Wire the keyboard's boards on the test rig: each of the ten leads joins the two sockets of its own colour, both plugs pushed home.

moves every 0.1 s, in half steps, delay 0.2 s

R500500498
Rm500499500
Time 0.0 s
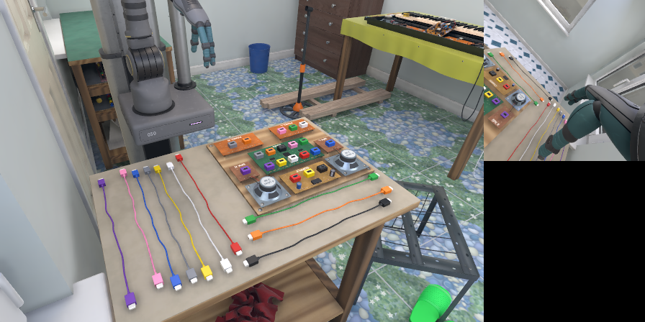C537 R479556420500600500545500411080t513490603i518589604m503590605e421523506

Ri498500500m500484499
Ri496500500m500463488
Ri496500500m501453468
Ri497500500m502464463
Rm501484473
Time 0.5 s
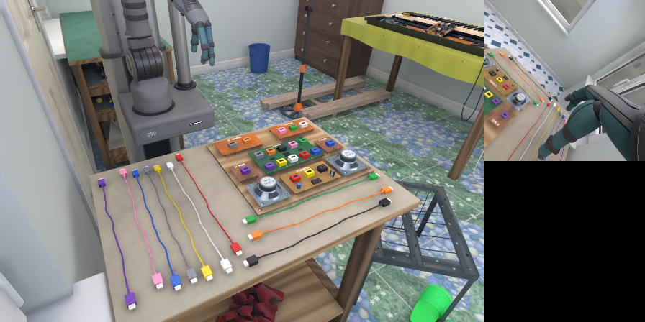C537 R479556420500600500545500410068t513490603i514589604m504553593e421523505

Rm501496488
Rm500499494
Rm500500496
R498496500m500500497
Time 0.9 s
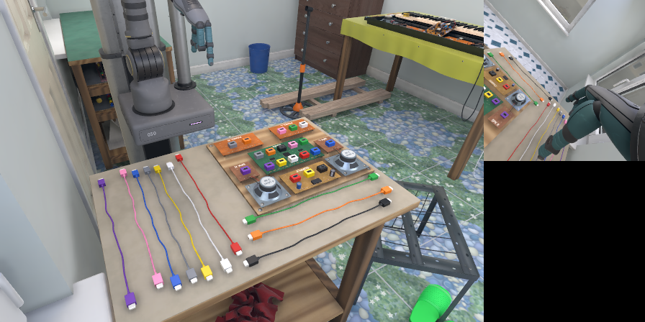C537 R479556420500600500545500410060t513490603i513589604m505537566e421523505

R498484500e500486500
R498468498e500468500
R498450498e500452500
R498436498e500444498
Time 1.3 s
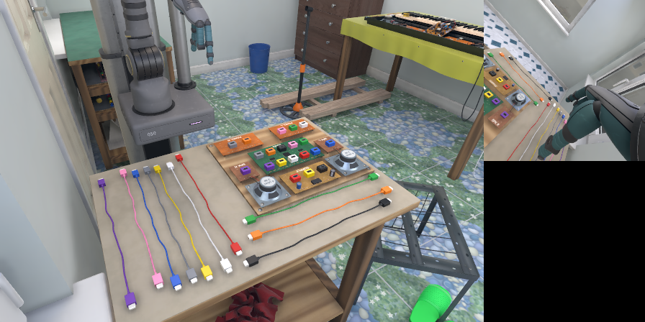C537 R479555420500600500545500410061t513489603i513589604m505537563e421523506

R500434498e500442498
R500434498e500442498
R500440498e500442500
R498442498e500442500
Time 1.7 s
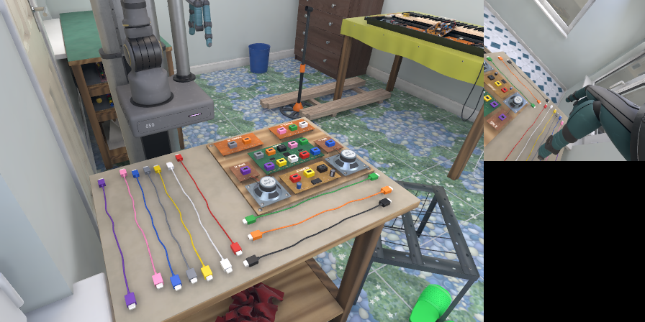C537 R479544420500600500545500410061t513489603i513589604m505537562e422513505

R498444500e500442500
R498444500e500442500
R500442500e500442500
R500442498e500442500
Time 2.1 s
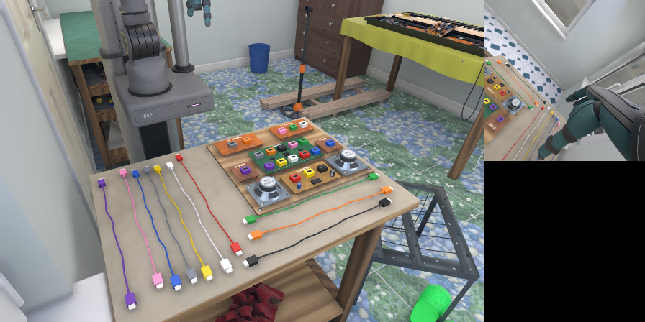C537 R479536420500600500545500410061t513489603i513589604m505537562e422506505

R500446498e500442500
R498460498e500446502
R498476498
hold
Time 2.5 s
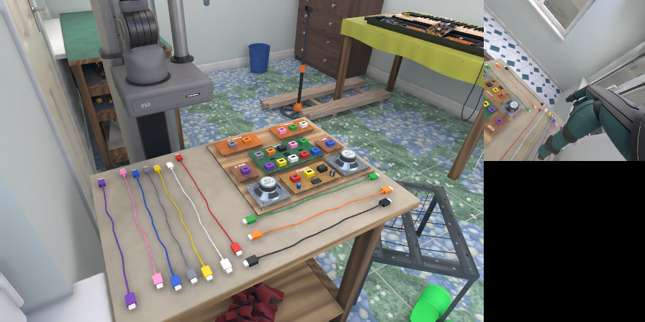C537 R479526420500600500545500410061t513489603i513589604m505537562e421494505

hold
hold
B500501500
B502508500
B507522501
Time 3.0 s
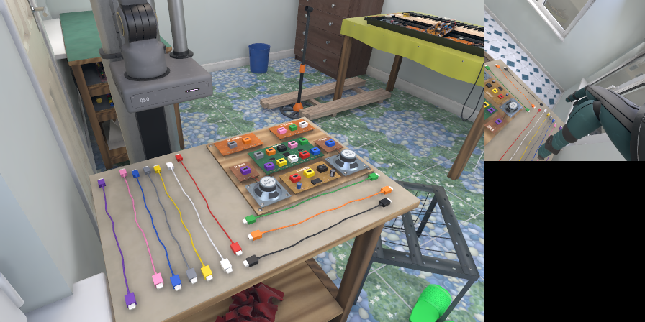C537 R479525420500600500545500410061t513489603i513589604m505537562e421492506

B512538501
B515551501
B516557501
B516556501
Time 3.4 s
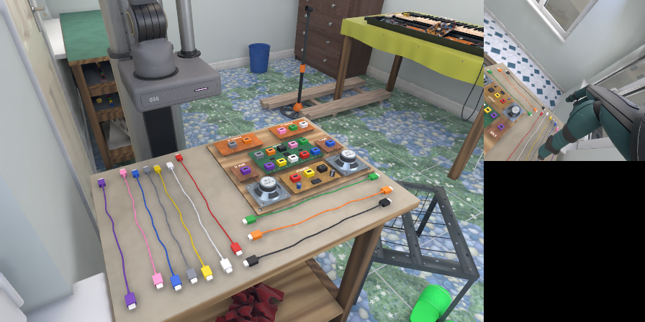C537 R489525421500600500545500411061t513489603i513589604m505537562e429492507

B514548501
B511536501
B506520501
hold
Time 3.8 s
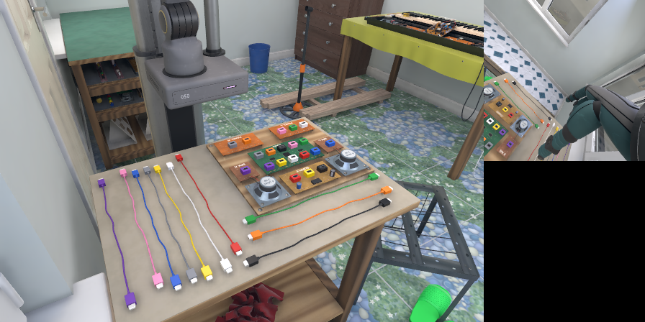C537 R513525426500600500545500411061t513489603i513589604m505537562e455492512

hold
hold
hold
hold
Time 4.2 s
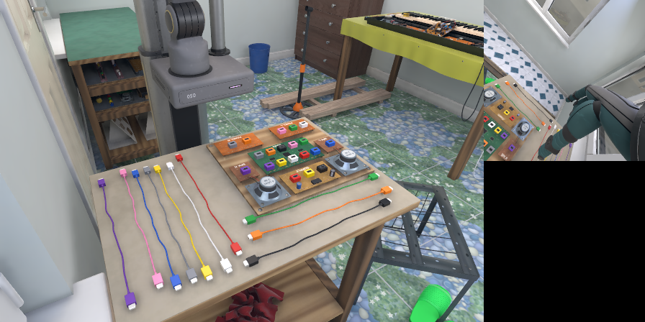C537 R514525426500600500545500411061t513489603i513589604m505537562e457492512

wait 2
R500500498
R508498502499498496500
R519494504499494487500
R537488510495488476500
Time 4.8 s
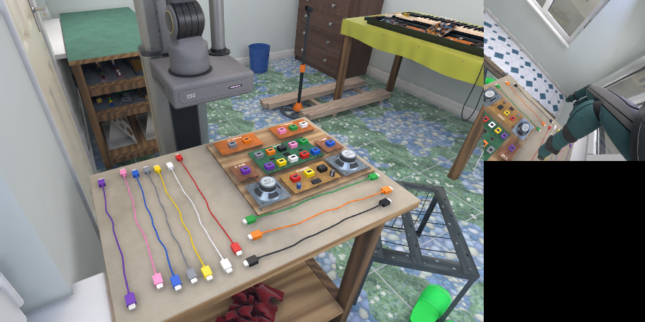C537 R514525426500600500545500411061t513489603i513589604m505537562e457492512

R552480514493484466500
R564470517489482457500e492502525
R572456518484484445500e492502533
R570440516480490436500e491504541
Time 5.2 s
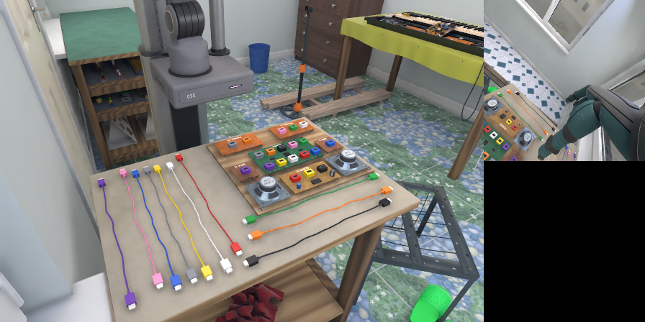C537 R521523428513599498550492414061t513489603i513589604m505537562e455492514

R563426512475498429500e488506544
R547416502474508426500e489508547
R523414489472520426500e491510547
R493422468473538428500e494510546
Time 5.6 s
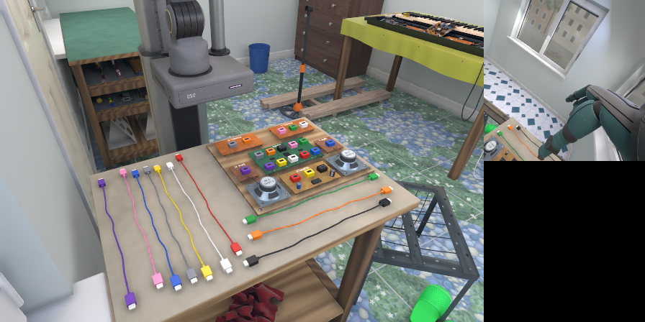C537 R533513430546588489547465419061t513489603i513589604m505537562e454493520

R452444440478558433500e497510538
R405484406486578445500e503506523
R352544374500600463500e508500500
R303616358520618484500e513492470
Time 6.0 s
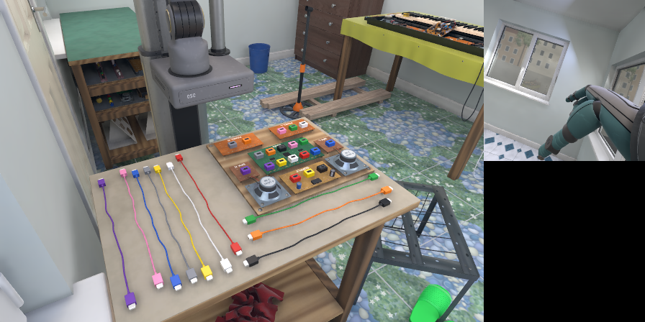C537 R534501426569566470519443420061t513489603i513589604m505537562e453494526

R263692370547628509500
R243752414573628531500
R245782476595618544500
R266780545610604550500
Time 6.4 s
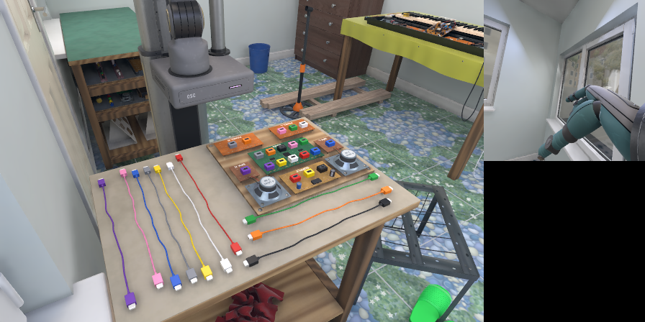C537 R507513405550559436463448423061t513489603i513589604m505537562e455494524

R299754600618588550500
R337712637619574544500
R377664652613560534500
R413620648601548525500
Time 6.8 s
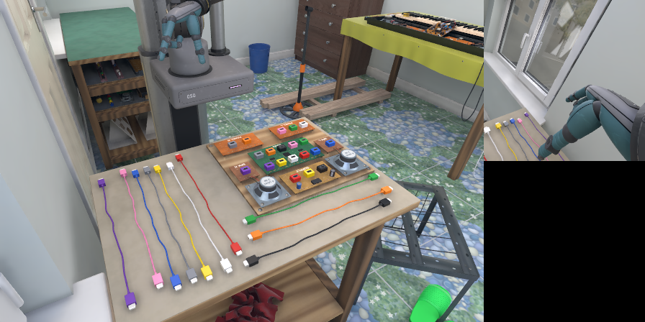C537 R463562409493596472426476437061t513489603i513589604m505537562e459492507

R442582626582536517500
R466550597561526510500
R482528560540516505500
R491512529
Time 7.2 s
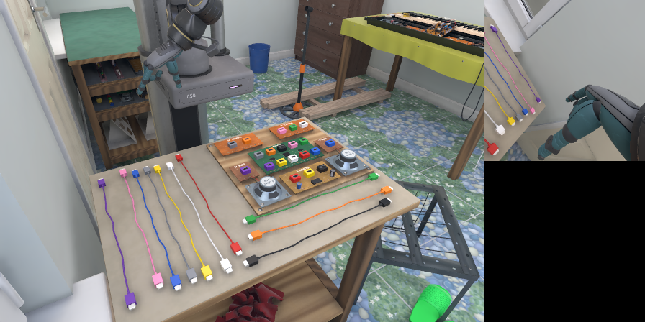C537 R449581434479594527413495451061t513489603i513589604m505537562e461493498

hold
hold
hold
R500500498
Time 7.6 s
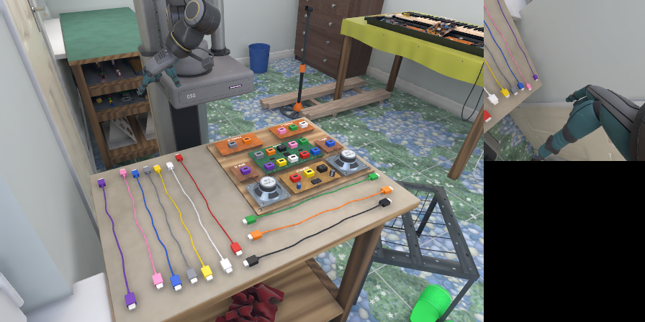C537 R447584440480589540411500455061t513489603i513589604m505537562e461494496

hold
R500500498
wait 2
R494510490503500503500t500504501i500497501
R488524481509500504500t500509501i500491501
R479546468517500508500t500511501i500489501
R471564456522500511500t500513500i500488500e522538403
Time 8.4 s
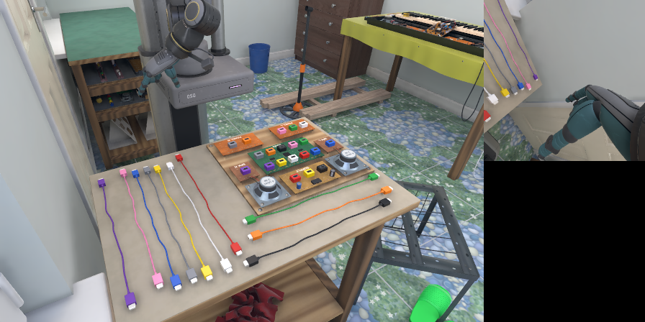C537 R446585439479588542411500455055t513493604i513585605m505537562e461494494

R464576451526500512500t500512500i500488500e526552387
R461582446527500514500t500512500i500487500
R459584445529500515500t500513500i500487500
R459586445529500515500t500512500i500490500
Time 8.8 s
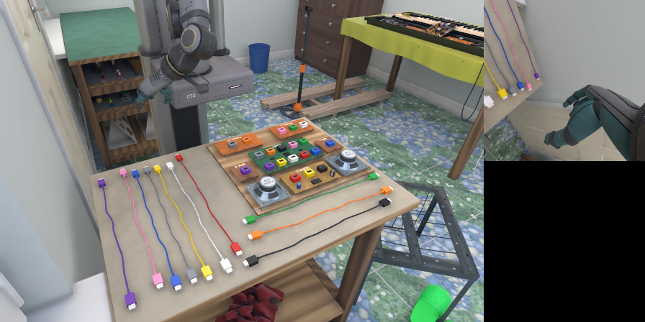C537 R442594434474582551411500455034t513507605i513571605m505537562e464499482

R459586445529500515500t500502500i500498500
R459586445527498514500i500499500
R459584447527498514500t500502500i500498500
R460582450526498512500t500503500
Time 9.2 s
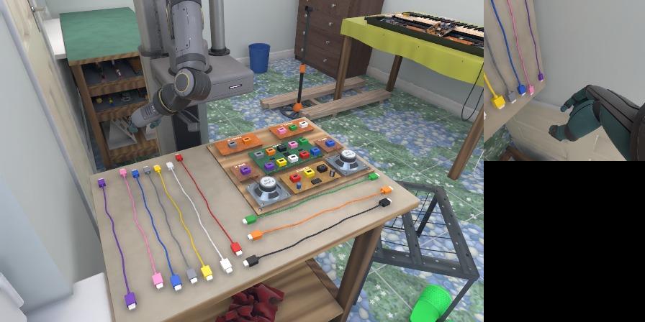C537 R435608424467568566410500456021t513516605i513562605m505537562e467517460

R467568457522500511500t500508499i500493499m500500498
R475552468517500508500t500501500i499500500m501500500
R486530482t500505499i500496499m500500499
Rt500499500i500502500m500500501
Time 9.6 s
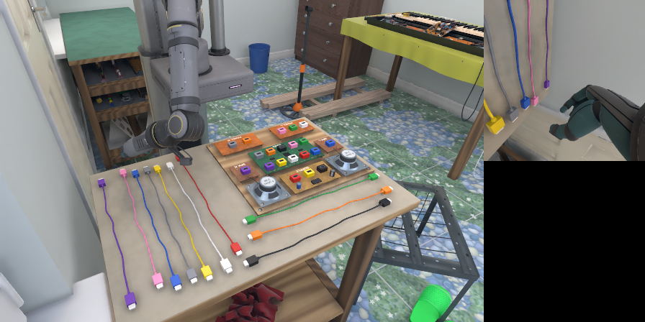C537 R429620417463556574410500455013t513521604i513557605m505537561e466534449

R498504498
hold
hold
hold
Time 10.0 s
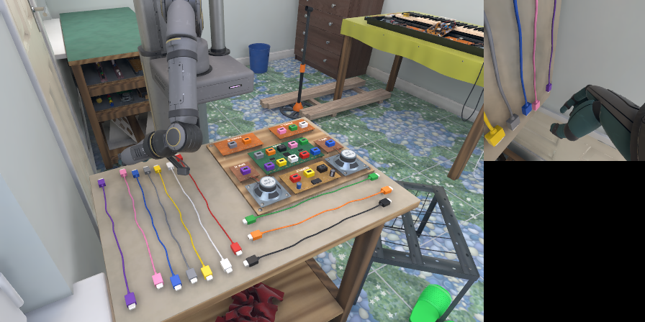C537 R428622416463555575411500455015t513520604i513559605m505536562e466536448

R498516500t500501500
R496534501500500502500t500505499i500496499m500500499
R495556503t500502500i500500501m500500501
R493566505i500499500m500500501
R495570505498500502500t500505499i500495499m500500499
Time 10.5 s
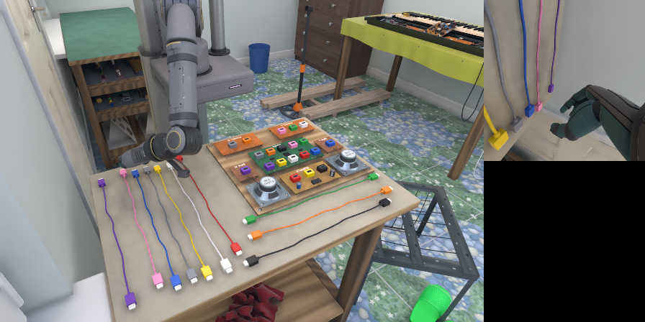C537 R428624416462555575411500455012t513522604i513557605m505537562e466538448

R495564505t500500501i500499500m500500499
R494552509t500504499i500496499m500500499
R493540513t500497501i500502501m500500501
R490524516
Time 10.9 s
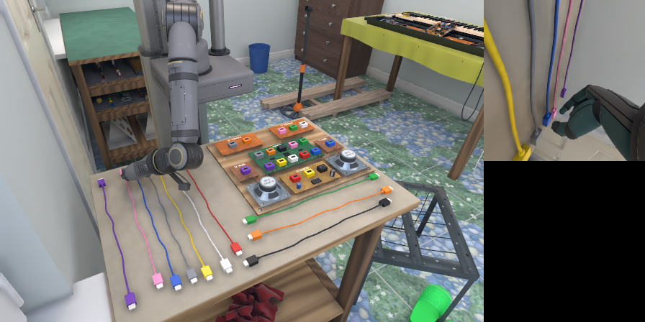C537 R427635417462555574411499455009t513524604i513555605m505536561e466546446

R490512518
R493504515
hold
hold
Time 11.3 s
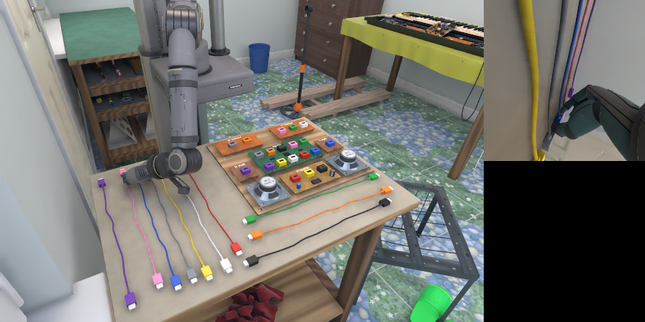C537 R426639419462555574411498455011t513522605i513557605m505536562e465549445

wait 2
Rt501499500
hold
R498500502
hold
Rt501499500
Rt501499500i499500500
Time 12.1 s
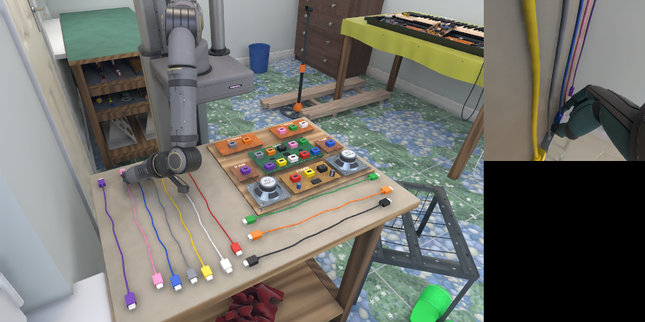C537 R425639420462555574411499455012t512522604i513557605m505536562e465548445

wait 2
Rt501505500i501494500
Ri501494500
Ri500494500
R500500500t500505500i500494500
Rt500502499i500497499
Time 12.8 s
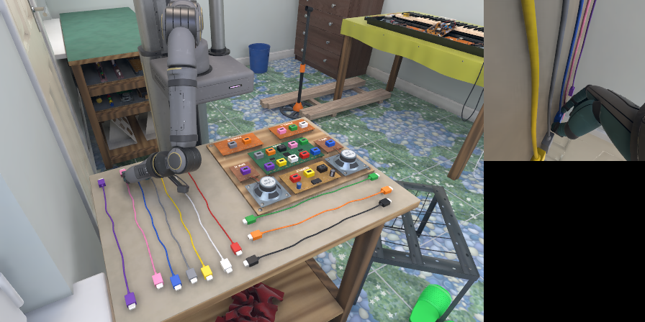C537 R425639420462555574411499455007t512524605i513553606m505536562e465548445

Rt501507498i501493497m500500499
Ri501493497m500500497
Rt501506498i501495498
Rm500500497
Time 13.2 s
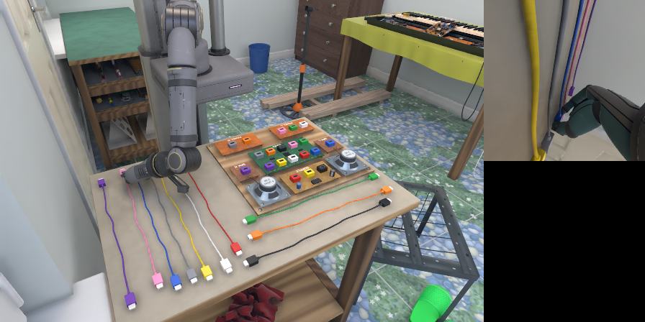C537 R425639421462555574411499455006t512525604i513551606m505536562e465548445

Rt501505499m500500497
hold
hold
Rm500500498
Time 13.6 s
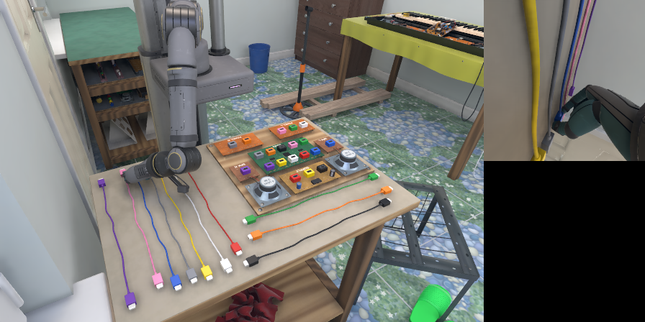C537 R425639421462555574411498455006t512525604i513551605m506537558e465548445

hold
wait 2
R500484500t501508498i501492498m500501499
R502464502498500500500t501509498m500501498e508464508
R503428505491500496500e508420520
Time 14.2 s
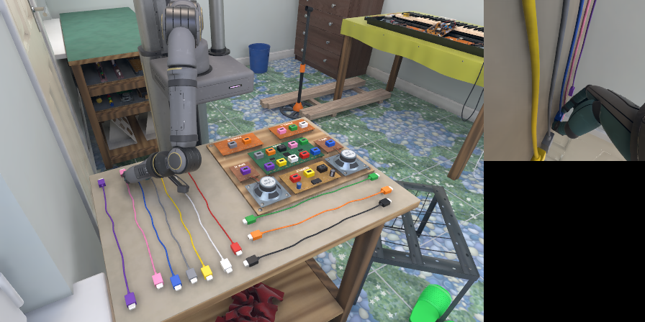C537 R425639421462555574411498455006t512525604i513551605m506537556e465548445

R506396510483500492500i501491497m500500498
R511368515473500486500t502510497i502490497
R514356520465500482500t502512496i502488496
R517352524460500478500t502514495i503486495
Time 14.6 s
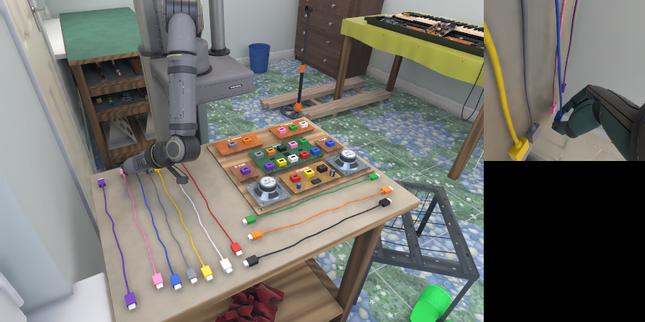C537 R426628421463560571411498455006t512526604i513551605m506538554e466532450

R523358526458500478500t501516495i502484494
R544384524458500478500t502517494i503482493
R568418524458500478500t502519493i503480492
R600460521458500478500i503481492
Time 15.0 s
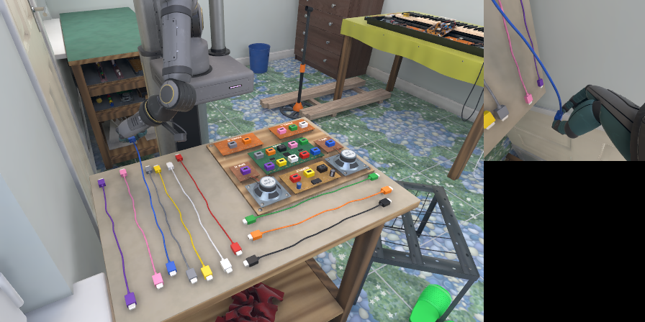C537 R429606424471578555411499455005t513526604i513551605m506537553e463508468

R623492518456500478500
R638512517456500478500
R644522517456500478500
R643524519458500478500t504517494i500483492
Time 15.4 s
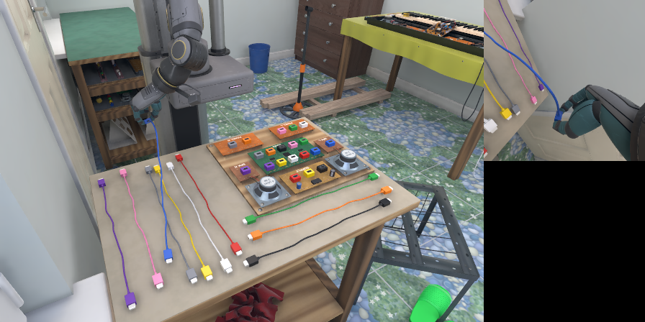C537 R445600427481592535411499455004t511527604i516550606m506537553e465500480

R643524519458500476500t505515495i500485494
R643526519458500476500t504509498i500491497
R643526519456500476500t503508498i502492498
R643526519456500476500t501508498
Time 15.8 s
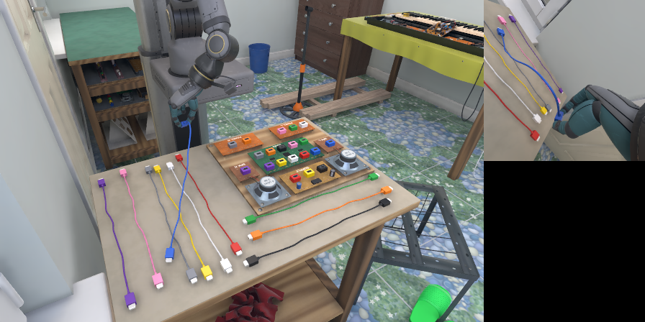C537 R465603429491599515411499455005t512526604i513550605m506537553e468499483

R643526519456500476500i501491497
R643526519456500476500
R645528519456500476500e576530501
R646528517456500476500
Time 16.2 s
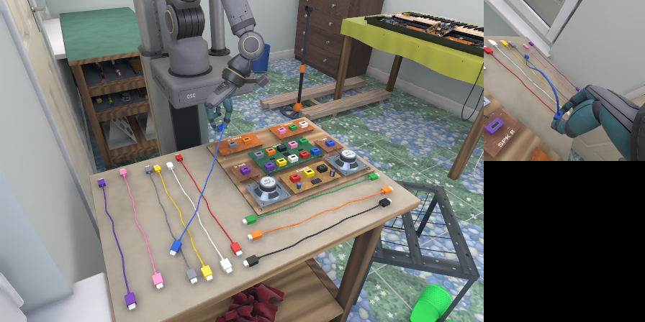C537 R491608432505599488411499455006t514526604i513551605m506537553e477501484

R645528519456500476500
R643528520458500478500
R640530524463500481500t499509497
R636532533473500486500
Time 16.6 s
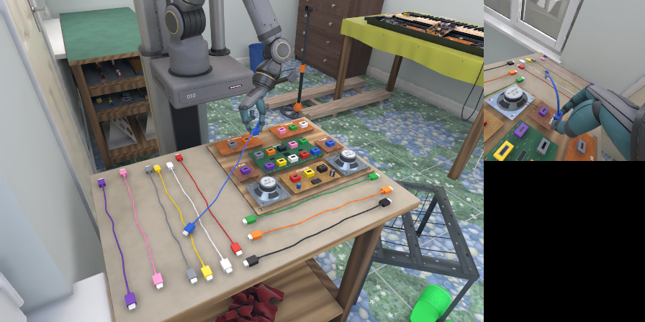C537 R515612434517592465411500455006t514526604i513550605m506537553e491507485

R631534538
R619534535t501511497i502489496
R606536528t500509498i501491497
R587538516t501511497i502489496
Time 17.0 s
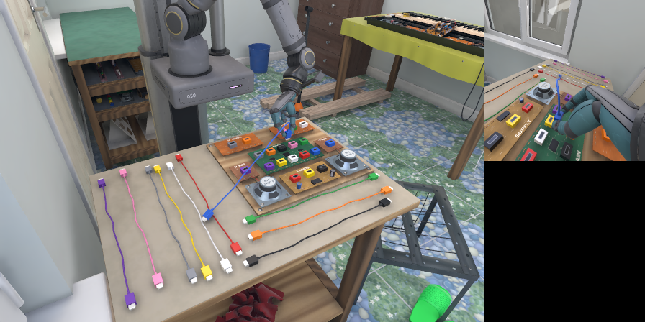C537 R534617438523585452411499455006t513526604i513551605m506537553e501515485

R572538508t500509497i501492497
R551532501t501510497i502491497
R533524497t500509498
hold
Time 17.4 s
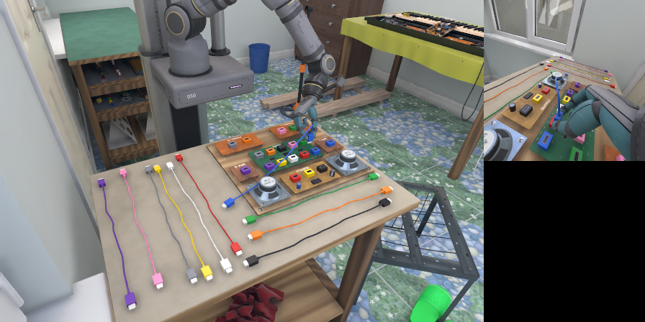C537 R550623441524584451411500455005t513526604i513550605m506537553e510527486

Ri501491497
hold
hold
hold
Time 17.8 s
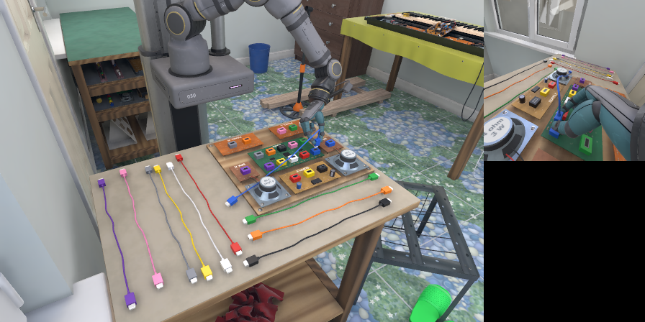C537 R555626441524584452411500455006t512526604i514551605m506537553e512531486

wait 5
R498498498
hold
hold
R498504500497502497500
R496508501495504497500
R496514501495506497500
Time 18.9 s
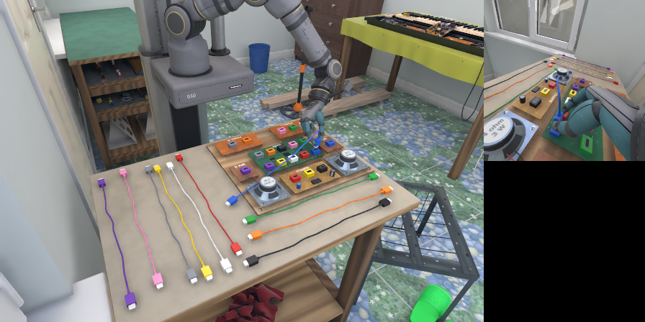C537 R555626441524584452411500455006t512526604i513551605m506537553e512531485

R496514501
R498512500
R498510500
hold
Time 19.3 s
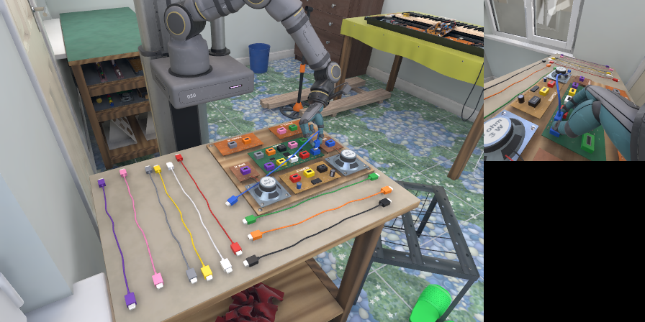C537 R554628441524582449409500458006t512526604i513551605m506537553e513533486

Rt502511497i502490497
R498502498500500500500t502513496i502488496
Rt502515495i502486495
Rt501517494i502484494
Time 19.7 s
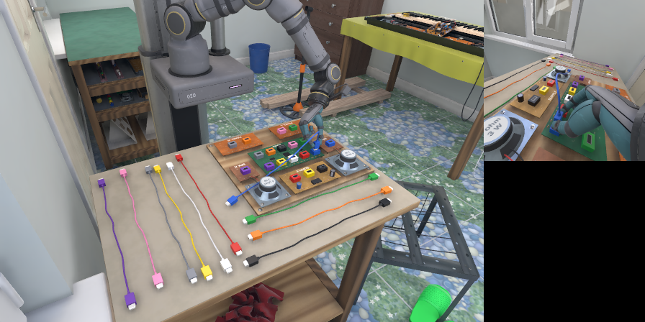C537 R554628441524582449409500458005t513526604i514550605m506537553e513534486

Rt501519493i502482493
Rt501517494i502483494
Rt501515494i503485494
R498502498507500504500t501514495
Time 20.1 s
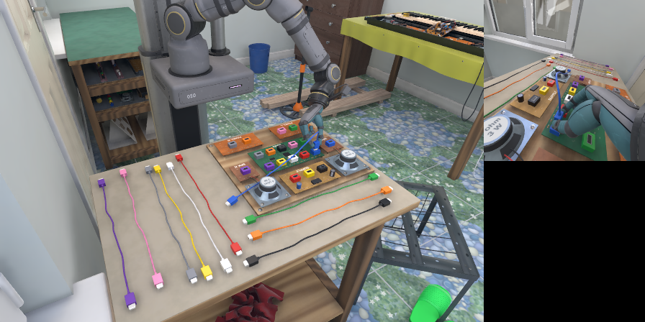C537 R554628441524582448409500458004t513527604i513550605m506537553e513534486

R499500496519500508500t500513496i502486495
R501500496531500515500i502487495
R501498494539500519500t501513496i502488496
R501500494543500520500t500513496
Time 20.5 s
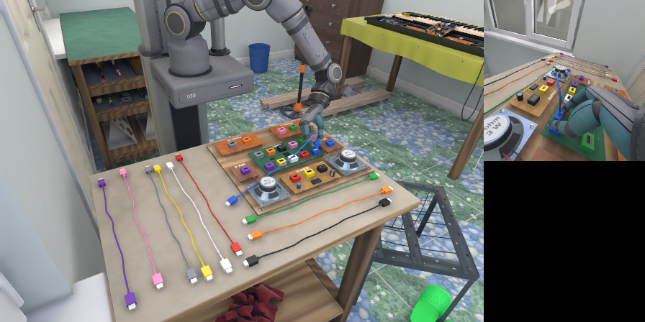C537 R554628441522585452409500458005t513526604i513550605m506537553e513534485

R501500494543500520500t500512496
R499500494537500517500i501488496
hold
hold
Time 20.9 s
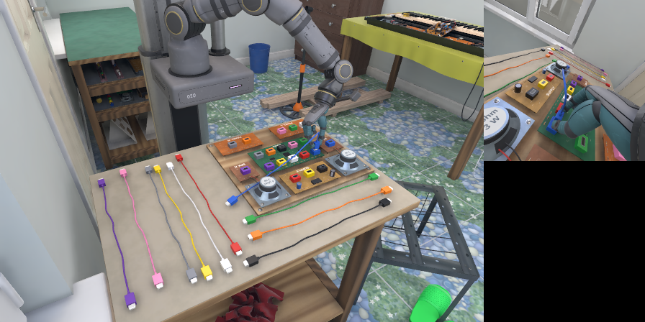C537 R554628441512595472409499458005t513526604i514550605m506537553e511536480

hold
hold
hold
R500502502499498506500t501518494i503482493
R499502504496494509500t501524490i504477489
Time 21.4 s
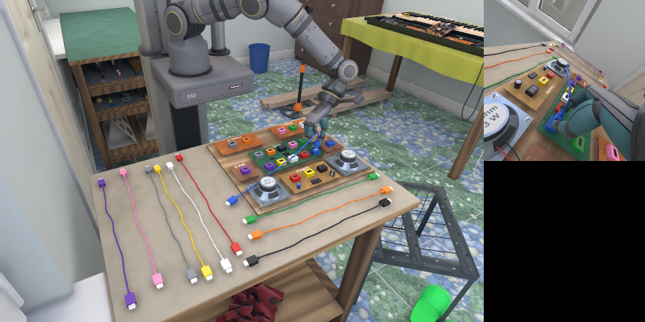C537 R554628441509597479409499458005t513526604i513550605m506537553e511537478

R499504504t502525490i504476489
R500508502i504476488
hold
hold
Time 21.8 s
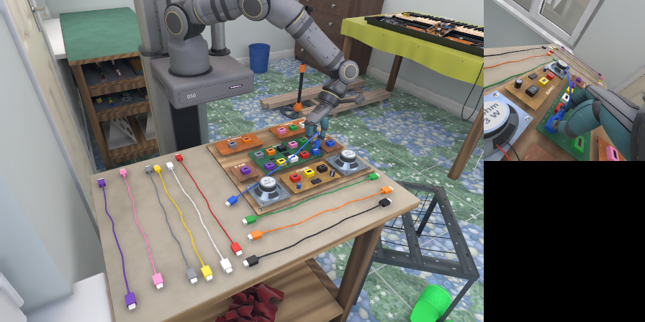C537 R554628441506597477411495456004t513527604i514550605m506537553e512539479

R498506502502500502500
hold
hold
hold
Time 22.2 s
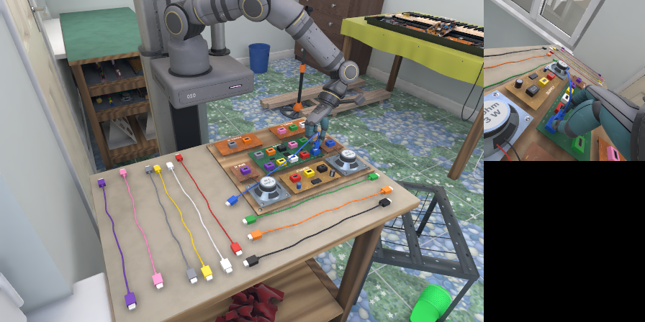C537 R554629441505597477411494456004t514526604i513550605m506537553e512539479

R498506502500498500500t501528487i505474486
R498506502500496500500t502530486i506472485
R498508502i506471484
R498510500502496500500
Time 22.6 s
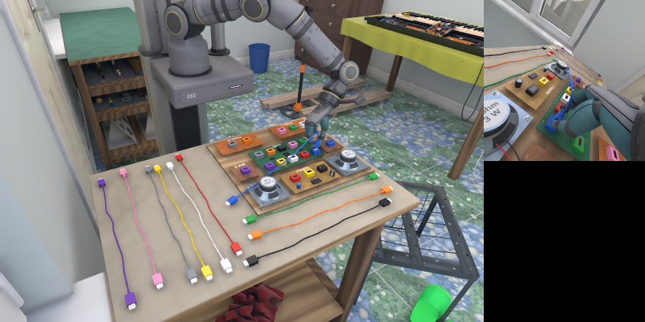C537 R554629441505597477411494455004t514527604i514550605m506537553e512539479

R498514500t502530485
R498516500
R496518501
R496518501
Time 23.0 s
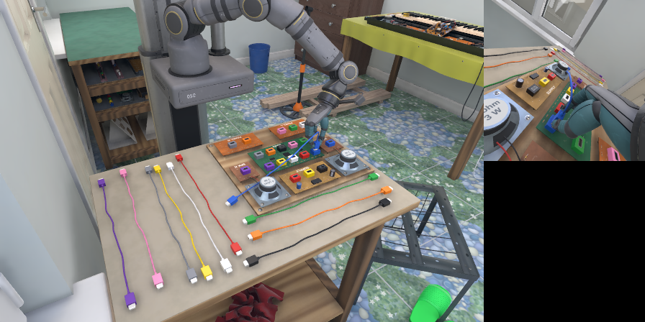C537 R555629441506597477412494454004t514527604i513550605m506537553e512539479

hold
hold
hold
hold
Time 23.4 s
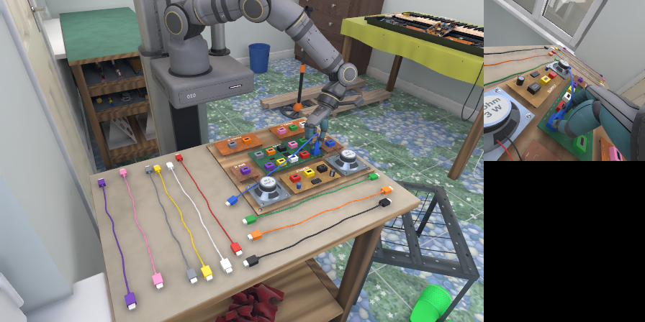C537 R555630441506597477412494454004t514527604i513550605m506537553e512540479

hold
R496502499t500516495i503484494
R496498499t500499500i500499500
Ri500501500
R498498500t500499500i499501500
Rt500499500i500502500
Rt500498500i500503500
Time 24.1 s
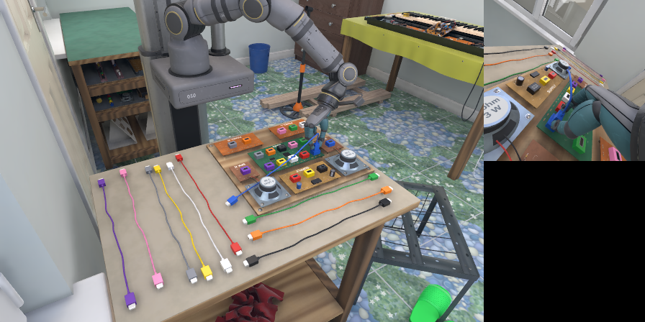C537 R554630441506597477412494453007t514525604i514551606m506537553e512540479

Rt499493500i499508500m500500502
Rt499494500m500499506
Rt499496500m500498506
Rt499499500m500499506
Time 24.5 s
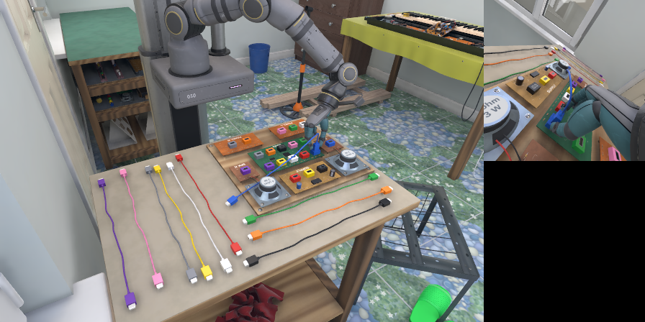C537 R554630442505597478412494453014t514520604i513557606m506537554e512540479

Rm500500504
hold
R495498503t500503500i500496499
R491496510t500507499i501492498m500501500
R479486518t500501500i500498500m500501501
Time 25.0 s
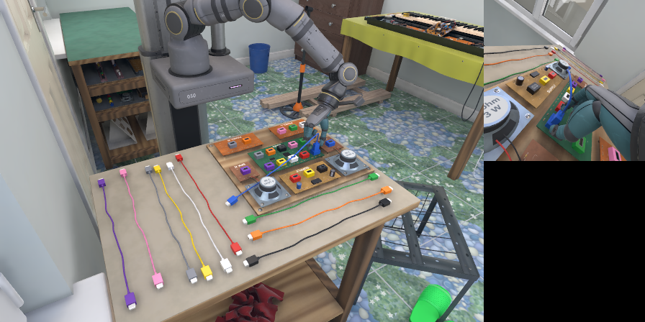C537 R554630442505597478412494453017t513518604i512560606m506536561e512540479

R465470521i500502501
R446452510500498500500
R430434494502496502500
R424428481502488509500e448414502
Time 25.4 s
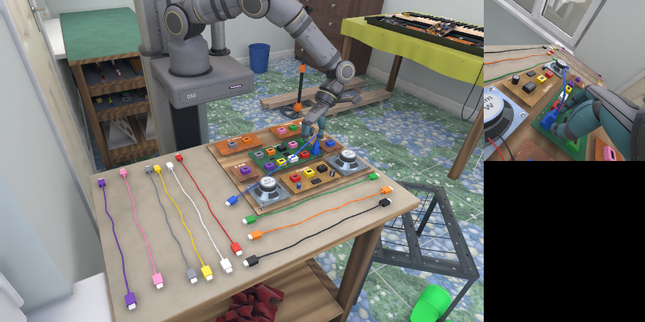C537 R551627444506597478412494453014t513520604i513558605m506537562e509533479

R429432471505480515500e452426505
R439442470507470522500
R449450470508464527500
R453454471510460527500
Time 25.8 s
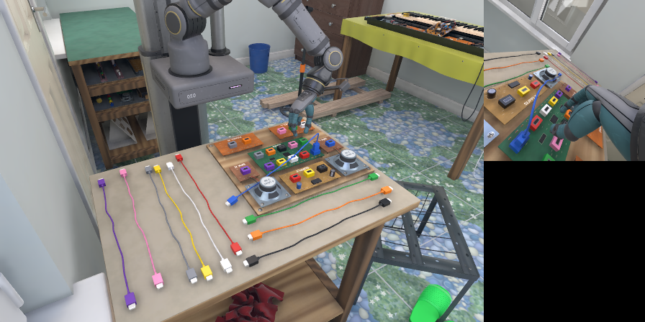C537 R541618442504598479414492449015t513520604i513558606m506537562e503522479

R455456471510458529500
R456458469510458529500
R456464467508458528500
R458476462508458528500
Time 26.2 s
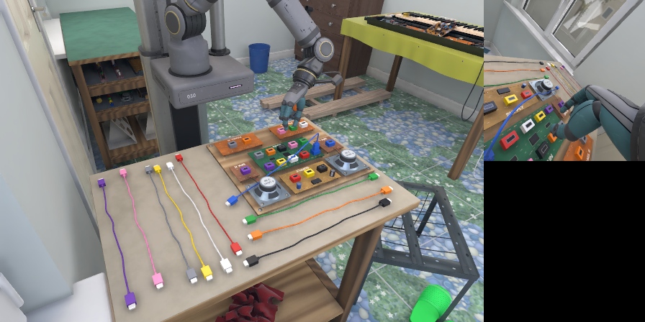C537 R533610438494598483429484432015t513520604i513558606m506537562e497515480

R459490456508458528500
R460502450510458529500
R461510448510458529500
R461514446510458529500
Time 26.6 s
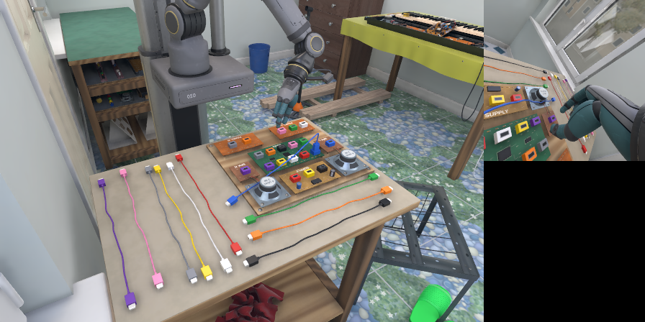C537 R526606432482597485450478416015t513520604i513558606m506537562e492511480

R461514446508458527500
R461514446508458527500
R461514446508458527500
R461514448510458529500
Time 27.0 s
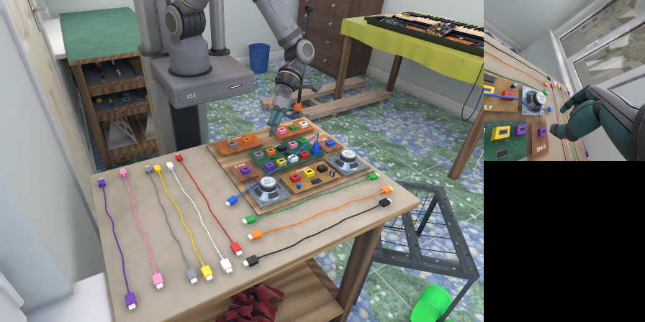C537 R519608423469594484477476406015t513520604i513558606m506537562e489511478

R459514447510458529500
R461514448510458529500
R459514447508458527500
R461514448508458527500
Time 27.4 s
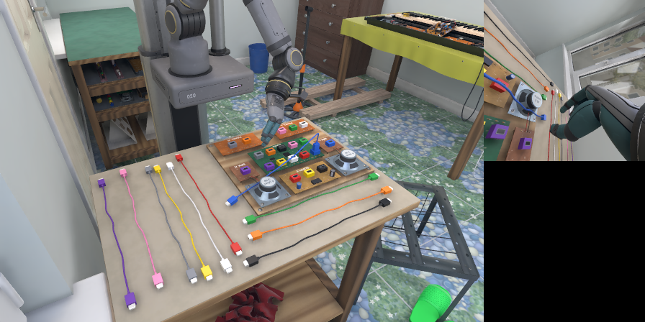C537 R513610415460590481500479402015t513520604i513558606m506537562e488511476

R459514447508458527500
R461514448510458529500
R459514447510458529500
R462520450508460527500
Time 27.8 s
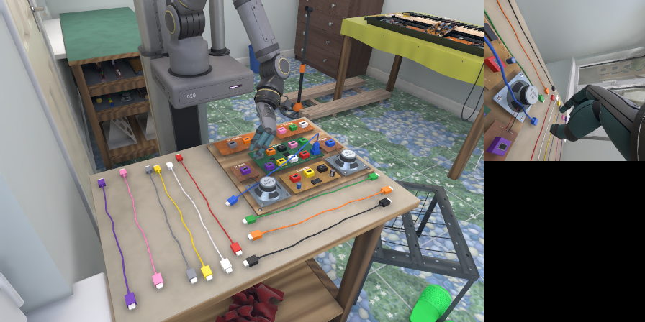C537 R507612407452584475525486404015t513520604i513558606m506537562e485511473

R465530455507464522500
R473538465506472518500
R483542478504482511500
R490534490
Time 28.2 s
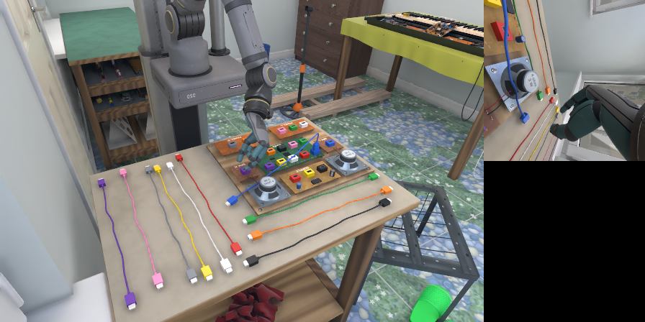C537 R500615398445577467549497413015t513520604i513558606m506537562e483514469

R497522497
hold
hold
hold
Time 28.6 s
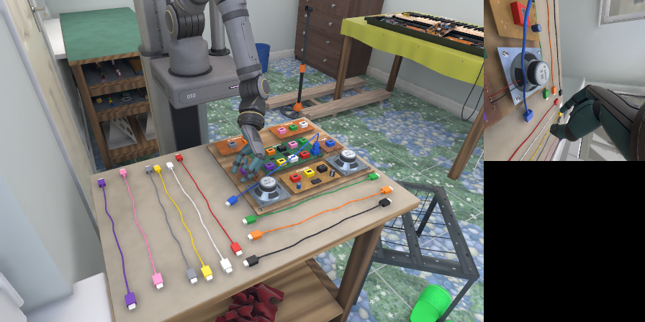C537 R498620396444575464554500416015t513520604i513558606m506537562e484516467

hold
R497510497500498498500
R495520497499496496500
R491540496497494493500
R486554497494492490500
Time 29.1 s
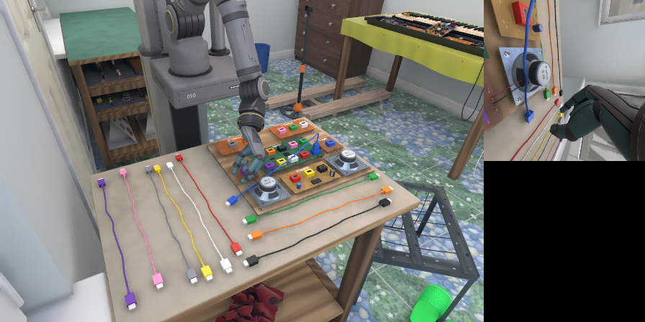C537 R498621396445575464555500416015t513520604i513558606m506537562e484517466

R484564496494492488500
R484564496494492488500
R487556495496494489500
R489546495
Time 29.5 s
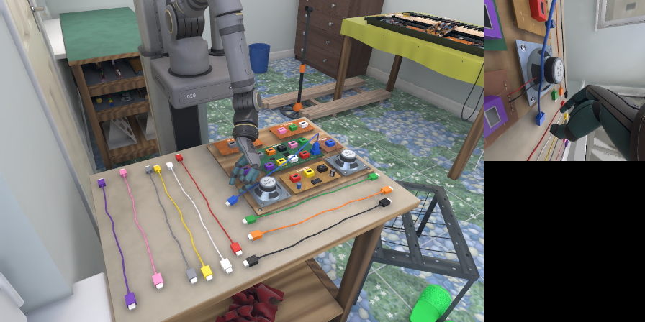C537 R497630395450577460558495418015t513520604i513558606m506537562e484521462

R491534496
R495524497500498500500
hold
R498504498
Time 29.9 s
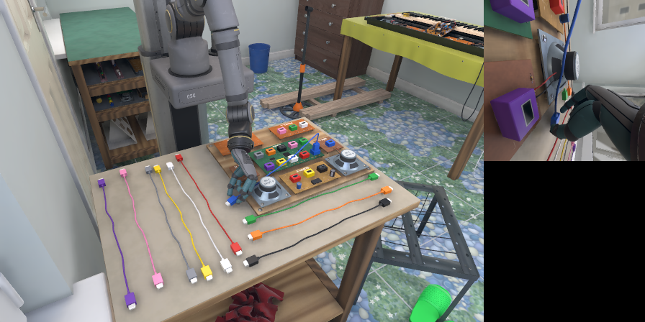C537 R495638394454578458559492420015t513520604i513558606m506537562e483528457

hold
R498500500
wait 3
Rt500502500i500496499
Rt500504500i500494499
R498498500t500504500i500494500
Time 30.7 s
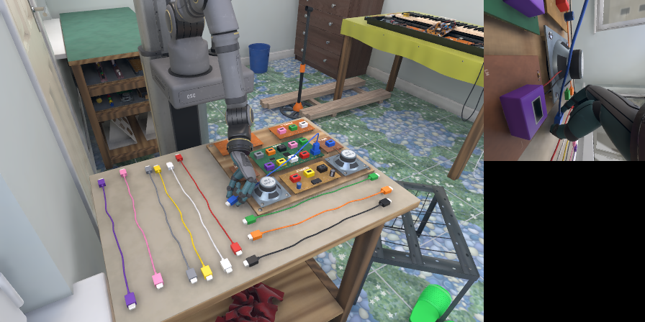C537 R495638394454578458560492420015t513520604i513558606m506537562e483529457

Rt500504500
Rt500504500i500496500
Ri501495500
Rt500501500i500498499
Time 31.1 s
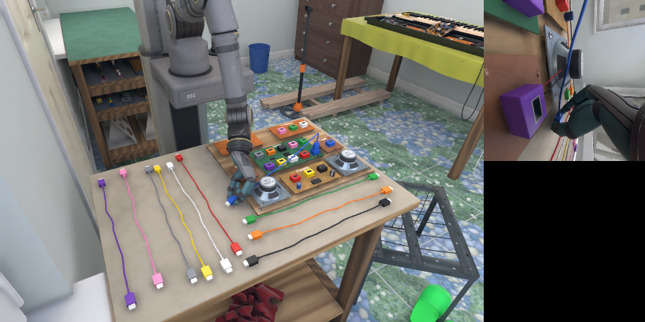C537 R495638394454578458560492420007t513524604i513552606m506537562e483529457

Rt500505499i501494498m500500499
Rt501510497i502490496m500500497
Rt501512496i502489496
Rt501512496i502489496m500500497
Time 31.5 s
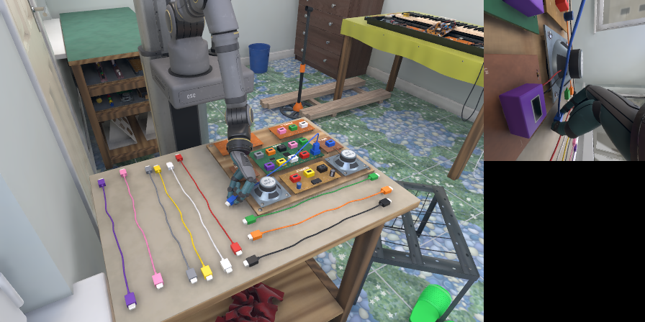C537 R495638394454578458560492420007t513525605i513551605m506537562e483529457

Rm500500497
hold
Rm500500497
hold
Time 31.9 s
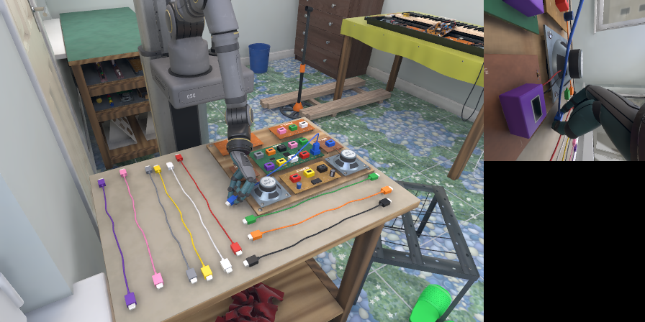C537 R495638394454578458560492420005t513526604i514550605m506537556e483529457

hold
Rm500500498
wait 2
R500484500t502517495i502483494m500500498
R502466500500502498500t503519494i503482493
R503440505498508491500t503519493
R506422512497514485500i503481492
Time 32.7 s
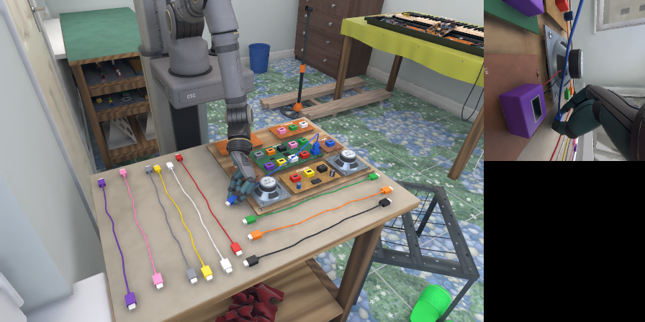C537 R495638394454578458560492420005t513526604i513550605m506537554e483528457

R511412517495522476500
R513410524495530470500i499480491
R515412526495534466500t504519493i503481492e479438547
R514414528493538466500e479442548
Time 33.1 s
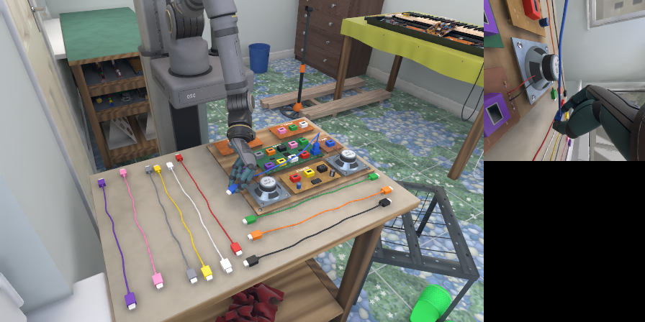C537 R496626396458581460552486416004t513526604i513550605m506537553e480517464

R515414526493538466500
R516416528494538464500t507518493i492481490
R523426532494536464500t510516494i492481490
R530438538494536464500t512516494
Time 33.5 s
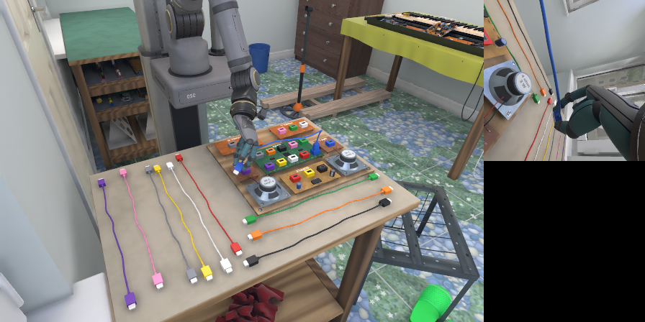C537 R499612400466587465530475408000t509530603i525547605m506537553e477508472

R541456544493536466500t512519493i500481491
R554472551494538464500t506520493i502484493
R561484555494538464500
R565490558494538464500t497519493i503484493
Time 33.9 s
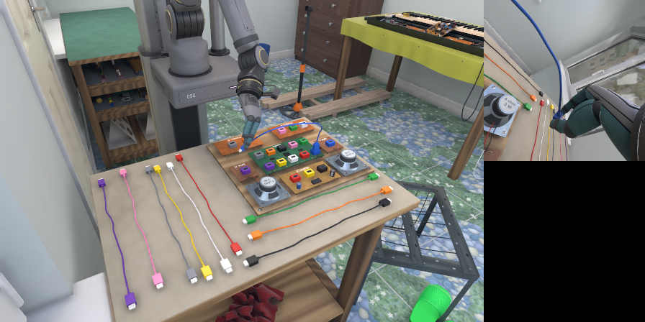C537 R504602407478592467506468406004t520526604i513549605m506537553e476504478

R565490558493536466500
R564492560493536466500t495518494i503482493
R564492560494536464500
R564492560494536464500
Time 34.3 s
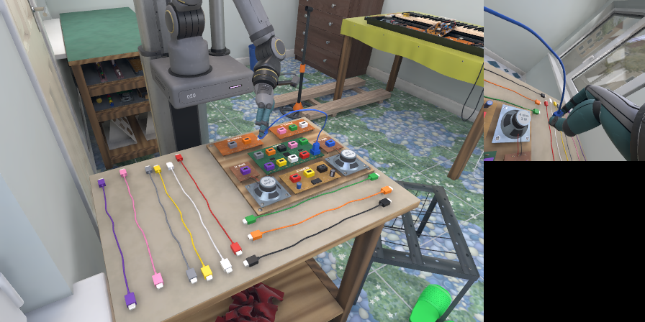C537 R515601416490594467480466408004t521527604i513550605m506537553e480504480

R564492560494538464500t497517493i504480491
R564492560494538464500
R564492560494536464500
R564492560494536464500
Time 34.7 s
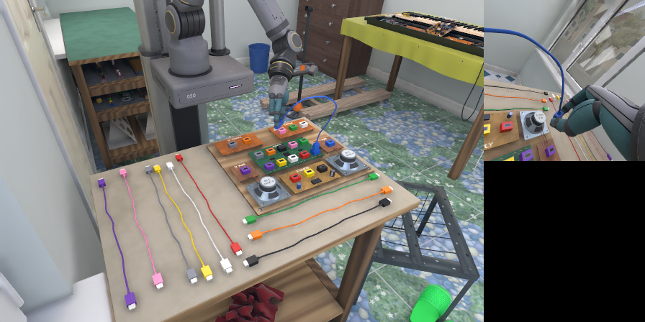C537 R524600424500594465458468415004t517527604i513551606m506537553e484505481

R564492560494536464500
R564492560494538464500
R564492560494536464500
R564492560494536464500t498519493i503482492
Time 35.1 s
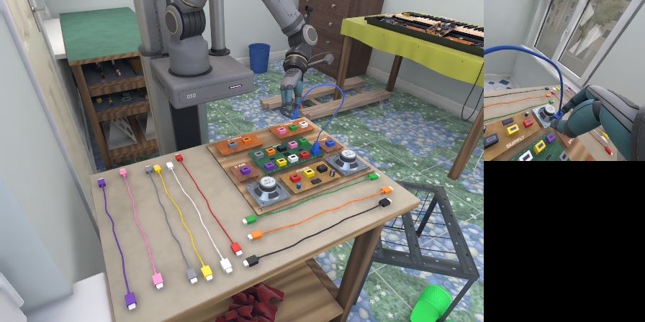C537 R535598434511591461436476427005t516526604i513550605m506537553e489508482

R564494560494536464500
R565500558495534466500
R563518547496530472500
R561540539497522479500
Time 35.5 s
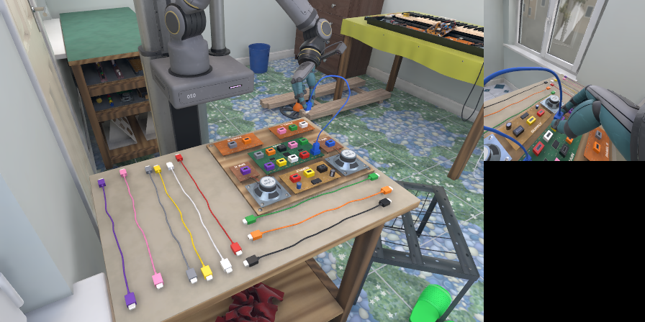C537 R547597445522586454418490444004t514526604i513550605m506537553e497512484

R558568526
R554588514
R550600507499502496500
R546602506
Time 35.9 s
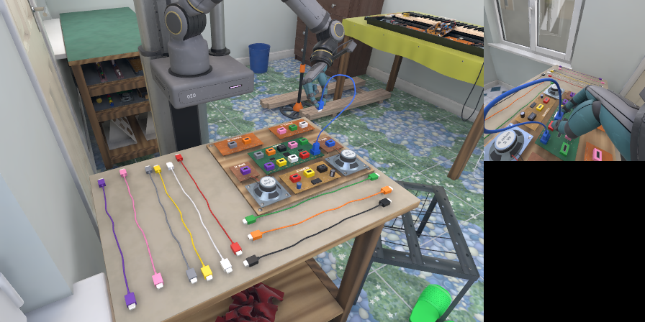C537 R557603451525582449411499455004t513527604i513550605m506537553e506522485

R540590505500500498500
R534576504
R524556501
R516538502
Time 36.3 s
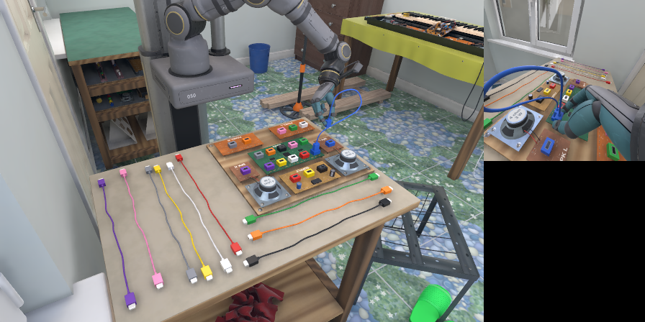C537 R565619452525582449410500455004t513527604i513550605m506537553e514536485

R508520500
hold
hold
hold
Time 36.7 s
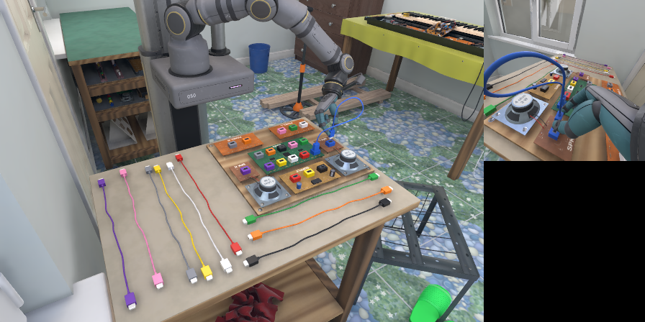C537 R568625452525582449411500455004t513527604i513550605m506537553e516541486

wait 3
R498504500500502502500
R500510500497504503500
R500514500497506503500
R500514500t503518494i504481492
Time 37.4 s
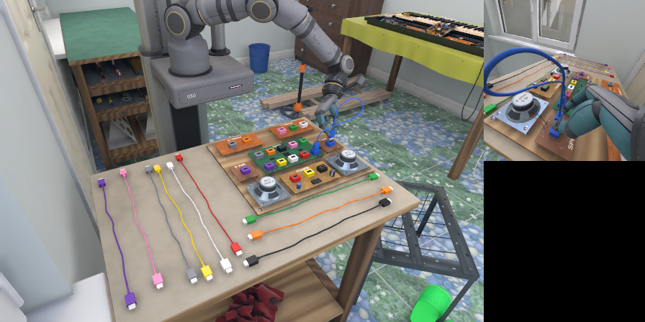C537 R568626452525582449410500455004t513527604i513550605m506537553e516541486

R500510500
R498508500
hold
hold
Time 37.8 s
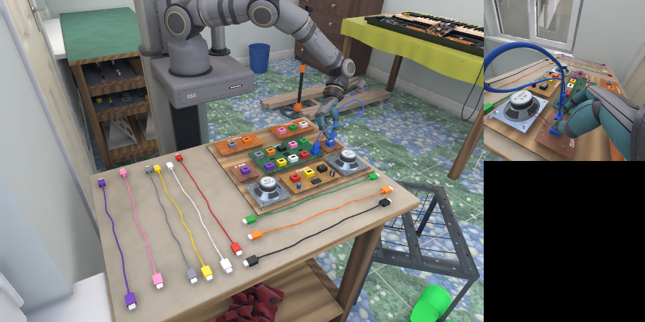C537 R568628452523582447409498458005t514526604i513550605m506537553e517545487

R500504498
hold
hold
hold
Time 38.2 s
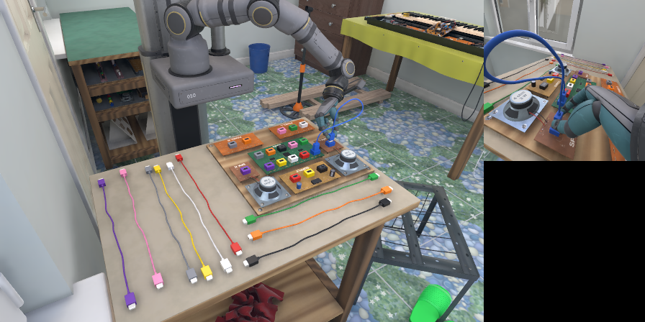C537 R568628452523582447409498458005t514526604i513550605m506537553e517545487

Rt500517494i503482493
R498504498502500502500t500515495i503484494
R498502498513500507500t499514495i502485494
R499502496526500512500t499513496
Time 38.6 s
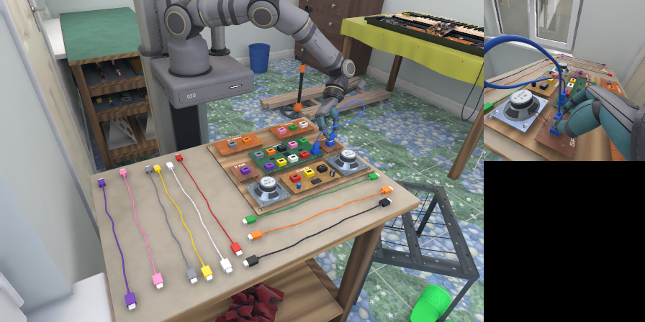C537 R568628452523582447409498458005t514526604i513550605m506537553e517545487

R501500494537500517500t499512496i502486495
R501500494543500520500i502487495
R501500494542500522500
R499502494541500520500t499512497i502488496
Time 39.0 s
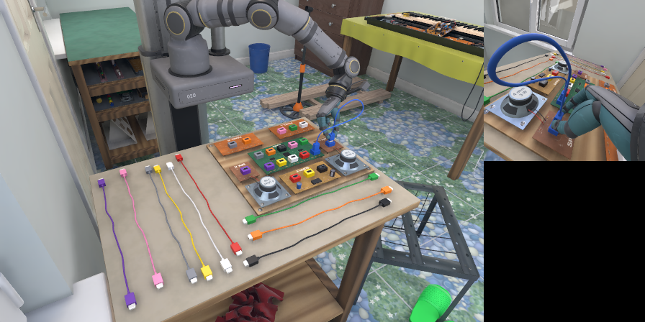C537 R568628452517589458410497457005t514526604i513550605m506537553e517546485

R499502496531500515500
Rt499511497
hold
hold
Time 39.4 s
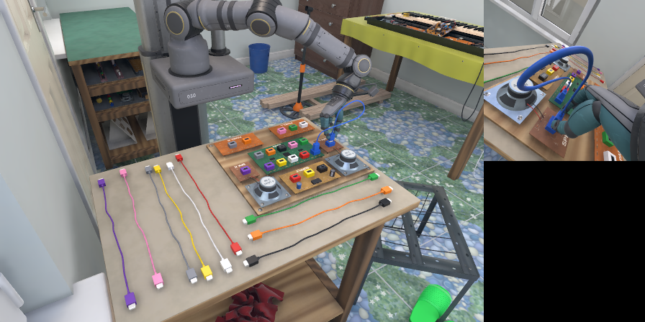C537 R568628452508597476410497457005t514526604i513550605m506537553e516550483

hold
R498504500500492502500t499514495i502486494
R500504502497488505500t501522491i504478490
R500506502497488505500t501525490i505476489
R498508502499492504500
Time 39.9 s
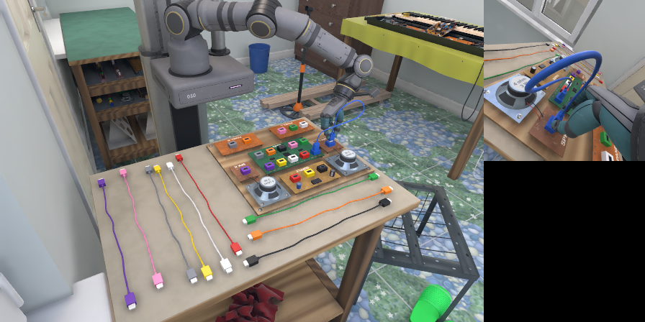C537 R568628452507597478411496456005t514526604i513550605m506537553e517551483

Ri505476488
R498508500
R498508500
hold
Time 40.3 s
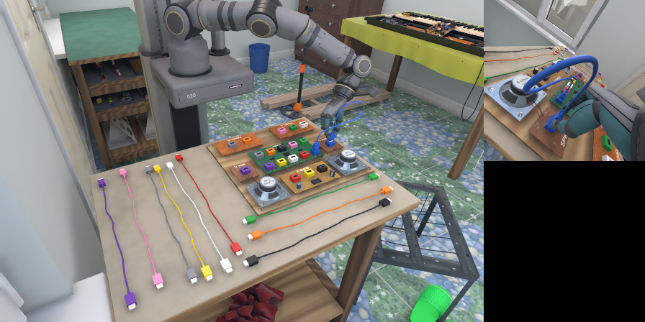C537 R568628452506597477413494452004t514526604i513549605m506537553e517551483

hold
R498508500500498500500t501527487i505474486
R498508500500496500500t501529486i506472484
R498510500t501530486i506471484
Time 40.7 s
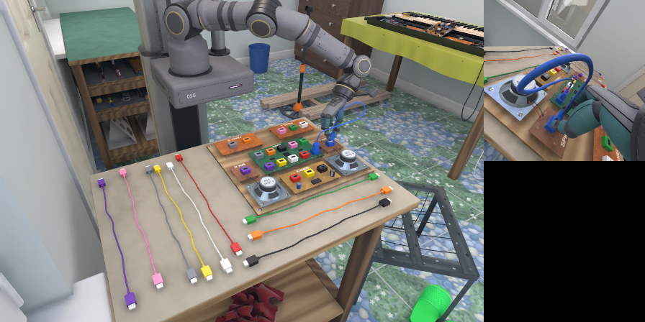C537 R568628452506597477413494452004t514526604i513549605m506537553e517551483

R498512500t501529486
R498514500502498502500
R498516500
R498516500
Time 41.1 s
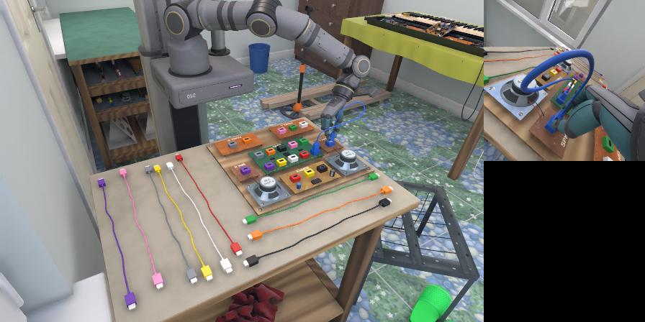C537 R568629452506597477413494450004t514527604i513549605m506537553e517551483

R498518502
hold
hold
hold
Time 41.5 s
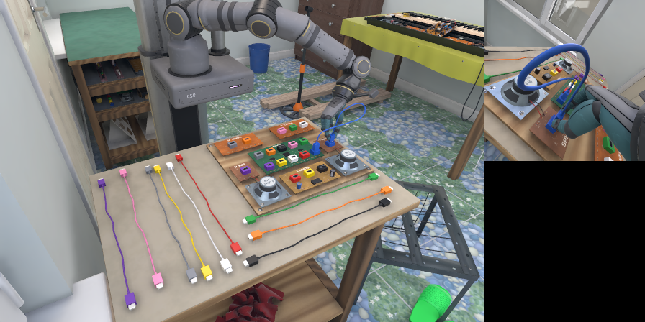C537 R568629452506597477414493450004t514527604i513550605m506537553e517551484

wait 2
R498504500t500515495i503484494
R498500500t501500500i500499500
R498498500t500499500i500501500
Rt500499500i499501500
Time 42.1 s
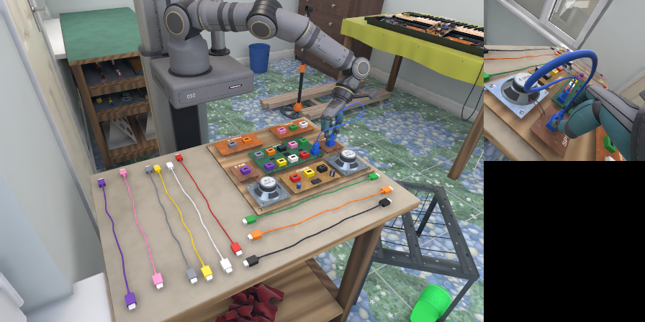C537 R568630452506597477414493450004t514527604i514550605m506537553e517552484

Rt499498500i499501500
Rt500498500i500502500
Rt499493500i500508499m500500503
Rt499494500
Rm500500505
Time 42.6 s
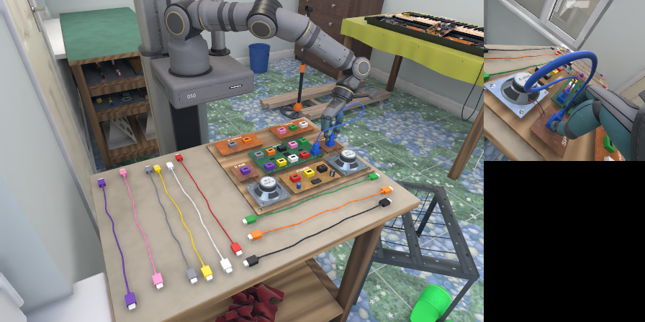C537 R568630452505597477414493450009t514524604i513553606m506537553e517552484

Rt499499500m499500505
Rm499500505
Rm500500504
R495498503i500501500m500500503
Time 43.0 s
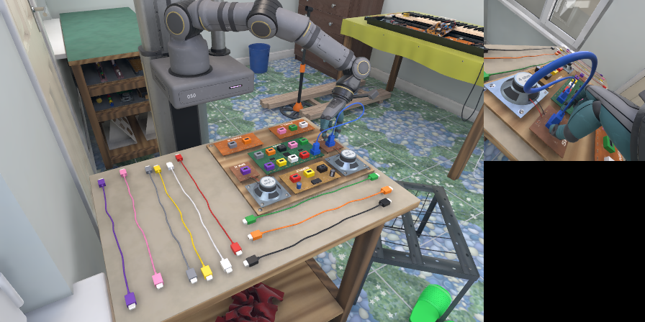C537 R568630452505597477414493450018t513518604i513560605m506537558e517551484

R491494510t500505500i500497500m500500501
R483478519t500501501i500500501m500500501
R473454527t500501500i500499500
R461426526t500506499i500494499m500500499
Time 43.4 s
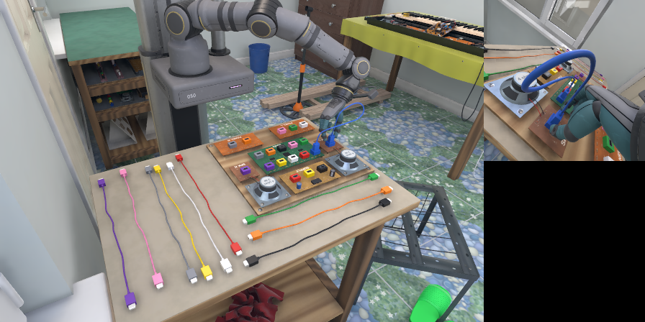C537 R568630453505597477414493450017t513519604i513560605m505537562e517551483

R452396520504500501500t500499500i500498500m500500501
R446376510509500504500t500499500
R441364497519502508500m500500501
R437362488526502514500
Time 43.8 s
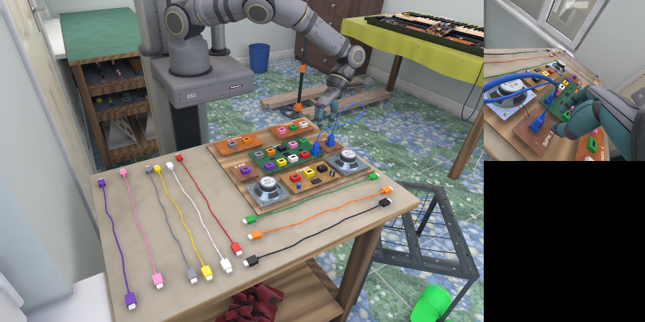C537 R563620457506597478414493449011t513523604i513557605m505537562e513539481

R436362477531504515500t500499500
R427372469535504518500
R415388460537504519500
R397416456539502519500
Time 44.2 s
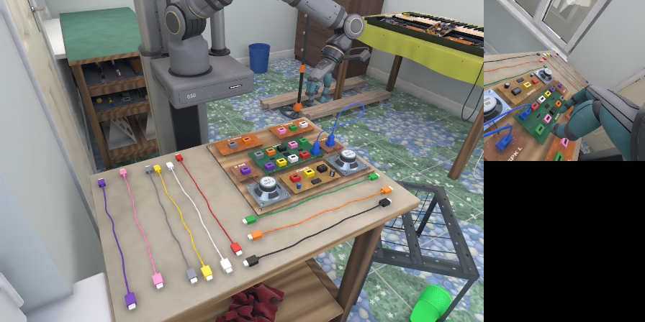C537 R552596456499600491414495450014t513520604i513558605m505537563e500520477

R381450454539502519500
R370488458539502519500
R365520463536502521500
R362542466536502521500
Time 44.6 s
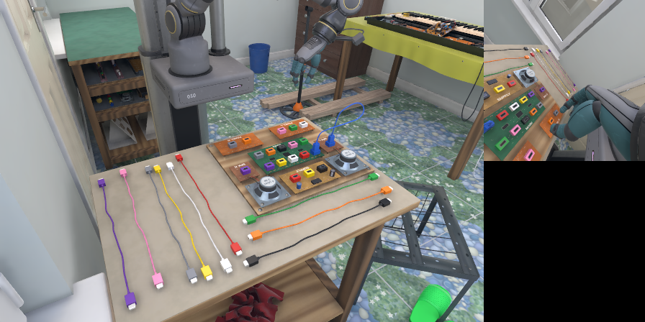C537 R539584450491599509414496450014t513520604i513558605m505537563e491514475

R361554470537502519500
R361560470539504519500
R363562473537504519500
R363562473537504519500
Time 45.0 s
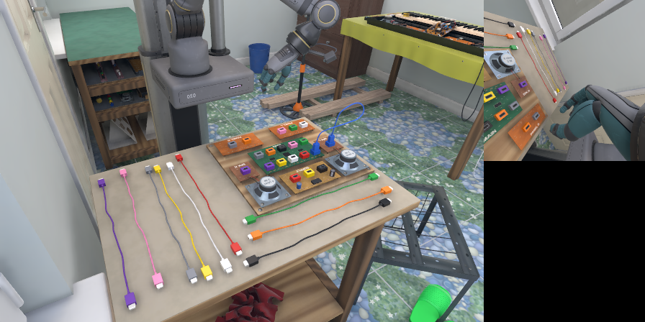C537 R514590445479593531413497450014t513520604i513558605m505537563e478511469

R363562473537502519500
R363562473537502519500
R363562473537502519500
R363562473537502519500
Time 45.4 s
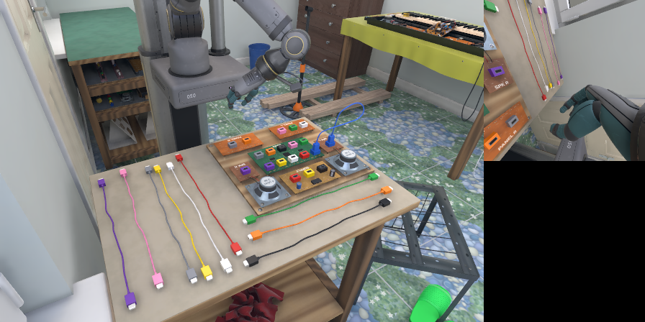C537 R492599441471582550413498451014t513520604i513558605m505537563e472514463

R363562473537502519500
R370566474535502516500
R384572480531502515500
R409570483524502512500
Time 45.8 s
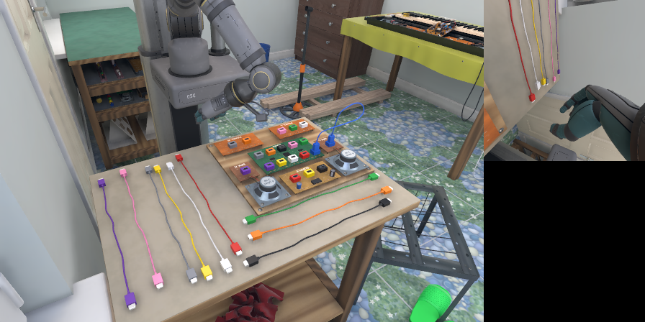C537 R470609437464566566412499452014t513520604i513558605m505537563e466522456

R441564491515500507500
R470546495
hold
R498512500
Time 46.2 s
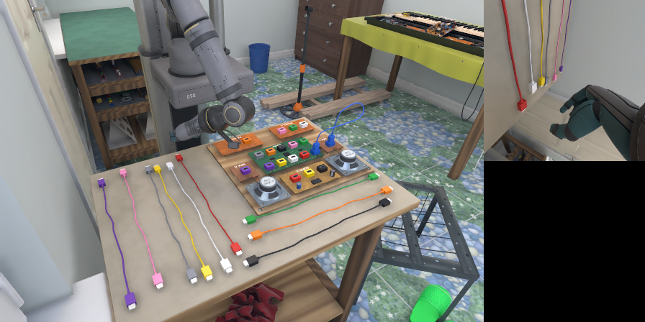C537 R457618435461555574411500454014t513520604i513558605m505537563e464529451

hold
hold
hold
hold
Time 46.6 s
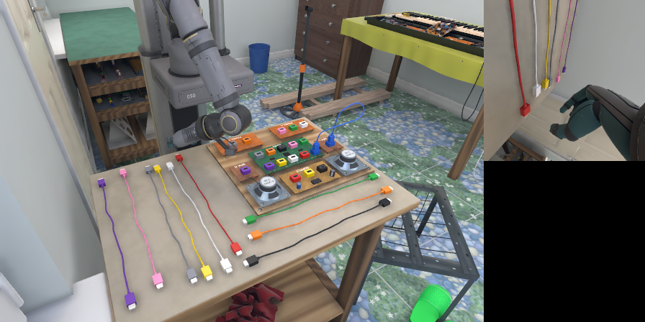C537 R455622435461554574412500453014t513520604i513558605m505537563e464532450

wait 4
R499508504t500501500i500498500
R499520506500502502500t500506499i500494499m500500498
R495540511t500501500i500499500m500500499
R493556515501504504500t500505499i500495499m500500499
R490564516t500499501i500502501m500500501
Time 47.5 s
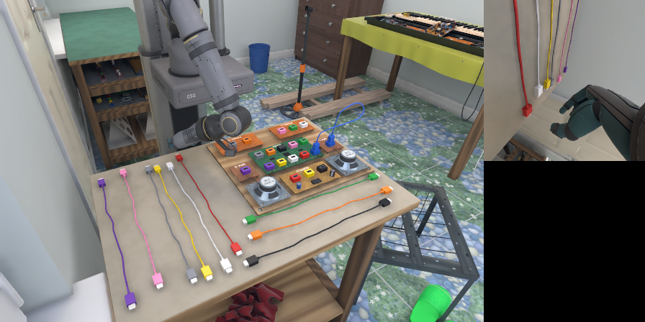C537 R455623435461555574412500453010t513523604i513555605m505537562e464533450

R490566516
R493558515500502502500
R493548513t500499500i499501500
R495536511
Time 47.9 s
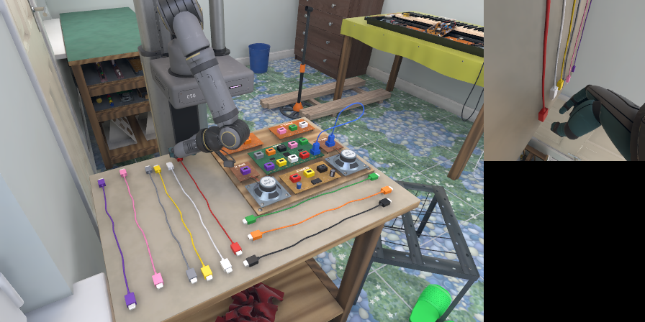C537 R454633438461553575411498455011t513523605i513556606m505537562e465540447

R496524507
hold
R500506502
hold
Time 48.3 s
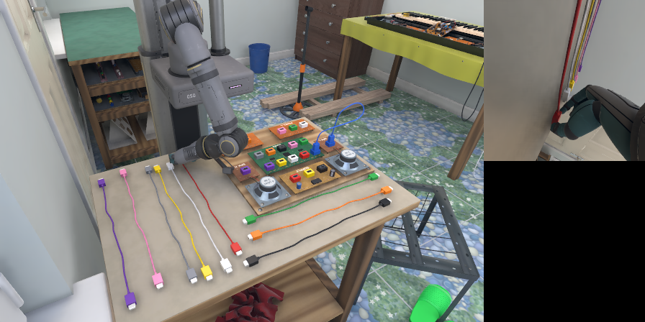C537 R453639439461554575411498455012t513522604i512557606m505537562e465545446

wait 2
Rt500505500i501494500
hold
Rt500505500i501493500
Rt500501500i500498500
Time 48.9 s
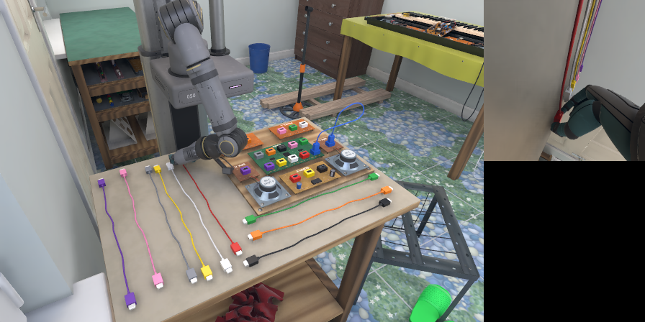C537 R453639440462554575410498456009t513524604i513554606m505537562e465545446

Rt501505499i501494498m500500499
Rt501509497i501490496m500500497
Rt501513496i502487495
Rm500500497
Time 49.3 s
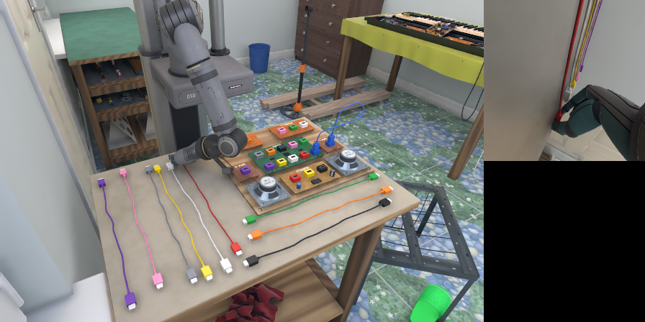C537 R453639440462554575410498456006t512525605i513551606m505537562e465545446

Rt501513496m500500497
hold
Rm500500497
hold
hold
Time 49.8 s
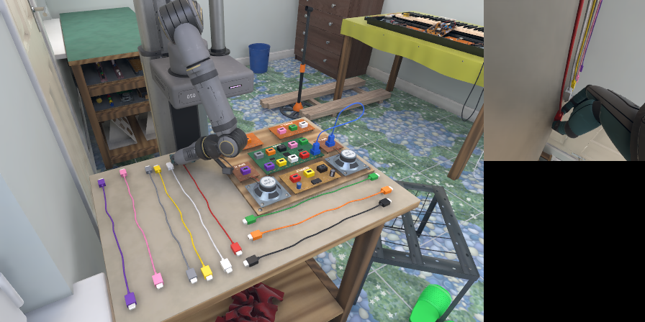C537 R453639440462554575410498456005t512526604i513550605m506537557e465545446

Rm500500498
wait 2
R500484500t502518494i503483494m500501498
R500466500500498502500t503520493i504481492
R501436504492498498500t502517494i503483493
R505412507483498492500t501511496i502489496
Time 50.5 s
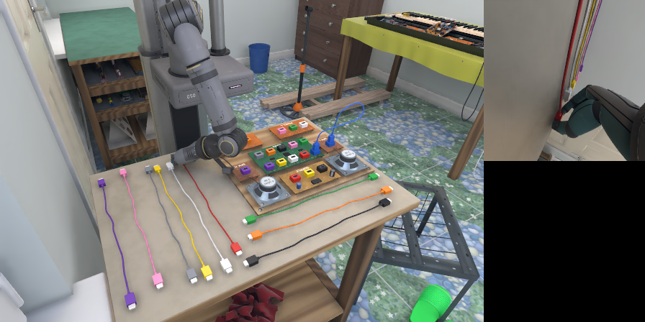C537 R453638440462554575410498456005t512526604i513550605m506538553e465545446

R508392512473500486500t501510497i502490497
R509384516465500482500t501513496i502488496
R510380519460500478500t502515495i502486495
R512382521458500478500t502517495i502484494
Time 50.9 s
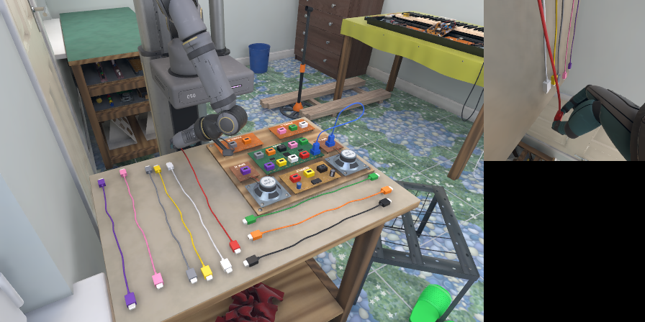C537 R454623441465565567411498455006t512526604i513550606m506538553e462526453

R514384520456500478500t502519494i503482493
R517394516456500478500t503520493i504480492
R529418500455500480500
R543448483457500480500
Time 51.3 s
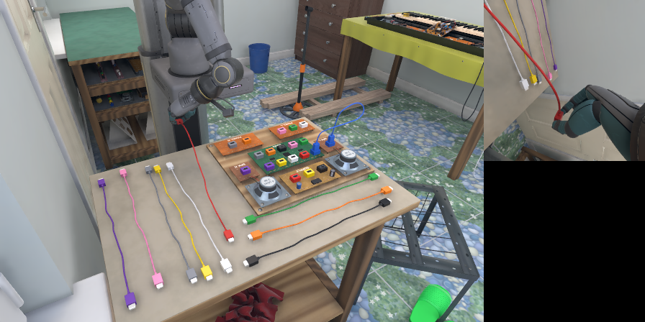C537 R457605443474583549411499455005t513527604i513550606m506538553e458504472

R560482460458500478500
R574506447458500478500t501514496i503486495
R582522439456500476500t501509497i502491497
R585528435456500476500
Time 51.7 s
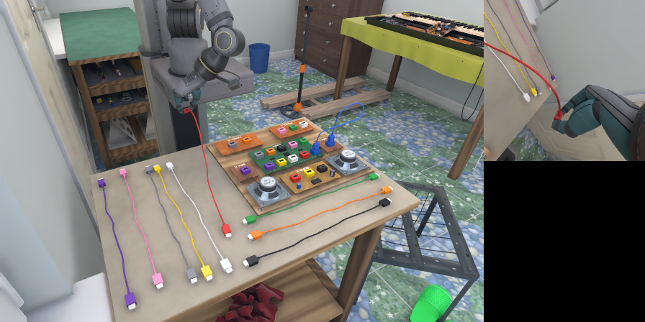C537 R464600440483594530410498455005t513526604i513550606m506538553e459499482

R585528435454500475500t501510497i501490496
R585528435454500477500t501513496i501487495
R584530437454498477500t501515496i502486495
R583530435454498477500t502517494i503484494
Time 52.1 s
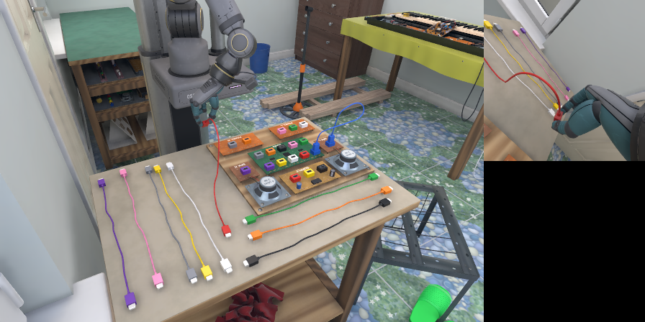C537 R477604429496600507410499456006t513526604i514550605m506538553e462501478

R582530437456498476500t502519494i503482493
R583530435454500475500t502520492i503480491
R584532437454500475500
R584532437454500477500
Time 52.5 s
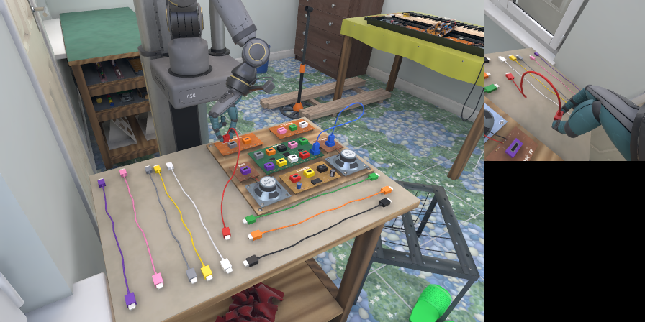C537 R493609417510597479410499455005t513527604i513550605m506538553e468506471

R588532448460498478500
R593532462465498482500e551556465
R603532489474498486500
R610534513
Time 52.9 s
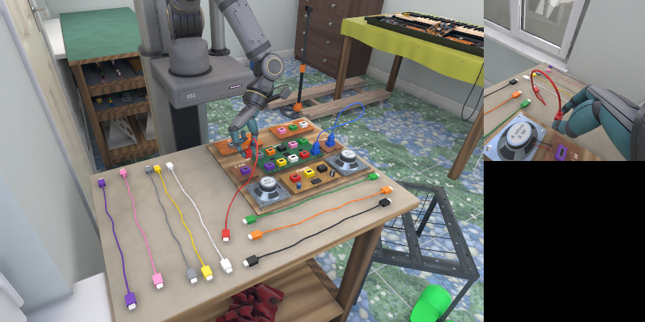C537 R505614408520590460410500455005t513527604i513550605m506538553e474512466

R607534525
R599534523t502517494i503483493
R585534515t502511497i502489496
R570534508t501508498i501491497
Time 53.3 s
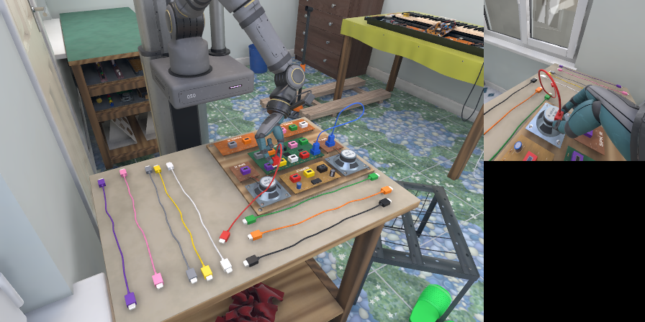C537 R524620410524585453411500455005t513527604i513550605m506538553e486523462

R551530503
R533524499t501509497
hold
hold
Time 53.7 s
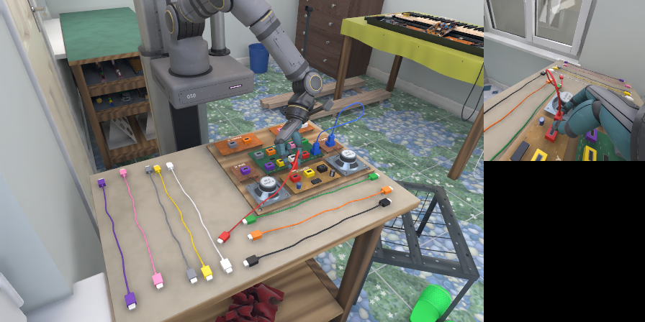C537 R534624411524585453411500455006t513526604i513551605m506538553e491530462

hold
hold
R498500500
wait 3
R500504500497502497500
R498510502493504496500
R498514502491504496500
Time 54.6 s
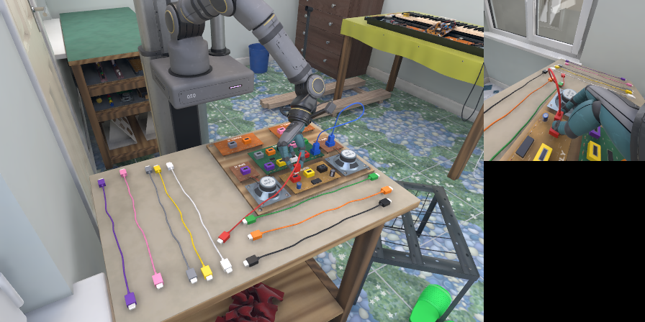C537 R535626411524585453411500455006t513526604i513551605m506538553e493532461

R498514502
R500512502
R500510500
R498506500498500500500
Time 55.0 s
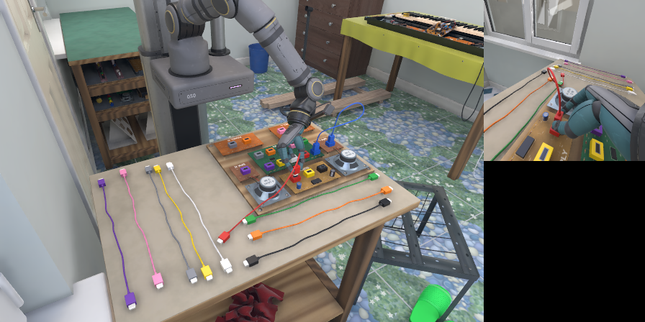C537 R535627411525582449410500456006t513526604i513551605m506538553e494533462

hold
Rt500511497i502488496
Rt500513496i502487495
Rt501515495i503485494
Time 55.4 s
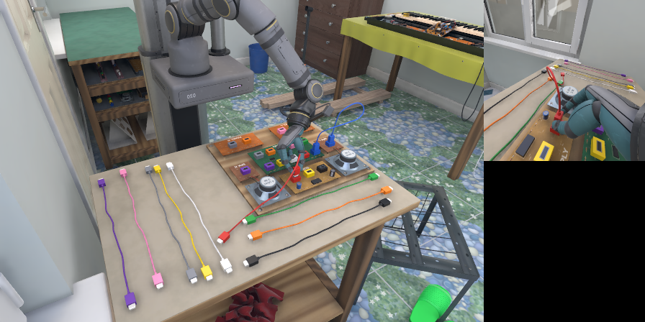C537 R535628411525582448410500457006t513526604i513551605m506538553e495534462

Rt501517494i503483493
Rt501518494
Rt501516495i503484494
R500502498507500504500t501515495i503486495
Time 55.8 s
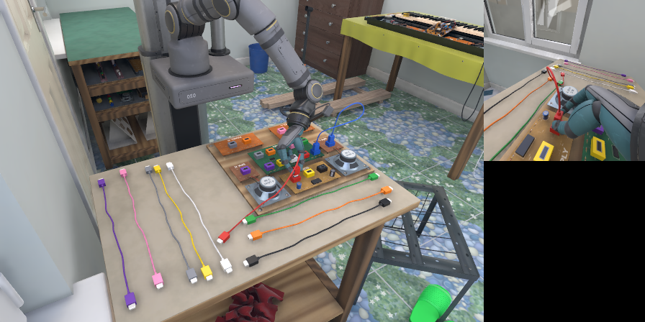C537 R535628411525582448410500457005t513526604i514550605m506538553e495534462

R501502496521500509500i502486495
R501500494531500515500t500514496i500487495
R499500494541500520500t501513496
R501500496543500520500
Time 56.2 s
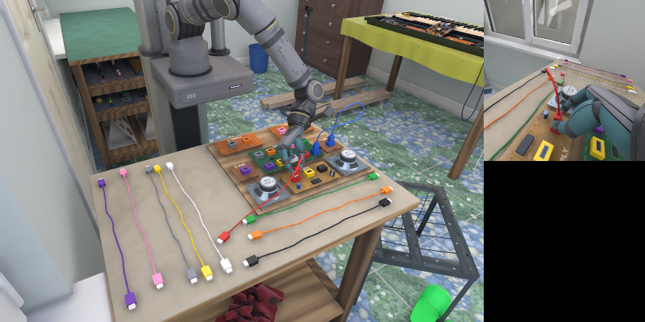C537 R535628411523585452410499457005t513526604i514550605m506538553e494534461

R501500494545500520500i502488496
R501502496537500519500
hold
hold
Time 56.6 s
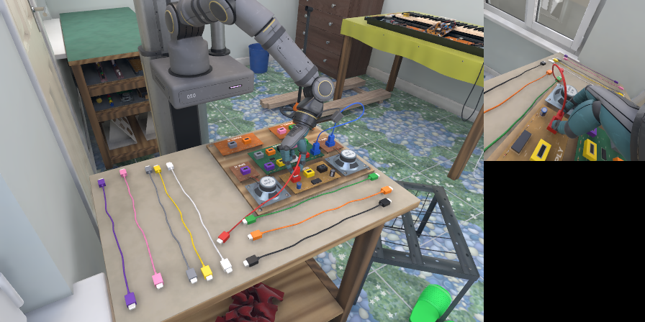C537 R535628410513595472410499457005t514526604i513550605m506538553e493538459

Rt499512497
hold
hold
Rt500518494i503483493
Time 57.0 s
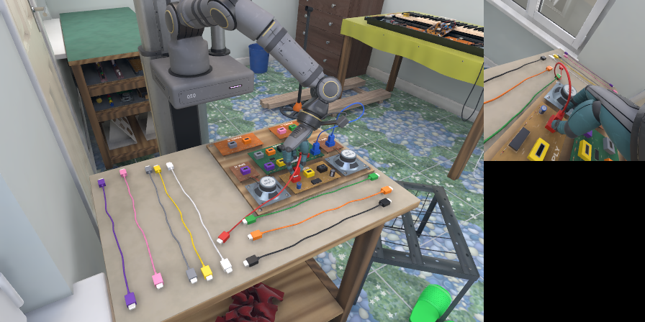C537 R535628410509597478410499457005t514526604i513550605m506538553e493539458

Rt500520492i503481492
R498502500i503480492
R498500500
R498496500t501519493
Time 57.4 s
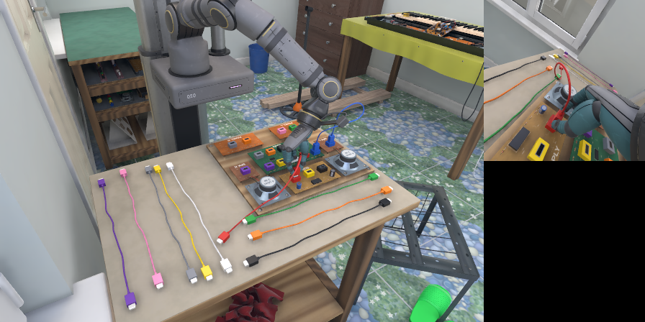C537 R535628410509597479410499457005t513527604i515550605m506538553e493539458

R498494502
R498492502
R498492502
hold
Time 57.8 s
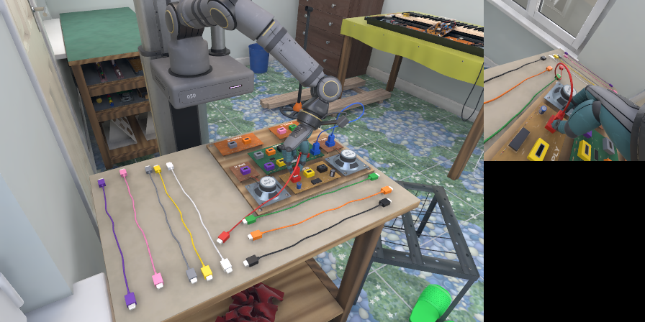C537 R535628410509597479410499456005t513527604i513551606m506538553e493539458

Rt501513496i503485495
Rt501508498i502490497
hold
hold
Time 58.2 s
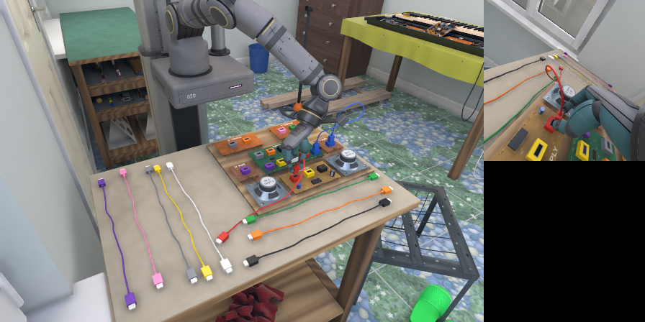C537 R535627411509597479410499456005t512527604i513551606m506538553e493538459

R500500500490504498500
R500500502481506496500
R500502502470510495500
R500504502468510495500
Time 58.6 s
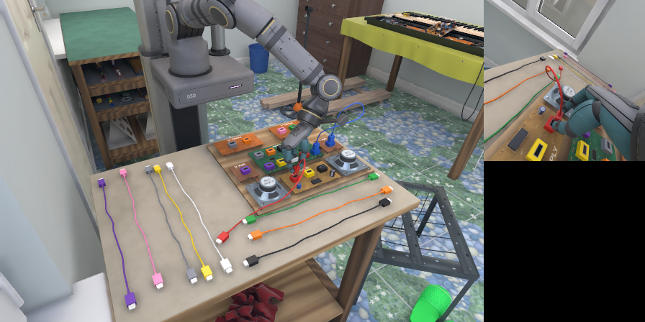C537 R535627411509597477410498457006t512526604i514551606m506538553e494538459

R500508502476508497500
R500510502
hold
R498504500498500500500
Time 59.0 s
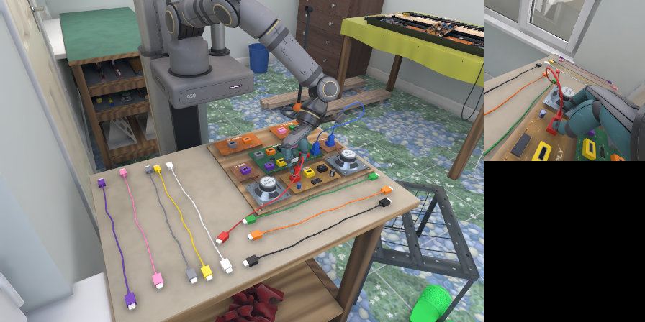C537 R535628410510592463408495462006t512526604i514551606m506538553e496538460

Rt502512497i501488496
Rt502514496i502486495
Rt502516495i502485494
Rt502517494i503483493
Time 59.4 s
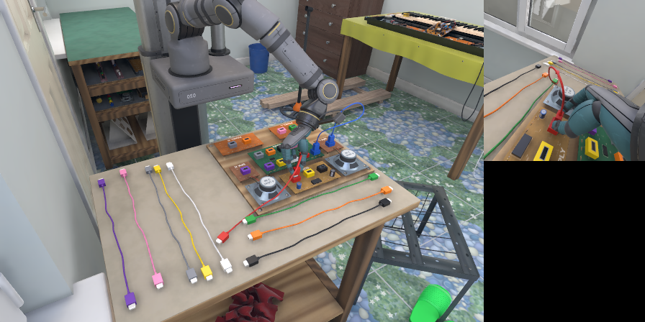C537 R535628410510591460407494463006t513526604i514551606m506538553e496539461

Rt502518494i503482493
Rt501516495i502484494
R498502500505500503500t501515495i499485494
R498502498515500507500t503514495i498486494
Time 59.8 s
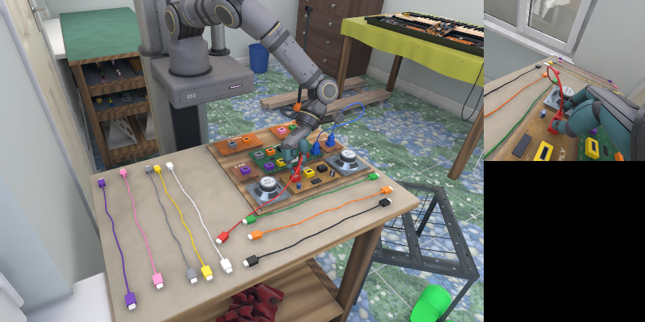C537 R535628410510591460407494463005t513526604i518550606m506538553e496539461

R501502496524500512500t503514496i500487495
R501502496529500515500t502513496
R501502496528500513500
Ri502487496
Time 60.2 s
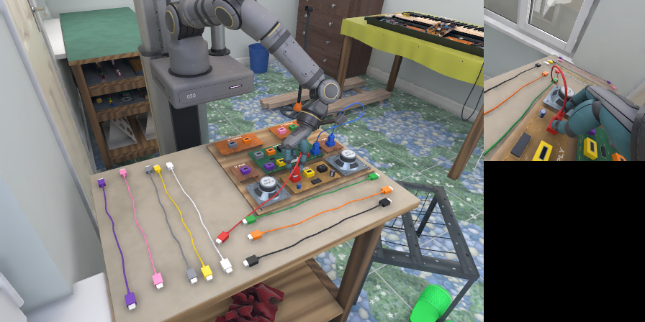C537 R535628410506594467408493462005t514526604i513550605m506538553e496541460

Ri502488496
hold
hold
hold
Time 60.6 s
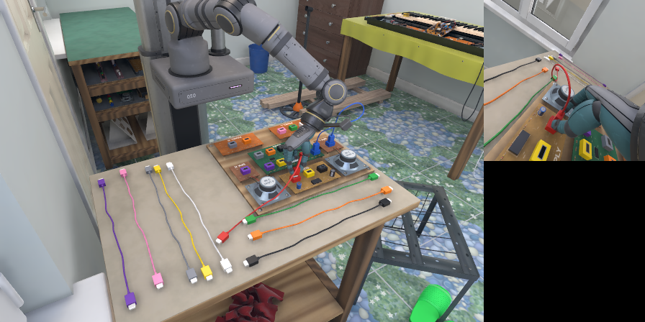C537 R535628410502597476408492462005t514526604i513551606m506538553e497543460

R498504502502490500500t501519493i504481492
R497504503502482498500t501525490i505475488
R496504501502480498500t501525489i501475487
R496504501t504525489i497475487
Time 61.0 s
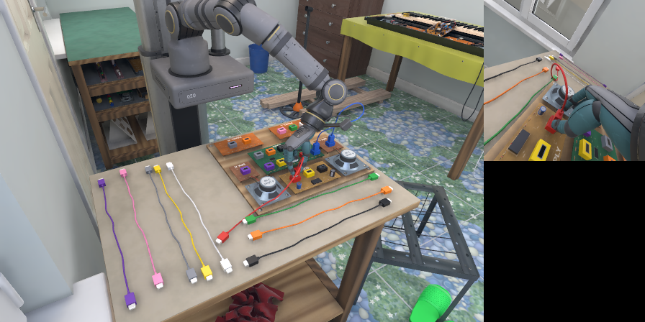C537 R535629410503597477409493458004t513527604i521549606m506538553e496542460

R498506502i502475487
R498508502
hold
hold
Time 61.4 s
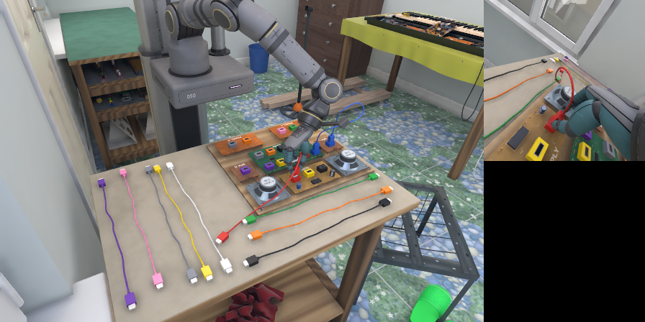C537 R535629410505597477412493453004t513527604i513550605m506538553e495540459

hold
hold
hold
R498506500502498500500t502530486i506472485
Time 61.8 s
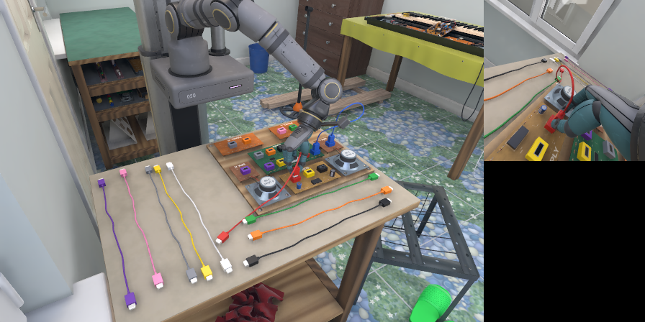C537 R535629410505597477412493453004t515527604i513550605m506538553e495540459

R498508500502496498500t502531485i506471484
R498510500
R498512500i506470484
R498514500
R498516500
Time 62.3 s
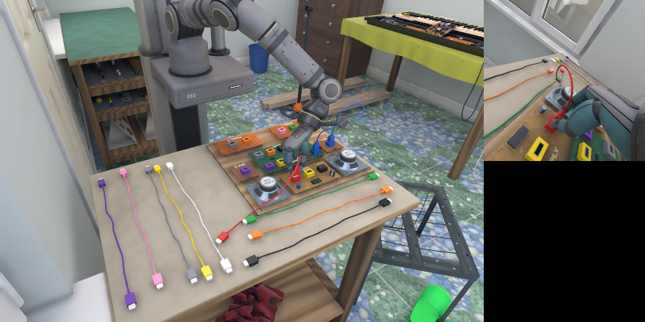C537 R535629410506597477413494452004t515527604i513550605m506538553e495540459

R498518502
R498520502
hold
hold
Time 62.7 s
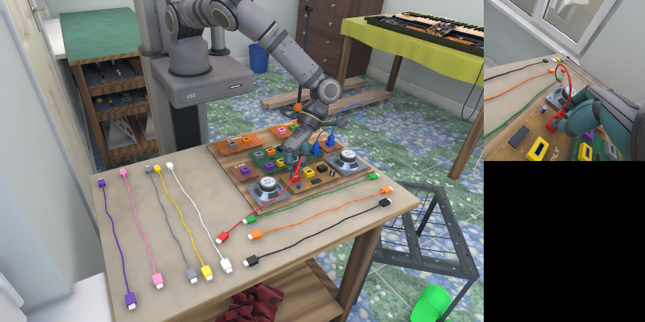C537 R535629410506597477413494452004t515527604i513550605m506538553e495540459

R498518500
hold
hold
hold
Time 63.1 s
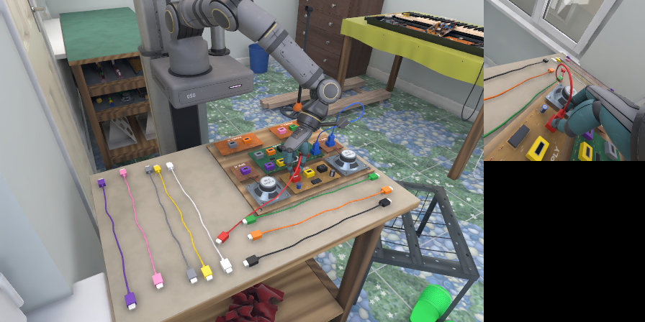C537 R535629410506597477413494452004t515527604i513550605m506538553e495540459

R498514500
R500512502
hold
R500512502
hold
Ri506469483
R496512499
R494512499
hold
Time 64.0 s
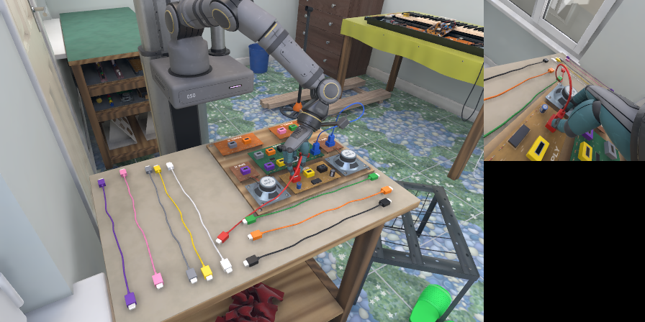C537 R535629410506597477413494452004t515528604i513550605m506538553e495540459

hold
R496512499
R498512500
hold
hold
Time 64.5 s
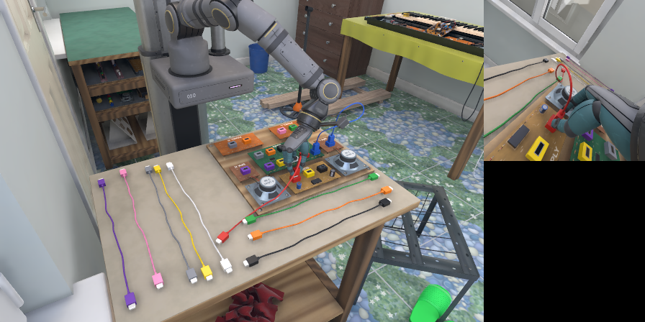C537 R535629410506597477413494452004t515527604i513550605m506538553e495540459

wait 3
R498514502502498500500t502529487i506471484
R498514502502496498500t501527487i505472485
Rt501527488i505473486
R498514502t501526488
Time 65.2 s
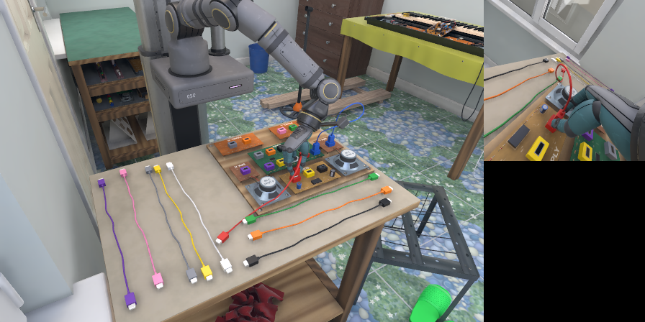C537 R535629410506597477413494451004t515527604i513550605m506538553e495540459

R498514502502498500500t501526489
Rt501525489i505474487
hold
hold
R498516502504498501500
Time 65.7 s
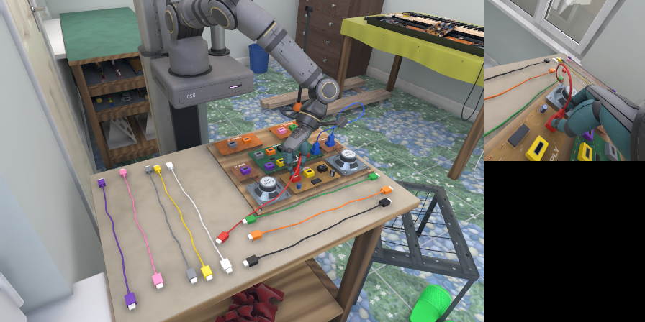C537 R535629410507597477414495450004t516527604i513550605m506538553e494539459

R498518502504498499500
hold
R498516502502498498500
hold
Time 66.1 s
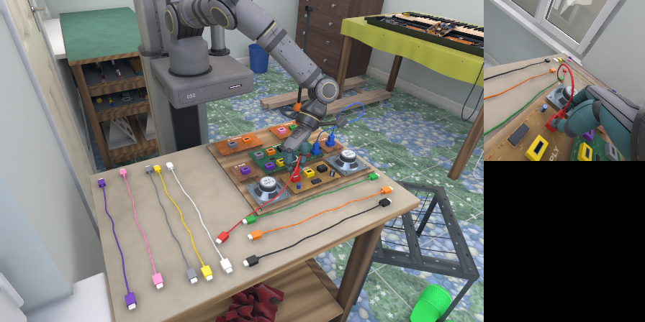C537 R535629411508597478414495449004t516527604i513550605m506538553e494539459

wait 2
Rt500524490i505475488
R498514500t500523491i505477489
R498508500t499522492
R498502500t499521492i504478490
R498498500i504479491
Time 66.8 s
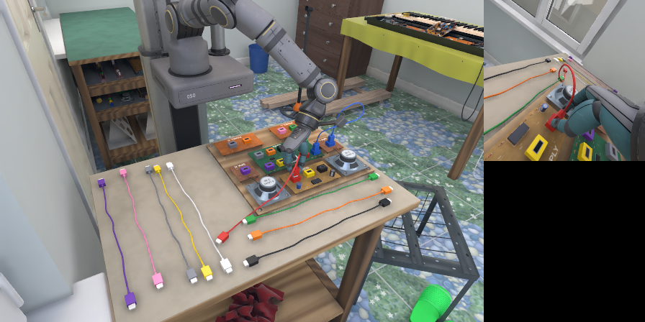C537 R535629411508597478414496449004t516527604i513550605m506538553e494539459

R498494500t500521492
R498494500
R498494500
R498494502t499514495i502485494
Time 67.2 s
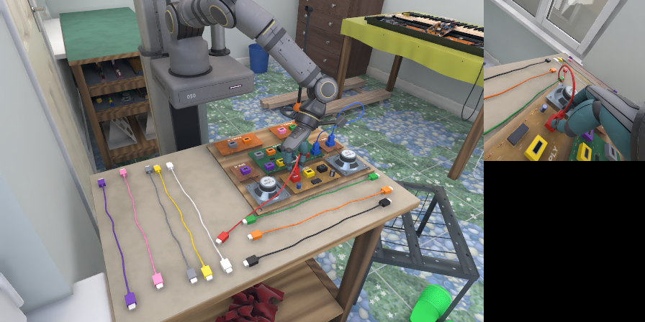C537 R535629411508597478414496449005t515526604i513550605m506538553e493538459

Rt499512496i502487495
Rt499510497i502489496
Rt499510498i502490497
hold
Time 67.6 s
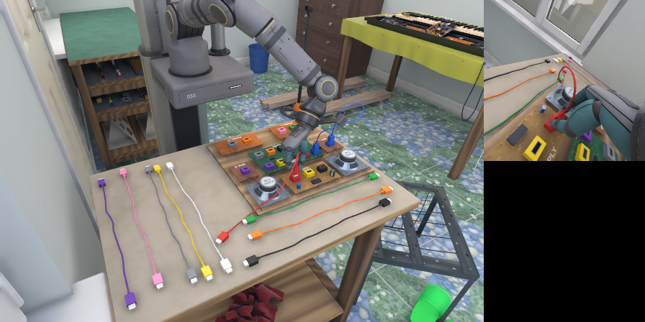C537 R535628411508597479414496449005t515526604i513550605m506538553e493537459

Ri501491497
Rt500510497i501490497
hold
hold
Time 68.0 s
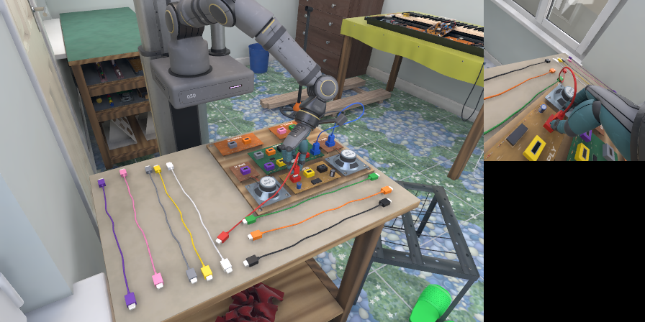C537 R535628411508597479414496449006t515526605i513550606m506538553e493537459

R498498498508500502500
R499498496514500503500
R499500496516500502500
R501504496512500503500
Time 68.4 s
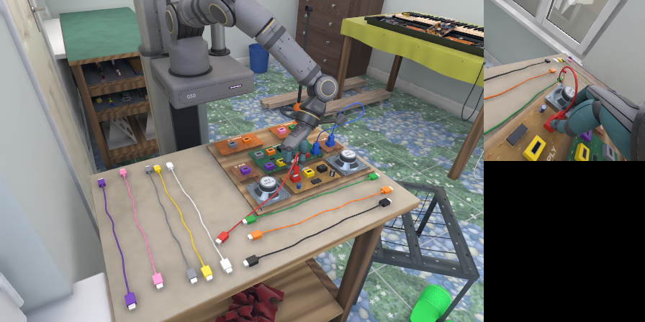C537 R535628411508597479414496448005t515526605i513551606m506538553e493537459

R500506498
R500508500t500510497i502489496
Rt500512496i502487495
Rt501515495i503485494
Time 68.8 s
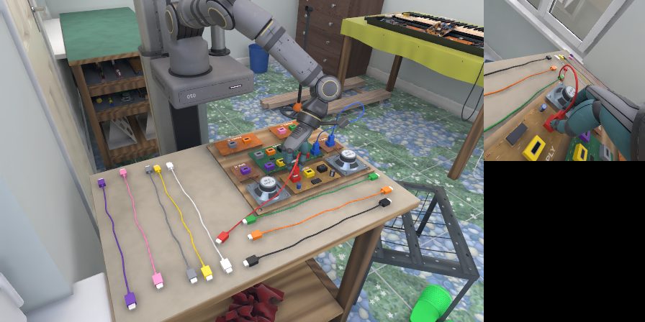C537 R535628410506599486414498448005t515526604i513551606m506538553e493539458

Rt501517494i503484494
R500504500t500519494i503482493
Rt500520492i503480491
hold
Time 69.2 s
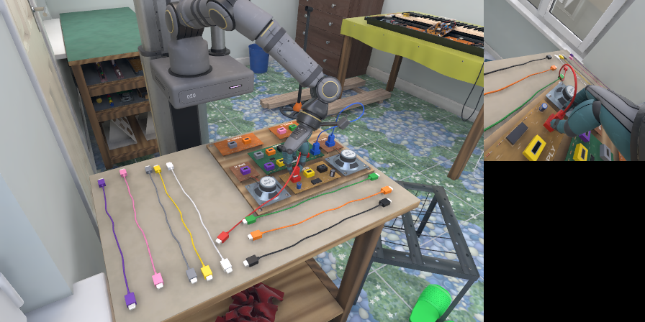C537 R535629410506599486414498448005t516526604i514550605m506538553e493539458

Rt500518494i503482493
Rt500516495i503483494
Rt500515495i503485494
Rt500514495
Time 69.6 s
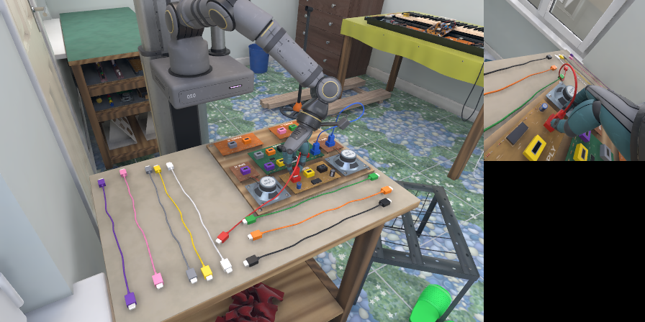C537 R535629410506599486414498448005t516527604i513550605m506538553e493540458

Ri502486495
Rt500513496
hold
hold
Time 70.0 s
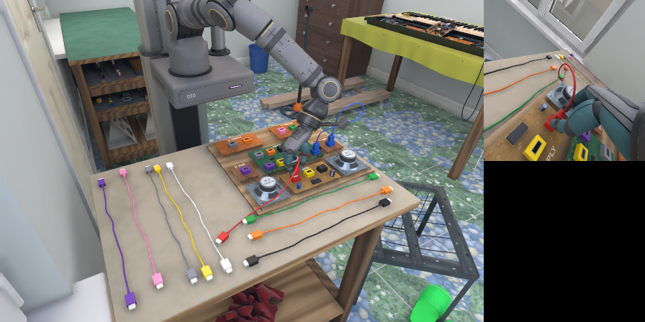C537 R535629410506599486414498448005t516527604i513551605m506538553e493540458

R500504500500496502500t500515495i503484494
R500504502499494504500t501523490i505476489
R500506502t501525489i505475488
R500506502500496502500
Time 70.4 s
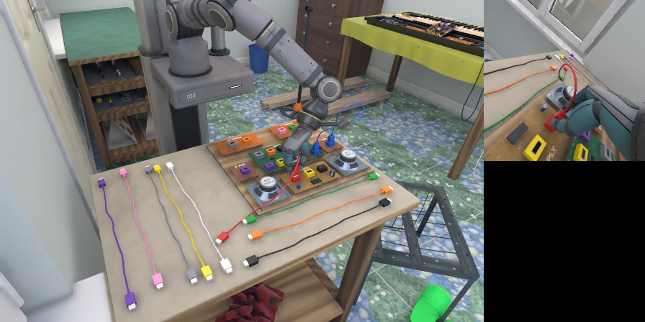C537 R535629410506599486415498447004t516527604i513551605m506538553e493540458

R500508500i505474488
hold
R498508500
hold
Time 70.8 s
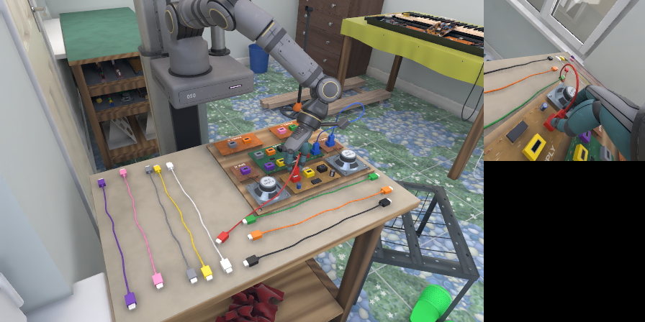C537 R535629410505599486416497446004t516528604i513551606m506538553e493540458

hold
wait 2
R500510502500496502500
R500512502499492504500
hold
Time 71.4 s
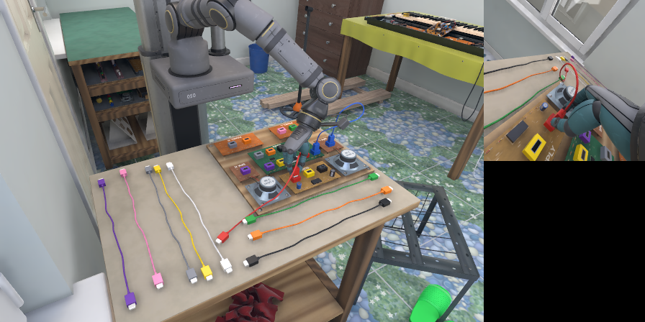C537 R535629411505599486416496446004t517528604i513551606m506538553e493540458

hold
R498510500500498502500
Rt499523490
hold
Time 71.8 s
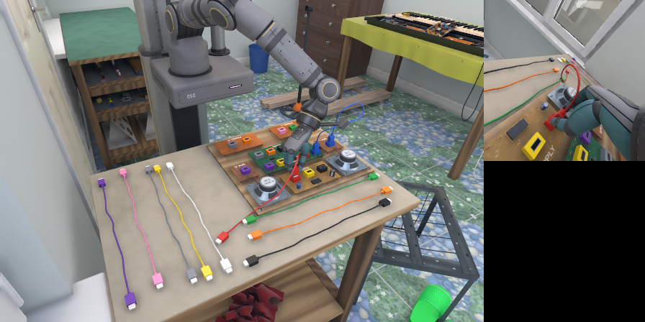C537 R535629411504599485418495443003t517529604i513551606m506538553e493539458

hold
R498512500502496502500
R498514502500494502500
R498516502500494502500
R498514502500496502500
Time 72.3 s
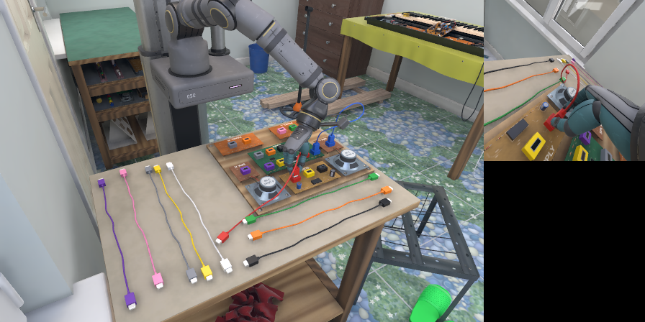C537 R535629411504599485418494443003t517528604i513551606m506538553e494539459

hold
hold
hold
R498516500502498502500t498522491i505473487
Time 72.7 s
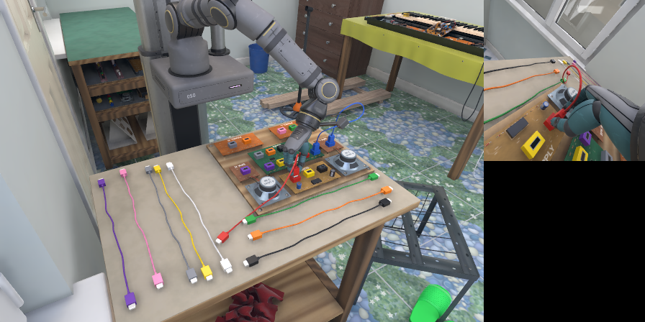C537 R535629411503599484420493441003t517529604i513551606m506538553e494539459

R500516500502496502500
hold
R498516500
R498516500
Rt499523490
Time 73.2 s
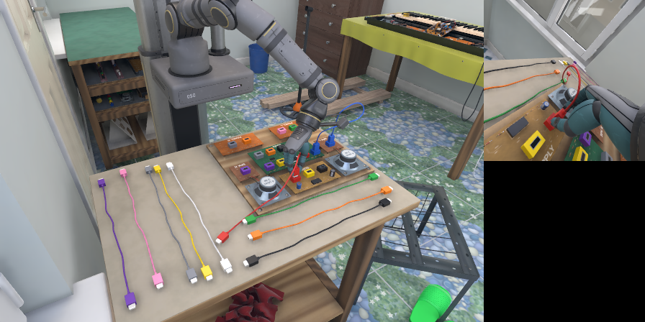C537 R535629411503599484421492439003t517528604i513551606m506538553e494539459

hold
hold
R498518500
hold
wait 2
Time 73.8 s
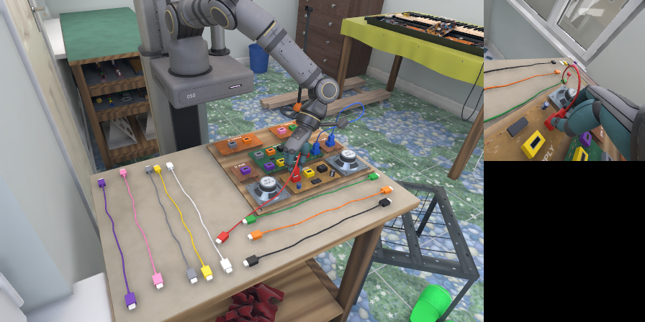C537 R535630411503599484421492439003t517529604i513551606m506538553e494539459

hold
R498518500
hold
hold
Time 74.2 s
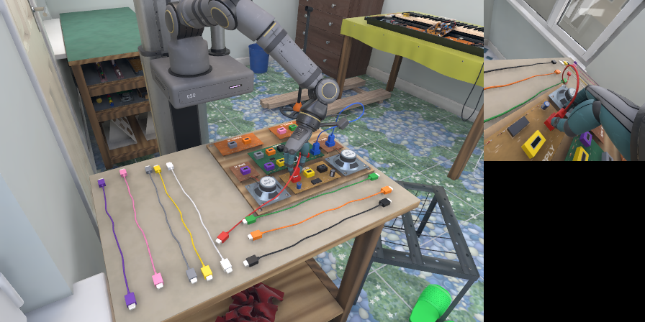C537 R535630411503599484421492439003t517528604i513551606m506538553e494539459

hold
Rt500527487i506469483
Rt500528486
R498518500i506468482
Rt500528486
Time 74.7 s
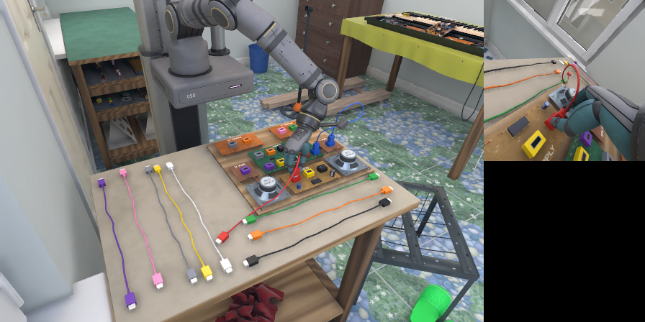C537 R535630411503599484421492439003t517529603i513551606m506538553e494540459

R498520500
R498522500
hold
hold
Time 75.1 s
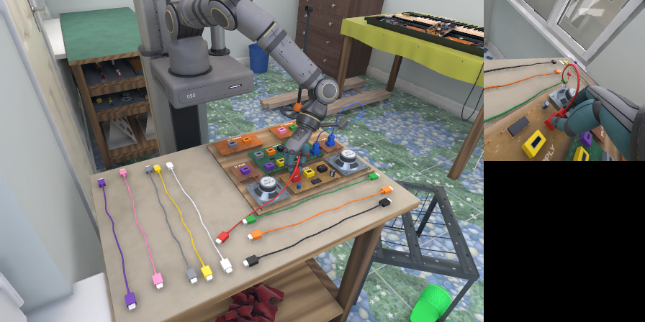C537 R535630411503599484421492439003t518529603i513551606m506538553e494540459

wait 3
R498514500t499515494i503483493
R498510500t499500500i500499500
R498506500t500499500i500501500
R498504500t500499500i500501500
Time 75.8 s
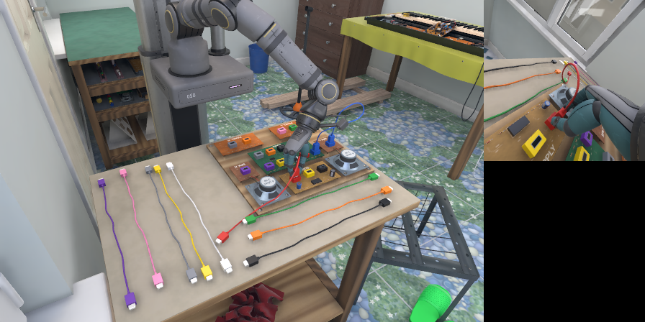C537 R535630411503599484421492439003t518529603i514552606m506538553e494540459

R498496500t500499500i500501500
R498492500t500498500i500502500
R498488498497506495500t497491500i499509499m500499504
R498484498496510491500t496490500i500508499m500498506
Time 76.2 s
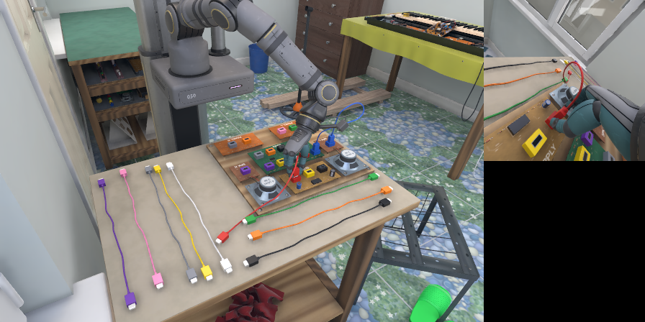C537 R535631411502599485421492439007t518526604i513554606m506538553e494540459

R498482498492514488500t496493501i500505500m500498506
R498480500491516486500t497498501i500501500m500500505
R498478500491518486500m500501504
R498478500491518486500
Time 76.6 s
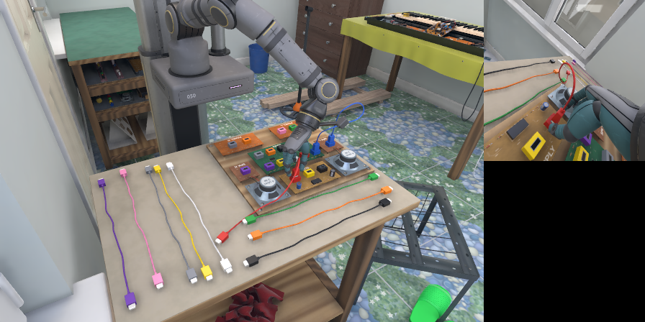C537 R535628411506598482418494443019t514517604i513562605m506536559e493538459

R498478498492516488500t499500500
R498482498492516488500
R498488498
R498492500
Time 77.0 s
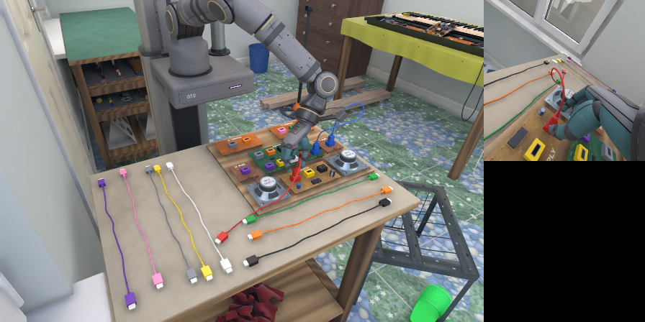C537 R535625410511597477413498451019t513518605i513561605m506537562e492535459

R498496500498502498500
hold
hold
hold
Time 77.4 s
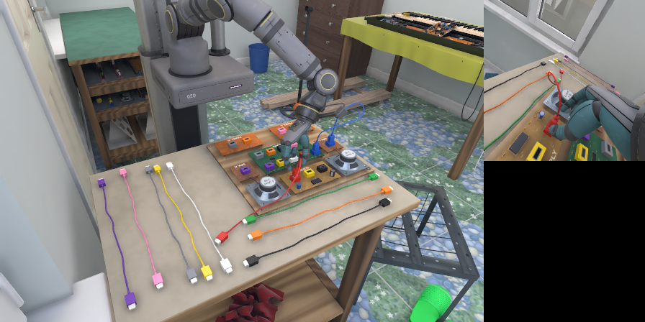C537 R535624410513596474411500455019t513518605i513561605m506537562e492534459

R499500496t500503500i500497500
R499500494t500505500i500495500
Rt500505500
R499500496t500505500i500495500
Rt500504500i500495500
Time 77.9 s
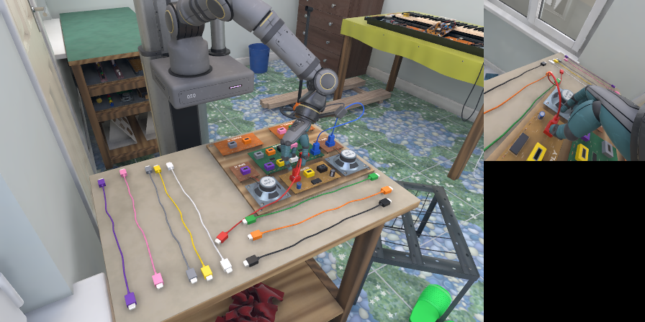C537 R535624410513596474411500455014t513521605i513558605m506537562e492534459

Rt500504500i500495500
Rt499504500i500495500
Rt500505500i501495500
Rt500505500i501495500
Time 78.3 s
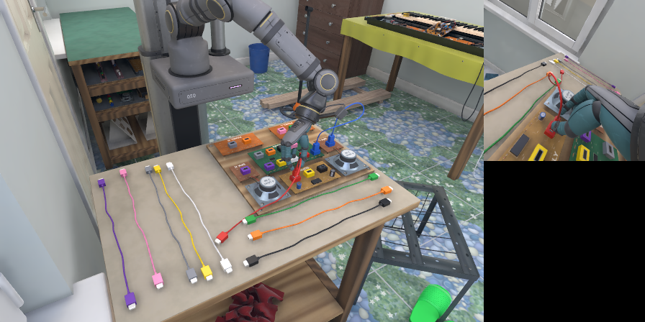C537 R535624409513596474411500455007t513525605i513553605m506537562e492534459

Rt500505500i501494500
Rt500505500i500495500
Rt500505500i500495500
Rt500501500i501494499
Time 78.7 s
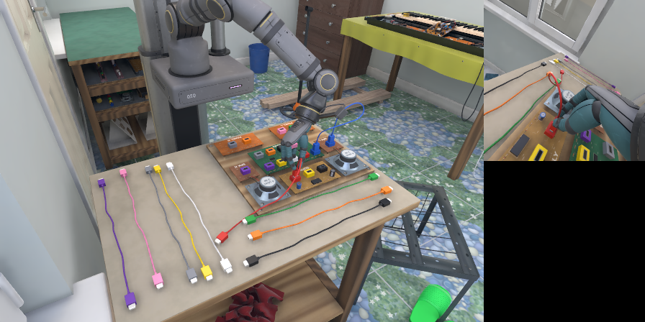C537 R535624409513596474411500455000t513531605i514546606m506537562e492534459

Rt500502499
Rt500508498i501493498
Rt501513496i502489496m500500498
Rt501516494i502486494m500500497
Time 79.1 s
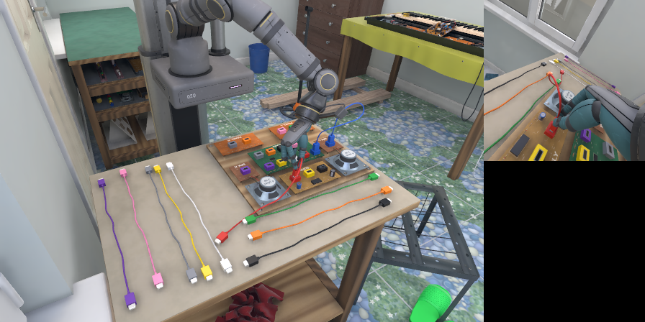C537 R535624409513596474411500455000t513531605i514544606m506537562e491534459

Rt501516494
R496500499m500500497
hold
Rm500500497
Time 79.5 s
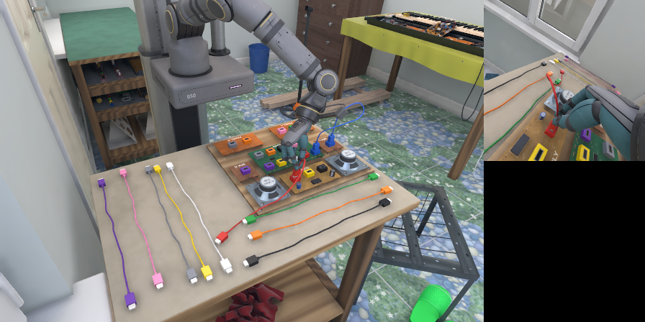C537 R535624409513596474411500455000t515532605i519543606m506537559e492534459

hold
Rm500500498
Rm500500498
Rm500500498
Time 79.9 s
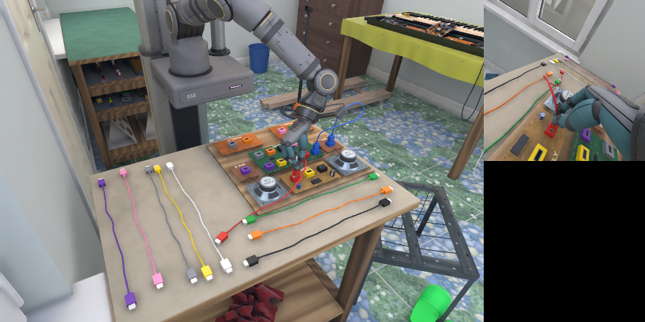C537 R535624409513596474411500455000t516532605i521543606m506537555e491534459

R496502499m500500498
R495504503m500501498
R495508505
R495510505
R495514503
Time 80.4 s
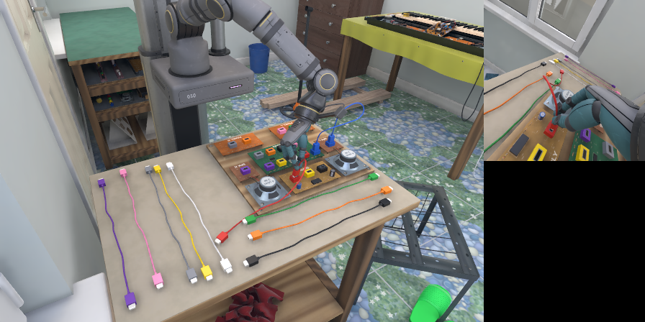C537 R535624410514596474411500455000t516532605i521543606m506538553e491534459

R496516501
R496518499
R496520499
R496524499
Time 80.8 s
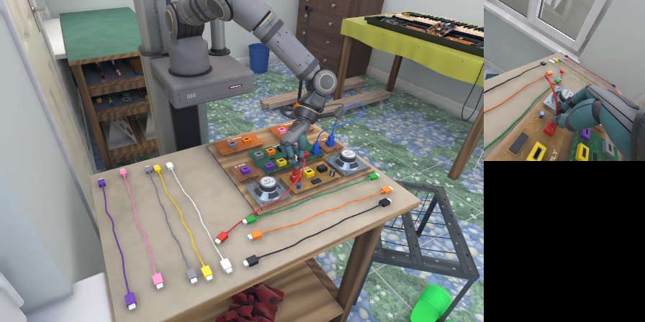C537 R535624410514595473411500455000t517532605i521543606m506538553e491534459

R496526501
R494528501
hold
hold
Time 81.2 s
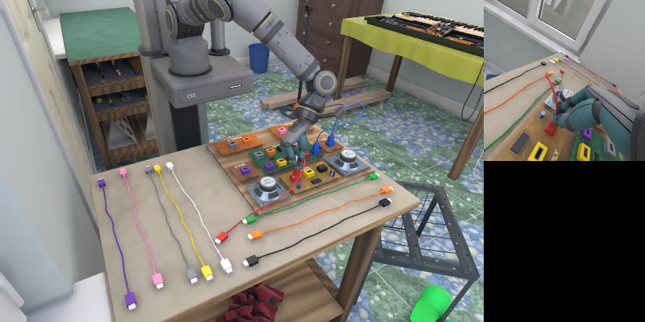C537 R535625410514595473411500455000t517532605i521543606m506538553e492535459

R494512501i495487495
R493500503t497509497i494493497m500499502
R493496505t496496499i493504500m500500505
Rt497488499i495514500m500498507
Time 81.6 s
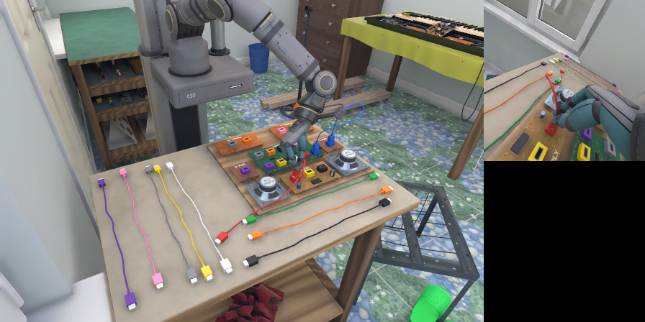C537 R535625410514595473411500455000t516532605i520543606m506538553e491534459

R497500503t498486499i498517499m500499507
Rt498486500i497518499m499499505
R498500502t498490500i498508500
Rt500497500i499501500
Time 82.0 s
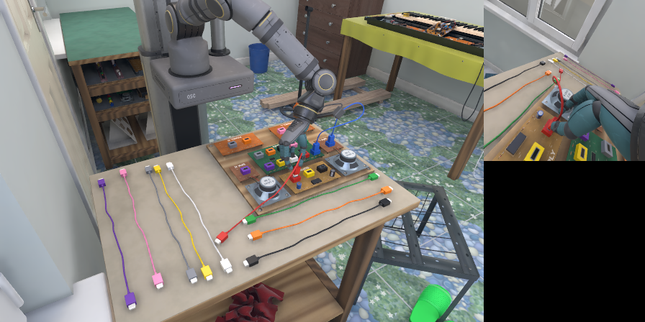C537 R534624411513596474411500455016t513519604i514559605m505536561e491534459

Rt500501500
Rt500503500
hold
hold
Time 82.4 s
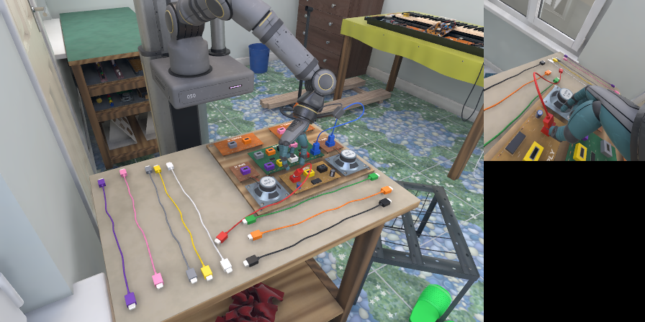C537 R534624411513596474411500455019t513516604i513561605m505536562e491534459

hold
hold
hold
hold
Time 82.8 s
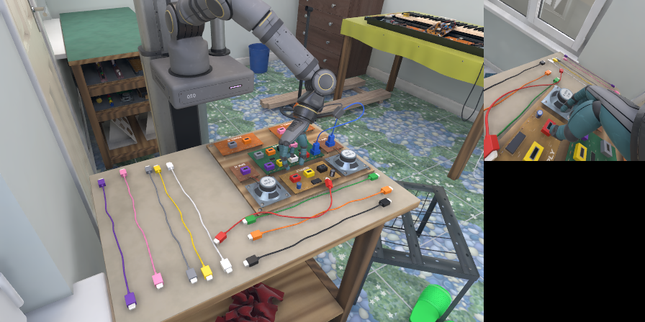C537 R534624411513596474411500455018t512518604i513561605m505536562e491533459

hold
hold
hold
hold
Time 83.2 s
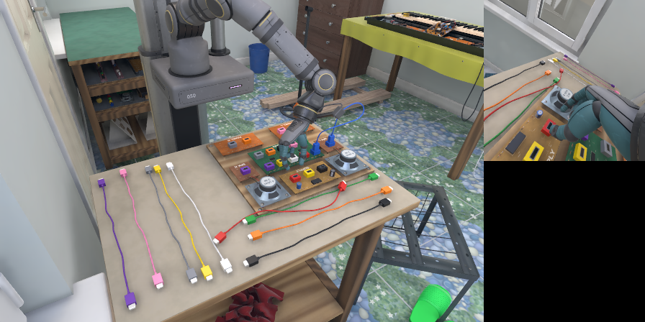C537 R534624411513596474411500455018t512518604i513561605m505536562e491534459

hold
hold
hold
hold
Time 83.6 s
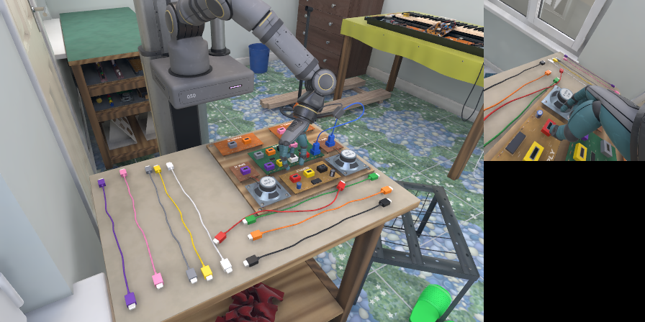C537 R534624411513596474411500455018t512518604i513561605m505536562e491534459

R494498507t500502500i500498500
R488494516t500503500i500496500
R469482518t500501500i499499500
R450472513500498502500t500502500i500497500
R431462497501494506500t500500501i499500500
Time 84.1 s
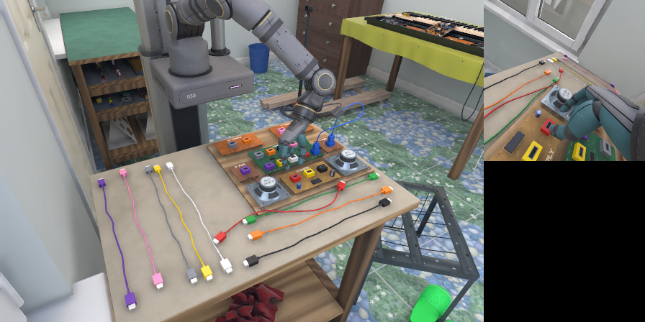C537 R533624412513596474411500455015t513520604i513559605m505536562e490531460

R426458483501488513500
R434458475501478521500
R450462476504470528500
R462466477503464531500t500500499
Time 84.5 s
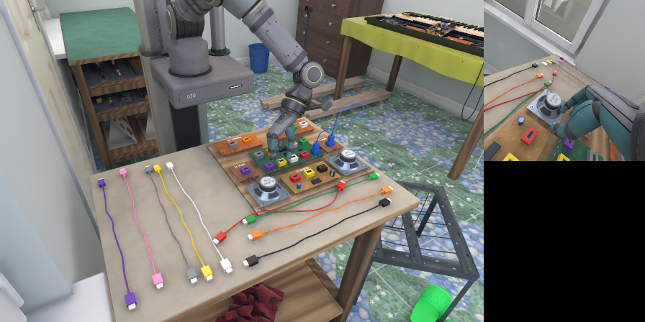C537 R525619412512596474412498453014t513520605i512558605m505536562e485525460

R468468478505462534500
R468468478502462535500
R468468478502460535500
R468468480502460535500
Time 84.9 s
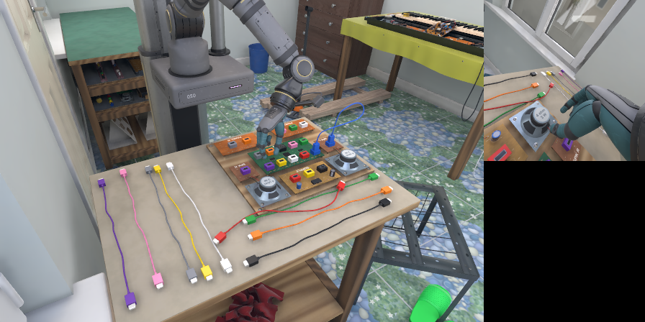C537 R517614409501597477423486438014t513520604i512559605m505536562e481520462

R470468479504460536500
R470472479504462536500
R473478475502462535500
R474488469502462535500
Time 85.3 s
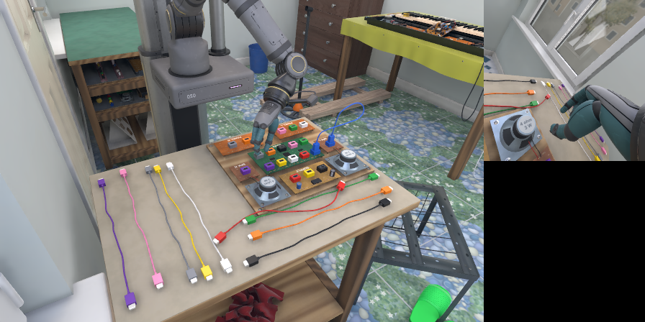C537 R512609405487596477443474423015t513520604i512559605m505536562e479517464

R477498466502460535500
R480508461504460536500e492508488
R481512459504460536500
R481514459503460533500
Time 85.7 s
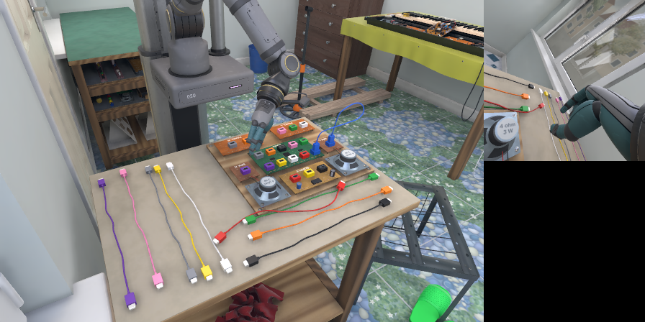C537 R507606401473593474466466412015t513520604i512559605m505536562e478515465

R479512458503460533500
R479514458503460533500
R479514458502462535500
R479514458502462535500
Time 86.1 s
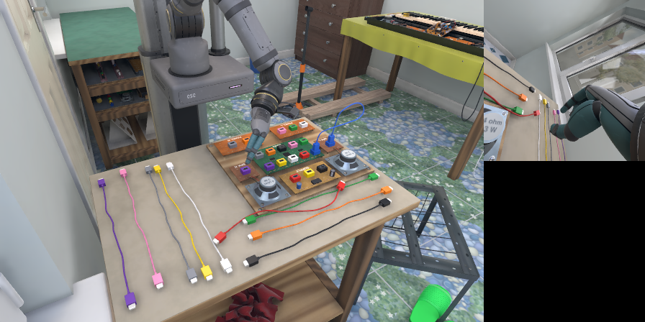C537 R504608394462587469493464407015t513520604i512559605m505536562e477517463

R481514459502460535500
R481514459503460533500
R479514458503460533500
R479514458502460535500
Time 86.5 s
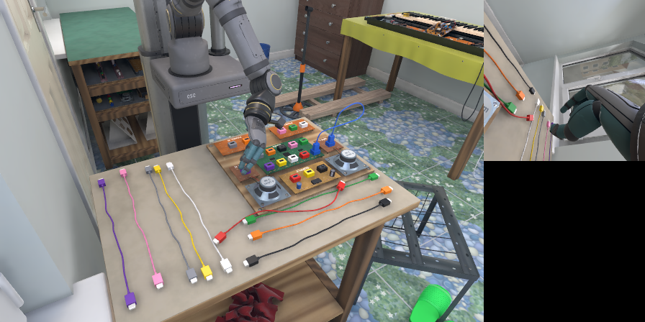C537 R500610387452578460524467409015t513520604i512559605m505536562e477519461

R479514458504460536500
R478514460504460536500
R476514460504462536500
R476514460503462533500
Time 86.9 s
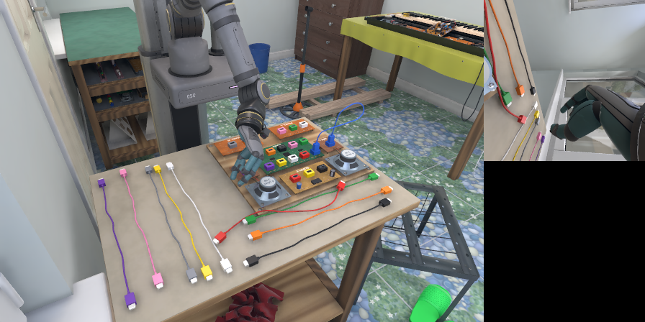C537 R497612380449570451546474415015t513520604i512559605m505536562e476520460

R479516458503462533500
R480524463503464531500
R482534469502468527500
R486540478502478519500e487532476
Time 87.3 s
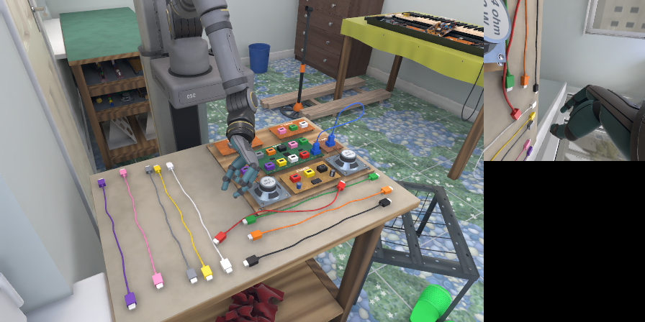C537 R493614373447560440569488428015t513520604i512559605m505536562e474523457

R491542488
R497530495
R498516498
hold
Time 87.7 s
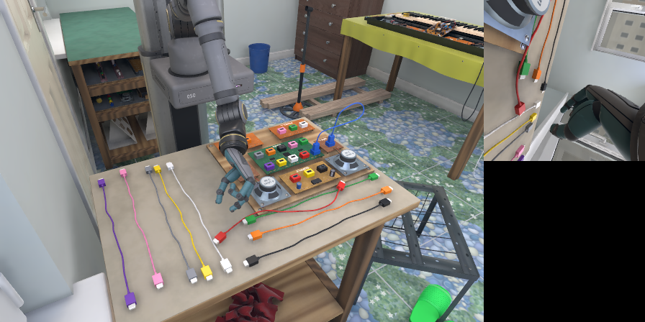C537 R491620369449555434578497437015t513520604i512559605m505536562e473528454

hold
hold
R498510500
R497520497500500502500
R495540495
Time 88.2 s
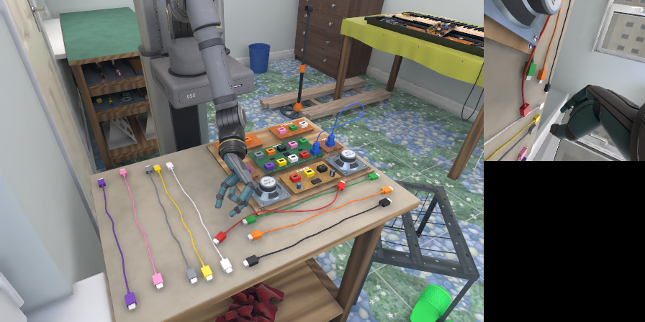C537 R491621369449555434578497437015t513520604i512559605m505536562e473529453

R494556492501502504500
R492566492501502504500
R490566491501504506500
R492558492
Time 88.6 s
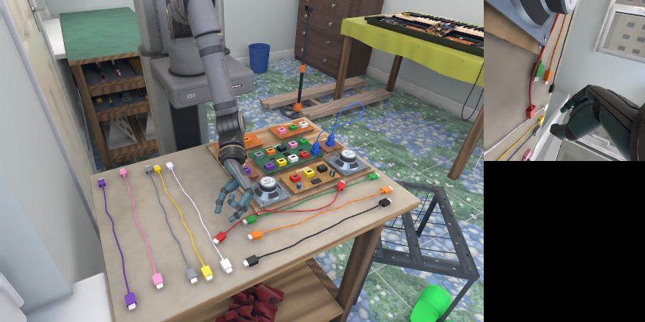C537 R491626368448555434578498437015t513520604i512559605m505536562e474533452

R494548492
R494534492
R495524495
hold
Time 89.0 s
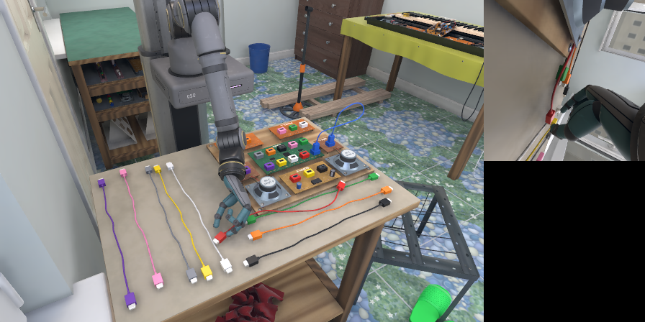C537 R489636367446553435576500436015t513520604i512559605m505536562e475541449

hold
hold
hold
hold
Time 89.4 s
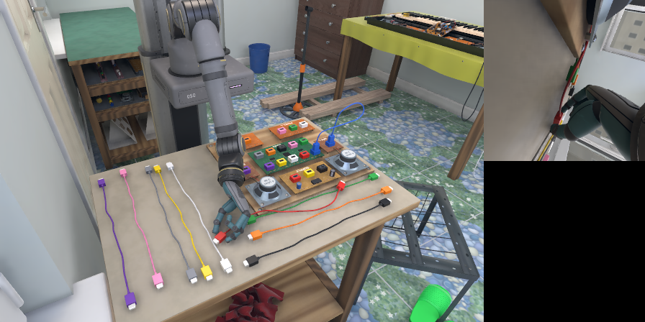C537 R489639366446553435576500436015t513520604i512559605m505536562e476544448

Rt500504500i500495500
hold
Ri501494500
Rt500504500i501494500
Ri501494500
R498500500t500503500i500494500
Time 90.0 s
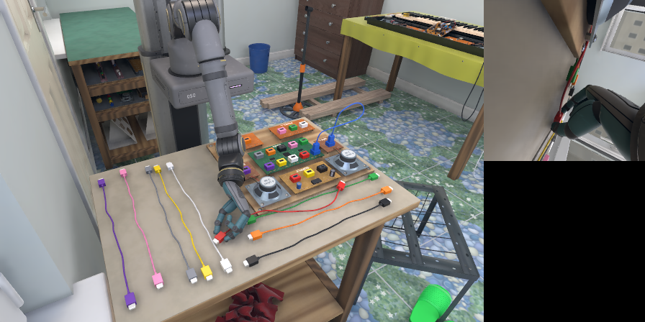C537 R489639366446553435576500436008t513524604i513553606m505536562e476544448

Ri500496499
Rt501507498i501492497m500500498
Rt501512496i502489495m501500497
hold
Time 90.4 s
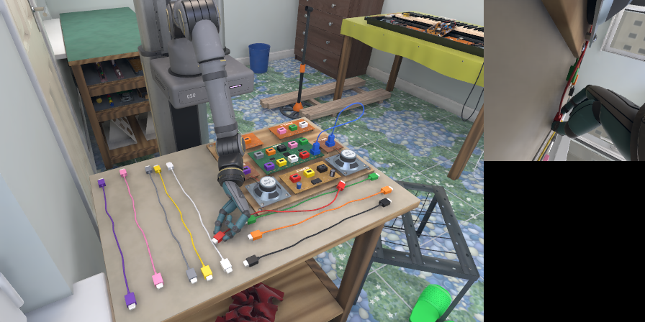C537 R489639366446553435577500436006t513524605i513550606m505536562e476544448

Rt501513496i502488496m500500497
Rm500500497
hold
hold
Rm500500497
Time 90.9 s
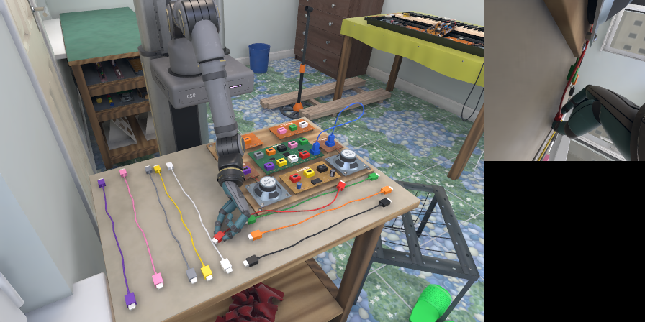C537 R489639366446553435576500436005t513525604i513550605m505536557e475544448

hold
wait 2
R500484500t502518494i503482493m500501499
R497464497t502520493i503481492
R486432491m500501499e483446511
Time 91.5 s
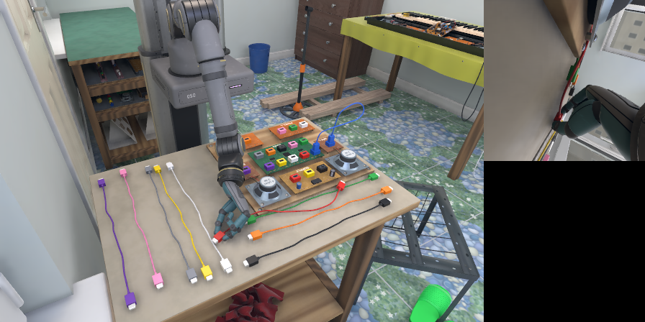C537 R489639366446553435576500436005t513525604i513550605m506536554e475544448

R473406484i501480491e474428517
R457388472t506518494i494481491e462418522
R443378464t510516494i493481490
R436374459
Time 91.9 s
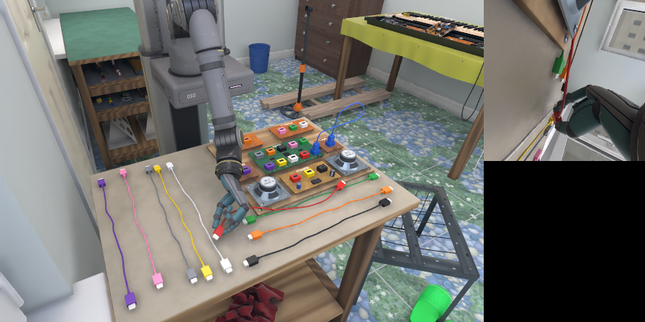C537 R486629365446553435577500436001t507529603i521548606m506538553e472534451

R430374455t511519493i502481491
R430374455
R430374455
R432374456t501521492i503483493
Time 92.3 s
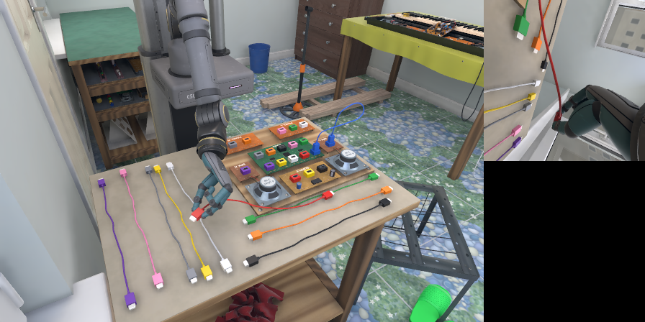C537 R477609358446553435577500436005t515525604i513549605m506538553e466522455

R431378462500502498500
R432396482499506494500t497521492
R432420509499512487500
R434452546497520477500t498520493i504481492
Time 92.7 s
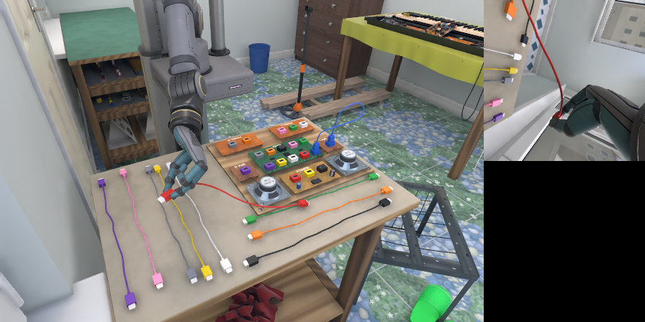C537 R466590352446554436576500435005t518526604i513549605m506538553e461515461

R436478574495526468500
R437496594494530464500e456452560
R438504603494532462500e459454560
R437506607496534462500e467458564
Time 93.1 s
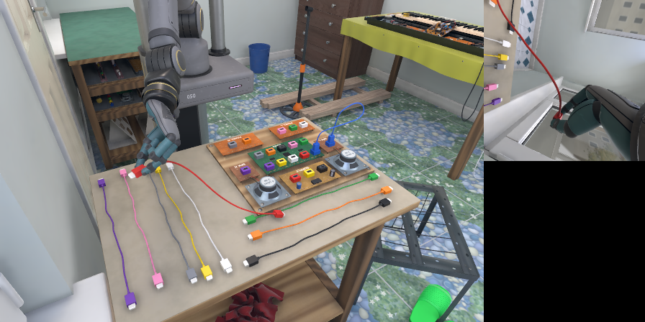C537 R457582357446558439570491429005t516526604i513549605m506538553e456509466

R437506607497534460500
R437506607497534460500
R437506605497532460500t498520492
R435508604496534462500
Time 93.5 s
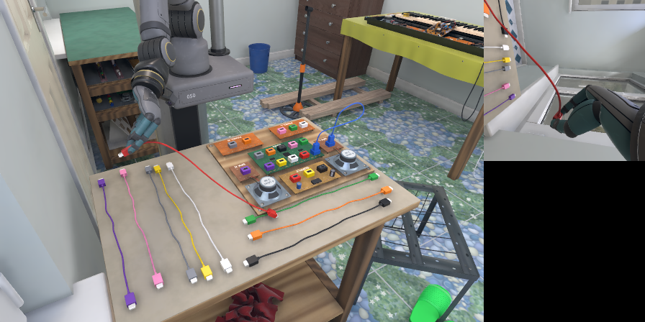C537 R447583374449568447553476419005t516526604i513549605m506538553e450502476

R435508604496534462500
R435508606496534462500
R437506605497534460500
R447510588497534460500
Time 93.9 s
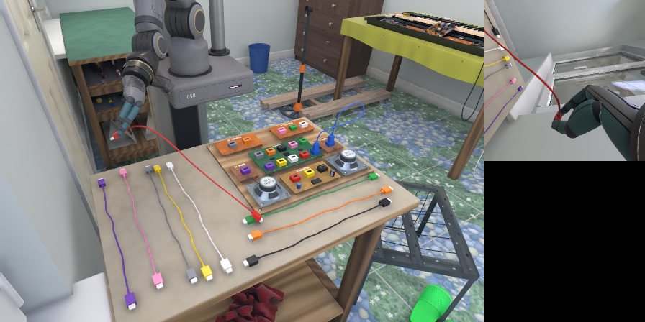C537 R437585391456577454531465412005t513526604i513550606m506538553e449497487

R464512566495534460500
R505520532494534462500
R548526507494532462500
R588534493496532462500
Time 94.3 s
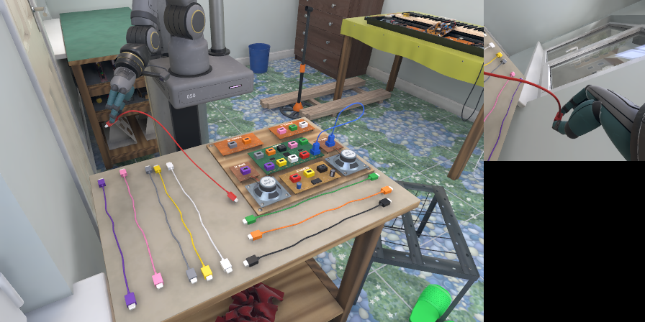C537 R428586407467585460503458409005t512526604i513550606m506538553e451494496

R610538494497532460500
R618540503497534460500
R619540509497534460500
R617540510497534460500
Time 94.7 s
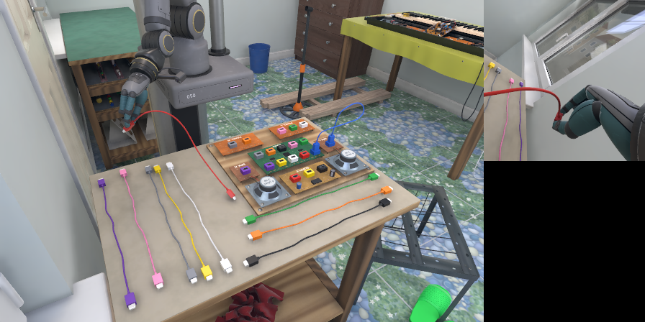C537 R441592407479590462478458412005t512526604i513550606m506538553e453495491

R614540506497532460500t504519493i504480491e511522443
R615540498497532460500e509528432
R614540493497532460500
R615540489497534460500
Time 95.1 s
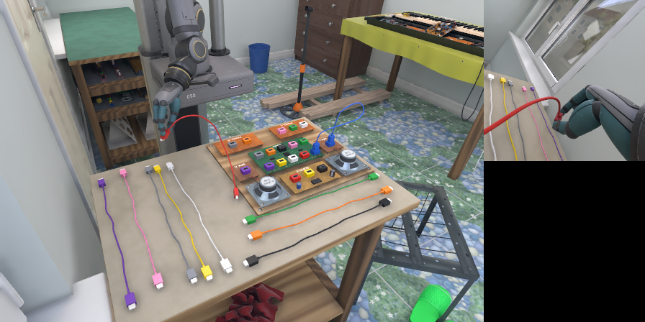C537 R460598408492592463453463419005t512526604i513550606m506538553e455498482

R615540489497534460500
R615540489496534462500
R615540489494532462500
R615540489494532462500
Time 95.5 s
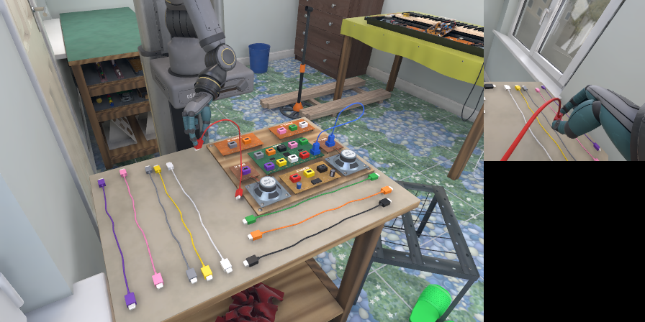C537 R476604407504592462435473429005t513526604i513550605m506538553e457503473

R615540491495532460500
R614540495496530462500e543566446
R616540502497528467500
R620540515497520477500
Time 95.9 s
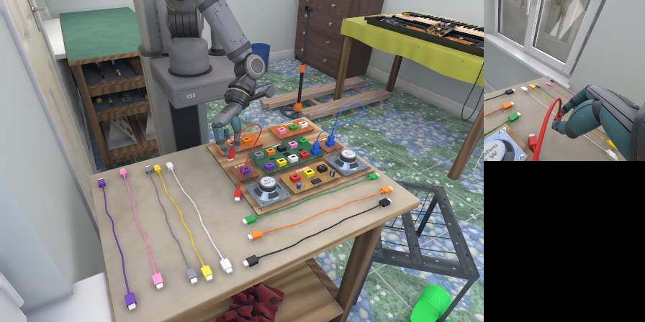C537 R495610405515589457419487443005t513526604i513550605m506538553e463512463

R621538528497512485500
R616536531
R606534528499502496500
R590534519
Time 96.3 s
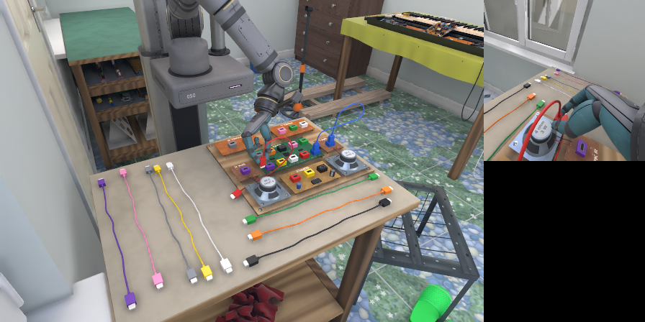C537 R514616407523585453411499454005t513526604i513550605m506538553e473523457

R573534511
R552530504
R533522499
R517514498
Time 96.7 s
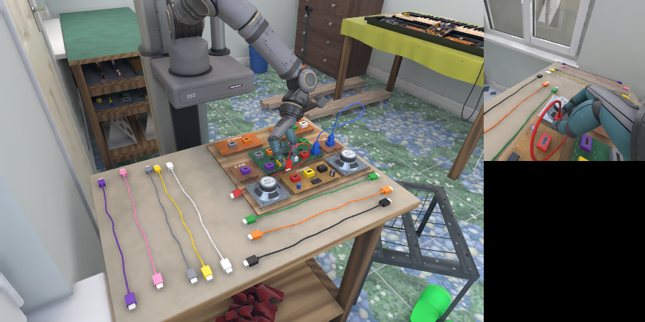C537 R530622410523585453411500455005t513526604i513550605m506538553e484532456

Rt501519493
hold
hold
hold
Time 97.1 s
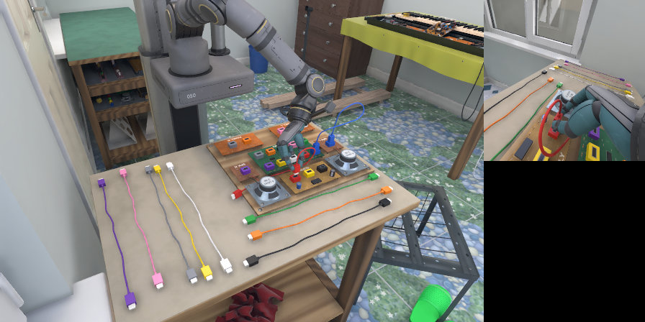C537 R535625410524585453411500455005t513526604i513550605m506538553e487536456

hold
hold
R500504502498506502500
R502510502495510503500
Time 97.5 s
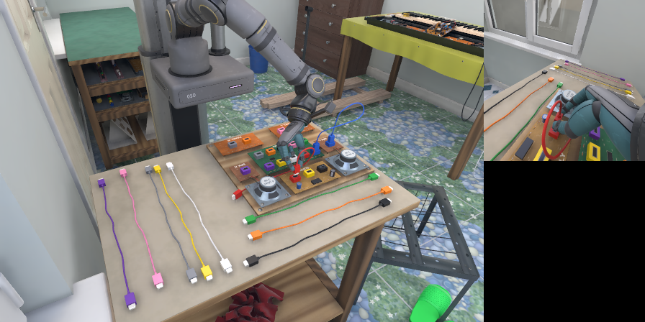C537 R535625410524585453411500455005t512526604i513550605m506538553e487536456

R501514504495510503500
R502514502497506503500
R500510500
hold
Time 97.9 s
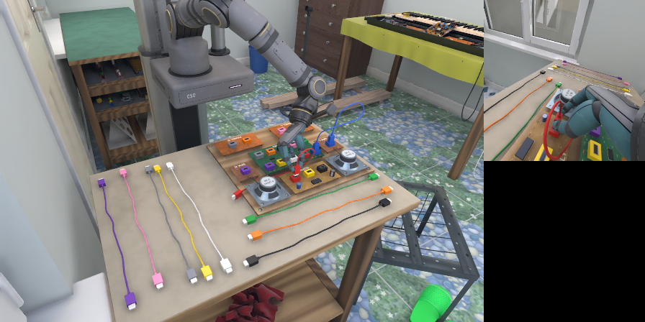C537 R535626411521584450409498458005t512526604i513550605m506538553e489538456

R498504500
hold
hold
hold
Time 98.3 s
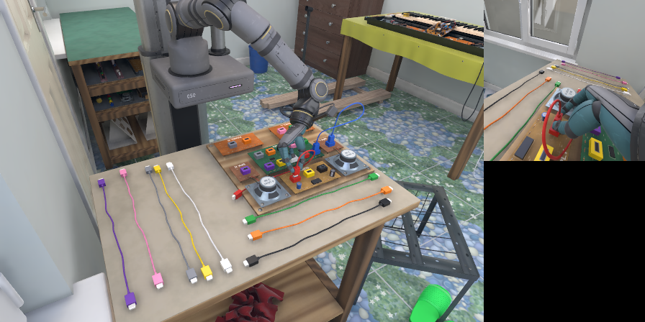C537 R535627411520584450409497460005t512526604i513549605m506538553e490539456

Rt503518493i504482492
R500502498502500500500t503517494i503484493
R500502498511500505500t503515495i503485494
R501502496522500511500t502514496i503486495
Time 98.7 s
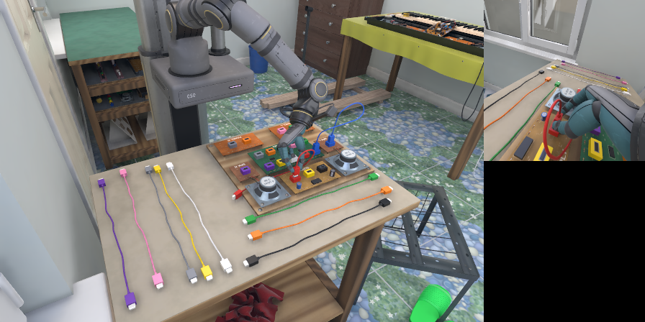C537 R535627411520584450409497460005t512526604i513549605m506538553e490539456

R501500496533500516500t501514496i502486495
R501500494537500519500t501513496i501487495
R501500494539500519500
R501502494537500517500
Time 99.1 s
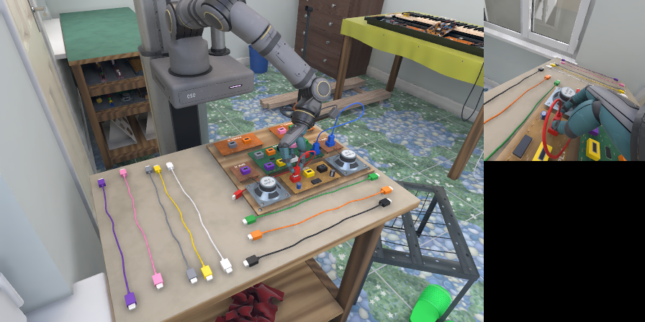C537 R535627411516589457409497459005t514526604i515550605m506538553e490540456

R501502496528500513500
Rt500512497
Ri502488496
hold
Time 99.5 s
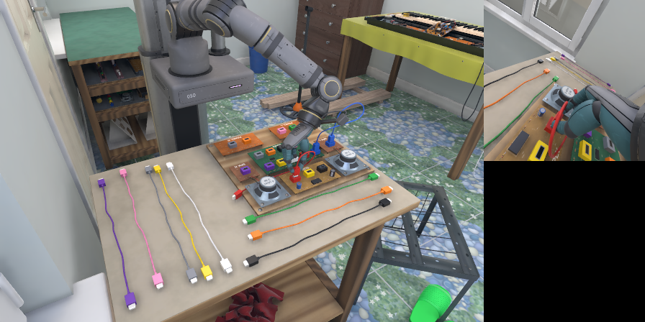C537 R535627410506597476409496459005t514526604i513550605m506538553e491544455

hold
R498504502500492500500t500516495i502485494
R498504502500488502500t501523491i504477490
R498506502500488502500t501525489i504475488
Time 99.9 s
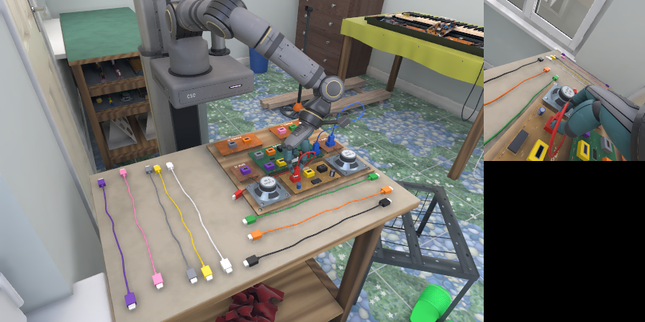C537 R535627410506597478409496459005t514526604i514550605m506538553e491544455

R498508500t502526489i505475488
hold
R498508500t501525490
hold
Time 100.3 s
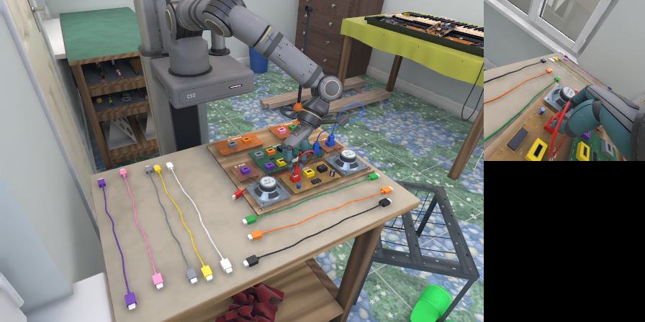C537 R535627410506597477411495454004t514527604i514550605m506538553e490543455

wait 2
R498508502502498500500t502529486i506471484
R498508502502496502500t502530485i506470483
R498510502
R498512500
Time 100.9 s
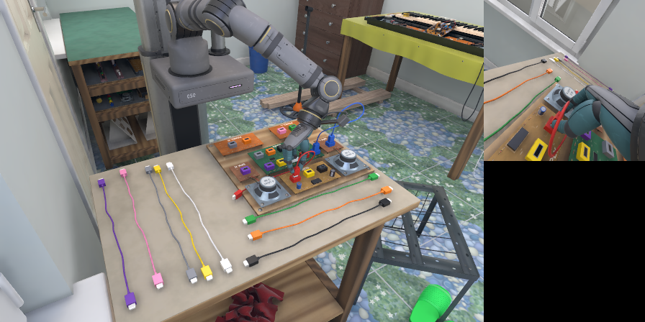C537 R535628410506597477412495454004t514527604i513550605m506538553e490543455

R500514500
R500516500
R498518500
R498518502
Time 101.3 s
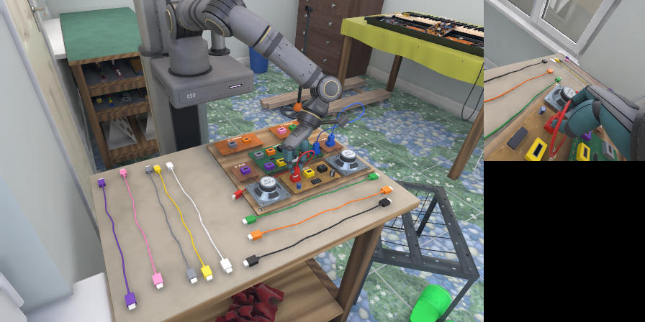C537 R535628410506597477412494453004t514527604i514550605m506538553e491543455

R498518500
hold
R498516500502500500500
hold
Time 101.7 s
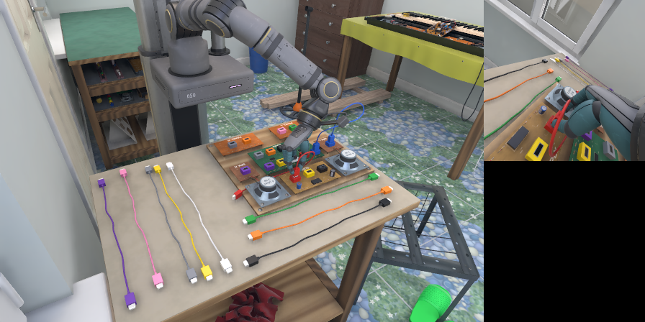C537 R535628410506597477412494453004t514527604i514550605m506538553e491543455

hold
R500516502502500502500
R500516502499502504500
R500518502
hold
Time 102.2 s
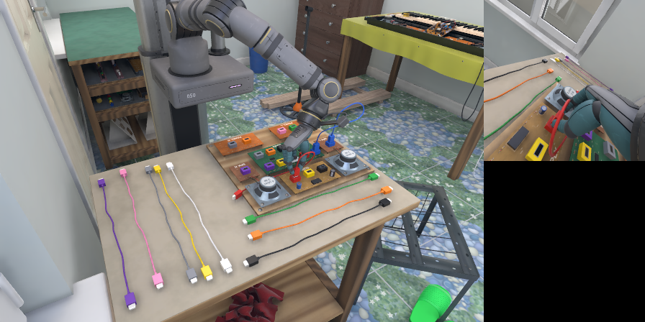C537 R535628410506597477412494453004t514527603i514550605m506538553e491544455

R498520500502500502500
R498522500
hold
hold
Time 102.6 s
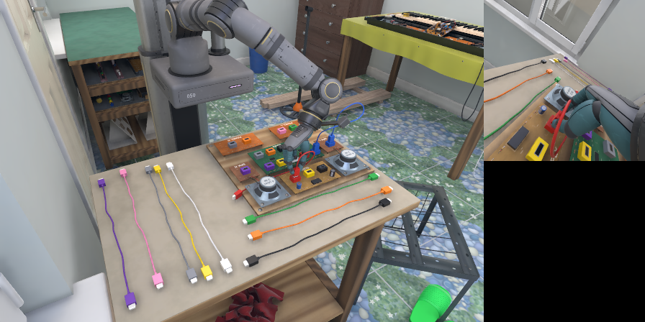C537 R535629411504597475412492454004t514527603i514550605m506538553e492544456

hold
hold
hold
R498506500t501516494i503483493
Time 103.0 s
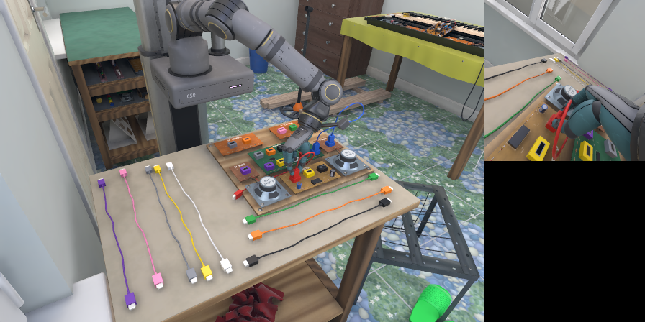C537 R535630411504597476412492454004t514527603i514550605m506538553e492545456

R498500500t500501500i500499500
R498498500t500499500i499501500
Rt499499500i498501500
Rt499498499i499501499
Rt500498500i500502500
Rt499492500i499509499m500500502
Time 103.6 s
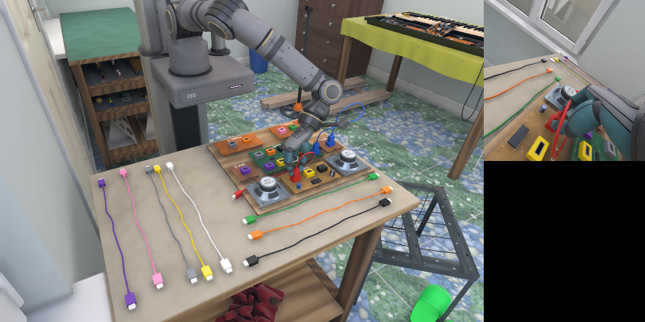C537 R535629411504597476412492453007t514525604i514552606m506538553e492544456

Rt499493501m500499506
Rt499496501i500505500m500498506
Ri500501500m500499506
Rm500500504
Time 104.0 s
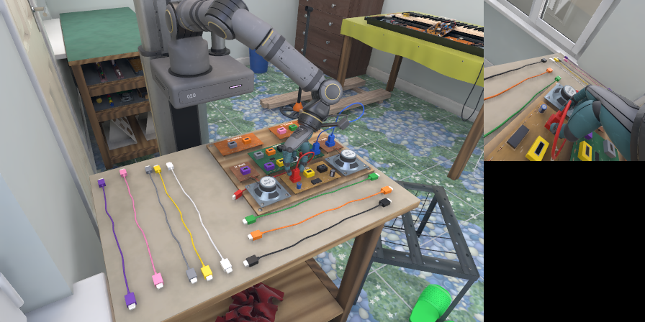C537 R535629411504597476412492453017t513518604i513560605m506537557e492544456

hold
R497498503t500503500i500498500
R493496513t500507499i500494499m500500499
R479486518t500502500i500499500m500500501
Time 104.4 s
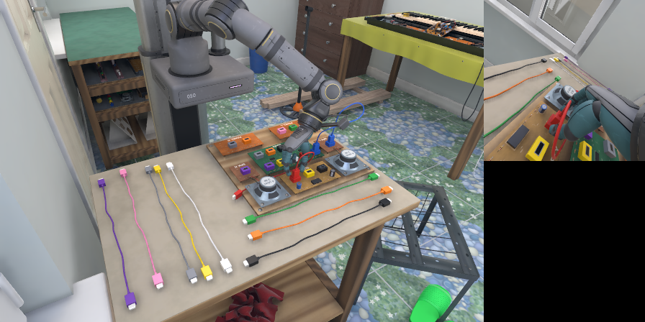C537 R535629411504597476412492453017t513518605i513560605m506536562e492544456

R463470518t500499500e465460492
R444452510502498500500e449444490
R431436495503496505500e436436492
R430434482508490510500e441438497
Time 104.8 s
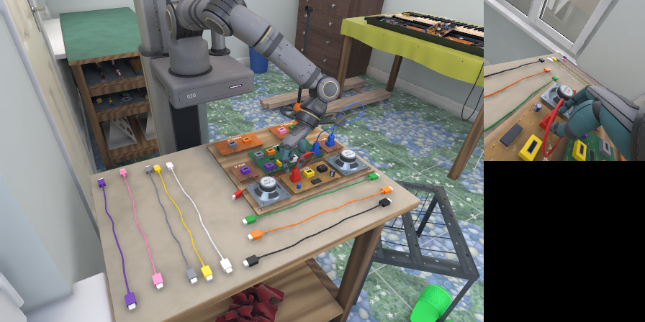C537 R532627413504597476412492453013t513521604i513558605m506536562e487539455

R440442476512482519500
R454456475517474524500
R465464475520468529500
R470468477521466532500
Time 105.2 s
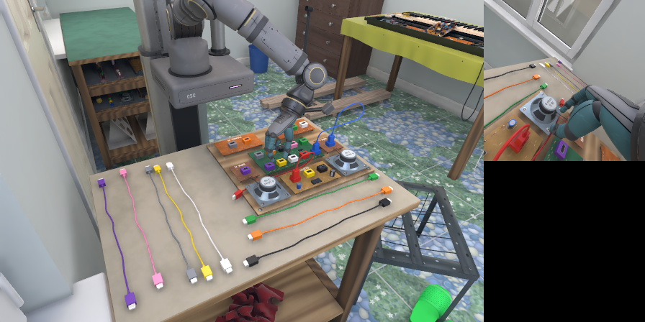C537 R522618411501598479414490449015t513520604i513559605m506536563e480531454

R472470479523466532500
R472472479523466532500
R472472479523464532500
R472470479521464532500
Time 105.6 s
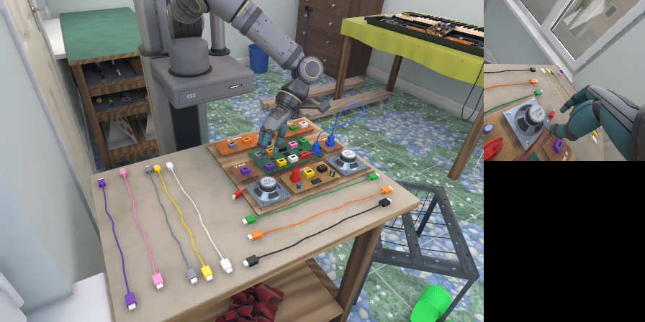C537 R517613408487599490427484433015t513520604i513559605m506536563e478528455

R472472479521464532500
R472476479521466532500
R472484479521466534500
R473498482521466534500
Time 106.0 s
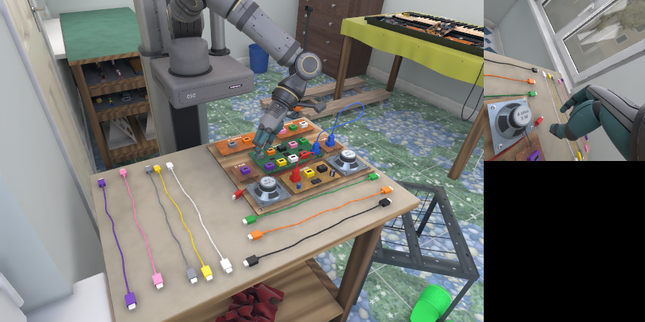C537 R511608405469595498447482417015t513520604i513559605m506536563e476526456

R473512482521464532500
R473522484521464532500
R471528483521464532500
R471530483521466532500
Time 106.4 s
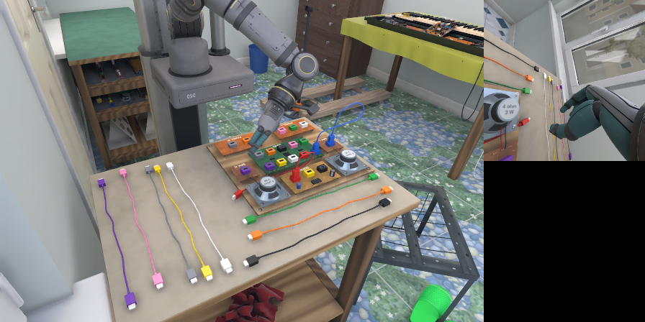C537 R507607402453588502467484407015t513520604i513559605m506536563e475526455

R471532483521466532500
R473536484522468530500
R474544486518470527500
R482548490515476522500
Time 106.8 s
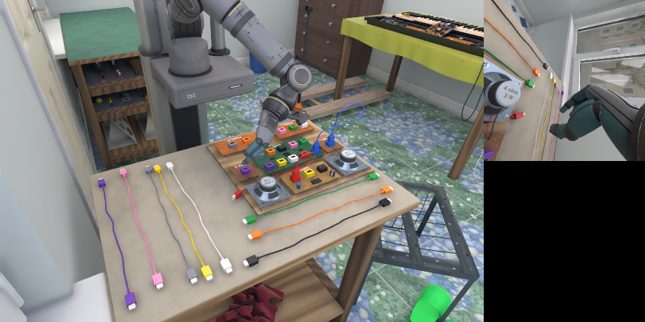C537 R502611400439580502486491401015t513520604i513559605m506536563e475528454

R487550493
R495538497505492507500
R498524500
hold
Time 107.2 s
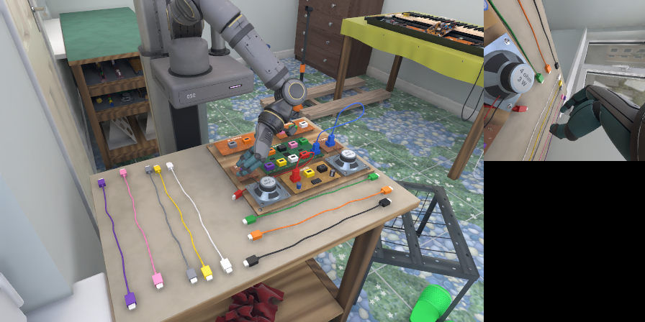C537 R499618398429571499500499400015t513520604i513559605m506536563e476532452

hold
R498500500
hold
hold
R498502502501488496500t500505500i500496500e482492498
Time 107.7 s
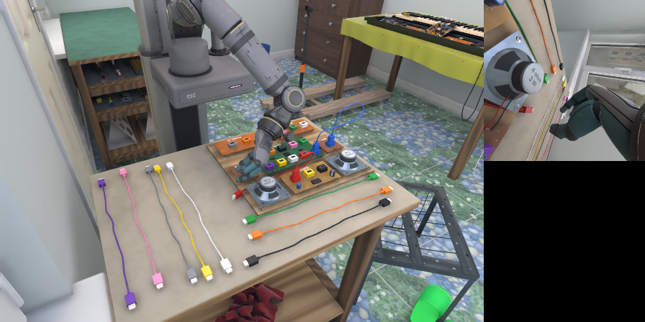C537 R498621398428570499502500400015t513520604i513559605m506536563e477534452

R495506505504476493500
R491510510505464487500t500505500i500496500
R489514512507458485500t500504500i500496500
R489514514506454483500t500504500i500496500
R489514514508452483500t499504500i500495500
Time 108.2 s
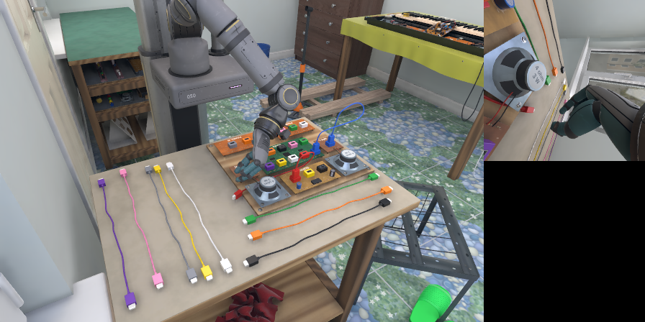C537 R498622398431572493512501401009t513524604i513555605m506536563e473532452

R488514516508452483500t499504500i500495500
R489514514508452483500t500504500i501495500
R489516514507450485500t500505500i501495500
R489516514506452485500t500505500i501495500
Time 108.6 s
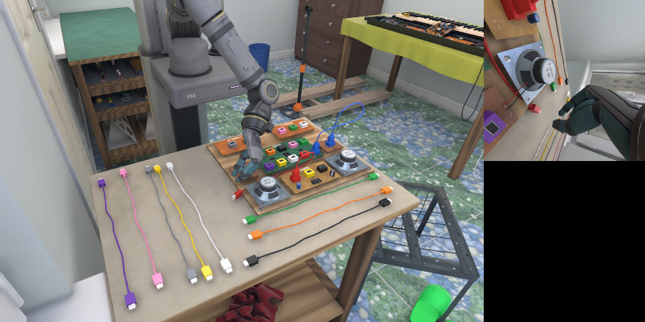C537 R496625400443579477540502408001t513529605i513549605m506536563e464524454

R489516514506454485500t500505500i500495500e441490505
R489520512506458485500t500502499i500498499
R492526508505470489500t501506498i501494498m500500498
R495534505t500506498i501493498m500500497
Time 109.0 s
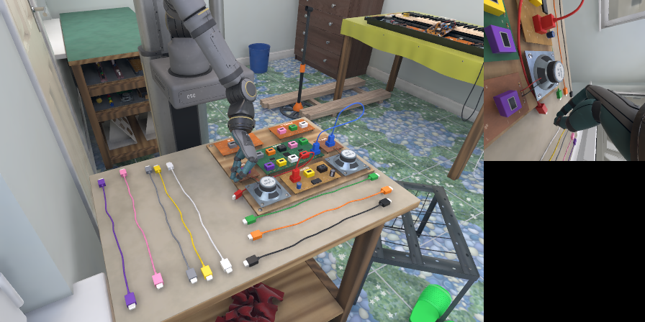C537 R495627402457584467562501422000t513534605i514545606m506536563e456521455

R498536502i501496499
R500536500t500506499m500500498
R505526495t501507498m500500498
R508518492t501506498
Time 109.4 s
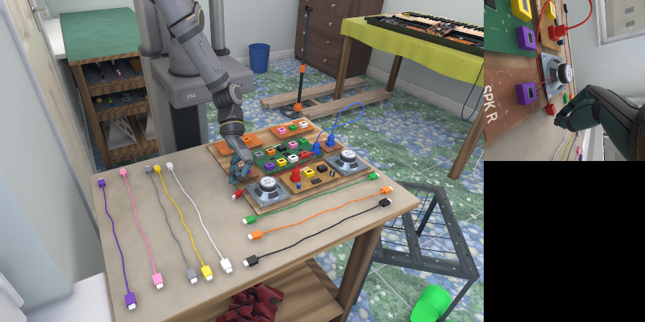C537 R495632402464586464570500429000t512534605i514542605m506536560e453524454

R511508486
R512500484
R514496483
R516496483t500505498m500500499
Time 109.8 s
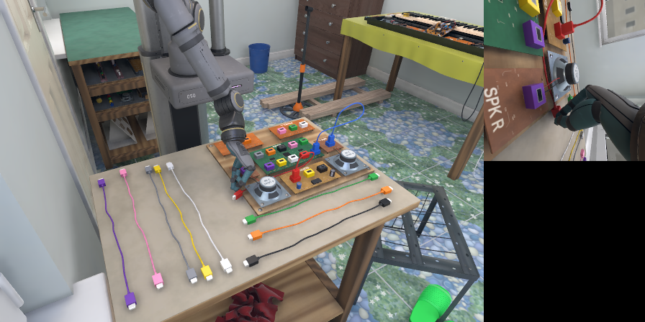C537 R496636401464586464570500429000t512535605i515543605m506536558e454528452

R518500484
R516504483i500496498e508512494
R516506485t501504498i501497498e506514493
R513508487
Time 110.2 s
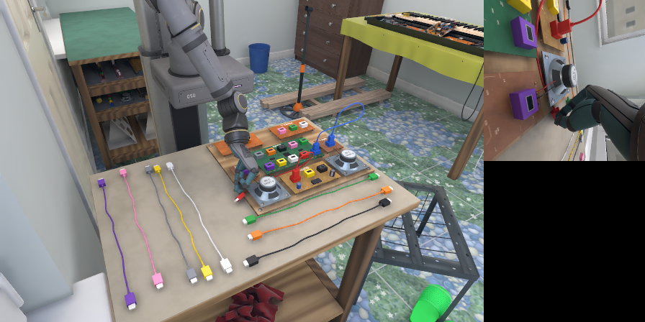C537 R498635399464586464570500428000t512534604i515543605m506536558e456528451

Rt500503499i500502500m500500501
Rt501505499i500503501m500500502
Rt501506498i500504501
hold
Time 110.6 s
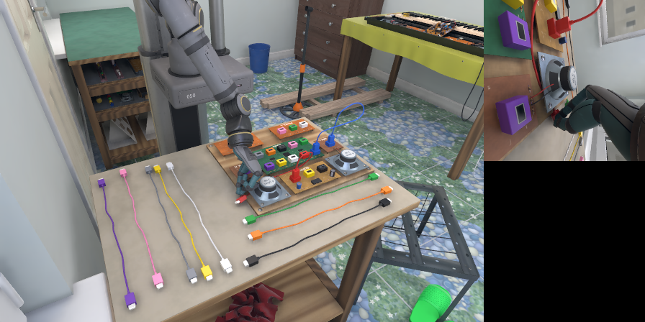C537 R500636397464586464570500428000t512531605i515538604m506536557e457530451

R502506498i500505501
Ri500504501
Rt500507498
hold
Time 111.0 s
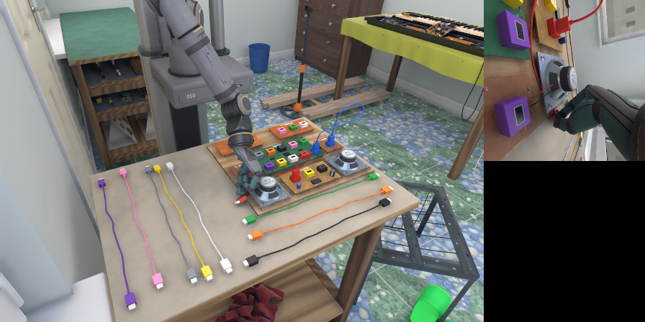C537 R500636397464586464570499428000t512530605i516538604m506536559e457530450

Rt500506498i500505501m500500499
Ri500505501
R502504498502498500500
R503502497i501505501
R503498495502494500500i501505501
R504498493500490500500i500505501m500500499
R502498490500486500500i500505501
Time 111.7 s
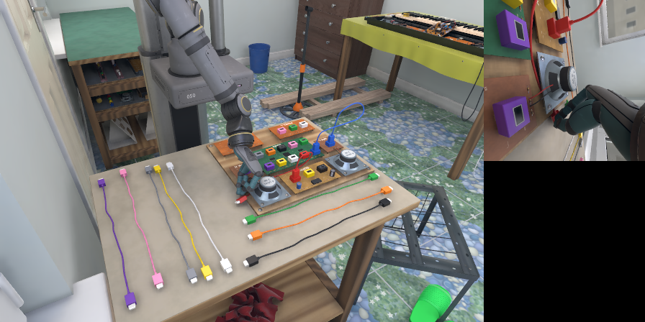C537 R500636396464586464570500429000t511530604i516537604m506536558e457530451

R500500490i500504500
R499500494i500503500
Ri500503500
Ri500502500
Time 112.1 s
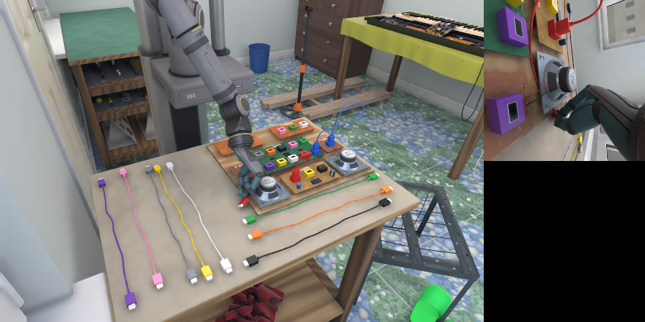C537 R501636395466586462574500433000t511532604i516540605m506536557e456530451

Ri500502500
Ri500502500
Ri500502500
Ri500502500
R502500498i500502500
Ri500502500
Ri500502500
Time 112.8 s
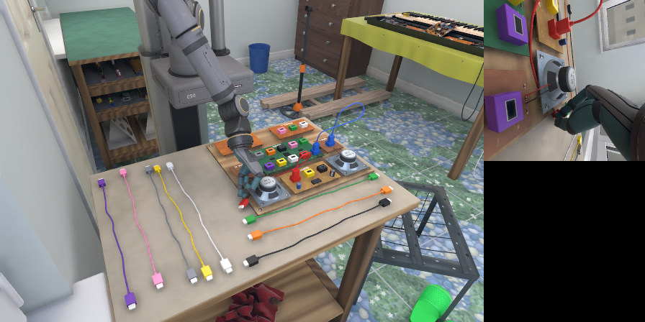C537 R501636395466586462575500434000t511532604i516541605m506536557e456530451

Ri500502500
Ri500502500
Ri500502500
Ri500502500
Rt500502499i500503500
R500502500t500496500i499509501m500500502
R500504500t500491500i499515501m500500504
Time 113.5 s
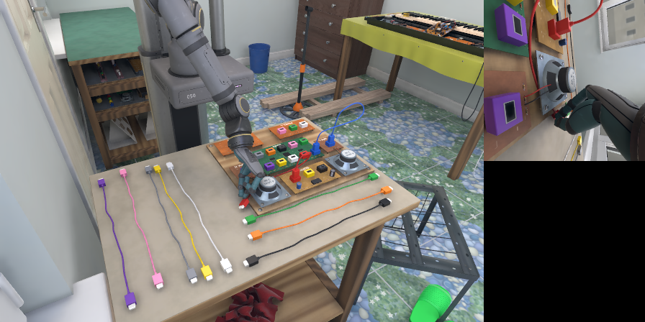C537 R501636395466586462575500434000t511532604i516541605m506536557e456530451

R500506500t500490500i498516501m500500505
R498506500t500493500i498513499
R498506500t501498500i498507498
Ri498504499
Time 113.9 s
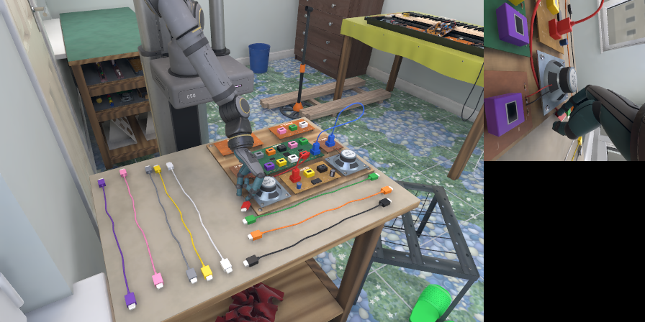C537 R501636395466586462575500434009t511523604i514554606m506536562e456530450

Rt501501501i498501500
Rt500502500i498500500
Rt500502500i499498500
Ri499497500
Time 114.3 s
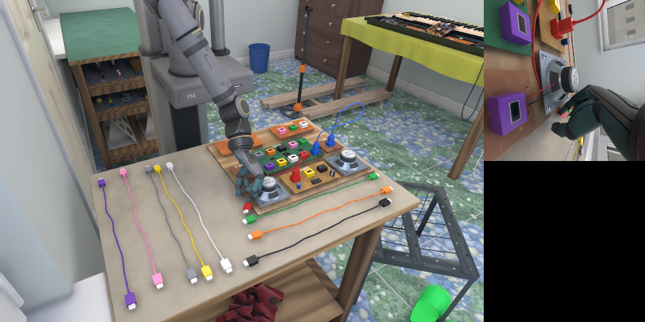C537 R501637395466586462575500434010t512523604i512556604m506536563e456531450

hold
Rt500499500i499501500
R500504500t501503499i501498499m500500498
Rt500499500i500501500m499500500
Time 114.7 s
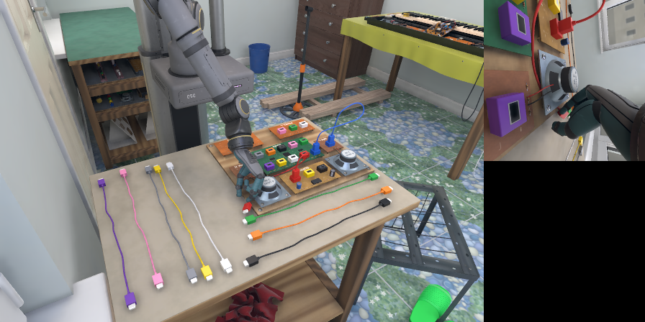C537 R501637395466586462575500434008t512525604i513555605m506536563e456531450

R500506500t501503500i501497500m500500499
R500508500i501497500m500500498
R500510500m500500497
R498512500t501502500i501497500m500500497
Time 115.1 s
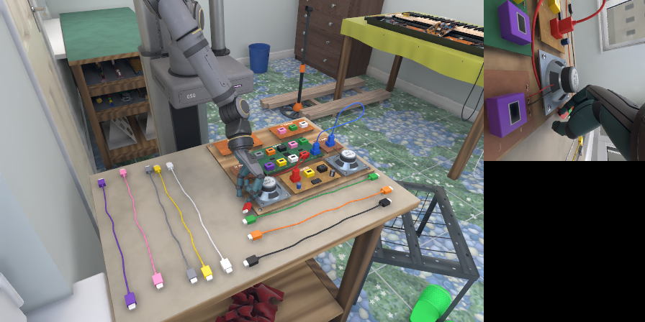C537 R501637395466586461575500434007t513526604i513555605m505536562e456531450

R498512502t500498501i500502501m500500502
Rt500497501i500500501m500500502
hold
Rm500500502
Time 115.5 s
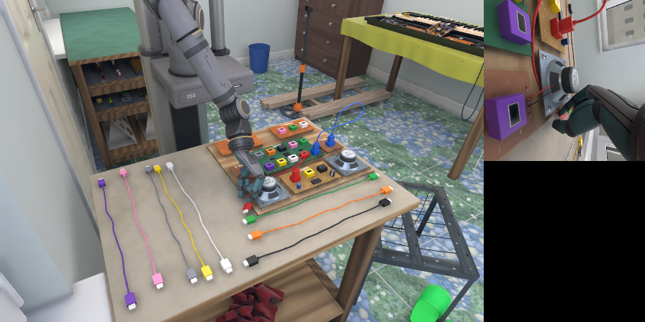C537 R501637394466586461575499434005t513527604i513554605m506536560e456531450

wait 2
R498506502t500506500i501496500
R498502502i501495500
Rt500506500i501494500
Rt500506500i501493500
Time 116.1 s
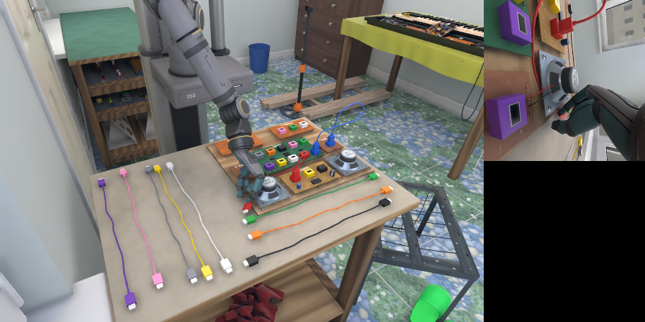C537 R501637394466586461575499434003t513529605i513553606m506536563e456531450

Rt499506499i501492499
Rt500506500i501496499
Rt500505500
Rt500505500
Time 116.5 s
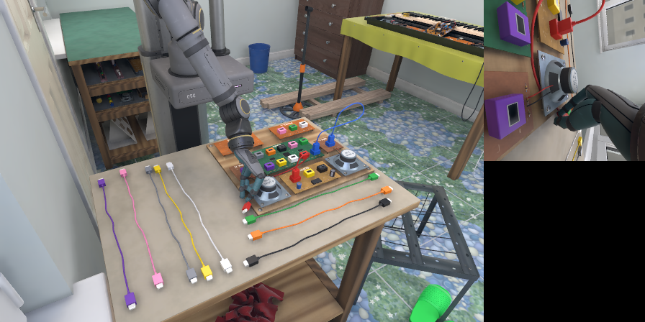C537 R501636394466586461575499434000t513535605i513550606m506536563e456531450

R498504500t500503499i501494499m500500499
Rt501507497i502488497m500500498
Rt501512495i503484495m500500497
Rt501513495i503483494m500500497
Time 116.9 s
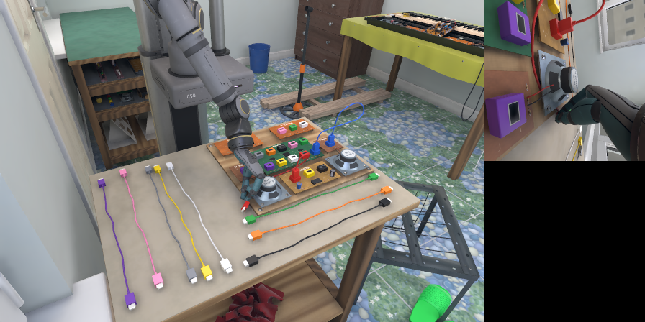C537 R501637394466586461575500434000t513539605i513548606m506536562e456531450

Ri502485495
Rt501505498i501491497
Rt501491500i500503499m500500502
Rt500482500i499511499m500500503
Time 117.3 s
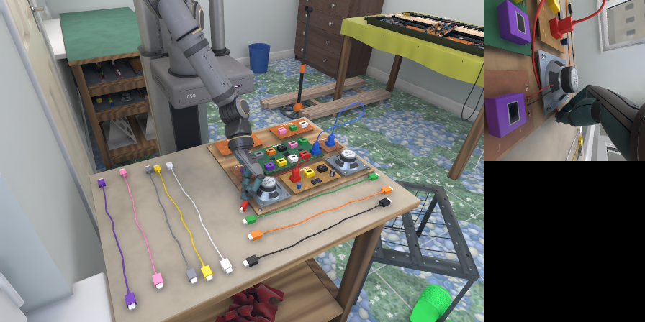C537 R501637394466586461575500434000t512539604i513546606m506536559e456531450

Rt500483500i499513499
Ri499513500
Ri500511500
Ri500509501
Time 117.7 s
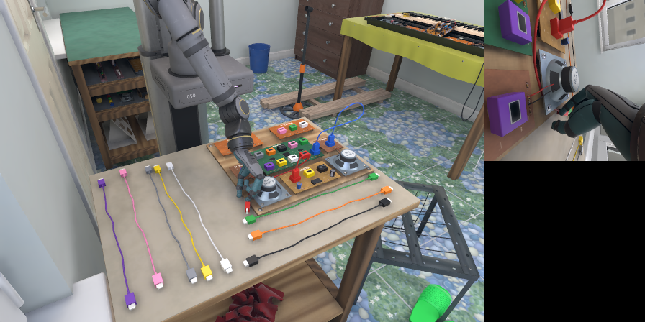C537 R501637395466586462575500434011t513522605i513555604m506536562e456531450

Ri500508501
hold
hold
hold
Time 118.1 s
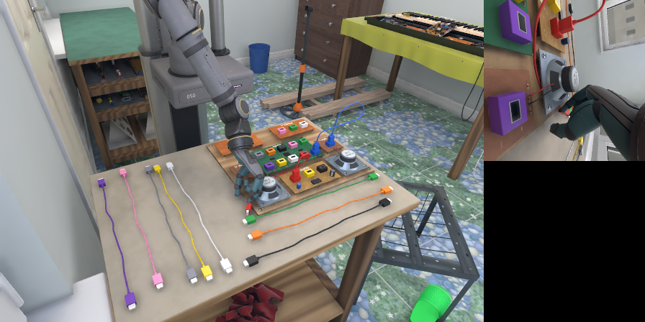C537 R501637395466586462575500434015t513520605i512560605m506536562e456531450

Ri500504501
Ri500503501
hold
Ri501502501
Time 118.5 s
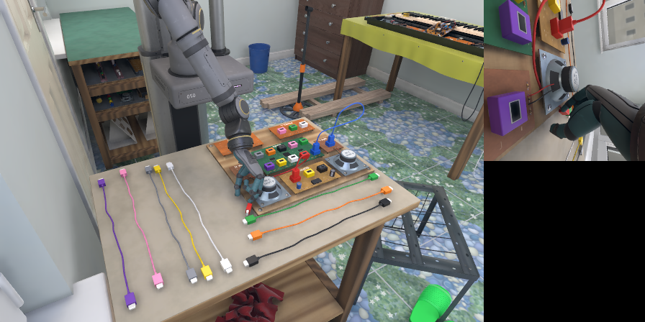C537 R501637395466586462575500434016t513520605i512561605m506536562e456531450

hold
Ri501502501
Ri501501501
R500498500
R500492500
R502476502
R503456503i500501500e498466518
R510432509500504502500i499498499e506446528
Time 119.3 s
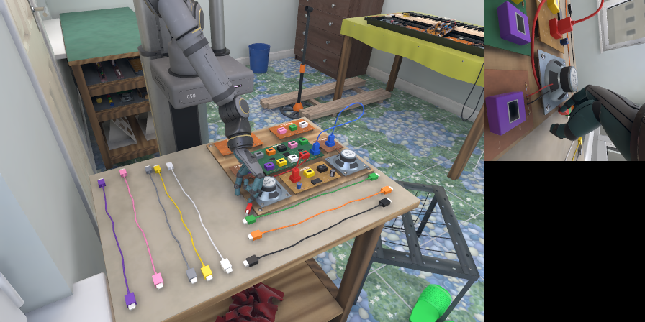C537 R501636395466586462575500434016t513520605i513561606m506536562e456530450

R515412516497508503500
R522412519495510503500
R522430521495510505500
R519462517497508503500
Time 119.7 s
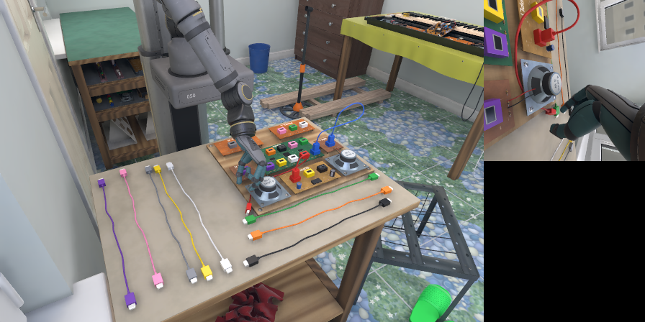C537 R503626396464585462573500432015t513520605i513559605m506536562e457523454

R510494510
R505512505
hold
hold
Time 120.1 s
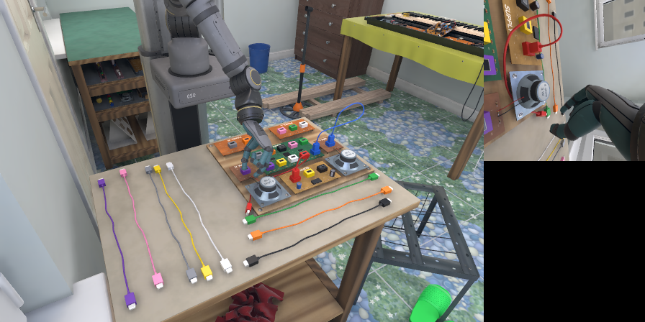C537 R505620399461584462570500429015t513520605i513559605m506536562e461517458

hold
hold
hold
R502506492496488501500t500505500i500495500
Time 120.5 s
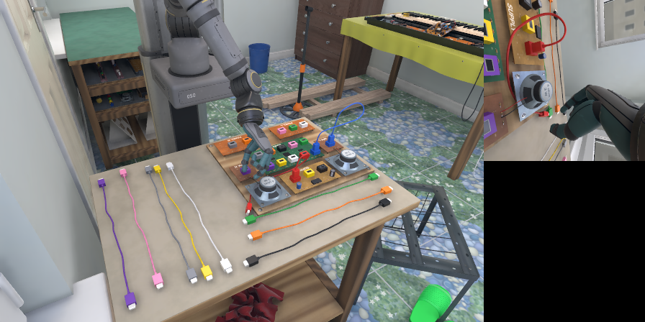C537 R505621399461584462570500429015t513520605i513559605m506536562e461518458

R504510484493476503500
R505516477491464504500t500505500i500495500
R506518473488458506500t500504500i501495500
R509522471488452506500t500504500i501495500e464536477
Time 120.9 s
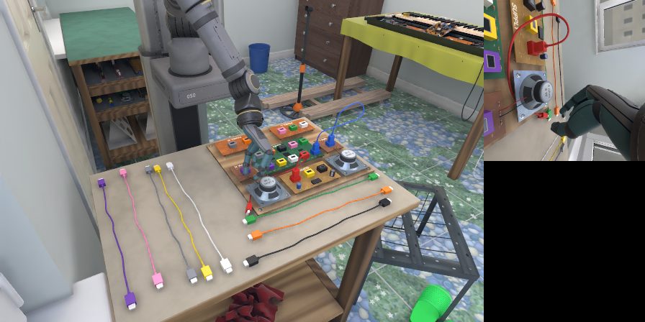C537 R506622397463583457575499434009t513524605i513555605m506536562e461519457

R509522469486450507500t500505500i501495500e456540476
R507522469486450507500t500505500i500495500
R507520469487450505500t500505500i500495500
R507522469487450505500t500505500i501494500
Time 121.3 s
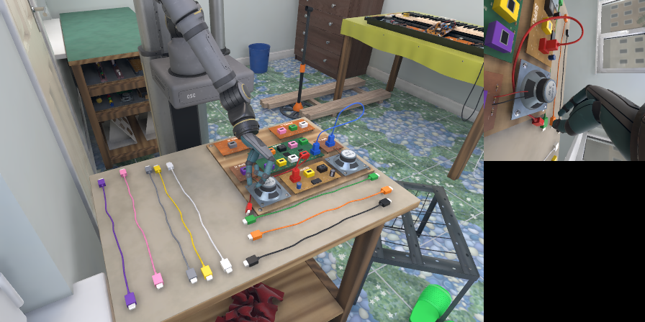C537 R508625392475578442591499458000t513530605i514549606m506536562e454525453

R507522471488452506500t500505500i501495500
R505526477491462504500t500502499i500497499
R504532484493476503500t500506498i501493498m500500499
R502536492496488501500m500500497
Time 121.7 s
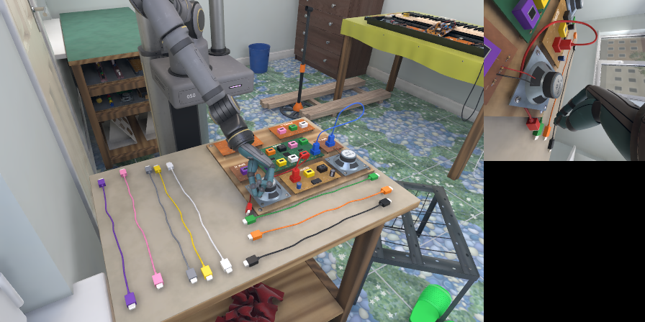C537 R509628387487573433598499481000t513534605i514544606m506536562e448531451

R501536496t500505499
R496532499m500500497
R494524501
R487514501
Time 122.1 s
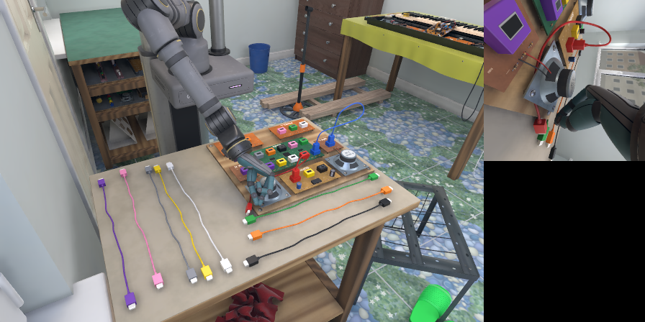C537 R510634386492572431599500488000t513534605i514542605m506537559e445539448

R483506502i500496498m500500499
R477504503e476504505
R476500505i501497499e474502506
R474498504t500503499i500501500m500500501
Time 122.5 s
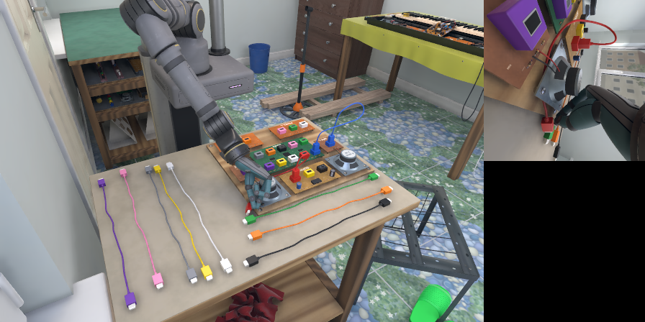C537 R508636386492572431599500488000t512534605i514542605m506537558e443540448

R476498505m500500503
R475500502
R477502503m500500503
R477506501i501500500
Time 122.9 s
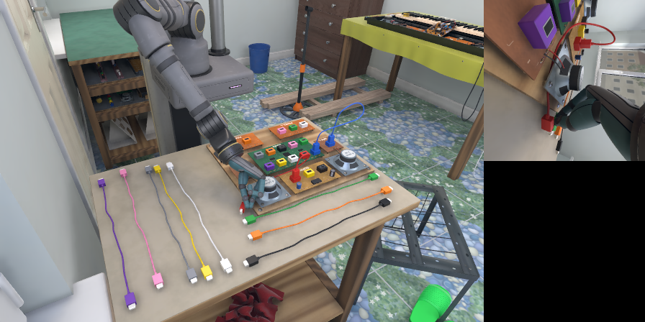C537 R504636386492572431599500488000t512533605i514542605m506536560e439541449

R481506502
R487506501
hold
hold
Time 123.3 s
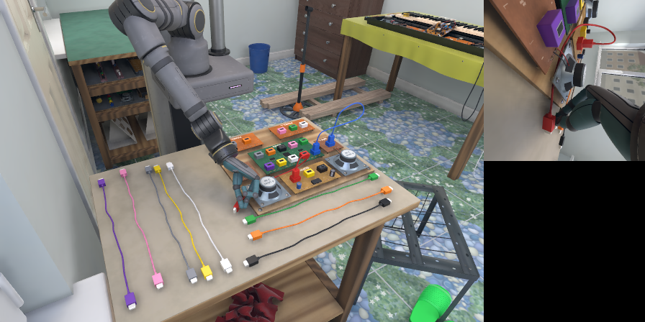C537 R501636387492572431599500488000t512533605i515542605m506536561e437541450

hold
hold
R496498501500490500500
R491498502500478500500
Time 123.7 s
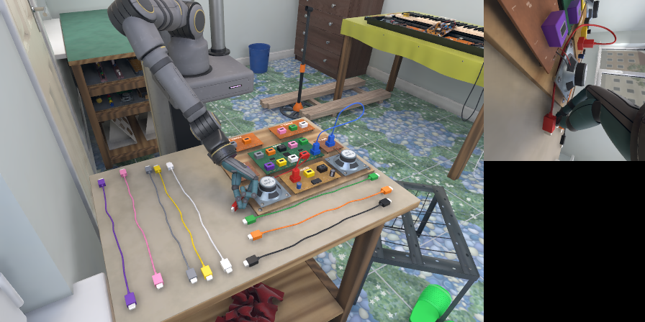C537 R500637387492572431599500488000t512533605i515542605m506536561e436541450

R487498503500466500500t501505498i500499499m500500499
R483500502500460500500
R481500502500458500500t500504499i499500500
R477500501500458500500
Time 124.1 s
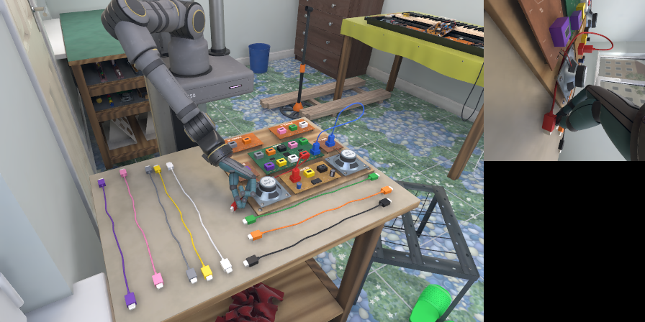C537 R500637387502572431600500503000t512534605i515542605m506537561e428547452

R478498499500458500500t500505498i500498499
R478498499498462500500t501505498m500500498
R484498498498472500500
Rt501504499i501499500m500500498
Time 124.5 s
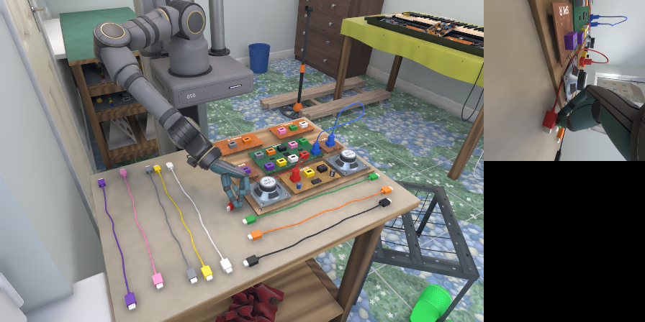C537 R497637388518572433597500526000t512534604i515542605m506537560e415566460

Rt500503499i500501500
Rt500504498i500500499m500500501
Rt500505498i500498499m499500500
Rt501505498m500500499
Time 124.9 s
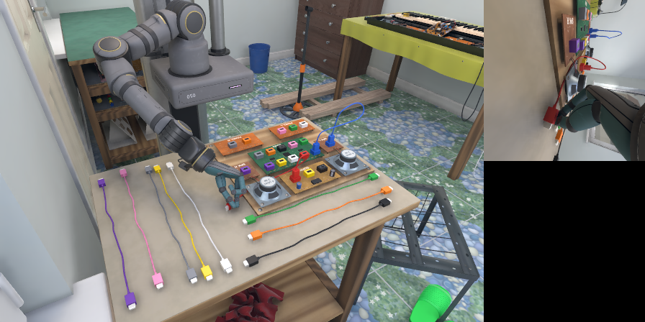C537 R496637388523572434595500532000t512534604i515542605m506537559e414571463

Rt501504499i501500500m500500499
Rt501499500i500504501m500500501
Rt501493500i499511501m500500503
Rt500490500i498515501m500500504
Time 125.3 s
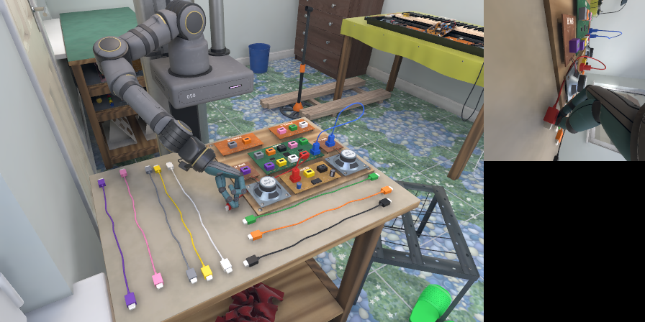C537 R496637388523572434595500532000t512533604i516542605m505536558e414571463

Ri498511500
Rt500495500i499505500
R500500500t500499500
Rt501500500
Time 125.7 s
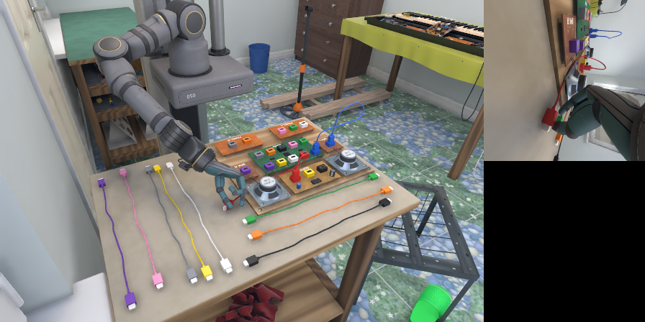C537 R496637388523572434595500532009t512524604i513555606m505536562e414571463

Rt501501500i499500499
R500502500
R500504500
R500506500t501501500
hold
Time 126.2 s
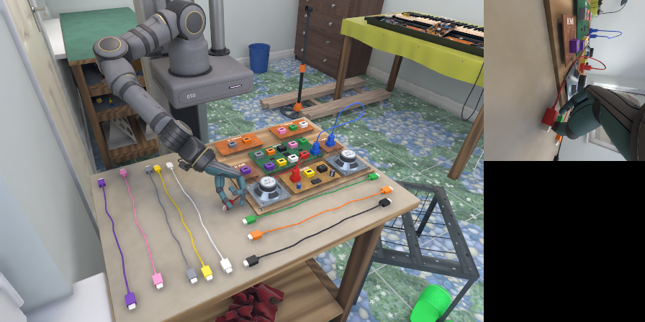C537 R496637388523572434595500532008t512525604i513554605m505537562e414571463

Rt501501501
hold
Rt502501501
hold
Rt503501500
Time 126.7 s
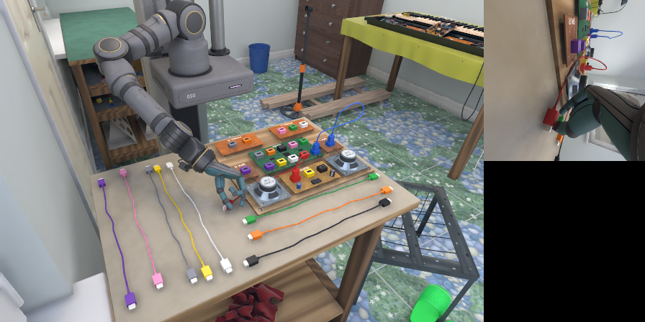C537 R496637388523572434595500532006t511526605i513554605m505537562e414571463

Rt503499500i500501501
R500504500
Ri500501500
R500508500t503499500
R500508500t504498500
R500510500
R500510500
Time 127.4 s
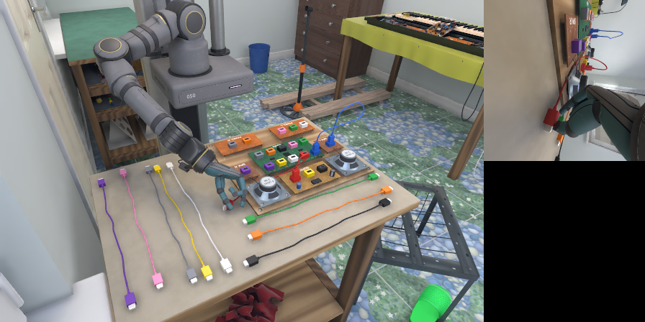C537 R496638388523571434595500532007t511526604i513555605m505537562e414572463

R500510500t505498500
Rt506498500
Rt507497500
Rt508497501
Rt509497501
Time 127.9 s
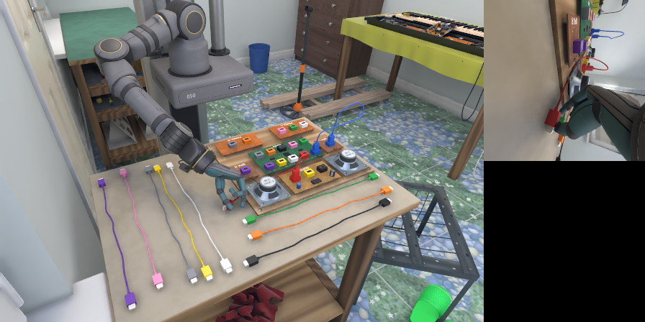C537 R496638388522571434595501532008t510525603i513555605m505537562e414572462

Rt509497502
Rt510497501
Rt510497501
Rt506501501i500498500
R498504498t503503501i500497500
R498502498i500497500
R500502498t503505500i500496500
Rt503505500i500496500
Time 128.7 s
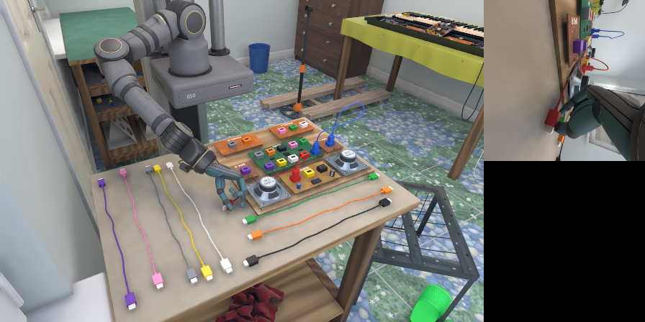C537 R496638388522572434595501532005t509527604i513554605m505537562e414572462

Rt503505500
Rt503505500i501496500
Rt503505500i501496500
Rt503505500i501496500
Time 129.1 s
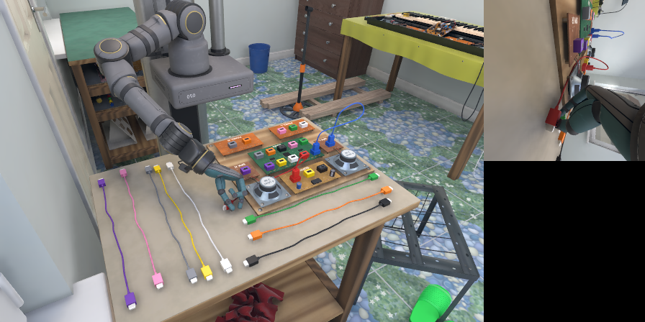C537 R496638388522572434595500532000t510531604i513550606m505537562e414572463

Rt502504500i500495500
Rt502504499i500496499
Rt502509497i501491497m500500498
Rt503513495i502488495m500500497
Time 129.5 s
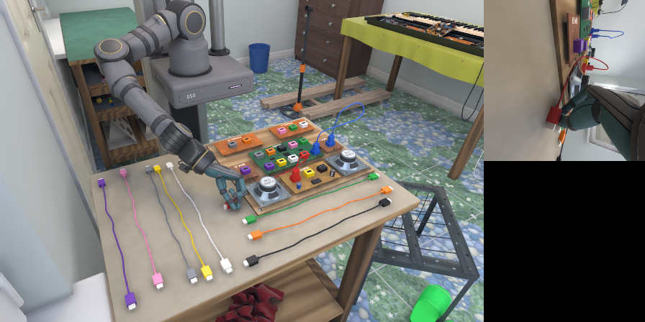C537 R496638388523572434595500532000t511535605i514545606m505537562e414572463

Rt502508497i501493497m500500498
Rt502496500i500504500m500500501
Rt502485500i499514500m500500502
R500500500t502483500i499515500m500500502
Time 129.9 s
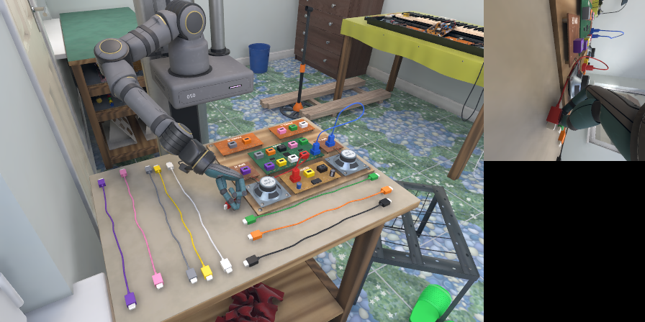C537 R496638388523572434595500532000t511536604i514544605m505537560e414572463

Rt502483500
Rt502488500
Rt502492500
hold
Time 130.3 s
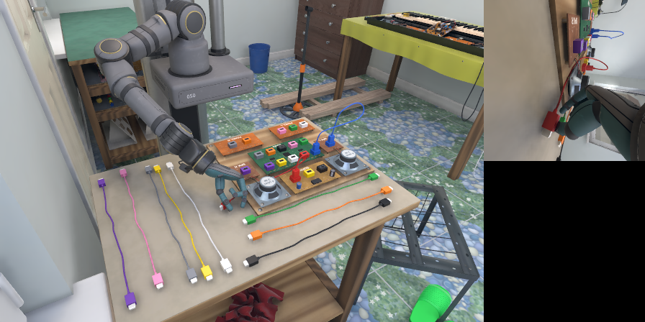C537 R496638388523572434595500532014t512520604i513558605m505537562e414572463

hold
Rt501499500
Rt501501500i500499500
hold
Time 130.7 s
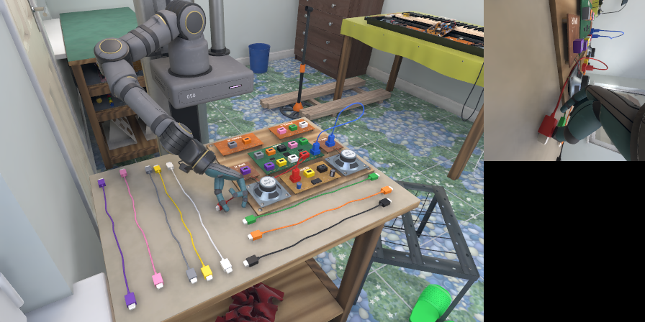C537 R496638388522572434595500532020t513516604i513560605m505537562e414572463

Rt502502501
Rt501502501
Rt501502501
Rt501503501
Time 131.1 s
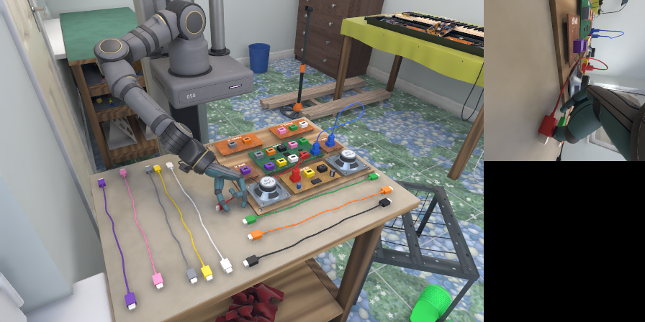C537 R496638388522572434595500532018t513517604i513559605m505537562e414572463

hold
Rt501503500
R502500500
R502492500
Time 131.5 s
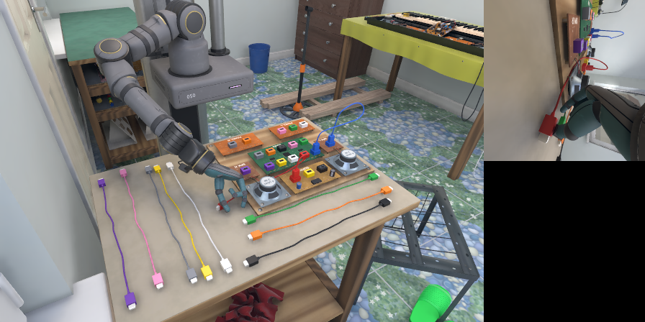C537 R496638388522572434595500532016t512519605i513559605m505537562e414572463

R502484500t502502499
R500468500498504500500
R502454502496508499500t500500499
R502446509492518500500t499499500
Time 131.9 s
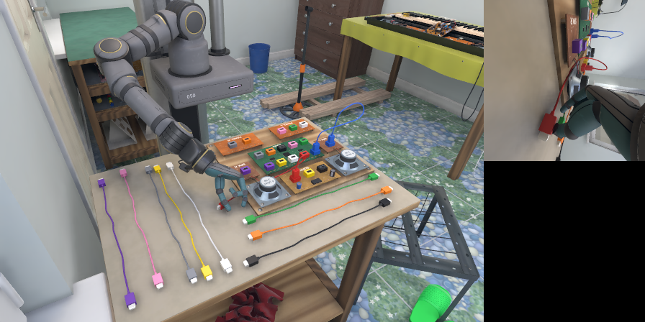C537 R496638388523572434595500532014t513521605i513559605m505537562e414571463

R507444516488526499500
R509446523484532498500
R511446525481536496500e582314472
R507444522479540495500e599334480
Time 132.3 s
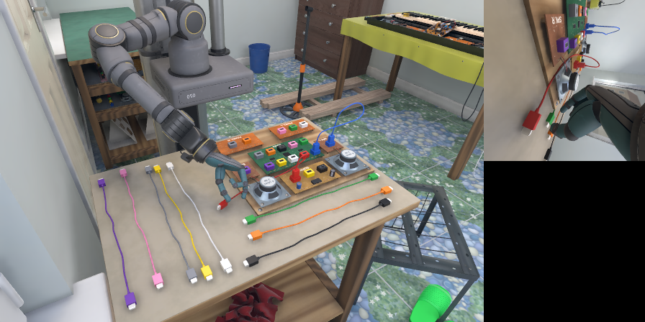C537 R496630389517569430597501525014t513521604i513559605m505537562e413560461

R502444517478542497500
R499458514480540499500
R499480512482534500500
R500504508487524501500
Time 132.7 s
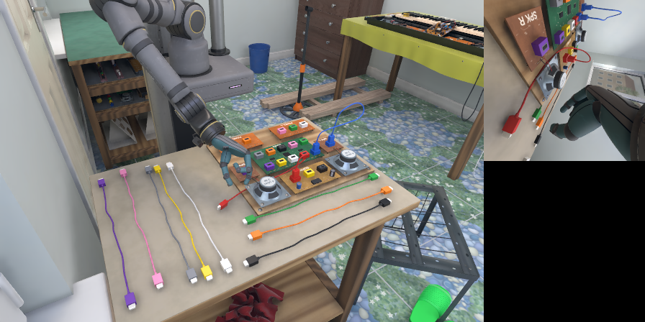C537 R497621392504561421600500505015t513520604i513559605m505537562e426533458

R499520506
R500522502
hold
hold
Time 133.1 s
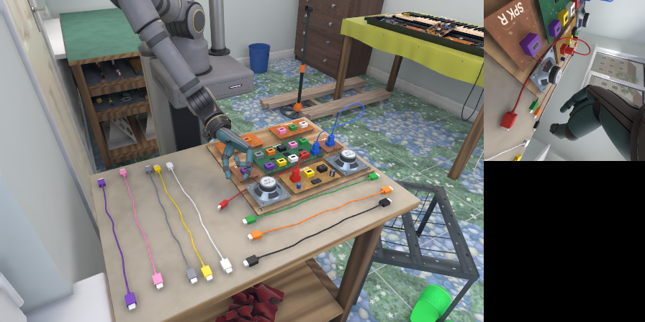C537 R497620394491555417599500489014t513520604i513559605m505537562e434529456

hold
hold
R497502497502510498500t500505500i500496500
R491504496507522495500
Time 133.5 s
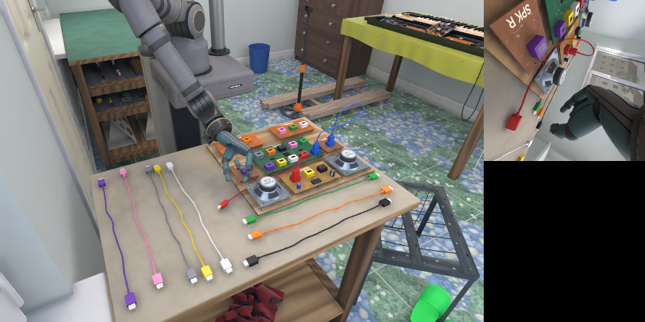C537 R497621394490554417599500489014t513520604i513559605m505537562e435529455

R487508495512534494500i500496500
R483510494514542493500t500504500i500495500
R481510494514544493500t500504500e526498494
R479510493514546493500i500495500e524498493
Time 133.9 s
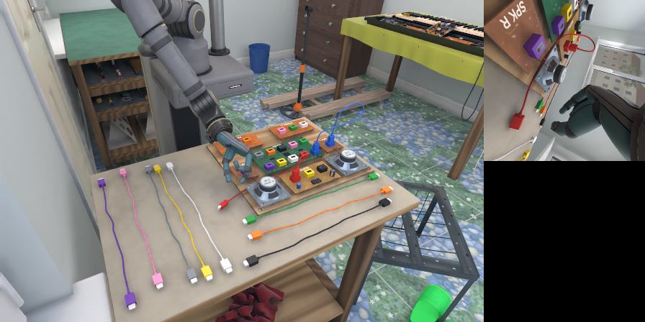C537 R495622393482558420597499477008t513525604i513555605m505537562e438529454

R481510494516546493500t499504500i500495500e524500493
R481510494516548493500t500504500i501495500e527500492
R481510494516546493500t500504500i501495500
R481512494514544493500t500504500i501495500
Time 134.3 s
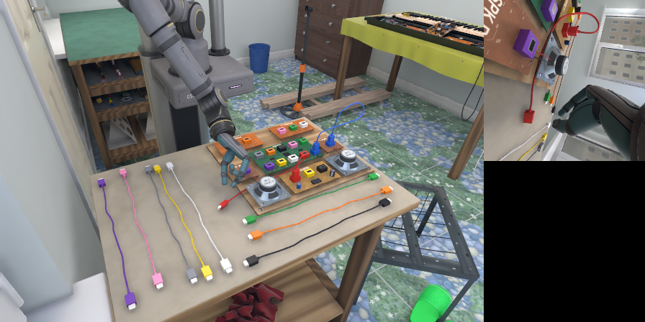C537 R492624393468564430590498457002t513529604i513550605m505537562e440529454

R483518494512536494500t500504500i501495500
R488526497509526496500t500504500i500496499
R492532498t500503499i500496498
R496532499t500505498i500494498m500500498
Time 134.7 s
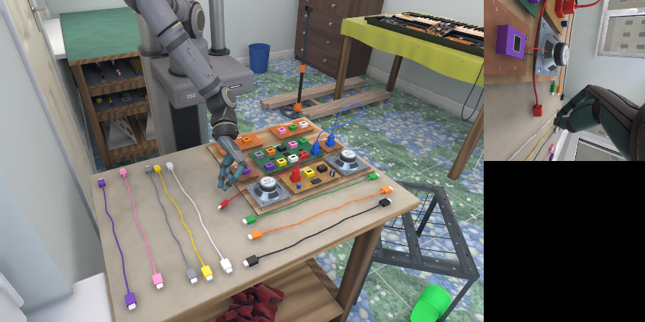C537 R488627392454571446576499434000t513533605i514544606m505537562e445530452

R500524498500502500500t500505499i500498500
R500514500t500506499i500498500
Rt501507499i501497499m500500499
Rm500500499
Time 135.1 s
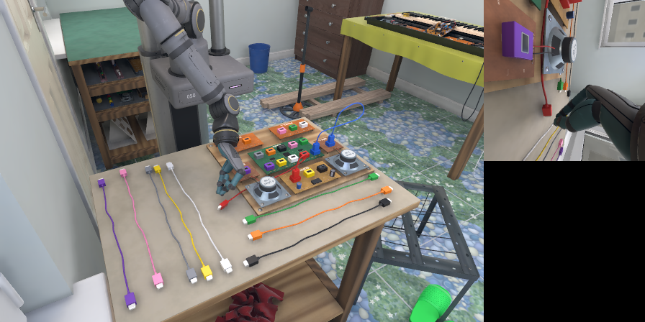C537 R488632392452572450573500431000t512533605i514542605m505537560e446533450

Rm500500499
Rt500504498i500496498m500500499
hold
Rt500504498
Rm500500499
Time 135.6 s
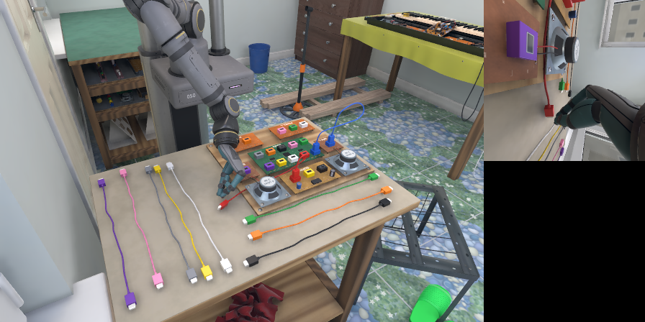C537 R487632392452572449573500431000t513535605i514543605m505537559e446533450

Ri501495499
Rm500500499
hold
R500504498
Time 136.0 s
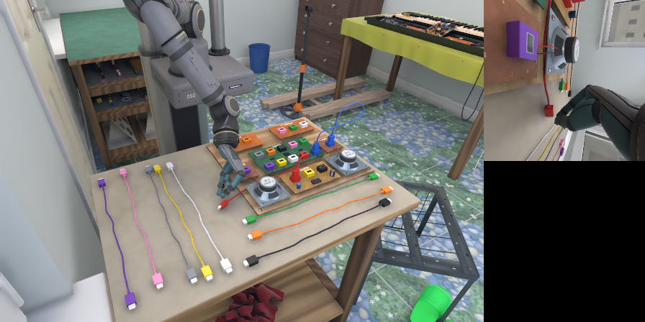C537 R487632392452572449573500431000t512535604i514544606m505537558e446533450

R503510497i501496498
R503516497
R503516497
R505512495t500502499i500501500
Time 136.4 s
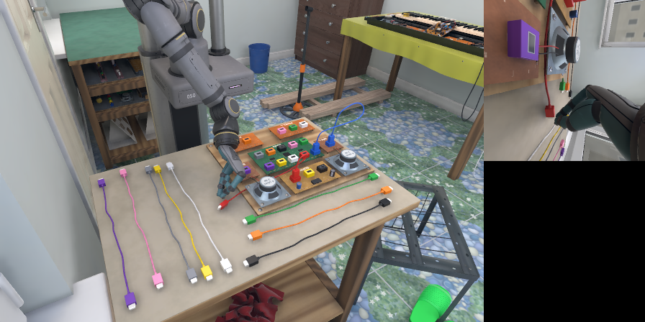C537 R488633392452572449573500431000t512534605i515542605m506537558e446534450

R508508494m500500502e499512496
R510504490
R511502488i500501500m500500502
R513504489t501504499
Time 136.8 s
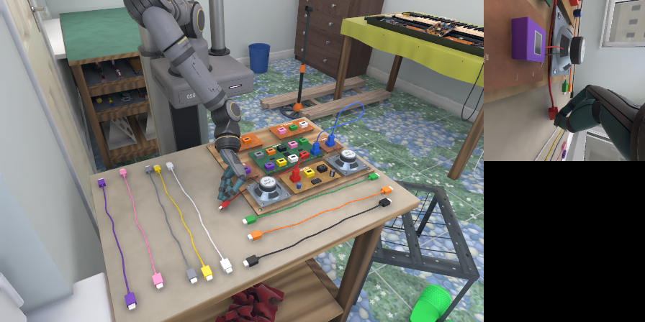C537 R489635391452572449573500431000t512532605i515541605m505537559e447536449

R513504487
R511506488
R510508490
R508508492
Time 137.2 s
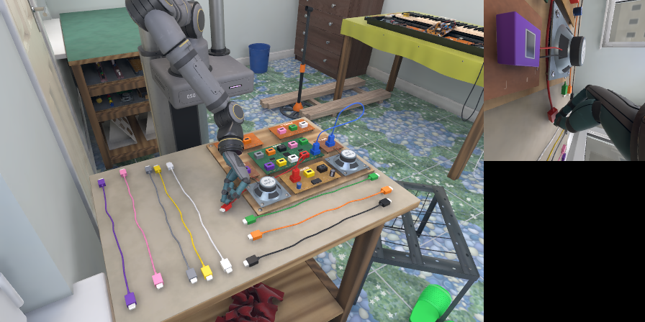C537 R491635389452572450573500431000t512533605i515541605m505537560e448537448

hold
Rt500503499
hold
hold
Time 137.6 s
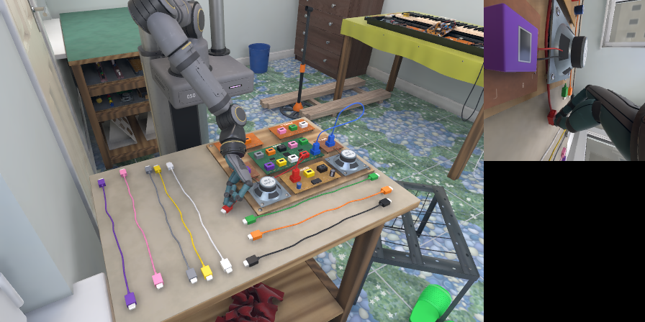C537 R492636388452572449573500431000t512533605i515541605m505537560e449539448

hold
R500500502500494500500
R502498502500488500500i500502500
R502498502
R502498502
Ri500501500
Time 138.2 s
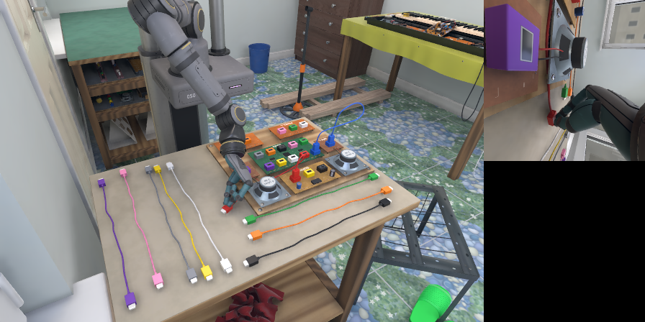C537 R492636388454572448575500434000t512532605i515541605m505537560e448538448

hold
hold
R500502500
R500504500t500501499i500503501
R500506500t500496499i499508501m500500501
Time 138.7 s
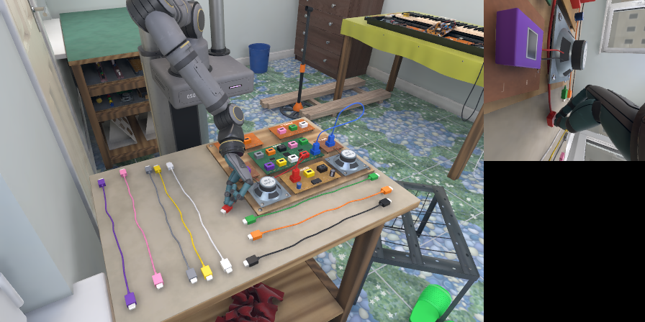C537 R492636389455572447576500435000t512532605i515541605m505537560e448538448

R500506500t500492499i499513501m500500502
R498508500t500492500i499513500
R498508498i499511499
Rt501497501i498508499
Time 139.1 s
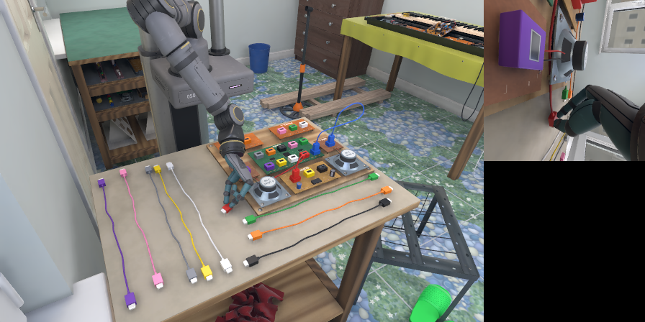C537 R492637389455572447576500435004t512526604i514550606m505537562e448539448

Rt500500501i498503499
R500500500t501501500i499500500
Ri500498501
hold
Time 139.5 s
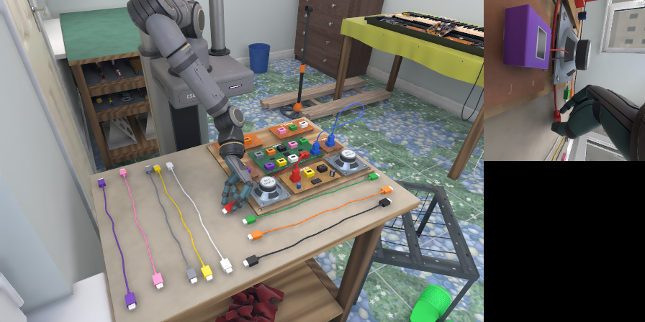C537 R492638388455572447576500435010t512524605i512557605m506537562e448539448

Ri500498500
Rt500499500i500500499
R500502500i500501500
Ri500501500
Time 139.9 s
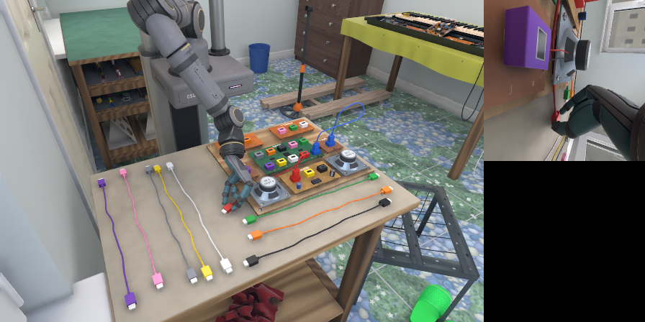C537 R492638389455572447576500435008t513525604i513555606m506537562e448539448

R500506500
R500506500
R498506500
R498506498
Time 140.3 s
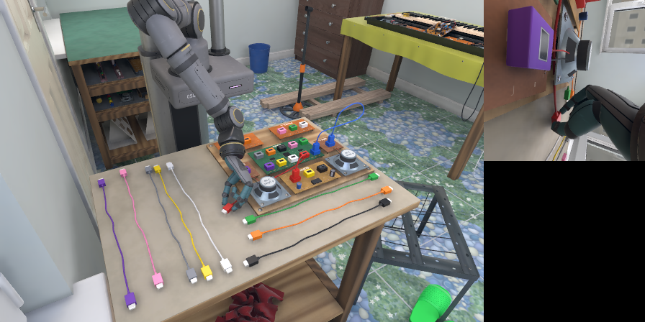C537 R492638389455572447576500435009t513524604i513555605m506537562e449540447

hold
hold
R500500500
hold
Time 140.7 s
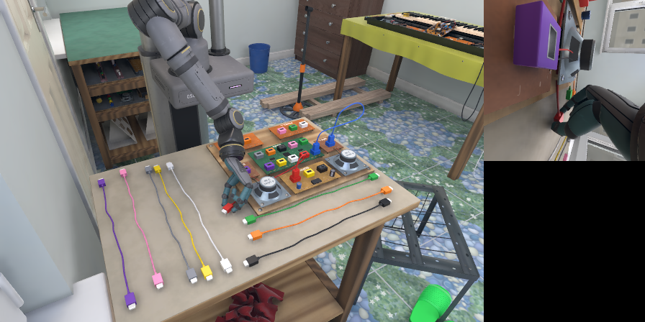C537 R492639388455572447576500435009t513524604i513555605m506537562e449540447

Rt500501500
hold
hold
Rt500502500i500499500
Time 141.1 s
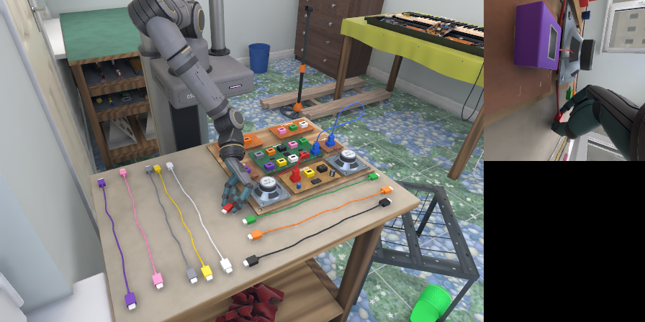C537 R492639388455572447576500435009t512524604i513555605m506537562e449541447

Rt500504500i500496500
hold
Rt500502500i500498500
Rt501504499i501496499
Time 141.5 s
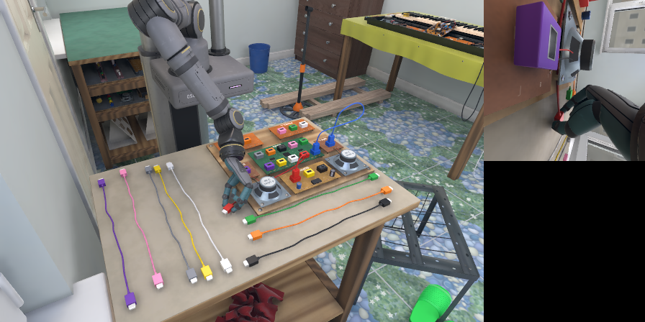C537 R492639389455572447576500435006t512526604i513554606m506537562e449541447

Rt501508497i501492497m500500498
Rt502512496i502488496m500500497
hold
Rt501511497m500500497
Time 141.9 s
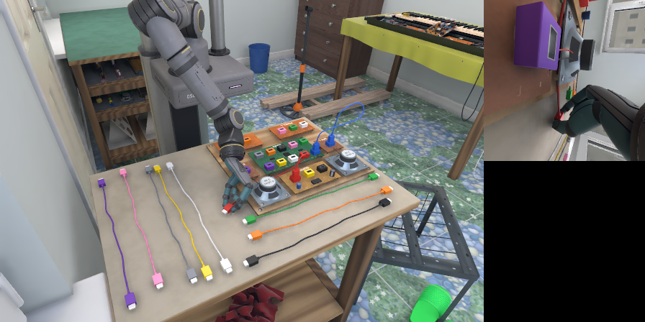C537 R492639388455572447576500435004t513528604i513552605m506537560e449541447

hold
Rm500500497
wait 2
R497488503t502516494i503483494m500500498
R492476508t502518493i503481493m500500498e484480509
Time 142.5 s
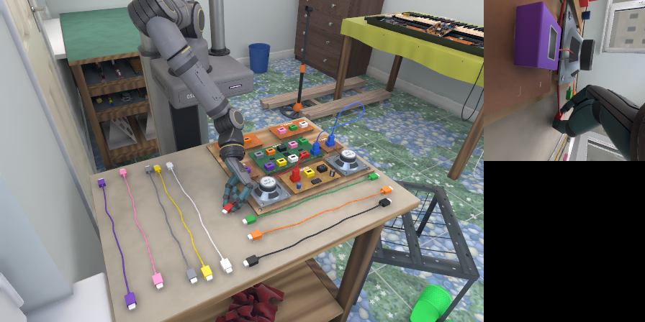C537 R492639389455572447576500435004t513528604i513552605m506537556e449541447

R481456520t502519493m500500498
R470442534i503481492m500501498
R459432552
R454430565e461420546
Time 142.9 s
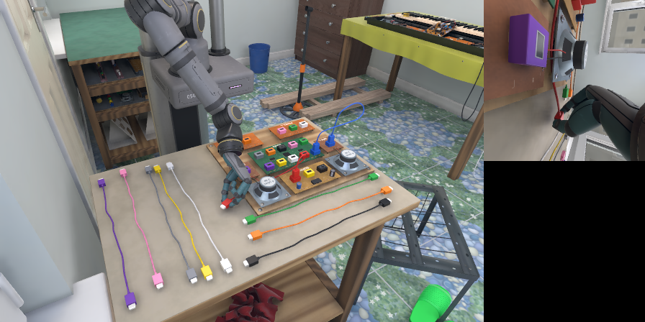C537 R491635390455572447576500435004t513528604i513552605m506537554e447538448

R458434568499506494500
R470438561499512487500
R486442544499522477500t506518493i499481492
R501444531497530470500
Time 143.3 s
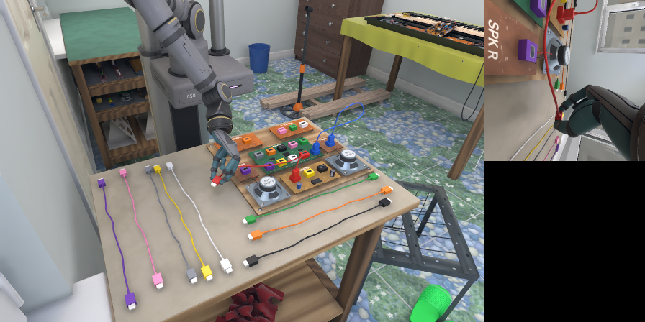C537 R484624400456572447575498434003t510529604i518551605m506538553e441526455

R511444523497534467500
R516446520496536464500t507518493e489478522
R516446520496536462500
R516448520496536462500
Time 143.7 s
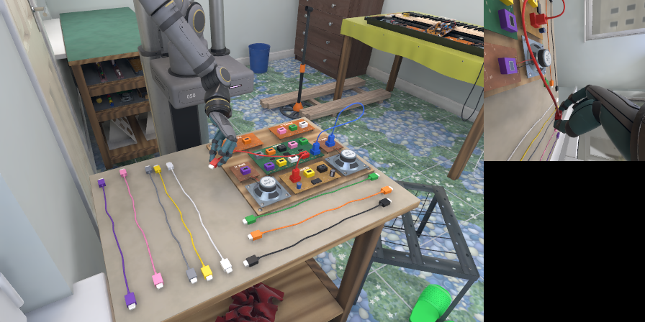C537 R484615406460578453563486424003t511529604i518551605m506538553e439519460

R516446520494536462500
R516446518494536464500
R516448520496536464500t506519492
R518450519496536464500e495488513
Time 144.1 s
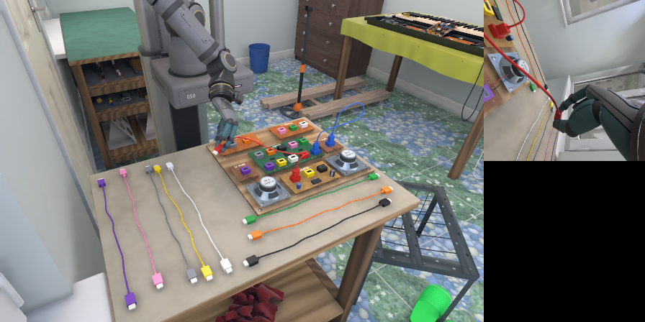C537 R487606410469585458540472413003t513529604i518552605m506538553e437515465

R524460522496536462500
R532472524496536462500t506518493i498480491
R540482523494536462500
R546490525496536464500
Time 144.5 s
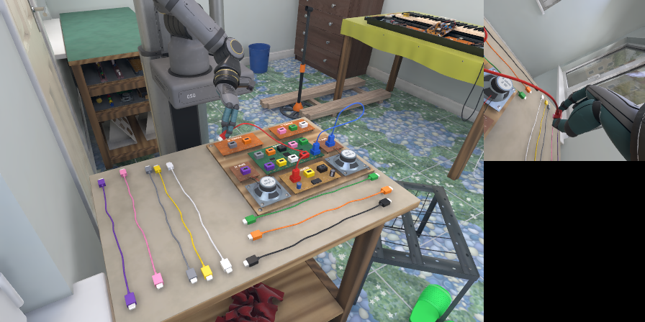C537 R490600413478589461518465408003t514529604i518552606m506538553e437513466

R548494525496536464500i501481492
R549496528496536464500e532534460
R549496528494536464500t499519493i503483494
R549496528494536464500
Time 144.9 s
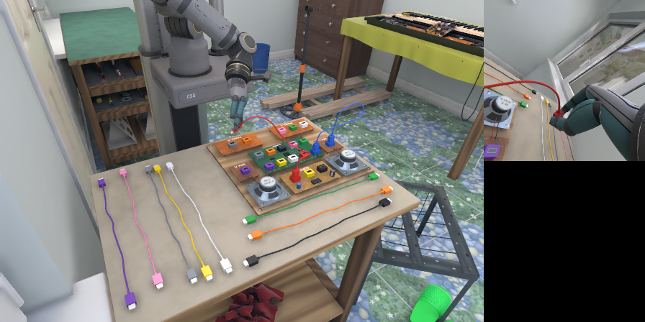C537 R498598417489592463492462408003t520528604i513551605m506538553e440516462

R549498528496534464500
R549498528496536462500t497517493i504481492
R549498528496536462500
R549498528496536462500t496516494i503479492
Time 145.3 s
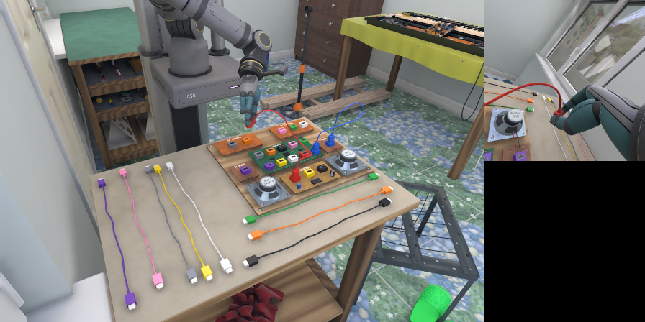C537 R507598422501592461464464414003t520530604i514553606m506538553e447523455

R549496528496536464500e559506491
R549498528496536464500e565490503
R549496528494536464500t504518493i496479490e568484509
R549496528494536462500t508518493e565486513
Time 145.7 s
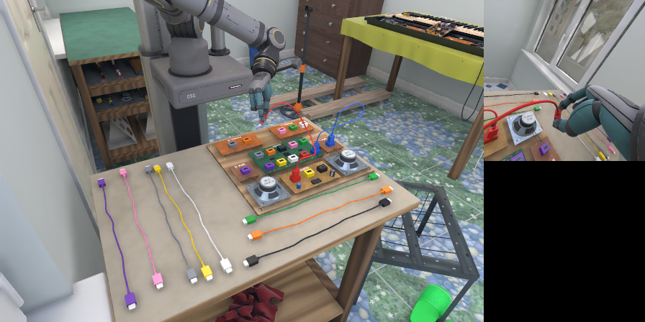C537 R515597426512590458441472424002t511529604i521551606m506538553e456525453

R549496530494536462500e561490512
R549498530496536462500t510519493i498481491e560488516
R549500528496534462500e557498511
R549504528498534465500
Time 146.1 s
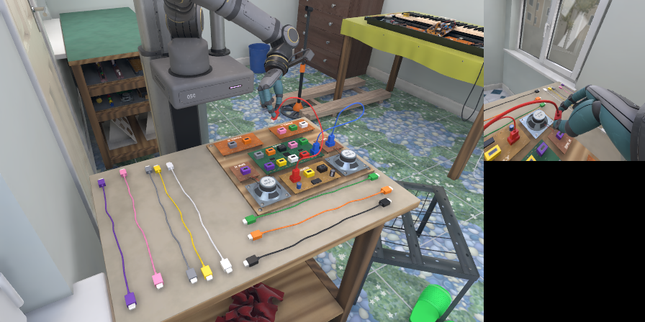C537 R522597430520586452424482437004t513528604i518551606m506538553e464524454

R550522524497528470500t501520492i503484493
R553544520499520479500
R554570514499512487500t496519492i503483493
R555588513
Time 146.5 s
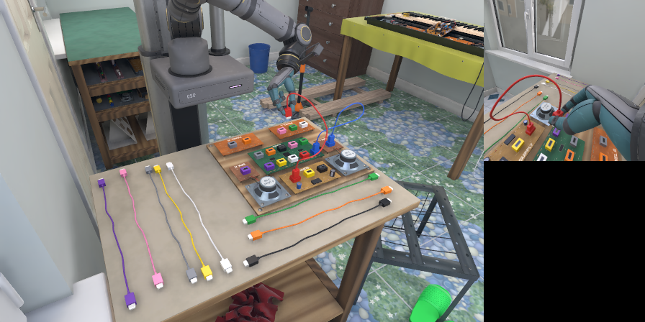C537 R531598434526580447412497452003t521528604i513551605m506538553e473524456

R553598510t496518493e570580498
R549600509
R542590505
R534576504t496517493i503481492
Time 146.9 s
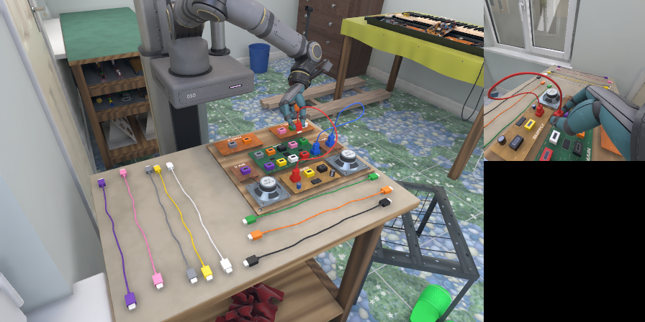C537 R540612436527579445411500455003t519529604i513552605m506538553e484534455

R524554503
R516538502
hold
hold
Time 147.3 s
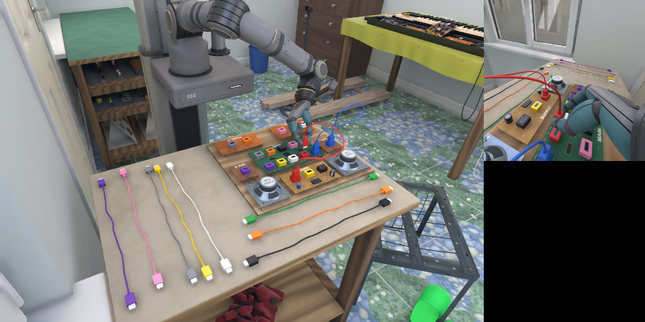C537 R545624437527579445411500455004t516528604i513552605m506538553e492545456

hold
R500500500
hold
hold
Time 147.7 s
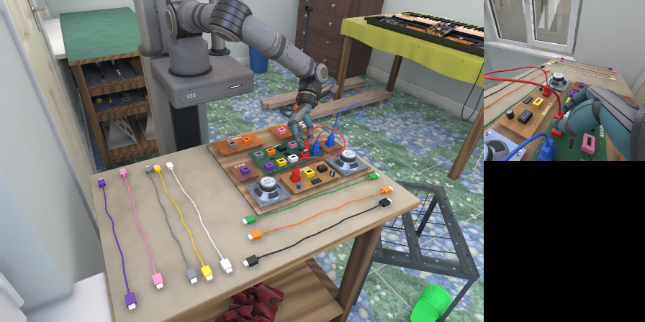C537 R546626437527579445411500455004t514528604i513552605m506538553e494547457

hold
R498504500495496503500
R498508502492492506500
R498514502490490508500
R496514501492492508500
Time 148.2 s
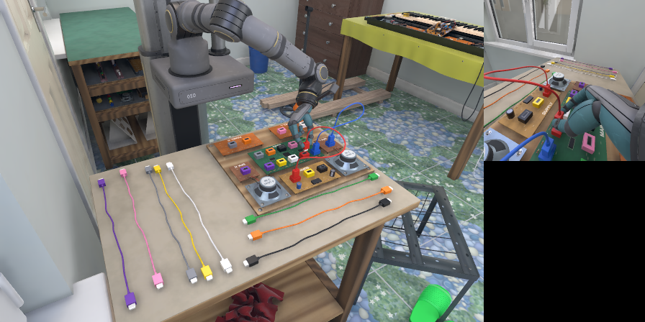C537 R546626437527579445411499454004t514528604i513552605m506538553e494547457

R496514499
R498510500
Rt499518493
hold
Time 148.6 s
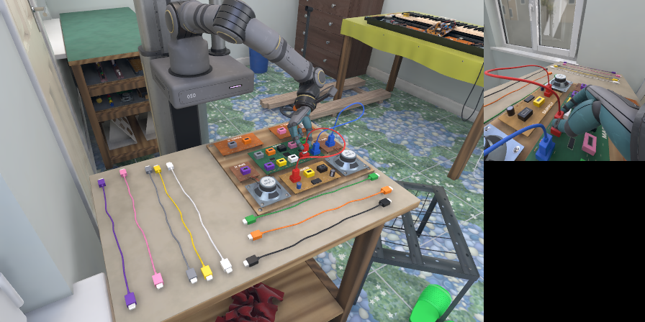C537 R546628437527577442413493451004t514528604i513552605m506538553e496548458

R498504498
hold
hold
Rt498516494i503483493
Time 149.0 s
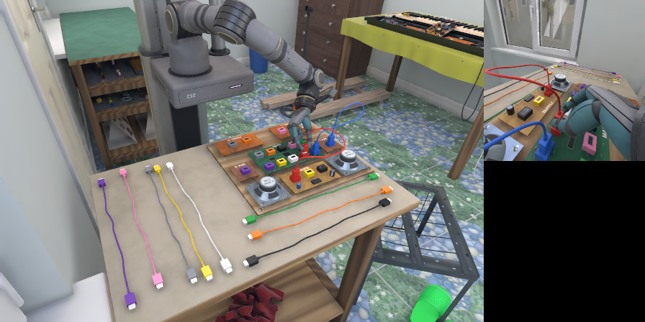C537 R546628437527577442413493451004t514528604i513552605m506538553e496548458

R498502498504500501500t498515495i503484494
R498502498513500505500t498513496i503485495
R499500496524500512500i502486495
R499500494531500515500t498513496i501487496
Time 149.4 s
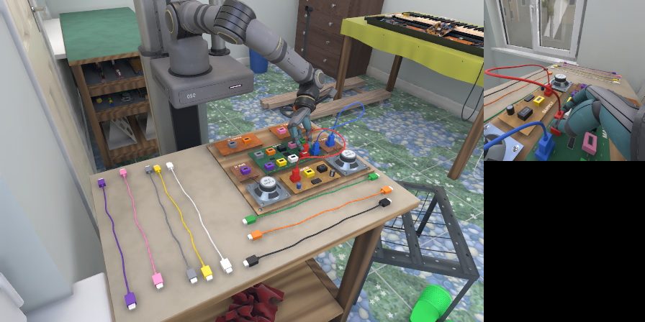C537 R546628437527577442413493451004t514528604i513552605m506538553e496548458

R501500494537500519500i501488496
R501500494539500519500t499513496
R501500494539500519500t499512496i502488496
R501502496539500517500
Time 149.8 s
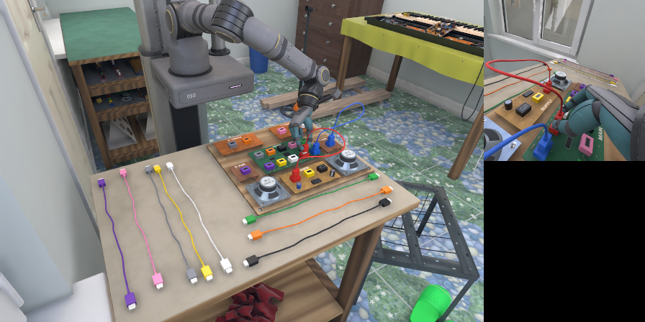C537 R546628437521586454414494450005t513527604i513551605m506538553e495547457

R499502496537500517500e494516492
R498502498528500513500
Ri502489496
hold
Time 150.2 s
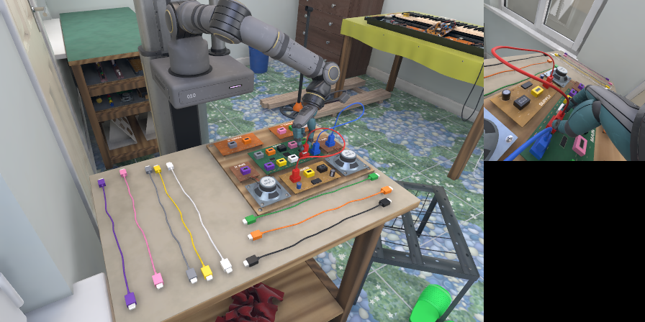C537 R546628437511596474414496448005t513527604i513551605m506538553e493549456

hold
hold
Rt500514495i502487495
Rt500519493i502482493
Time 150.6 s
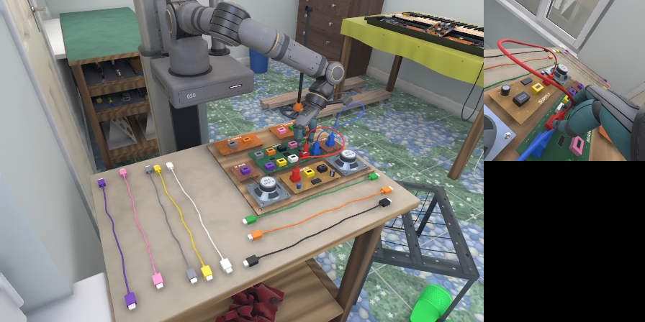C537 R546628437508597479415496448005t513527604i514552605m506538553e493549456

R498502500
R498500500t500520493i503482493
R498496500
R498492500
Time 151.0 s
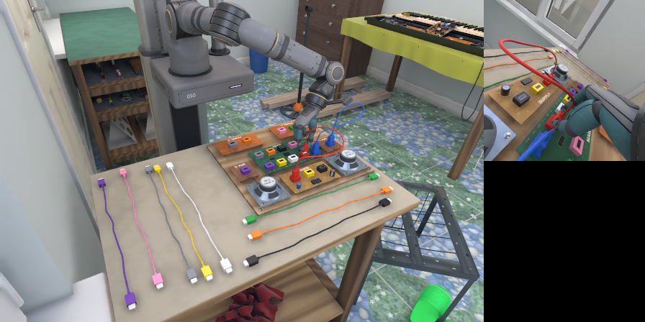C537 R546628437508597479415496448004t512528604i513551605m506538553e493549456

R498492500
R498492500
hold
Rt504519493
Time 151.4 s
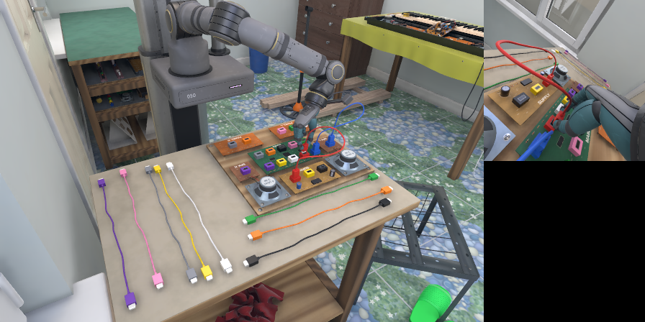C537 R546627437508597479415496448004t511528604i513552605m506538553e493549455

hold
hold
hold
R498498500495504493500
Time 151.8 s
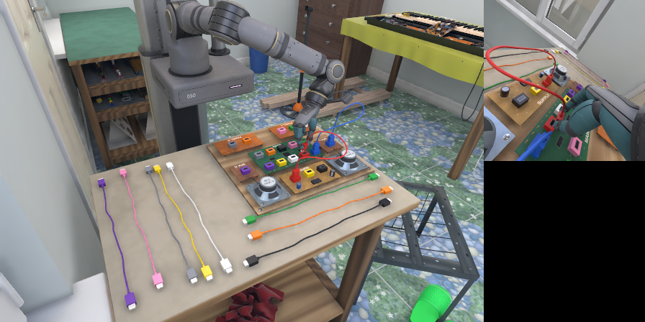C537 R546627437508597479415496448004t510528604i513552605m506538553e493548455

R498500500489510487500
R498500500482516479500
R498502502477520474500
R498502500477520474500t505519493
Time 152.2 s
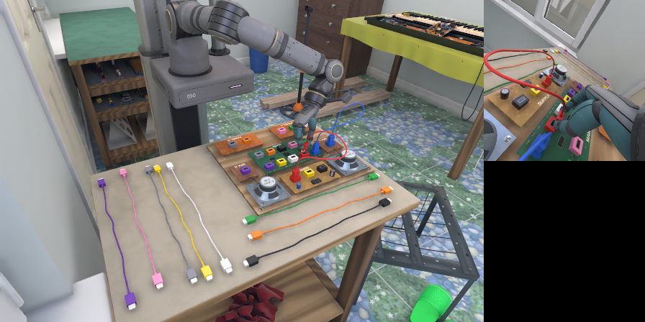C537 R546627437513596474412498452004t510528604i513552605m506538553e492548455

R498504500481518477500
R498506500487512485500
R498508500
hold
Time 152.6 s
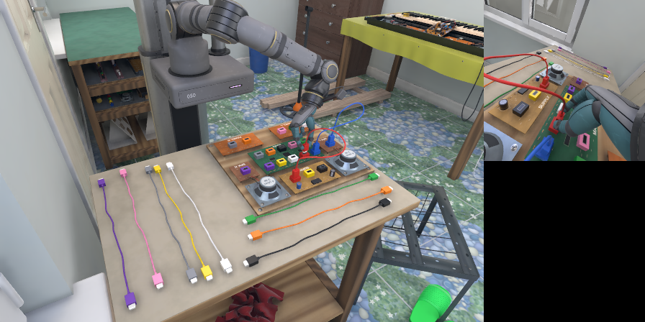C537 R546627437521590462408505461004t511528604i513552605m506538553e491548455

hold
hold
Rt504518493i503483494
R498502498504500501500t504516494i503485495
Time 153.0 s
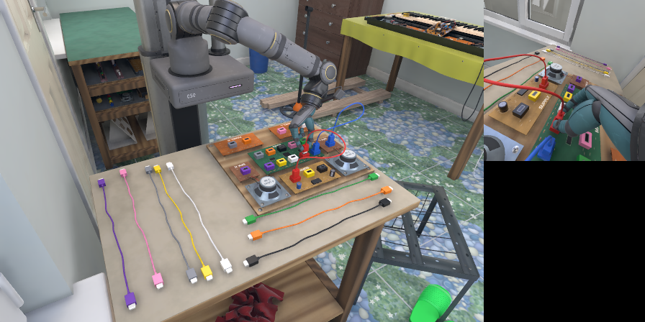C537 R546628437522589461408506461004t512528604i513552605m506538553e492548455

R500502498513500507500t503515495i503486495
R501502496524500512500t502513495i502486495
R501500494533500516500
R501500494537500517500t501512496i501487496
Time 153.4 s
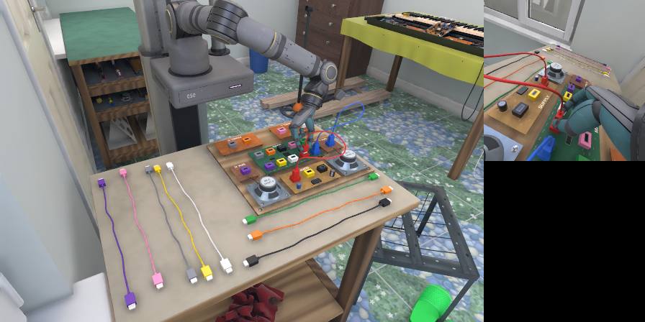C537 R546628437520591465408505462004t514528604i514552605m506538553e492548455

R501502496528500513500
R500502498517500508500i502488496
hold
Rt501511496
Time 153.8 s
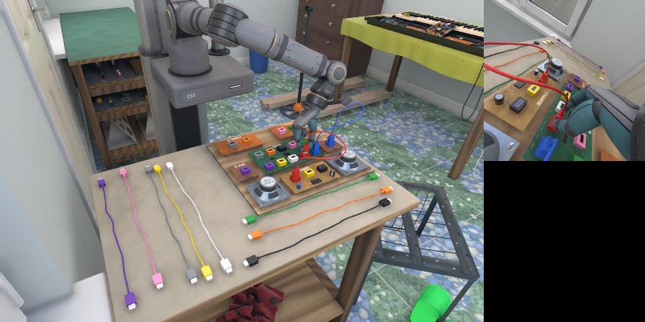C537 R546628437513597480407504463004t514528604i513552605m506538553e492550455

hold
hold
R500502502499492506500t501518493i502482493
R501502504495486511500t502524490i504476489
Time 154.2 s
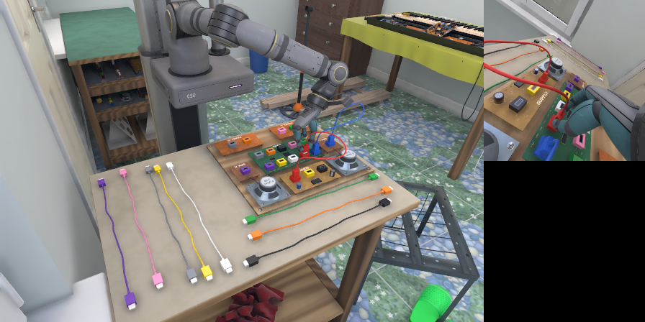C537 R546628436512597480407504463004t514528604i514552605m506538553e492550455

R501504504
Rt502524490
R500506502
R500508502502498502500
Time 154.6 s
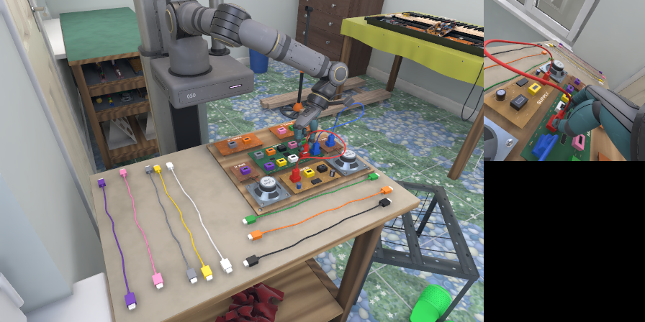C537 R546628437509597479409499458004t514528604i513552605m506538553e494550456

hold
hold
hold
hold
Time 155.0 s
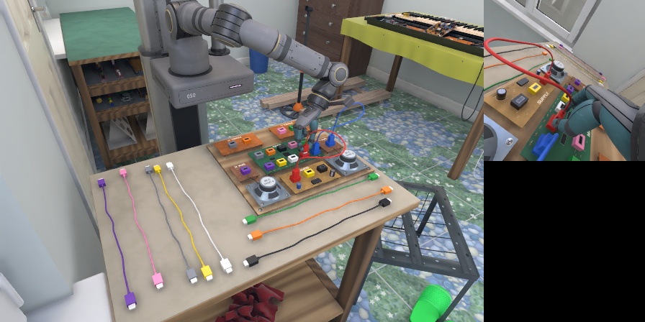C537 R546628437508597479410498457003t514529604i513552605m506538553e494550456

hold
R498506502500492500500t502528487i506472486
R498506502500486502500t502529486i506471485
R498508502500486502500
R498512500i506470484
R498514500
R498516500
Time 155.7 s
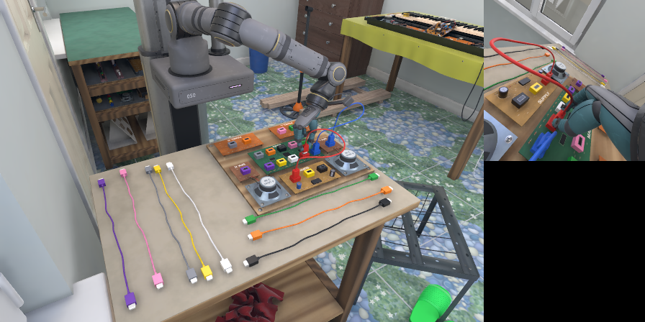C537 R546628437509597478412498453003t514529604i513552605m506538553e494549456

R500518500
R500518500
hold
hold
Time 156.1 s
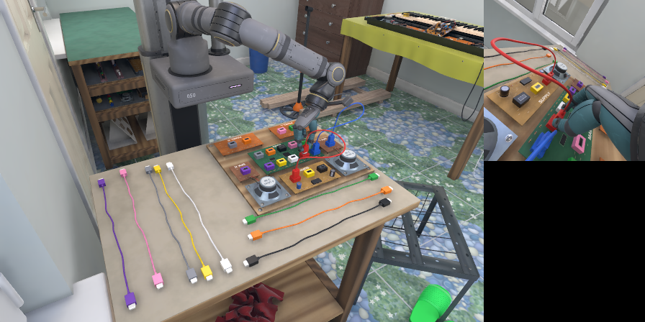C537 R546629437509597478413497452003t514529604i513552605m506538553e494549456

hold
R500516502
hold
hold
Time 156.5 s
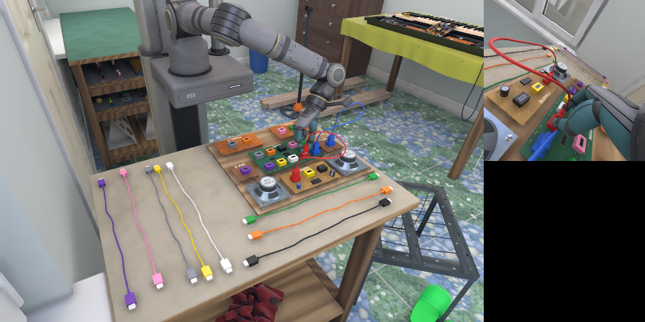C537 R546629437509597478412497452003t515529604i513552605m506538553e494550456

R500516502501496504500
R500516502500494508500
hold
R500518502
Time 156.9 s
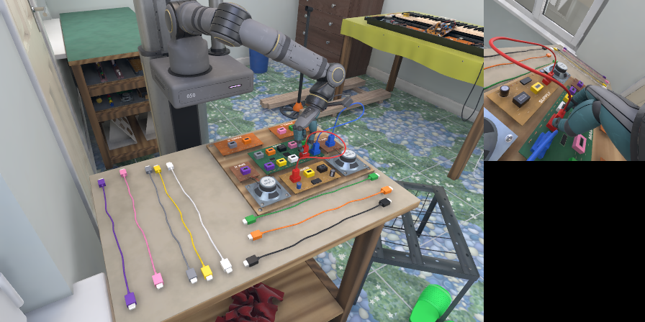C537 R546629437509597478413497451003t515529604i513552605m506538553e494550456

R500520502
R500522502502498502500
hold
hold
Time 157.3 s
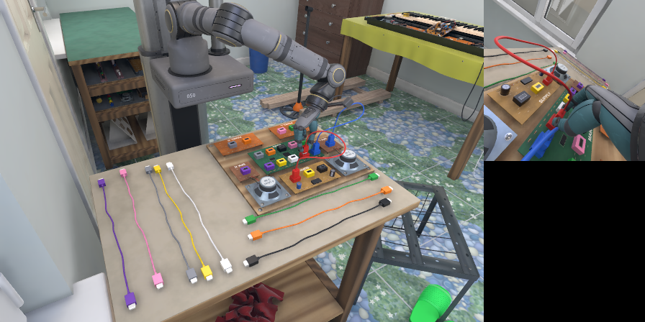C537 R546629437507597477414494450003t516530604i513552605m506538553e495550457

hold
hold
hold
R500512502t500515494i502484494
R500508502t499500500i500499500
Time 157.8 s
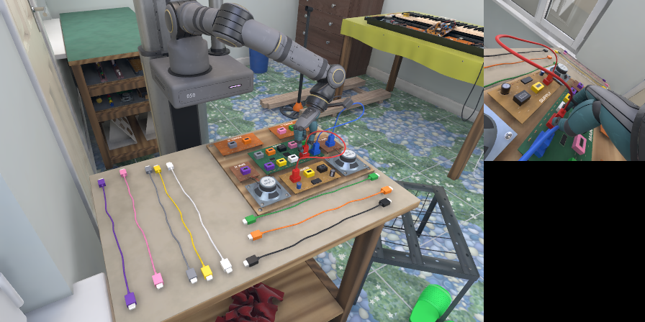C537 R546630437506597477414493449002t516530603i513552605m506538553e495550457

R500504500t500499500i500501500
R498502500t500498500i501501500
R498496500t500498500i501501500
R498492500t500497500i501501500
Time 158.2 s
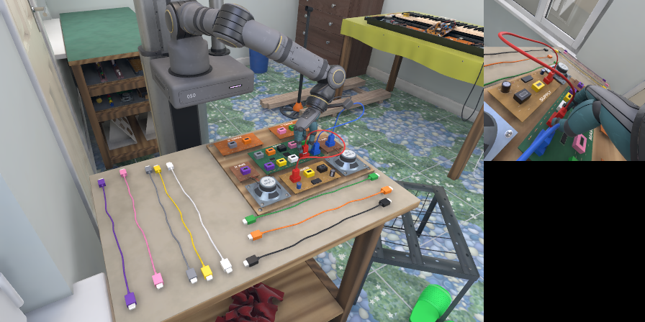C537 R546630437506597478414494449006t516528604i513555606m506538553e495550457

R498486498499502496500t498490501i500507500m500499503e491498494
R497482497497504493500i499506500m500500505
R497478495496508491500t497493501i499504500m500500505
R497474497496508489500t498497500m500500505
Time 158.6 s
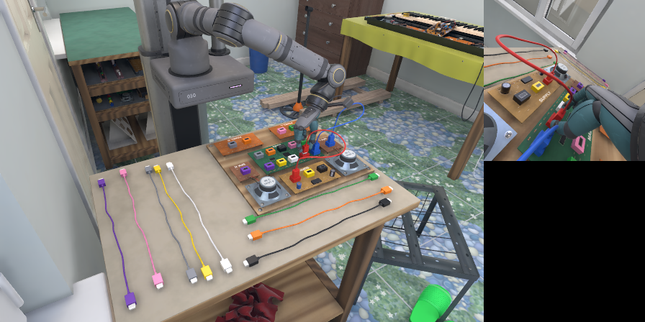C537 R546629437507597478414494449013t515522604i514559606m506537554e495550457

R497474495496508489500m500499504
R497476497496508489500m499499504
hold
Rm500500501
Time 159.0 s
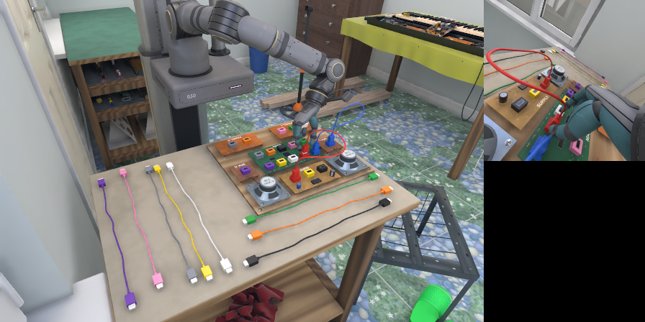C537 R546625437511596475412498453018t513518604i513561606m506537561e492548455

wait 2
R496498499t499502500i500496500
R496498501t499505500i500494500
Ri500494500
Rt500504500i500494500
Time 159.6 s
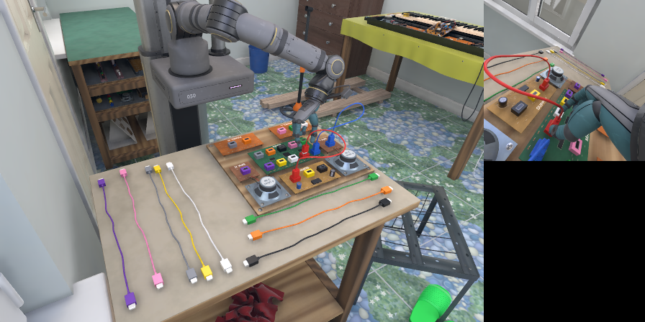C537 R546624437513596474411500455017t513518604i513559606m506536562e491546455

Rt500504500i500494500
Rt500504500i500493500
Rt500504500i501493500
Rt500504500i501493500
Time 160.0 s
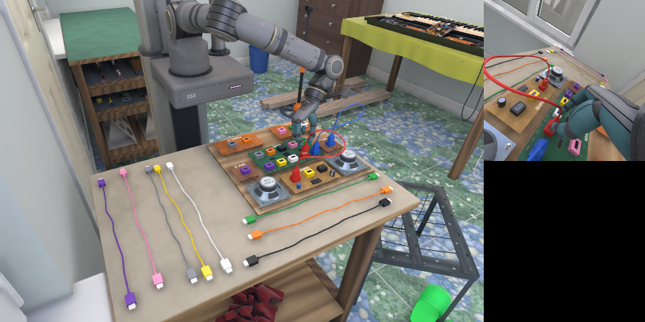C537 R545624437513596474411500455009t513523604i513553606m506536562e491546455

Rt500504500i501493499
Rt500504500
Rt500505500
Rt500505500i501496499
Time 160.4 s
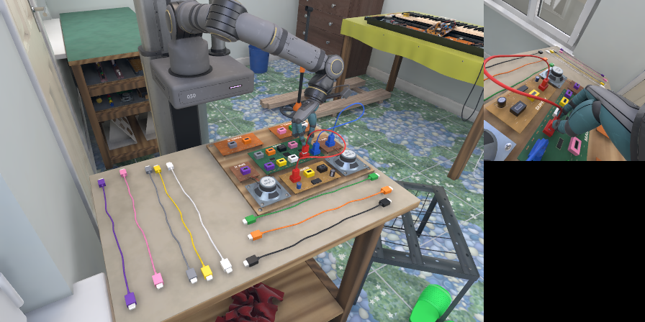C537 R545624437513596474411500455000t513528604i514544606m506536562e491546455

Rt500505500
Rt500506500i501495499
hold
Rt500507498i501493498
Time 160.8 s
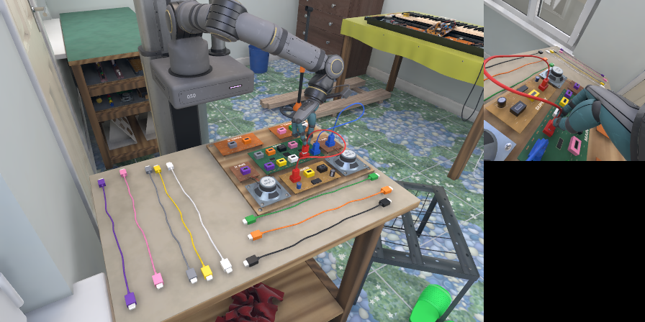C537 R545623437513596474411500455000t513531605i514544606m506536562e491546455

Rt501511496i502487495m500500498
R496504499t501515494i502483493m500500497
R497506497
R497510497m500500497
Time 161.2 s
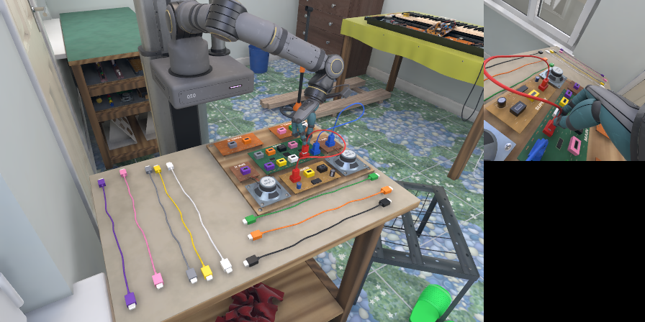C537 R545623437513596474411500455000t513531606i515543606m506536561e491546455

R497512497i500484493
R498514500m500500497
R498518500
R498520500m500500497
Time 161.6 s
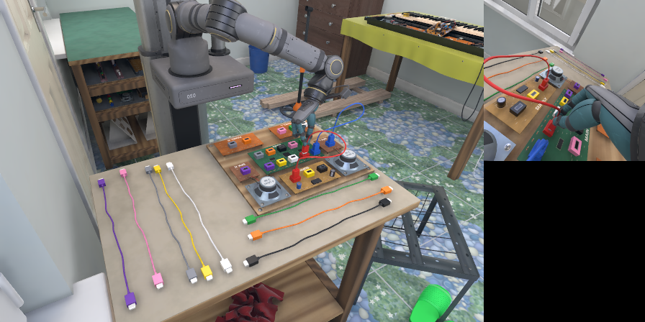C537 R545624437513596474411500455000t514532605i517544606m506536558e491546455

R497522497
R497524497m500500498
R497526495m500501498
hold
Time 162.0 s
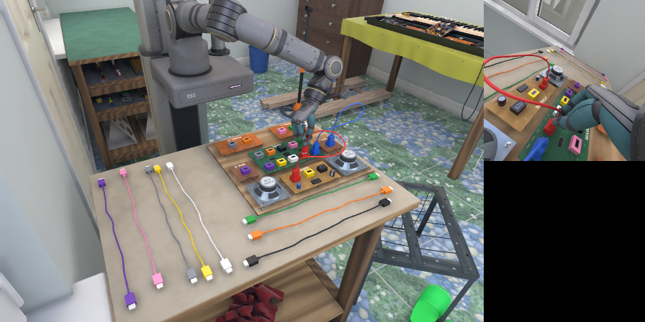C537 R545625437514595474411500455000t513532605i515543606m506536555e491547455

hold
hold
R499506496i501485494
R498496498t500509497i500492497m500500502
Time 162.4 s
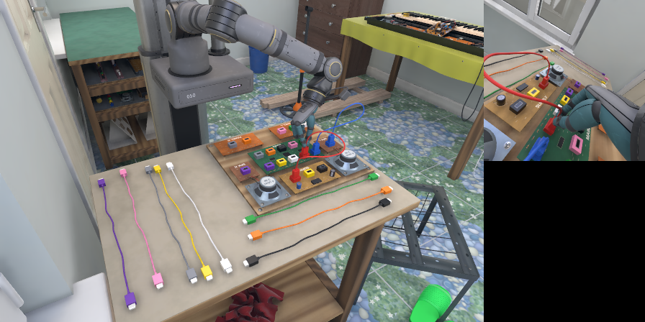C537 R545625437514595474411500455000t513532605i515543606m506537553e491547455

R498494500t499496499i498506500m500499506
R498496502t500488499i498517500m500499507
R497498503t500487499i498519499m500500505
Rm500500504
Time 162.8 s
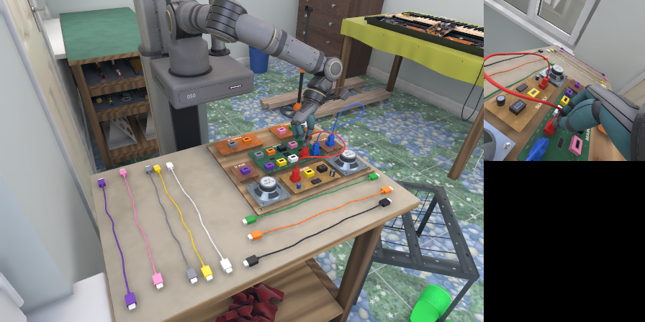C537 R545625437513596474411500455000t513530605i514544606m506537557e491547455

Rt500495500i499506499m500500502
Rt500499500m500500502
hold
hold
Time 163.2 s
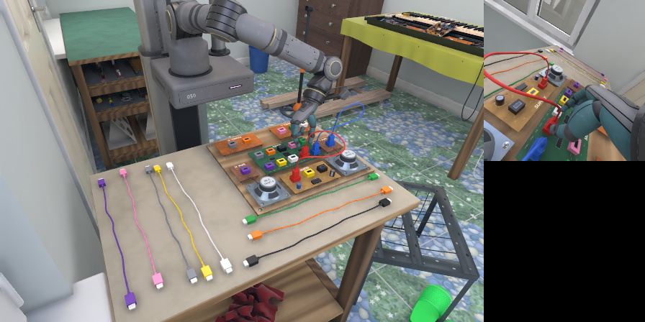C537 R545625437513596474411500455018t513518604i513560605m506536562e491547455

hold
R494496507t500502500
R489490514t500506499i501496499m500500499
R478470524t500501500i500499500m499500500
R467448527t500502500i500499500
R454418520504500501500t500505499i500495499m500500499
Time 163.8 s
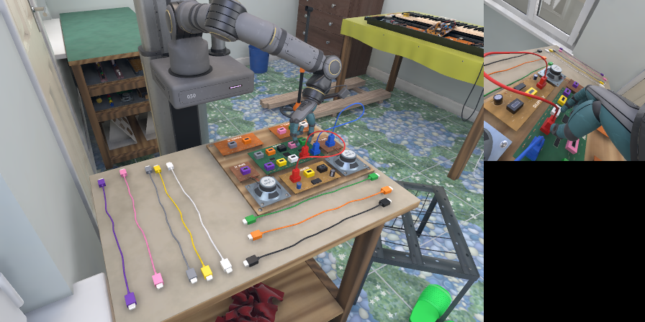C537 R544623439513596474411500455013t513522604i513558604m505537562e490545455

R446396510509500504500t500499500i500501500m500500501e442414501
R441380497520500511500t500504500i500497500m501500500e438400512
R440372486529500517500t500496501i500502501m500500501e441398523
R437372477536500521500e444400537
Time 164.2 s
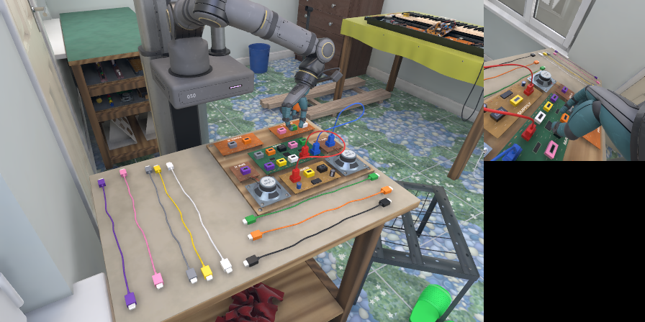C537 R537612442512596476411500455011t513523604i513557604m505536562e484537454

R432378472540500522500e451408544
R422394466542500522500e453420545
R408412461542500522500e453438536
R393442457542500522500e448458523
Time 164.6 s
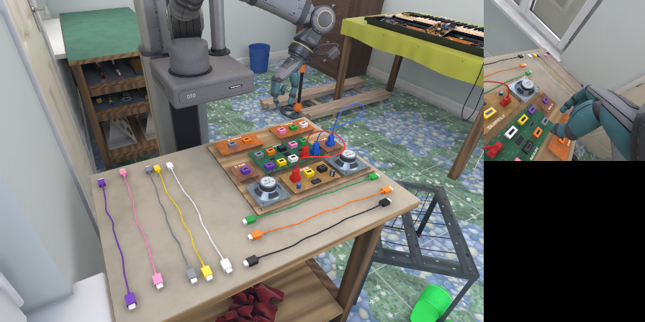C537 R527592439502600495411499455014t513520605i513558605m505536562e475521458

R380474460542500522500e451470517
R373508465542500522500e454486504
R371534471542500522500
R374554475542500522500
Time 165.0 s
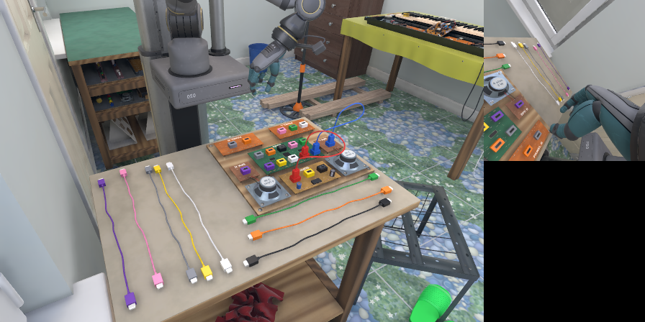C537 R507583433489597521411499455015t513520605i513558605m505536562e465512464

R375568480542498522500
R377574480542498522500
R379578482542498522500e479538468
R379578482542500522500e485544468
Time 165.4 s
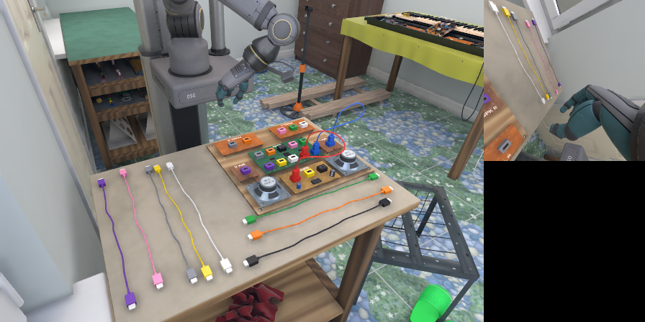C537 R487592430478588542411499454015t513520605i513558605m505536562e459515460

R379578483540500522500e483550465
R379578482540500522500e488556464
R379578483540498522500e494560464
R391580485536498521500
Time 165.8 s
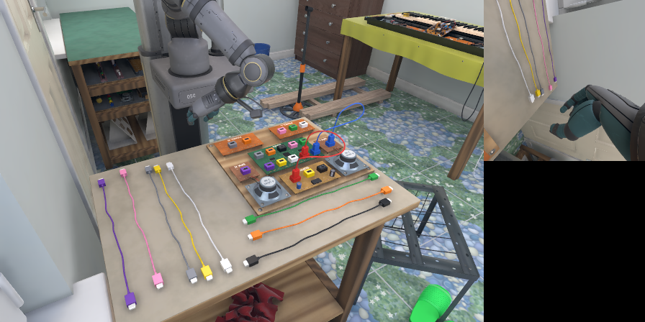C537 R470603428469575559411500454015t513520605i513558605m505536562e457521456

R407580487531498517500
R436572492520498511500
R464560494511500507500
R486538497
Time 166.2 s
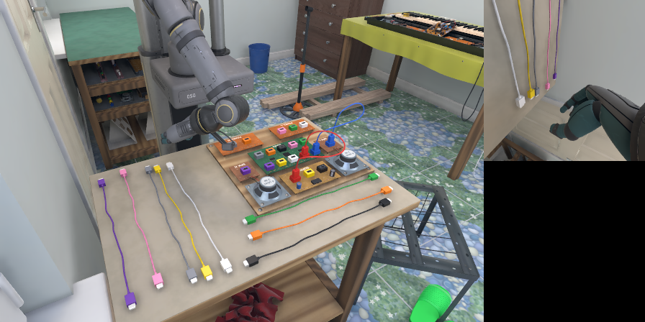C537 R453615426462557572411499453015t513520605i513558605m505536562e456531450

hold
hold
hold
hold
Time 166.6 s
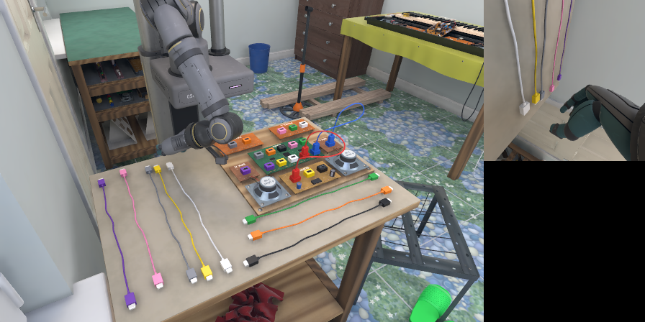C537 R450621426460554574412499453015t513520605i513558605m505536562e456538447

R500510502500498500500
R500522502
R499542504502498500500
R499556506504498499500
R500566508
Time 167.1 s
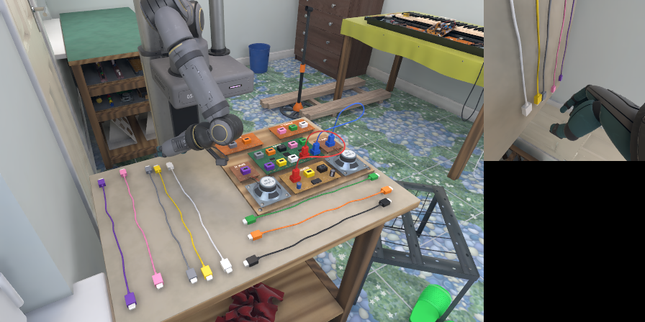C537 R450623426460554574412499453015t513520605i513558605m505536562e456539447

R500568508504498499500
R498560508
R496550507
R496536507
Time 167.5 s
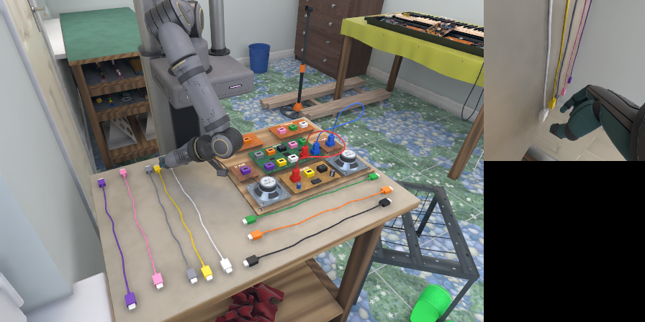C537 R450634427459552575412500452015t513520605i513558605m505536562e458548445

R499524506
hold
hold
hold
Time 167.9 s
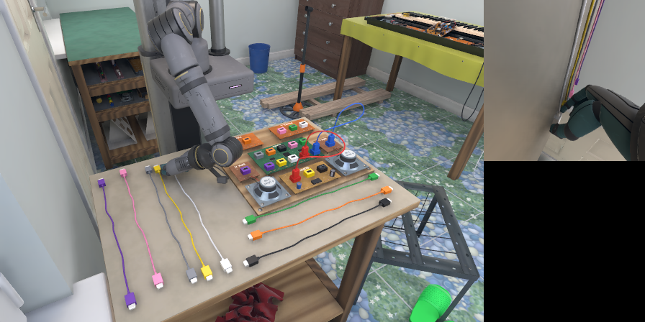C537 R449639428459552575412500452015t513520605i513558605m505536562e458551445

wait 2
R500500498t500506500i500496500
R501498496
Rt500506500i500495500
Rt500505500i500495500
Rt500505500i500495500
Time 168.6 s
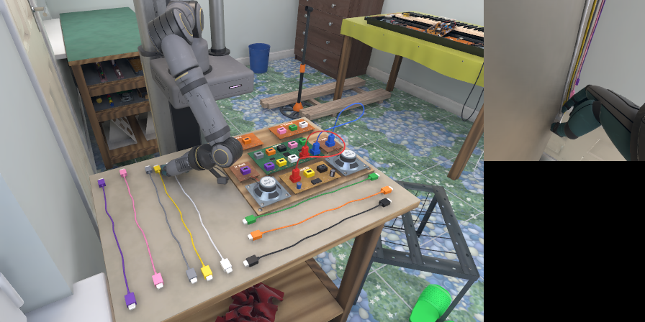C537 R449639428459553575412500452009t513525605i513556605m505536562e458551445

Rt500501500i500499500
Rt501505498i501495498m500500499
Rt501510496i502490496m500500497
Rt501512496i502488496
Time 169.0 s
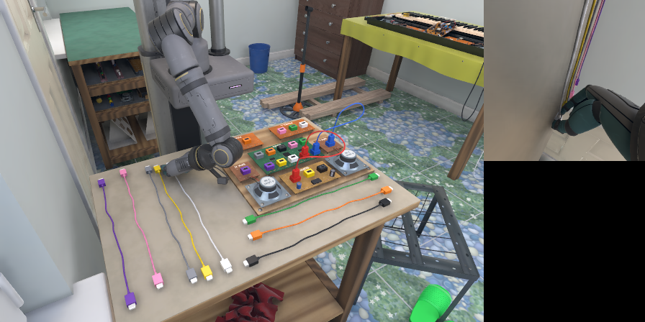C537 R449639428459552575412500452006t513526605i513554606m505536562e458551445

Rm500500497
Rm500500497
hold
Rm500500497
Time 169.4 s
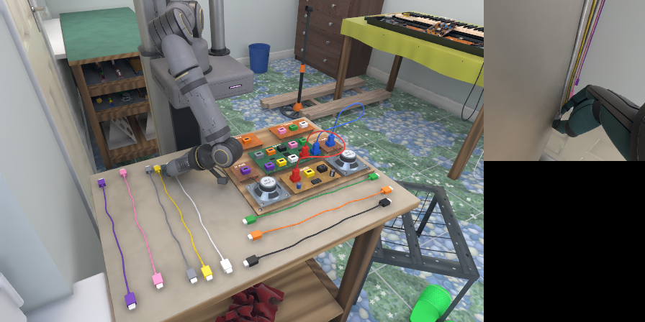C537 R449639428459552575412500452004t513527604i514552605m505537559e458551445

hold
R500492500t502517494i502484494m500500497
R500478500t502519493i502482493
R502452502495500497500t502520493
R503424507487500493500i503482493m500501499
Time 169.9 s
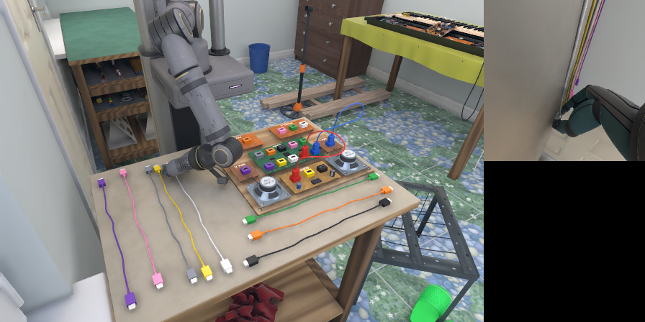C537 R449639428459552575412500452004t513528604i513552605m505537555e458551445

R504402511478500489500m500501499
R504390517469500485500m500501499
R505386522461502481500
R506384526458502478500
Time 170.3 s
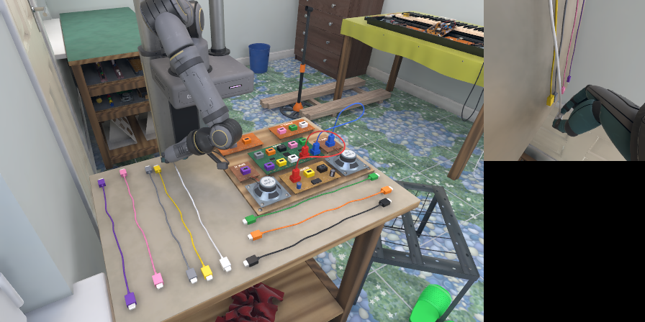C537 R450625429462562569413500451004t513528604i513552605m505538553e454535448

R506384526458502478500
R506384526458502478500e476372615
R511394523458502478500
R520410521458502478500
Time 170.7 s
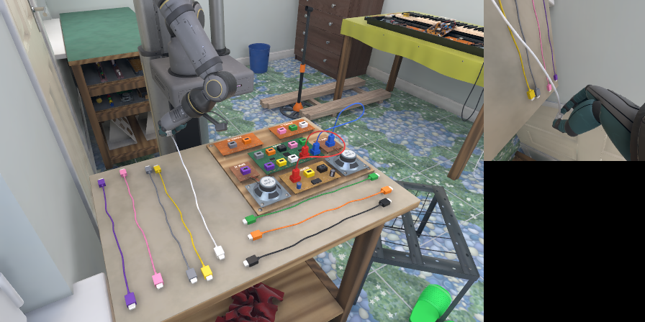C537 R452608432471580552412500452004t513528604i513552605m505538553e449513463

R540440513458502478500
R563476504458502478500
R583506496456502478500
R595524489456500478500
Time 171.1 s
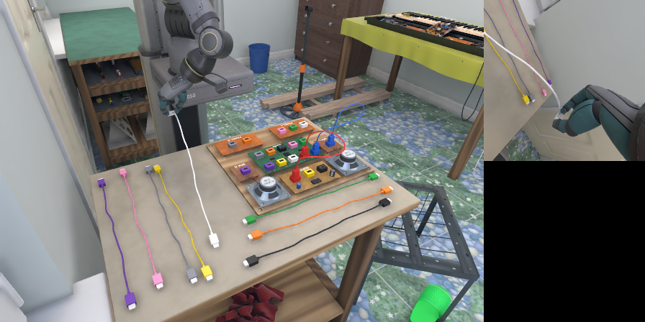C537 R456597434481592534412500453004t513528604i513552605m505538553e450501477

R599532488456500476500
R602536486456500476500
R601536488456502476500
R601538488456502476500
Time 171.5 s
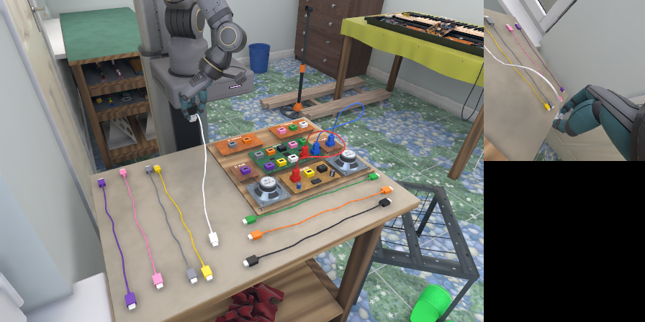C537 R473601432495600508412499453004t513528604i513552605m505538553e455500479

R601538488456502476500
R601538488456500476500
R601538488456500476500
R602538486456500476500e555548449
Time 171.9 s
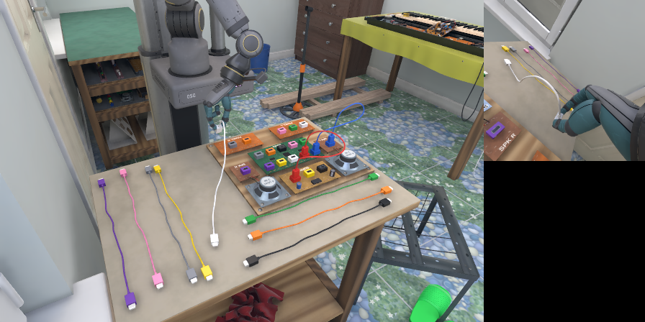C537 R487607430506599487411499454004t513528604i513552605m505538553e459502475

R603538491458502476500
R605538497462502479500
R608538510471502483500
R614536524480500489500
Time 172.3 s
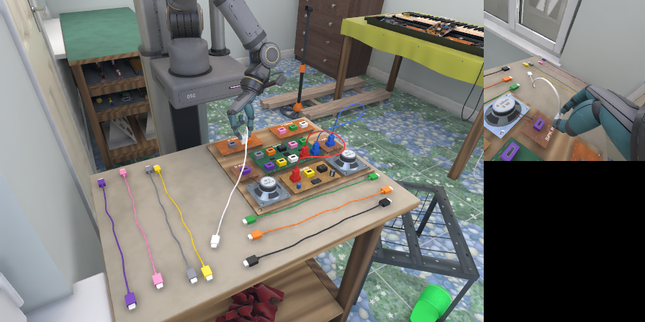C537 R506613427519591462411500455004t513528604i513552605m505538553e470512465

R612534532
R606532530
R593530523
R579530514
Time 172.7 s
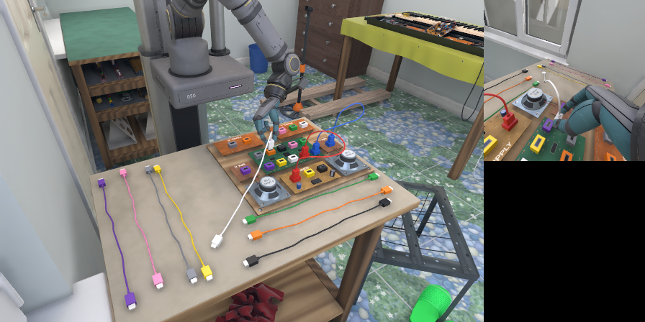C537 R522618430523586455411500455004t513528604i513552605m505538553e481519462

R560528506
R541524501
R523518499
R511510498
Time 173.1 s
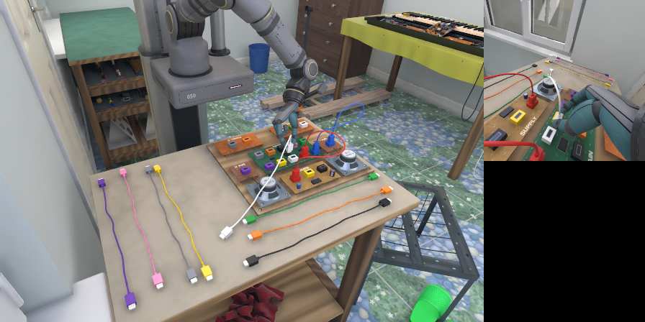C537 R534623433522586454411499455004t513528604i513552605m505538553e491528462

hold
hold
hold
hold
hold
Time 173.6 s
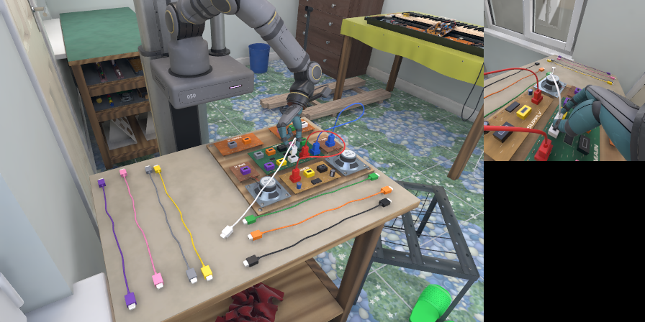C537 R537625433523586454411500455004t513528604i513552605m505538553e493531462

hold
hold
R500506500498502502500
R502512500495502503500
R502516502
R500514500
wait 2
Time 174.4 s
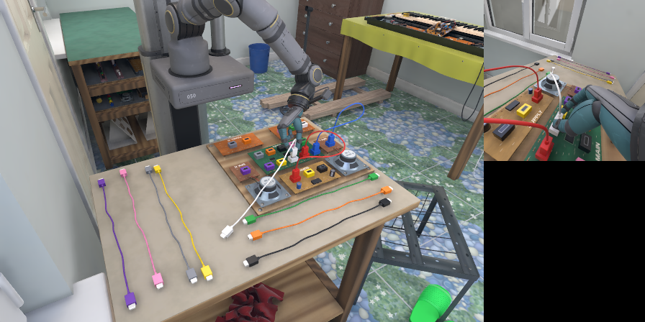C537 R537627433521585452410498456004t513528604i513552605m505538553e495533462

hold
Rt500518493i503482493
R498504500502500500500t500516494i503484494
R500502498511500507500t499514495i502485495
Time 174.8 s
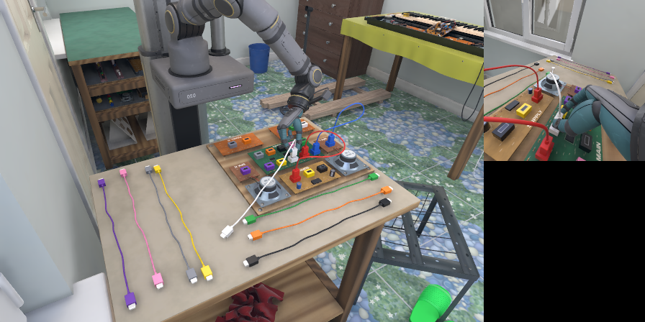C537 R537627433521585452410498456004t514528604i513552605m505538553e495533462

R501502496522500511500i502486495
R501502494531500515500t499513496i502487496e486512482
R499502494535500516500
R499502494537500517500t499512496i502488496
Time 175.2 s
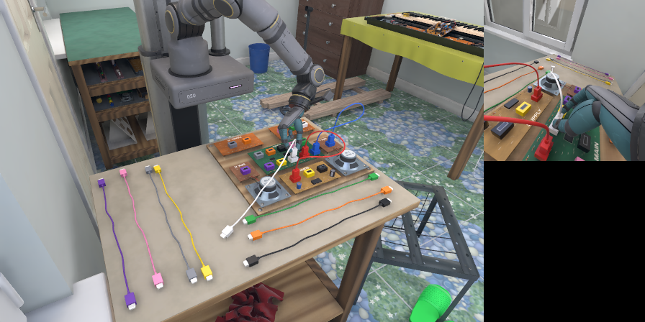C537 R537627433518589457410497456004t513528604i513552605m505538553e495533462

R499502494535500516500
R501504496526500512500
hold
R498504500t500511496
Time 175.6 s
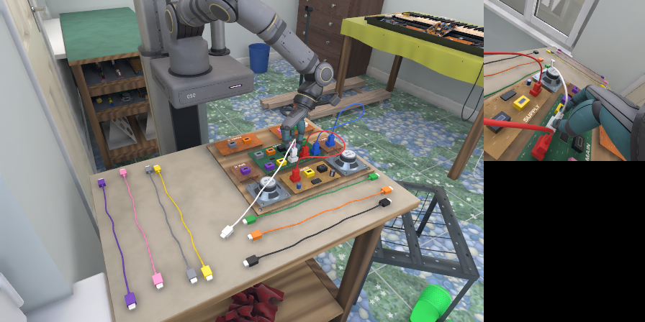C537 R537627433510596475411497455004t513528604i513552605m505538553e492535459

hold
hold
Rt500517494i503484494
Rt500519493i503482493
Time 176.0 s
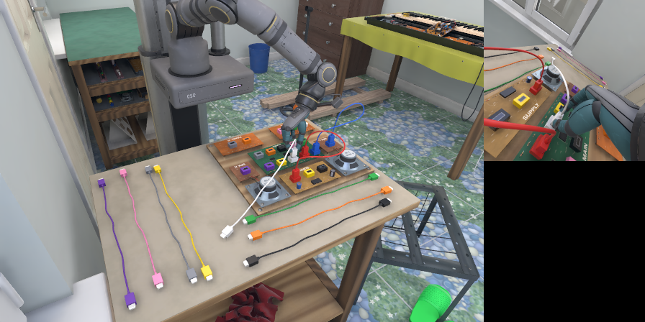C537 R537627433508597479411498455004t513528604i513552605m505538553e492536459

R498502500
R498500500
R498496500t501519493
R498494500i503482493
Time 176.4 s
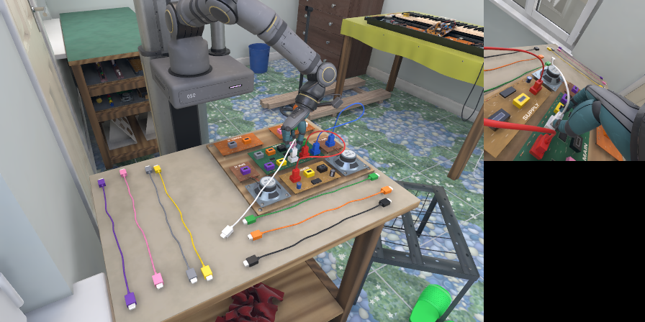C537 R537627433508597479411498455004t512528604i513552605m505538553e492536459

R498492500
R498492500
hold
hold
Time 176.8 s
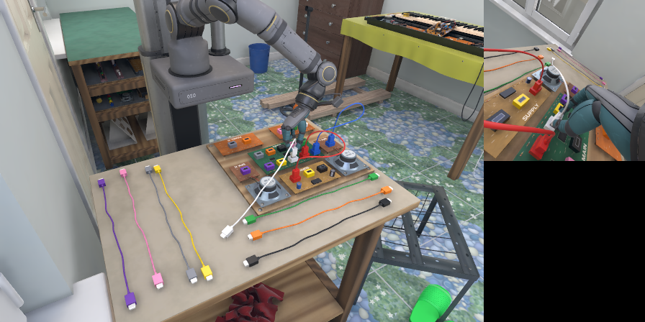C537 R537626433508597479411498455004t512528604i513552605m505538553e492536459

hold
hold
hold
hold
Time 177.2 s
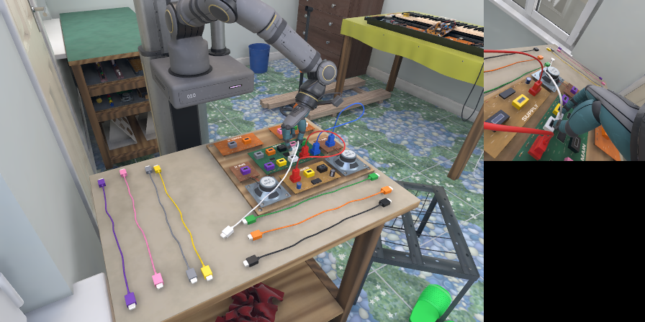C537 R537626433508597479411498455004t511528604i513552605m505538553e492535459

hold
R498498500
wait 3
R498500500495504497500
R498500500489508493500t503519493
R498502500488510491500
R498504500490510491500
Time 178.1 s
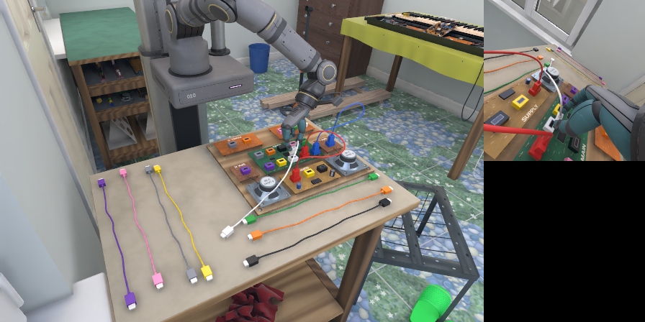C537 R537625433509597478410498456004t511528604i513552605m505538553e492535459

R496506499493506494500
R498506500
R498504500
hold
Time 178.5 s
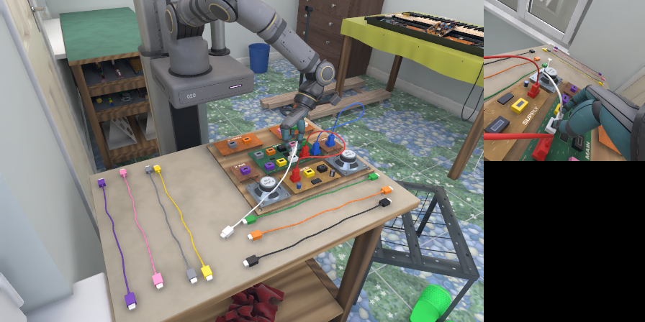C537 R537626432511595472408499460004t511528604i513552605m505538553e492535459

hold
Rt504517494i503484494
R498504500502500500500t503515495i502485495
R500504498509500504500t503514495i502487495
R500504498517500506500i502487496
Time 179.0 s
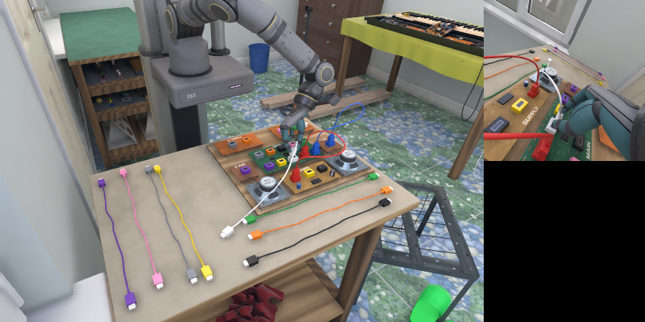C537 R537626432511595471408499460004t513528604i513552605m505538553e492535459

R500502498517500506500t502513496i502488496
R498502500511500505500
R498504500t501512496
Ri502488496
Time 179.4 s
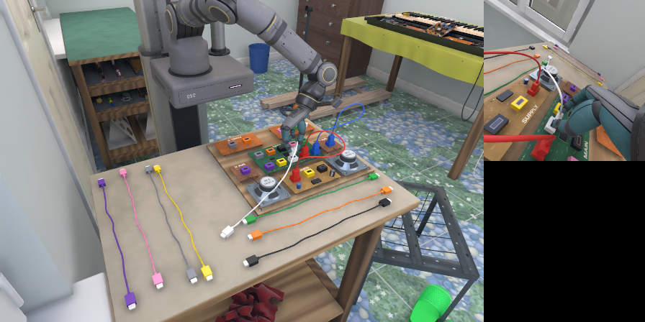C537 R537626432509597478408499460004t513528604i513552605m505538553e492536459

hold
hold
R500504500500496502500t502518493i503482493
R500504502500492502500t503524490i504477490
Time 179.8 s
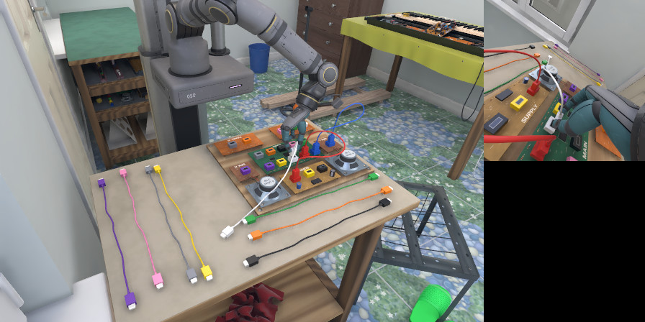C537 R537626432508597479408499460004t513528604i513552605m505538553e492536459

Rt503524489
R498506502500494502500i504476489
R498508500
hold
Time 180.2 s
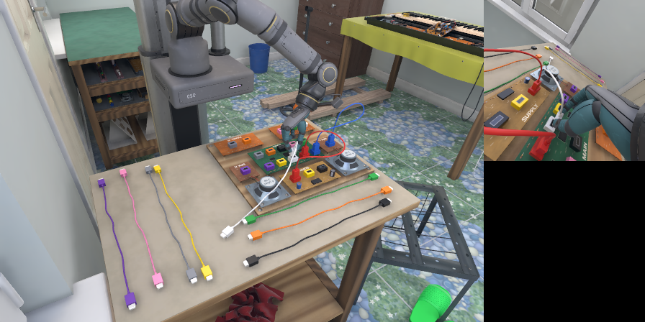C537 R537626433508597478409498458003t513529604i513552605m505538553e492536459

R498508500
hold
hold
hold
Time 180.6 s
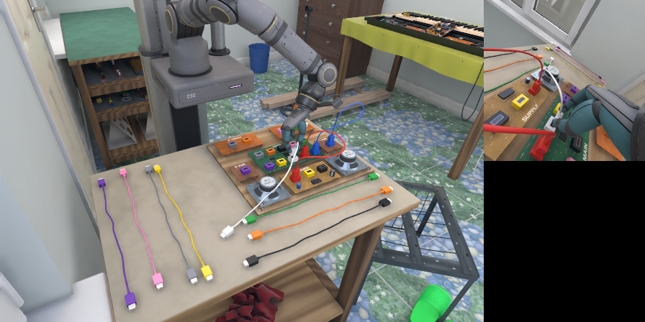C537 R537627432508597478410497457003t514529604i514552605m505538553e493536459

hold
Rt501522491i503478490
Rt501521492i503479491
R498504502
R498500502t501520492
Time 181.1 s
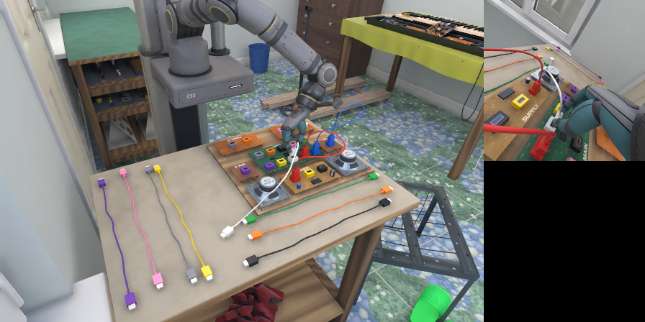C537 R537627432508597478410497457003t514529604i515552605m505538553e493536459

R498498502i502480492
R498494500t502519492i503481492
R500494500t502519493
R500492500
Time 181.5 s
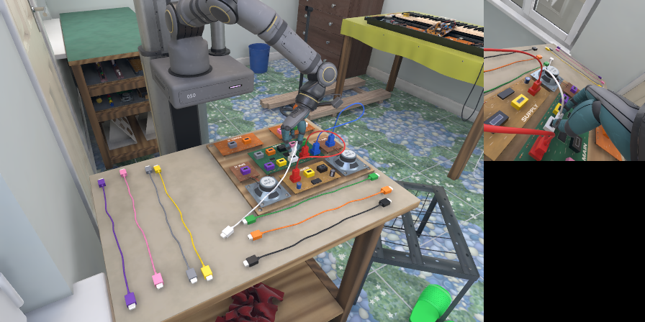C537 R537626433507597478410497457004t513529604i513552605m505538553e492536459

hold
hold
hold
hold
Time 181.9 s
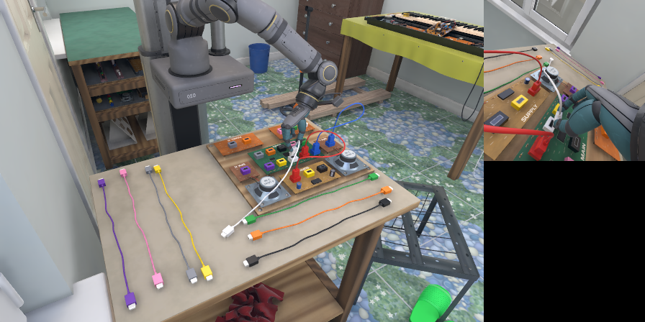C537 R537625433507597478410497457003t511529604i517552605m505538553e492535459

Rt506518493
hold
hold
Rt506517494i498482493
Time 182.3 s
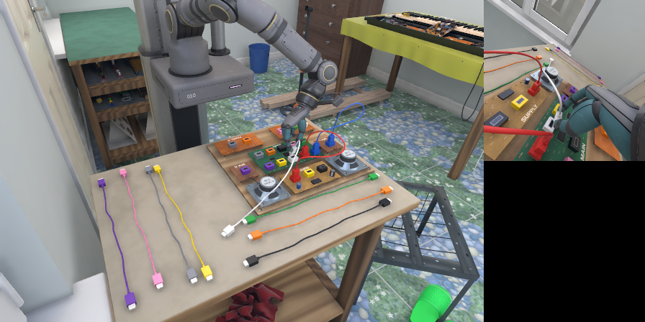C537 R537625433507597478410497457003t511529604i518552605m505538553e492535459

Rt506516494i498484493
Rt506515494i500485494
Rt502515495i502486495
Rt500514495
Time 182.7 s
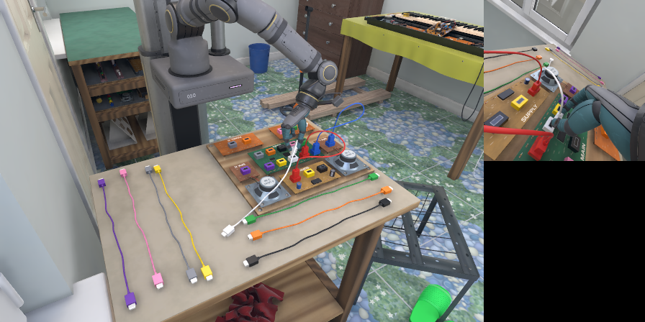C537 R537625433507597478410497457004t516528604i513552605m505538553e492535459

Rt498514495
Ri502487496
hold
hold
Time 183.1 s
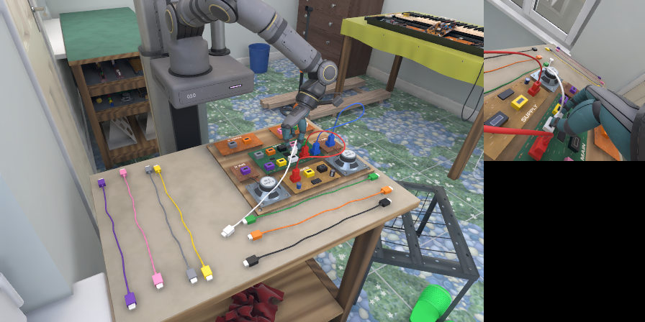C537 R537625433507597478410497457004t517528604i513552605m505538553e492535459

R498500500495496497500t499512496
R498502502489490495500
R498502502481484494500
R497504503477480493500
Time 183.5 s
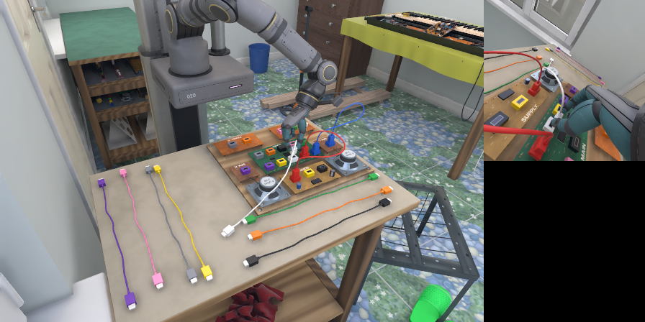C537 R537625433508597477410497456004t515529604i513553605m505538553e492535459

R497506503479482493500
R497508503483486494500
R498508502
R498508500494496499500
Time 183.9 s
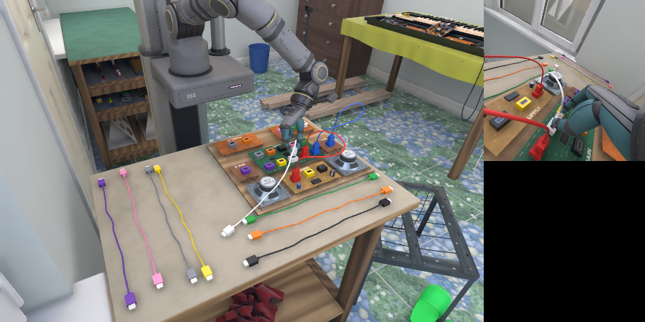C537 R537626433514593467415495448004t515528604i513553605m505538553e492533460

hold
Rt498512496
R498506500
hold
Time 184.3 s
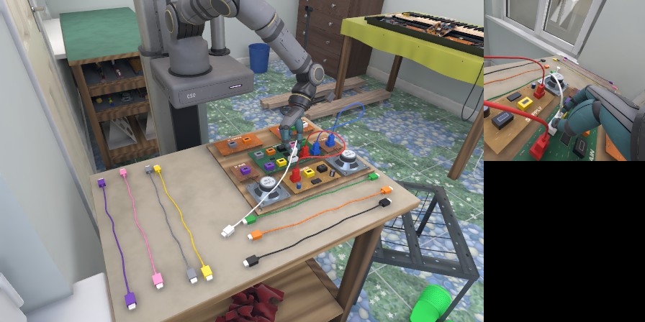C537 R537627433516592464416494446004t515528604i513552605m505538553e493532461

hold
Rt497512496
R498504500502500500500t497511496
R498504498509500504500
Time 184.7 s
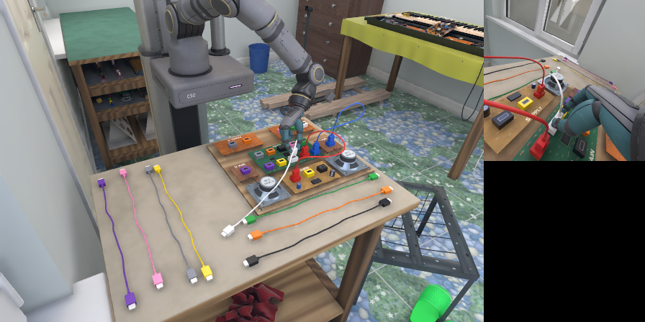C537 R537627433516592464416494446004t515528604i513552605m505538553e493533461

R498504498519500508500i502487496
R499504496526500512500
R499504496528500513500
R498504498522500511500i502488496
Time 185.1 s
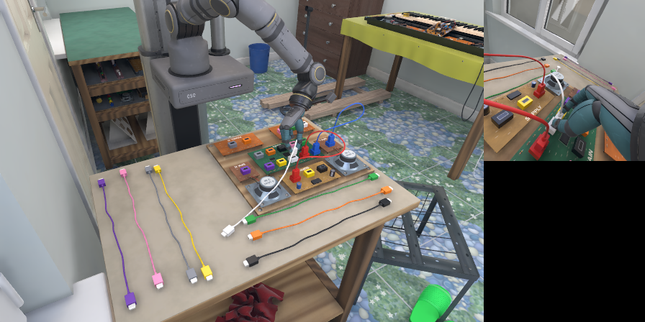C537 R537627433513595470416495445004t514528604i513552605m505538553e492533460

hold
Rt497511497
R498506500
hold
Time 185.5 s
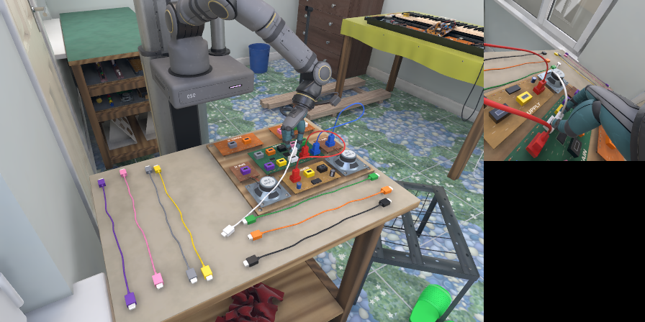C537 R537627433509597479417496445004t514528604i513552605m505538553e492534460

hold
R498506500502504500500t499514495i503486495
R498506500502506500500t500522491i504478490
R498508500t500525490i504476489
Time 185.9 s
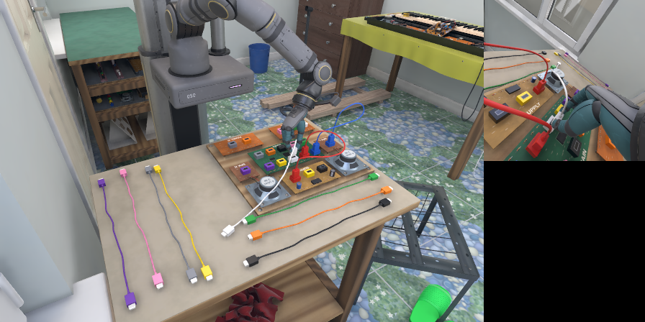C537 R537627433509597479417496445005t513527604i513552605m505538553e492534460

R498508500500504500500
R498508500
hold
hold
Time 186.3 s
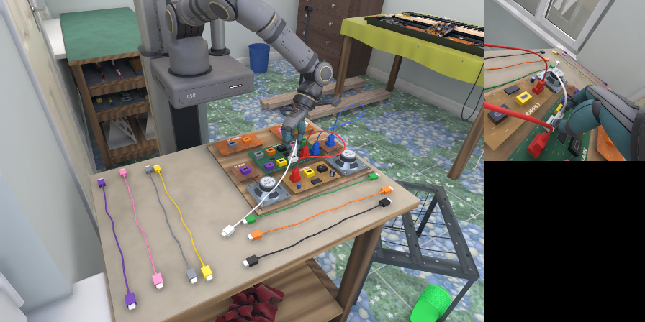C537 R537627433509597478415496447003t513528604i514552605m505538553e492534460

hold
hold
R498506500502508502500t502527487i504473486
R500504500502516502500t503529486i505471485
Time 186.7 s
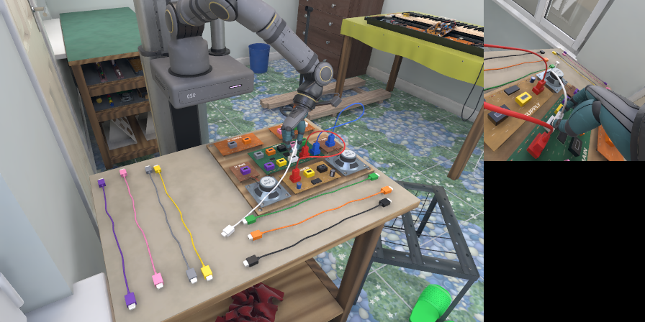C537 R537627433509597478415496447003t512528604i514552605m505538553e492534460

Ri505471484
R500506500
R498508500
R498510500
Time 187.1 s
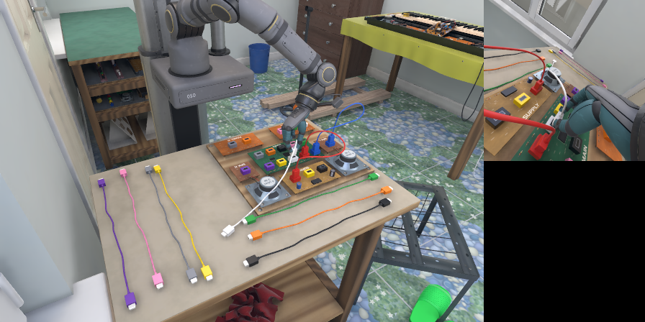C537 R537627433507597478412495453003t512529604i514552605m505538553e493536460

hold
hold
hold
hold
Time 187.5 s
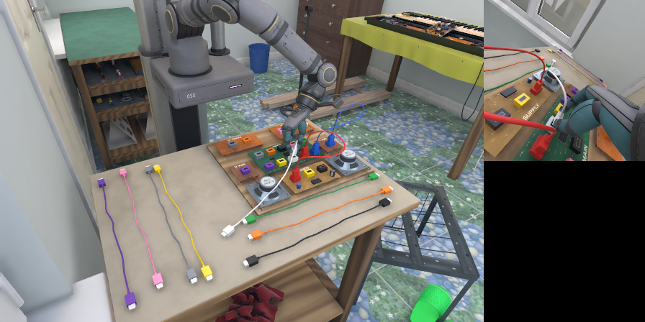C537 R537627432507597478412495453003t511529604i514552605m505538553e494536460

hold
Rt505526488i505474487
Rt504524489i504476488
R498504502t504522491i504477490
R498500502t503521491i504478490
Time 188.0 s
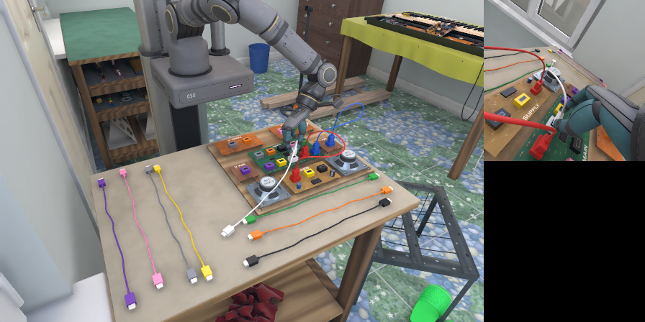C537 R537627432507597478412495453003t512529604i513552605m505538553e494536460

R498496502t502520492i503479491
R498494500
R498492500t502519492i502480491
R498492500t504518493
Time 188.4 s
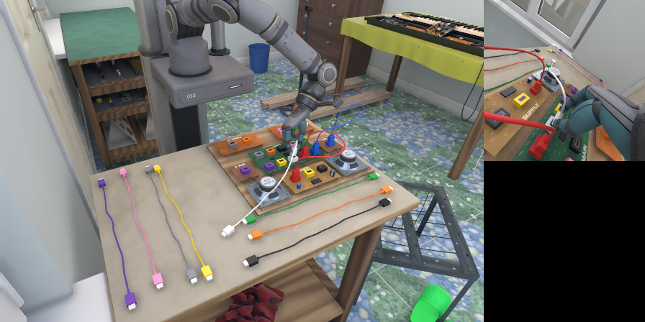C537 R537626433506597478412495453003t512529604i516552605m505538553e493536460

hold
Rt509517494
Rt510517494
Rt511518493i495481491
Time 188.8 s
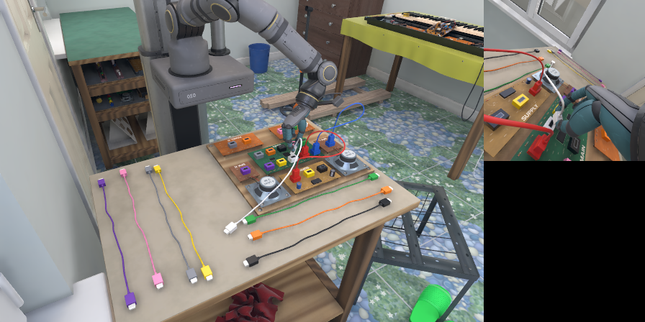C537 R537626433506597478412495453001t508530603i522550605m505538553e493535460

Rt511518493
hold
Ri500482492
Rt503520492i502483493
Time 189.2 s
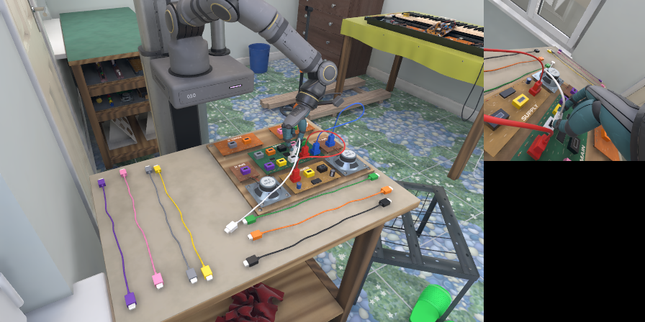C537 R537625433506597478412495453004t516527604i514551605m505538553e493535460

hold
Rt498519493
Rt497518493i502484494
Rt497516494i502485494
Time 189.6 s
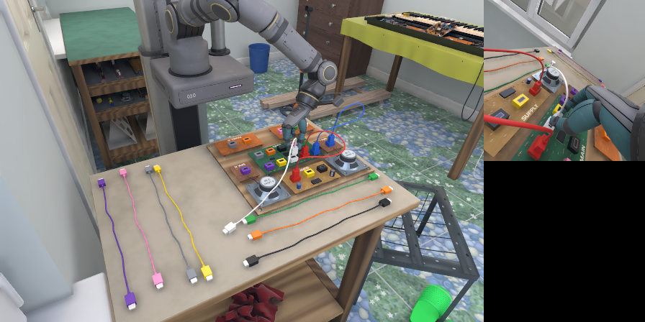C537 R537626433506597478412495453004t520528604i513551605m505538553e493535460

Rt497515495i503486495
Ri502486495
Rt497514495
Ri502487495
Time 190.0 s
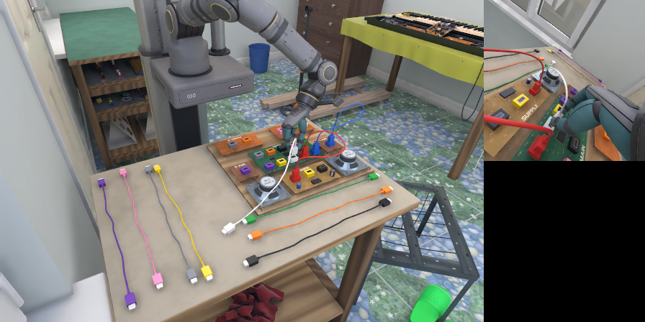C537 R537626433506597478412495453004t517528604i513552605m505538553e493535460

hold
hold
R498500500494494499500t499513496
R498500500490486498500
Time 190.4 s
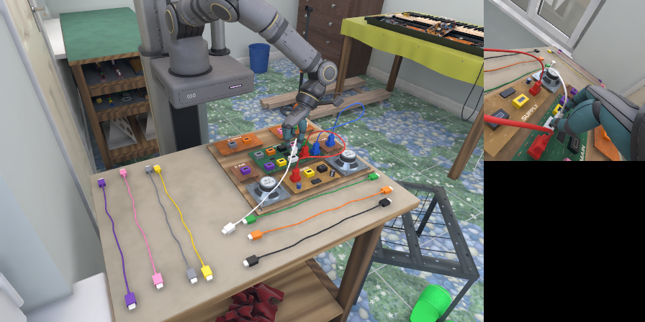C537 R537626433506597478412495453004t516528604i513552605m505538553e493535460

R496502501485478494500
R496502501483474494500
R496504501485476494500
R496506501487482495500
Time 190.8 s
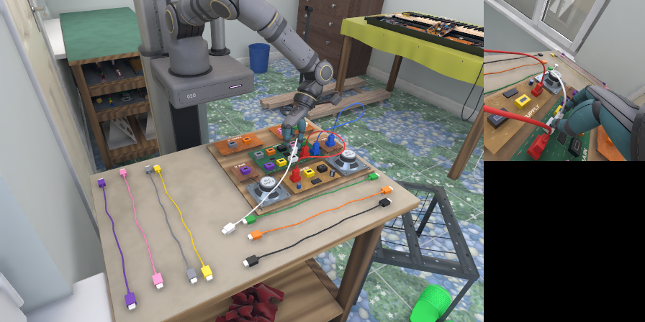C537 R537626433509596474415494447004t515528604i513552605m505538553e493534460

R498508502
R498508500496494499500
hold
Rt499514495i502487496
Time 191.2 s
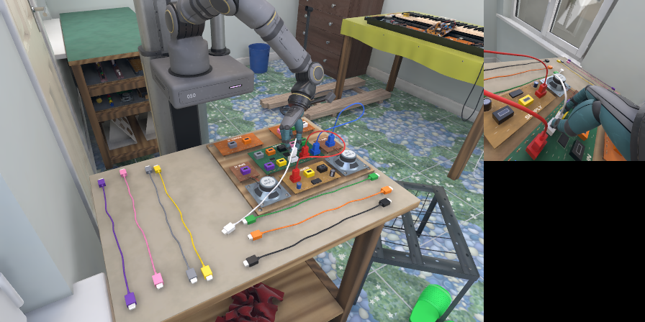C537 R537627433515594468421492440004t515528604i513552605m505538553e493531461

hold
hold
Rt499512496
R498502500502502500500
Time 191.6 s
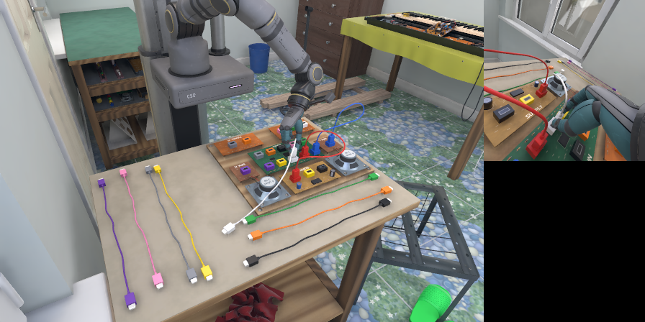C537 R537627433515594468421491439004t514528604i513552605m505538553e493532461

R498502498513500505500i502487496
R499502496524500512500t499511497e489514485
R501502496524500512500
hold
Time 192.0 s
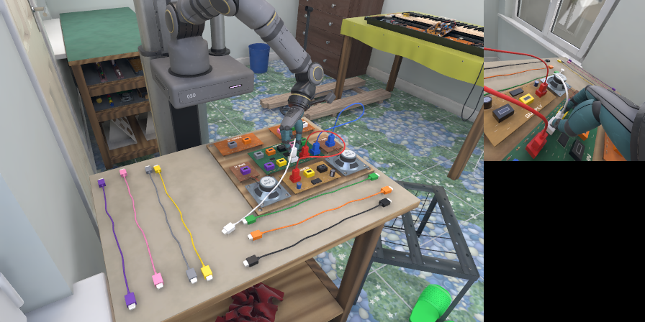C537 R537627433513595472421493439004t514528604i513552605m505538553e492532461

hold
R498504500
hold
hold
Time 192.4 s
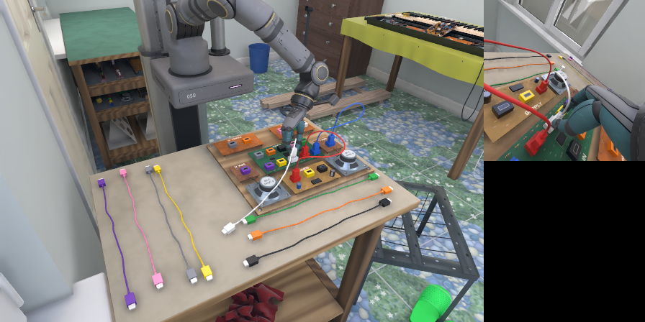C537 R537627433509597479421494438005t514527605i513552605m505538553e491533460

R500504500502512502500t499518493i503482493
R502504500499522504500t500524489i504477489
R502506500499522506500t501525489i505476489
R500508500i505475488
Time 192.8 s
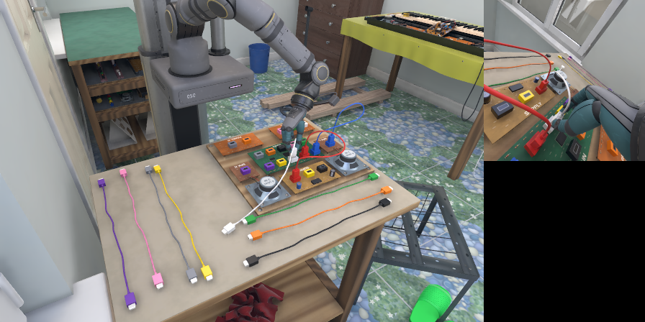C537 R537627433508597479420494440004t513528604i513552605m505538553e491533460

hold
hold
hold
hold
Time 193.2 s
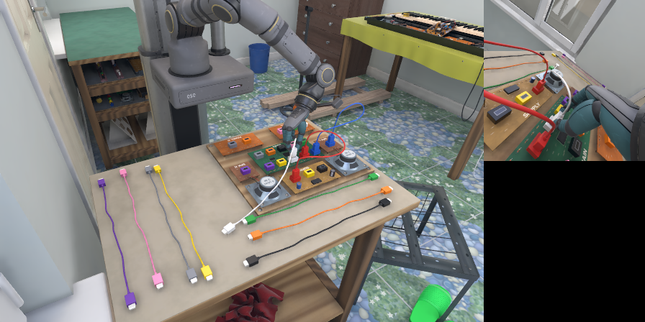C537 R537627433505597477416491447003t512528604i513552605m505538553e494536460

hold
R498504498502506500500t503529486i506471485
R498504498502512500500t503530485i506471484
Ri506470484
R500506498
R498508500
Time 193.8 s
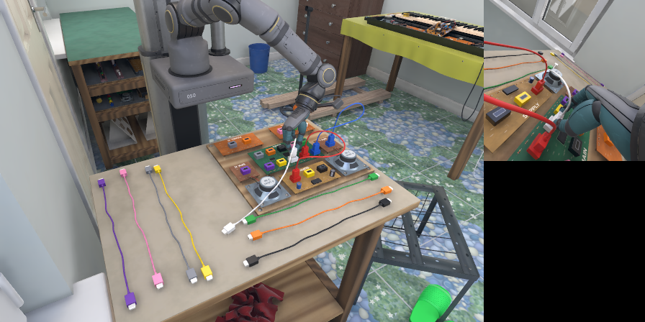C537 R537627433504597477414492450003t512529604i513551605m505538553e494537460

hold
R498508500
hold
hold
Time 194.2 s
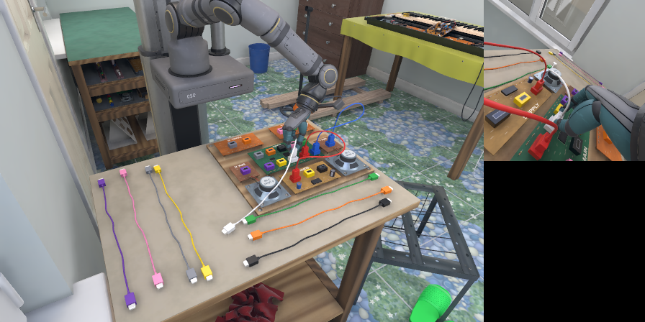C537 R537627433503597477413492451003t512529604i513552605m505538553e495537460

hold
hold
R498506498
R498504498
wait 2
R498508500
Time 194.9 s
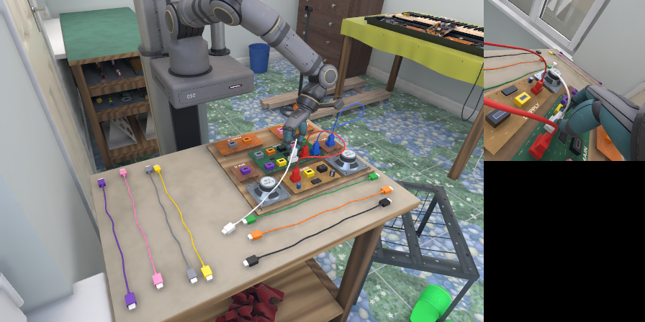C537 R537627433503597477413492451003t512529604i513552605m505538553e495537460

hold
Rt505530485
hold
hold
hold
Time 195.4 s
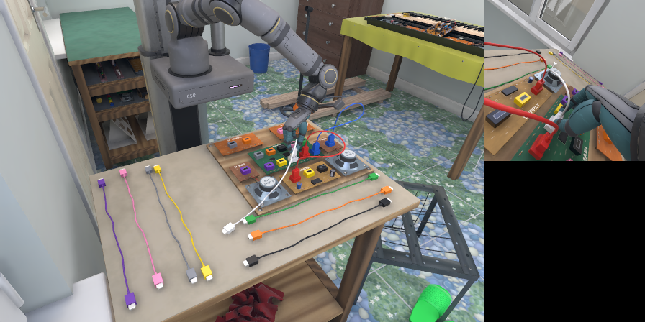C537 R537627432503597477413492451003t512529604i514552605m505538553e495537460

hold
R496506499502498498500
R497502497
R497504497503498497500
hold
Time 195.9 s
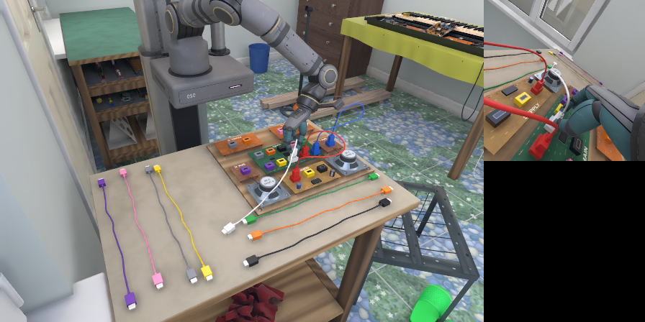C537 R537627433504597477413492451003t513529604i514552605m505538553e495537460

R498508500
hold
R498510500
hold
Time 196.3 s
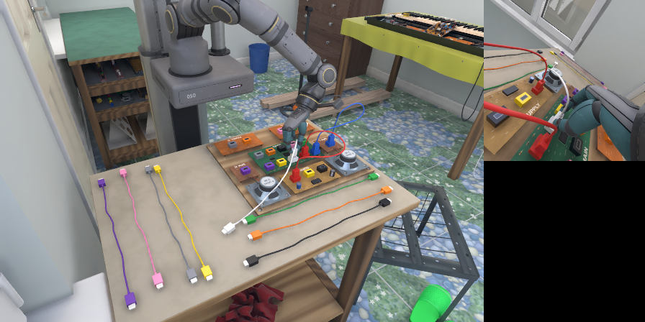C537 R537627432505597478414493450003t513529604i514552605m505538553e494536460

hold
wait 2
R498508500499498504500
R498508502
R498510502499498504500
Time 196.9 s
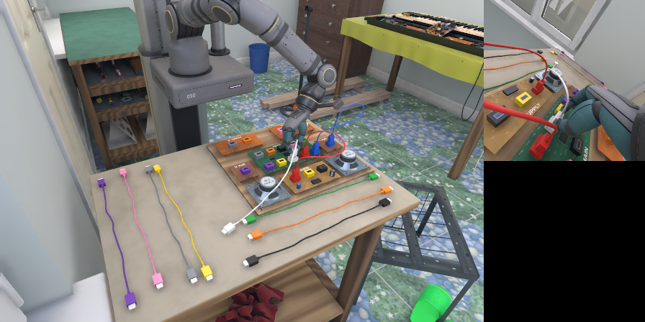C537 R537627432505597478414493450003t513529604i514552605m505538553e494536460

R498512500
R498514500
R498516500
R498518500
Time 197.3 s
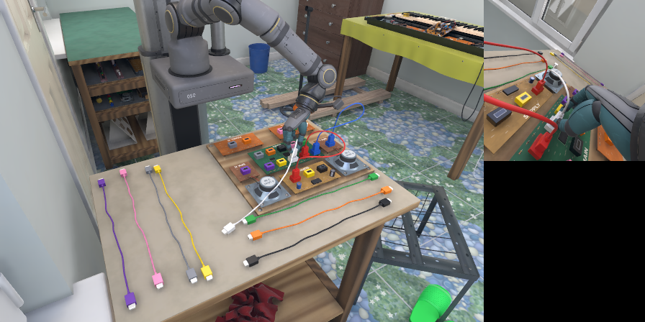C537 R537627432504597477414491449003t513529604i514551605m505538553e494537460

R498518500
hold
hold
hold
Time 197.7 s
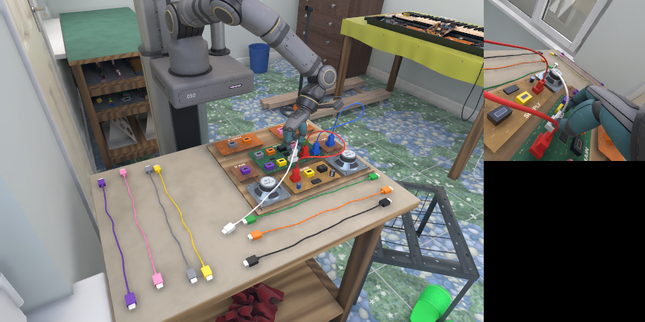C537 R537628432504597476414491449003t514529604i513551605m505538553e495537460

hold
R498510498
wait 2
R498504498t501516494i503484494
R498498498t500499500i500499500
R498496498i500501500
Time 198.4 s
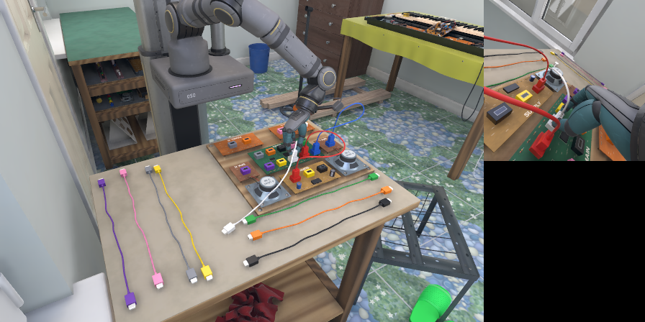C537 R537629433504597477414491449003t514529604i514552605m505538553e495538460

Rt500499500i499501500
Rt500499500i500502500
Rt500498500i500502500
Rt500492500i500507500m500499503
Rt499492500m500500505
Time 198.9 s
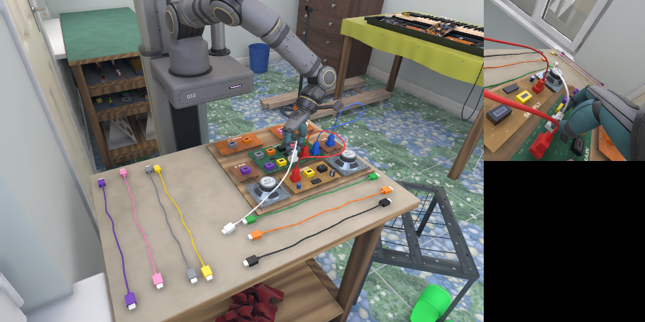C537 R537628432504597477414491449007t514526604i513554605m505538553e495537460

Rt499495500i499503500m500500505
Ri499501500m500500505
Rm500500504
Rm500500502
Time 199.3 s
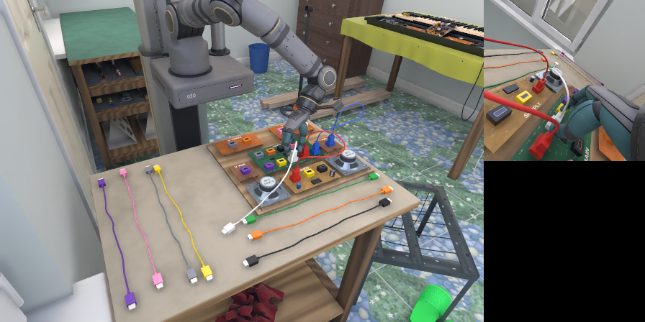C537 R537628432504597477414491449017t513519604i513560605m505537558e495537460

R497498505t499503500i500497500m500500502
R493496513t500507499i501493499m500499500
R481488518t500511498i501489498m500500498
R465476521t500499500i500501500m500500501
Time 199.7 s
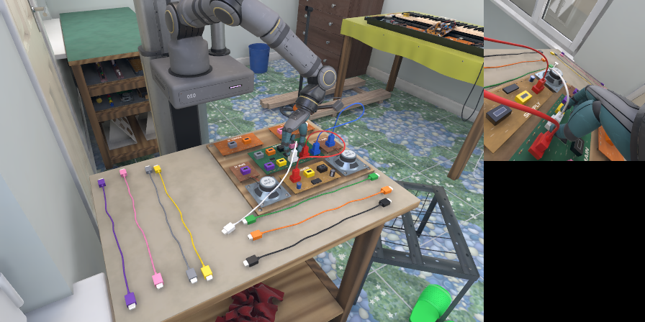C537 R537628433504597477414491449013t513521604i513558605m505537561e495537460

R444458510500498502500
R425442495501496504500
R421436480502490509500
R426438473504482517500
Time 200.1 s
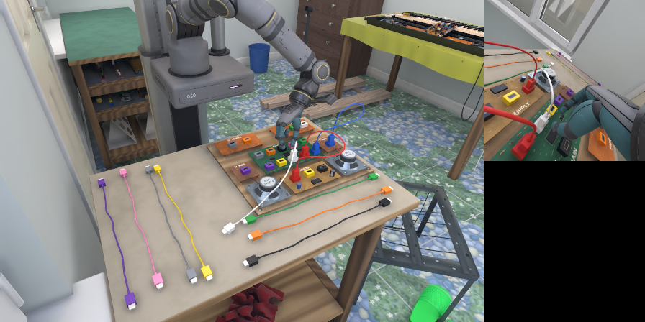C537 R532624435504597477415491449012t513522604i513557605m506537562e492533460

R439446472507472524500t500499500
R447450471508466528500
R453454471507464530500
R453456471507462530500
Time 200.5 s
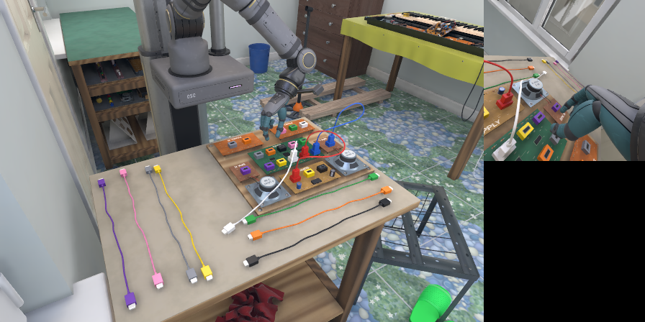C537 R520615432497598479421485440014t513521604i513558605m506537562e482522461

R458460470507462532500
R459464464507462532500
R465476457507462532500e474484504
R473490449509462531500
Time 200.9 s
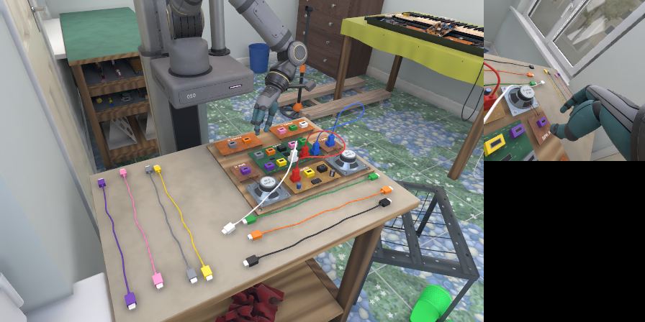C537 R512607426483597482442475423015t513520604i513558605m506537562e476514464

R478502442509462531500
R482508436509462531500
R482512434507460530500
R482512434507460530500
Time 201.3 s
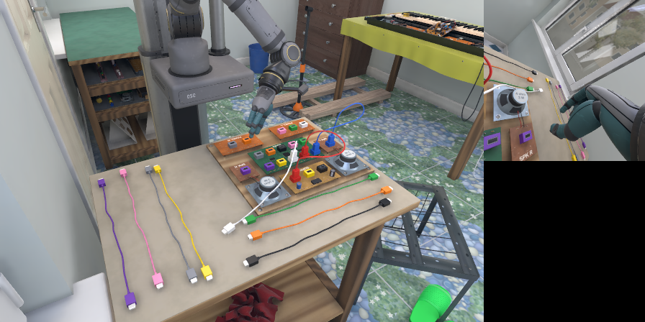C537 R508606419472594482461472412015t513520604i513558605m506537562e474514464

R484514435507460530500
R484512437507462530500
R484514437507462530500
R482512436507460530500
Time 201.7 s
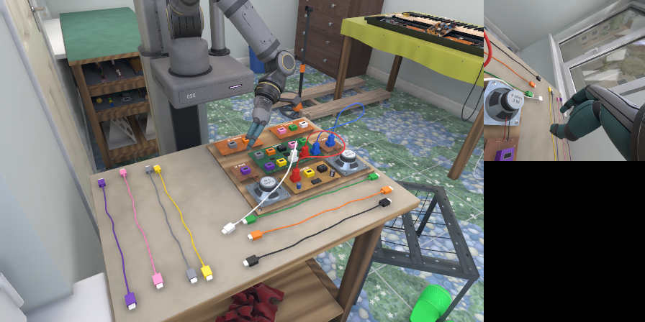C537 R505608409461589479486471405015t513520604i513558605m506537562e473516462

R482514434507460530500
R482514434507460530500
R482514434507462530500
R484512437508462528500
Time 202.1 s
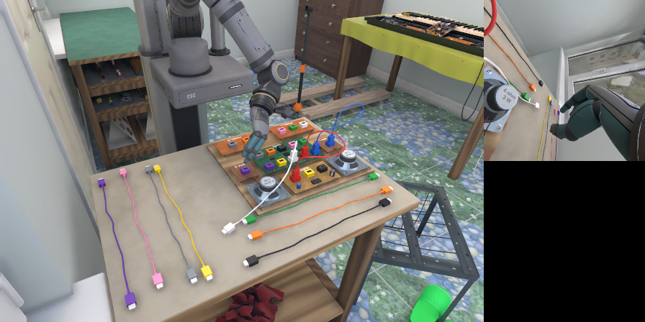C537 R502610398451583473511475404015t513520604i513558605m506537562e472518460

R482514436508462528500
R482514436507460530500
R482514436507460530500e485518484
R482512436507460530500e485520484
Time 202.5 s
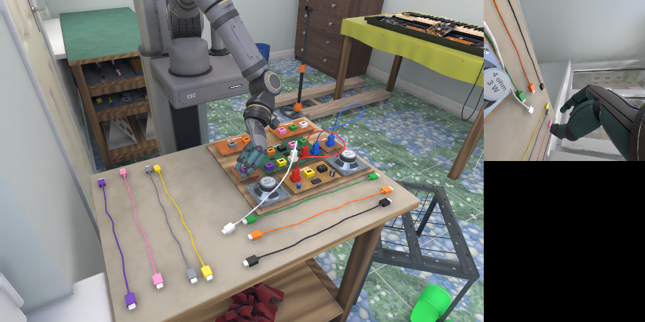C537 R499612387444575464537484409015t513520604i513558605m506537562e471521457

R481518440508464528500
R483528447506468526500
R489538460506474520500
R493542476
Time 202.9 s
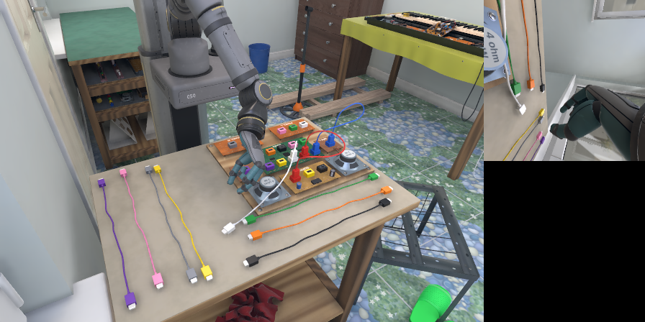C537 R496615377440567455557496418015t513520604i513558605m506537562e469525455

R497534487
R497522495
R498510498500498500500
hold
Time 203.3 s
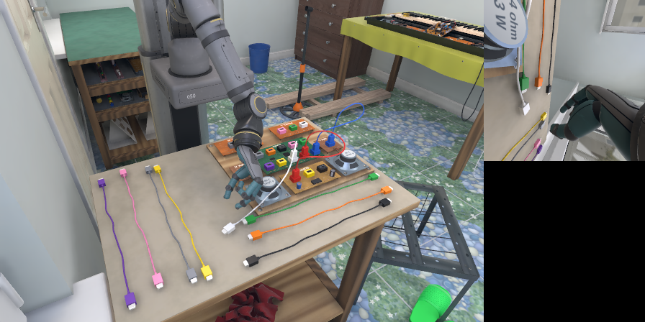C537 R495620373440564452563500422015t513520604i513558605m506537562e469529452

R500500500
hold
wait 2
R498510500
R498522500500498500500
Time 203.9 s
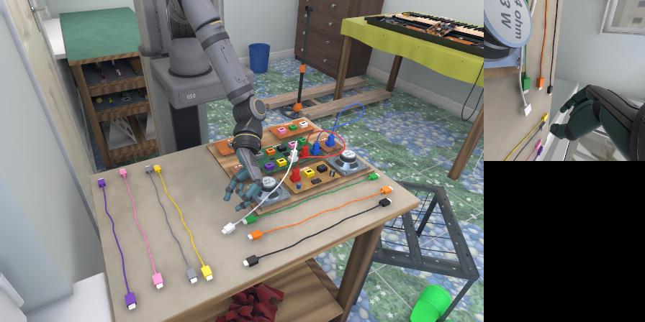C537 R495621373440564452563500422015t513520604i513558605m506537562e469529452

R496542499500496502500
R496556499500494502500
R494566499500494502500
R495566497500494502500e500550482
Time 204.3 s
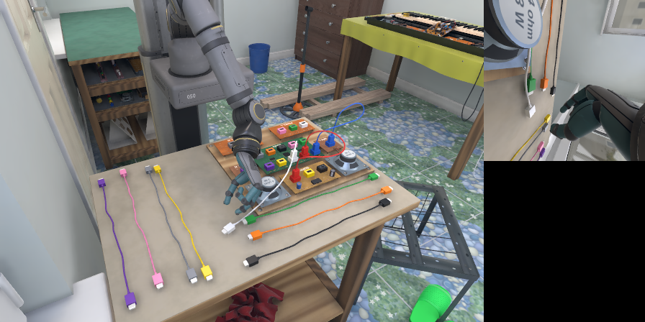C537 R495626373441564451564501424015t513520604i513558605m506537562e470533451

R493558496e498548483
R493548494
R493536494
R495524497
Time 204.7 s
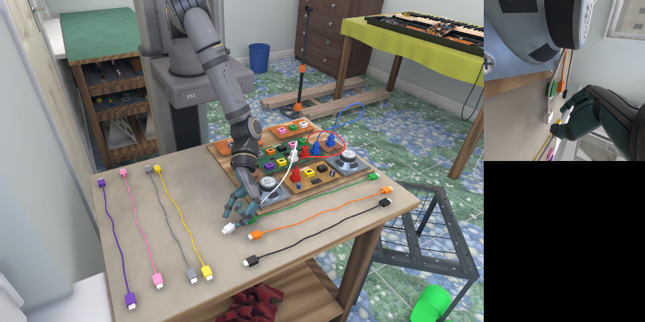C537 R494636372441563449566501425015t513520604i513558605m506537562e470540448

R497512497
hold
hold
hold
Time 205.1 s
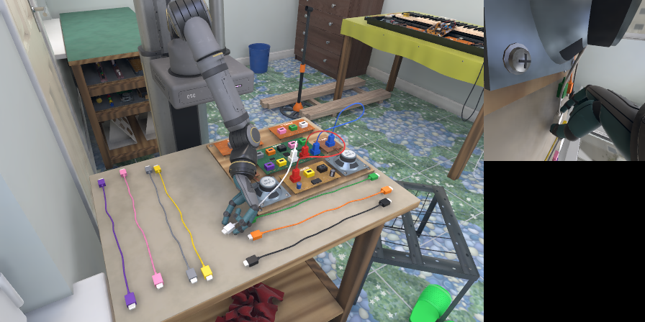C537 R493639372442563449566501425015t513520604i513558605m506537562e470543447

hold
Rt500504500i500496500
hold
Rt500504500i500495500
Rt500504500i500495500
Ri500495500
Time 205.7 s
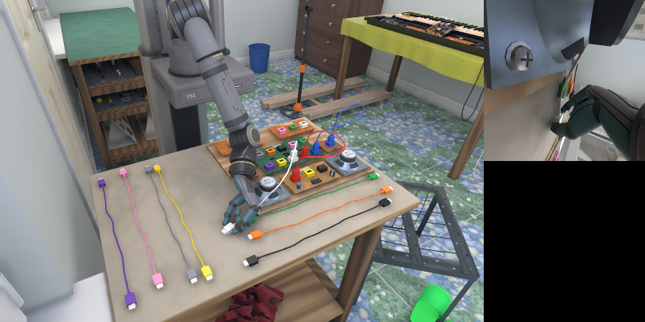C537 R493639372442563449566501425010t513523604i513555605m506537562e470543447

Rt500504500i501495500
Rt500502499i500497499
Rt500507498i501493497m500500498
Rt501511496i502489495m500500497
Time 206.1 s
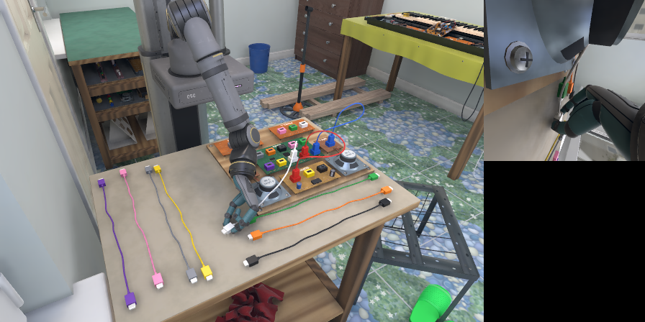C537 R493639372442563449566501425006t513525605i513552606m506537562e470543447

hold
Rt501512497i502490497m500500497
hold
Rm500500497
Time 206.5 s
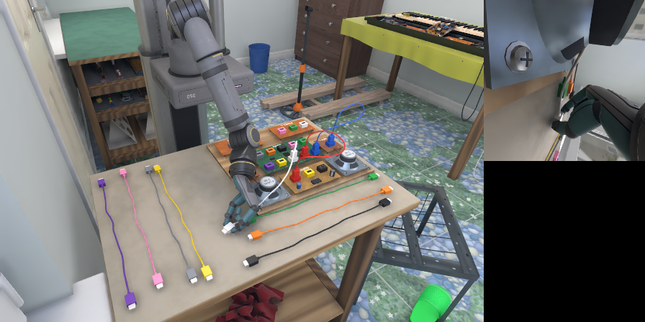C537 R493639372442563449566501425005t513526604i514551605m506537559e470543447

hold
hold
Ri501488496m500500498
hold
hold
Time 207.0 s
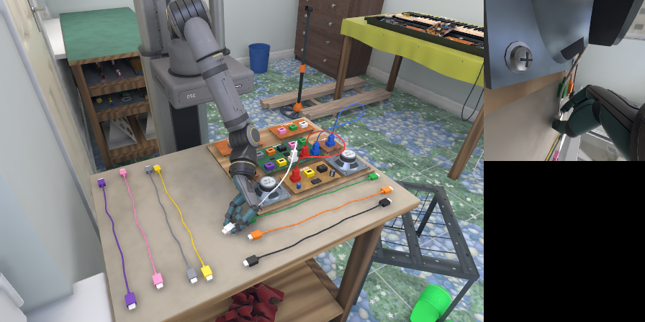C537 R493639372442563449566501425005t513527604i514551605m506537556e470543447

R500484500t502516494i503484494m500501498
R500468502498502498500t502518493i503482493
R500442510497506493500t502520492i503481492
R499424522497512485500t502519493
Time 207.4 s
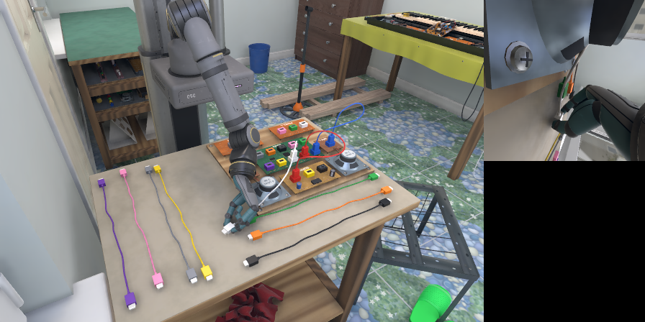C537 R493638372442563449566501425005t513527604i513551605m506538554e470542448

R499412539495520476500
R501408551495526470500e474420531
R499410557493532466500
R499412559494532464500
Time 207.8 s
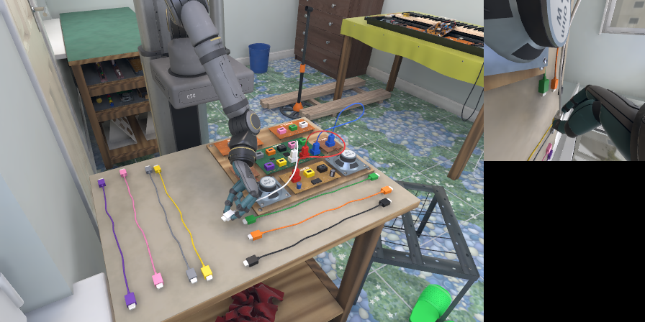C537 R494628375443566451562496422005t513527604i513551605m506538553e468534450

R498412561494534464500
R500414562492534463500
R504422564492534463500
R511432568492534463500
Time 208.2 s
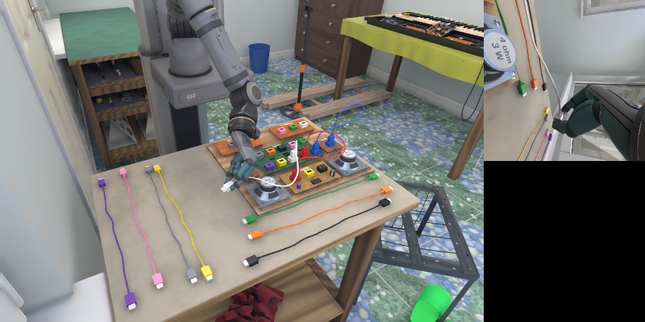C537 R494615384449575458546482413005t513527604i513551605m506538553e464521456

R519452576494534464500e497458538
R530468583494534464500
R539482589494534462500
R543488590492534463500
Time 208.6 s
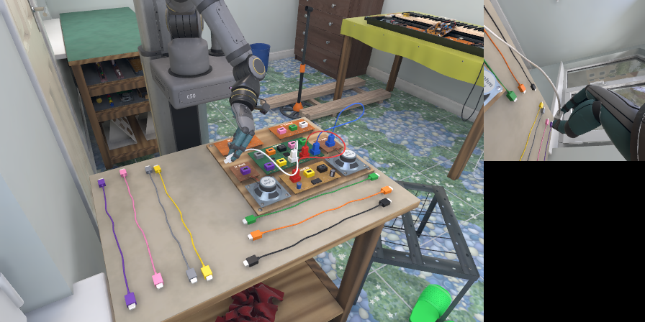C537 R496603397459584463521470407005t513527604i513551605m506538553e463510465

R545490592492534463500
R545492592492532463500
R545492592494532464500
R545492592494532462500e523500507
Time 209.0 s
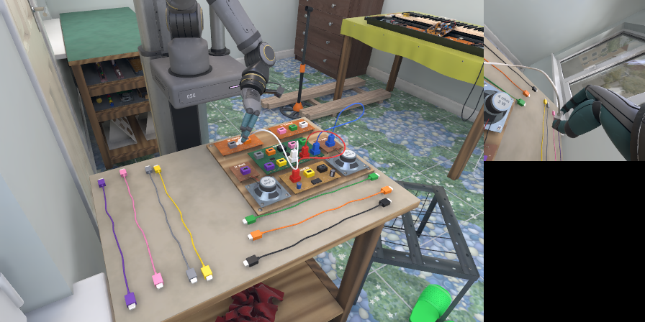C537 R503601411471590466497464407005t513527604i513551605m506538553e466508468

R545492592494534462500
R545492592492534461500
R545494592492534463500
R544494594494534464500
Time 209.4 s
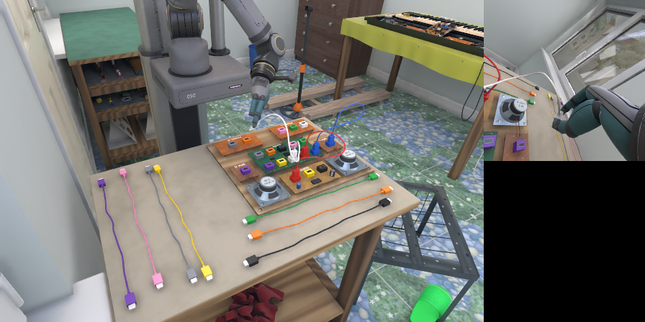C537 R510600424483593467476463410005t513527604i513551605m506538553e469507469

R546494595494532464500
R544492594494532464500
R545492592492532463500
R545494592494534462500
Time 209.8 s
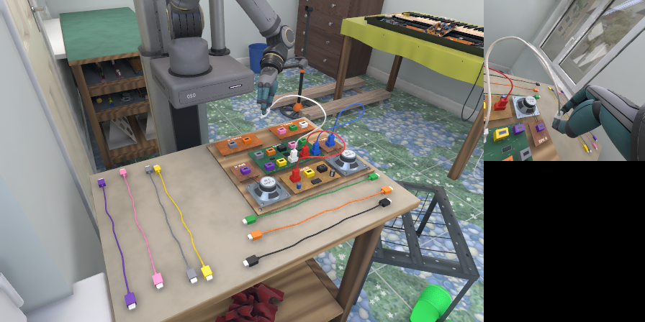C537 R517599439496594465453467418005t513527604i513551605m506538553e475508471

R545494592494534462500e546520506
R546494595494534462500
R544494594492534463500
R544494594492534463500
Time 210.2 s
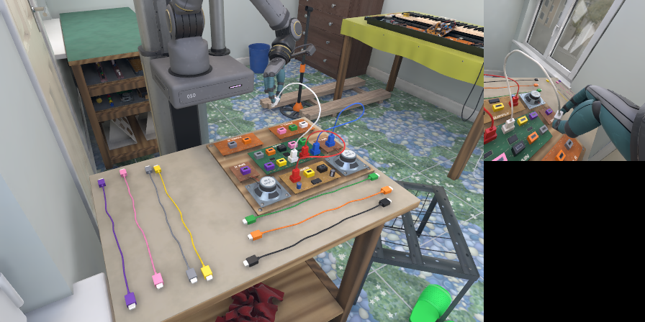C537 R526598456510591460431478431005t513527604i513551605m506538553e484511472

R545496592492532463500
R546502586494530464500
R547522572496524472500
R547546554497518479500
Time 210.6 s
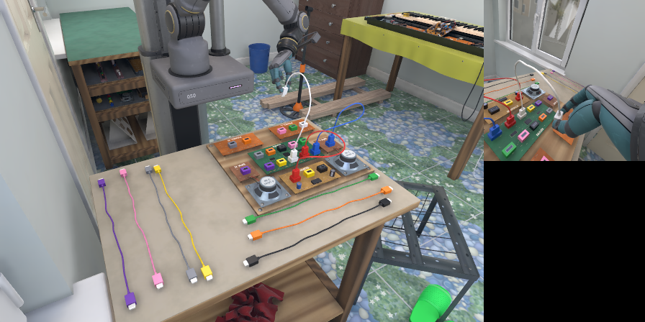C537 R533597471520586453416490446005t513527604i513551605m506538553e493514476

R550574534
R549590519
R549598511e564584508
R545598508
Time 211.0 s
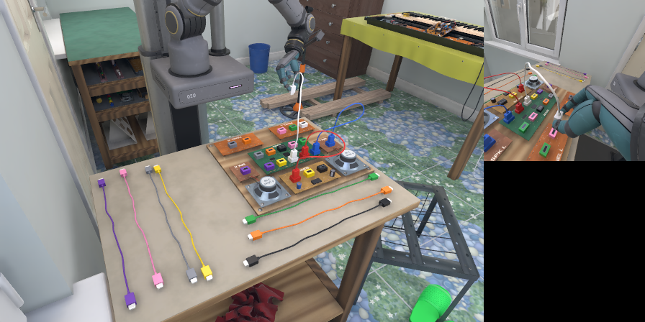C537 R542604480525583449411499455005t513527604i513551605m506538553e504523479

R540588505
R532574503
R522554501
R515536499
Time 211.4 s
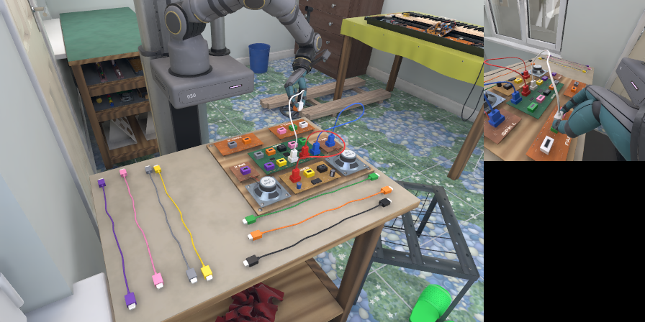C537 R549619481525583449411499455005t513527604i513551605m506538553e512536481

hold
R502508498
hold
hold
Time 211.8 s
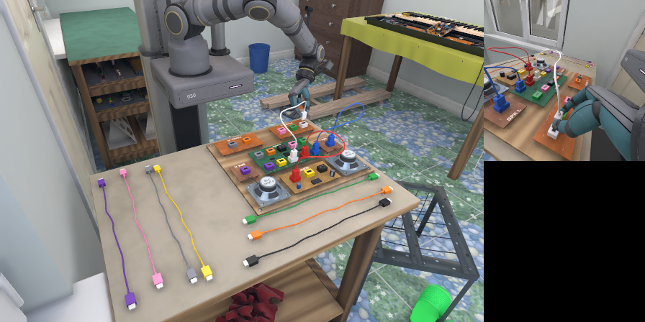C537 R551625482525583449411499455005t513527604i513551605m506538553e514540482

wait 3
R498504500502500498500
R500508498503502497500
R500512498
R501514496503502497500
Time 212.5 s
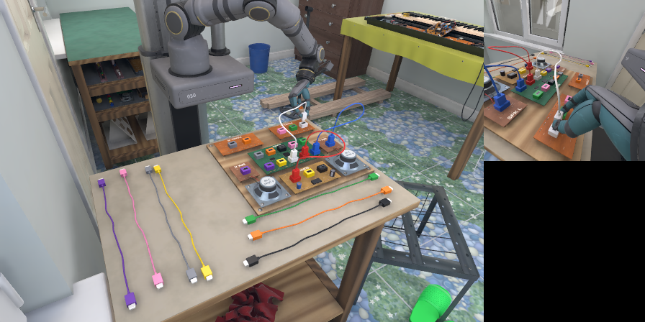C537 R552626482525583450411500455005t513527604i513551605m506538553e514540482

R498512498
R498510498
hold
hold
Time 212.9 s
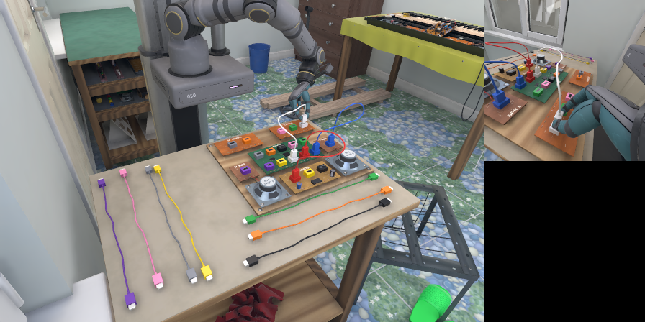C537 R552628481526583451410502456005t513527604i513551605m506538553e514541482

hold
Rt502518493i503482493
R498502498502498500500t502516494i503484494
R498502498513498507500t501515495i502485495
R501500496524498512500t500513496i501486495
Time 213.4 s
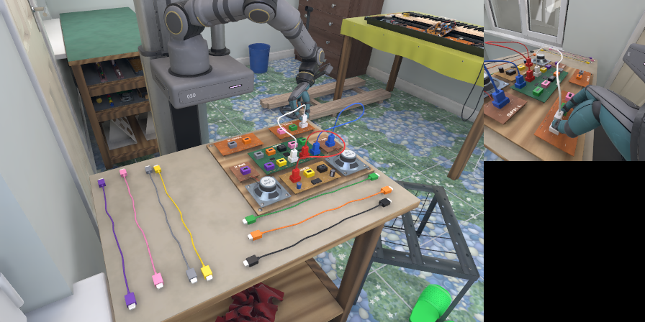C537 R552628481526583451410502456005t514527604i513551605m506538553e514541482

R501498494535500516500
R501498494539500519500t500512496i502487495
R502500492541500520500
R501500494539500519500i502487496
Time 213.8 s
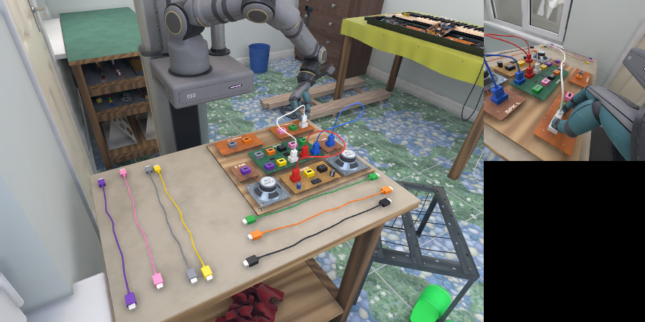C537 R552628481522588459411502455005t515527604i513551605m506538553e512540479

R501502496529500515500
R500502498t499511497i502488496
Ri502487496
hold
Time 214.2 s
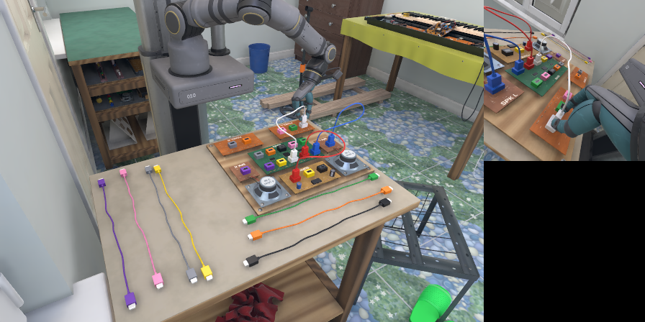C537 R552628481513597477410502456005t515527604i513552605m506538553e510541475

Rt498511497
hold
hold
R498502502499492504500t499518493i503481492
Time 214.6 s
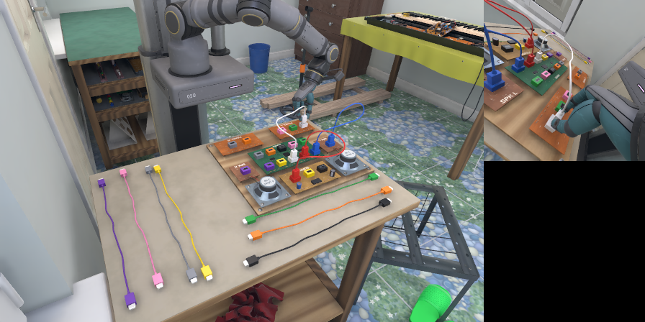C537 R552628481511597480410502456005t515527604i513551605m506538553e510541474

R499502504498484508500t500524490i505475488
R499504504
R499506504499490506500i505475488
R498508502
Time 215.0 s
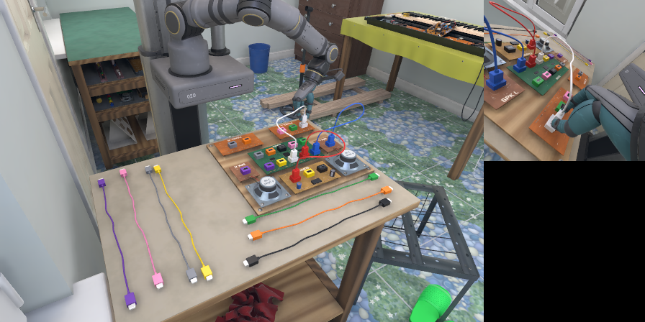C537 R552628481510597480413499451004t515528604i513551605m506538553e510541475

hold
hold
hold
hold
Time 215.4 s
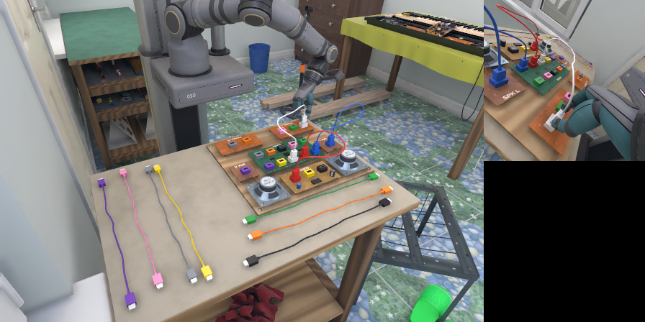C537 R552628481509597479413498450004t515528604i513551605m506538553e511542476

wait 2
R498506500500496502500t500528486i506471484
R500508500499494504500t500529486i506470483
R500510500i506469483
R500512500
R498514500
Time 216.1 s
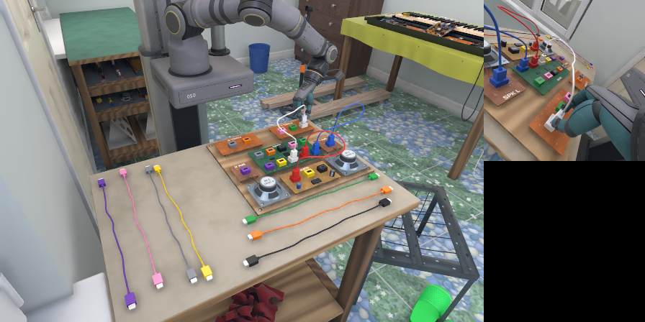C537 R552628481509597479414497449004t515528604i513551605m506538553e511542476

R498516500
R498516500
R498518500
Rt502529485
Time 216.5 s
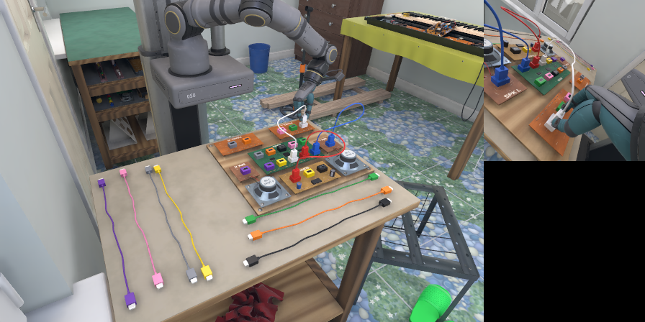C537 R552629481508597479415496448003t515528604i514551605m506538553e511542476

hold
hold
hold
hold
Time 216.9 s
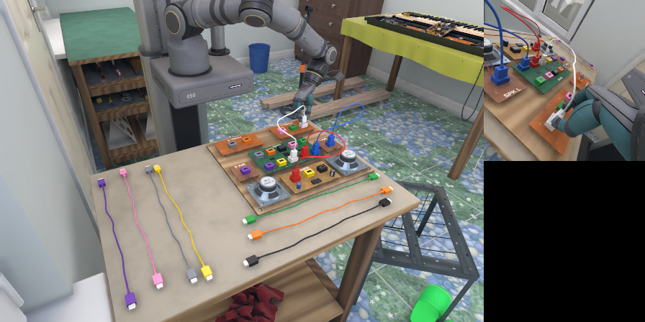C537 R552629481508597479415496448003t515529604i514551605m506538553e512543476

R500514498502500502500
R500514498499502504500
R500516498
R500518498
R500520498502500502500
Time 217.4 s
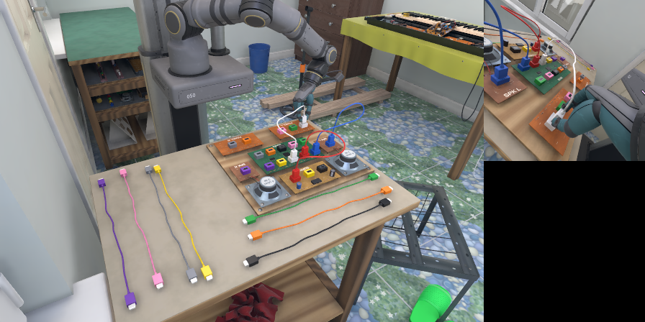C537 R552629481508597478415495448003t516529603i513551605m506538553e512543477

hold
R498520498
hold
hold
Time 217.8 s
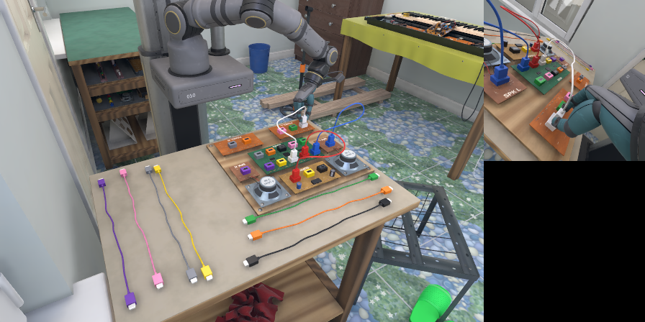C537 R552630481507597478414494449003t516529603i513551605m506538553e512544477

hold
hold
R498508498t500523490i504474488
R498506498t500509497i502490497
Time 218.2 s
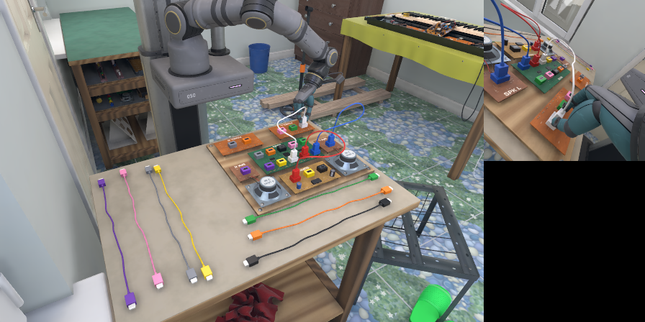C537 R552631481506597478415494448003t516529603i514551606m506538553e512544477

R498504498t500499500i500501500
R498502498t500499500
R498500498t500499500i499501500
R498496498t500498500i500502500
R498488498498502498500t500495500i500505500m500500501
R498482498497506493500t498491500i500508499m500499504
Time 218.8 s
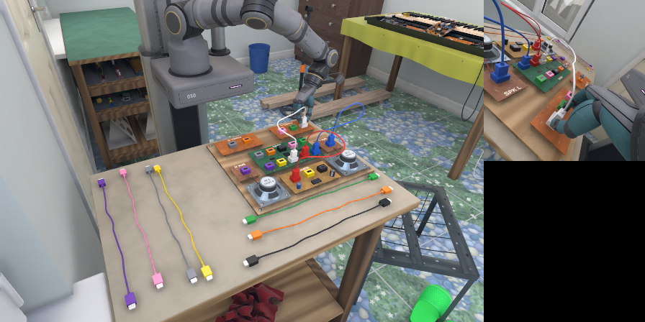C537 R552631481506597478415494448008t516526604i513554606m506538553e512544477

R498478498496508491500t497493501i499506500m500500505
R498476498496510489500m500500505
R498474498496510489500m500500505
R497476497496508489500t499500500e490484491
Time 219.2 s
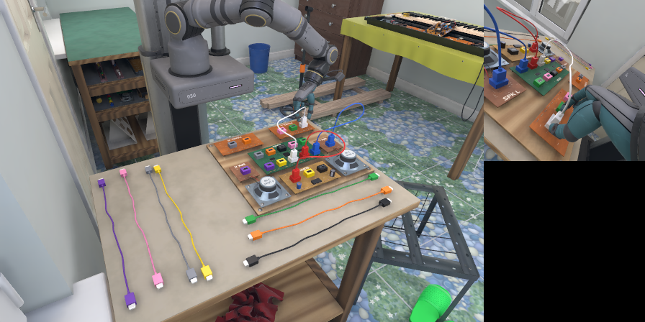C537 R552628481509597477413496451018t514518604i513561605m506537557e512542477

R498482498497506493500m500499503e492492492
hold
R498496498
hold
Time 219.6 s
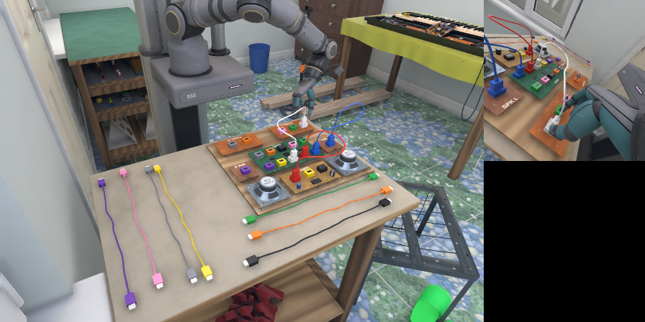C537 R552625481513596474411500455018t513518604i513561606m506537562e510540475

hold
R498498500t499505500i500493500
R500496500
Ri500493499
Rt500504500i500493499
Rt500504500i500494500
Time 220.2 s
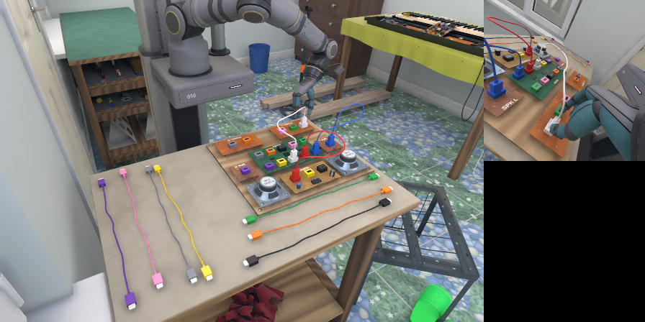C537 R552625481512596474411500455013t512521604i513557606m506536562e510540475

Rt500504500
Rt500504500i500495500
Rt500504500i501494500
Rt500504500i501494500
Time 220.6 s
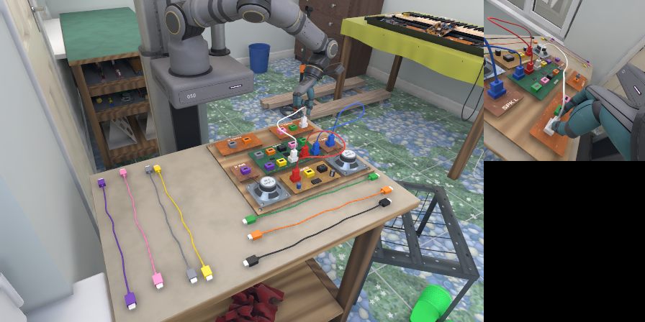C537 R552624481513596474411500455004t512526604i513550606m506536562e510539475

Rt500505500i501494499
Rt500505500i501493498
Rt500505500
Rt500505500
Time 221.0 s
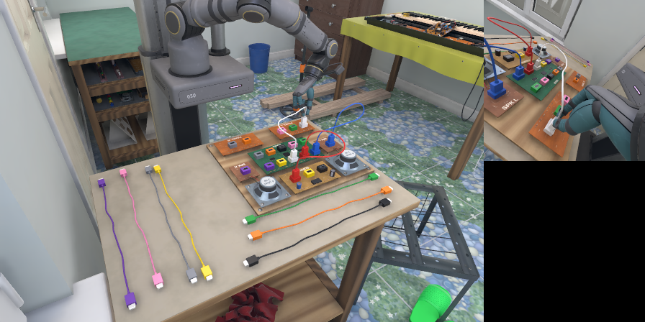C537 R552624481512596474411500455000t513530605i514545606m506536562e510539475

Ri500498500
Rt500505498i501492498
Rt501510496i502486495m500500498
Rt501514494i503483493m500500497
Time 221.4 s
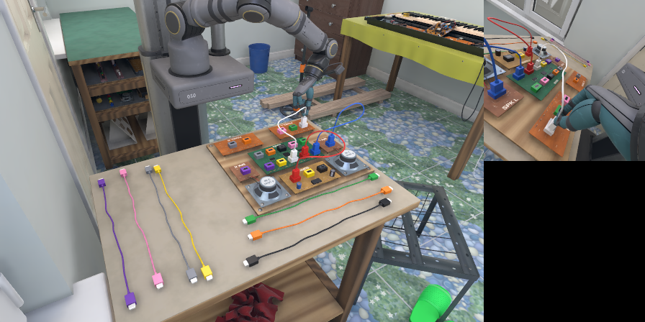C537 R552624481513596474411500455000t513533605i514546606m506536562e510539475

R497504497
R496506499m500500497
R496508499m500500497
R498510500t501514495
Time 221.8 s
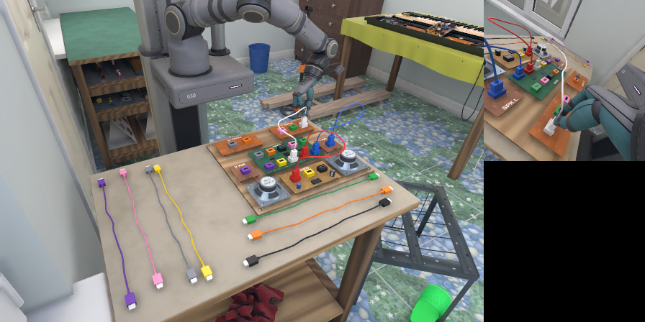C537 R552624481513596474411500455000t513533605i514545606m506536559e510540475

R498512498m500500497
R498512498
R498514498500500500500m500500498
R498516498m500500498
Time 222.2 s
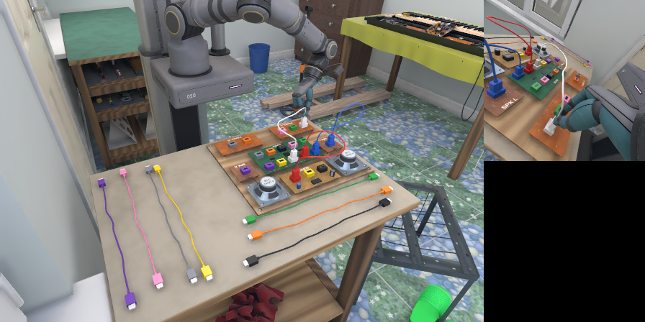C537 R552625481513596474411500455000t514533605i515545606m506537556e510540475

R498518498m500501498
R498518498
R498518498
hold
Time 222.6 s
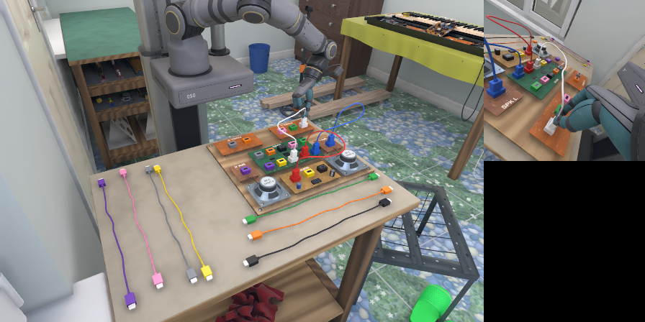C537 R552625481513596474411500455000t514533605i515544606m506538553e510540475

hold
R498508498
R498498498t500506498i500492497m500500502
R498496500t499494500i498506500m500500505
R496498501t499486500i498515500m500498507
R495500503t500485500i499517499m500499507
Ri499512499
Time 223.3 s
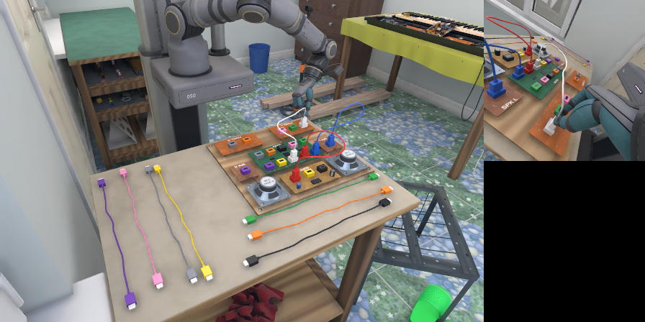C537 R552625481513596474411500455000t513533604i514545606m506537555e510540475

Rt500495500i500505500
Rt500499500i500501500
hold
Ri500499500
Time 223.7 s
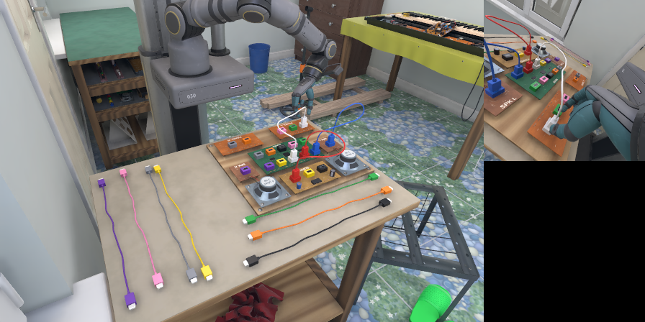C537 R552625481513596474411500455017t513518604i513561605m506536562e510540475

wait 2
R494496507t500502500i500499500
R489488514t500506499i500495499m499500499
R476468523t500502500i500498500m499500500
R463446526t500499500m500500501
R450416521504500501500t500498500i500501500
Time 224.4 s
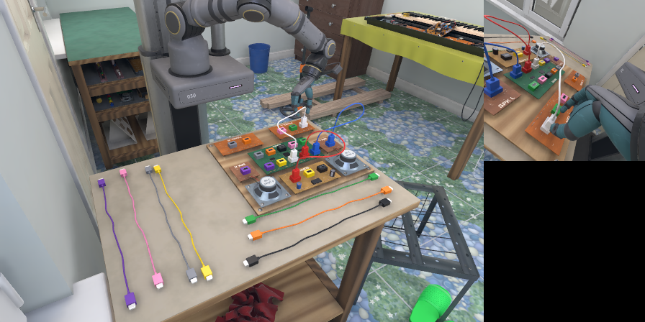C537 R550623483513596474411500455012t513522604i513557605m505536561e509538476

R442390511509500504500
R437372496518500510500e420416471
R436366485526500514500e410418471
R432368474531500517500e399412485
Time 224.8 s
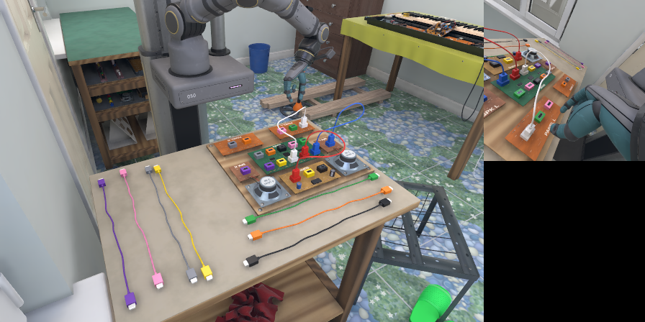C537 R544611486512596477411500455014t513520604i513558605m506536563e505530474

R426376467533498518500e393414494
R412396455535498518500
R398418446535498518500
R386448433536500521500
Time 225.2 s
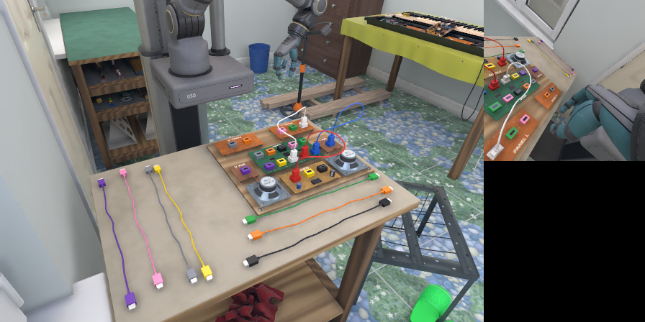C537 R533591483504600492411500454014t513520604i513558605m506536563e489516471

R377472427534500520500e380482479
R372490422534500520500e383492481
R370498421535500518500e391488500
R371504419535500518500e405488511
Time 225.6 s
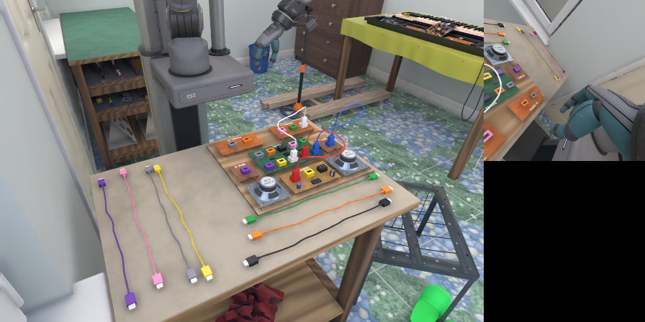C537 R512582472493599514411500454014t513520604i513558605m506536563e465508468

R373512420535500518500e425484522
R379528419535498518500e445498508
R386546416535498518500e467506499
R392560416535498518500e477526474
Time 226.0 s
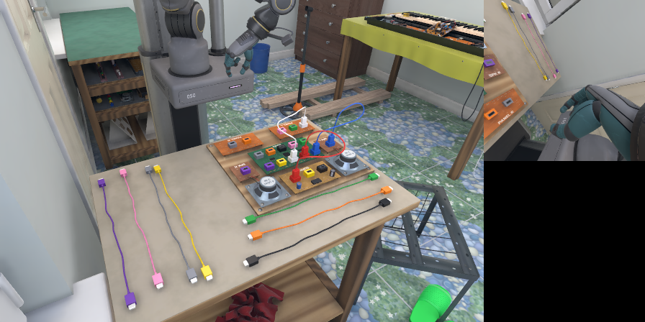C537 R492583460484593533411501454014t513520604i513558605m506536563e451506470

R395568412535498518500e488536462
R397572413533498518500e492546453
R397576413533498518500e496556448
R397576413533498518500e504560446
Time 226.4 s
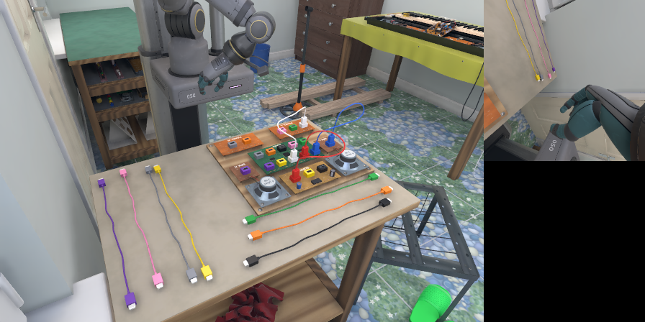C537 R477592449476584548411501454014t513520604i513558605m506536563e448509467

R397576413532498520500e505570444
R397576413532498520500e513574443
R398578415533498518500e517582444
R407580421529496517500
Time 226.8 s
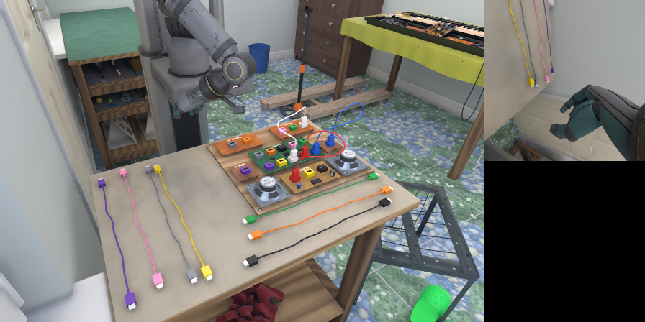C537 R458604434467569565411501454014t513520604i513558605m506536563e448521456

R421582433526496514500
R445574453516496510500
R469562472509498506500
R489540487
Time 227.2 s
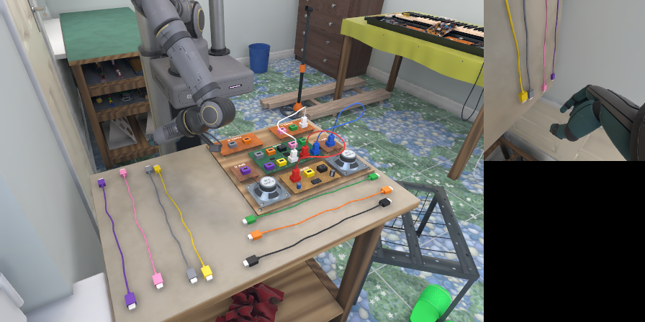C537 R444616423462555574412502453014t513520604i513558605m506536563e450535449

hold
hold
hold
hold
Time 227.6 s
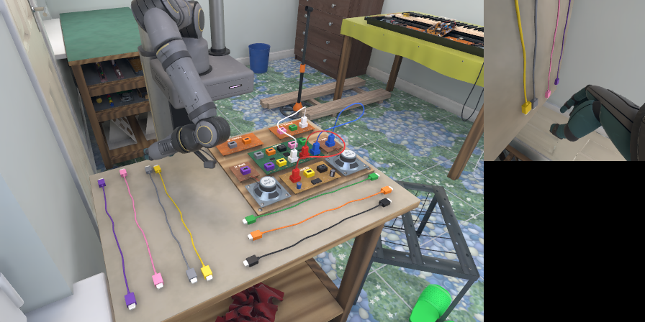C537 R443621421461553575412501453014t513520604i513558605m506536563e451540447

R500500500
hold
R498510500t500501500
R498526500500502502500t500505499i500496499m500500499
R496546501502504502500t500501500i499500500m499500500
R494564501501506504500t500504500i500496500m500500499
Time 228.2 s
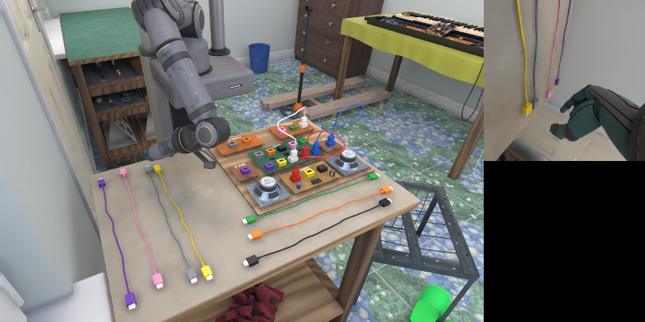C537 R443623421461554575412501453013t513521604i513558605m506536562e451541447

R494572501t501508499i501493499m500500497
R493570503499504504500t500499500i500501500m500501500
R494558507i500503501m500500501
R493544513t499495501i499504501m500500502
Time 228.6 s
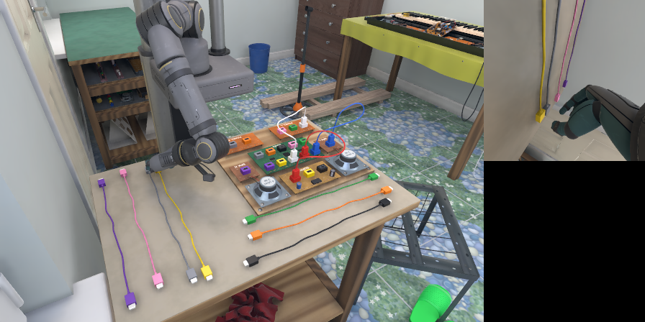C537 R442633422462552576411499455005t513527603i513553604m505536560e453550445

R492528517
R489516520
R492506519
R493502513
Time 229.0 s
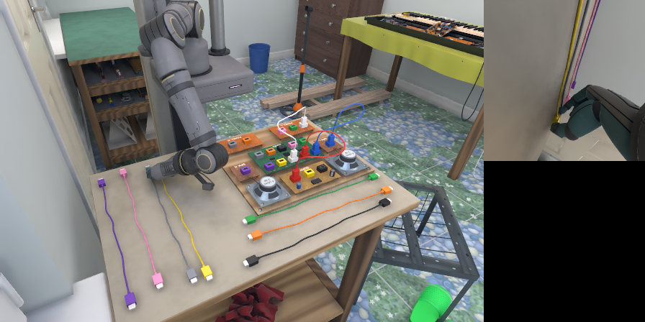C537 R441639423462552576410499456012t513522604i513557605m505536562e453553445

hold
hold
hold
hold
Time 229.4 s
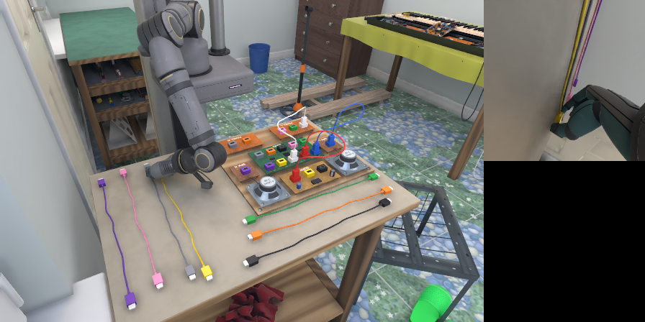C537 R440639425462553576410499456012t513521604i512557605m505536562e452553445

Rt500506500i500495500
hold
Ri501494500
Rt500505500i501494500
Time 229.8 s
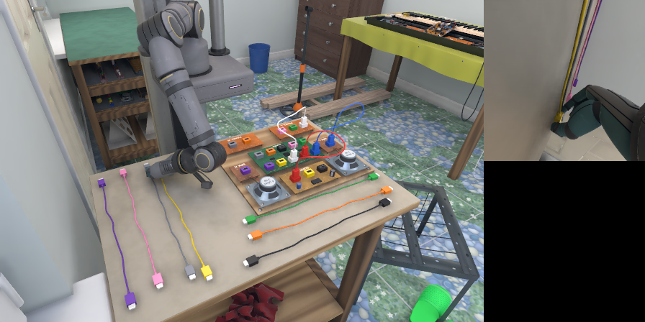C537 R440639425462553576410499456009t513524605i512555606m505536562e452553445

Rt500503499i500496499
Rt501507497i501492497m500500498
Rt501512496i502488496m500500497
Ri502489496
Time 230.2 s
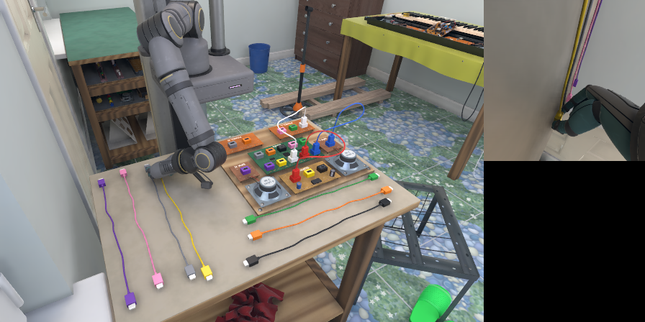C537 R440639426462553576410499456005t512526605i513552606m505536562e452553445

Rt501512496i502489496m500500497
Rm500500497
hold
Rm500500497
hold
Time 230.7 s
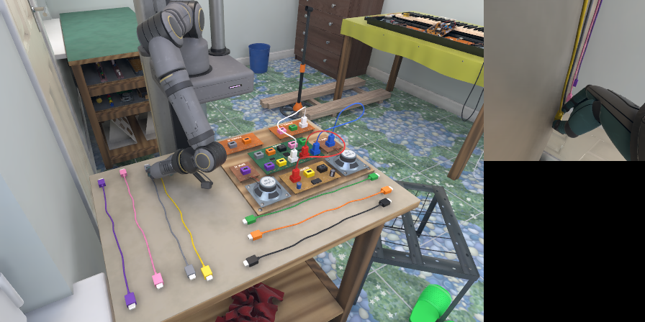C537 R440639426462553576410499456004t513527604i513552605m506537558e452553445

hold
Rm500500498
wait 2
R500484500t502517494i503483493m500501499
R500466500498500500500t502519493i503481492
R501436504491500496500m500501499
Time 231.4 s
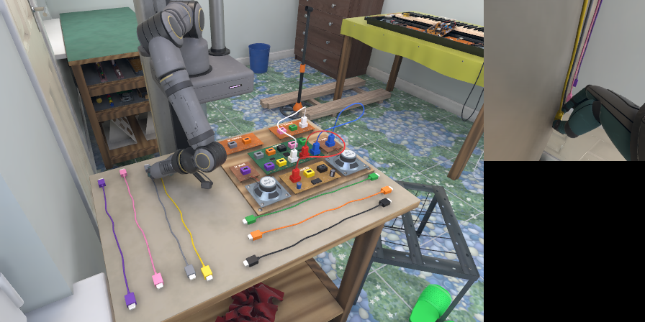C537 R440639426462553576410499456004t513527604i513551605m506537554e452552445

R502412509483500492500
R505394515473500486500
R508386520463500481500e456362558
R507384522458500478500
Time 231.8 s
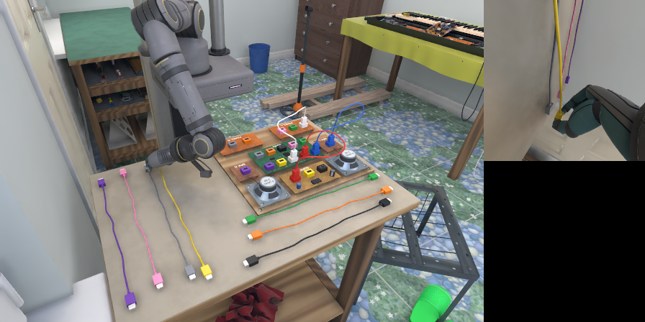C537 R440630426463558573410499455004t513527604i513551605m506538553e450544446

R506384526456500478500
R506384526456500478500
R508388527458500478500
R517402522458500478500
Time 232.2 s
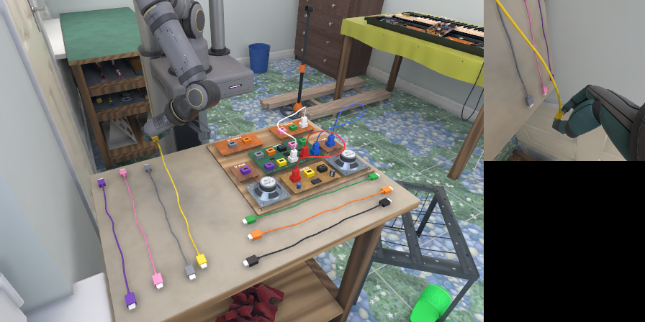C537 R442610430472579555411499455004t513527604i513551605m506538553e442516461

R531424517457500480500
R554460506455500480500
R575492497456500478500
R591518488456500478500
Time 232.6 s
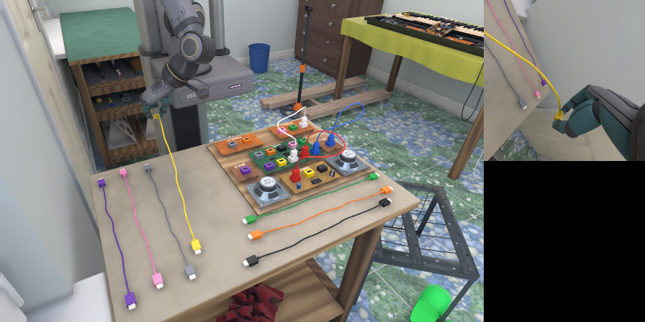C537 R446597432482593533411499455004t513527604i513551605m506538553e445501480

R598530485456500476500
R600534484456500478500
R602536484456500476500
R602536484456500476500e518518465
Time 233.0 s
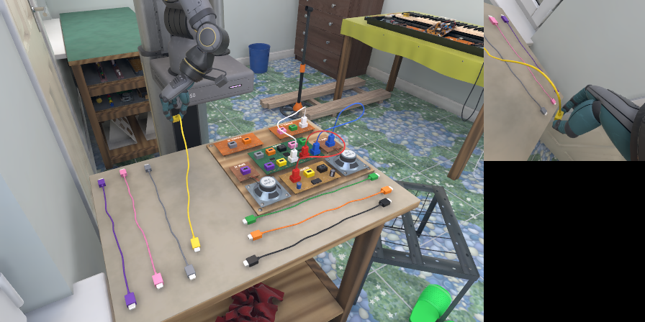C537 R461601429494599510411499455004t513527604i513551605m506538553e449499481

R602536484454500475500
R602536484454500475500
R602538484454500477500
R603538482454500477500
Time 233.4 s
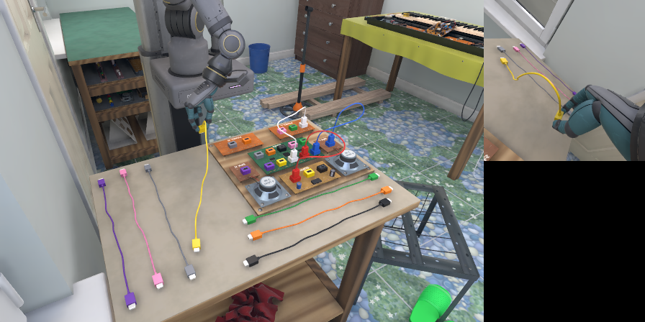C537 R476606427505599489410499455004t513527604i513551605m506538553e452501477

R602538484456500478500
R605538491458498478500
R607538500464498479500e568564444
R613538516474500486500e575568451
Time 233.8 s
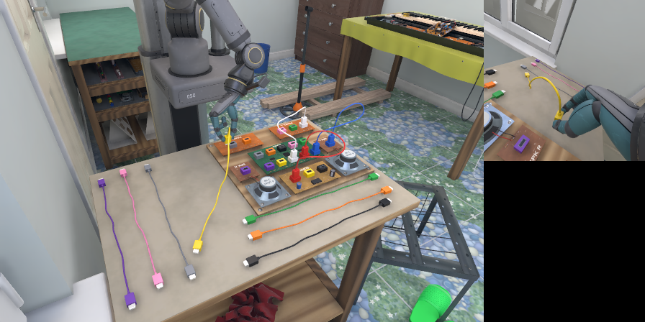C537 R495612423518591462410499455004t513527604i513551605m506538553e462510465

R615536526486500491500e579570461
R612536532
R600534527
R584536517
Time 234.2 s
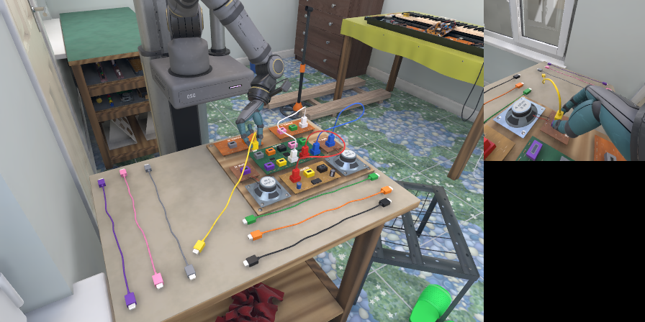C537 R511618425523585453411500455004t513527604i513551605m506538553e470518460

R570534508
R551530501
R533522499
R516514500
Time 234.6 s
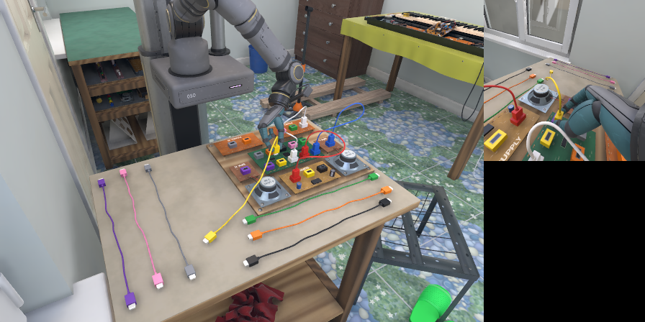C537 R525624428524585452411500455004t513527604i513551605m506538553e483529457

hold
hold
hold
hold
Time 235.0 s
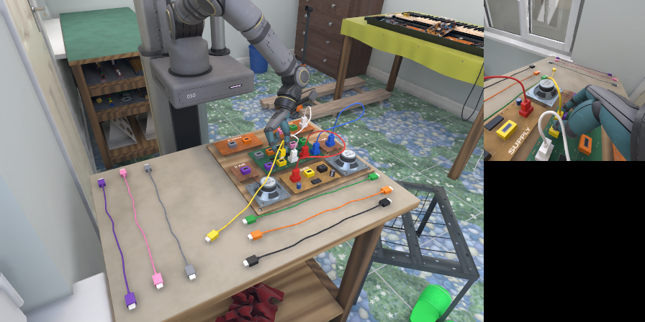C537 R528626428524585452411500455004t513527604i513551605m506538553e485531457

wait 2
R500504500500504500500
R500508500500506498500
R500512500500508498500
R498512500
R498512500
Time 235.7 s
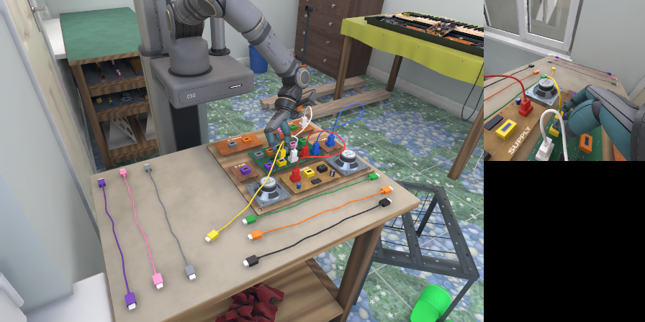C537 R528627428523585452410500457004t513527604i513551605m506538553e486532457

R498510500
hold
hold
hold
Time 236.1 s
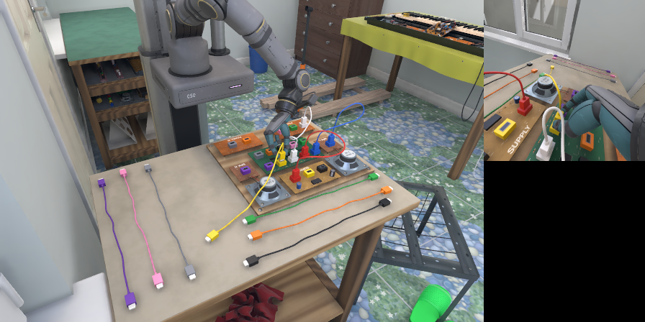C537 R528628428523584452409501458004t513527604i513551605m506538553e486533456

hold
R500502500504500501500t502516494i503484494
R500502498513500505500t501515495i502485495
R501500496522500511500t501514496i502486495
R501500494531500515500t501513496i501487495
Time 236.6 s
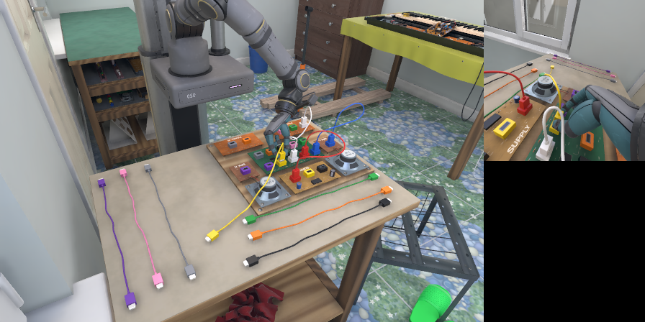C537 R528628428522585453409501458004t513528604i514551605m506538553e486533456

R501500494535500518500
R501500494537500519500t501513496i502487496
R501500496537500517500
R501502496528500513500
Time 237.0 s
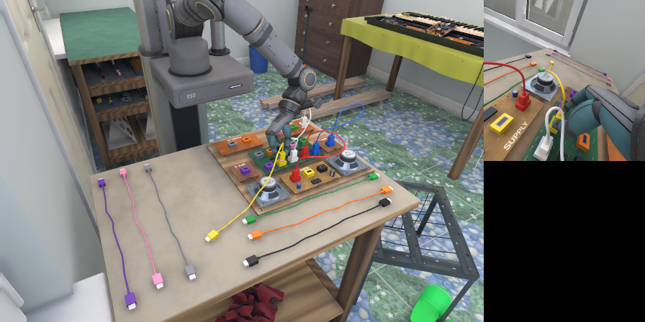C537 R528628428514594468409500459005t513527604i513551605m506538553e485534455

hold
Ri501487496
Rt500512497
hold
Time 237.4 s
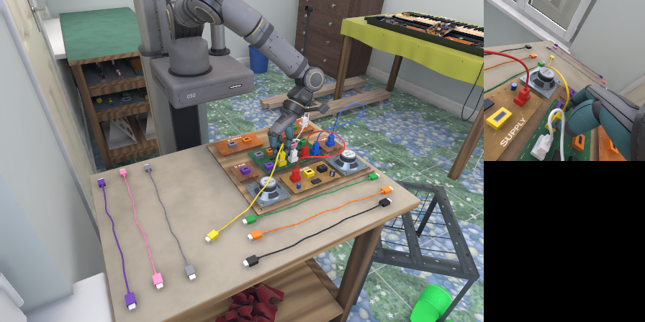C537 R528628428509597479409500459004t514528604i514552605m506538553e484535455

hold
hold
R500504502499504506500t501516495i503484494
R501504504496508509500t502523490i505477489
R501504504496508509500t502526489i505474488
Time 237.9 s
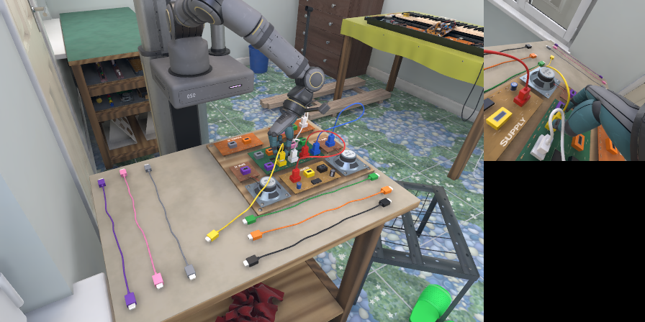C537 R528628428509597479409500459004t514528605i513552606m506538553e485535455

R502506502
R500508502
hold
hold
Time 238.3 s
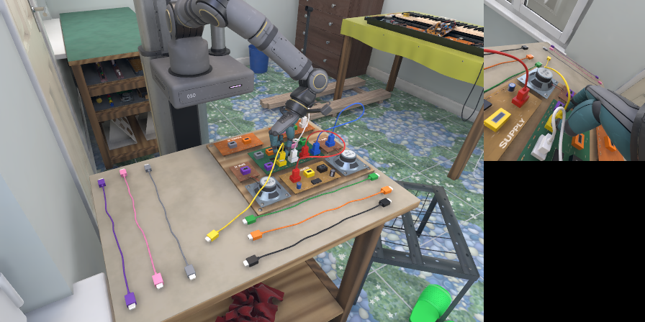C537 R528628428504597477408495462004t515528604i513551605m506538553e487537455

R498508500
hold
hold
hold
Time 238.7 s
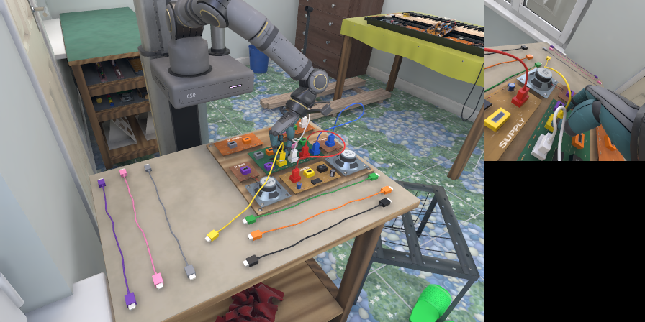C537 R528628428504597477408495462004t515528604i513551605m506538553e487537455

R498508500502494500500t502530485i506470484
R498508500502488502500t502531484
R498510500i506469483
R498512500
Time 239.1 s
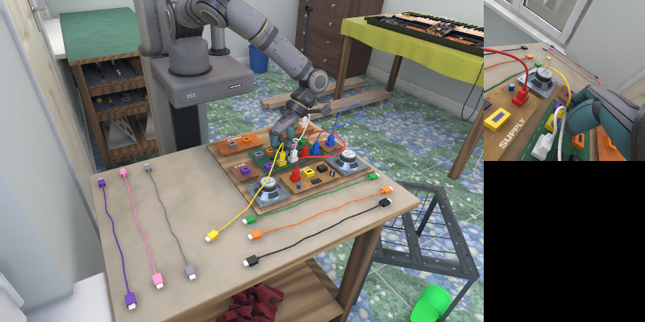C537 R528629428504597477408495461003t515529604i513551605m506538553e487537455

R498514498e497512495
R498516498
R498518498
hold
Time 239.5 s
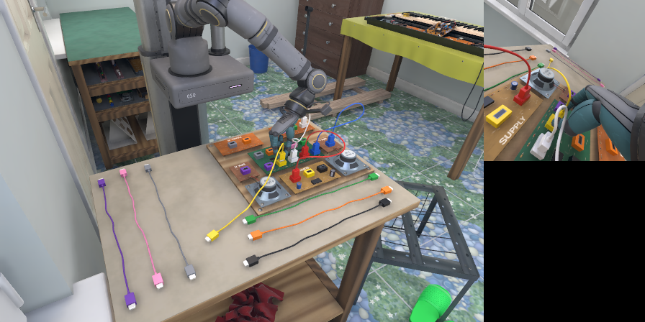C537 R528629428504597477410494457003t515529604i513551605m506538553e487537455

R498518500
hold
hold
hold
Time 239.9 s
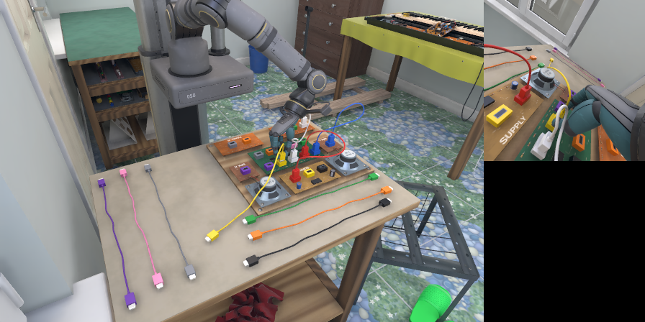C537 R528629428504597477410494457003t515529604i514552605m506538553e487538455

hold
R498516500502496498500t502529486i505470484
R498518500502494498500t502528487i505471485
Rt502527487i505472486
hold
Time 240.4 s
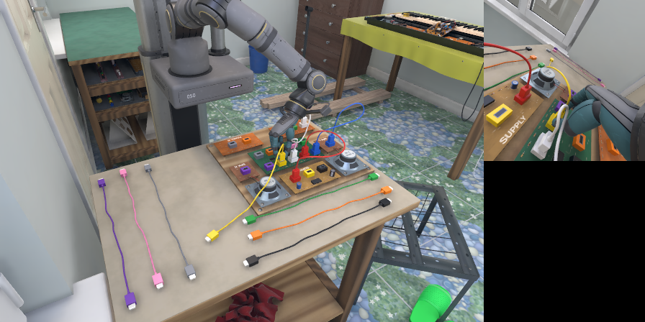C537 R528629428505597477410494457003t515529604i514552605m506538553e487538455

Rt501526488i505473487
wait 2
R498504500t501523490i505476489m500500501
R498500500t499510496i502488495m500500502
R498498500t498496500i500503500m500500505
Rt498491500i500509500m500499505
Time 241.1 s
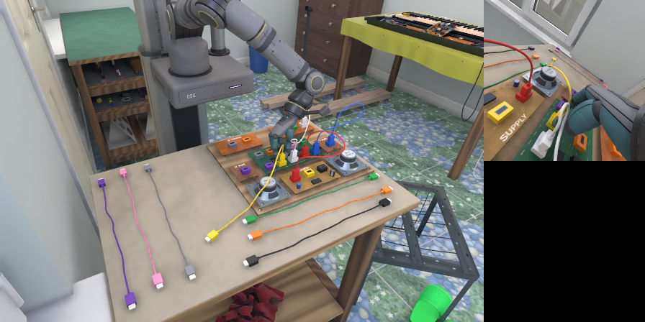C537 R528630428506597477411495455003t515528604i513551605m506538553e486537455

Rt498490500i500509500
Rt499491500i500507500m500500502
Rt500495500i500502500m500500504
Rt500495501
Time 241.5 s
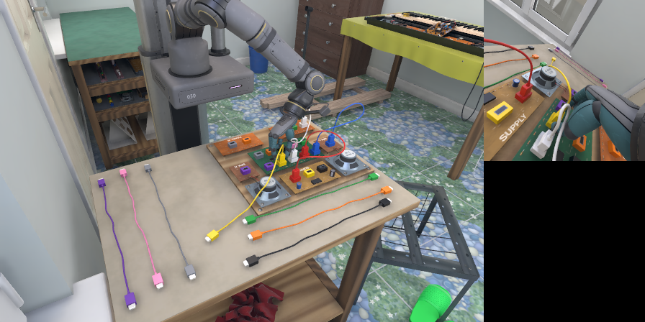C537 R528630428506597478411495455013t513522604i513558605m506537558e486537455

hold
Rt500495501
hold
Rt501495500
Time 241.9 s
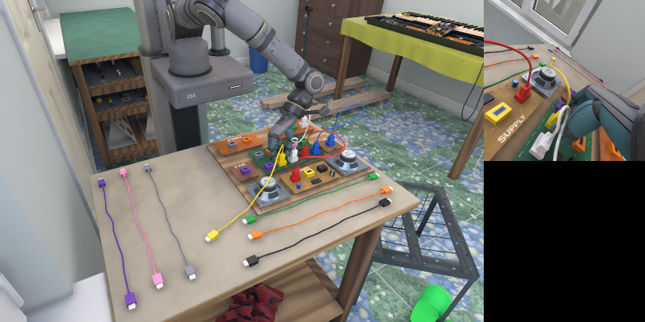C537 R527630428506597478411495455016t512520604i513561605m506537562e486537455

R501500504t501501500i500499500
R497496512t501506499i501495499
R486486517t501510498i501491498m500500497
R467472519t501512497i501489497
R444454510500498502500t499495501i499503501m499500501
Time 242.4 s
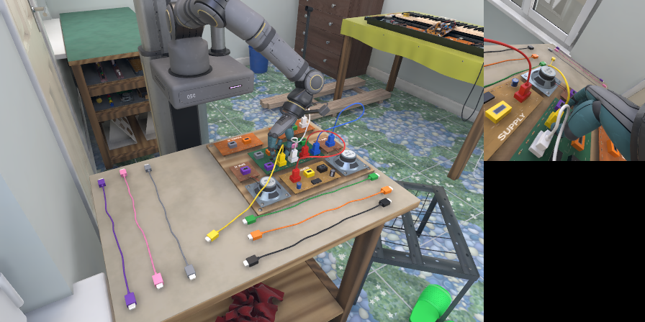C537 R527629430506597478411495455009t513525604i514556604m506537561e486536455

R429436496501496504500
R424430481502490509500
R432434474503480515500m500500501
R443444471503472521500
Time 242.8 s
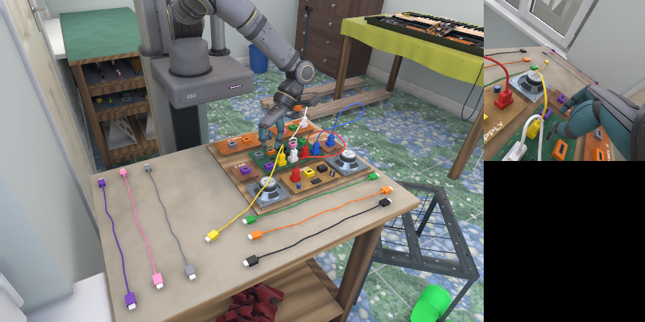C537 R518621430505597478412494453013t512521604i513558605m505537562e478527456

R451452472504464528500
R457456472505462530500e470466516
R459460474507460532500
R461460473507460532500
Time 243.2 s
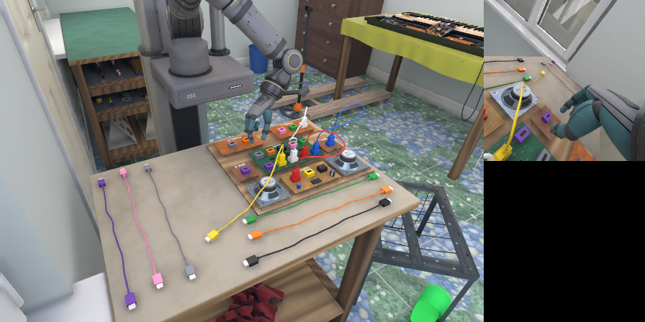C537 R510613426498598480421486441015t512520605i513559605m505537562e473520458

R461464473505460532500
R464470467505460530500
R471482458505460530500
R476494451505460530500
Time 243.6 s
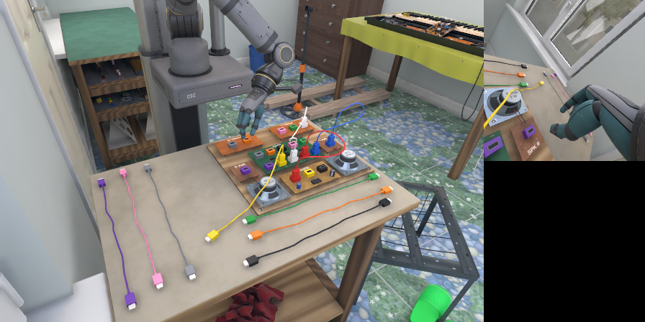C537 R503607421483597481442475423015t512520605i513559605m505537562e467514462

R482504445505460530500
R485508441505460530500
R485512439505460530500
R485512441505460530500
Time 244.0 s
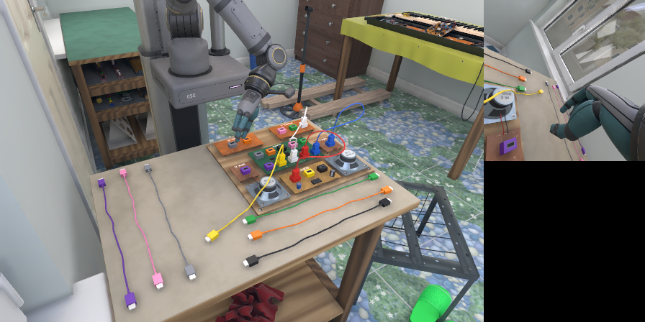C537 R499606413472594479465470411015t512520605i513559605m505537562e466514462

R485512441505460530500
R485512441505460530500
R487512442505460530500e489514485
R487512440505460530500
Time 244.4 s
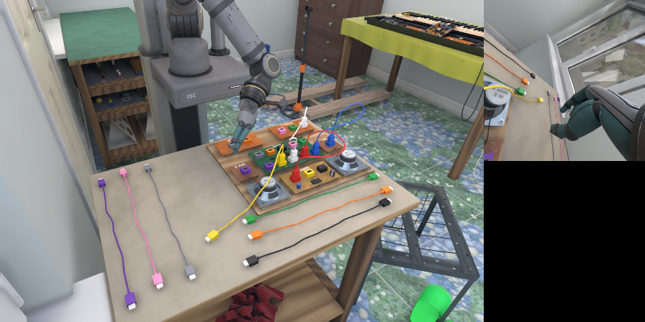C537 R496608404461589475491469405015t512520605i513559605m505537562e466515461

R485514441505460530500
R485512441505460530500
R483514441505460530500
R485512441505460530500
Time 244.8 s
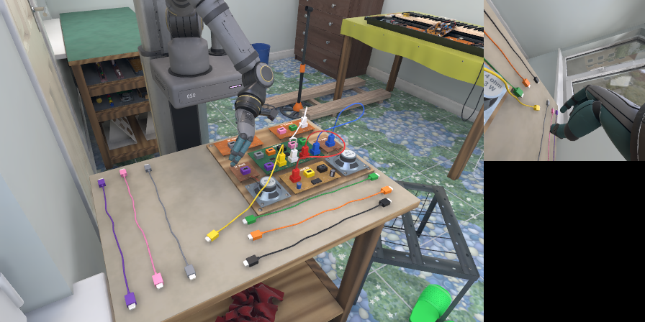C537 R494610394453582468517473405015t512520605i513559605m505537562e464518458

R485512441505458530500
R485512441507458530500
R482514443507460530500
R483514441505460530500
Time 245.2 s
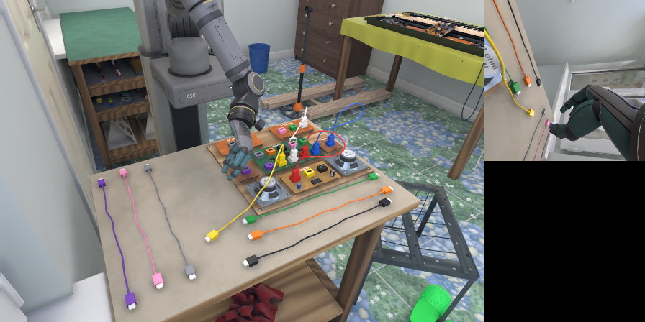C537 R491612384448575460541481411015t512520605i513559605m505537562e463519457

R484512443505460530500
R484518445506462528500e487522485
R486528452505466524500
R488536462504474517500
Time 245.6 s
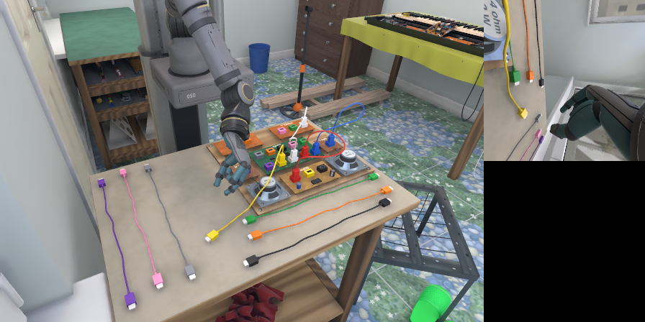C537 R489614375446568451562493422015t512520605i513559605m505537562e462522455

R493542476502482511500
R496534489
R499522496
hold
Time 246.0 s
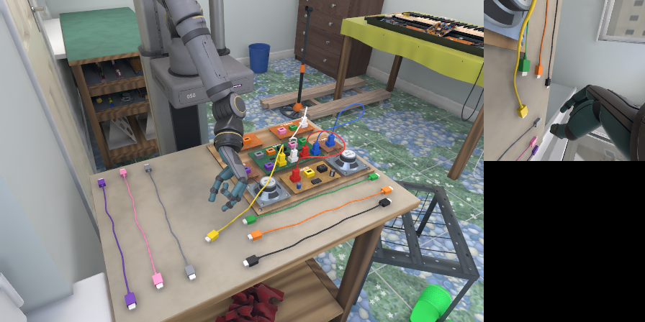C537 R488620370446564445571499430015t512520605i513559605m505537562e461527452

hold
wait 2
R498510500499500504500
R496522499497498505500
R495542497492498508500
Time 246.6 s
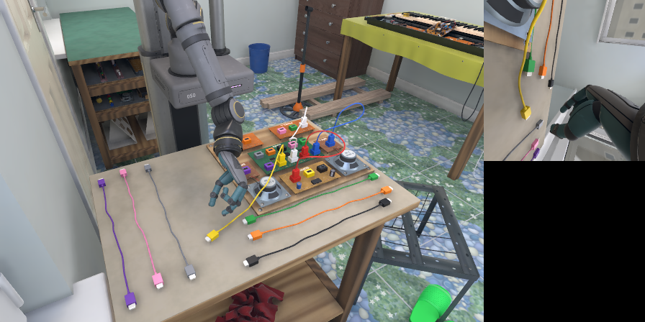C537 R488621370447564445572499430015t512520605i513559605m505537562e461528451

R491556496487496511500
R491568496487496513500e508568475
R489570495487496513500
R489562493
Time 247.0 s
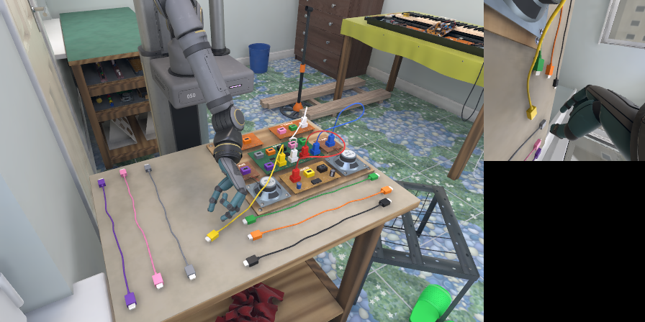C537 R486628369444559441572500431015t512520605i513559605m505537562e462535448

R491550494493498505500
R493536494
R495524497498500502500
hold
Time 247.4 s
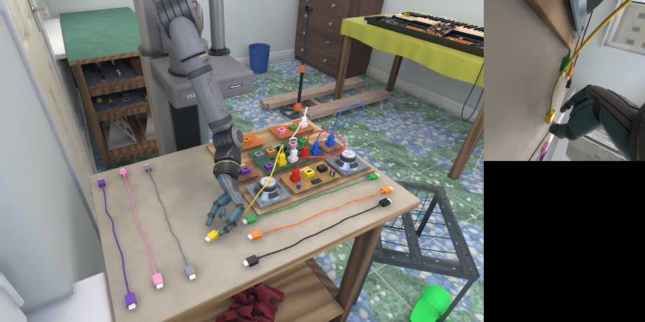C537 R485637368442553438573500432015t512520605i513559605m505537562e463544446

hold
hold
R500500500
hold
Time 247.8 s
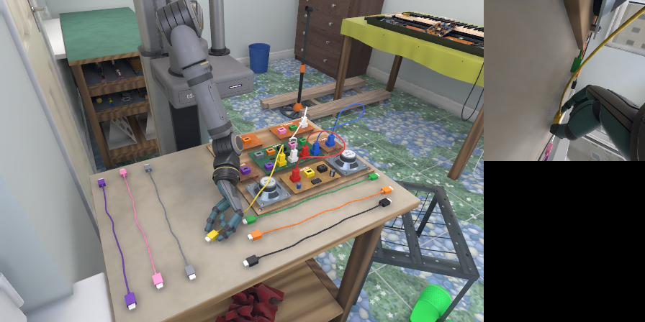C537 R484639368442552437573500432015t512520605i513559605m505537562e464546446

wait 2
Rt501504500i500498500
Rt501506500i500496500
Rt500506500i500496500
Rt500505500i500495500
Rt500504500i500495500
Rt500504500i500495500
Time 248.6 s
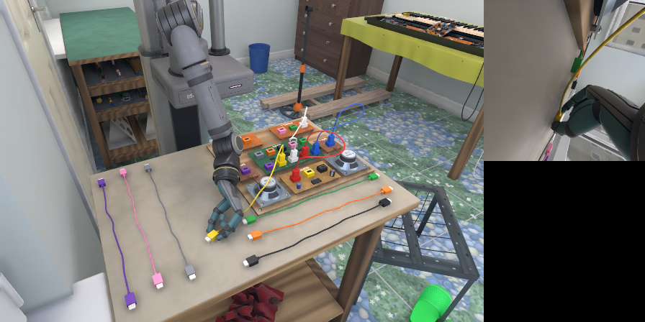C537 R484639368442552437573500432008t513525605i513555605m505537562e464546446

Rt500503499i500497499
Rt500508497i501493497m500500498
Rt501512496i502489496m500500497
Rt501512496
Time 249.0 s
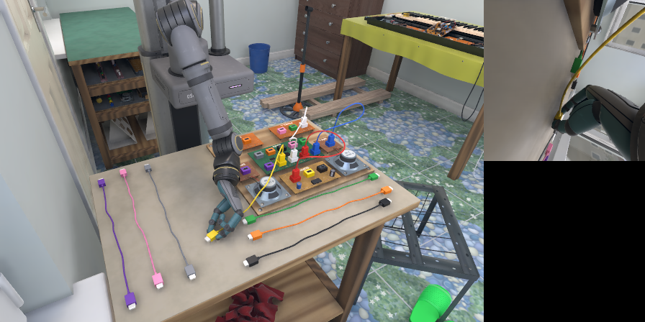C537 R484639368442552437573500432005t513527605i513553606m505537562e464546446

Ri502489496m500500497
hold
Rm500500497
hold
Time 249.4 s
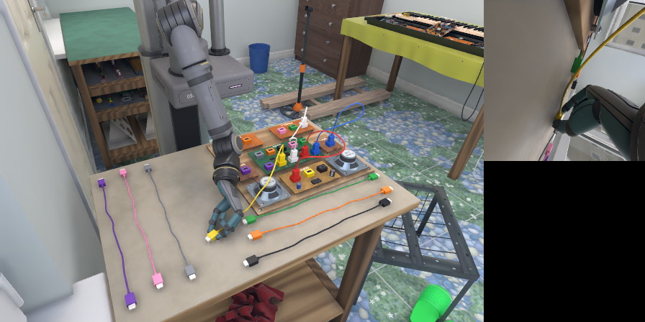C537 R484639368442552437573500432004t513528604i513552605m505537558e464546446

hold
Ri501489497m500500498
hold
hold
R500484500m500500498
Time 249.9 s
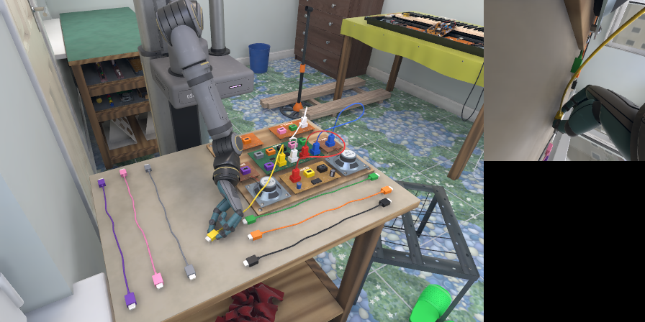C537 R484639368442552437573500432004t513528604i513553605m505537556e464546446

R500466500500502498500t502517494i503483494
R502440502500506492500t502519493i503481493m500501498
R505420507498514483500
R508410510496522474500t502520492e483432521
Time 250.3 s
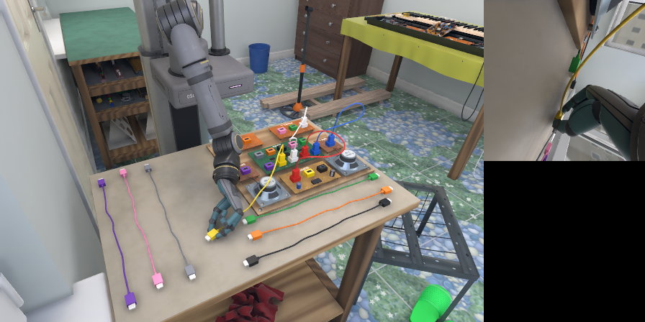C537 R484637368442553438573500432004t513528604i513552605m505537553e463542446

R511408515495528466500e482436523
R513410515494532462500e482440525
R514410518495532460500e486442526
R512410517493534459500
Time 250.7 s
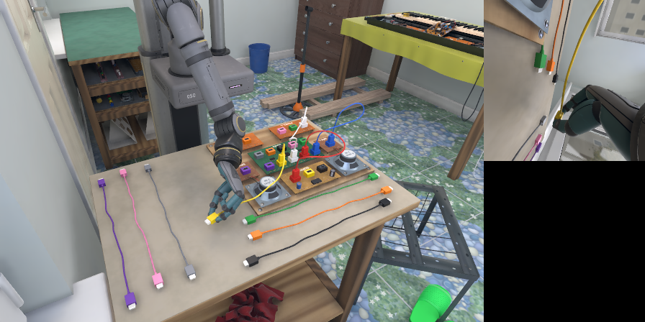C537 R486623370443560443564489424004t513528604i513552605m505538553e461532450

R512412517495534460500
R511412517495534460500
R512412517495534460500
R512412519494534462500
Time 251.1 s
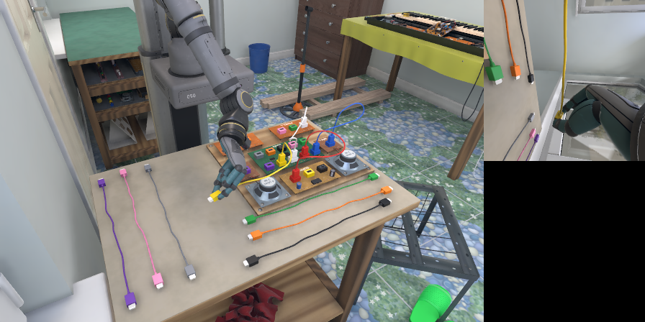C537 R488611372447569450547475416004t513529604i513552605m505538553e459525453

R515416524494534462500e492456533
R519424533495534460500
R523434544493534459500
R524444555493534459500
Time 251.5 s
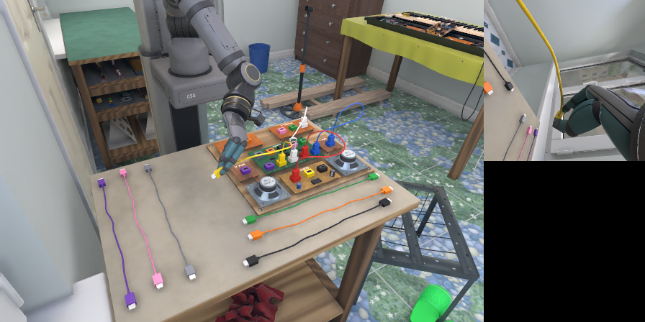C537 R490598376455578457524465410004t513529604i513552605m505538553e458517459

R526450564493534459500
R528454568495534460500
R529456568495534460500
R534460565495534460500
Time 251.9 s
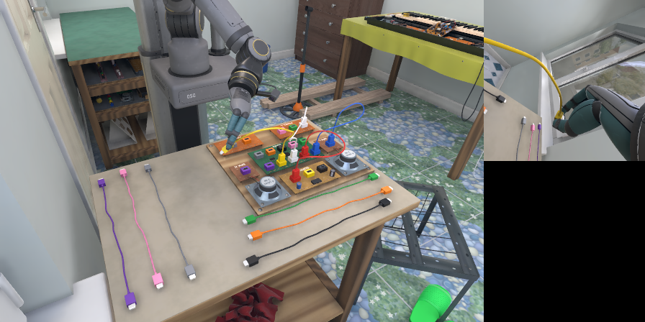C537 R495587385468587462495458409004t513529604i513552605m505538553e458509466

R541466561495534460500
R553478555495532460500t502519493i504481492
R563488547495532460500
R570496543495534460500e526516483
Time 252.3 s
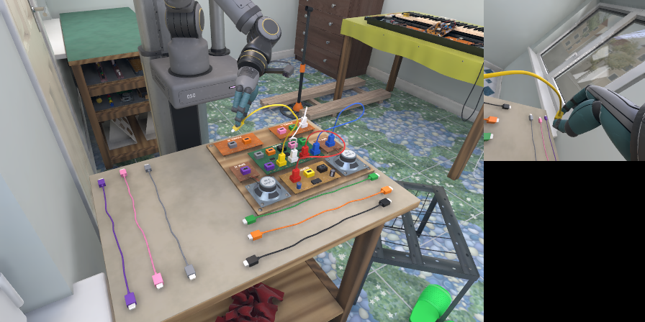C537 R501581396481591464469459414004t513529604i513552605m505538553e460505471

R573500539495534460500e530522476
R575502538495534460500
R575502538495534460500t507518493i498481492
R575502538495532460500
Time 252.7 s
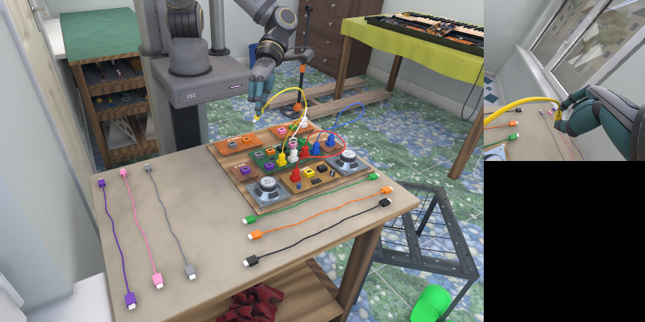C537 R511580402493593463449465421003t510529604i519551605m505538553e463507469

R575502538495532460500t509518493
R575502538495532460500
R577504540495534460500
R575508540494532462500
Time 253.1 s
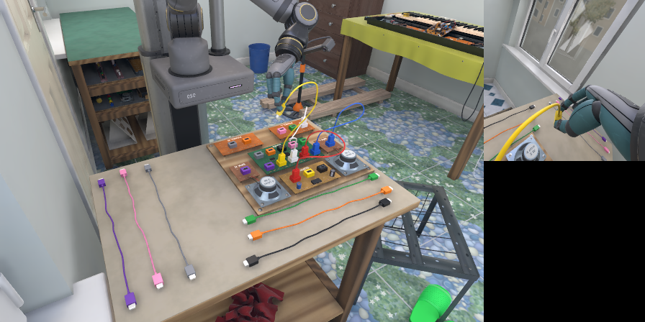C537 R525581409508591460427478435003t511529604i518552605m505538553e471511466

R572514537494530464500
R557536527497524470500
R543562518497518479500t506519492e537546480
R526590510499510487500
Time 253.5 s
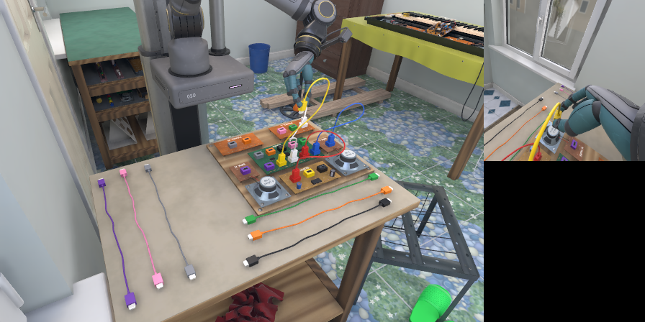C537 R536582414518588456415492448004t513529604i518552605m505538553e477515464

R516608504
R510618500
R508622500
R509620498
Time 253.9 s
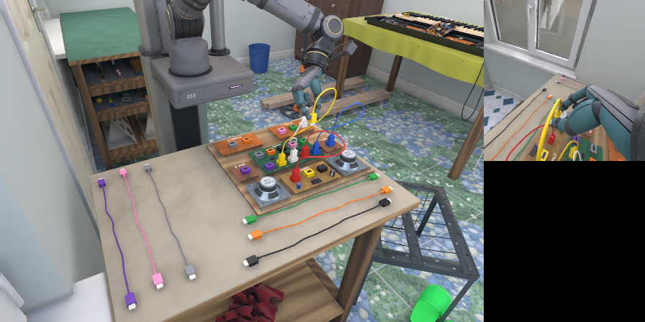C537 R542593417523585453410499455004t516528604i518552606m505538553e483522461

R508614500
R507598497
R507580497
R505558497
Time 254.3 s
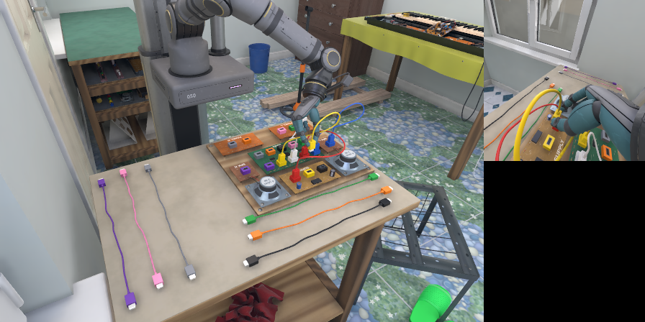C537 R544615416523585453410499455004t517528604i518552606m505538553e491535458

R505540497
Rt499520493
hold
R498502500
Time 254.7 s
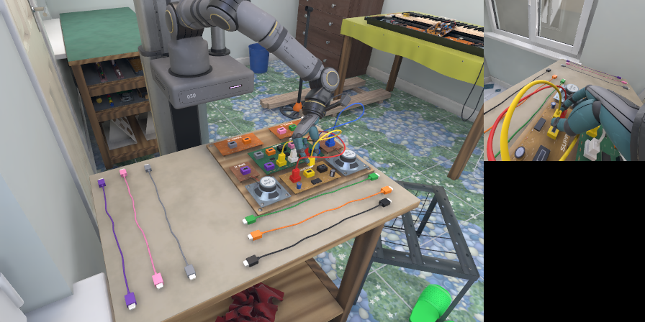C537 R545624416523585453411499455004t517528604i518552606m505538553e493541458

hold
hold
Rt503520492
hold
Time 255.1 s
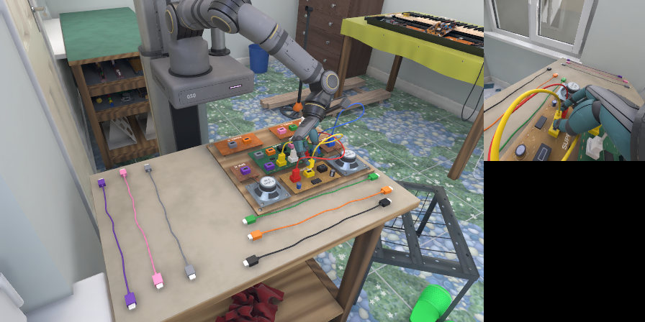C537 R545625416523585453411499455003t512529604i518552606m505538553e493541458

hold
hold
Rt505517494i498482493
Rt505516494i498483493
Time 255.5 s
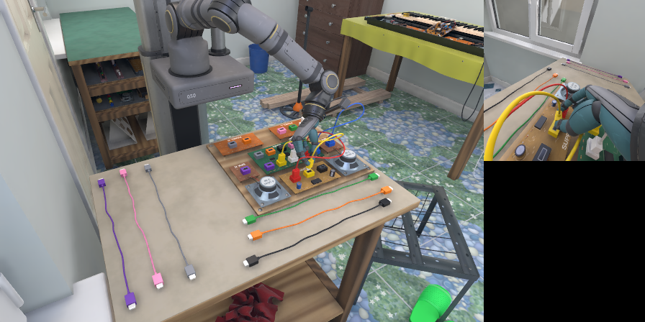C537 R545625416523585453411499455002t509530604i518552605m505538553e493541458

Rt505515495i499484494
hold
hold
hold
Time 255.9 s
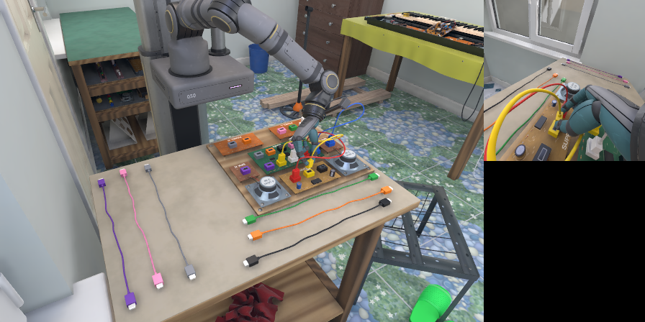C537 R545625416523585453411499455004t509529604i514552605m505538553e493541458

R500500500501508496500t505515495i502484495
R500502500501516494500
R502504500502526490500
R502506498503532488500
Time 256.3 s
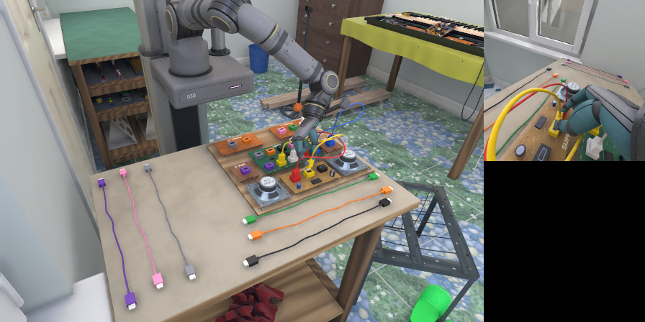C537 R545625416523585453410500456004t510529604i514552606m505538553e493541458

R502508500501530488500
R500508500500524490500
R498508500t503516495
R498508500
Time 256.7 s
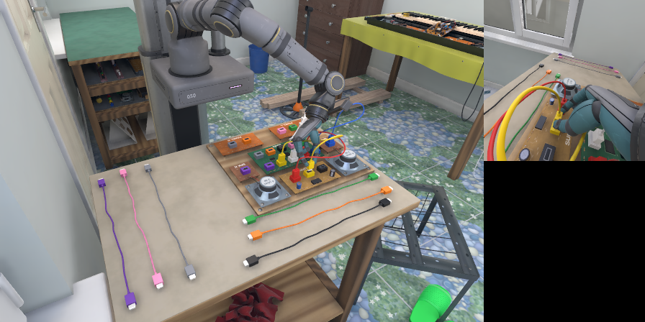C537 R546626416520584450404506472004t511528604i514552606m505538553e495545458

hold
hold
hold
hold
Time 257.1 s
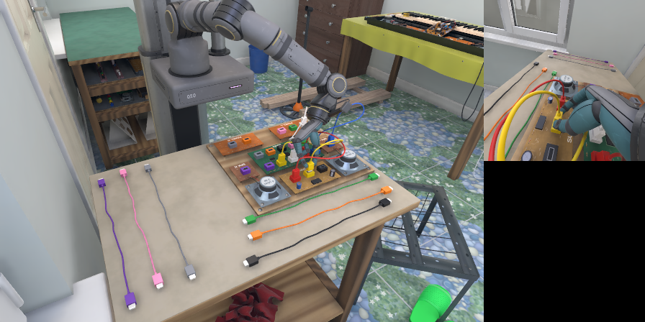C537 R545627416520584449403508476004t511528605i514552606m505538553e496546458

R498504498504500501500
R500502498513500505500t502515495i501485495
R501502496524500512500
R501500494533500516500t502514495
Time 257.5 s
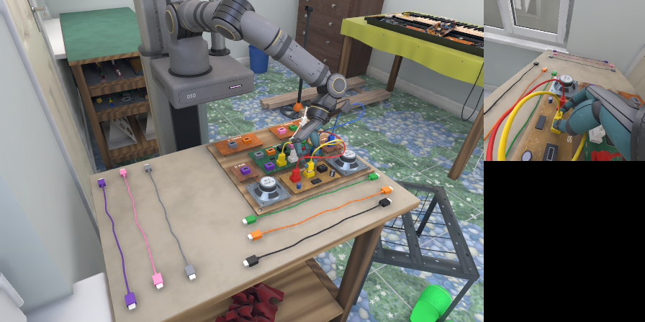C537 R545627416519585450403508476004t512528605i514552606m505538553e496546458

R501502494537500519500
R501502494539500519500
R501502496537500519500
R500502498527500514500
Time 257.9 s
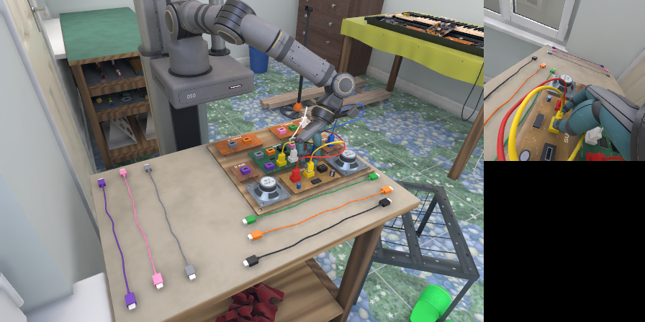C537 R546627415511593466403503477004t512528605i513552606m505538553e497550459

hold
hold
hold
hold
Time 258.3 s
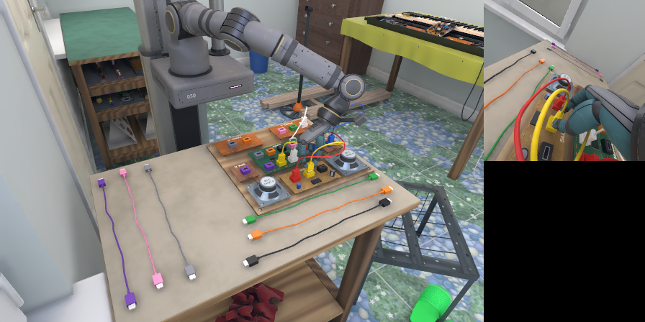C537 R546627415505597477403500478004t512528604i513552606m505538553e500554460

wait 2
R500504502499486506500t502521492i504479491m500500501
R499504504498474510500t503527488i505474487
R501506504497474512500i505473487
R500506502t503528488
R500508502499492504500m500500499
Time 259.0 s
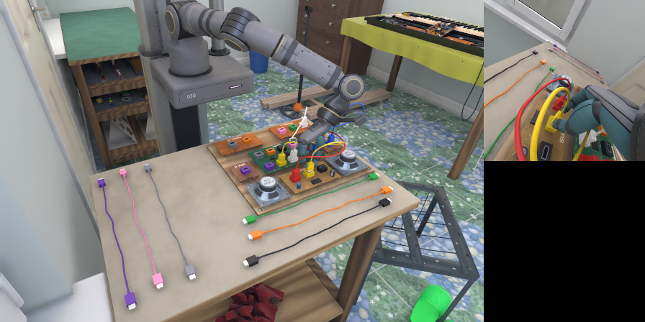C537 R546627416504597476404497471004t513528605i513551605m505538553e500553460

R498508500
hold
R498508500
hold
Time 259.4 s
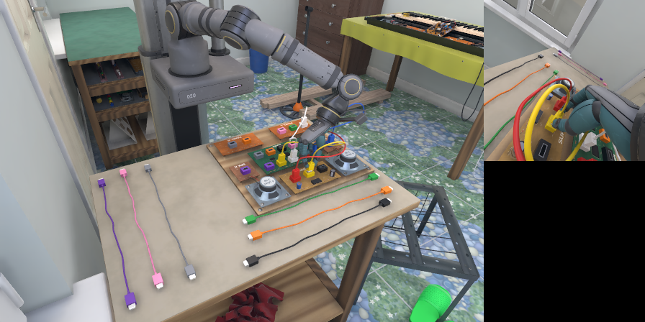C537 R546628416503597476406494466003t513529605i514551606m505538553e500552460

hold
hold
R498508502502496500500t503532484i505470484
R497508503502492500500i505469483
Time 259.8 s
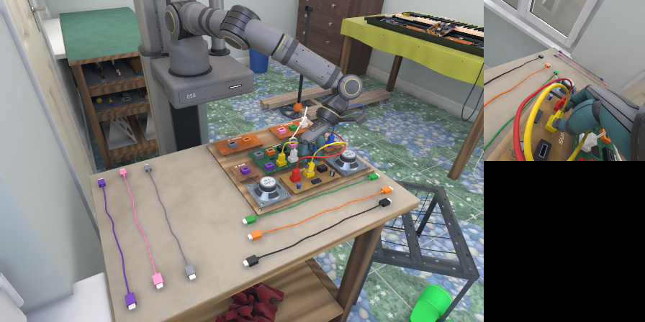C537 R546628416503597475406494466003t513529605i514551606m505538552e500552460

R498510502500490500500t504533483
R498512502
R498514500
R498516500
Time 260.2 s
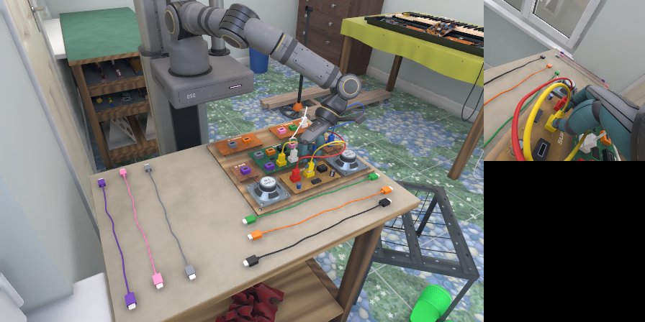C537 R546628416504597475407494462003t513529605i514552606m505538552e499552460

R498518500502500500500
R498520500
hold
hold
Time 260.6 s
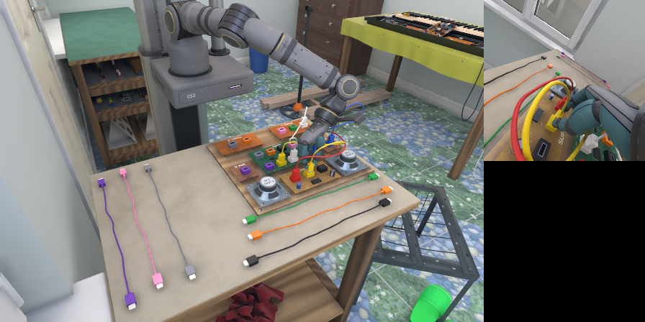C537 R546628416504597475408494462003t513529604i514552606m505538552e499551460

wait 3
R500516502
R498516502502498502500
R498518502
hold
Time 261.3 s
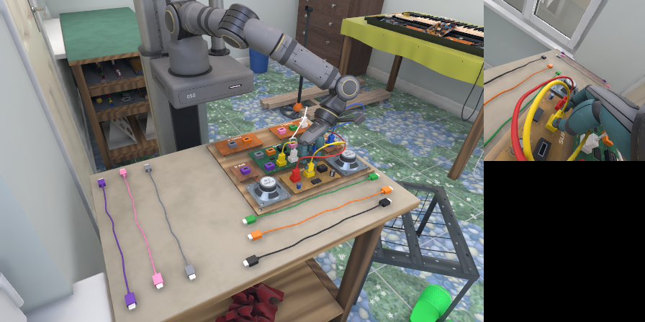C537 R546628416504597475408494462003t513529604i514552606m505538552e499552460

R498520500
R498522500
hold
hold
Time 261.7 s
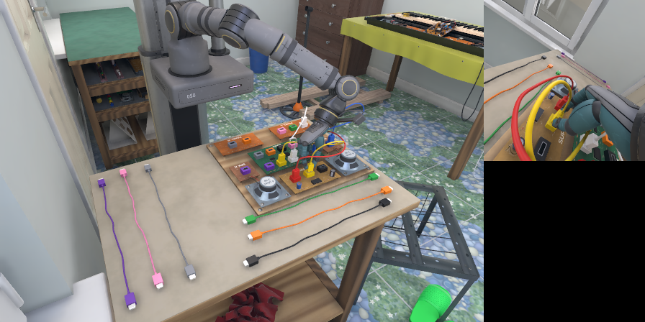C537 R546629416503597475408493461003t513529604i514552606m505538552e499552460

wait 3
R500506500t501517494i502483494
R500500500t499500500i500499500
R500498500t500499500i500501500
Rt500498500i500501500
R498500500t500498500i500501500
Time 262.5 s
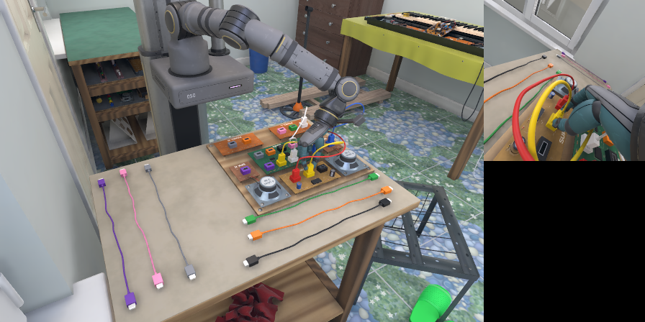C537 R546629416503597475408493461004t513529605i514553606m505538552e500552460

Rt500498500i500502500
Rt500491500i500507499m500499504
Rt500492500m500498506
Ri500503500m500498506
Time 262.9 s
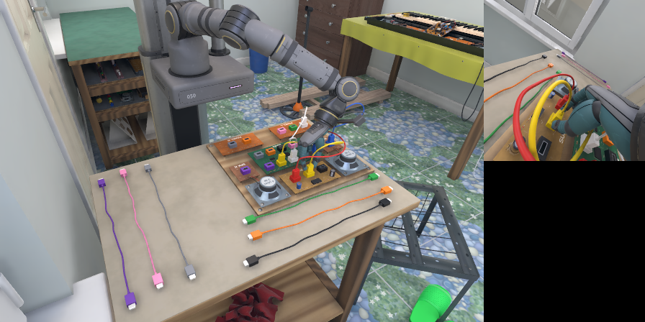C537 R546629416503597475408493461009t513526605i514556606m505538552e499552460

Ri499500500m500500505
Rm500501504
Rm500501503
R497496503t500502500i500498500
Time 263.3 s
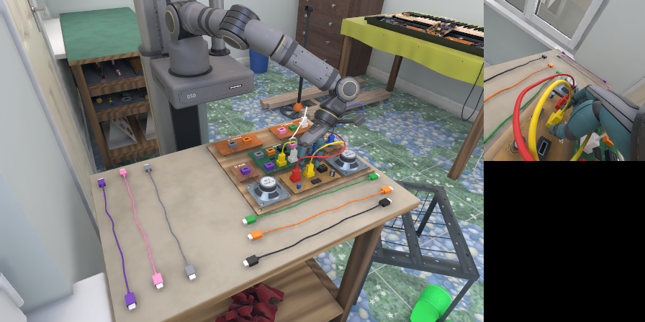C537 R546629416503597476408493461017t513518605i513560606m505536560e499552460

R493490511m500500501
R488472516
R485448519e474456488
R484418517e466440488
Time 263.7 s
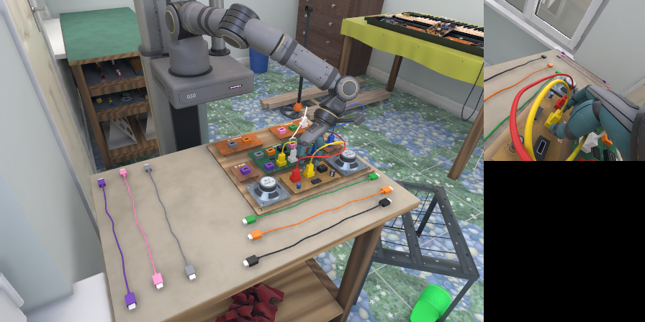C537 R545628417503597475408493461015t513520605i513559605m505537562e499550460

R483392511502498500500
R485378505502494502500
R485378501505484507500
R488386499505476513500
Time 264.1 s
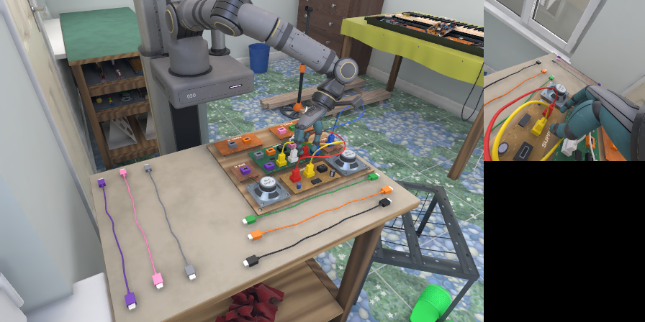C537 R543614419504597476409493460014t513520605i513559605m505536562e493540458

R488396497508466518500
R490402498510462521500
R491406496511458523500
R485414493511458523500
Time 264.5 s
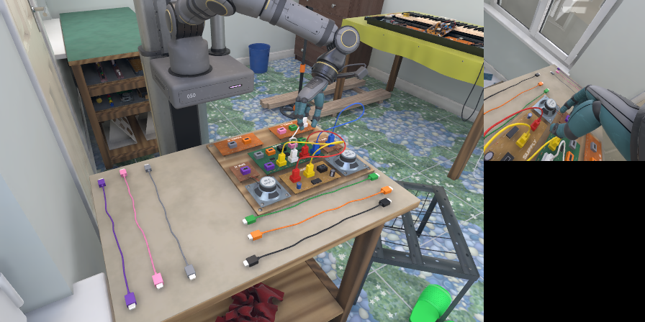C537 R541598419500598479415489448014t513520605i513559605m505536562e490531459

R479426485511456523500
R465446472509456523500
R452468458509456523500
R440486447509456523500
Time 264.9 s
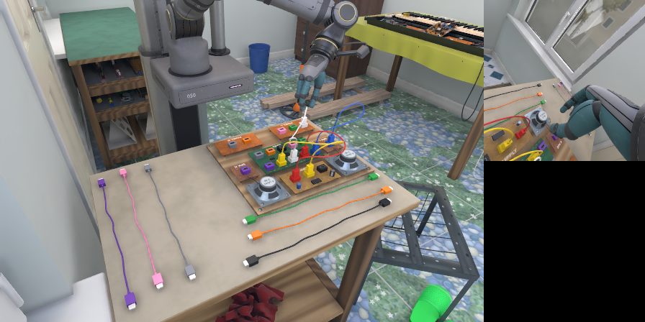C537 R539585418492598484431483429014t513520605i513559605m505536562e485523462

R433496442511456523500e436478494
R432500439511456523500
R434502440511458523500
R440514441510458521500
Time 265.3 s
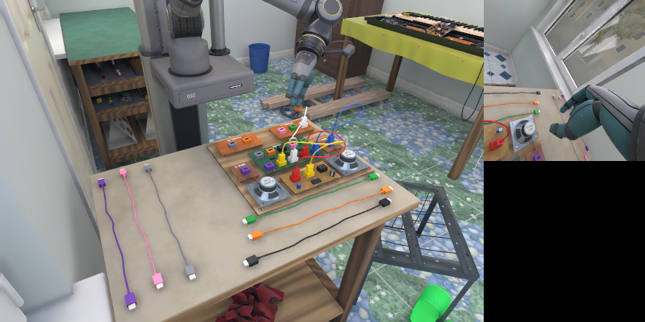C537 R530582410484598486453480414014t513520605i513559605m505536562e476518462

R449530443510458521500
R461548446510456521500
R469560448509456523500
R475568449509456523500
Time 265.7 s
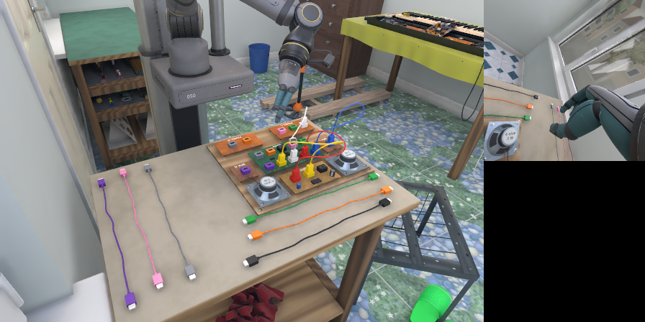C537 R519586400474596487480481404014t513520605i513559605m505536562e467516460

R475572449509456523500
R477574450512456521500
R477574450512456521500
R477572448512456521500e484542472
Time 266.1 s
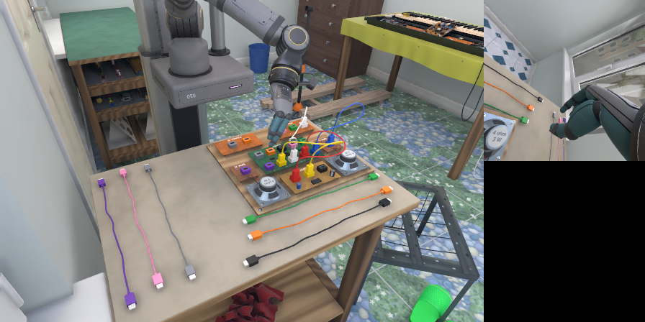C537 R515597392465592485506486401014t513520605i513559605m505536562e464521456

R475574449510456521500e484544472
R476574451508460520500e488546473
R479578458508464518500e493548476
R485574468505472513500
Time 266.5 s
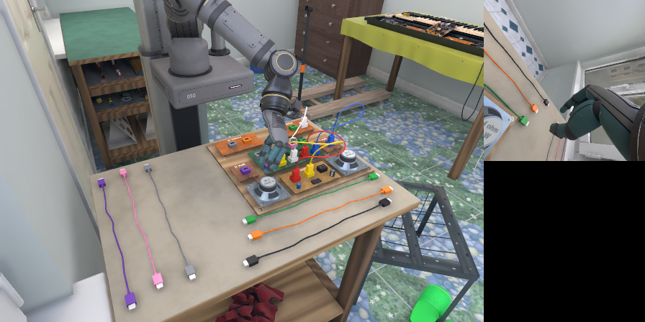C537 R511608384458589481530494405014t513520605i513559605m505536562e462527452

R490566481504482509500
R496548491
R498528498
hold
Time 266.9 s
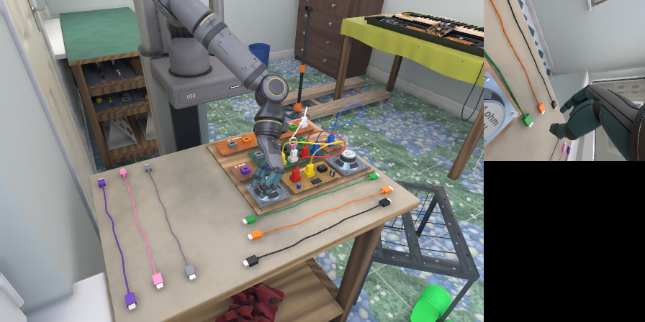C537 R509618380455587478542499409014t513520605i513559605m505536562e462533449

hold
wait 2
R498508500
R496520499
R492540498502500498500
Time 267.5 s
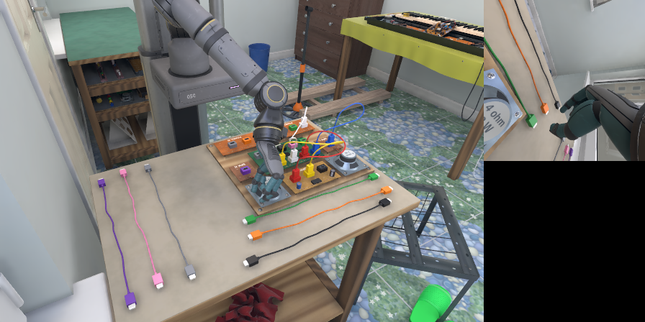C537 R509621379455587478543499409014t513520605i513559605m505536562e463535449

R490556498
R488564497502500498500
R488566497502500498500
R488558497
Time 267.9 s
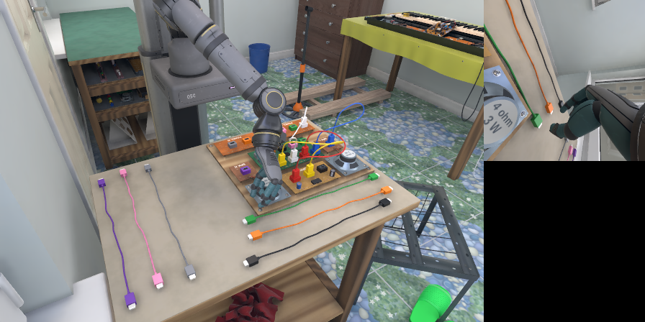C537 R508626379455587479542500409014t513520605i513559605m505536562e463538448

R489548495e500534492
R493534496e497528493
R494524499
R496512499
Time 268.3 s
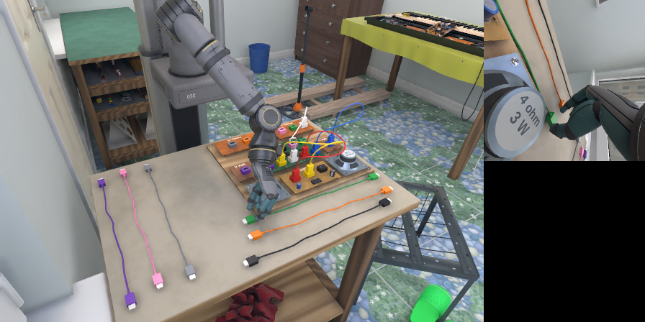C537 R507636379456587480542500409014t513520605i513559605m505536562e464543446

hold
hold
hold
hold
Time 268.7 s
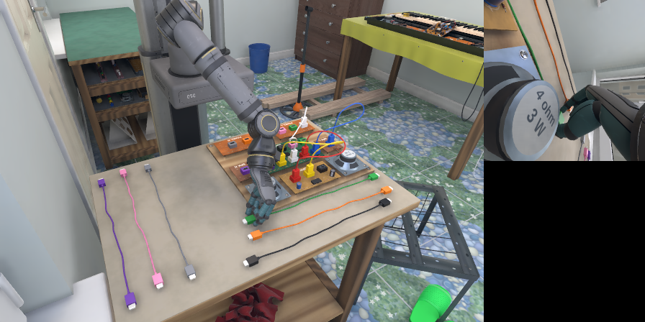C537 R506639379456587480542500409014t513520605i513559605m505536562e464546446

R502490500t500499500
R504476501
R507456504
R511438507
R515426507
R515424507
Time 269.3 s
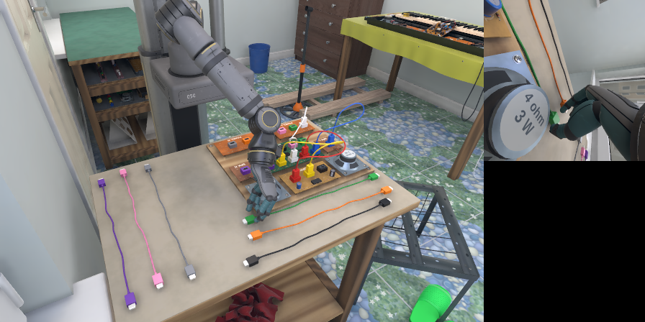C537 R507635379456587480542500409015t513520605i513559605m505536562e464544446

R513434505
R509450504
R505470503
R502484500
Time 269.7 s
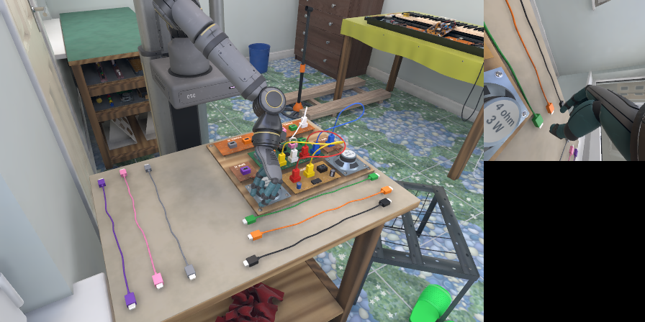C537 R509624380456587479543500410015t513520605i513559605m505536562e463536448

hold
hold
hold
R500516500e497516493
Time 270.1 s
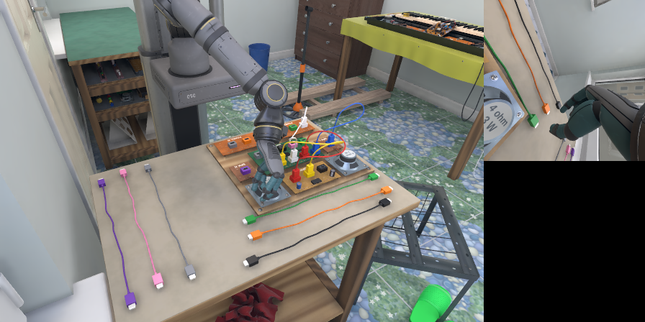C537 R510621380456587480542500409015t513520605i513559605m505536562e463534449

R498536500
R498558498
R497570495500500502500
R497572495
R495566497
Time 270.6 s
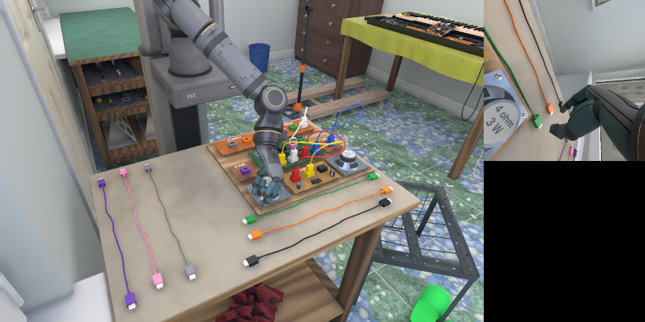C537 R509626380456587480542500409015t513520605i513559605m505536562e464539447

R491552496
R485538494
R481522492
R479512491
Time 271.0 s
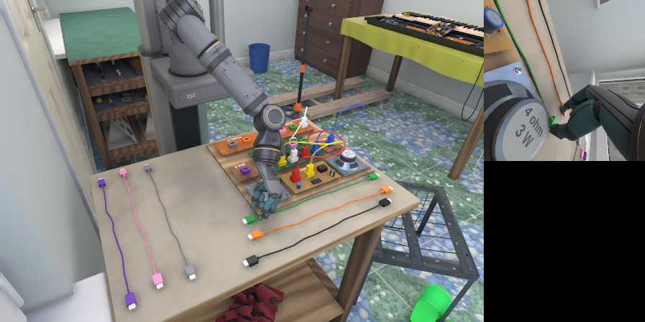C537 R509637379455587480542501409015t513520605i513559605m505536562e466545446

R483504492
hold
hold
Rt500501500
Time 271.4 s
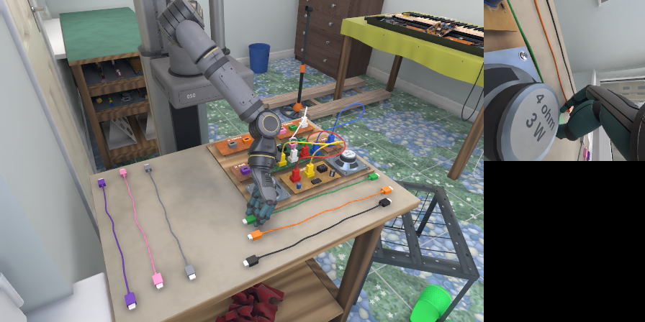C537 R506639378455587479543501409015t513520605i513558605m505536562e465546446

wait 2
R502490500
R504478501
R509456504
R511438505e492462508
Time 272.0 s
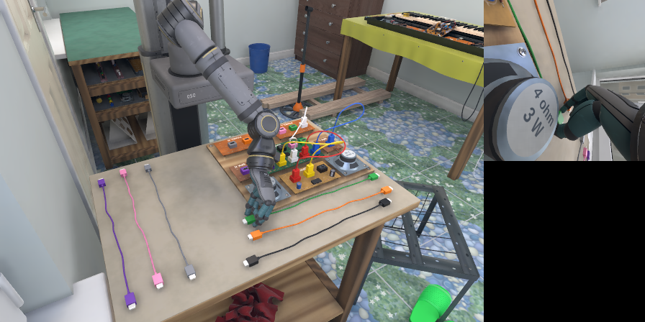C537 R506638378455587480542501409014t513520605i513558605m505536562e465545446

R515426507e490458510
R515422507
R513434507
R509448504
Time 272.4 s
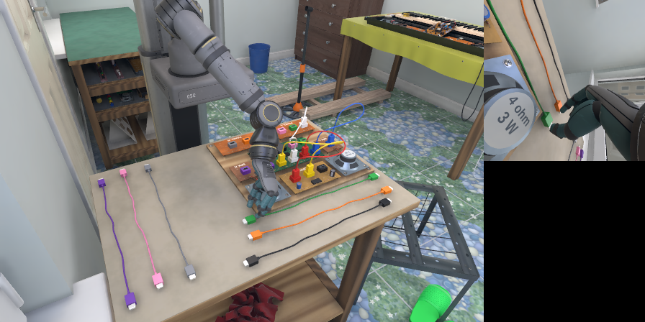C537 R508629379455587479542500409014t513520605i513558605m505536562e463539447

R505470503
hold
hold
hold
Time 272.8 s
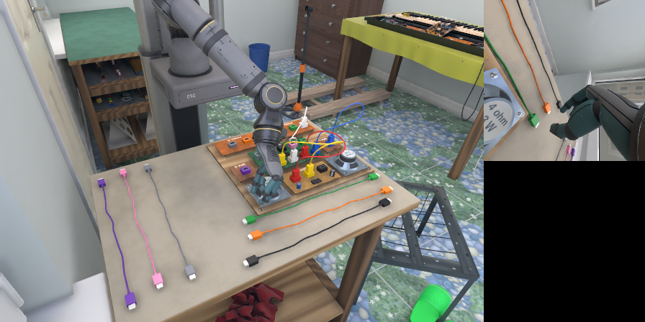C537 R509621380455587479542501409014t513520605i513558605m505536562e463535449

hold
R498516498
R498534498
R498556498500502500500
R500568498
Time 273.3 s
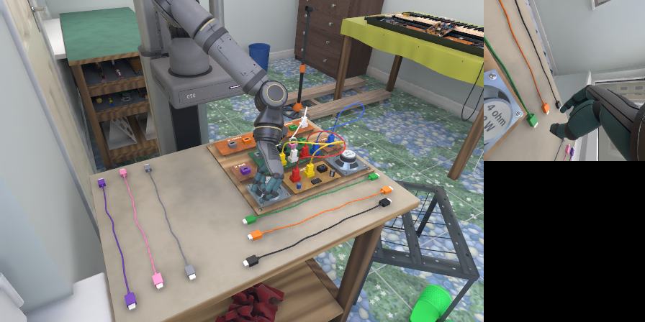C537 R509622380455587480542501409014t513520605i513558605m505536562e463536448

R498572498502502500500
R498566498
R491552496
R487538495
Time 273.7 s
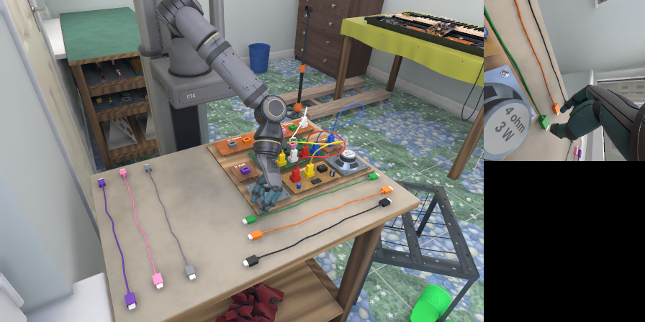C537 R509632379455587480542501409014t513521605i513558605m505536562e466543447

R481522492
R479512491
R483504492
hold
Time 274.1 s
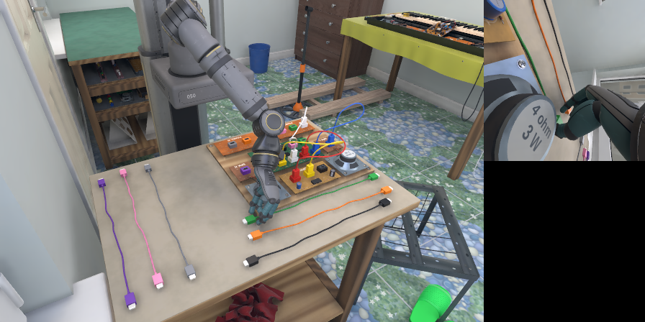C537 R507639378455587481541502409014t513521605i513558605m505536562e466546446

hold
hold
hold
Rt500505500i500495500
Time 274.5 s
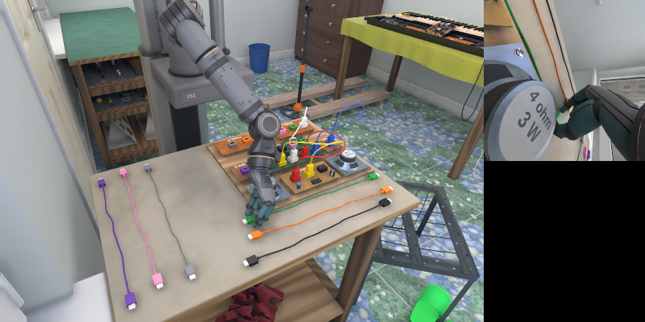C537 R506639378455587481542501409014t513521605i513558605m505536562e465546446

hold
Rt500505500i500494500
Rt500505500i501494500
Rt500505500i501493500
Rt500501499i501497499
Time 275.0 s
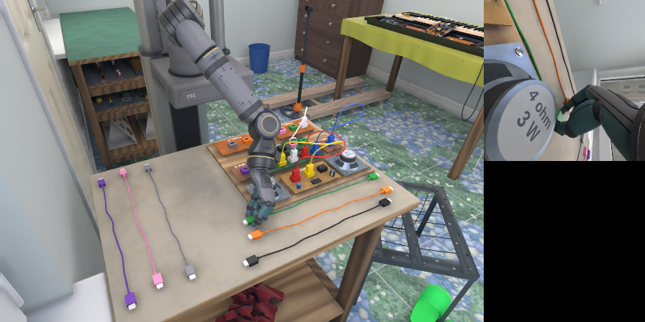C537 R506639378455587481542501409007t513525605i513554606m505536562e465546446

Rt500505498i501493497
Rt501510497i502489496m500500497
Rt501509497i501491497
Rt500506499i500495499
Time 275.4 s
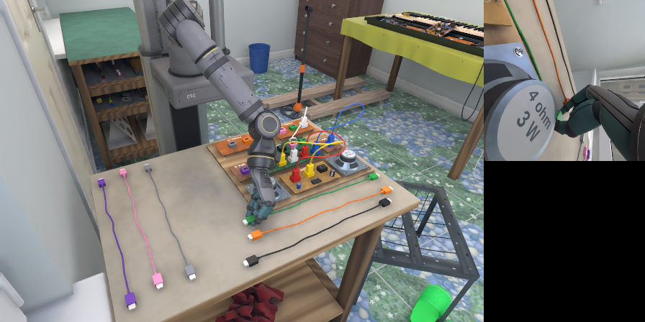C537 R506639378455587481541501409005t513526604i513552605m505537562e465546446

Rm500500497
Ri501494499
Rm500500497
Rt501506498
hold
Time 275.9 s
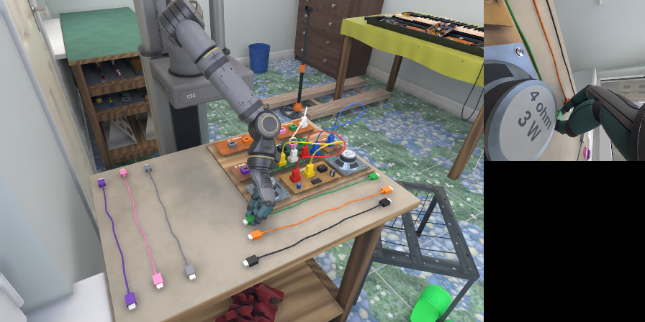C537 R506639378455587481542501409005t513526605i513552606m505537557e465546446

hold
hold
hold
R487494493e488498499
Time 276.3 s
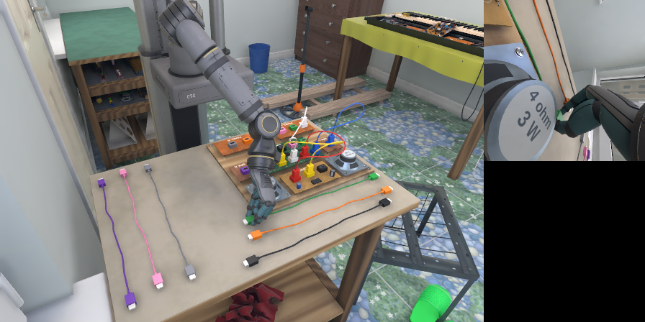C537 R506639378455587481542501409005t513526604i513552606m506537556e465546446

R473488484t501505499i501495499e476496499
R446486467
R426490454
R410496446t500505499i500495498
R406500444
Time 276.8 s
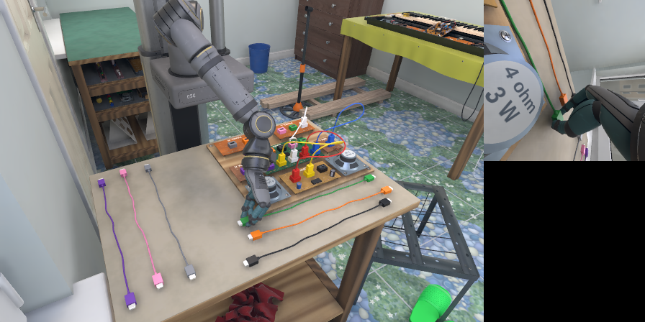C537 R499637374455587481542502409005t513526604i513552606m506537556e461545446

R416504448m500500501
R430510457500500502500
R455512473493500511500
R478512487488500524500e517520498
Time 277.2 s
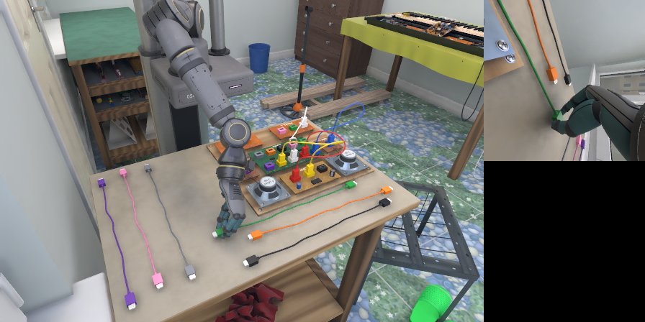C537 R486638365455587481541502409005t513526605i513552605m506537557e455546445

R497510497484500535500e537522498
R506508501480500543500e549528499
R505506503480500543500e556530498
R505506503483498539500t501506498
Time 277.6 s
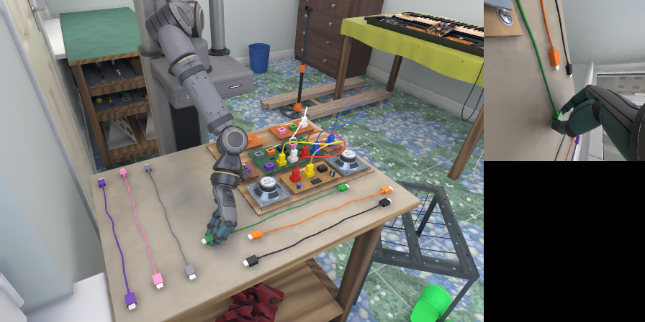C537 R483639364444580476541501409005t513526605i513552605m506537557e457548445

R503504503487500528500t501507498i501494498m500500499
Rt501508498i501492498m500500498
Rt501509498
Rt502510497i502491497m500500498
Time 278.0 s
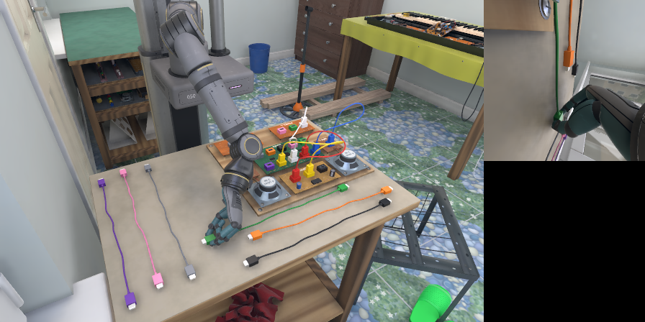C537 R483639364430564469541501409005t513526604i513552605m506537556e466553445

Rm500501498
Rt502506498i501493498
Rt501507498
Rt501508498i501491498
Ri501492498
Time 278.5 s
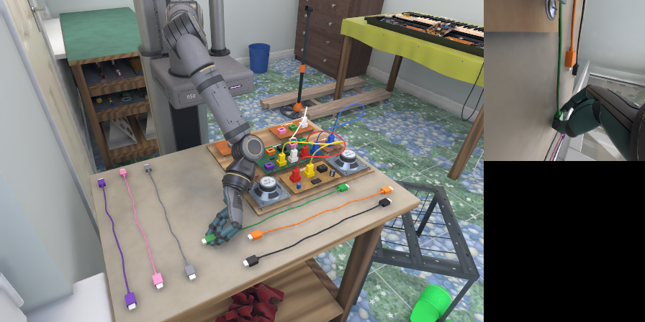C537 R483639364429563469541501409005t513527604i513552605m506538554e466553445

Rt501505499i500495499
Ri501494498m500500501
Rt501504499i500496499m500499502
R500492498t502508498i501492498
R498476500t502509497i502491497m499500500
R493448496t502510497i502490497m500501499
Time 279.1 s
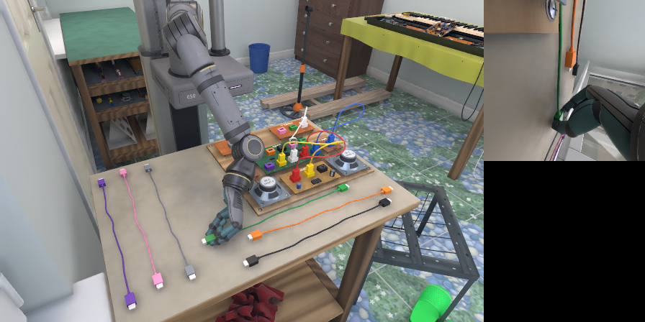C537 R483639364429563469541501409006t513526604i513552606m506537554e466553445

R479416493t501510497
R465390490m500500499e456416513
R450374486
R440366484
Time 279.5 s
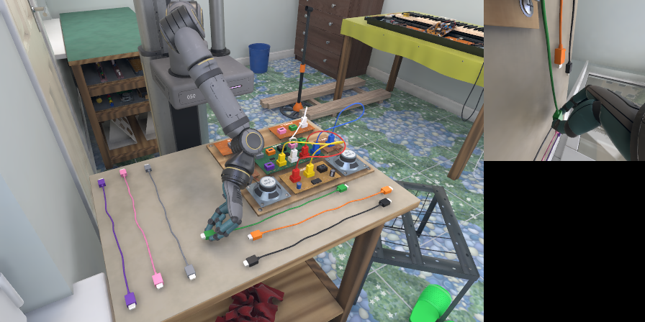C537 R482633363429563469541501409005t514527604i514552605m505538554e465548445

R434364483
R434364483
R434362483
R434362483
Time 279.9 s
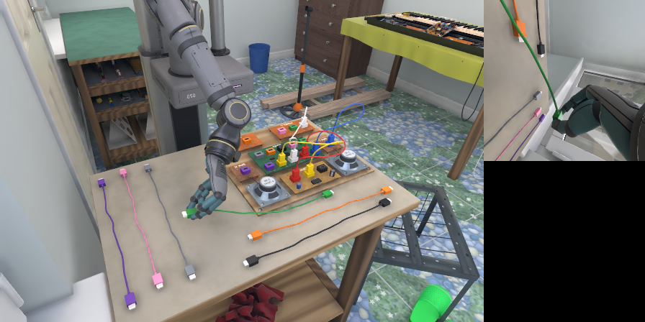C537 R474613361429563469541501409005t514527604i514552606m505537553e457533449

R433362480e463436545
R432364482e463446543
R432366482
R431382497498502498500m500501499
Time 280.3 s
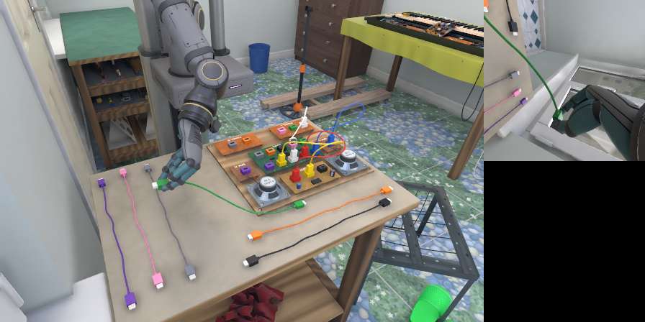C537 R462588358429563469541501409005t514527604i514552606m505537553e450518458

R429410516496506491500
R423450548494514482500t501511497i501490497
R417492577492520473500t501510497
R414520599489526469500
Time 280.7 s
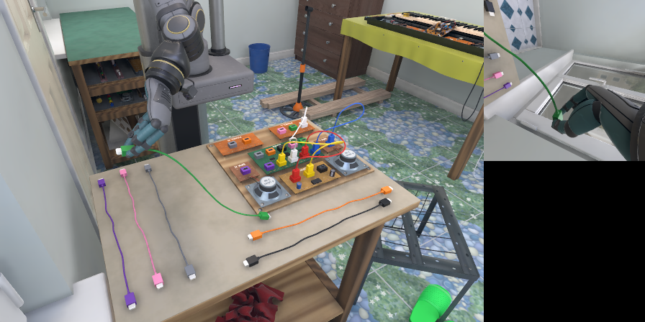C537 R451571358430565469540499408005t514527604i514552606m505538553e445511466

R411538611488528464500
R410542617488530464500t501511497i502488496
R410544617488528462500t501513496i502486495e494460581
R412544617488528462500t501515495i502484494e495468577
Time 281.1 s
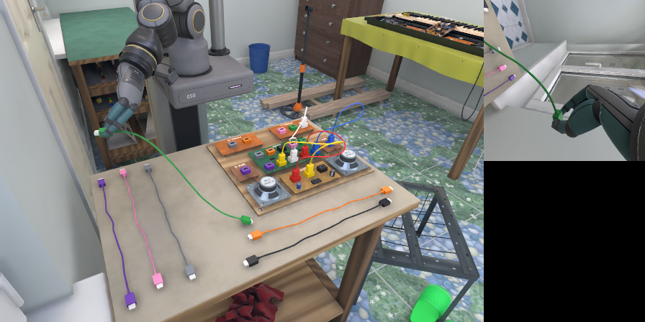C537 R439572370437573473529489405005t514527604i513552606m505538552e443503476

R412546617486528462500t501517494i503483493e494474572
R420546617488530462500t501511497i502489497e497480565
R433546614488530462500t500509497i501491497
R469544602489530460500
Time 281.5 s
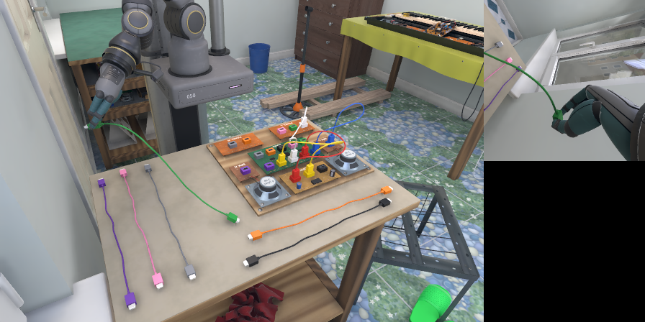C537 R424580391451583476508477403005t514527604i513551605m505538552e442497491

R519540586486530462500
R567538565486528462500
R603536542486528462500
R624536522486528462500
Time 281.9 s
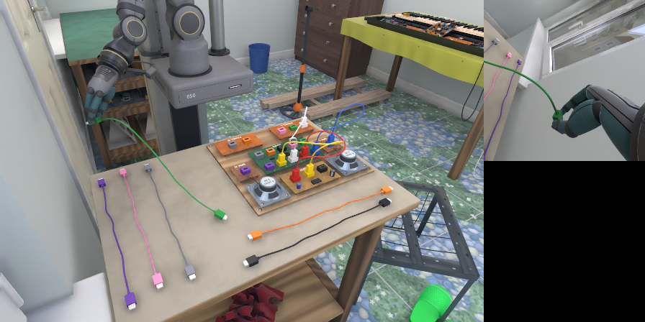C537 R420587408465591476487470405005t513527604i513551605m505538552e445495498

R636536507488528462500t501511497i502490497e487510466
R631534503489526467500t501513496i502488496
R614528504492522472500t501515495i502486495
R597522508493518476500t502517495i503484494
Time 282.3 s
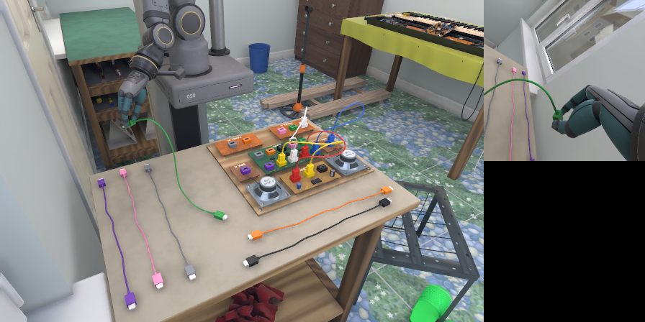C537 R440593411480594473466468411005t513527604i513551605m505538552e445495494

R588520510495514478500t502518494i503482493
R583518515494514480500t502516495i503484494
R582518519494514482500t500510497i501489497e489522450
R582518525494514482500t500509497i501490497
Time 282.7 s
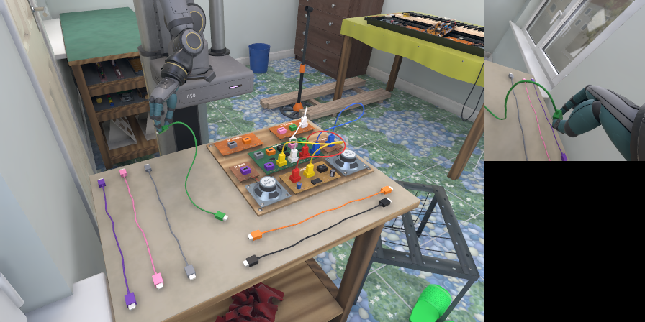C537 R456597413490595471453470417005t514528604i513551605m505538552e443498487

R582518527494514482500i501490497
R581518531492514480500
R578518536492514480500
R573518541494514482500e516530448
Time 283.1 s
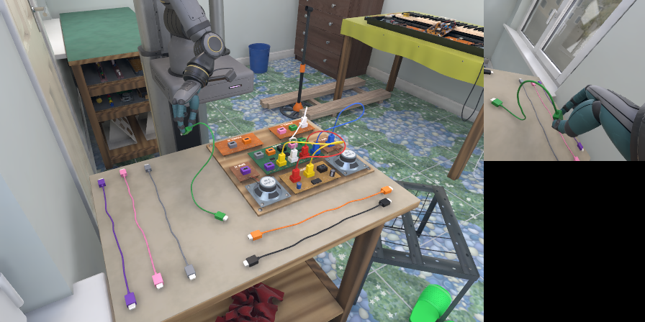C537 R468600416496595468445472421005t513527604i513552606m505538552e442501481

R572518545494514482500
R576522554493516478500
R586528573490520473500
R595534587489524467500e568558427
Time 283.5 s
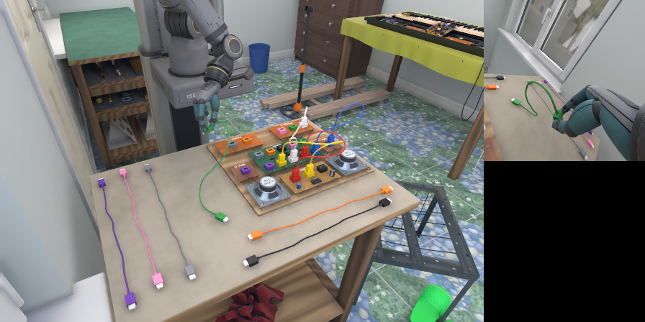C537 R480602422504593465436475427005t513527604i513552606m505538552e445505472

R597536594488526464500e584568427
R603538587488528462500e597576434
R613538573488528462500e612582448
R625538564488528464500e623586463
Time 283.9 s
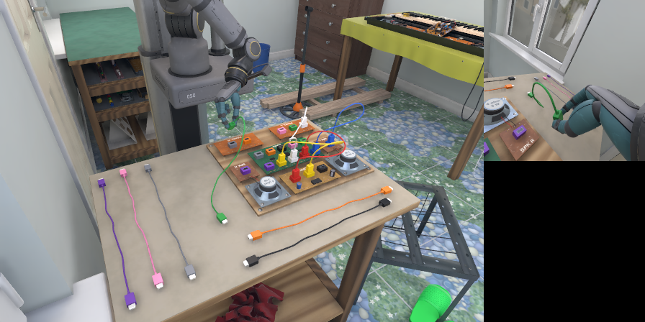C537 R495607434514590458425482437005t513527604i513552606m505538552e454513462

R633538557489526467500e628586480
R633538557492520473500e632572506
R631538555494512482500e631558528
R624538551
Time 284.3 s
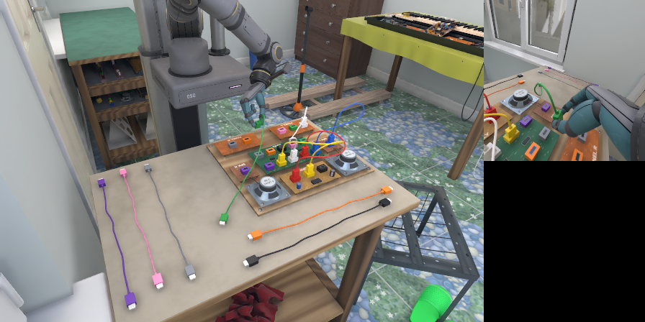C537 R514613445524583449414494450005t513527604i513552606m505538552e473526454

R614536540499502496500t501511497i502488496
R599536527t501513496i502486495
R583538515t502515495i503484494
R564536506t502517494i503482493
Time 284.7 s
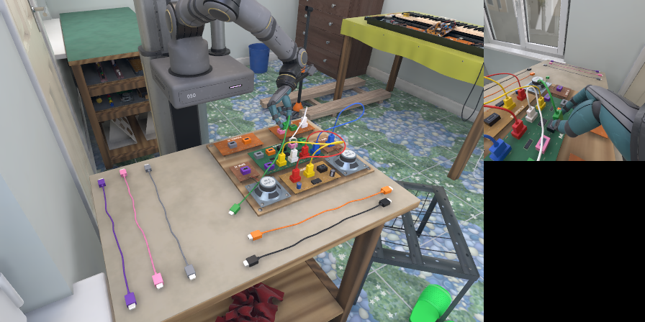C537 R534619453526579445410499455005t513527604i513552606m505538552e492536459

R545528502t502519493i504480492
R525518500t502520492
R511510498t501514496i502485495
Rt500508498i498490497
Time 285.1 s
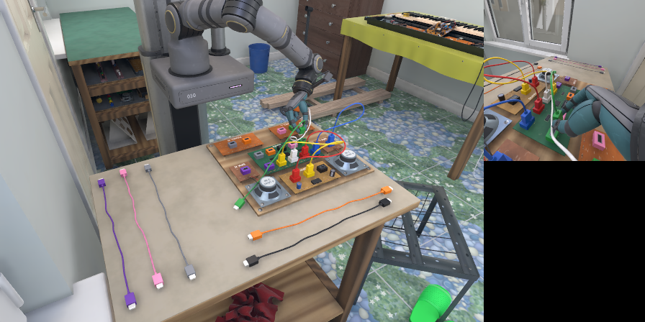C537 R546625455526579445410499456005t513527604i514551605m505538552e501543464

Rt501509498
Ri500489496
hold
hold
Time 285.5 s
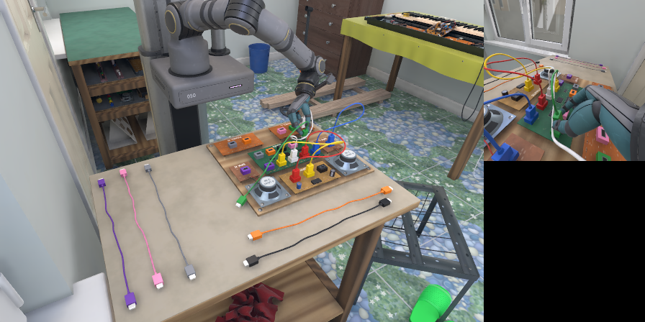C537 R548626455527579445411500455005t512527604i513551606m505538552e502545464

hold
R498502502495504497500
R497506503489506493500
R497510503487510493500
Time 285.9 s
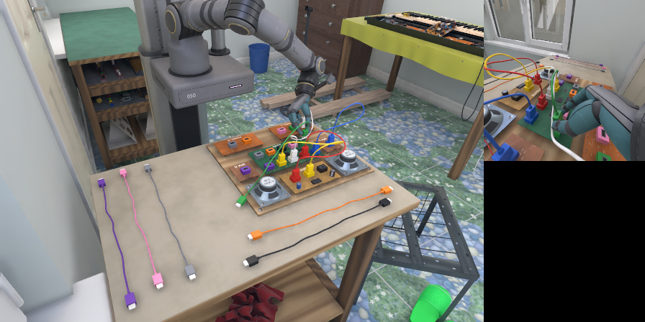C537 R548626455527579445411500455006t512526605i513551605m505538552e502544464

R499512504487508493500
R498512502e515502516
R498508502e513496515
R498504500e509492512
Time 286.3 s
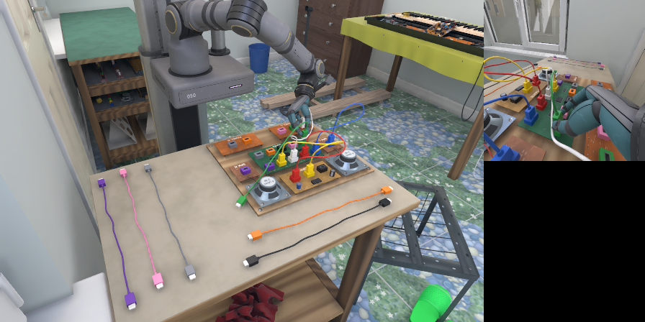C537 R547628456527574439409500459006t512526605i513551605m505538552e505547466

hold
hold
Rt501513496i502487496
Rt501515495i503485495
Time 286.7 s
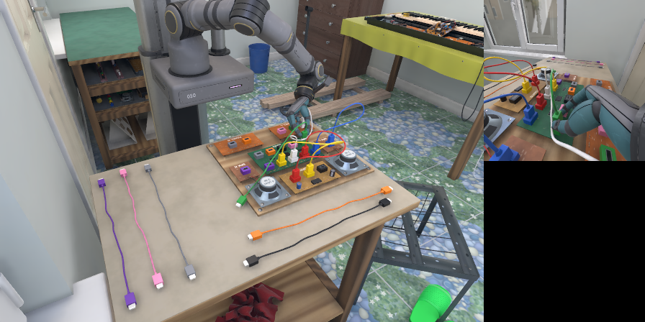C537 R547628456527573438408500460006t513526605i513551605m505538552e506546468

Rt501517494i503484494
Rt501518494i503483493
Ri502482493
R498498498507502504500t501517495i502483494
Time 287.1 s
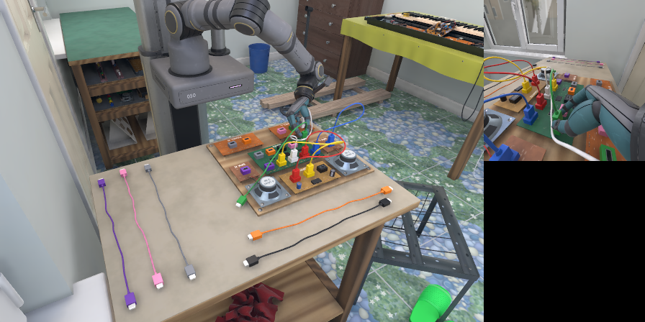C537 R547628456527573438408500460005t513527605i514551606m505538552e506546468

R500498498521502509500t501516495i502484494
R501496496531500515500
R501496494539500519500t501515495i502485495
R501496494543500520500
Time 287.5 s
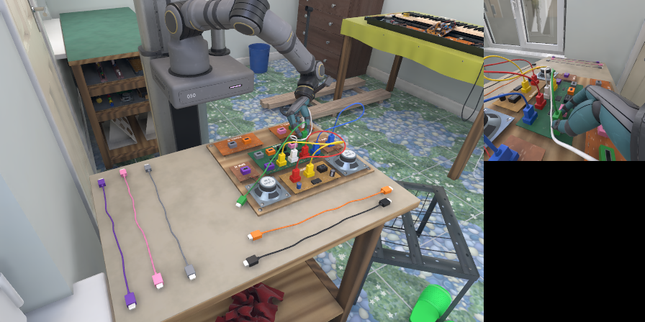C537 R547628456525577442408500461005t513527605i513551606m505538552e505545466

R501498494543500520500
R501498494545500520500
R501500494545498520500
R501500494537500517500
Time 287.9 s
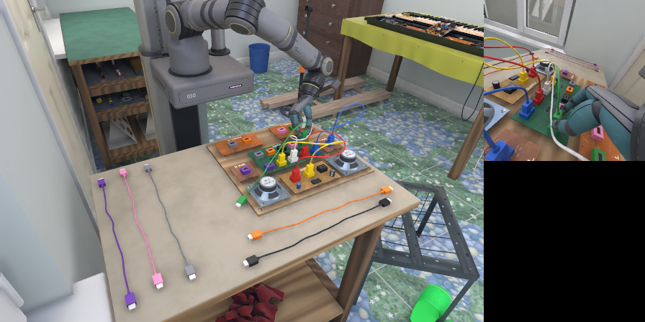C537 R547628456517589458408499461005t514527605i513551606m505538552e502544464

R500500498524500512500
hold
hold
hold
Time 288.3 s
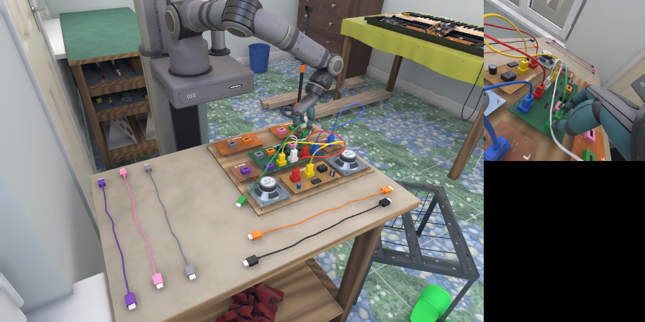C537 R548628455508597476408498460005t514527605i513551606m505538552e501546462

R498502500
hold
hold
Rt501520493i504480492
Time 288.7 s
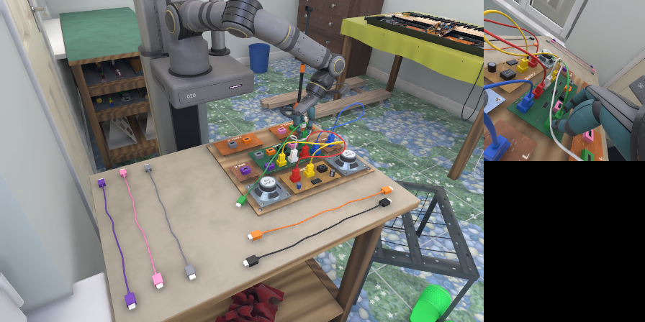C537 R548628456507597478408497460005t514527605i513551606m505538552e501546462

Rt501522492i504479491
R498500500i504478491
hold
R498496500
R498492502t501522491
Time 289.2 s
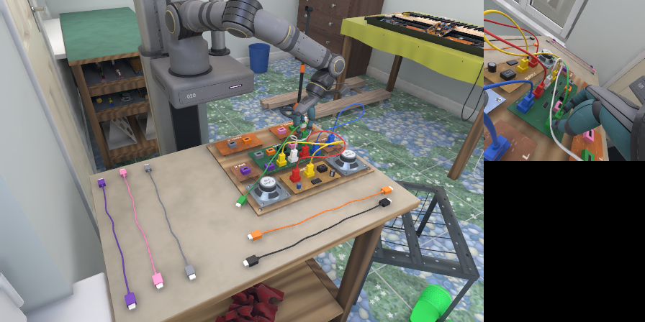C537 R548628455507597478408497460005t514527605i513550606m505538552e501546462

R498490502
R498490500t501519493i502481492
Rt501513496i502486495
Rt501511497i502488496
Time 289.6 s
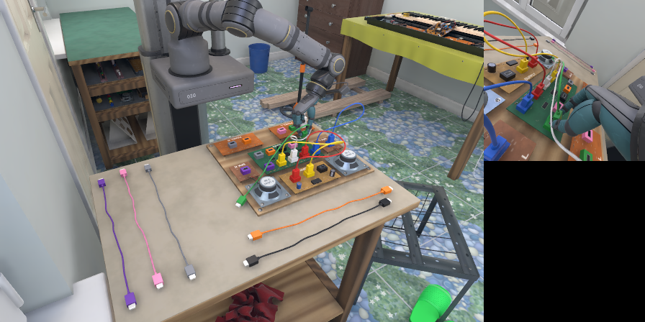C537 R548627456507597478408497460004t513527605i514551606m505538552e501545462

hold
hold
hold
R498500500491498496500
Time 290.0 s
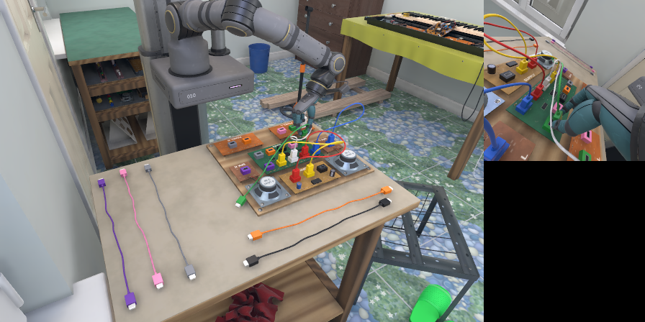C537 R548627456507597478408497460005t513527605i513551606m505538552e500545462

R498502502482496490500
R497502503469496485500
R497502503463494481500e505492507
R497502503458494478500
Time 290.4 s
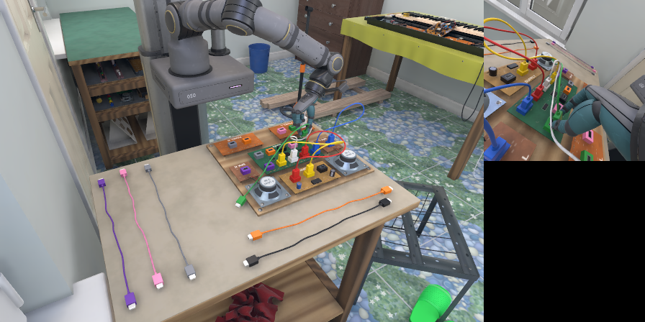C537 R548627456511595471409498459005t513526605i513551606m505538552e501544463

R497504503458494478500
R497506503459494480500
R498508502465496484500
R498510502476498488500
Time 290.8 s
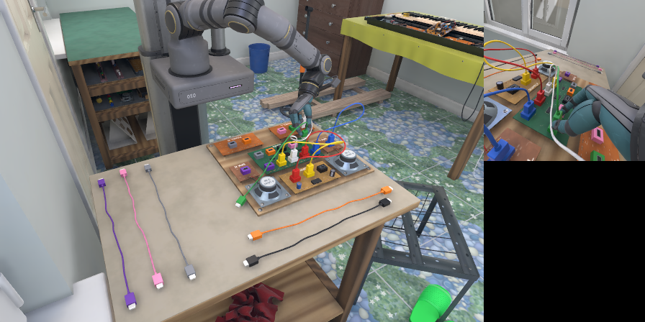C537 R548627455523584451410499457005t513526605i513551606m505538552e503543465

R498510500
hold
hold
R498502498t501513496i502487496
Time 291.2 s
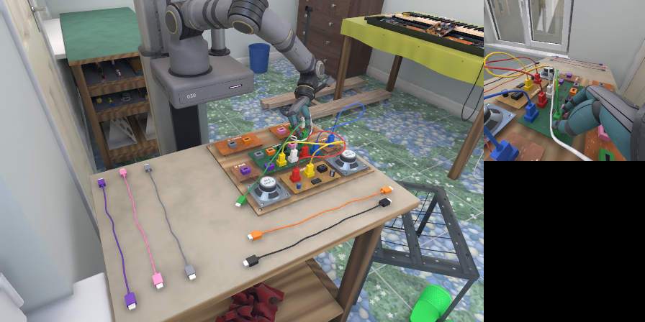C537 R548628456527577443410499456005t513526605i513551606m505538552e505544467

Rt501515496i503485495
Rt501517495i503483494
Rt501519493i503481492
Rt502520493i503480492
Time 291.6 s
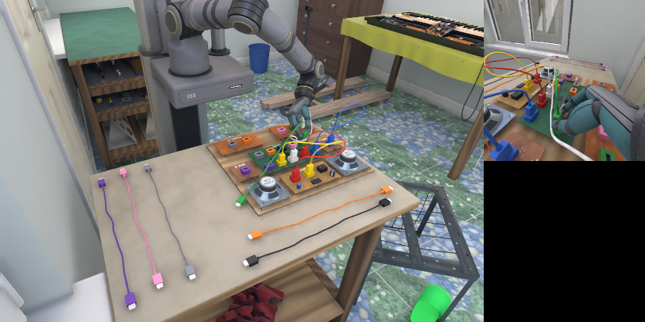C537 R548629455527577442410499456005t513527605i514551606m505538552e505545467

R498502498t501519493i503481492
R498502498503500503500t501518494i503482493
R498502498515500507500t501517494i503483493
R499500496526500512500i503483494
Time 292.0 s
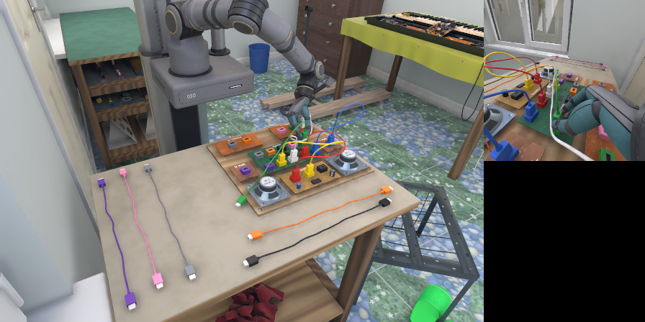C537 R548629455527577443410499456005t513527605i513551606m505538552e505545467

R501498494535500516500t501516495i503484494
R501498494539500519500
R501498494539500519500
R501498494539498519500
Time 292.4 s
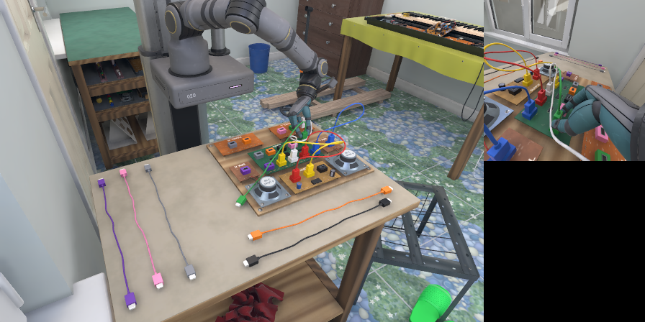C537 R548629455521587455410499456005t514527605i513551606m505538552e503544465

R499500494539498519500
R501500496537498517500
R498500498526500512500
hold
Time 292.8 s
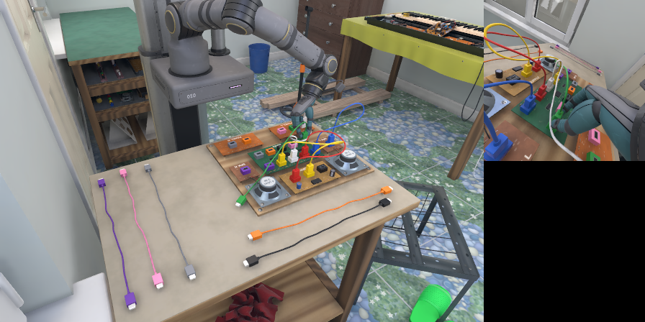C537 R548629455512596473411498455005t515527605i513551606m505538552e500544462

hold
hold
hold
hold
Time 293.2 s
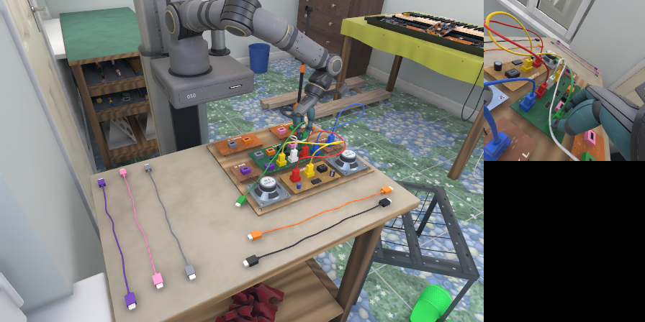C537 R548628455509597479411499455005t515527605i513551606m505538552e500545462

hold
R498502502499496504500t499518494i502482493
R500502502499492506500t500526489i504475488m500499501
R500504502499492506500t501528488i506473487
hold
R498506502
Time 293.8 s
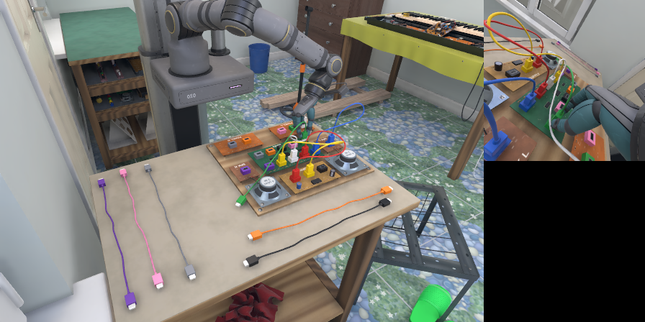C537 R548628455508597478411497454004t515527605i513550606m505538552e500545462

R498508502i506472486m500501500
hold
hold
hold
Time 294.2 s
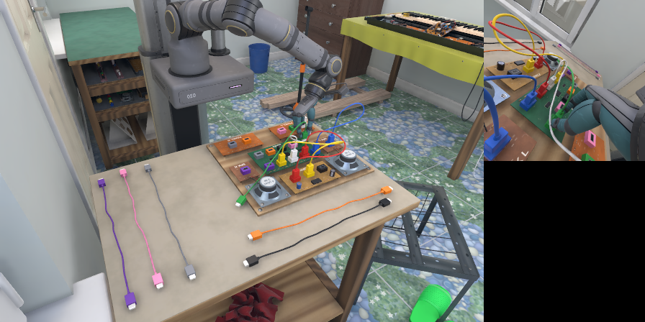C537 R548629455508597478412496452004t516528605i513550606m505537553e501545463

hold
hold
R498506502501492504500t501532484i507469483
R498506502501488506500t501533484i507468482
R498508502499486506500t501533483
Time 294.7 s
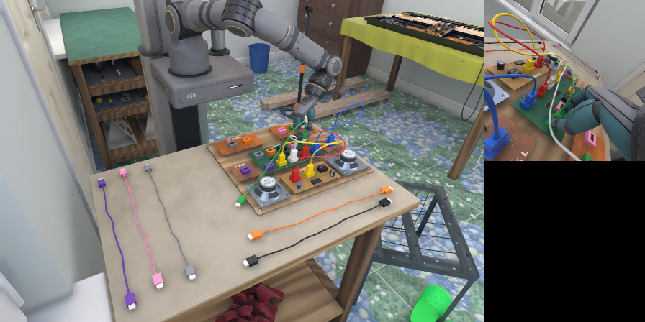C537 R548629455508597478412496452004t516528605i513550606m505538553e501545463

R498510502
R498514500
R498516500
R498518500
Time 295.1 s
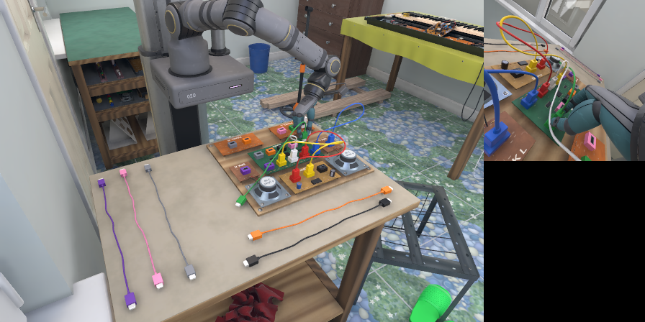C537 R548629455507597477416493447003t517529605i513551606m505538553e501545463

R498518500
hold
hold
hold
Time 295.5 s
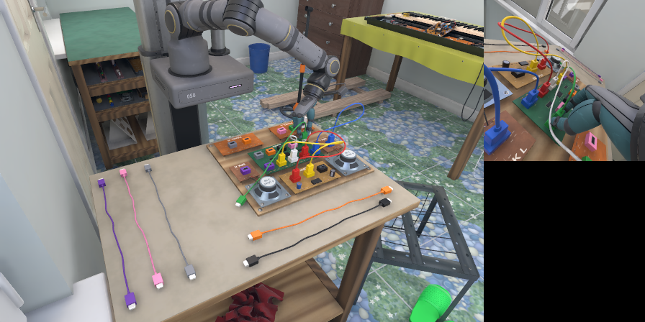C537 R548629455507597476416493446003t518529604i513551606m505538553e502545463

hold
hold
R498514500
R496510499
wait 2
R497510497
hold
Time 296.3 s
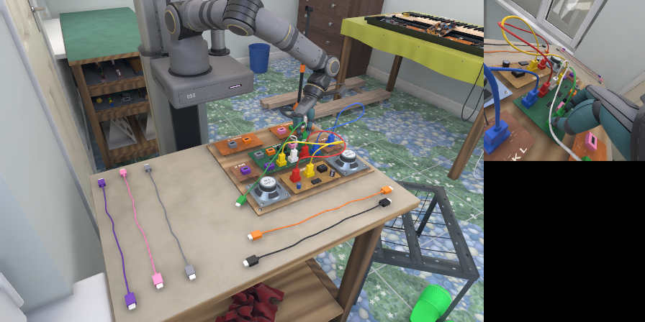C537 R548629456507597476416493446003t518529604i513551606m505538553e502545463

R500510500
R502510500
hold
hold
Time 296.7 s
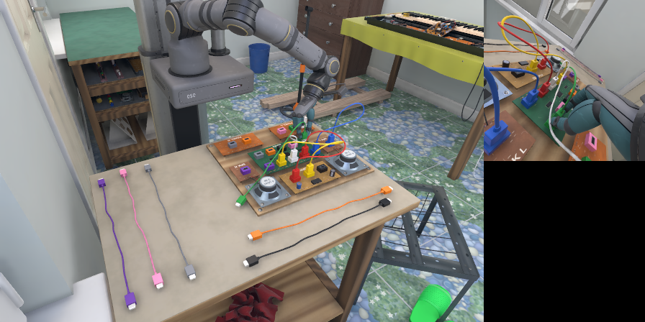C537 R548629455507597477416493446003t518529604i513551606m505538553e502545463

hold
R498510500
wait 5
R498512500502498502500t500530485
R498514502501498504500t499529486i506469484
R498516502501498506500t499528487
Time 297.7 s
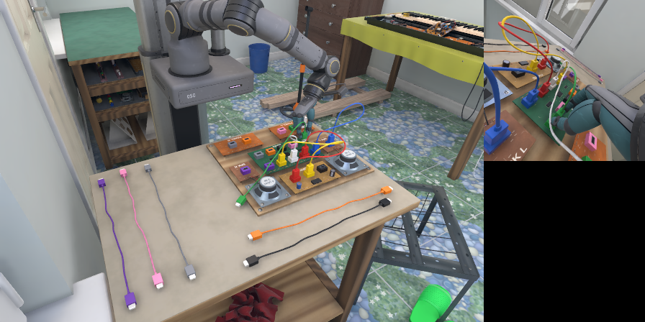C537 R548629456507597477416493446003t517529604i513551606m505538553e502545464

R500514500501498504500t499527487i506470485
hold
R498512500t499527488
R498512500
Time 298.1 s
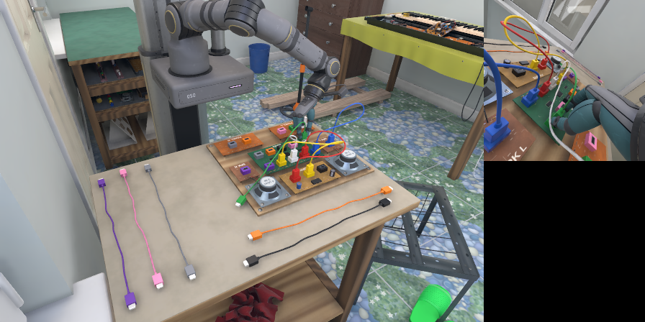C537 R548630456505597476417491445003t517529604i513552606m505538553e503546464

hold
Rt499526488i506471486
hold
hold
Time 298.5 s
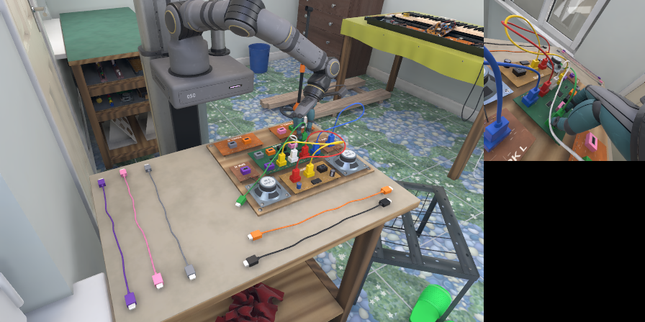C537 R548630456505597476417491445003t517529604i513551606m505538553e503546464

R498508500502496502500t500530485i507467482
R498508500502494502500t500531484
R498510500502494502500i507466481
R498512500502496502500
R498514500t500531484
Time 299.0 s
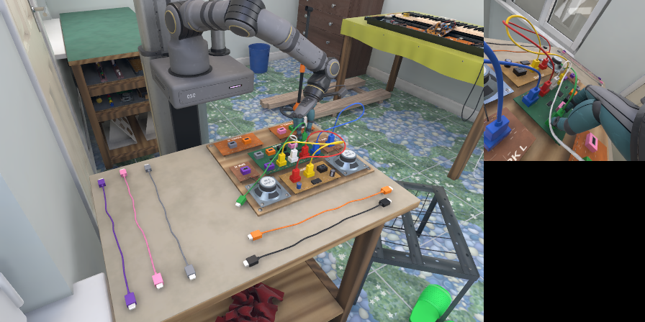C537 R548630456505597476418490443003t517529604i513551606m505538553e503546464

R498516500
R498516500
R498518500
hold
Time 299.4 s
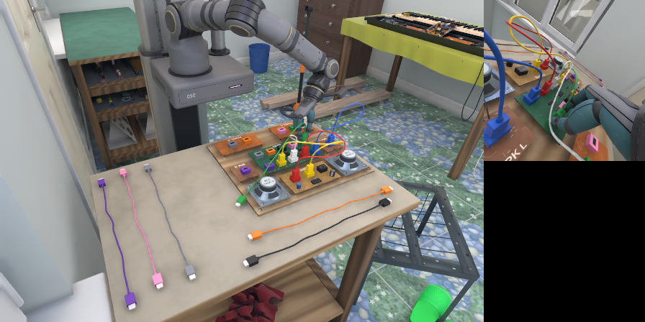C537 R548631456505597476419489442003t518529604i513551606m505538553e503546464

hold
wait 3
R498506498t498527487i506469484m500499500
R498500498t497513495i503484493m500500502e495504495
R498498498t495496500i500502499m500499505
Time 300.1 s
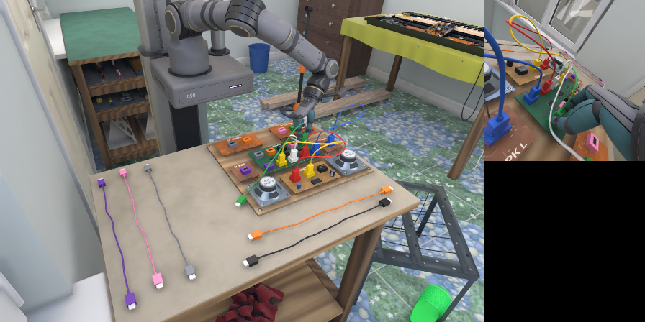C537 R548631456505597475419489442002t518530604i513552606m505538553e503546465

Rt495489500i500508499m500499508
Rt494488500i499509499m500499504
Rt495489500i499508500m500500502
R498498500t497493500i500503500m500500502
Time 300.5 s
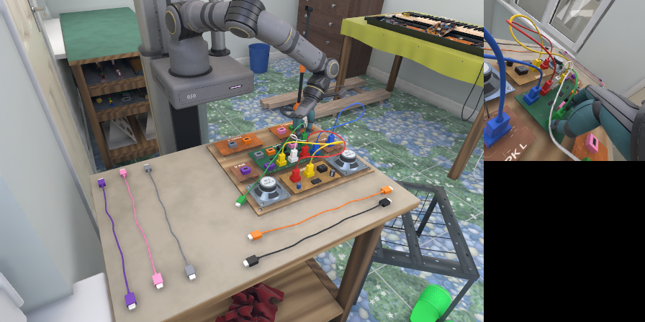C537 R548631456504597476419489442010t515523604i513556605m505537559e503546464

Rt500499500
Rt501502500i500499500
Rm500500501
hold
hold
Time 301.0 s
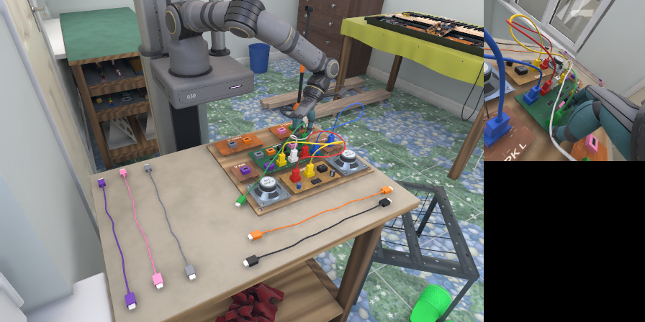C537 R548631456504597477419489442018t512518604i513561605m505536562e502546464

R498492498499504496500
R498486498499508494500
R499480496498512489500
R497478495498514489500
R497476495499514487500
R498476498499514487500
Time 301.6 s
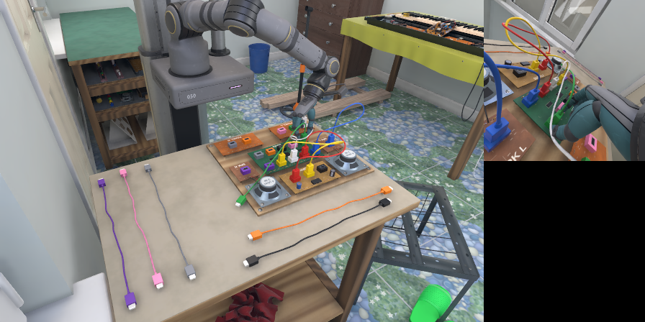C537 R548629455506597476417491445018t512518604i513561605m505536562e502545463

R499476496499514487500
R499480496498514489500
R498484498
hold
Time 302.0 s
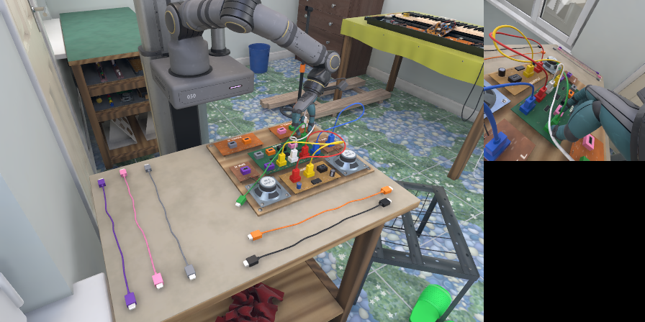C537 R548625455511596474413497452018t512518604i513561605m505536562e500543462

hold
hold
hold
Rt500504500i500496500
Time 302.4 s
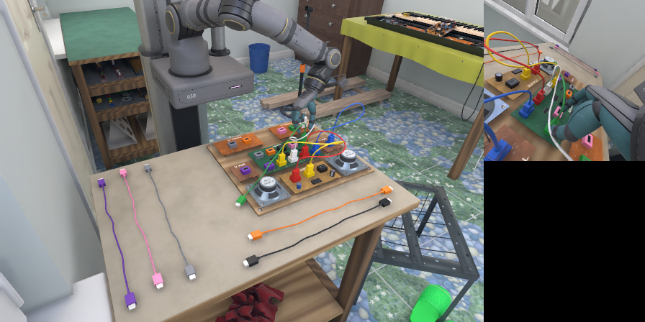C537 R548623455512596473411499455018t512518604i513561605m505536562e499541462

R498500500
Ri500496500
Rt500503500i500496500
Rt500503500i500496500
Rt500504500i500496500
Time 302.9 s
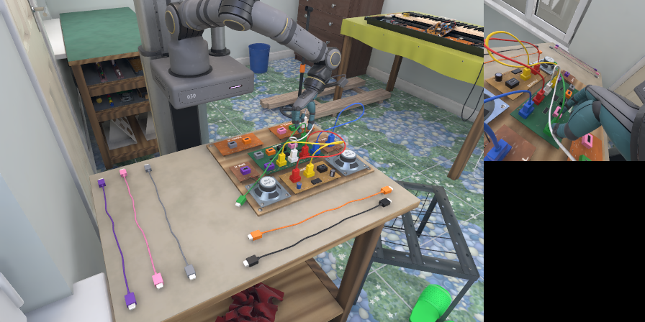C537 R548624455512596473411499455012t512522604i513557605m505536562e499541462

Ri500495500
Rt500504500i500495500
Rt500504500i500495500
Ri500495500
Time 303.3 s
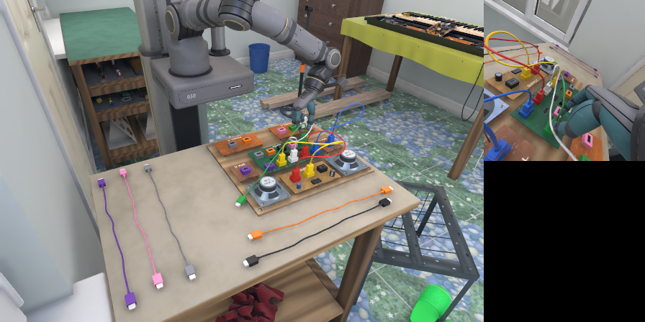C537 R548624455512596473411499455006t512525604i513552605m505536562e499541462

Rt500504500i500495500
Rt500504500i501495500
Rt500504500i501494499
Rt500504500i501494499
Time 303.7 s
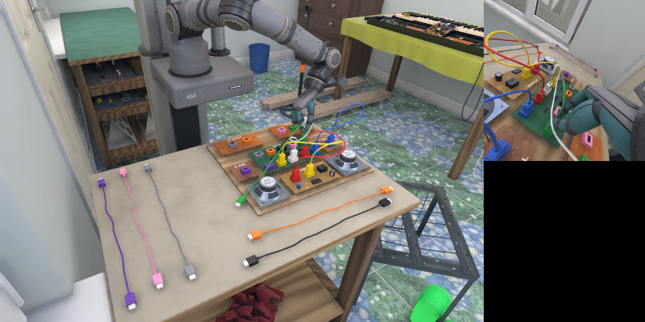C537 R548624455512596473411499455000t513530604i514546606m505537562e499541462

Rt500504500i501494498
Rt500505500
R498502500t500504499i500497499
R498506500t500507497i501492497
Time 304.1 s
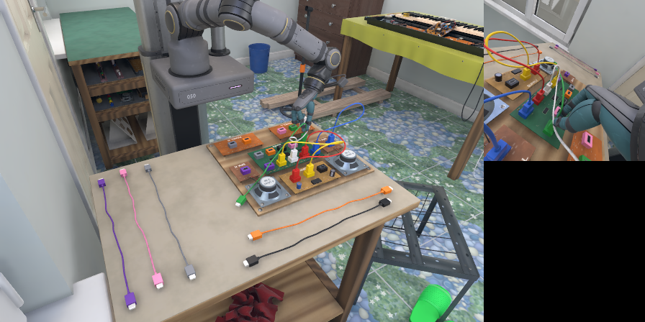C537 R548623455512596473411499455000t513531605i514543606m505537562e499541462

R497508497t501512495i502487495m500500497
R497510497t502515495i503485494
R498512500t501516495
R498516500m500500497
R498518500
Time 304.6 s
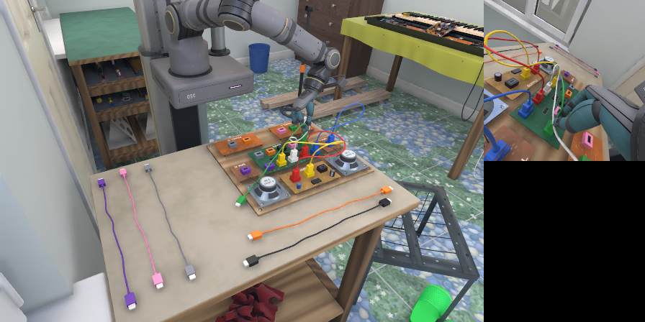C537 R547624455512596473411499455000t513531605i514542605m505537560e499542462

R498520498m500500497
R498520498502500500500m500500497
R498524498
Rm500500498
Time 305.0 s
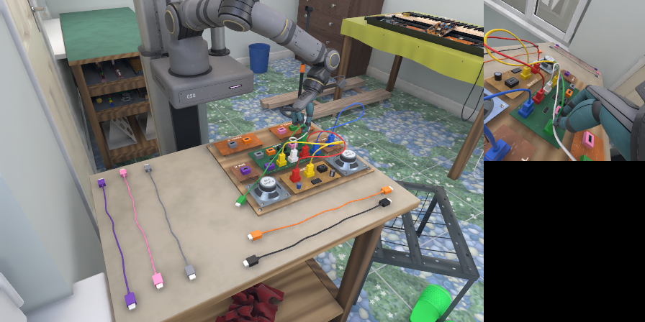C537 R547625455513595473411499455000t513531605i514542605m505537557e499542462

Rm500501498
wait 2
R498508500t501513495i502488495
R498498500t500503498i500500499m500499504
R498496500t498492499i497513500m500500506
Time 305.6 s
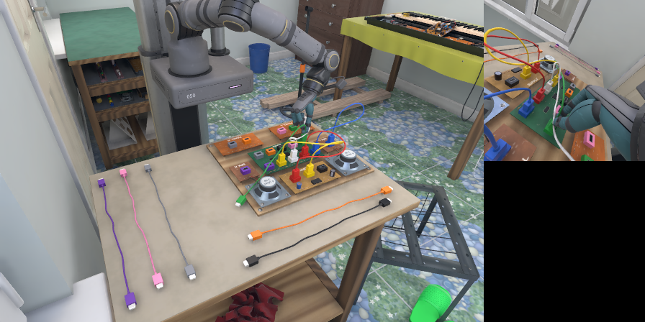C537 R547625455513595473411500455000t513531605i514542605m505538553e499542462

R500498502t498487500i495519500m500499508
Rt499484501i496518500m500500506
Rt499490500i498509500m500500502
Rt500497500i499503500m500500501
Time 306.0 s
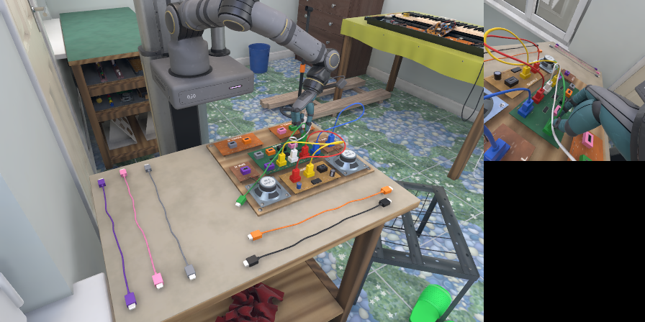C537 R547625455513596474411499455009t513524604i514555605m505537560e499542462

hold
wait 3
R494498507t500503500i500497500
R487494513t501508499i501493499m500500499
R467484517t500503500i500498500m500500501
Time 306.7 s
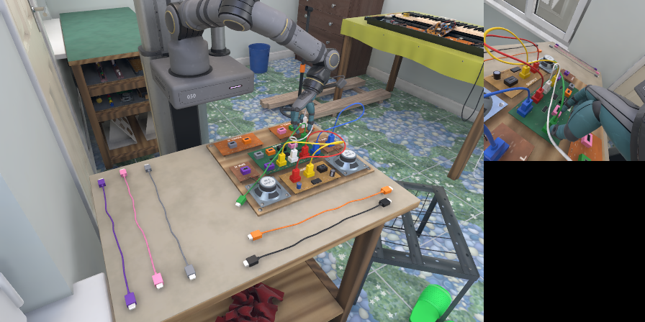C537 R547625455512596474411499455017t513518604i512560605m506536562e499541462

R448472513t500499500i500501500m500500501e461468481
R429460498501494504500
R420454482502486509500
R427452471503476515500
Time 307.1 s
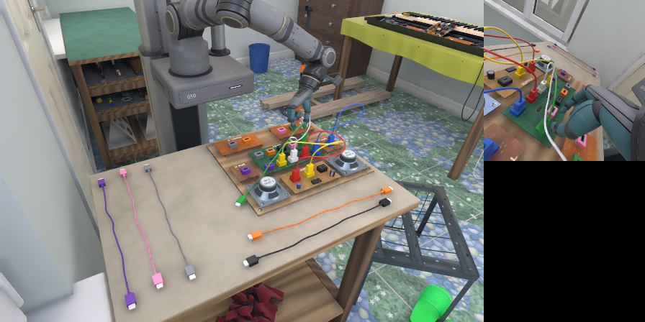C537 R542622458513596474411499455013t513522604i513558605m506536563e494537460

R437454469503466521500
R449456470504460526500
R455456471504456528500
R457458472503456530500
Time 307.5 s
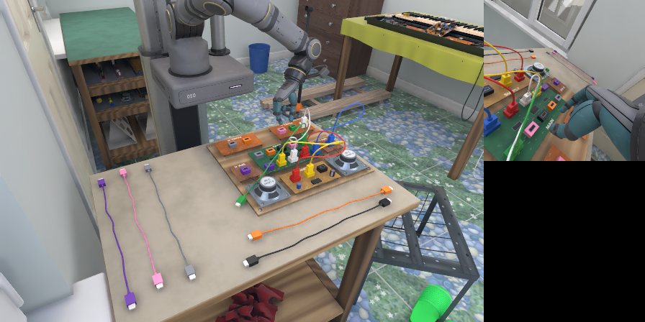C537 R531615454509597477418494443015t513520604i513559605m506536563e485528458

R457458472503456530500e454460506
R461466466503456530500
R464474461504456528500
R470488452504456528500
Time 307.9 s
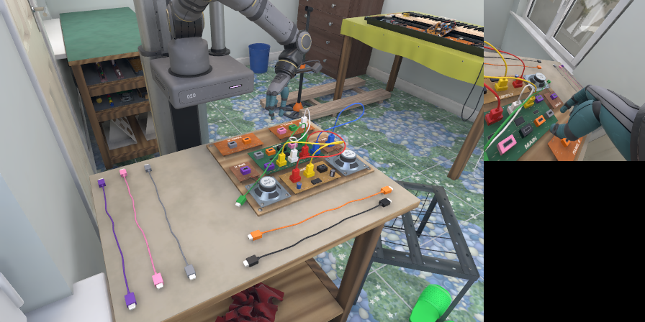C537 R524608450499598480436483425015t513520604i513559605m506536563e478521459

R473500447504456528500
R477508441504456528500
R477512439504454528500
R479512438504454528500
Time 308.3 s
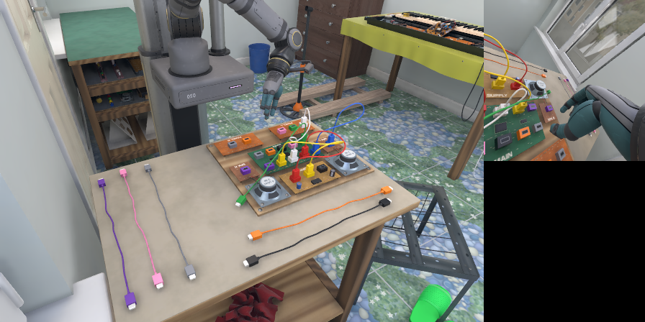C537 R519606444490597480456478413015t513520604i513559605m506536563e473519460

R479510438504454528500
R479512438504456528500
R477512439504456528500e470496497
R477512439504456526500
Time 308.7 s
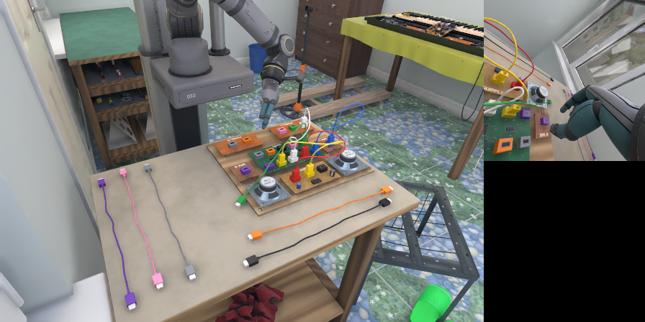C537 R516608434480596479483475405015t513520604i513559605m506536563e469517460

R477512439504456526500
R479512440504454526500
R479512440504454528500
R479512440502454527500
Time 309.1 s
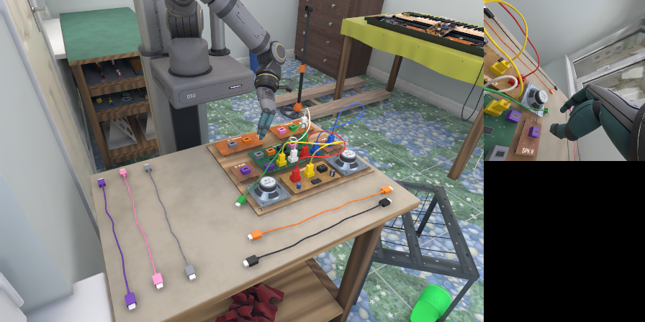C537 R512610424471593475510477403015t513520604i513559605m506536563e464516460

R477512439502456527500
R477512439502456527500
R477512439504456528500e474502496
R477512441504456528500
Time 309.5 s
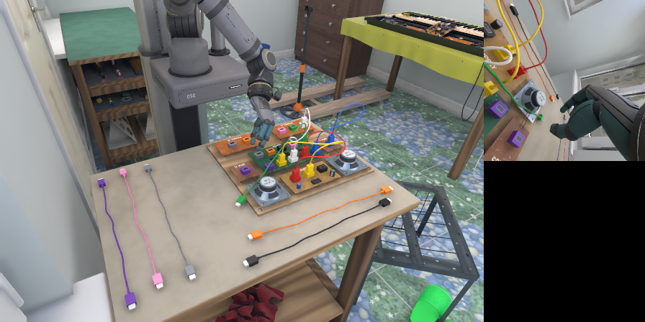C537 R508612413464588468540483410015t513520604i513559605m506536563e460515460

R478514442504456526500
R480522446505460524500
R482532455503464521500
R487540468503476515500
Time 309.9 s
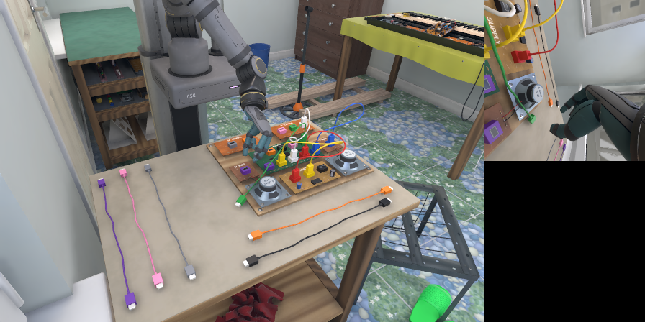C537 R505614405460583461560492420015t513520604i513559605m506536563e457516459

R492540482
R496530491502494502500
hold
R500506500500498500500
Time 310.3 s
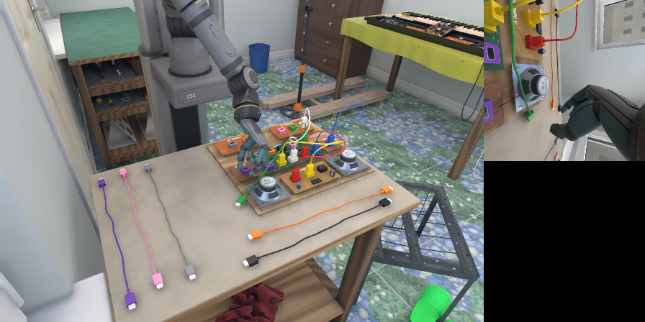C537 R503619398459580456572499431015t513520604i513559605m506536563e457519457

hold
R500500500
hold
hold
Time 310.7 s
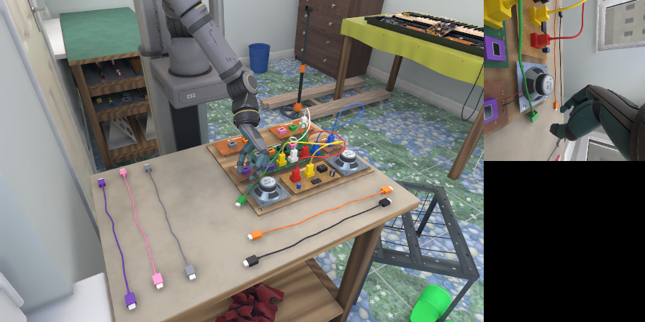C537 R503621398459580456573500432015t513520604i513559605m506536563e457521456

R498508498498498498500
R497520495497496497500
R494538492494492492500e479540477
R491552488490490490500e470554471
R489560487491488488500e466566468
R489562485490488490500e470566471
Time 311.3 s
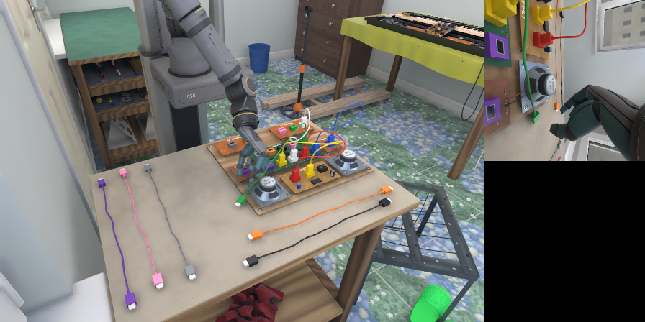C537 R502625397462580453575497434015t513520604i513559605m506536563e454525453

R492554488494492492500e479558477
R492546492495494495500
R494532492
R495522495
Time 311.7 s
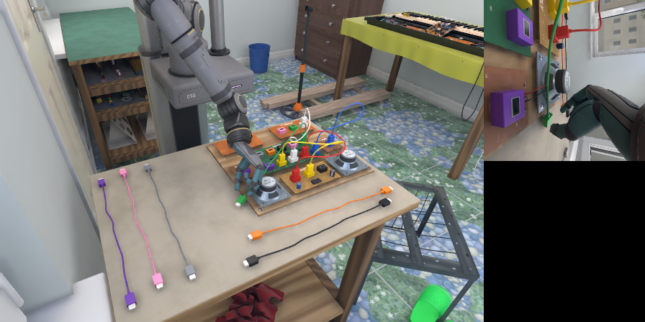C537 R501634395469579447578490438015t513520604i513559605m506536563e450535449

hold
hold
R500502500
hold
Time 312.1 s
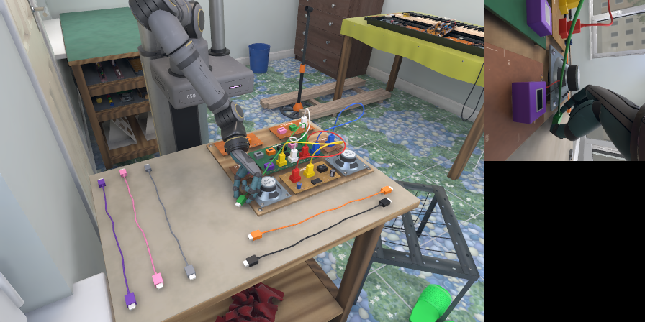C537 R500638394470579446578488439015t513520604i513559605m506536563e450537448

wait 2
Rt500502500i500498500
Rt500505500i500495500
hold
Rt500504500i500495500
Rt500504500i500495500
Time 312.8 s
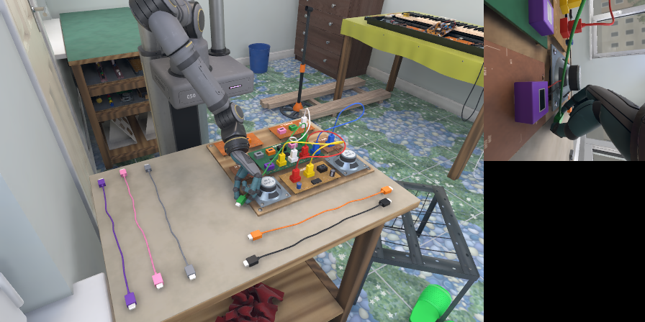C537 R500638394470579446578488439010t513523604i513556605m506536563e450537448

Rt500504500i501495500
Rt500501500i500498500
Rt500505498i501494498m500500499
Rt501510497i502490496m500500497
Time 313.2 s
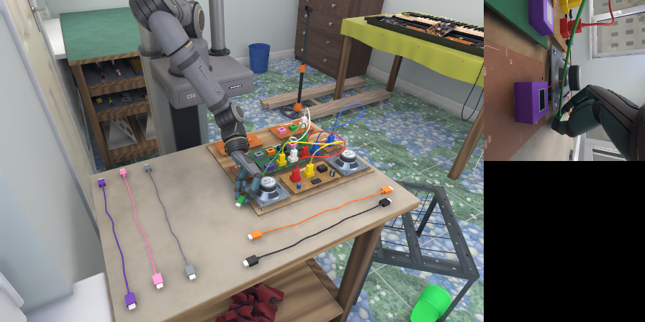C537 R500638394470579446578488439006t513526605i513553606m506536563e450537448

Rt501512496i502489496
Rt501513496i501489496m500500497
Rm500500497
hold
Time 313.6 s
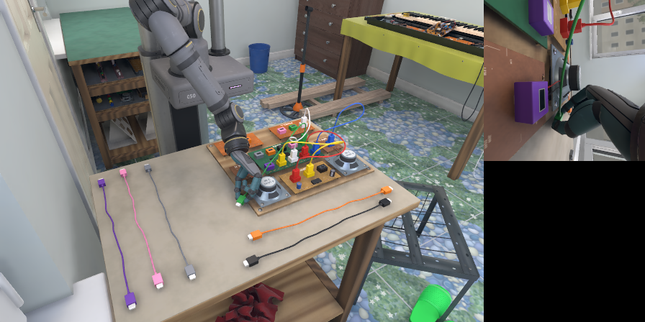C537 R500638394470579446578488439005t513526604i513551605m506537560e450537448

Rm500500497
hold
hold
Rm500500498
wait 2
R500484500t502517494i503484494m500501498
R500468502500502498500t502519493i503482493
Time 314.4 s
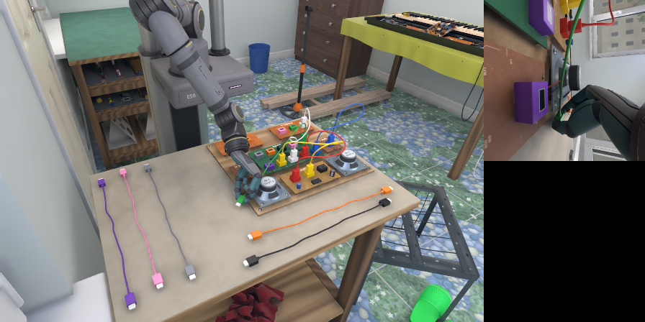C537 R500638394470579446578488439005t513526604i513551605m506537555e450537448

R500444508499508494500
R502426517499516487500
R504420528499526479500t503519493e486444527
R504420536500534473500e484450527
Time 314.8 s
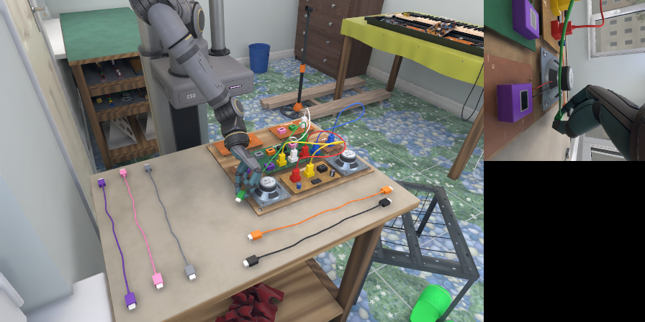C537 R500631395471580447576486437005t513527604i513551605m506538553e449532450

R503426542499538467500
R503426542499540467500
R504428544499540467500
R504428544499540467500
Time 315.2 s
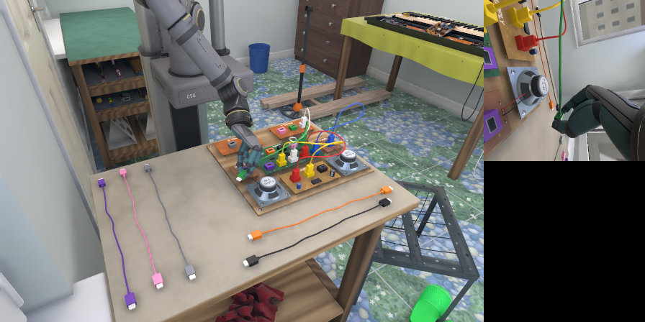C537 R501620401474584452562476425004t513527604i513551605m506538553e447526453

R504430544499540467500e491462529
R506432546500540465500
R509442551500540465500
R515456559499540467500
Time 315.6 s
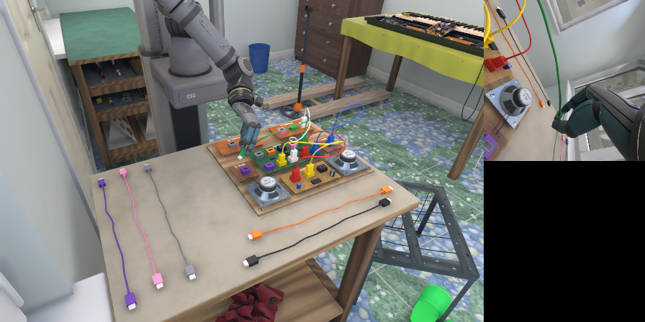C537 R502609408479588457539467414004t513527604i513551605m506538553e446519458

R522472565499540467500
R527482572499540467500
R528488574499540467500e530522478
R530490577499540467500
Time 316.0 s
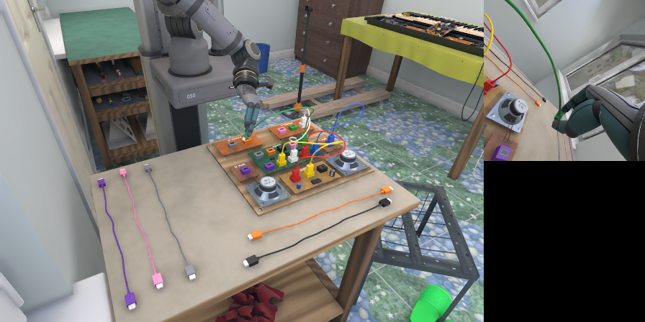C537 R505602417487591460512462408004t513527604i513551605m506538553e447515461

R530492577499540467500
R530492577499540467500
R530492577499540467500
R530492577499540467500e565508494
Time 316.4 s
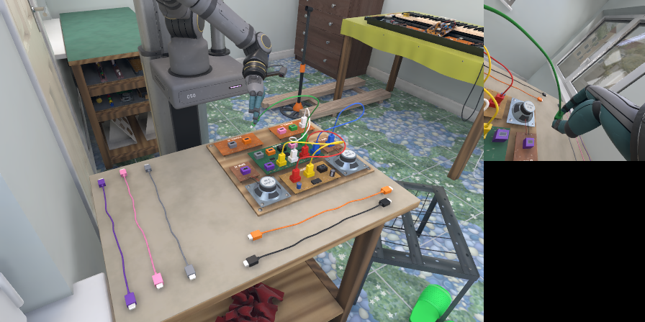C537 R510600431497592462481462409004t513527604i513551605m506538553e454520457

R530492577499540467500e573492511
R532492577499540467500e580476527
R532492577500540465500e580470537
R530492577500540465500e577468542
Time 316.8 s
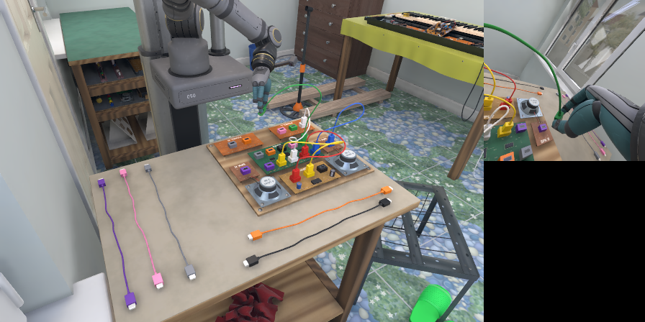C537 R515599442504592461459466415004t513527604i513551605m506538553e461521456

R530492577500540465500e571468547
R529492579500540465500e566478544
R529492579500540465500e561480547
R529492579499540467500e554488541
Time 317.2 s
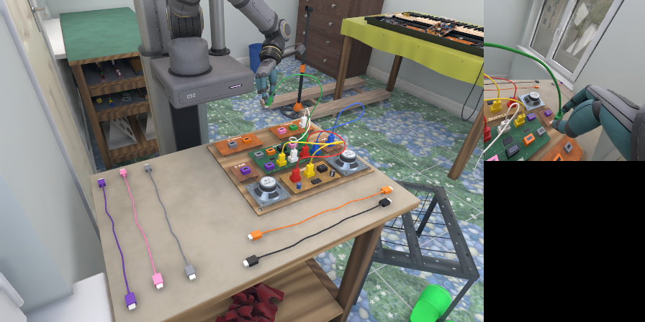C537 R521598456514590458433478429004t513527604i513551605m506538553e476515464

R530494577499540467500
R532498573501538467500
R535516563500532471500
R540538550501524480500
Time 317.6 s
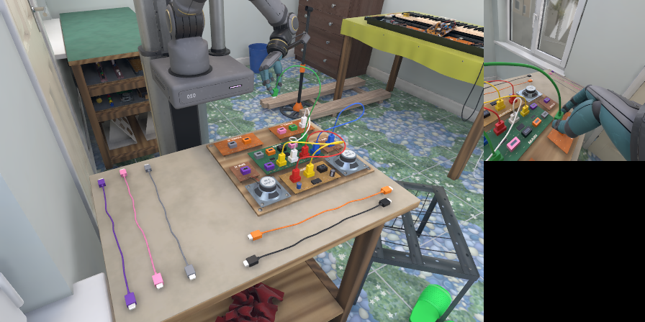C537 R526597468521586454416491446004t513527604i513551605m506538553e485514469

R546568533501514488500
R551588520
R551600512
R548600507e567584505
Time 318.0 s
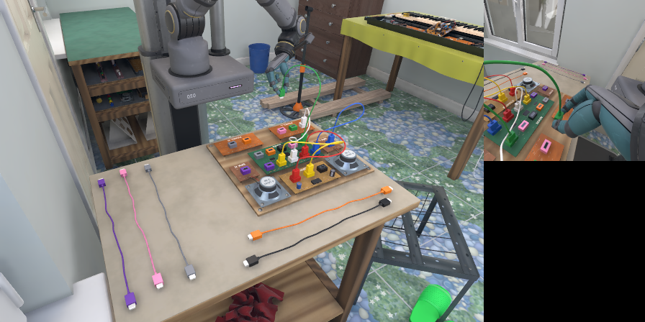C537 R532603475523584451411499455004t513527604i513551605m506538553e493519471

R542590505
R534576504
R524556501500500498500
R516538502
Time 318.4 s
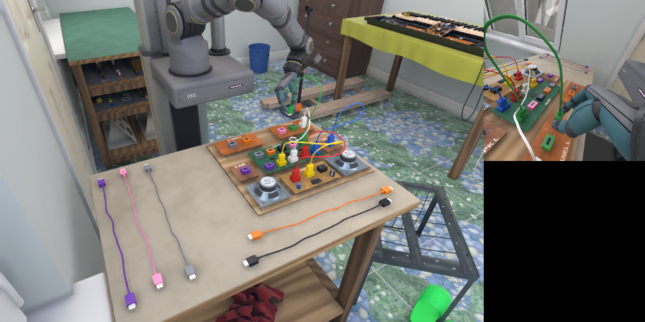C537 R540620476523584451410499455004t513527604i513551605m506538553e506534472

R508522500
R502510498
hold
hold
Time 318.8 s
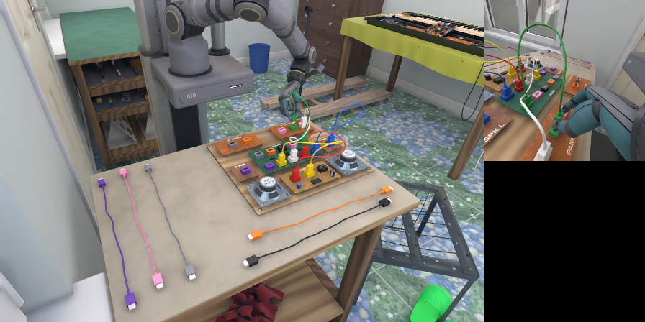C537 R542626476524584451410500456004t513527604i513551605m506538553e508538473

hold
hold
hold
R498504500498496502500
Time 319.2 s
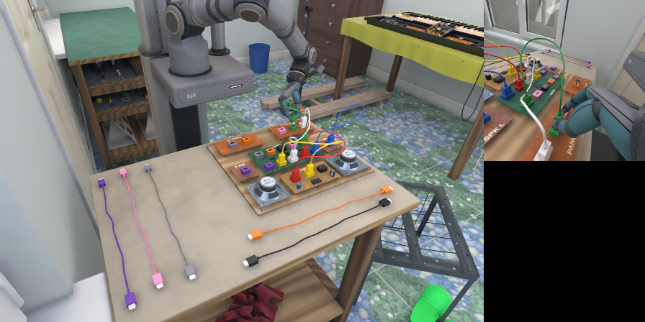C537 R542626476524584451410500456004t513527604i513551605m506538553e508538473

R498508500496494501500
R498512500496494501500
R498512500496496501500
R498512500
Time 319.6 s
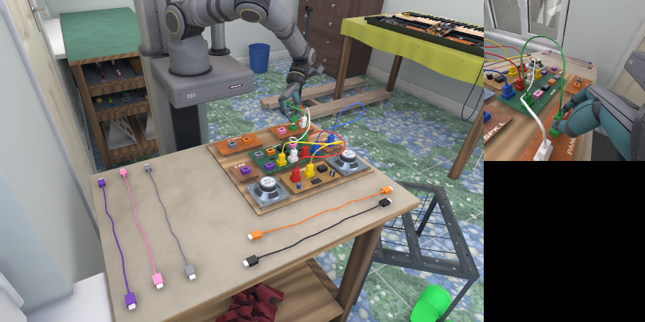C537 R543627477525583451412499453004t513527604i513551605m506538553e509539474

R498510500
hold
R498504498t500519493i503481492
hold
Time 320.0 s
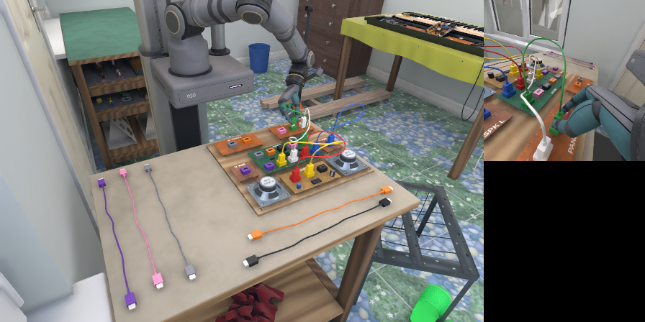C537 R542628477525583450412497453004t514527604i513551605m506538553e510540474

hold
Rt500516494i503483493
R500502498504500501500t500515495i503485494
R500502498513500505500t500514496i503486495
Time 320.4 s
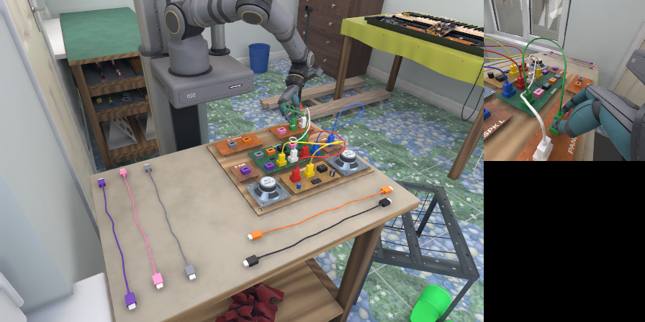C537 R542628476525583450412498453004t514527604i513551605m506538553e510540474

R501500496524500512500t499513496
R501500494535500516500i501487495
R500500492539500519500t500512496i501488496
R502500492541500520500i501488496
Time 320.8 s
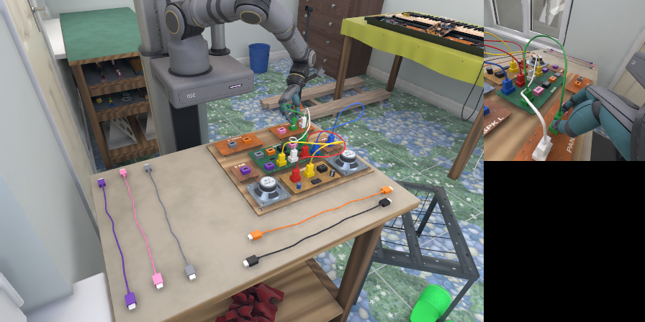C537 R542628477521588458412498453005t513527604i514551605m506538553e508540472

R501500494539498519500
R501502496530500513500
hold
Rt500511497
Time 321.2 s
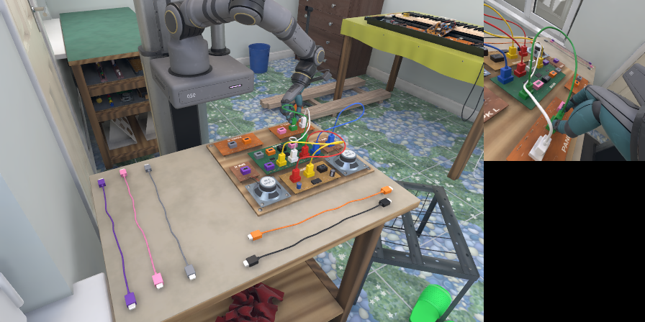C537 R543628476511597477412499452005t514527604i514551605m506538553e504540468

R498502500
hold
hold
hold
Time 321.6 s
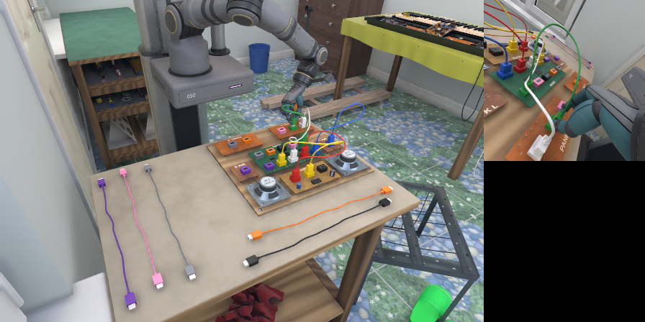C537 R543628476510597480412499452005t514527604i514551605m506538553e504540467

R498502500500496502500t501518494i503482493
R500504500499494504500t502524490i504476489
Rt502525490
R498506500t502525489
R498506500
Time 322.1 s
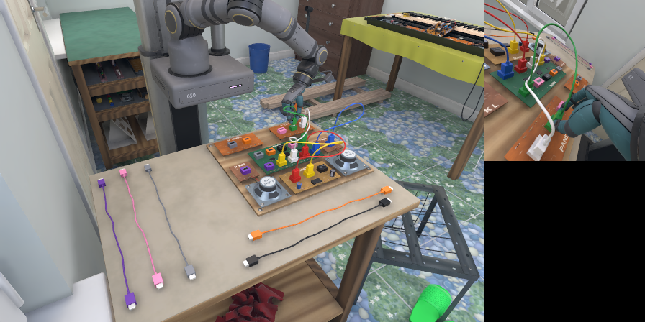C537 R543628476510597479413498451004t513527604i514550605m506538553e504540468

R498508500
hold
hold
hold
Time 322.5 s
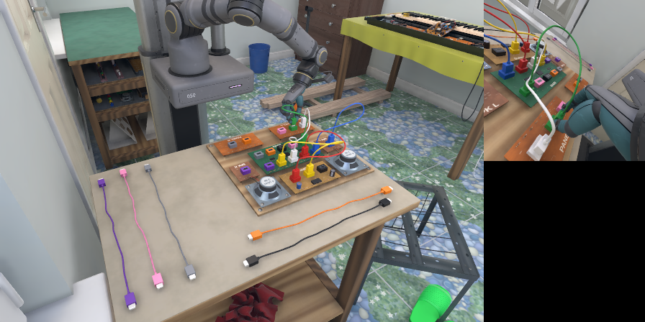C537 R543628476509597479413498450004t514528604i513551605m506538553e504540468

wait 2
R498508500502500502500t503528487i506472485
R498508502499498504500t503529486i506471484
R500510502
R500512500
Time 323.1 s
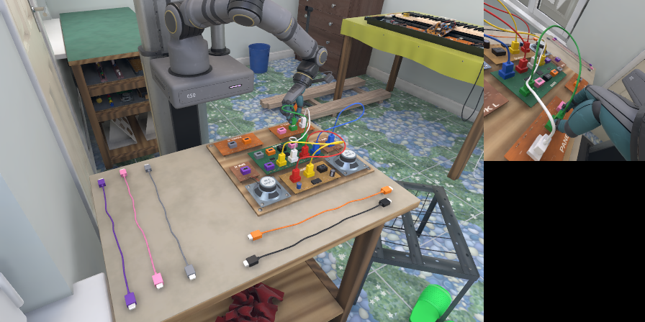C537 R543628476509597479413497450004t514528604i513551605m506538553e505540468

R498514500
R498516498t501529486i506471484
R498518500
R498518498
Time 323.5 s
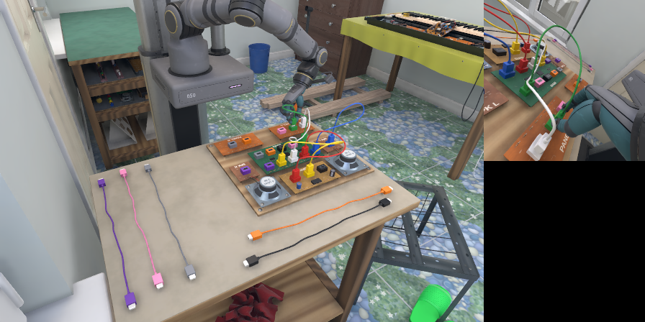C537 R543629476508597478414496449003t515528604i513551605m506538553e505541469

hold
hold
hold
hold
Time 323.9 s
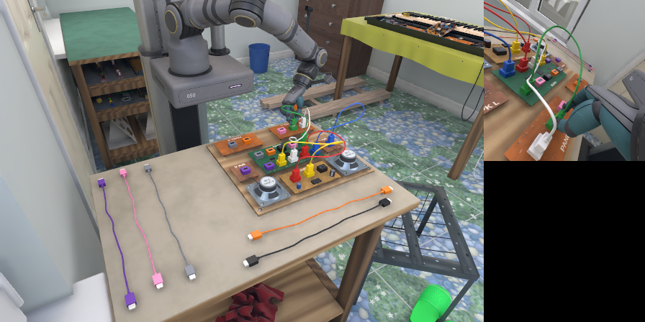C537 R543630476508597478414496449004t515528604i513550605m506538553e505541469

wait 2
Rt502530485
R498510500502500502500
hold
R498512500
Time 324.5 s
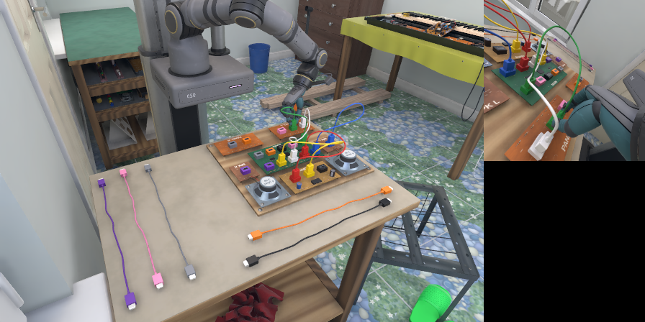C537 R543630476508597478414496449004t515528604i513550605m506538553e506541469

R498514500
R498516498
R498518498
R498520498
hold
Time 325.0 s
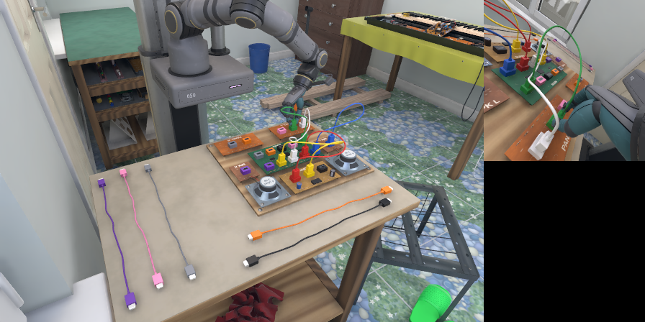C537 R543630476508597478414495449003t515528604i513551605m506538553e506542469

hold
hold
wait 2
R498506498
R498498498e497504495
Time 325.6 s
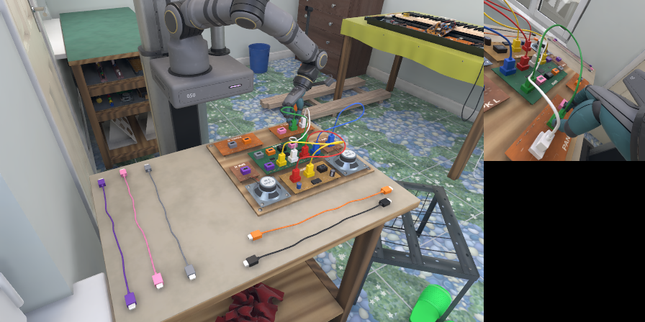C537 R543631476508597478414495449003t515528604i513551605m506538553e506542469

R498494498
R498494498
R498494498
hold
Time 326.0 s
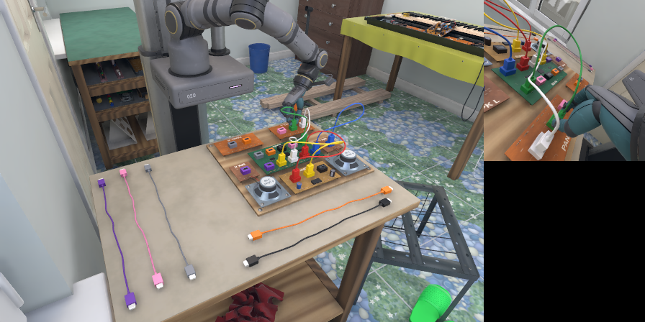C537 R543630476507597479414495449004t515528604i513551605m506538553e505542468

hold
R498500500
R498504500
R498508500
R498510500
R498512500
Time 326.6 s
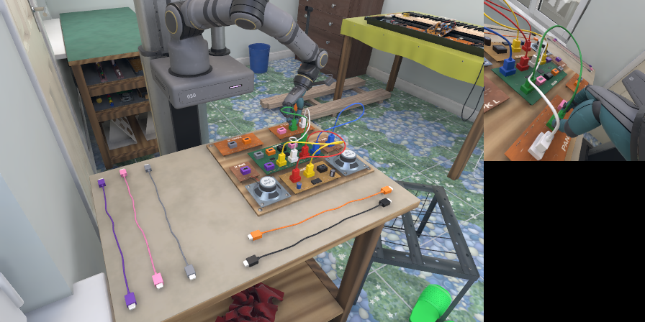C537 R543630476507597478414495449004t514528604i513551605m506538553e506542468

R498514500
hold
hold
R498512498
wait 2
R498506498t501516494i503484494
R498500498t501500500i500499500
R498498498t500499500i500501500
Rt500499500i500501500
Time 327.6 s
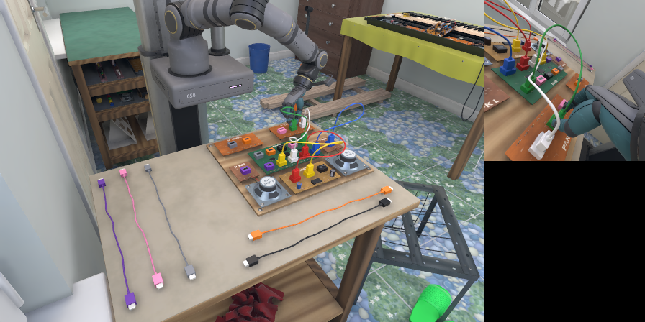C537 R543631476507597478414495449004t515528604i513551605m506538553e506542468

Rt500499500i500501500
Rt500498500i500502500
Rt499492500i500508500m500499503
Rt498492500m500499506
Rt498495500i499504500m500498506
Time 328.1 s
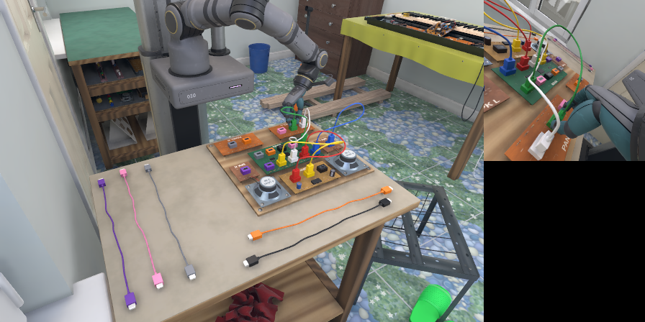C537 R543630476507597479414495449009t515524604i513554605m506538553e506542468

Rm499500505
Rm499500504
Rt498498501m500500502
R497498505t499500501i501499500m500500502
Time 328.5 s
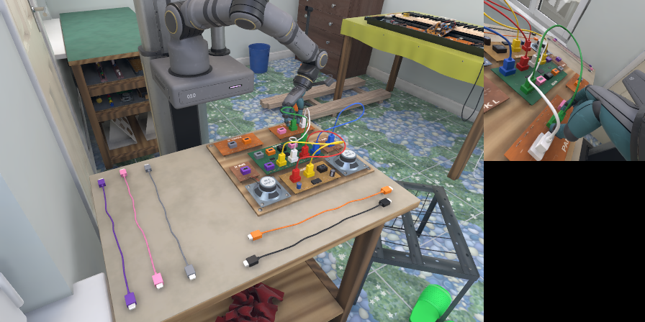C537 R543630476507597479414495449015t514520604i512560605m505536560e505542468

R493494513
R483478521t499500500i500499500
R473454527
R461424526t500500499
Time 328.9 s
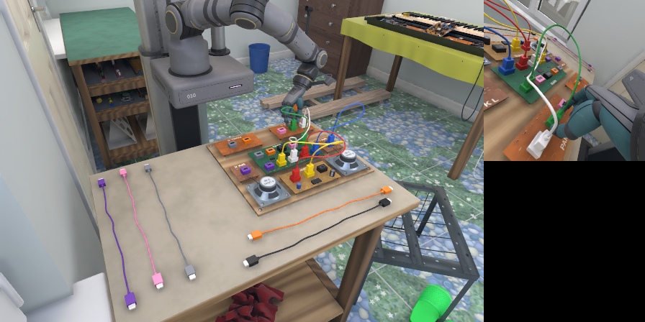C537 R542630477507597479414495449015t513520605i513560605m505536562e505542468

R453396518502500500500i500499500e452428487
R447374508507500504500e432418482
R442364495515502507500e416404489
R438360486520502511500e403396500
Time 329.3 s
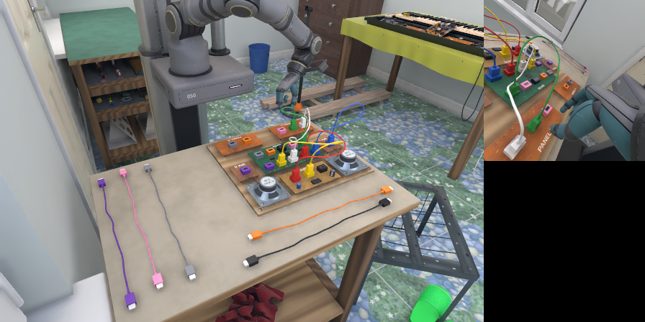C537 R536616481507598480414496449015t512520604i513559605m505536562e499531467

R434362477526502514500e394392515
R427372471529502517500e386400523
R415388460533502518500
R399414448533502518500
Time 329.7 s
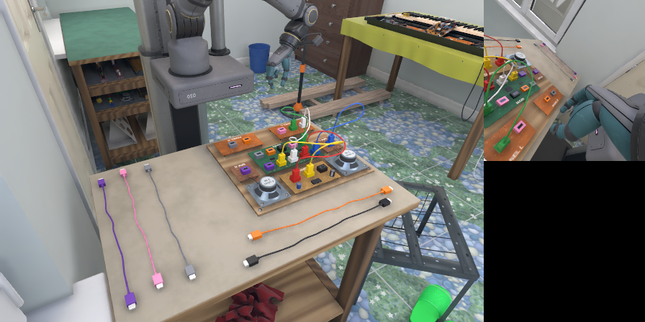C537 R525594479501600492414497449015t512520604i513559605m505536562e483514468

R385444439533502518500
R374470432531502517500e377474509
R369488429531504517500e385482517
R365502426531504517500e395490519
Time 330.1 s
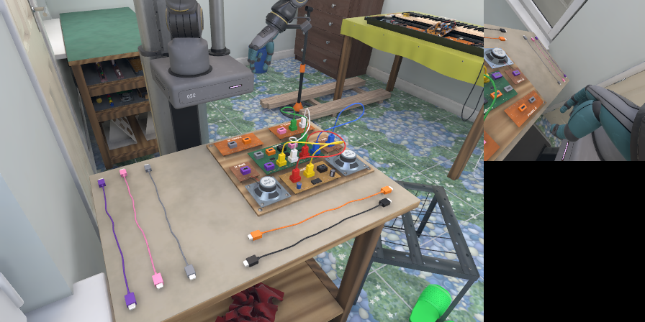C537 R509583471492599510414498450015t512520604i513559605m505536562e462507469

R367516426531504517500e414492525
R369530425531502517500e429502514
R374542424531502517500
R376552422531502517500
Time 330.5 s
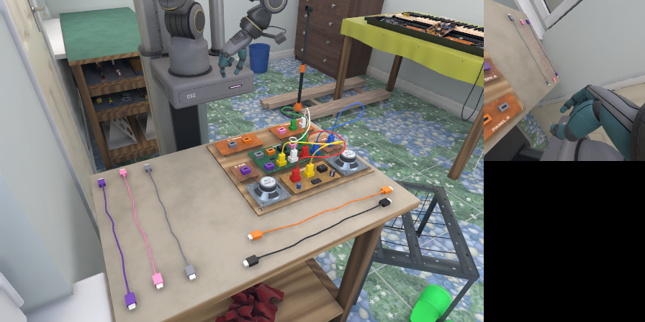C537 R487584460484595527413499451015t512520604i513559605m505536562e447505473

R377556420531502517500e467522482
R377558420531502517500e475528476
R377558420531502517500
R377560420529502515500
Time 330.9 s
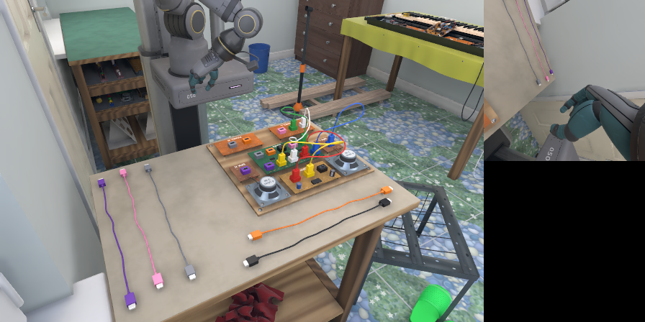C537 R468592448476587543412500452015t512520604i513559605m505536562e440509470

R377560420529502515500
R376562422529500517500e486554456
R376560422531500517500e492560453
R376560422531500517500e495570450
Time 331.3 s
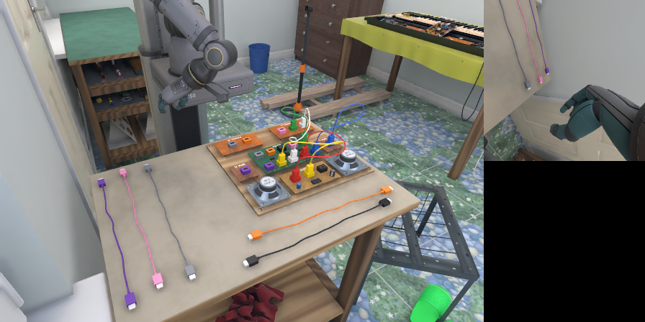C537 R451600438471578556411501454015t512520604i513559605m505536562e436514465

R377560420529502517500e491582449
R384564426527500516500e493588451
R396570433525500516500e498594454
R419570449520498513500
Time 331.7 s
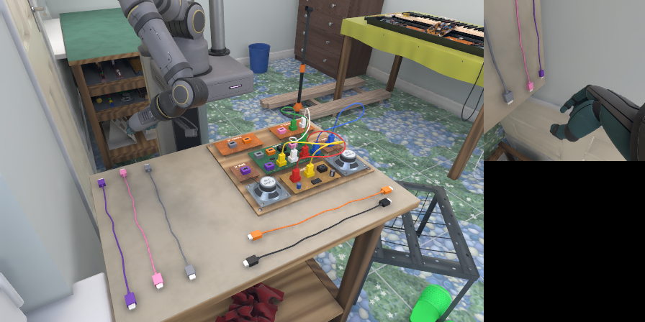C537 R429610425465562570411501455015t512520604i513559605m505536562e434528456

R448564466
R473548482505498505500
hold
hold
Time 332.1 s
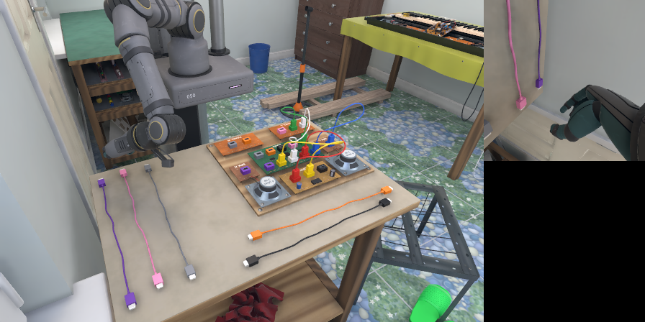C537 R418620419462553576411501455015t512520604i513559605m505536562e435541451

hold
hold
hold
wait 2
R502500500
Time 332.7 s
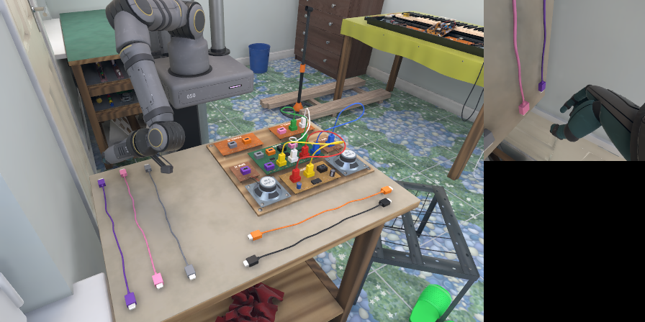C537 R418621418461553575411500454015t512520604i513559605m505536562e435542450

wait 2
R500510502
R499522504500502500500
R498540508
R496554509498504502500
R495566513
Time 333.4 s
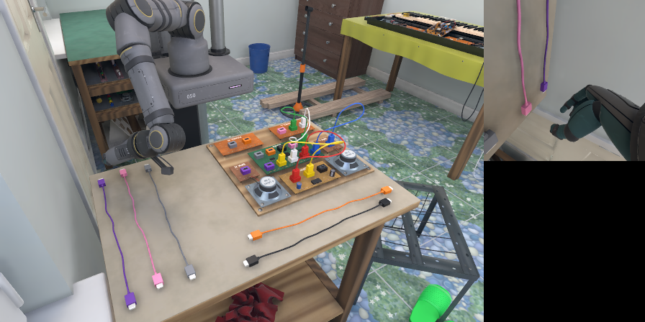C537 R418624419462553576411500455015t512520604i513559605m505536562e435544450

R495566513
R495560513498502502500
R495548511
R496536509
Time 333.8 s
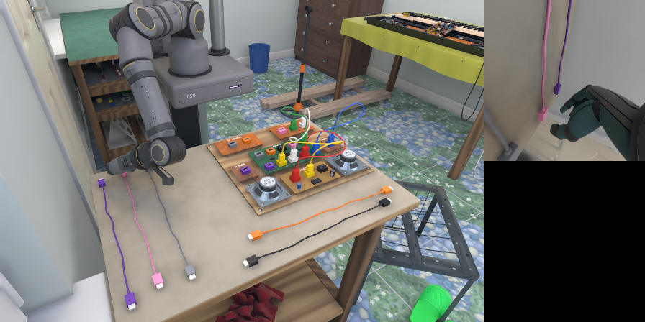C537 R417634421463554576410499456015t512520604i513559605m505536562e436550448

R497524505
hold
R500506500
hold
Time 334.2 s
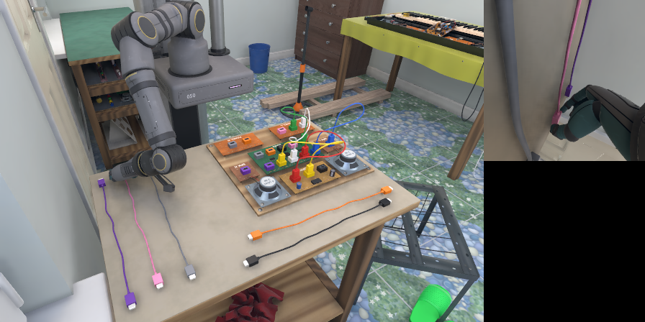C537 R416639422463554575410498457015t512520604i513559605m505536562e436554448

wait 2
Rt500501501i500497500
Rt500504501i500495500
Ri500495500
Rt500506500i500494500
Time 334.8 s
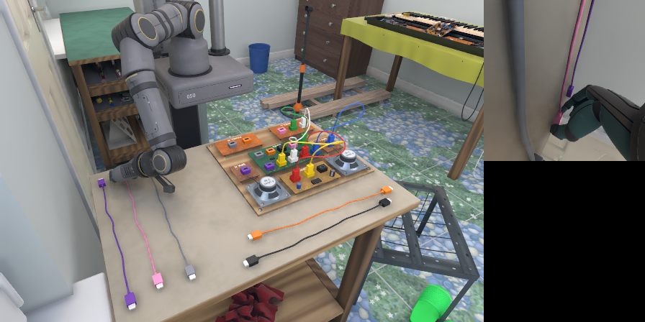C537 R416639422463554575410498457014t512520604i513558605m505536562e436554448

Rt500506500i500494500
Rt500506500i500494500
Rt501503499i501497499
Rt501507497i501492497m500500499
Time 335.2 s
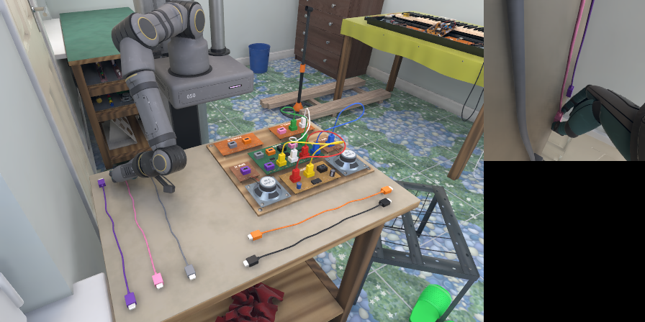C537 R416639422463554575410498457006t512525605i513552606m505536562e436554448

Rt502512496i502488496m500500497
Rt502513496i502488496
Rt501513496i502488496m500500497
Rm500500497
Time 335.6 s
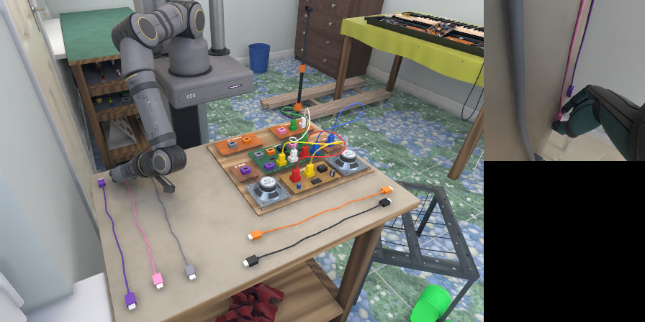C537 R416639422463554575410498457005t512526604i513551606m505536561e436554448

hold
hold
Rm500500497
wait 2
Rm500500498
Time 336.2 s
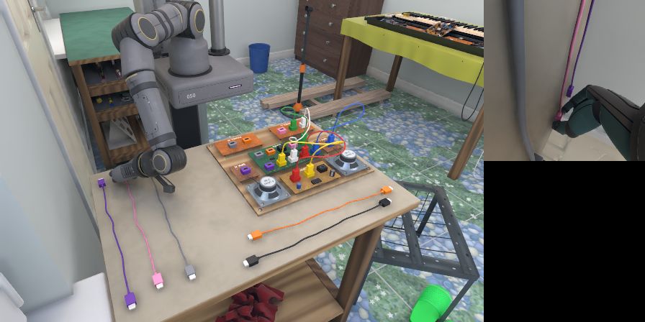C537 R416639422463554575410498457005t512526604i513551606m505537556e436554448

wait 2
R500484500t502518494i503482493m500501499
R500464502498500500500t503520493i504480492
R503430505491500496500t503521492i504480491e475432519
R506400510483500492500e465398535
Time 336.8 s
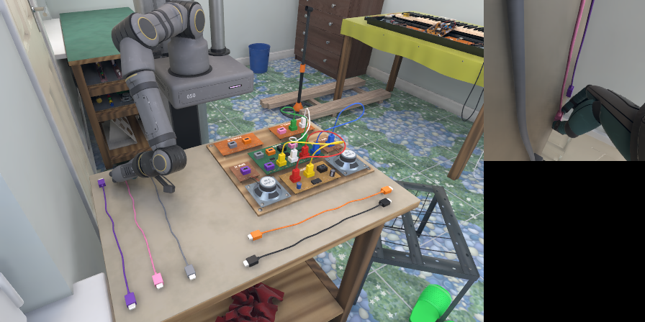C537 R416639422463554575410498457005t512526604i513550605m505537553e436552448

R511374515473500486500e458366556
R514360520465500482500e464350576
R515354524459500480500e472344596
R520358527455500480500e487352612
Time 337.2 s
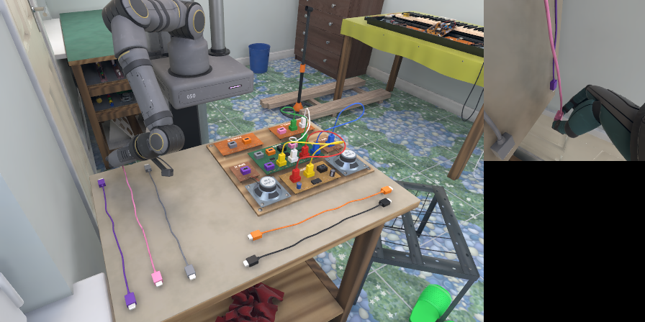C537 R417624423466563569410499457004t512526604i513550605m505538553e430534455

R536382529455500480500
R559412528456500478500
R590456529456500478500
R613488528456500478500
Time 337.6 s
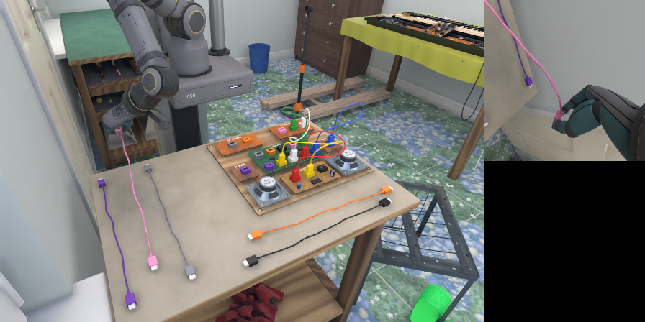C537 R422603427474582551410498457004t512527604i513550605m505538553e429512472

R629512529456500478500
R635520529456500478500e533474516
R637524529456500476500
R637526529456498476500
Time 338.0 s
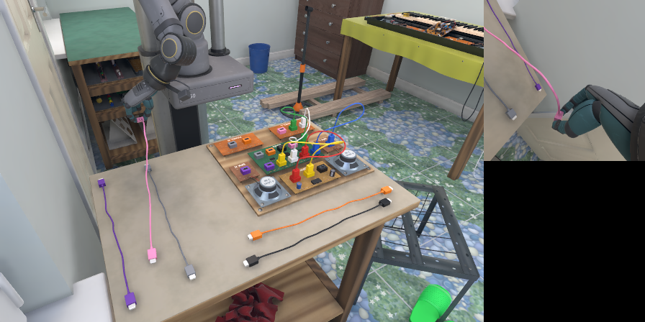C537 R439601430484594529410498456004t512527604i513550605m505538553e435504479

R637526529456498476500
R636526531456500476500
R636526531456500476500e548512460
R636528531456500476500e558524445
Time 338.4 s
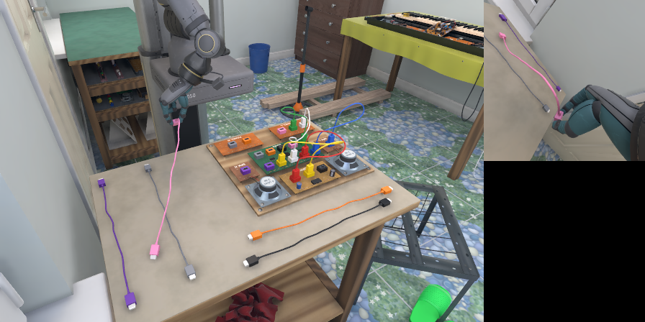C537 R461605435496600505410499456004t512527604i513550605m505538553e442503478

R637528529454500475500e568534436
R637528529454500475500e585544433
R637528529454500475500e601552435
R637528529456500478500e616562440
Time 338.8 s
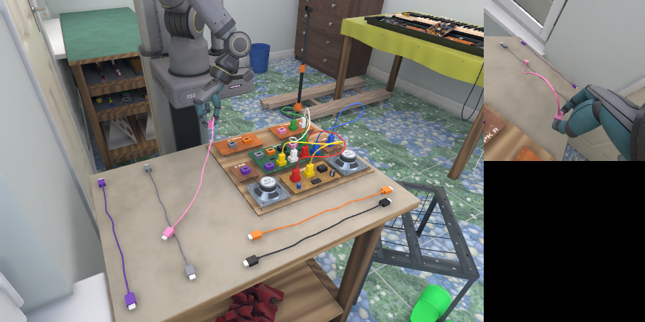C537 R481609438507598484410499456004t512527604i513550605m505538553e448505471

R638530532460500478500e628570451
R636530535463498481500e631576466
R632532541474498486500
R627532544484498490500
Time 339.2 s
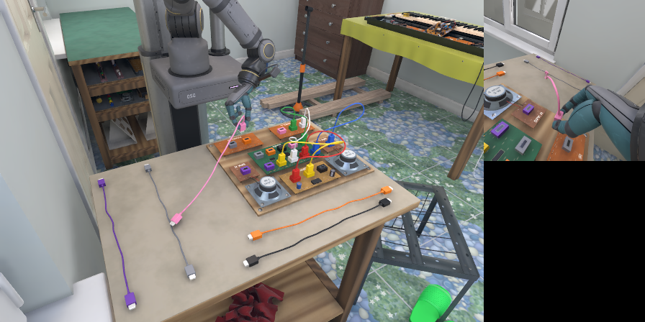C537 R503613442519590461410499456004t512527604i513550605m505538553e466515461

R616534539
R604534530
R586536518500500500500
R570534508
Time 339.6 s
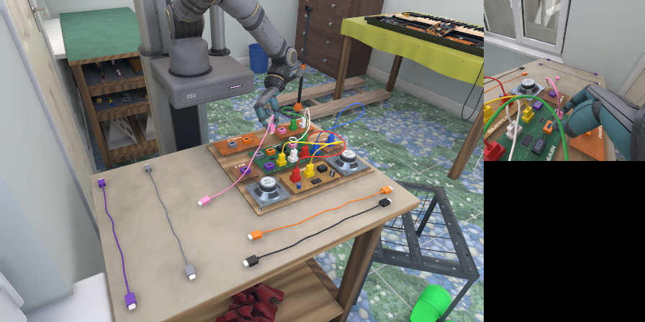C537 R524618448524583451410500455004t512527604i513550605m505538553e485526459

R549530501
R533522499
R517514498
hold
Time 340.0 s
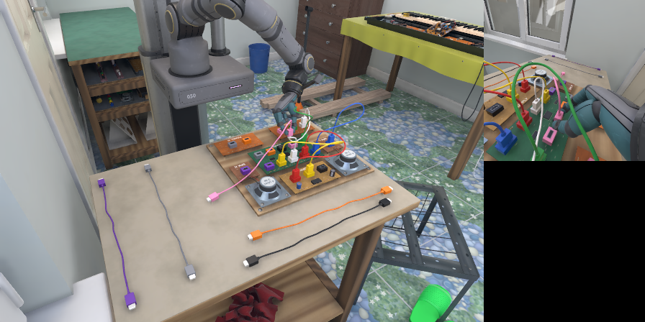C537 R537624451524583450410499456004t512527604i513550605m505538553e496536462

hold
hold
hold
hold
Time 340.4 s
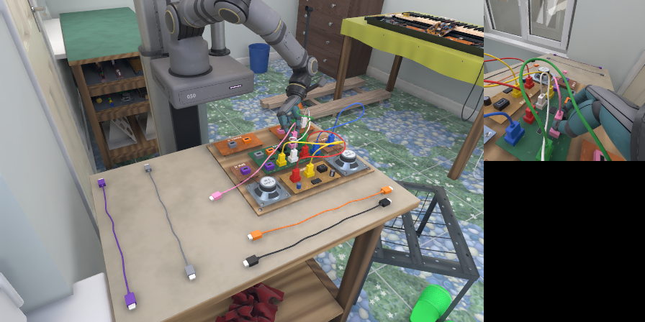C537 R539626450524583450410500455004t512527604i513550605m505538553e497537462

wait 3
R498498500
hold
hold
R498504502500502500500
R498510502500504502500
R498514502499506504500
R498514500
R498512500
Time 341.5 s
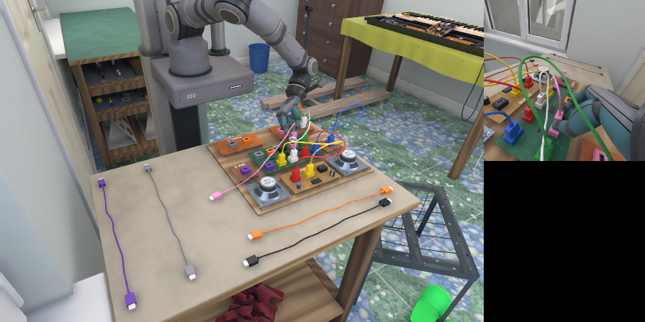C537 R538626451523583450410499456004t512527604i513550605m505538553e497537462

R498510500500502500500
hold
hold
hold
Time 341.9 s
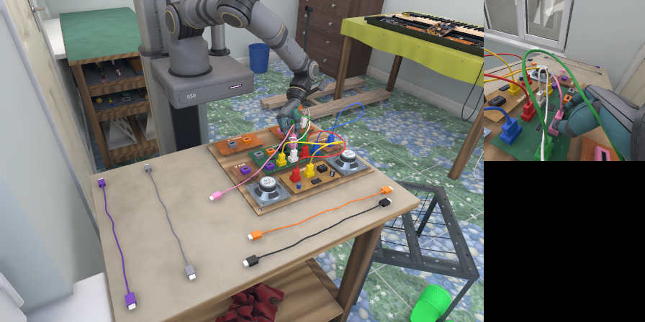C537 R538628451521583449409498458004t513527604i513550605m505538553e498539462

R498502498t502520493i503481492
R498502498502500500500t502518494i503483493
R499502496511500505500t501517495i501484494e490506490
R499500496524500512500t501516495i499485494
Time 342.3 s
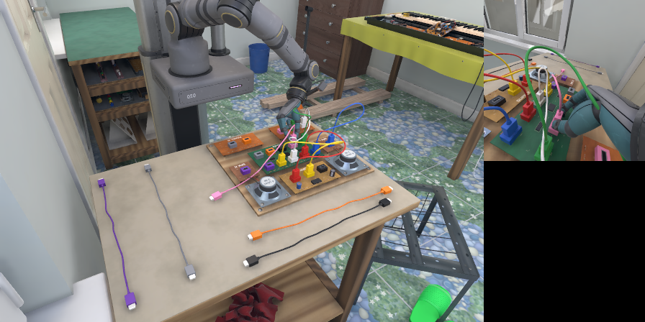C537 R538628451521584449409498458004t513527604i516550606m505538553e499539462

R501500494533500516500t501515495
R501500494539500519500i502486495
R501500494541500520500
R501500494539500519500t501514496
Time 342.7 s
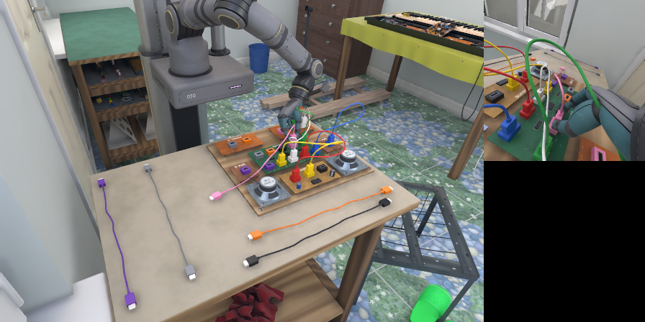C537 R538628451515591462409498458005t513526605i514550605m505538553e496540460

R499502496530500513500
R498502498
Ri501487495
hold
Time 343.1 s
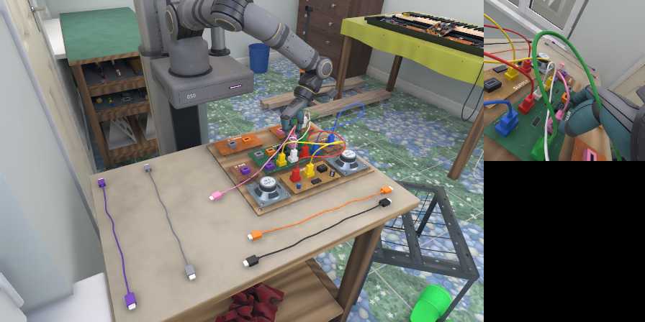C537 R539628450508597477409497458005t513526605i515550606m505538553e495541459

hold
hold
hold
R500502500499500504500t502521493i503481492
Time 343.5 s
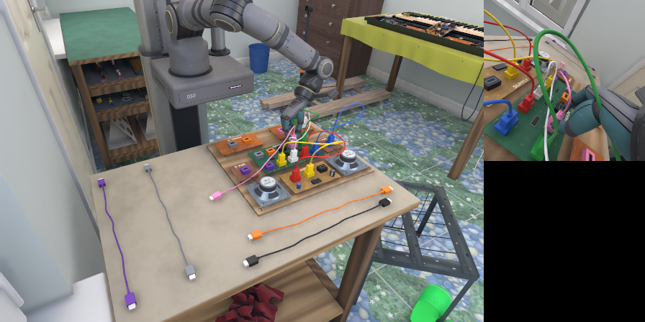C537 R539628450507597479409498458005t513526605i514550605m505538553e494541458

R500502500499500506500t503527489i504475488
R500504500
R498506502499500504500t502527488
R498508500
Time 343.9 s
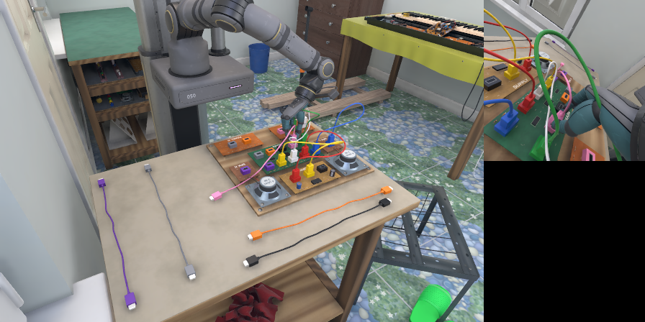C537 R539628450506597478409496458004t513527605i513550605m505538553e495541459

hold
R498508500
hold
hold
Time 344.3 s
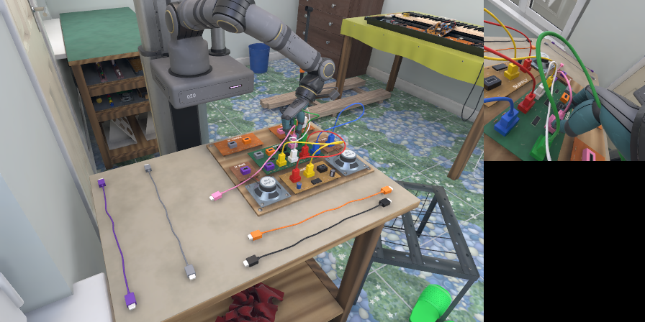C537 R539629450505597477409495458004t513527604i513550605m505538553e496542459

hold
hold
R496506499502496500500t503531485i506470484
R496508499502494500500i506469483
Rt503532484
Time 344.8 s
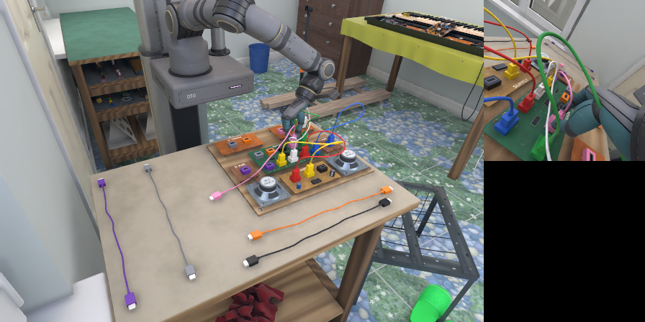C537 R539629451505597477409494458004t513527604i513550605m505538553e496542459

R498512500i506469483
R498514500500498500500
R496516499
R496518499
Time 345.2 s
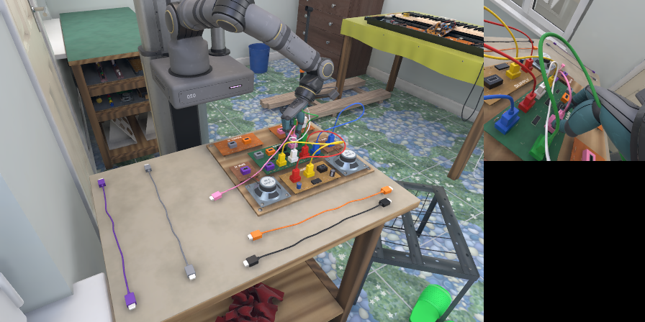C537 R539629450505597477411495456004t514527604i514550605m505538553e495542459

R496518499502500500500
hold
hold
hold
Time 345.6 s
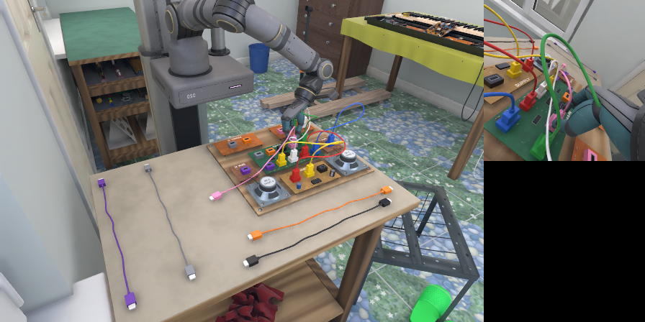C537 R539630451506597477411495455004t514528604i513550605m505538553e496542459

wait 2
R496504499t503529486i506472485
R496498499t501515495i502486494m500499503
Rt499498499i500503499m500500505
Rt499491500i500510500m500499506
Rt499491500i500511500
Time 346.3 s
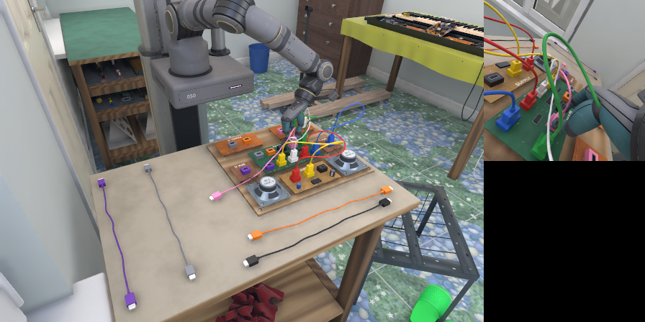C537 R539630450506597477411495455004t513527604i513551605m505537554e496542459

Rt499492500m500500502
Rt500497500i500502500m500500502
Rt500497500m500500503
hold
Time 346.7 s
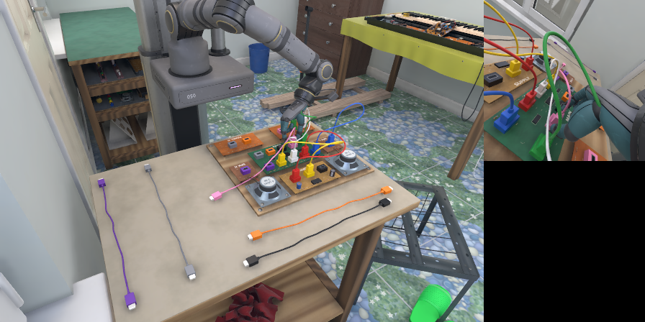C537 R538630450506597478411495455016t513520604i513561605m505536560e495542459

Rt500497501
hold
Rt500496501
R499498504t500501500i500499500
R493496511t500506499i500495499m500500499
R481486518t501511497i501491498m500500497
R463470520t501512497i501489498
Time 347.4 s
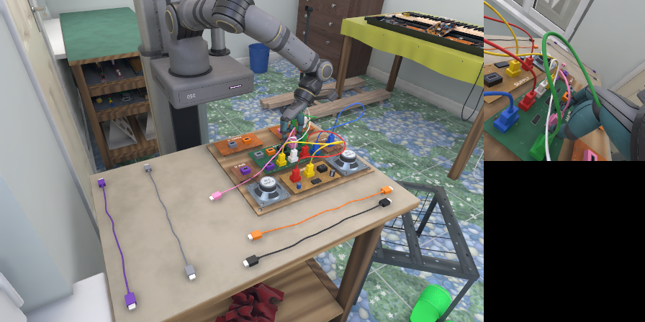C537 R538630451506597478411495455015t513520605i513560605m505536562e495542459

R444448510500498502500t500496501i499503501m500500502e454450487
R428432494501494504500m500500502e434436485
R425426479504488511500
R431432472506478518500m500500501
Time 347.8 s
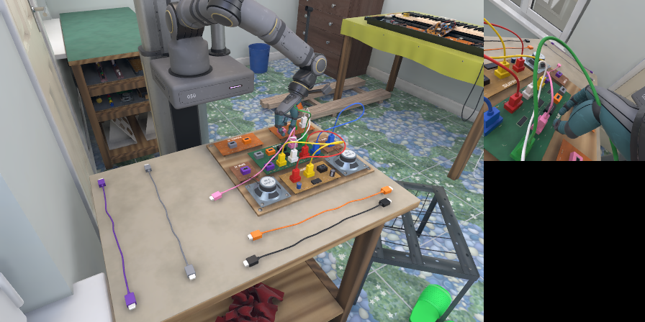C537 R533625453506597478411495455006t513526603i513554604m505536561e492538458

R441442470509470525500
R449450470510464529500
R453454471511462533500
R455456471511460533500
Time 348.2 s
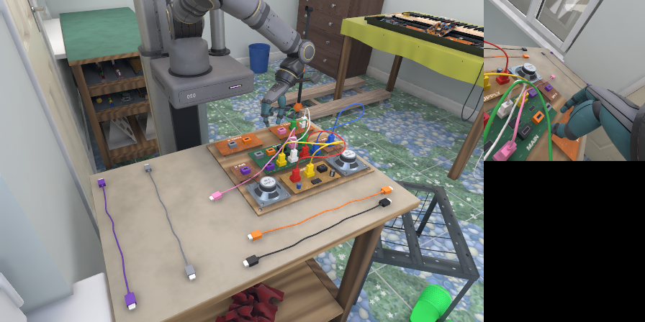C537 R522614449499598481418489444014t513520605i513559605m506536562e482527457

R458460470511460533500
R459468466509460533500
R462478459509460533500
R464492453509460533500e475490500
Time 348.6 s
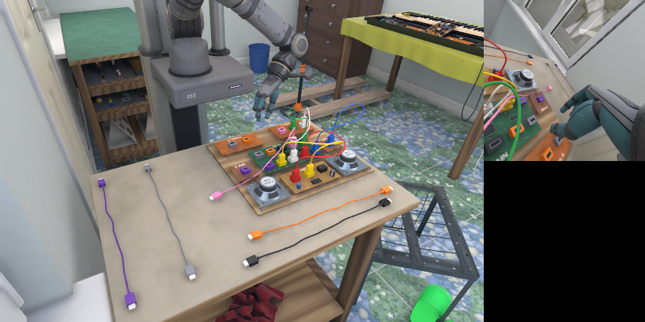C537 R514607444484598486438478425014t513520605i513559605m506536562e474520459

R467504447511460533500e479498495
R468510443511460533500e479502493
R468514441511460533500
R468514441511460533500
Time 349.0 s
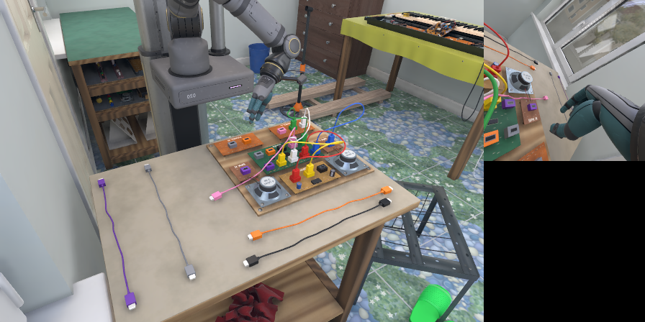C537 R508607436469594486460474412014t513520605i513559605m506536562e471518459

R468514441509460533500
R468514441509458531500
R470514442509458531500
R468514443511458531500
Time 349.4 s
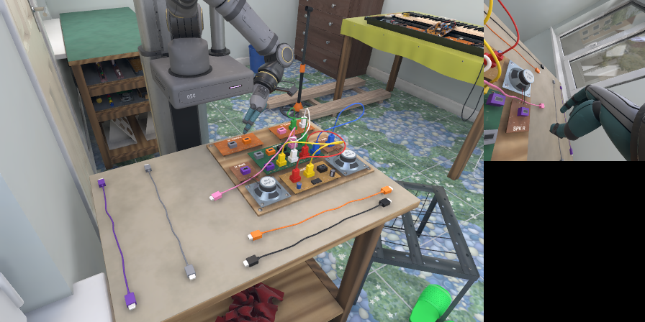C537 R503609427456588483485474405014t513520605i513559605m506536562e468518459

R468516443511460533500
R468516443511460533500
R468516441509460531500
R468514443509460531500e479502495
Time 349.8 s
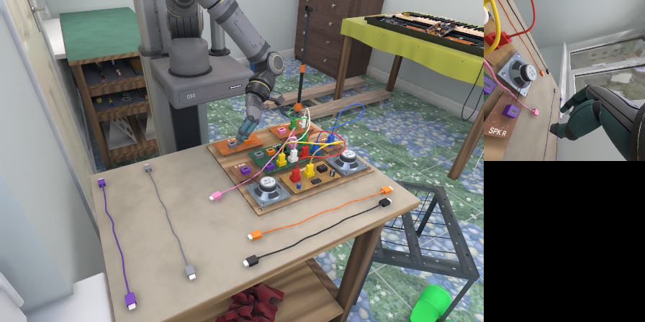C537 R498611419447581477509479403014t513520605i513559605m506536562e466518459

R468514443509460531500
R468514443511460533500
R469520446511460531500
R472530453510464527500
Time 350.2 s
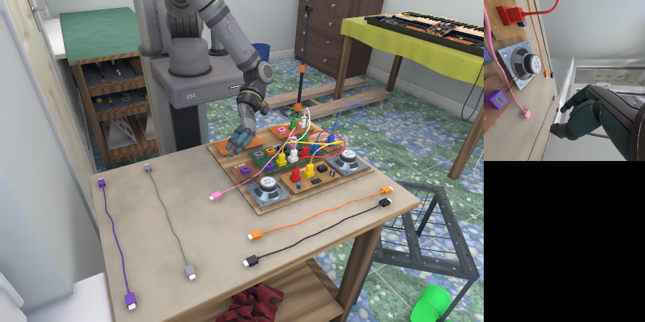C537 R492613408438571468536489407014t513520605i513559605m506536562e463518458

R477538464508472520500
R485544476
R492536488501492506500
R497524495
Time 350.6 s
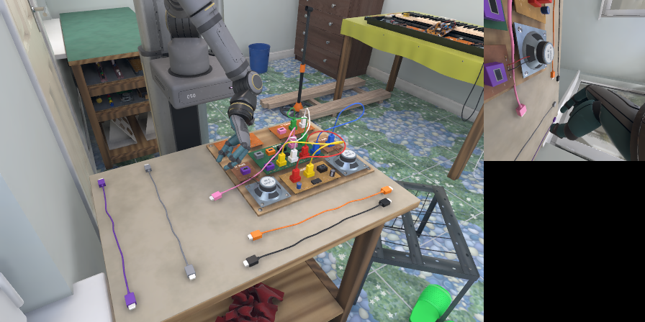C537 R488617402435565461551498414014t513520605i513559605m506536562e462520457

hold
hold
hold
hold
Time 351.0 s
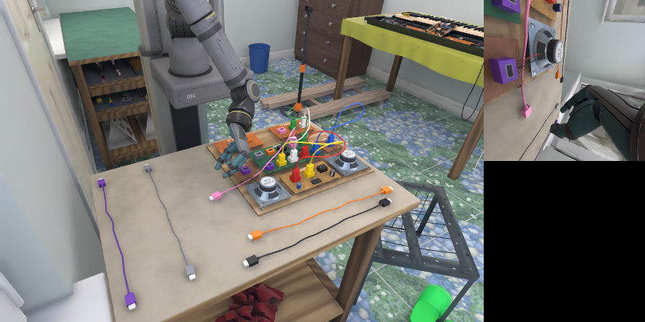C537 R488621401435564459553499415014t513520605i513559605m506536562e462523454

R498508500502498500500
R496520499
R494540499502496500500e496532481
R492556498502494500500
R490566498502494498500
R490568498502494498500
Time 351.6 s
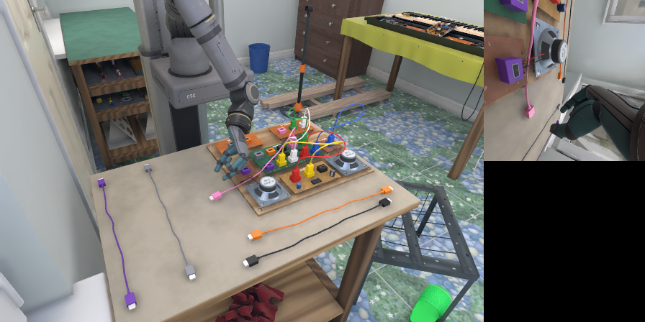C537 R487625401435564459554500416014t513520605i513559605m506536562e462527452

R490560498
R491548496
R493534496500498500500
R495522495
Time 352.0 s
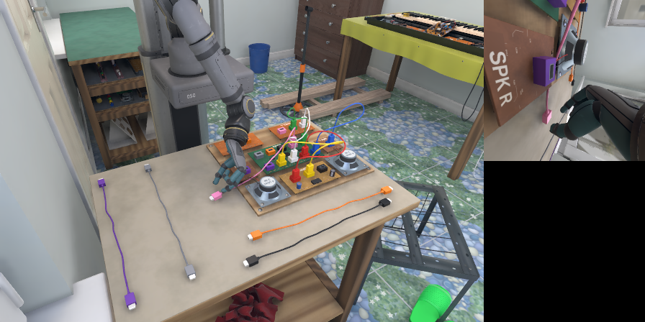C537 R486634401437565458556501417014t513520605i513559605m506536562e462533450

R497514497
hold
hold
hold
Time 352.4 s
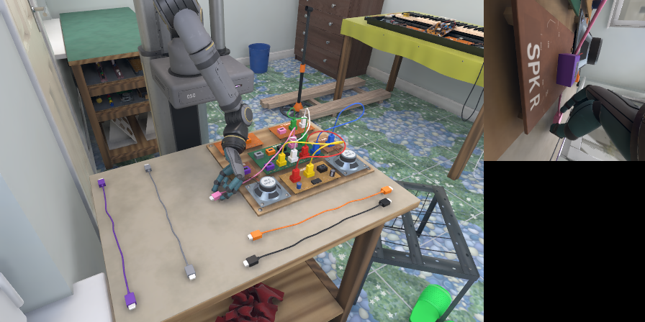C537 R485639400437565457557501418014t513520605i513559605m506536562e463536448

hold
Rt500507500i500495500
hold
Ri500495500
Rt500506500i500495500
Rt500505500i501495500
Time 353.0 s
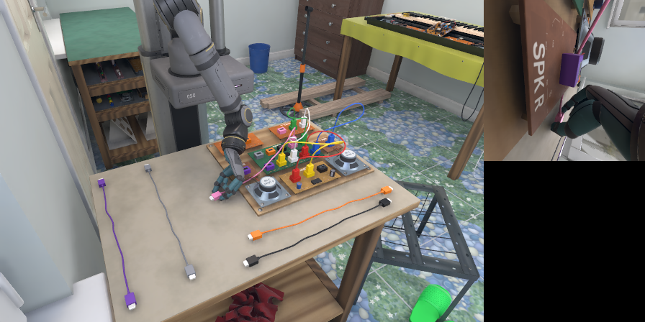C537 R485639400437565457557501418008t513525605i513556605m506536562e463537448

Rt501503499i501496499
Rt501508497i501492497m500500498
Rt502512495i502488495m500500497
Ri502489496
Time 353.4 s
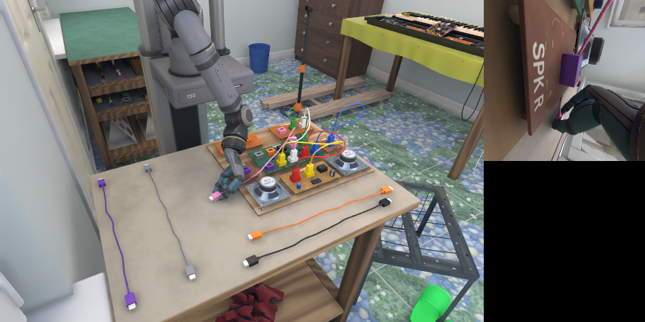C537 R485639400437565457557501418005t513527605i513553606m506536562e463537448

Rt501513496i502488497m500500497
Rm500500497
hold
Ri502488496m500500497
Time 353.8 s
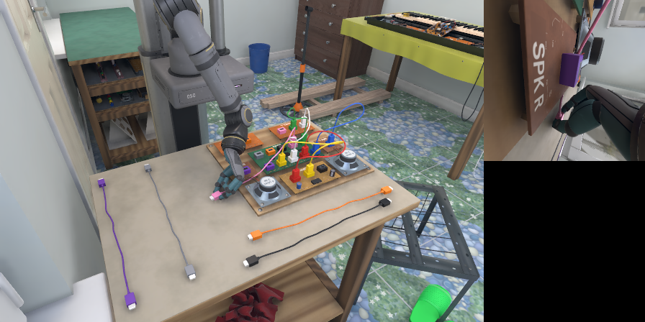C537 R485639400437565457557501418004t513528604i513552605m506536559e463537448

hold
hold
Rm500500498
hold
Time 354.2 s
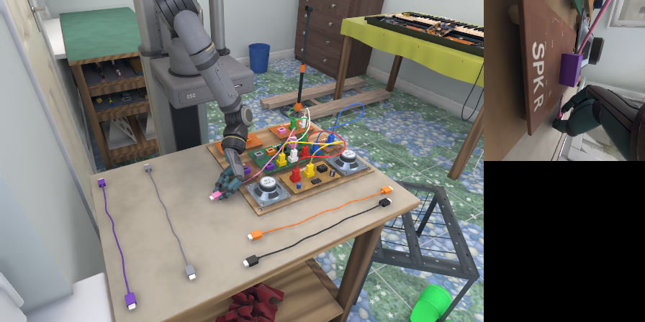C537 R485639400437565457557501418004t513528604i514552606m506536556e463537448

hold
Rm500501499
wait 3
R500486500t502518493i502483493
R500468502500502498500t503520492i503481492e490478508
R501444506498506491500i503480492e482456516
R503428515495512485500m500501499e478444524
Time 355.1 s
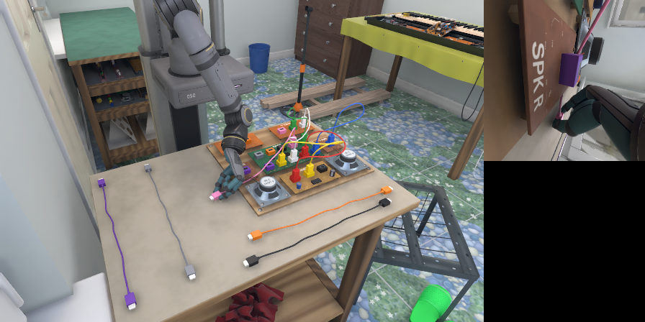C537 R485638400437565457557501418004t513528604i513552605m506537553e463535448

R503420521493520476500e477436530
R506420528493526470500e478438532
R505424532492532465500e478444532
R506426534490534463500e480446532
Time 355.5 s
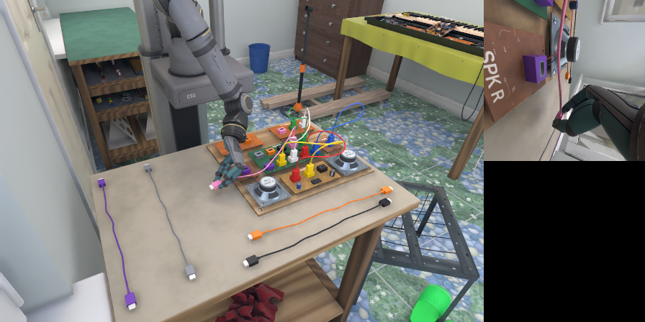C537 R486629402439568459552495415004t513528604i513552605m506538553e460529451

R506428534490534463500e481448537
R505426534490534463500e483448539
R505428534490532463500e484448543
R506428536490532463500e485448546
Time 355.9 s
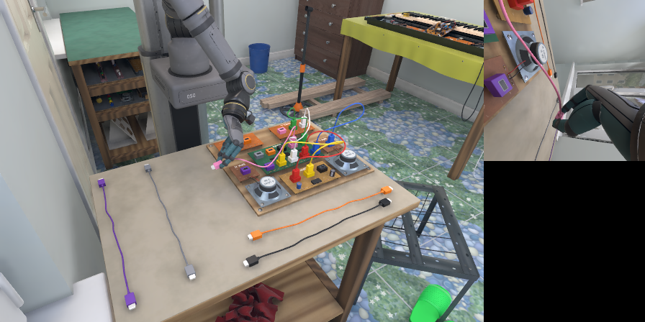C537 R487618407447578465534482408004t513528604i513552605m506538552e457519457

R510436539490534463500e490456545
R514446546490534463500
R520464554490534463500
R529476562490532463500
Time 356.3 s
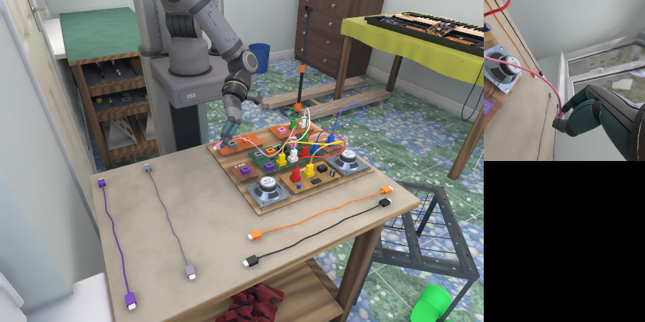C537 R488606413459586469513472405004t513528604i513552605m506538552e454511464

R532486565490534463500
R534490567490534461500
R533492569490534461500e517502496
R533492569490532461500e518504494
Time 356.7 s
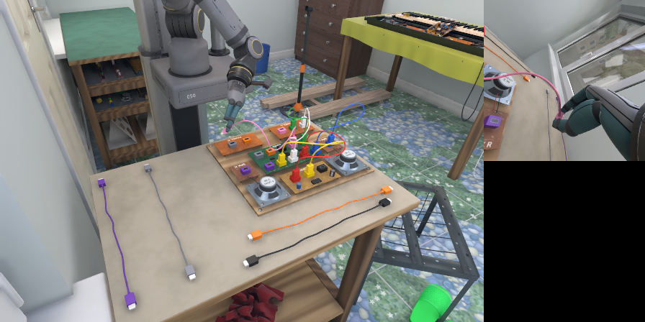C537 R493602422472591471489467406004t513529604i513552605m506538552e455508468

R535490570490532463500e521506490
R535492570490532463500
R535492570490534463500
R533492569490534461500
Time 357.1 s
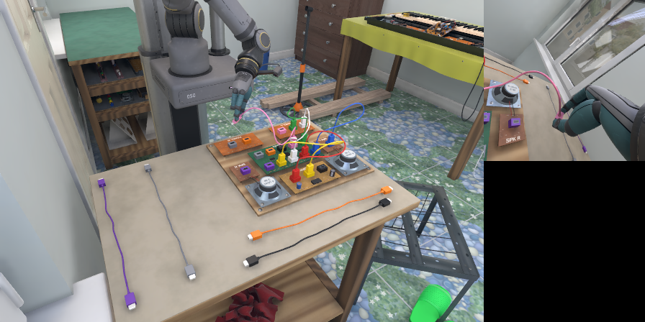C537 R499600435488594469462467414004t513529604i513552605m506538552e459508467

R533492569490534461500
R535492570490532461500
R535492570490532463500
R535492570490532463500
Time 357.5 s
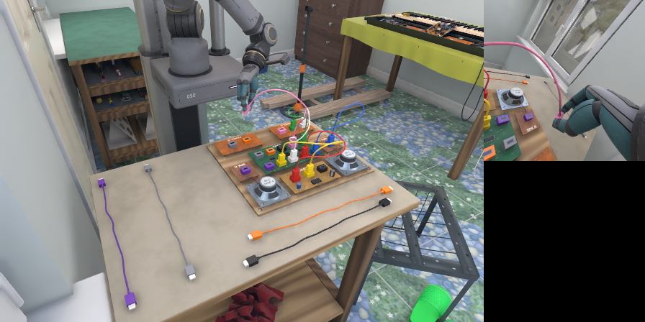C537 R505599446502593465440473424004t513529604i513552605m506538552e464510466

R535492570492534463500e546516496
R535494570492534461500
R535494570492534461500
R536500568490532463500
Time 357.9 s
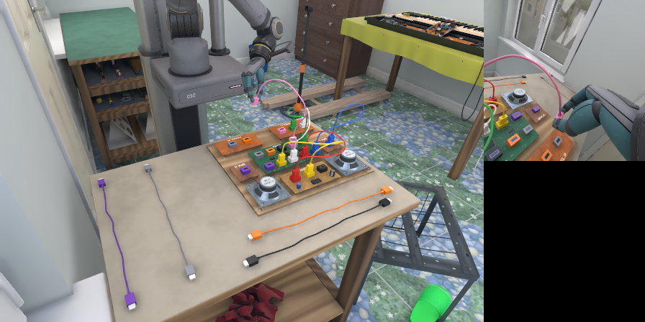C537 R511598456513590459425481436004t513529604i513552605m506538552e470511466

R540516558493526470500
R543540547493520478500
R549568530497512487500e583562494
R551588518e586576493
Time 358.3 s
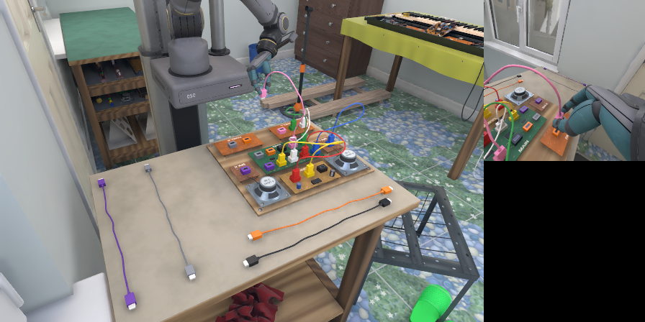C537 R517597467523584451413495451004t513529604i513552605m506538552e479513467

R553598510e581584494
R550598507
R542588505
R534574506
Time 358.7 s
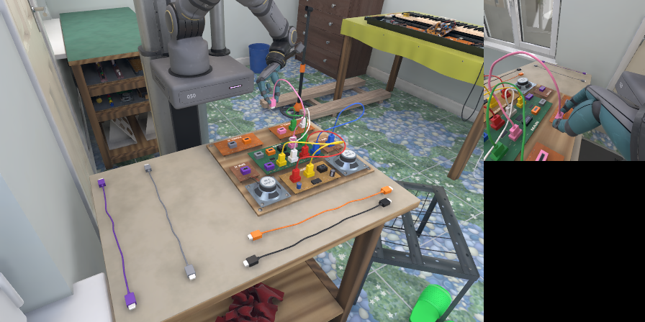C537 R525609471524582448410499456004t513529604i513552605m506538552e492524466

R524554503
R516536502
R508520500
Rt501519493
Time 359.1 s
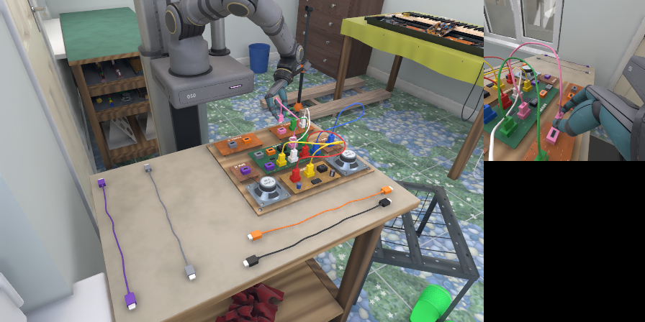C537 R532623472524582448410499456004t513529604i513552605m506538552e502536468

hold
hold
hold
hold
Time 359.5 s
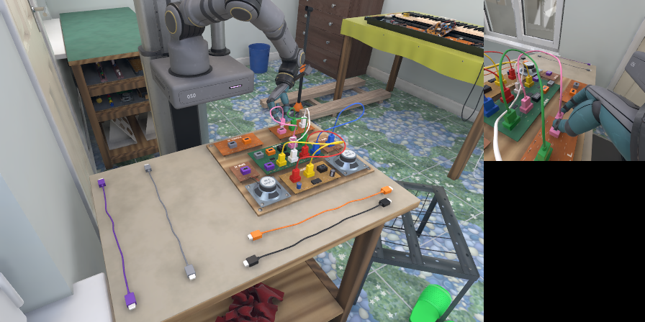C537 R533625472525582449410499456004t513528604i513552605m506538552e503537468

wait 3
R498498498
hold
hold
R498504498498504500500
R498512498496506499500
R498516498
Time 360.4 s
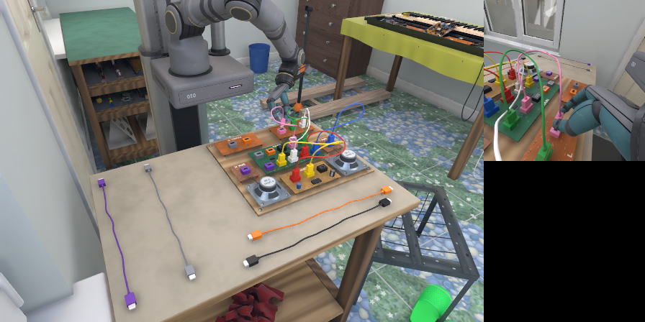C537 R533625472525582448410499456004t513528604i513552605m506538552e503537468

R498514498
hold
R498504500
hold
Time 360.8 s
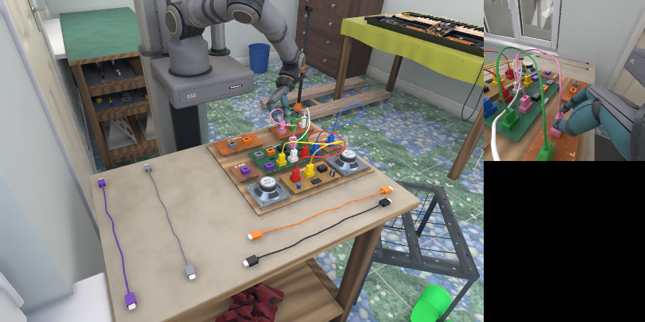C537 R533627471524581446409499458004t513528604i513552605m506538552e504538468

hold
Rt502517494i503482493
R498502498502500500500t502516495i503484494
R501500496513500507500t502515495
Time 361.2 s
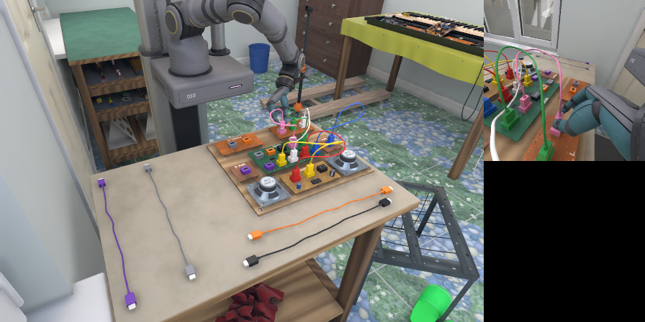C537 R533627471524581446409499458004t513528604i513552605m506538552e504539468

R501498494527500514500t501514496i502485495
R501498494539500519500i501486495
R502498492543500520500t501513496e467504466
R501498494545500520500i501487495e468506468
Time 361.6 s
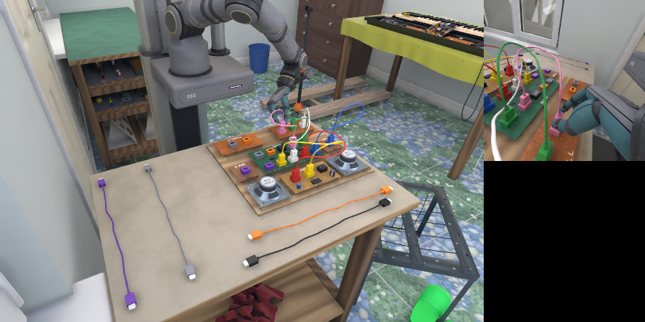C537 R533627471519587455409498458005t514528605i514552605m506538552e502538466

R501500494543500520500
R501500496531500515500t500513496
hold
Ri502488496
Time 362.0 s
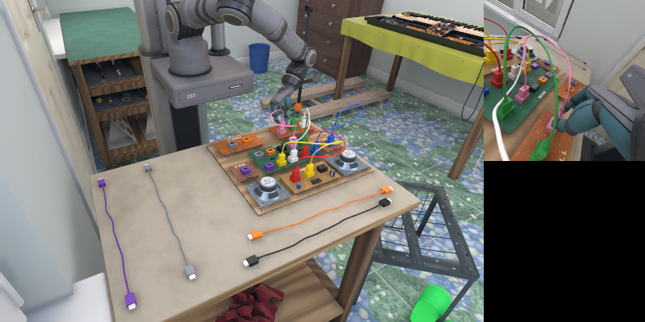C537 R533627471509597475409498458005t515528605i513552605m506538552e497539462

hold
hold
hold
hold
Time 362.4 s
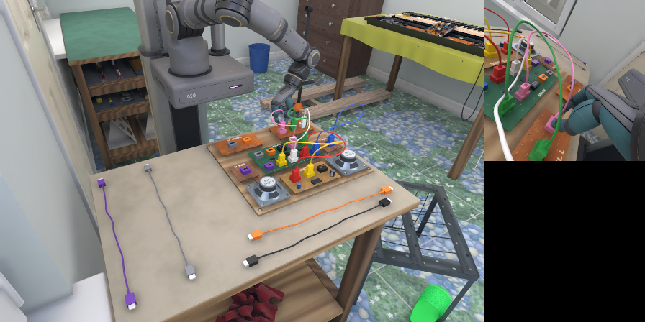C537 R533627471507597478410497457005t515528605i514552605m506538552e497539461

R498502500502490500500t500519493i503481493m500499501
R498502500502484502500t500525489i504476489
R496504499500482502500t500526488i503475488
hold
R496506501m500501499
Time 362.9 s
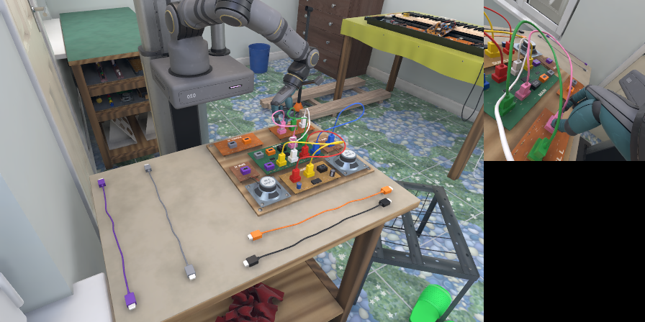C537 R533627471508597479411497454004t514528605i516551605m506538553e497538461

R498506500
R498506500502500500500
R498506500
hold
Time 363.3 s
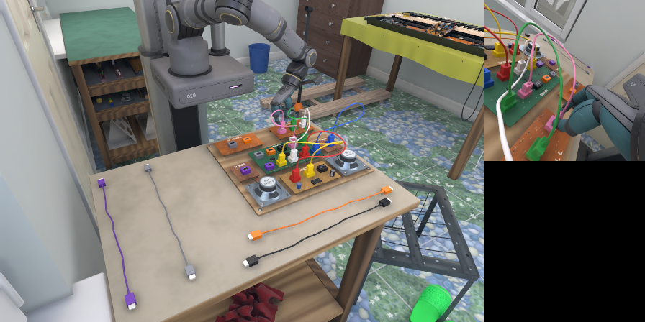C537 R533627471509597478413496450004t514529604i514552605m506538552e497538462

hold
hold
R498506500500504500500t502529486i505471485
R498506502500506500500t502530485i505470484
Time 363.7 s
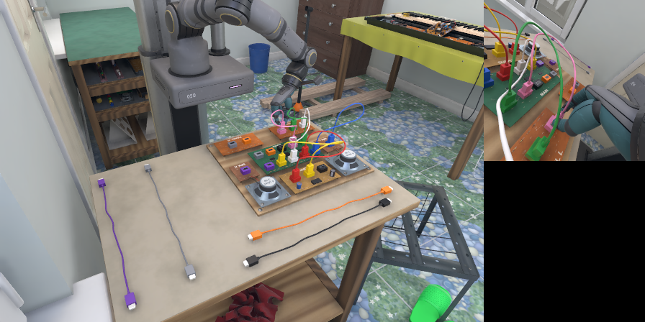C537 R533628471508597479413497450004t514529604i514552605m506538552e497538462

R498508502
R498510502502504500500
R498512500
R498514500
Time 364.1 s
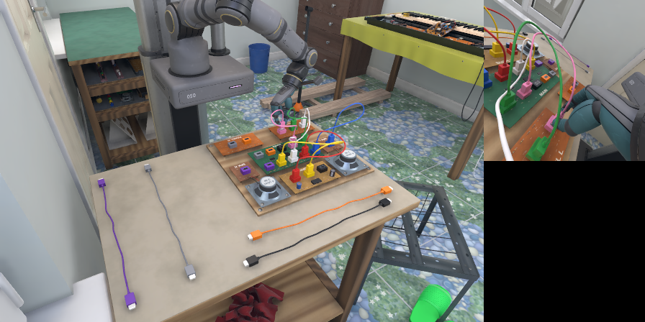C537 R533628471508597478412497452003t514529604i514551605m506538552e497538462

R498516500
R498518500
Rt502531484
hold
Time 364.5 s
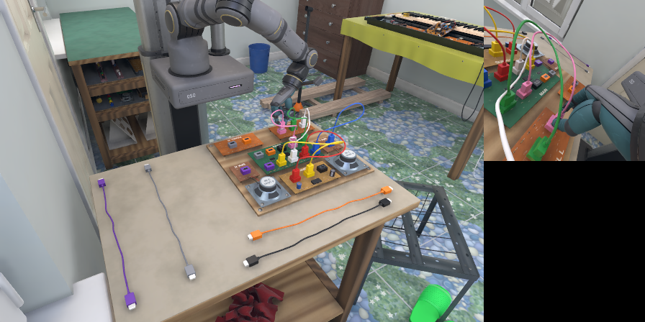C537 R533628471508597478412497453003t514529604i514551605m506538552e497539462

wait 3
R498514500502498502500
R498514502499496504500
R498516502
hold
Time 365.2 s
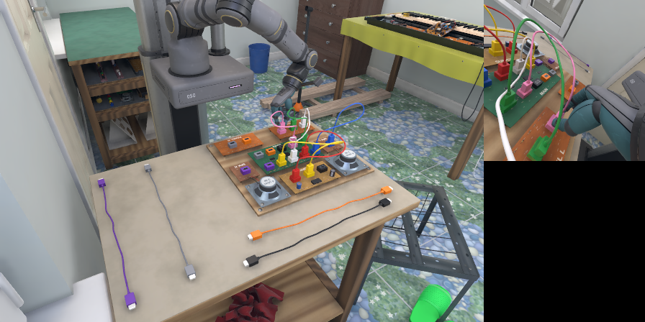C537 R533628471508597478412497453003t515529604i514552605m506538552e498539462

R498518500502498502500
R498520498
hold
hold
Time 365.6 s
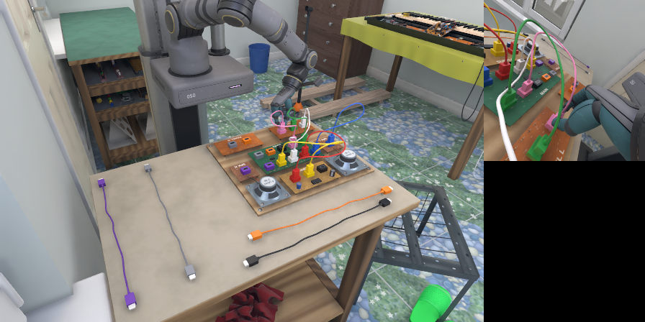C537 R533629472507597477413495451003t515529604i514552605m506538552e498539462

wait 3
R497506497t500516494i502484494
R497498497t499500500i500499500
Rt500499500i500501500
R498498500t500499500i500502500
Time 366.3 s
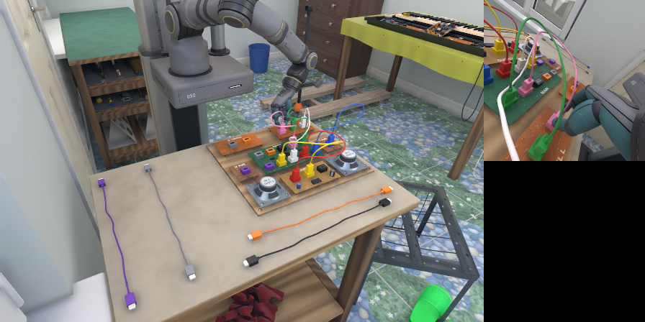C537 R533629471507597477413495451005t515528604i513552605m506538552e499540462

Rt500499500i500502500
Rt500499500i500503500
Rt499492500i500507500m500499504
Rt499491500i500505500m500499505
Rt498494500m500500505
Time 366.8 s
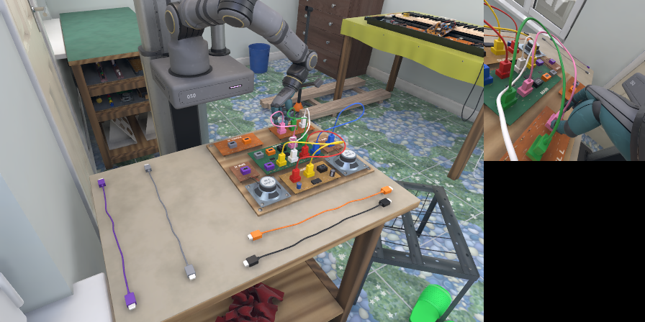C537 R533629472506597478413495451009t515525605i513556605m506538552e498539462

Rt499498500m499500505
Ri499500500m499500504
Rm500499504
R497498503t500504500i500498500
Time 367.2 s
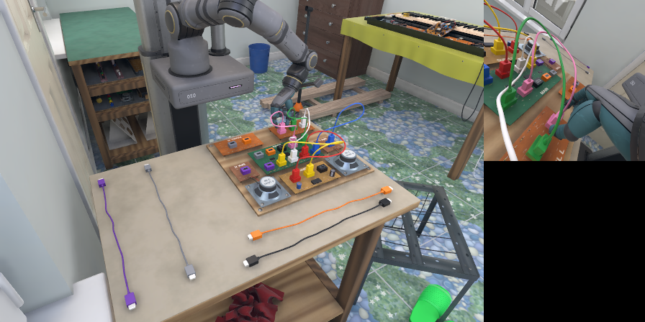C537 R533629472506597478413495451018t513518605i513560605m505537560e498539462

R494494509t500508499i501493499m500499500
R485480519t499501500i500499500m500500501
R474460525e482476496
R461432526
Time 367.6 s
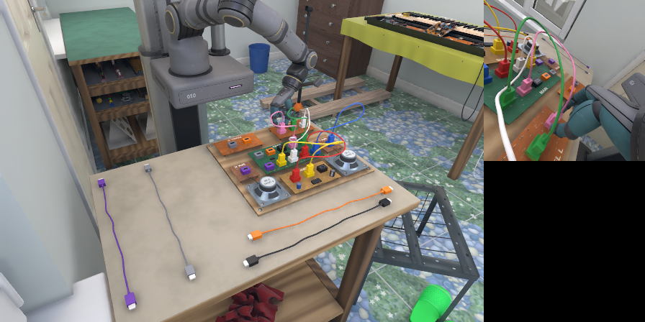C537 R532629472506597478413495451011t513523604i513556605m505536561e498539462

R453404518502498502500
R447386508503492507500
R445376498503484513500e430398517
R445374491506476520500e426386538
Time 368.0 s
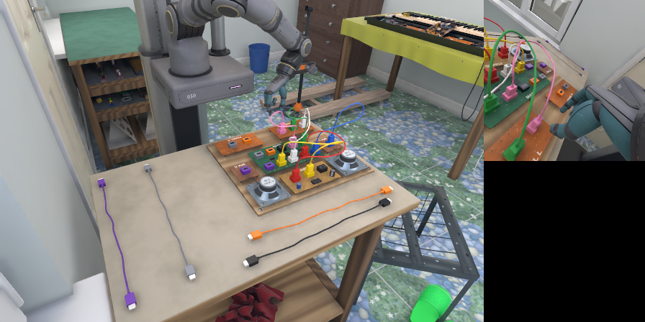C537 R527618476507597478413495450015t513520605i513558605m505536562e494533462

R444376485506468526500e420386553
R439382478507464530500e409390565
R433390470509462533500e400402571
R435408452509462533500
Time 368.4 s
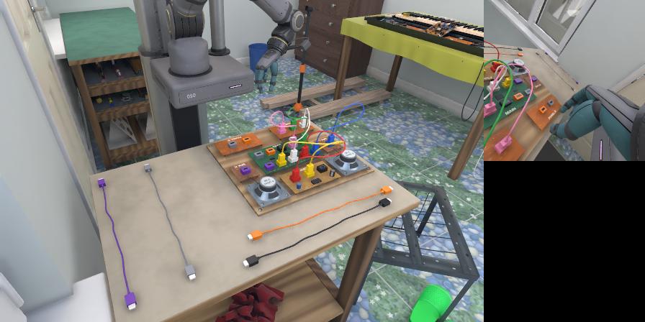C537 R518598475500598482422488439015t512520605i513559605m505536562e482516466

R446430430509462533500
R458456404509462533500e430472529
R463476385507462532500e443484518
R461490374507462532500e449492509
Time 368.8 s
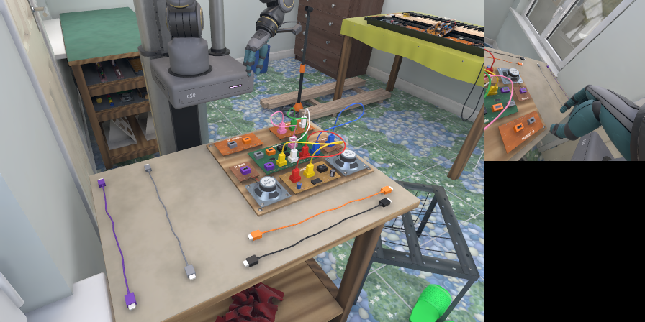C537 R508583465485598485442479422015t512520605i513559605m505536562e463502476

R458498371507460530500
R464502369509460531500
R477504368509460531500
R492504365507460530500
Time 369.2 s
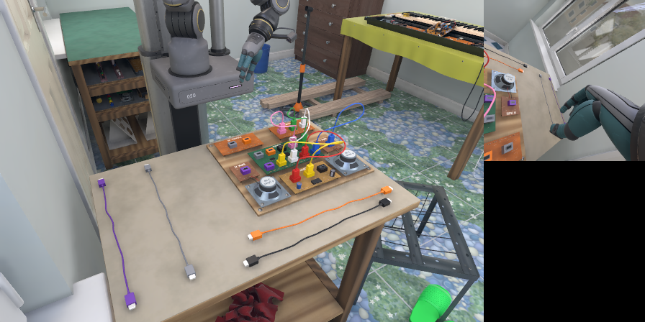C537 R502582448473595485460475412015t512520605i513559605m505536562e457501477

R503506361507460530500
R509506361507460530500e499534452
R509508361507460530500e501538451
R509508361508460528500e501540451
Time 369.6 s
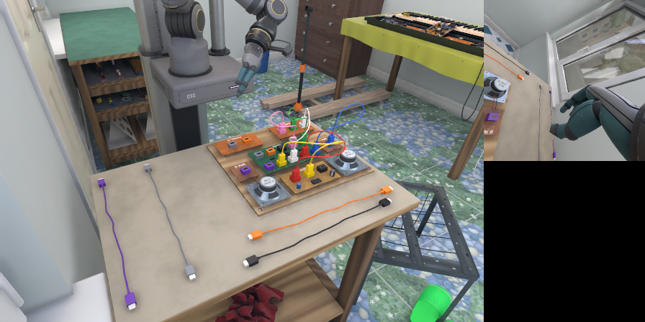C537 R500582424459589482488475404015t512520605i513559605m505536562e454505471

R509508361508460528500e502542453
R509508363508460528500e506544454
R511508363507460530500e508546455
R509508363507460530500e512548456
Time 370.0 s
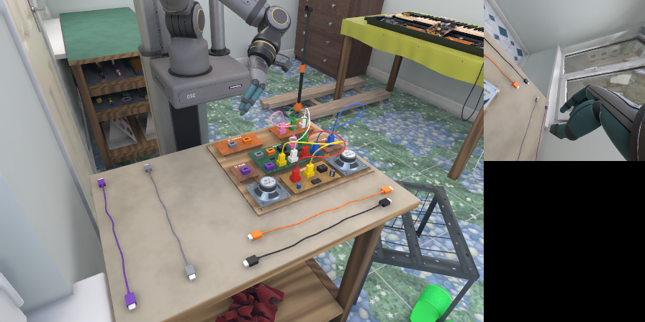C537 R501583403449583477512480403015t512520605i513559605m505536562e454511463

R509508363507458530500e516552457
R509510363507460530500e518556459
R508510364508460528500e522560460
R509508379508464527500e525558465
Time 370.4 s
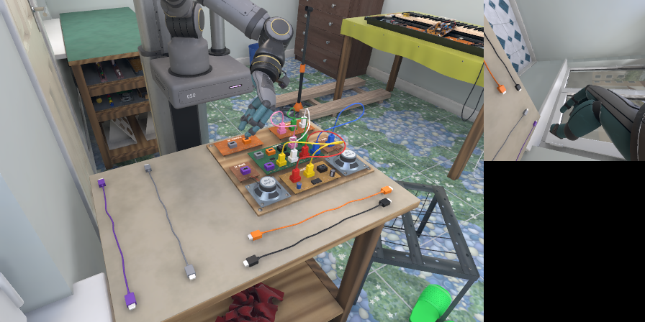C537 R502583383442576470532488406015t512520605i513559605m505536562e456517458

R508508401505470522500
R505506433503478515500
R504504464
hold
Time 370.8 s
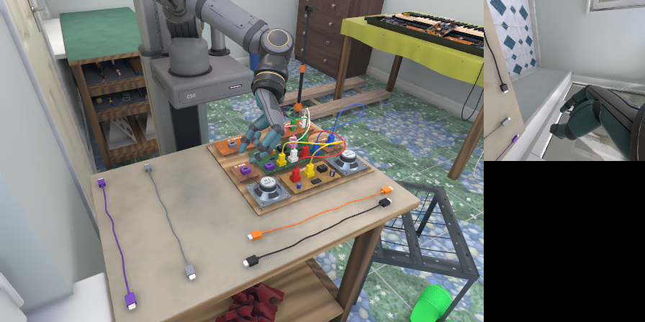C537 R503584365438569462550498413015t512520605i513559605m505536562e459526453

R503502497
hold
hold
hold
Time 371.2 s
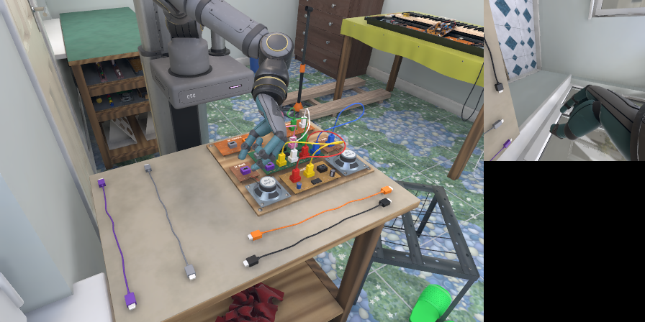C537 R503584362438567460553499415015t512520605i513559605m505536562e460528451

hold
hold
R500500500
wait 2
R500504500
R500516500e500516500
R500534500e500534500
R500552500e500552500
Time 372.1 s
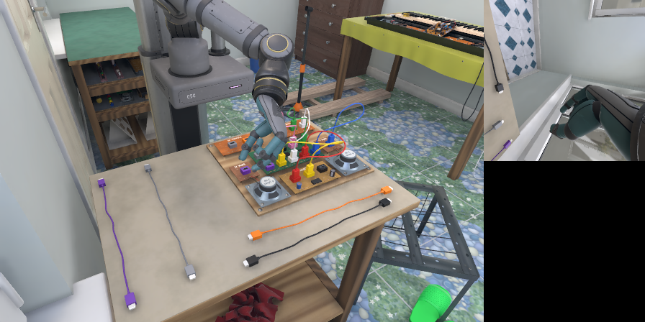C537 R504585362438567460553499415015t512520605i513559605m505536562e460529451

R500566500e500562498
R498566500e500562498
R498564500e500560498
R498556500e500556500
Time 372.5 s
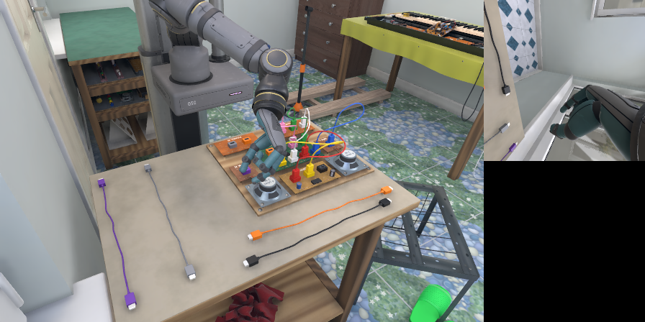C537 R504595362438567460553499415015t512520605i513559605m505536562e461538451

R500554500e500556500
R500550500e500554502
R500538500e498548502
Re498532502
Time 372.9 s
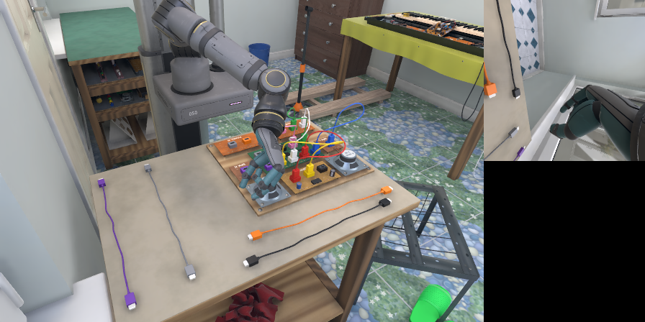C537 R504604362438567460553499415015t512520605i513559605m505536562e461547451

hold
hold
hold
R503510495
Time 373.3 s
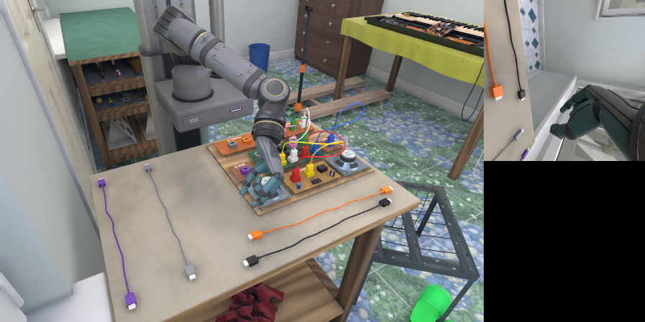C537 R504606362438567460553499415015t512520605i513559605m505536562e460551451

R507520489
R513538478502500500500
R519550470
R525560463
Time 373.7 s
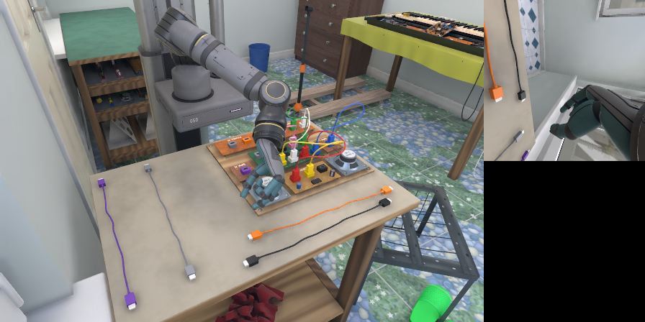C537 R505609360438567460553499415015t512520605i513559605m505536562e462553450

R525562461
R522554466
R516542473
R510524484
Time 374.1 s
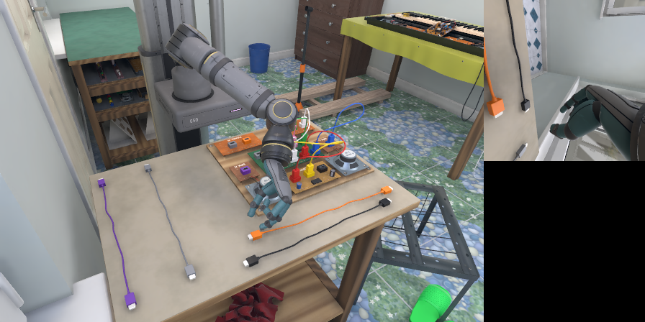C537 R509618354438568461553500415015t512520605i513559605m505536562e469563448

R504512493
hold
hold
hold
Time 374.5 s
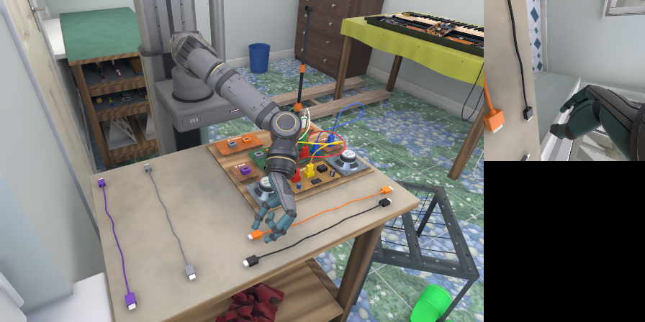C537 R510621352438568461553500415015t512520605i513559605m505536562e471566447

R496508499
R497520497502500498500
R493540496502498498500
R491554494
R489564493502496498500
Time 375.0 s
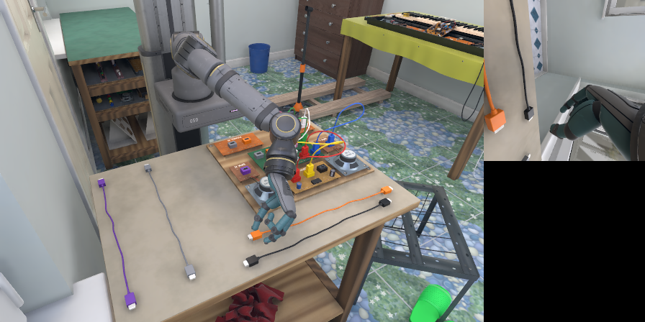C537 R510623352438568461553500415015t512520605i513559605m505536562e471567447

R488566491
R489558493502498498500
R489548493502498498500
R491534496
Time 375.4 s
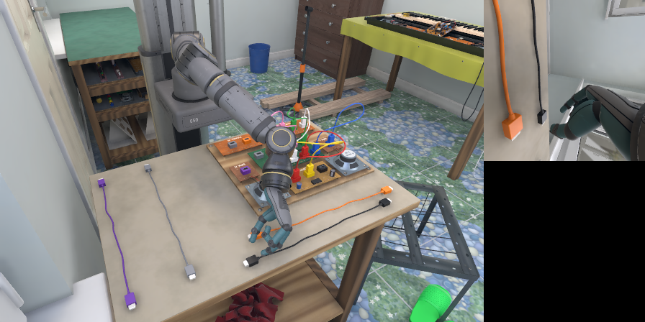C537 R508633351439569461555501416015t512520605i513559605m505536562e472573446

R493524496
hold
hold
hold
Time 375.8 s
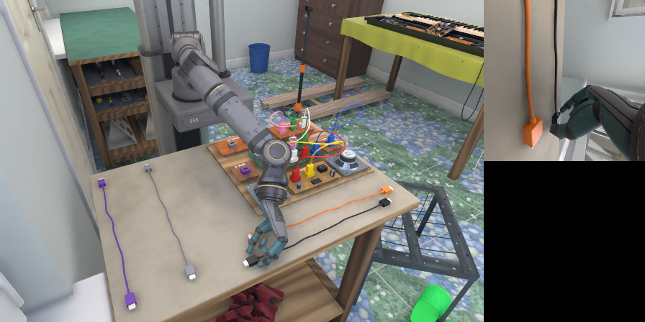C537 R507638350440569461555501417015t512520605i513559605m505536562e472576446

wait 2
Rt500505500i500495500
hold
Rt500505500i500494500
Rt500505500i500494500
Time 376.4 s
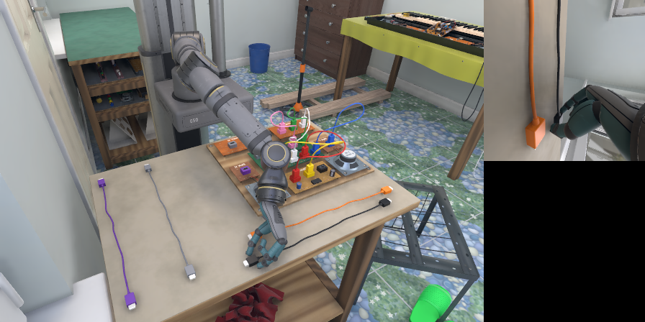C537 R507639350440570461555501417012t513522605i513557606m505536562e472576446

Rt500505500i500494500
Rt500501499i500498499
Rt501506498i501494498m500500499
Rt501510496i502489496m500500497
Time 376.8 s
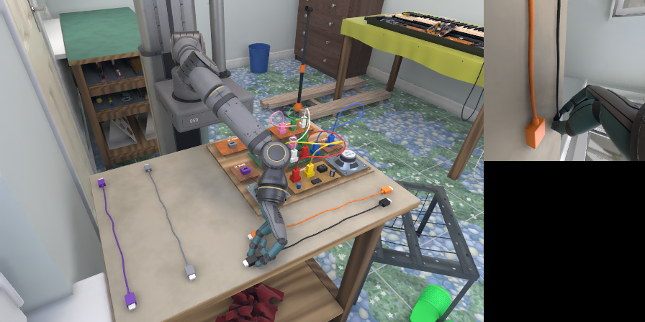C537 R507639350440570461555501417006t513526605i513552606m505537562e472576446

Rt501509497i501491497
Rt501505499i501495499m500500497
Rm500500497
hold
Rm500500497
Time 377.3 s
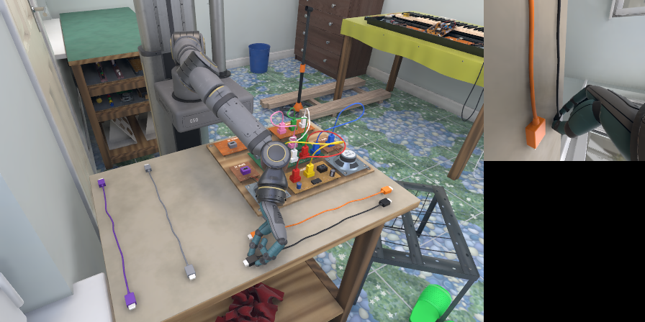C537 R507639350440570461555501417006t513526604i513552606m506537558e472576446

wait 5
R498484500t500509497i501492497m500500499
R494466499500502500500m500501498
R481434496499504496500t500510497i501490497
R465408492496508489500m500501498
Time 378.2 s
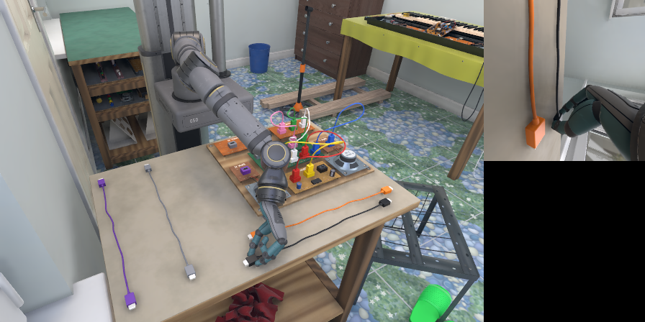C537 R507638350440570461555501417005t513526604i513551605m506537555e472575446

R444388485494514482500t501510498e440434501
R428380482493518478500
R417378479494522474500
R413376478494522474500
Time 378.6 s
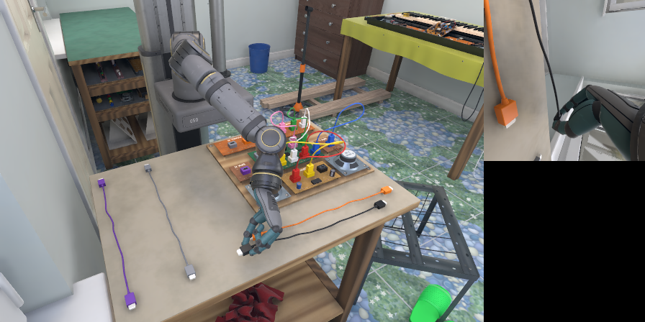C537 R503627349442572462552497415006t512526604i513551605m506538553e467568446

R411378478494522472500
R411378477492522473500
R411378477492522472500
R411378477492522473500
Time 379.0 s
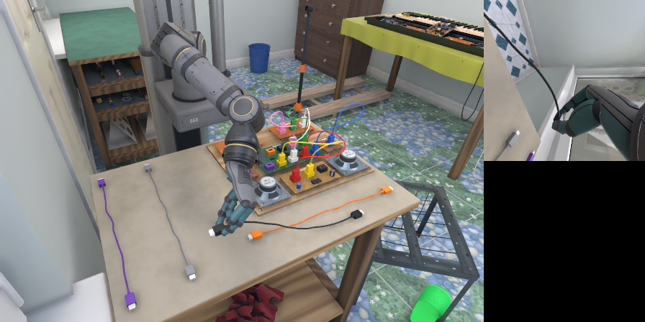C537 R488605345449579466539486409005t512526605i513551606m506538553e455556449

R409378477492522472500
R411378477492522473500
R411380486492524473500
R412390498492522473500
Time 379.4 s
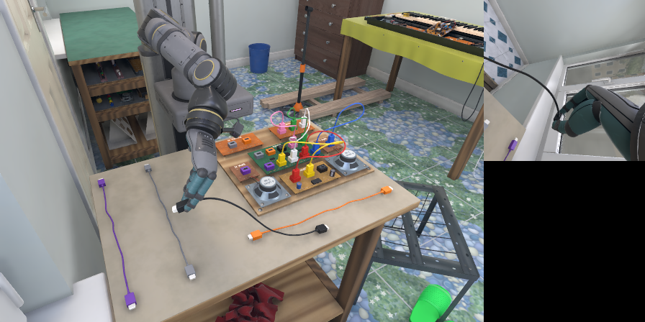C537 R474586342458585468525477406005t512526605i513551606m506538553e449551451

R415416520492522472500
R420448543492522472500e426456547
R427484576492522472500
R434510602492522473500
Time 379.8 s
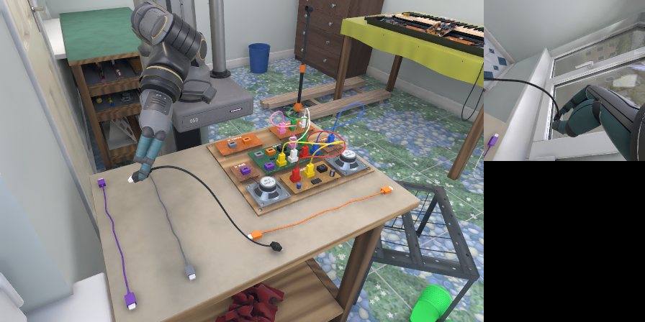C537 R461570342467589469509471405005t512526605i513551606m506538553e443546455

R435526623494522474500t503511497
R437536631494522474500t502513496i502488496
R436538635494522472500t502515495i502486495e457428634
R436540635494522472500t502517494i503484494e477436636
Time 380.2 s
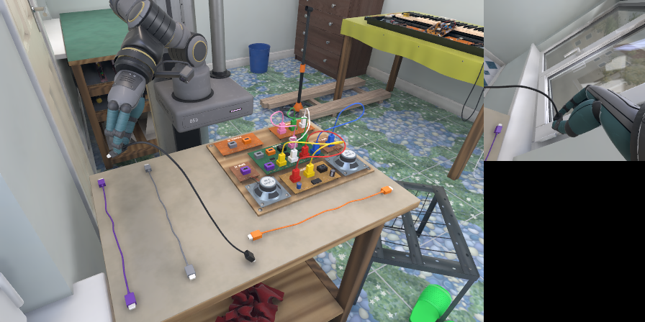C537 R451570354476592468495466406005t513526605i513551606m506538553e431537467

R437540633495522470500t502518493i503482493e492444636
R436540629497522470500t503520492i504480491e504454628
R429540603497522470500t502520492e499474602
R421540576496522472500e489492575
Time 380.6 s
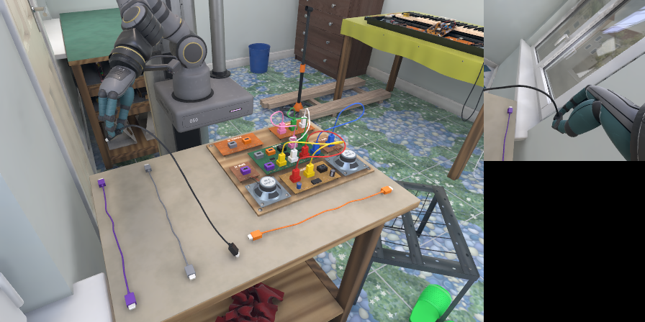C537 R440576378487593466477464410004t513527604i513551606m506538553e426524494

R414540554494522472500e475508556
R416538544494522472500t501514495i502486495e469514546
R447538535494522472500t501509497i502491497m500500499e472514533
R486538524494522474500i501491497e478512514
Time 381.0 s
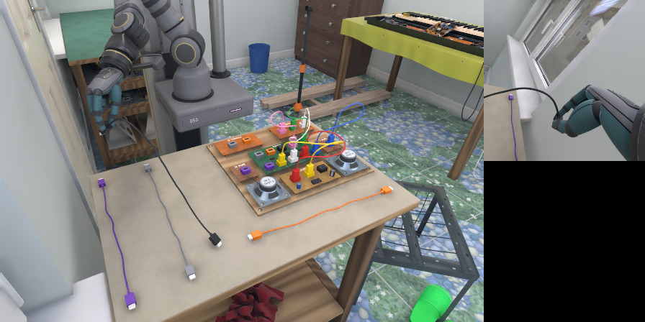C537 R429582390496593465462466414004t513527604i513551605m506538553e425523503

R530536511495520478500
R561532502496516481500
R577528497495514485500
R583526494495512485500
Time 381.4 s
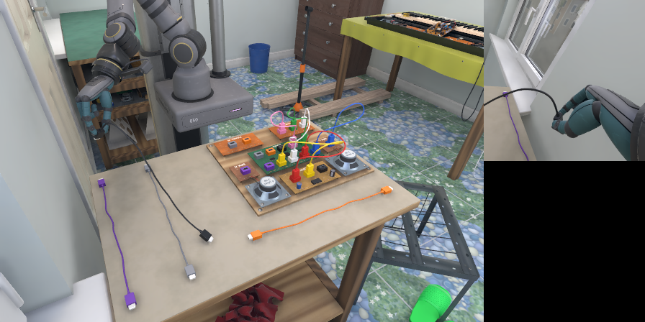C537 R424588395506592461448470420005t513526604i513551605m506538552e421525507

R588524500495512487500
R593524505497510487500e509500461
R598524510497510487500e513500460
R600524513497510487500e516500457
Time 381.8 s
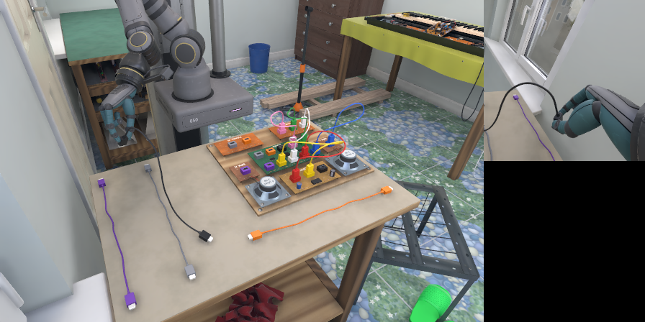C537 R439593394511590458439473426005t513526604i513551605m506538552e422525500

R600524519497510485500e522498458
R600524527495512485500e526496459
R601524533495512485500e530496458
R602524538495510487500e535496457
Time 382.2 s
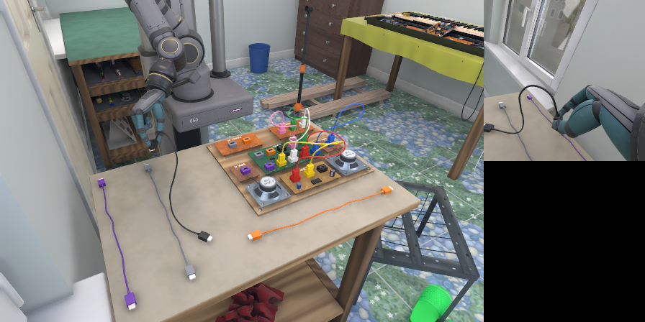C537 R453596396515588456433476429005t513526604i513551605m506538552e424525495

R598524545497510487500e536496461
R593524552497510487500e537496465
R587524559497510487500e538498468
R582524564497512487500e541498466
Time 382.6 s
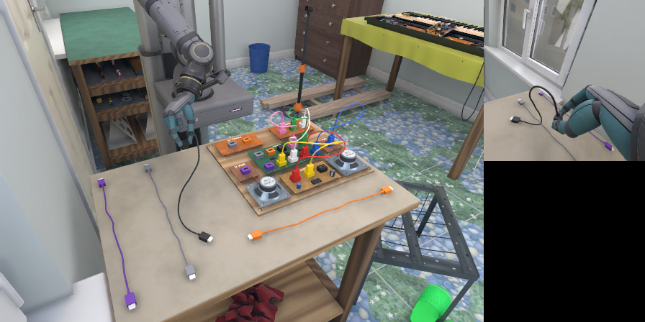C537 R469600402519586452427479434005t513526604i513551605m506538552e429524489

R575524566497510487500
R566524570497512485500
R559524573497510485500
R559526575497512485500
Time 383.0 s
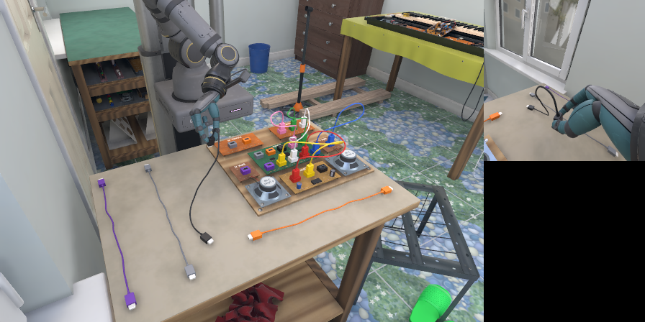C537 R482604412522583449422484439005t513526604i513551605m506538552e436524483

R567532583496514483500
R577540594495518478500e575516443
R578546600495518476500e585528435
R578546598495518476500e593538433
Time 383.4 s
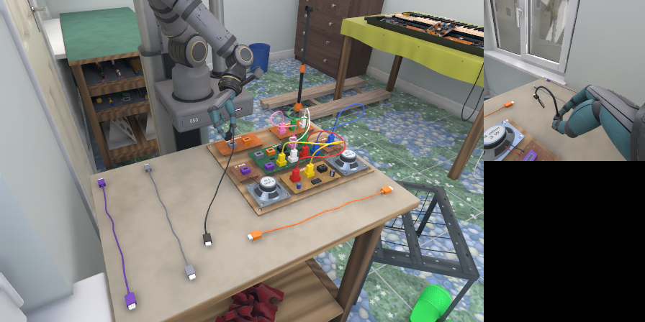C537 R492608424525580446417489445005t513526604i513551605m506538552e443523479

R588544584498512483500t501512497i502488496e607548436
R603540569498508489500t501511497i502489497e620558441
R612538550t500510497i501491497e620564452
R606536537e610564466
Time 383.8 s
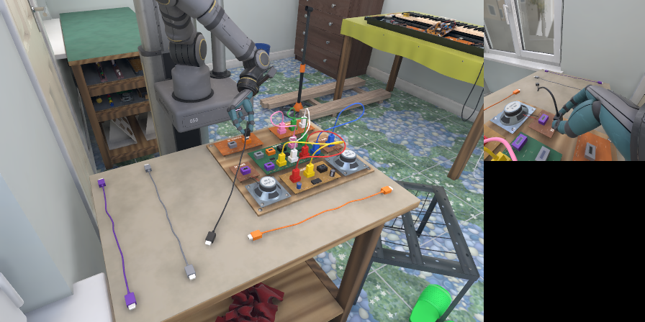C537 R507615440530575441411499454005t513527604i513551605m506538552e462531467

R592534521
R575534511i502490497
R554530504
R537524500
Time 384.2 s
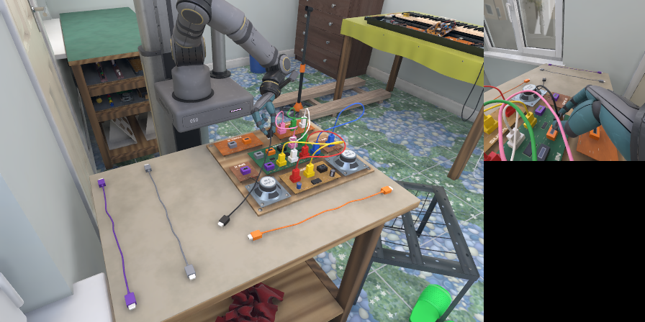C537 R522620446529575440411499455005t512527604i513551605m506538552e475538462

hold
hold
hold
hold
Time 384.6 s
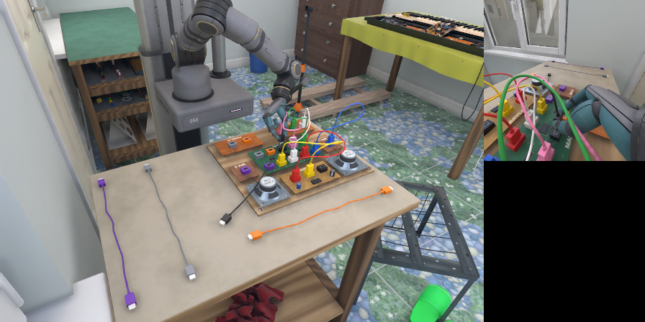C537 R529625446530574440411500455005t512527604i514552605m506538552e482544461

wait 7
R499498494
R499498487
hold
hold
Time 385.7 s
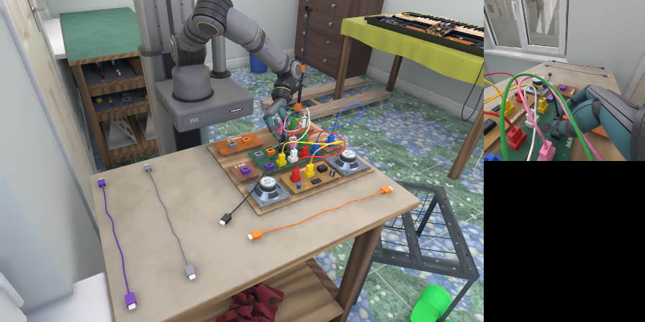C537 R529625446530575440411500455005t512527604i514552605m506538552e482544461

hold
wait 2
R502504502490504500500
R501508504482506500500
R502514509472510498500e554524514
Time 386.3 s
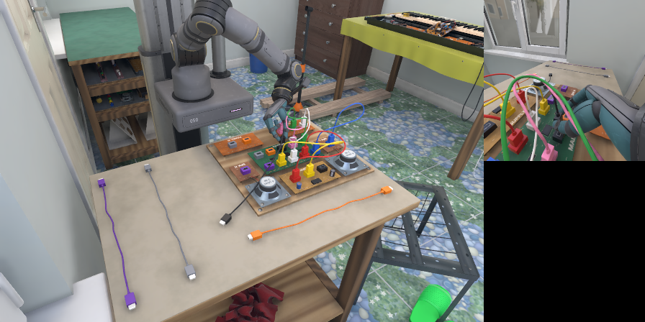C537 R529625445530574440411500455005t512527604i514552605m506538552e482543461

R502516509469512499500e562522524
R503516507476510499500e553514527
R501514504e536506523
hold
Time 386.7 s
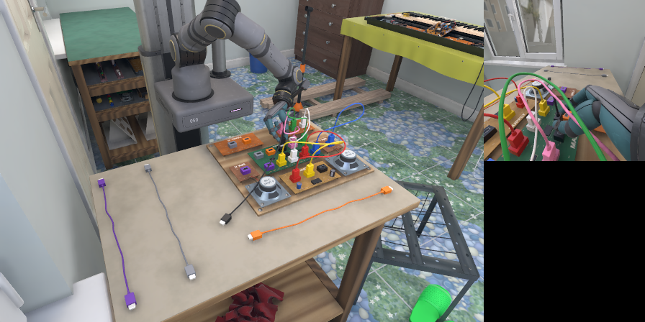C537 R530627446527565429408494460005t512527604i514552605m506538552e491547464

R498504500
Rt501511497i501488496
Rt501513496i502486495
Rt501515495i502484494
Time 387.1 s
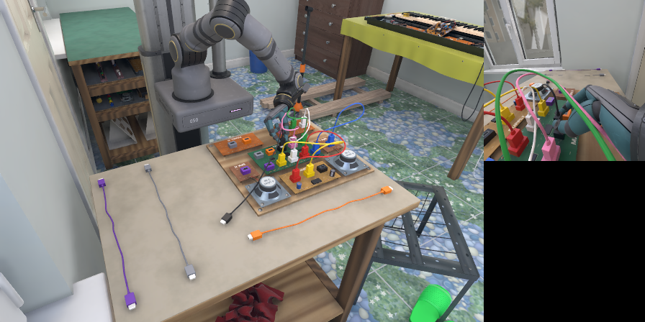C537 R530628446526562426408493462005t513527604i514552606m506538552e493547466

Rt501517494i503482493
Rt501518494
Rt501516495i503483494e503494507
R500500498507500504500t501515495i502484494e500484510
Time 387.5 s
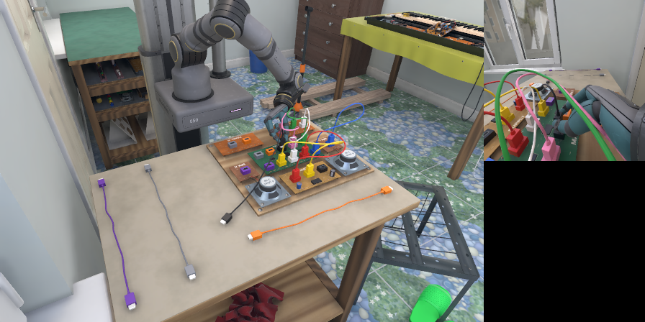C537 R530628446526562426408493462005t513527604i514551605m506538552e493547466

R501498496520500511500t501514495i501485494e491474512
R501496496533500516500t500513496i500485495
R501496494543500520500i500486495
R501496494545500520500
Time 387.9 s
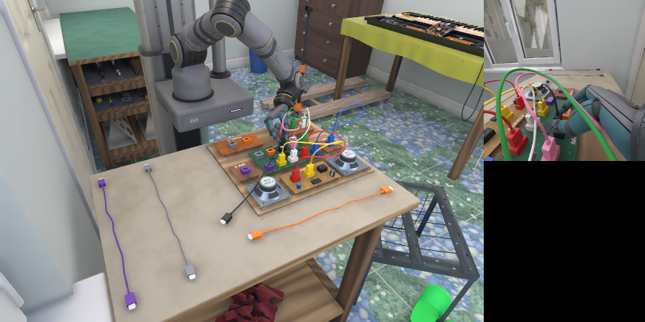C537 R530628446525564427408492462004t514528604i515551606m506538552e493545467

R501498494546498523500
R501498494546498523500
R501498494546500523500
R501498494546500523500
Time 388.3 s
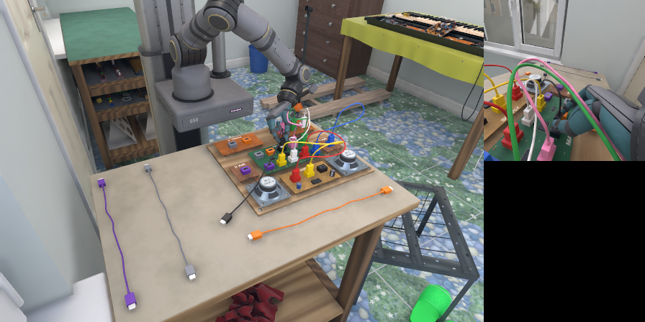C537 R530627446515583446409491460005t514527604i513551605m506538552e488542466

R501500494545500520500
R499500494539500517500
hold
hold
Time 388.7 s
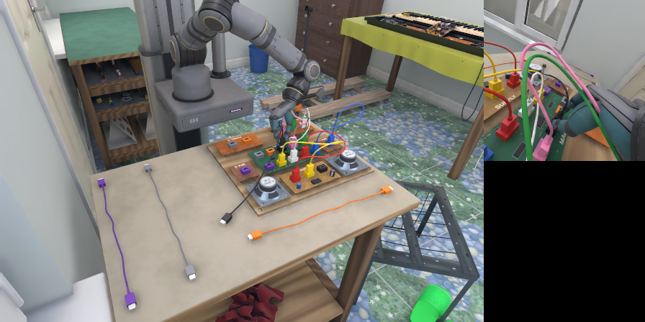C537 R530627446506594465410490458005t514527604i513551605m506538552e486543464

R498502500
hold
hold
hold
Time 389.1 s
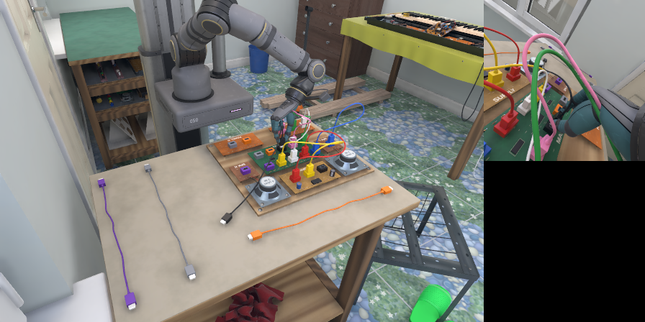C537 R530627446501597475410490457005t514527604i513551605m506538552e485544463

hold
R498502500502496502500t501519493i504480492m500500501
R500502498499494504500t502525489i505475488
R500504498i504474488
R498506498t502525489i503474487
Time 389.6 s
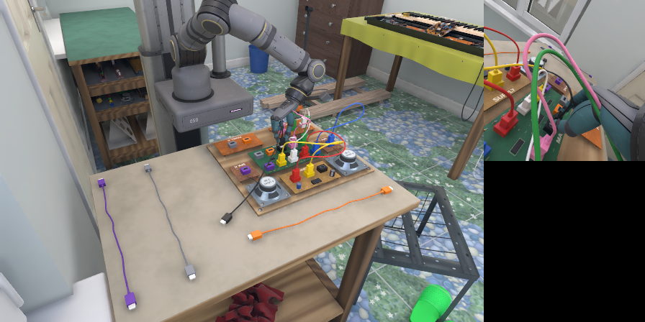C537 R530627446501597475411490456004t514528604i515551606m506538552e486544463

R498508500
R498508500
hold
R498508498
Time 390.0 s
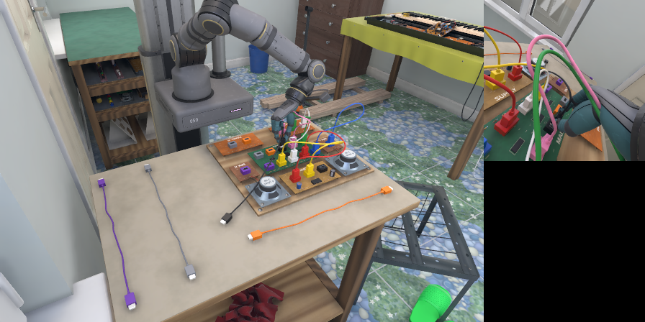C537 R530627446500597475412488455004t514528604i514551605m506538553e486544463

hold
hold
hold
Rt501523490i504475488
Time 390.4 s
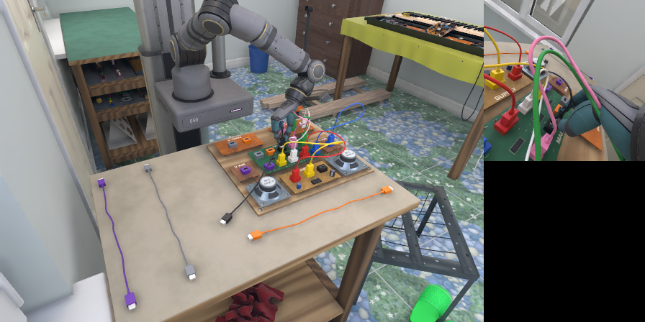C537 R530627446500597474412488455004t514528604i514551605m506538553e486544463

Rt501522491i504476489
R498504498t501521491i504477490
R498500498t501521492
R498498498i504478491
R498494498t501520492
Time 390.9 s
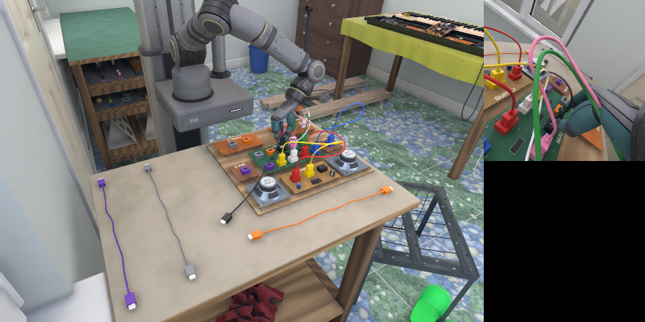C537 R530627446500597475412488455004t514528604i513551605m506538553e486544463

R498494500
R498492500
Rt501514495i502484494
Rt500509498i501489497m500500499
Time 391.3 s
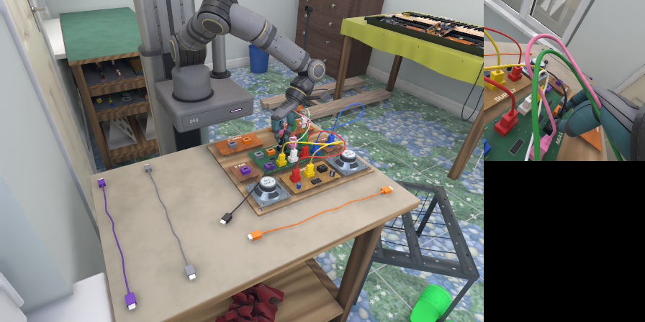C537 R530627446500597475412488454004t513528604i514551606m506538553e486543463

hold
hold
Rt501511497
hold
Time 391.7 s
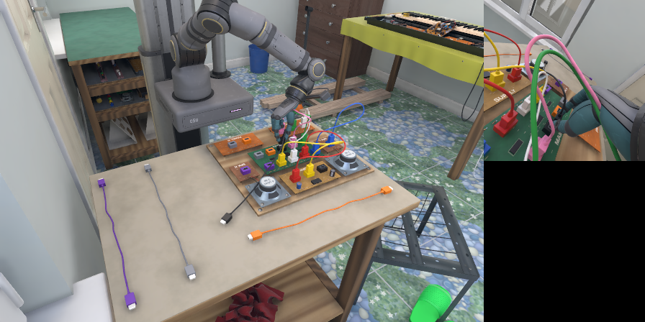C537 R530626446500597475412488454005t512526605i513551606m506538552e486543464

hold
R498500502494500492500
R497502503483500486500e492492500
R495504505476498478500
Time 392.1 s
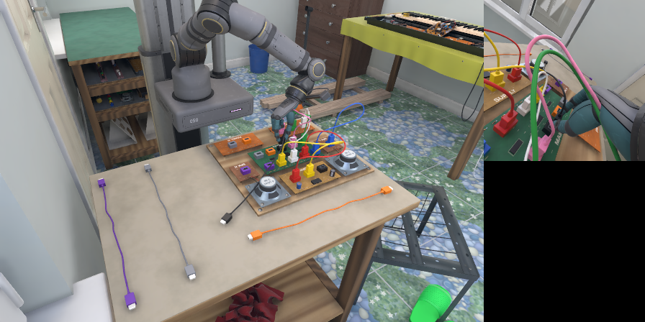C537 R530626446501597474412489455005t513526605i513551606m506538552e485543464

R495506505472498477500
R497510503480498481500
R498510502
hold
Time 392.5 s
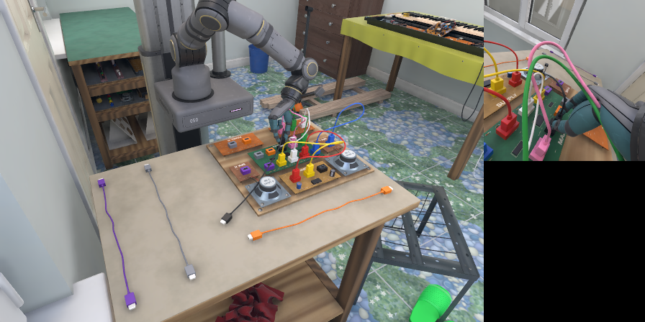C537 R530627446511592463411492455005t513527605i513551606m506538552e484542464

R500506500t501513497i502487496m500500501
Rt501515496i502485495
Rt502516495i503483494
Rt502519493i504481492
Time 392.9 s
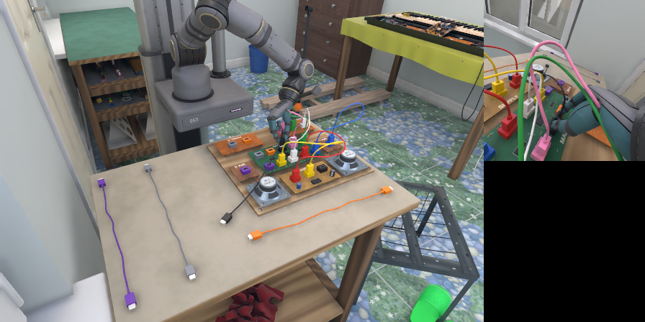C537 R530627446514591460411494455005t513527605i513551606m506538553e484541464

R498504498t502520492i504479491
hold
Rt501518493i499481492
R498502498505500503500t502517494i502482493
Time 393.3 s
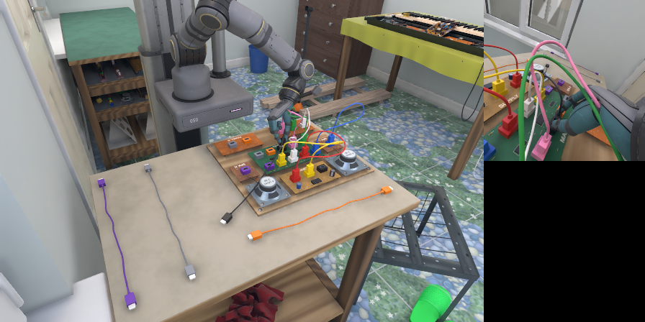C537 R530628447514591460411494455004t513528605i515551606m506538553e485541464

R501502496517500508500i503483494
R501502494526500514500t502516495i503484494
R501502494531500515500
R501502496529500515500
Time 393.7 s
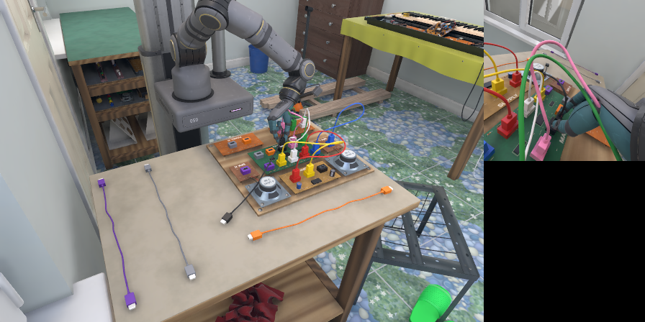C537 R530628446511593465411494455005t512527605i513551606m506538553e484541464

Rt501515495
Ri502485495
hold
hold
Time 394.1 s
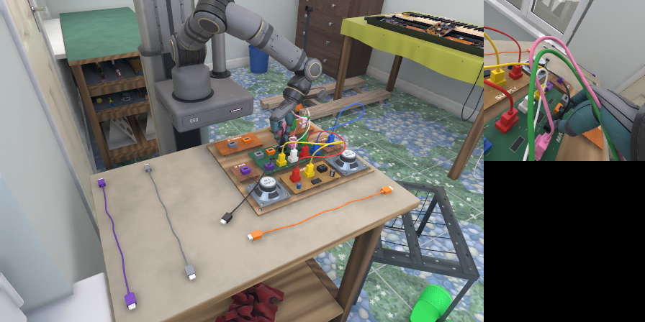C537 R530628446505597477411494454005t513527605i514551606m506538553e483543463

hold
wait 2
R498504498502502500500t502521492i504478491
Rt503527489i505473487
R498506498502504500500t503528488i506472486
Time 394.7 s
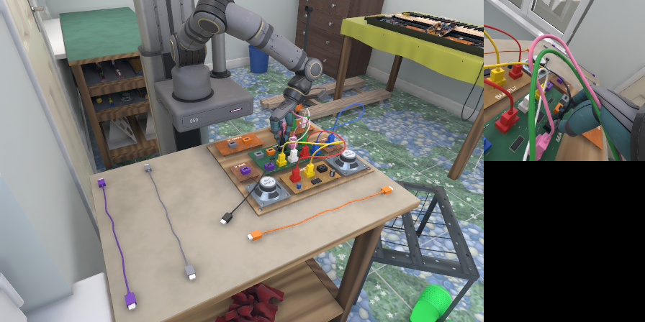C537 R530628446505597477411494454005t513527605i513551606m506538553e483543462

R500508500
R500510500
hold
R498508498
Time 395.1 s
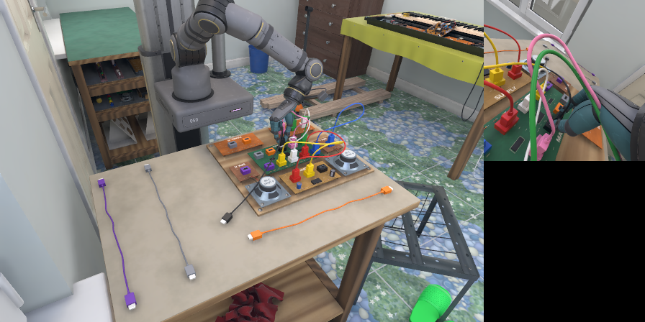C537 R530628446505597477411494455004t513528605i513551606m506538553e484543462

hold
hold
R498508498502496500500t504532485i507469483
Rt504533484i507468482
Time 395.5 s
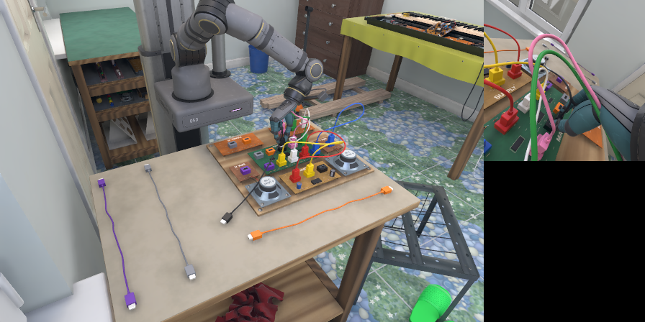C537 R530628446505597477411494456004t513528605i513551606m506538553e484543462

R500510498
R500512498t504533483
R500514498502498500500
R498516498
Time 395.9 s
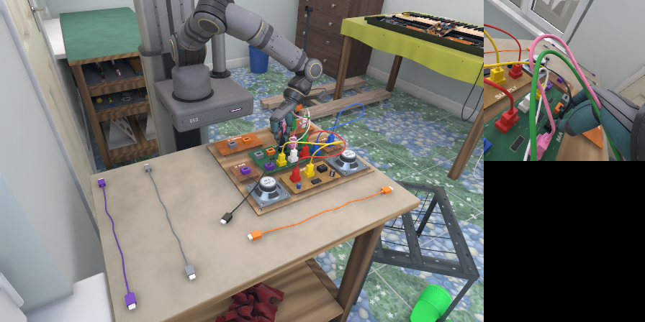C537 R530628446505597477411494454004t513528605i513550606m506538553e484543462

R498518498
R498518498
R498518498
hold
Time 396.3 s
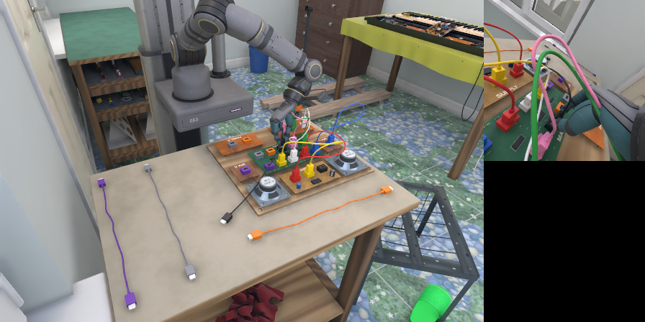C537 R530629446506597477412494453003t514528605i513551606m506538553e484544462

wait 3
R498504498
R498498498
R498496498
R498494498
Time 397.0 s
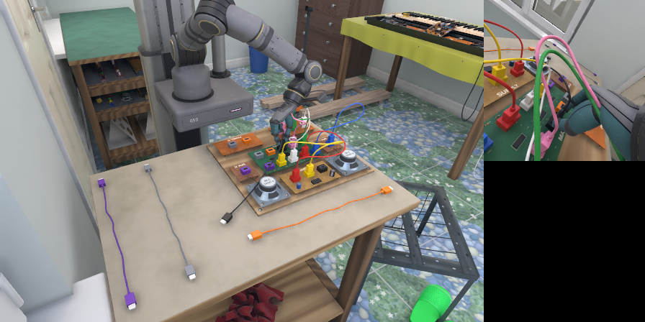C537 R530629446506597477412494453003t514528605i513551606m506538553e484544462

hold
Rt503530485i506470484
Rt503532484i506468483
Rt504533483i507467481
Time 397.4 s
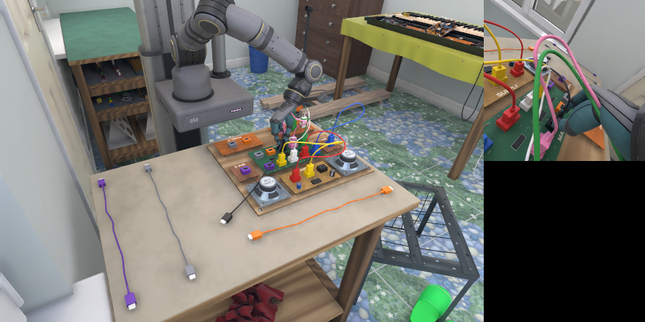C537 R530629446505597478412494453004t514528605i513551606m506538553e484543462

R498496500
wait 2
R498500500
R498504500
R498508500
R498510500t503531486i506469484
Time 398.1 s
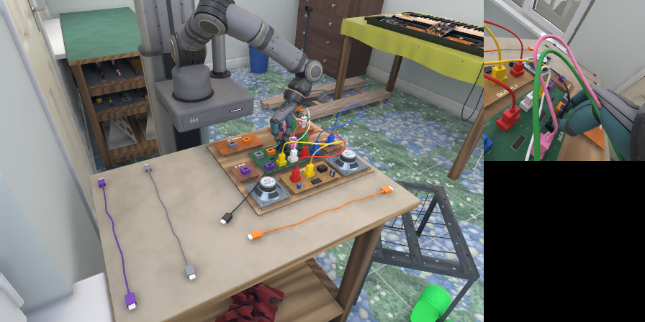C537 R530629446505597478412494453004t513528605i513551606m506538553e484543462

R498512500500500500500t502526489i505473488
R498514498t503529487i506471485
Rt503532484i506468482
Rt503534483i507466481
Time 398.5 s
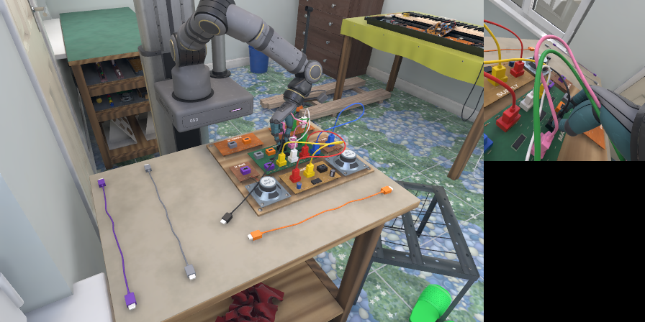C537 R530629446505597477412494453004t514528605i513551606m506538553e484544462

Ri507467481
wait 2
R498506498t503530486i506470484
R498500498t501516494i503485493m500500503
Rt499498499i500503499m500497506
R498500498t499491500i499509500m500499505
Rt499490500i499510500
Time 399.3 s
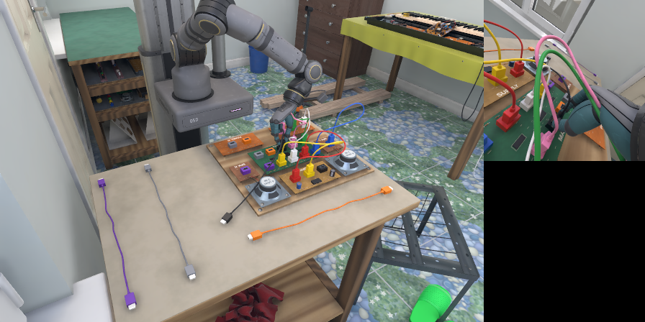C537 R530629446505597477412494453004t513527605i514551606m506538554e484544462

Rt499491500i499508500m500500502
Rt500495500i500503500
Rm499500504
Ri500499500
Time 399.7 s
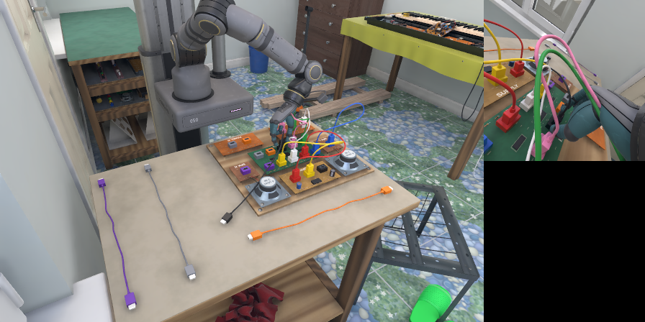C537 R530629446505597478412494453017t512518604i513561605m506536559e484544462

hold
hold
R496496509t500502500i500497500
R488492516t501506499i501493499m500500499
R471478520t501511498i501489498m500500497
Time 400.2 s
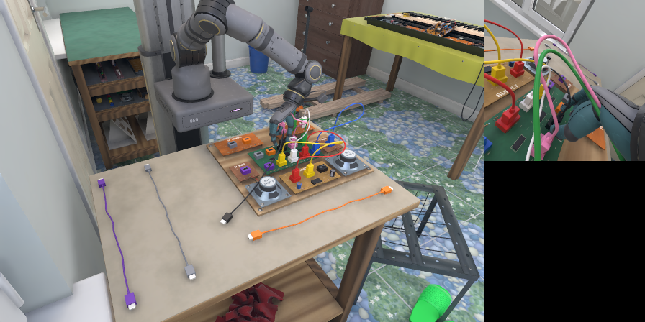C537 R530629446505597478412494453017t513519604i513560605m505536562e484543462

R453462516t500500501i500501500m501500500
R434444503502496502500i499504501m500500501e436446520
R423432488501492506500t499495501e422438527
R426434475503482515500t500497500
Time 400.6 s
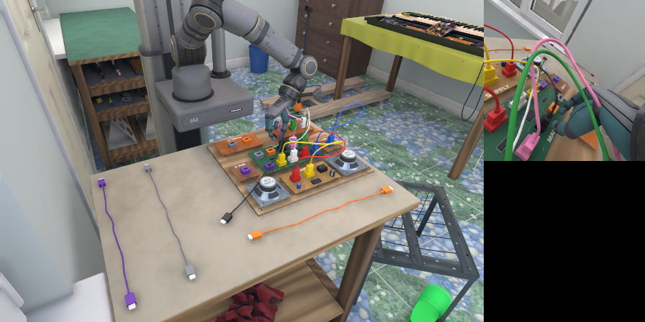C537 R524624449506597478412494453011t513523605i513557605m505536561e479538464

R435440471503472521500
R446450469504464526500
R451454470506458528500
R453456471505458530500
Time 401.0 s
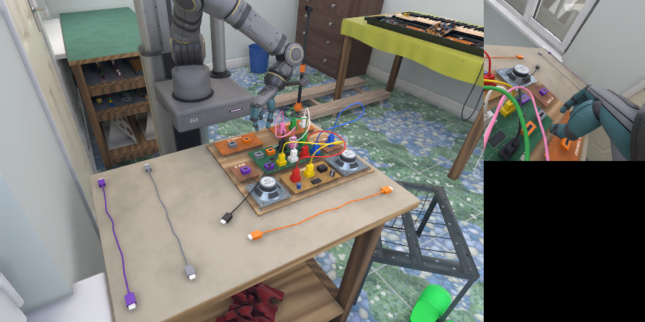C537 R513615445500598480419488442015t513520605i513558606m505536562e467529470

R455456471505456530500
R461464466505456530500
R466472461505456530500
R476486451505456530500
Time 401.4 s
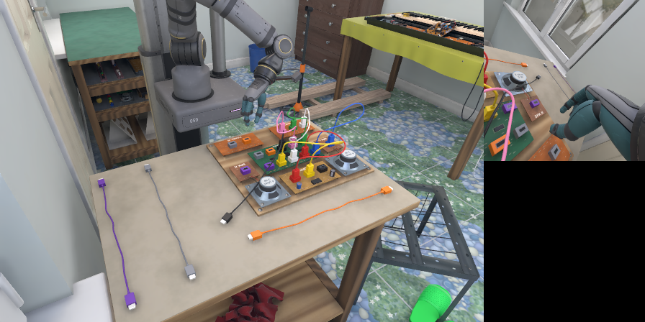C537 R506608440489598481438478424015t513520605i513558606m505536562e461523477

R482498443506458528500
R490506436506458528500e486510482
R491510432506458528500e485514476
R493512433506456528500
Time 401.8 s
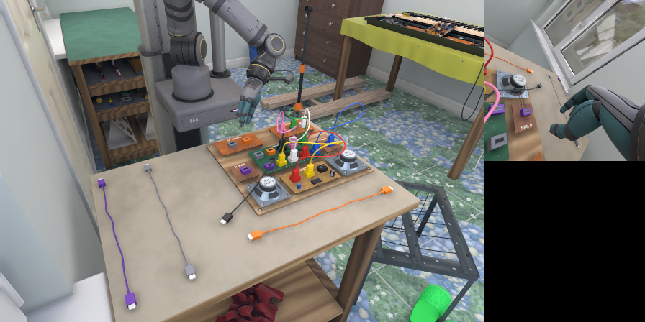C537 R502606433479596481459473413015t513520605i513558606m505536562e458522479

R491512432505456530500
R493512433506456528500
R493512433506456528500
R493514433506456528500
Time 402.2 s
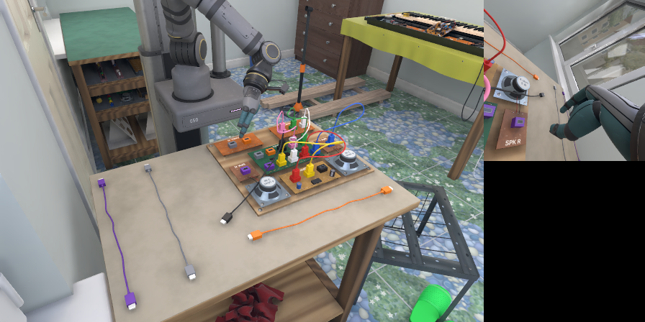C537 R501608423469592478485472405015t513520605i513558606m505536562e456524475

R492514435506456528500
R492514435506456528500
R490512434506456528500
R490512434504456528500
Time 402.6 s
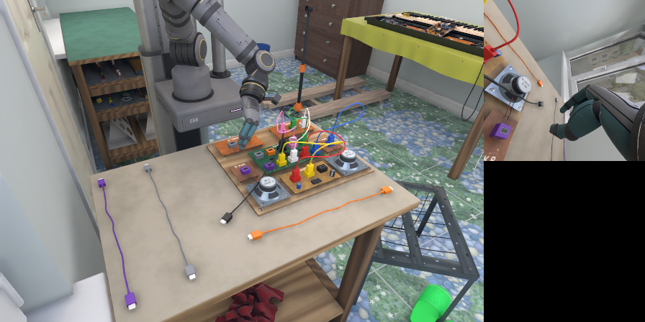C537 R499610412460588472512475404015t513520605i513558606m505536562e454526473

R490512434504456528500e482516479
R490512434504456528500e482518479
R490514434506456528500e482520479
R490512434505456530500e486520480
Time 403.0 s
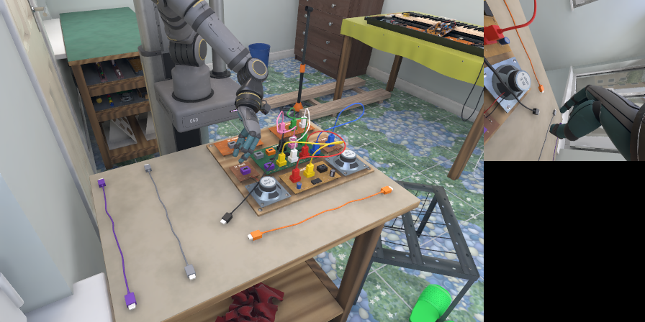C537 R498612400454581464542483411015t513520605i513558606m505536562e451529469

R492514437506456528500
R491522441504460526500
R493532449505466522500
R494540464503478515500
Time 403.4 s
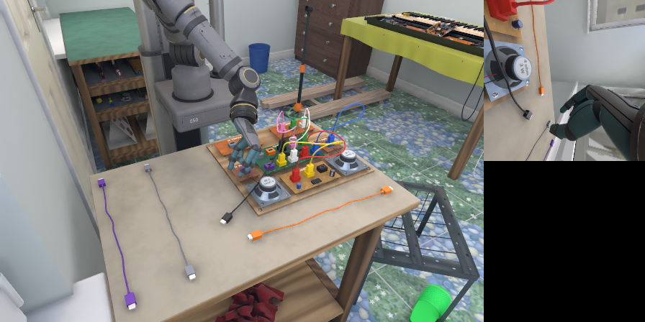C537 R497614391452576456561493421015t513520605i513558606m505536562e450531467

R497540479502486509500
R498530491
hold
R500506500
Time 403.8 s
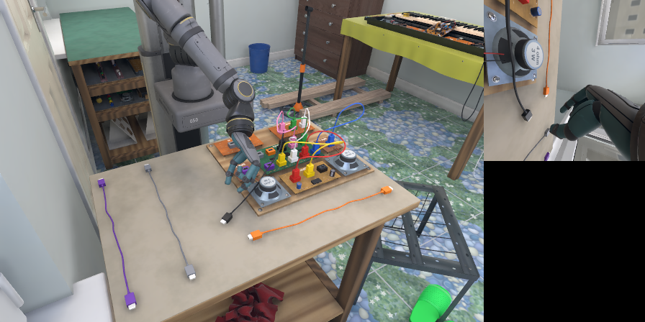C537 R496620385451572451571500430015t513520605i513558606m505536562e449536462

hold
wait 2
R497508497498498502500
R495520497495492503500
R489540493493486505500e482528479
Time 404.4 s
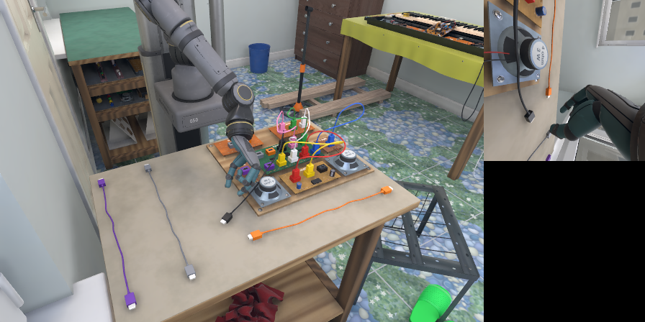C537 R496621385452572451572500430015t513520605i513558606m505536562e449536461

R486556491491480504500e475540474
R484566490490478506500e470550469
R484568488490478506500
R486560491493484505500
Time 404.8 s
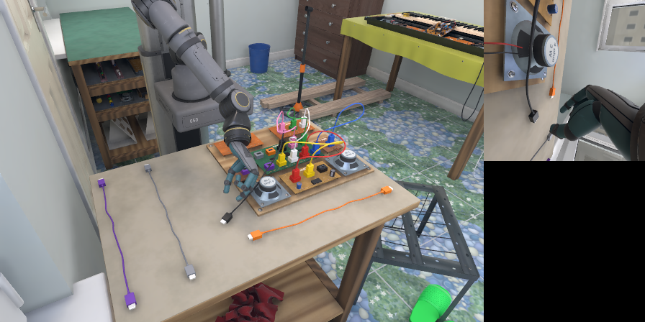C537 R494627383454569444576499436015t513520605i513558606m505536562e446542458

R490550491496490501500
R494536492498494500500
R495524495
hold
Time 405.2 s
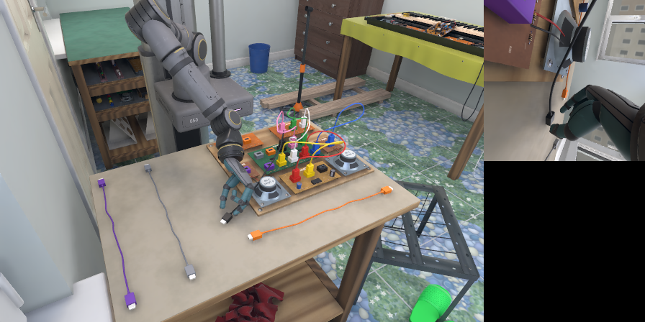C537 R492637382457566438582499443015t513520605i513558606m505536562e443548454

hold
hold
hold
hold
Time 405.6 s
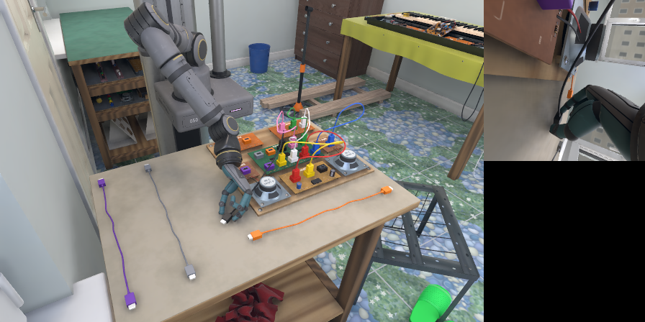C537 R492639381458566437582499443015t513520605i513558606m505536562e443550453

R498500498t500506500i500494500
R499502496
Rt500506500i500493500
Rt500505500i501493500
Rt500502500
Rt501504499i501494498
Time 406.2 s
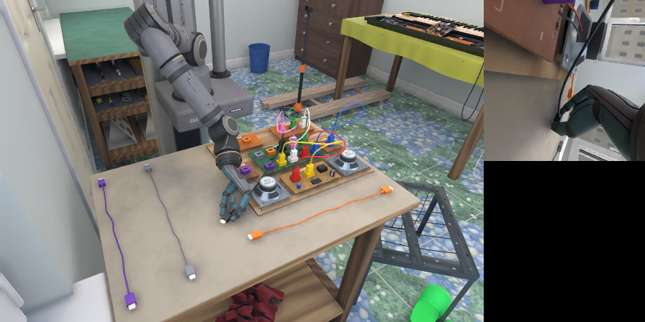C537 R492639381458566437582499443007t513525605i513553606m505536562e443550453

Rt501509497i501490496m500500498
Rt502513496i502488495m500500497
hold
Rt501514496i502488496m500500497
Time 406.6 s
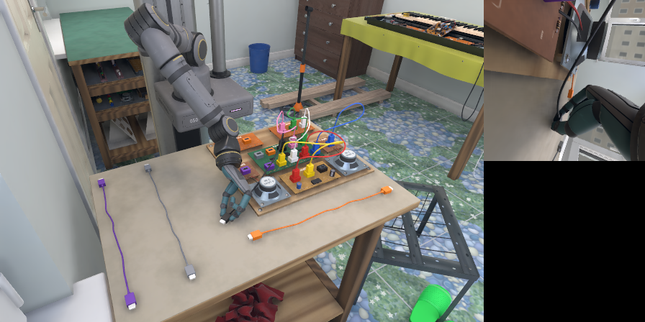C537 R492639381458566437582499443005t513525605i513550605m505536561e443550453

hold
Rm500500497
hold
hold
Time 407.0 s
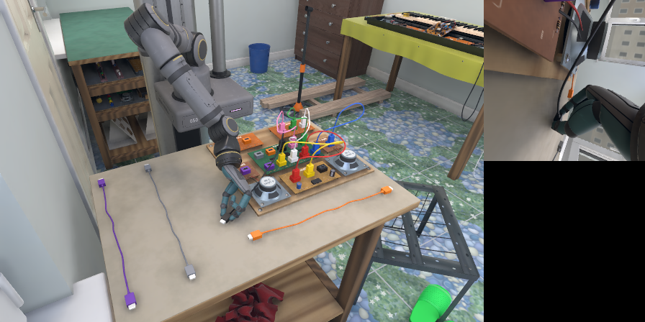C537 R492639381458566437582499443005t513526605i513550606m505537557e443550453

R498484500t502511497i502489497m500500498
R500466500500502500500i501491497m500500498
R502442502499508494500i501490497m500500498e499462522
R507426506499514485500m500501498e497454530
R508418508499522477500e495454532
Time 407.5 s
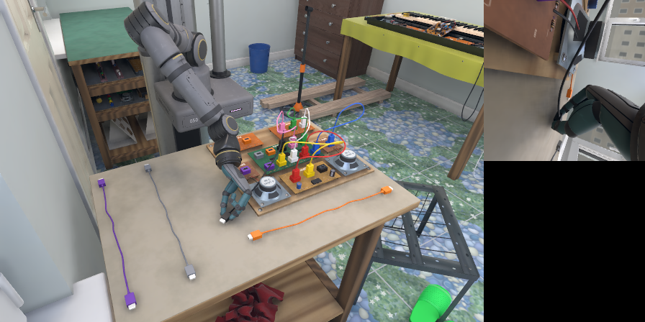C537 R492637381458566437582499443005t513526605i513550606m505537555e443548454

R510416509498528471500e499456533
R514418511497532467500e501460531
R514418511498536465500e501462531
R515418514498536463500
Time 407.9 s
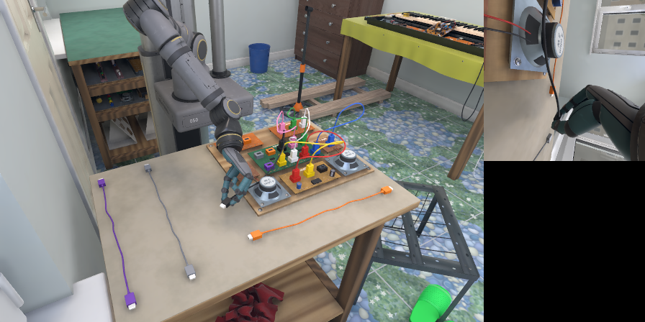C537 R493624382459571442574489434006t513526605i513551606m505538553e442540460

R513418513498536463500
R513418513498536463500
R514418511496536464500
R514420511496536464500e505472530
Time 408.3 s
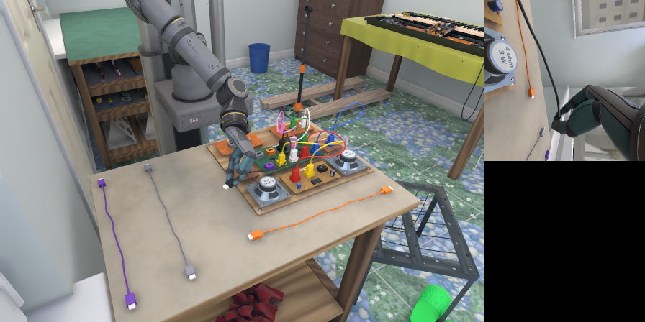C537 R495613384463577448558476422006t513526605i513551606m505538553e443535464

R513420513496536464500e504476528
R516424518498536463500
R521428523498536463500
R529438533498534463500
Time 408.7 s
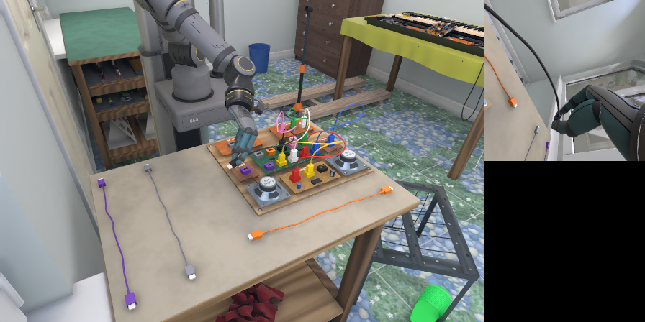C537 R498600386469583453536465414005t513526605i513551606m505538553e444530469

R534446541498534465500
R539452546498536465500
R540454550498536465500
R542456551498536465500
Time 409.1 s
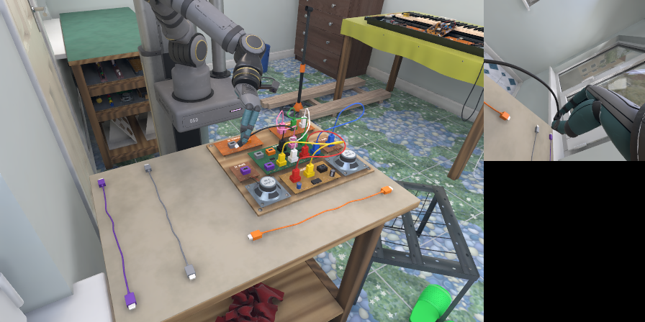C537 R503589392480588458508459409005t513526605i513551606m505538553e447526474

R544460551498536463500e523494505
R549468546498536463500e528502494
R556480542498536463500e535508483
R563490539498536465500e545514475
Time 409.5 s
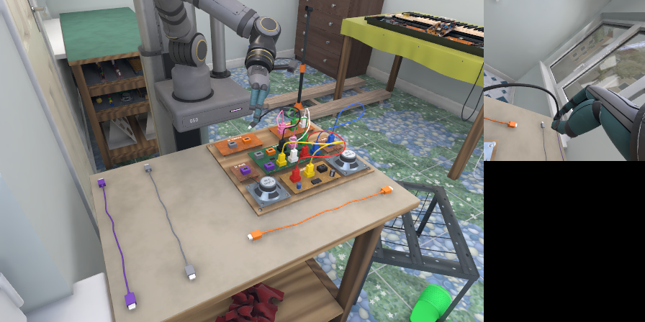C537 R509583399488591460485458410005t513526605i513551606m505538553e450524476

R568496536498536465500e550518470
R570500535498534465500e554522469
R570502535498534465500t500510497e556524470
R570504535498534463500t500511497i502489496
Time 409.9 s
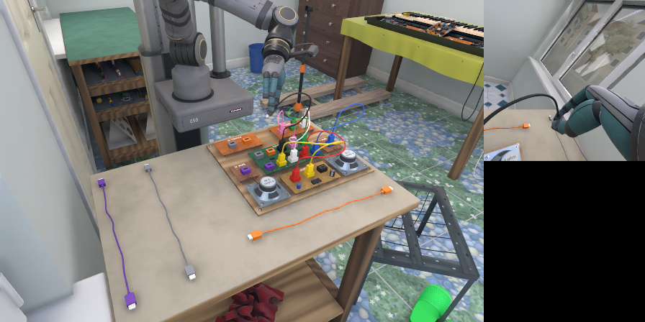C537 R519580406499592460459463416005t513526605i513551606m505538553e456526472

R570504535496536462500t500510497i502490496
R570502535496536462500
R570502535498536465500t501512496i502488496
R570502536498536465500t502515495i502486495
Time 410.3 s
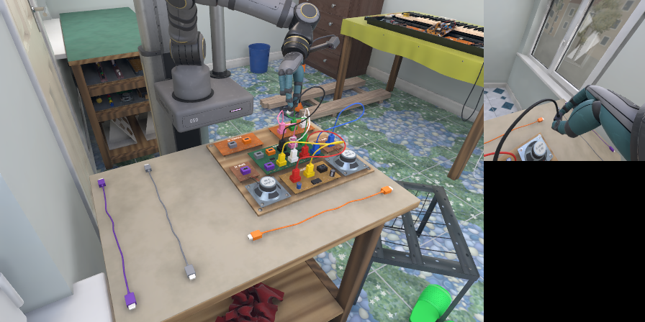C537 R530581411510590458438473427005t513526605i513550606m505538553e465530468

R570504536498534465500t502512496i502488496m500500499
R566510534498534465500t502514496i502486495
R561520530497530467500t501510498i501490497
R548544523498522475500t501511497i501489496e551526503
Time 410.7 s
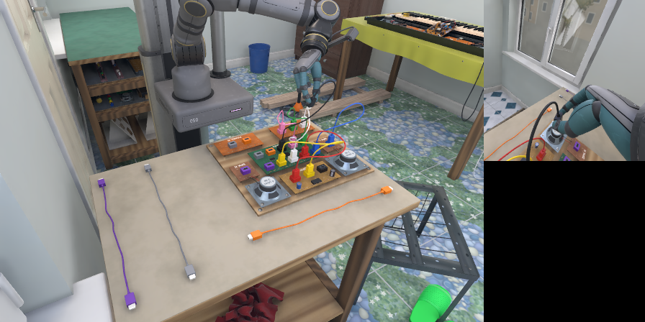C537 R543581418519586453418488443005t513526604i514551606m505538553e478536466

R534570514498514483500
R521592507500508492500t502510497i502490497
R512608501
R509616498
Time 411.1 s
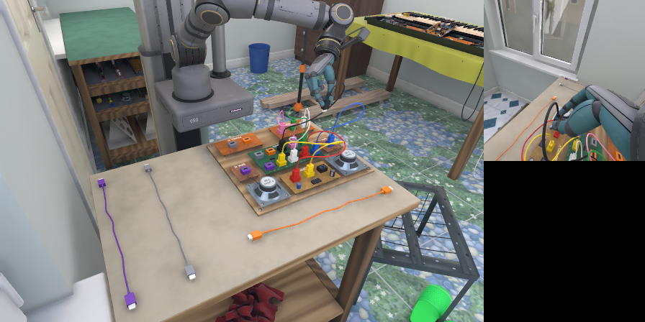C537 R551588421525583450411499454005t513526605i513550605m505538552e485540466

R507618497t501510497
R505614497
R504608499
R507592497
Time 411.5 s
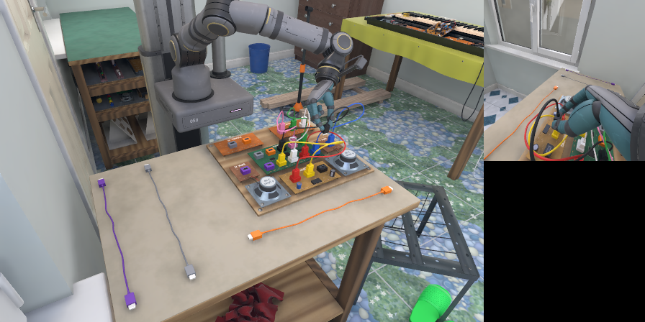C537 R553604421525583449411499455005t513526605i514551606m505538552e489546463

R507576497
R505556497
R503538497
R500522498
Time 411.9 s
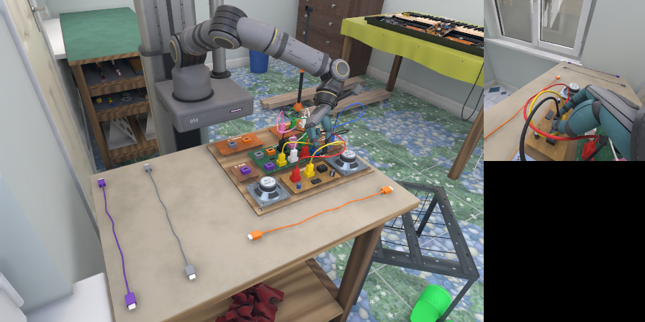C537 R554620421525583450411499455005t513526605i514551606m505538552e493553462

hold
hold
hold
hold
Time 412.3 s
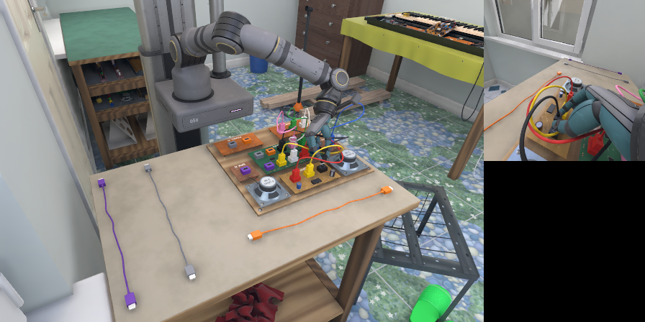C537 R555625421525583450411500455005t513526605i514551606m505538552e494556461

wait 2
R500504502497504497500
R502508502493506496500
R502514502493508496500
R502514502495506497500
R500512500497504497500
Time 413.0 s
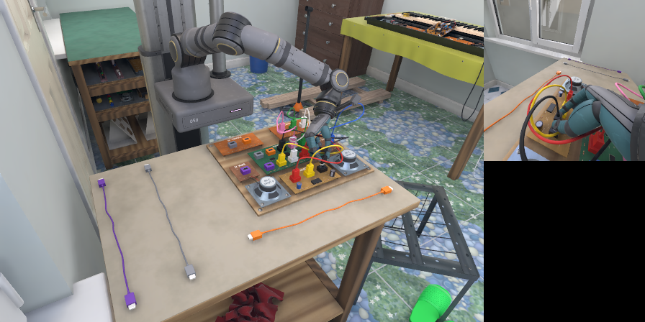C537 R555626421525581447410500457005t513526605i514551606m505538552e494556461

R500508500
R498506500
Rt500512497i501487496
Rt500514496i502485495
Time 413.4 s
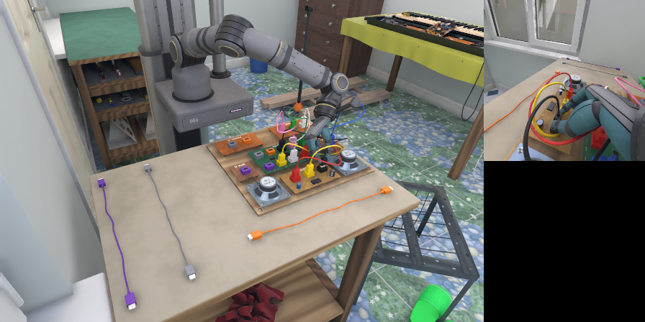C537 R555628421525580445409500459005t514526604i514551606m505538552e496558462

Rt501516495i503483494
Rt501518493i503481492
Rt501520492i503479491
Rt501519493i503480492
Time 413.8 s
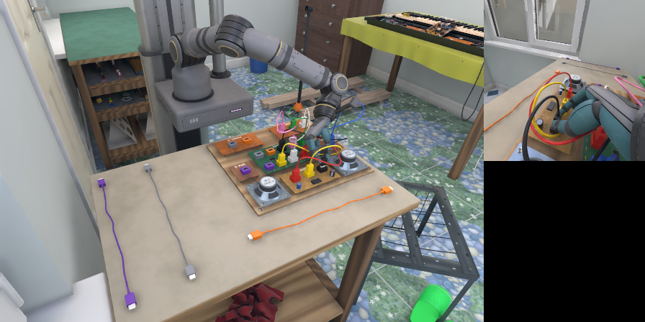C537 R555628421525580445409500459005t514526605i515550606m505538552e496558462

Rt501517494i504482493
R500502500506500501500t500516495i503483494
R500502498517500508500t500515495i502484494
R501500496531500515500
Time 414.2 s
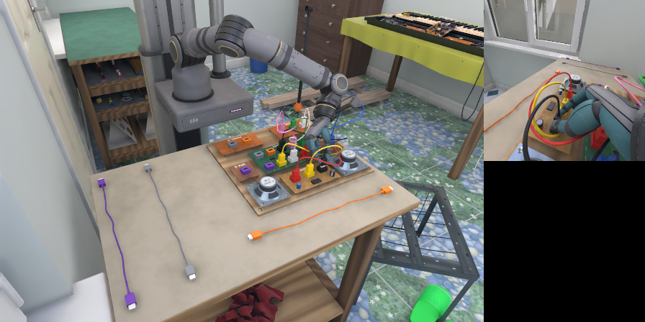C537 R555628421525580445409500459004t513527604i517550606m505538552e496558462

R501500494541498520500t501514496
R501500494546498523500i502485495
R502500492546500523500
R501502494543500520500
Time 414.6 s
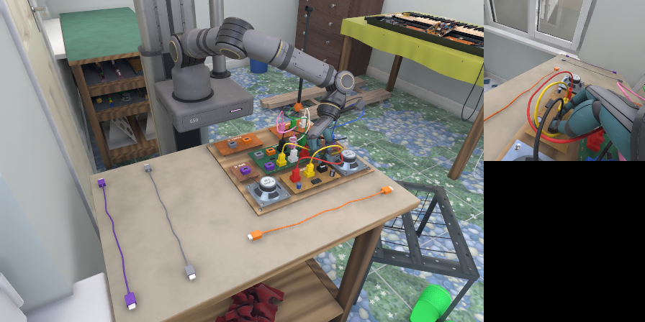C537 R555628421517590460409499459005t513526605i513550606m505538552e497560461

R501502496529500515500
hold
hold
R500504502504500501500
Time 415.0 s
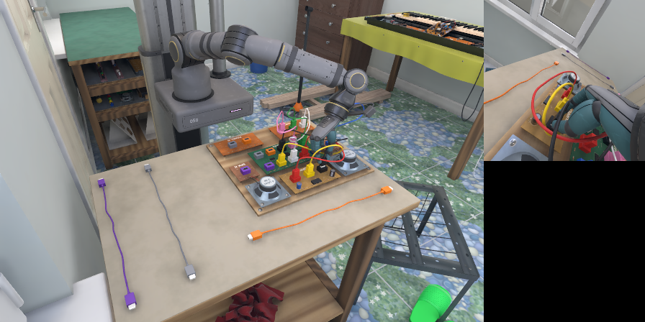C537 R555628421509597477409498459005t513526605i513550606m505538552e499564462

hold
hold
hold
R500502500499494504500t501517494i503482493m500500501
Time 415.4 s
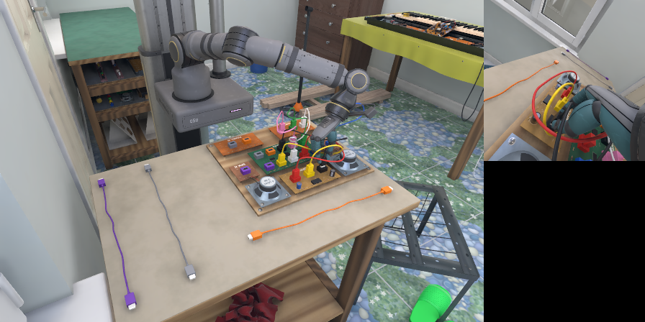C537 R555628421508597478409498459005t513526605i513550606m505538552e500565463

R500504500497488505500t502524490i505475488
Rt502527489i505473487
R500506498499492504500i505473486
R500508498i505473486
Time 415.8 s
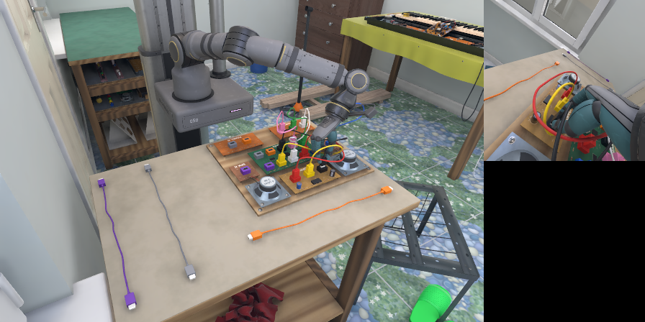C537 R555628421507597478410496456004t513527604i513550606m505538553e500565463

hold
R500508500
hold
hold
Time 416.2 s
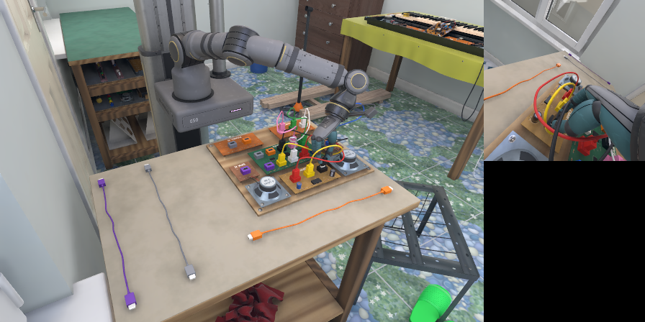C537 R555628421506597477411495454004t513527605i514550606m505538553e501565463

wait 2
R498508500502502498500t503531485i506469483
Rt503532484i506468482
R498510500
R498512500502500498500
R498514500i507467481
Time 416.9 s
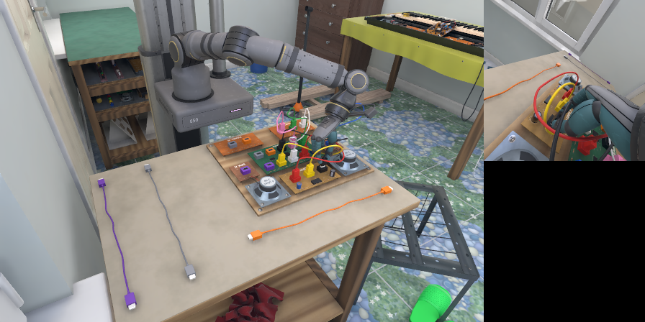C537 R555628421507597478411496455004t513527604i513550606m505538553e500565463

R500516500t503532484
R500518500
R500520500
hold
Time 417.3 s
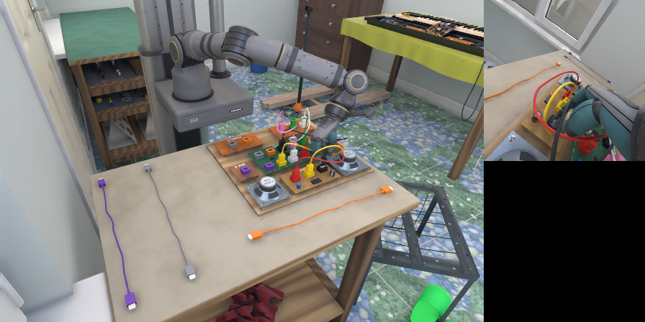C537 R555628421508597478411497455003t514528604i513550606m505538553e500565463

hold
hold
hold
hold
R500518498502500502500t503531486i506468483
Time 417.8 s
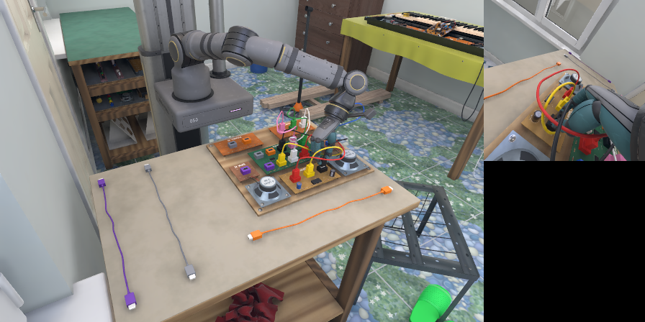C537 R555629421508597478411497455003t514528604i513550606m505538553e500565463

R500518498499498504500t503529486i506469483
Rt503529487i506470484
R500512500t502528487
Ri505470485
Rt502528488
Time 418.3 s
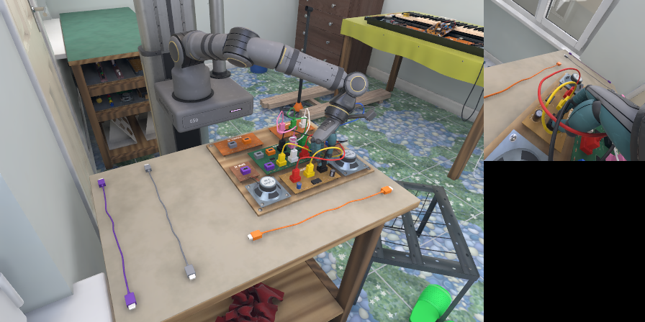C537 R555630421506597477411495454004t514528604i513550606m505538553e501566463

hold
hold
R500514500502500502500
R500514500501500504500
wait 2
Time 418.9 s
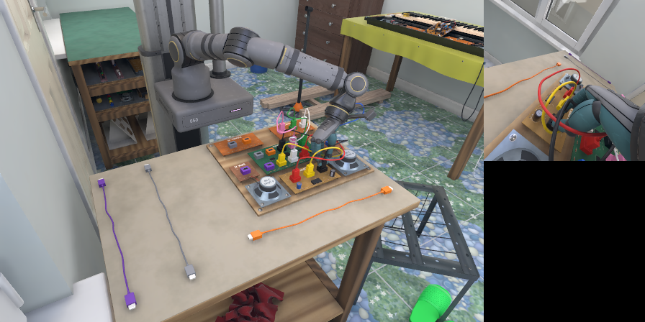C537 R555630421506597476411494454004t514528604i514551606m505538553e501566463

hold
hold
R500514498
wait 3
R500516498
R498518498502500498500t502527488i505471485
hold
hold
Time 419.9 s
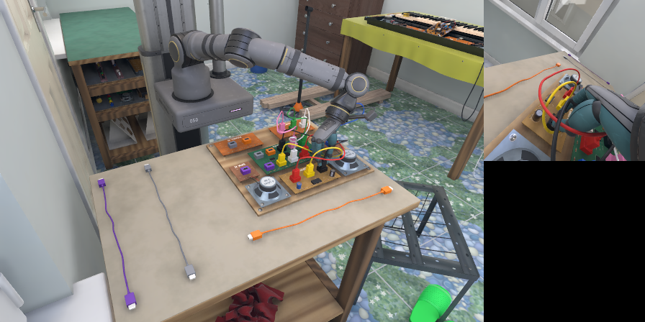C537 R555630421505597476411493455003t514528604i514551606m505538553e502566464

R500518500502500500500
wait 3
R498514498
R498512498
hold
R497512497
hold
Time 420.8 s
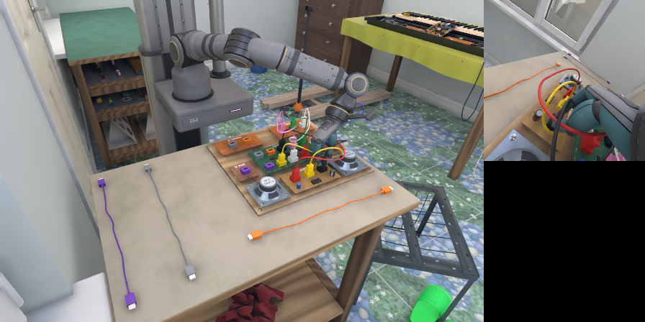C537 R555630421505597476411494455004t514528604i513550606m505538553e502566464

hold
R500512500
R504512501
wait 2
R500512500
hold
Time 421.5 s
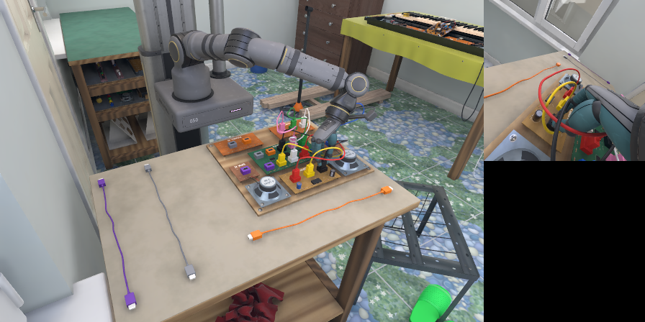C537 R555630421505597476411494455003t514528604i513551606m505538553e502566464

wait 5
R500514500
hold
R500516500
hold
hold
R500514500502498500500
hold
hold
hold
Rt502526489i505472487
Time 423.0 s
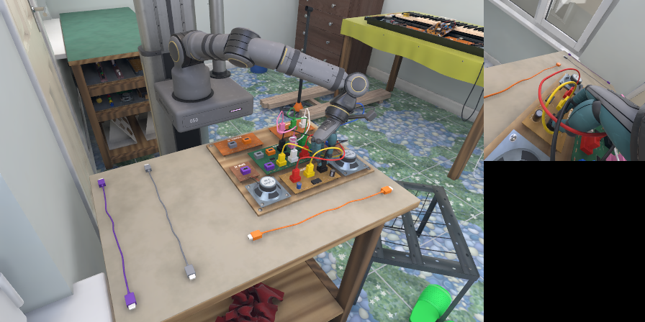C537 R555630421505597476411494454004t514528604i513551606m505538553e501566464

Rt502525490i505473488
R500508500t502524490i505474488
R500502500t501523491
R500498500i504475489
R500496500i505475489
R500494500t501522491
R498492500
hold
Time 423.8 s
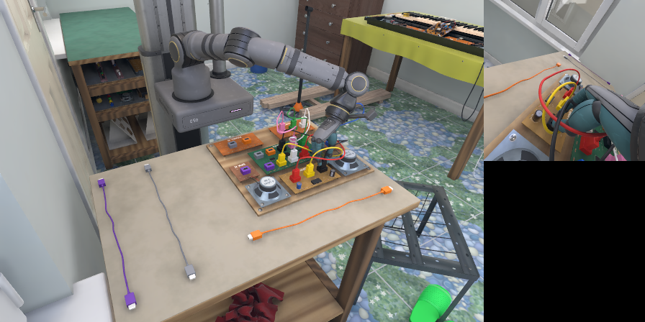C537 R555629421505597477411494454004t514528605i514551606m505538553e501566464

Rt502522492
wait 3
R498494500497504495500
R496494501494508492500
R496496501494508492500
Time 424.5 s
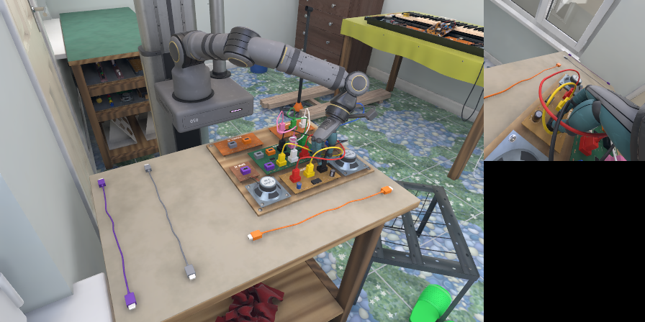C537 R555629421505597477411494454004t513527605i513551606m505538553e501565463

R496500501495506493500
R496502499
R498504500498502498500
hold
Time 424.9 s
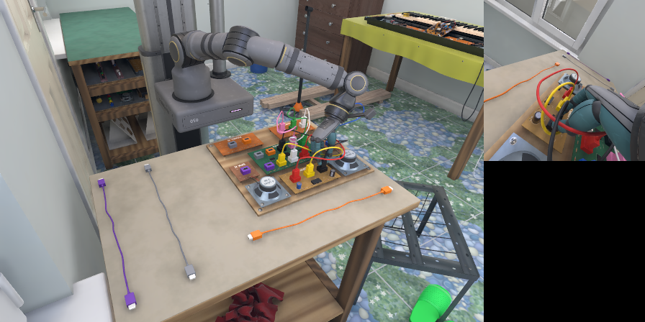C537 R555629421508596474410496457004t513527605i513550606m505538553e500565463

Rt501517494i503482493m500500499
R498502500t501515495i503484494
Rt501517494i503482493
Rt502519493i504480492
Rt502521492i504478491
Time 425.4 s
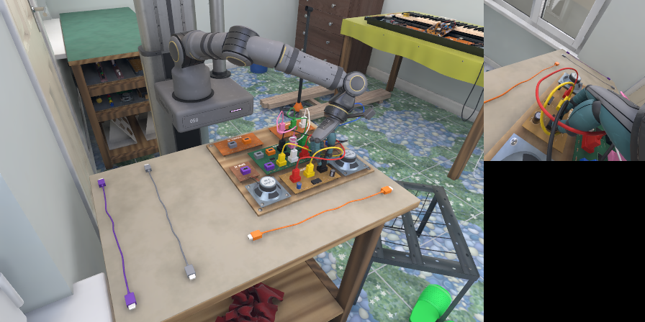C537 R555629421509596473409496458004t513527605i513550606m505538552e500565463

hold
Rt502519493i504480492
R498500500t501518494i503481493
Rt501517494
Rt501517495i503482494
Rt501516495
Ri503483494
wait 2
R498500498509500504500
R498500498519500508500
R501500496526500512500
R501500496526500512500
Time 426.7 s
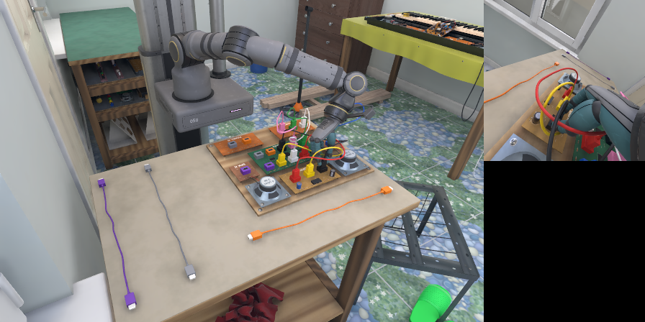C537 R555629421508596474409496458005t513526605i513550607m505538552e500565463

R501500496520500511500
hold
hold
hold
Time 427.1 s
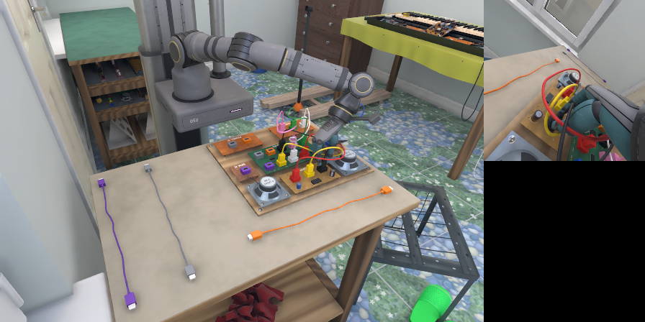C537 R555629420502599487409496458005t513526605i513550607m505538552e504569465

hold
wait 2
R498502502487500493500
R497502503476500488500
R495502505465500482500e462460471
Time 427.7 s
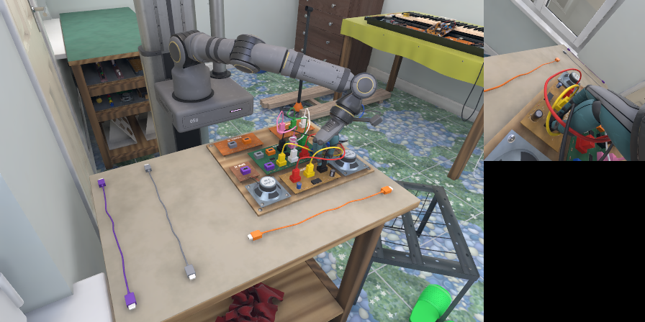C537 R555629420500599489410496458005t513526605i513550607m505538552e505571466

R495502505463500481500
R497502505473500486500
hold
hold
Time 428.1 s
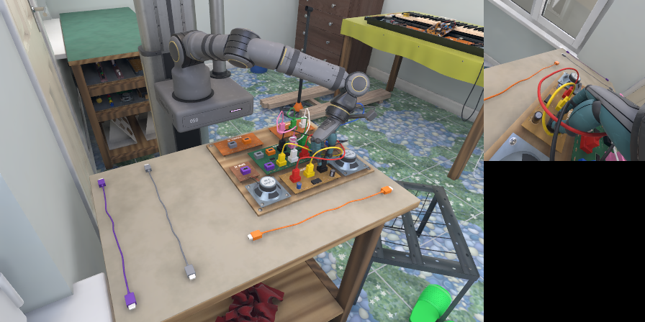C537 R555629421509596472409496458005t513526605i513550607m505538552e499564462

R498500500
hold
hold
hold
R498500500500500498500t502523492i504477490m500500501
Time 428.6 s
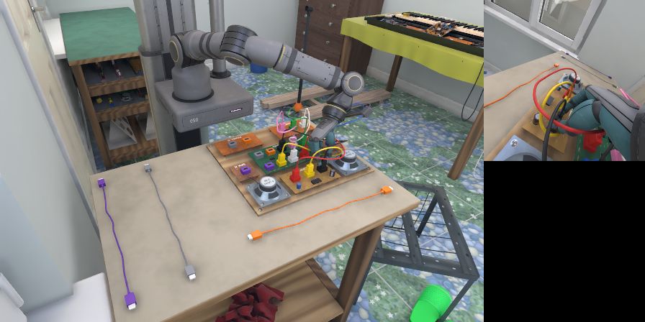C537 R555629421511594468409496459005t513526605i513550607m505538552e499564462

R498502500501500496500t503529488i506471486
R498504500t503529487i506471485
R498506500t503529487
R498506500502498498500i506471485
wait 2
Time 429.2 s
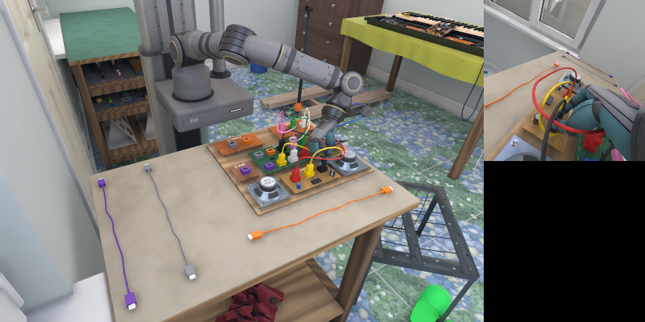C537 R555629421512594468409498459004t513527605i513549606m505538553e498563461

hold
hold
R500506500499502504500t504533484i507467481
R500506500499502506500t504534483i507466480
R500508500t504535483
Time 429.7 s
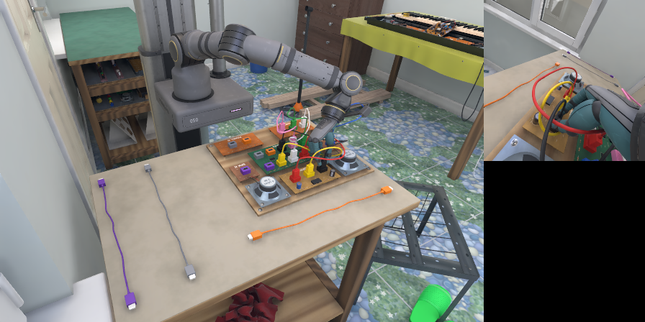C537 R555629421513594469409498458004t513527605i513549606m505538553e498563461

R500510500
R498512500
R498514500
R498516498
R500518498
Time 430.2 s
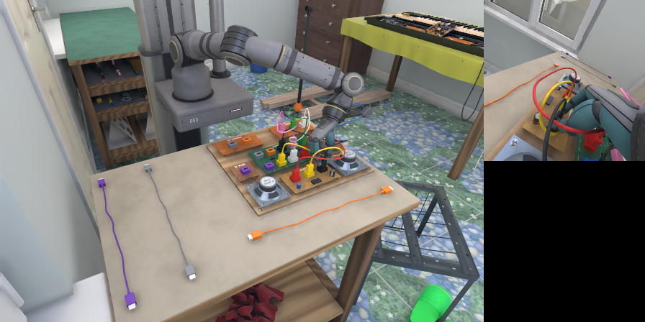C537 R555630421511594467409496459004t513527605i514549606m505538553e499564462

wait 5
Rt503532485i506468483
Rt503530487i506470485
R498508498t502528488i505472486
R498498498t502527489i505473487
R498494498t502526489
R498492498t502526490i505474488
R498492500t502525490
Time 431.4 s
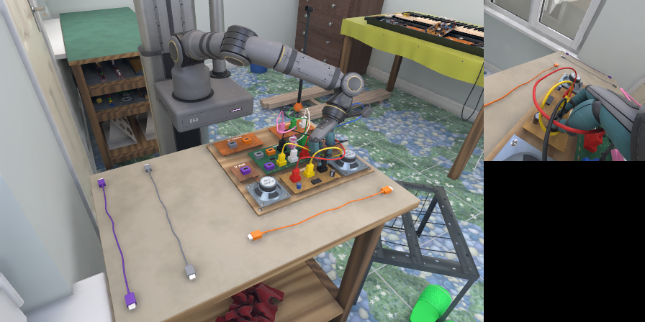C537 R555629421511594468409496459004t513527605i513550606m505538553e499564462

R498490500t502522492i504477490
Rt502520493i504480492
Rt502522492i504478491
R498492500498500500500t503524491i505476489
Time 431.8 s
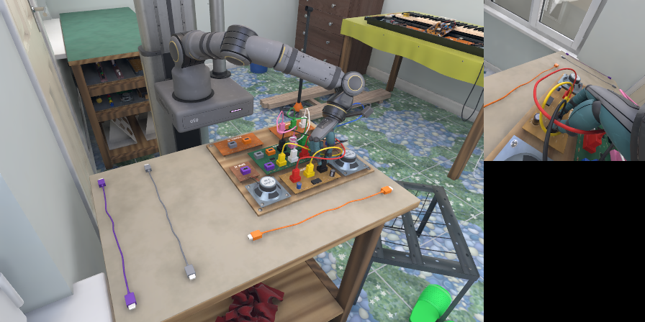C537 R555629421510594468409496459005t512526605i513550606m505538553e499564462

Rt503525491i505475489
hold
hold
hold
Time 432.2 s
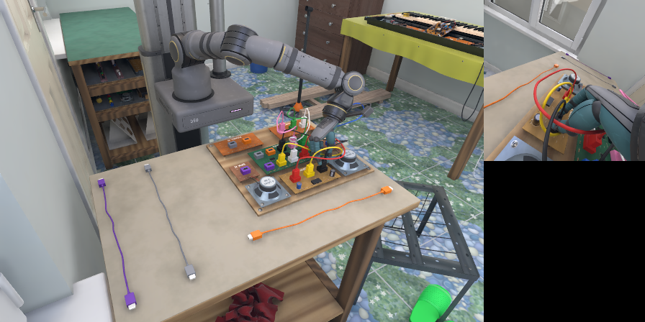C537 R555629420510594468409496459005t512526605i513550606m505538553e499564462

hold
R498490502
R498486502
R498476502
R498470502
R498472502
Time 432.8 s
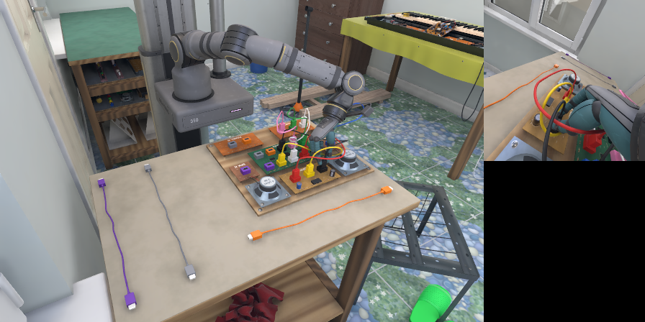C537 R555628420510594467409496459005t512526605i513550606m505538553e499563462

Rt503522492i504478491
Rt502516495i503484494m500500499
Rt502514496i502486495
hold
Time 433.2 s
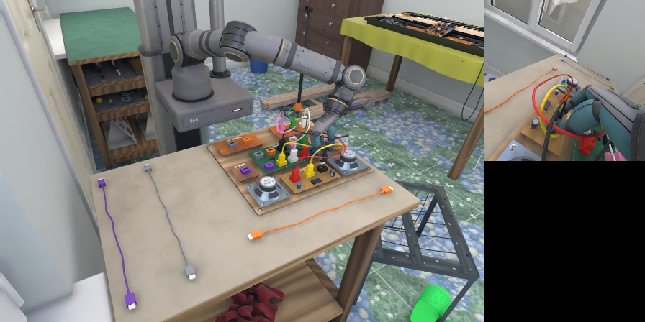C537 R555624421511594467409496459005t512526605i513550607m505538553e499561462

hold
R498490500
R498478500
R498458500
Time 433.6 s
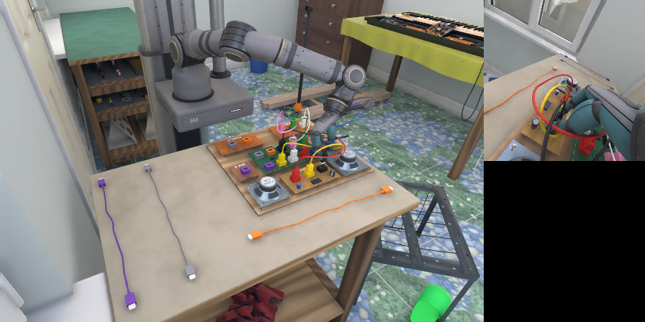C537 R555624421510594467409496459005t512526605i513550607m505538552e499561462

R498440498501496504500
R500418498502488511500
R500404498502478517500
R500392500503468523500
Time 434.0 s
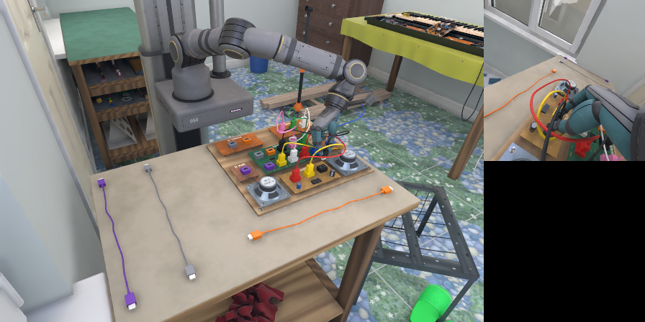C537 R555619421510594467409496458005t512526605i513550607m505538552e498559463

R500386500502464527500
R500384500502460529500e493444531
R500384498502458529500
R491392494503458531500
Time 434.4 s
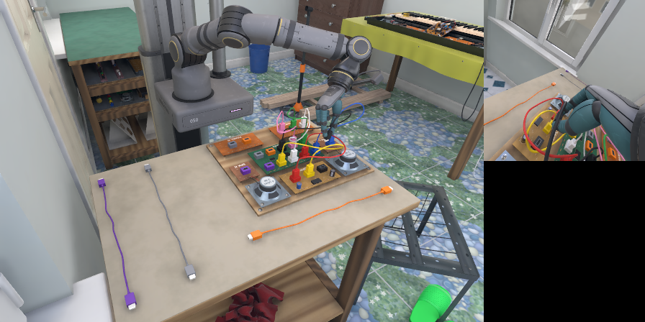C537 R555604421505595470417487446005t512526605i513550607m505538552e497552466

R478406489503458531500
R454432475503458531500
R432458464503458530500
R412480453503458531500
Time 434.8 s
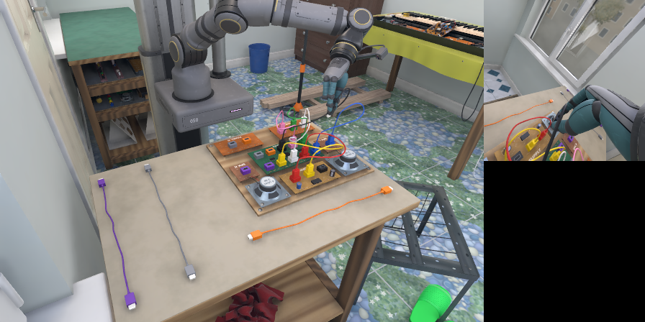C537 R554586420495596471435475428005t512526605i513550607m505538552e494544470

R401494451503458531500t502516495i503483494m500500501
R397498448503458531500t502518494i503481493
R395500447503460530500t503520493i504479492
R395500447503460530500t503522492i504477491
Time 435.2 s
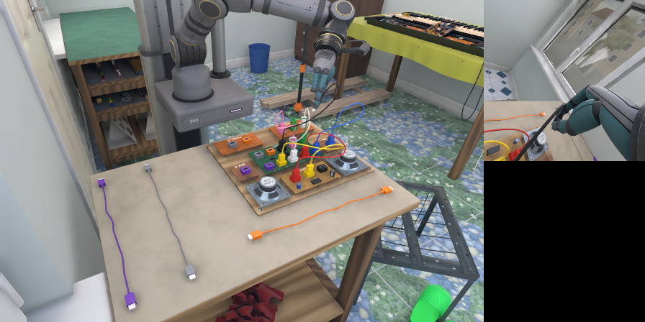C537 R542581414486594470458467415005t512526605i513550607m505538552e482534470

R395502447503460531500t503524491i505476490
R395500449503458531500t503525491i505475489e425460542
R397502450503458531500
R401510451503458531500t503523492i505477490
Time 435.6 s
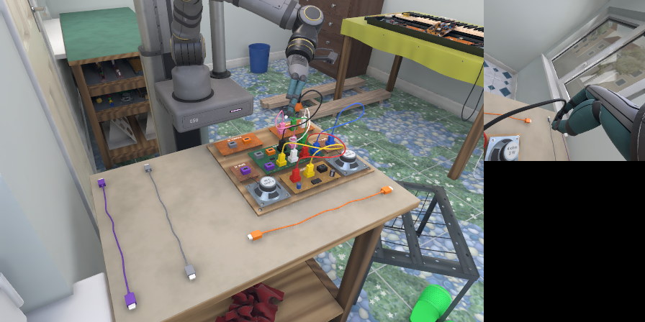C537 R526581405477592468484464408005t512526605i513550607m505538553e468526474

R408524454503458530500t503525491i505475489
R421548461503458530500t503525490
R433572468503458530500t502519494i503481493
R443590473503458531500t502514496i503486495m500500499
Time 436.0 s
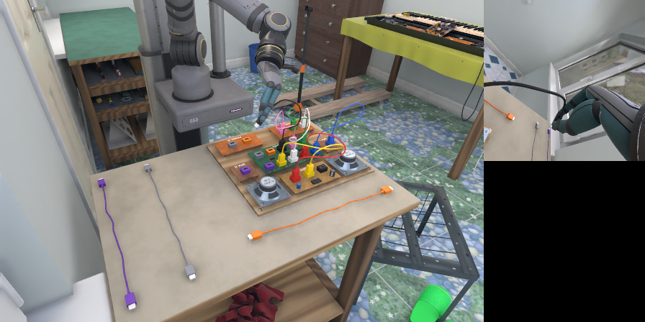C537 R508583396469587462516465408005t512526605i513549607m505538553e457520482

R449600474503458531500
R450604476503458531500e467526456
R450604476503458530500i501485495e463534448
R452604477503458530500e459540445
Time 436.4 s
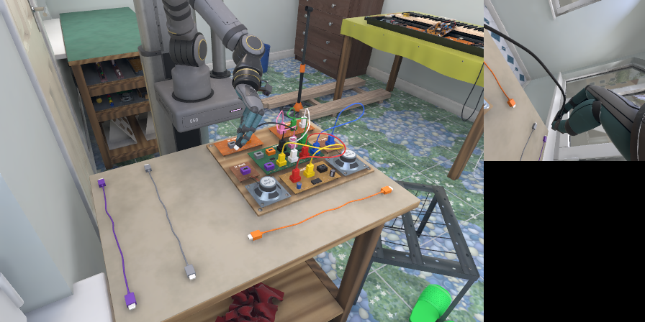C537 R499595392464583456539470413005t512526605i514550607m505538552e454521480

R452604477503458530500e457546445
R453604479503460530500e457552445
R455604480504462528500e455556445
R465602484503470521500e461560446
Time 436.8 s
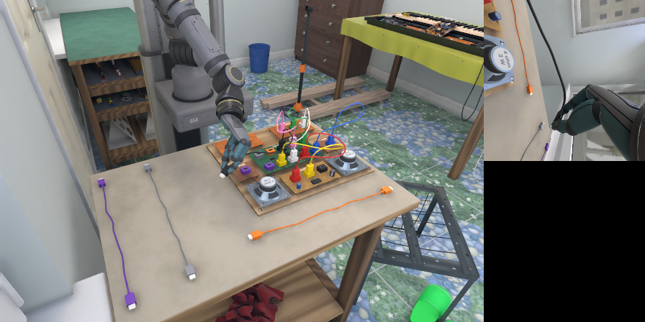C537 R491611388462577449562481424005t512526605i513550607m505538552e448527472

R474596488503478515500e467564447
R485586494500488508500
R494574499
R498554500
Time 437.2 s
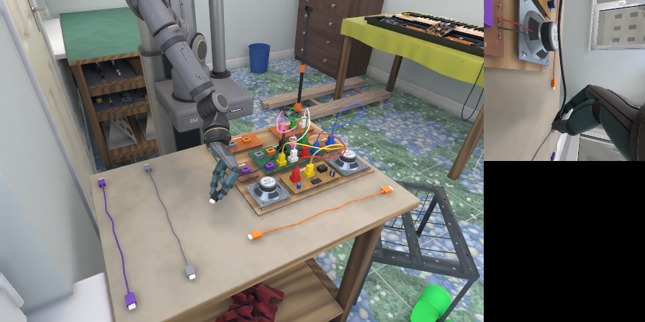C537 R485629385462573443577492437005t512526605i513550607m505537552e441539461

R500534498
R500518500
hold
R500502500
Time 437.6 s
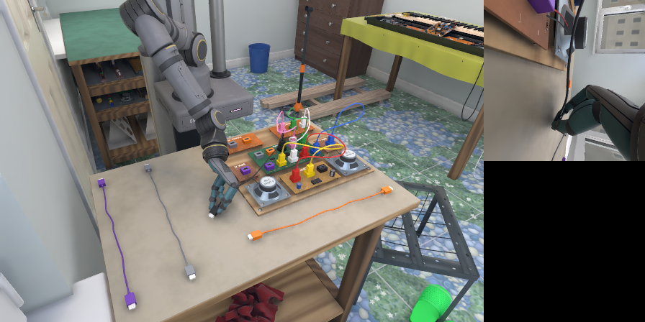C537 R484637385462572443578492438005t512526605i513550607m505537552e440544458

Rt502516495i503483494m500500501
Rt502518494i503481493
Rt503520493i504479491
Rt502510498i502489497
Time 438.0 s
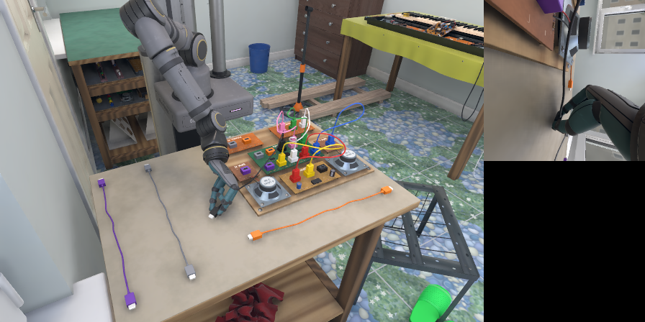C537 R485638385462572443578492438005t512526605i513550607m505537552e440545457

Rt501500500i500501500m500500499
Rt500499500
Rt500498500i500502500
Rt500498500
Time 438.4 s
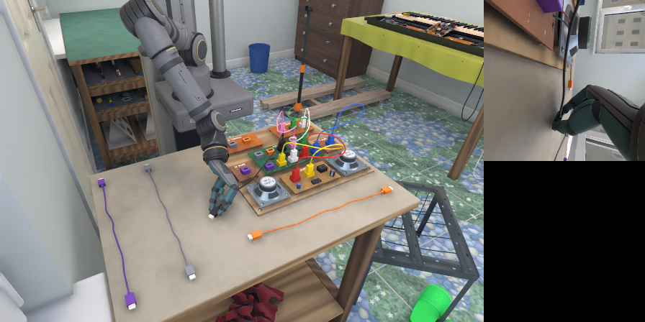C537 R485638385462572443578492438006t512526606i513551607m505537553e440545457

Rt500497500i499502500
Rt500494499i499507499m500498503
Rt501492499i500509499m500499506
Rt501496499i500507499m500500505
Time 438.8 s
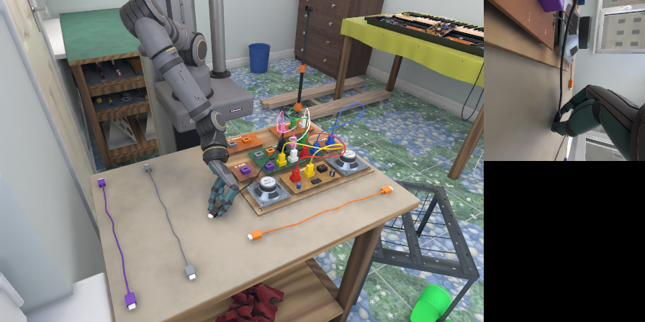C537 R484638385462572443578492438010t511522606i512554607m505537552e440545457

Ri500503499m500501506
Rm500500505
Rm500500502
Rm500500502
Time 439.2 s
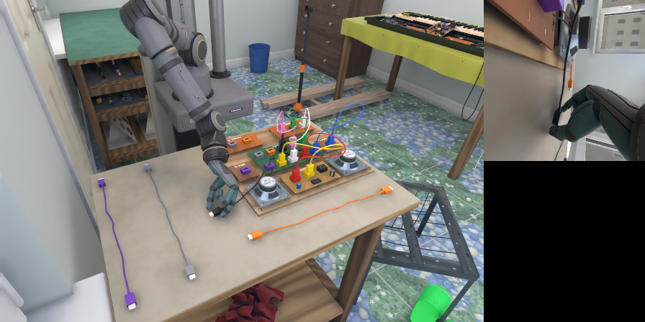C537 R484638385462572443578492438019t512517605i512561606m505537558e440545457

hold
Rm500500502
hold
R500496500
R500488500
R500474500
R500456500
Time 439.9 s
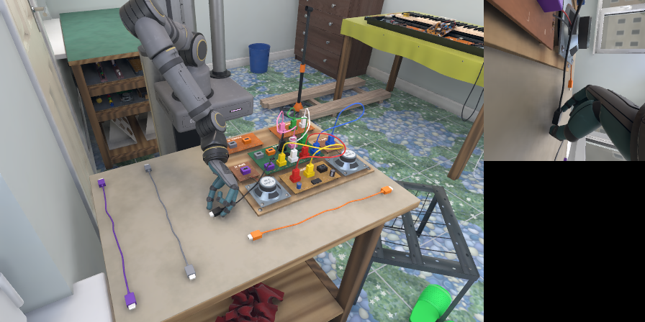C537 R484638385462572443578492438018t512518604i512561605m505536562e440544457

R500438500e507454534
R500422500e510444545
R498414500e513440552
R500414500e518440555
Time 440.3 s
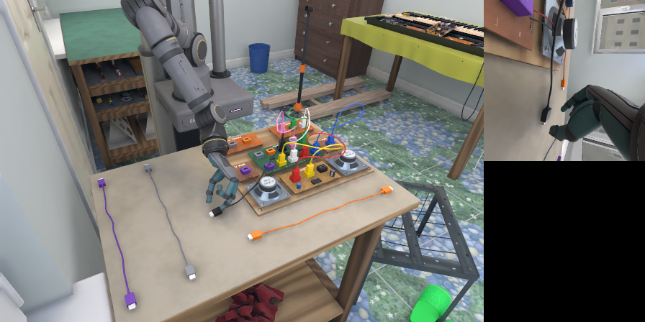C537 R485631385462572443578492438018t512518604i512561605m505536562e441540460

R500430500
hold
R498480498
hold
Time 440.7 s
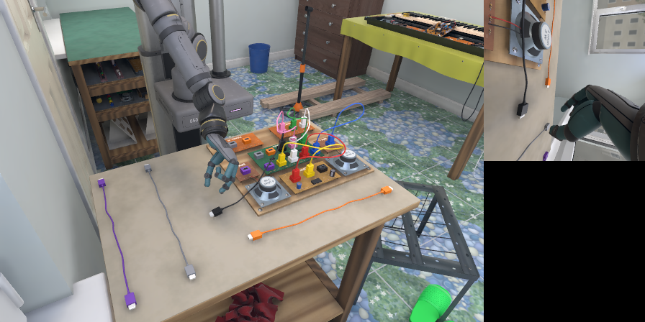C537 R485618385462572443578492438018t512518604i512561605m505536562e443531468

hold
hold
R503502505497500505500t500502500i500497500
R508508510493500511500t501504500i501496500
R514516520487498520500t500502500i500498500
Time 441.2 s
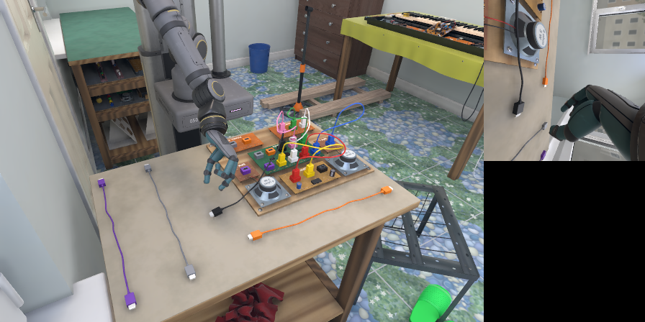C537 R484617385462572443578492438018t512518604i512561605m505536562e444529470

R518522527484498527500t500503499i500497499
R518520527484498527500t500499500i499500500
R515516524486498524500t500499500i500501500
R509510514
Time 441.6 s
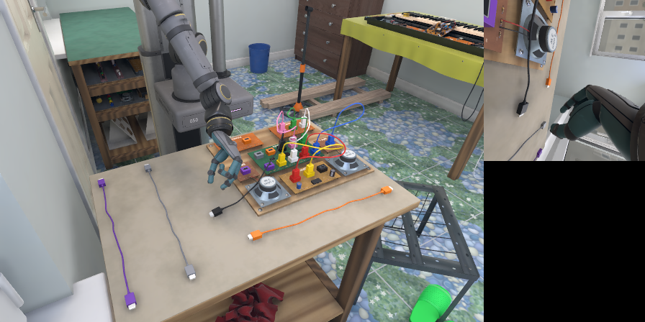C537 R487620388454562437579497439013t513521604i513557605m505536562e448530468

hold
hold
hold
hold
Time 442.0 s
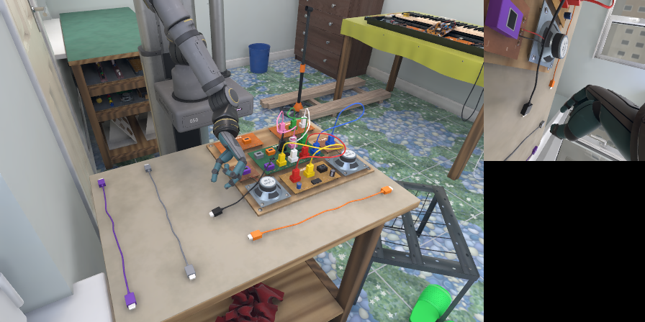C537 R488621390451557434580500440015t512520604i513559605m505536562e450531467

R501506496500506498500
R499512494503512497500
R500526490506524493500e508526473
R499536485509534490500e512534464
R500544484511542486500e516542458
R498546483512544484500e520546457
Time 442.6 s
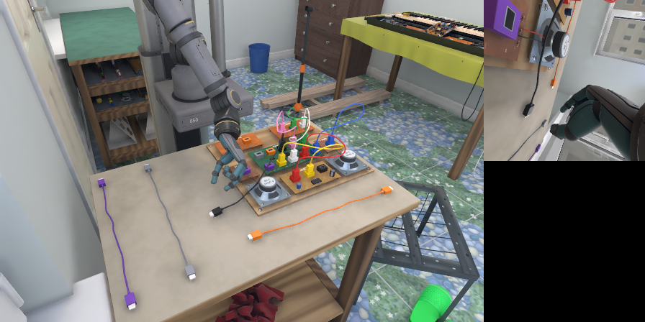C537 R488623389447559439575499434015t512520604i513559605m505536562e451534463

R498548483512544484500e520548459
R497548485511542486500e519548463
R497546487510532490500
R494542490508522494500
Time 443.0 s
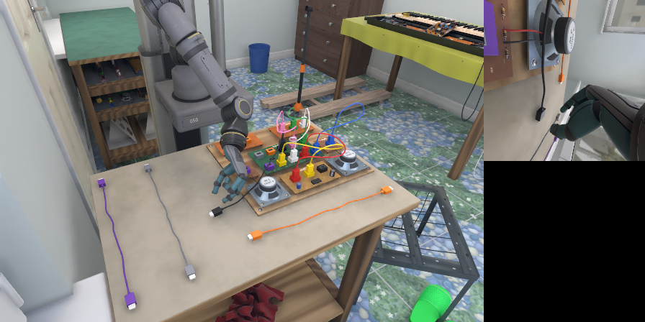C537 R487630387440566455560499420015t512520604i513559605m505536562e453539458

R492534492
R493524494
R497514497
hold
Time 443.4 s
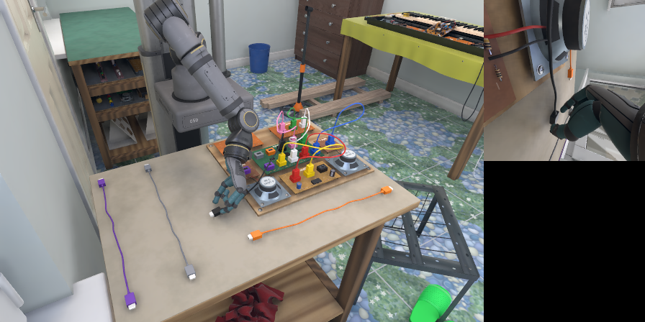C537 R486637386438571467546500411015t512520604i513559605m505536562e455546453

hold
hold
hold
Rt500504500i500496500
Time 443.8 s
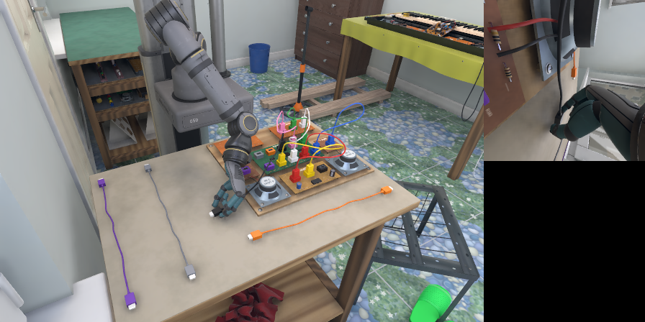C537 R486639385438571467547500411015t512520604i513559605m505536562e455547453

hold
Rt500504500i500496500
Rt500504500i500496500
Ri500496500
Rt500503500i500496500
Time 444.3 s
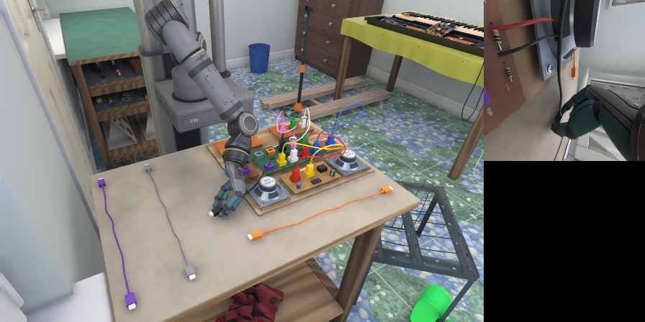C537 R486639386438571467547500411009t513524604i513555605m505536562e455547453

Rt500499500i500499500
Rt500504499i500496499m500500499
Rt501509497i501492497m500500497
Rt501512496i502489496
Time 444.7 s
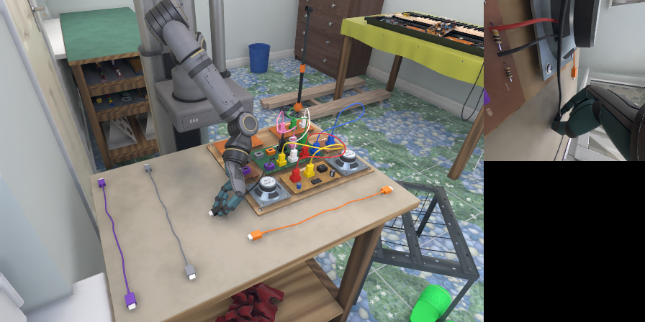C537 R486639385438571467547500411007t513525604i513552605m505536562e455547453

Rt501511497m500500497
Rt501511497m500500497
hold
Rm500500497
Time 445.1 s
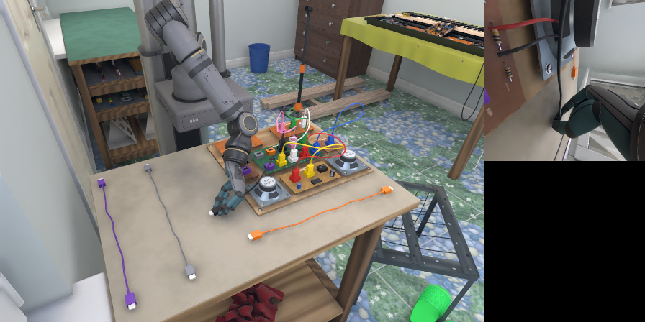C537 R486639385438571467547500411005t513527604i513551605m505537559e455547453

hold
hold
Rm500500498
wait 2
R500486500t502516494i503484494m500501498
R500466500498502498500t502518493i503482493
R504438501497508493500
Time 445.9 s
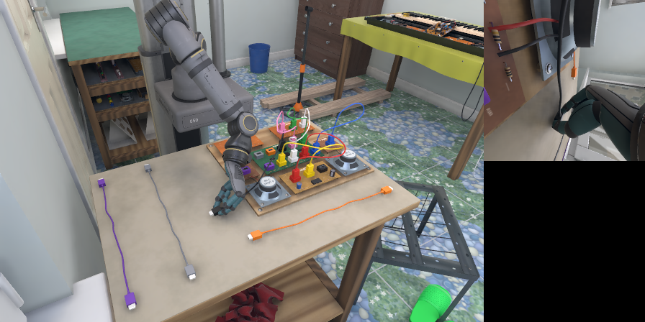C537 R486639386438571467547500411004t513527604i513551605m506537554e455547453

R507416504495514485500e489452532
R511404507493522476500e487448538
R514400509491528469500e486448542
R516400512488532464500e490452543
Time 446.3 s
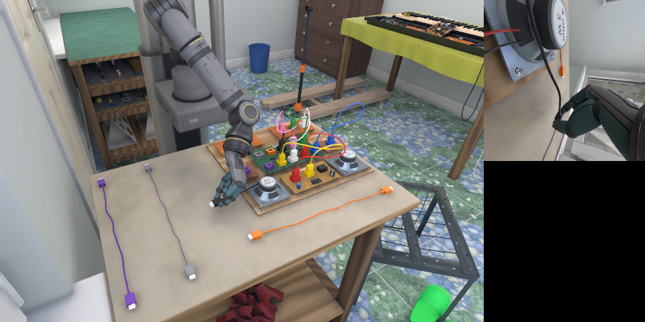C537 R487629386440573469543497410004t513528604i513551605m506538553e455542456

R518400512488534462500
R518400512488534462500
R517400514488534462500
R517400514488534464500
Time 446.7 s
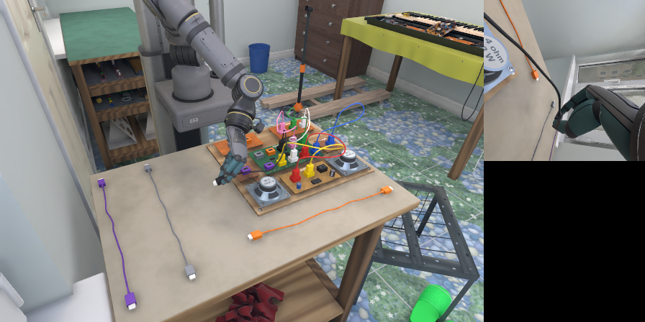C537 R490614388450582474525484404004t513528604i513551605m506538553e453534463

R519402515488534462500
R527408518488534462500
R535416525488534462500e507476534
R546426533488536462500
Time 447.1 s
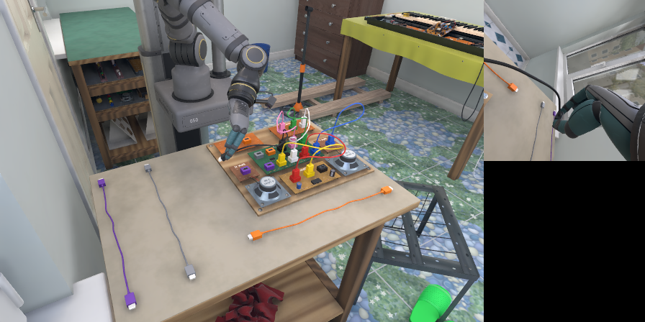C537 R493598390463590476502475403004t513528604i513551605m506538553e453527471

R555434539488536462500
R562442543488534462500
R565446546488534462500
R570460545488534462500
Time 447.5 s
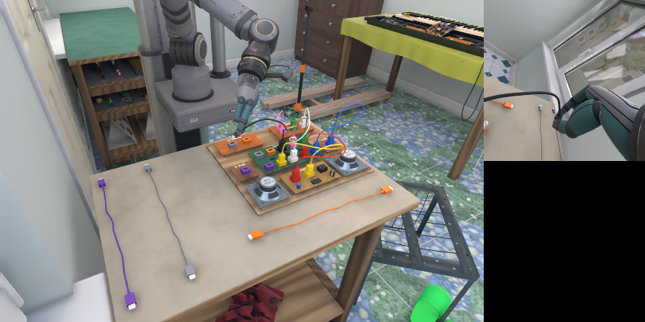C537 R501587395478594476478471407004t513528604i513551605m506538553e454524476

R574472546488534462500
R580486545488534462500
R582496543488534462500
R584502544488534462500
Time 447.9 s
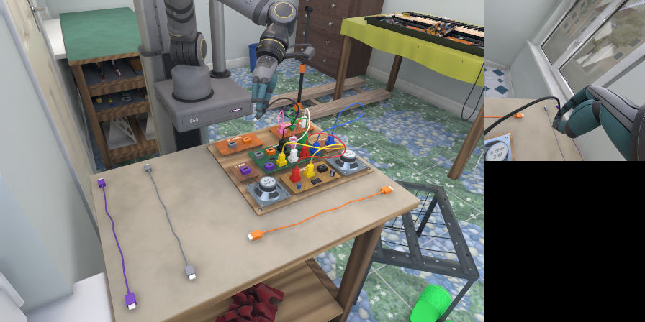C537 R512580403493596472455472415004t513528604i513551605m506538553e459523478

R584504544488534462500
R586504544488534462500
R586502544488534462500
R587502542488534462500e561534477
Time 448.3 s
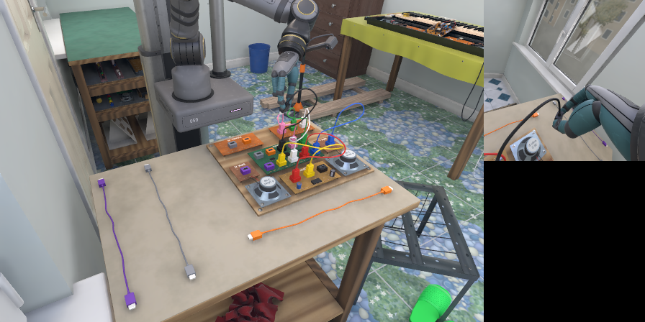C537 R526580410507594466435478427004t513528604i513551605m506538553e466525475

R586504544488534462500
R585508542488534464500
R579516541489530467500
R565540531490524473500
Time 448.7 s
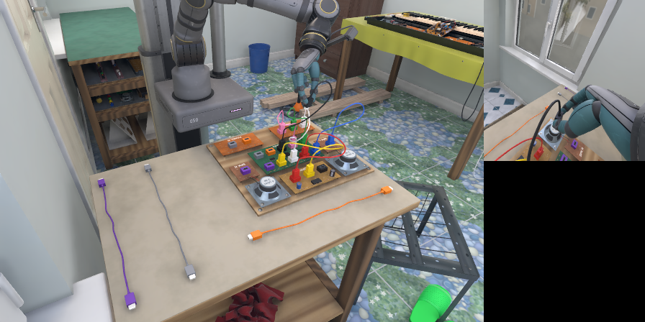C537 R541581416518589457419489442004t513528604i513551605m506538553e475530471

R547564521494516480500
R528592511
R516608504
R510620500
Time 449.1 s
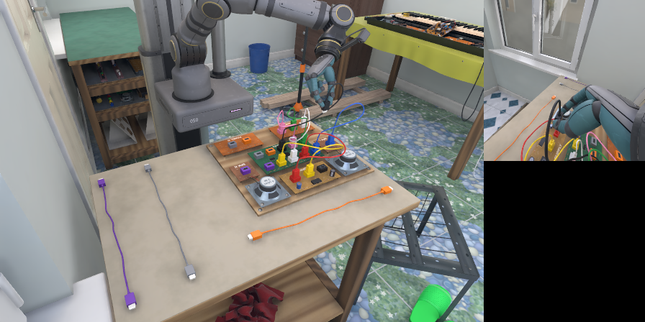C537 R551587421524583450411498454004t513528604i513551605m506538553e485536470

R509622498
R509618498
R507610497
R507596497
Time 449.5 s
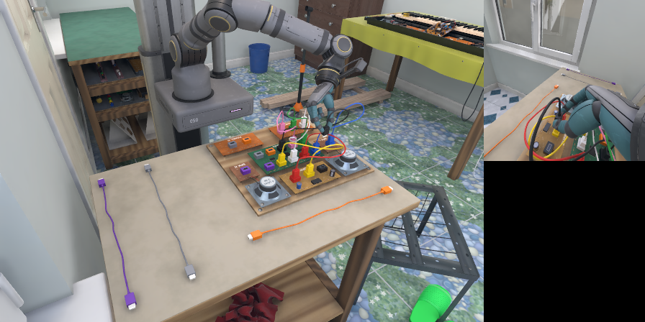C537 R553608421525583450411499455004t513528604i513551605m506538553e491545466

R505578495e520548484
R505558497
R505540497
R502522498
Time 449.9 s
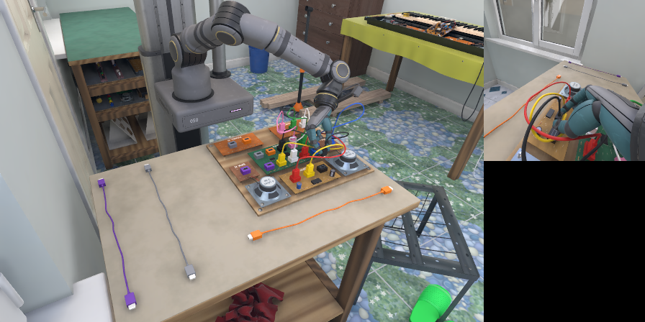C537 R555621421525583450411499455004t513528604i513551605m506538553e494551464

hold
hold
hold
hold
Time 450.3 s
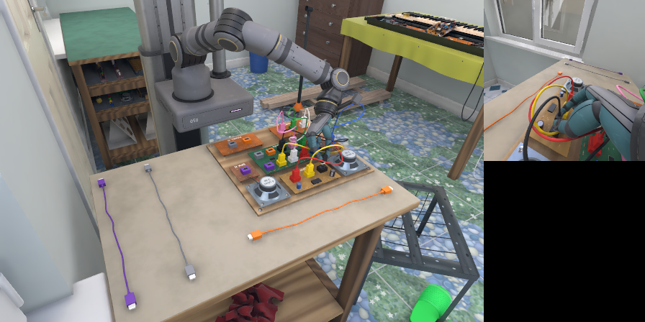C537 R555625421525583450411499455004t513528604i513551605m506538553e495554463

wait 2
R498504500498506500500
R500510500496508499500
R500514500494510499500
R500516500496508499500
R498512500
R498510500
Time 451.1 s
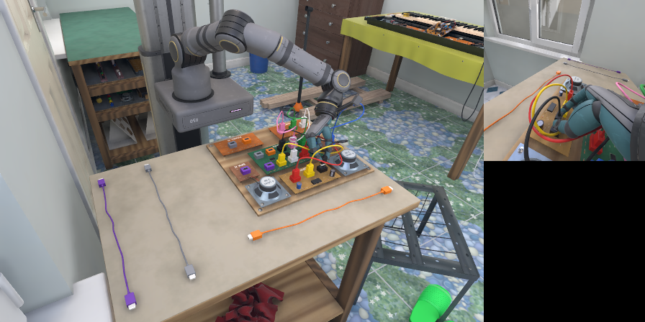C537 R555627421523582447409499458004t513528604i513551605m506538553e497556463

hold
R500506500
R500504500500500500500
hold
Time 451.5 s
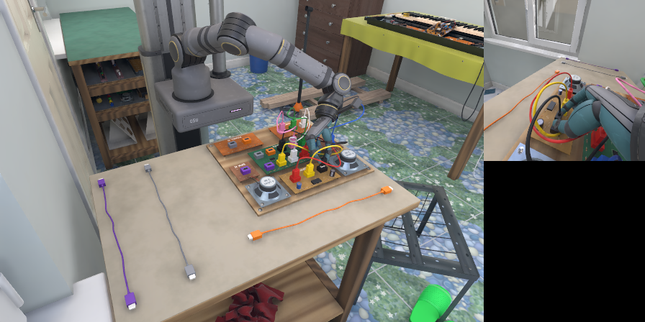C537 R555628421523581446409499460004t514528603i513551605m506538553e498557463

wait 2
R500502500502500502500t501515495i503484494
R500502498513500507500t500513496i502485495
R501500496526500512500i501486495
R501500494537500517500t501512496i501487495
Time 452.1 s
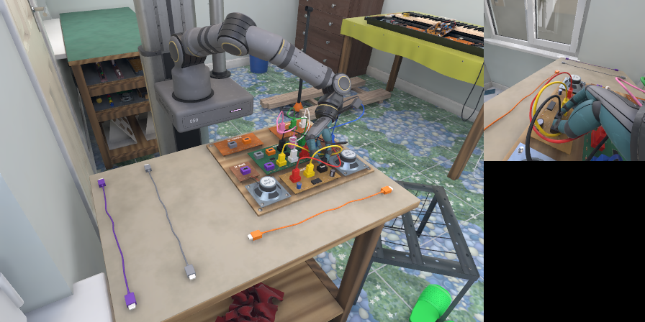C537 R555628421522581446408499460004t514528604i514552605m506538553e498557464

R501500494543500520500i502487496
R501502494544500522500t500512497i502488496
R501502494542498522500
R501502496531498515500
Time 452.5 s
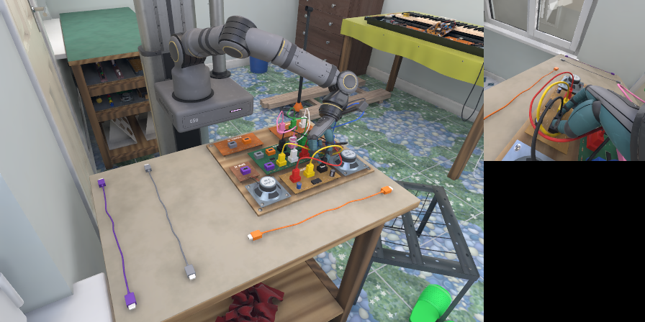C537 R555628421515590459408498460004t514527604i513551605m506538553e499560463

hold
hold
hold
R498504502502500500500
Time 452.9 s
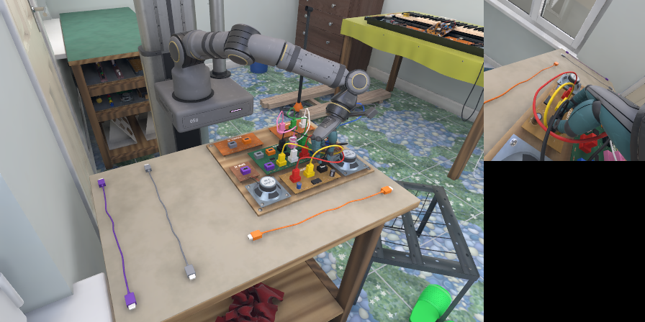C537 R555628420507597477409496459005t514527604i513551605m506538553e502564464

hold
hold
R498504500500490502500t500514495i502485495
R498504500500482502500t501522491i504478490
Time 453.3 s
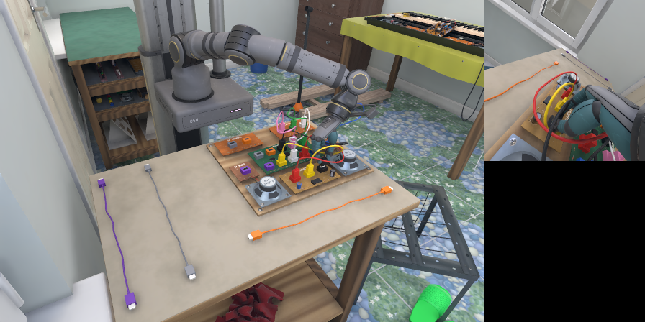C537 R555628421506597478409497459005t514527604i513551605m506538553e502564464

R498506500500482502500t502524490i505476489
R498508500
Ri505476489
Rt501524490
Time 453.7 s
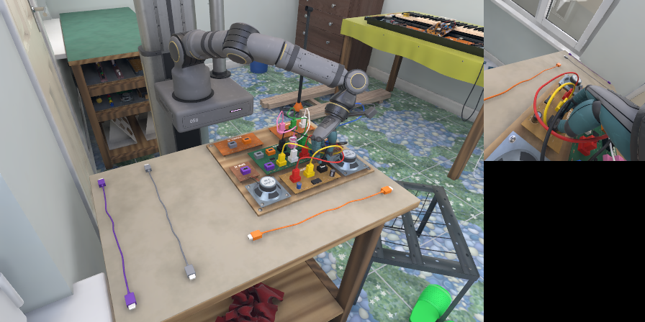C537 R555628421507597477412496453004t514528604i513551605m506538553e500563464

hold
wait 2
R500508502501500504500t502528486i506471485
R500508502499502504500t502529485i506470484
R500510502
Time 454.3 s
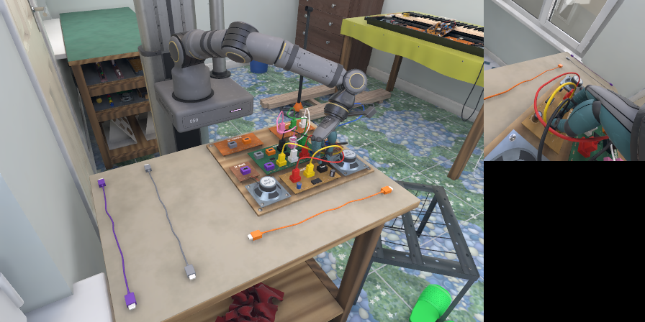C537 R555628421508597477413495451004t515528604i513551605m506538553e500563463

R500512502500502502500
R498514500t501529486
R498516500
R498518500
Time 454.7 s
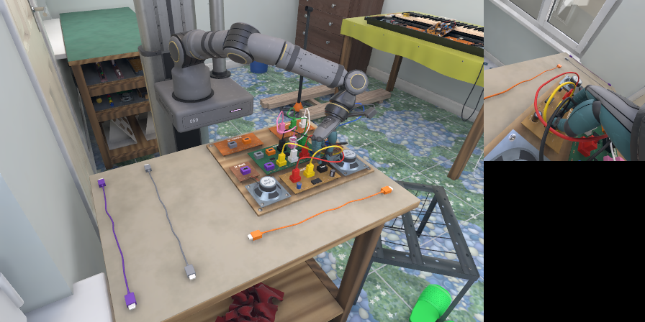C537 R555628421506597476412494452003t516529604i513552605m506538553e501564464

R498518500
R498518500
hold
hold
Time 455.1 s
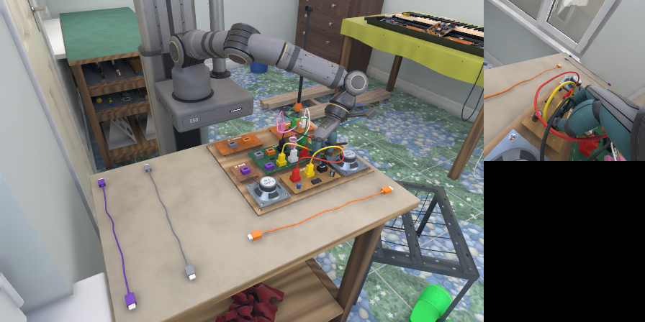C537 R555629421506597476412493453003t516529604i513552605m506538553e501564464

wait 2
R500516500501498504500
R500516502500498508500
R500518502
hold
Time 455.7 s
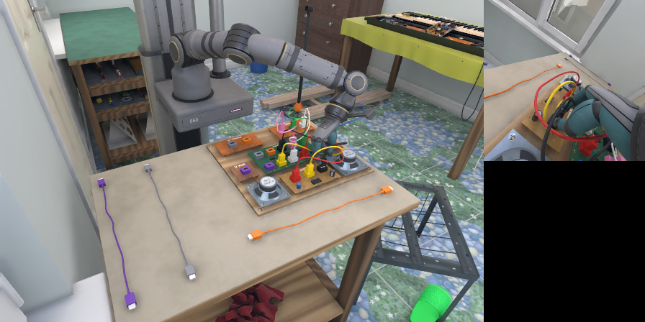C537 R555629421505597476412493452003t516529604i513552605m506538553e502564464

R498520500
R498520500502500502500
hold
R498520498
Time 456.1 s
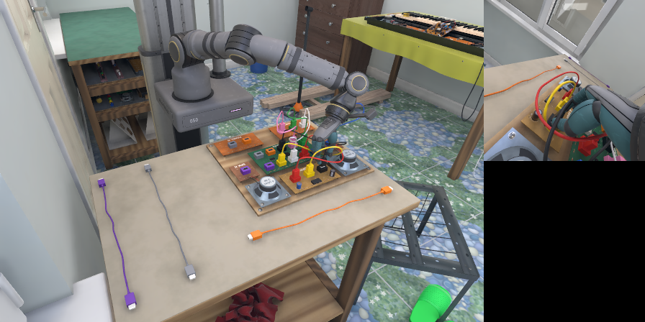C537 R555629421503597475413490452003t516529604i514552605m506538553e503565465

hold
hold
hold
R498518498502496500500
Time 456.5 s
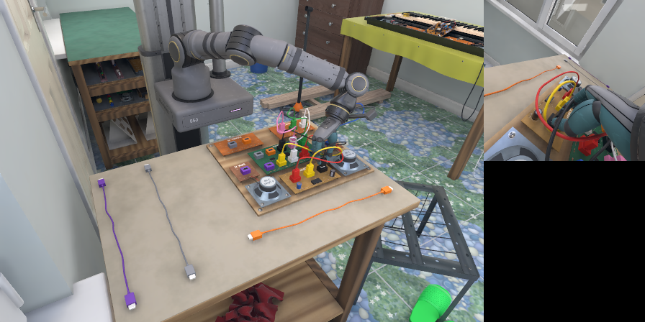C537 R555629421502597475413490452003t516529604i513552605m506538553e503565465

hold
R498514500502494500500
hold
R498516498502498500500
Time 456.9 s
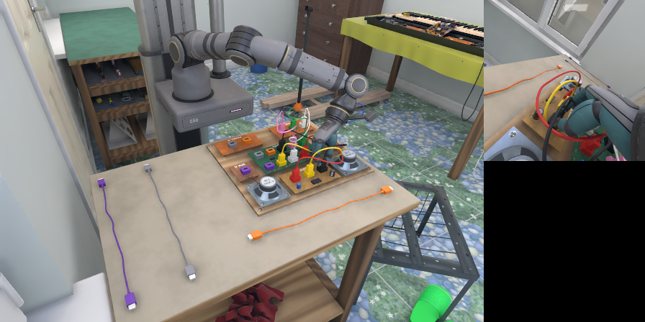C537 R555630421503597475414490451003t516529604i513552605m506538553e503565465

R498518500
hold
hold
hold
hold
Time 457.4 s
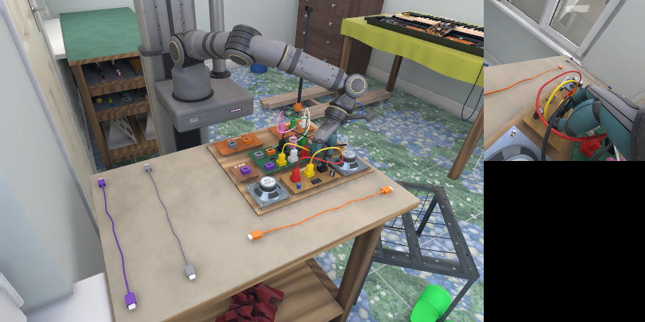C537 R555630421503597475414490450003t516529604i513552605m506538553e502565465

hold
R498506500
R498498500
R498494500
R498494500
R498494500
hold
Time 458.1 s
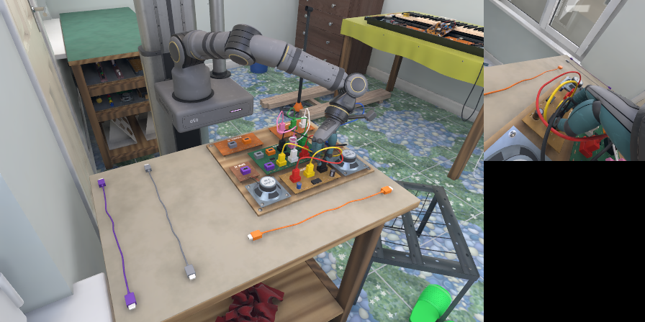C537 R555630421503597476414490450003t516529604i513551605m506538553e502564465

hold
R498500500
R498504500
R498508500
R498510500
R498512500
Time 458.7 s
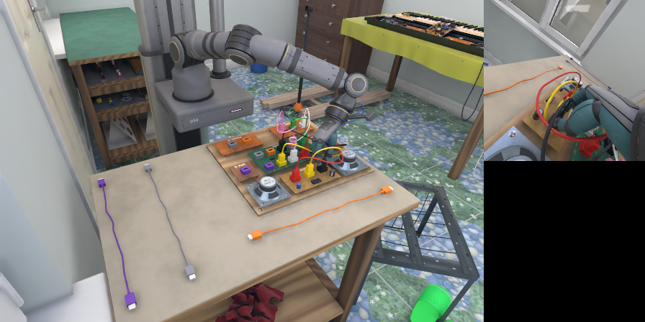C537 R555630421503597476414490450003t516529604i513551605m506538553e502564465

R500514500
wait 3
R498506500
R498498500t500521491i504477490m500500502
Rt498504498i501494498m500499506
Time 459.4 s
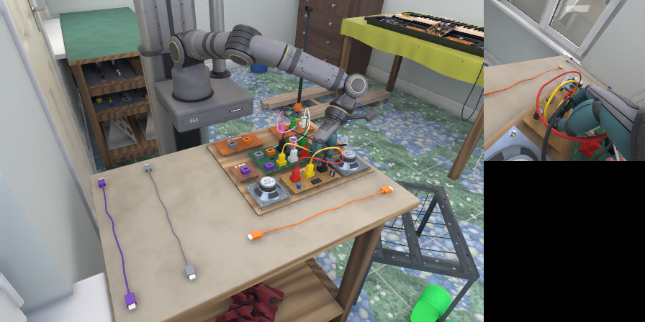C537 R555630421503597475414490450003t516529604i513552605m506538553e502565465

Rt497491500i500507500
Rt497490501i500509500m500499507
Rt497489501i499509500
Rt499494500i500505500
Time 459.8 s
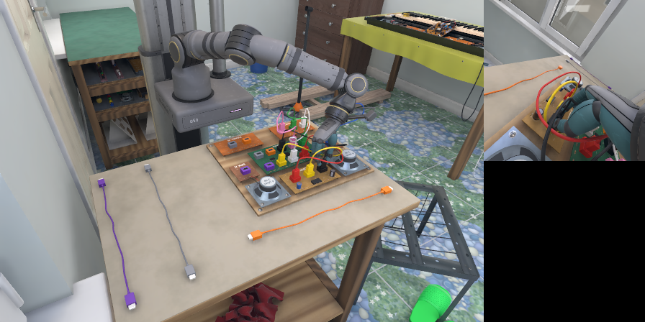C537 R555630421503597476414490450008t514525604i513555605m506536558e502564465

Rt500499500i500501500
Ri500499500
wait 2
R495492505t500501500
R491482512t500506499i500495499
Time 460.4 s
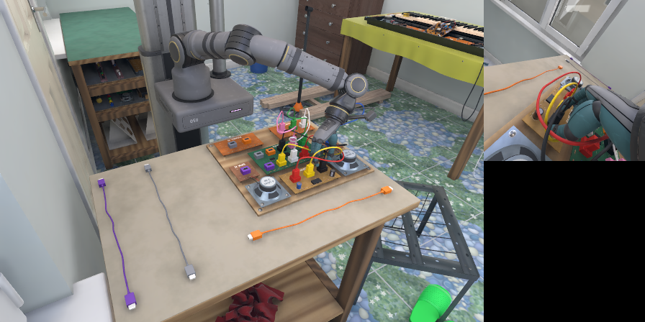C537 R555630421503597476414490450017t513518604i513560605m506536562e502564465

R487458520t500501500i500498500
R485430521t500503500i500498500
R484396515t500498501i500501501
R484372509502500500500t500499500
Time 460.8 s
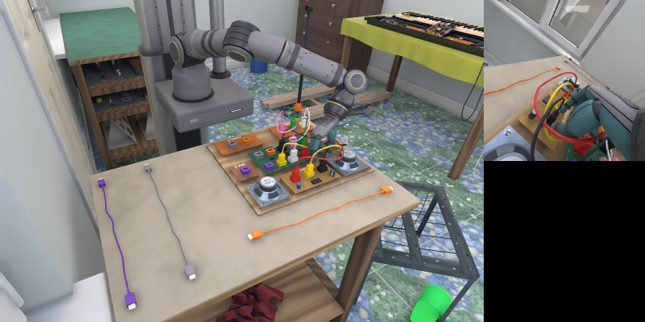C537 R554625423503597476414490450013t513521604i513558605m506536562e500560464

R484358500507502504500
R482352498513502507500e491440531
R481354496521502509500e505448540
R475360492524502512500e513460542
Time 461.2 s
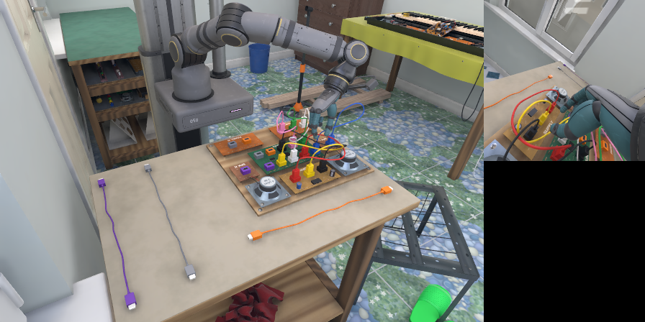C537 R552607424502597477414490450014t513520604i513559606m506536562e497552466

R454386487528502513500e500466529
R427416479528502513500e476462513
R396452472528502513500e448448502
R372476467528504513500
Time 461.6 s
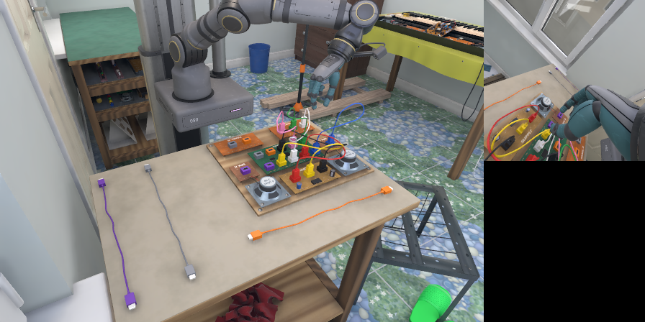C537 R547586424496599490414491449014t513520604i513559606m506536562e497545471

R358492465528504513500
R354500465528504513500
R353508468527504514500
R354518473527502514500
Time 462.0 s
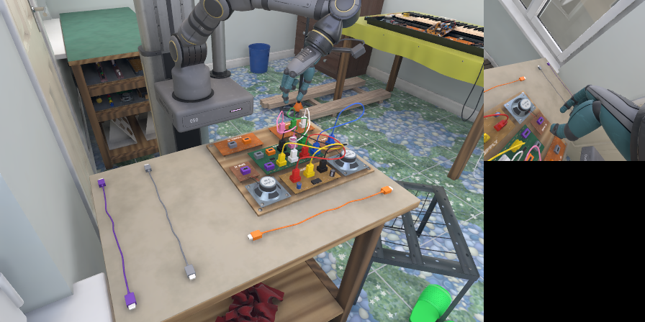C537 R528582419489599506414493450014t513520604i513559606m506536562e488536471

R355528477527502514500
R357536481528502513500
R358542484528504513500
R358544486528504513500
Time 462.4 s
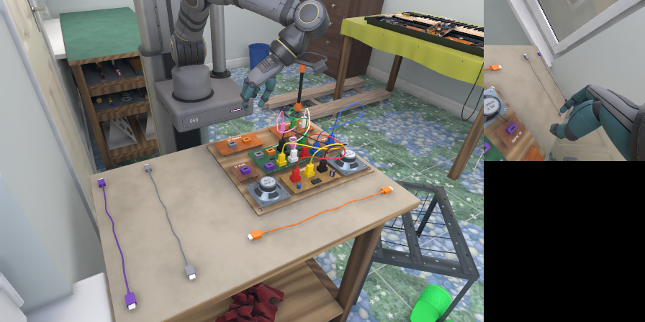C537 R502585415481596522414495450014t513520604i513559606m506536562e473530470

R358546486527504514500
R358546486527502514500
R358546486527502514500
R357546488528502513500
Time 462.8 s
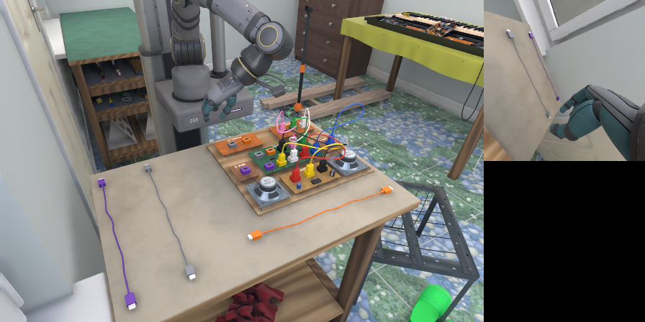C537 R479593413475589537413496451014t513520604i513559606m506536562e465529469

R358546486528502513500
R357546488528502513500
R358546486527502514500
R359546488527504514500
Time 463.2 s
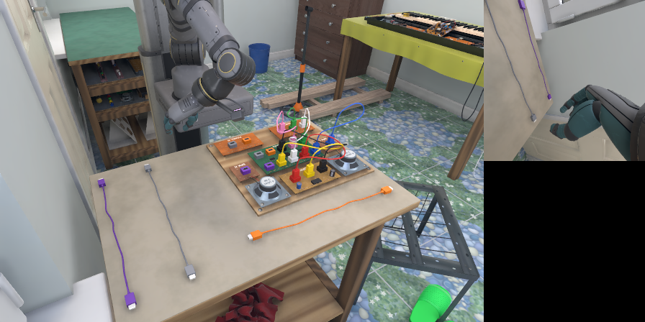C537 R459599411470582549413497451014t513520604i513559606m506536562e460530467

R359546488527504514500
R359546488528502513500
R358546486528502513500
R360548486526502512500
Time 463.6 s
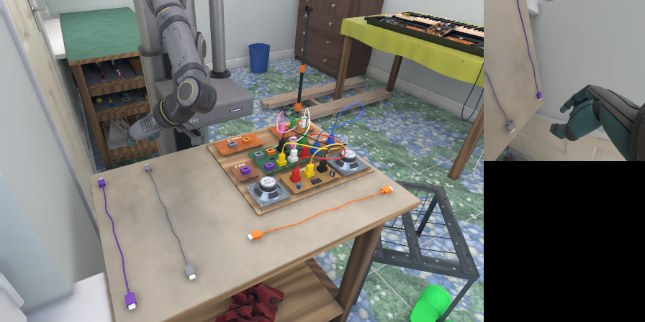C537 R434607410465569563412498453014t513520604i513559606m506536562e453536461

R371554489524502512500
R391560491520500511500
R425558495515500507500
R458550496
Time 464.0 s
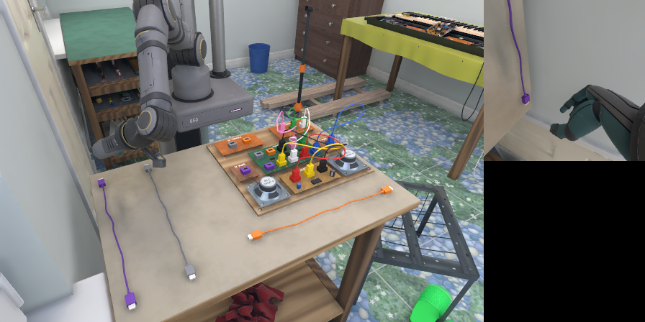C537 R415613408462559572411499454014t513520604i513559606m506536562e448543456

R482534498
hold
hold
hold
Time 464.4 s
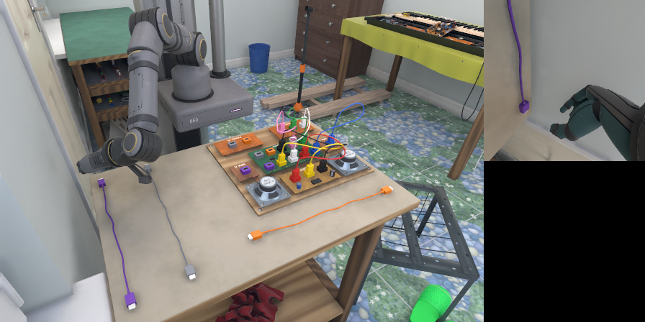C537 R407621408461554575411499454014t513520604i513559606m506536562e445551452

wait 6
R500508502
R499520506
R498540508
R495556511
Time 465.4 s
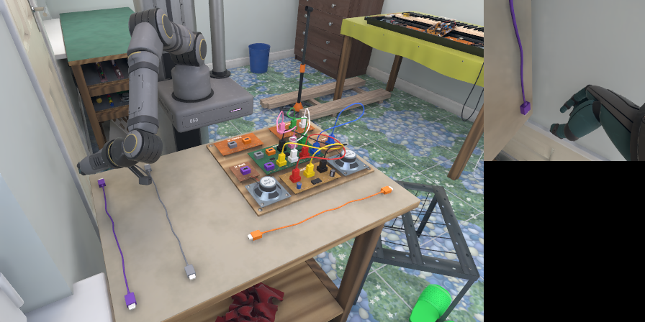C537 R407621407461554574411499454014t513520604i513559606m506536562e445551452

R493566511
R493568513
R493560511
R495548511
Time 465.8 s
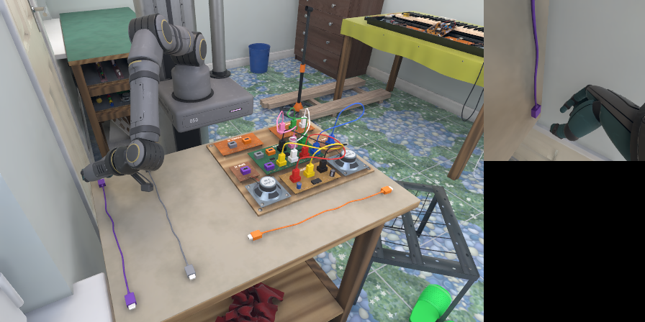C537 R406629409461554574411499454014t513520604i513559606m506536562e445555451

R496536507
R497524505
hold
hold
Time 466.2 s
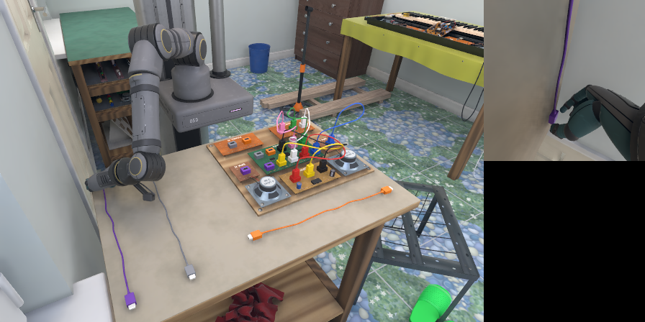C537 R405638411461554574411499454014t513520604i513559606m506536562e444559449

hold
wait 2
Rt500505500i500493499
hold
Ri500494500
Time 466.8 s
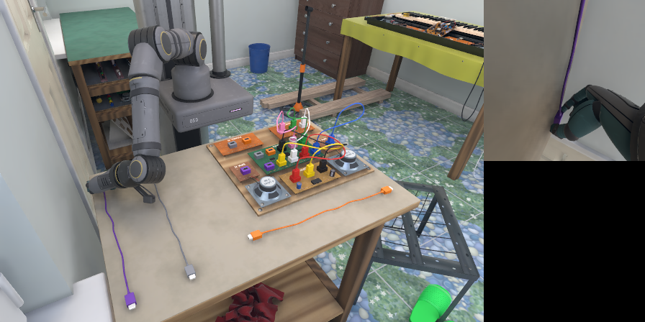C537 R405639411461554574411499454013t513521604i513557606m506536562e444560449

Rt500504500i500496500
Rt500504500i500496500
Rt500501499i500497499
Rt500506498i501493498m500500499
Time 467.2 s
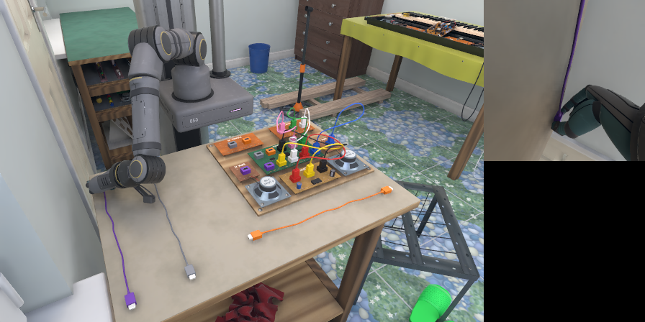C537 R405639411461554574411499454006t513525605i513552606m506536562e444560449

Rt501510497i502489496m500500497
Rt501512497i502489496
Ri502489496m500500497
Rt501512497m500500497
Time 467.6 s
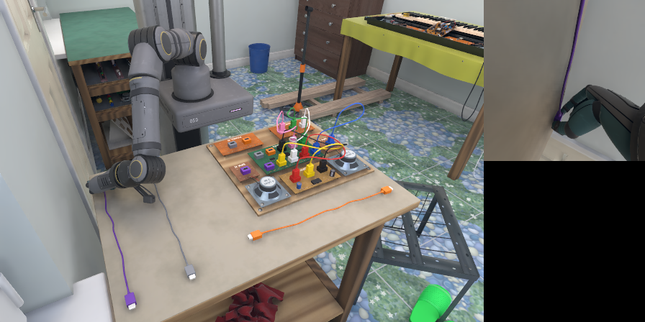C537 R405639411461554574411499454005t513526604i513550605m506536560e444560449

hold
Rm500500497
hold
hold
Rm500501498
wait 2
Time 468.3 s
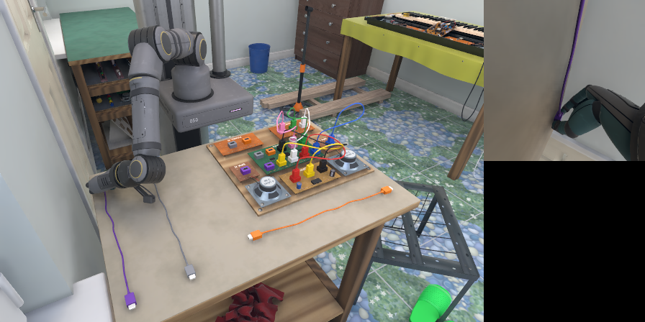C537 R405639411461554574411499454005t513526604i513550605m506537554e444560449

R500484502498500500500t502517494i502484494
R502464502496500499500t502519493i503482493
R503432505491500496500t502520493i503481493m500501499
R506406508481500492500
R509386514471500485500i503481492
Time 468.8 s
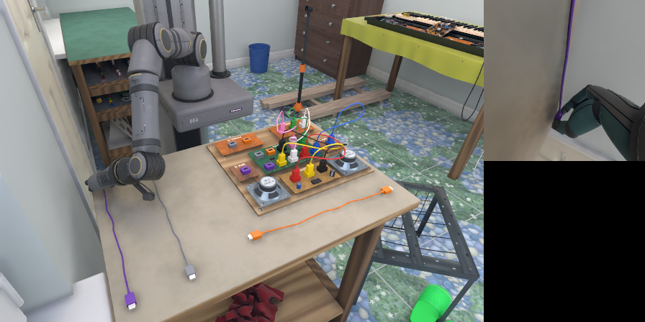C537 R405636411461555574411499454005t513527604i513550605m506537553e444558449

R512376519461500481500
R514372522456500478500
R515374522454502475500
R520382521454502475500
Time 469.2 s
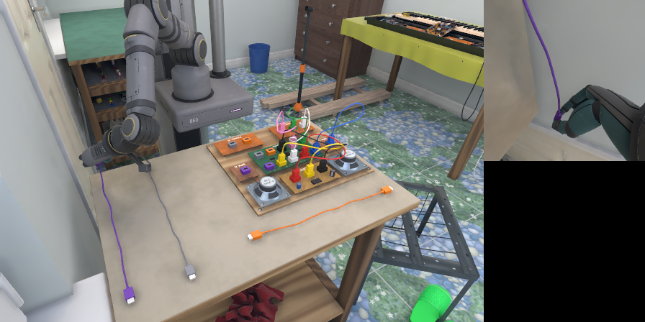C537 R407617413467572561411498453005t513527604i514550605m506538553e443536463

R530398519454502475500
R552432514454500477500
R574466509454500477500t504520493
R596498501454500475500
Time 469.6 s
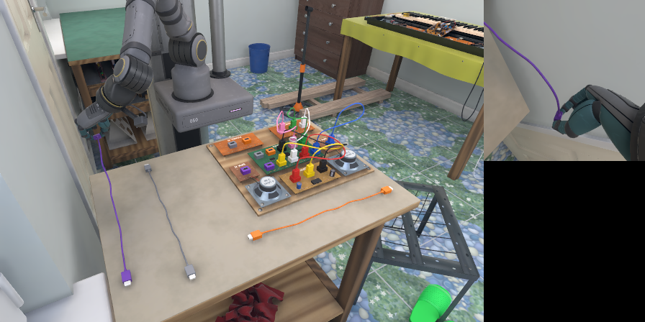C537 R412601416478589540411499454005t512527604i514550605m506538553e446522481

R609516498454500475500
R615526498454500475500
R617530500454500475500
R617532500452500475500
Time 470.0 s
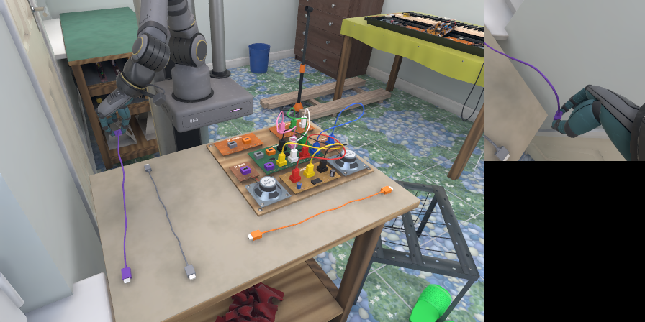C537 R428602415490598516411498454005t513527604i514550605m506538553e452517490

R615532500452500475500
R617532498452500475500
R615532498454500475500
R617534498454500475500
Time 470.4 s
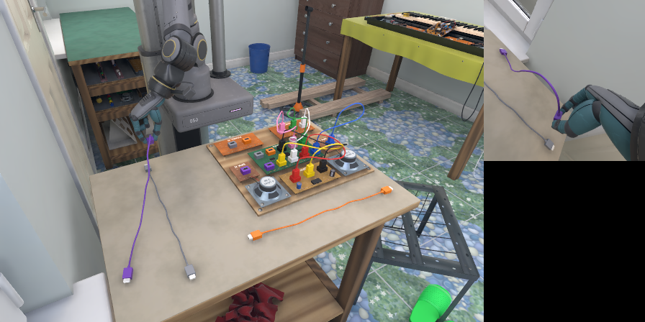C537 R447607415503599490411498455005t513527604i514550605m506538553e456516496

R617534500455500473500
R618536503456500476500
R619534507460500477500
R623536518469500483500
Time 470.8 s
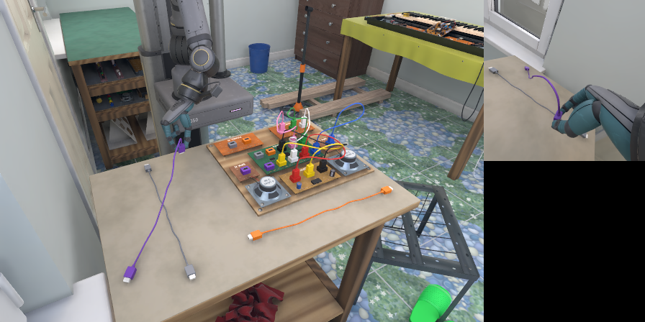C537 R466612414516593466411499455005t513527604i514550605m506538553e459516495

R625534529480500487500
R620536532489500493500e522528431
R610534529e525532428
R594536519
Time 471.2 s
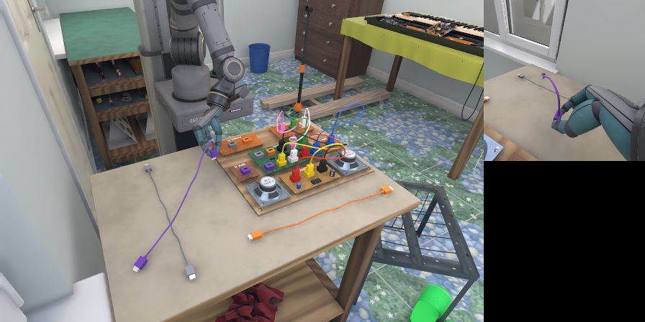C537 R483617416522586454411499455005t513527604i514550605m506538553e461518489

R577536512
R554532504
R535526500
R519516498
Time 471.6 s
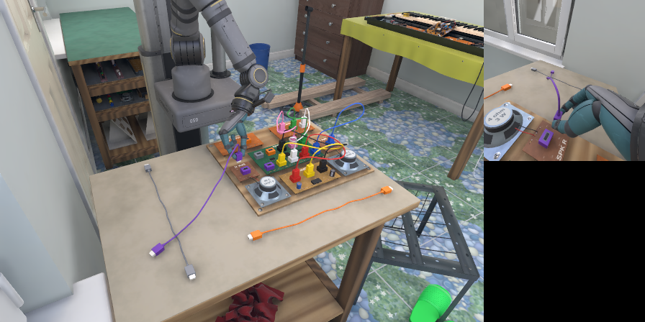C537 R499623420523585453411499455005t513527604i514550605m506538553e466524476

hold
hold
Rt504520493
hold
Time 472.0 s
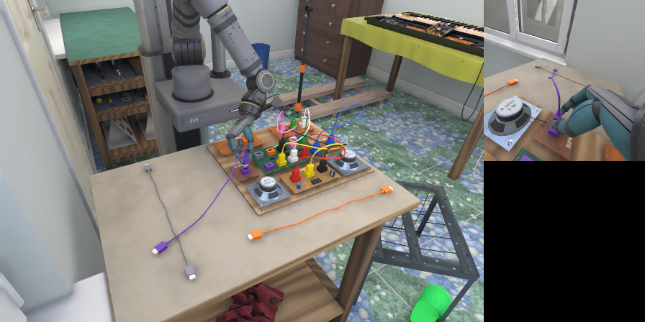C537 R502625420523585453411499455005t513527604i514550605m506538553e468526473

hold
hold
hold
R498504500498504500500
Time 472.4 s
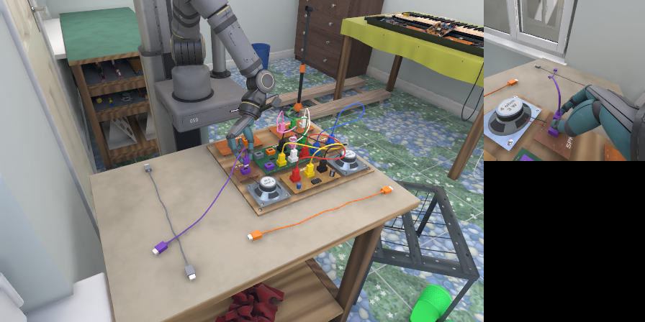C537 R502625420523585453411499455005t515527604i514550605m506538553e468526473

R498508500498508502500
R498514500498510502500
R498514500498508502500
R498514500
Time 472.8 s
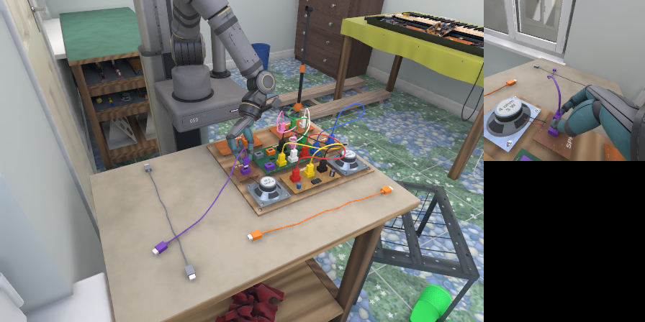C537 R502627420521585452409499458005t515527604i514550605m506538553e468527472

R498510500
hold
hold
hold
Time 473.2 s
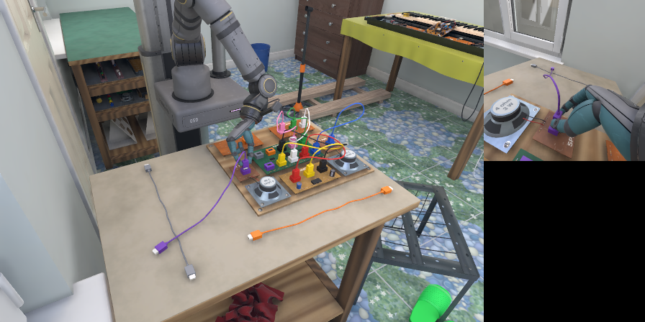C537 R501628420520585451409498459005t516527604i514550605m506538553e469529470

Rt500518493i502482492
R500502498502500500500t499516494i501484493
R500502498511500505500t499515495i501485494
R501500496523500509500t499514495i502486495
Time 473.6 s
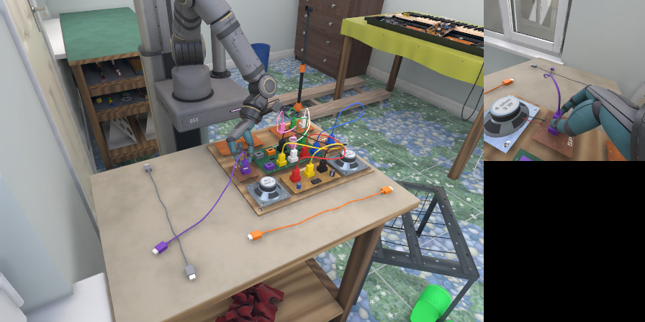C537 R501628420520585451409498460005t516527604i513550605m506538553e469529470

R501500496531500515500t499513495i502487495
R501500494535500516500t498513496
R503500495537500519500t498512496
R503500495537500517500i502488496
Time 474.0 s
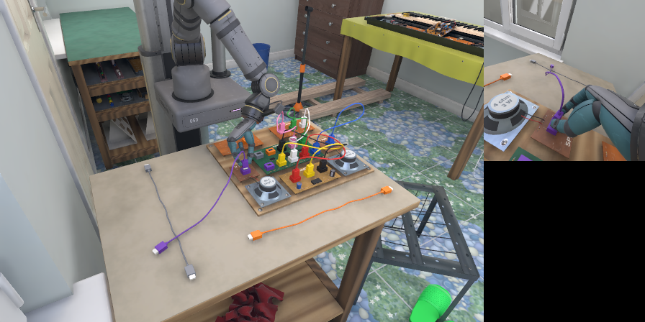C537 R501628419515590460409497459005t516526604i513550605m506538553e469529470

R501502496528500513500
hold
hold
Rt498512497
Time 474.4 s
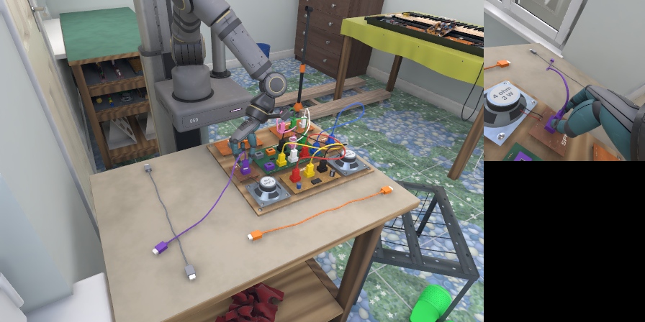C537 R502628419507597477409497459005t516526604i513551605m506538553e468531467

hold
hold
hold
R498502500499486504500t498518493i503482492m500499501
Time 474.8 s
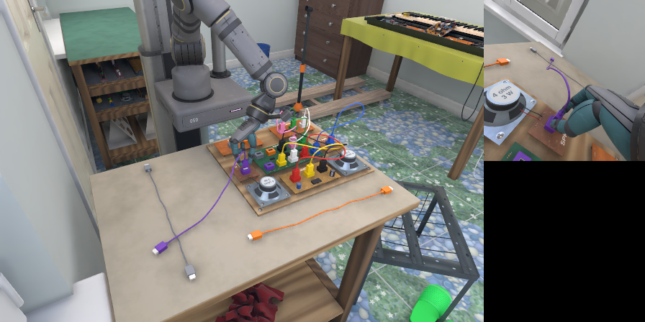C537 R502628419507597478409497459005t515526604i513550605m506538553e468531467

R500502500498476508500t499524490i505476489
R500504502498476508500t499525489i505476488
R498506502
Rm500501499
R498508500500496500500
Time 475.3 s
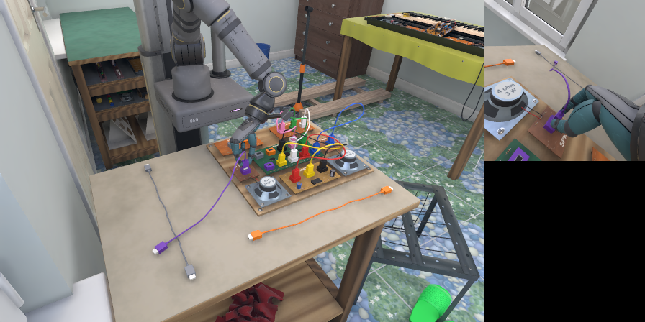C537 R502628419506597477413494451004t515527604i513550605m506537553e468531468

hold
hold
hold
hold
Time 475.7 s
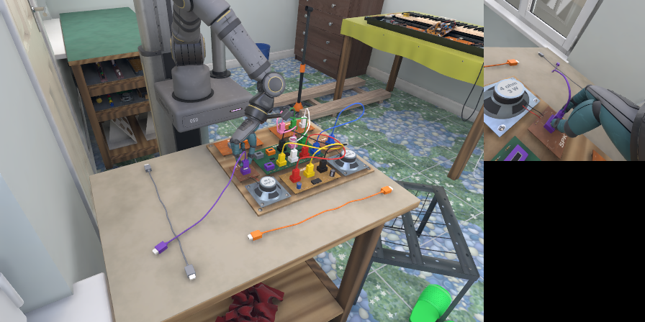C537 R502628419506597477415493448004t515527604i513550605m506538553e468530468

Rt498523490i505475488
hold
hold
R498506500502498502500t498526488i505472486
R498506502500496502500t499529487i506470484
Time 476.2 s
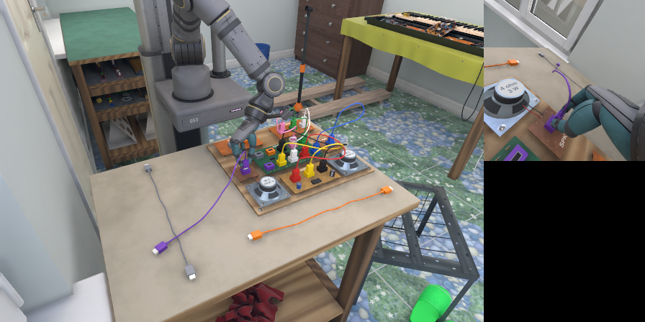C537 R502628419506597477415493448004t515527604i513550605m506538552e468530468

R498508502t499529486i506470483
R498512502500496502500
R498514500
R498516500
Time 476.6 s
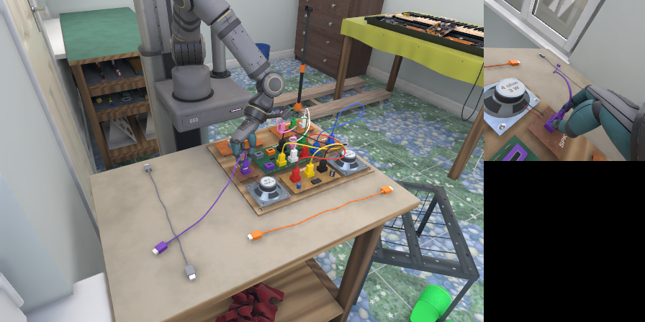C537 R502628419506597476416492447004t513527604i514550605m506538552e468530468

R498518500
R498520500
Rt503529486
hold
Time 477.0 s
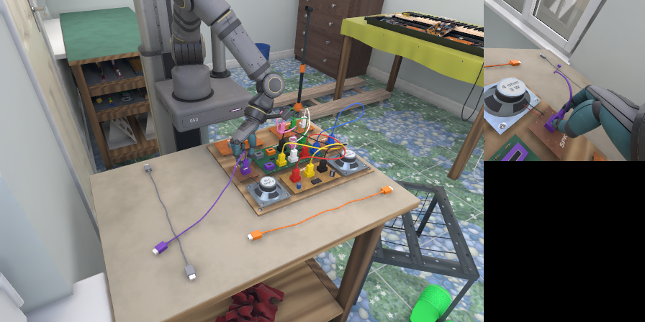C537 R502629419506597476416492446004t514528604i513550605m506538552e469531468

hold
hold
hold
hold
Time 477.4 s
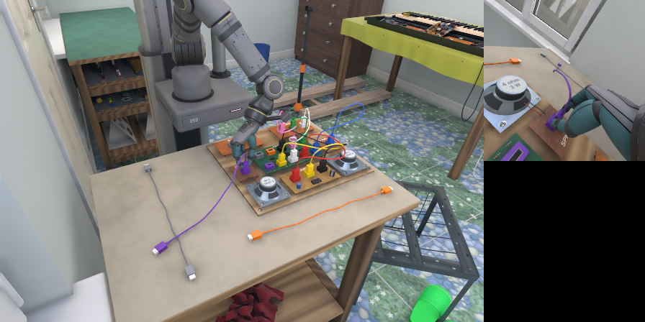C537 R502630419506597476416492446004t515527604i513550605m506538552e469531467

R498508500502502502500
hold
R498510498
R498512498502502502500
R498514498
R498516500
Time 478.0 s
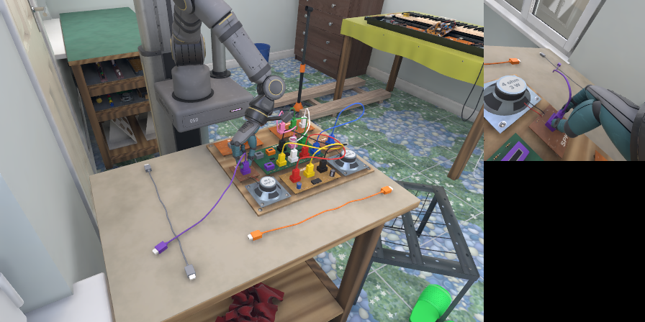C537 R502630419505597476416491447004t515527604i513550605m506538552e469532467

R498518500
R498520498
R498520498
hold
hold
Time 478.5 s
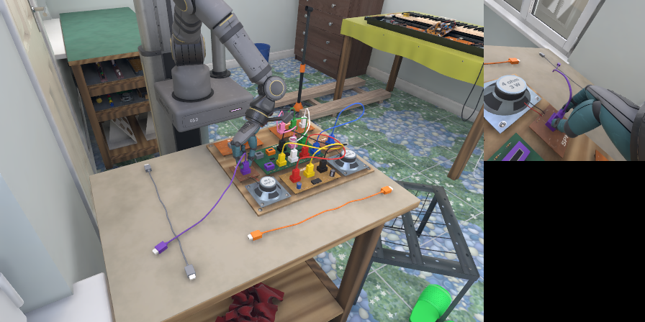C537 R502630419504597476415490447004t515528604i513550605m506538552e470532467

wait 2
R498508498t500516495i502484494
R498500500t499500500i500499500
R498498500t500499500i500501500
R498498500t500499500i500501500
R498500500500500500500t500499500i500502500
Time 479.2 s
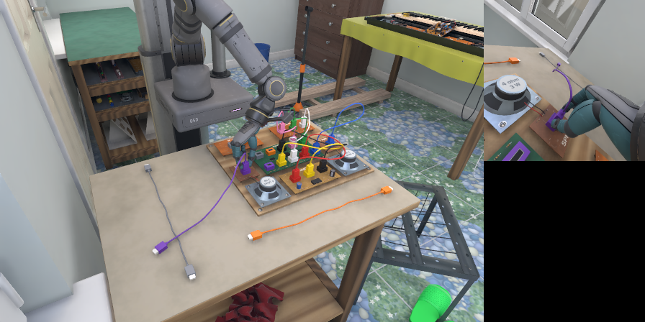C537 R502630419504597476416491447006t515526604i513551605m506538552e470532467

Rt500498500i500502500
Rt499493500i500507500m500499504
Rt498492500m500500504
Rt498495500m499498506
Rt499499500m499499506
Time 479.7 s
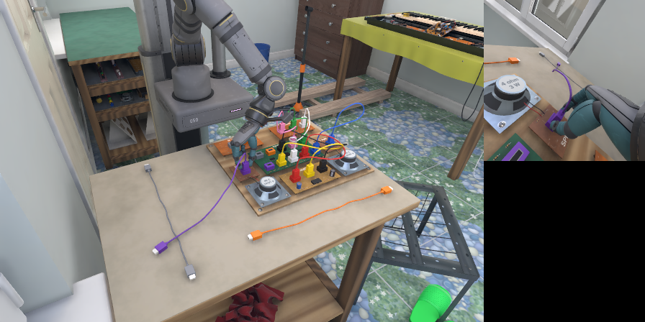C537 R502630419504597476416491447013t515521604i513557605m506538554e470532467

Rt499501500
Rm500500502
R497498503t499504500i500497500m500500502
R493496511t500508499i500492499m500501500
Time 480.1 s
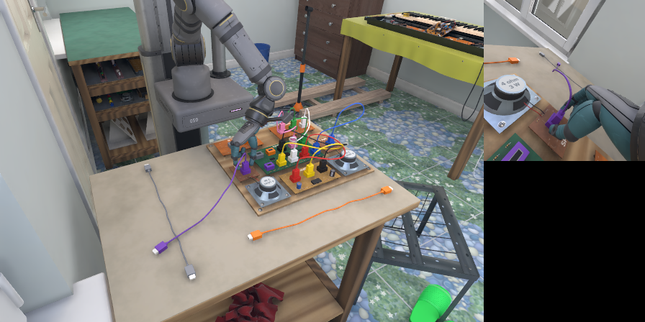C537 R502630419504597476416491447017t513518604i513560605m505536561e470532467

R482484516t500502500i500497500m500500501
R467470519t500498500i500502500m500500501
R448450511500498500500
R431434497501496504500
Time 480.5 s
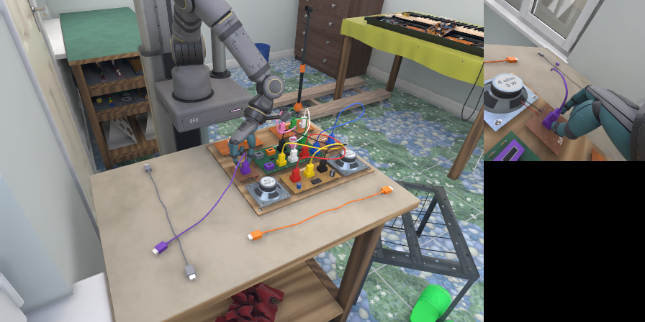C537 R500629421504597476416491447011t513522604i513556605m505536562e468529469

R426428481502490509500
R432432474504480517500
R441440470505472524500
R449450470506464528500
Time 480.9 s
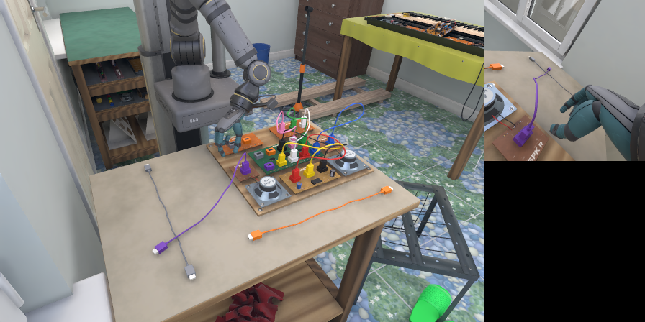C537 R490619421503597477417489445015t513520604i513559605m505536562e464523478

R455454471505462530500
R457458472507460532500
R460460470507460532500
R461464466507460532500
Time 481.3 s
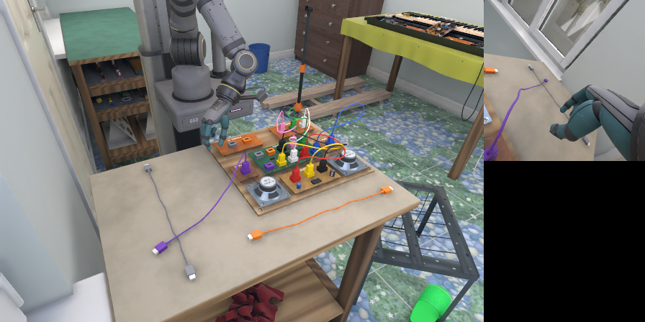C537 R482611416492598479432480430015t513520604i513559605m505536562e461518487

R464474461505460532500
R472488453505460532500
R478500446505460532500
R481508440507462532500
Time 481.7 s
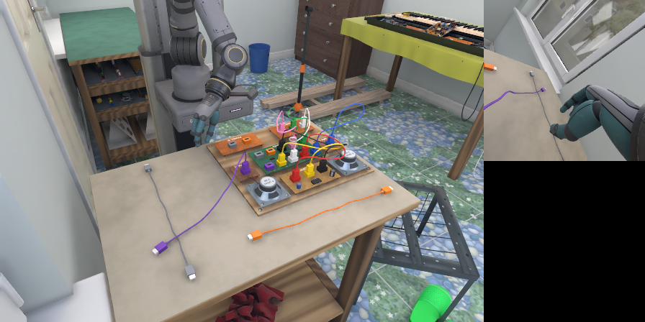C537 R475606411480596480453472416015t513520604i513559605m505536562e460517492

R482512436507460530500e480516454
R482514436507460530500
R482514436505460530500
R482514436505460532500
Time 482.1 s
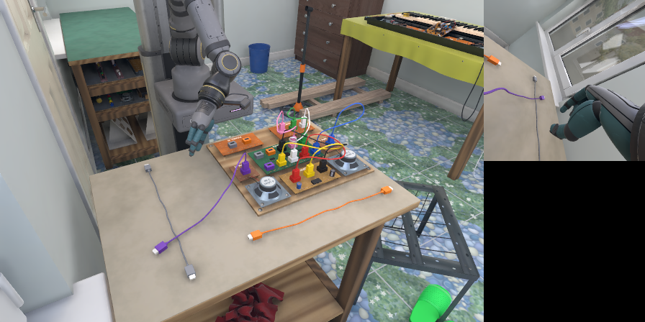C537 R471607400466591477481470407015t513520604i513559605m505536562e457519485

R482512436505460532500
R484514437505460532500
R481514438505460530500
R481514438505460530500
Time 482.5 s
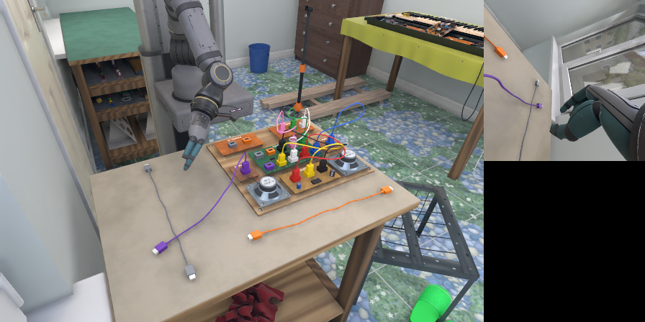C537 R469609391457586472504471404015t513520604i513559605m505536562e455521480

R481514438507460530500
R481514438507460532500
R481514438507460532500
R481514438505460532500
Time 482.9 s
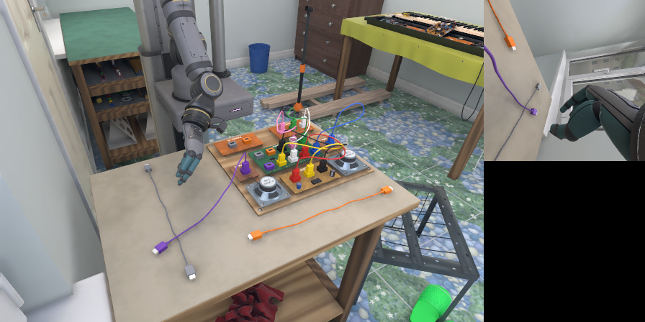C537 R465611380449579464532479408015t513520604i513559605m505536562e453526473

R481514438505460530500
R481514438505460530500
R480518442505462530500e481532467
R483528449506466528500e479536466
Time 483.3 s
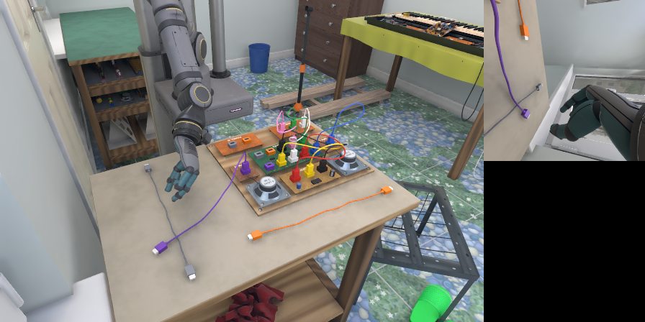C537 R462613370445571455554489417015t513520604i513559605m505536562e451530468

R487536460503474521500e479538466
R491542475503484513500
R497536487
R499522496500496502500
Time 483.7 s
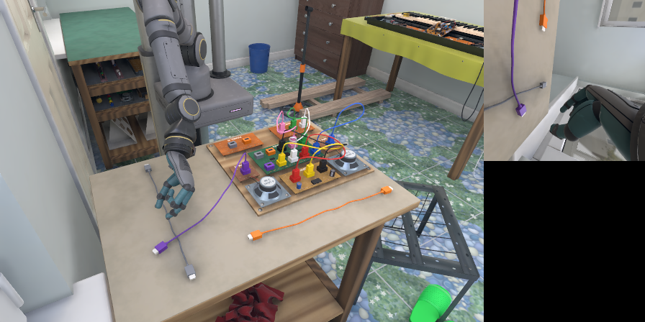C537 R460617363444565448567499426015t513520604i513559605m505536562e448534463

hold
R500502500
hold
hold
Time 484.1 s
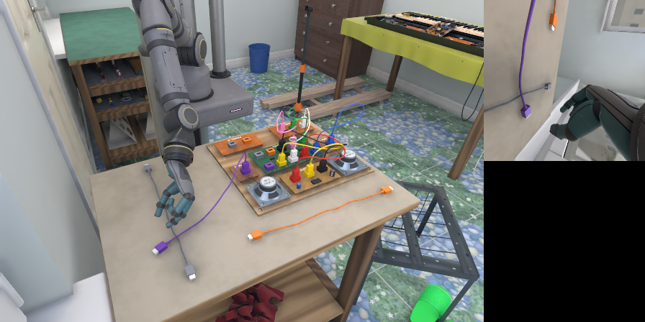C537 R460621362444564447569500428015t513520604i513559605m505536562e447537461

R498510500
R497522497497498503500
R493542496492494506500
R491558494490492510500
R491568494488492509500
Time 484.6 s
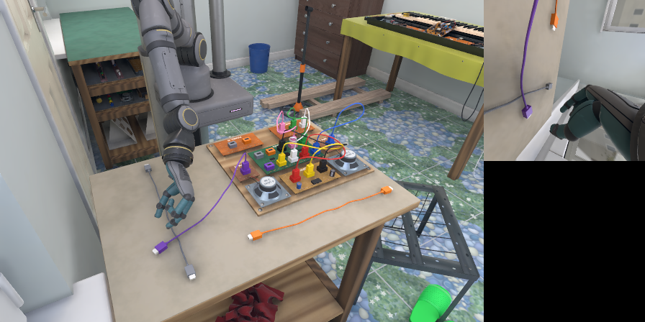C537 R460622362444564447569500428015t513520604i513559605m505536562e446538460

R491568494490492510500
R491562494490494508500e480554473
R493550494e482546479
R493536494
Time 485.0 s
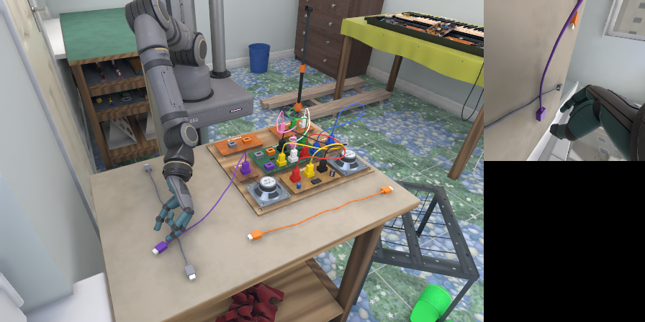C537 R458632361443558441572500431015t513520604i513559605m505536562e443546456

R495524495
hold
hold
hold
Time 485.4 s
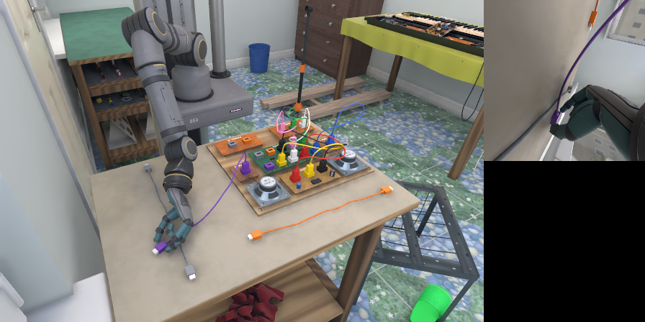C537 R457638360443554438573499432015t513520604i513559605m505536562e441552453

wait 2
Rt500505500i500495500
hold
Ri500495500
Rt500504500i500495500
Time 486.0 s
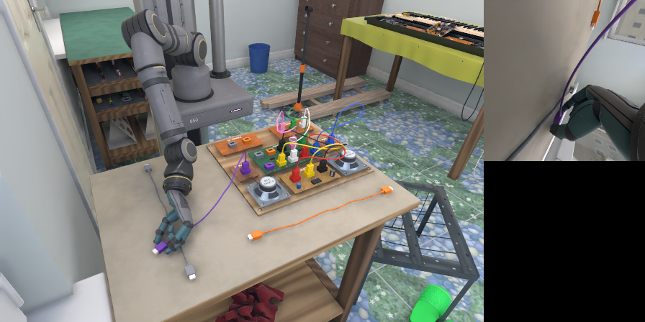C537 R457639360443555438573499432014t513521604i513558605m505536562e441553452

Ri500495500
Rt500504500i500494500
Rt500502499i500496498
Rt500507498i501492497m500500498
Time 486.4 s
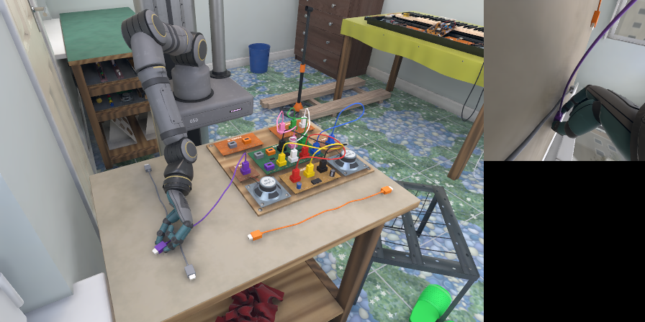C537 R457639360443555438573499432006t513525605i513552606m505536562e441553452

Rt501512496i502489495m500500497
hold
Rt502513496m500500497
Ri502489497
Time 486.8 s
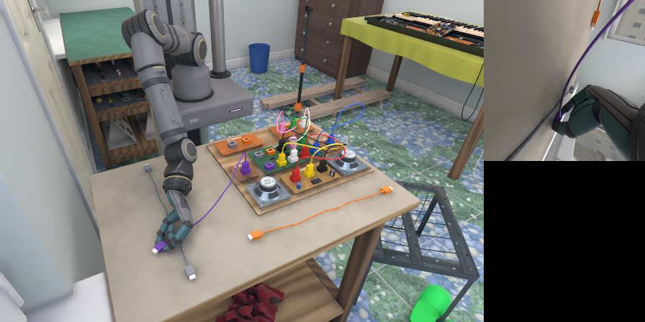C537 R457639360443555438573499432005t513526604i513550605m505537560e441553452

Rt501512497m500500497
hold
hold
Rm500500497
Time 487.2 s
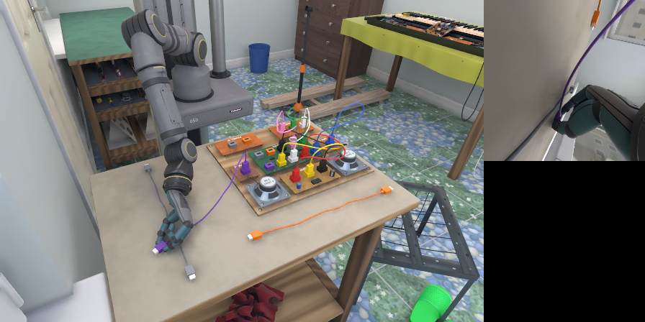C537 R457639360443555438573499432005t513526604i513551605m505537558e441553452

hold
hold
R500484500t502517494i503483493m500501498
R500468500500502498500t502519493i503481492
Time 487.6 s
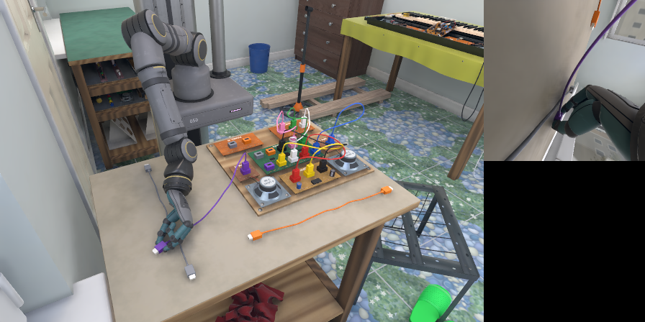C537 R457639360443555438573499432005t513526604i514551605m505537555e441553452

R503444505499506494500t502520492i502480491
R506428512497512485500
R508420518497520477500t504519493i499480491
R509422523495528468500t507518494i496480491e502444537
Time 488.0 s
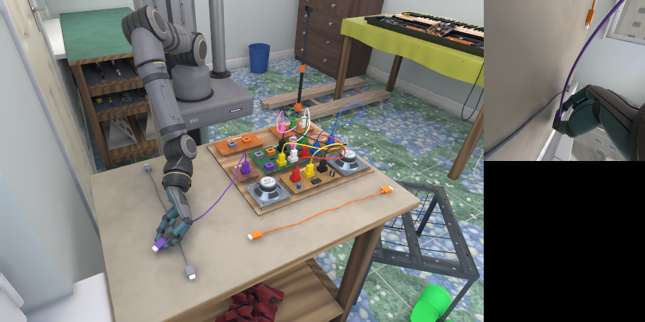C537 R457635360443555439573499431004t511527604i518550606m505538553e441550454

R511424525496532464500t510518494
R511426525494534462500
R510426527494534462500
R512426527495534460500t505521492i502481492
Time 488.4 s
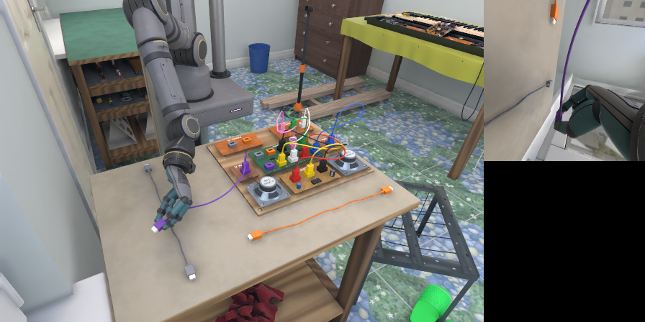C537 R458623363445562445562487423004t511527604i515550605m505538553e442541459

R510428527495534460500
R512428527495534460500
R516436530494534462500t500520492e511462542
R523446536494534462500
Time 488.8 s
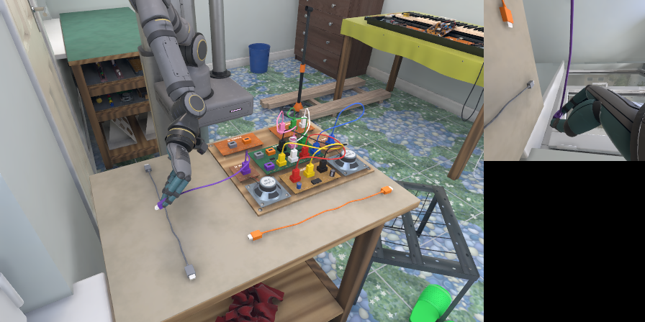C537 R460611368451574454540472413004t517527604i513550605m505538553e445531468

R529462544494534462500
R538476550494534462500t498520492
R543484555494534462500
R547490556494534462500
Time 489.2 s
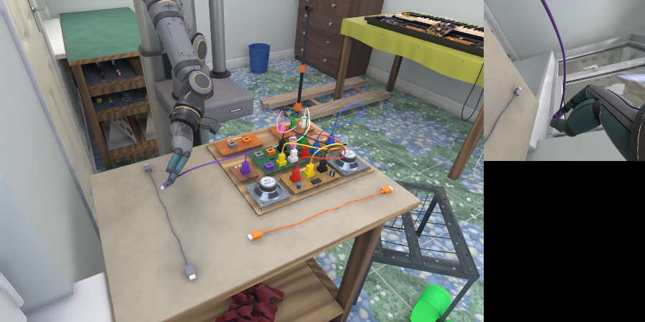C537 R464603373458581459519464409004t517527604i513550605m505538553e446527472

R547490556494534462500
R547492556494534462500
R548492558494532462500
R546492558495532460500
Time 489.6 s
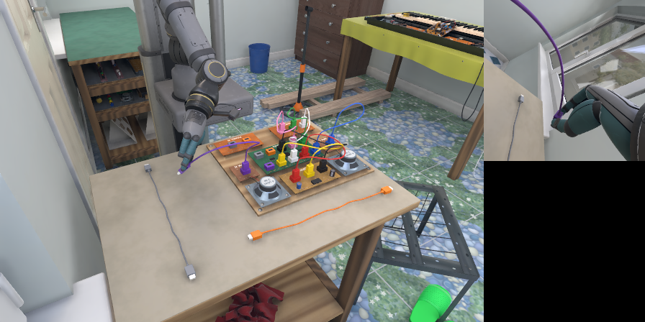C537 R471601382469588463493459409004t515527604i513551605m505538553e449524477

R546492558495534460500
R546492558497534460500
R546492558496534462500t499519492i504479491e514490522
R546492558496534462500
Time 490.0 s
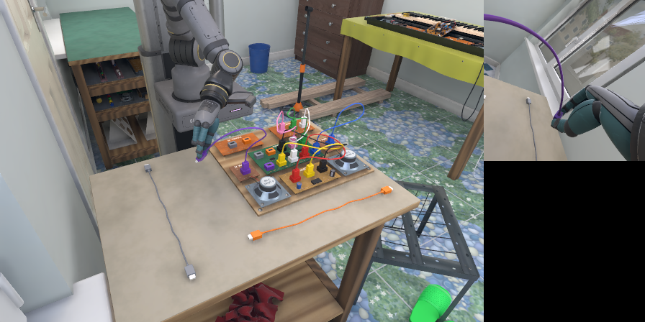C537 R479600392482592464468460414004t515527604i513551606m505538553e453521481

R546492558494534462500
R546494558494534462500
R546494558494534462500
R546494558495532460500
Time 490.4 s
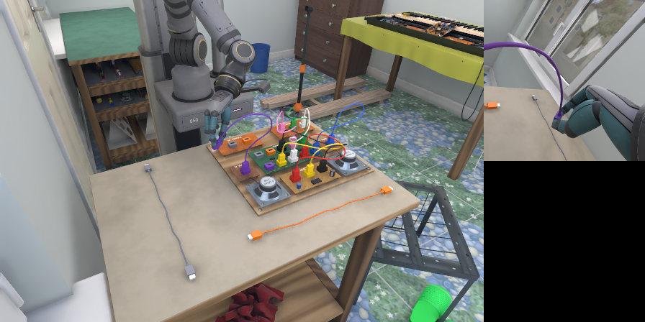C537 R488598402497593464442469424004t513527604i513551605m505538553e456519486

R546492558495532460500
R546494558495532460500
R546494558496534462500
R547500556496532464500
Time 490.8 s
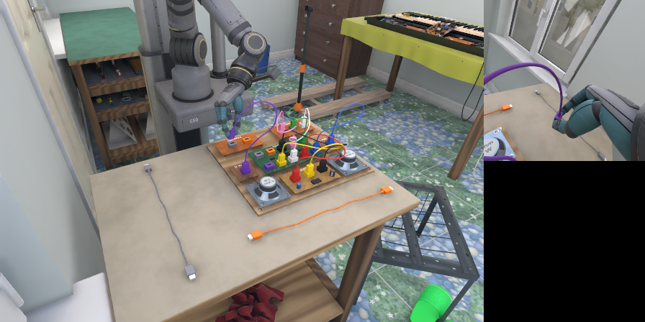C537 R495598410509591461426479436004t513527604i513551605m505538553e458518489

R548516548497528469500
R551540538497520477500
R551568526499512485500
R552590516
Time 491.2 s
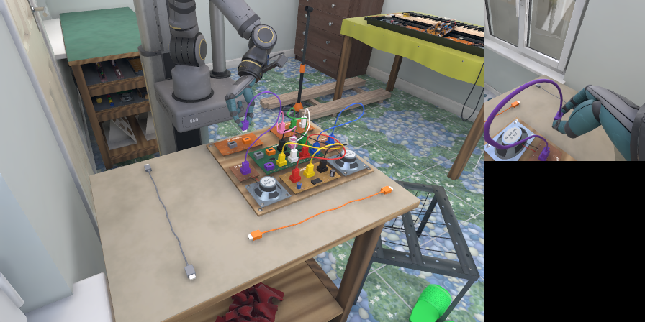C537 R502597419520587456413494450004t513527604i513551605m505538553e460517492

R553600510
R550602507e544568399
R544590506e543566420
R534576506
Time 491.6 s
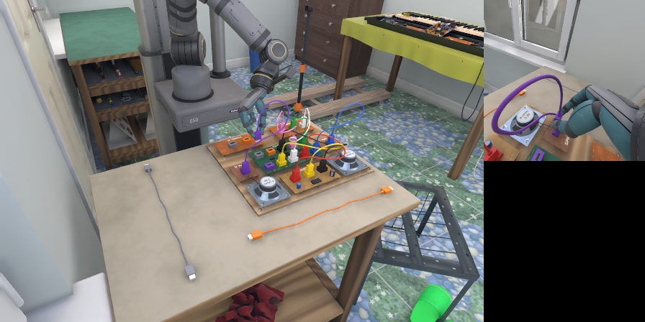C537 R512611423522586454411499455004t513527604i513551605m505538553e465526473

R524556503
R516538502
R508522500
hold
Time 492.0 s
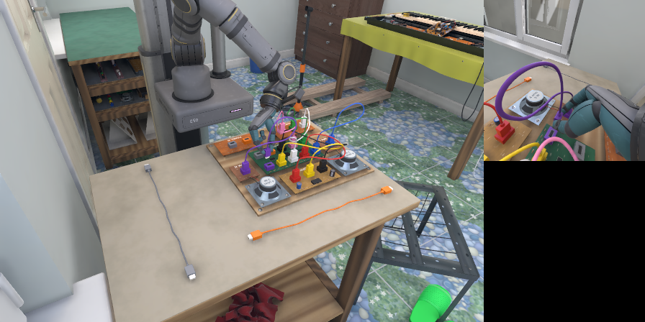C537 R517623424522586454411499455004t513527604i513551605m505538553e471534465

hold
hold
R500498500
hold
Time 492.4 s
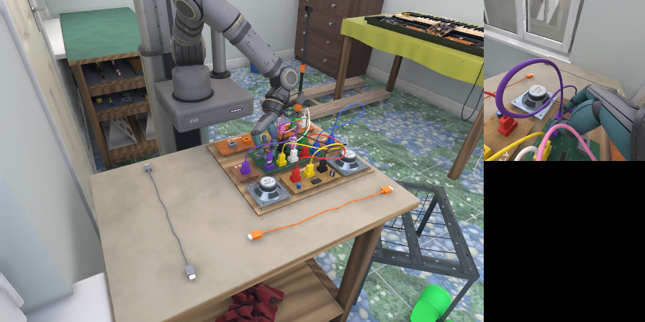C537 R518625424522586454411499455004t513527604i513551605m505538553e472535465

hold
R500504500496502499500
R502510500494504499500
R502514500492506498500
R502514500
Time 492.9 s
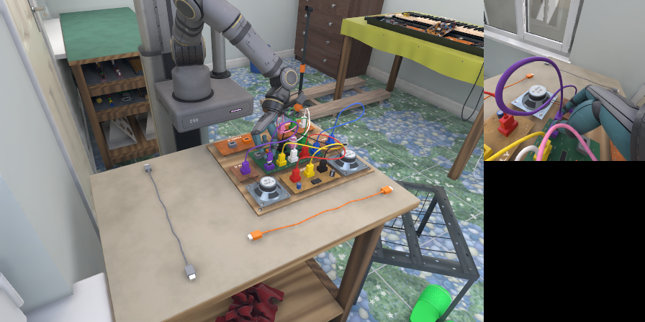C537 R518626424522585453410499456004t513527604i513551605m505538553e472535464

R500512500
R498508500
R498506500
hold
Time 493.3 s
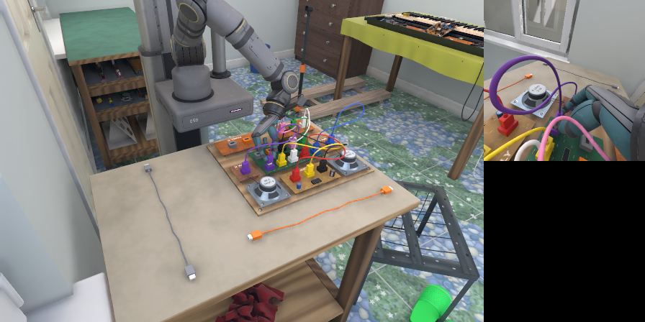C537 R519628424522584450409498458004t513527604i513551605m505538553e474537463

hold
hold
R500502498502500502500t501517494i503482492
R500502498511500507500t501515495i503483493
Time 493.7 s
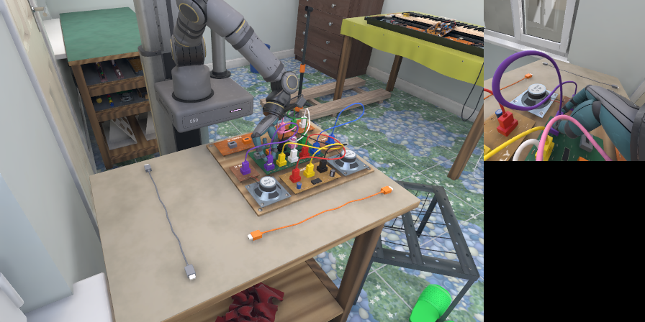C537 R519628424522584450409498458004t513527604i513551605m505538553e474537463

R501502496524500512500t501514496i503484494
R501500494533500516500i503485495
R501500494537500519500t501514496i503486495
R501500494539500519500t501513496i502487495
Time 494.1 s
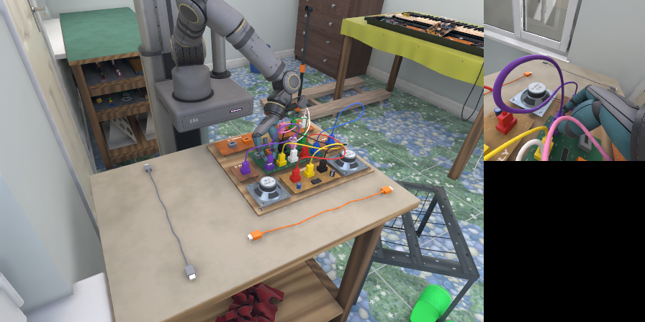C537 R519628424519588455409498458005t513526604i513550605m505538553e474537463

R501502494537500519500
R501502496528500513500
hold
hold
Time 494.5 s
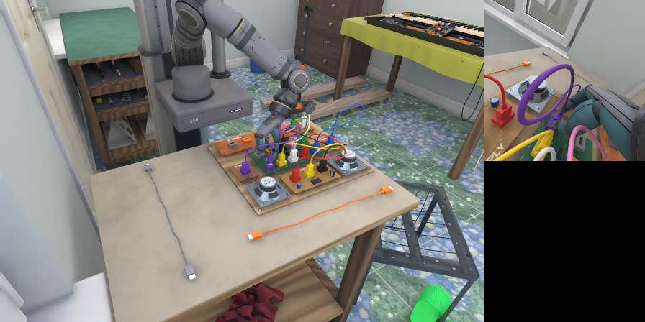C537 R519628424509597475410497457005t513526604i514550605m505538553e474540461

R498504500504500501500
hold
hold
hold
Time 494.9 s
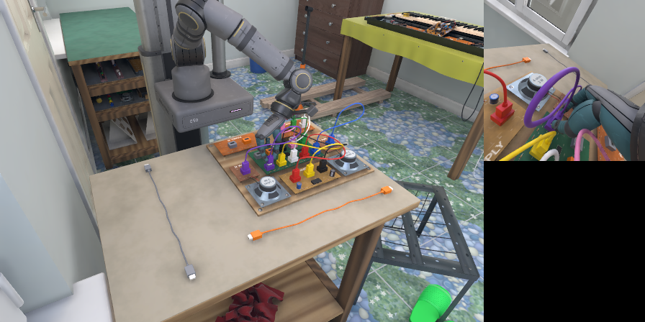C537 R519628424507597478410497457005t513526604i514550605m505538553e474540460

R498504502502498500500t501515495i502484494
R498504502500496500500t502523491i503477490
Rt502526489i504475488
R498506500
R498508500
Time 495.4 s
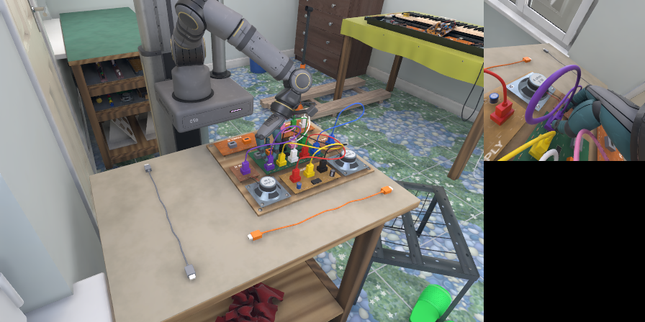C537 R519628424508597478410497456004t514527604i514550605m505538553e473540460

hold
hold
hold
hold
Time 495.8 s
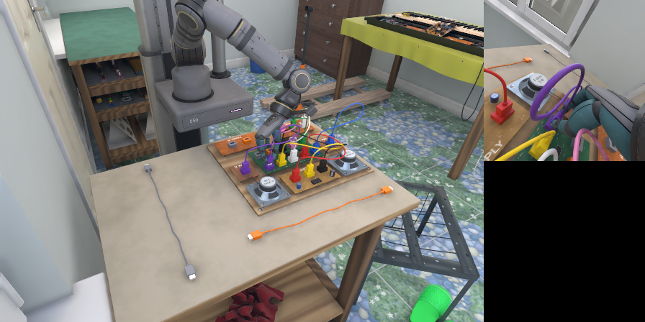C537 R519628424508597478410497456004t514527604i513550605m505538553e473540460

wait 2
R498508500502496500500t502529486i506471484
R498508500502494502500t502530485i506470483
R498510500
R498512500502496502500
R498514500
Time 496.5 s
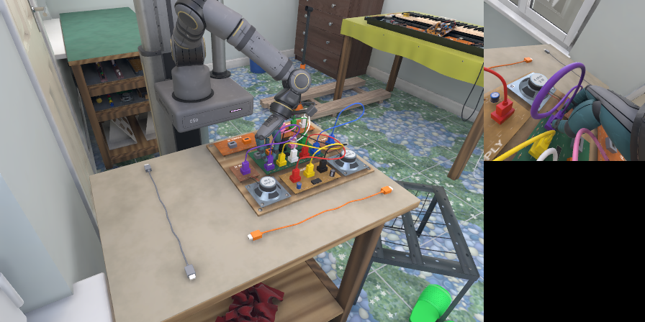C537 R519628424508597478411497454004t514527604i514550605m505538553e473540460

R498516500
R498518500
R498518500
hold
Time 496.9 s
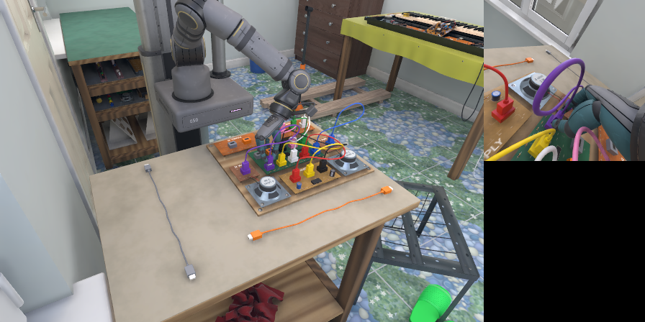C537 R519628424508597478412496453004t514527604i514550605m505538553e473540460

R500516500
hold
hold
hold
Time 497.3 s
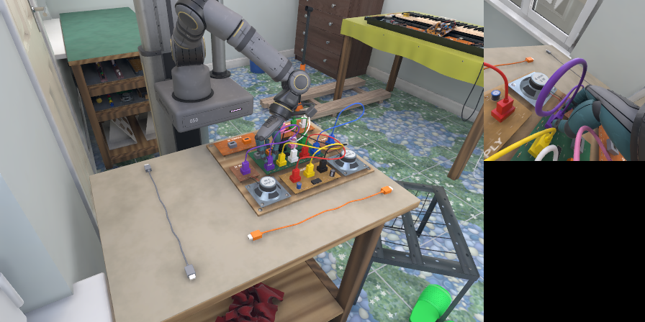C537 R519629424508597478412496453004t514528604i514550605m505538553e474540460

R500516500502500502500
R500516500499500504500
hold
R500518498
R500520498t503530486i506469483
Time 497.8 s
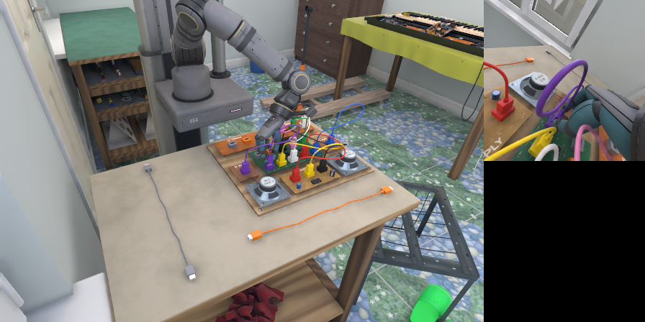C537 R519629424507597477412495453004t514528604i514550605m505538553e474541460

hold
hold
R498514500
hold
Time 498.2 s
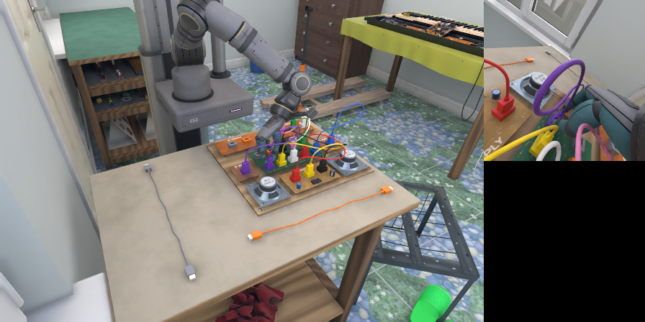C537 R519630424506597477412494453004t514528604i513550605m505538553e475541460

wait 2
R498514500505504497500
R498514500505506495500
R498516500505506495500
R498518500
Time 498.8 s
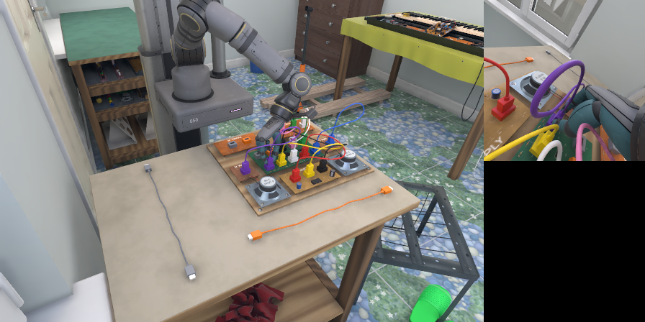C537 R519630424507597477411496454004t514527604i513550605m505538553e474541460

R498520500
hold
R498520500
hold
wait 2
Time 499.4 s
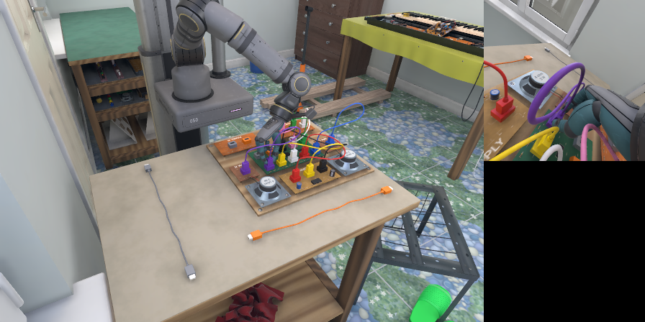C537 R519630424508597478411497455004t514527604i513550605m505538553e474541460

hold
R498508500
R498498500
R498494500
R498494500
R500494500
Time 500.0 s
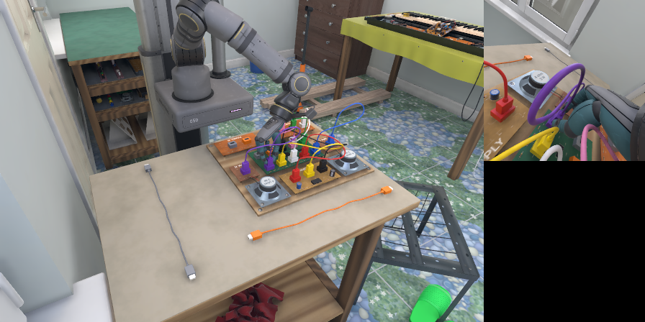C537 R519630424508597478411497455004t514527604i513550605m505538553e474541460

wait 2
R498500500
R498504500
R498508500
R498510500
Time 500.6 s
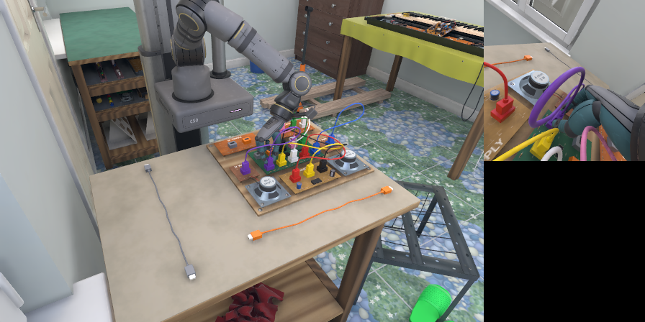C537 R519630424508597479411497455004t514527604i513550605m505538553e474541460

R498512500
R498514500
hold
hold
hold
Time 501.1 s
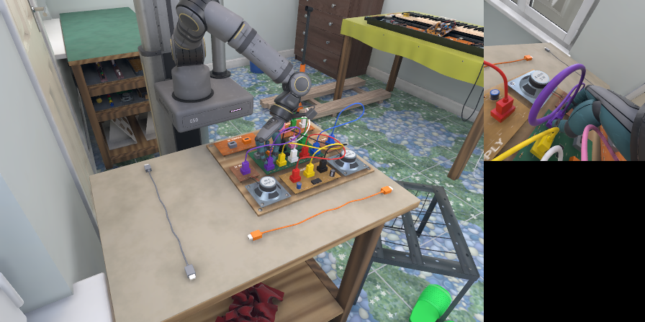C537 R519630424508597478411497455004t514527604i513550605m505538553e474541460

R498506500t501517494i503483493
R498500500t499500500i500499500
R498498500t500499500i500501500e495502495
Rt500499500i500501500
Rt500499500i500502500
Rt500498500i500502500
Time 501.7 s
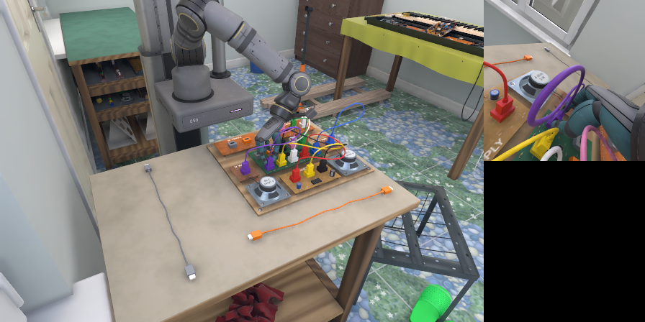C537 R519630424508597479411497455007t514525604i513552606m505538553e474541459

Rt500492500i500509500m500499504
Rt499492500i499507500
Rt499496500i500505500m500499506
Rm500500505
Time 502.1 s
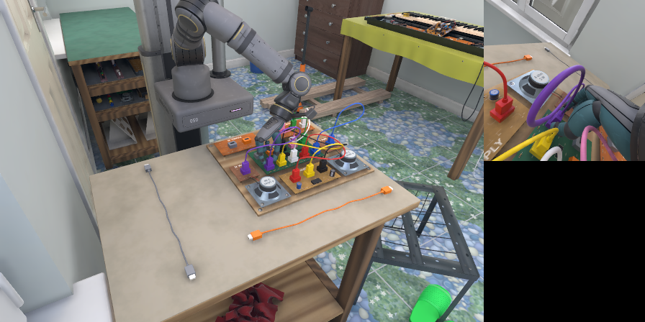C537 R519630424508597479411497455014t514520605i513557606m505537555e473541459

Rm500500502
Rm500500502
R499498504t499501500i500498499m500500502
R495494511
R487480520t499501500i500499500m500500502
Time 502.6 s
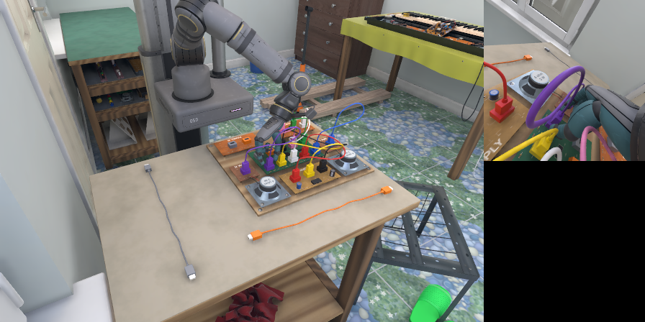C537 R518630424508597479411498455017t513519604i513560606m505536560e473541459

R475460527
R463432526
R457404519502498502500
R453390510503494507500
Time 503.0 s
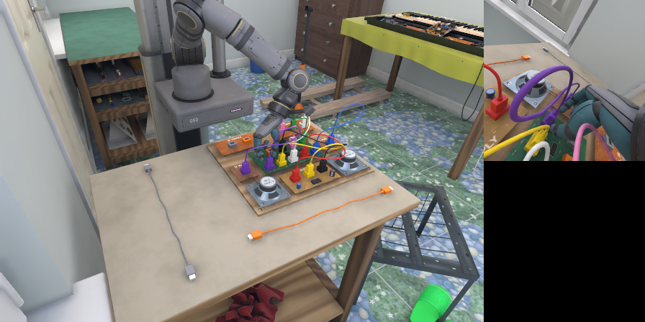C537 R516626427508597479411498455015t512520604i513559606m505536562e470536463

R452388501505484513500
R456394494508476520500
R459400491511468525500e464456568
R460404487512464527500
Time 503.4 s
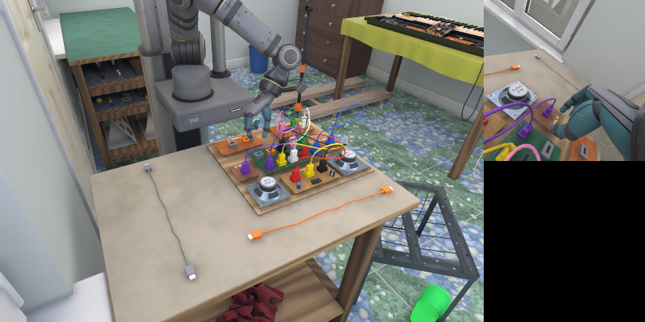C537 R509610429506598480413495451015t512520604i513559606m505536562e462525474

R458408484512462529500
R455414480512462529500
R450422474511460531500
R450438466511460531500
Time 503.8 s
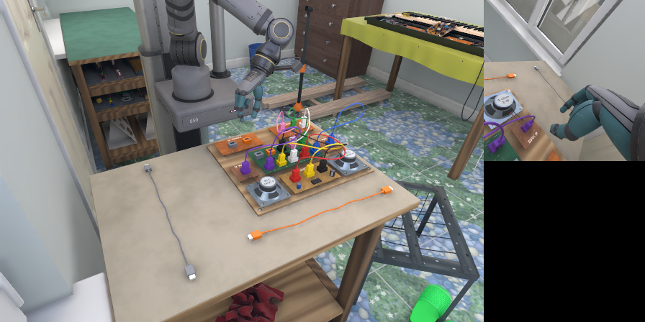C537 R503594427495599486425487435015t512520604i513559606m505536562e458519485

R456458457511460531500
R474484445512460529500
R497510432512460529500
R517532424512460527500
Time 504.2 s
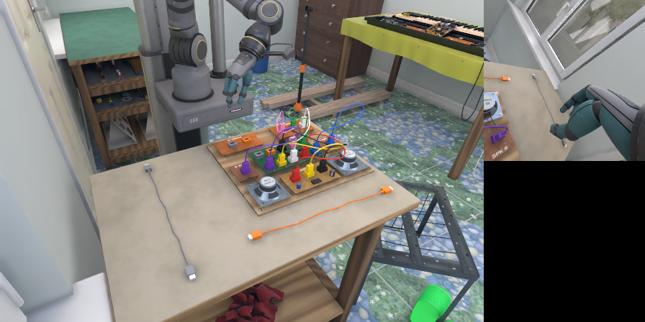C537 R495585423482598489442481421015t512520604i513559606m505536562e458516493

R529546418512462529500
R533554417510462529500
R535554418510460529500
R535556418510460529500
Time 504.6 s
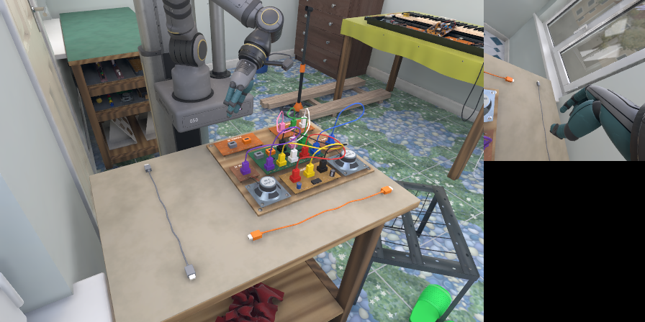C537 R496588412469595491463480409015t512520604i513559606m505536562e455521481

R535554418510460529500
R534554415510460529500
R534554415510460529500
R533552417512460527500e529566443
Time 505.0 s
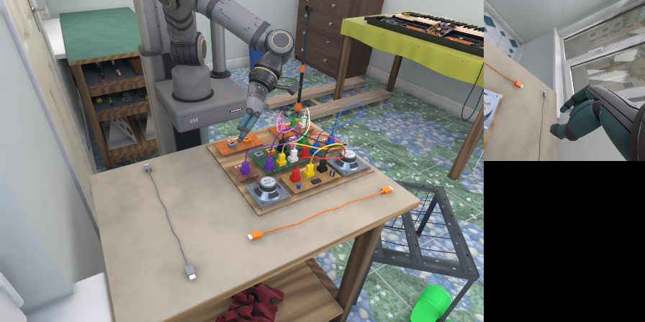C537 R501596399456589489487481403015t512520604i513559606m505536562e459530467

R535552418512460527500
R533552417512460527500
R533554417510460529500
R532556423508462527500
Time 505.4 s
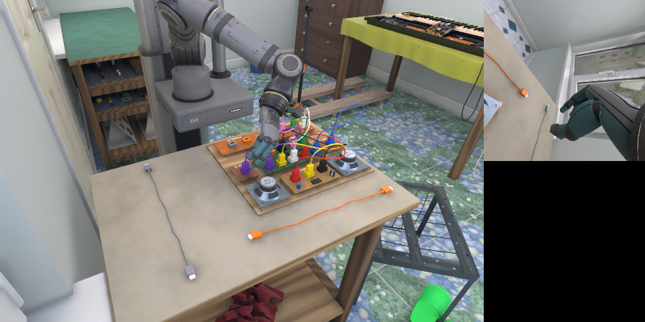C537 R506604385445582484511488401015t512520604i513559606m505536562e464540458

R528562433507466524500
R520562447506472518500
R514556466
R506542483
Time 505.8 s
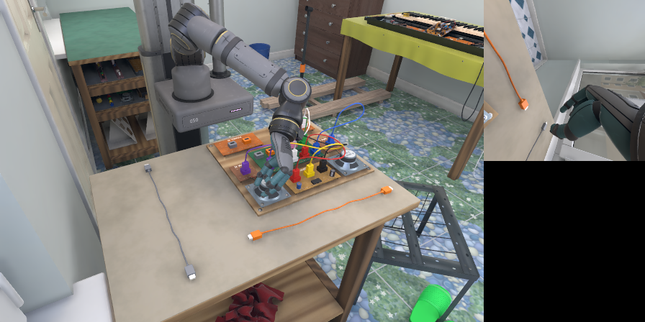C537 R511614372437573475534498406015t512520604i513559606m505536562e471554451

R503524495500496500500
R500512498500498500500
hold
hold
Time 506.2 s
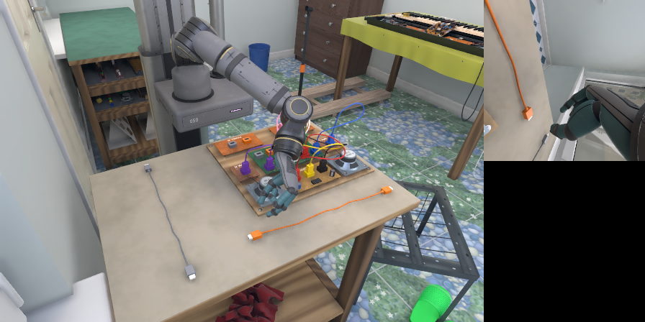C537 R513621369436572473539500408015t512520604i513559606m505536562e473557450

hold
R496508499
R494520499
R493540496502498502500
R491554496
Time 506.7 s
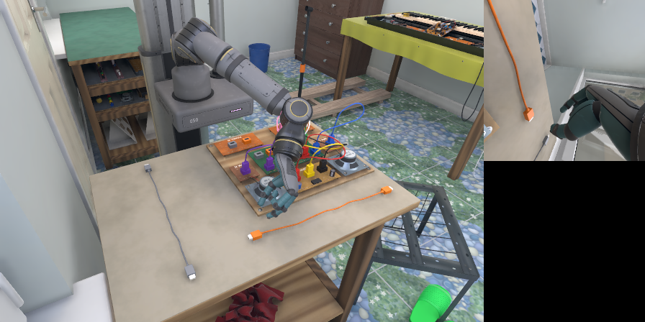C537 R513621368436572472540500408015t512520604i513559606m505536562e473557450

R489566495
R487566495502498502500
R489560495
R489548495
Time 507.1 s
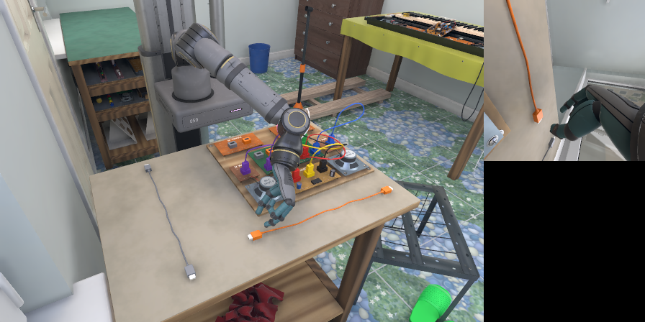C537 R511630368435571472540501409015t512520604i513559606m505536562e474562449

R493534496
R495522497
R496512499
hold
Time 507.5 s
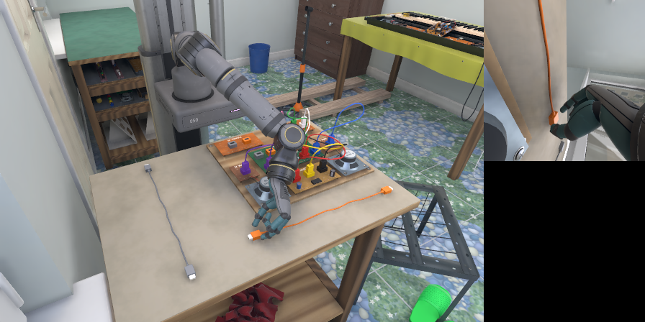C537 R510638367435571472541502409015t512520604i513559606m505536562e474566448

hold
R498500500
hold
hold
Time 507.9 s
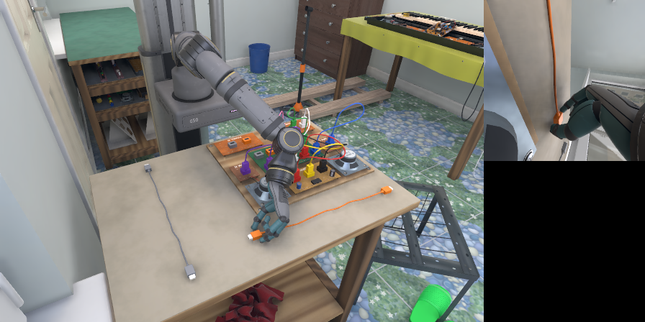C537 R509639367435571472541502409015t512520604i513559606m505536562e474566448

hold
Rt500502500i499497500
Rt500505500i499494500
Ri500494500
Rt500504500i501493500
Rt500504500i501493500
Rt500504500i500497500
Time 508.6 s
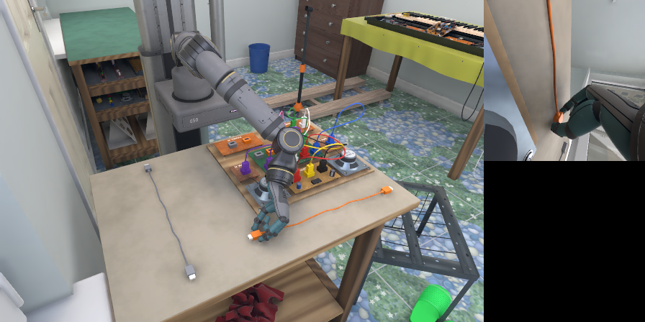C537 R509639367435571472541502409009t512524604i513554606m505536562e474566448

Rt501504499i501495498
Rt501508497i502491496m500500498
Rt501512496i502487495m500500497
hold
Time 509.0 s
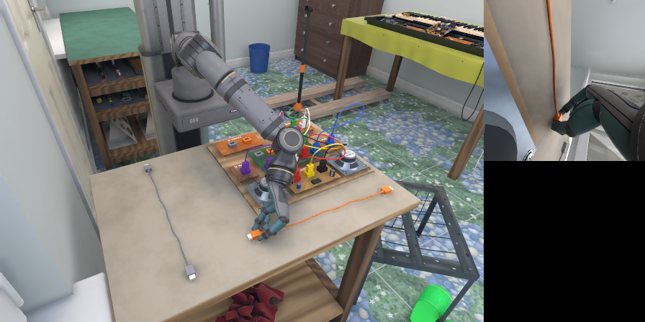C537 R509639367435571472541502409006t513525605i513551606m505536562e474566448

Rm500500497
hold
Rt501512496m500500497
hold
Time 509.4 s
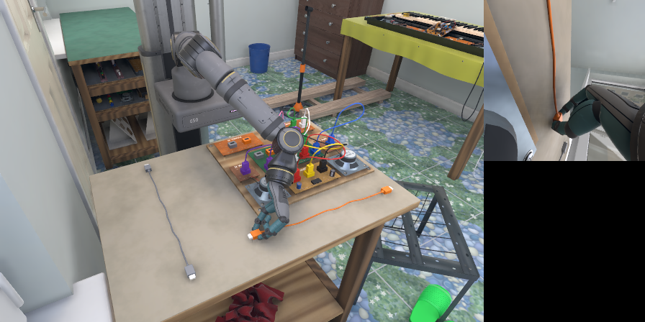C537 R509639367435571472541502409005t513525604i513550605m505536558e474566448

hold
Rm500500497
hold
hold
Rt502518494i503482493m500501499e491508496
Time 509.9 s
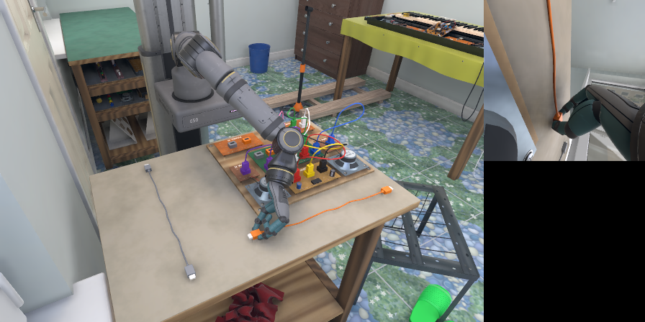C537 R509639367435571472541502409005t513526604i513550605m506537556e474566448

Rt503524490i505477489m500501499e483514494
Re479520491
R498490500t503525490i505477489
R498476500t503524490
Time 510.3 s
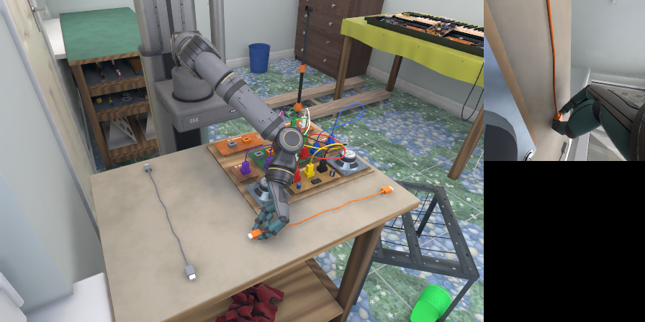C537 R509639367435571472541502409005t513526604i513550605m506537554e473567448

R489450495498502498500
R473420492496506491500
R455394483493510484500
R433380479492516480500
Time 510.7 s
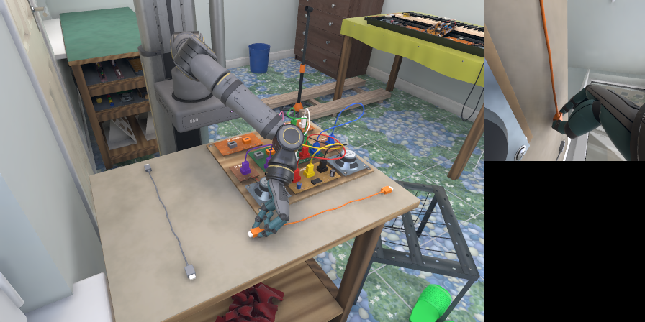C537 R509635367435571472541501409004t513526604i513550605m506538553e470565447

R422374474491518475500
R412374472492520473500
R413374470490522473500e432440529
R410374471490522473500e436450528
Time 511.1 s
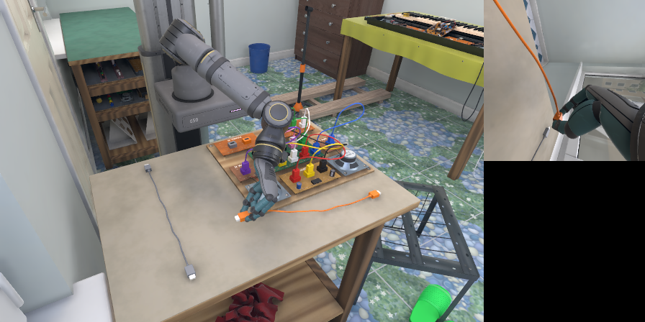C537 R499617363441577474533493406004t513526604i513550605m506538553e459553450

R411374469490522473500
R411374469490522473500
R411374469490522473500
R410376471490522473500
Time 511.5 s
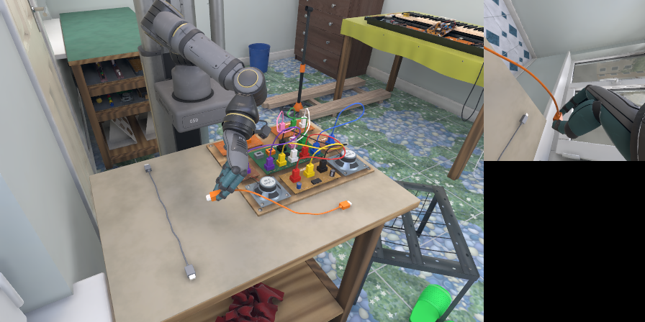C537 R485597359451584476520484403004t513526604i513550605m506538553e450545454

R409378475490520473500
R410386481488520473500
R407412501488520471500
R405446531488522473500
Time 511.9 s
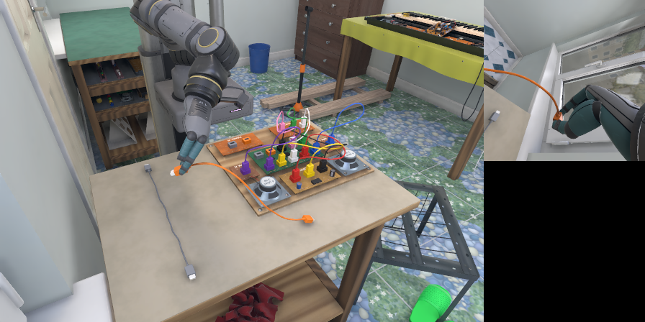C537 R472578354461589477505477403004t513526604i513550605m506538553e445541458

R401484564490522473500e420450580
R400512588490520473500
R399530602490520473500
R397538610490520471500
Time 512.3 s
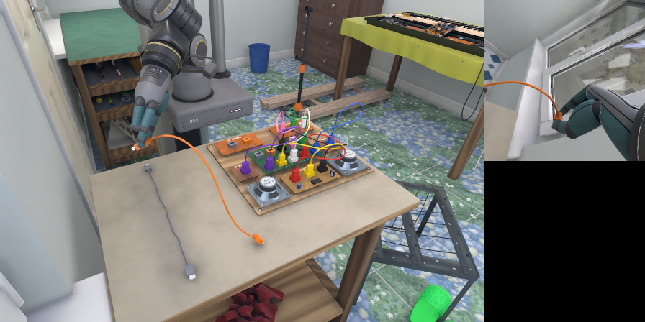C537 R457569359472593474490471405004t513526604i513550605m506538553e434534469

R398542612492522472500
R396544612492522472500e479458627
R396544605492522472500e485472618
R394542597492522472500e482486607
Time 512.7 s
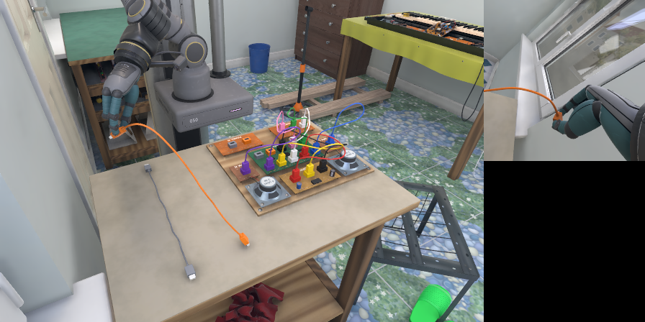C537 R441574376484594471475468409004t513526604i513550605m506538553e427525490

R388540585492522472500
R384540576492522472500
R399542563492522472500
R436542547490520473500
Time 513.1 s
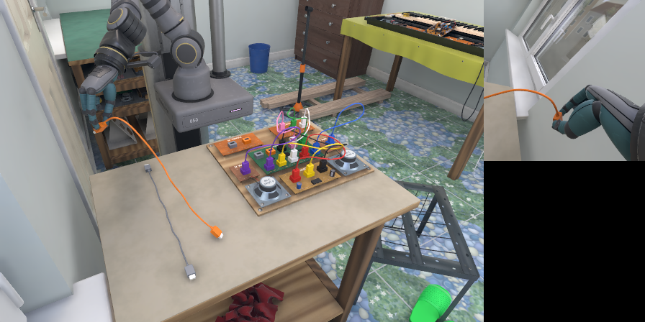C537 R424581391495594468459468414004t513526604i513550605m506538553e424524506

R492544527490520473500
R552546506490520473500
R587544495491520475500
R598538492493518478500e490508465
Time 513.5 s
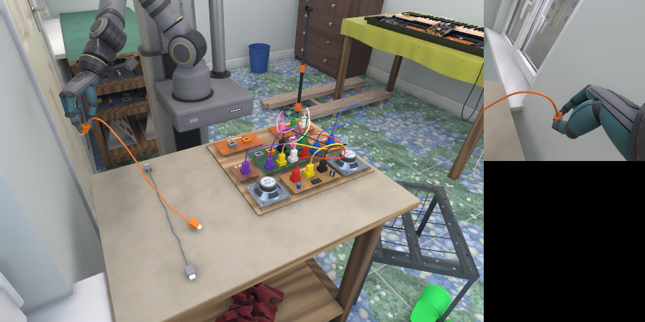C537 R415588398506592462446471421004t513526604i513550605m506538553e421525510

R592530492494514482500e490508465
R585524495493512484500
R584524499495510487500
R588524502495510487500
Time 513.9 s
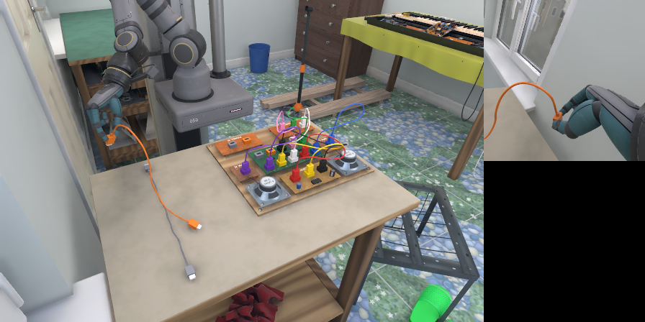C537 R429593397512590458436475427004t513526604i513550605m506538553e420526506

R591524506495510487500
R592524509495510485500
R593524515495510485500e511504453
R595524524495510485500e512502456
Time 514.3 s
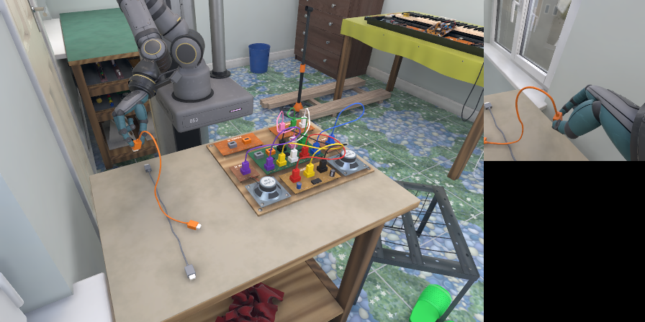C537 R442597397516588455430478432004t513526604i513550605m506538553e421526500

R595524532495510487500e519502455
R598524539495510487500e525500454
R595524544495510487500
R591524550495510487500
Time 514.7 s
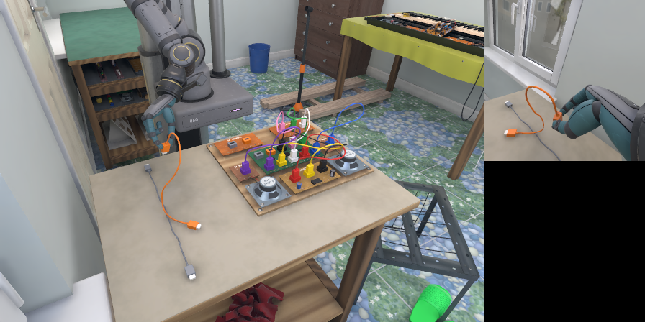C537 R457601400521585451425482437004t513526604i513550605m506538553e423526493

R586526557495510487500
R583526558495510487500
R579526559495510485500
R577524557497510485500e543508448
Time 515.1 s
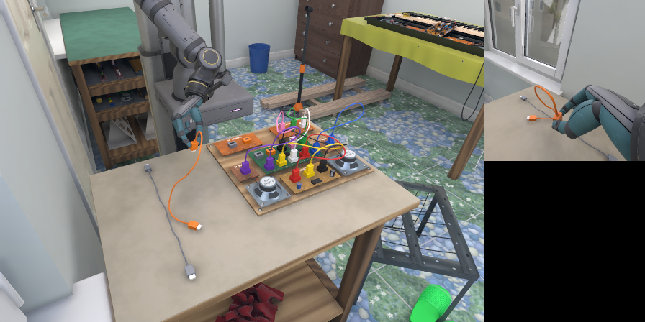C537 R472605408524582447420486442004t513526604i513550605m506538553e428526486

R574524554497510485500e545512447
R572524551497510487500e552516444
R576530563495512485500e563520439
R585536579494514482500e581528432
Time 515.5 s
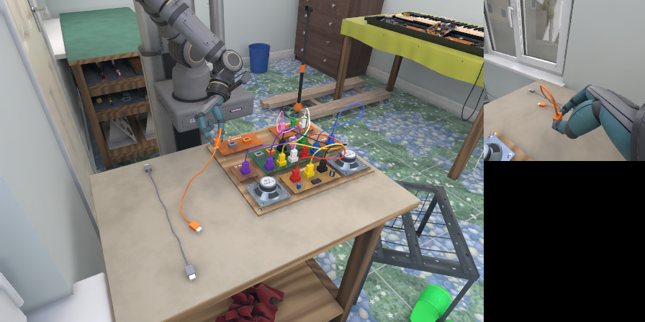C537 R485608417527578444416491447004t513526604i513550605m506538553e435527478

R587540596494514482500e596536430
R582542601495510487500e605540436
R578540590e607546445
R583538566e607550453
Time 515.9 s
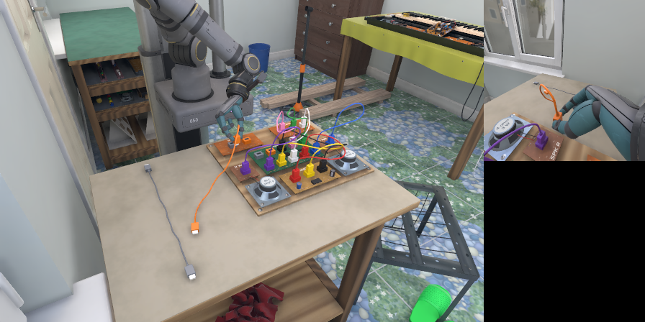C537 R498614429530574439412497453004t513526604i513550605m506538553e447531468

R587538540
R581538521
R566536509
R545528502
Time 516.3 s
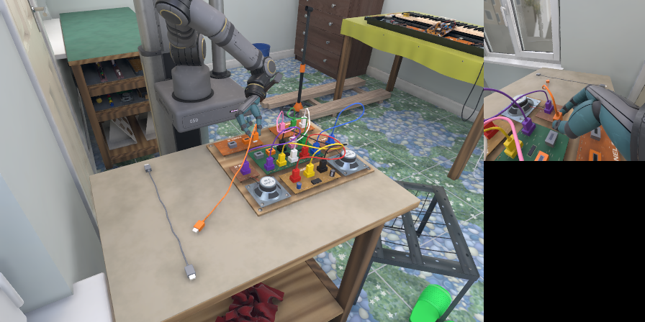C537 R511620441531572437410499455004t513526604i513550605m506538553e464538460

R527520498
hold
hold
hold
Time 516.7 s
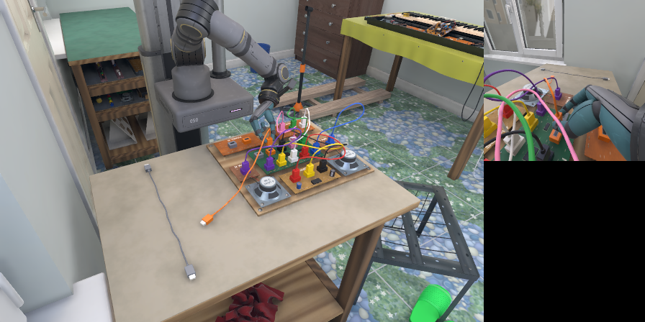C537 R520625442530572437411499455004t513526604i513550605m506538553e474544457

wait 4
R500506502499502496500
R502512502499502494500
R502516502499502494500
R500514500
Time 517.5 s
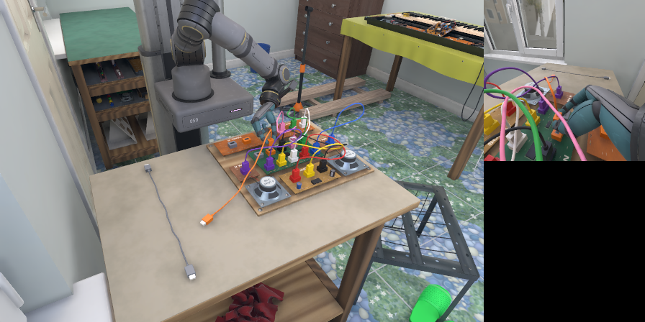C537 R520626442531571437410500456004t513526604i513550605m506538553e475545457

hold
hold
hold
Rt502522491i504478490m500500499
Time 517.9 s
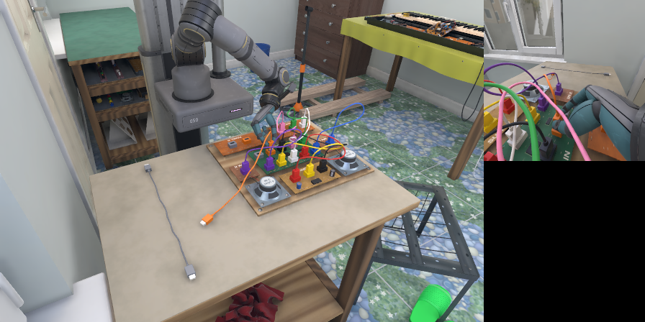C537 R520628442532571437410502456004t513527604i513550605m506538553e475546457

R500500498502500500500t502519493i504481492
R500498498515500507500t502517494i503483493
R501496496527500514500t501515495i503485494
R501496494539500519500t501514496i503486495e471498493
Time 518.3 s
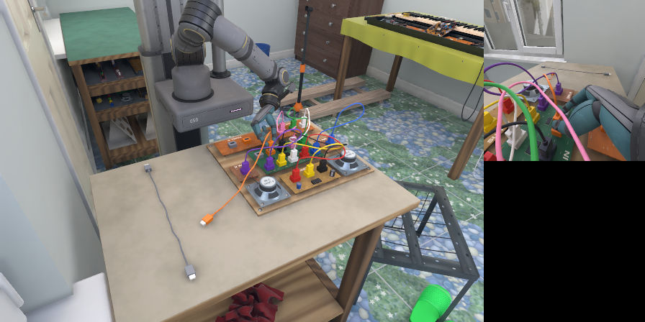C537 R520628442532571437410502456005t513526604i513550605m506538553e475546457

R501496494545500520500
R501496494546500523500t501513496i502487495
R501498494546500523500i501487495
R501498494546500523500t500513496
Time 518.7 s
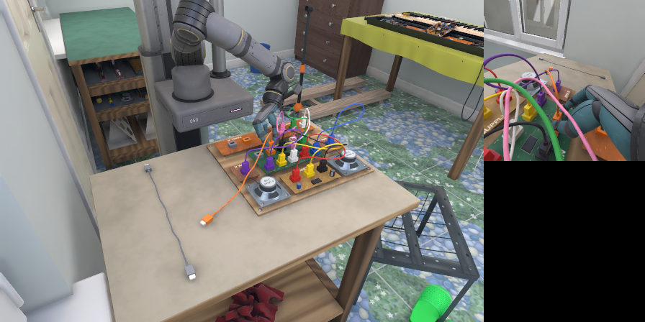C537 R520628442523587455410501457005t514526604i515550605m506538552e470546455

R501498494545500520500i501486495e491520486
R501498496531500515500
R500500498519500508500t500512496i501487495
hold
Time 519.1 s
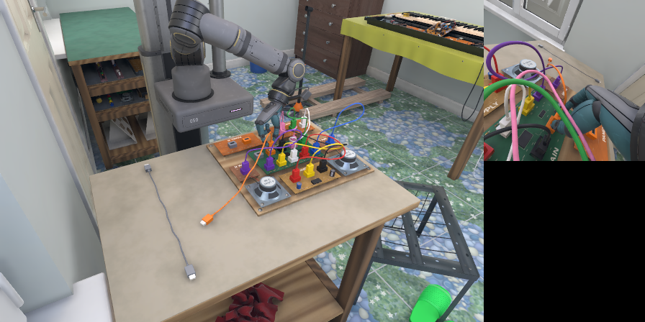C537 R521627442512597477410501457005t514526604i514550605m506538552e468548454

hold
hold
hold
hold
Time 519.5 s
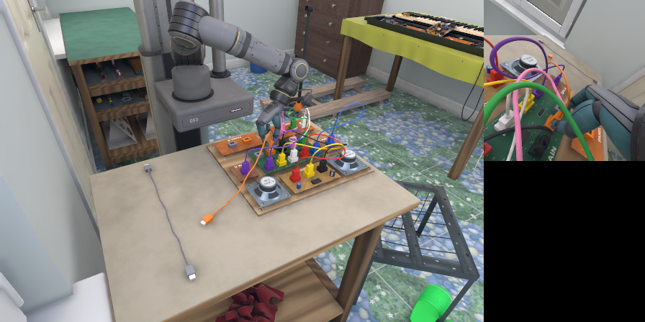C537 R521627442511597480410501457005t514526604i513550605m506538552e468548453

R500500500500494502500t501519493i504481492m500500501
R500502500499488504500t502525490i505475488
hold
R498504500t502525490
R498506500
R498508500
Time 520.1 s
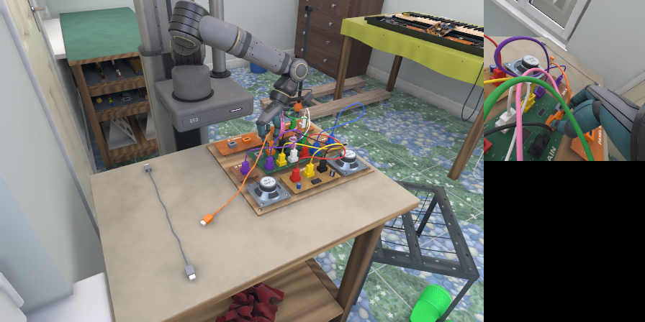C537 R521627442510597480412500453005t514526604i513549605m506537553e469548454

hold
hold
hold
hold
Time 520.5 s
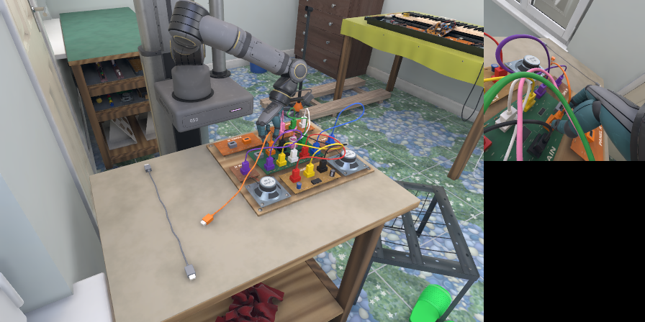C537 R521628442510597480412499452004t515526604i513549605m506537553e469548454

hold
R500506498500496502500t502530486i506471484
R500506498499492504500i506470483m500500499
R500508498t502531485
R498510500
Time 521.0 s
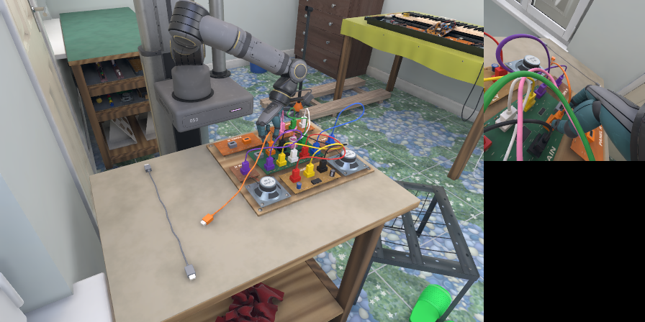C537 R521628442510597480412499452004t515527604i513549605m506537553e469548454

R498512500
R498514500
R500516498500500500500
R500518498
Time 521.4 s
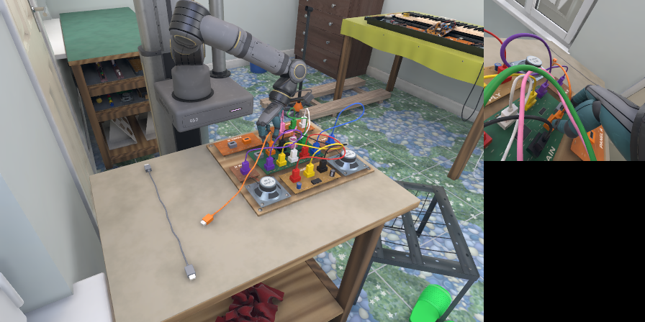C537 R521628442509597480414498449004t515527604i514550605m506537552e469548454

hold
hold
hold
hold
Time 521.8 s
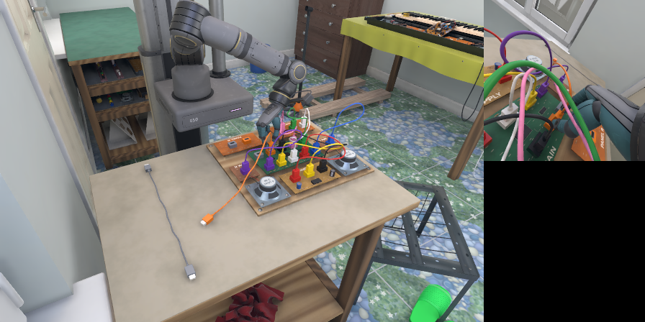C537 R521629442510597479414497449004t515527604i514550605m506537552e470548454

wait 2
R500514498502500502500
R500516498
R500518498
R501518496
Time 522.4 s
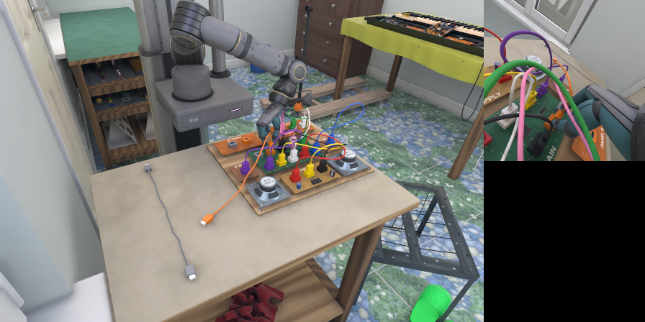C537 R521629442509597479414497449004t515527604i514550605m506537552e470548454

R500514498500500500500
hold
hold
hold
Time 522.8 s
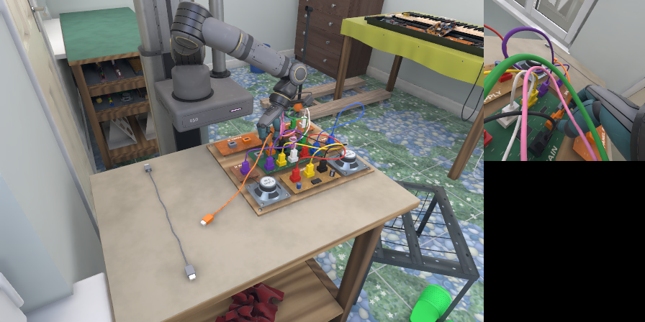C537 R521630442509597479414497449004t515527604i514550605m506537552e470549453

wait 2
R498506498t502527488i505472486m500500501
R498498498t500514495i502486494m500500502
Rt499498500i500504500m500499505
Rt498492501i499510500m500499506
Rt498491500i499511500
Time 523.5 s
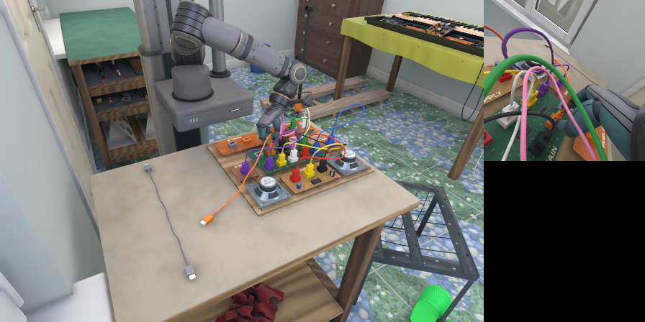C537 R521630442509597479414497449004t515527604i513550605m506537553e470549454

Rt498492500i499509500
Rt499497500i500503500m500500502
R500498500m499500504
Rt500501500i500499500
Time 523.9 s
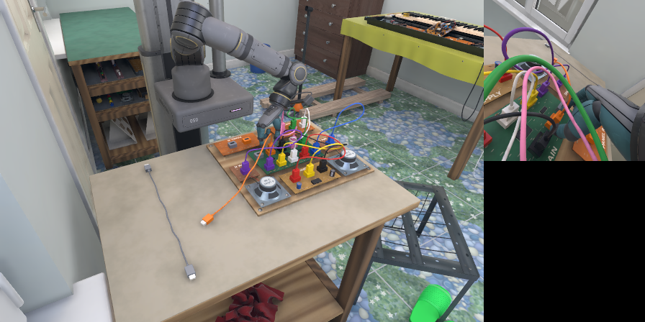C537 R521630442509597479414497449018t513518604i512561605m506536559e470548454

Ri500499500
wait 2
R494498507
R489494514
R473480518
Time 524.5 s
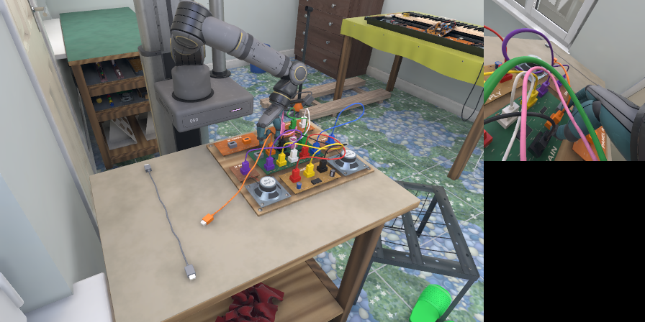C537 R521629442509597479414497449017t512518604i513561605m505536562e470548454

R457462517e457470511
R438438502e428454520
R425416487e405444531
R424396474e395440546
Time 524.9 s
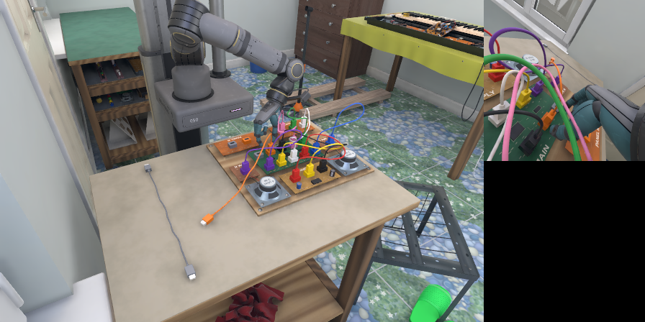C537 R517626445509597479414497449017t512518604i513561605m505536562e464544455

R431380468e401440557
R452372458e425438569
R474368445e450446565
R491368432e478452561
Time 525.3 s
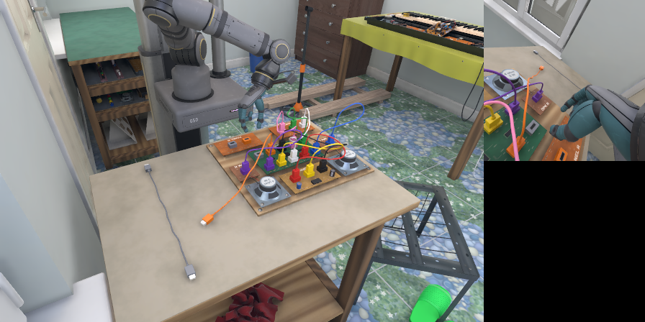C537 R506612441509597479414497449017t512518604i513561605m505536562e452537461

R500372428e497460551
R500392436e504472538
R499418451
R499450469
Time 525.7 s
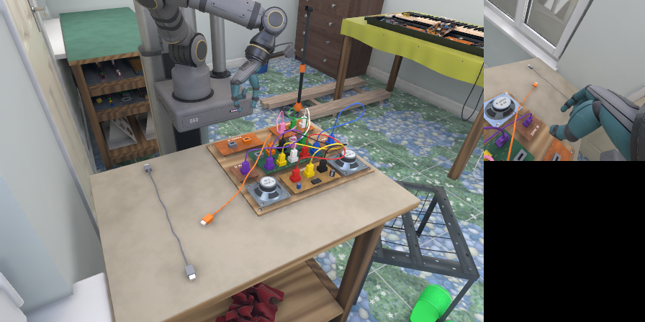C537 R503591432509597480414497449017t512518604i513561605m505536562e445529470

R498476483
hold
hold
hold
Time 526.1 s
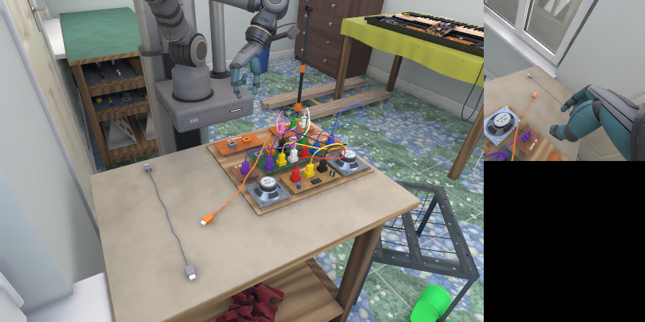C537 R503581426509597480414497449017t512518604i513561605m505536562e446527473

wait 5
B496497500
B486490500
B474482500
B465476500
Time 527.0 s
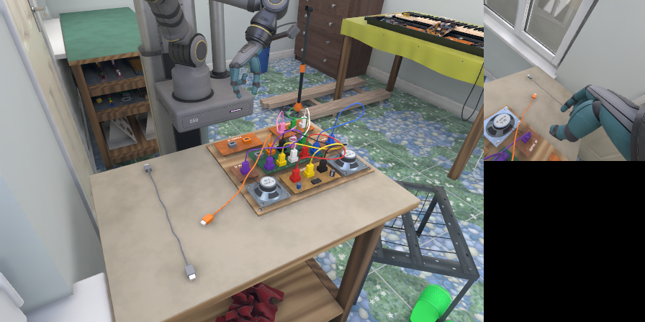C537 R503581426509597479414497449017t512518604i513561605m505536562e444527474

B466476499
R498500500 B476483499
hold
hold
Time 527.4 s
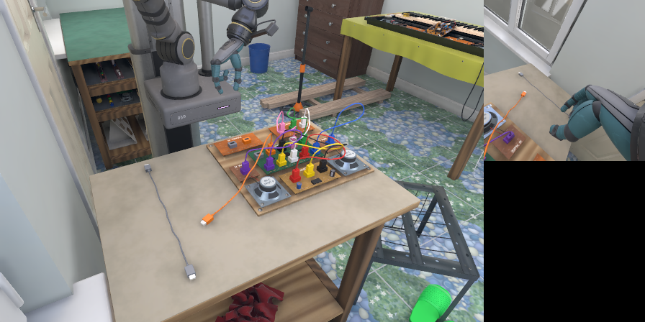C537 R490580433509597479414497449017t512518604i513561605m505536562e433527480

hold
hold
hold
hold
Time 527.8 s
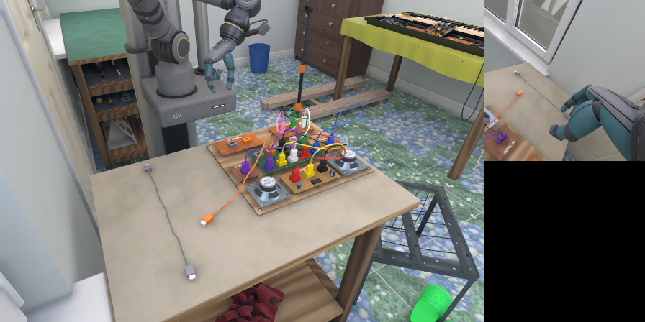C537 R488581434509597479414497449017t512518604i513561605m505536562e430527482

hold
R500500492501494504500
R498500483500488508500t500504499i500496499m500500499
R497500469500478516500t500501500i500498500m500501500
R495502458501470523500t500502500i500498500
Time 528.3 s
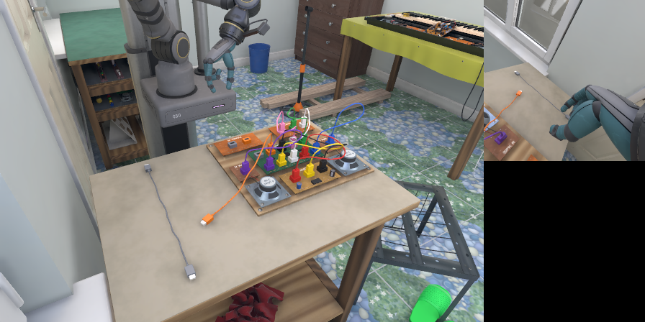C537 R487581434509597479414497449017t512518604i513561605m505536562e430527482

R495502450502462527500t501506499i501494499m500500498
R494502445502460529500t501500500i500499500m501500500
R494502445502458529500t500504499i500496499m500500499
R494502445501458531500t499497501i499503501m500500502
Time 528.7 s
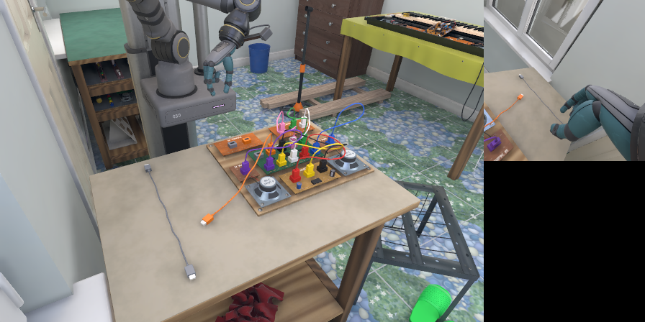C537 R487581428501598481423488437013t513521604i513558605m505537562e431527480

R494502445501458531500m500500501
R494502443501458531500t500497501
R494502443501458531500
R492502443501458531500
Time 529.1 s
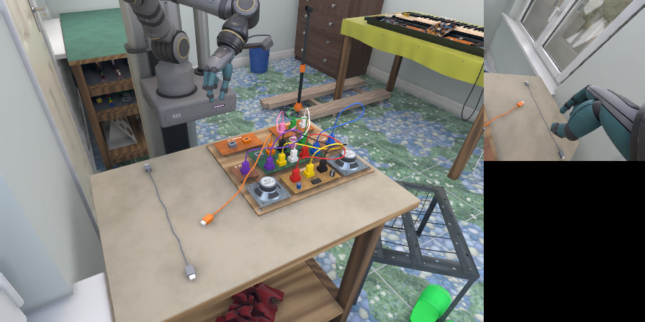C537 R485581418488597480445477420014t512521604i513558605m505536562e431529479

R492502445501458531500
R492504447502458529500e488512489
R495510452502458529500
R496518456502458529500
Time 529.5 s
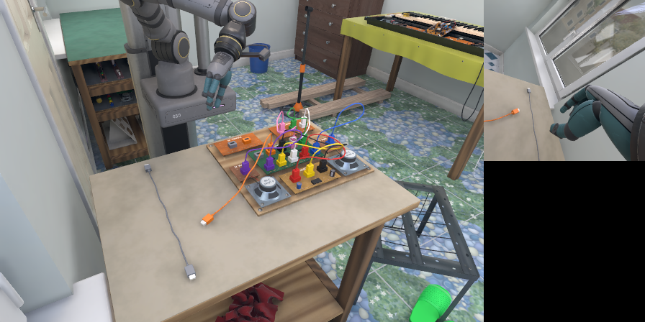C537 R484582409476594477470470409015t513520604i513559605m505536562e430530477

R498528463501458531500
R501538469501458531500
R502546474503458531500
R503550476504458530500
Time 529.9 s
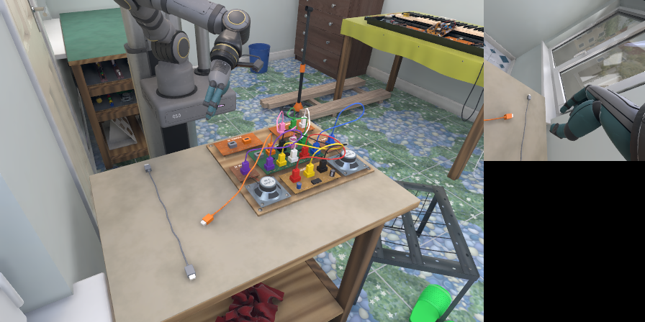C537 R483584403468590472493468405015t513520604i513559605m505536562e429531476

R503552478502458529500
R501552478502458529500e489518485
R501552478502458529500
R501552478501458531500
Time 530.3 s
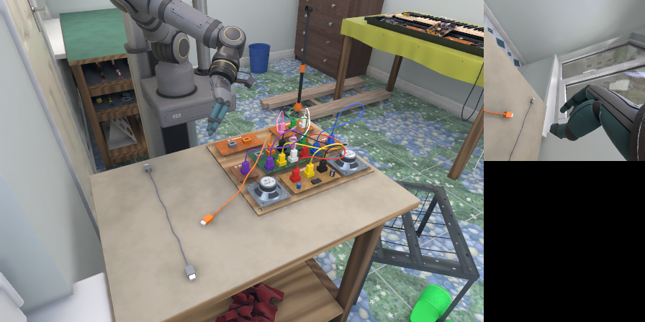C537 R483592398459584464523471407015t513520604i513559605m505536562e428534474

R501552478501458531500
R501552480503458531500
R501552480504458530500
R501552480504458530500e489520485
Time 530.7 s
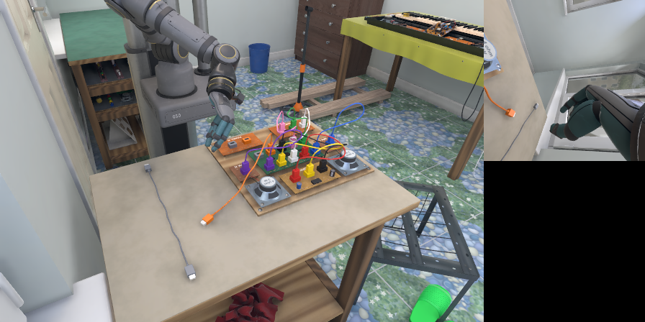C537 R483600394455577454548478415015t513520604i513559605m505536562e427536472

R501552478502458529500e489522483
R499552477502458529500e492524482
R499558479502462527500e494526480
R500562484501468523500e497530479
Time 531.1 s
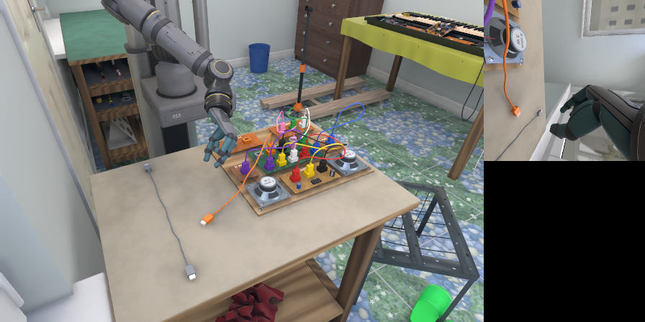C537 R483608391454570445569489429015t513520604i513559605m505536562e425540469

R500560490500478516500e499532477
R499552494
R498534498501494504500
hold
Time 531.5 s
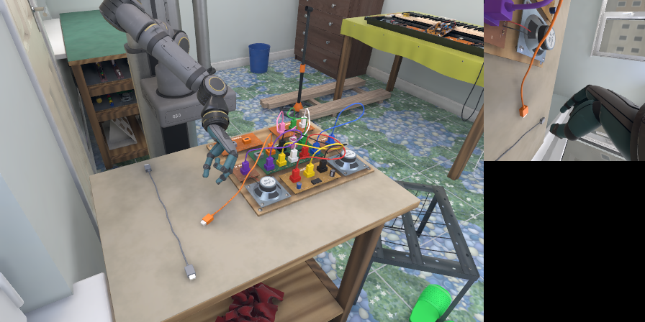C537 R483618388456565438581499441015t513520604i513559605m505536562e425544466

R500506500
hold
hold
hold
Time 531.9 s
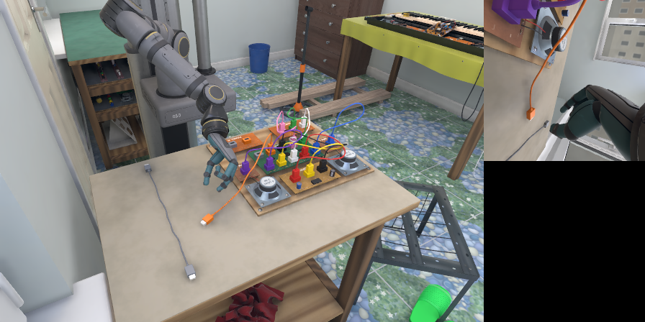C537 R483621388456564437582500443015t513520604i513559605m505536562e425545465

R499508496498502500500
R496520489496506501500
R494540480493510505500
R494556474492512506500e522554466
R493566470490514508500e524562465
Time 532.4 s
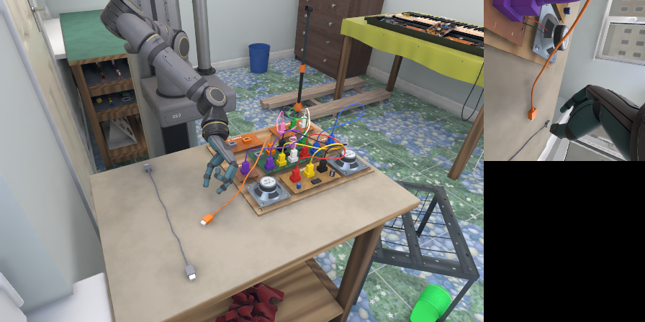C537 R483623387455563437581500441015t513520604i513559605m505536562e425546464

R493568470490514506500e524564466
R494560474493510505500e523556472
R492550480495508503500e517548479
R493536486
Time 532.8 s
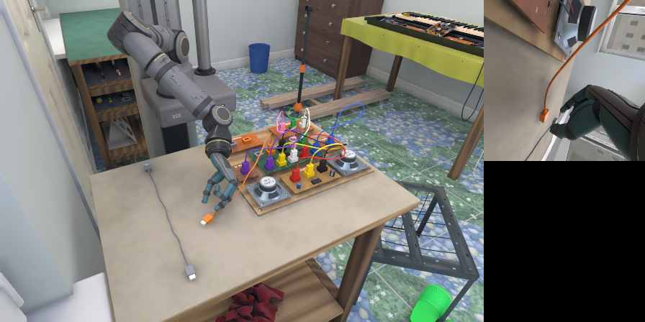C537 R482634382447558438576500435015t513520604i513559605m505536562e430558458

R494524492
R497514497
hold
R500502500
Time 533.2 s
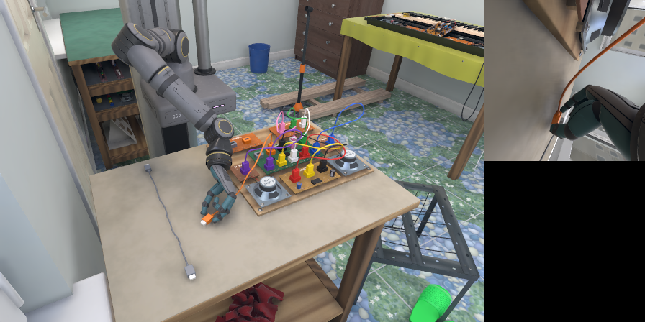C537 R481639380446557438575499434015t513520604i513559605m505536562e431562456

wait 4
R500498500
hold
hold
Rt500506500i500494500
hold
Ri500494500
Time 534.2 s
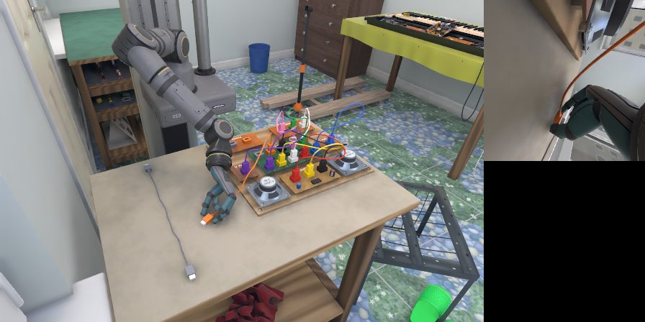C537 R481639380446557438575499434015t513520604i513559605m505536562e431562456

Rt500505500i501494500
Rt500504500
Rt500504499i501495499
Rt500508497i501491496m500500498
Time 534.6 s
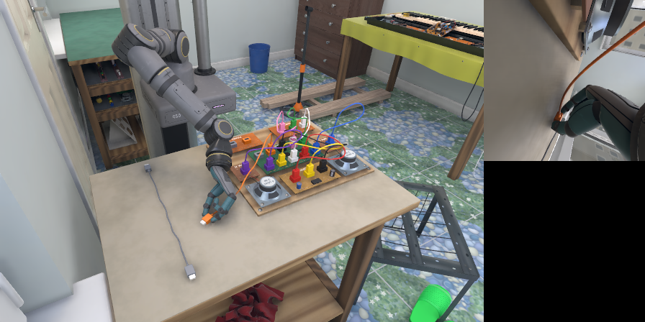C537 R481639380446557438575499434006t513526605i513553606m505536562e431562456

Rt501512496i502487495m500500497
Rt501512496i502488496
Rt501513496m500500497
hold
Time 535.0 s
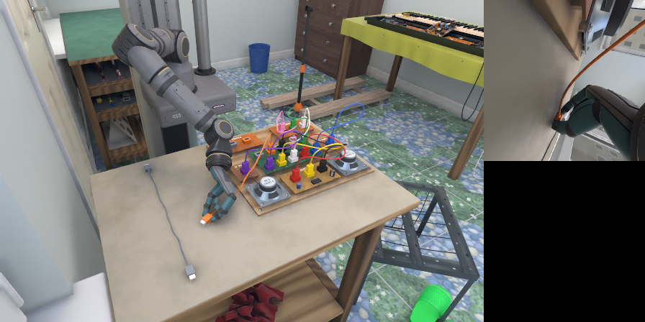C537 R481639380446557438575499434005t513526604i513551605m505537560e431562456

Ri502488496m500500497
hold
hold
Rt502512496m500500498
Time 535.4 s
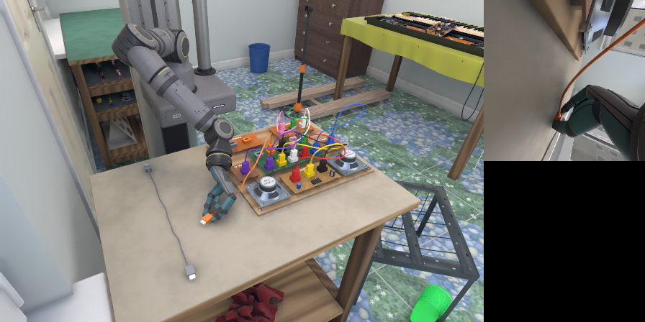C537 R481639380446557438575499434004t513527604i514551606m506537557e431562456

hold
hold
R500484500t502517494i502482493m500501498
R500468502500502498500t503519493i503480492
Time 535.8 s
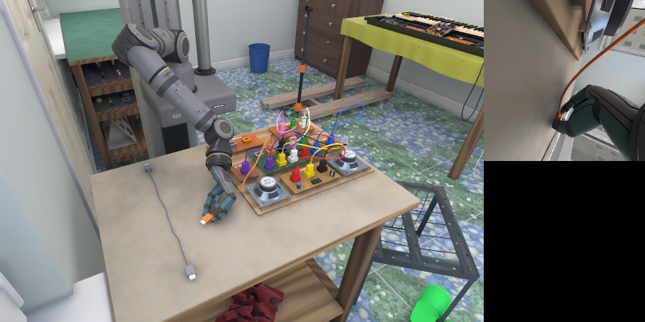C537 R481639380446557438575499434004t513527604i514551606m506537555e431562456

R500444508499506494500t503520493
R501430515497512485500e486460517
R503426523495522476500e483460519
R504430530495528468500e482468516
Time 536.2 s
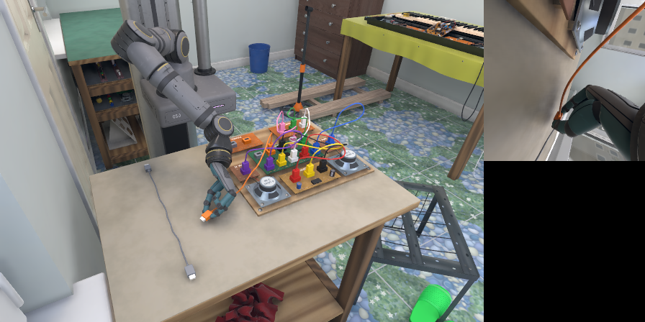C537 R481635381446558439574499433004t514527604i514551605m506538553e431559457

R503434533496532464500e484472515
R502436535496534462500e484474515
R502438535496534462500e486476515
R504436538494534462500e488476516
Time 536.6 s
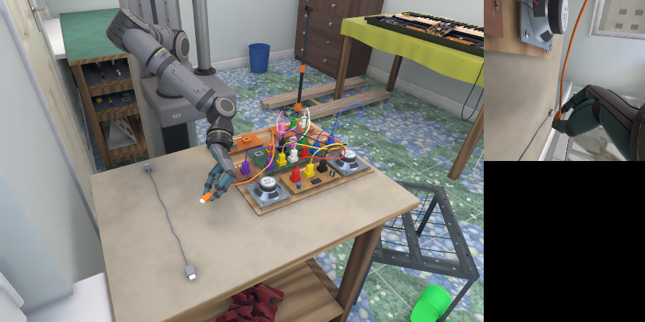C537 R481623386448566445562485423004t514527604i514551606m506538553e427552460

R502436537494536462500
R502436537494536462500
R500438537494536462500
R502440537496534462500
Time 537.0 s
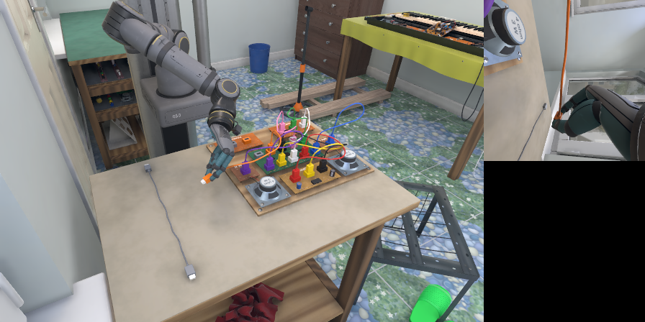C537 R482615391453574452544473415004t514527604i514551606m506538553e426549462

R503448542496534462500e489486512
R503456548496534462500e490492510
R506470557494534462500
R504480562494536462500
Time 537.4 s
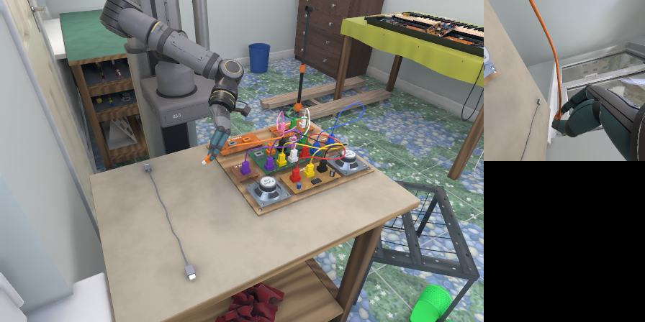C537 R482605397461582459520464409004t514527604i514551606m506538553e424545465

R505488567494534462500
R505490569496534462500
R505490569496534462500
R505490569496534462500
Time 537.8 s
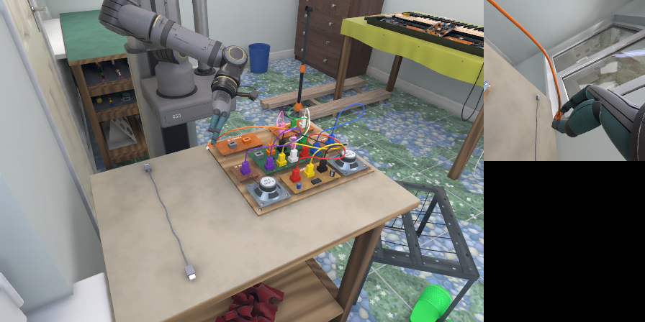C537 R484601407471588463495459409004t514527604i514551606m506538553e423545466

R505492569496536462500e512478511
R507492569496536462500e517460522
R507492569494536462500e525446532
R506492571494534462500e521452534
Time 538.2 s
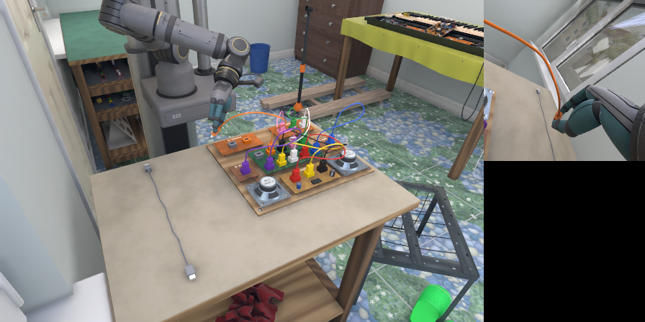C537 R485600418484592465469461413004t514527604i514551606m506538553e423544466

R506492571494534462500e519454535
R507492569496534462500e517462533
R516492563496534462500e525460532
R526492555496534462500e534468524
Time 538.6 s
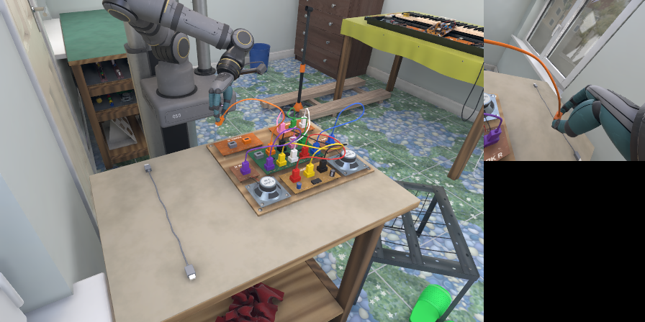C537 R486599431498593463443469424004t514527604i514551606m506538553e427535473

R537492552497534460500
R542492549497536460500
R543494553496534462500e539488507
R539498556496534464500e541480518
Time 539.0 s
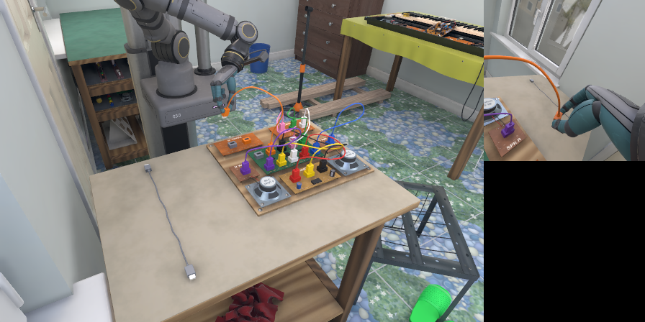C537 R491597440511591460425481437004t514527604i514551606m506538553e432531476

R526514559497528469500e535482518
R509536559498522475500
R498566555
R496586546
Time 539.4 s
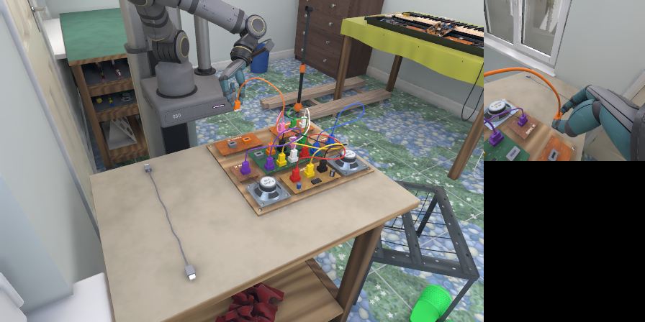C537 R497598449521587455413496452004t514527604i514551606m506538553e438528478

R509598531500502498500
R526598520e575544460
R535590510
R534576506
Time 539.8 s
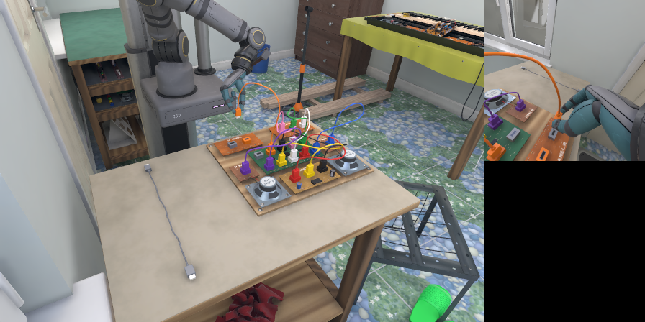C537 R497609456523586454411500455004t514527604i514551606m506538553e444530476

R524556503t504520492
R516538502
hold
hold
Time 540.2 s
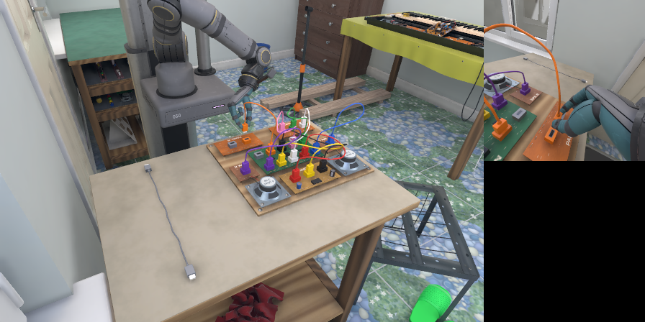C537 R502622457523586454410500455004t514527604i514551606m506538553e455537470

hold
Rt501519493i503480491
hold
hold
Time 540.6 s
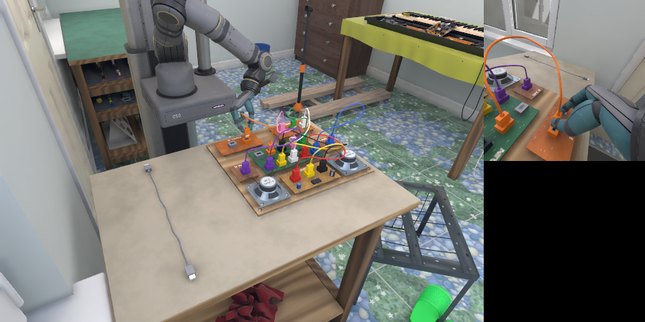C537 R503625457523586454411500455004t516528604i514551606m506538553e457539469

hold
R500506500497494503500t499519493
R498510500496488507500
R498516500496484509500
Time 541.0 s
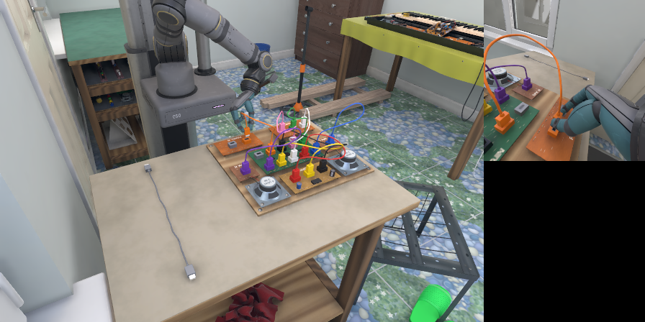C537 R503625457523586454411500455004t516527604i513551605m506538553e457539469

R498514500496486507500
R498514500497490505500
R500510500
R498508500
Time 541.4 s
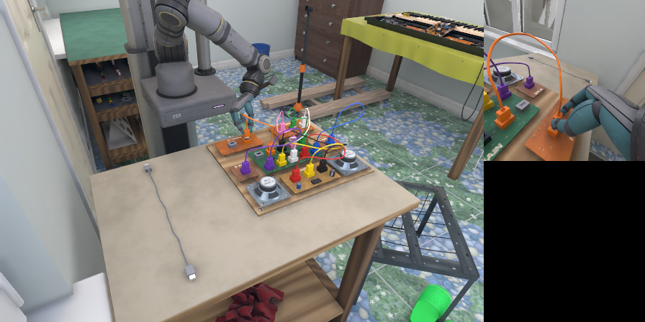C537 R503627457522586454414495449004t516527604i513551605m506538553e459540469

hold
hold
hold
Rt498517494i503483493
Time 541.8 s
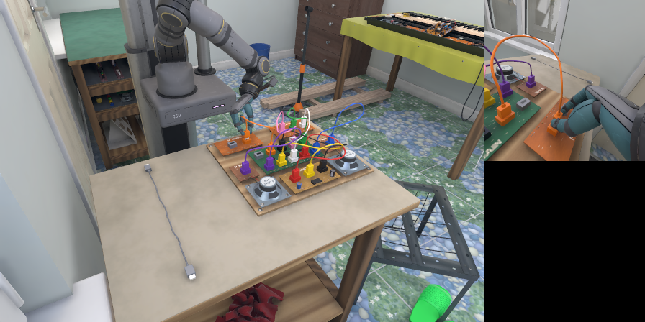C537 R503628458523585453415494447004t516527604i513551605m506538553e460540469

R500502498504500501500t497516495i503484494
R500502498511500505500t497514495i503485494
R501502496522500511500i502486495
R501502494529500515500t498513496
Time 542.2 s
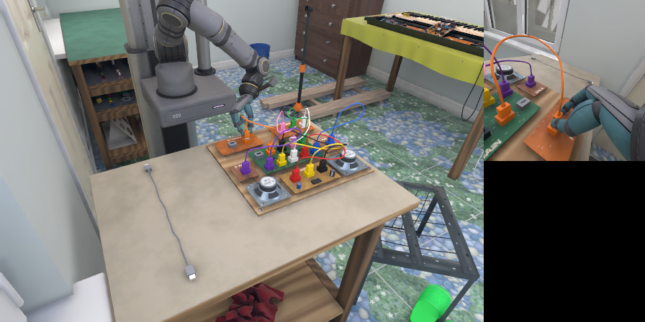C537 R503628458522586454415494447004t515527604i514551605m506538553e459540469

R501500494533500516500i501487495e479510485
R501502494535500516500
R501502494535500516500i502487496
R501502496526500512500t499512496
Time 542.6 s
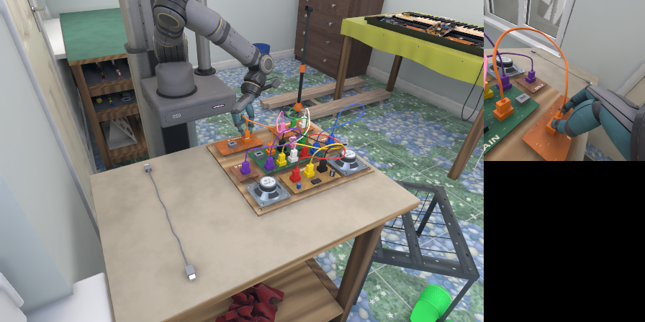C537 R503627458516593467416495446005t514527604i513551605m506538553e456541468

Ri502488496
Rt498512496
hold
hold
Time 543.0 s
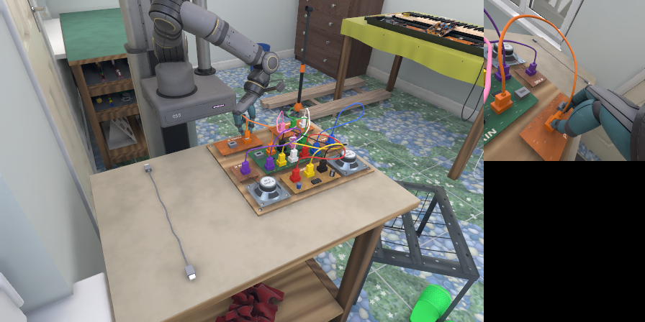C537 R503627457510597479416497446005t514527604i514551606m506538553e455542466

hold
hold
R500504498502508500500t501519493i502481492
R500504498502514498500t502525490i504475488
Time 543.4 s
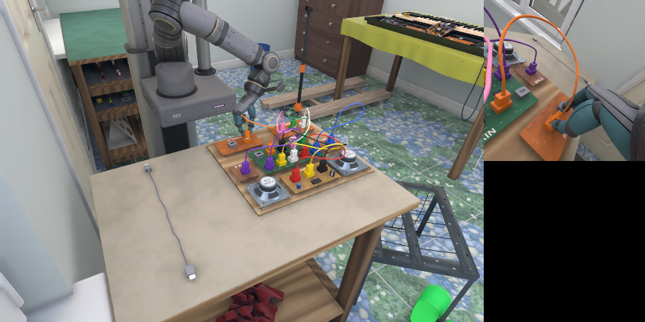C537 R503627457510597479416497446005t513527604i514551606m506538553e455542466

R500506498t502525489
R498508498
R498508500500504500500
hold
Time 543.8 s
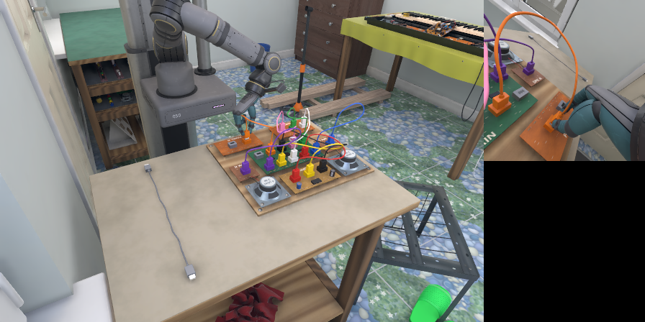C537 R503628457509597479413498451004t513528604i513551605m506538553e456543466

hold
hold
hold
R500508498502504502500t502527488i505472486
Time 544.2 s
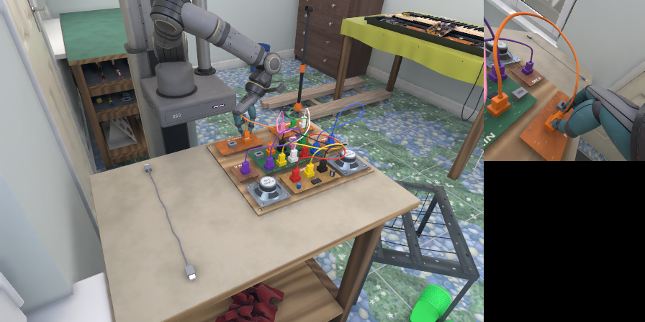C537 R503628457509597479413497452004t513528604i513551605m506538553e456543466

R503508497502506502500t502529486i506470484
R503510497i506470483
R500512498500504502500t503530485
R500514498
R500516498
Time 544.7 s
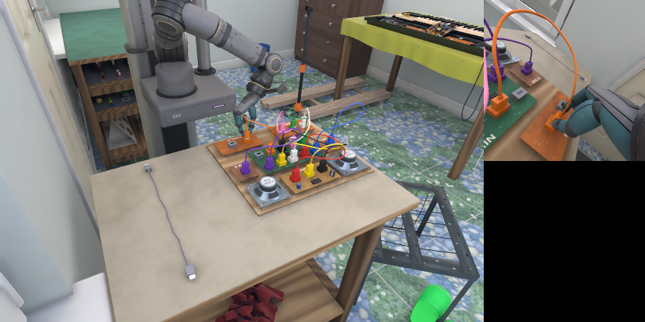C537 R504628457508597478412497454003t513528604i514551605m506538553e457544466

R500518498
R498518498
hold
R498516498
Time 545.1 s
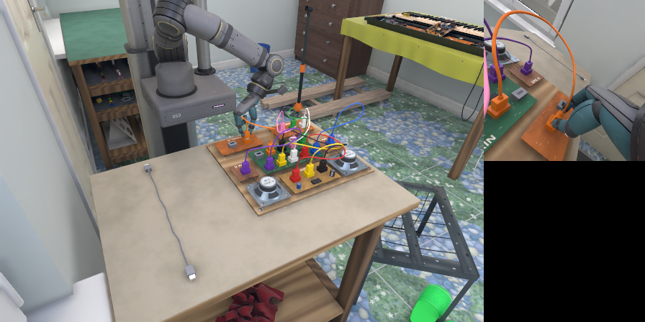C537 R504628457507597478411496454003t513528604i514551605m506538553e458544466

hold
hold
hold
Rt503528487i505471485
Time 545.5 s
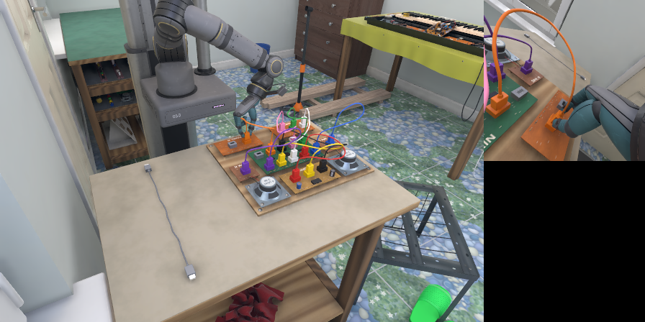C537 R504629457507597478411496454003t514528604i514551605m506538553e458544466

R498504498t501514495i502485494
R498498498t500499500i500500501
Ri500501500
Rt500499500i500502500
Rt500499500i500502499
Rt500498500i500503500
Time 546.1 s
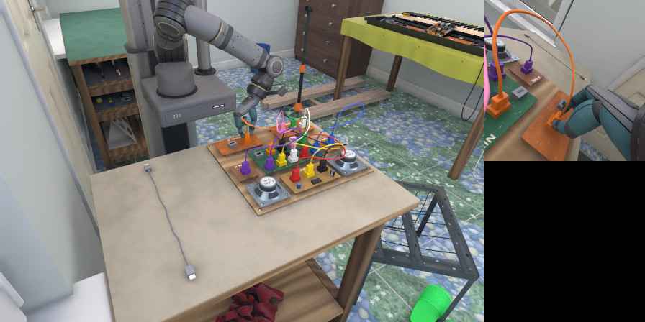C537 R504629457507597478411496454006t513526604i513552606m506538553e458544466

Rt500493500i500507500m500499504
Rt500492500m500500505
Rt500495500m500500505
Rm500500505
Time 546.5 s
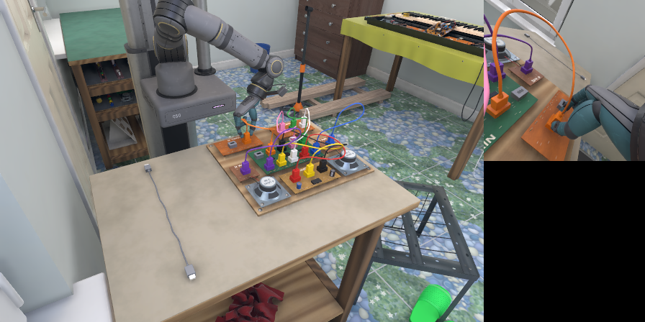C537 R504629457507597478411496454013t513521604i513558606m506537555e458544466

Rm500499504
hold
R497498503t500503500i500497499
R493494511t500507499i500493498m500500499
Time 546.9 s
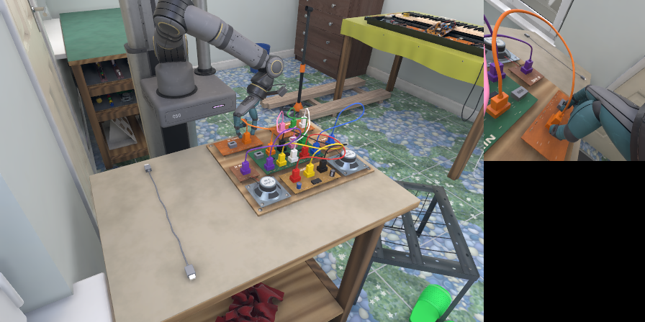C537 R504629457507597478411496454018t513518604i513560606m506536561e458544466

R485480519t499500500i500499500m500500501
R475458527t500503500i500496500m499500500
R463430527502500500500t500498501i500503501m500500501e452454524
R452402520504500501500e428442535
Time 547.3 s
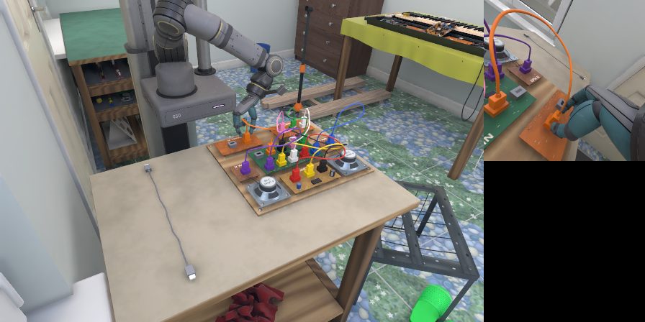C537 R502628459507597478411496454012t513521604i513557605m506536561e456542467

R447382508511500507500e414438544
R444372495520500511500e416430565
R444370485531500517500e430428583
R446370475538500521500e451432591
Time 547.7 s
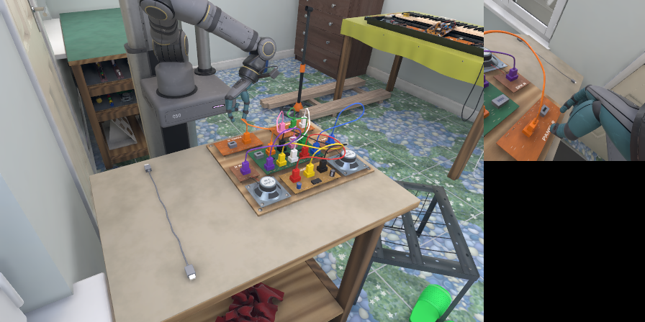C537 R497615462507598480411497454014t513520605i513559605m506536562e447535471

R442378466542500524500e469442591
R434390456544500524500e485454583
R415414448546498525500e494464572
R396444444546498525500e498474555
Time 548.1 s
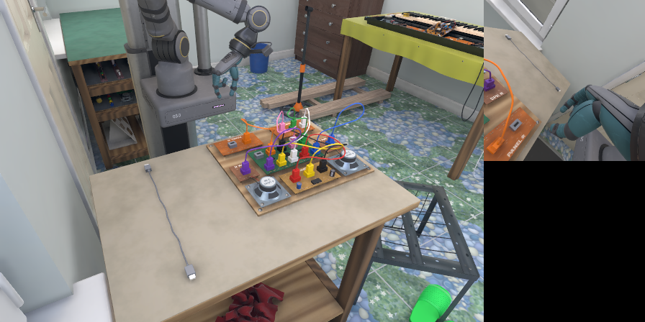C537 R486592459495600501412496453015t513520605i513559605m506536562e437522488

R387482437546498525500e493494515
R391520430546498525500e496512472
R400552424546500525500e502530439
R408576420546498525500e512542419
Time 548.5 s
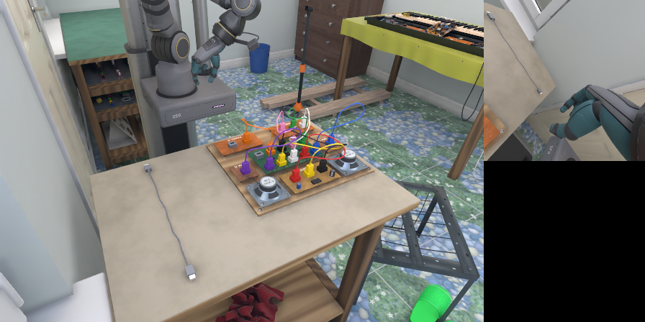C537 R473584452484596522412496452015t513520605i513559605m506536562e436519494

R412588418546498525500e520552412
R414594419544498524500e527562410
R416596419544498524500e534570411
R416598419544498524500e540582413
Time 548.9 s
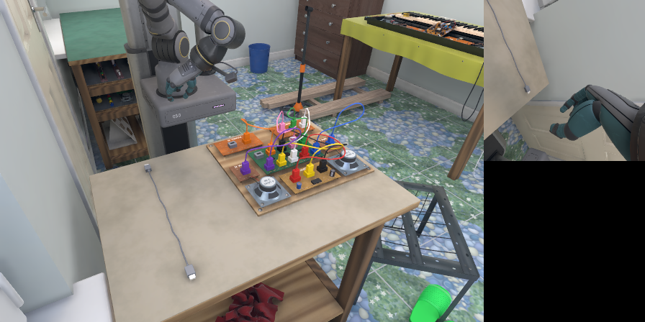C537 R455594439471582548413498451015t513520605i513559605m506536562e438527479

R421598425542498524500e543590418
R430600431536498521500e540596425
R446592449527496516500
R467578466516496510500
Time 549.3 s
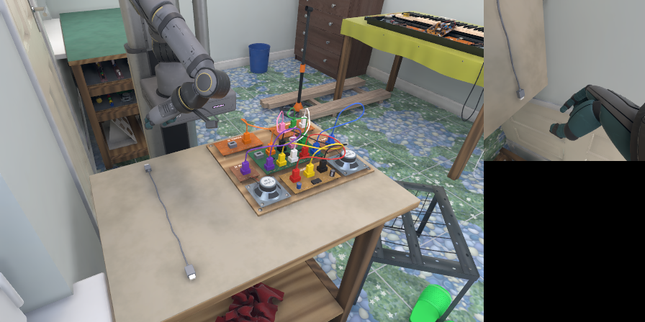C537 R442609427461564567413499451015t513520605i513559605m506536562e444541466

R483556484
hold
hold
R500504500500500500500
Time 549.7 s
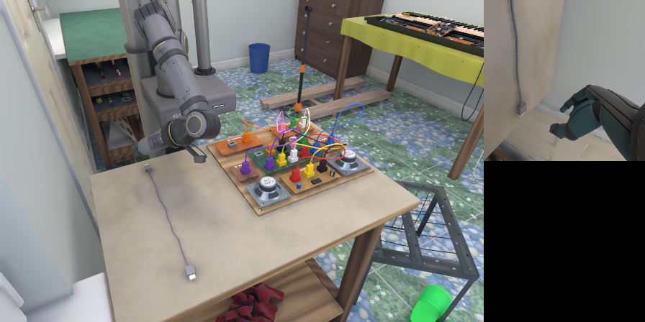C537 R436620421457555572414499449015t513520605i513559605m506536562e446550460

hold
hold
hold
R500508502500502500500
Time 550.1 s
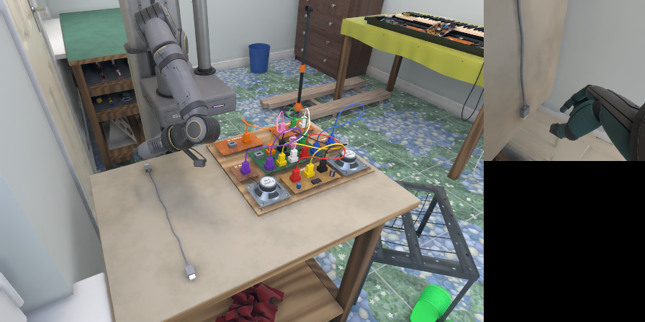C537 R436621421457555572414499449015t513520605i513559605m506536562e446550460

R497520505500504500500
R493540511500508500500
R490556516500510500500
R490566518500512500500
R489568520500512500500
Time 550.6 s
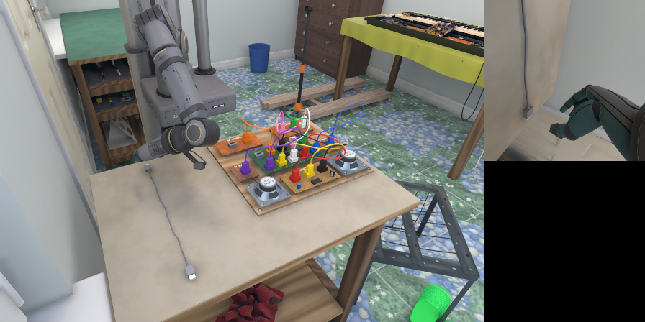C537 R435625422459554573413499451015t513520605i513559605m506536562e446553458

R490560516500510500500
R491548514
R494534509500504500500
R496524507
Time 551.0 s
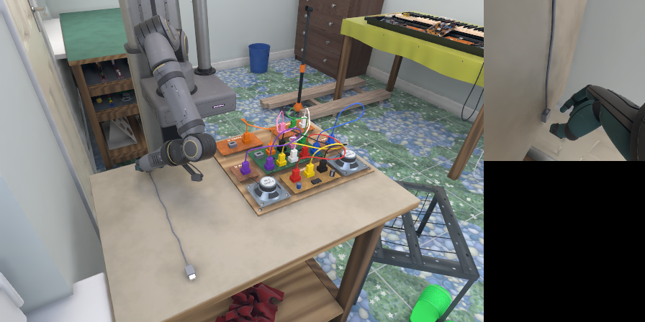C537 R434634425463554575410498456015t513520605i513559605m506536562e445558457

hold
R500506502
hold
hold
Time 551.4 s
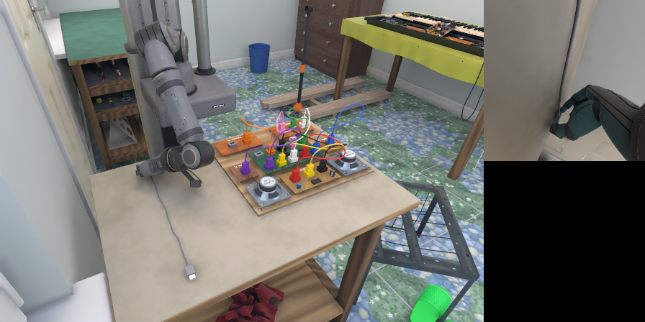C537 R433639427464554576409498458015t513520605i513559605m506536562e445560456

hold
Rt500506500i500496500
hold
Rt500506500i500495500
Rt500505500i500495500
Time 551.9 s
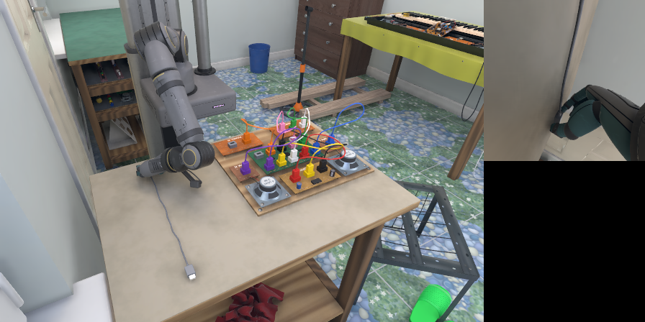C537 R433639427464554576409498458010t513524605i513556605m506536562e445560456

Rt500505500i500495500
Rt500501500i500499500
Rt500505498i500495498
Rt501510496i501490496m500500498
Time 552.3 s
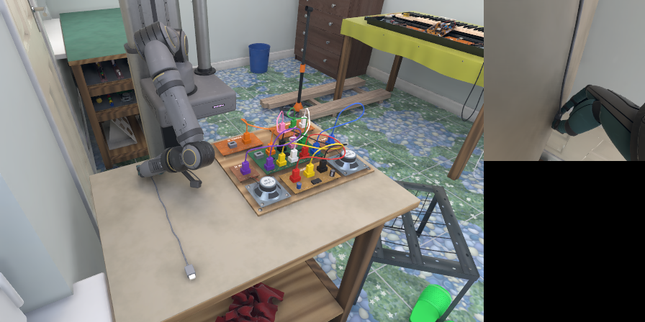C537 R433639427464554576409498458005t513527605i513554606m506536562e445560456

Rt501512496i502488496m500500497
hold
Rt501512496m500500497
Rm500500497
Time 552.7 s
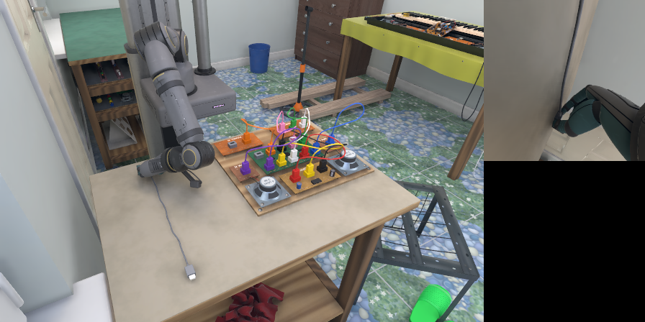C537 R433639427464554576409498458004t513528604i513552605m506536560e445560456

hold
Rm500500497
hold
hold
Rm500500498
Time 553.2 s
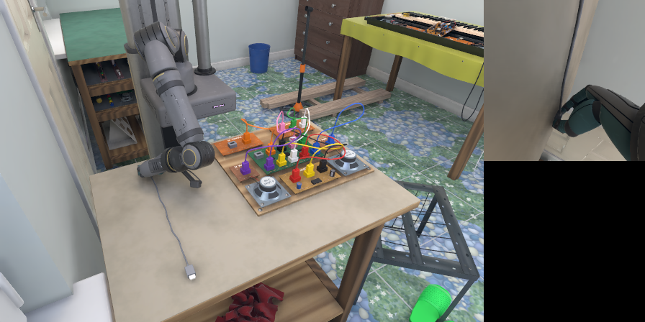C537 R433639427464554576409498458004t513528604i514553605m506536555e445560456

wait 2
R500486500t501516494i502483494m500501499
R502468500498500498500t502518493i503481493
R508446502491500496500t502519493
R516432504483500492500
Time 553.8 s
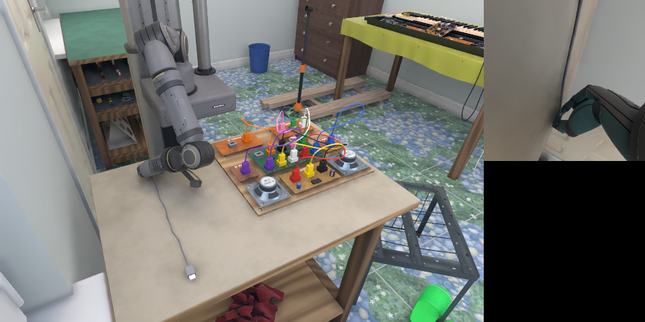C537 R433638427464554576409499458004t513528604i513552605m506537553e445559456

R525430506472500488500i501481492
R535432508465500482500
R541438509459498480500
R543440510456498478500
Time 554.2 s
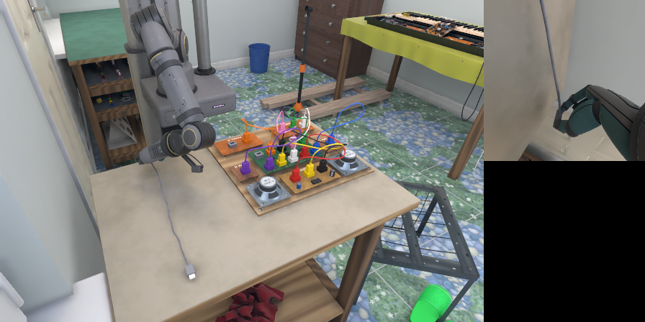C537 R436629427467563570409499458003t512529604i516552605m506537553e444551459

R543442510456498478500t505519493
R542442512456500478500
R542442512456500478500
R544444512456500478500
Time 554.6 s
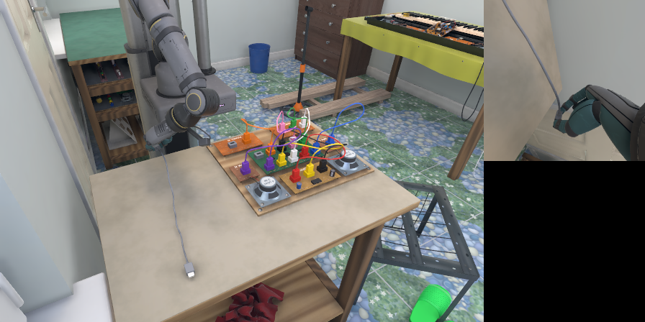C537 R443620428475581552410499457003t512529604i515552605m506537553e442537469

R547454511456500478500
R551466510456500478500
R555482509456500478500
R562494508456500478500
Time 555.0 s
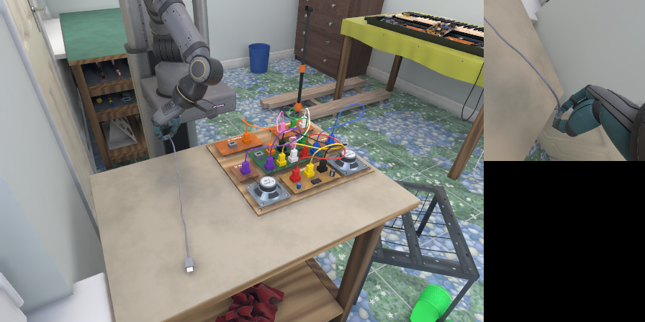C537 R451612429485594530410500457003t513528604i515552605m506537553e442526481

R564502506456498478500
R566506507456498478500
R566508507454498477500t505519492
R566510507454500477500
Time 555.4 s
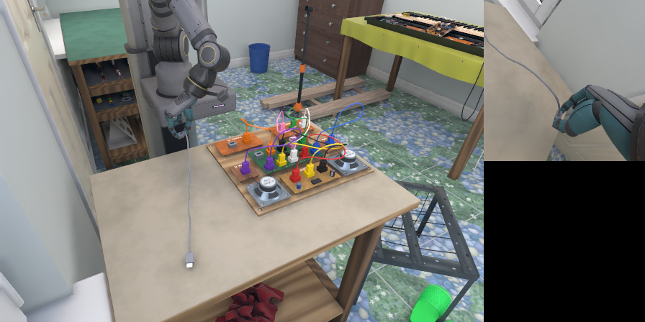C537 R461611430497600506410500457003t513528604i515552605m506537553e444520490

R566512507454500477500
R566512507456500478500
R568512507456498478500
R568512507456498478500
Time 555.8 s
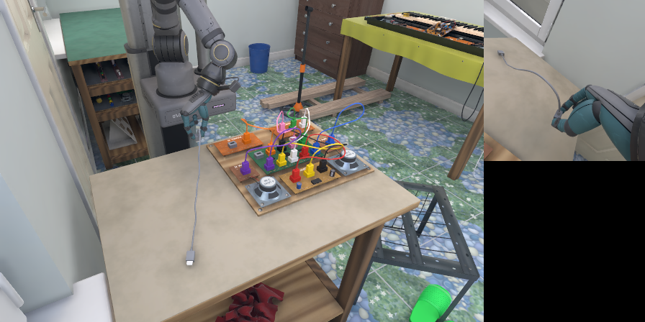C537 R472613430509598481410500456003t515529604i515552605m506537553e446518495

R575514513460498479500
R582518519465498482500
R594522528476500486500
R603528534485500493500t501518493
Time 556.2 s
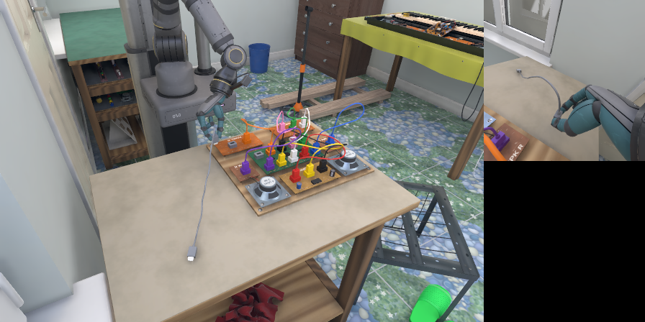C537 R483615431520589459411500455003t516529604i515552605m506537553e449519495

R605530532
R601532527
R586532518t499519493
R572532510
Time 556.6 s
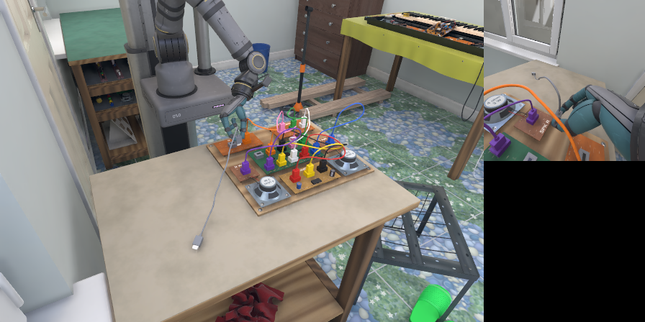C537 R499619436524584452411500455003t516529604i515552605m506537553e457524488

R551528503
R533522499
R517514498
hold
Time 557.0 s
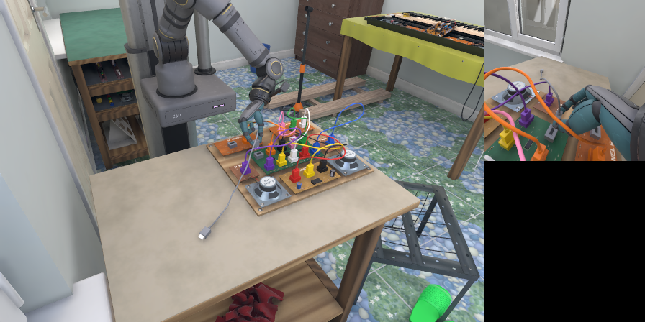C537 R511624438524584452410500455003t513528604i515552605m506537553e465531481

hold
R498500500
hold
hold
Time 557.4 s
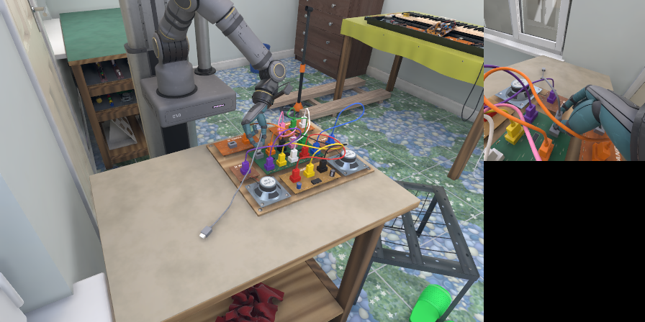C537 R512625437524584452411500455003t512529604i515552605m506537553e467533480

hold
R500502500502508500500e500510490
R500506500504516501500
R500512500506522499500
R500514500506520499500
R500514500
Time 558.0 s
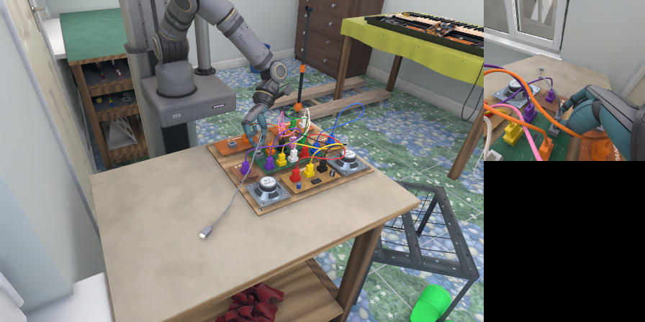C537 R512626438521585452408500461003t512529604i515552605m506537553e468535479

R498510500502508500500
hold
hold
hold
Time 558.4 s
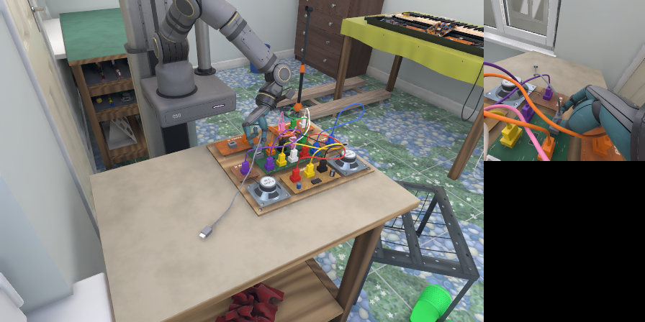C537 R512627438518586452406501467003t512529604i515552605m506537553e469537477

hold
R500504500502500500500t502517494i500483494
R500502498511498505500t502515495i500485495
R501502496523498509500t502514495i501486495
R501502494529500515500
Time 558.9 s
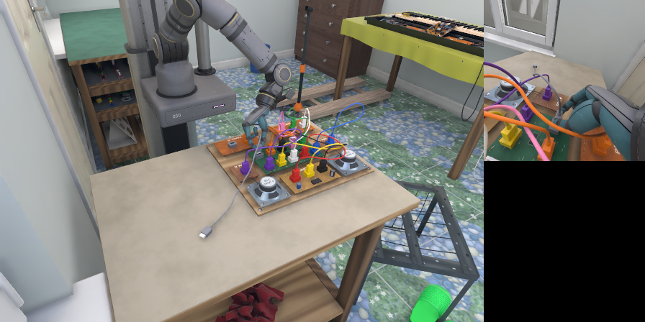C537 R512627438518586452406501467004t512529604i513552605m506537553e469537477

R501502494533500516500t501514496
R501502494535500518500t501513496i502487496
R501502496533500516500
R501504496526500512500
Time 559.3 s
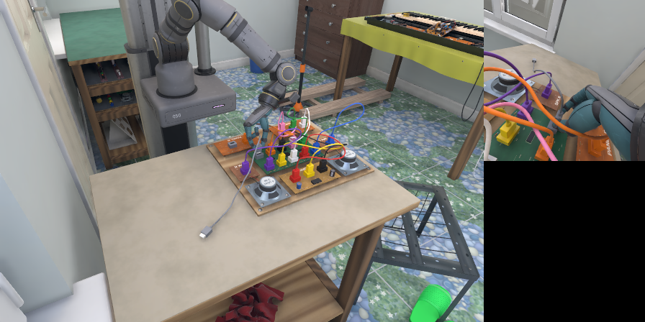C537 R512627437510594467406499467004t513528604i514552605m506537553e469539475

hold
hold
hold
hold
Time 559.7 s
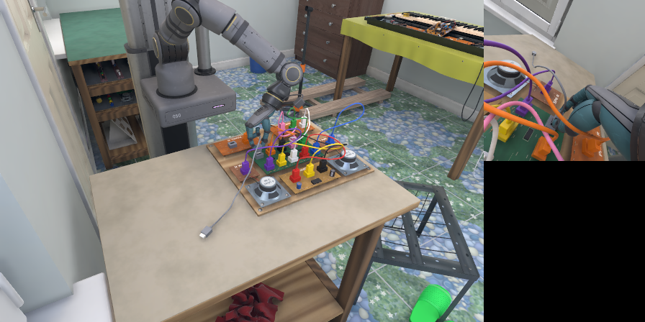C537 R512627437505597477406497467004t513528604i514552605m506537553e469541473

hold
hold
R498504502500492502500t501515495i501485495
R498504502500484502500t502523490i503477490
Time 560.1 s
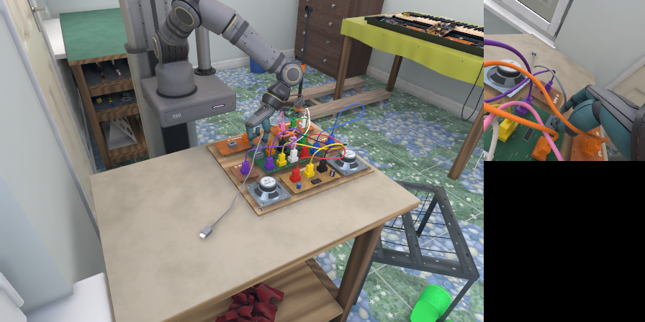C537 R512627437505597478406497467004t513528604i514552605m506537553e469541473

R498506502t503526489i504475489
R500508500
R500510500t502525489
Ri505475488
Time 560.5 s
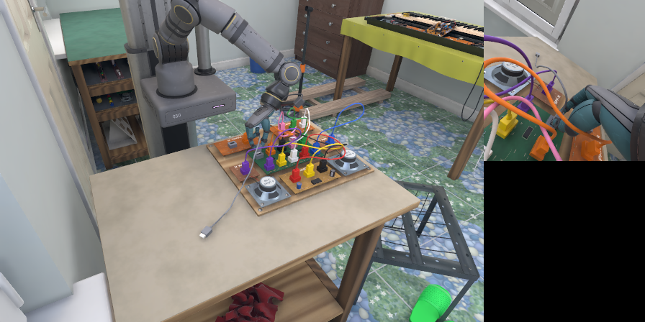C537 R512628438506597477408496461003t514529604i513552605m506537553e469540474

hold
hold
hold
R500506500499490504500t502528486i506472486
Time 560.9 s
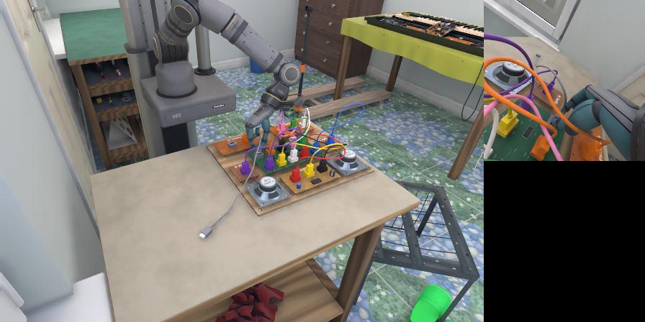C537 R512628437506597477408496461003t514529604i513552605m506537553e469540474

R500504502499482506500t502530485i506470485
R500502502499482506500t502531484i506470484
R500504500499488504500
R498506500
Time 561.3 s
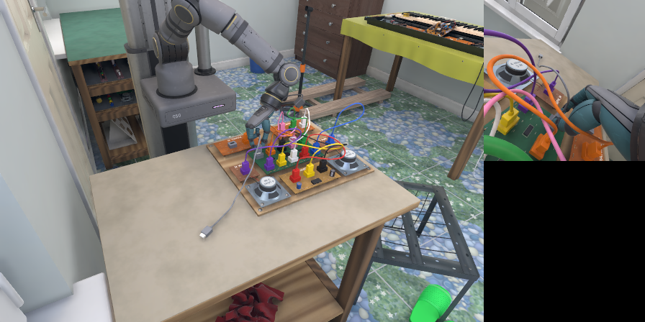C537 R512628438505597477410494456003t515529604i513552605m506537553e469540474

hold
hold
R498506500
hold
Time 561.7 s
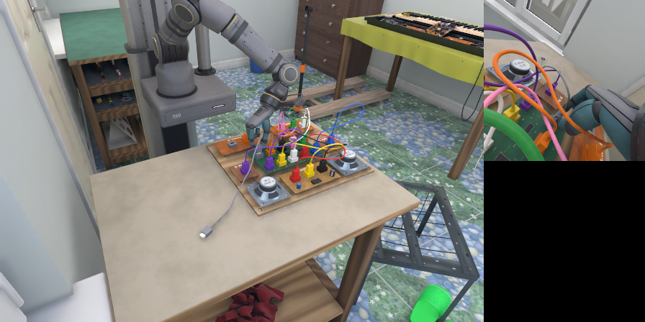C537 R512628438505597477412493453003t515529604i513552605m506537553e469540474

hold
hold
R498506500502498500500
R498506500502496500500
R498508500
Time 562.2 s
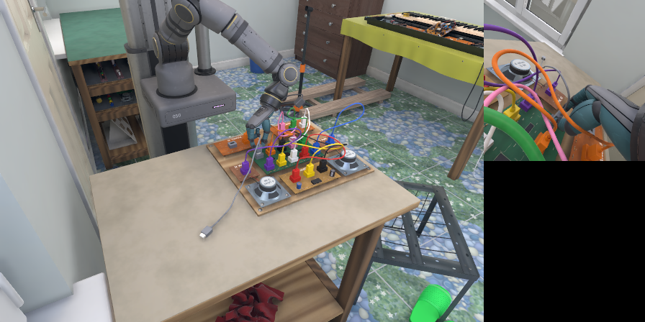C537 R512628438505597476412493453003t515529604i513552605m506537553e469540474

R498510500500496500500
R498514500
R498516500
R498518500
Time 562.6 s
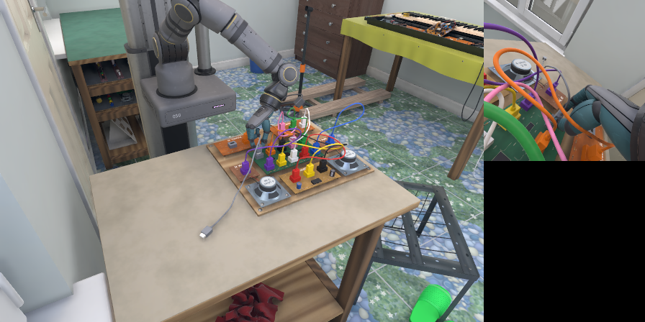C537 R512628438506597476413493451003t515529604i513552605m506537553e469539474

R498518500
hold
hold
hold
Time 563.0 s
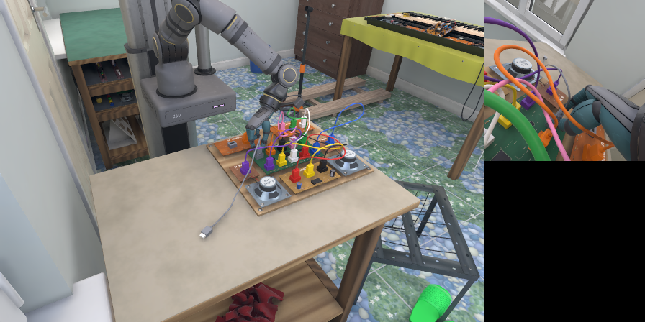C537 R512629438506597476413493451002t515530604i513552605m506537553e469540474

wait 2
R497504497
R496498499
R498494500
R498492500
hold
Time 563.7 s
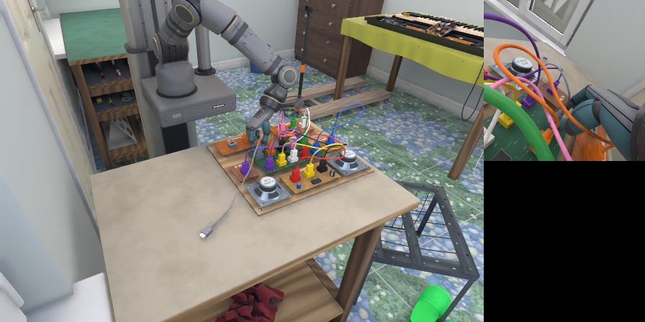C537 R512630438506597477413493451003t515529604i513552605m506537553e469540474

hold
hold
R498498500
R498502500
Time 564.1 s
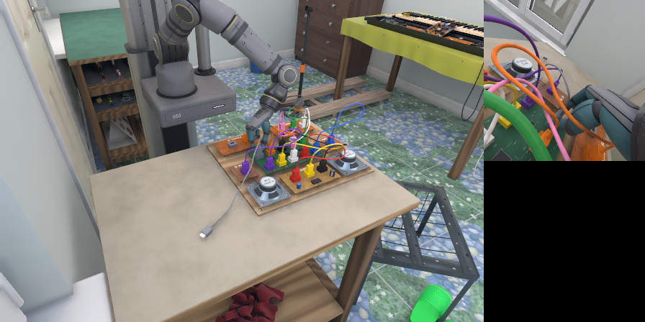C537 R512629438506597477413493451003t515529604i513552605m506537553e469540474

R498506500
R498510500
R498512500
R498512500
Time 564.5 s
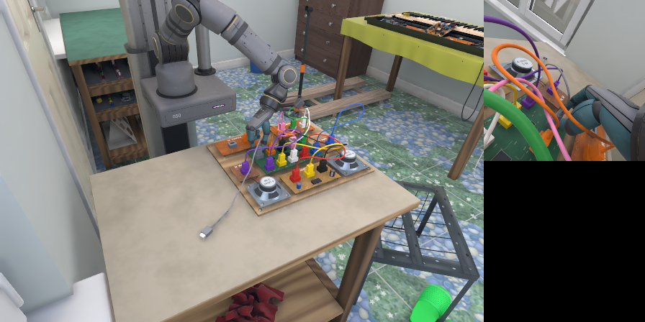C537 R512630437506597477413493451003t515529604i513552605m506537553e469540474

R498512500
hold
hold
R498504500t501527487i505472486
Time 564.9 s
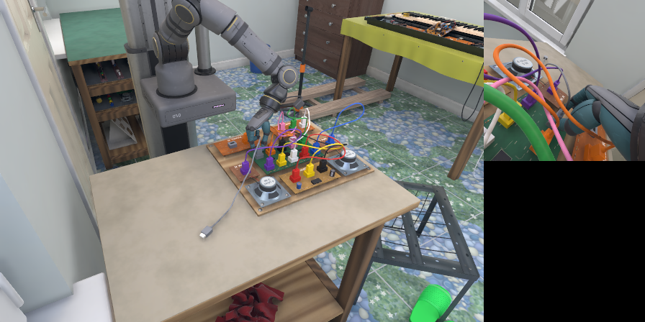C537 R512630438506597476413493451002t515530604i513552605m506537553e469540474

R498500500t499513495i502485494m500500502
R498498500t498496499i500502499m500499505
Rt498489500i500508500m499499508
Rt498489500i500508500
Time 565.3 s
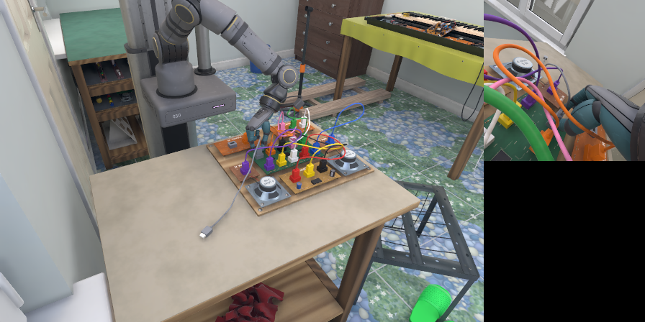C537 R512630438506597476413493451003t515529604i513553605m506537554e469540474

Rt498490501i500507501
Rt499495500i500502500m500500502
hold
Rt500496501
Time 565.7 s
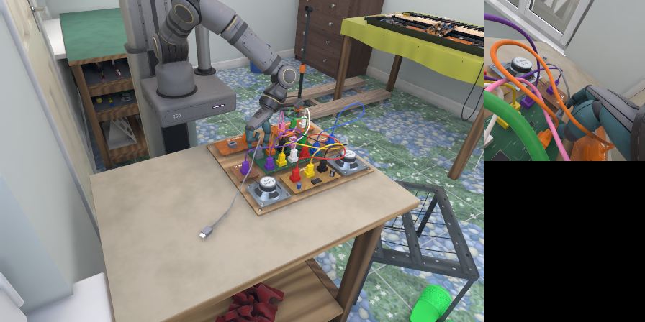C537 R512630437506597477413493451016t513520604i513561605m505536562e469540474

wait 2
R500494500498502498500t500495500
R500488498499504494500t500494500
R498482498498506491500
R498480498496506489500
R498480500496506489500
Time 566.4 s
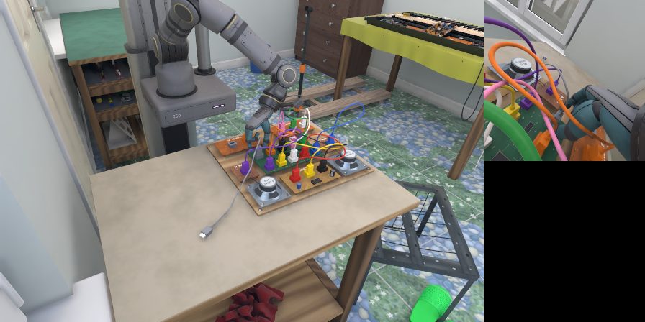C537 R512629437506597476413494451017t512518604i513561605m505536562e468539474

R498482500496506489500
R498486500t500502500
R498492498499502496500t500503500
Rt500503500
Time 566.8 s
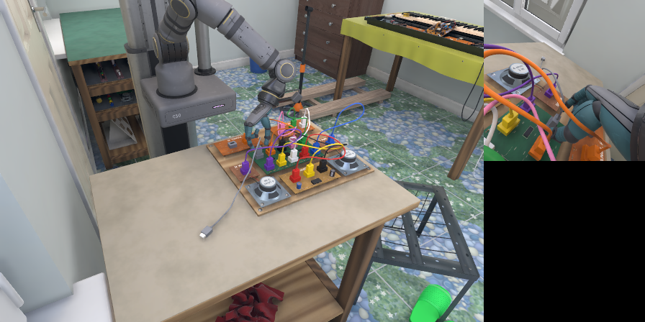C537 R512626437511596474411498454022t512514604i513561605m505536562e466537476

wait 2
Rt500503500i499498500
Rt500505500i499496500
Rt500505500i500496500
Rt500505500i500495500
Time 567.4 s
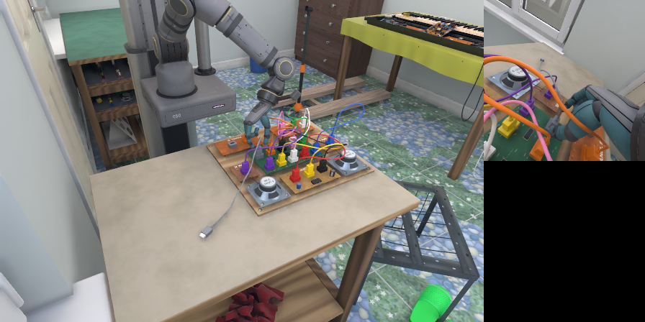C537 R512625437513596474411500455017t513518605i513560605m505536562e465536476

Rt500505500i500495500
Rt500504500i500495500
Rt500504500i500495500
Rt500504500i501495500
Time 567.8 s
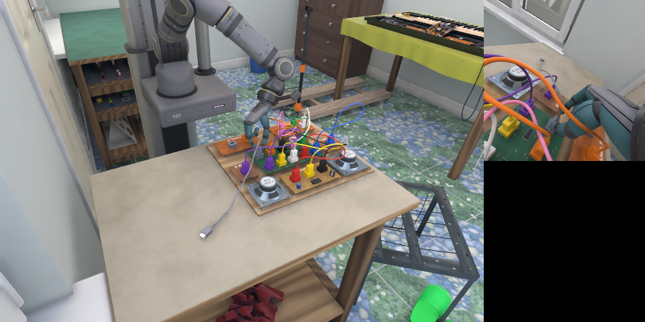C537 R512625437513596474411500455008t513524605i513554605m505536562e466536476

Rt500505500i501495500
Rt500505500i501495500
Rt500505500i500495500
Rt500505500i500495500
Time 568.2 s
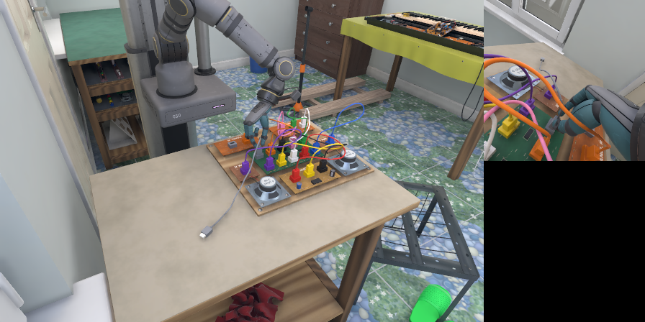C537 R512625437513596474411500455002t513528605i513549605m505536562e466536476

Rt500505500i501495499
Rt500506500i501494499
Rt500507499i501497499
Rt500505498i501494498
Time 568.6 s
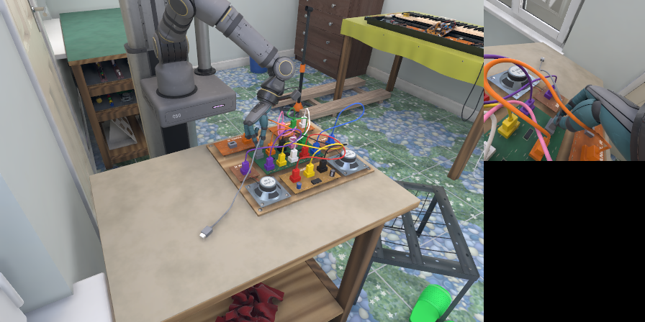C537 R512625437513596474411500455000t513533605i514546606m505536562e465536476

Rt500509496i501488496m500500499
Rt501514495i503483494m500500497
Rt501515495i503483494
Rm500500497
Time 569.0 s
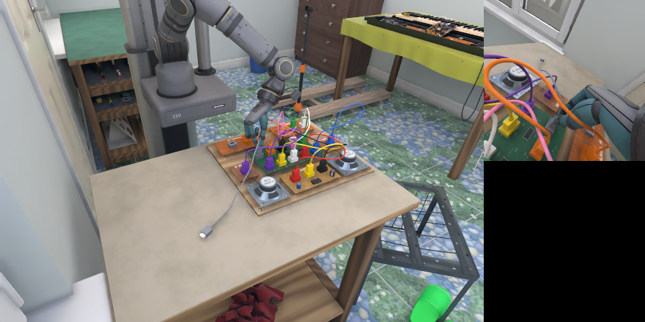C537 R512625437513596474411500455000t513533605i514546606m505536561e466536476

Rm500500497
Rt501515494
Rm500500497
hold
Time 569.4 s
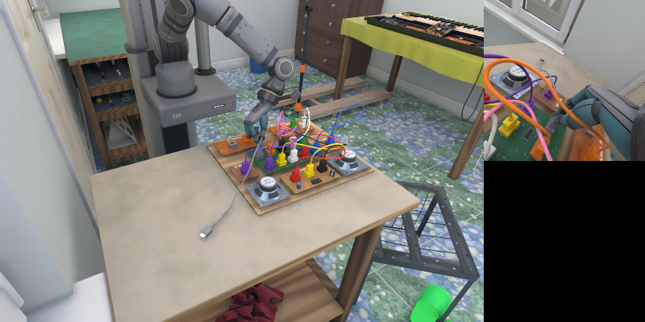C537 R512625437513596474411500455000t513535605i517545606m505536557e465536476

Rm500500498
Rm500501498
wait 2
R498504498m500501499
R498506498
R498508498
R498510498
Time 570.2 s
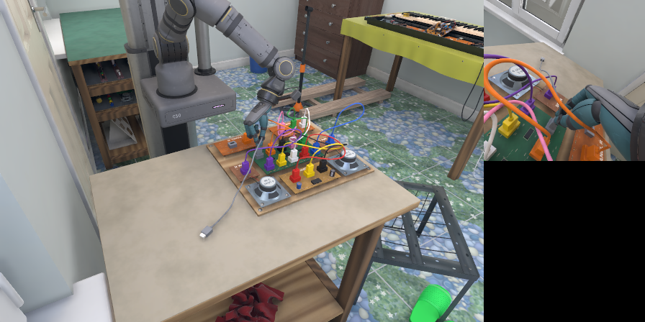C537 R512625437513596474411500455000t512534605i517545606m505538553e466536476

R498510498
R498512500
R498514500
R498516500
R498518498
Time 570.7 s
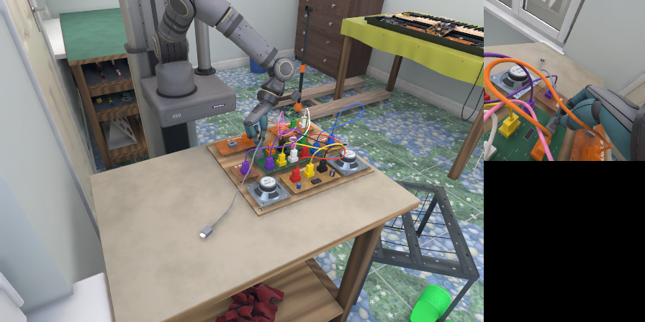C537 R512625437513595473411500455000t513535605i517545606m505538553e466536476

R498520498
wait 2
R498508498t501514495
R498498500t501507497i498491496m500499502
R498496502t501494499i497504499m500498506
R497496503t501486500i497515500m500499506
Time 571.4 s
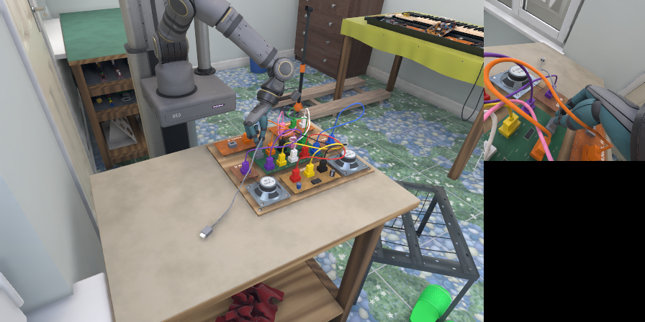C537 R512625437514595473411500455000t513535605i517545606m505538553e466536476

R497498505t502485500i498517499m500500505
Rt500488500i498514499m500500502
Rt500494500i499505500m500500502
Rt500498500m500500502
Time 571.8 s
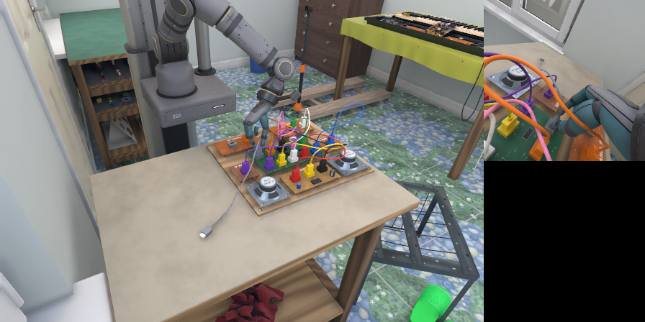C537 R512625437513596474411500455013t513522605i513558606m505537559e465536476

Ri500499500
Rm500500502
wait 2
R494496507t500501500
R489492514t500505499i500496499m500500499
R471484518t500502500i500499500m500501500
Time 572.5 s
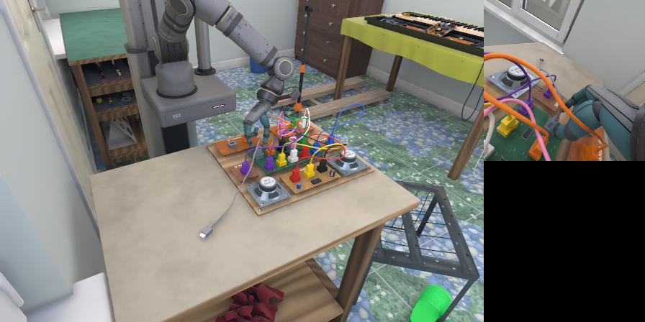C537 R512625438513596474411500455017t513518605i513560605m505536562e465535476

R451476516t500504500i500497500
R432464501501496504500t501507499i501493499m500500498
R422456484500490508500t500499500i500500501m500500501
R426454473503480515500i500502500m500500501
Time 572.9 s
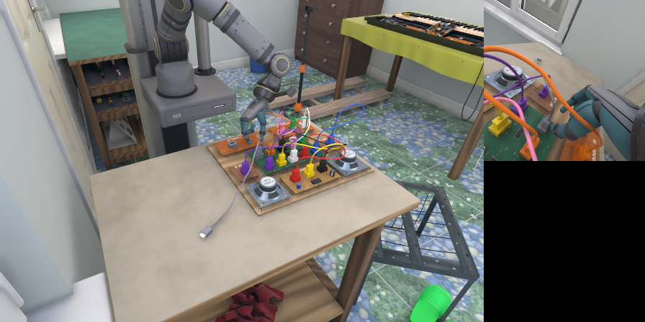C537 R509623440513596474411500455014t513521604i513558605m505537562e463532479

R439456472503472523500
R451458472504466528500
R457460474503464531500
R459460474503462531500
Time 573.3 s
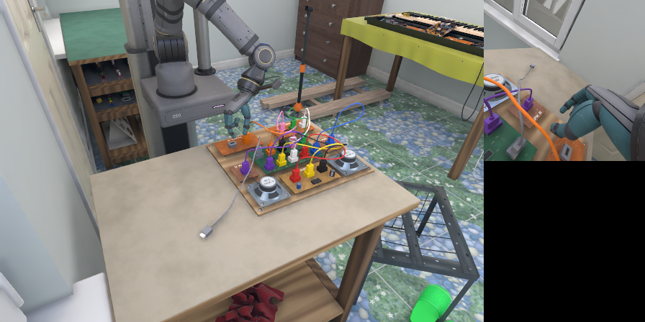C537 R497616437509597476415495448014t513521604i513558605m505537563e455525485

R461462475503462531500
R463464473503460531500
R468468470503460531500
R475478464503460531500
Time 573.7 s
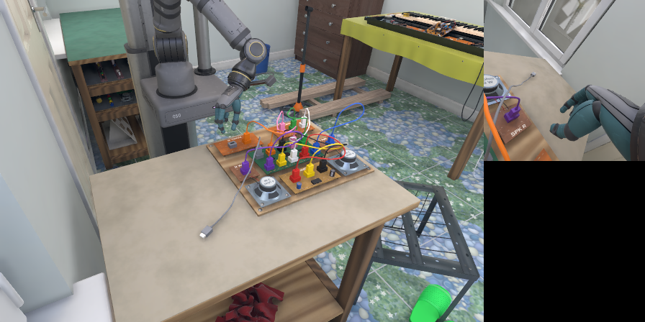C537 R489609433496598478432481429014t513520604i513558605m505537563e451521492

R484488455501460531500
R491500449504460530500e491510475
R496506444504460530500
R499510440504462530500
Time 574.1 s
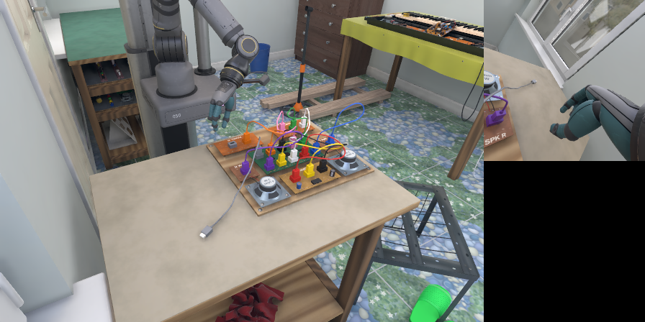C537 R485606428486596478450474417015t513520604i513558605m505537563e450520494

R499512440501460531500
R499512440501460531500
R499512440501460531500
R499510440504460530500
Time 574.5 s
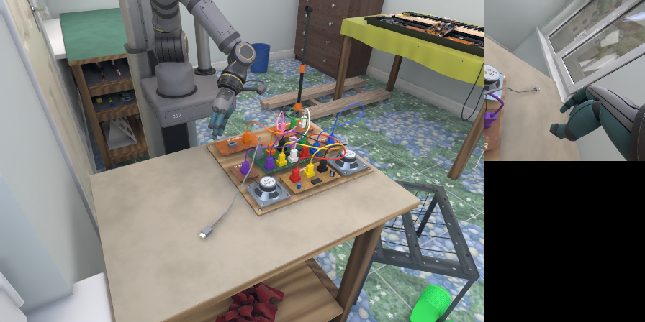C537 R485607418473593475477468408015t513520604i513558605m505537563e449523487

R499512440504460530500
R501512441504460530500
R499512442502460529500
R501512443502460529500
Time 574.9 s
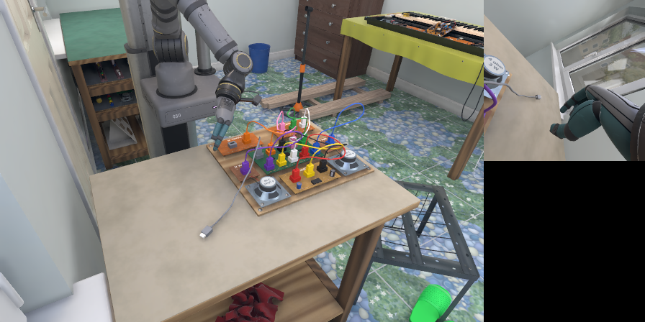C537 R484609408464588469503469405015t513520604i513558605m505537563e448525483

R499512442501460531500
R499512442503460531500
R497512442503460531500
R499512442504460530500
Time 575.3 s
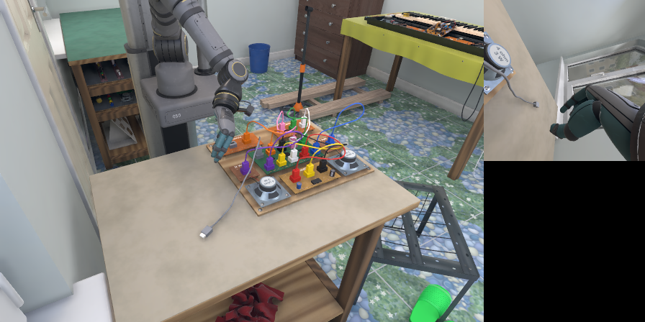C537 R484611399457582462529472408015t513520604i513558605m505537563e448528479

R497510442502462529500
R499512442504460530500
R499512442503460531500
R499512442503460531500
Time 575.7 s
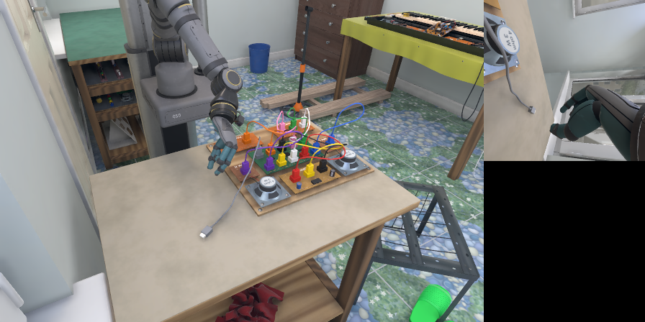C537 R484612389453575454552481417015t513520604i513558605m505537563e447531475

R499512442502460529500
R497522448502464527500e492530472
R498532456501470523500
R497538469501480515500
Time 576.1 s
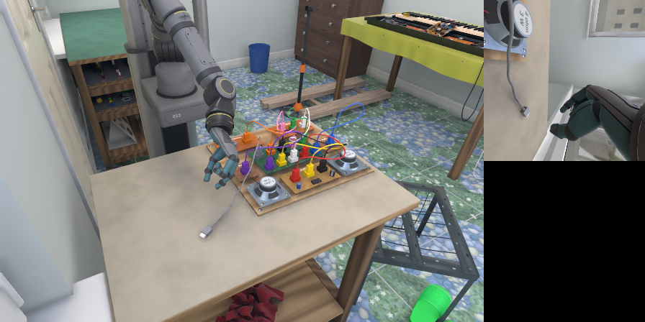C537 R484614380452568444571493430015t513520604i513558605m505537563e447535471

R498538481500488508500
R500528492
hold
hold
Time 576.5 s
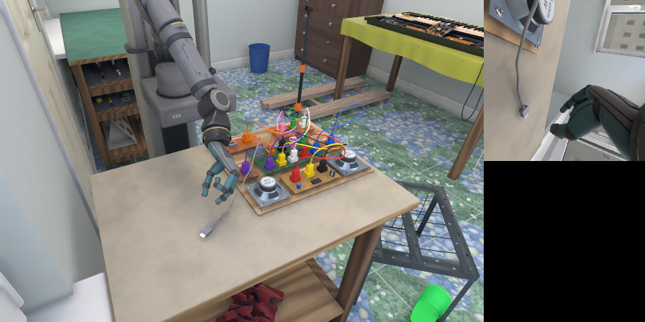C537 R484619375453564439579500438015t513520604i513558605m505537563e446539467

hold
hold
R496510499500500502500
R495522497497498503500
R493542494492496506500
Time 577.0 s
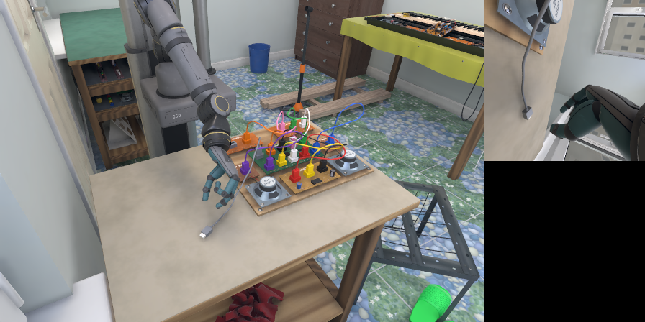C537 R484621375453564439579500439015t513520604i513558605m505537563e446540466

R491556494490492508500
R492566492488492508500
R490568491488492508500e487554466
R490562491490494506500
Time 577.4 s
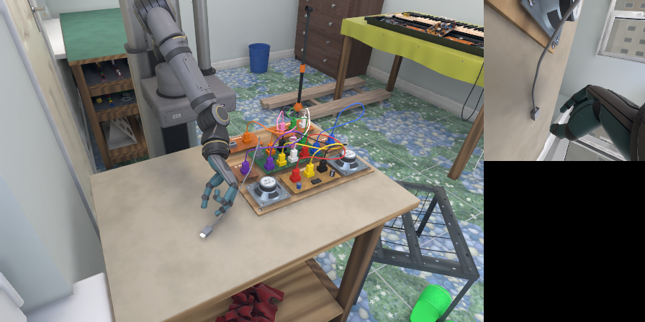C537 R483628374453560436581501441015t513520604i513558605m505537563e446544464

R492550492
R494536492
R495524495
hold
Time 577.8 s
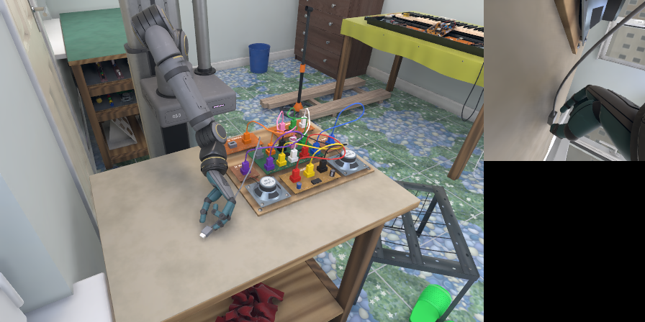C537 R481637372453555431583500444015t513520604i513558605m505537563e445551459

hold
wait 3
Rt500505500i500497500
hold
Rt500505500
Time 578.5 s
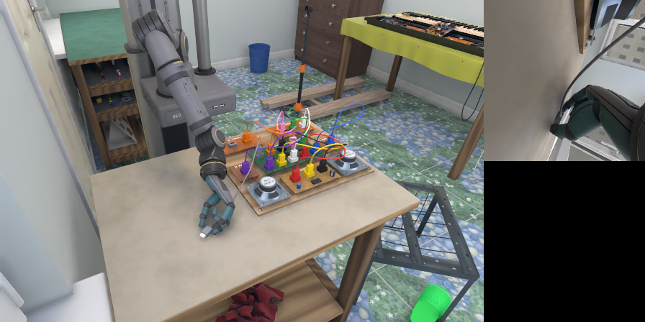C537 R481639372453555431583500444014t513520604i513558605m505537563e444554458

Rt500504500i500497500
Rt500504500i500497500
Rt500504500i500497500
Rt500500499i499500500
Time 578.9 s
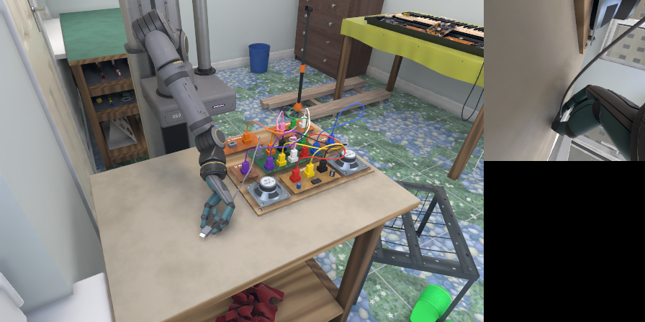C537 R481639372453555431583500444008t513526604i513555605m505537563e444554458

Rt500504499i500496499m500500499
Rt500509497i501491497m500500497
Rt501511497i502489497
Rm500500497
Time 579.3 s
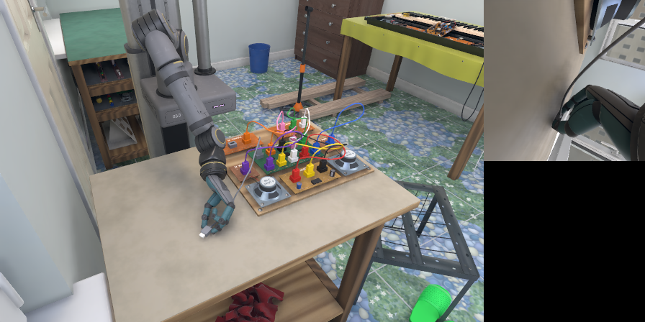C537 R481639372453555431583500444005t513527604i513554605m505537562e444554458

Rt501511497i502490497m500500497
hold
Rm500500497
hold
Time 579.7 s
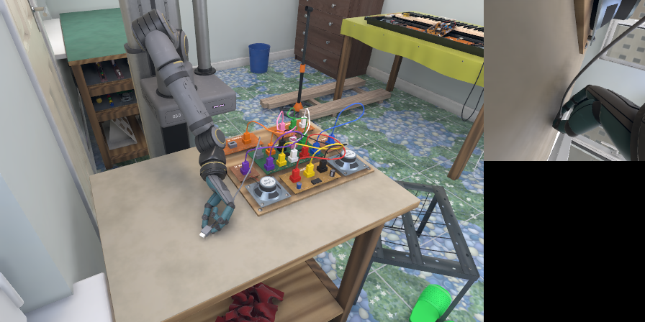C537 R481639372453555431583500444004t513528604i514553605m505537558e444554458

hold
Ri501489497m500500498
hold
hold
R500486500t502516494i502484494m500501498
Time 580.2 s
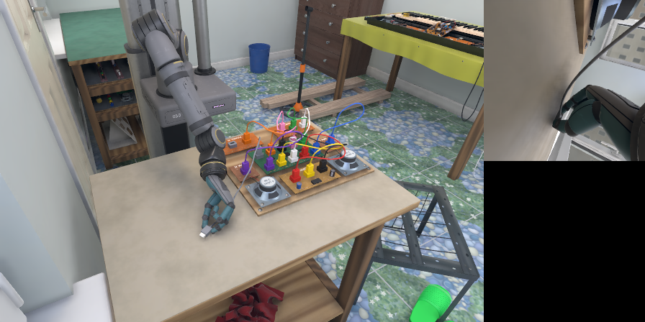C537 R481639372453555431583500444004t513528604i513553605m505537555e444554458

R500468500498502498500t502518493i503482493
R499446506499506494500t502519492i503481492
R499432514499514485500t502519493
R499428522499522477500e489450528
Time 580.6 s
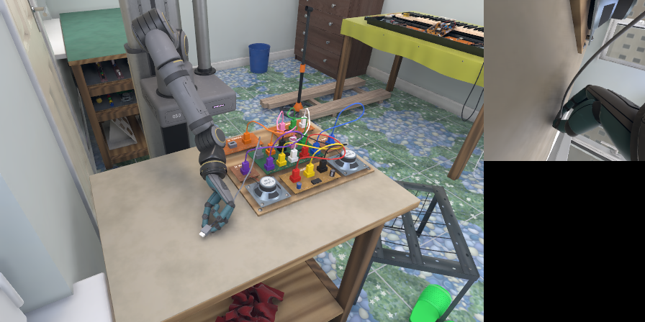C537 R481638372453555431583500444004t513529604i513553605m505538553e444553459

R499432531497528469500
R498436534498532465500
R498438536498534465500
R498438536498534463500
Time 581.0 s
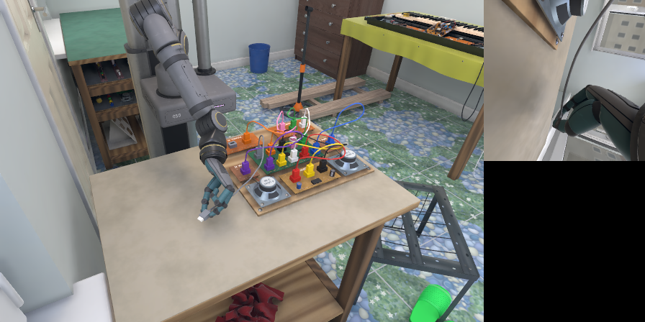C537 R481627375452560435576491436004t513529604i513552605m505538553e443545463

R498440536498534463500
R498440536496536462500
R496440536498536463500
R498440536498536463500e494464536
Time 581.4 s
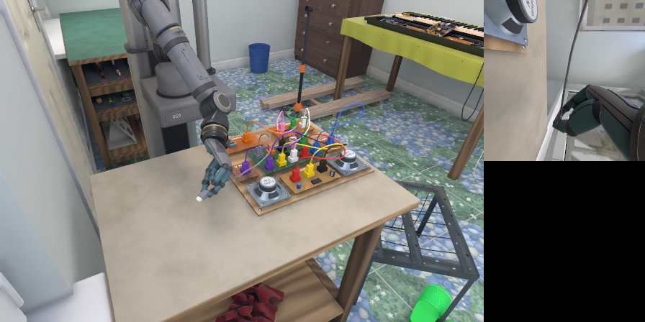C537 R481617382455570444558475422004t513529604i513552605m505538553e442536469

R497440538498534463500e492464537
R495444540498534465500
R496450544496534464500
R495464550498536465500
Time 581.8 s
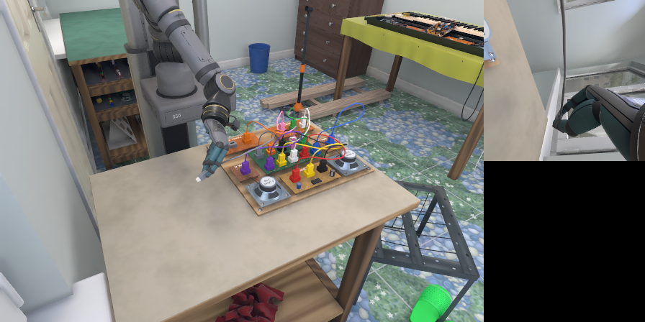C537 R480609387459577451538465414004t513529604i513552605m505538553e441532474

R495476558498536463500
R496484563498536463500
R495488567498534463500
R495490567498534463500
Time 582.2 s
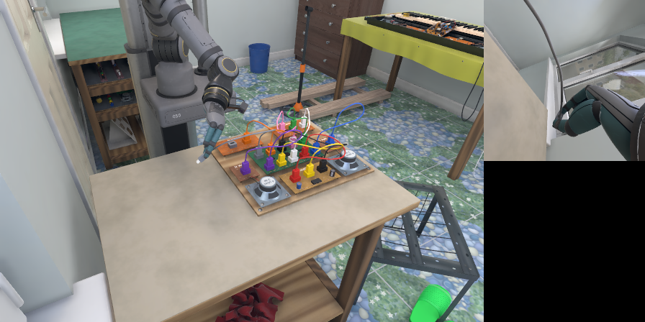C537 R480602395467584457513459410004t513529604i513552605m505538553e441527480

R495492569498534463500
R495492569498536463500
R495492569498536465500
R495492569498536465500
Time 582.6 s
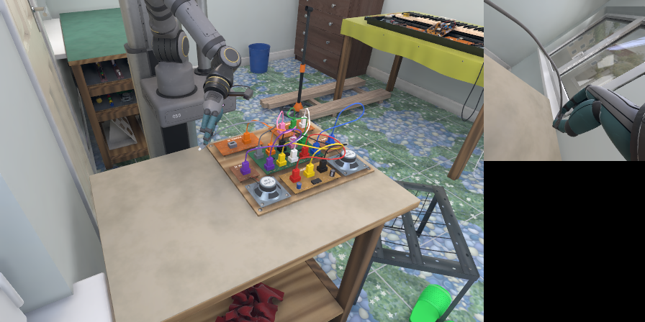C537 R480601406477589461487457410004t513529604i513552605m505538553e442522487

R495492569498534465500
R495492569498534463500
R495492567498534463500
R501492560498536463500
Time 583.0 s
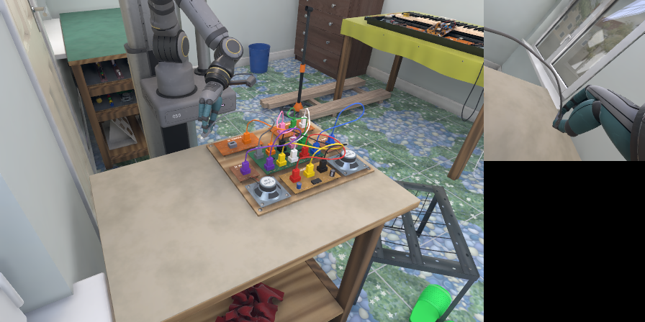C537 R479600417488592463462461416004t513529604i513552605m505538553e443518495

R508492553498536463500
R523492542498536463500
R533494536498534463500
R540494534498534463500
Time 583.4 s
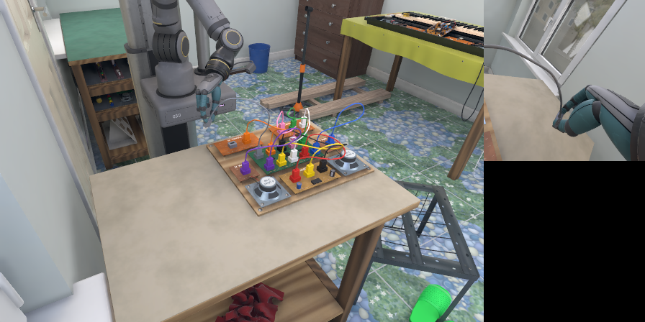C537 R480598428502593462437472428004t513529604i513552605m505538553e446515508

R540494534498534463500
R541496538498534463500
R538500541498532465500
R527518551498526471500
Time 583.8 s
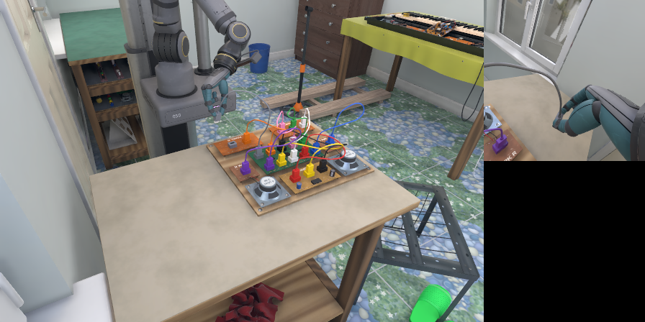C537 R486597433512591460422484440004t513529604i513552605m505538553e447515508

R509542561499520479500
R482570572501512488500
R465588572e500502484
R479596557
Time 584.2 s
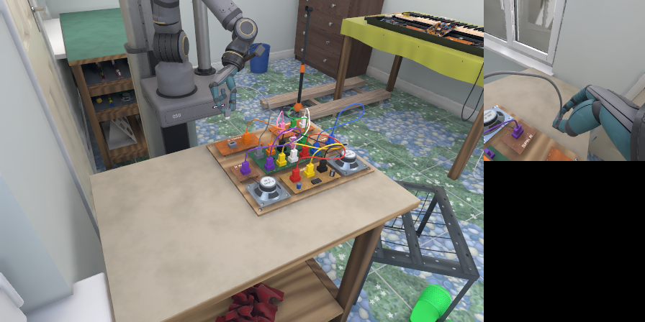C537 R490600442521587456411498454004t513529604i513552605m505538553e448515509

R505596534
R527588516
R534576506
R526556504
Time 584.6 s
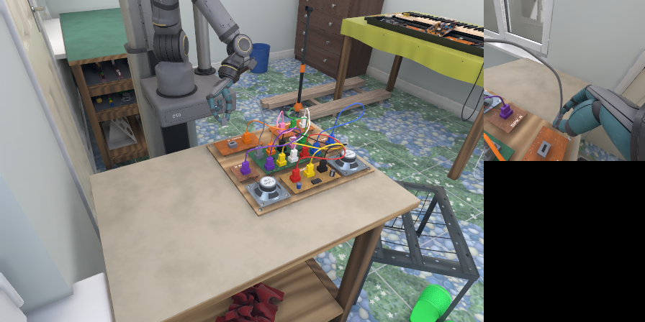C537 R488615451522587456411500455004t513529604i513552605m505538553e449520493

R516538502
R508522500
hold
hold
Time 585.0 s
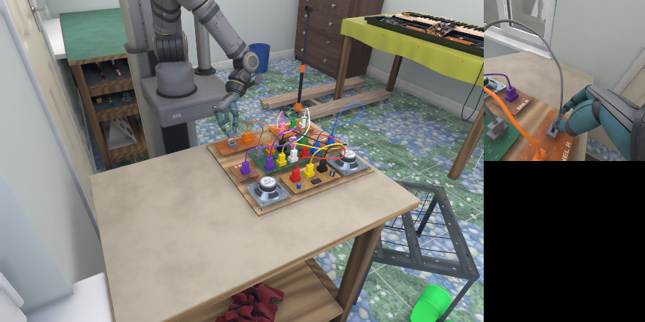C537 R492624452522587456411500455004t513529604i513552605m505538553e454526483

hold
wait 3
R500504500498498500500
R500508498498498498500
R500512498
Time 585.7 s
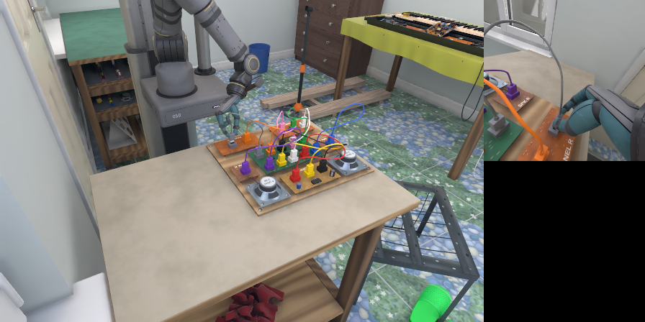C537 R492625452522587456411500455004t513529604i513552605m505538553e454526482

R500512498
R498512498
R498510500
hold
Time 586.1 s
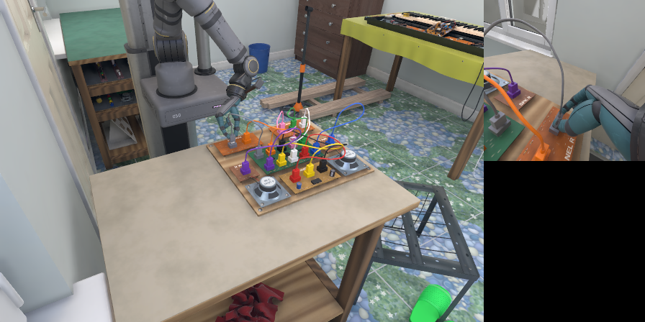C537 R493627452523586455411500454004t513529604i513552605m505538553e455527482

R500508498
hold
R500506498t499519492
hold
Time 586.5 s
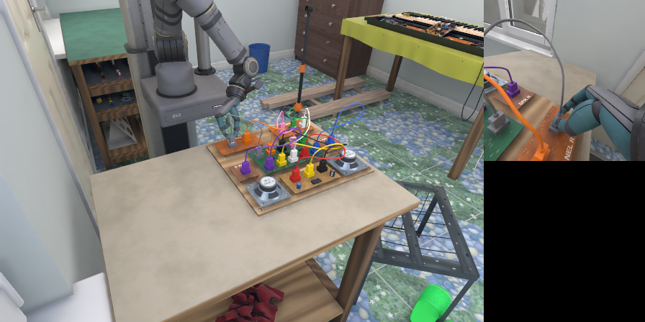C537 R493627452523586455411500454004t514528604i513552605m505538553e455527481

hold
Rt498518493i503482493
R500504498502500500500t498516494i503484494
R501504496511498505500t498514495i503485495
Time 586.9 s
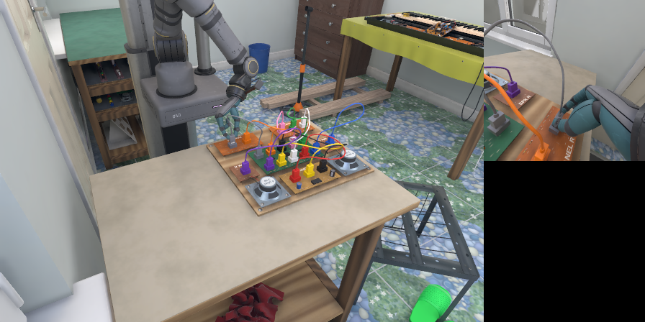C537 R493627452523586455411500455004t514529604i513552605m505538553e455527481

R501504496521500509500i502486496
R501504494529500515500t498513496
R501504494533500516500t498512496i501487495e484512480
R503504495533500516500
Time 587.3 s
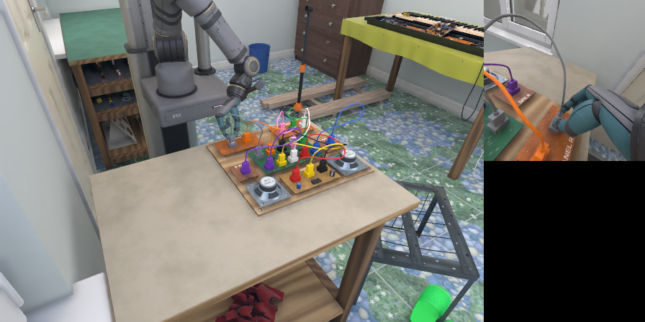C537 R493627452520590462411500454004t513529604i513553605m505538553e454527481

R501504494533500516500t499511497
R501504496524500512500
Ri502487497
hold
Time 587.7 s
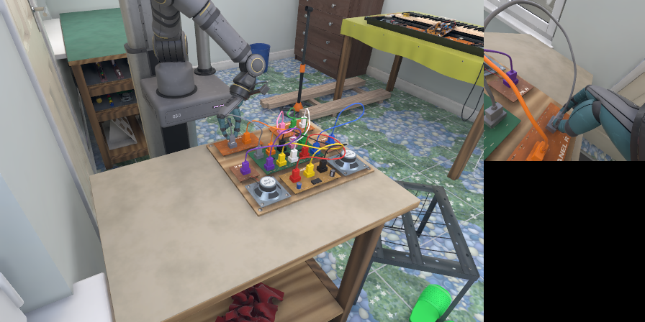C537 R493627451513596476411501455004t513529604i513553604m505538553e452529478

hold
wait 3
R502506500499502504500t500518493i504481492
R502506500498502508500t501524490i505475489
R504508501498502508500t501524489i503475488
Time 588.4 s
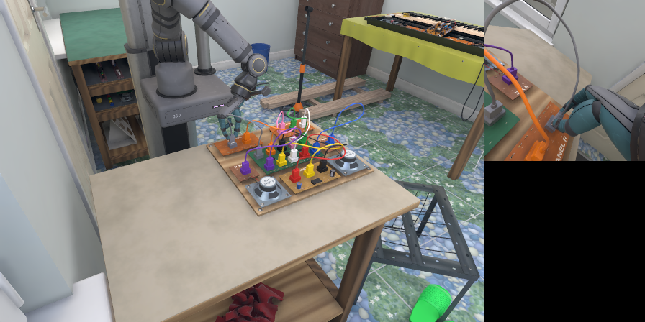C537 R493627451511597480411500454004t513529604i513553605m506538553e452530477

hold
R500508500
hold
hold
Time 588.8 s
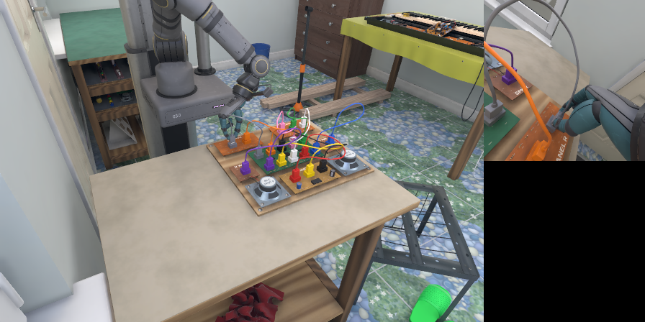C537 R493627451507597478411497455003t513530604i514553605m505538553e454531476

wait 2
R500508498499504504500t503527487i504471485
R502508500499506506500t503528486i504470484
R502510500
R500512500
R500514500
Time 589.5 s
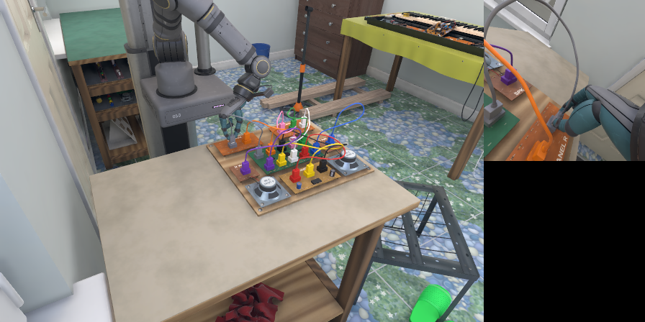C537 R493627451505597477410495457003t513530604i514552605m505538553e455532476

R500516498t503528486
R500518498
hold
R498516500
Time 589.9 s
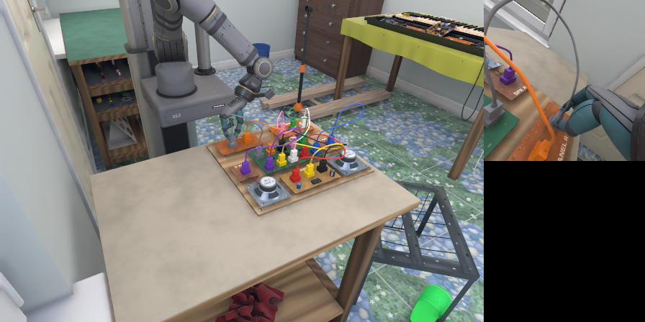C537 R493628451504597477409494458003t513530604i514552605m505538553e456532475

hold
hold
hold
hold
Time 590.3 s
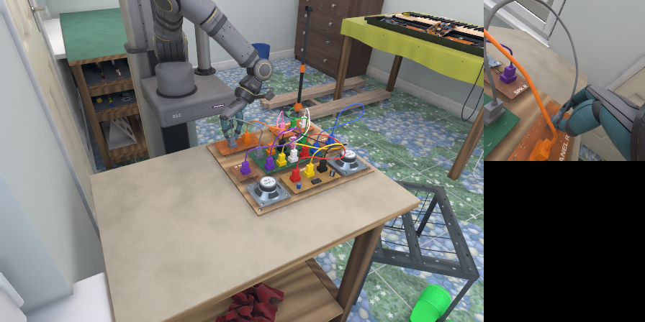C537 R493629451504597477409494458003t513530604i514552605m505538553e456533475

R500504498t502522490i503477489
R500498498t501508498i501491498
Rt500499500i499500500
Rt500499500i499501500
Rt500498500i500501500
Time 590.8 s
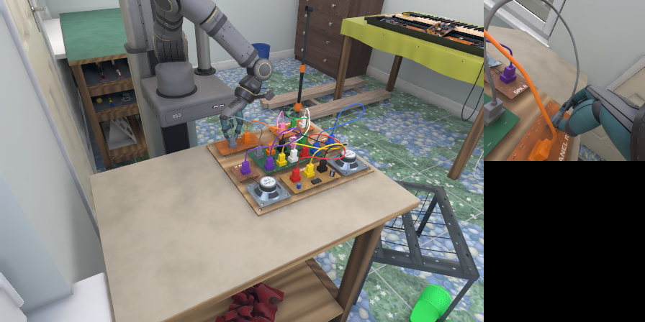C537 R493629451504597477409494458003t513529604i515553605m505538553e456533475

Rt500498500i500502500
Rt500493500i500505500m500500501
Rt500492500i499507499m500499504
Ri499504499m500500505
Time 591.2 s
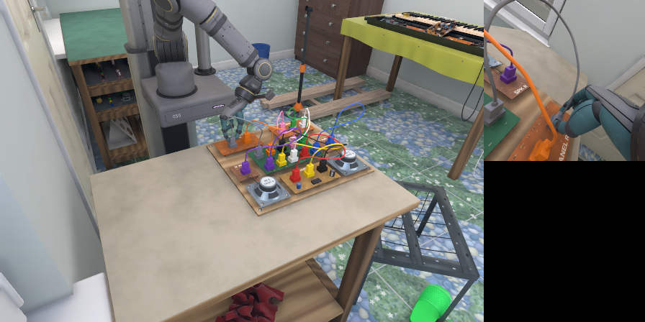C537 R493629451504597477409494458009t512525604i514557606m505538553e456533475

Ri499501500m500500505
Rm500500505
Rm500499504
R497498503m500500502
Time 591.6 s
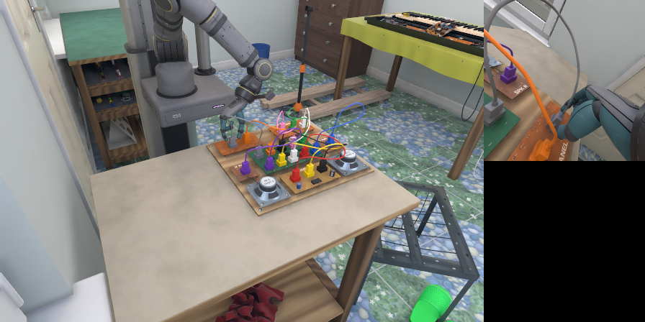C537 R493629451504597478409494458017t512519604i513561605m505538558e456533475

R493494511m500500501
R485482519m500500501
R473462527
R461436526
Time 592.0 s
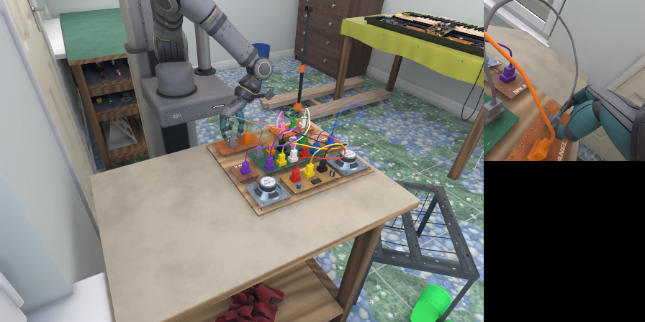C537 R493628452504597477410494458017t512519604i513561605m506537561e456532475

R450408521498500500500
R459390501498498500500e444424629
R483380474497494497500e460438630
R509386453495492497500e480462604
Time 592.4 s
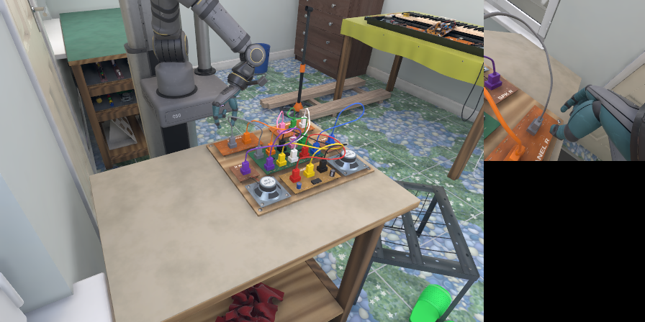C537 R487618456505597477410495458017t512519604i513560605m506537562e450524484

R525402444495490495500e495480567
R529420445495490495500
R530430447495490495500
R538426451493490494500
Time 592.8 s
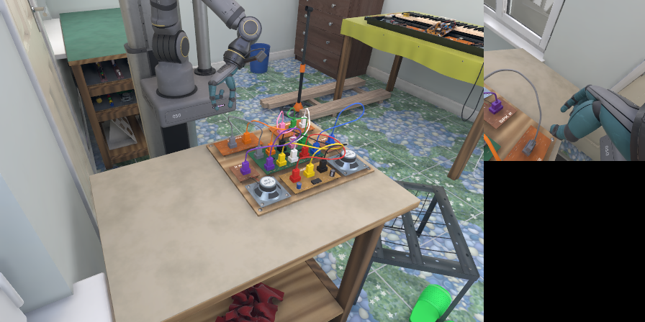C537 R489599449509596475412496453017t512519604i513560605m506537562e445516504

R551414456492488492500
R561416475492488492500
R564438506492488492500
R562464535493490494500
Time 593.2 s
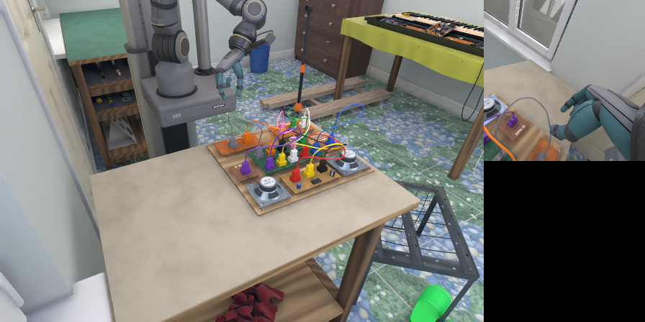C537 R496586442514595472414497448017t512519604i513560605m506537562e445516504

R560482553493490494500
R558488562495492495500
R554494570495492495500
R550498577495492495500
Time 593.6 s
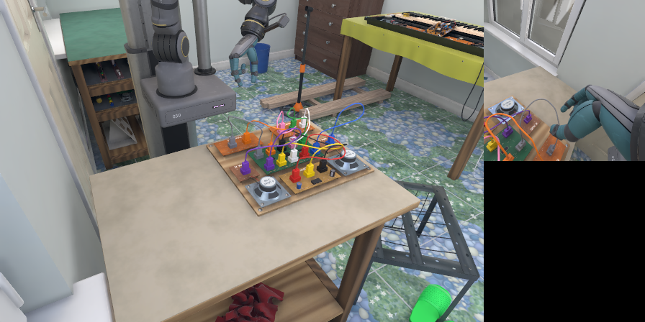C537 R506581448518593469417498444017t512519604i513560605m506537562e447516504

R545502580495492495500
R543502580495492495500
R538502576495492495500
R535502573497492495500
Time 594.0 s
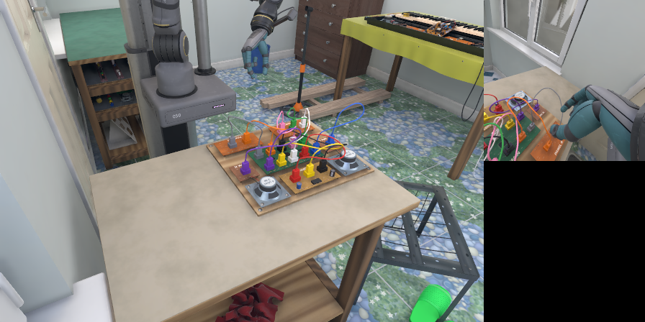C537 R513581459522592468419498441017t512519604i513560605m506537562e449516505

R531502573497492495500
R531502581495490493500
R532502593494488492500
R526508602492486490500
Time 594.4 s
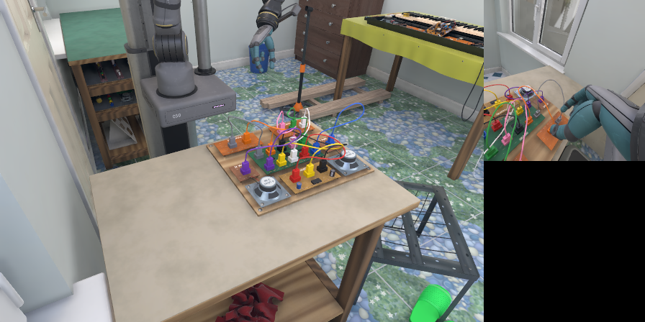C537 R520581473526590466423499437017t512519604i513560605m506537562e451516506

R516516600492486490500
R497536585494488492500
R478556569
R466568550
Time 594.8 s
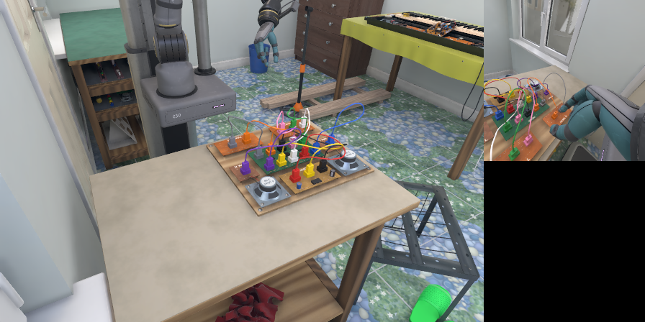C537 R523583487533588464427500432017t512519604i513560605m506537562e453516507

R464564533
R471546518
R482526508
hold
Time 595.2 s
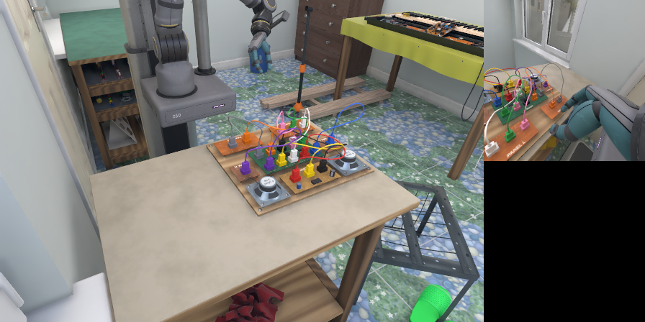C537 R518593496535587464428499430017t512519604i513560605m506537562e455516509

hold
hold
hold
hold
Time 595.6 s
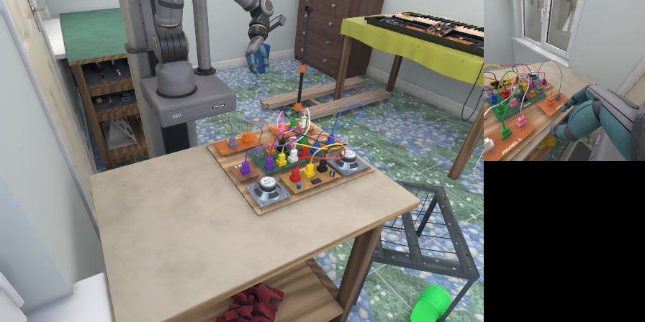C537 R517595496535587464428500430017t512519604i513560605m506537562e455516509

hold
hold
hold
hold
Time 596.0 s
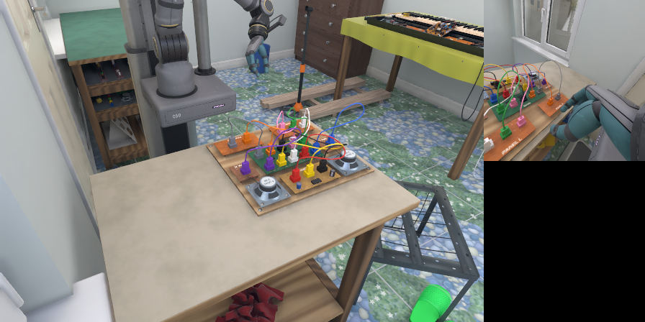C537 R517595496535587464428500430017t512519604i513560605m506537562e455516508

hold
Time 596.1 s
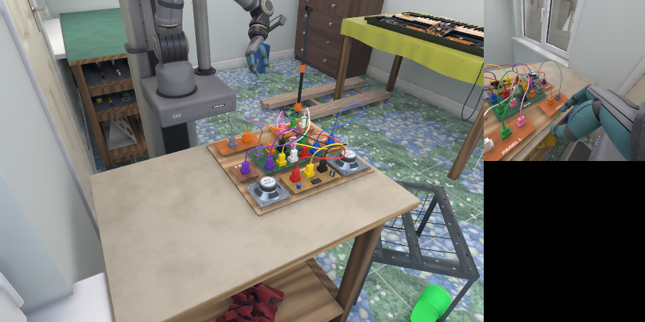C537 R517595496535587464428500430017t512519604i513560605m506537562e455516508

R498500498
done
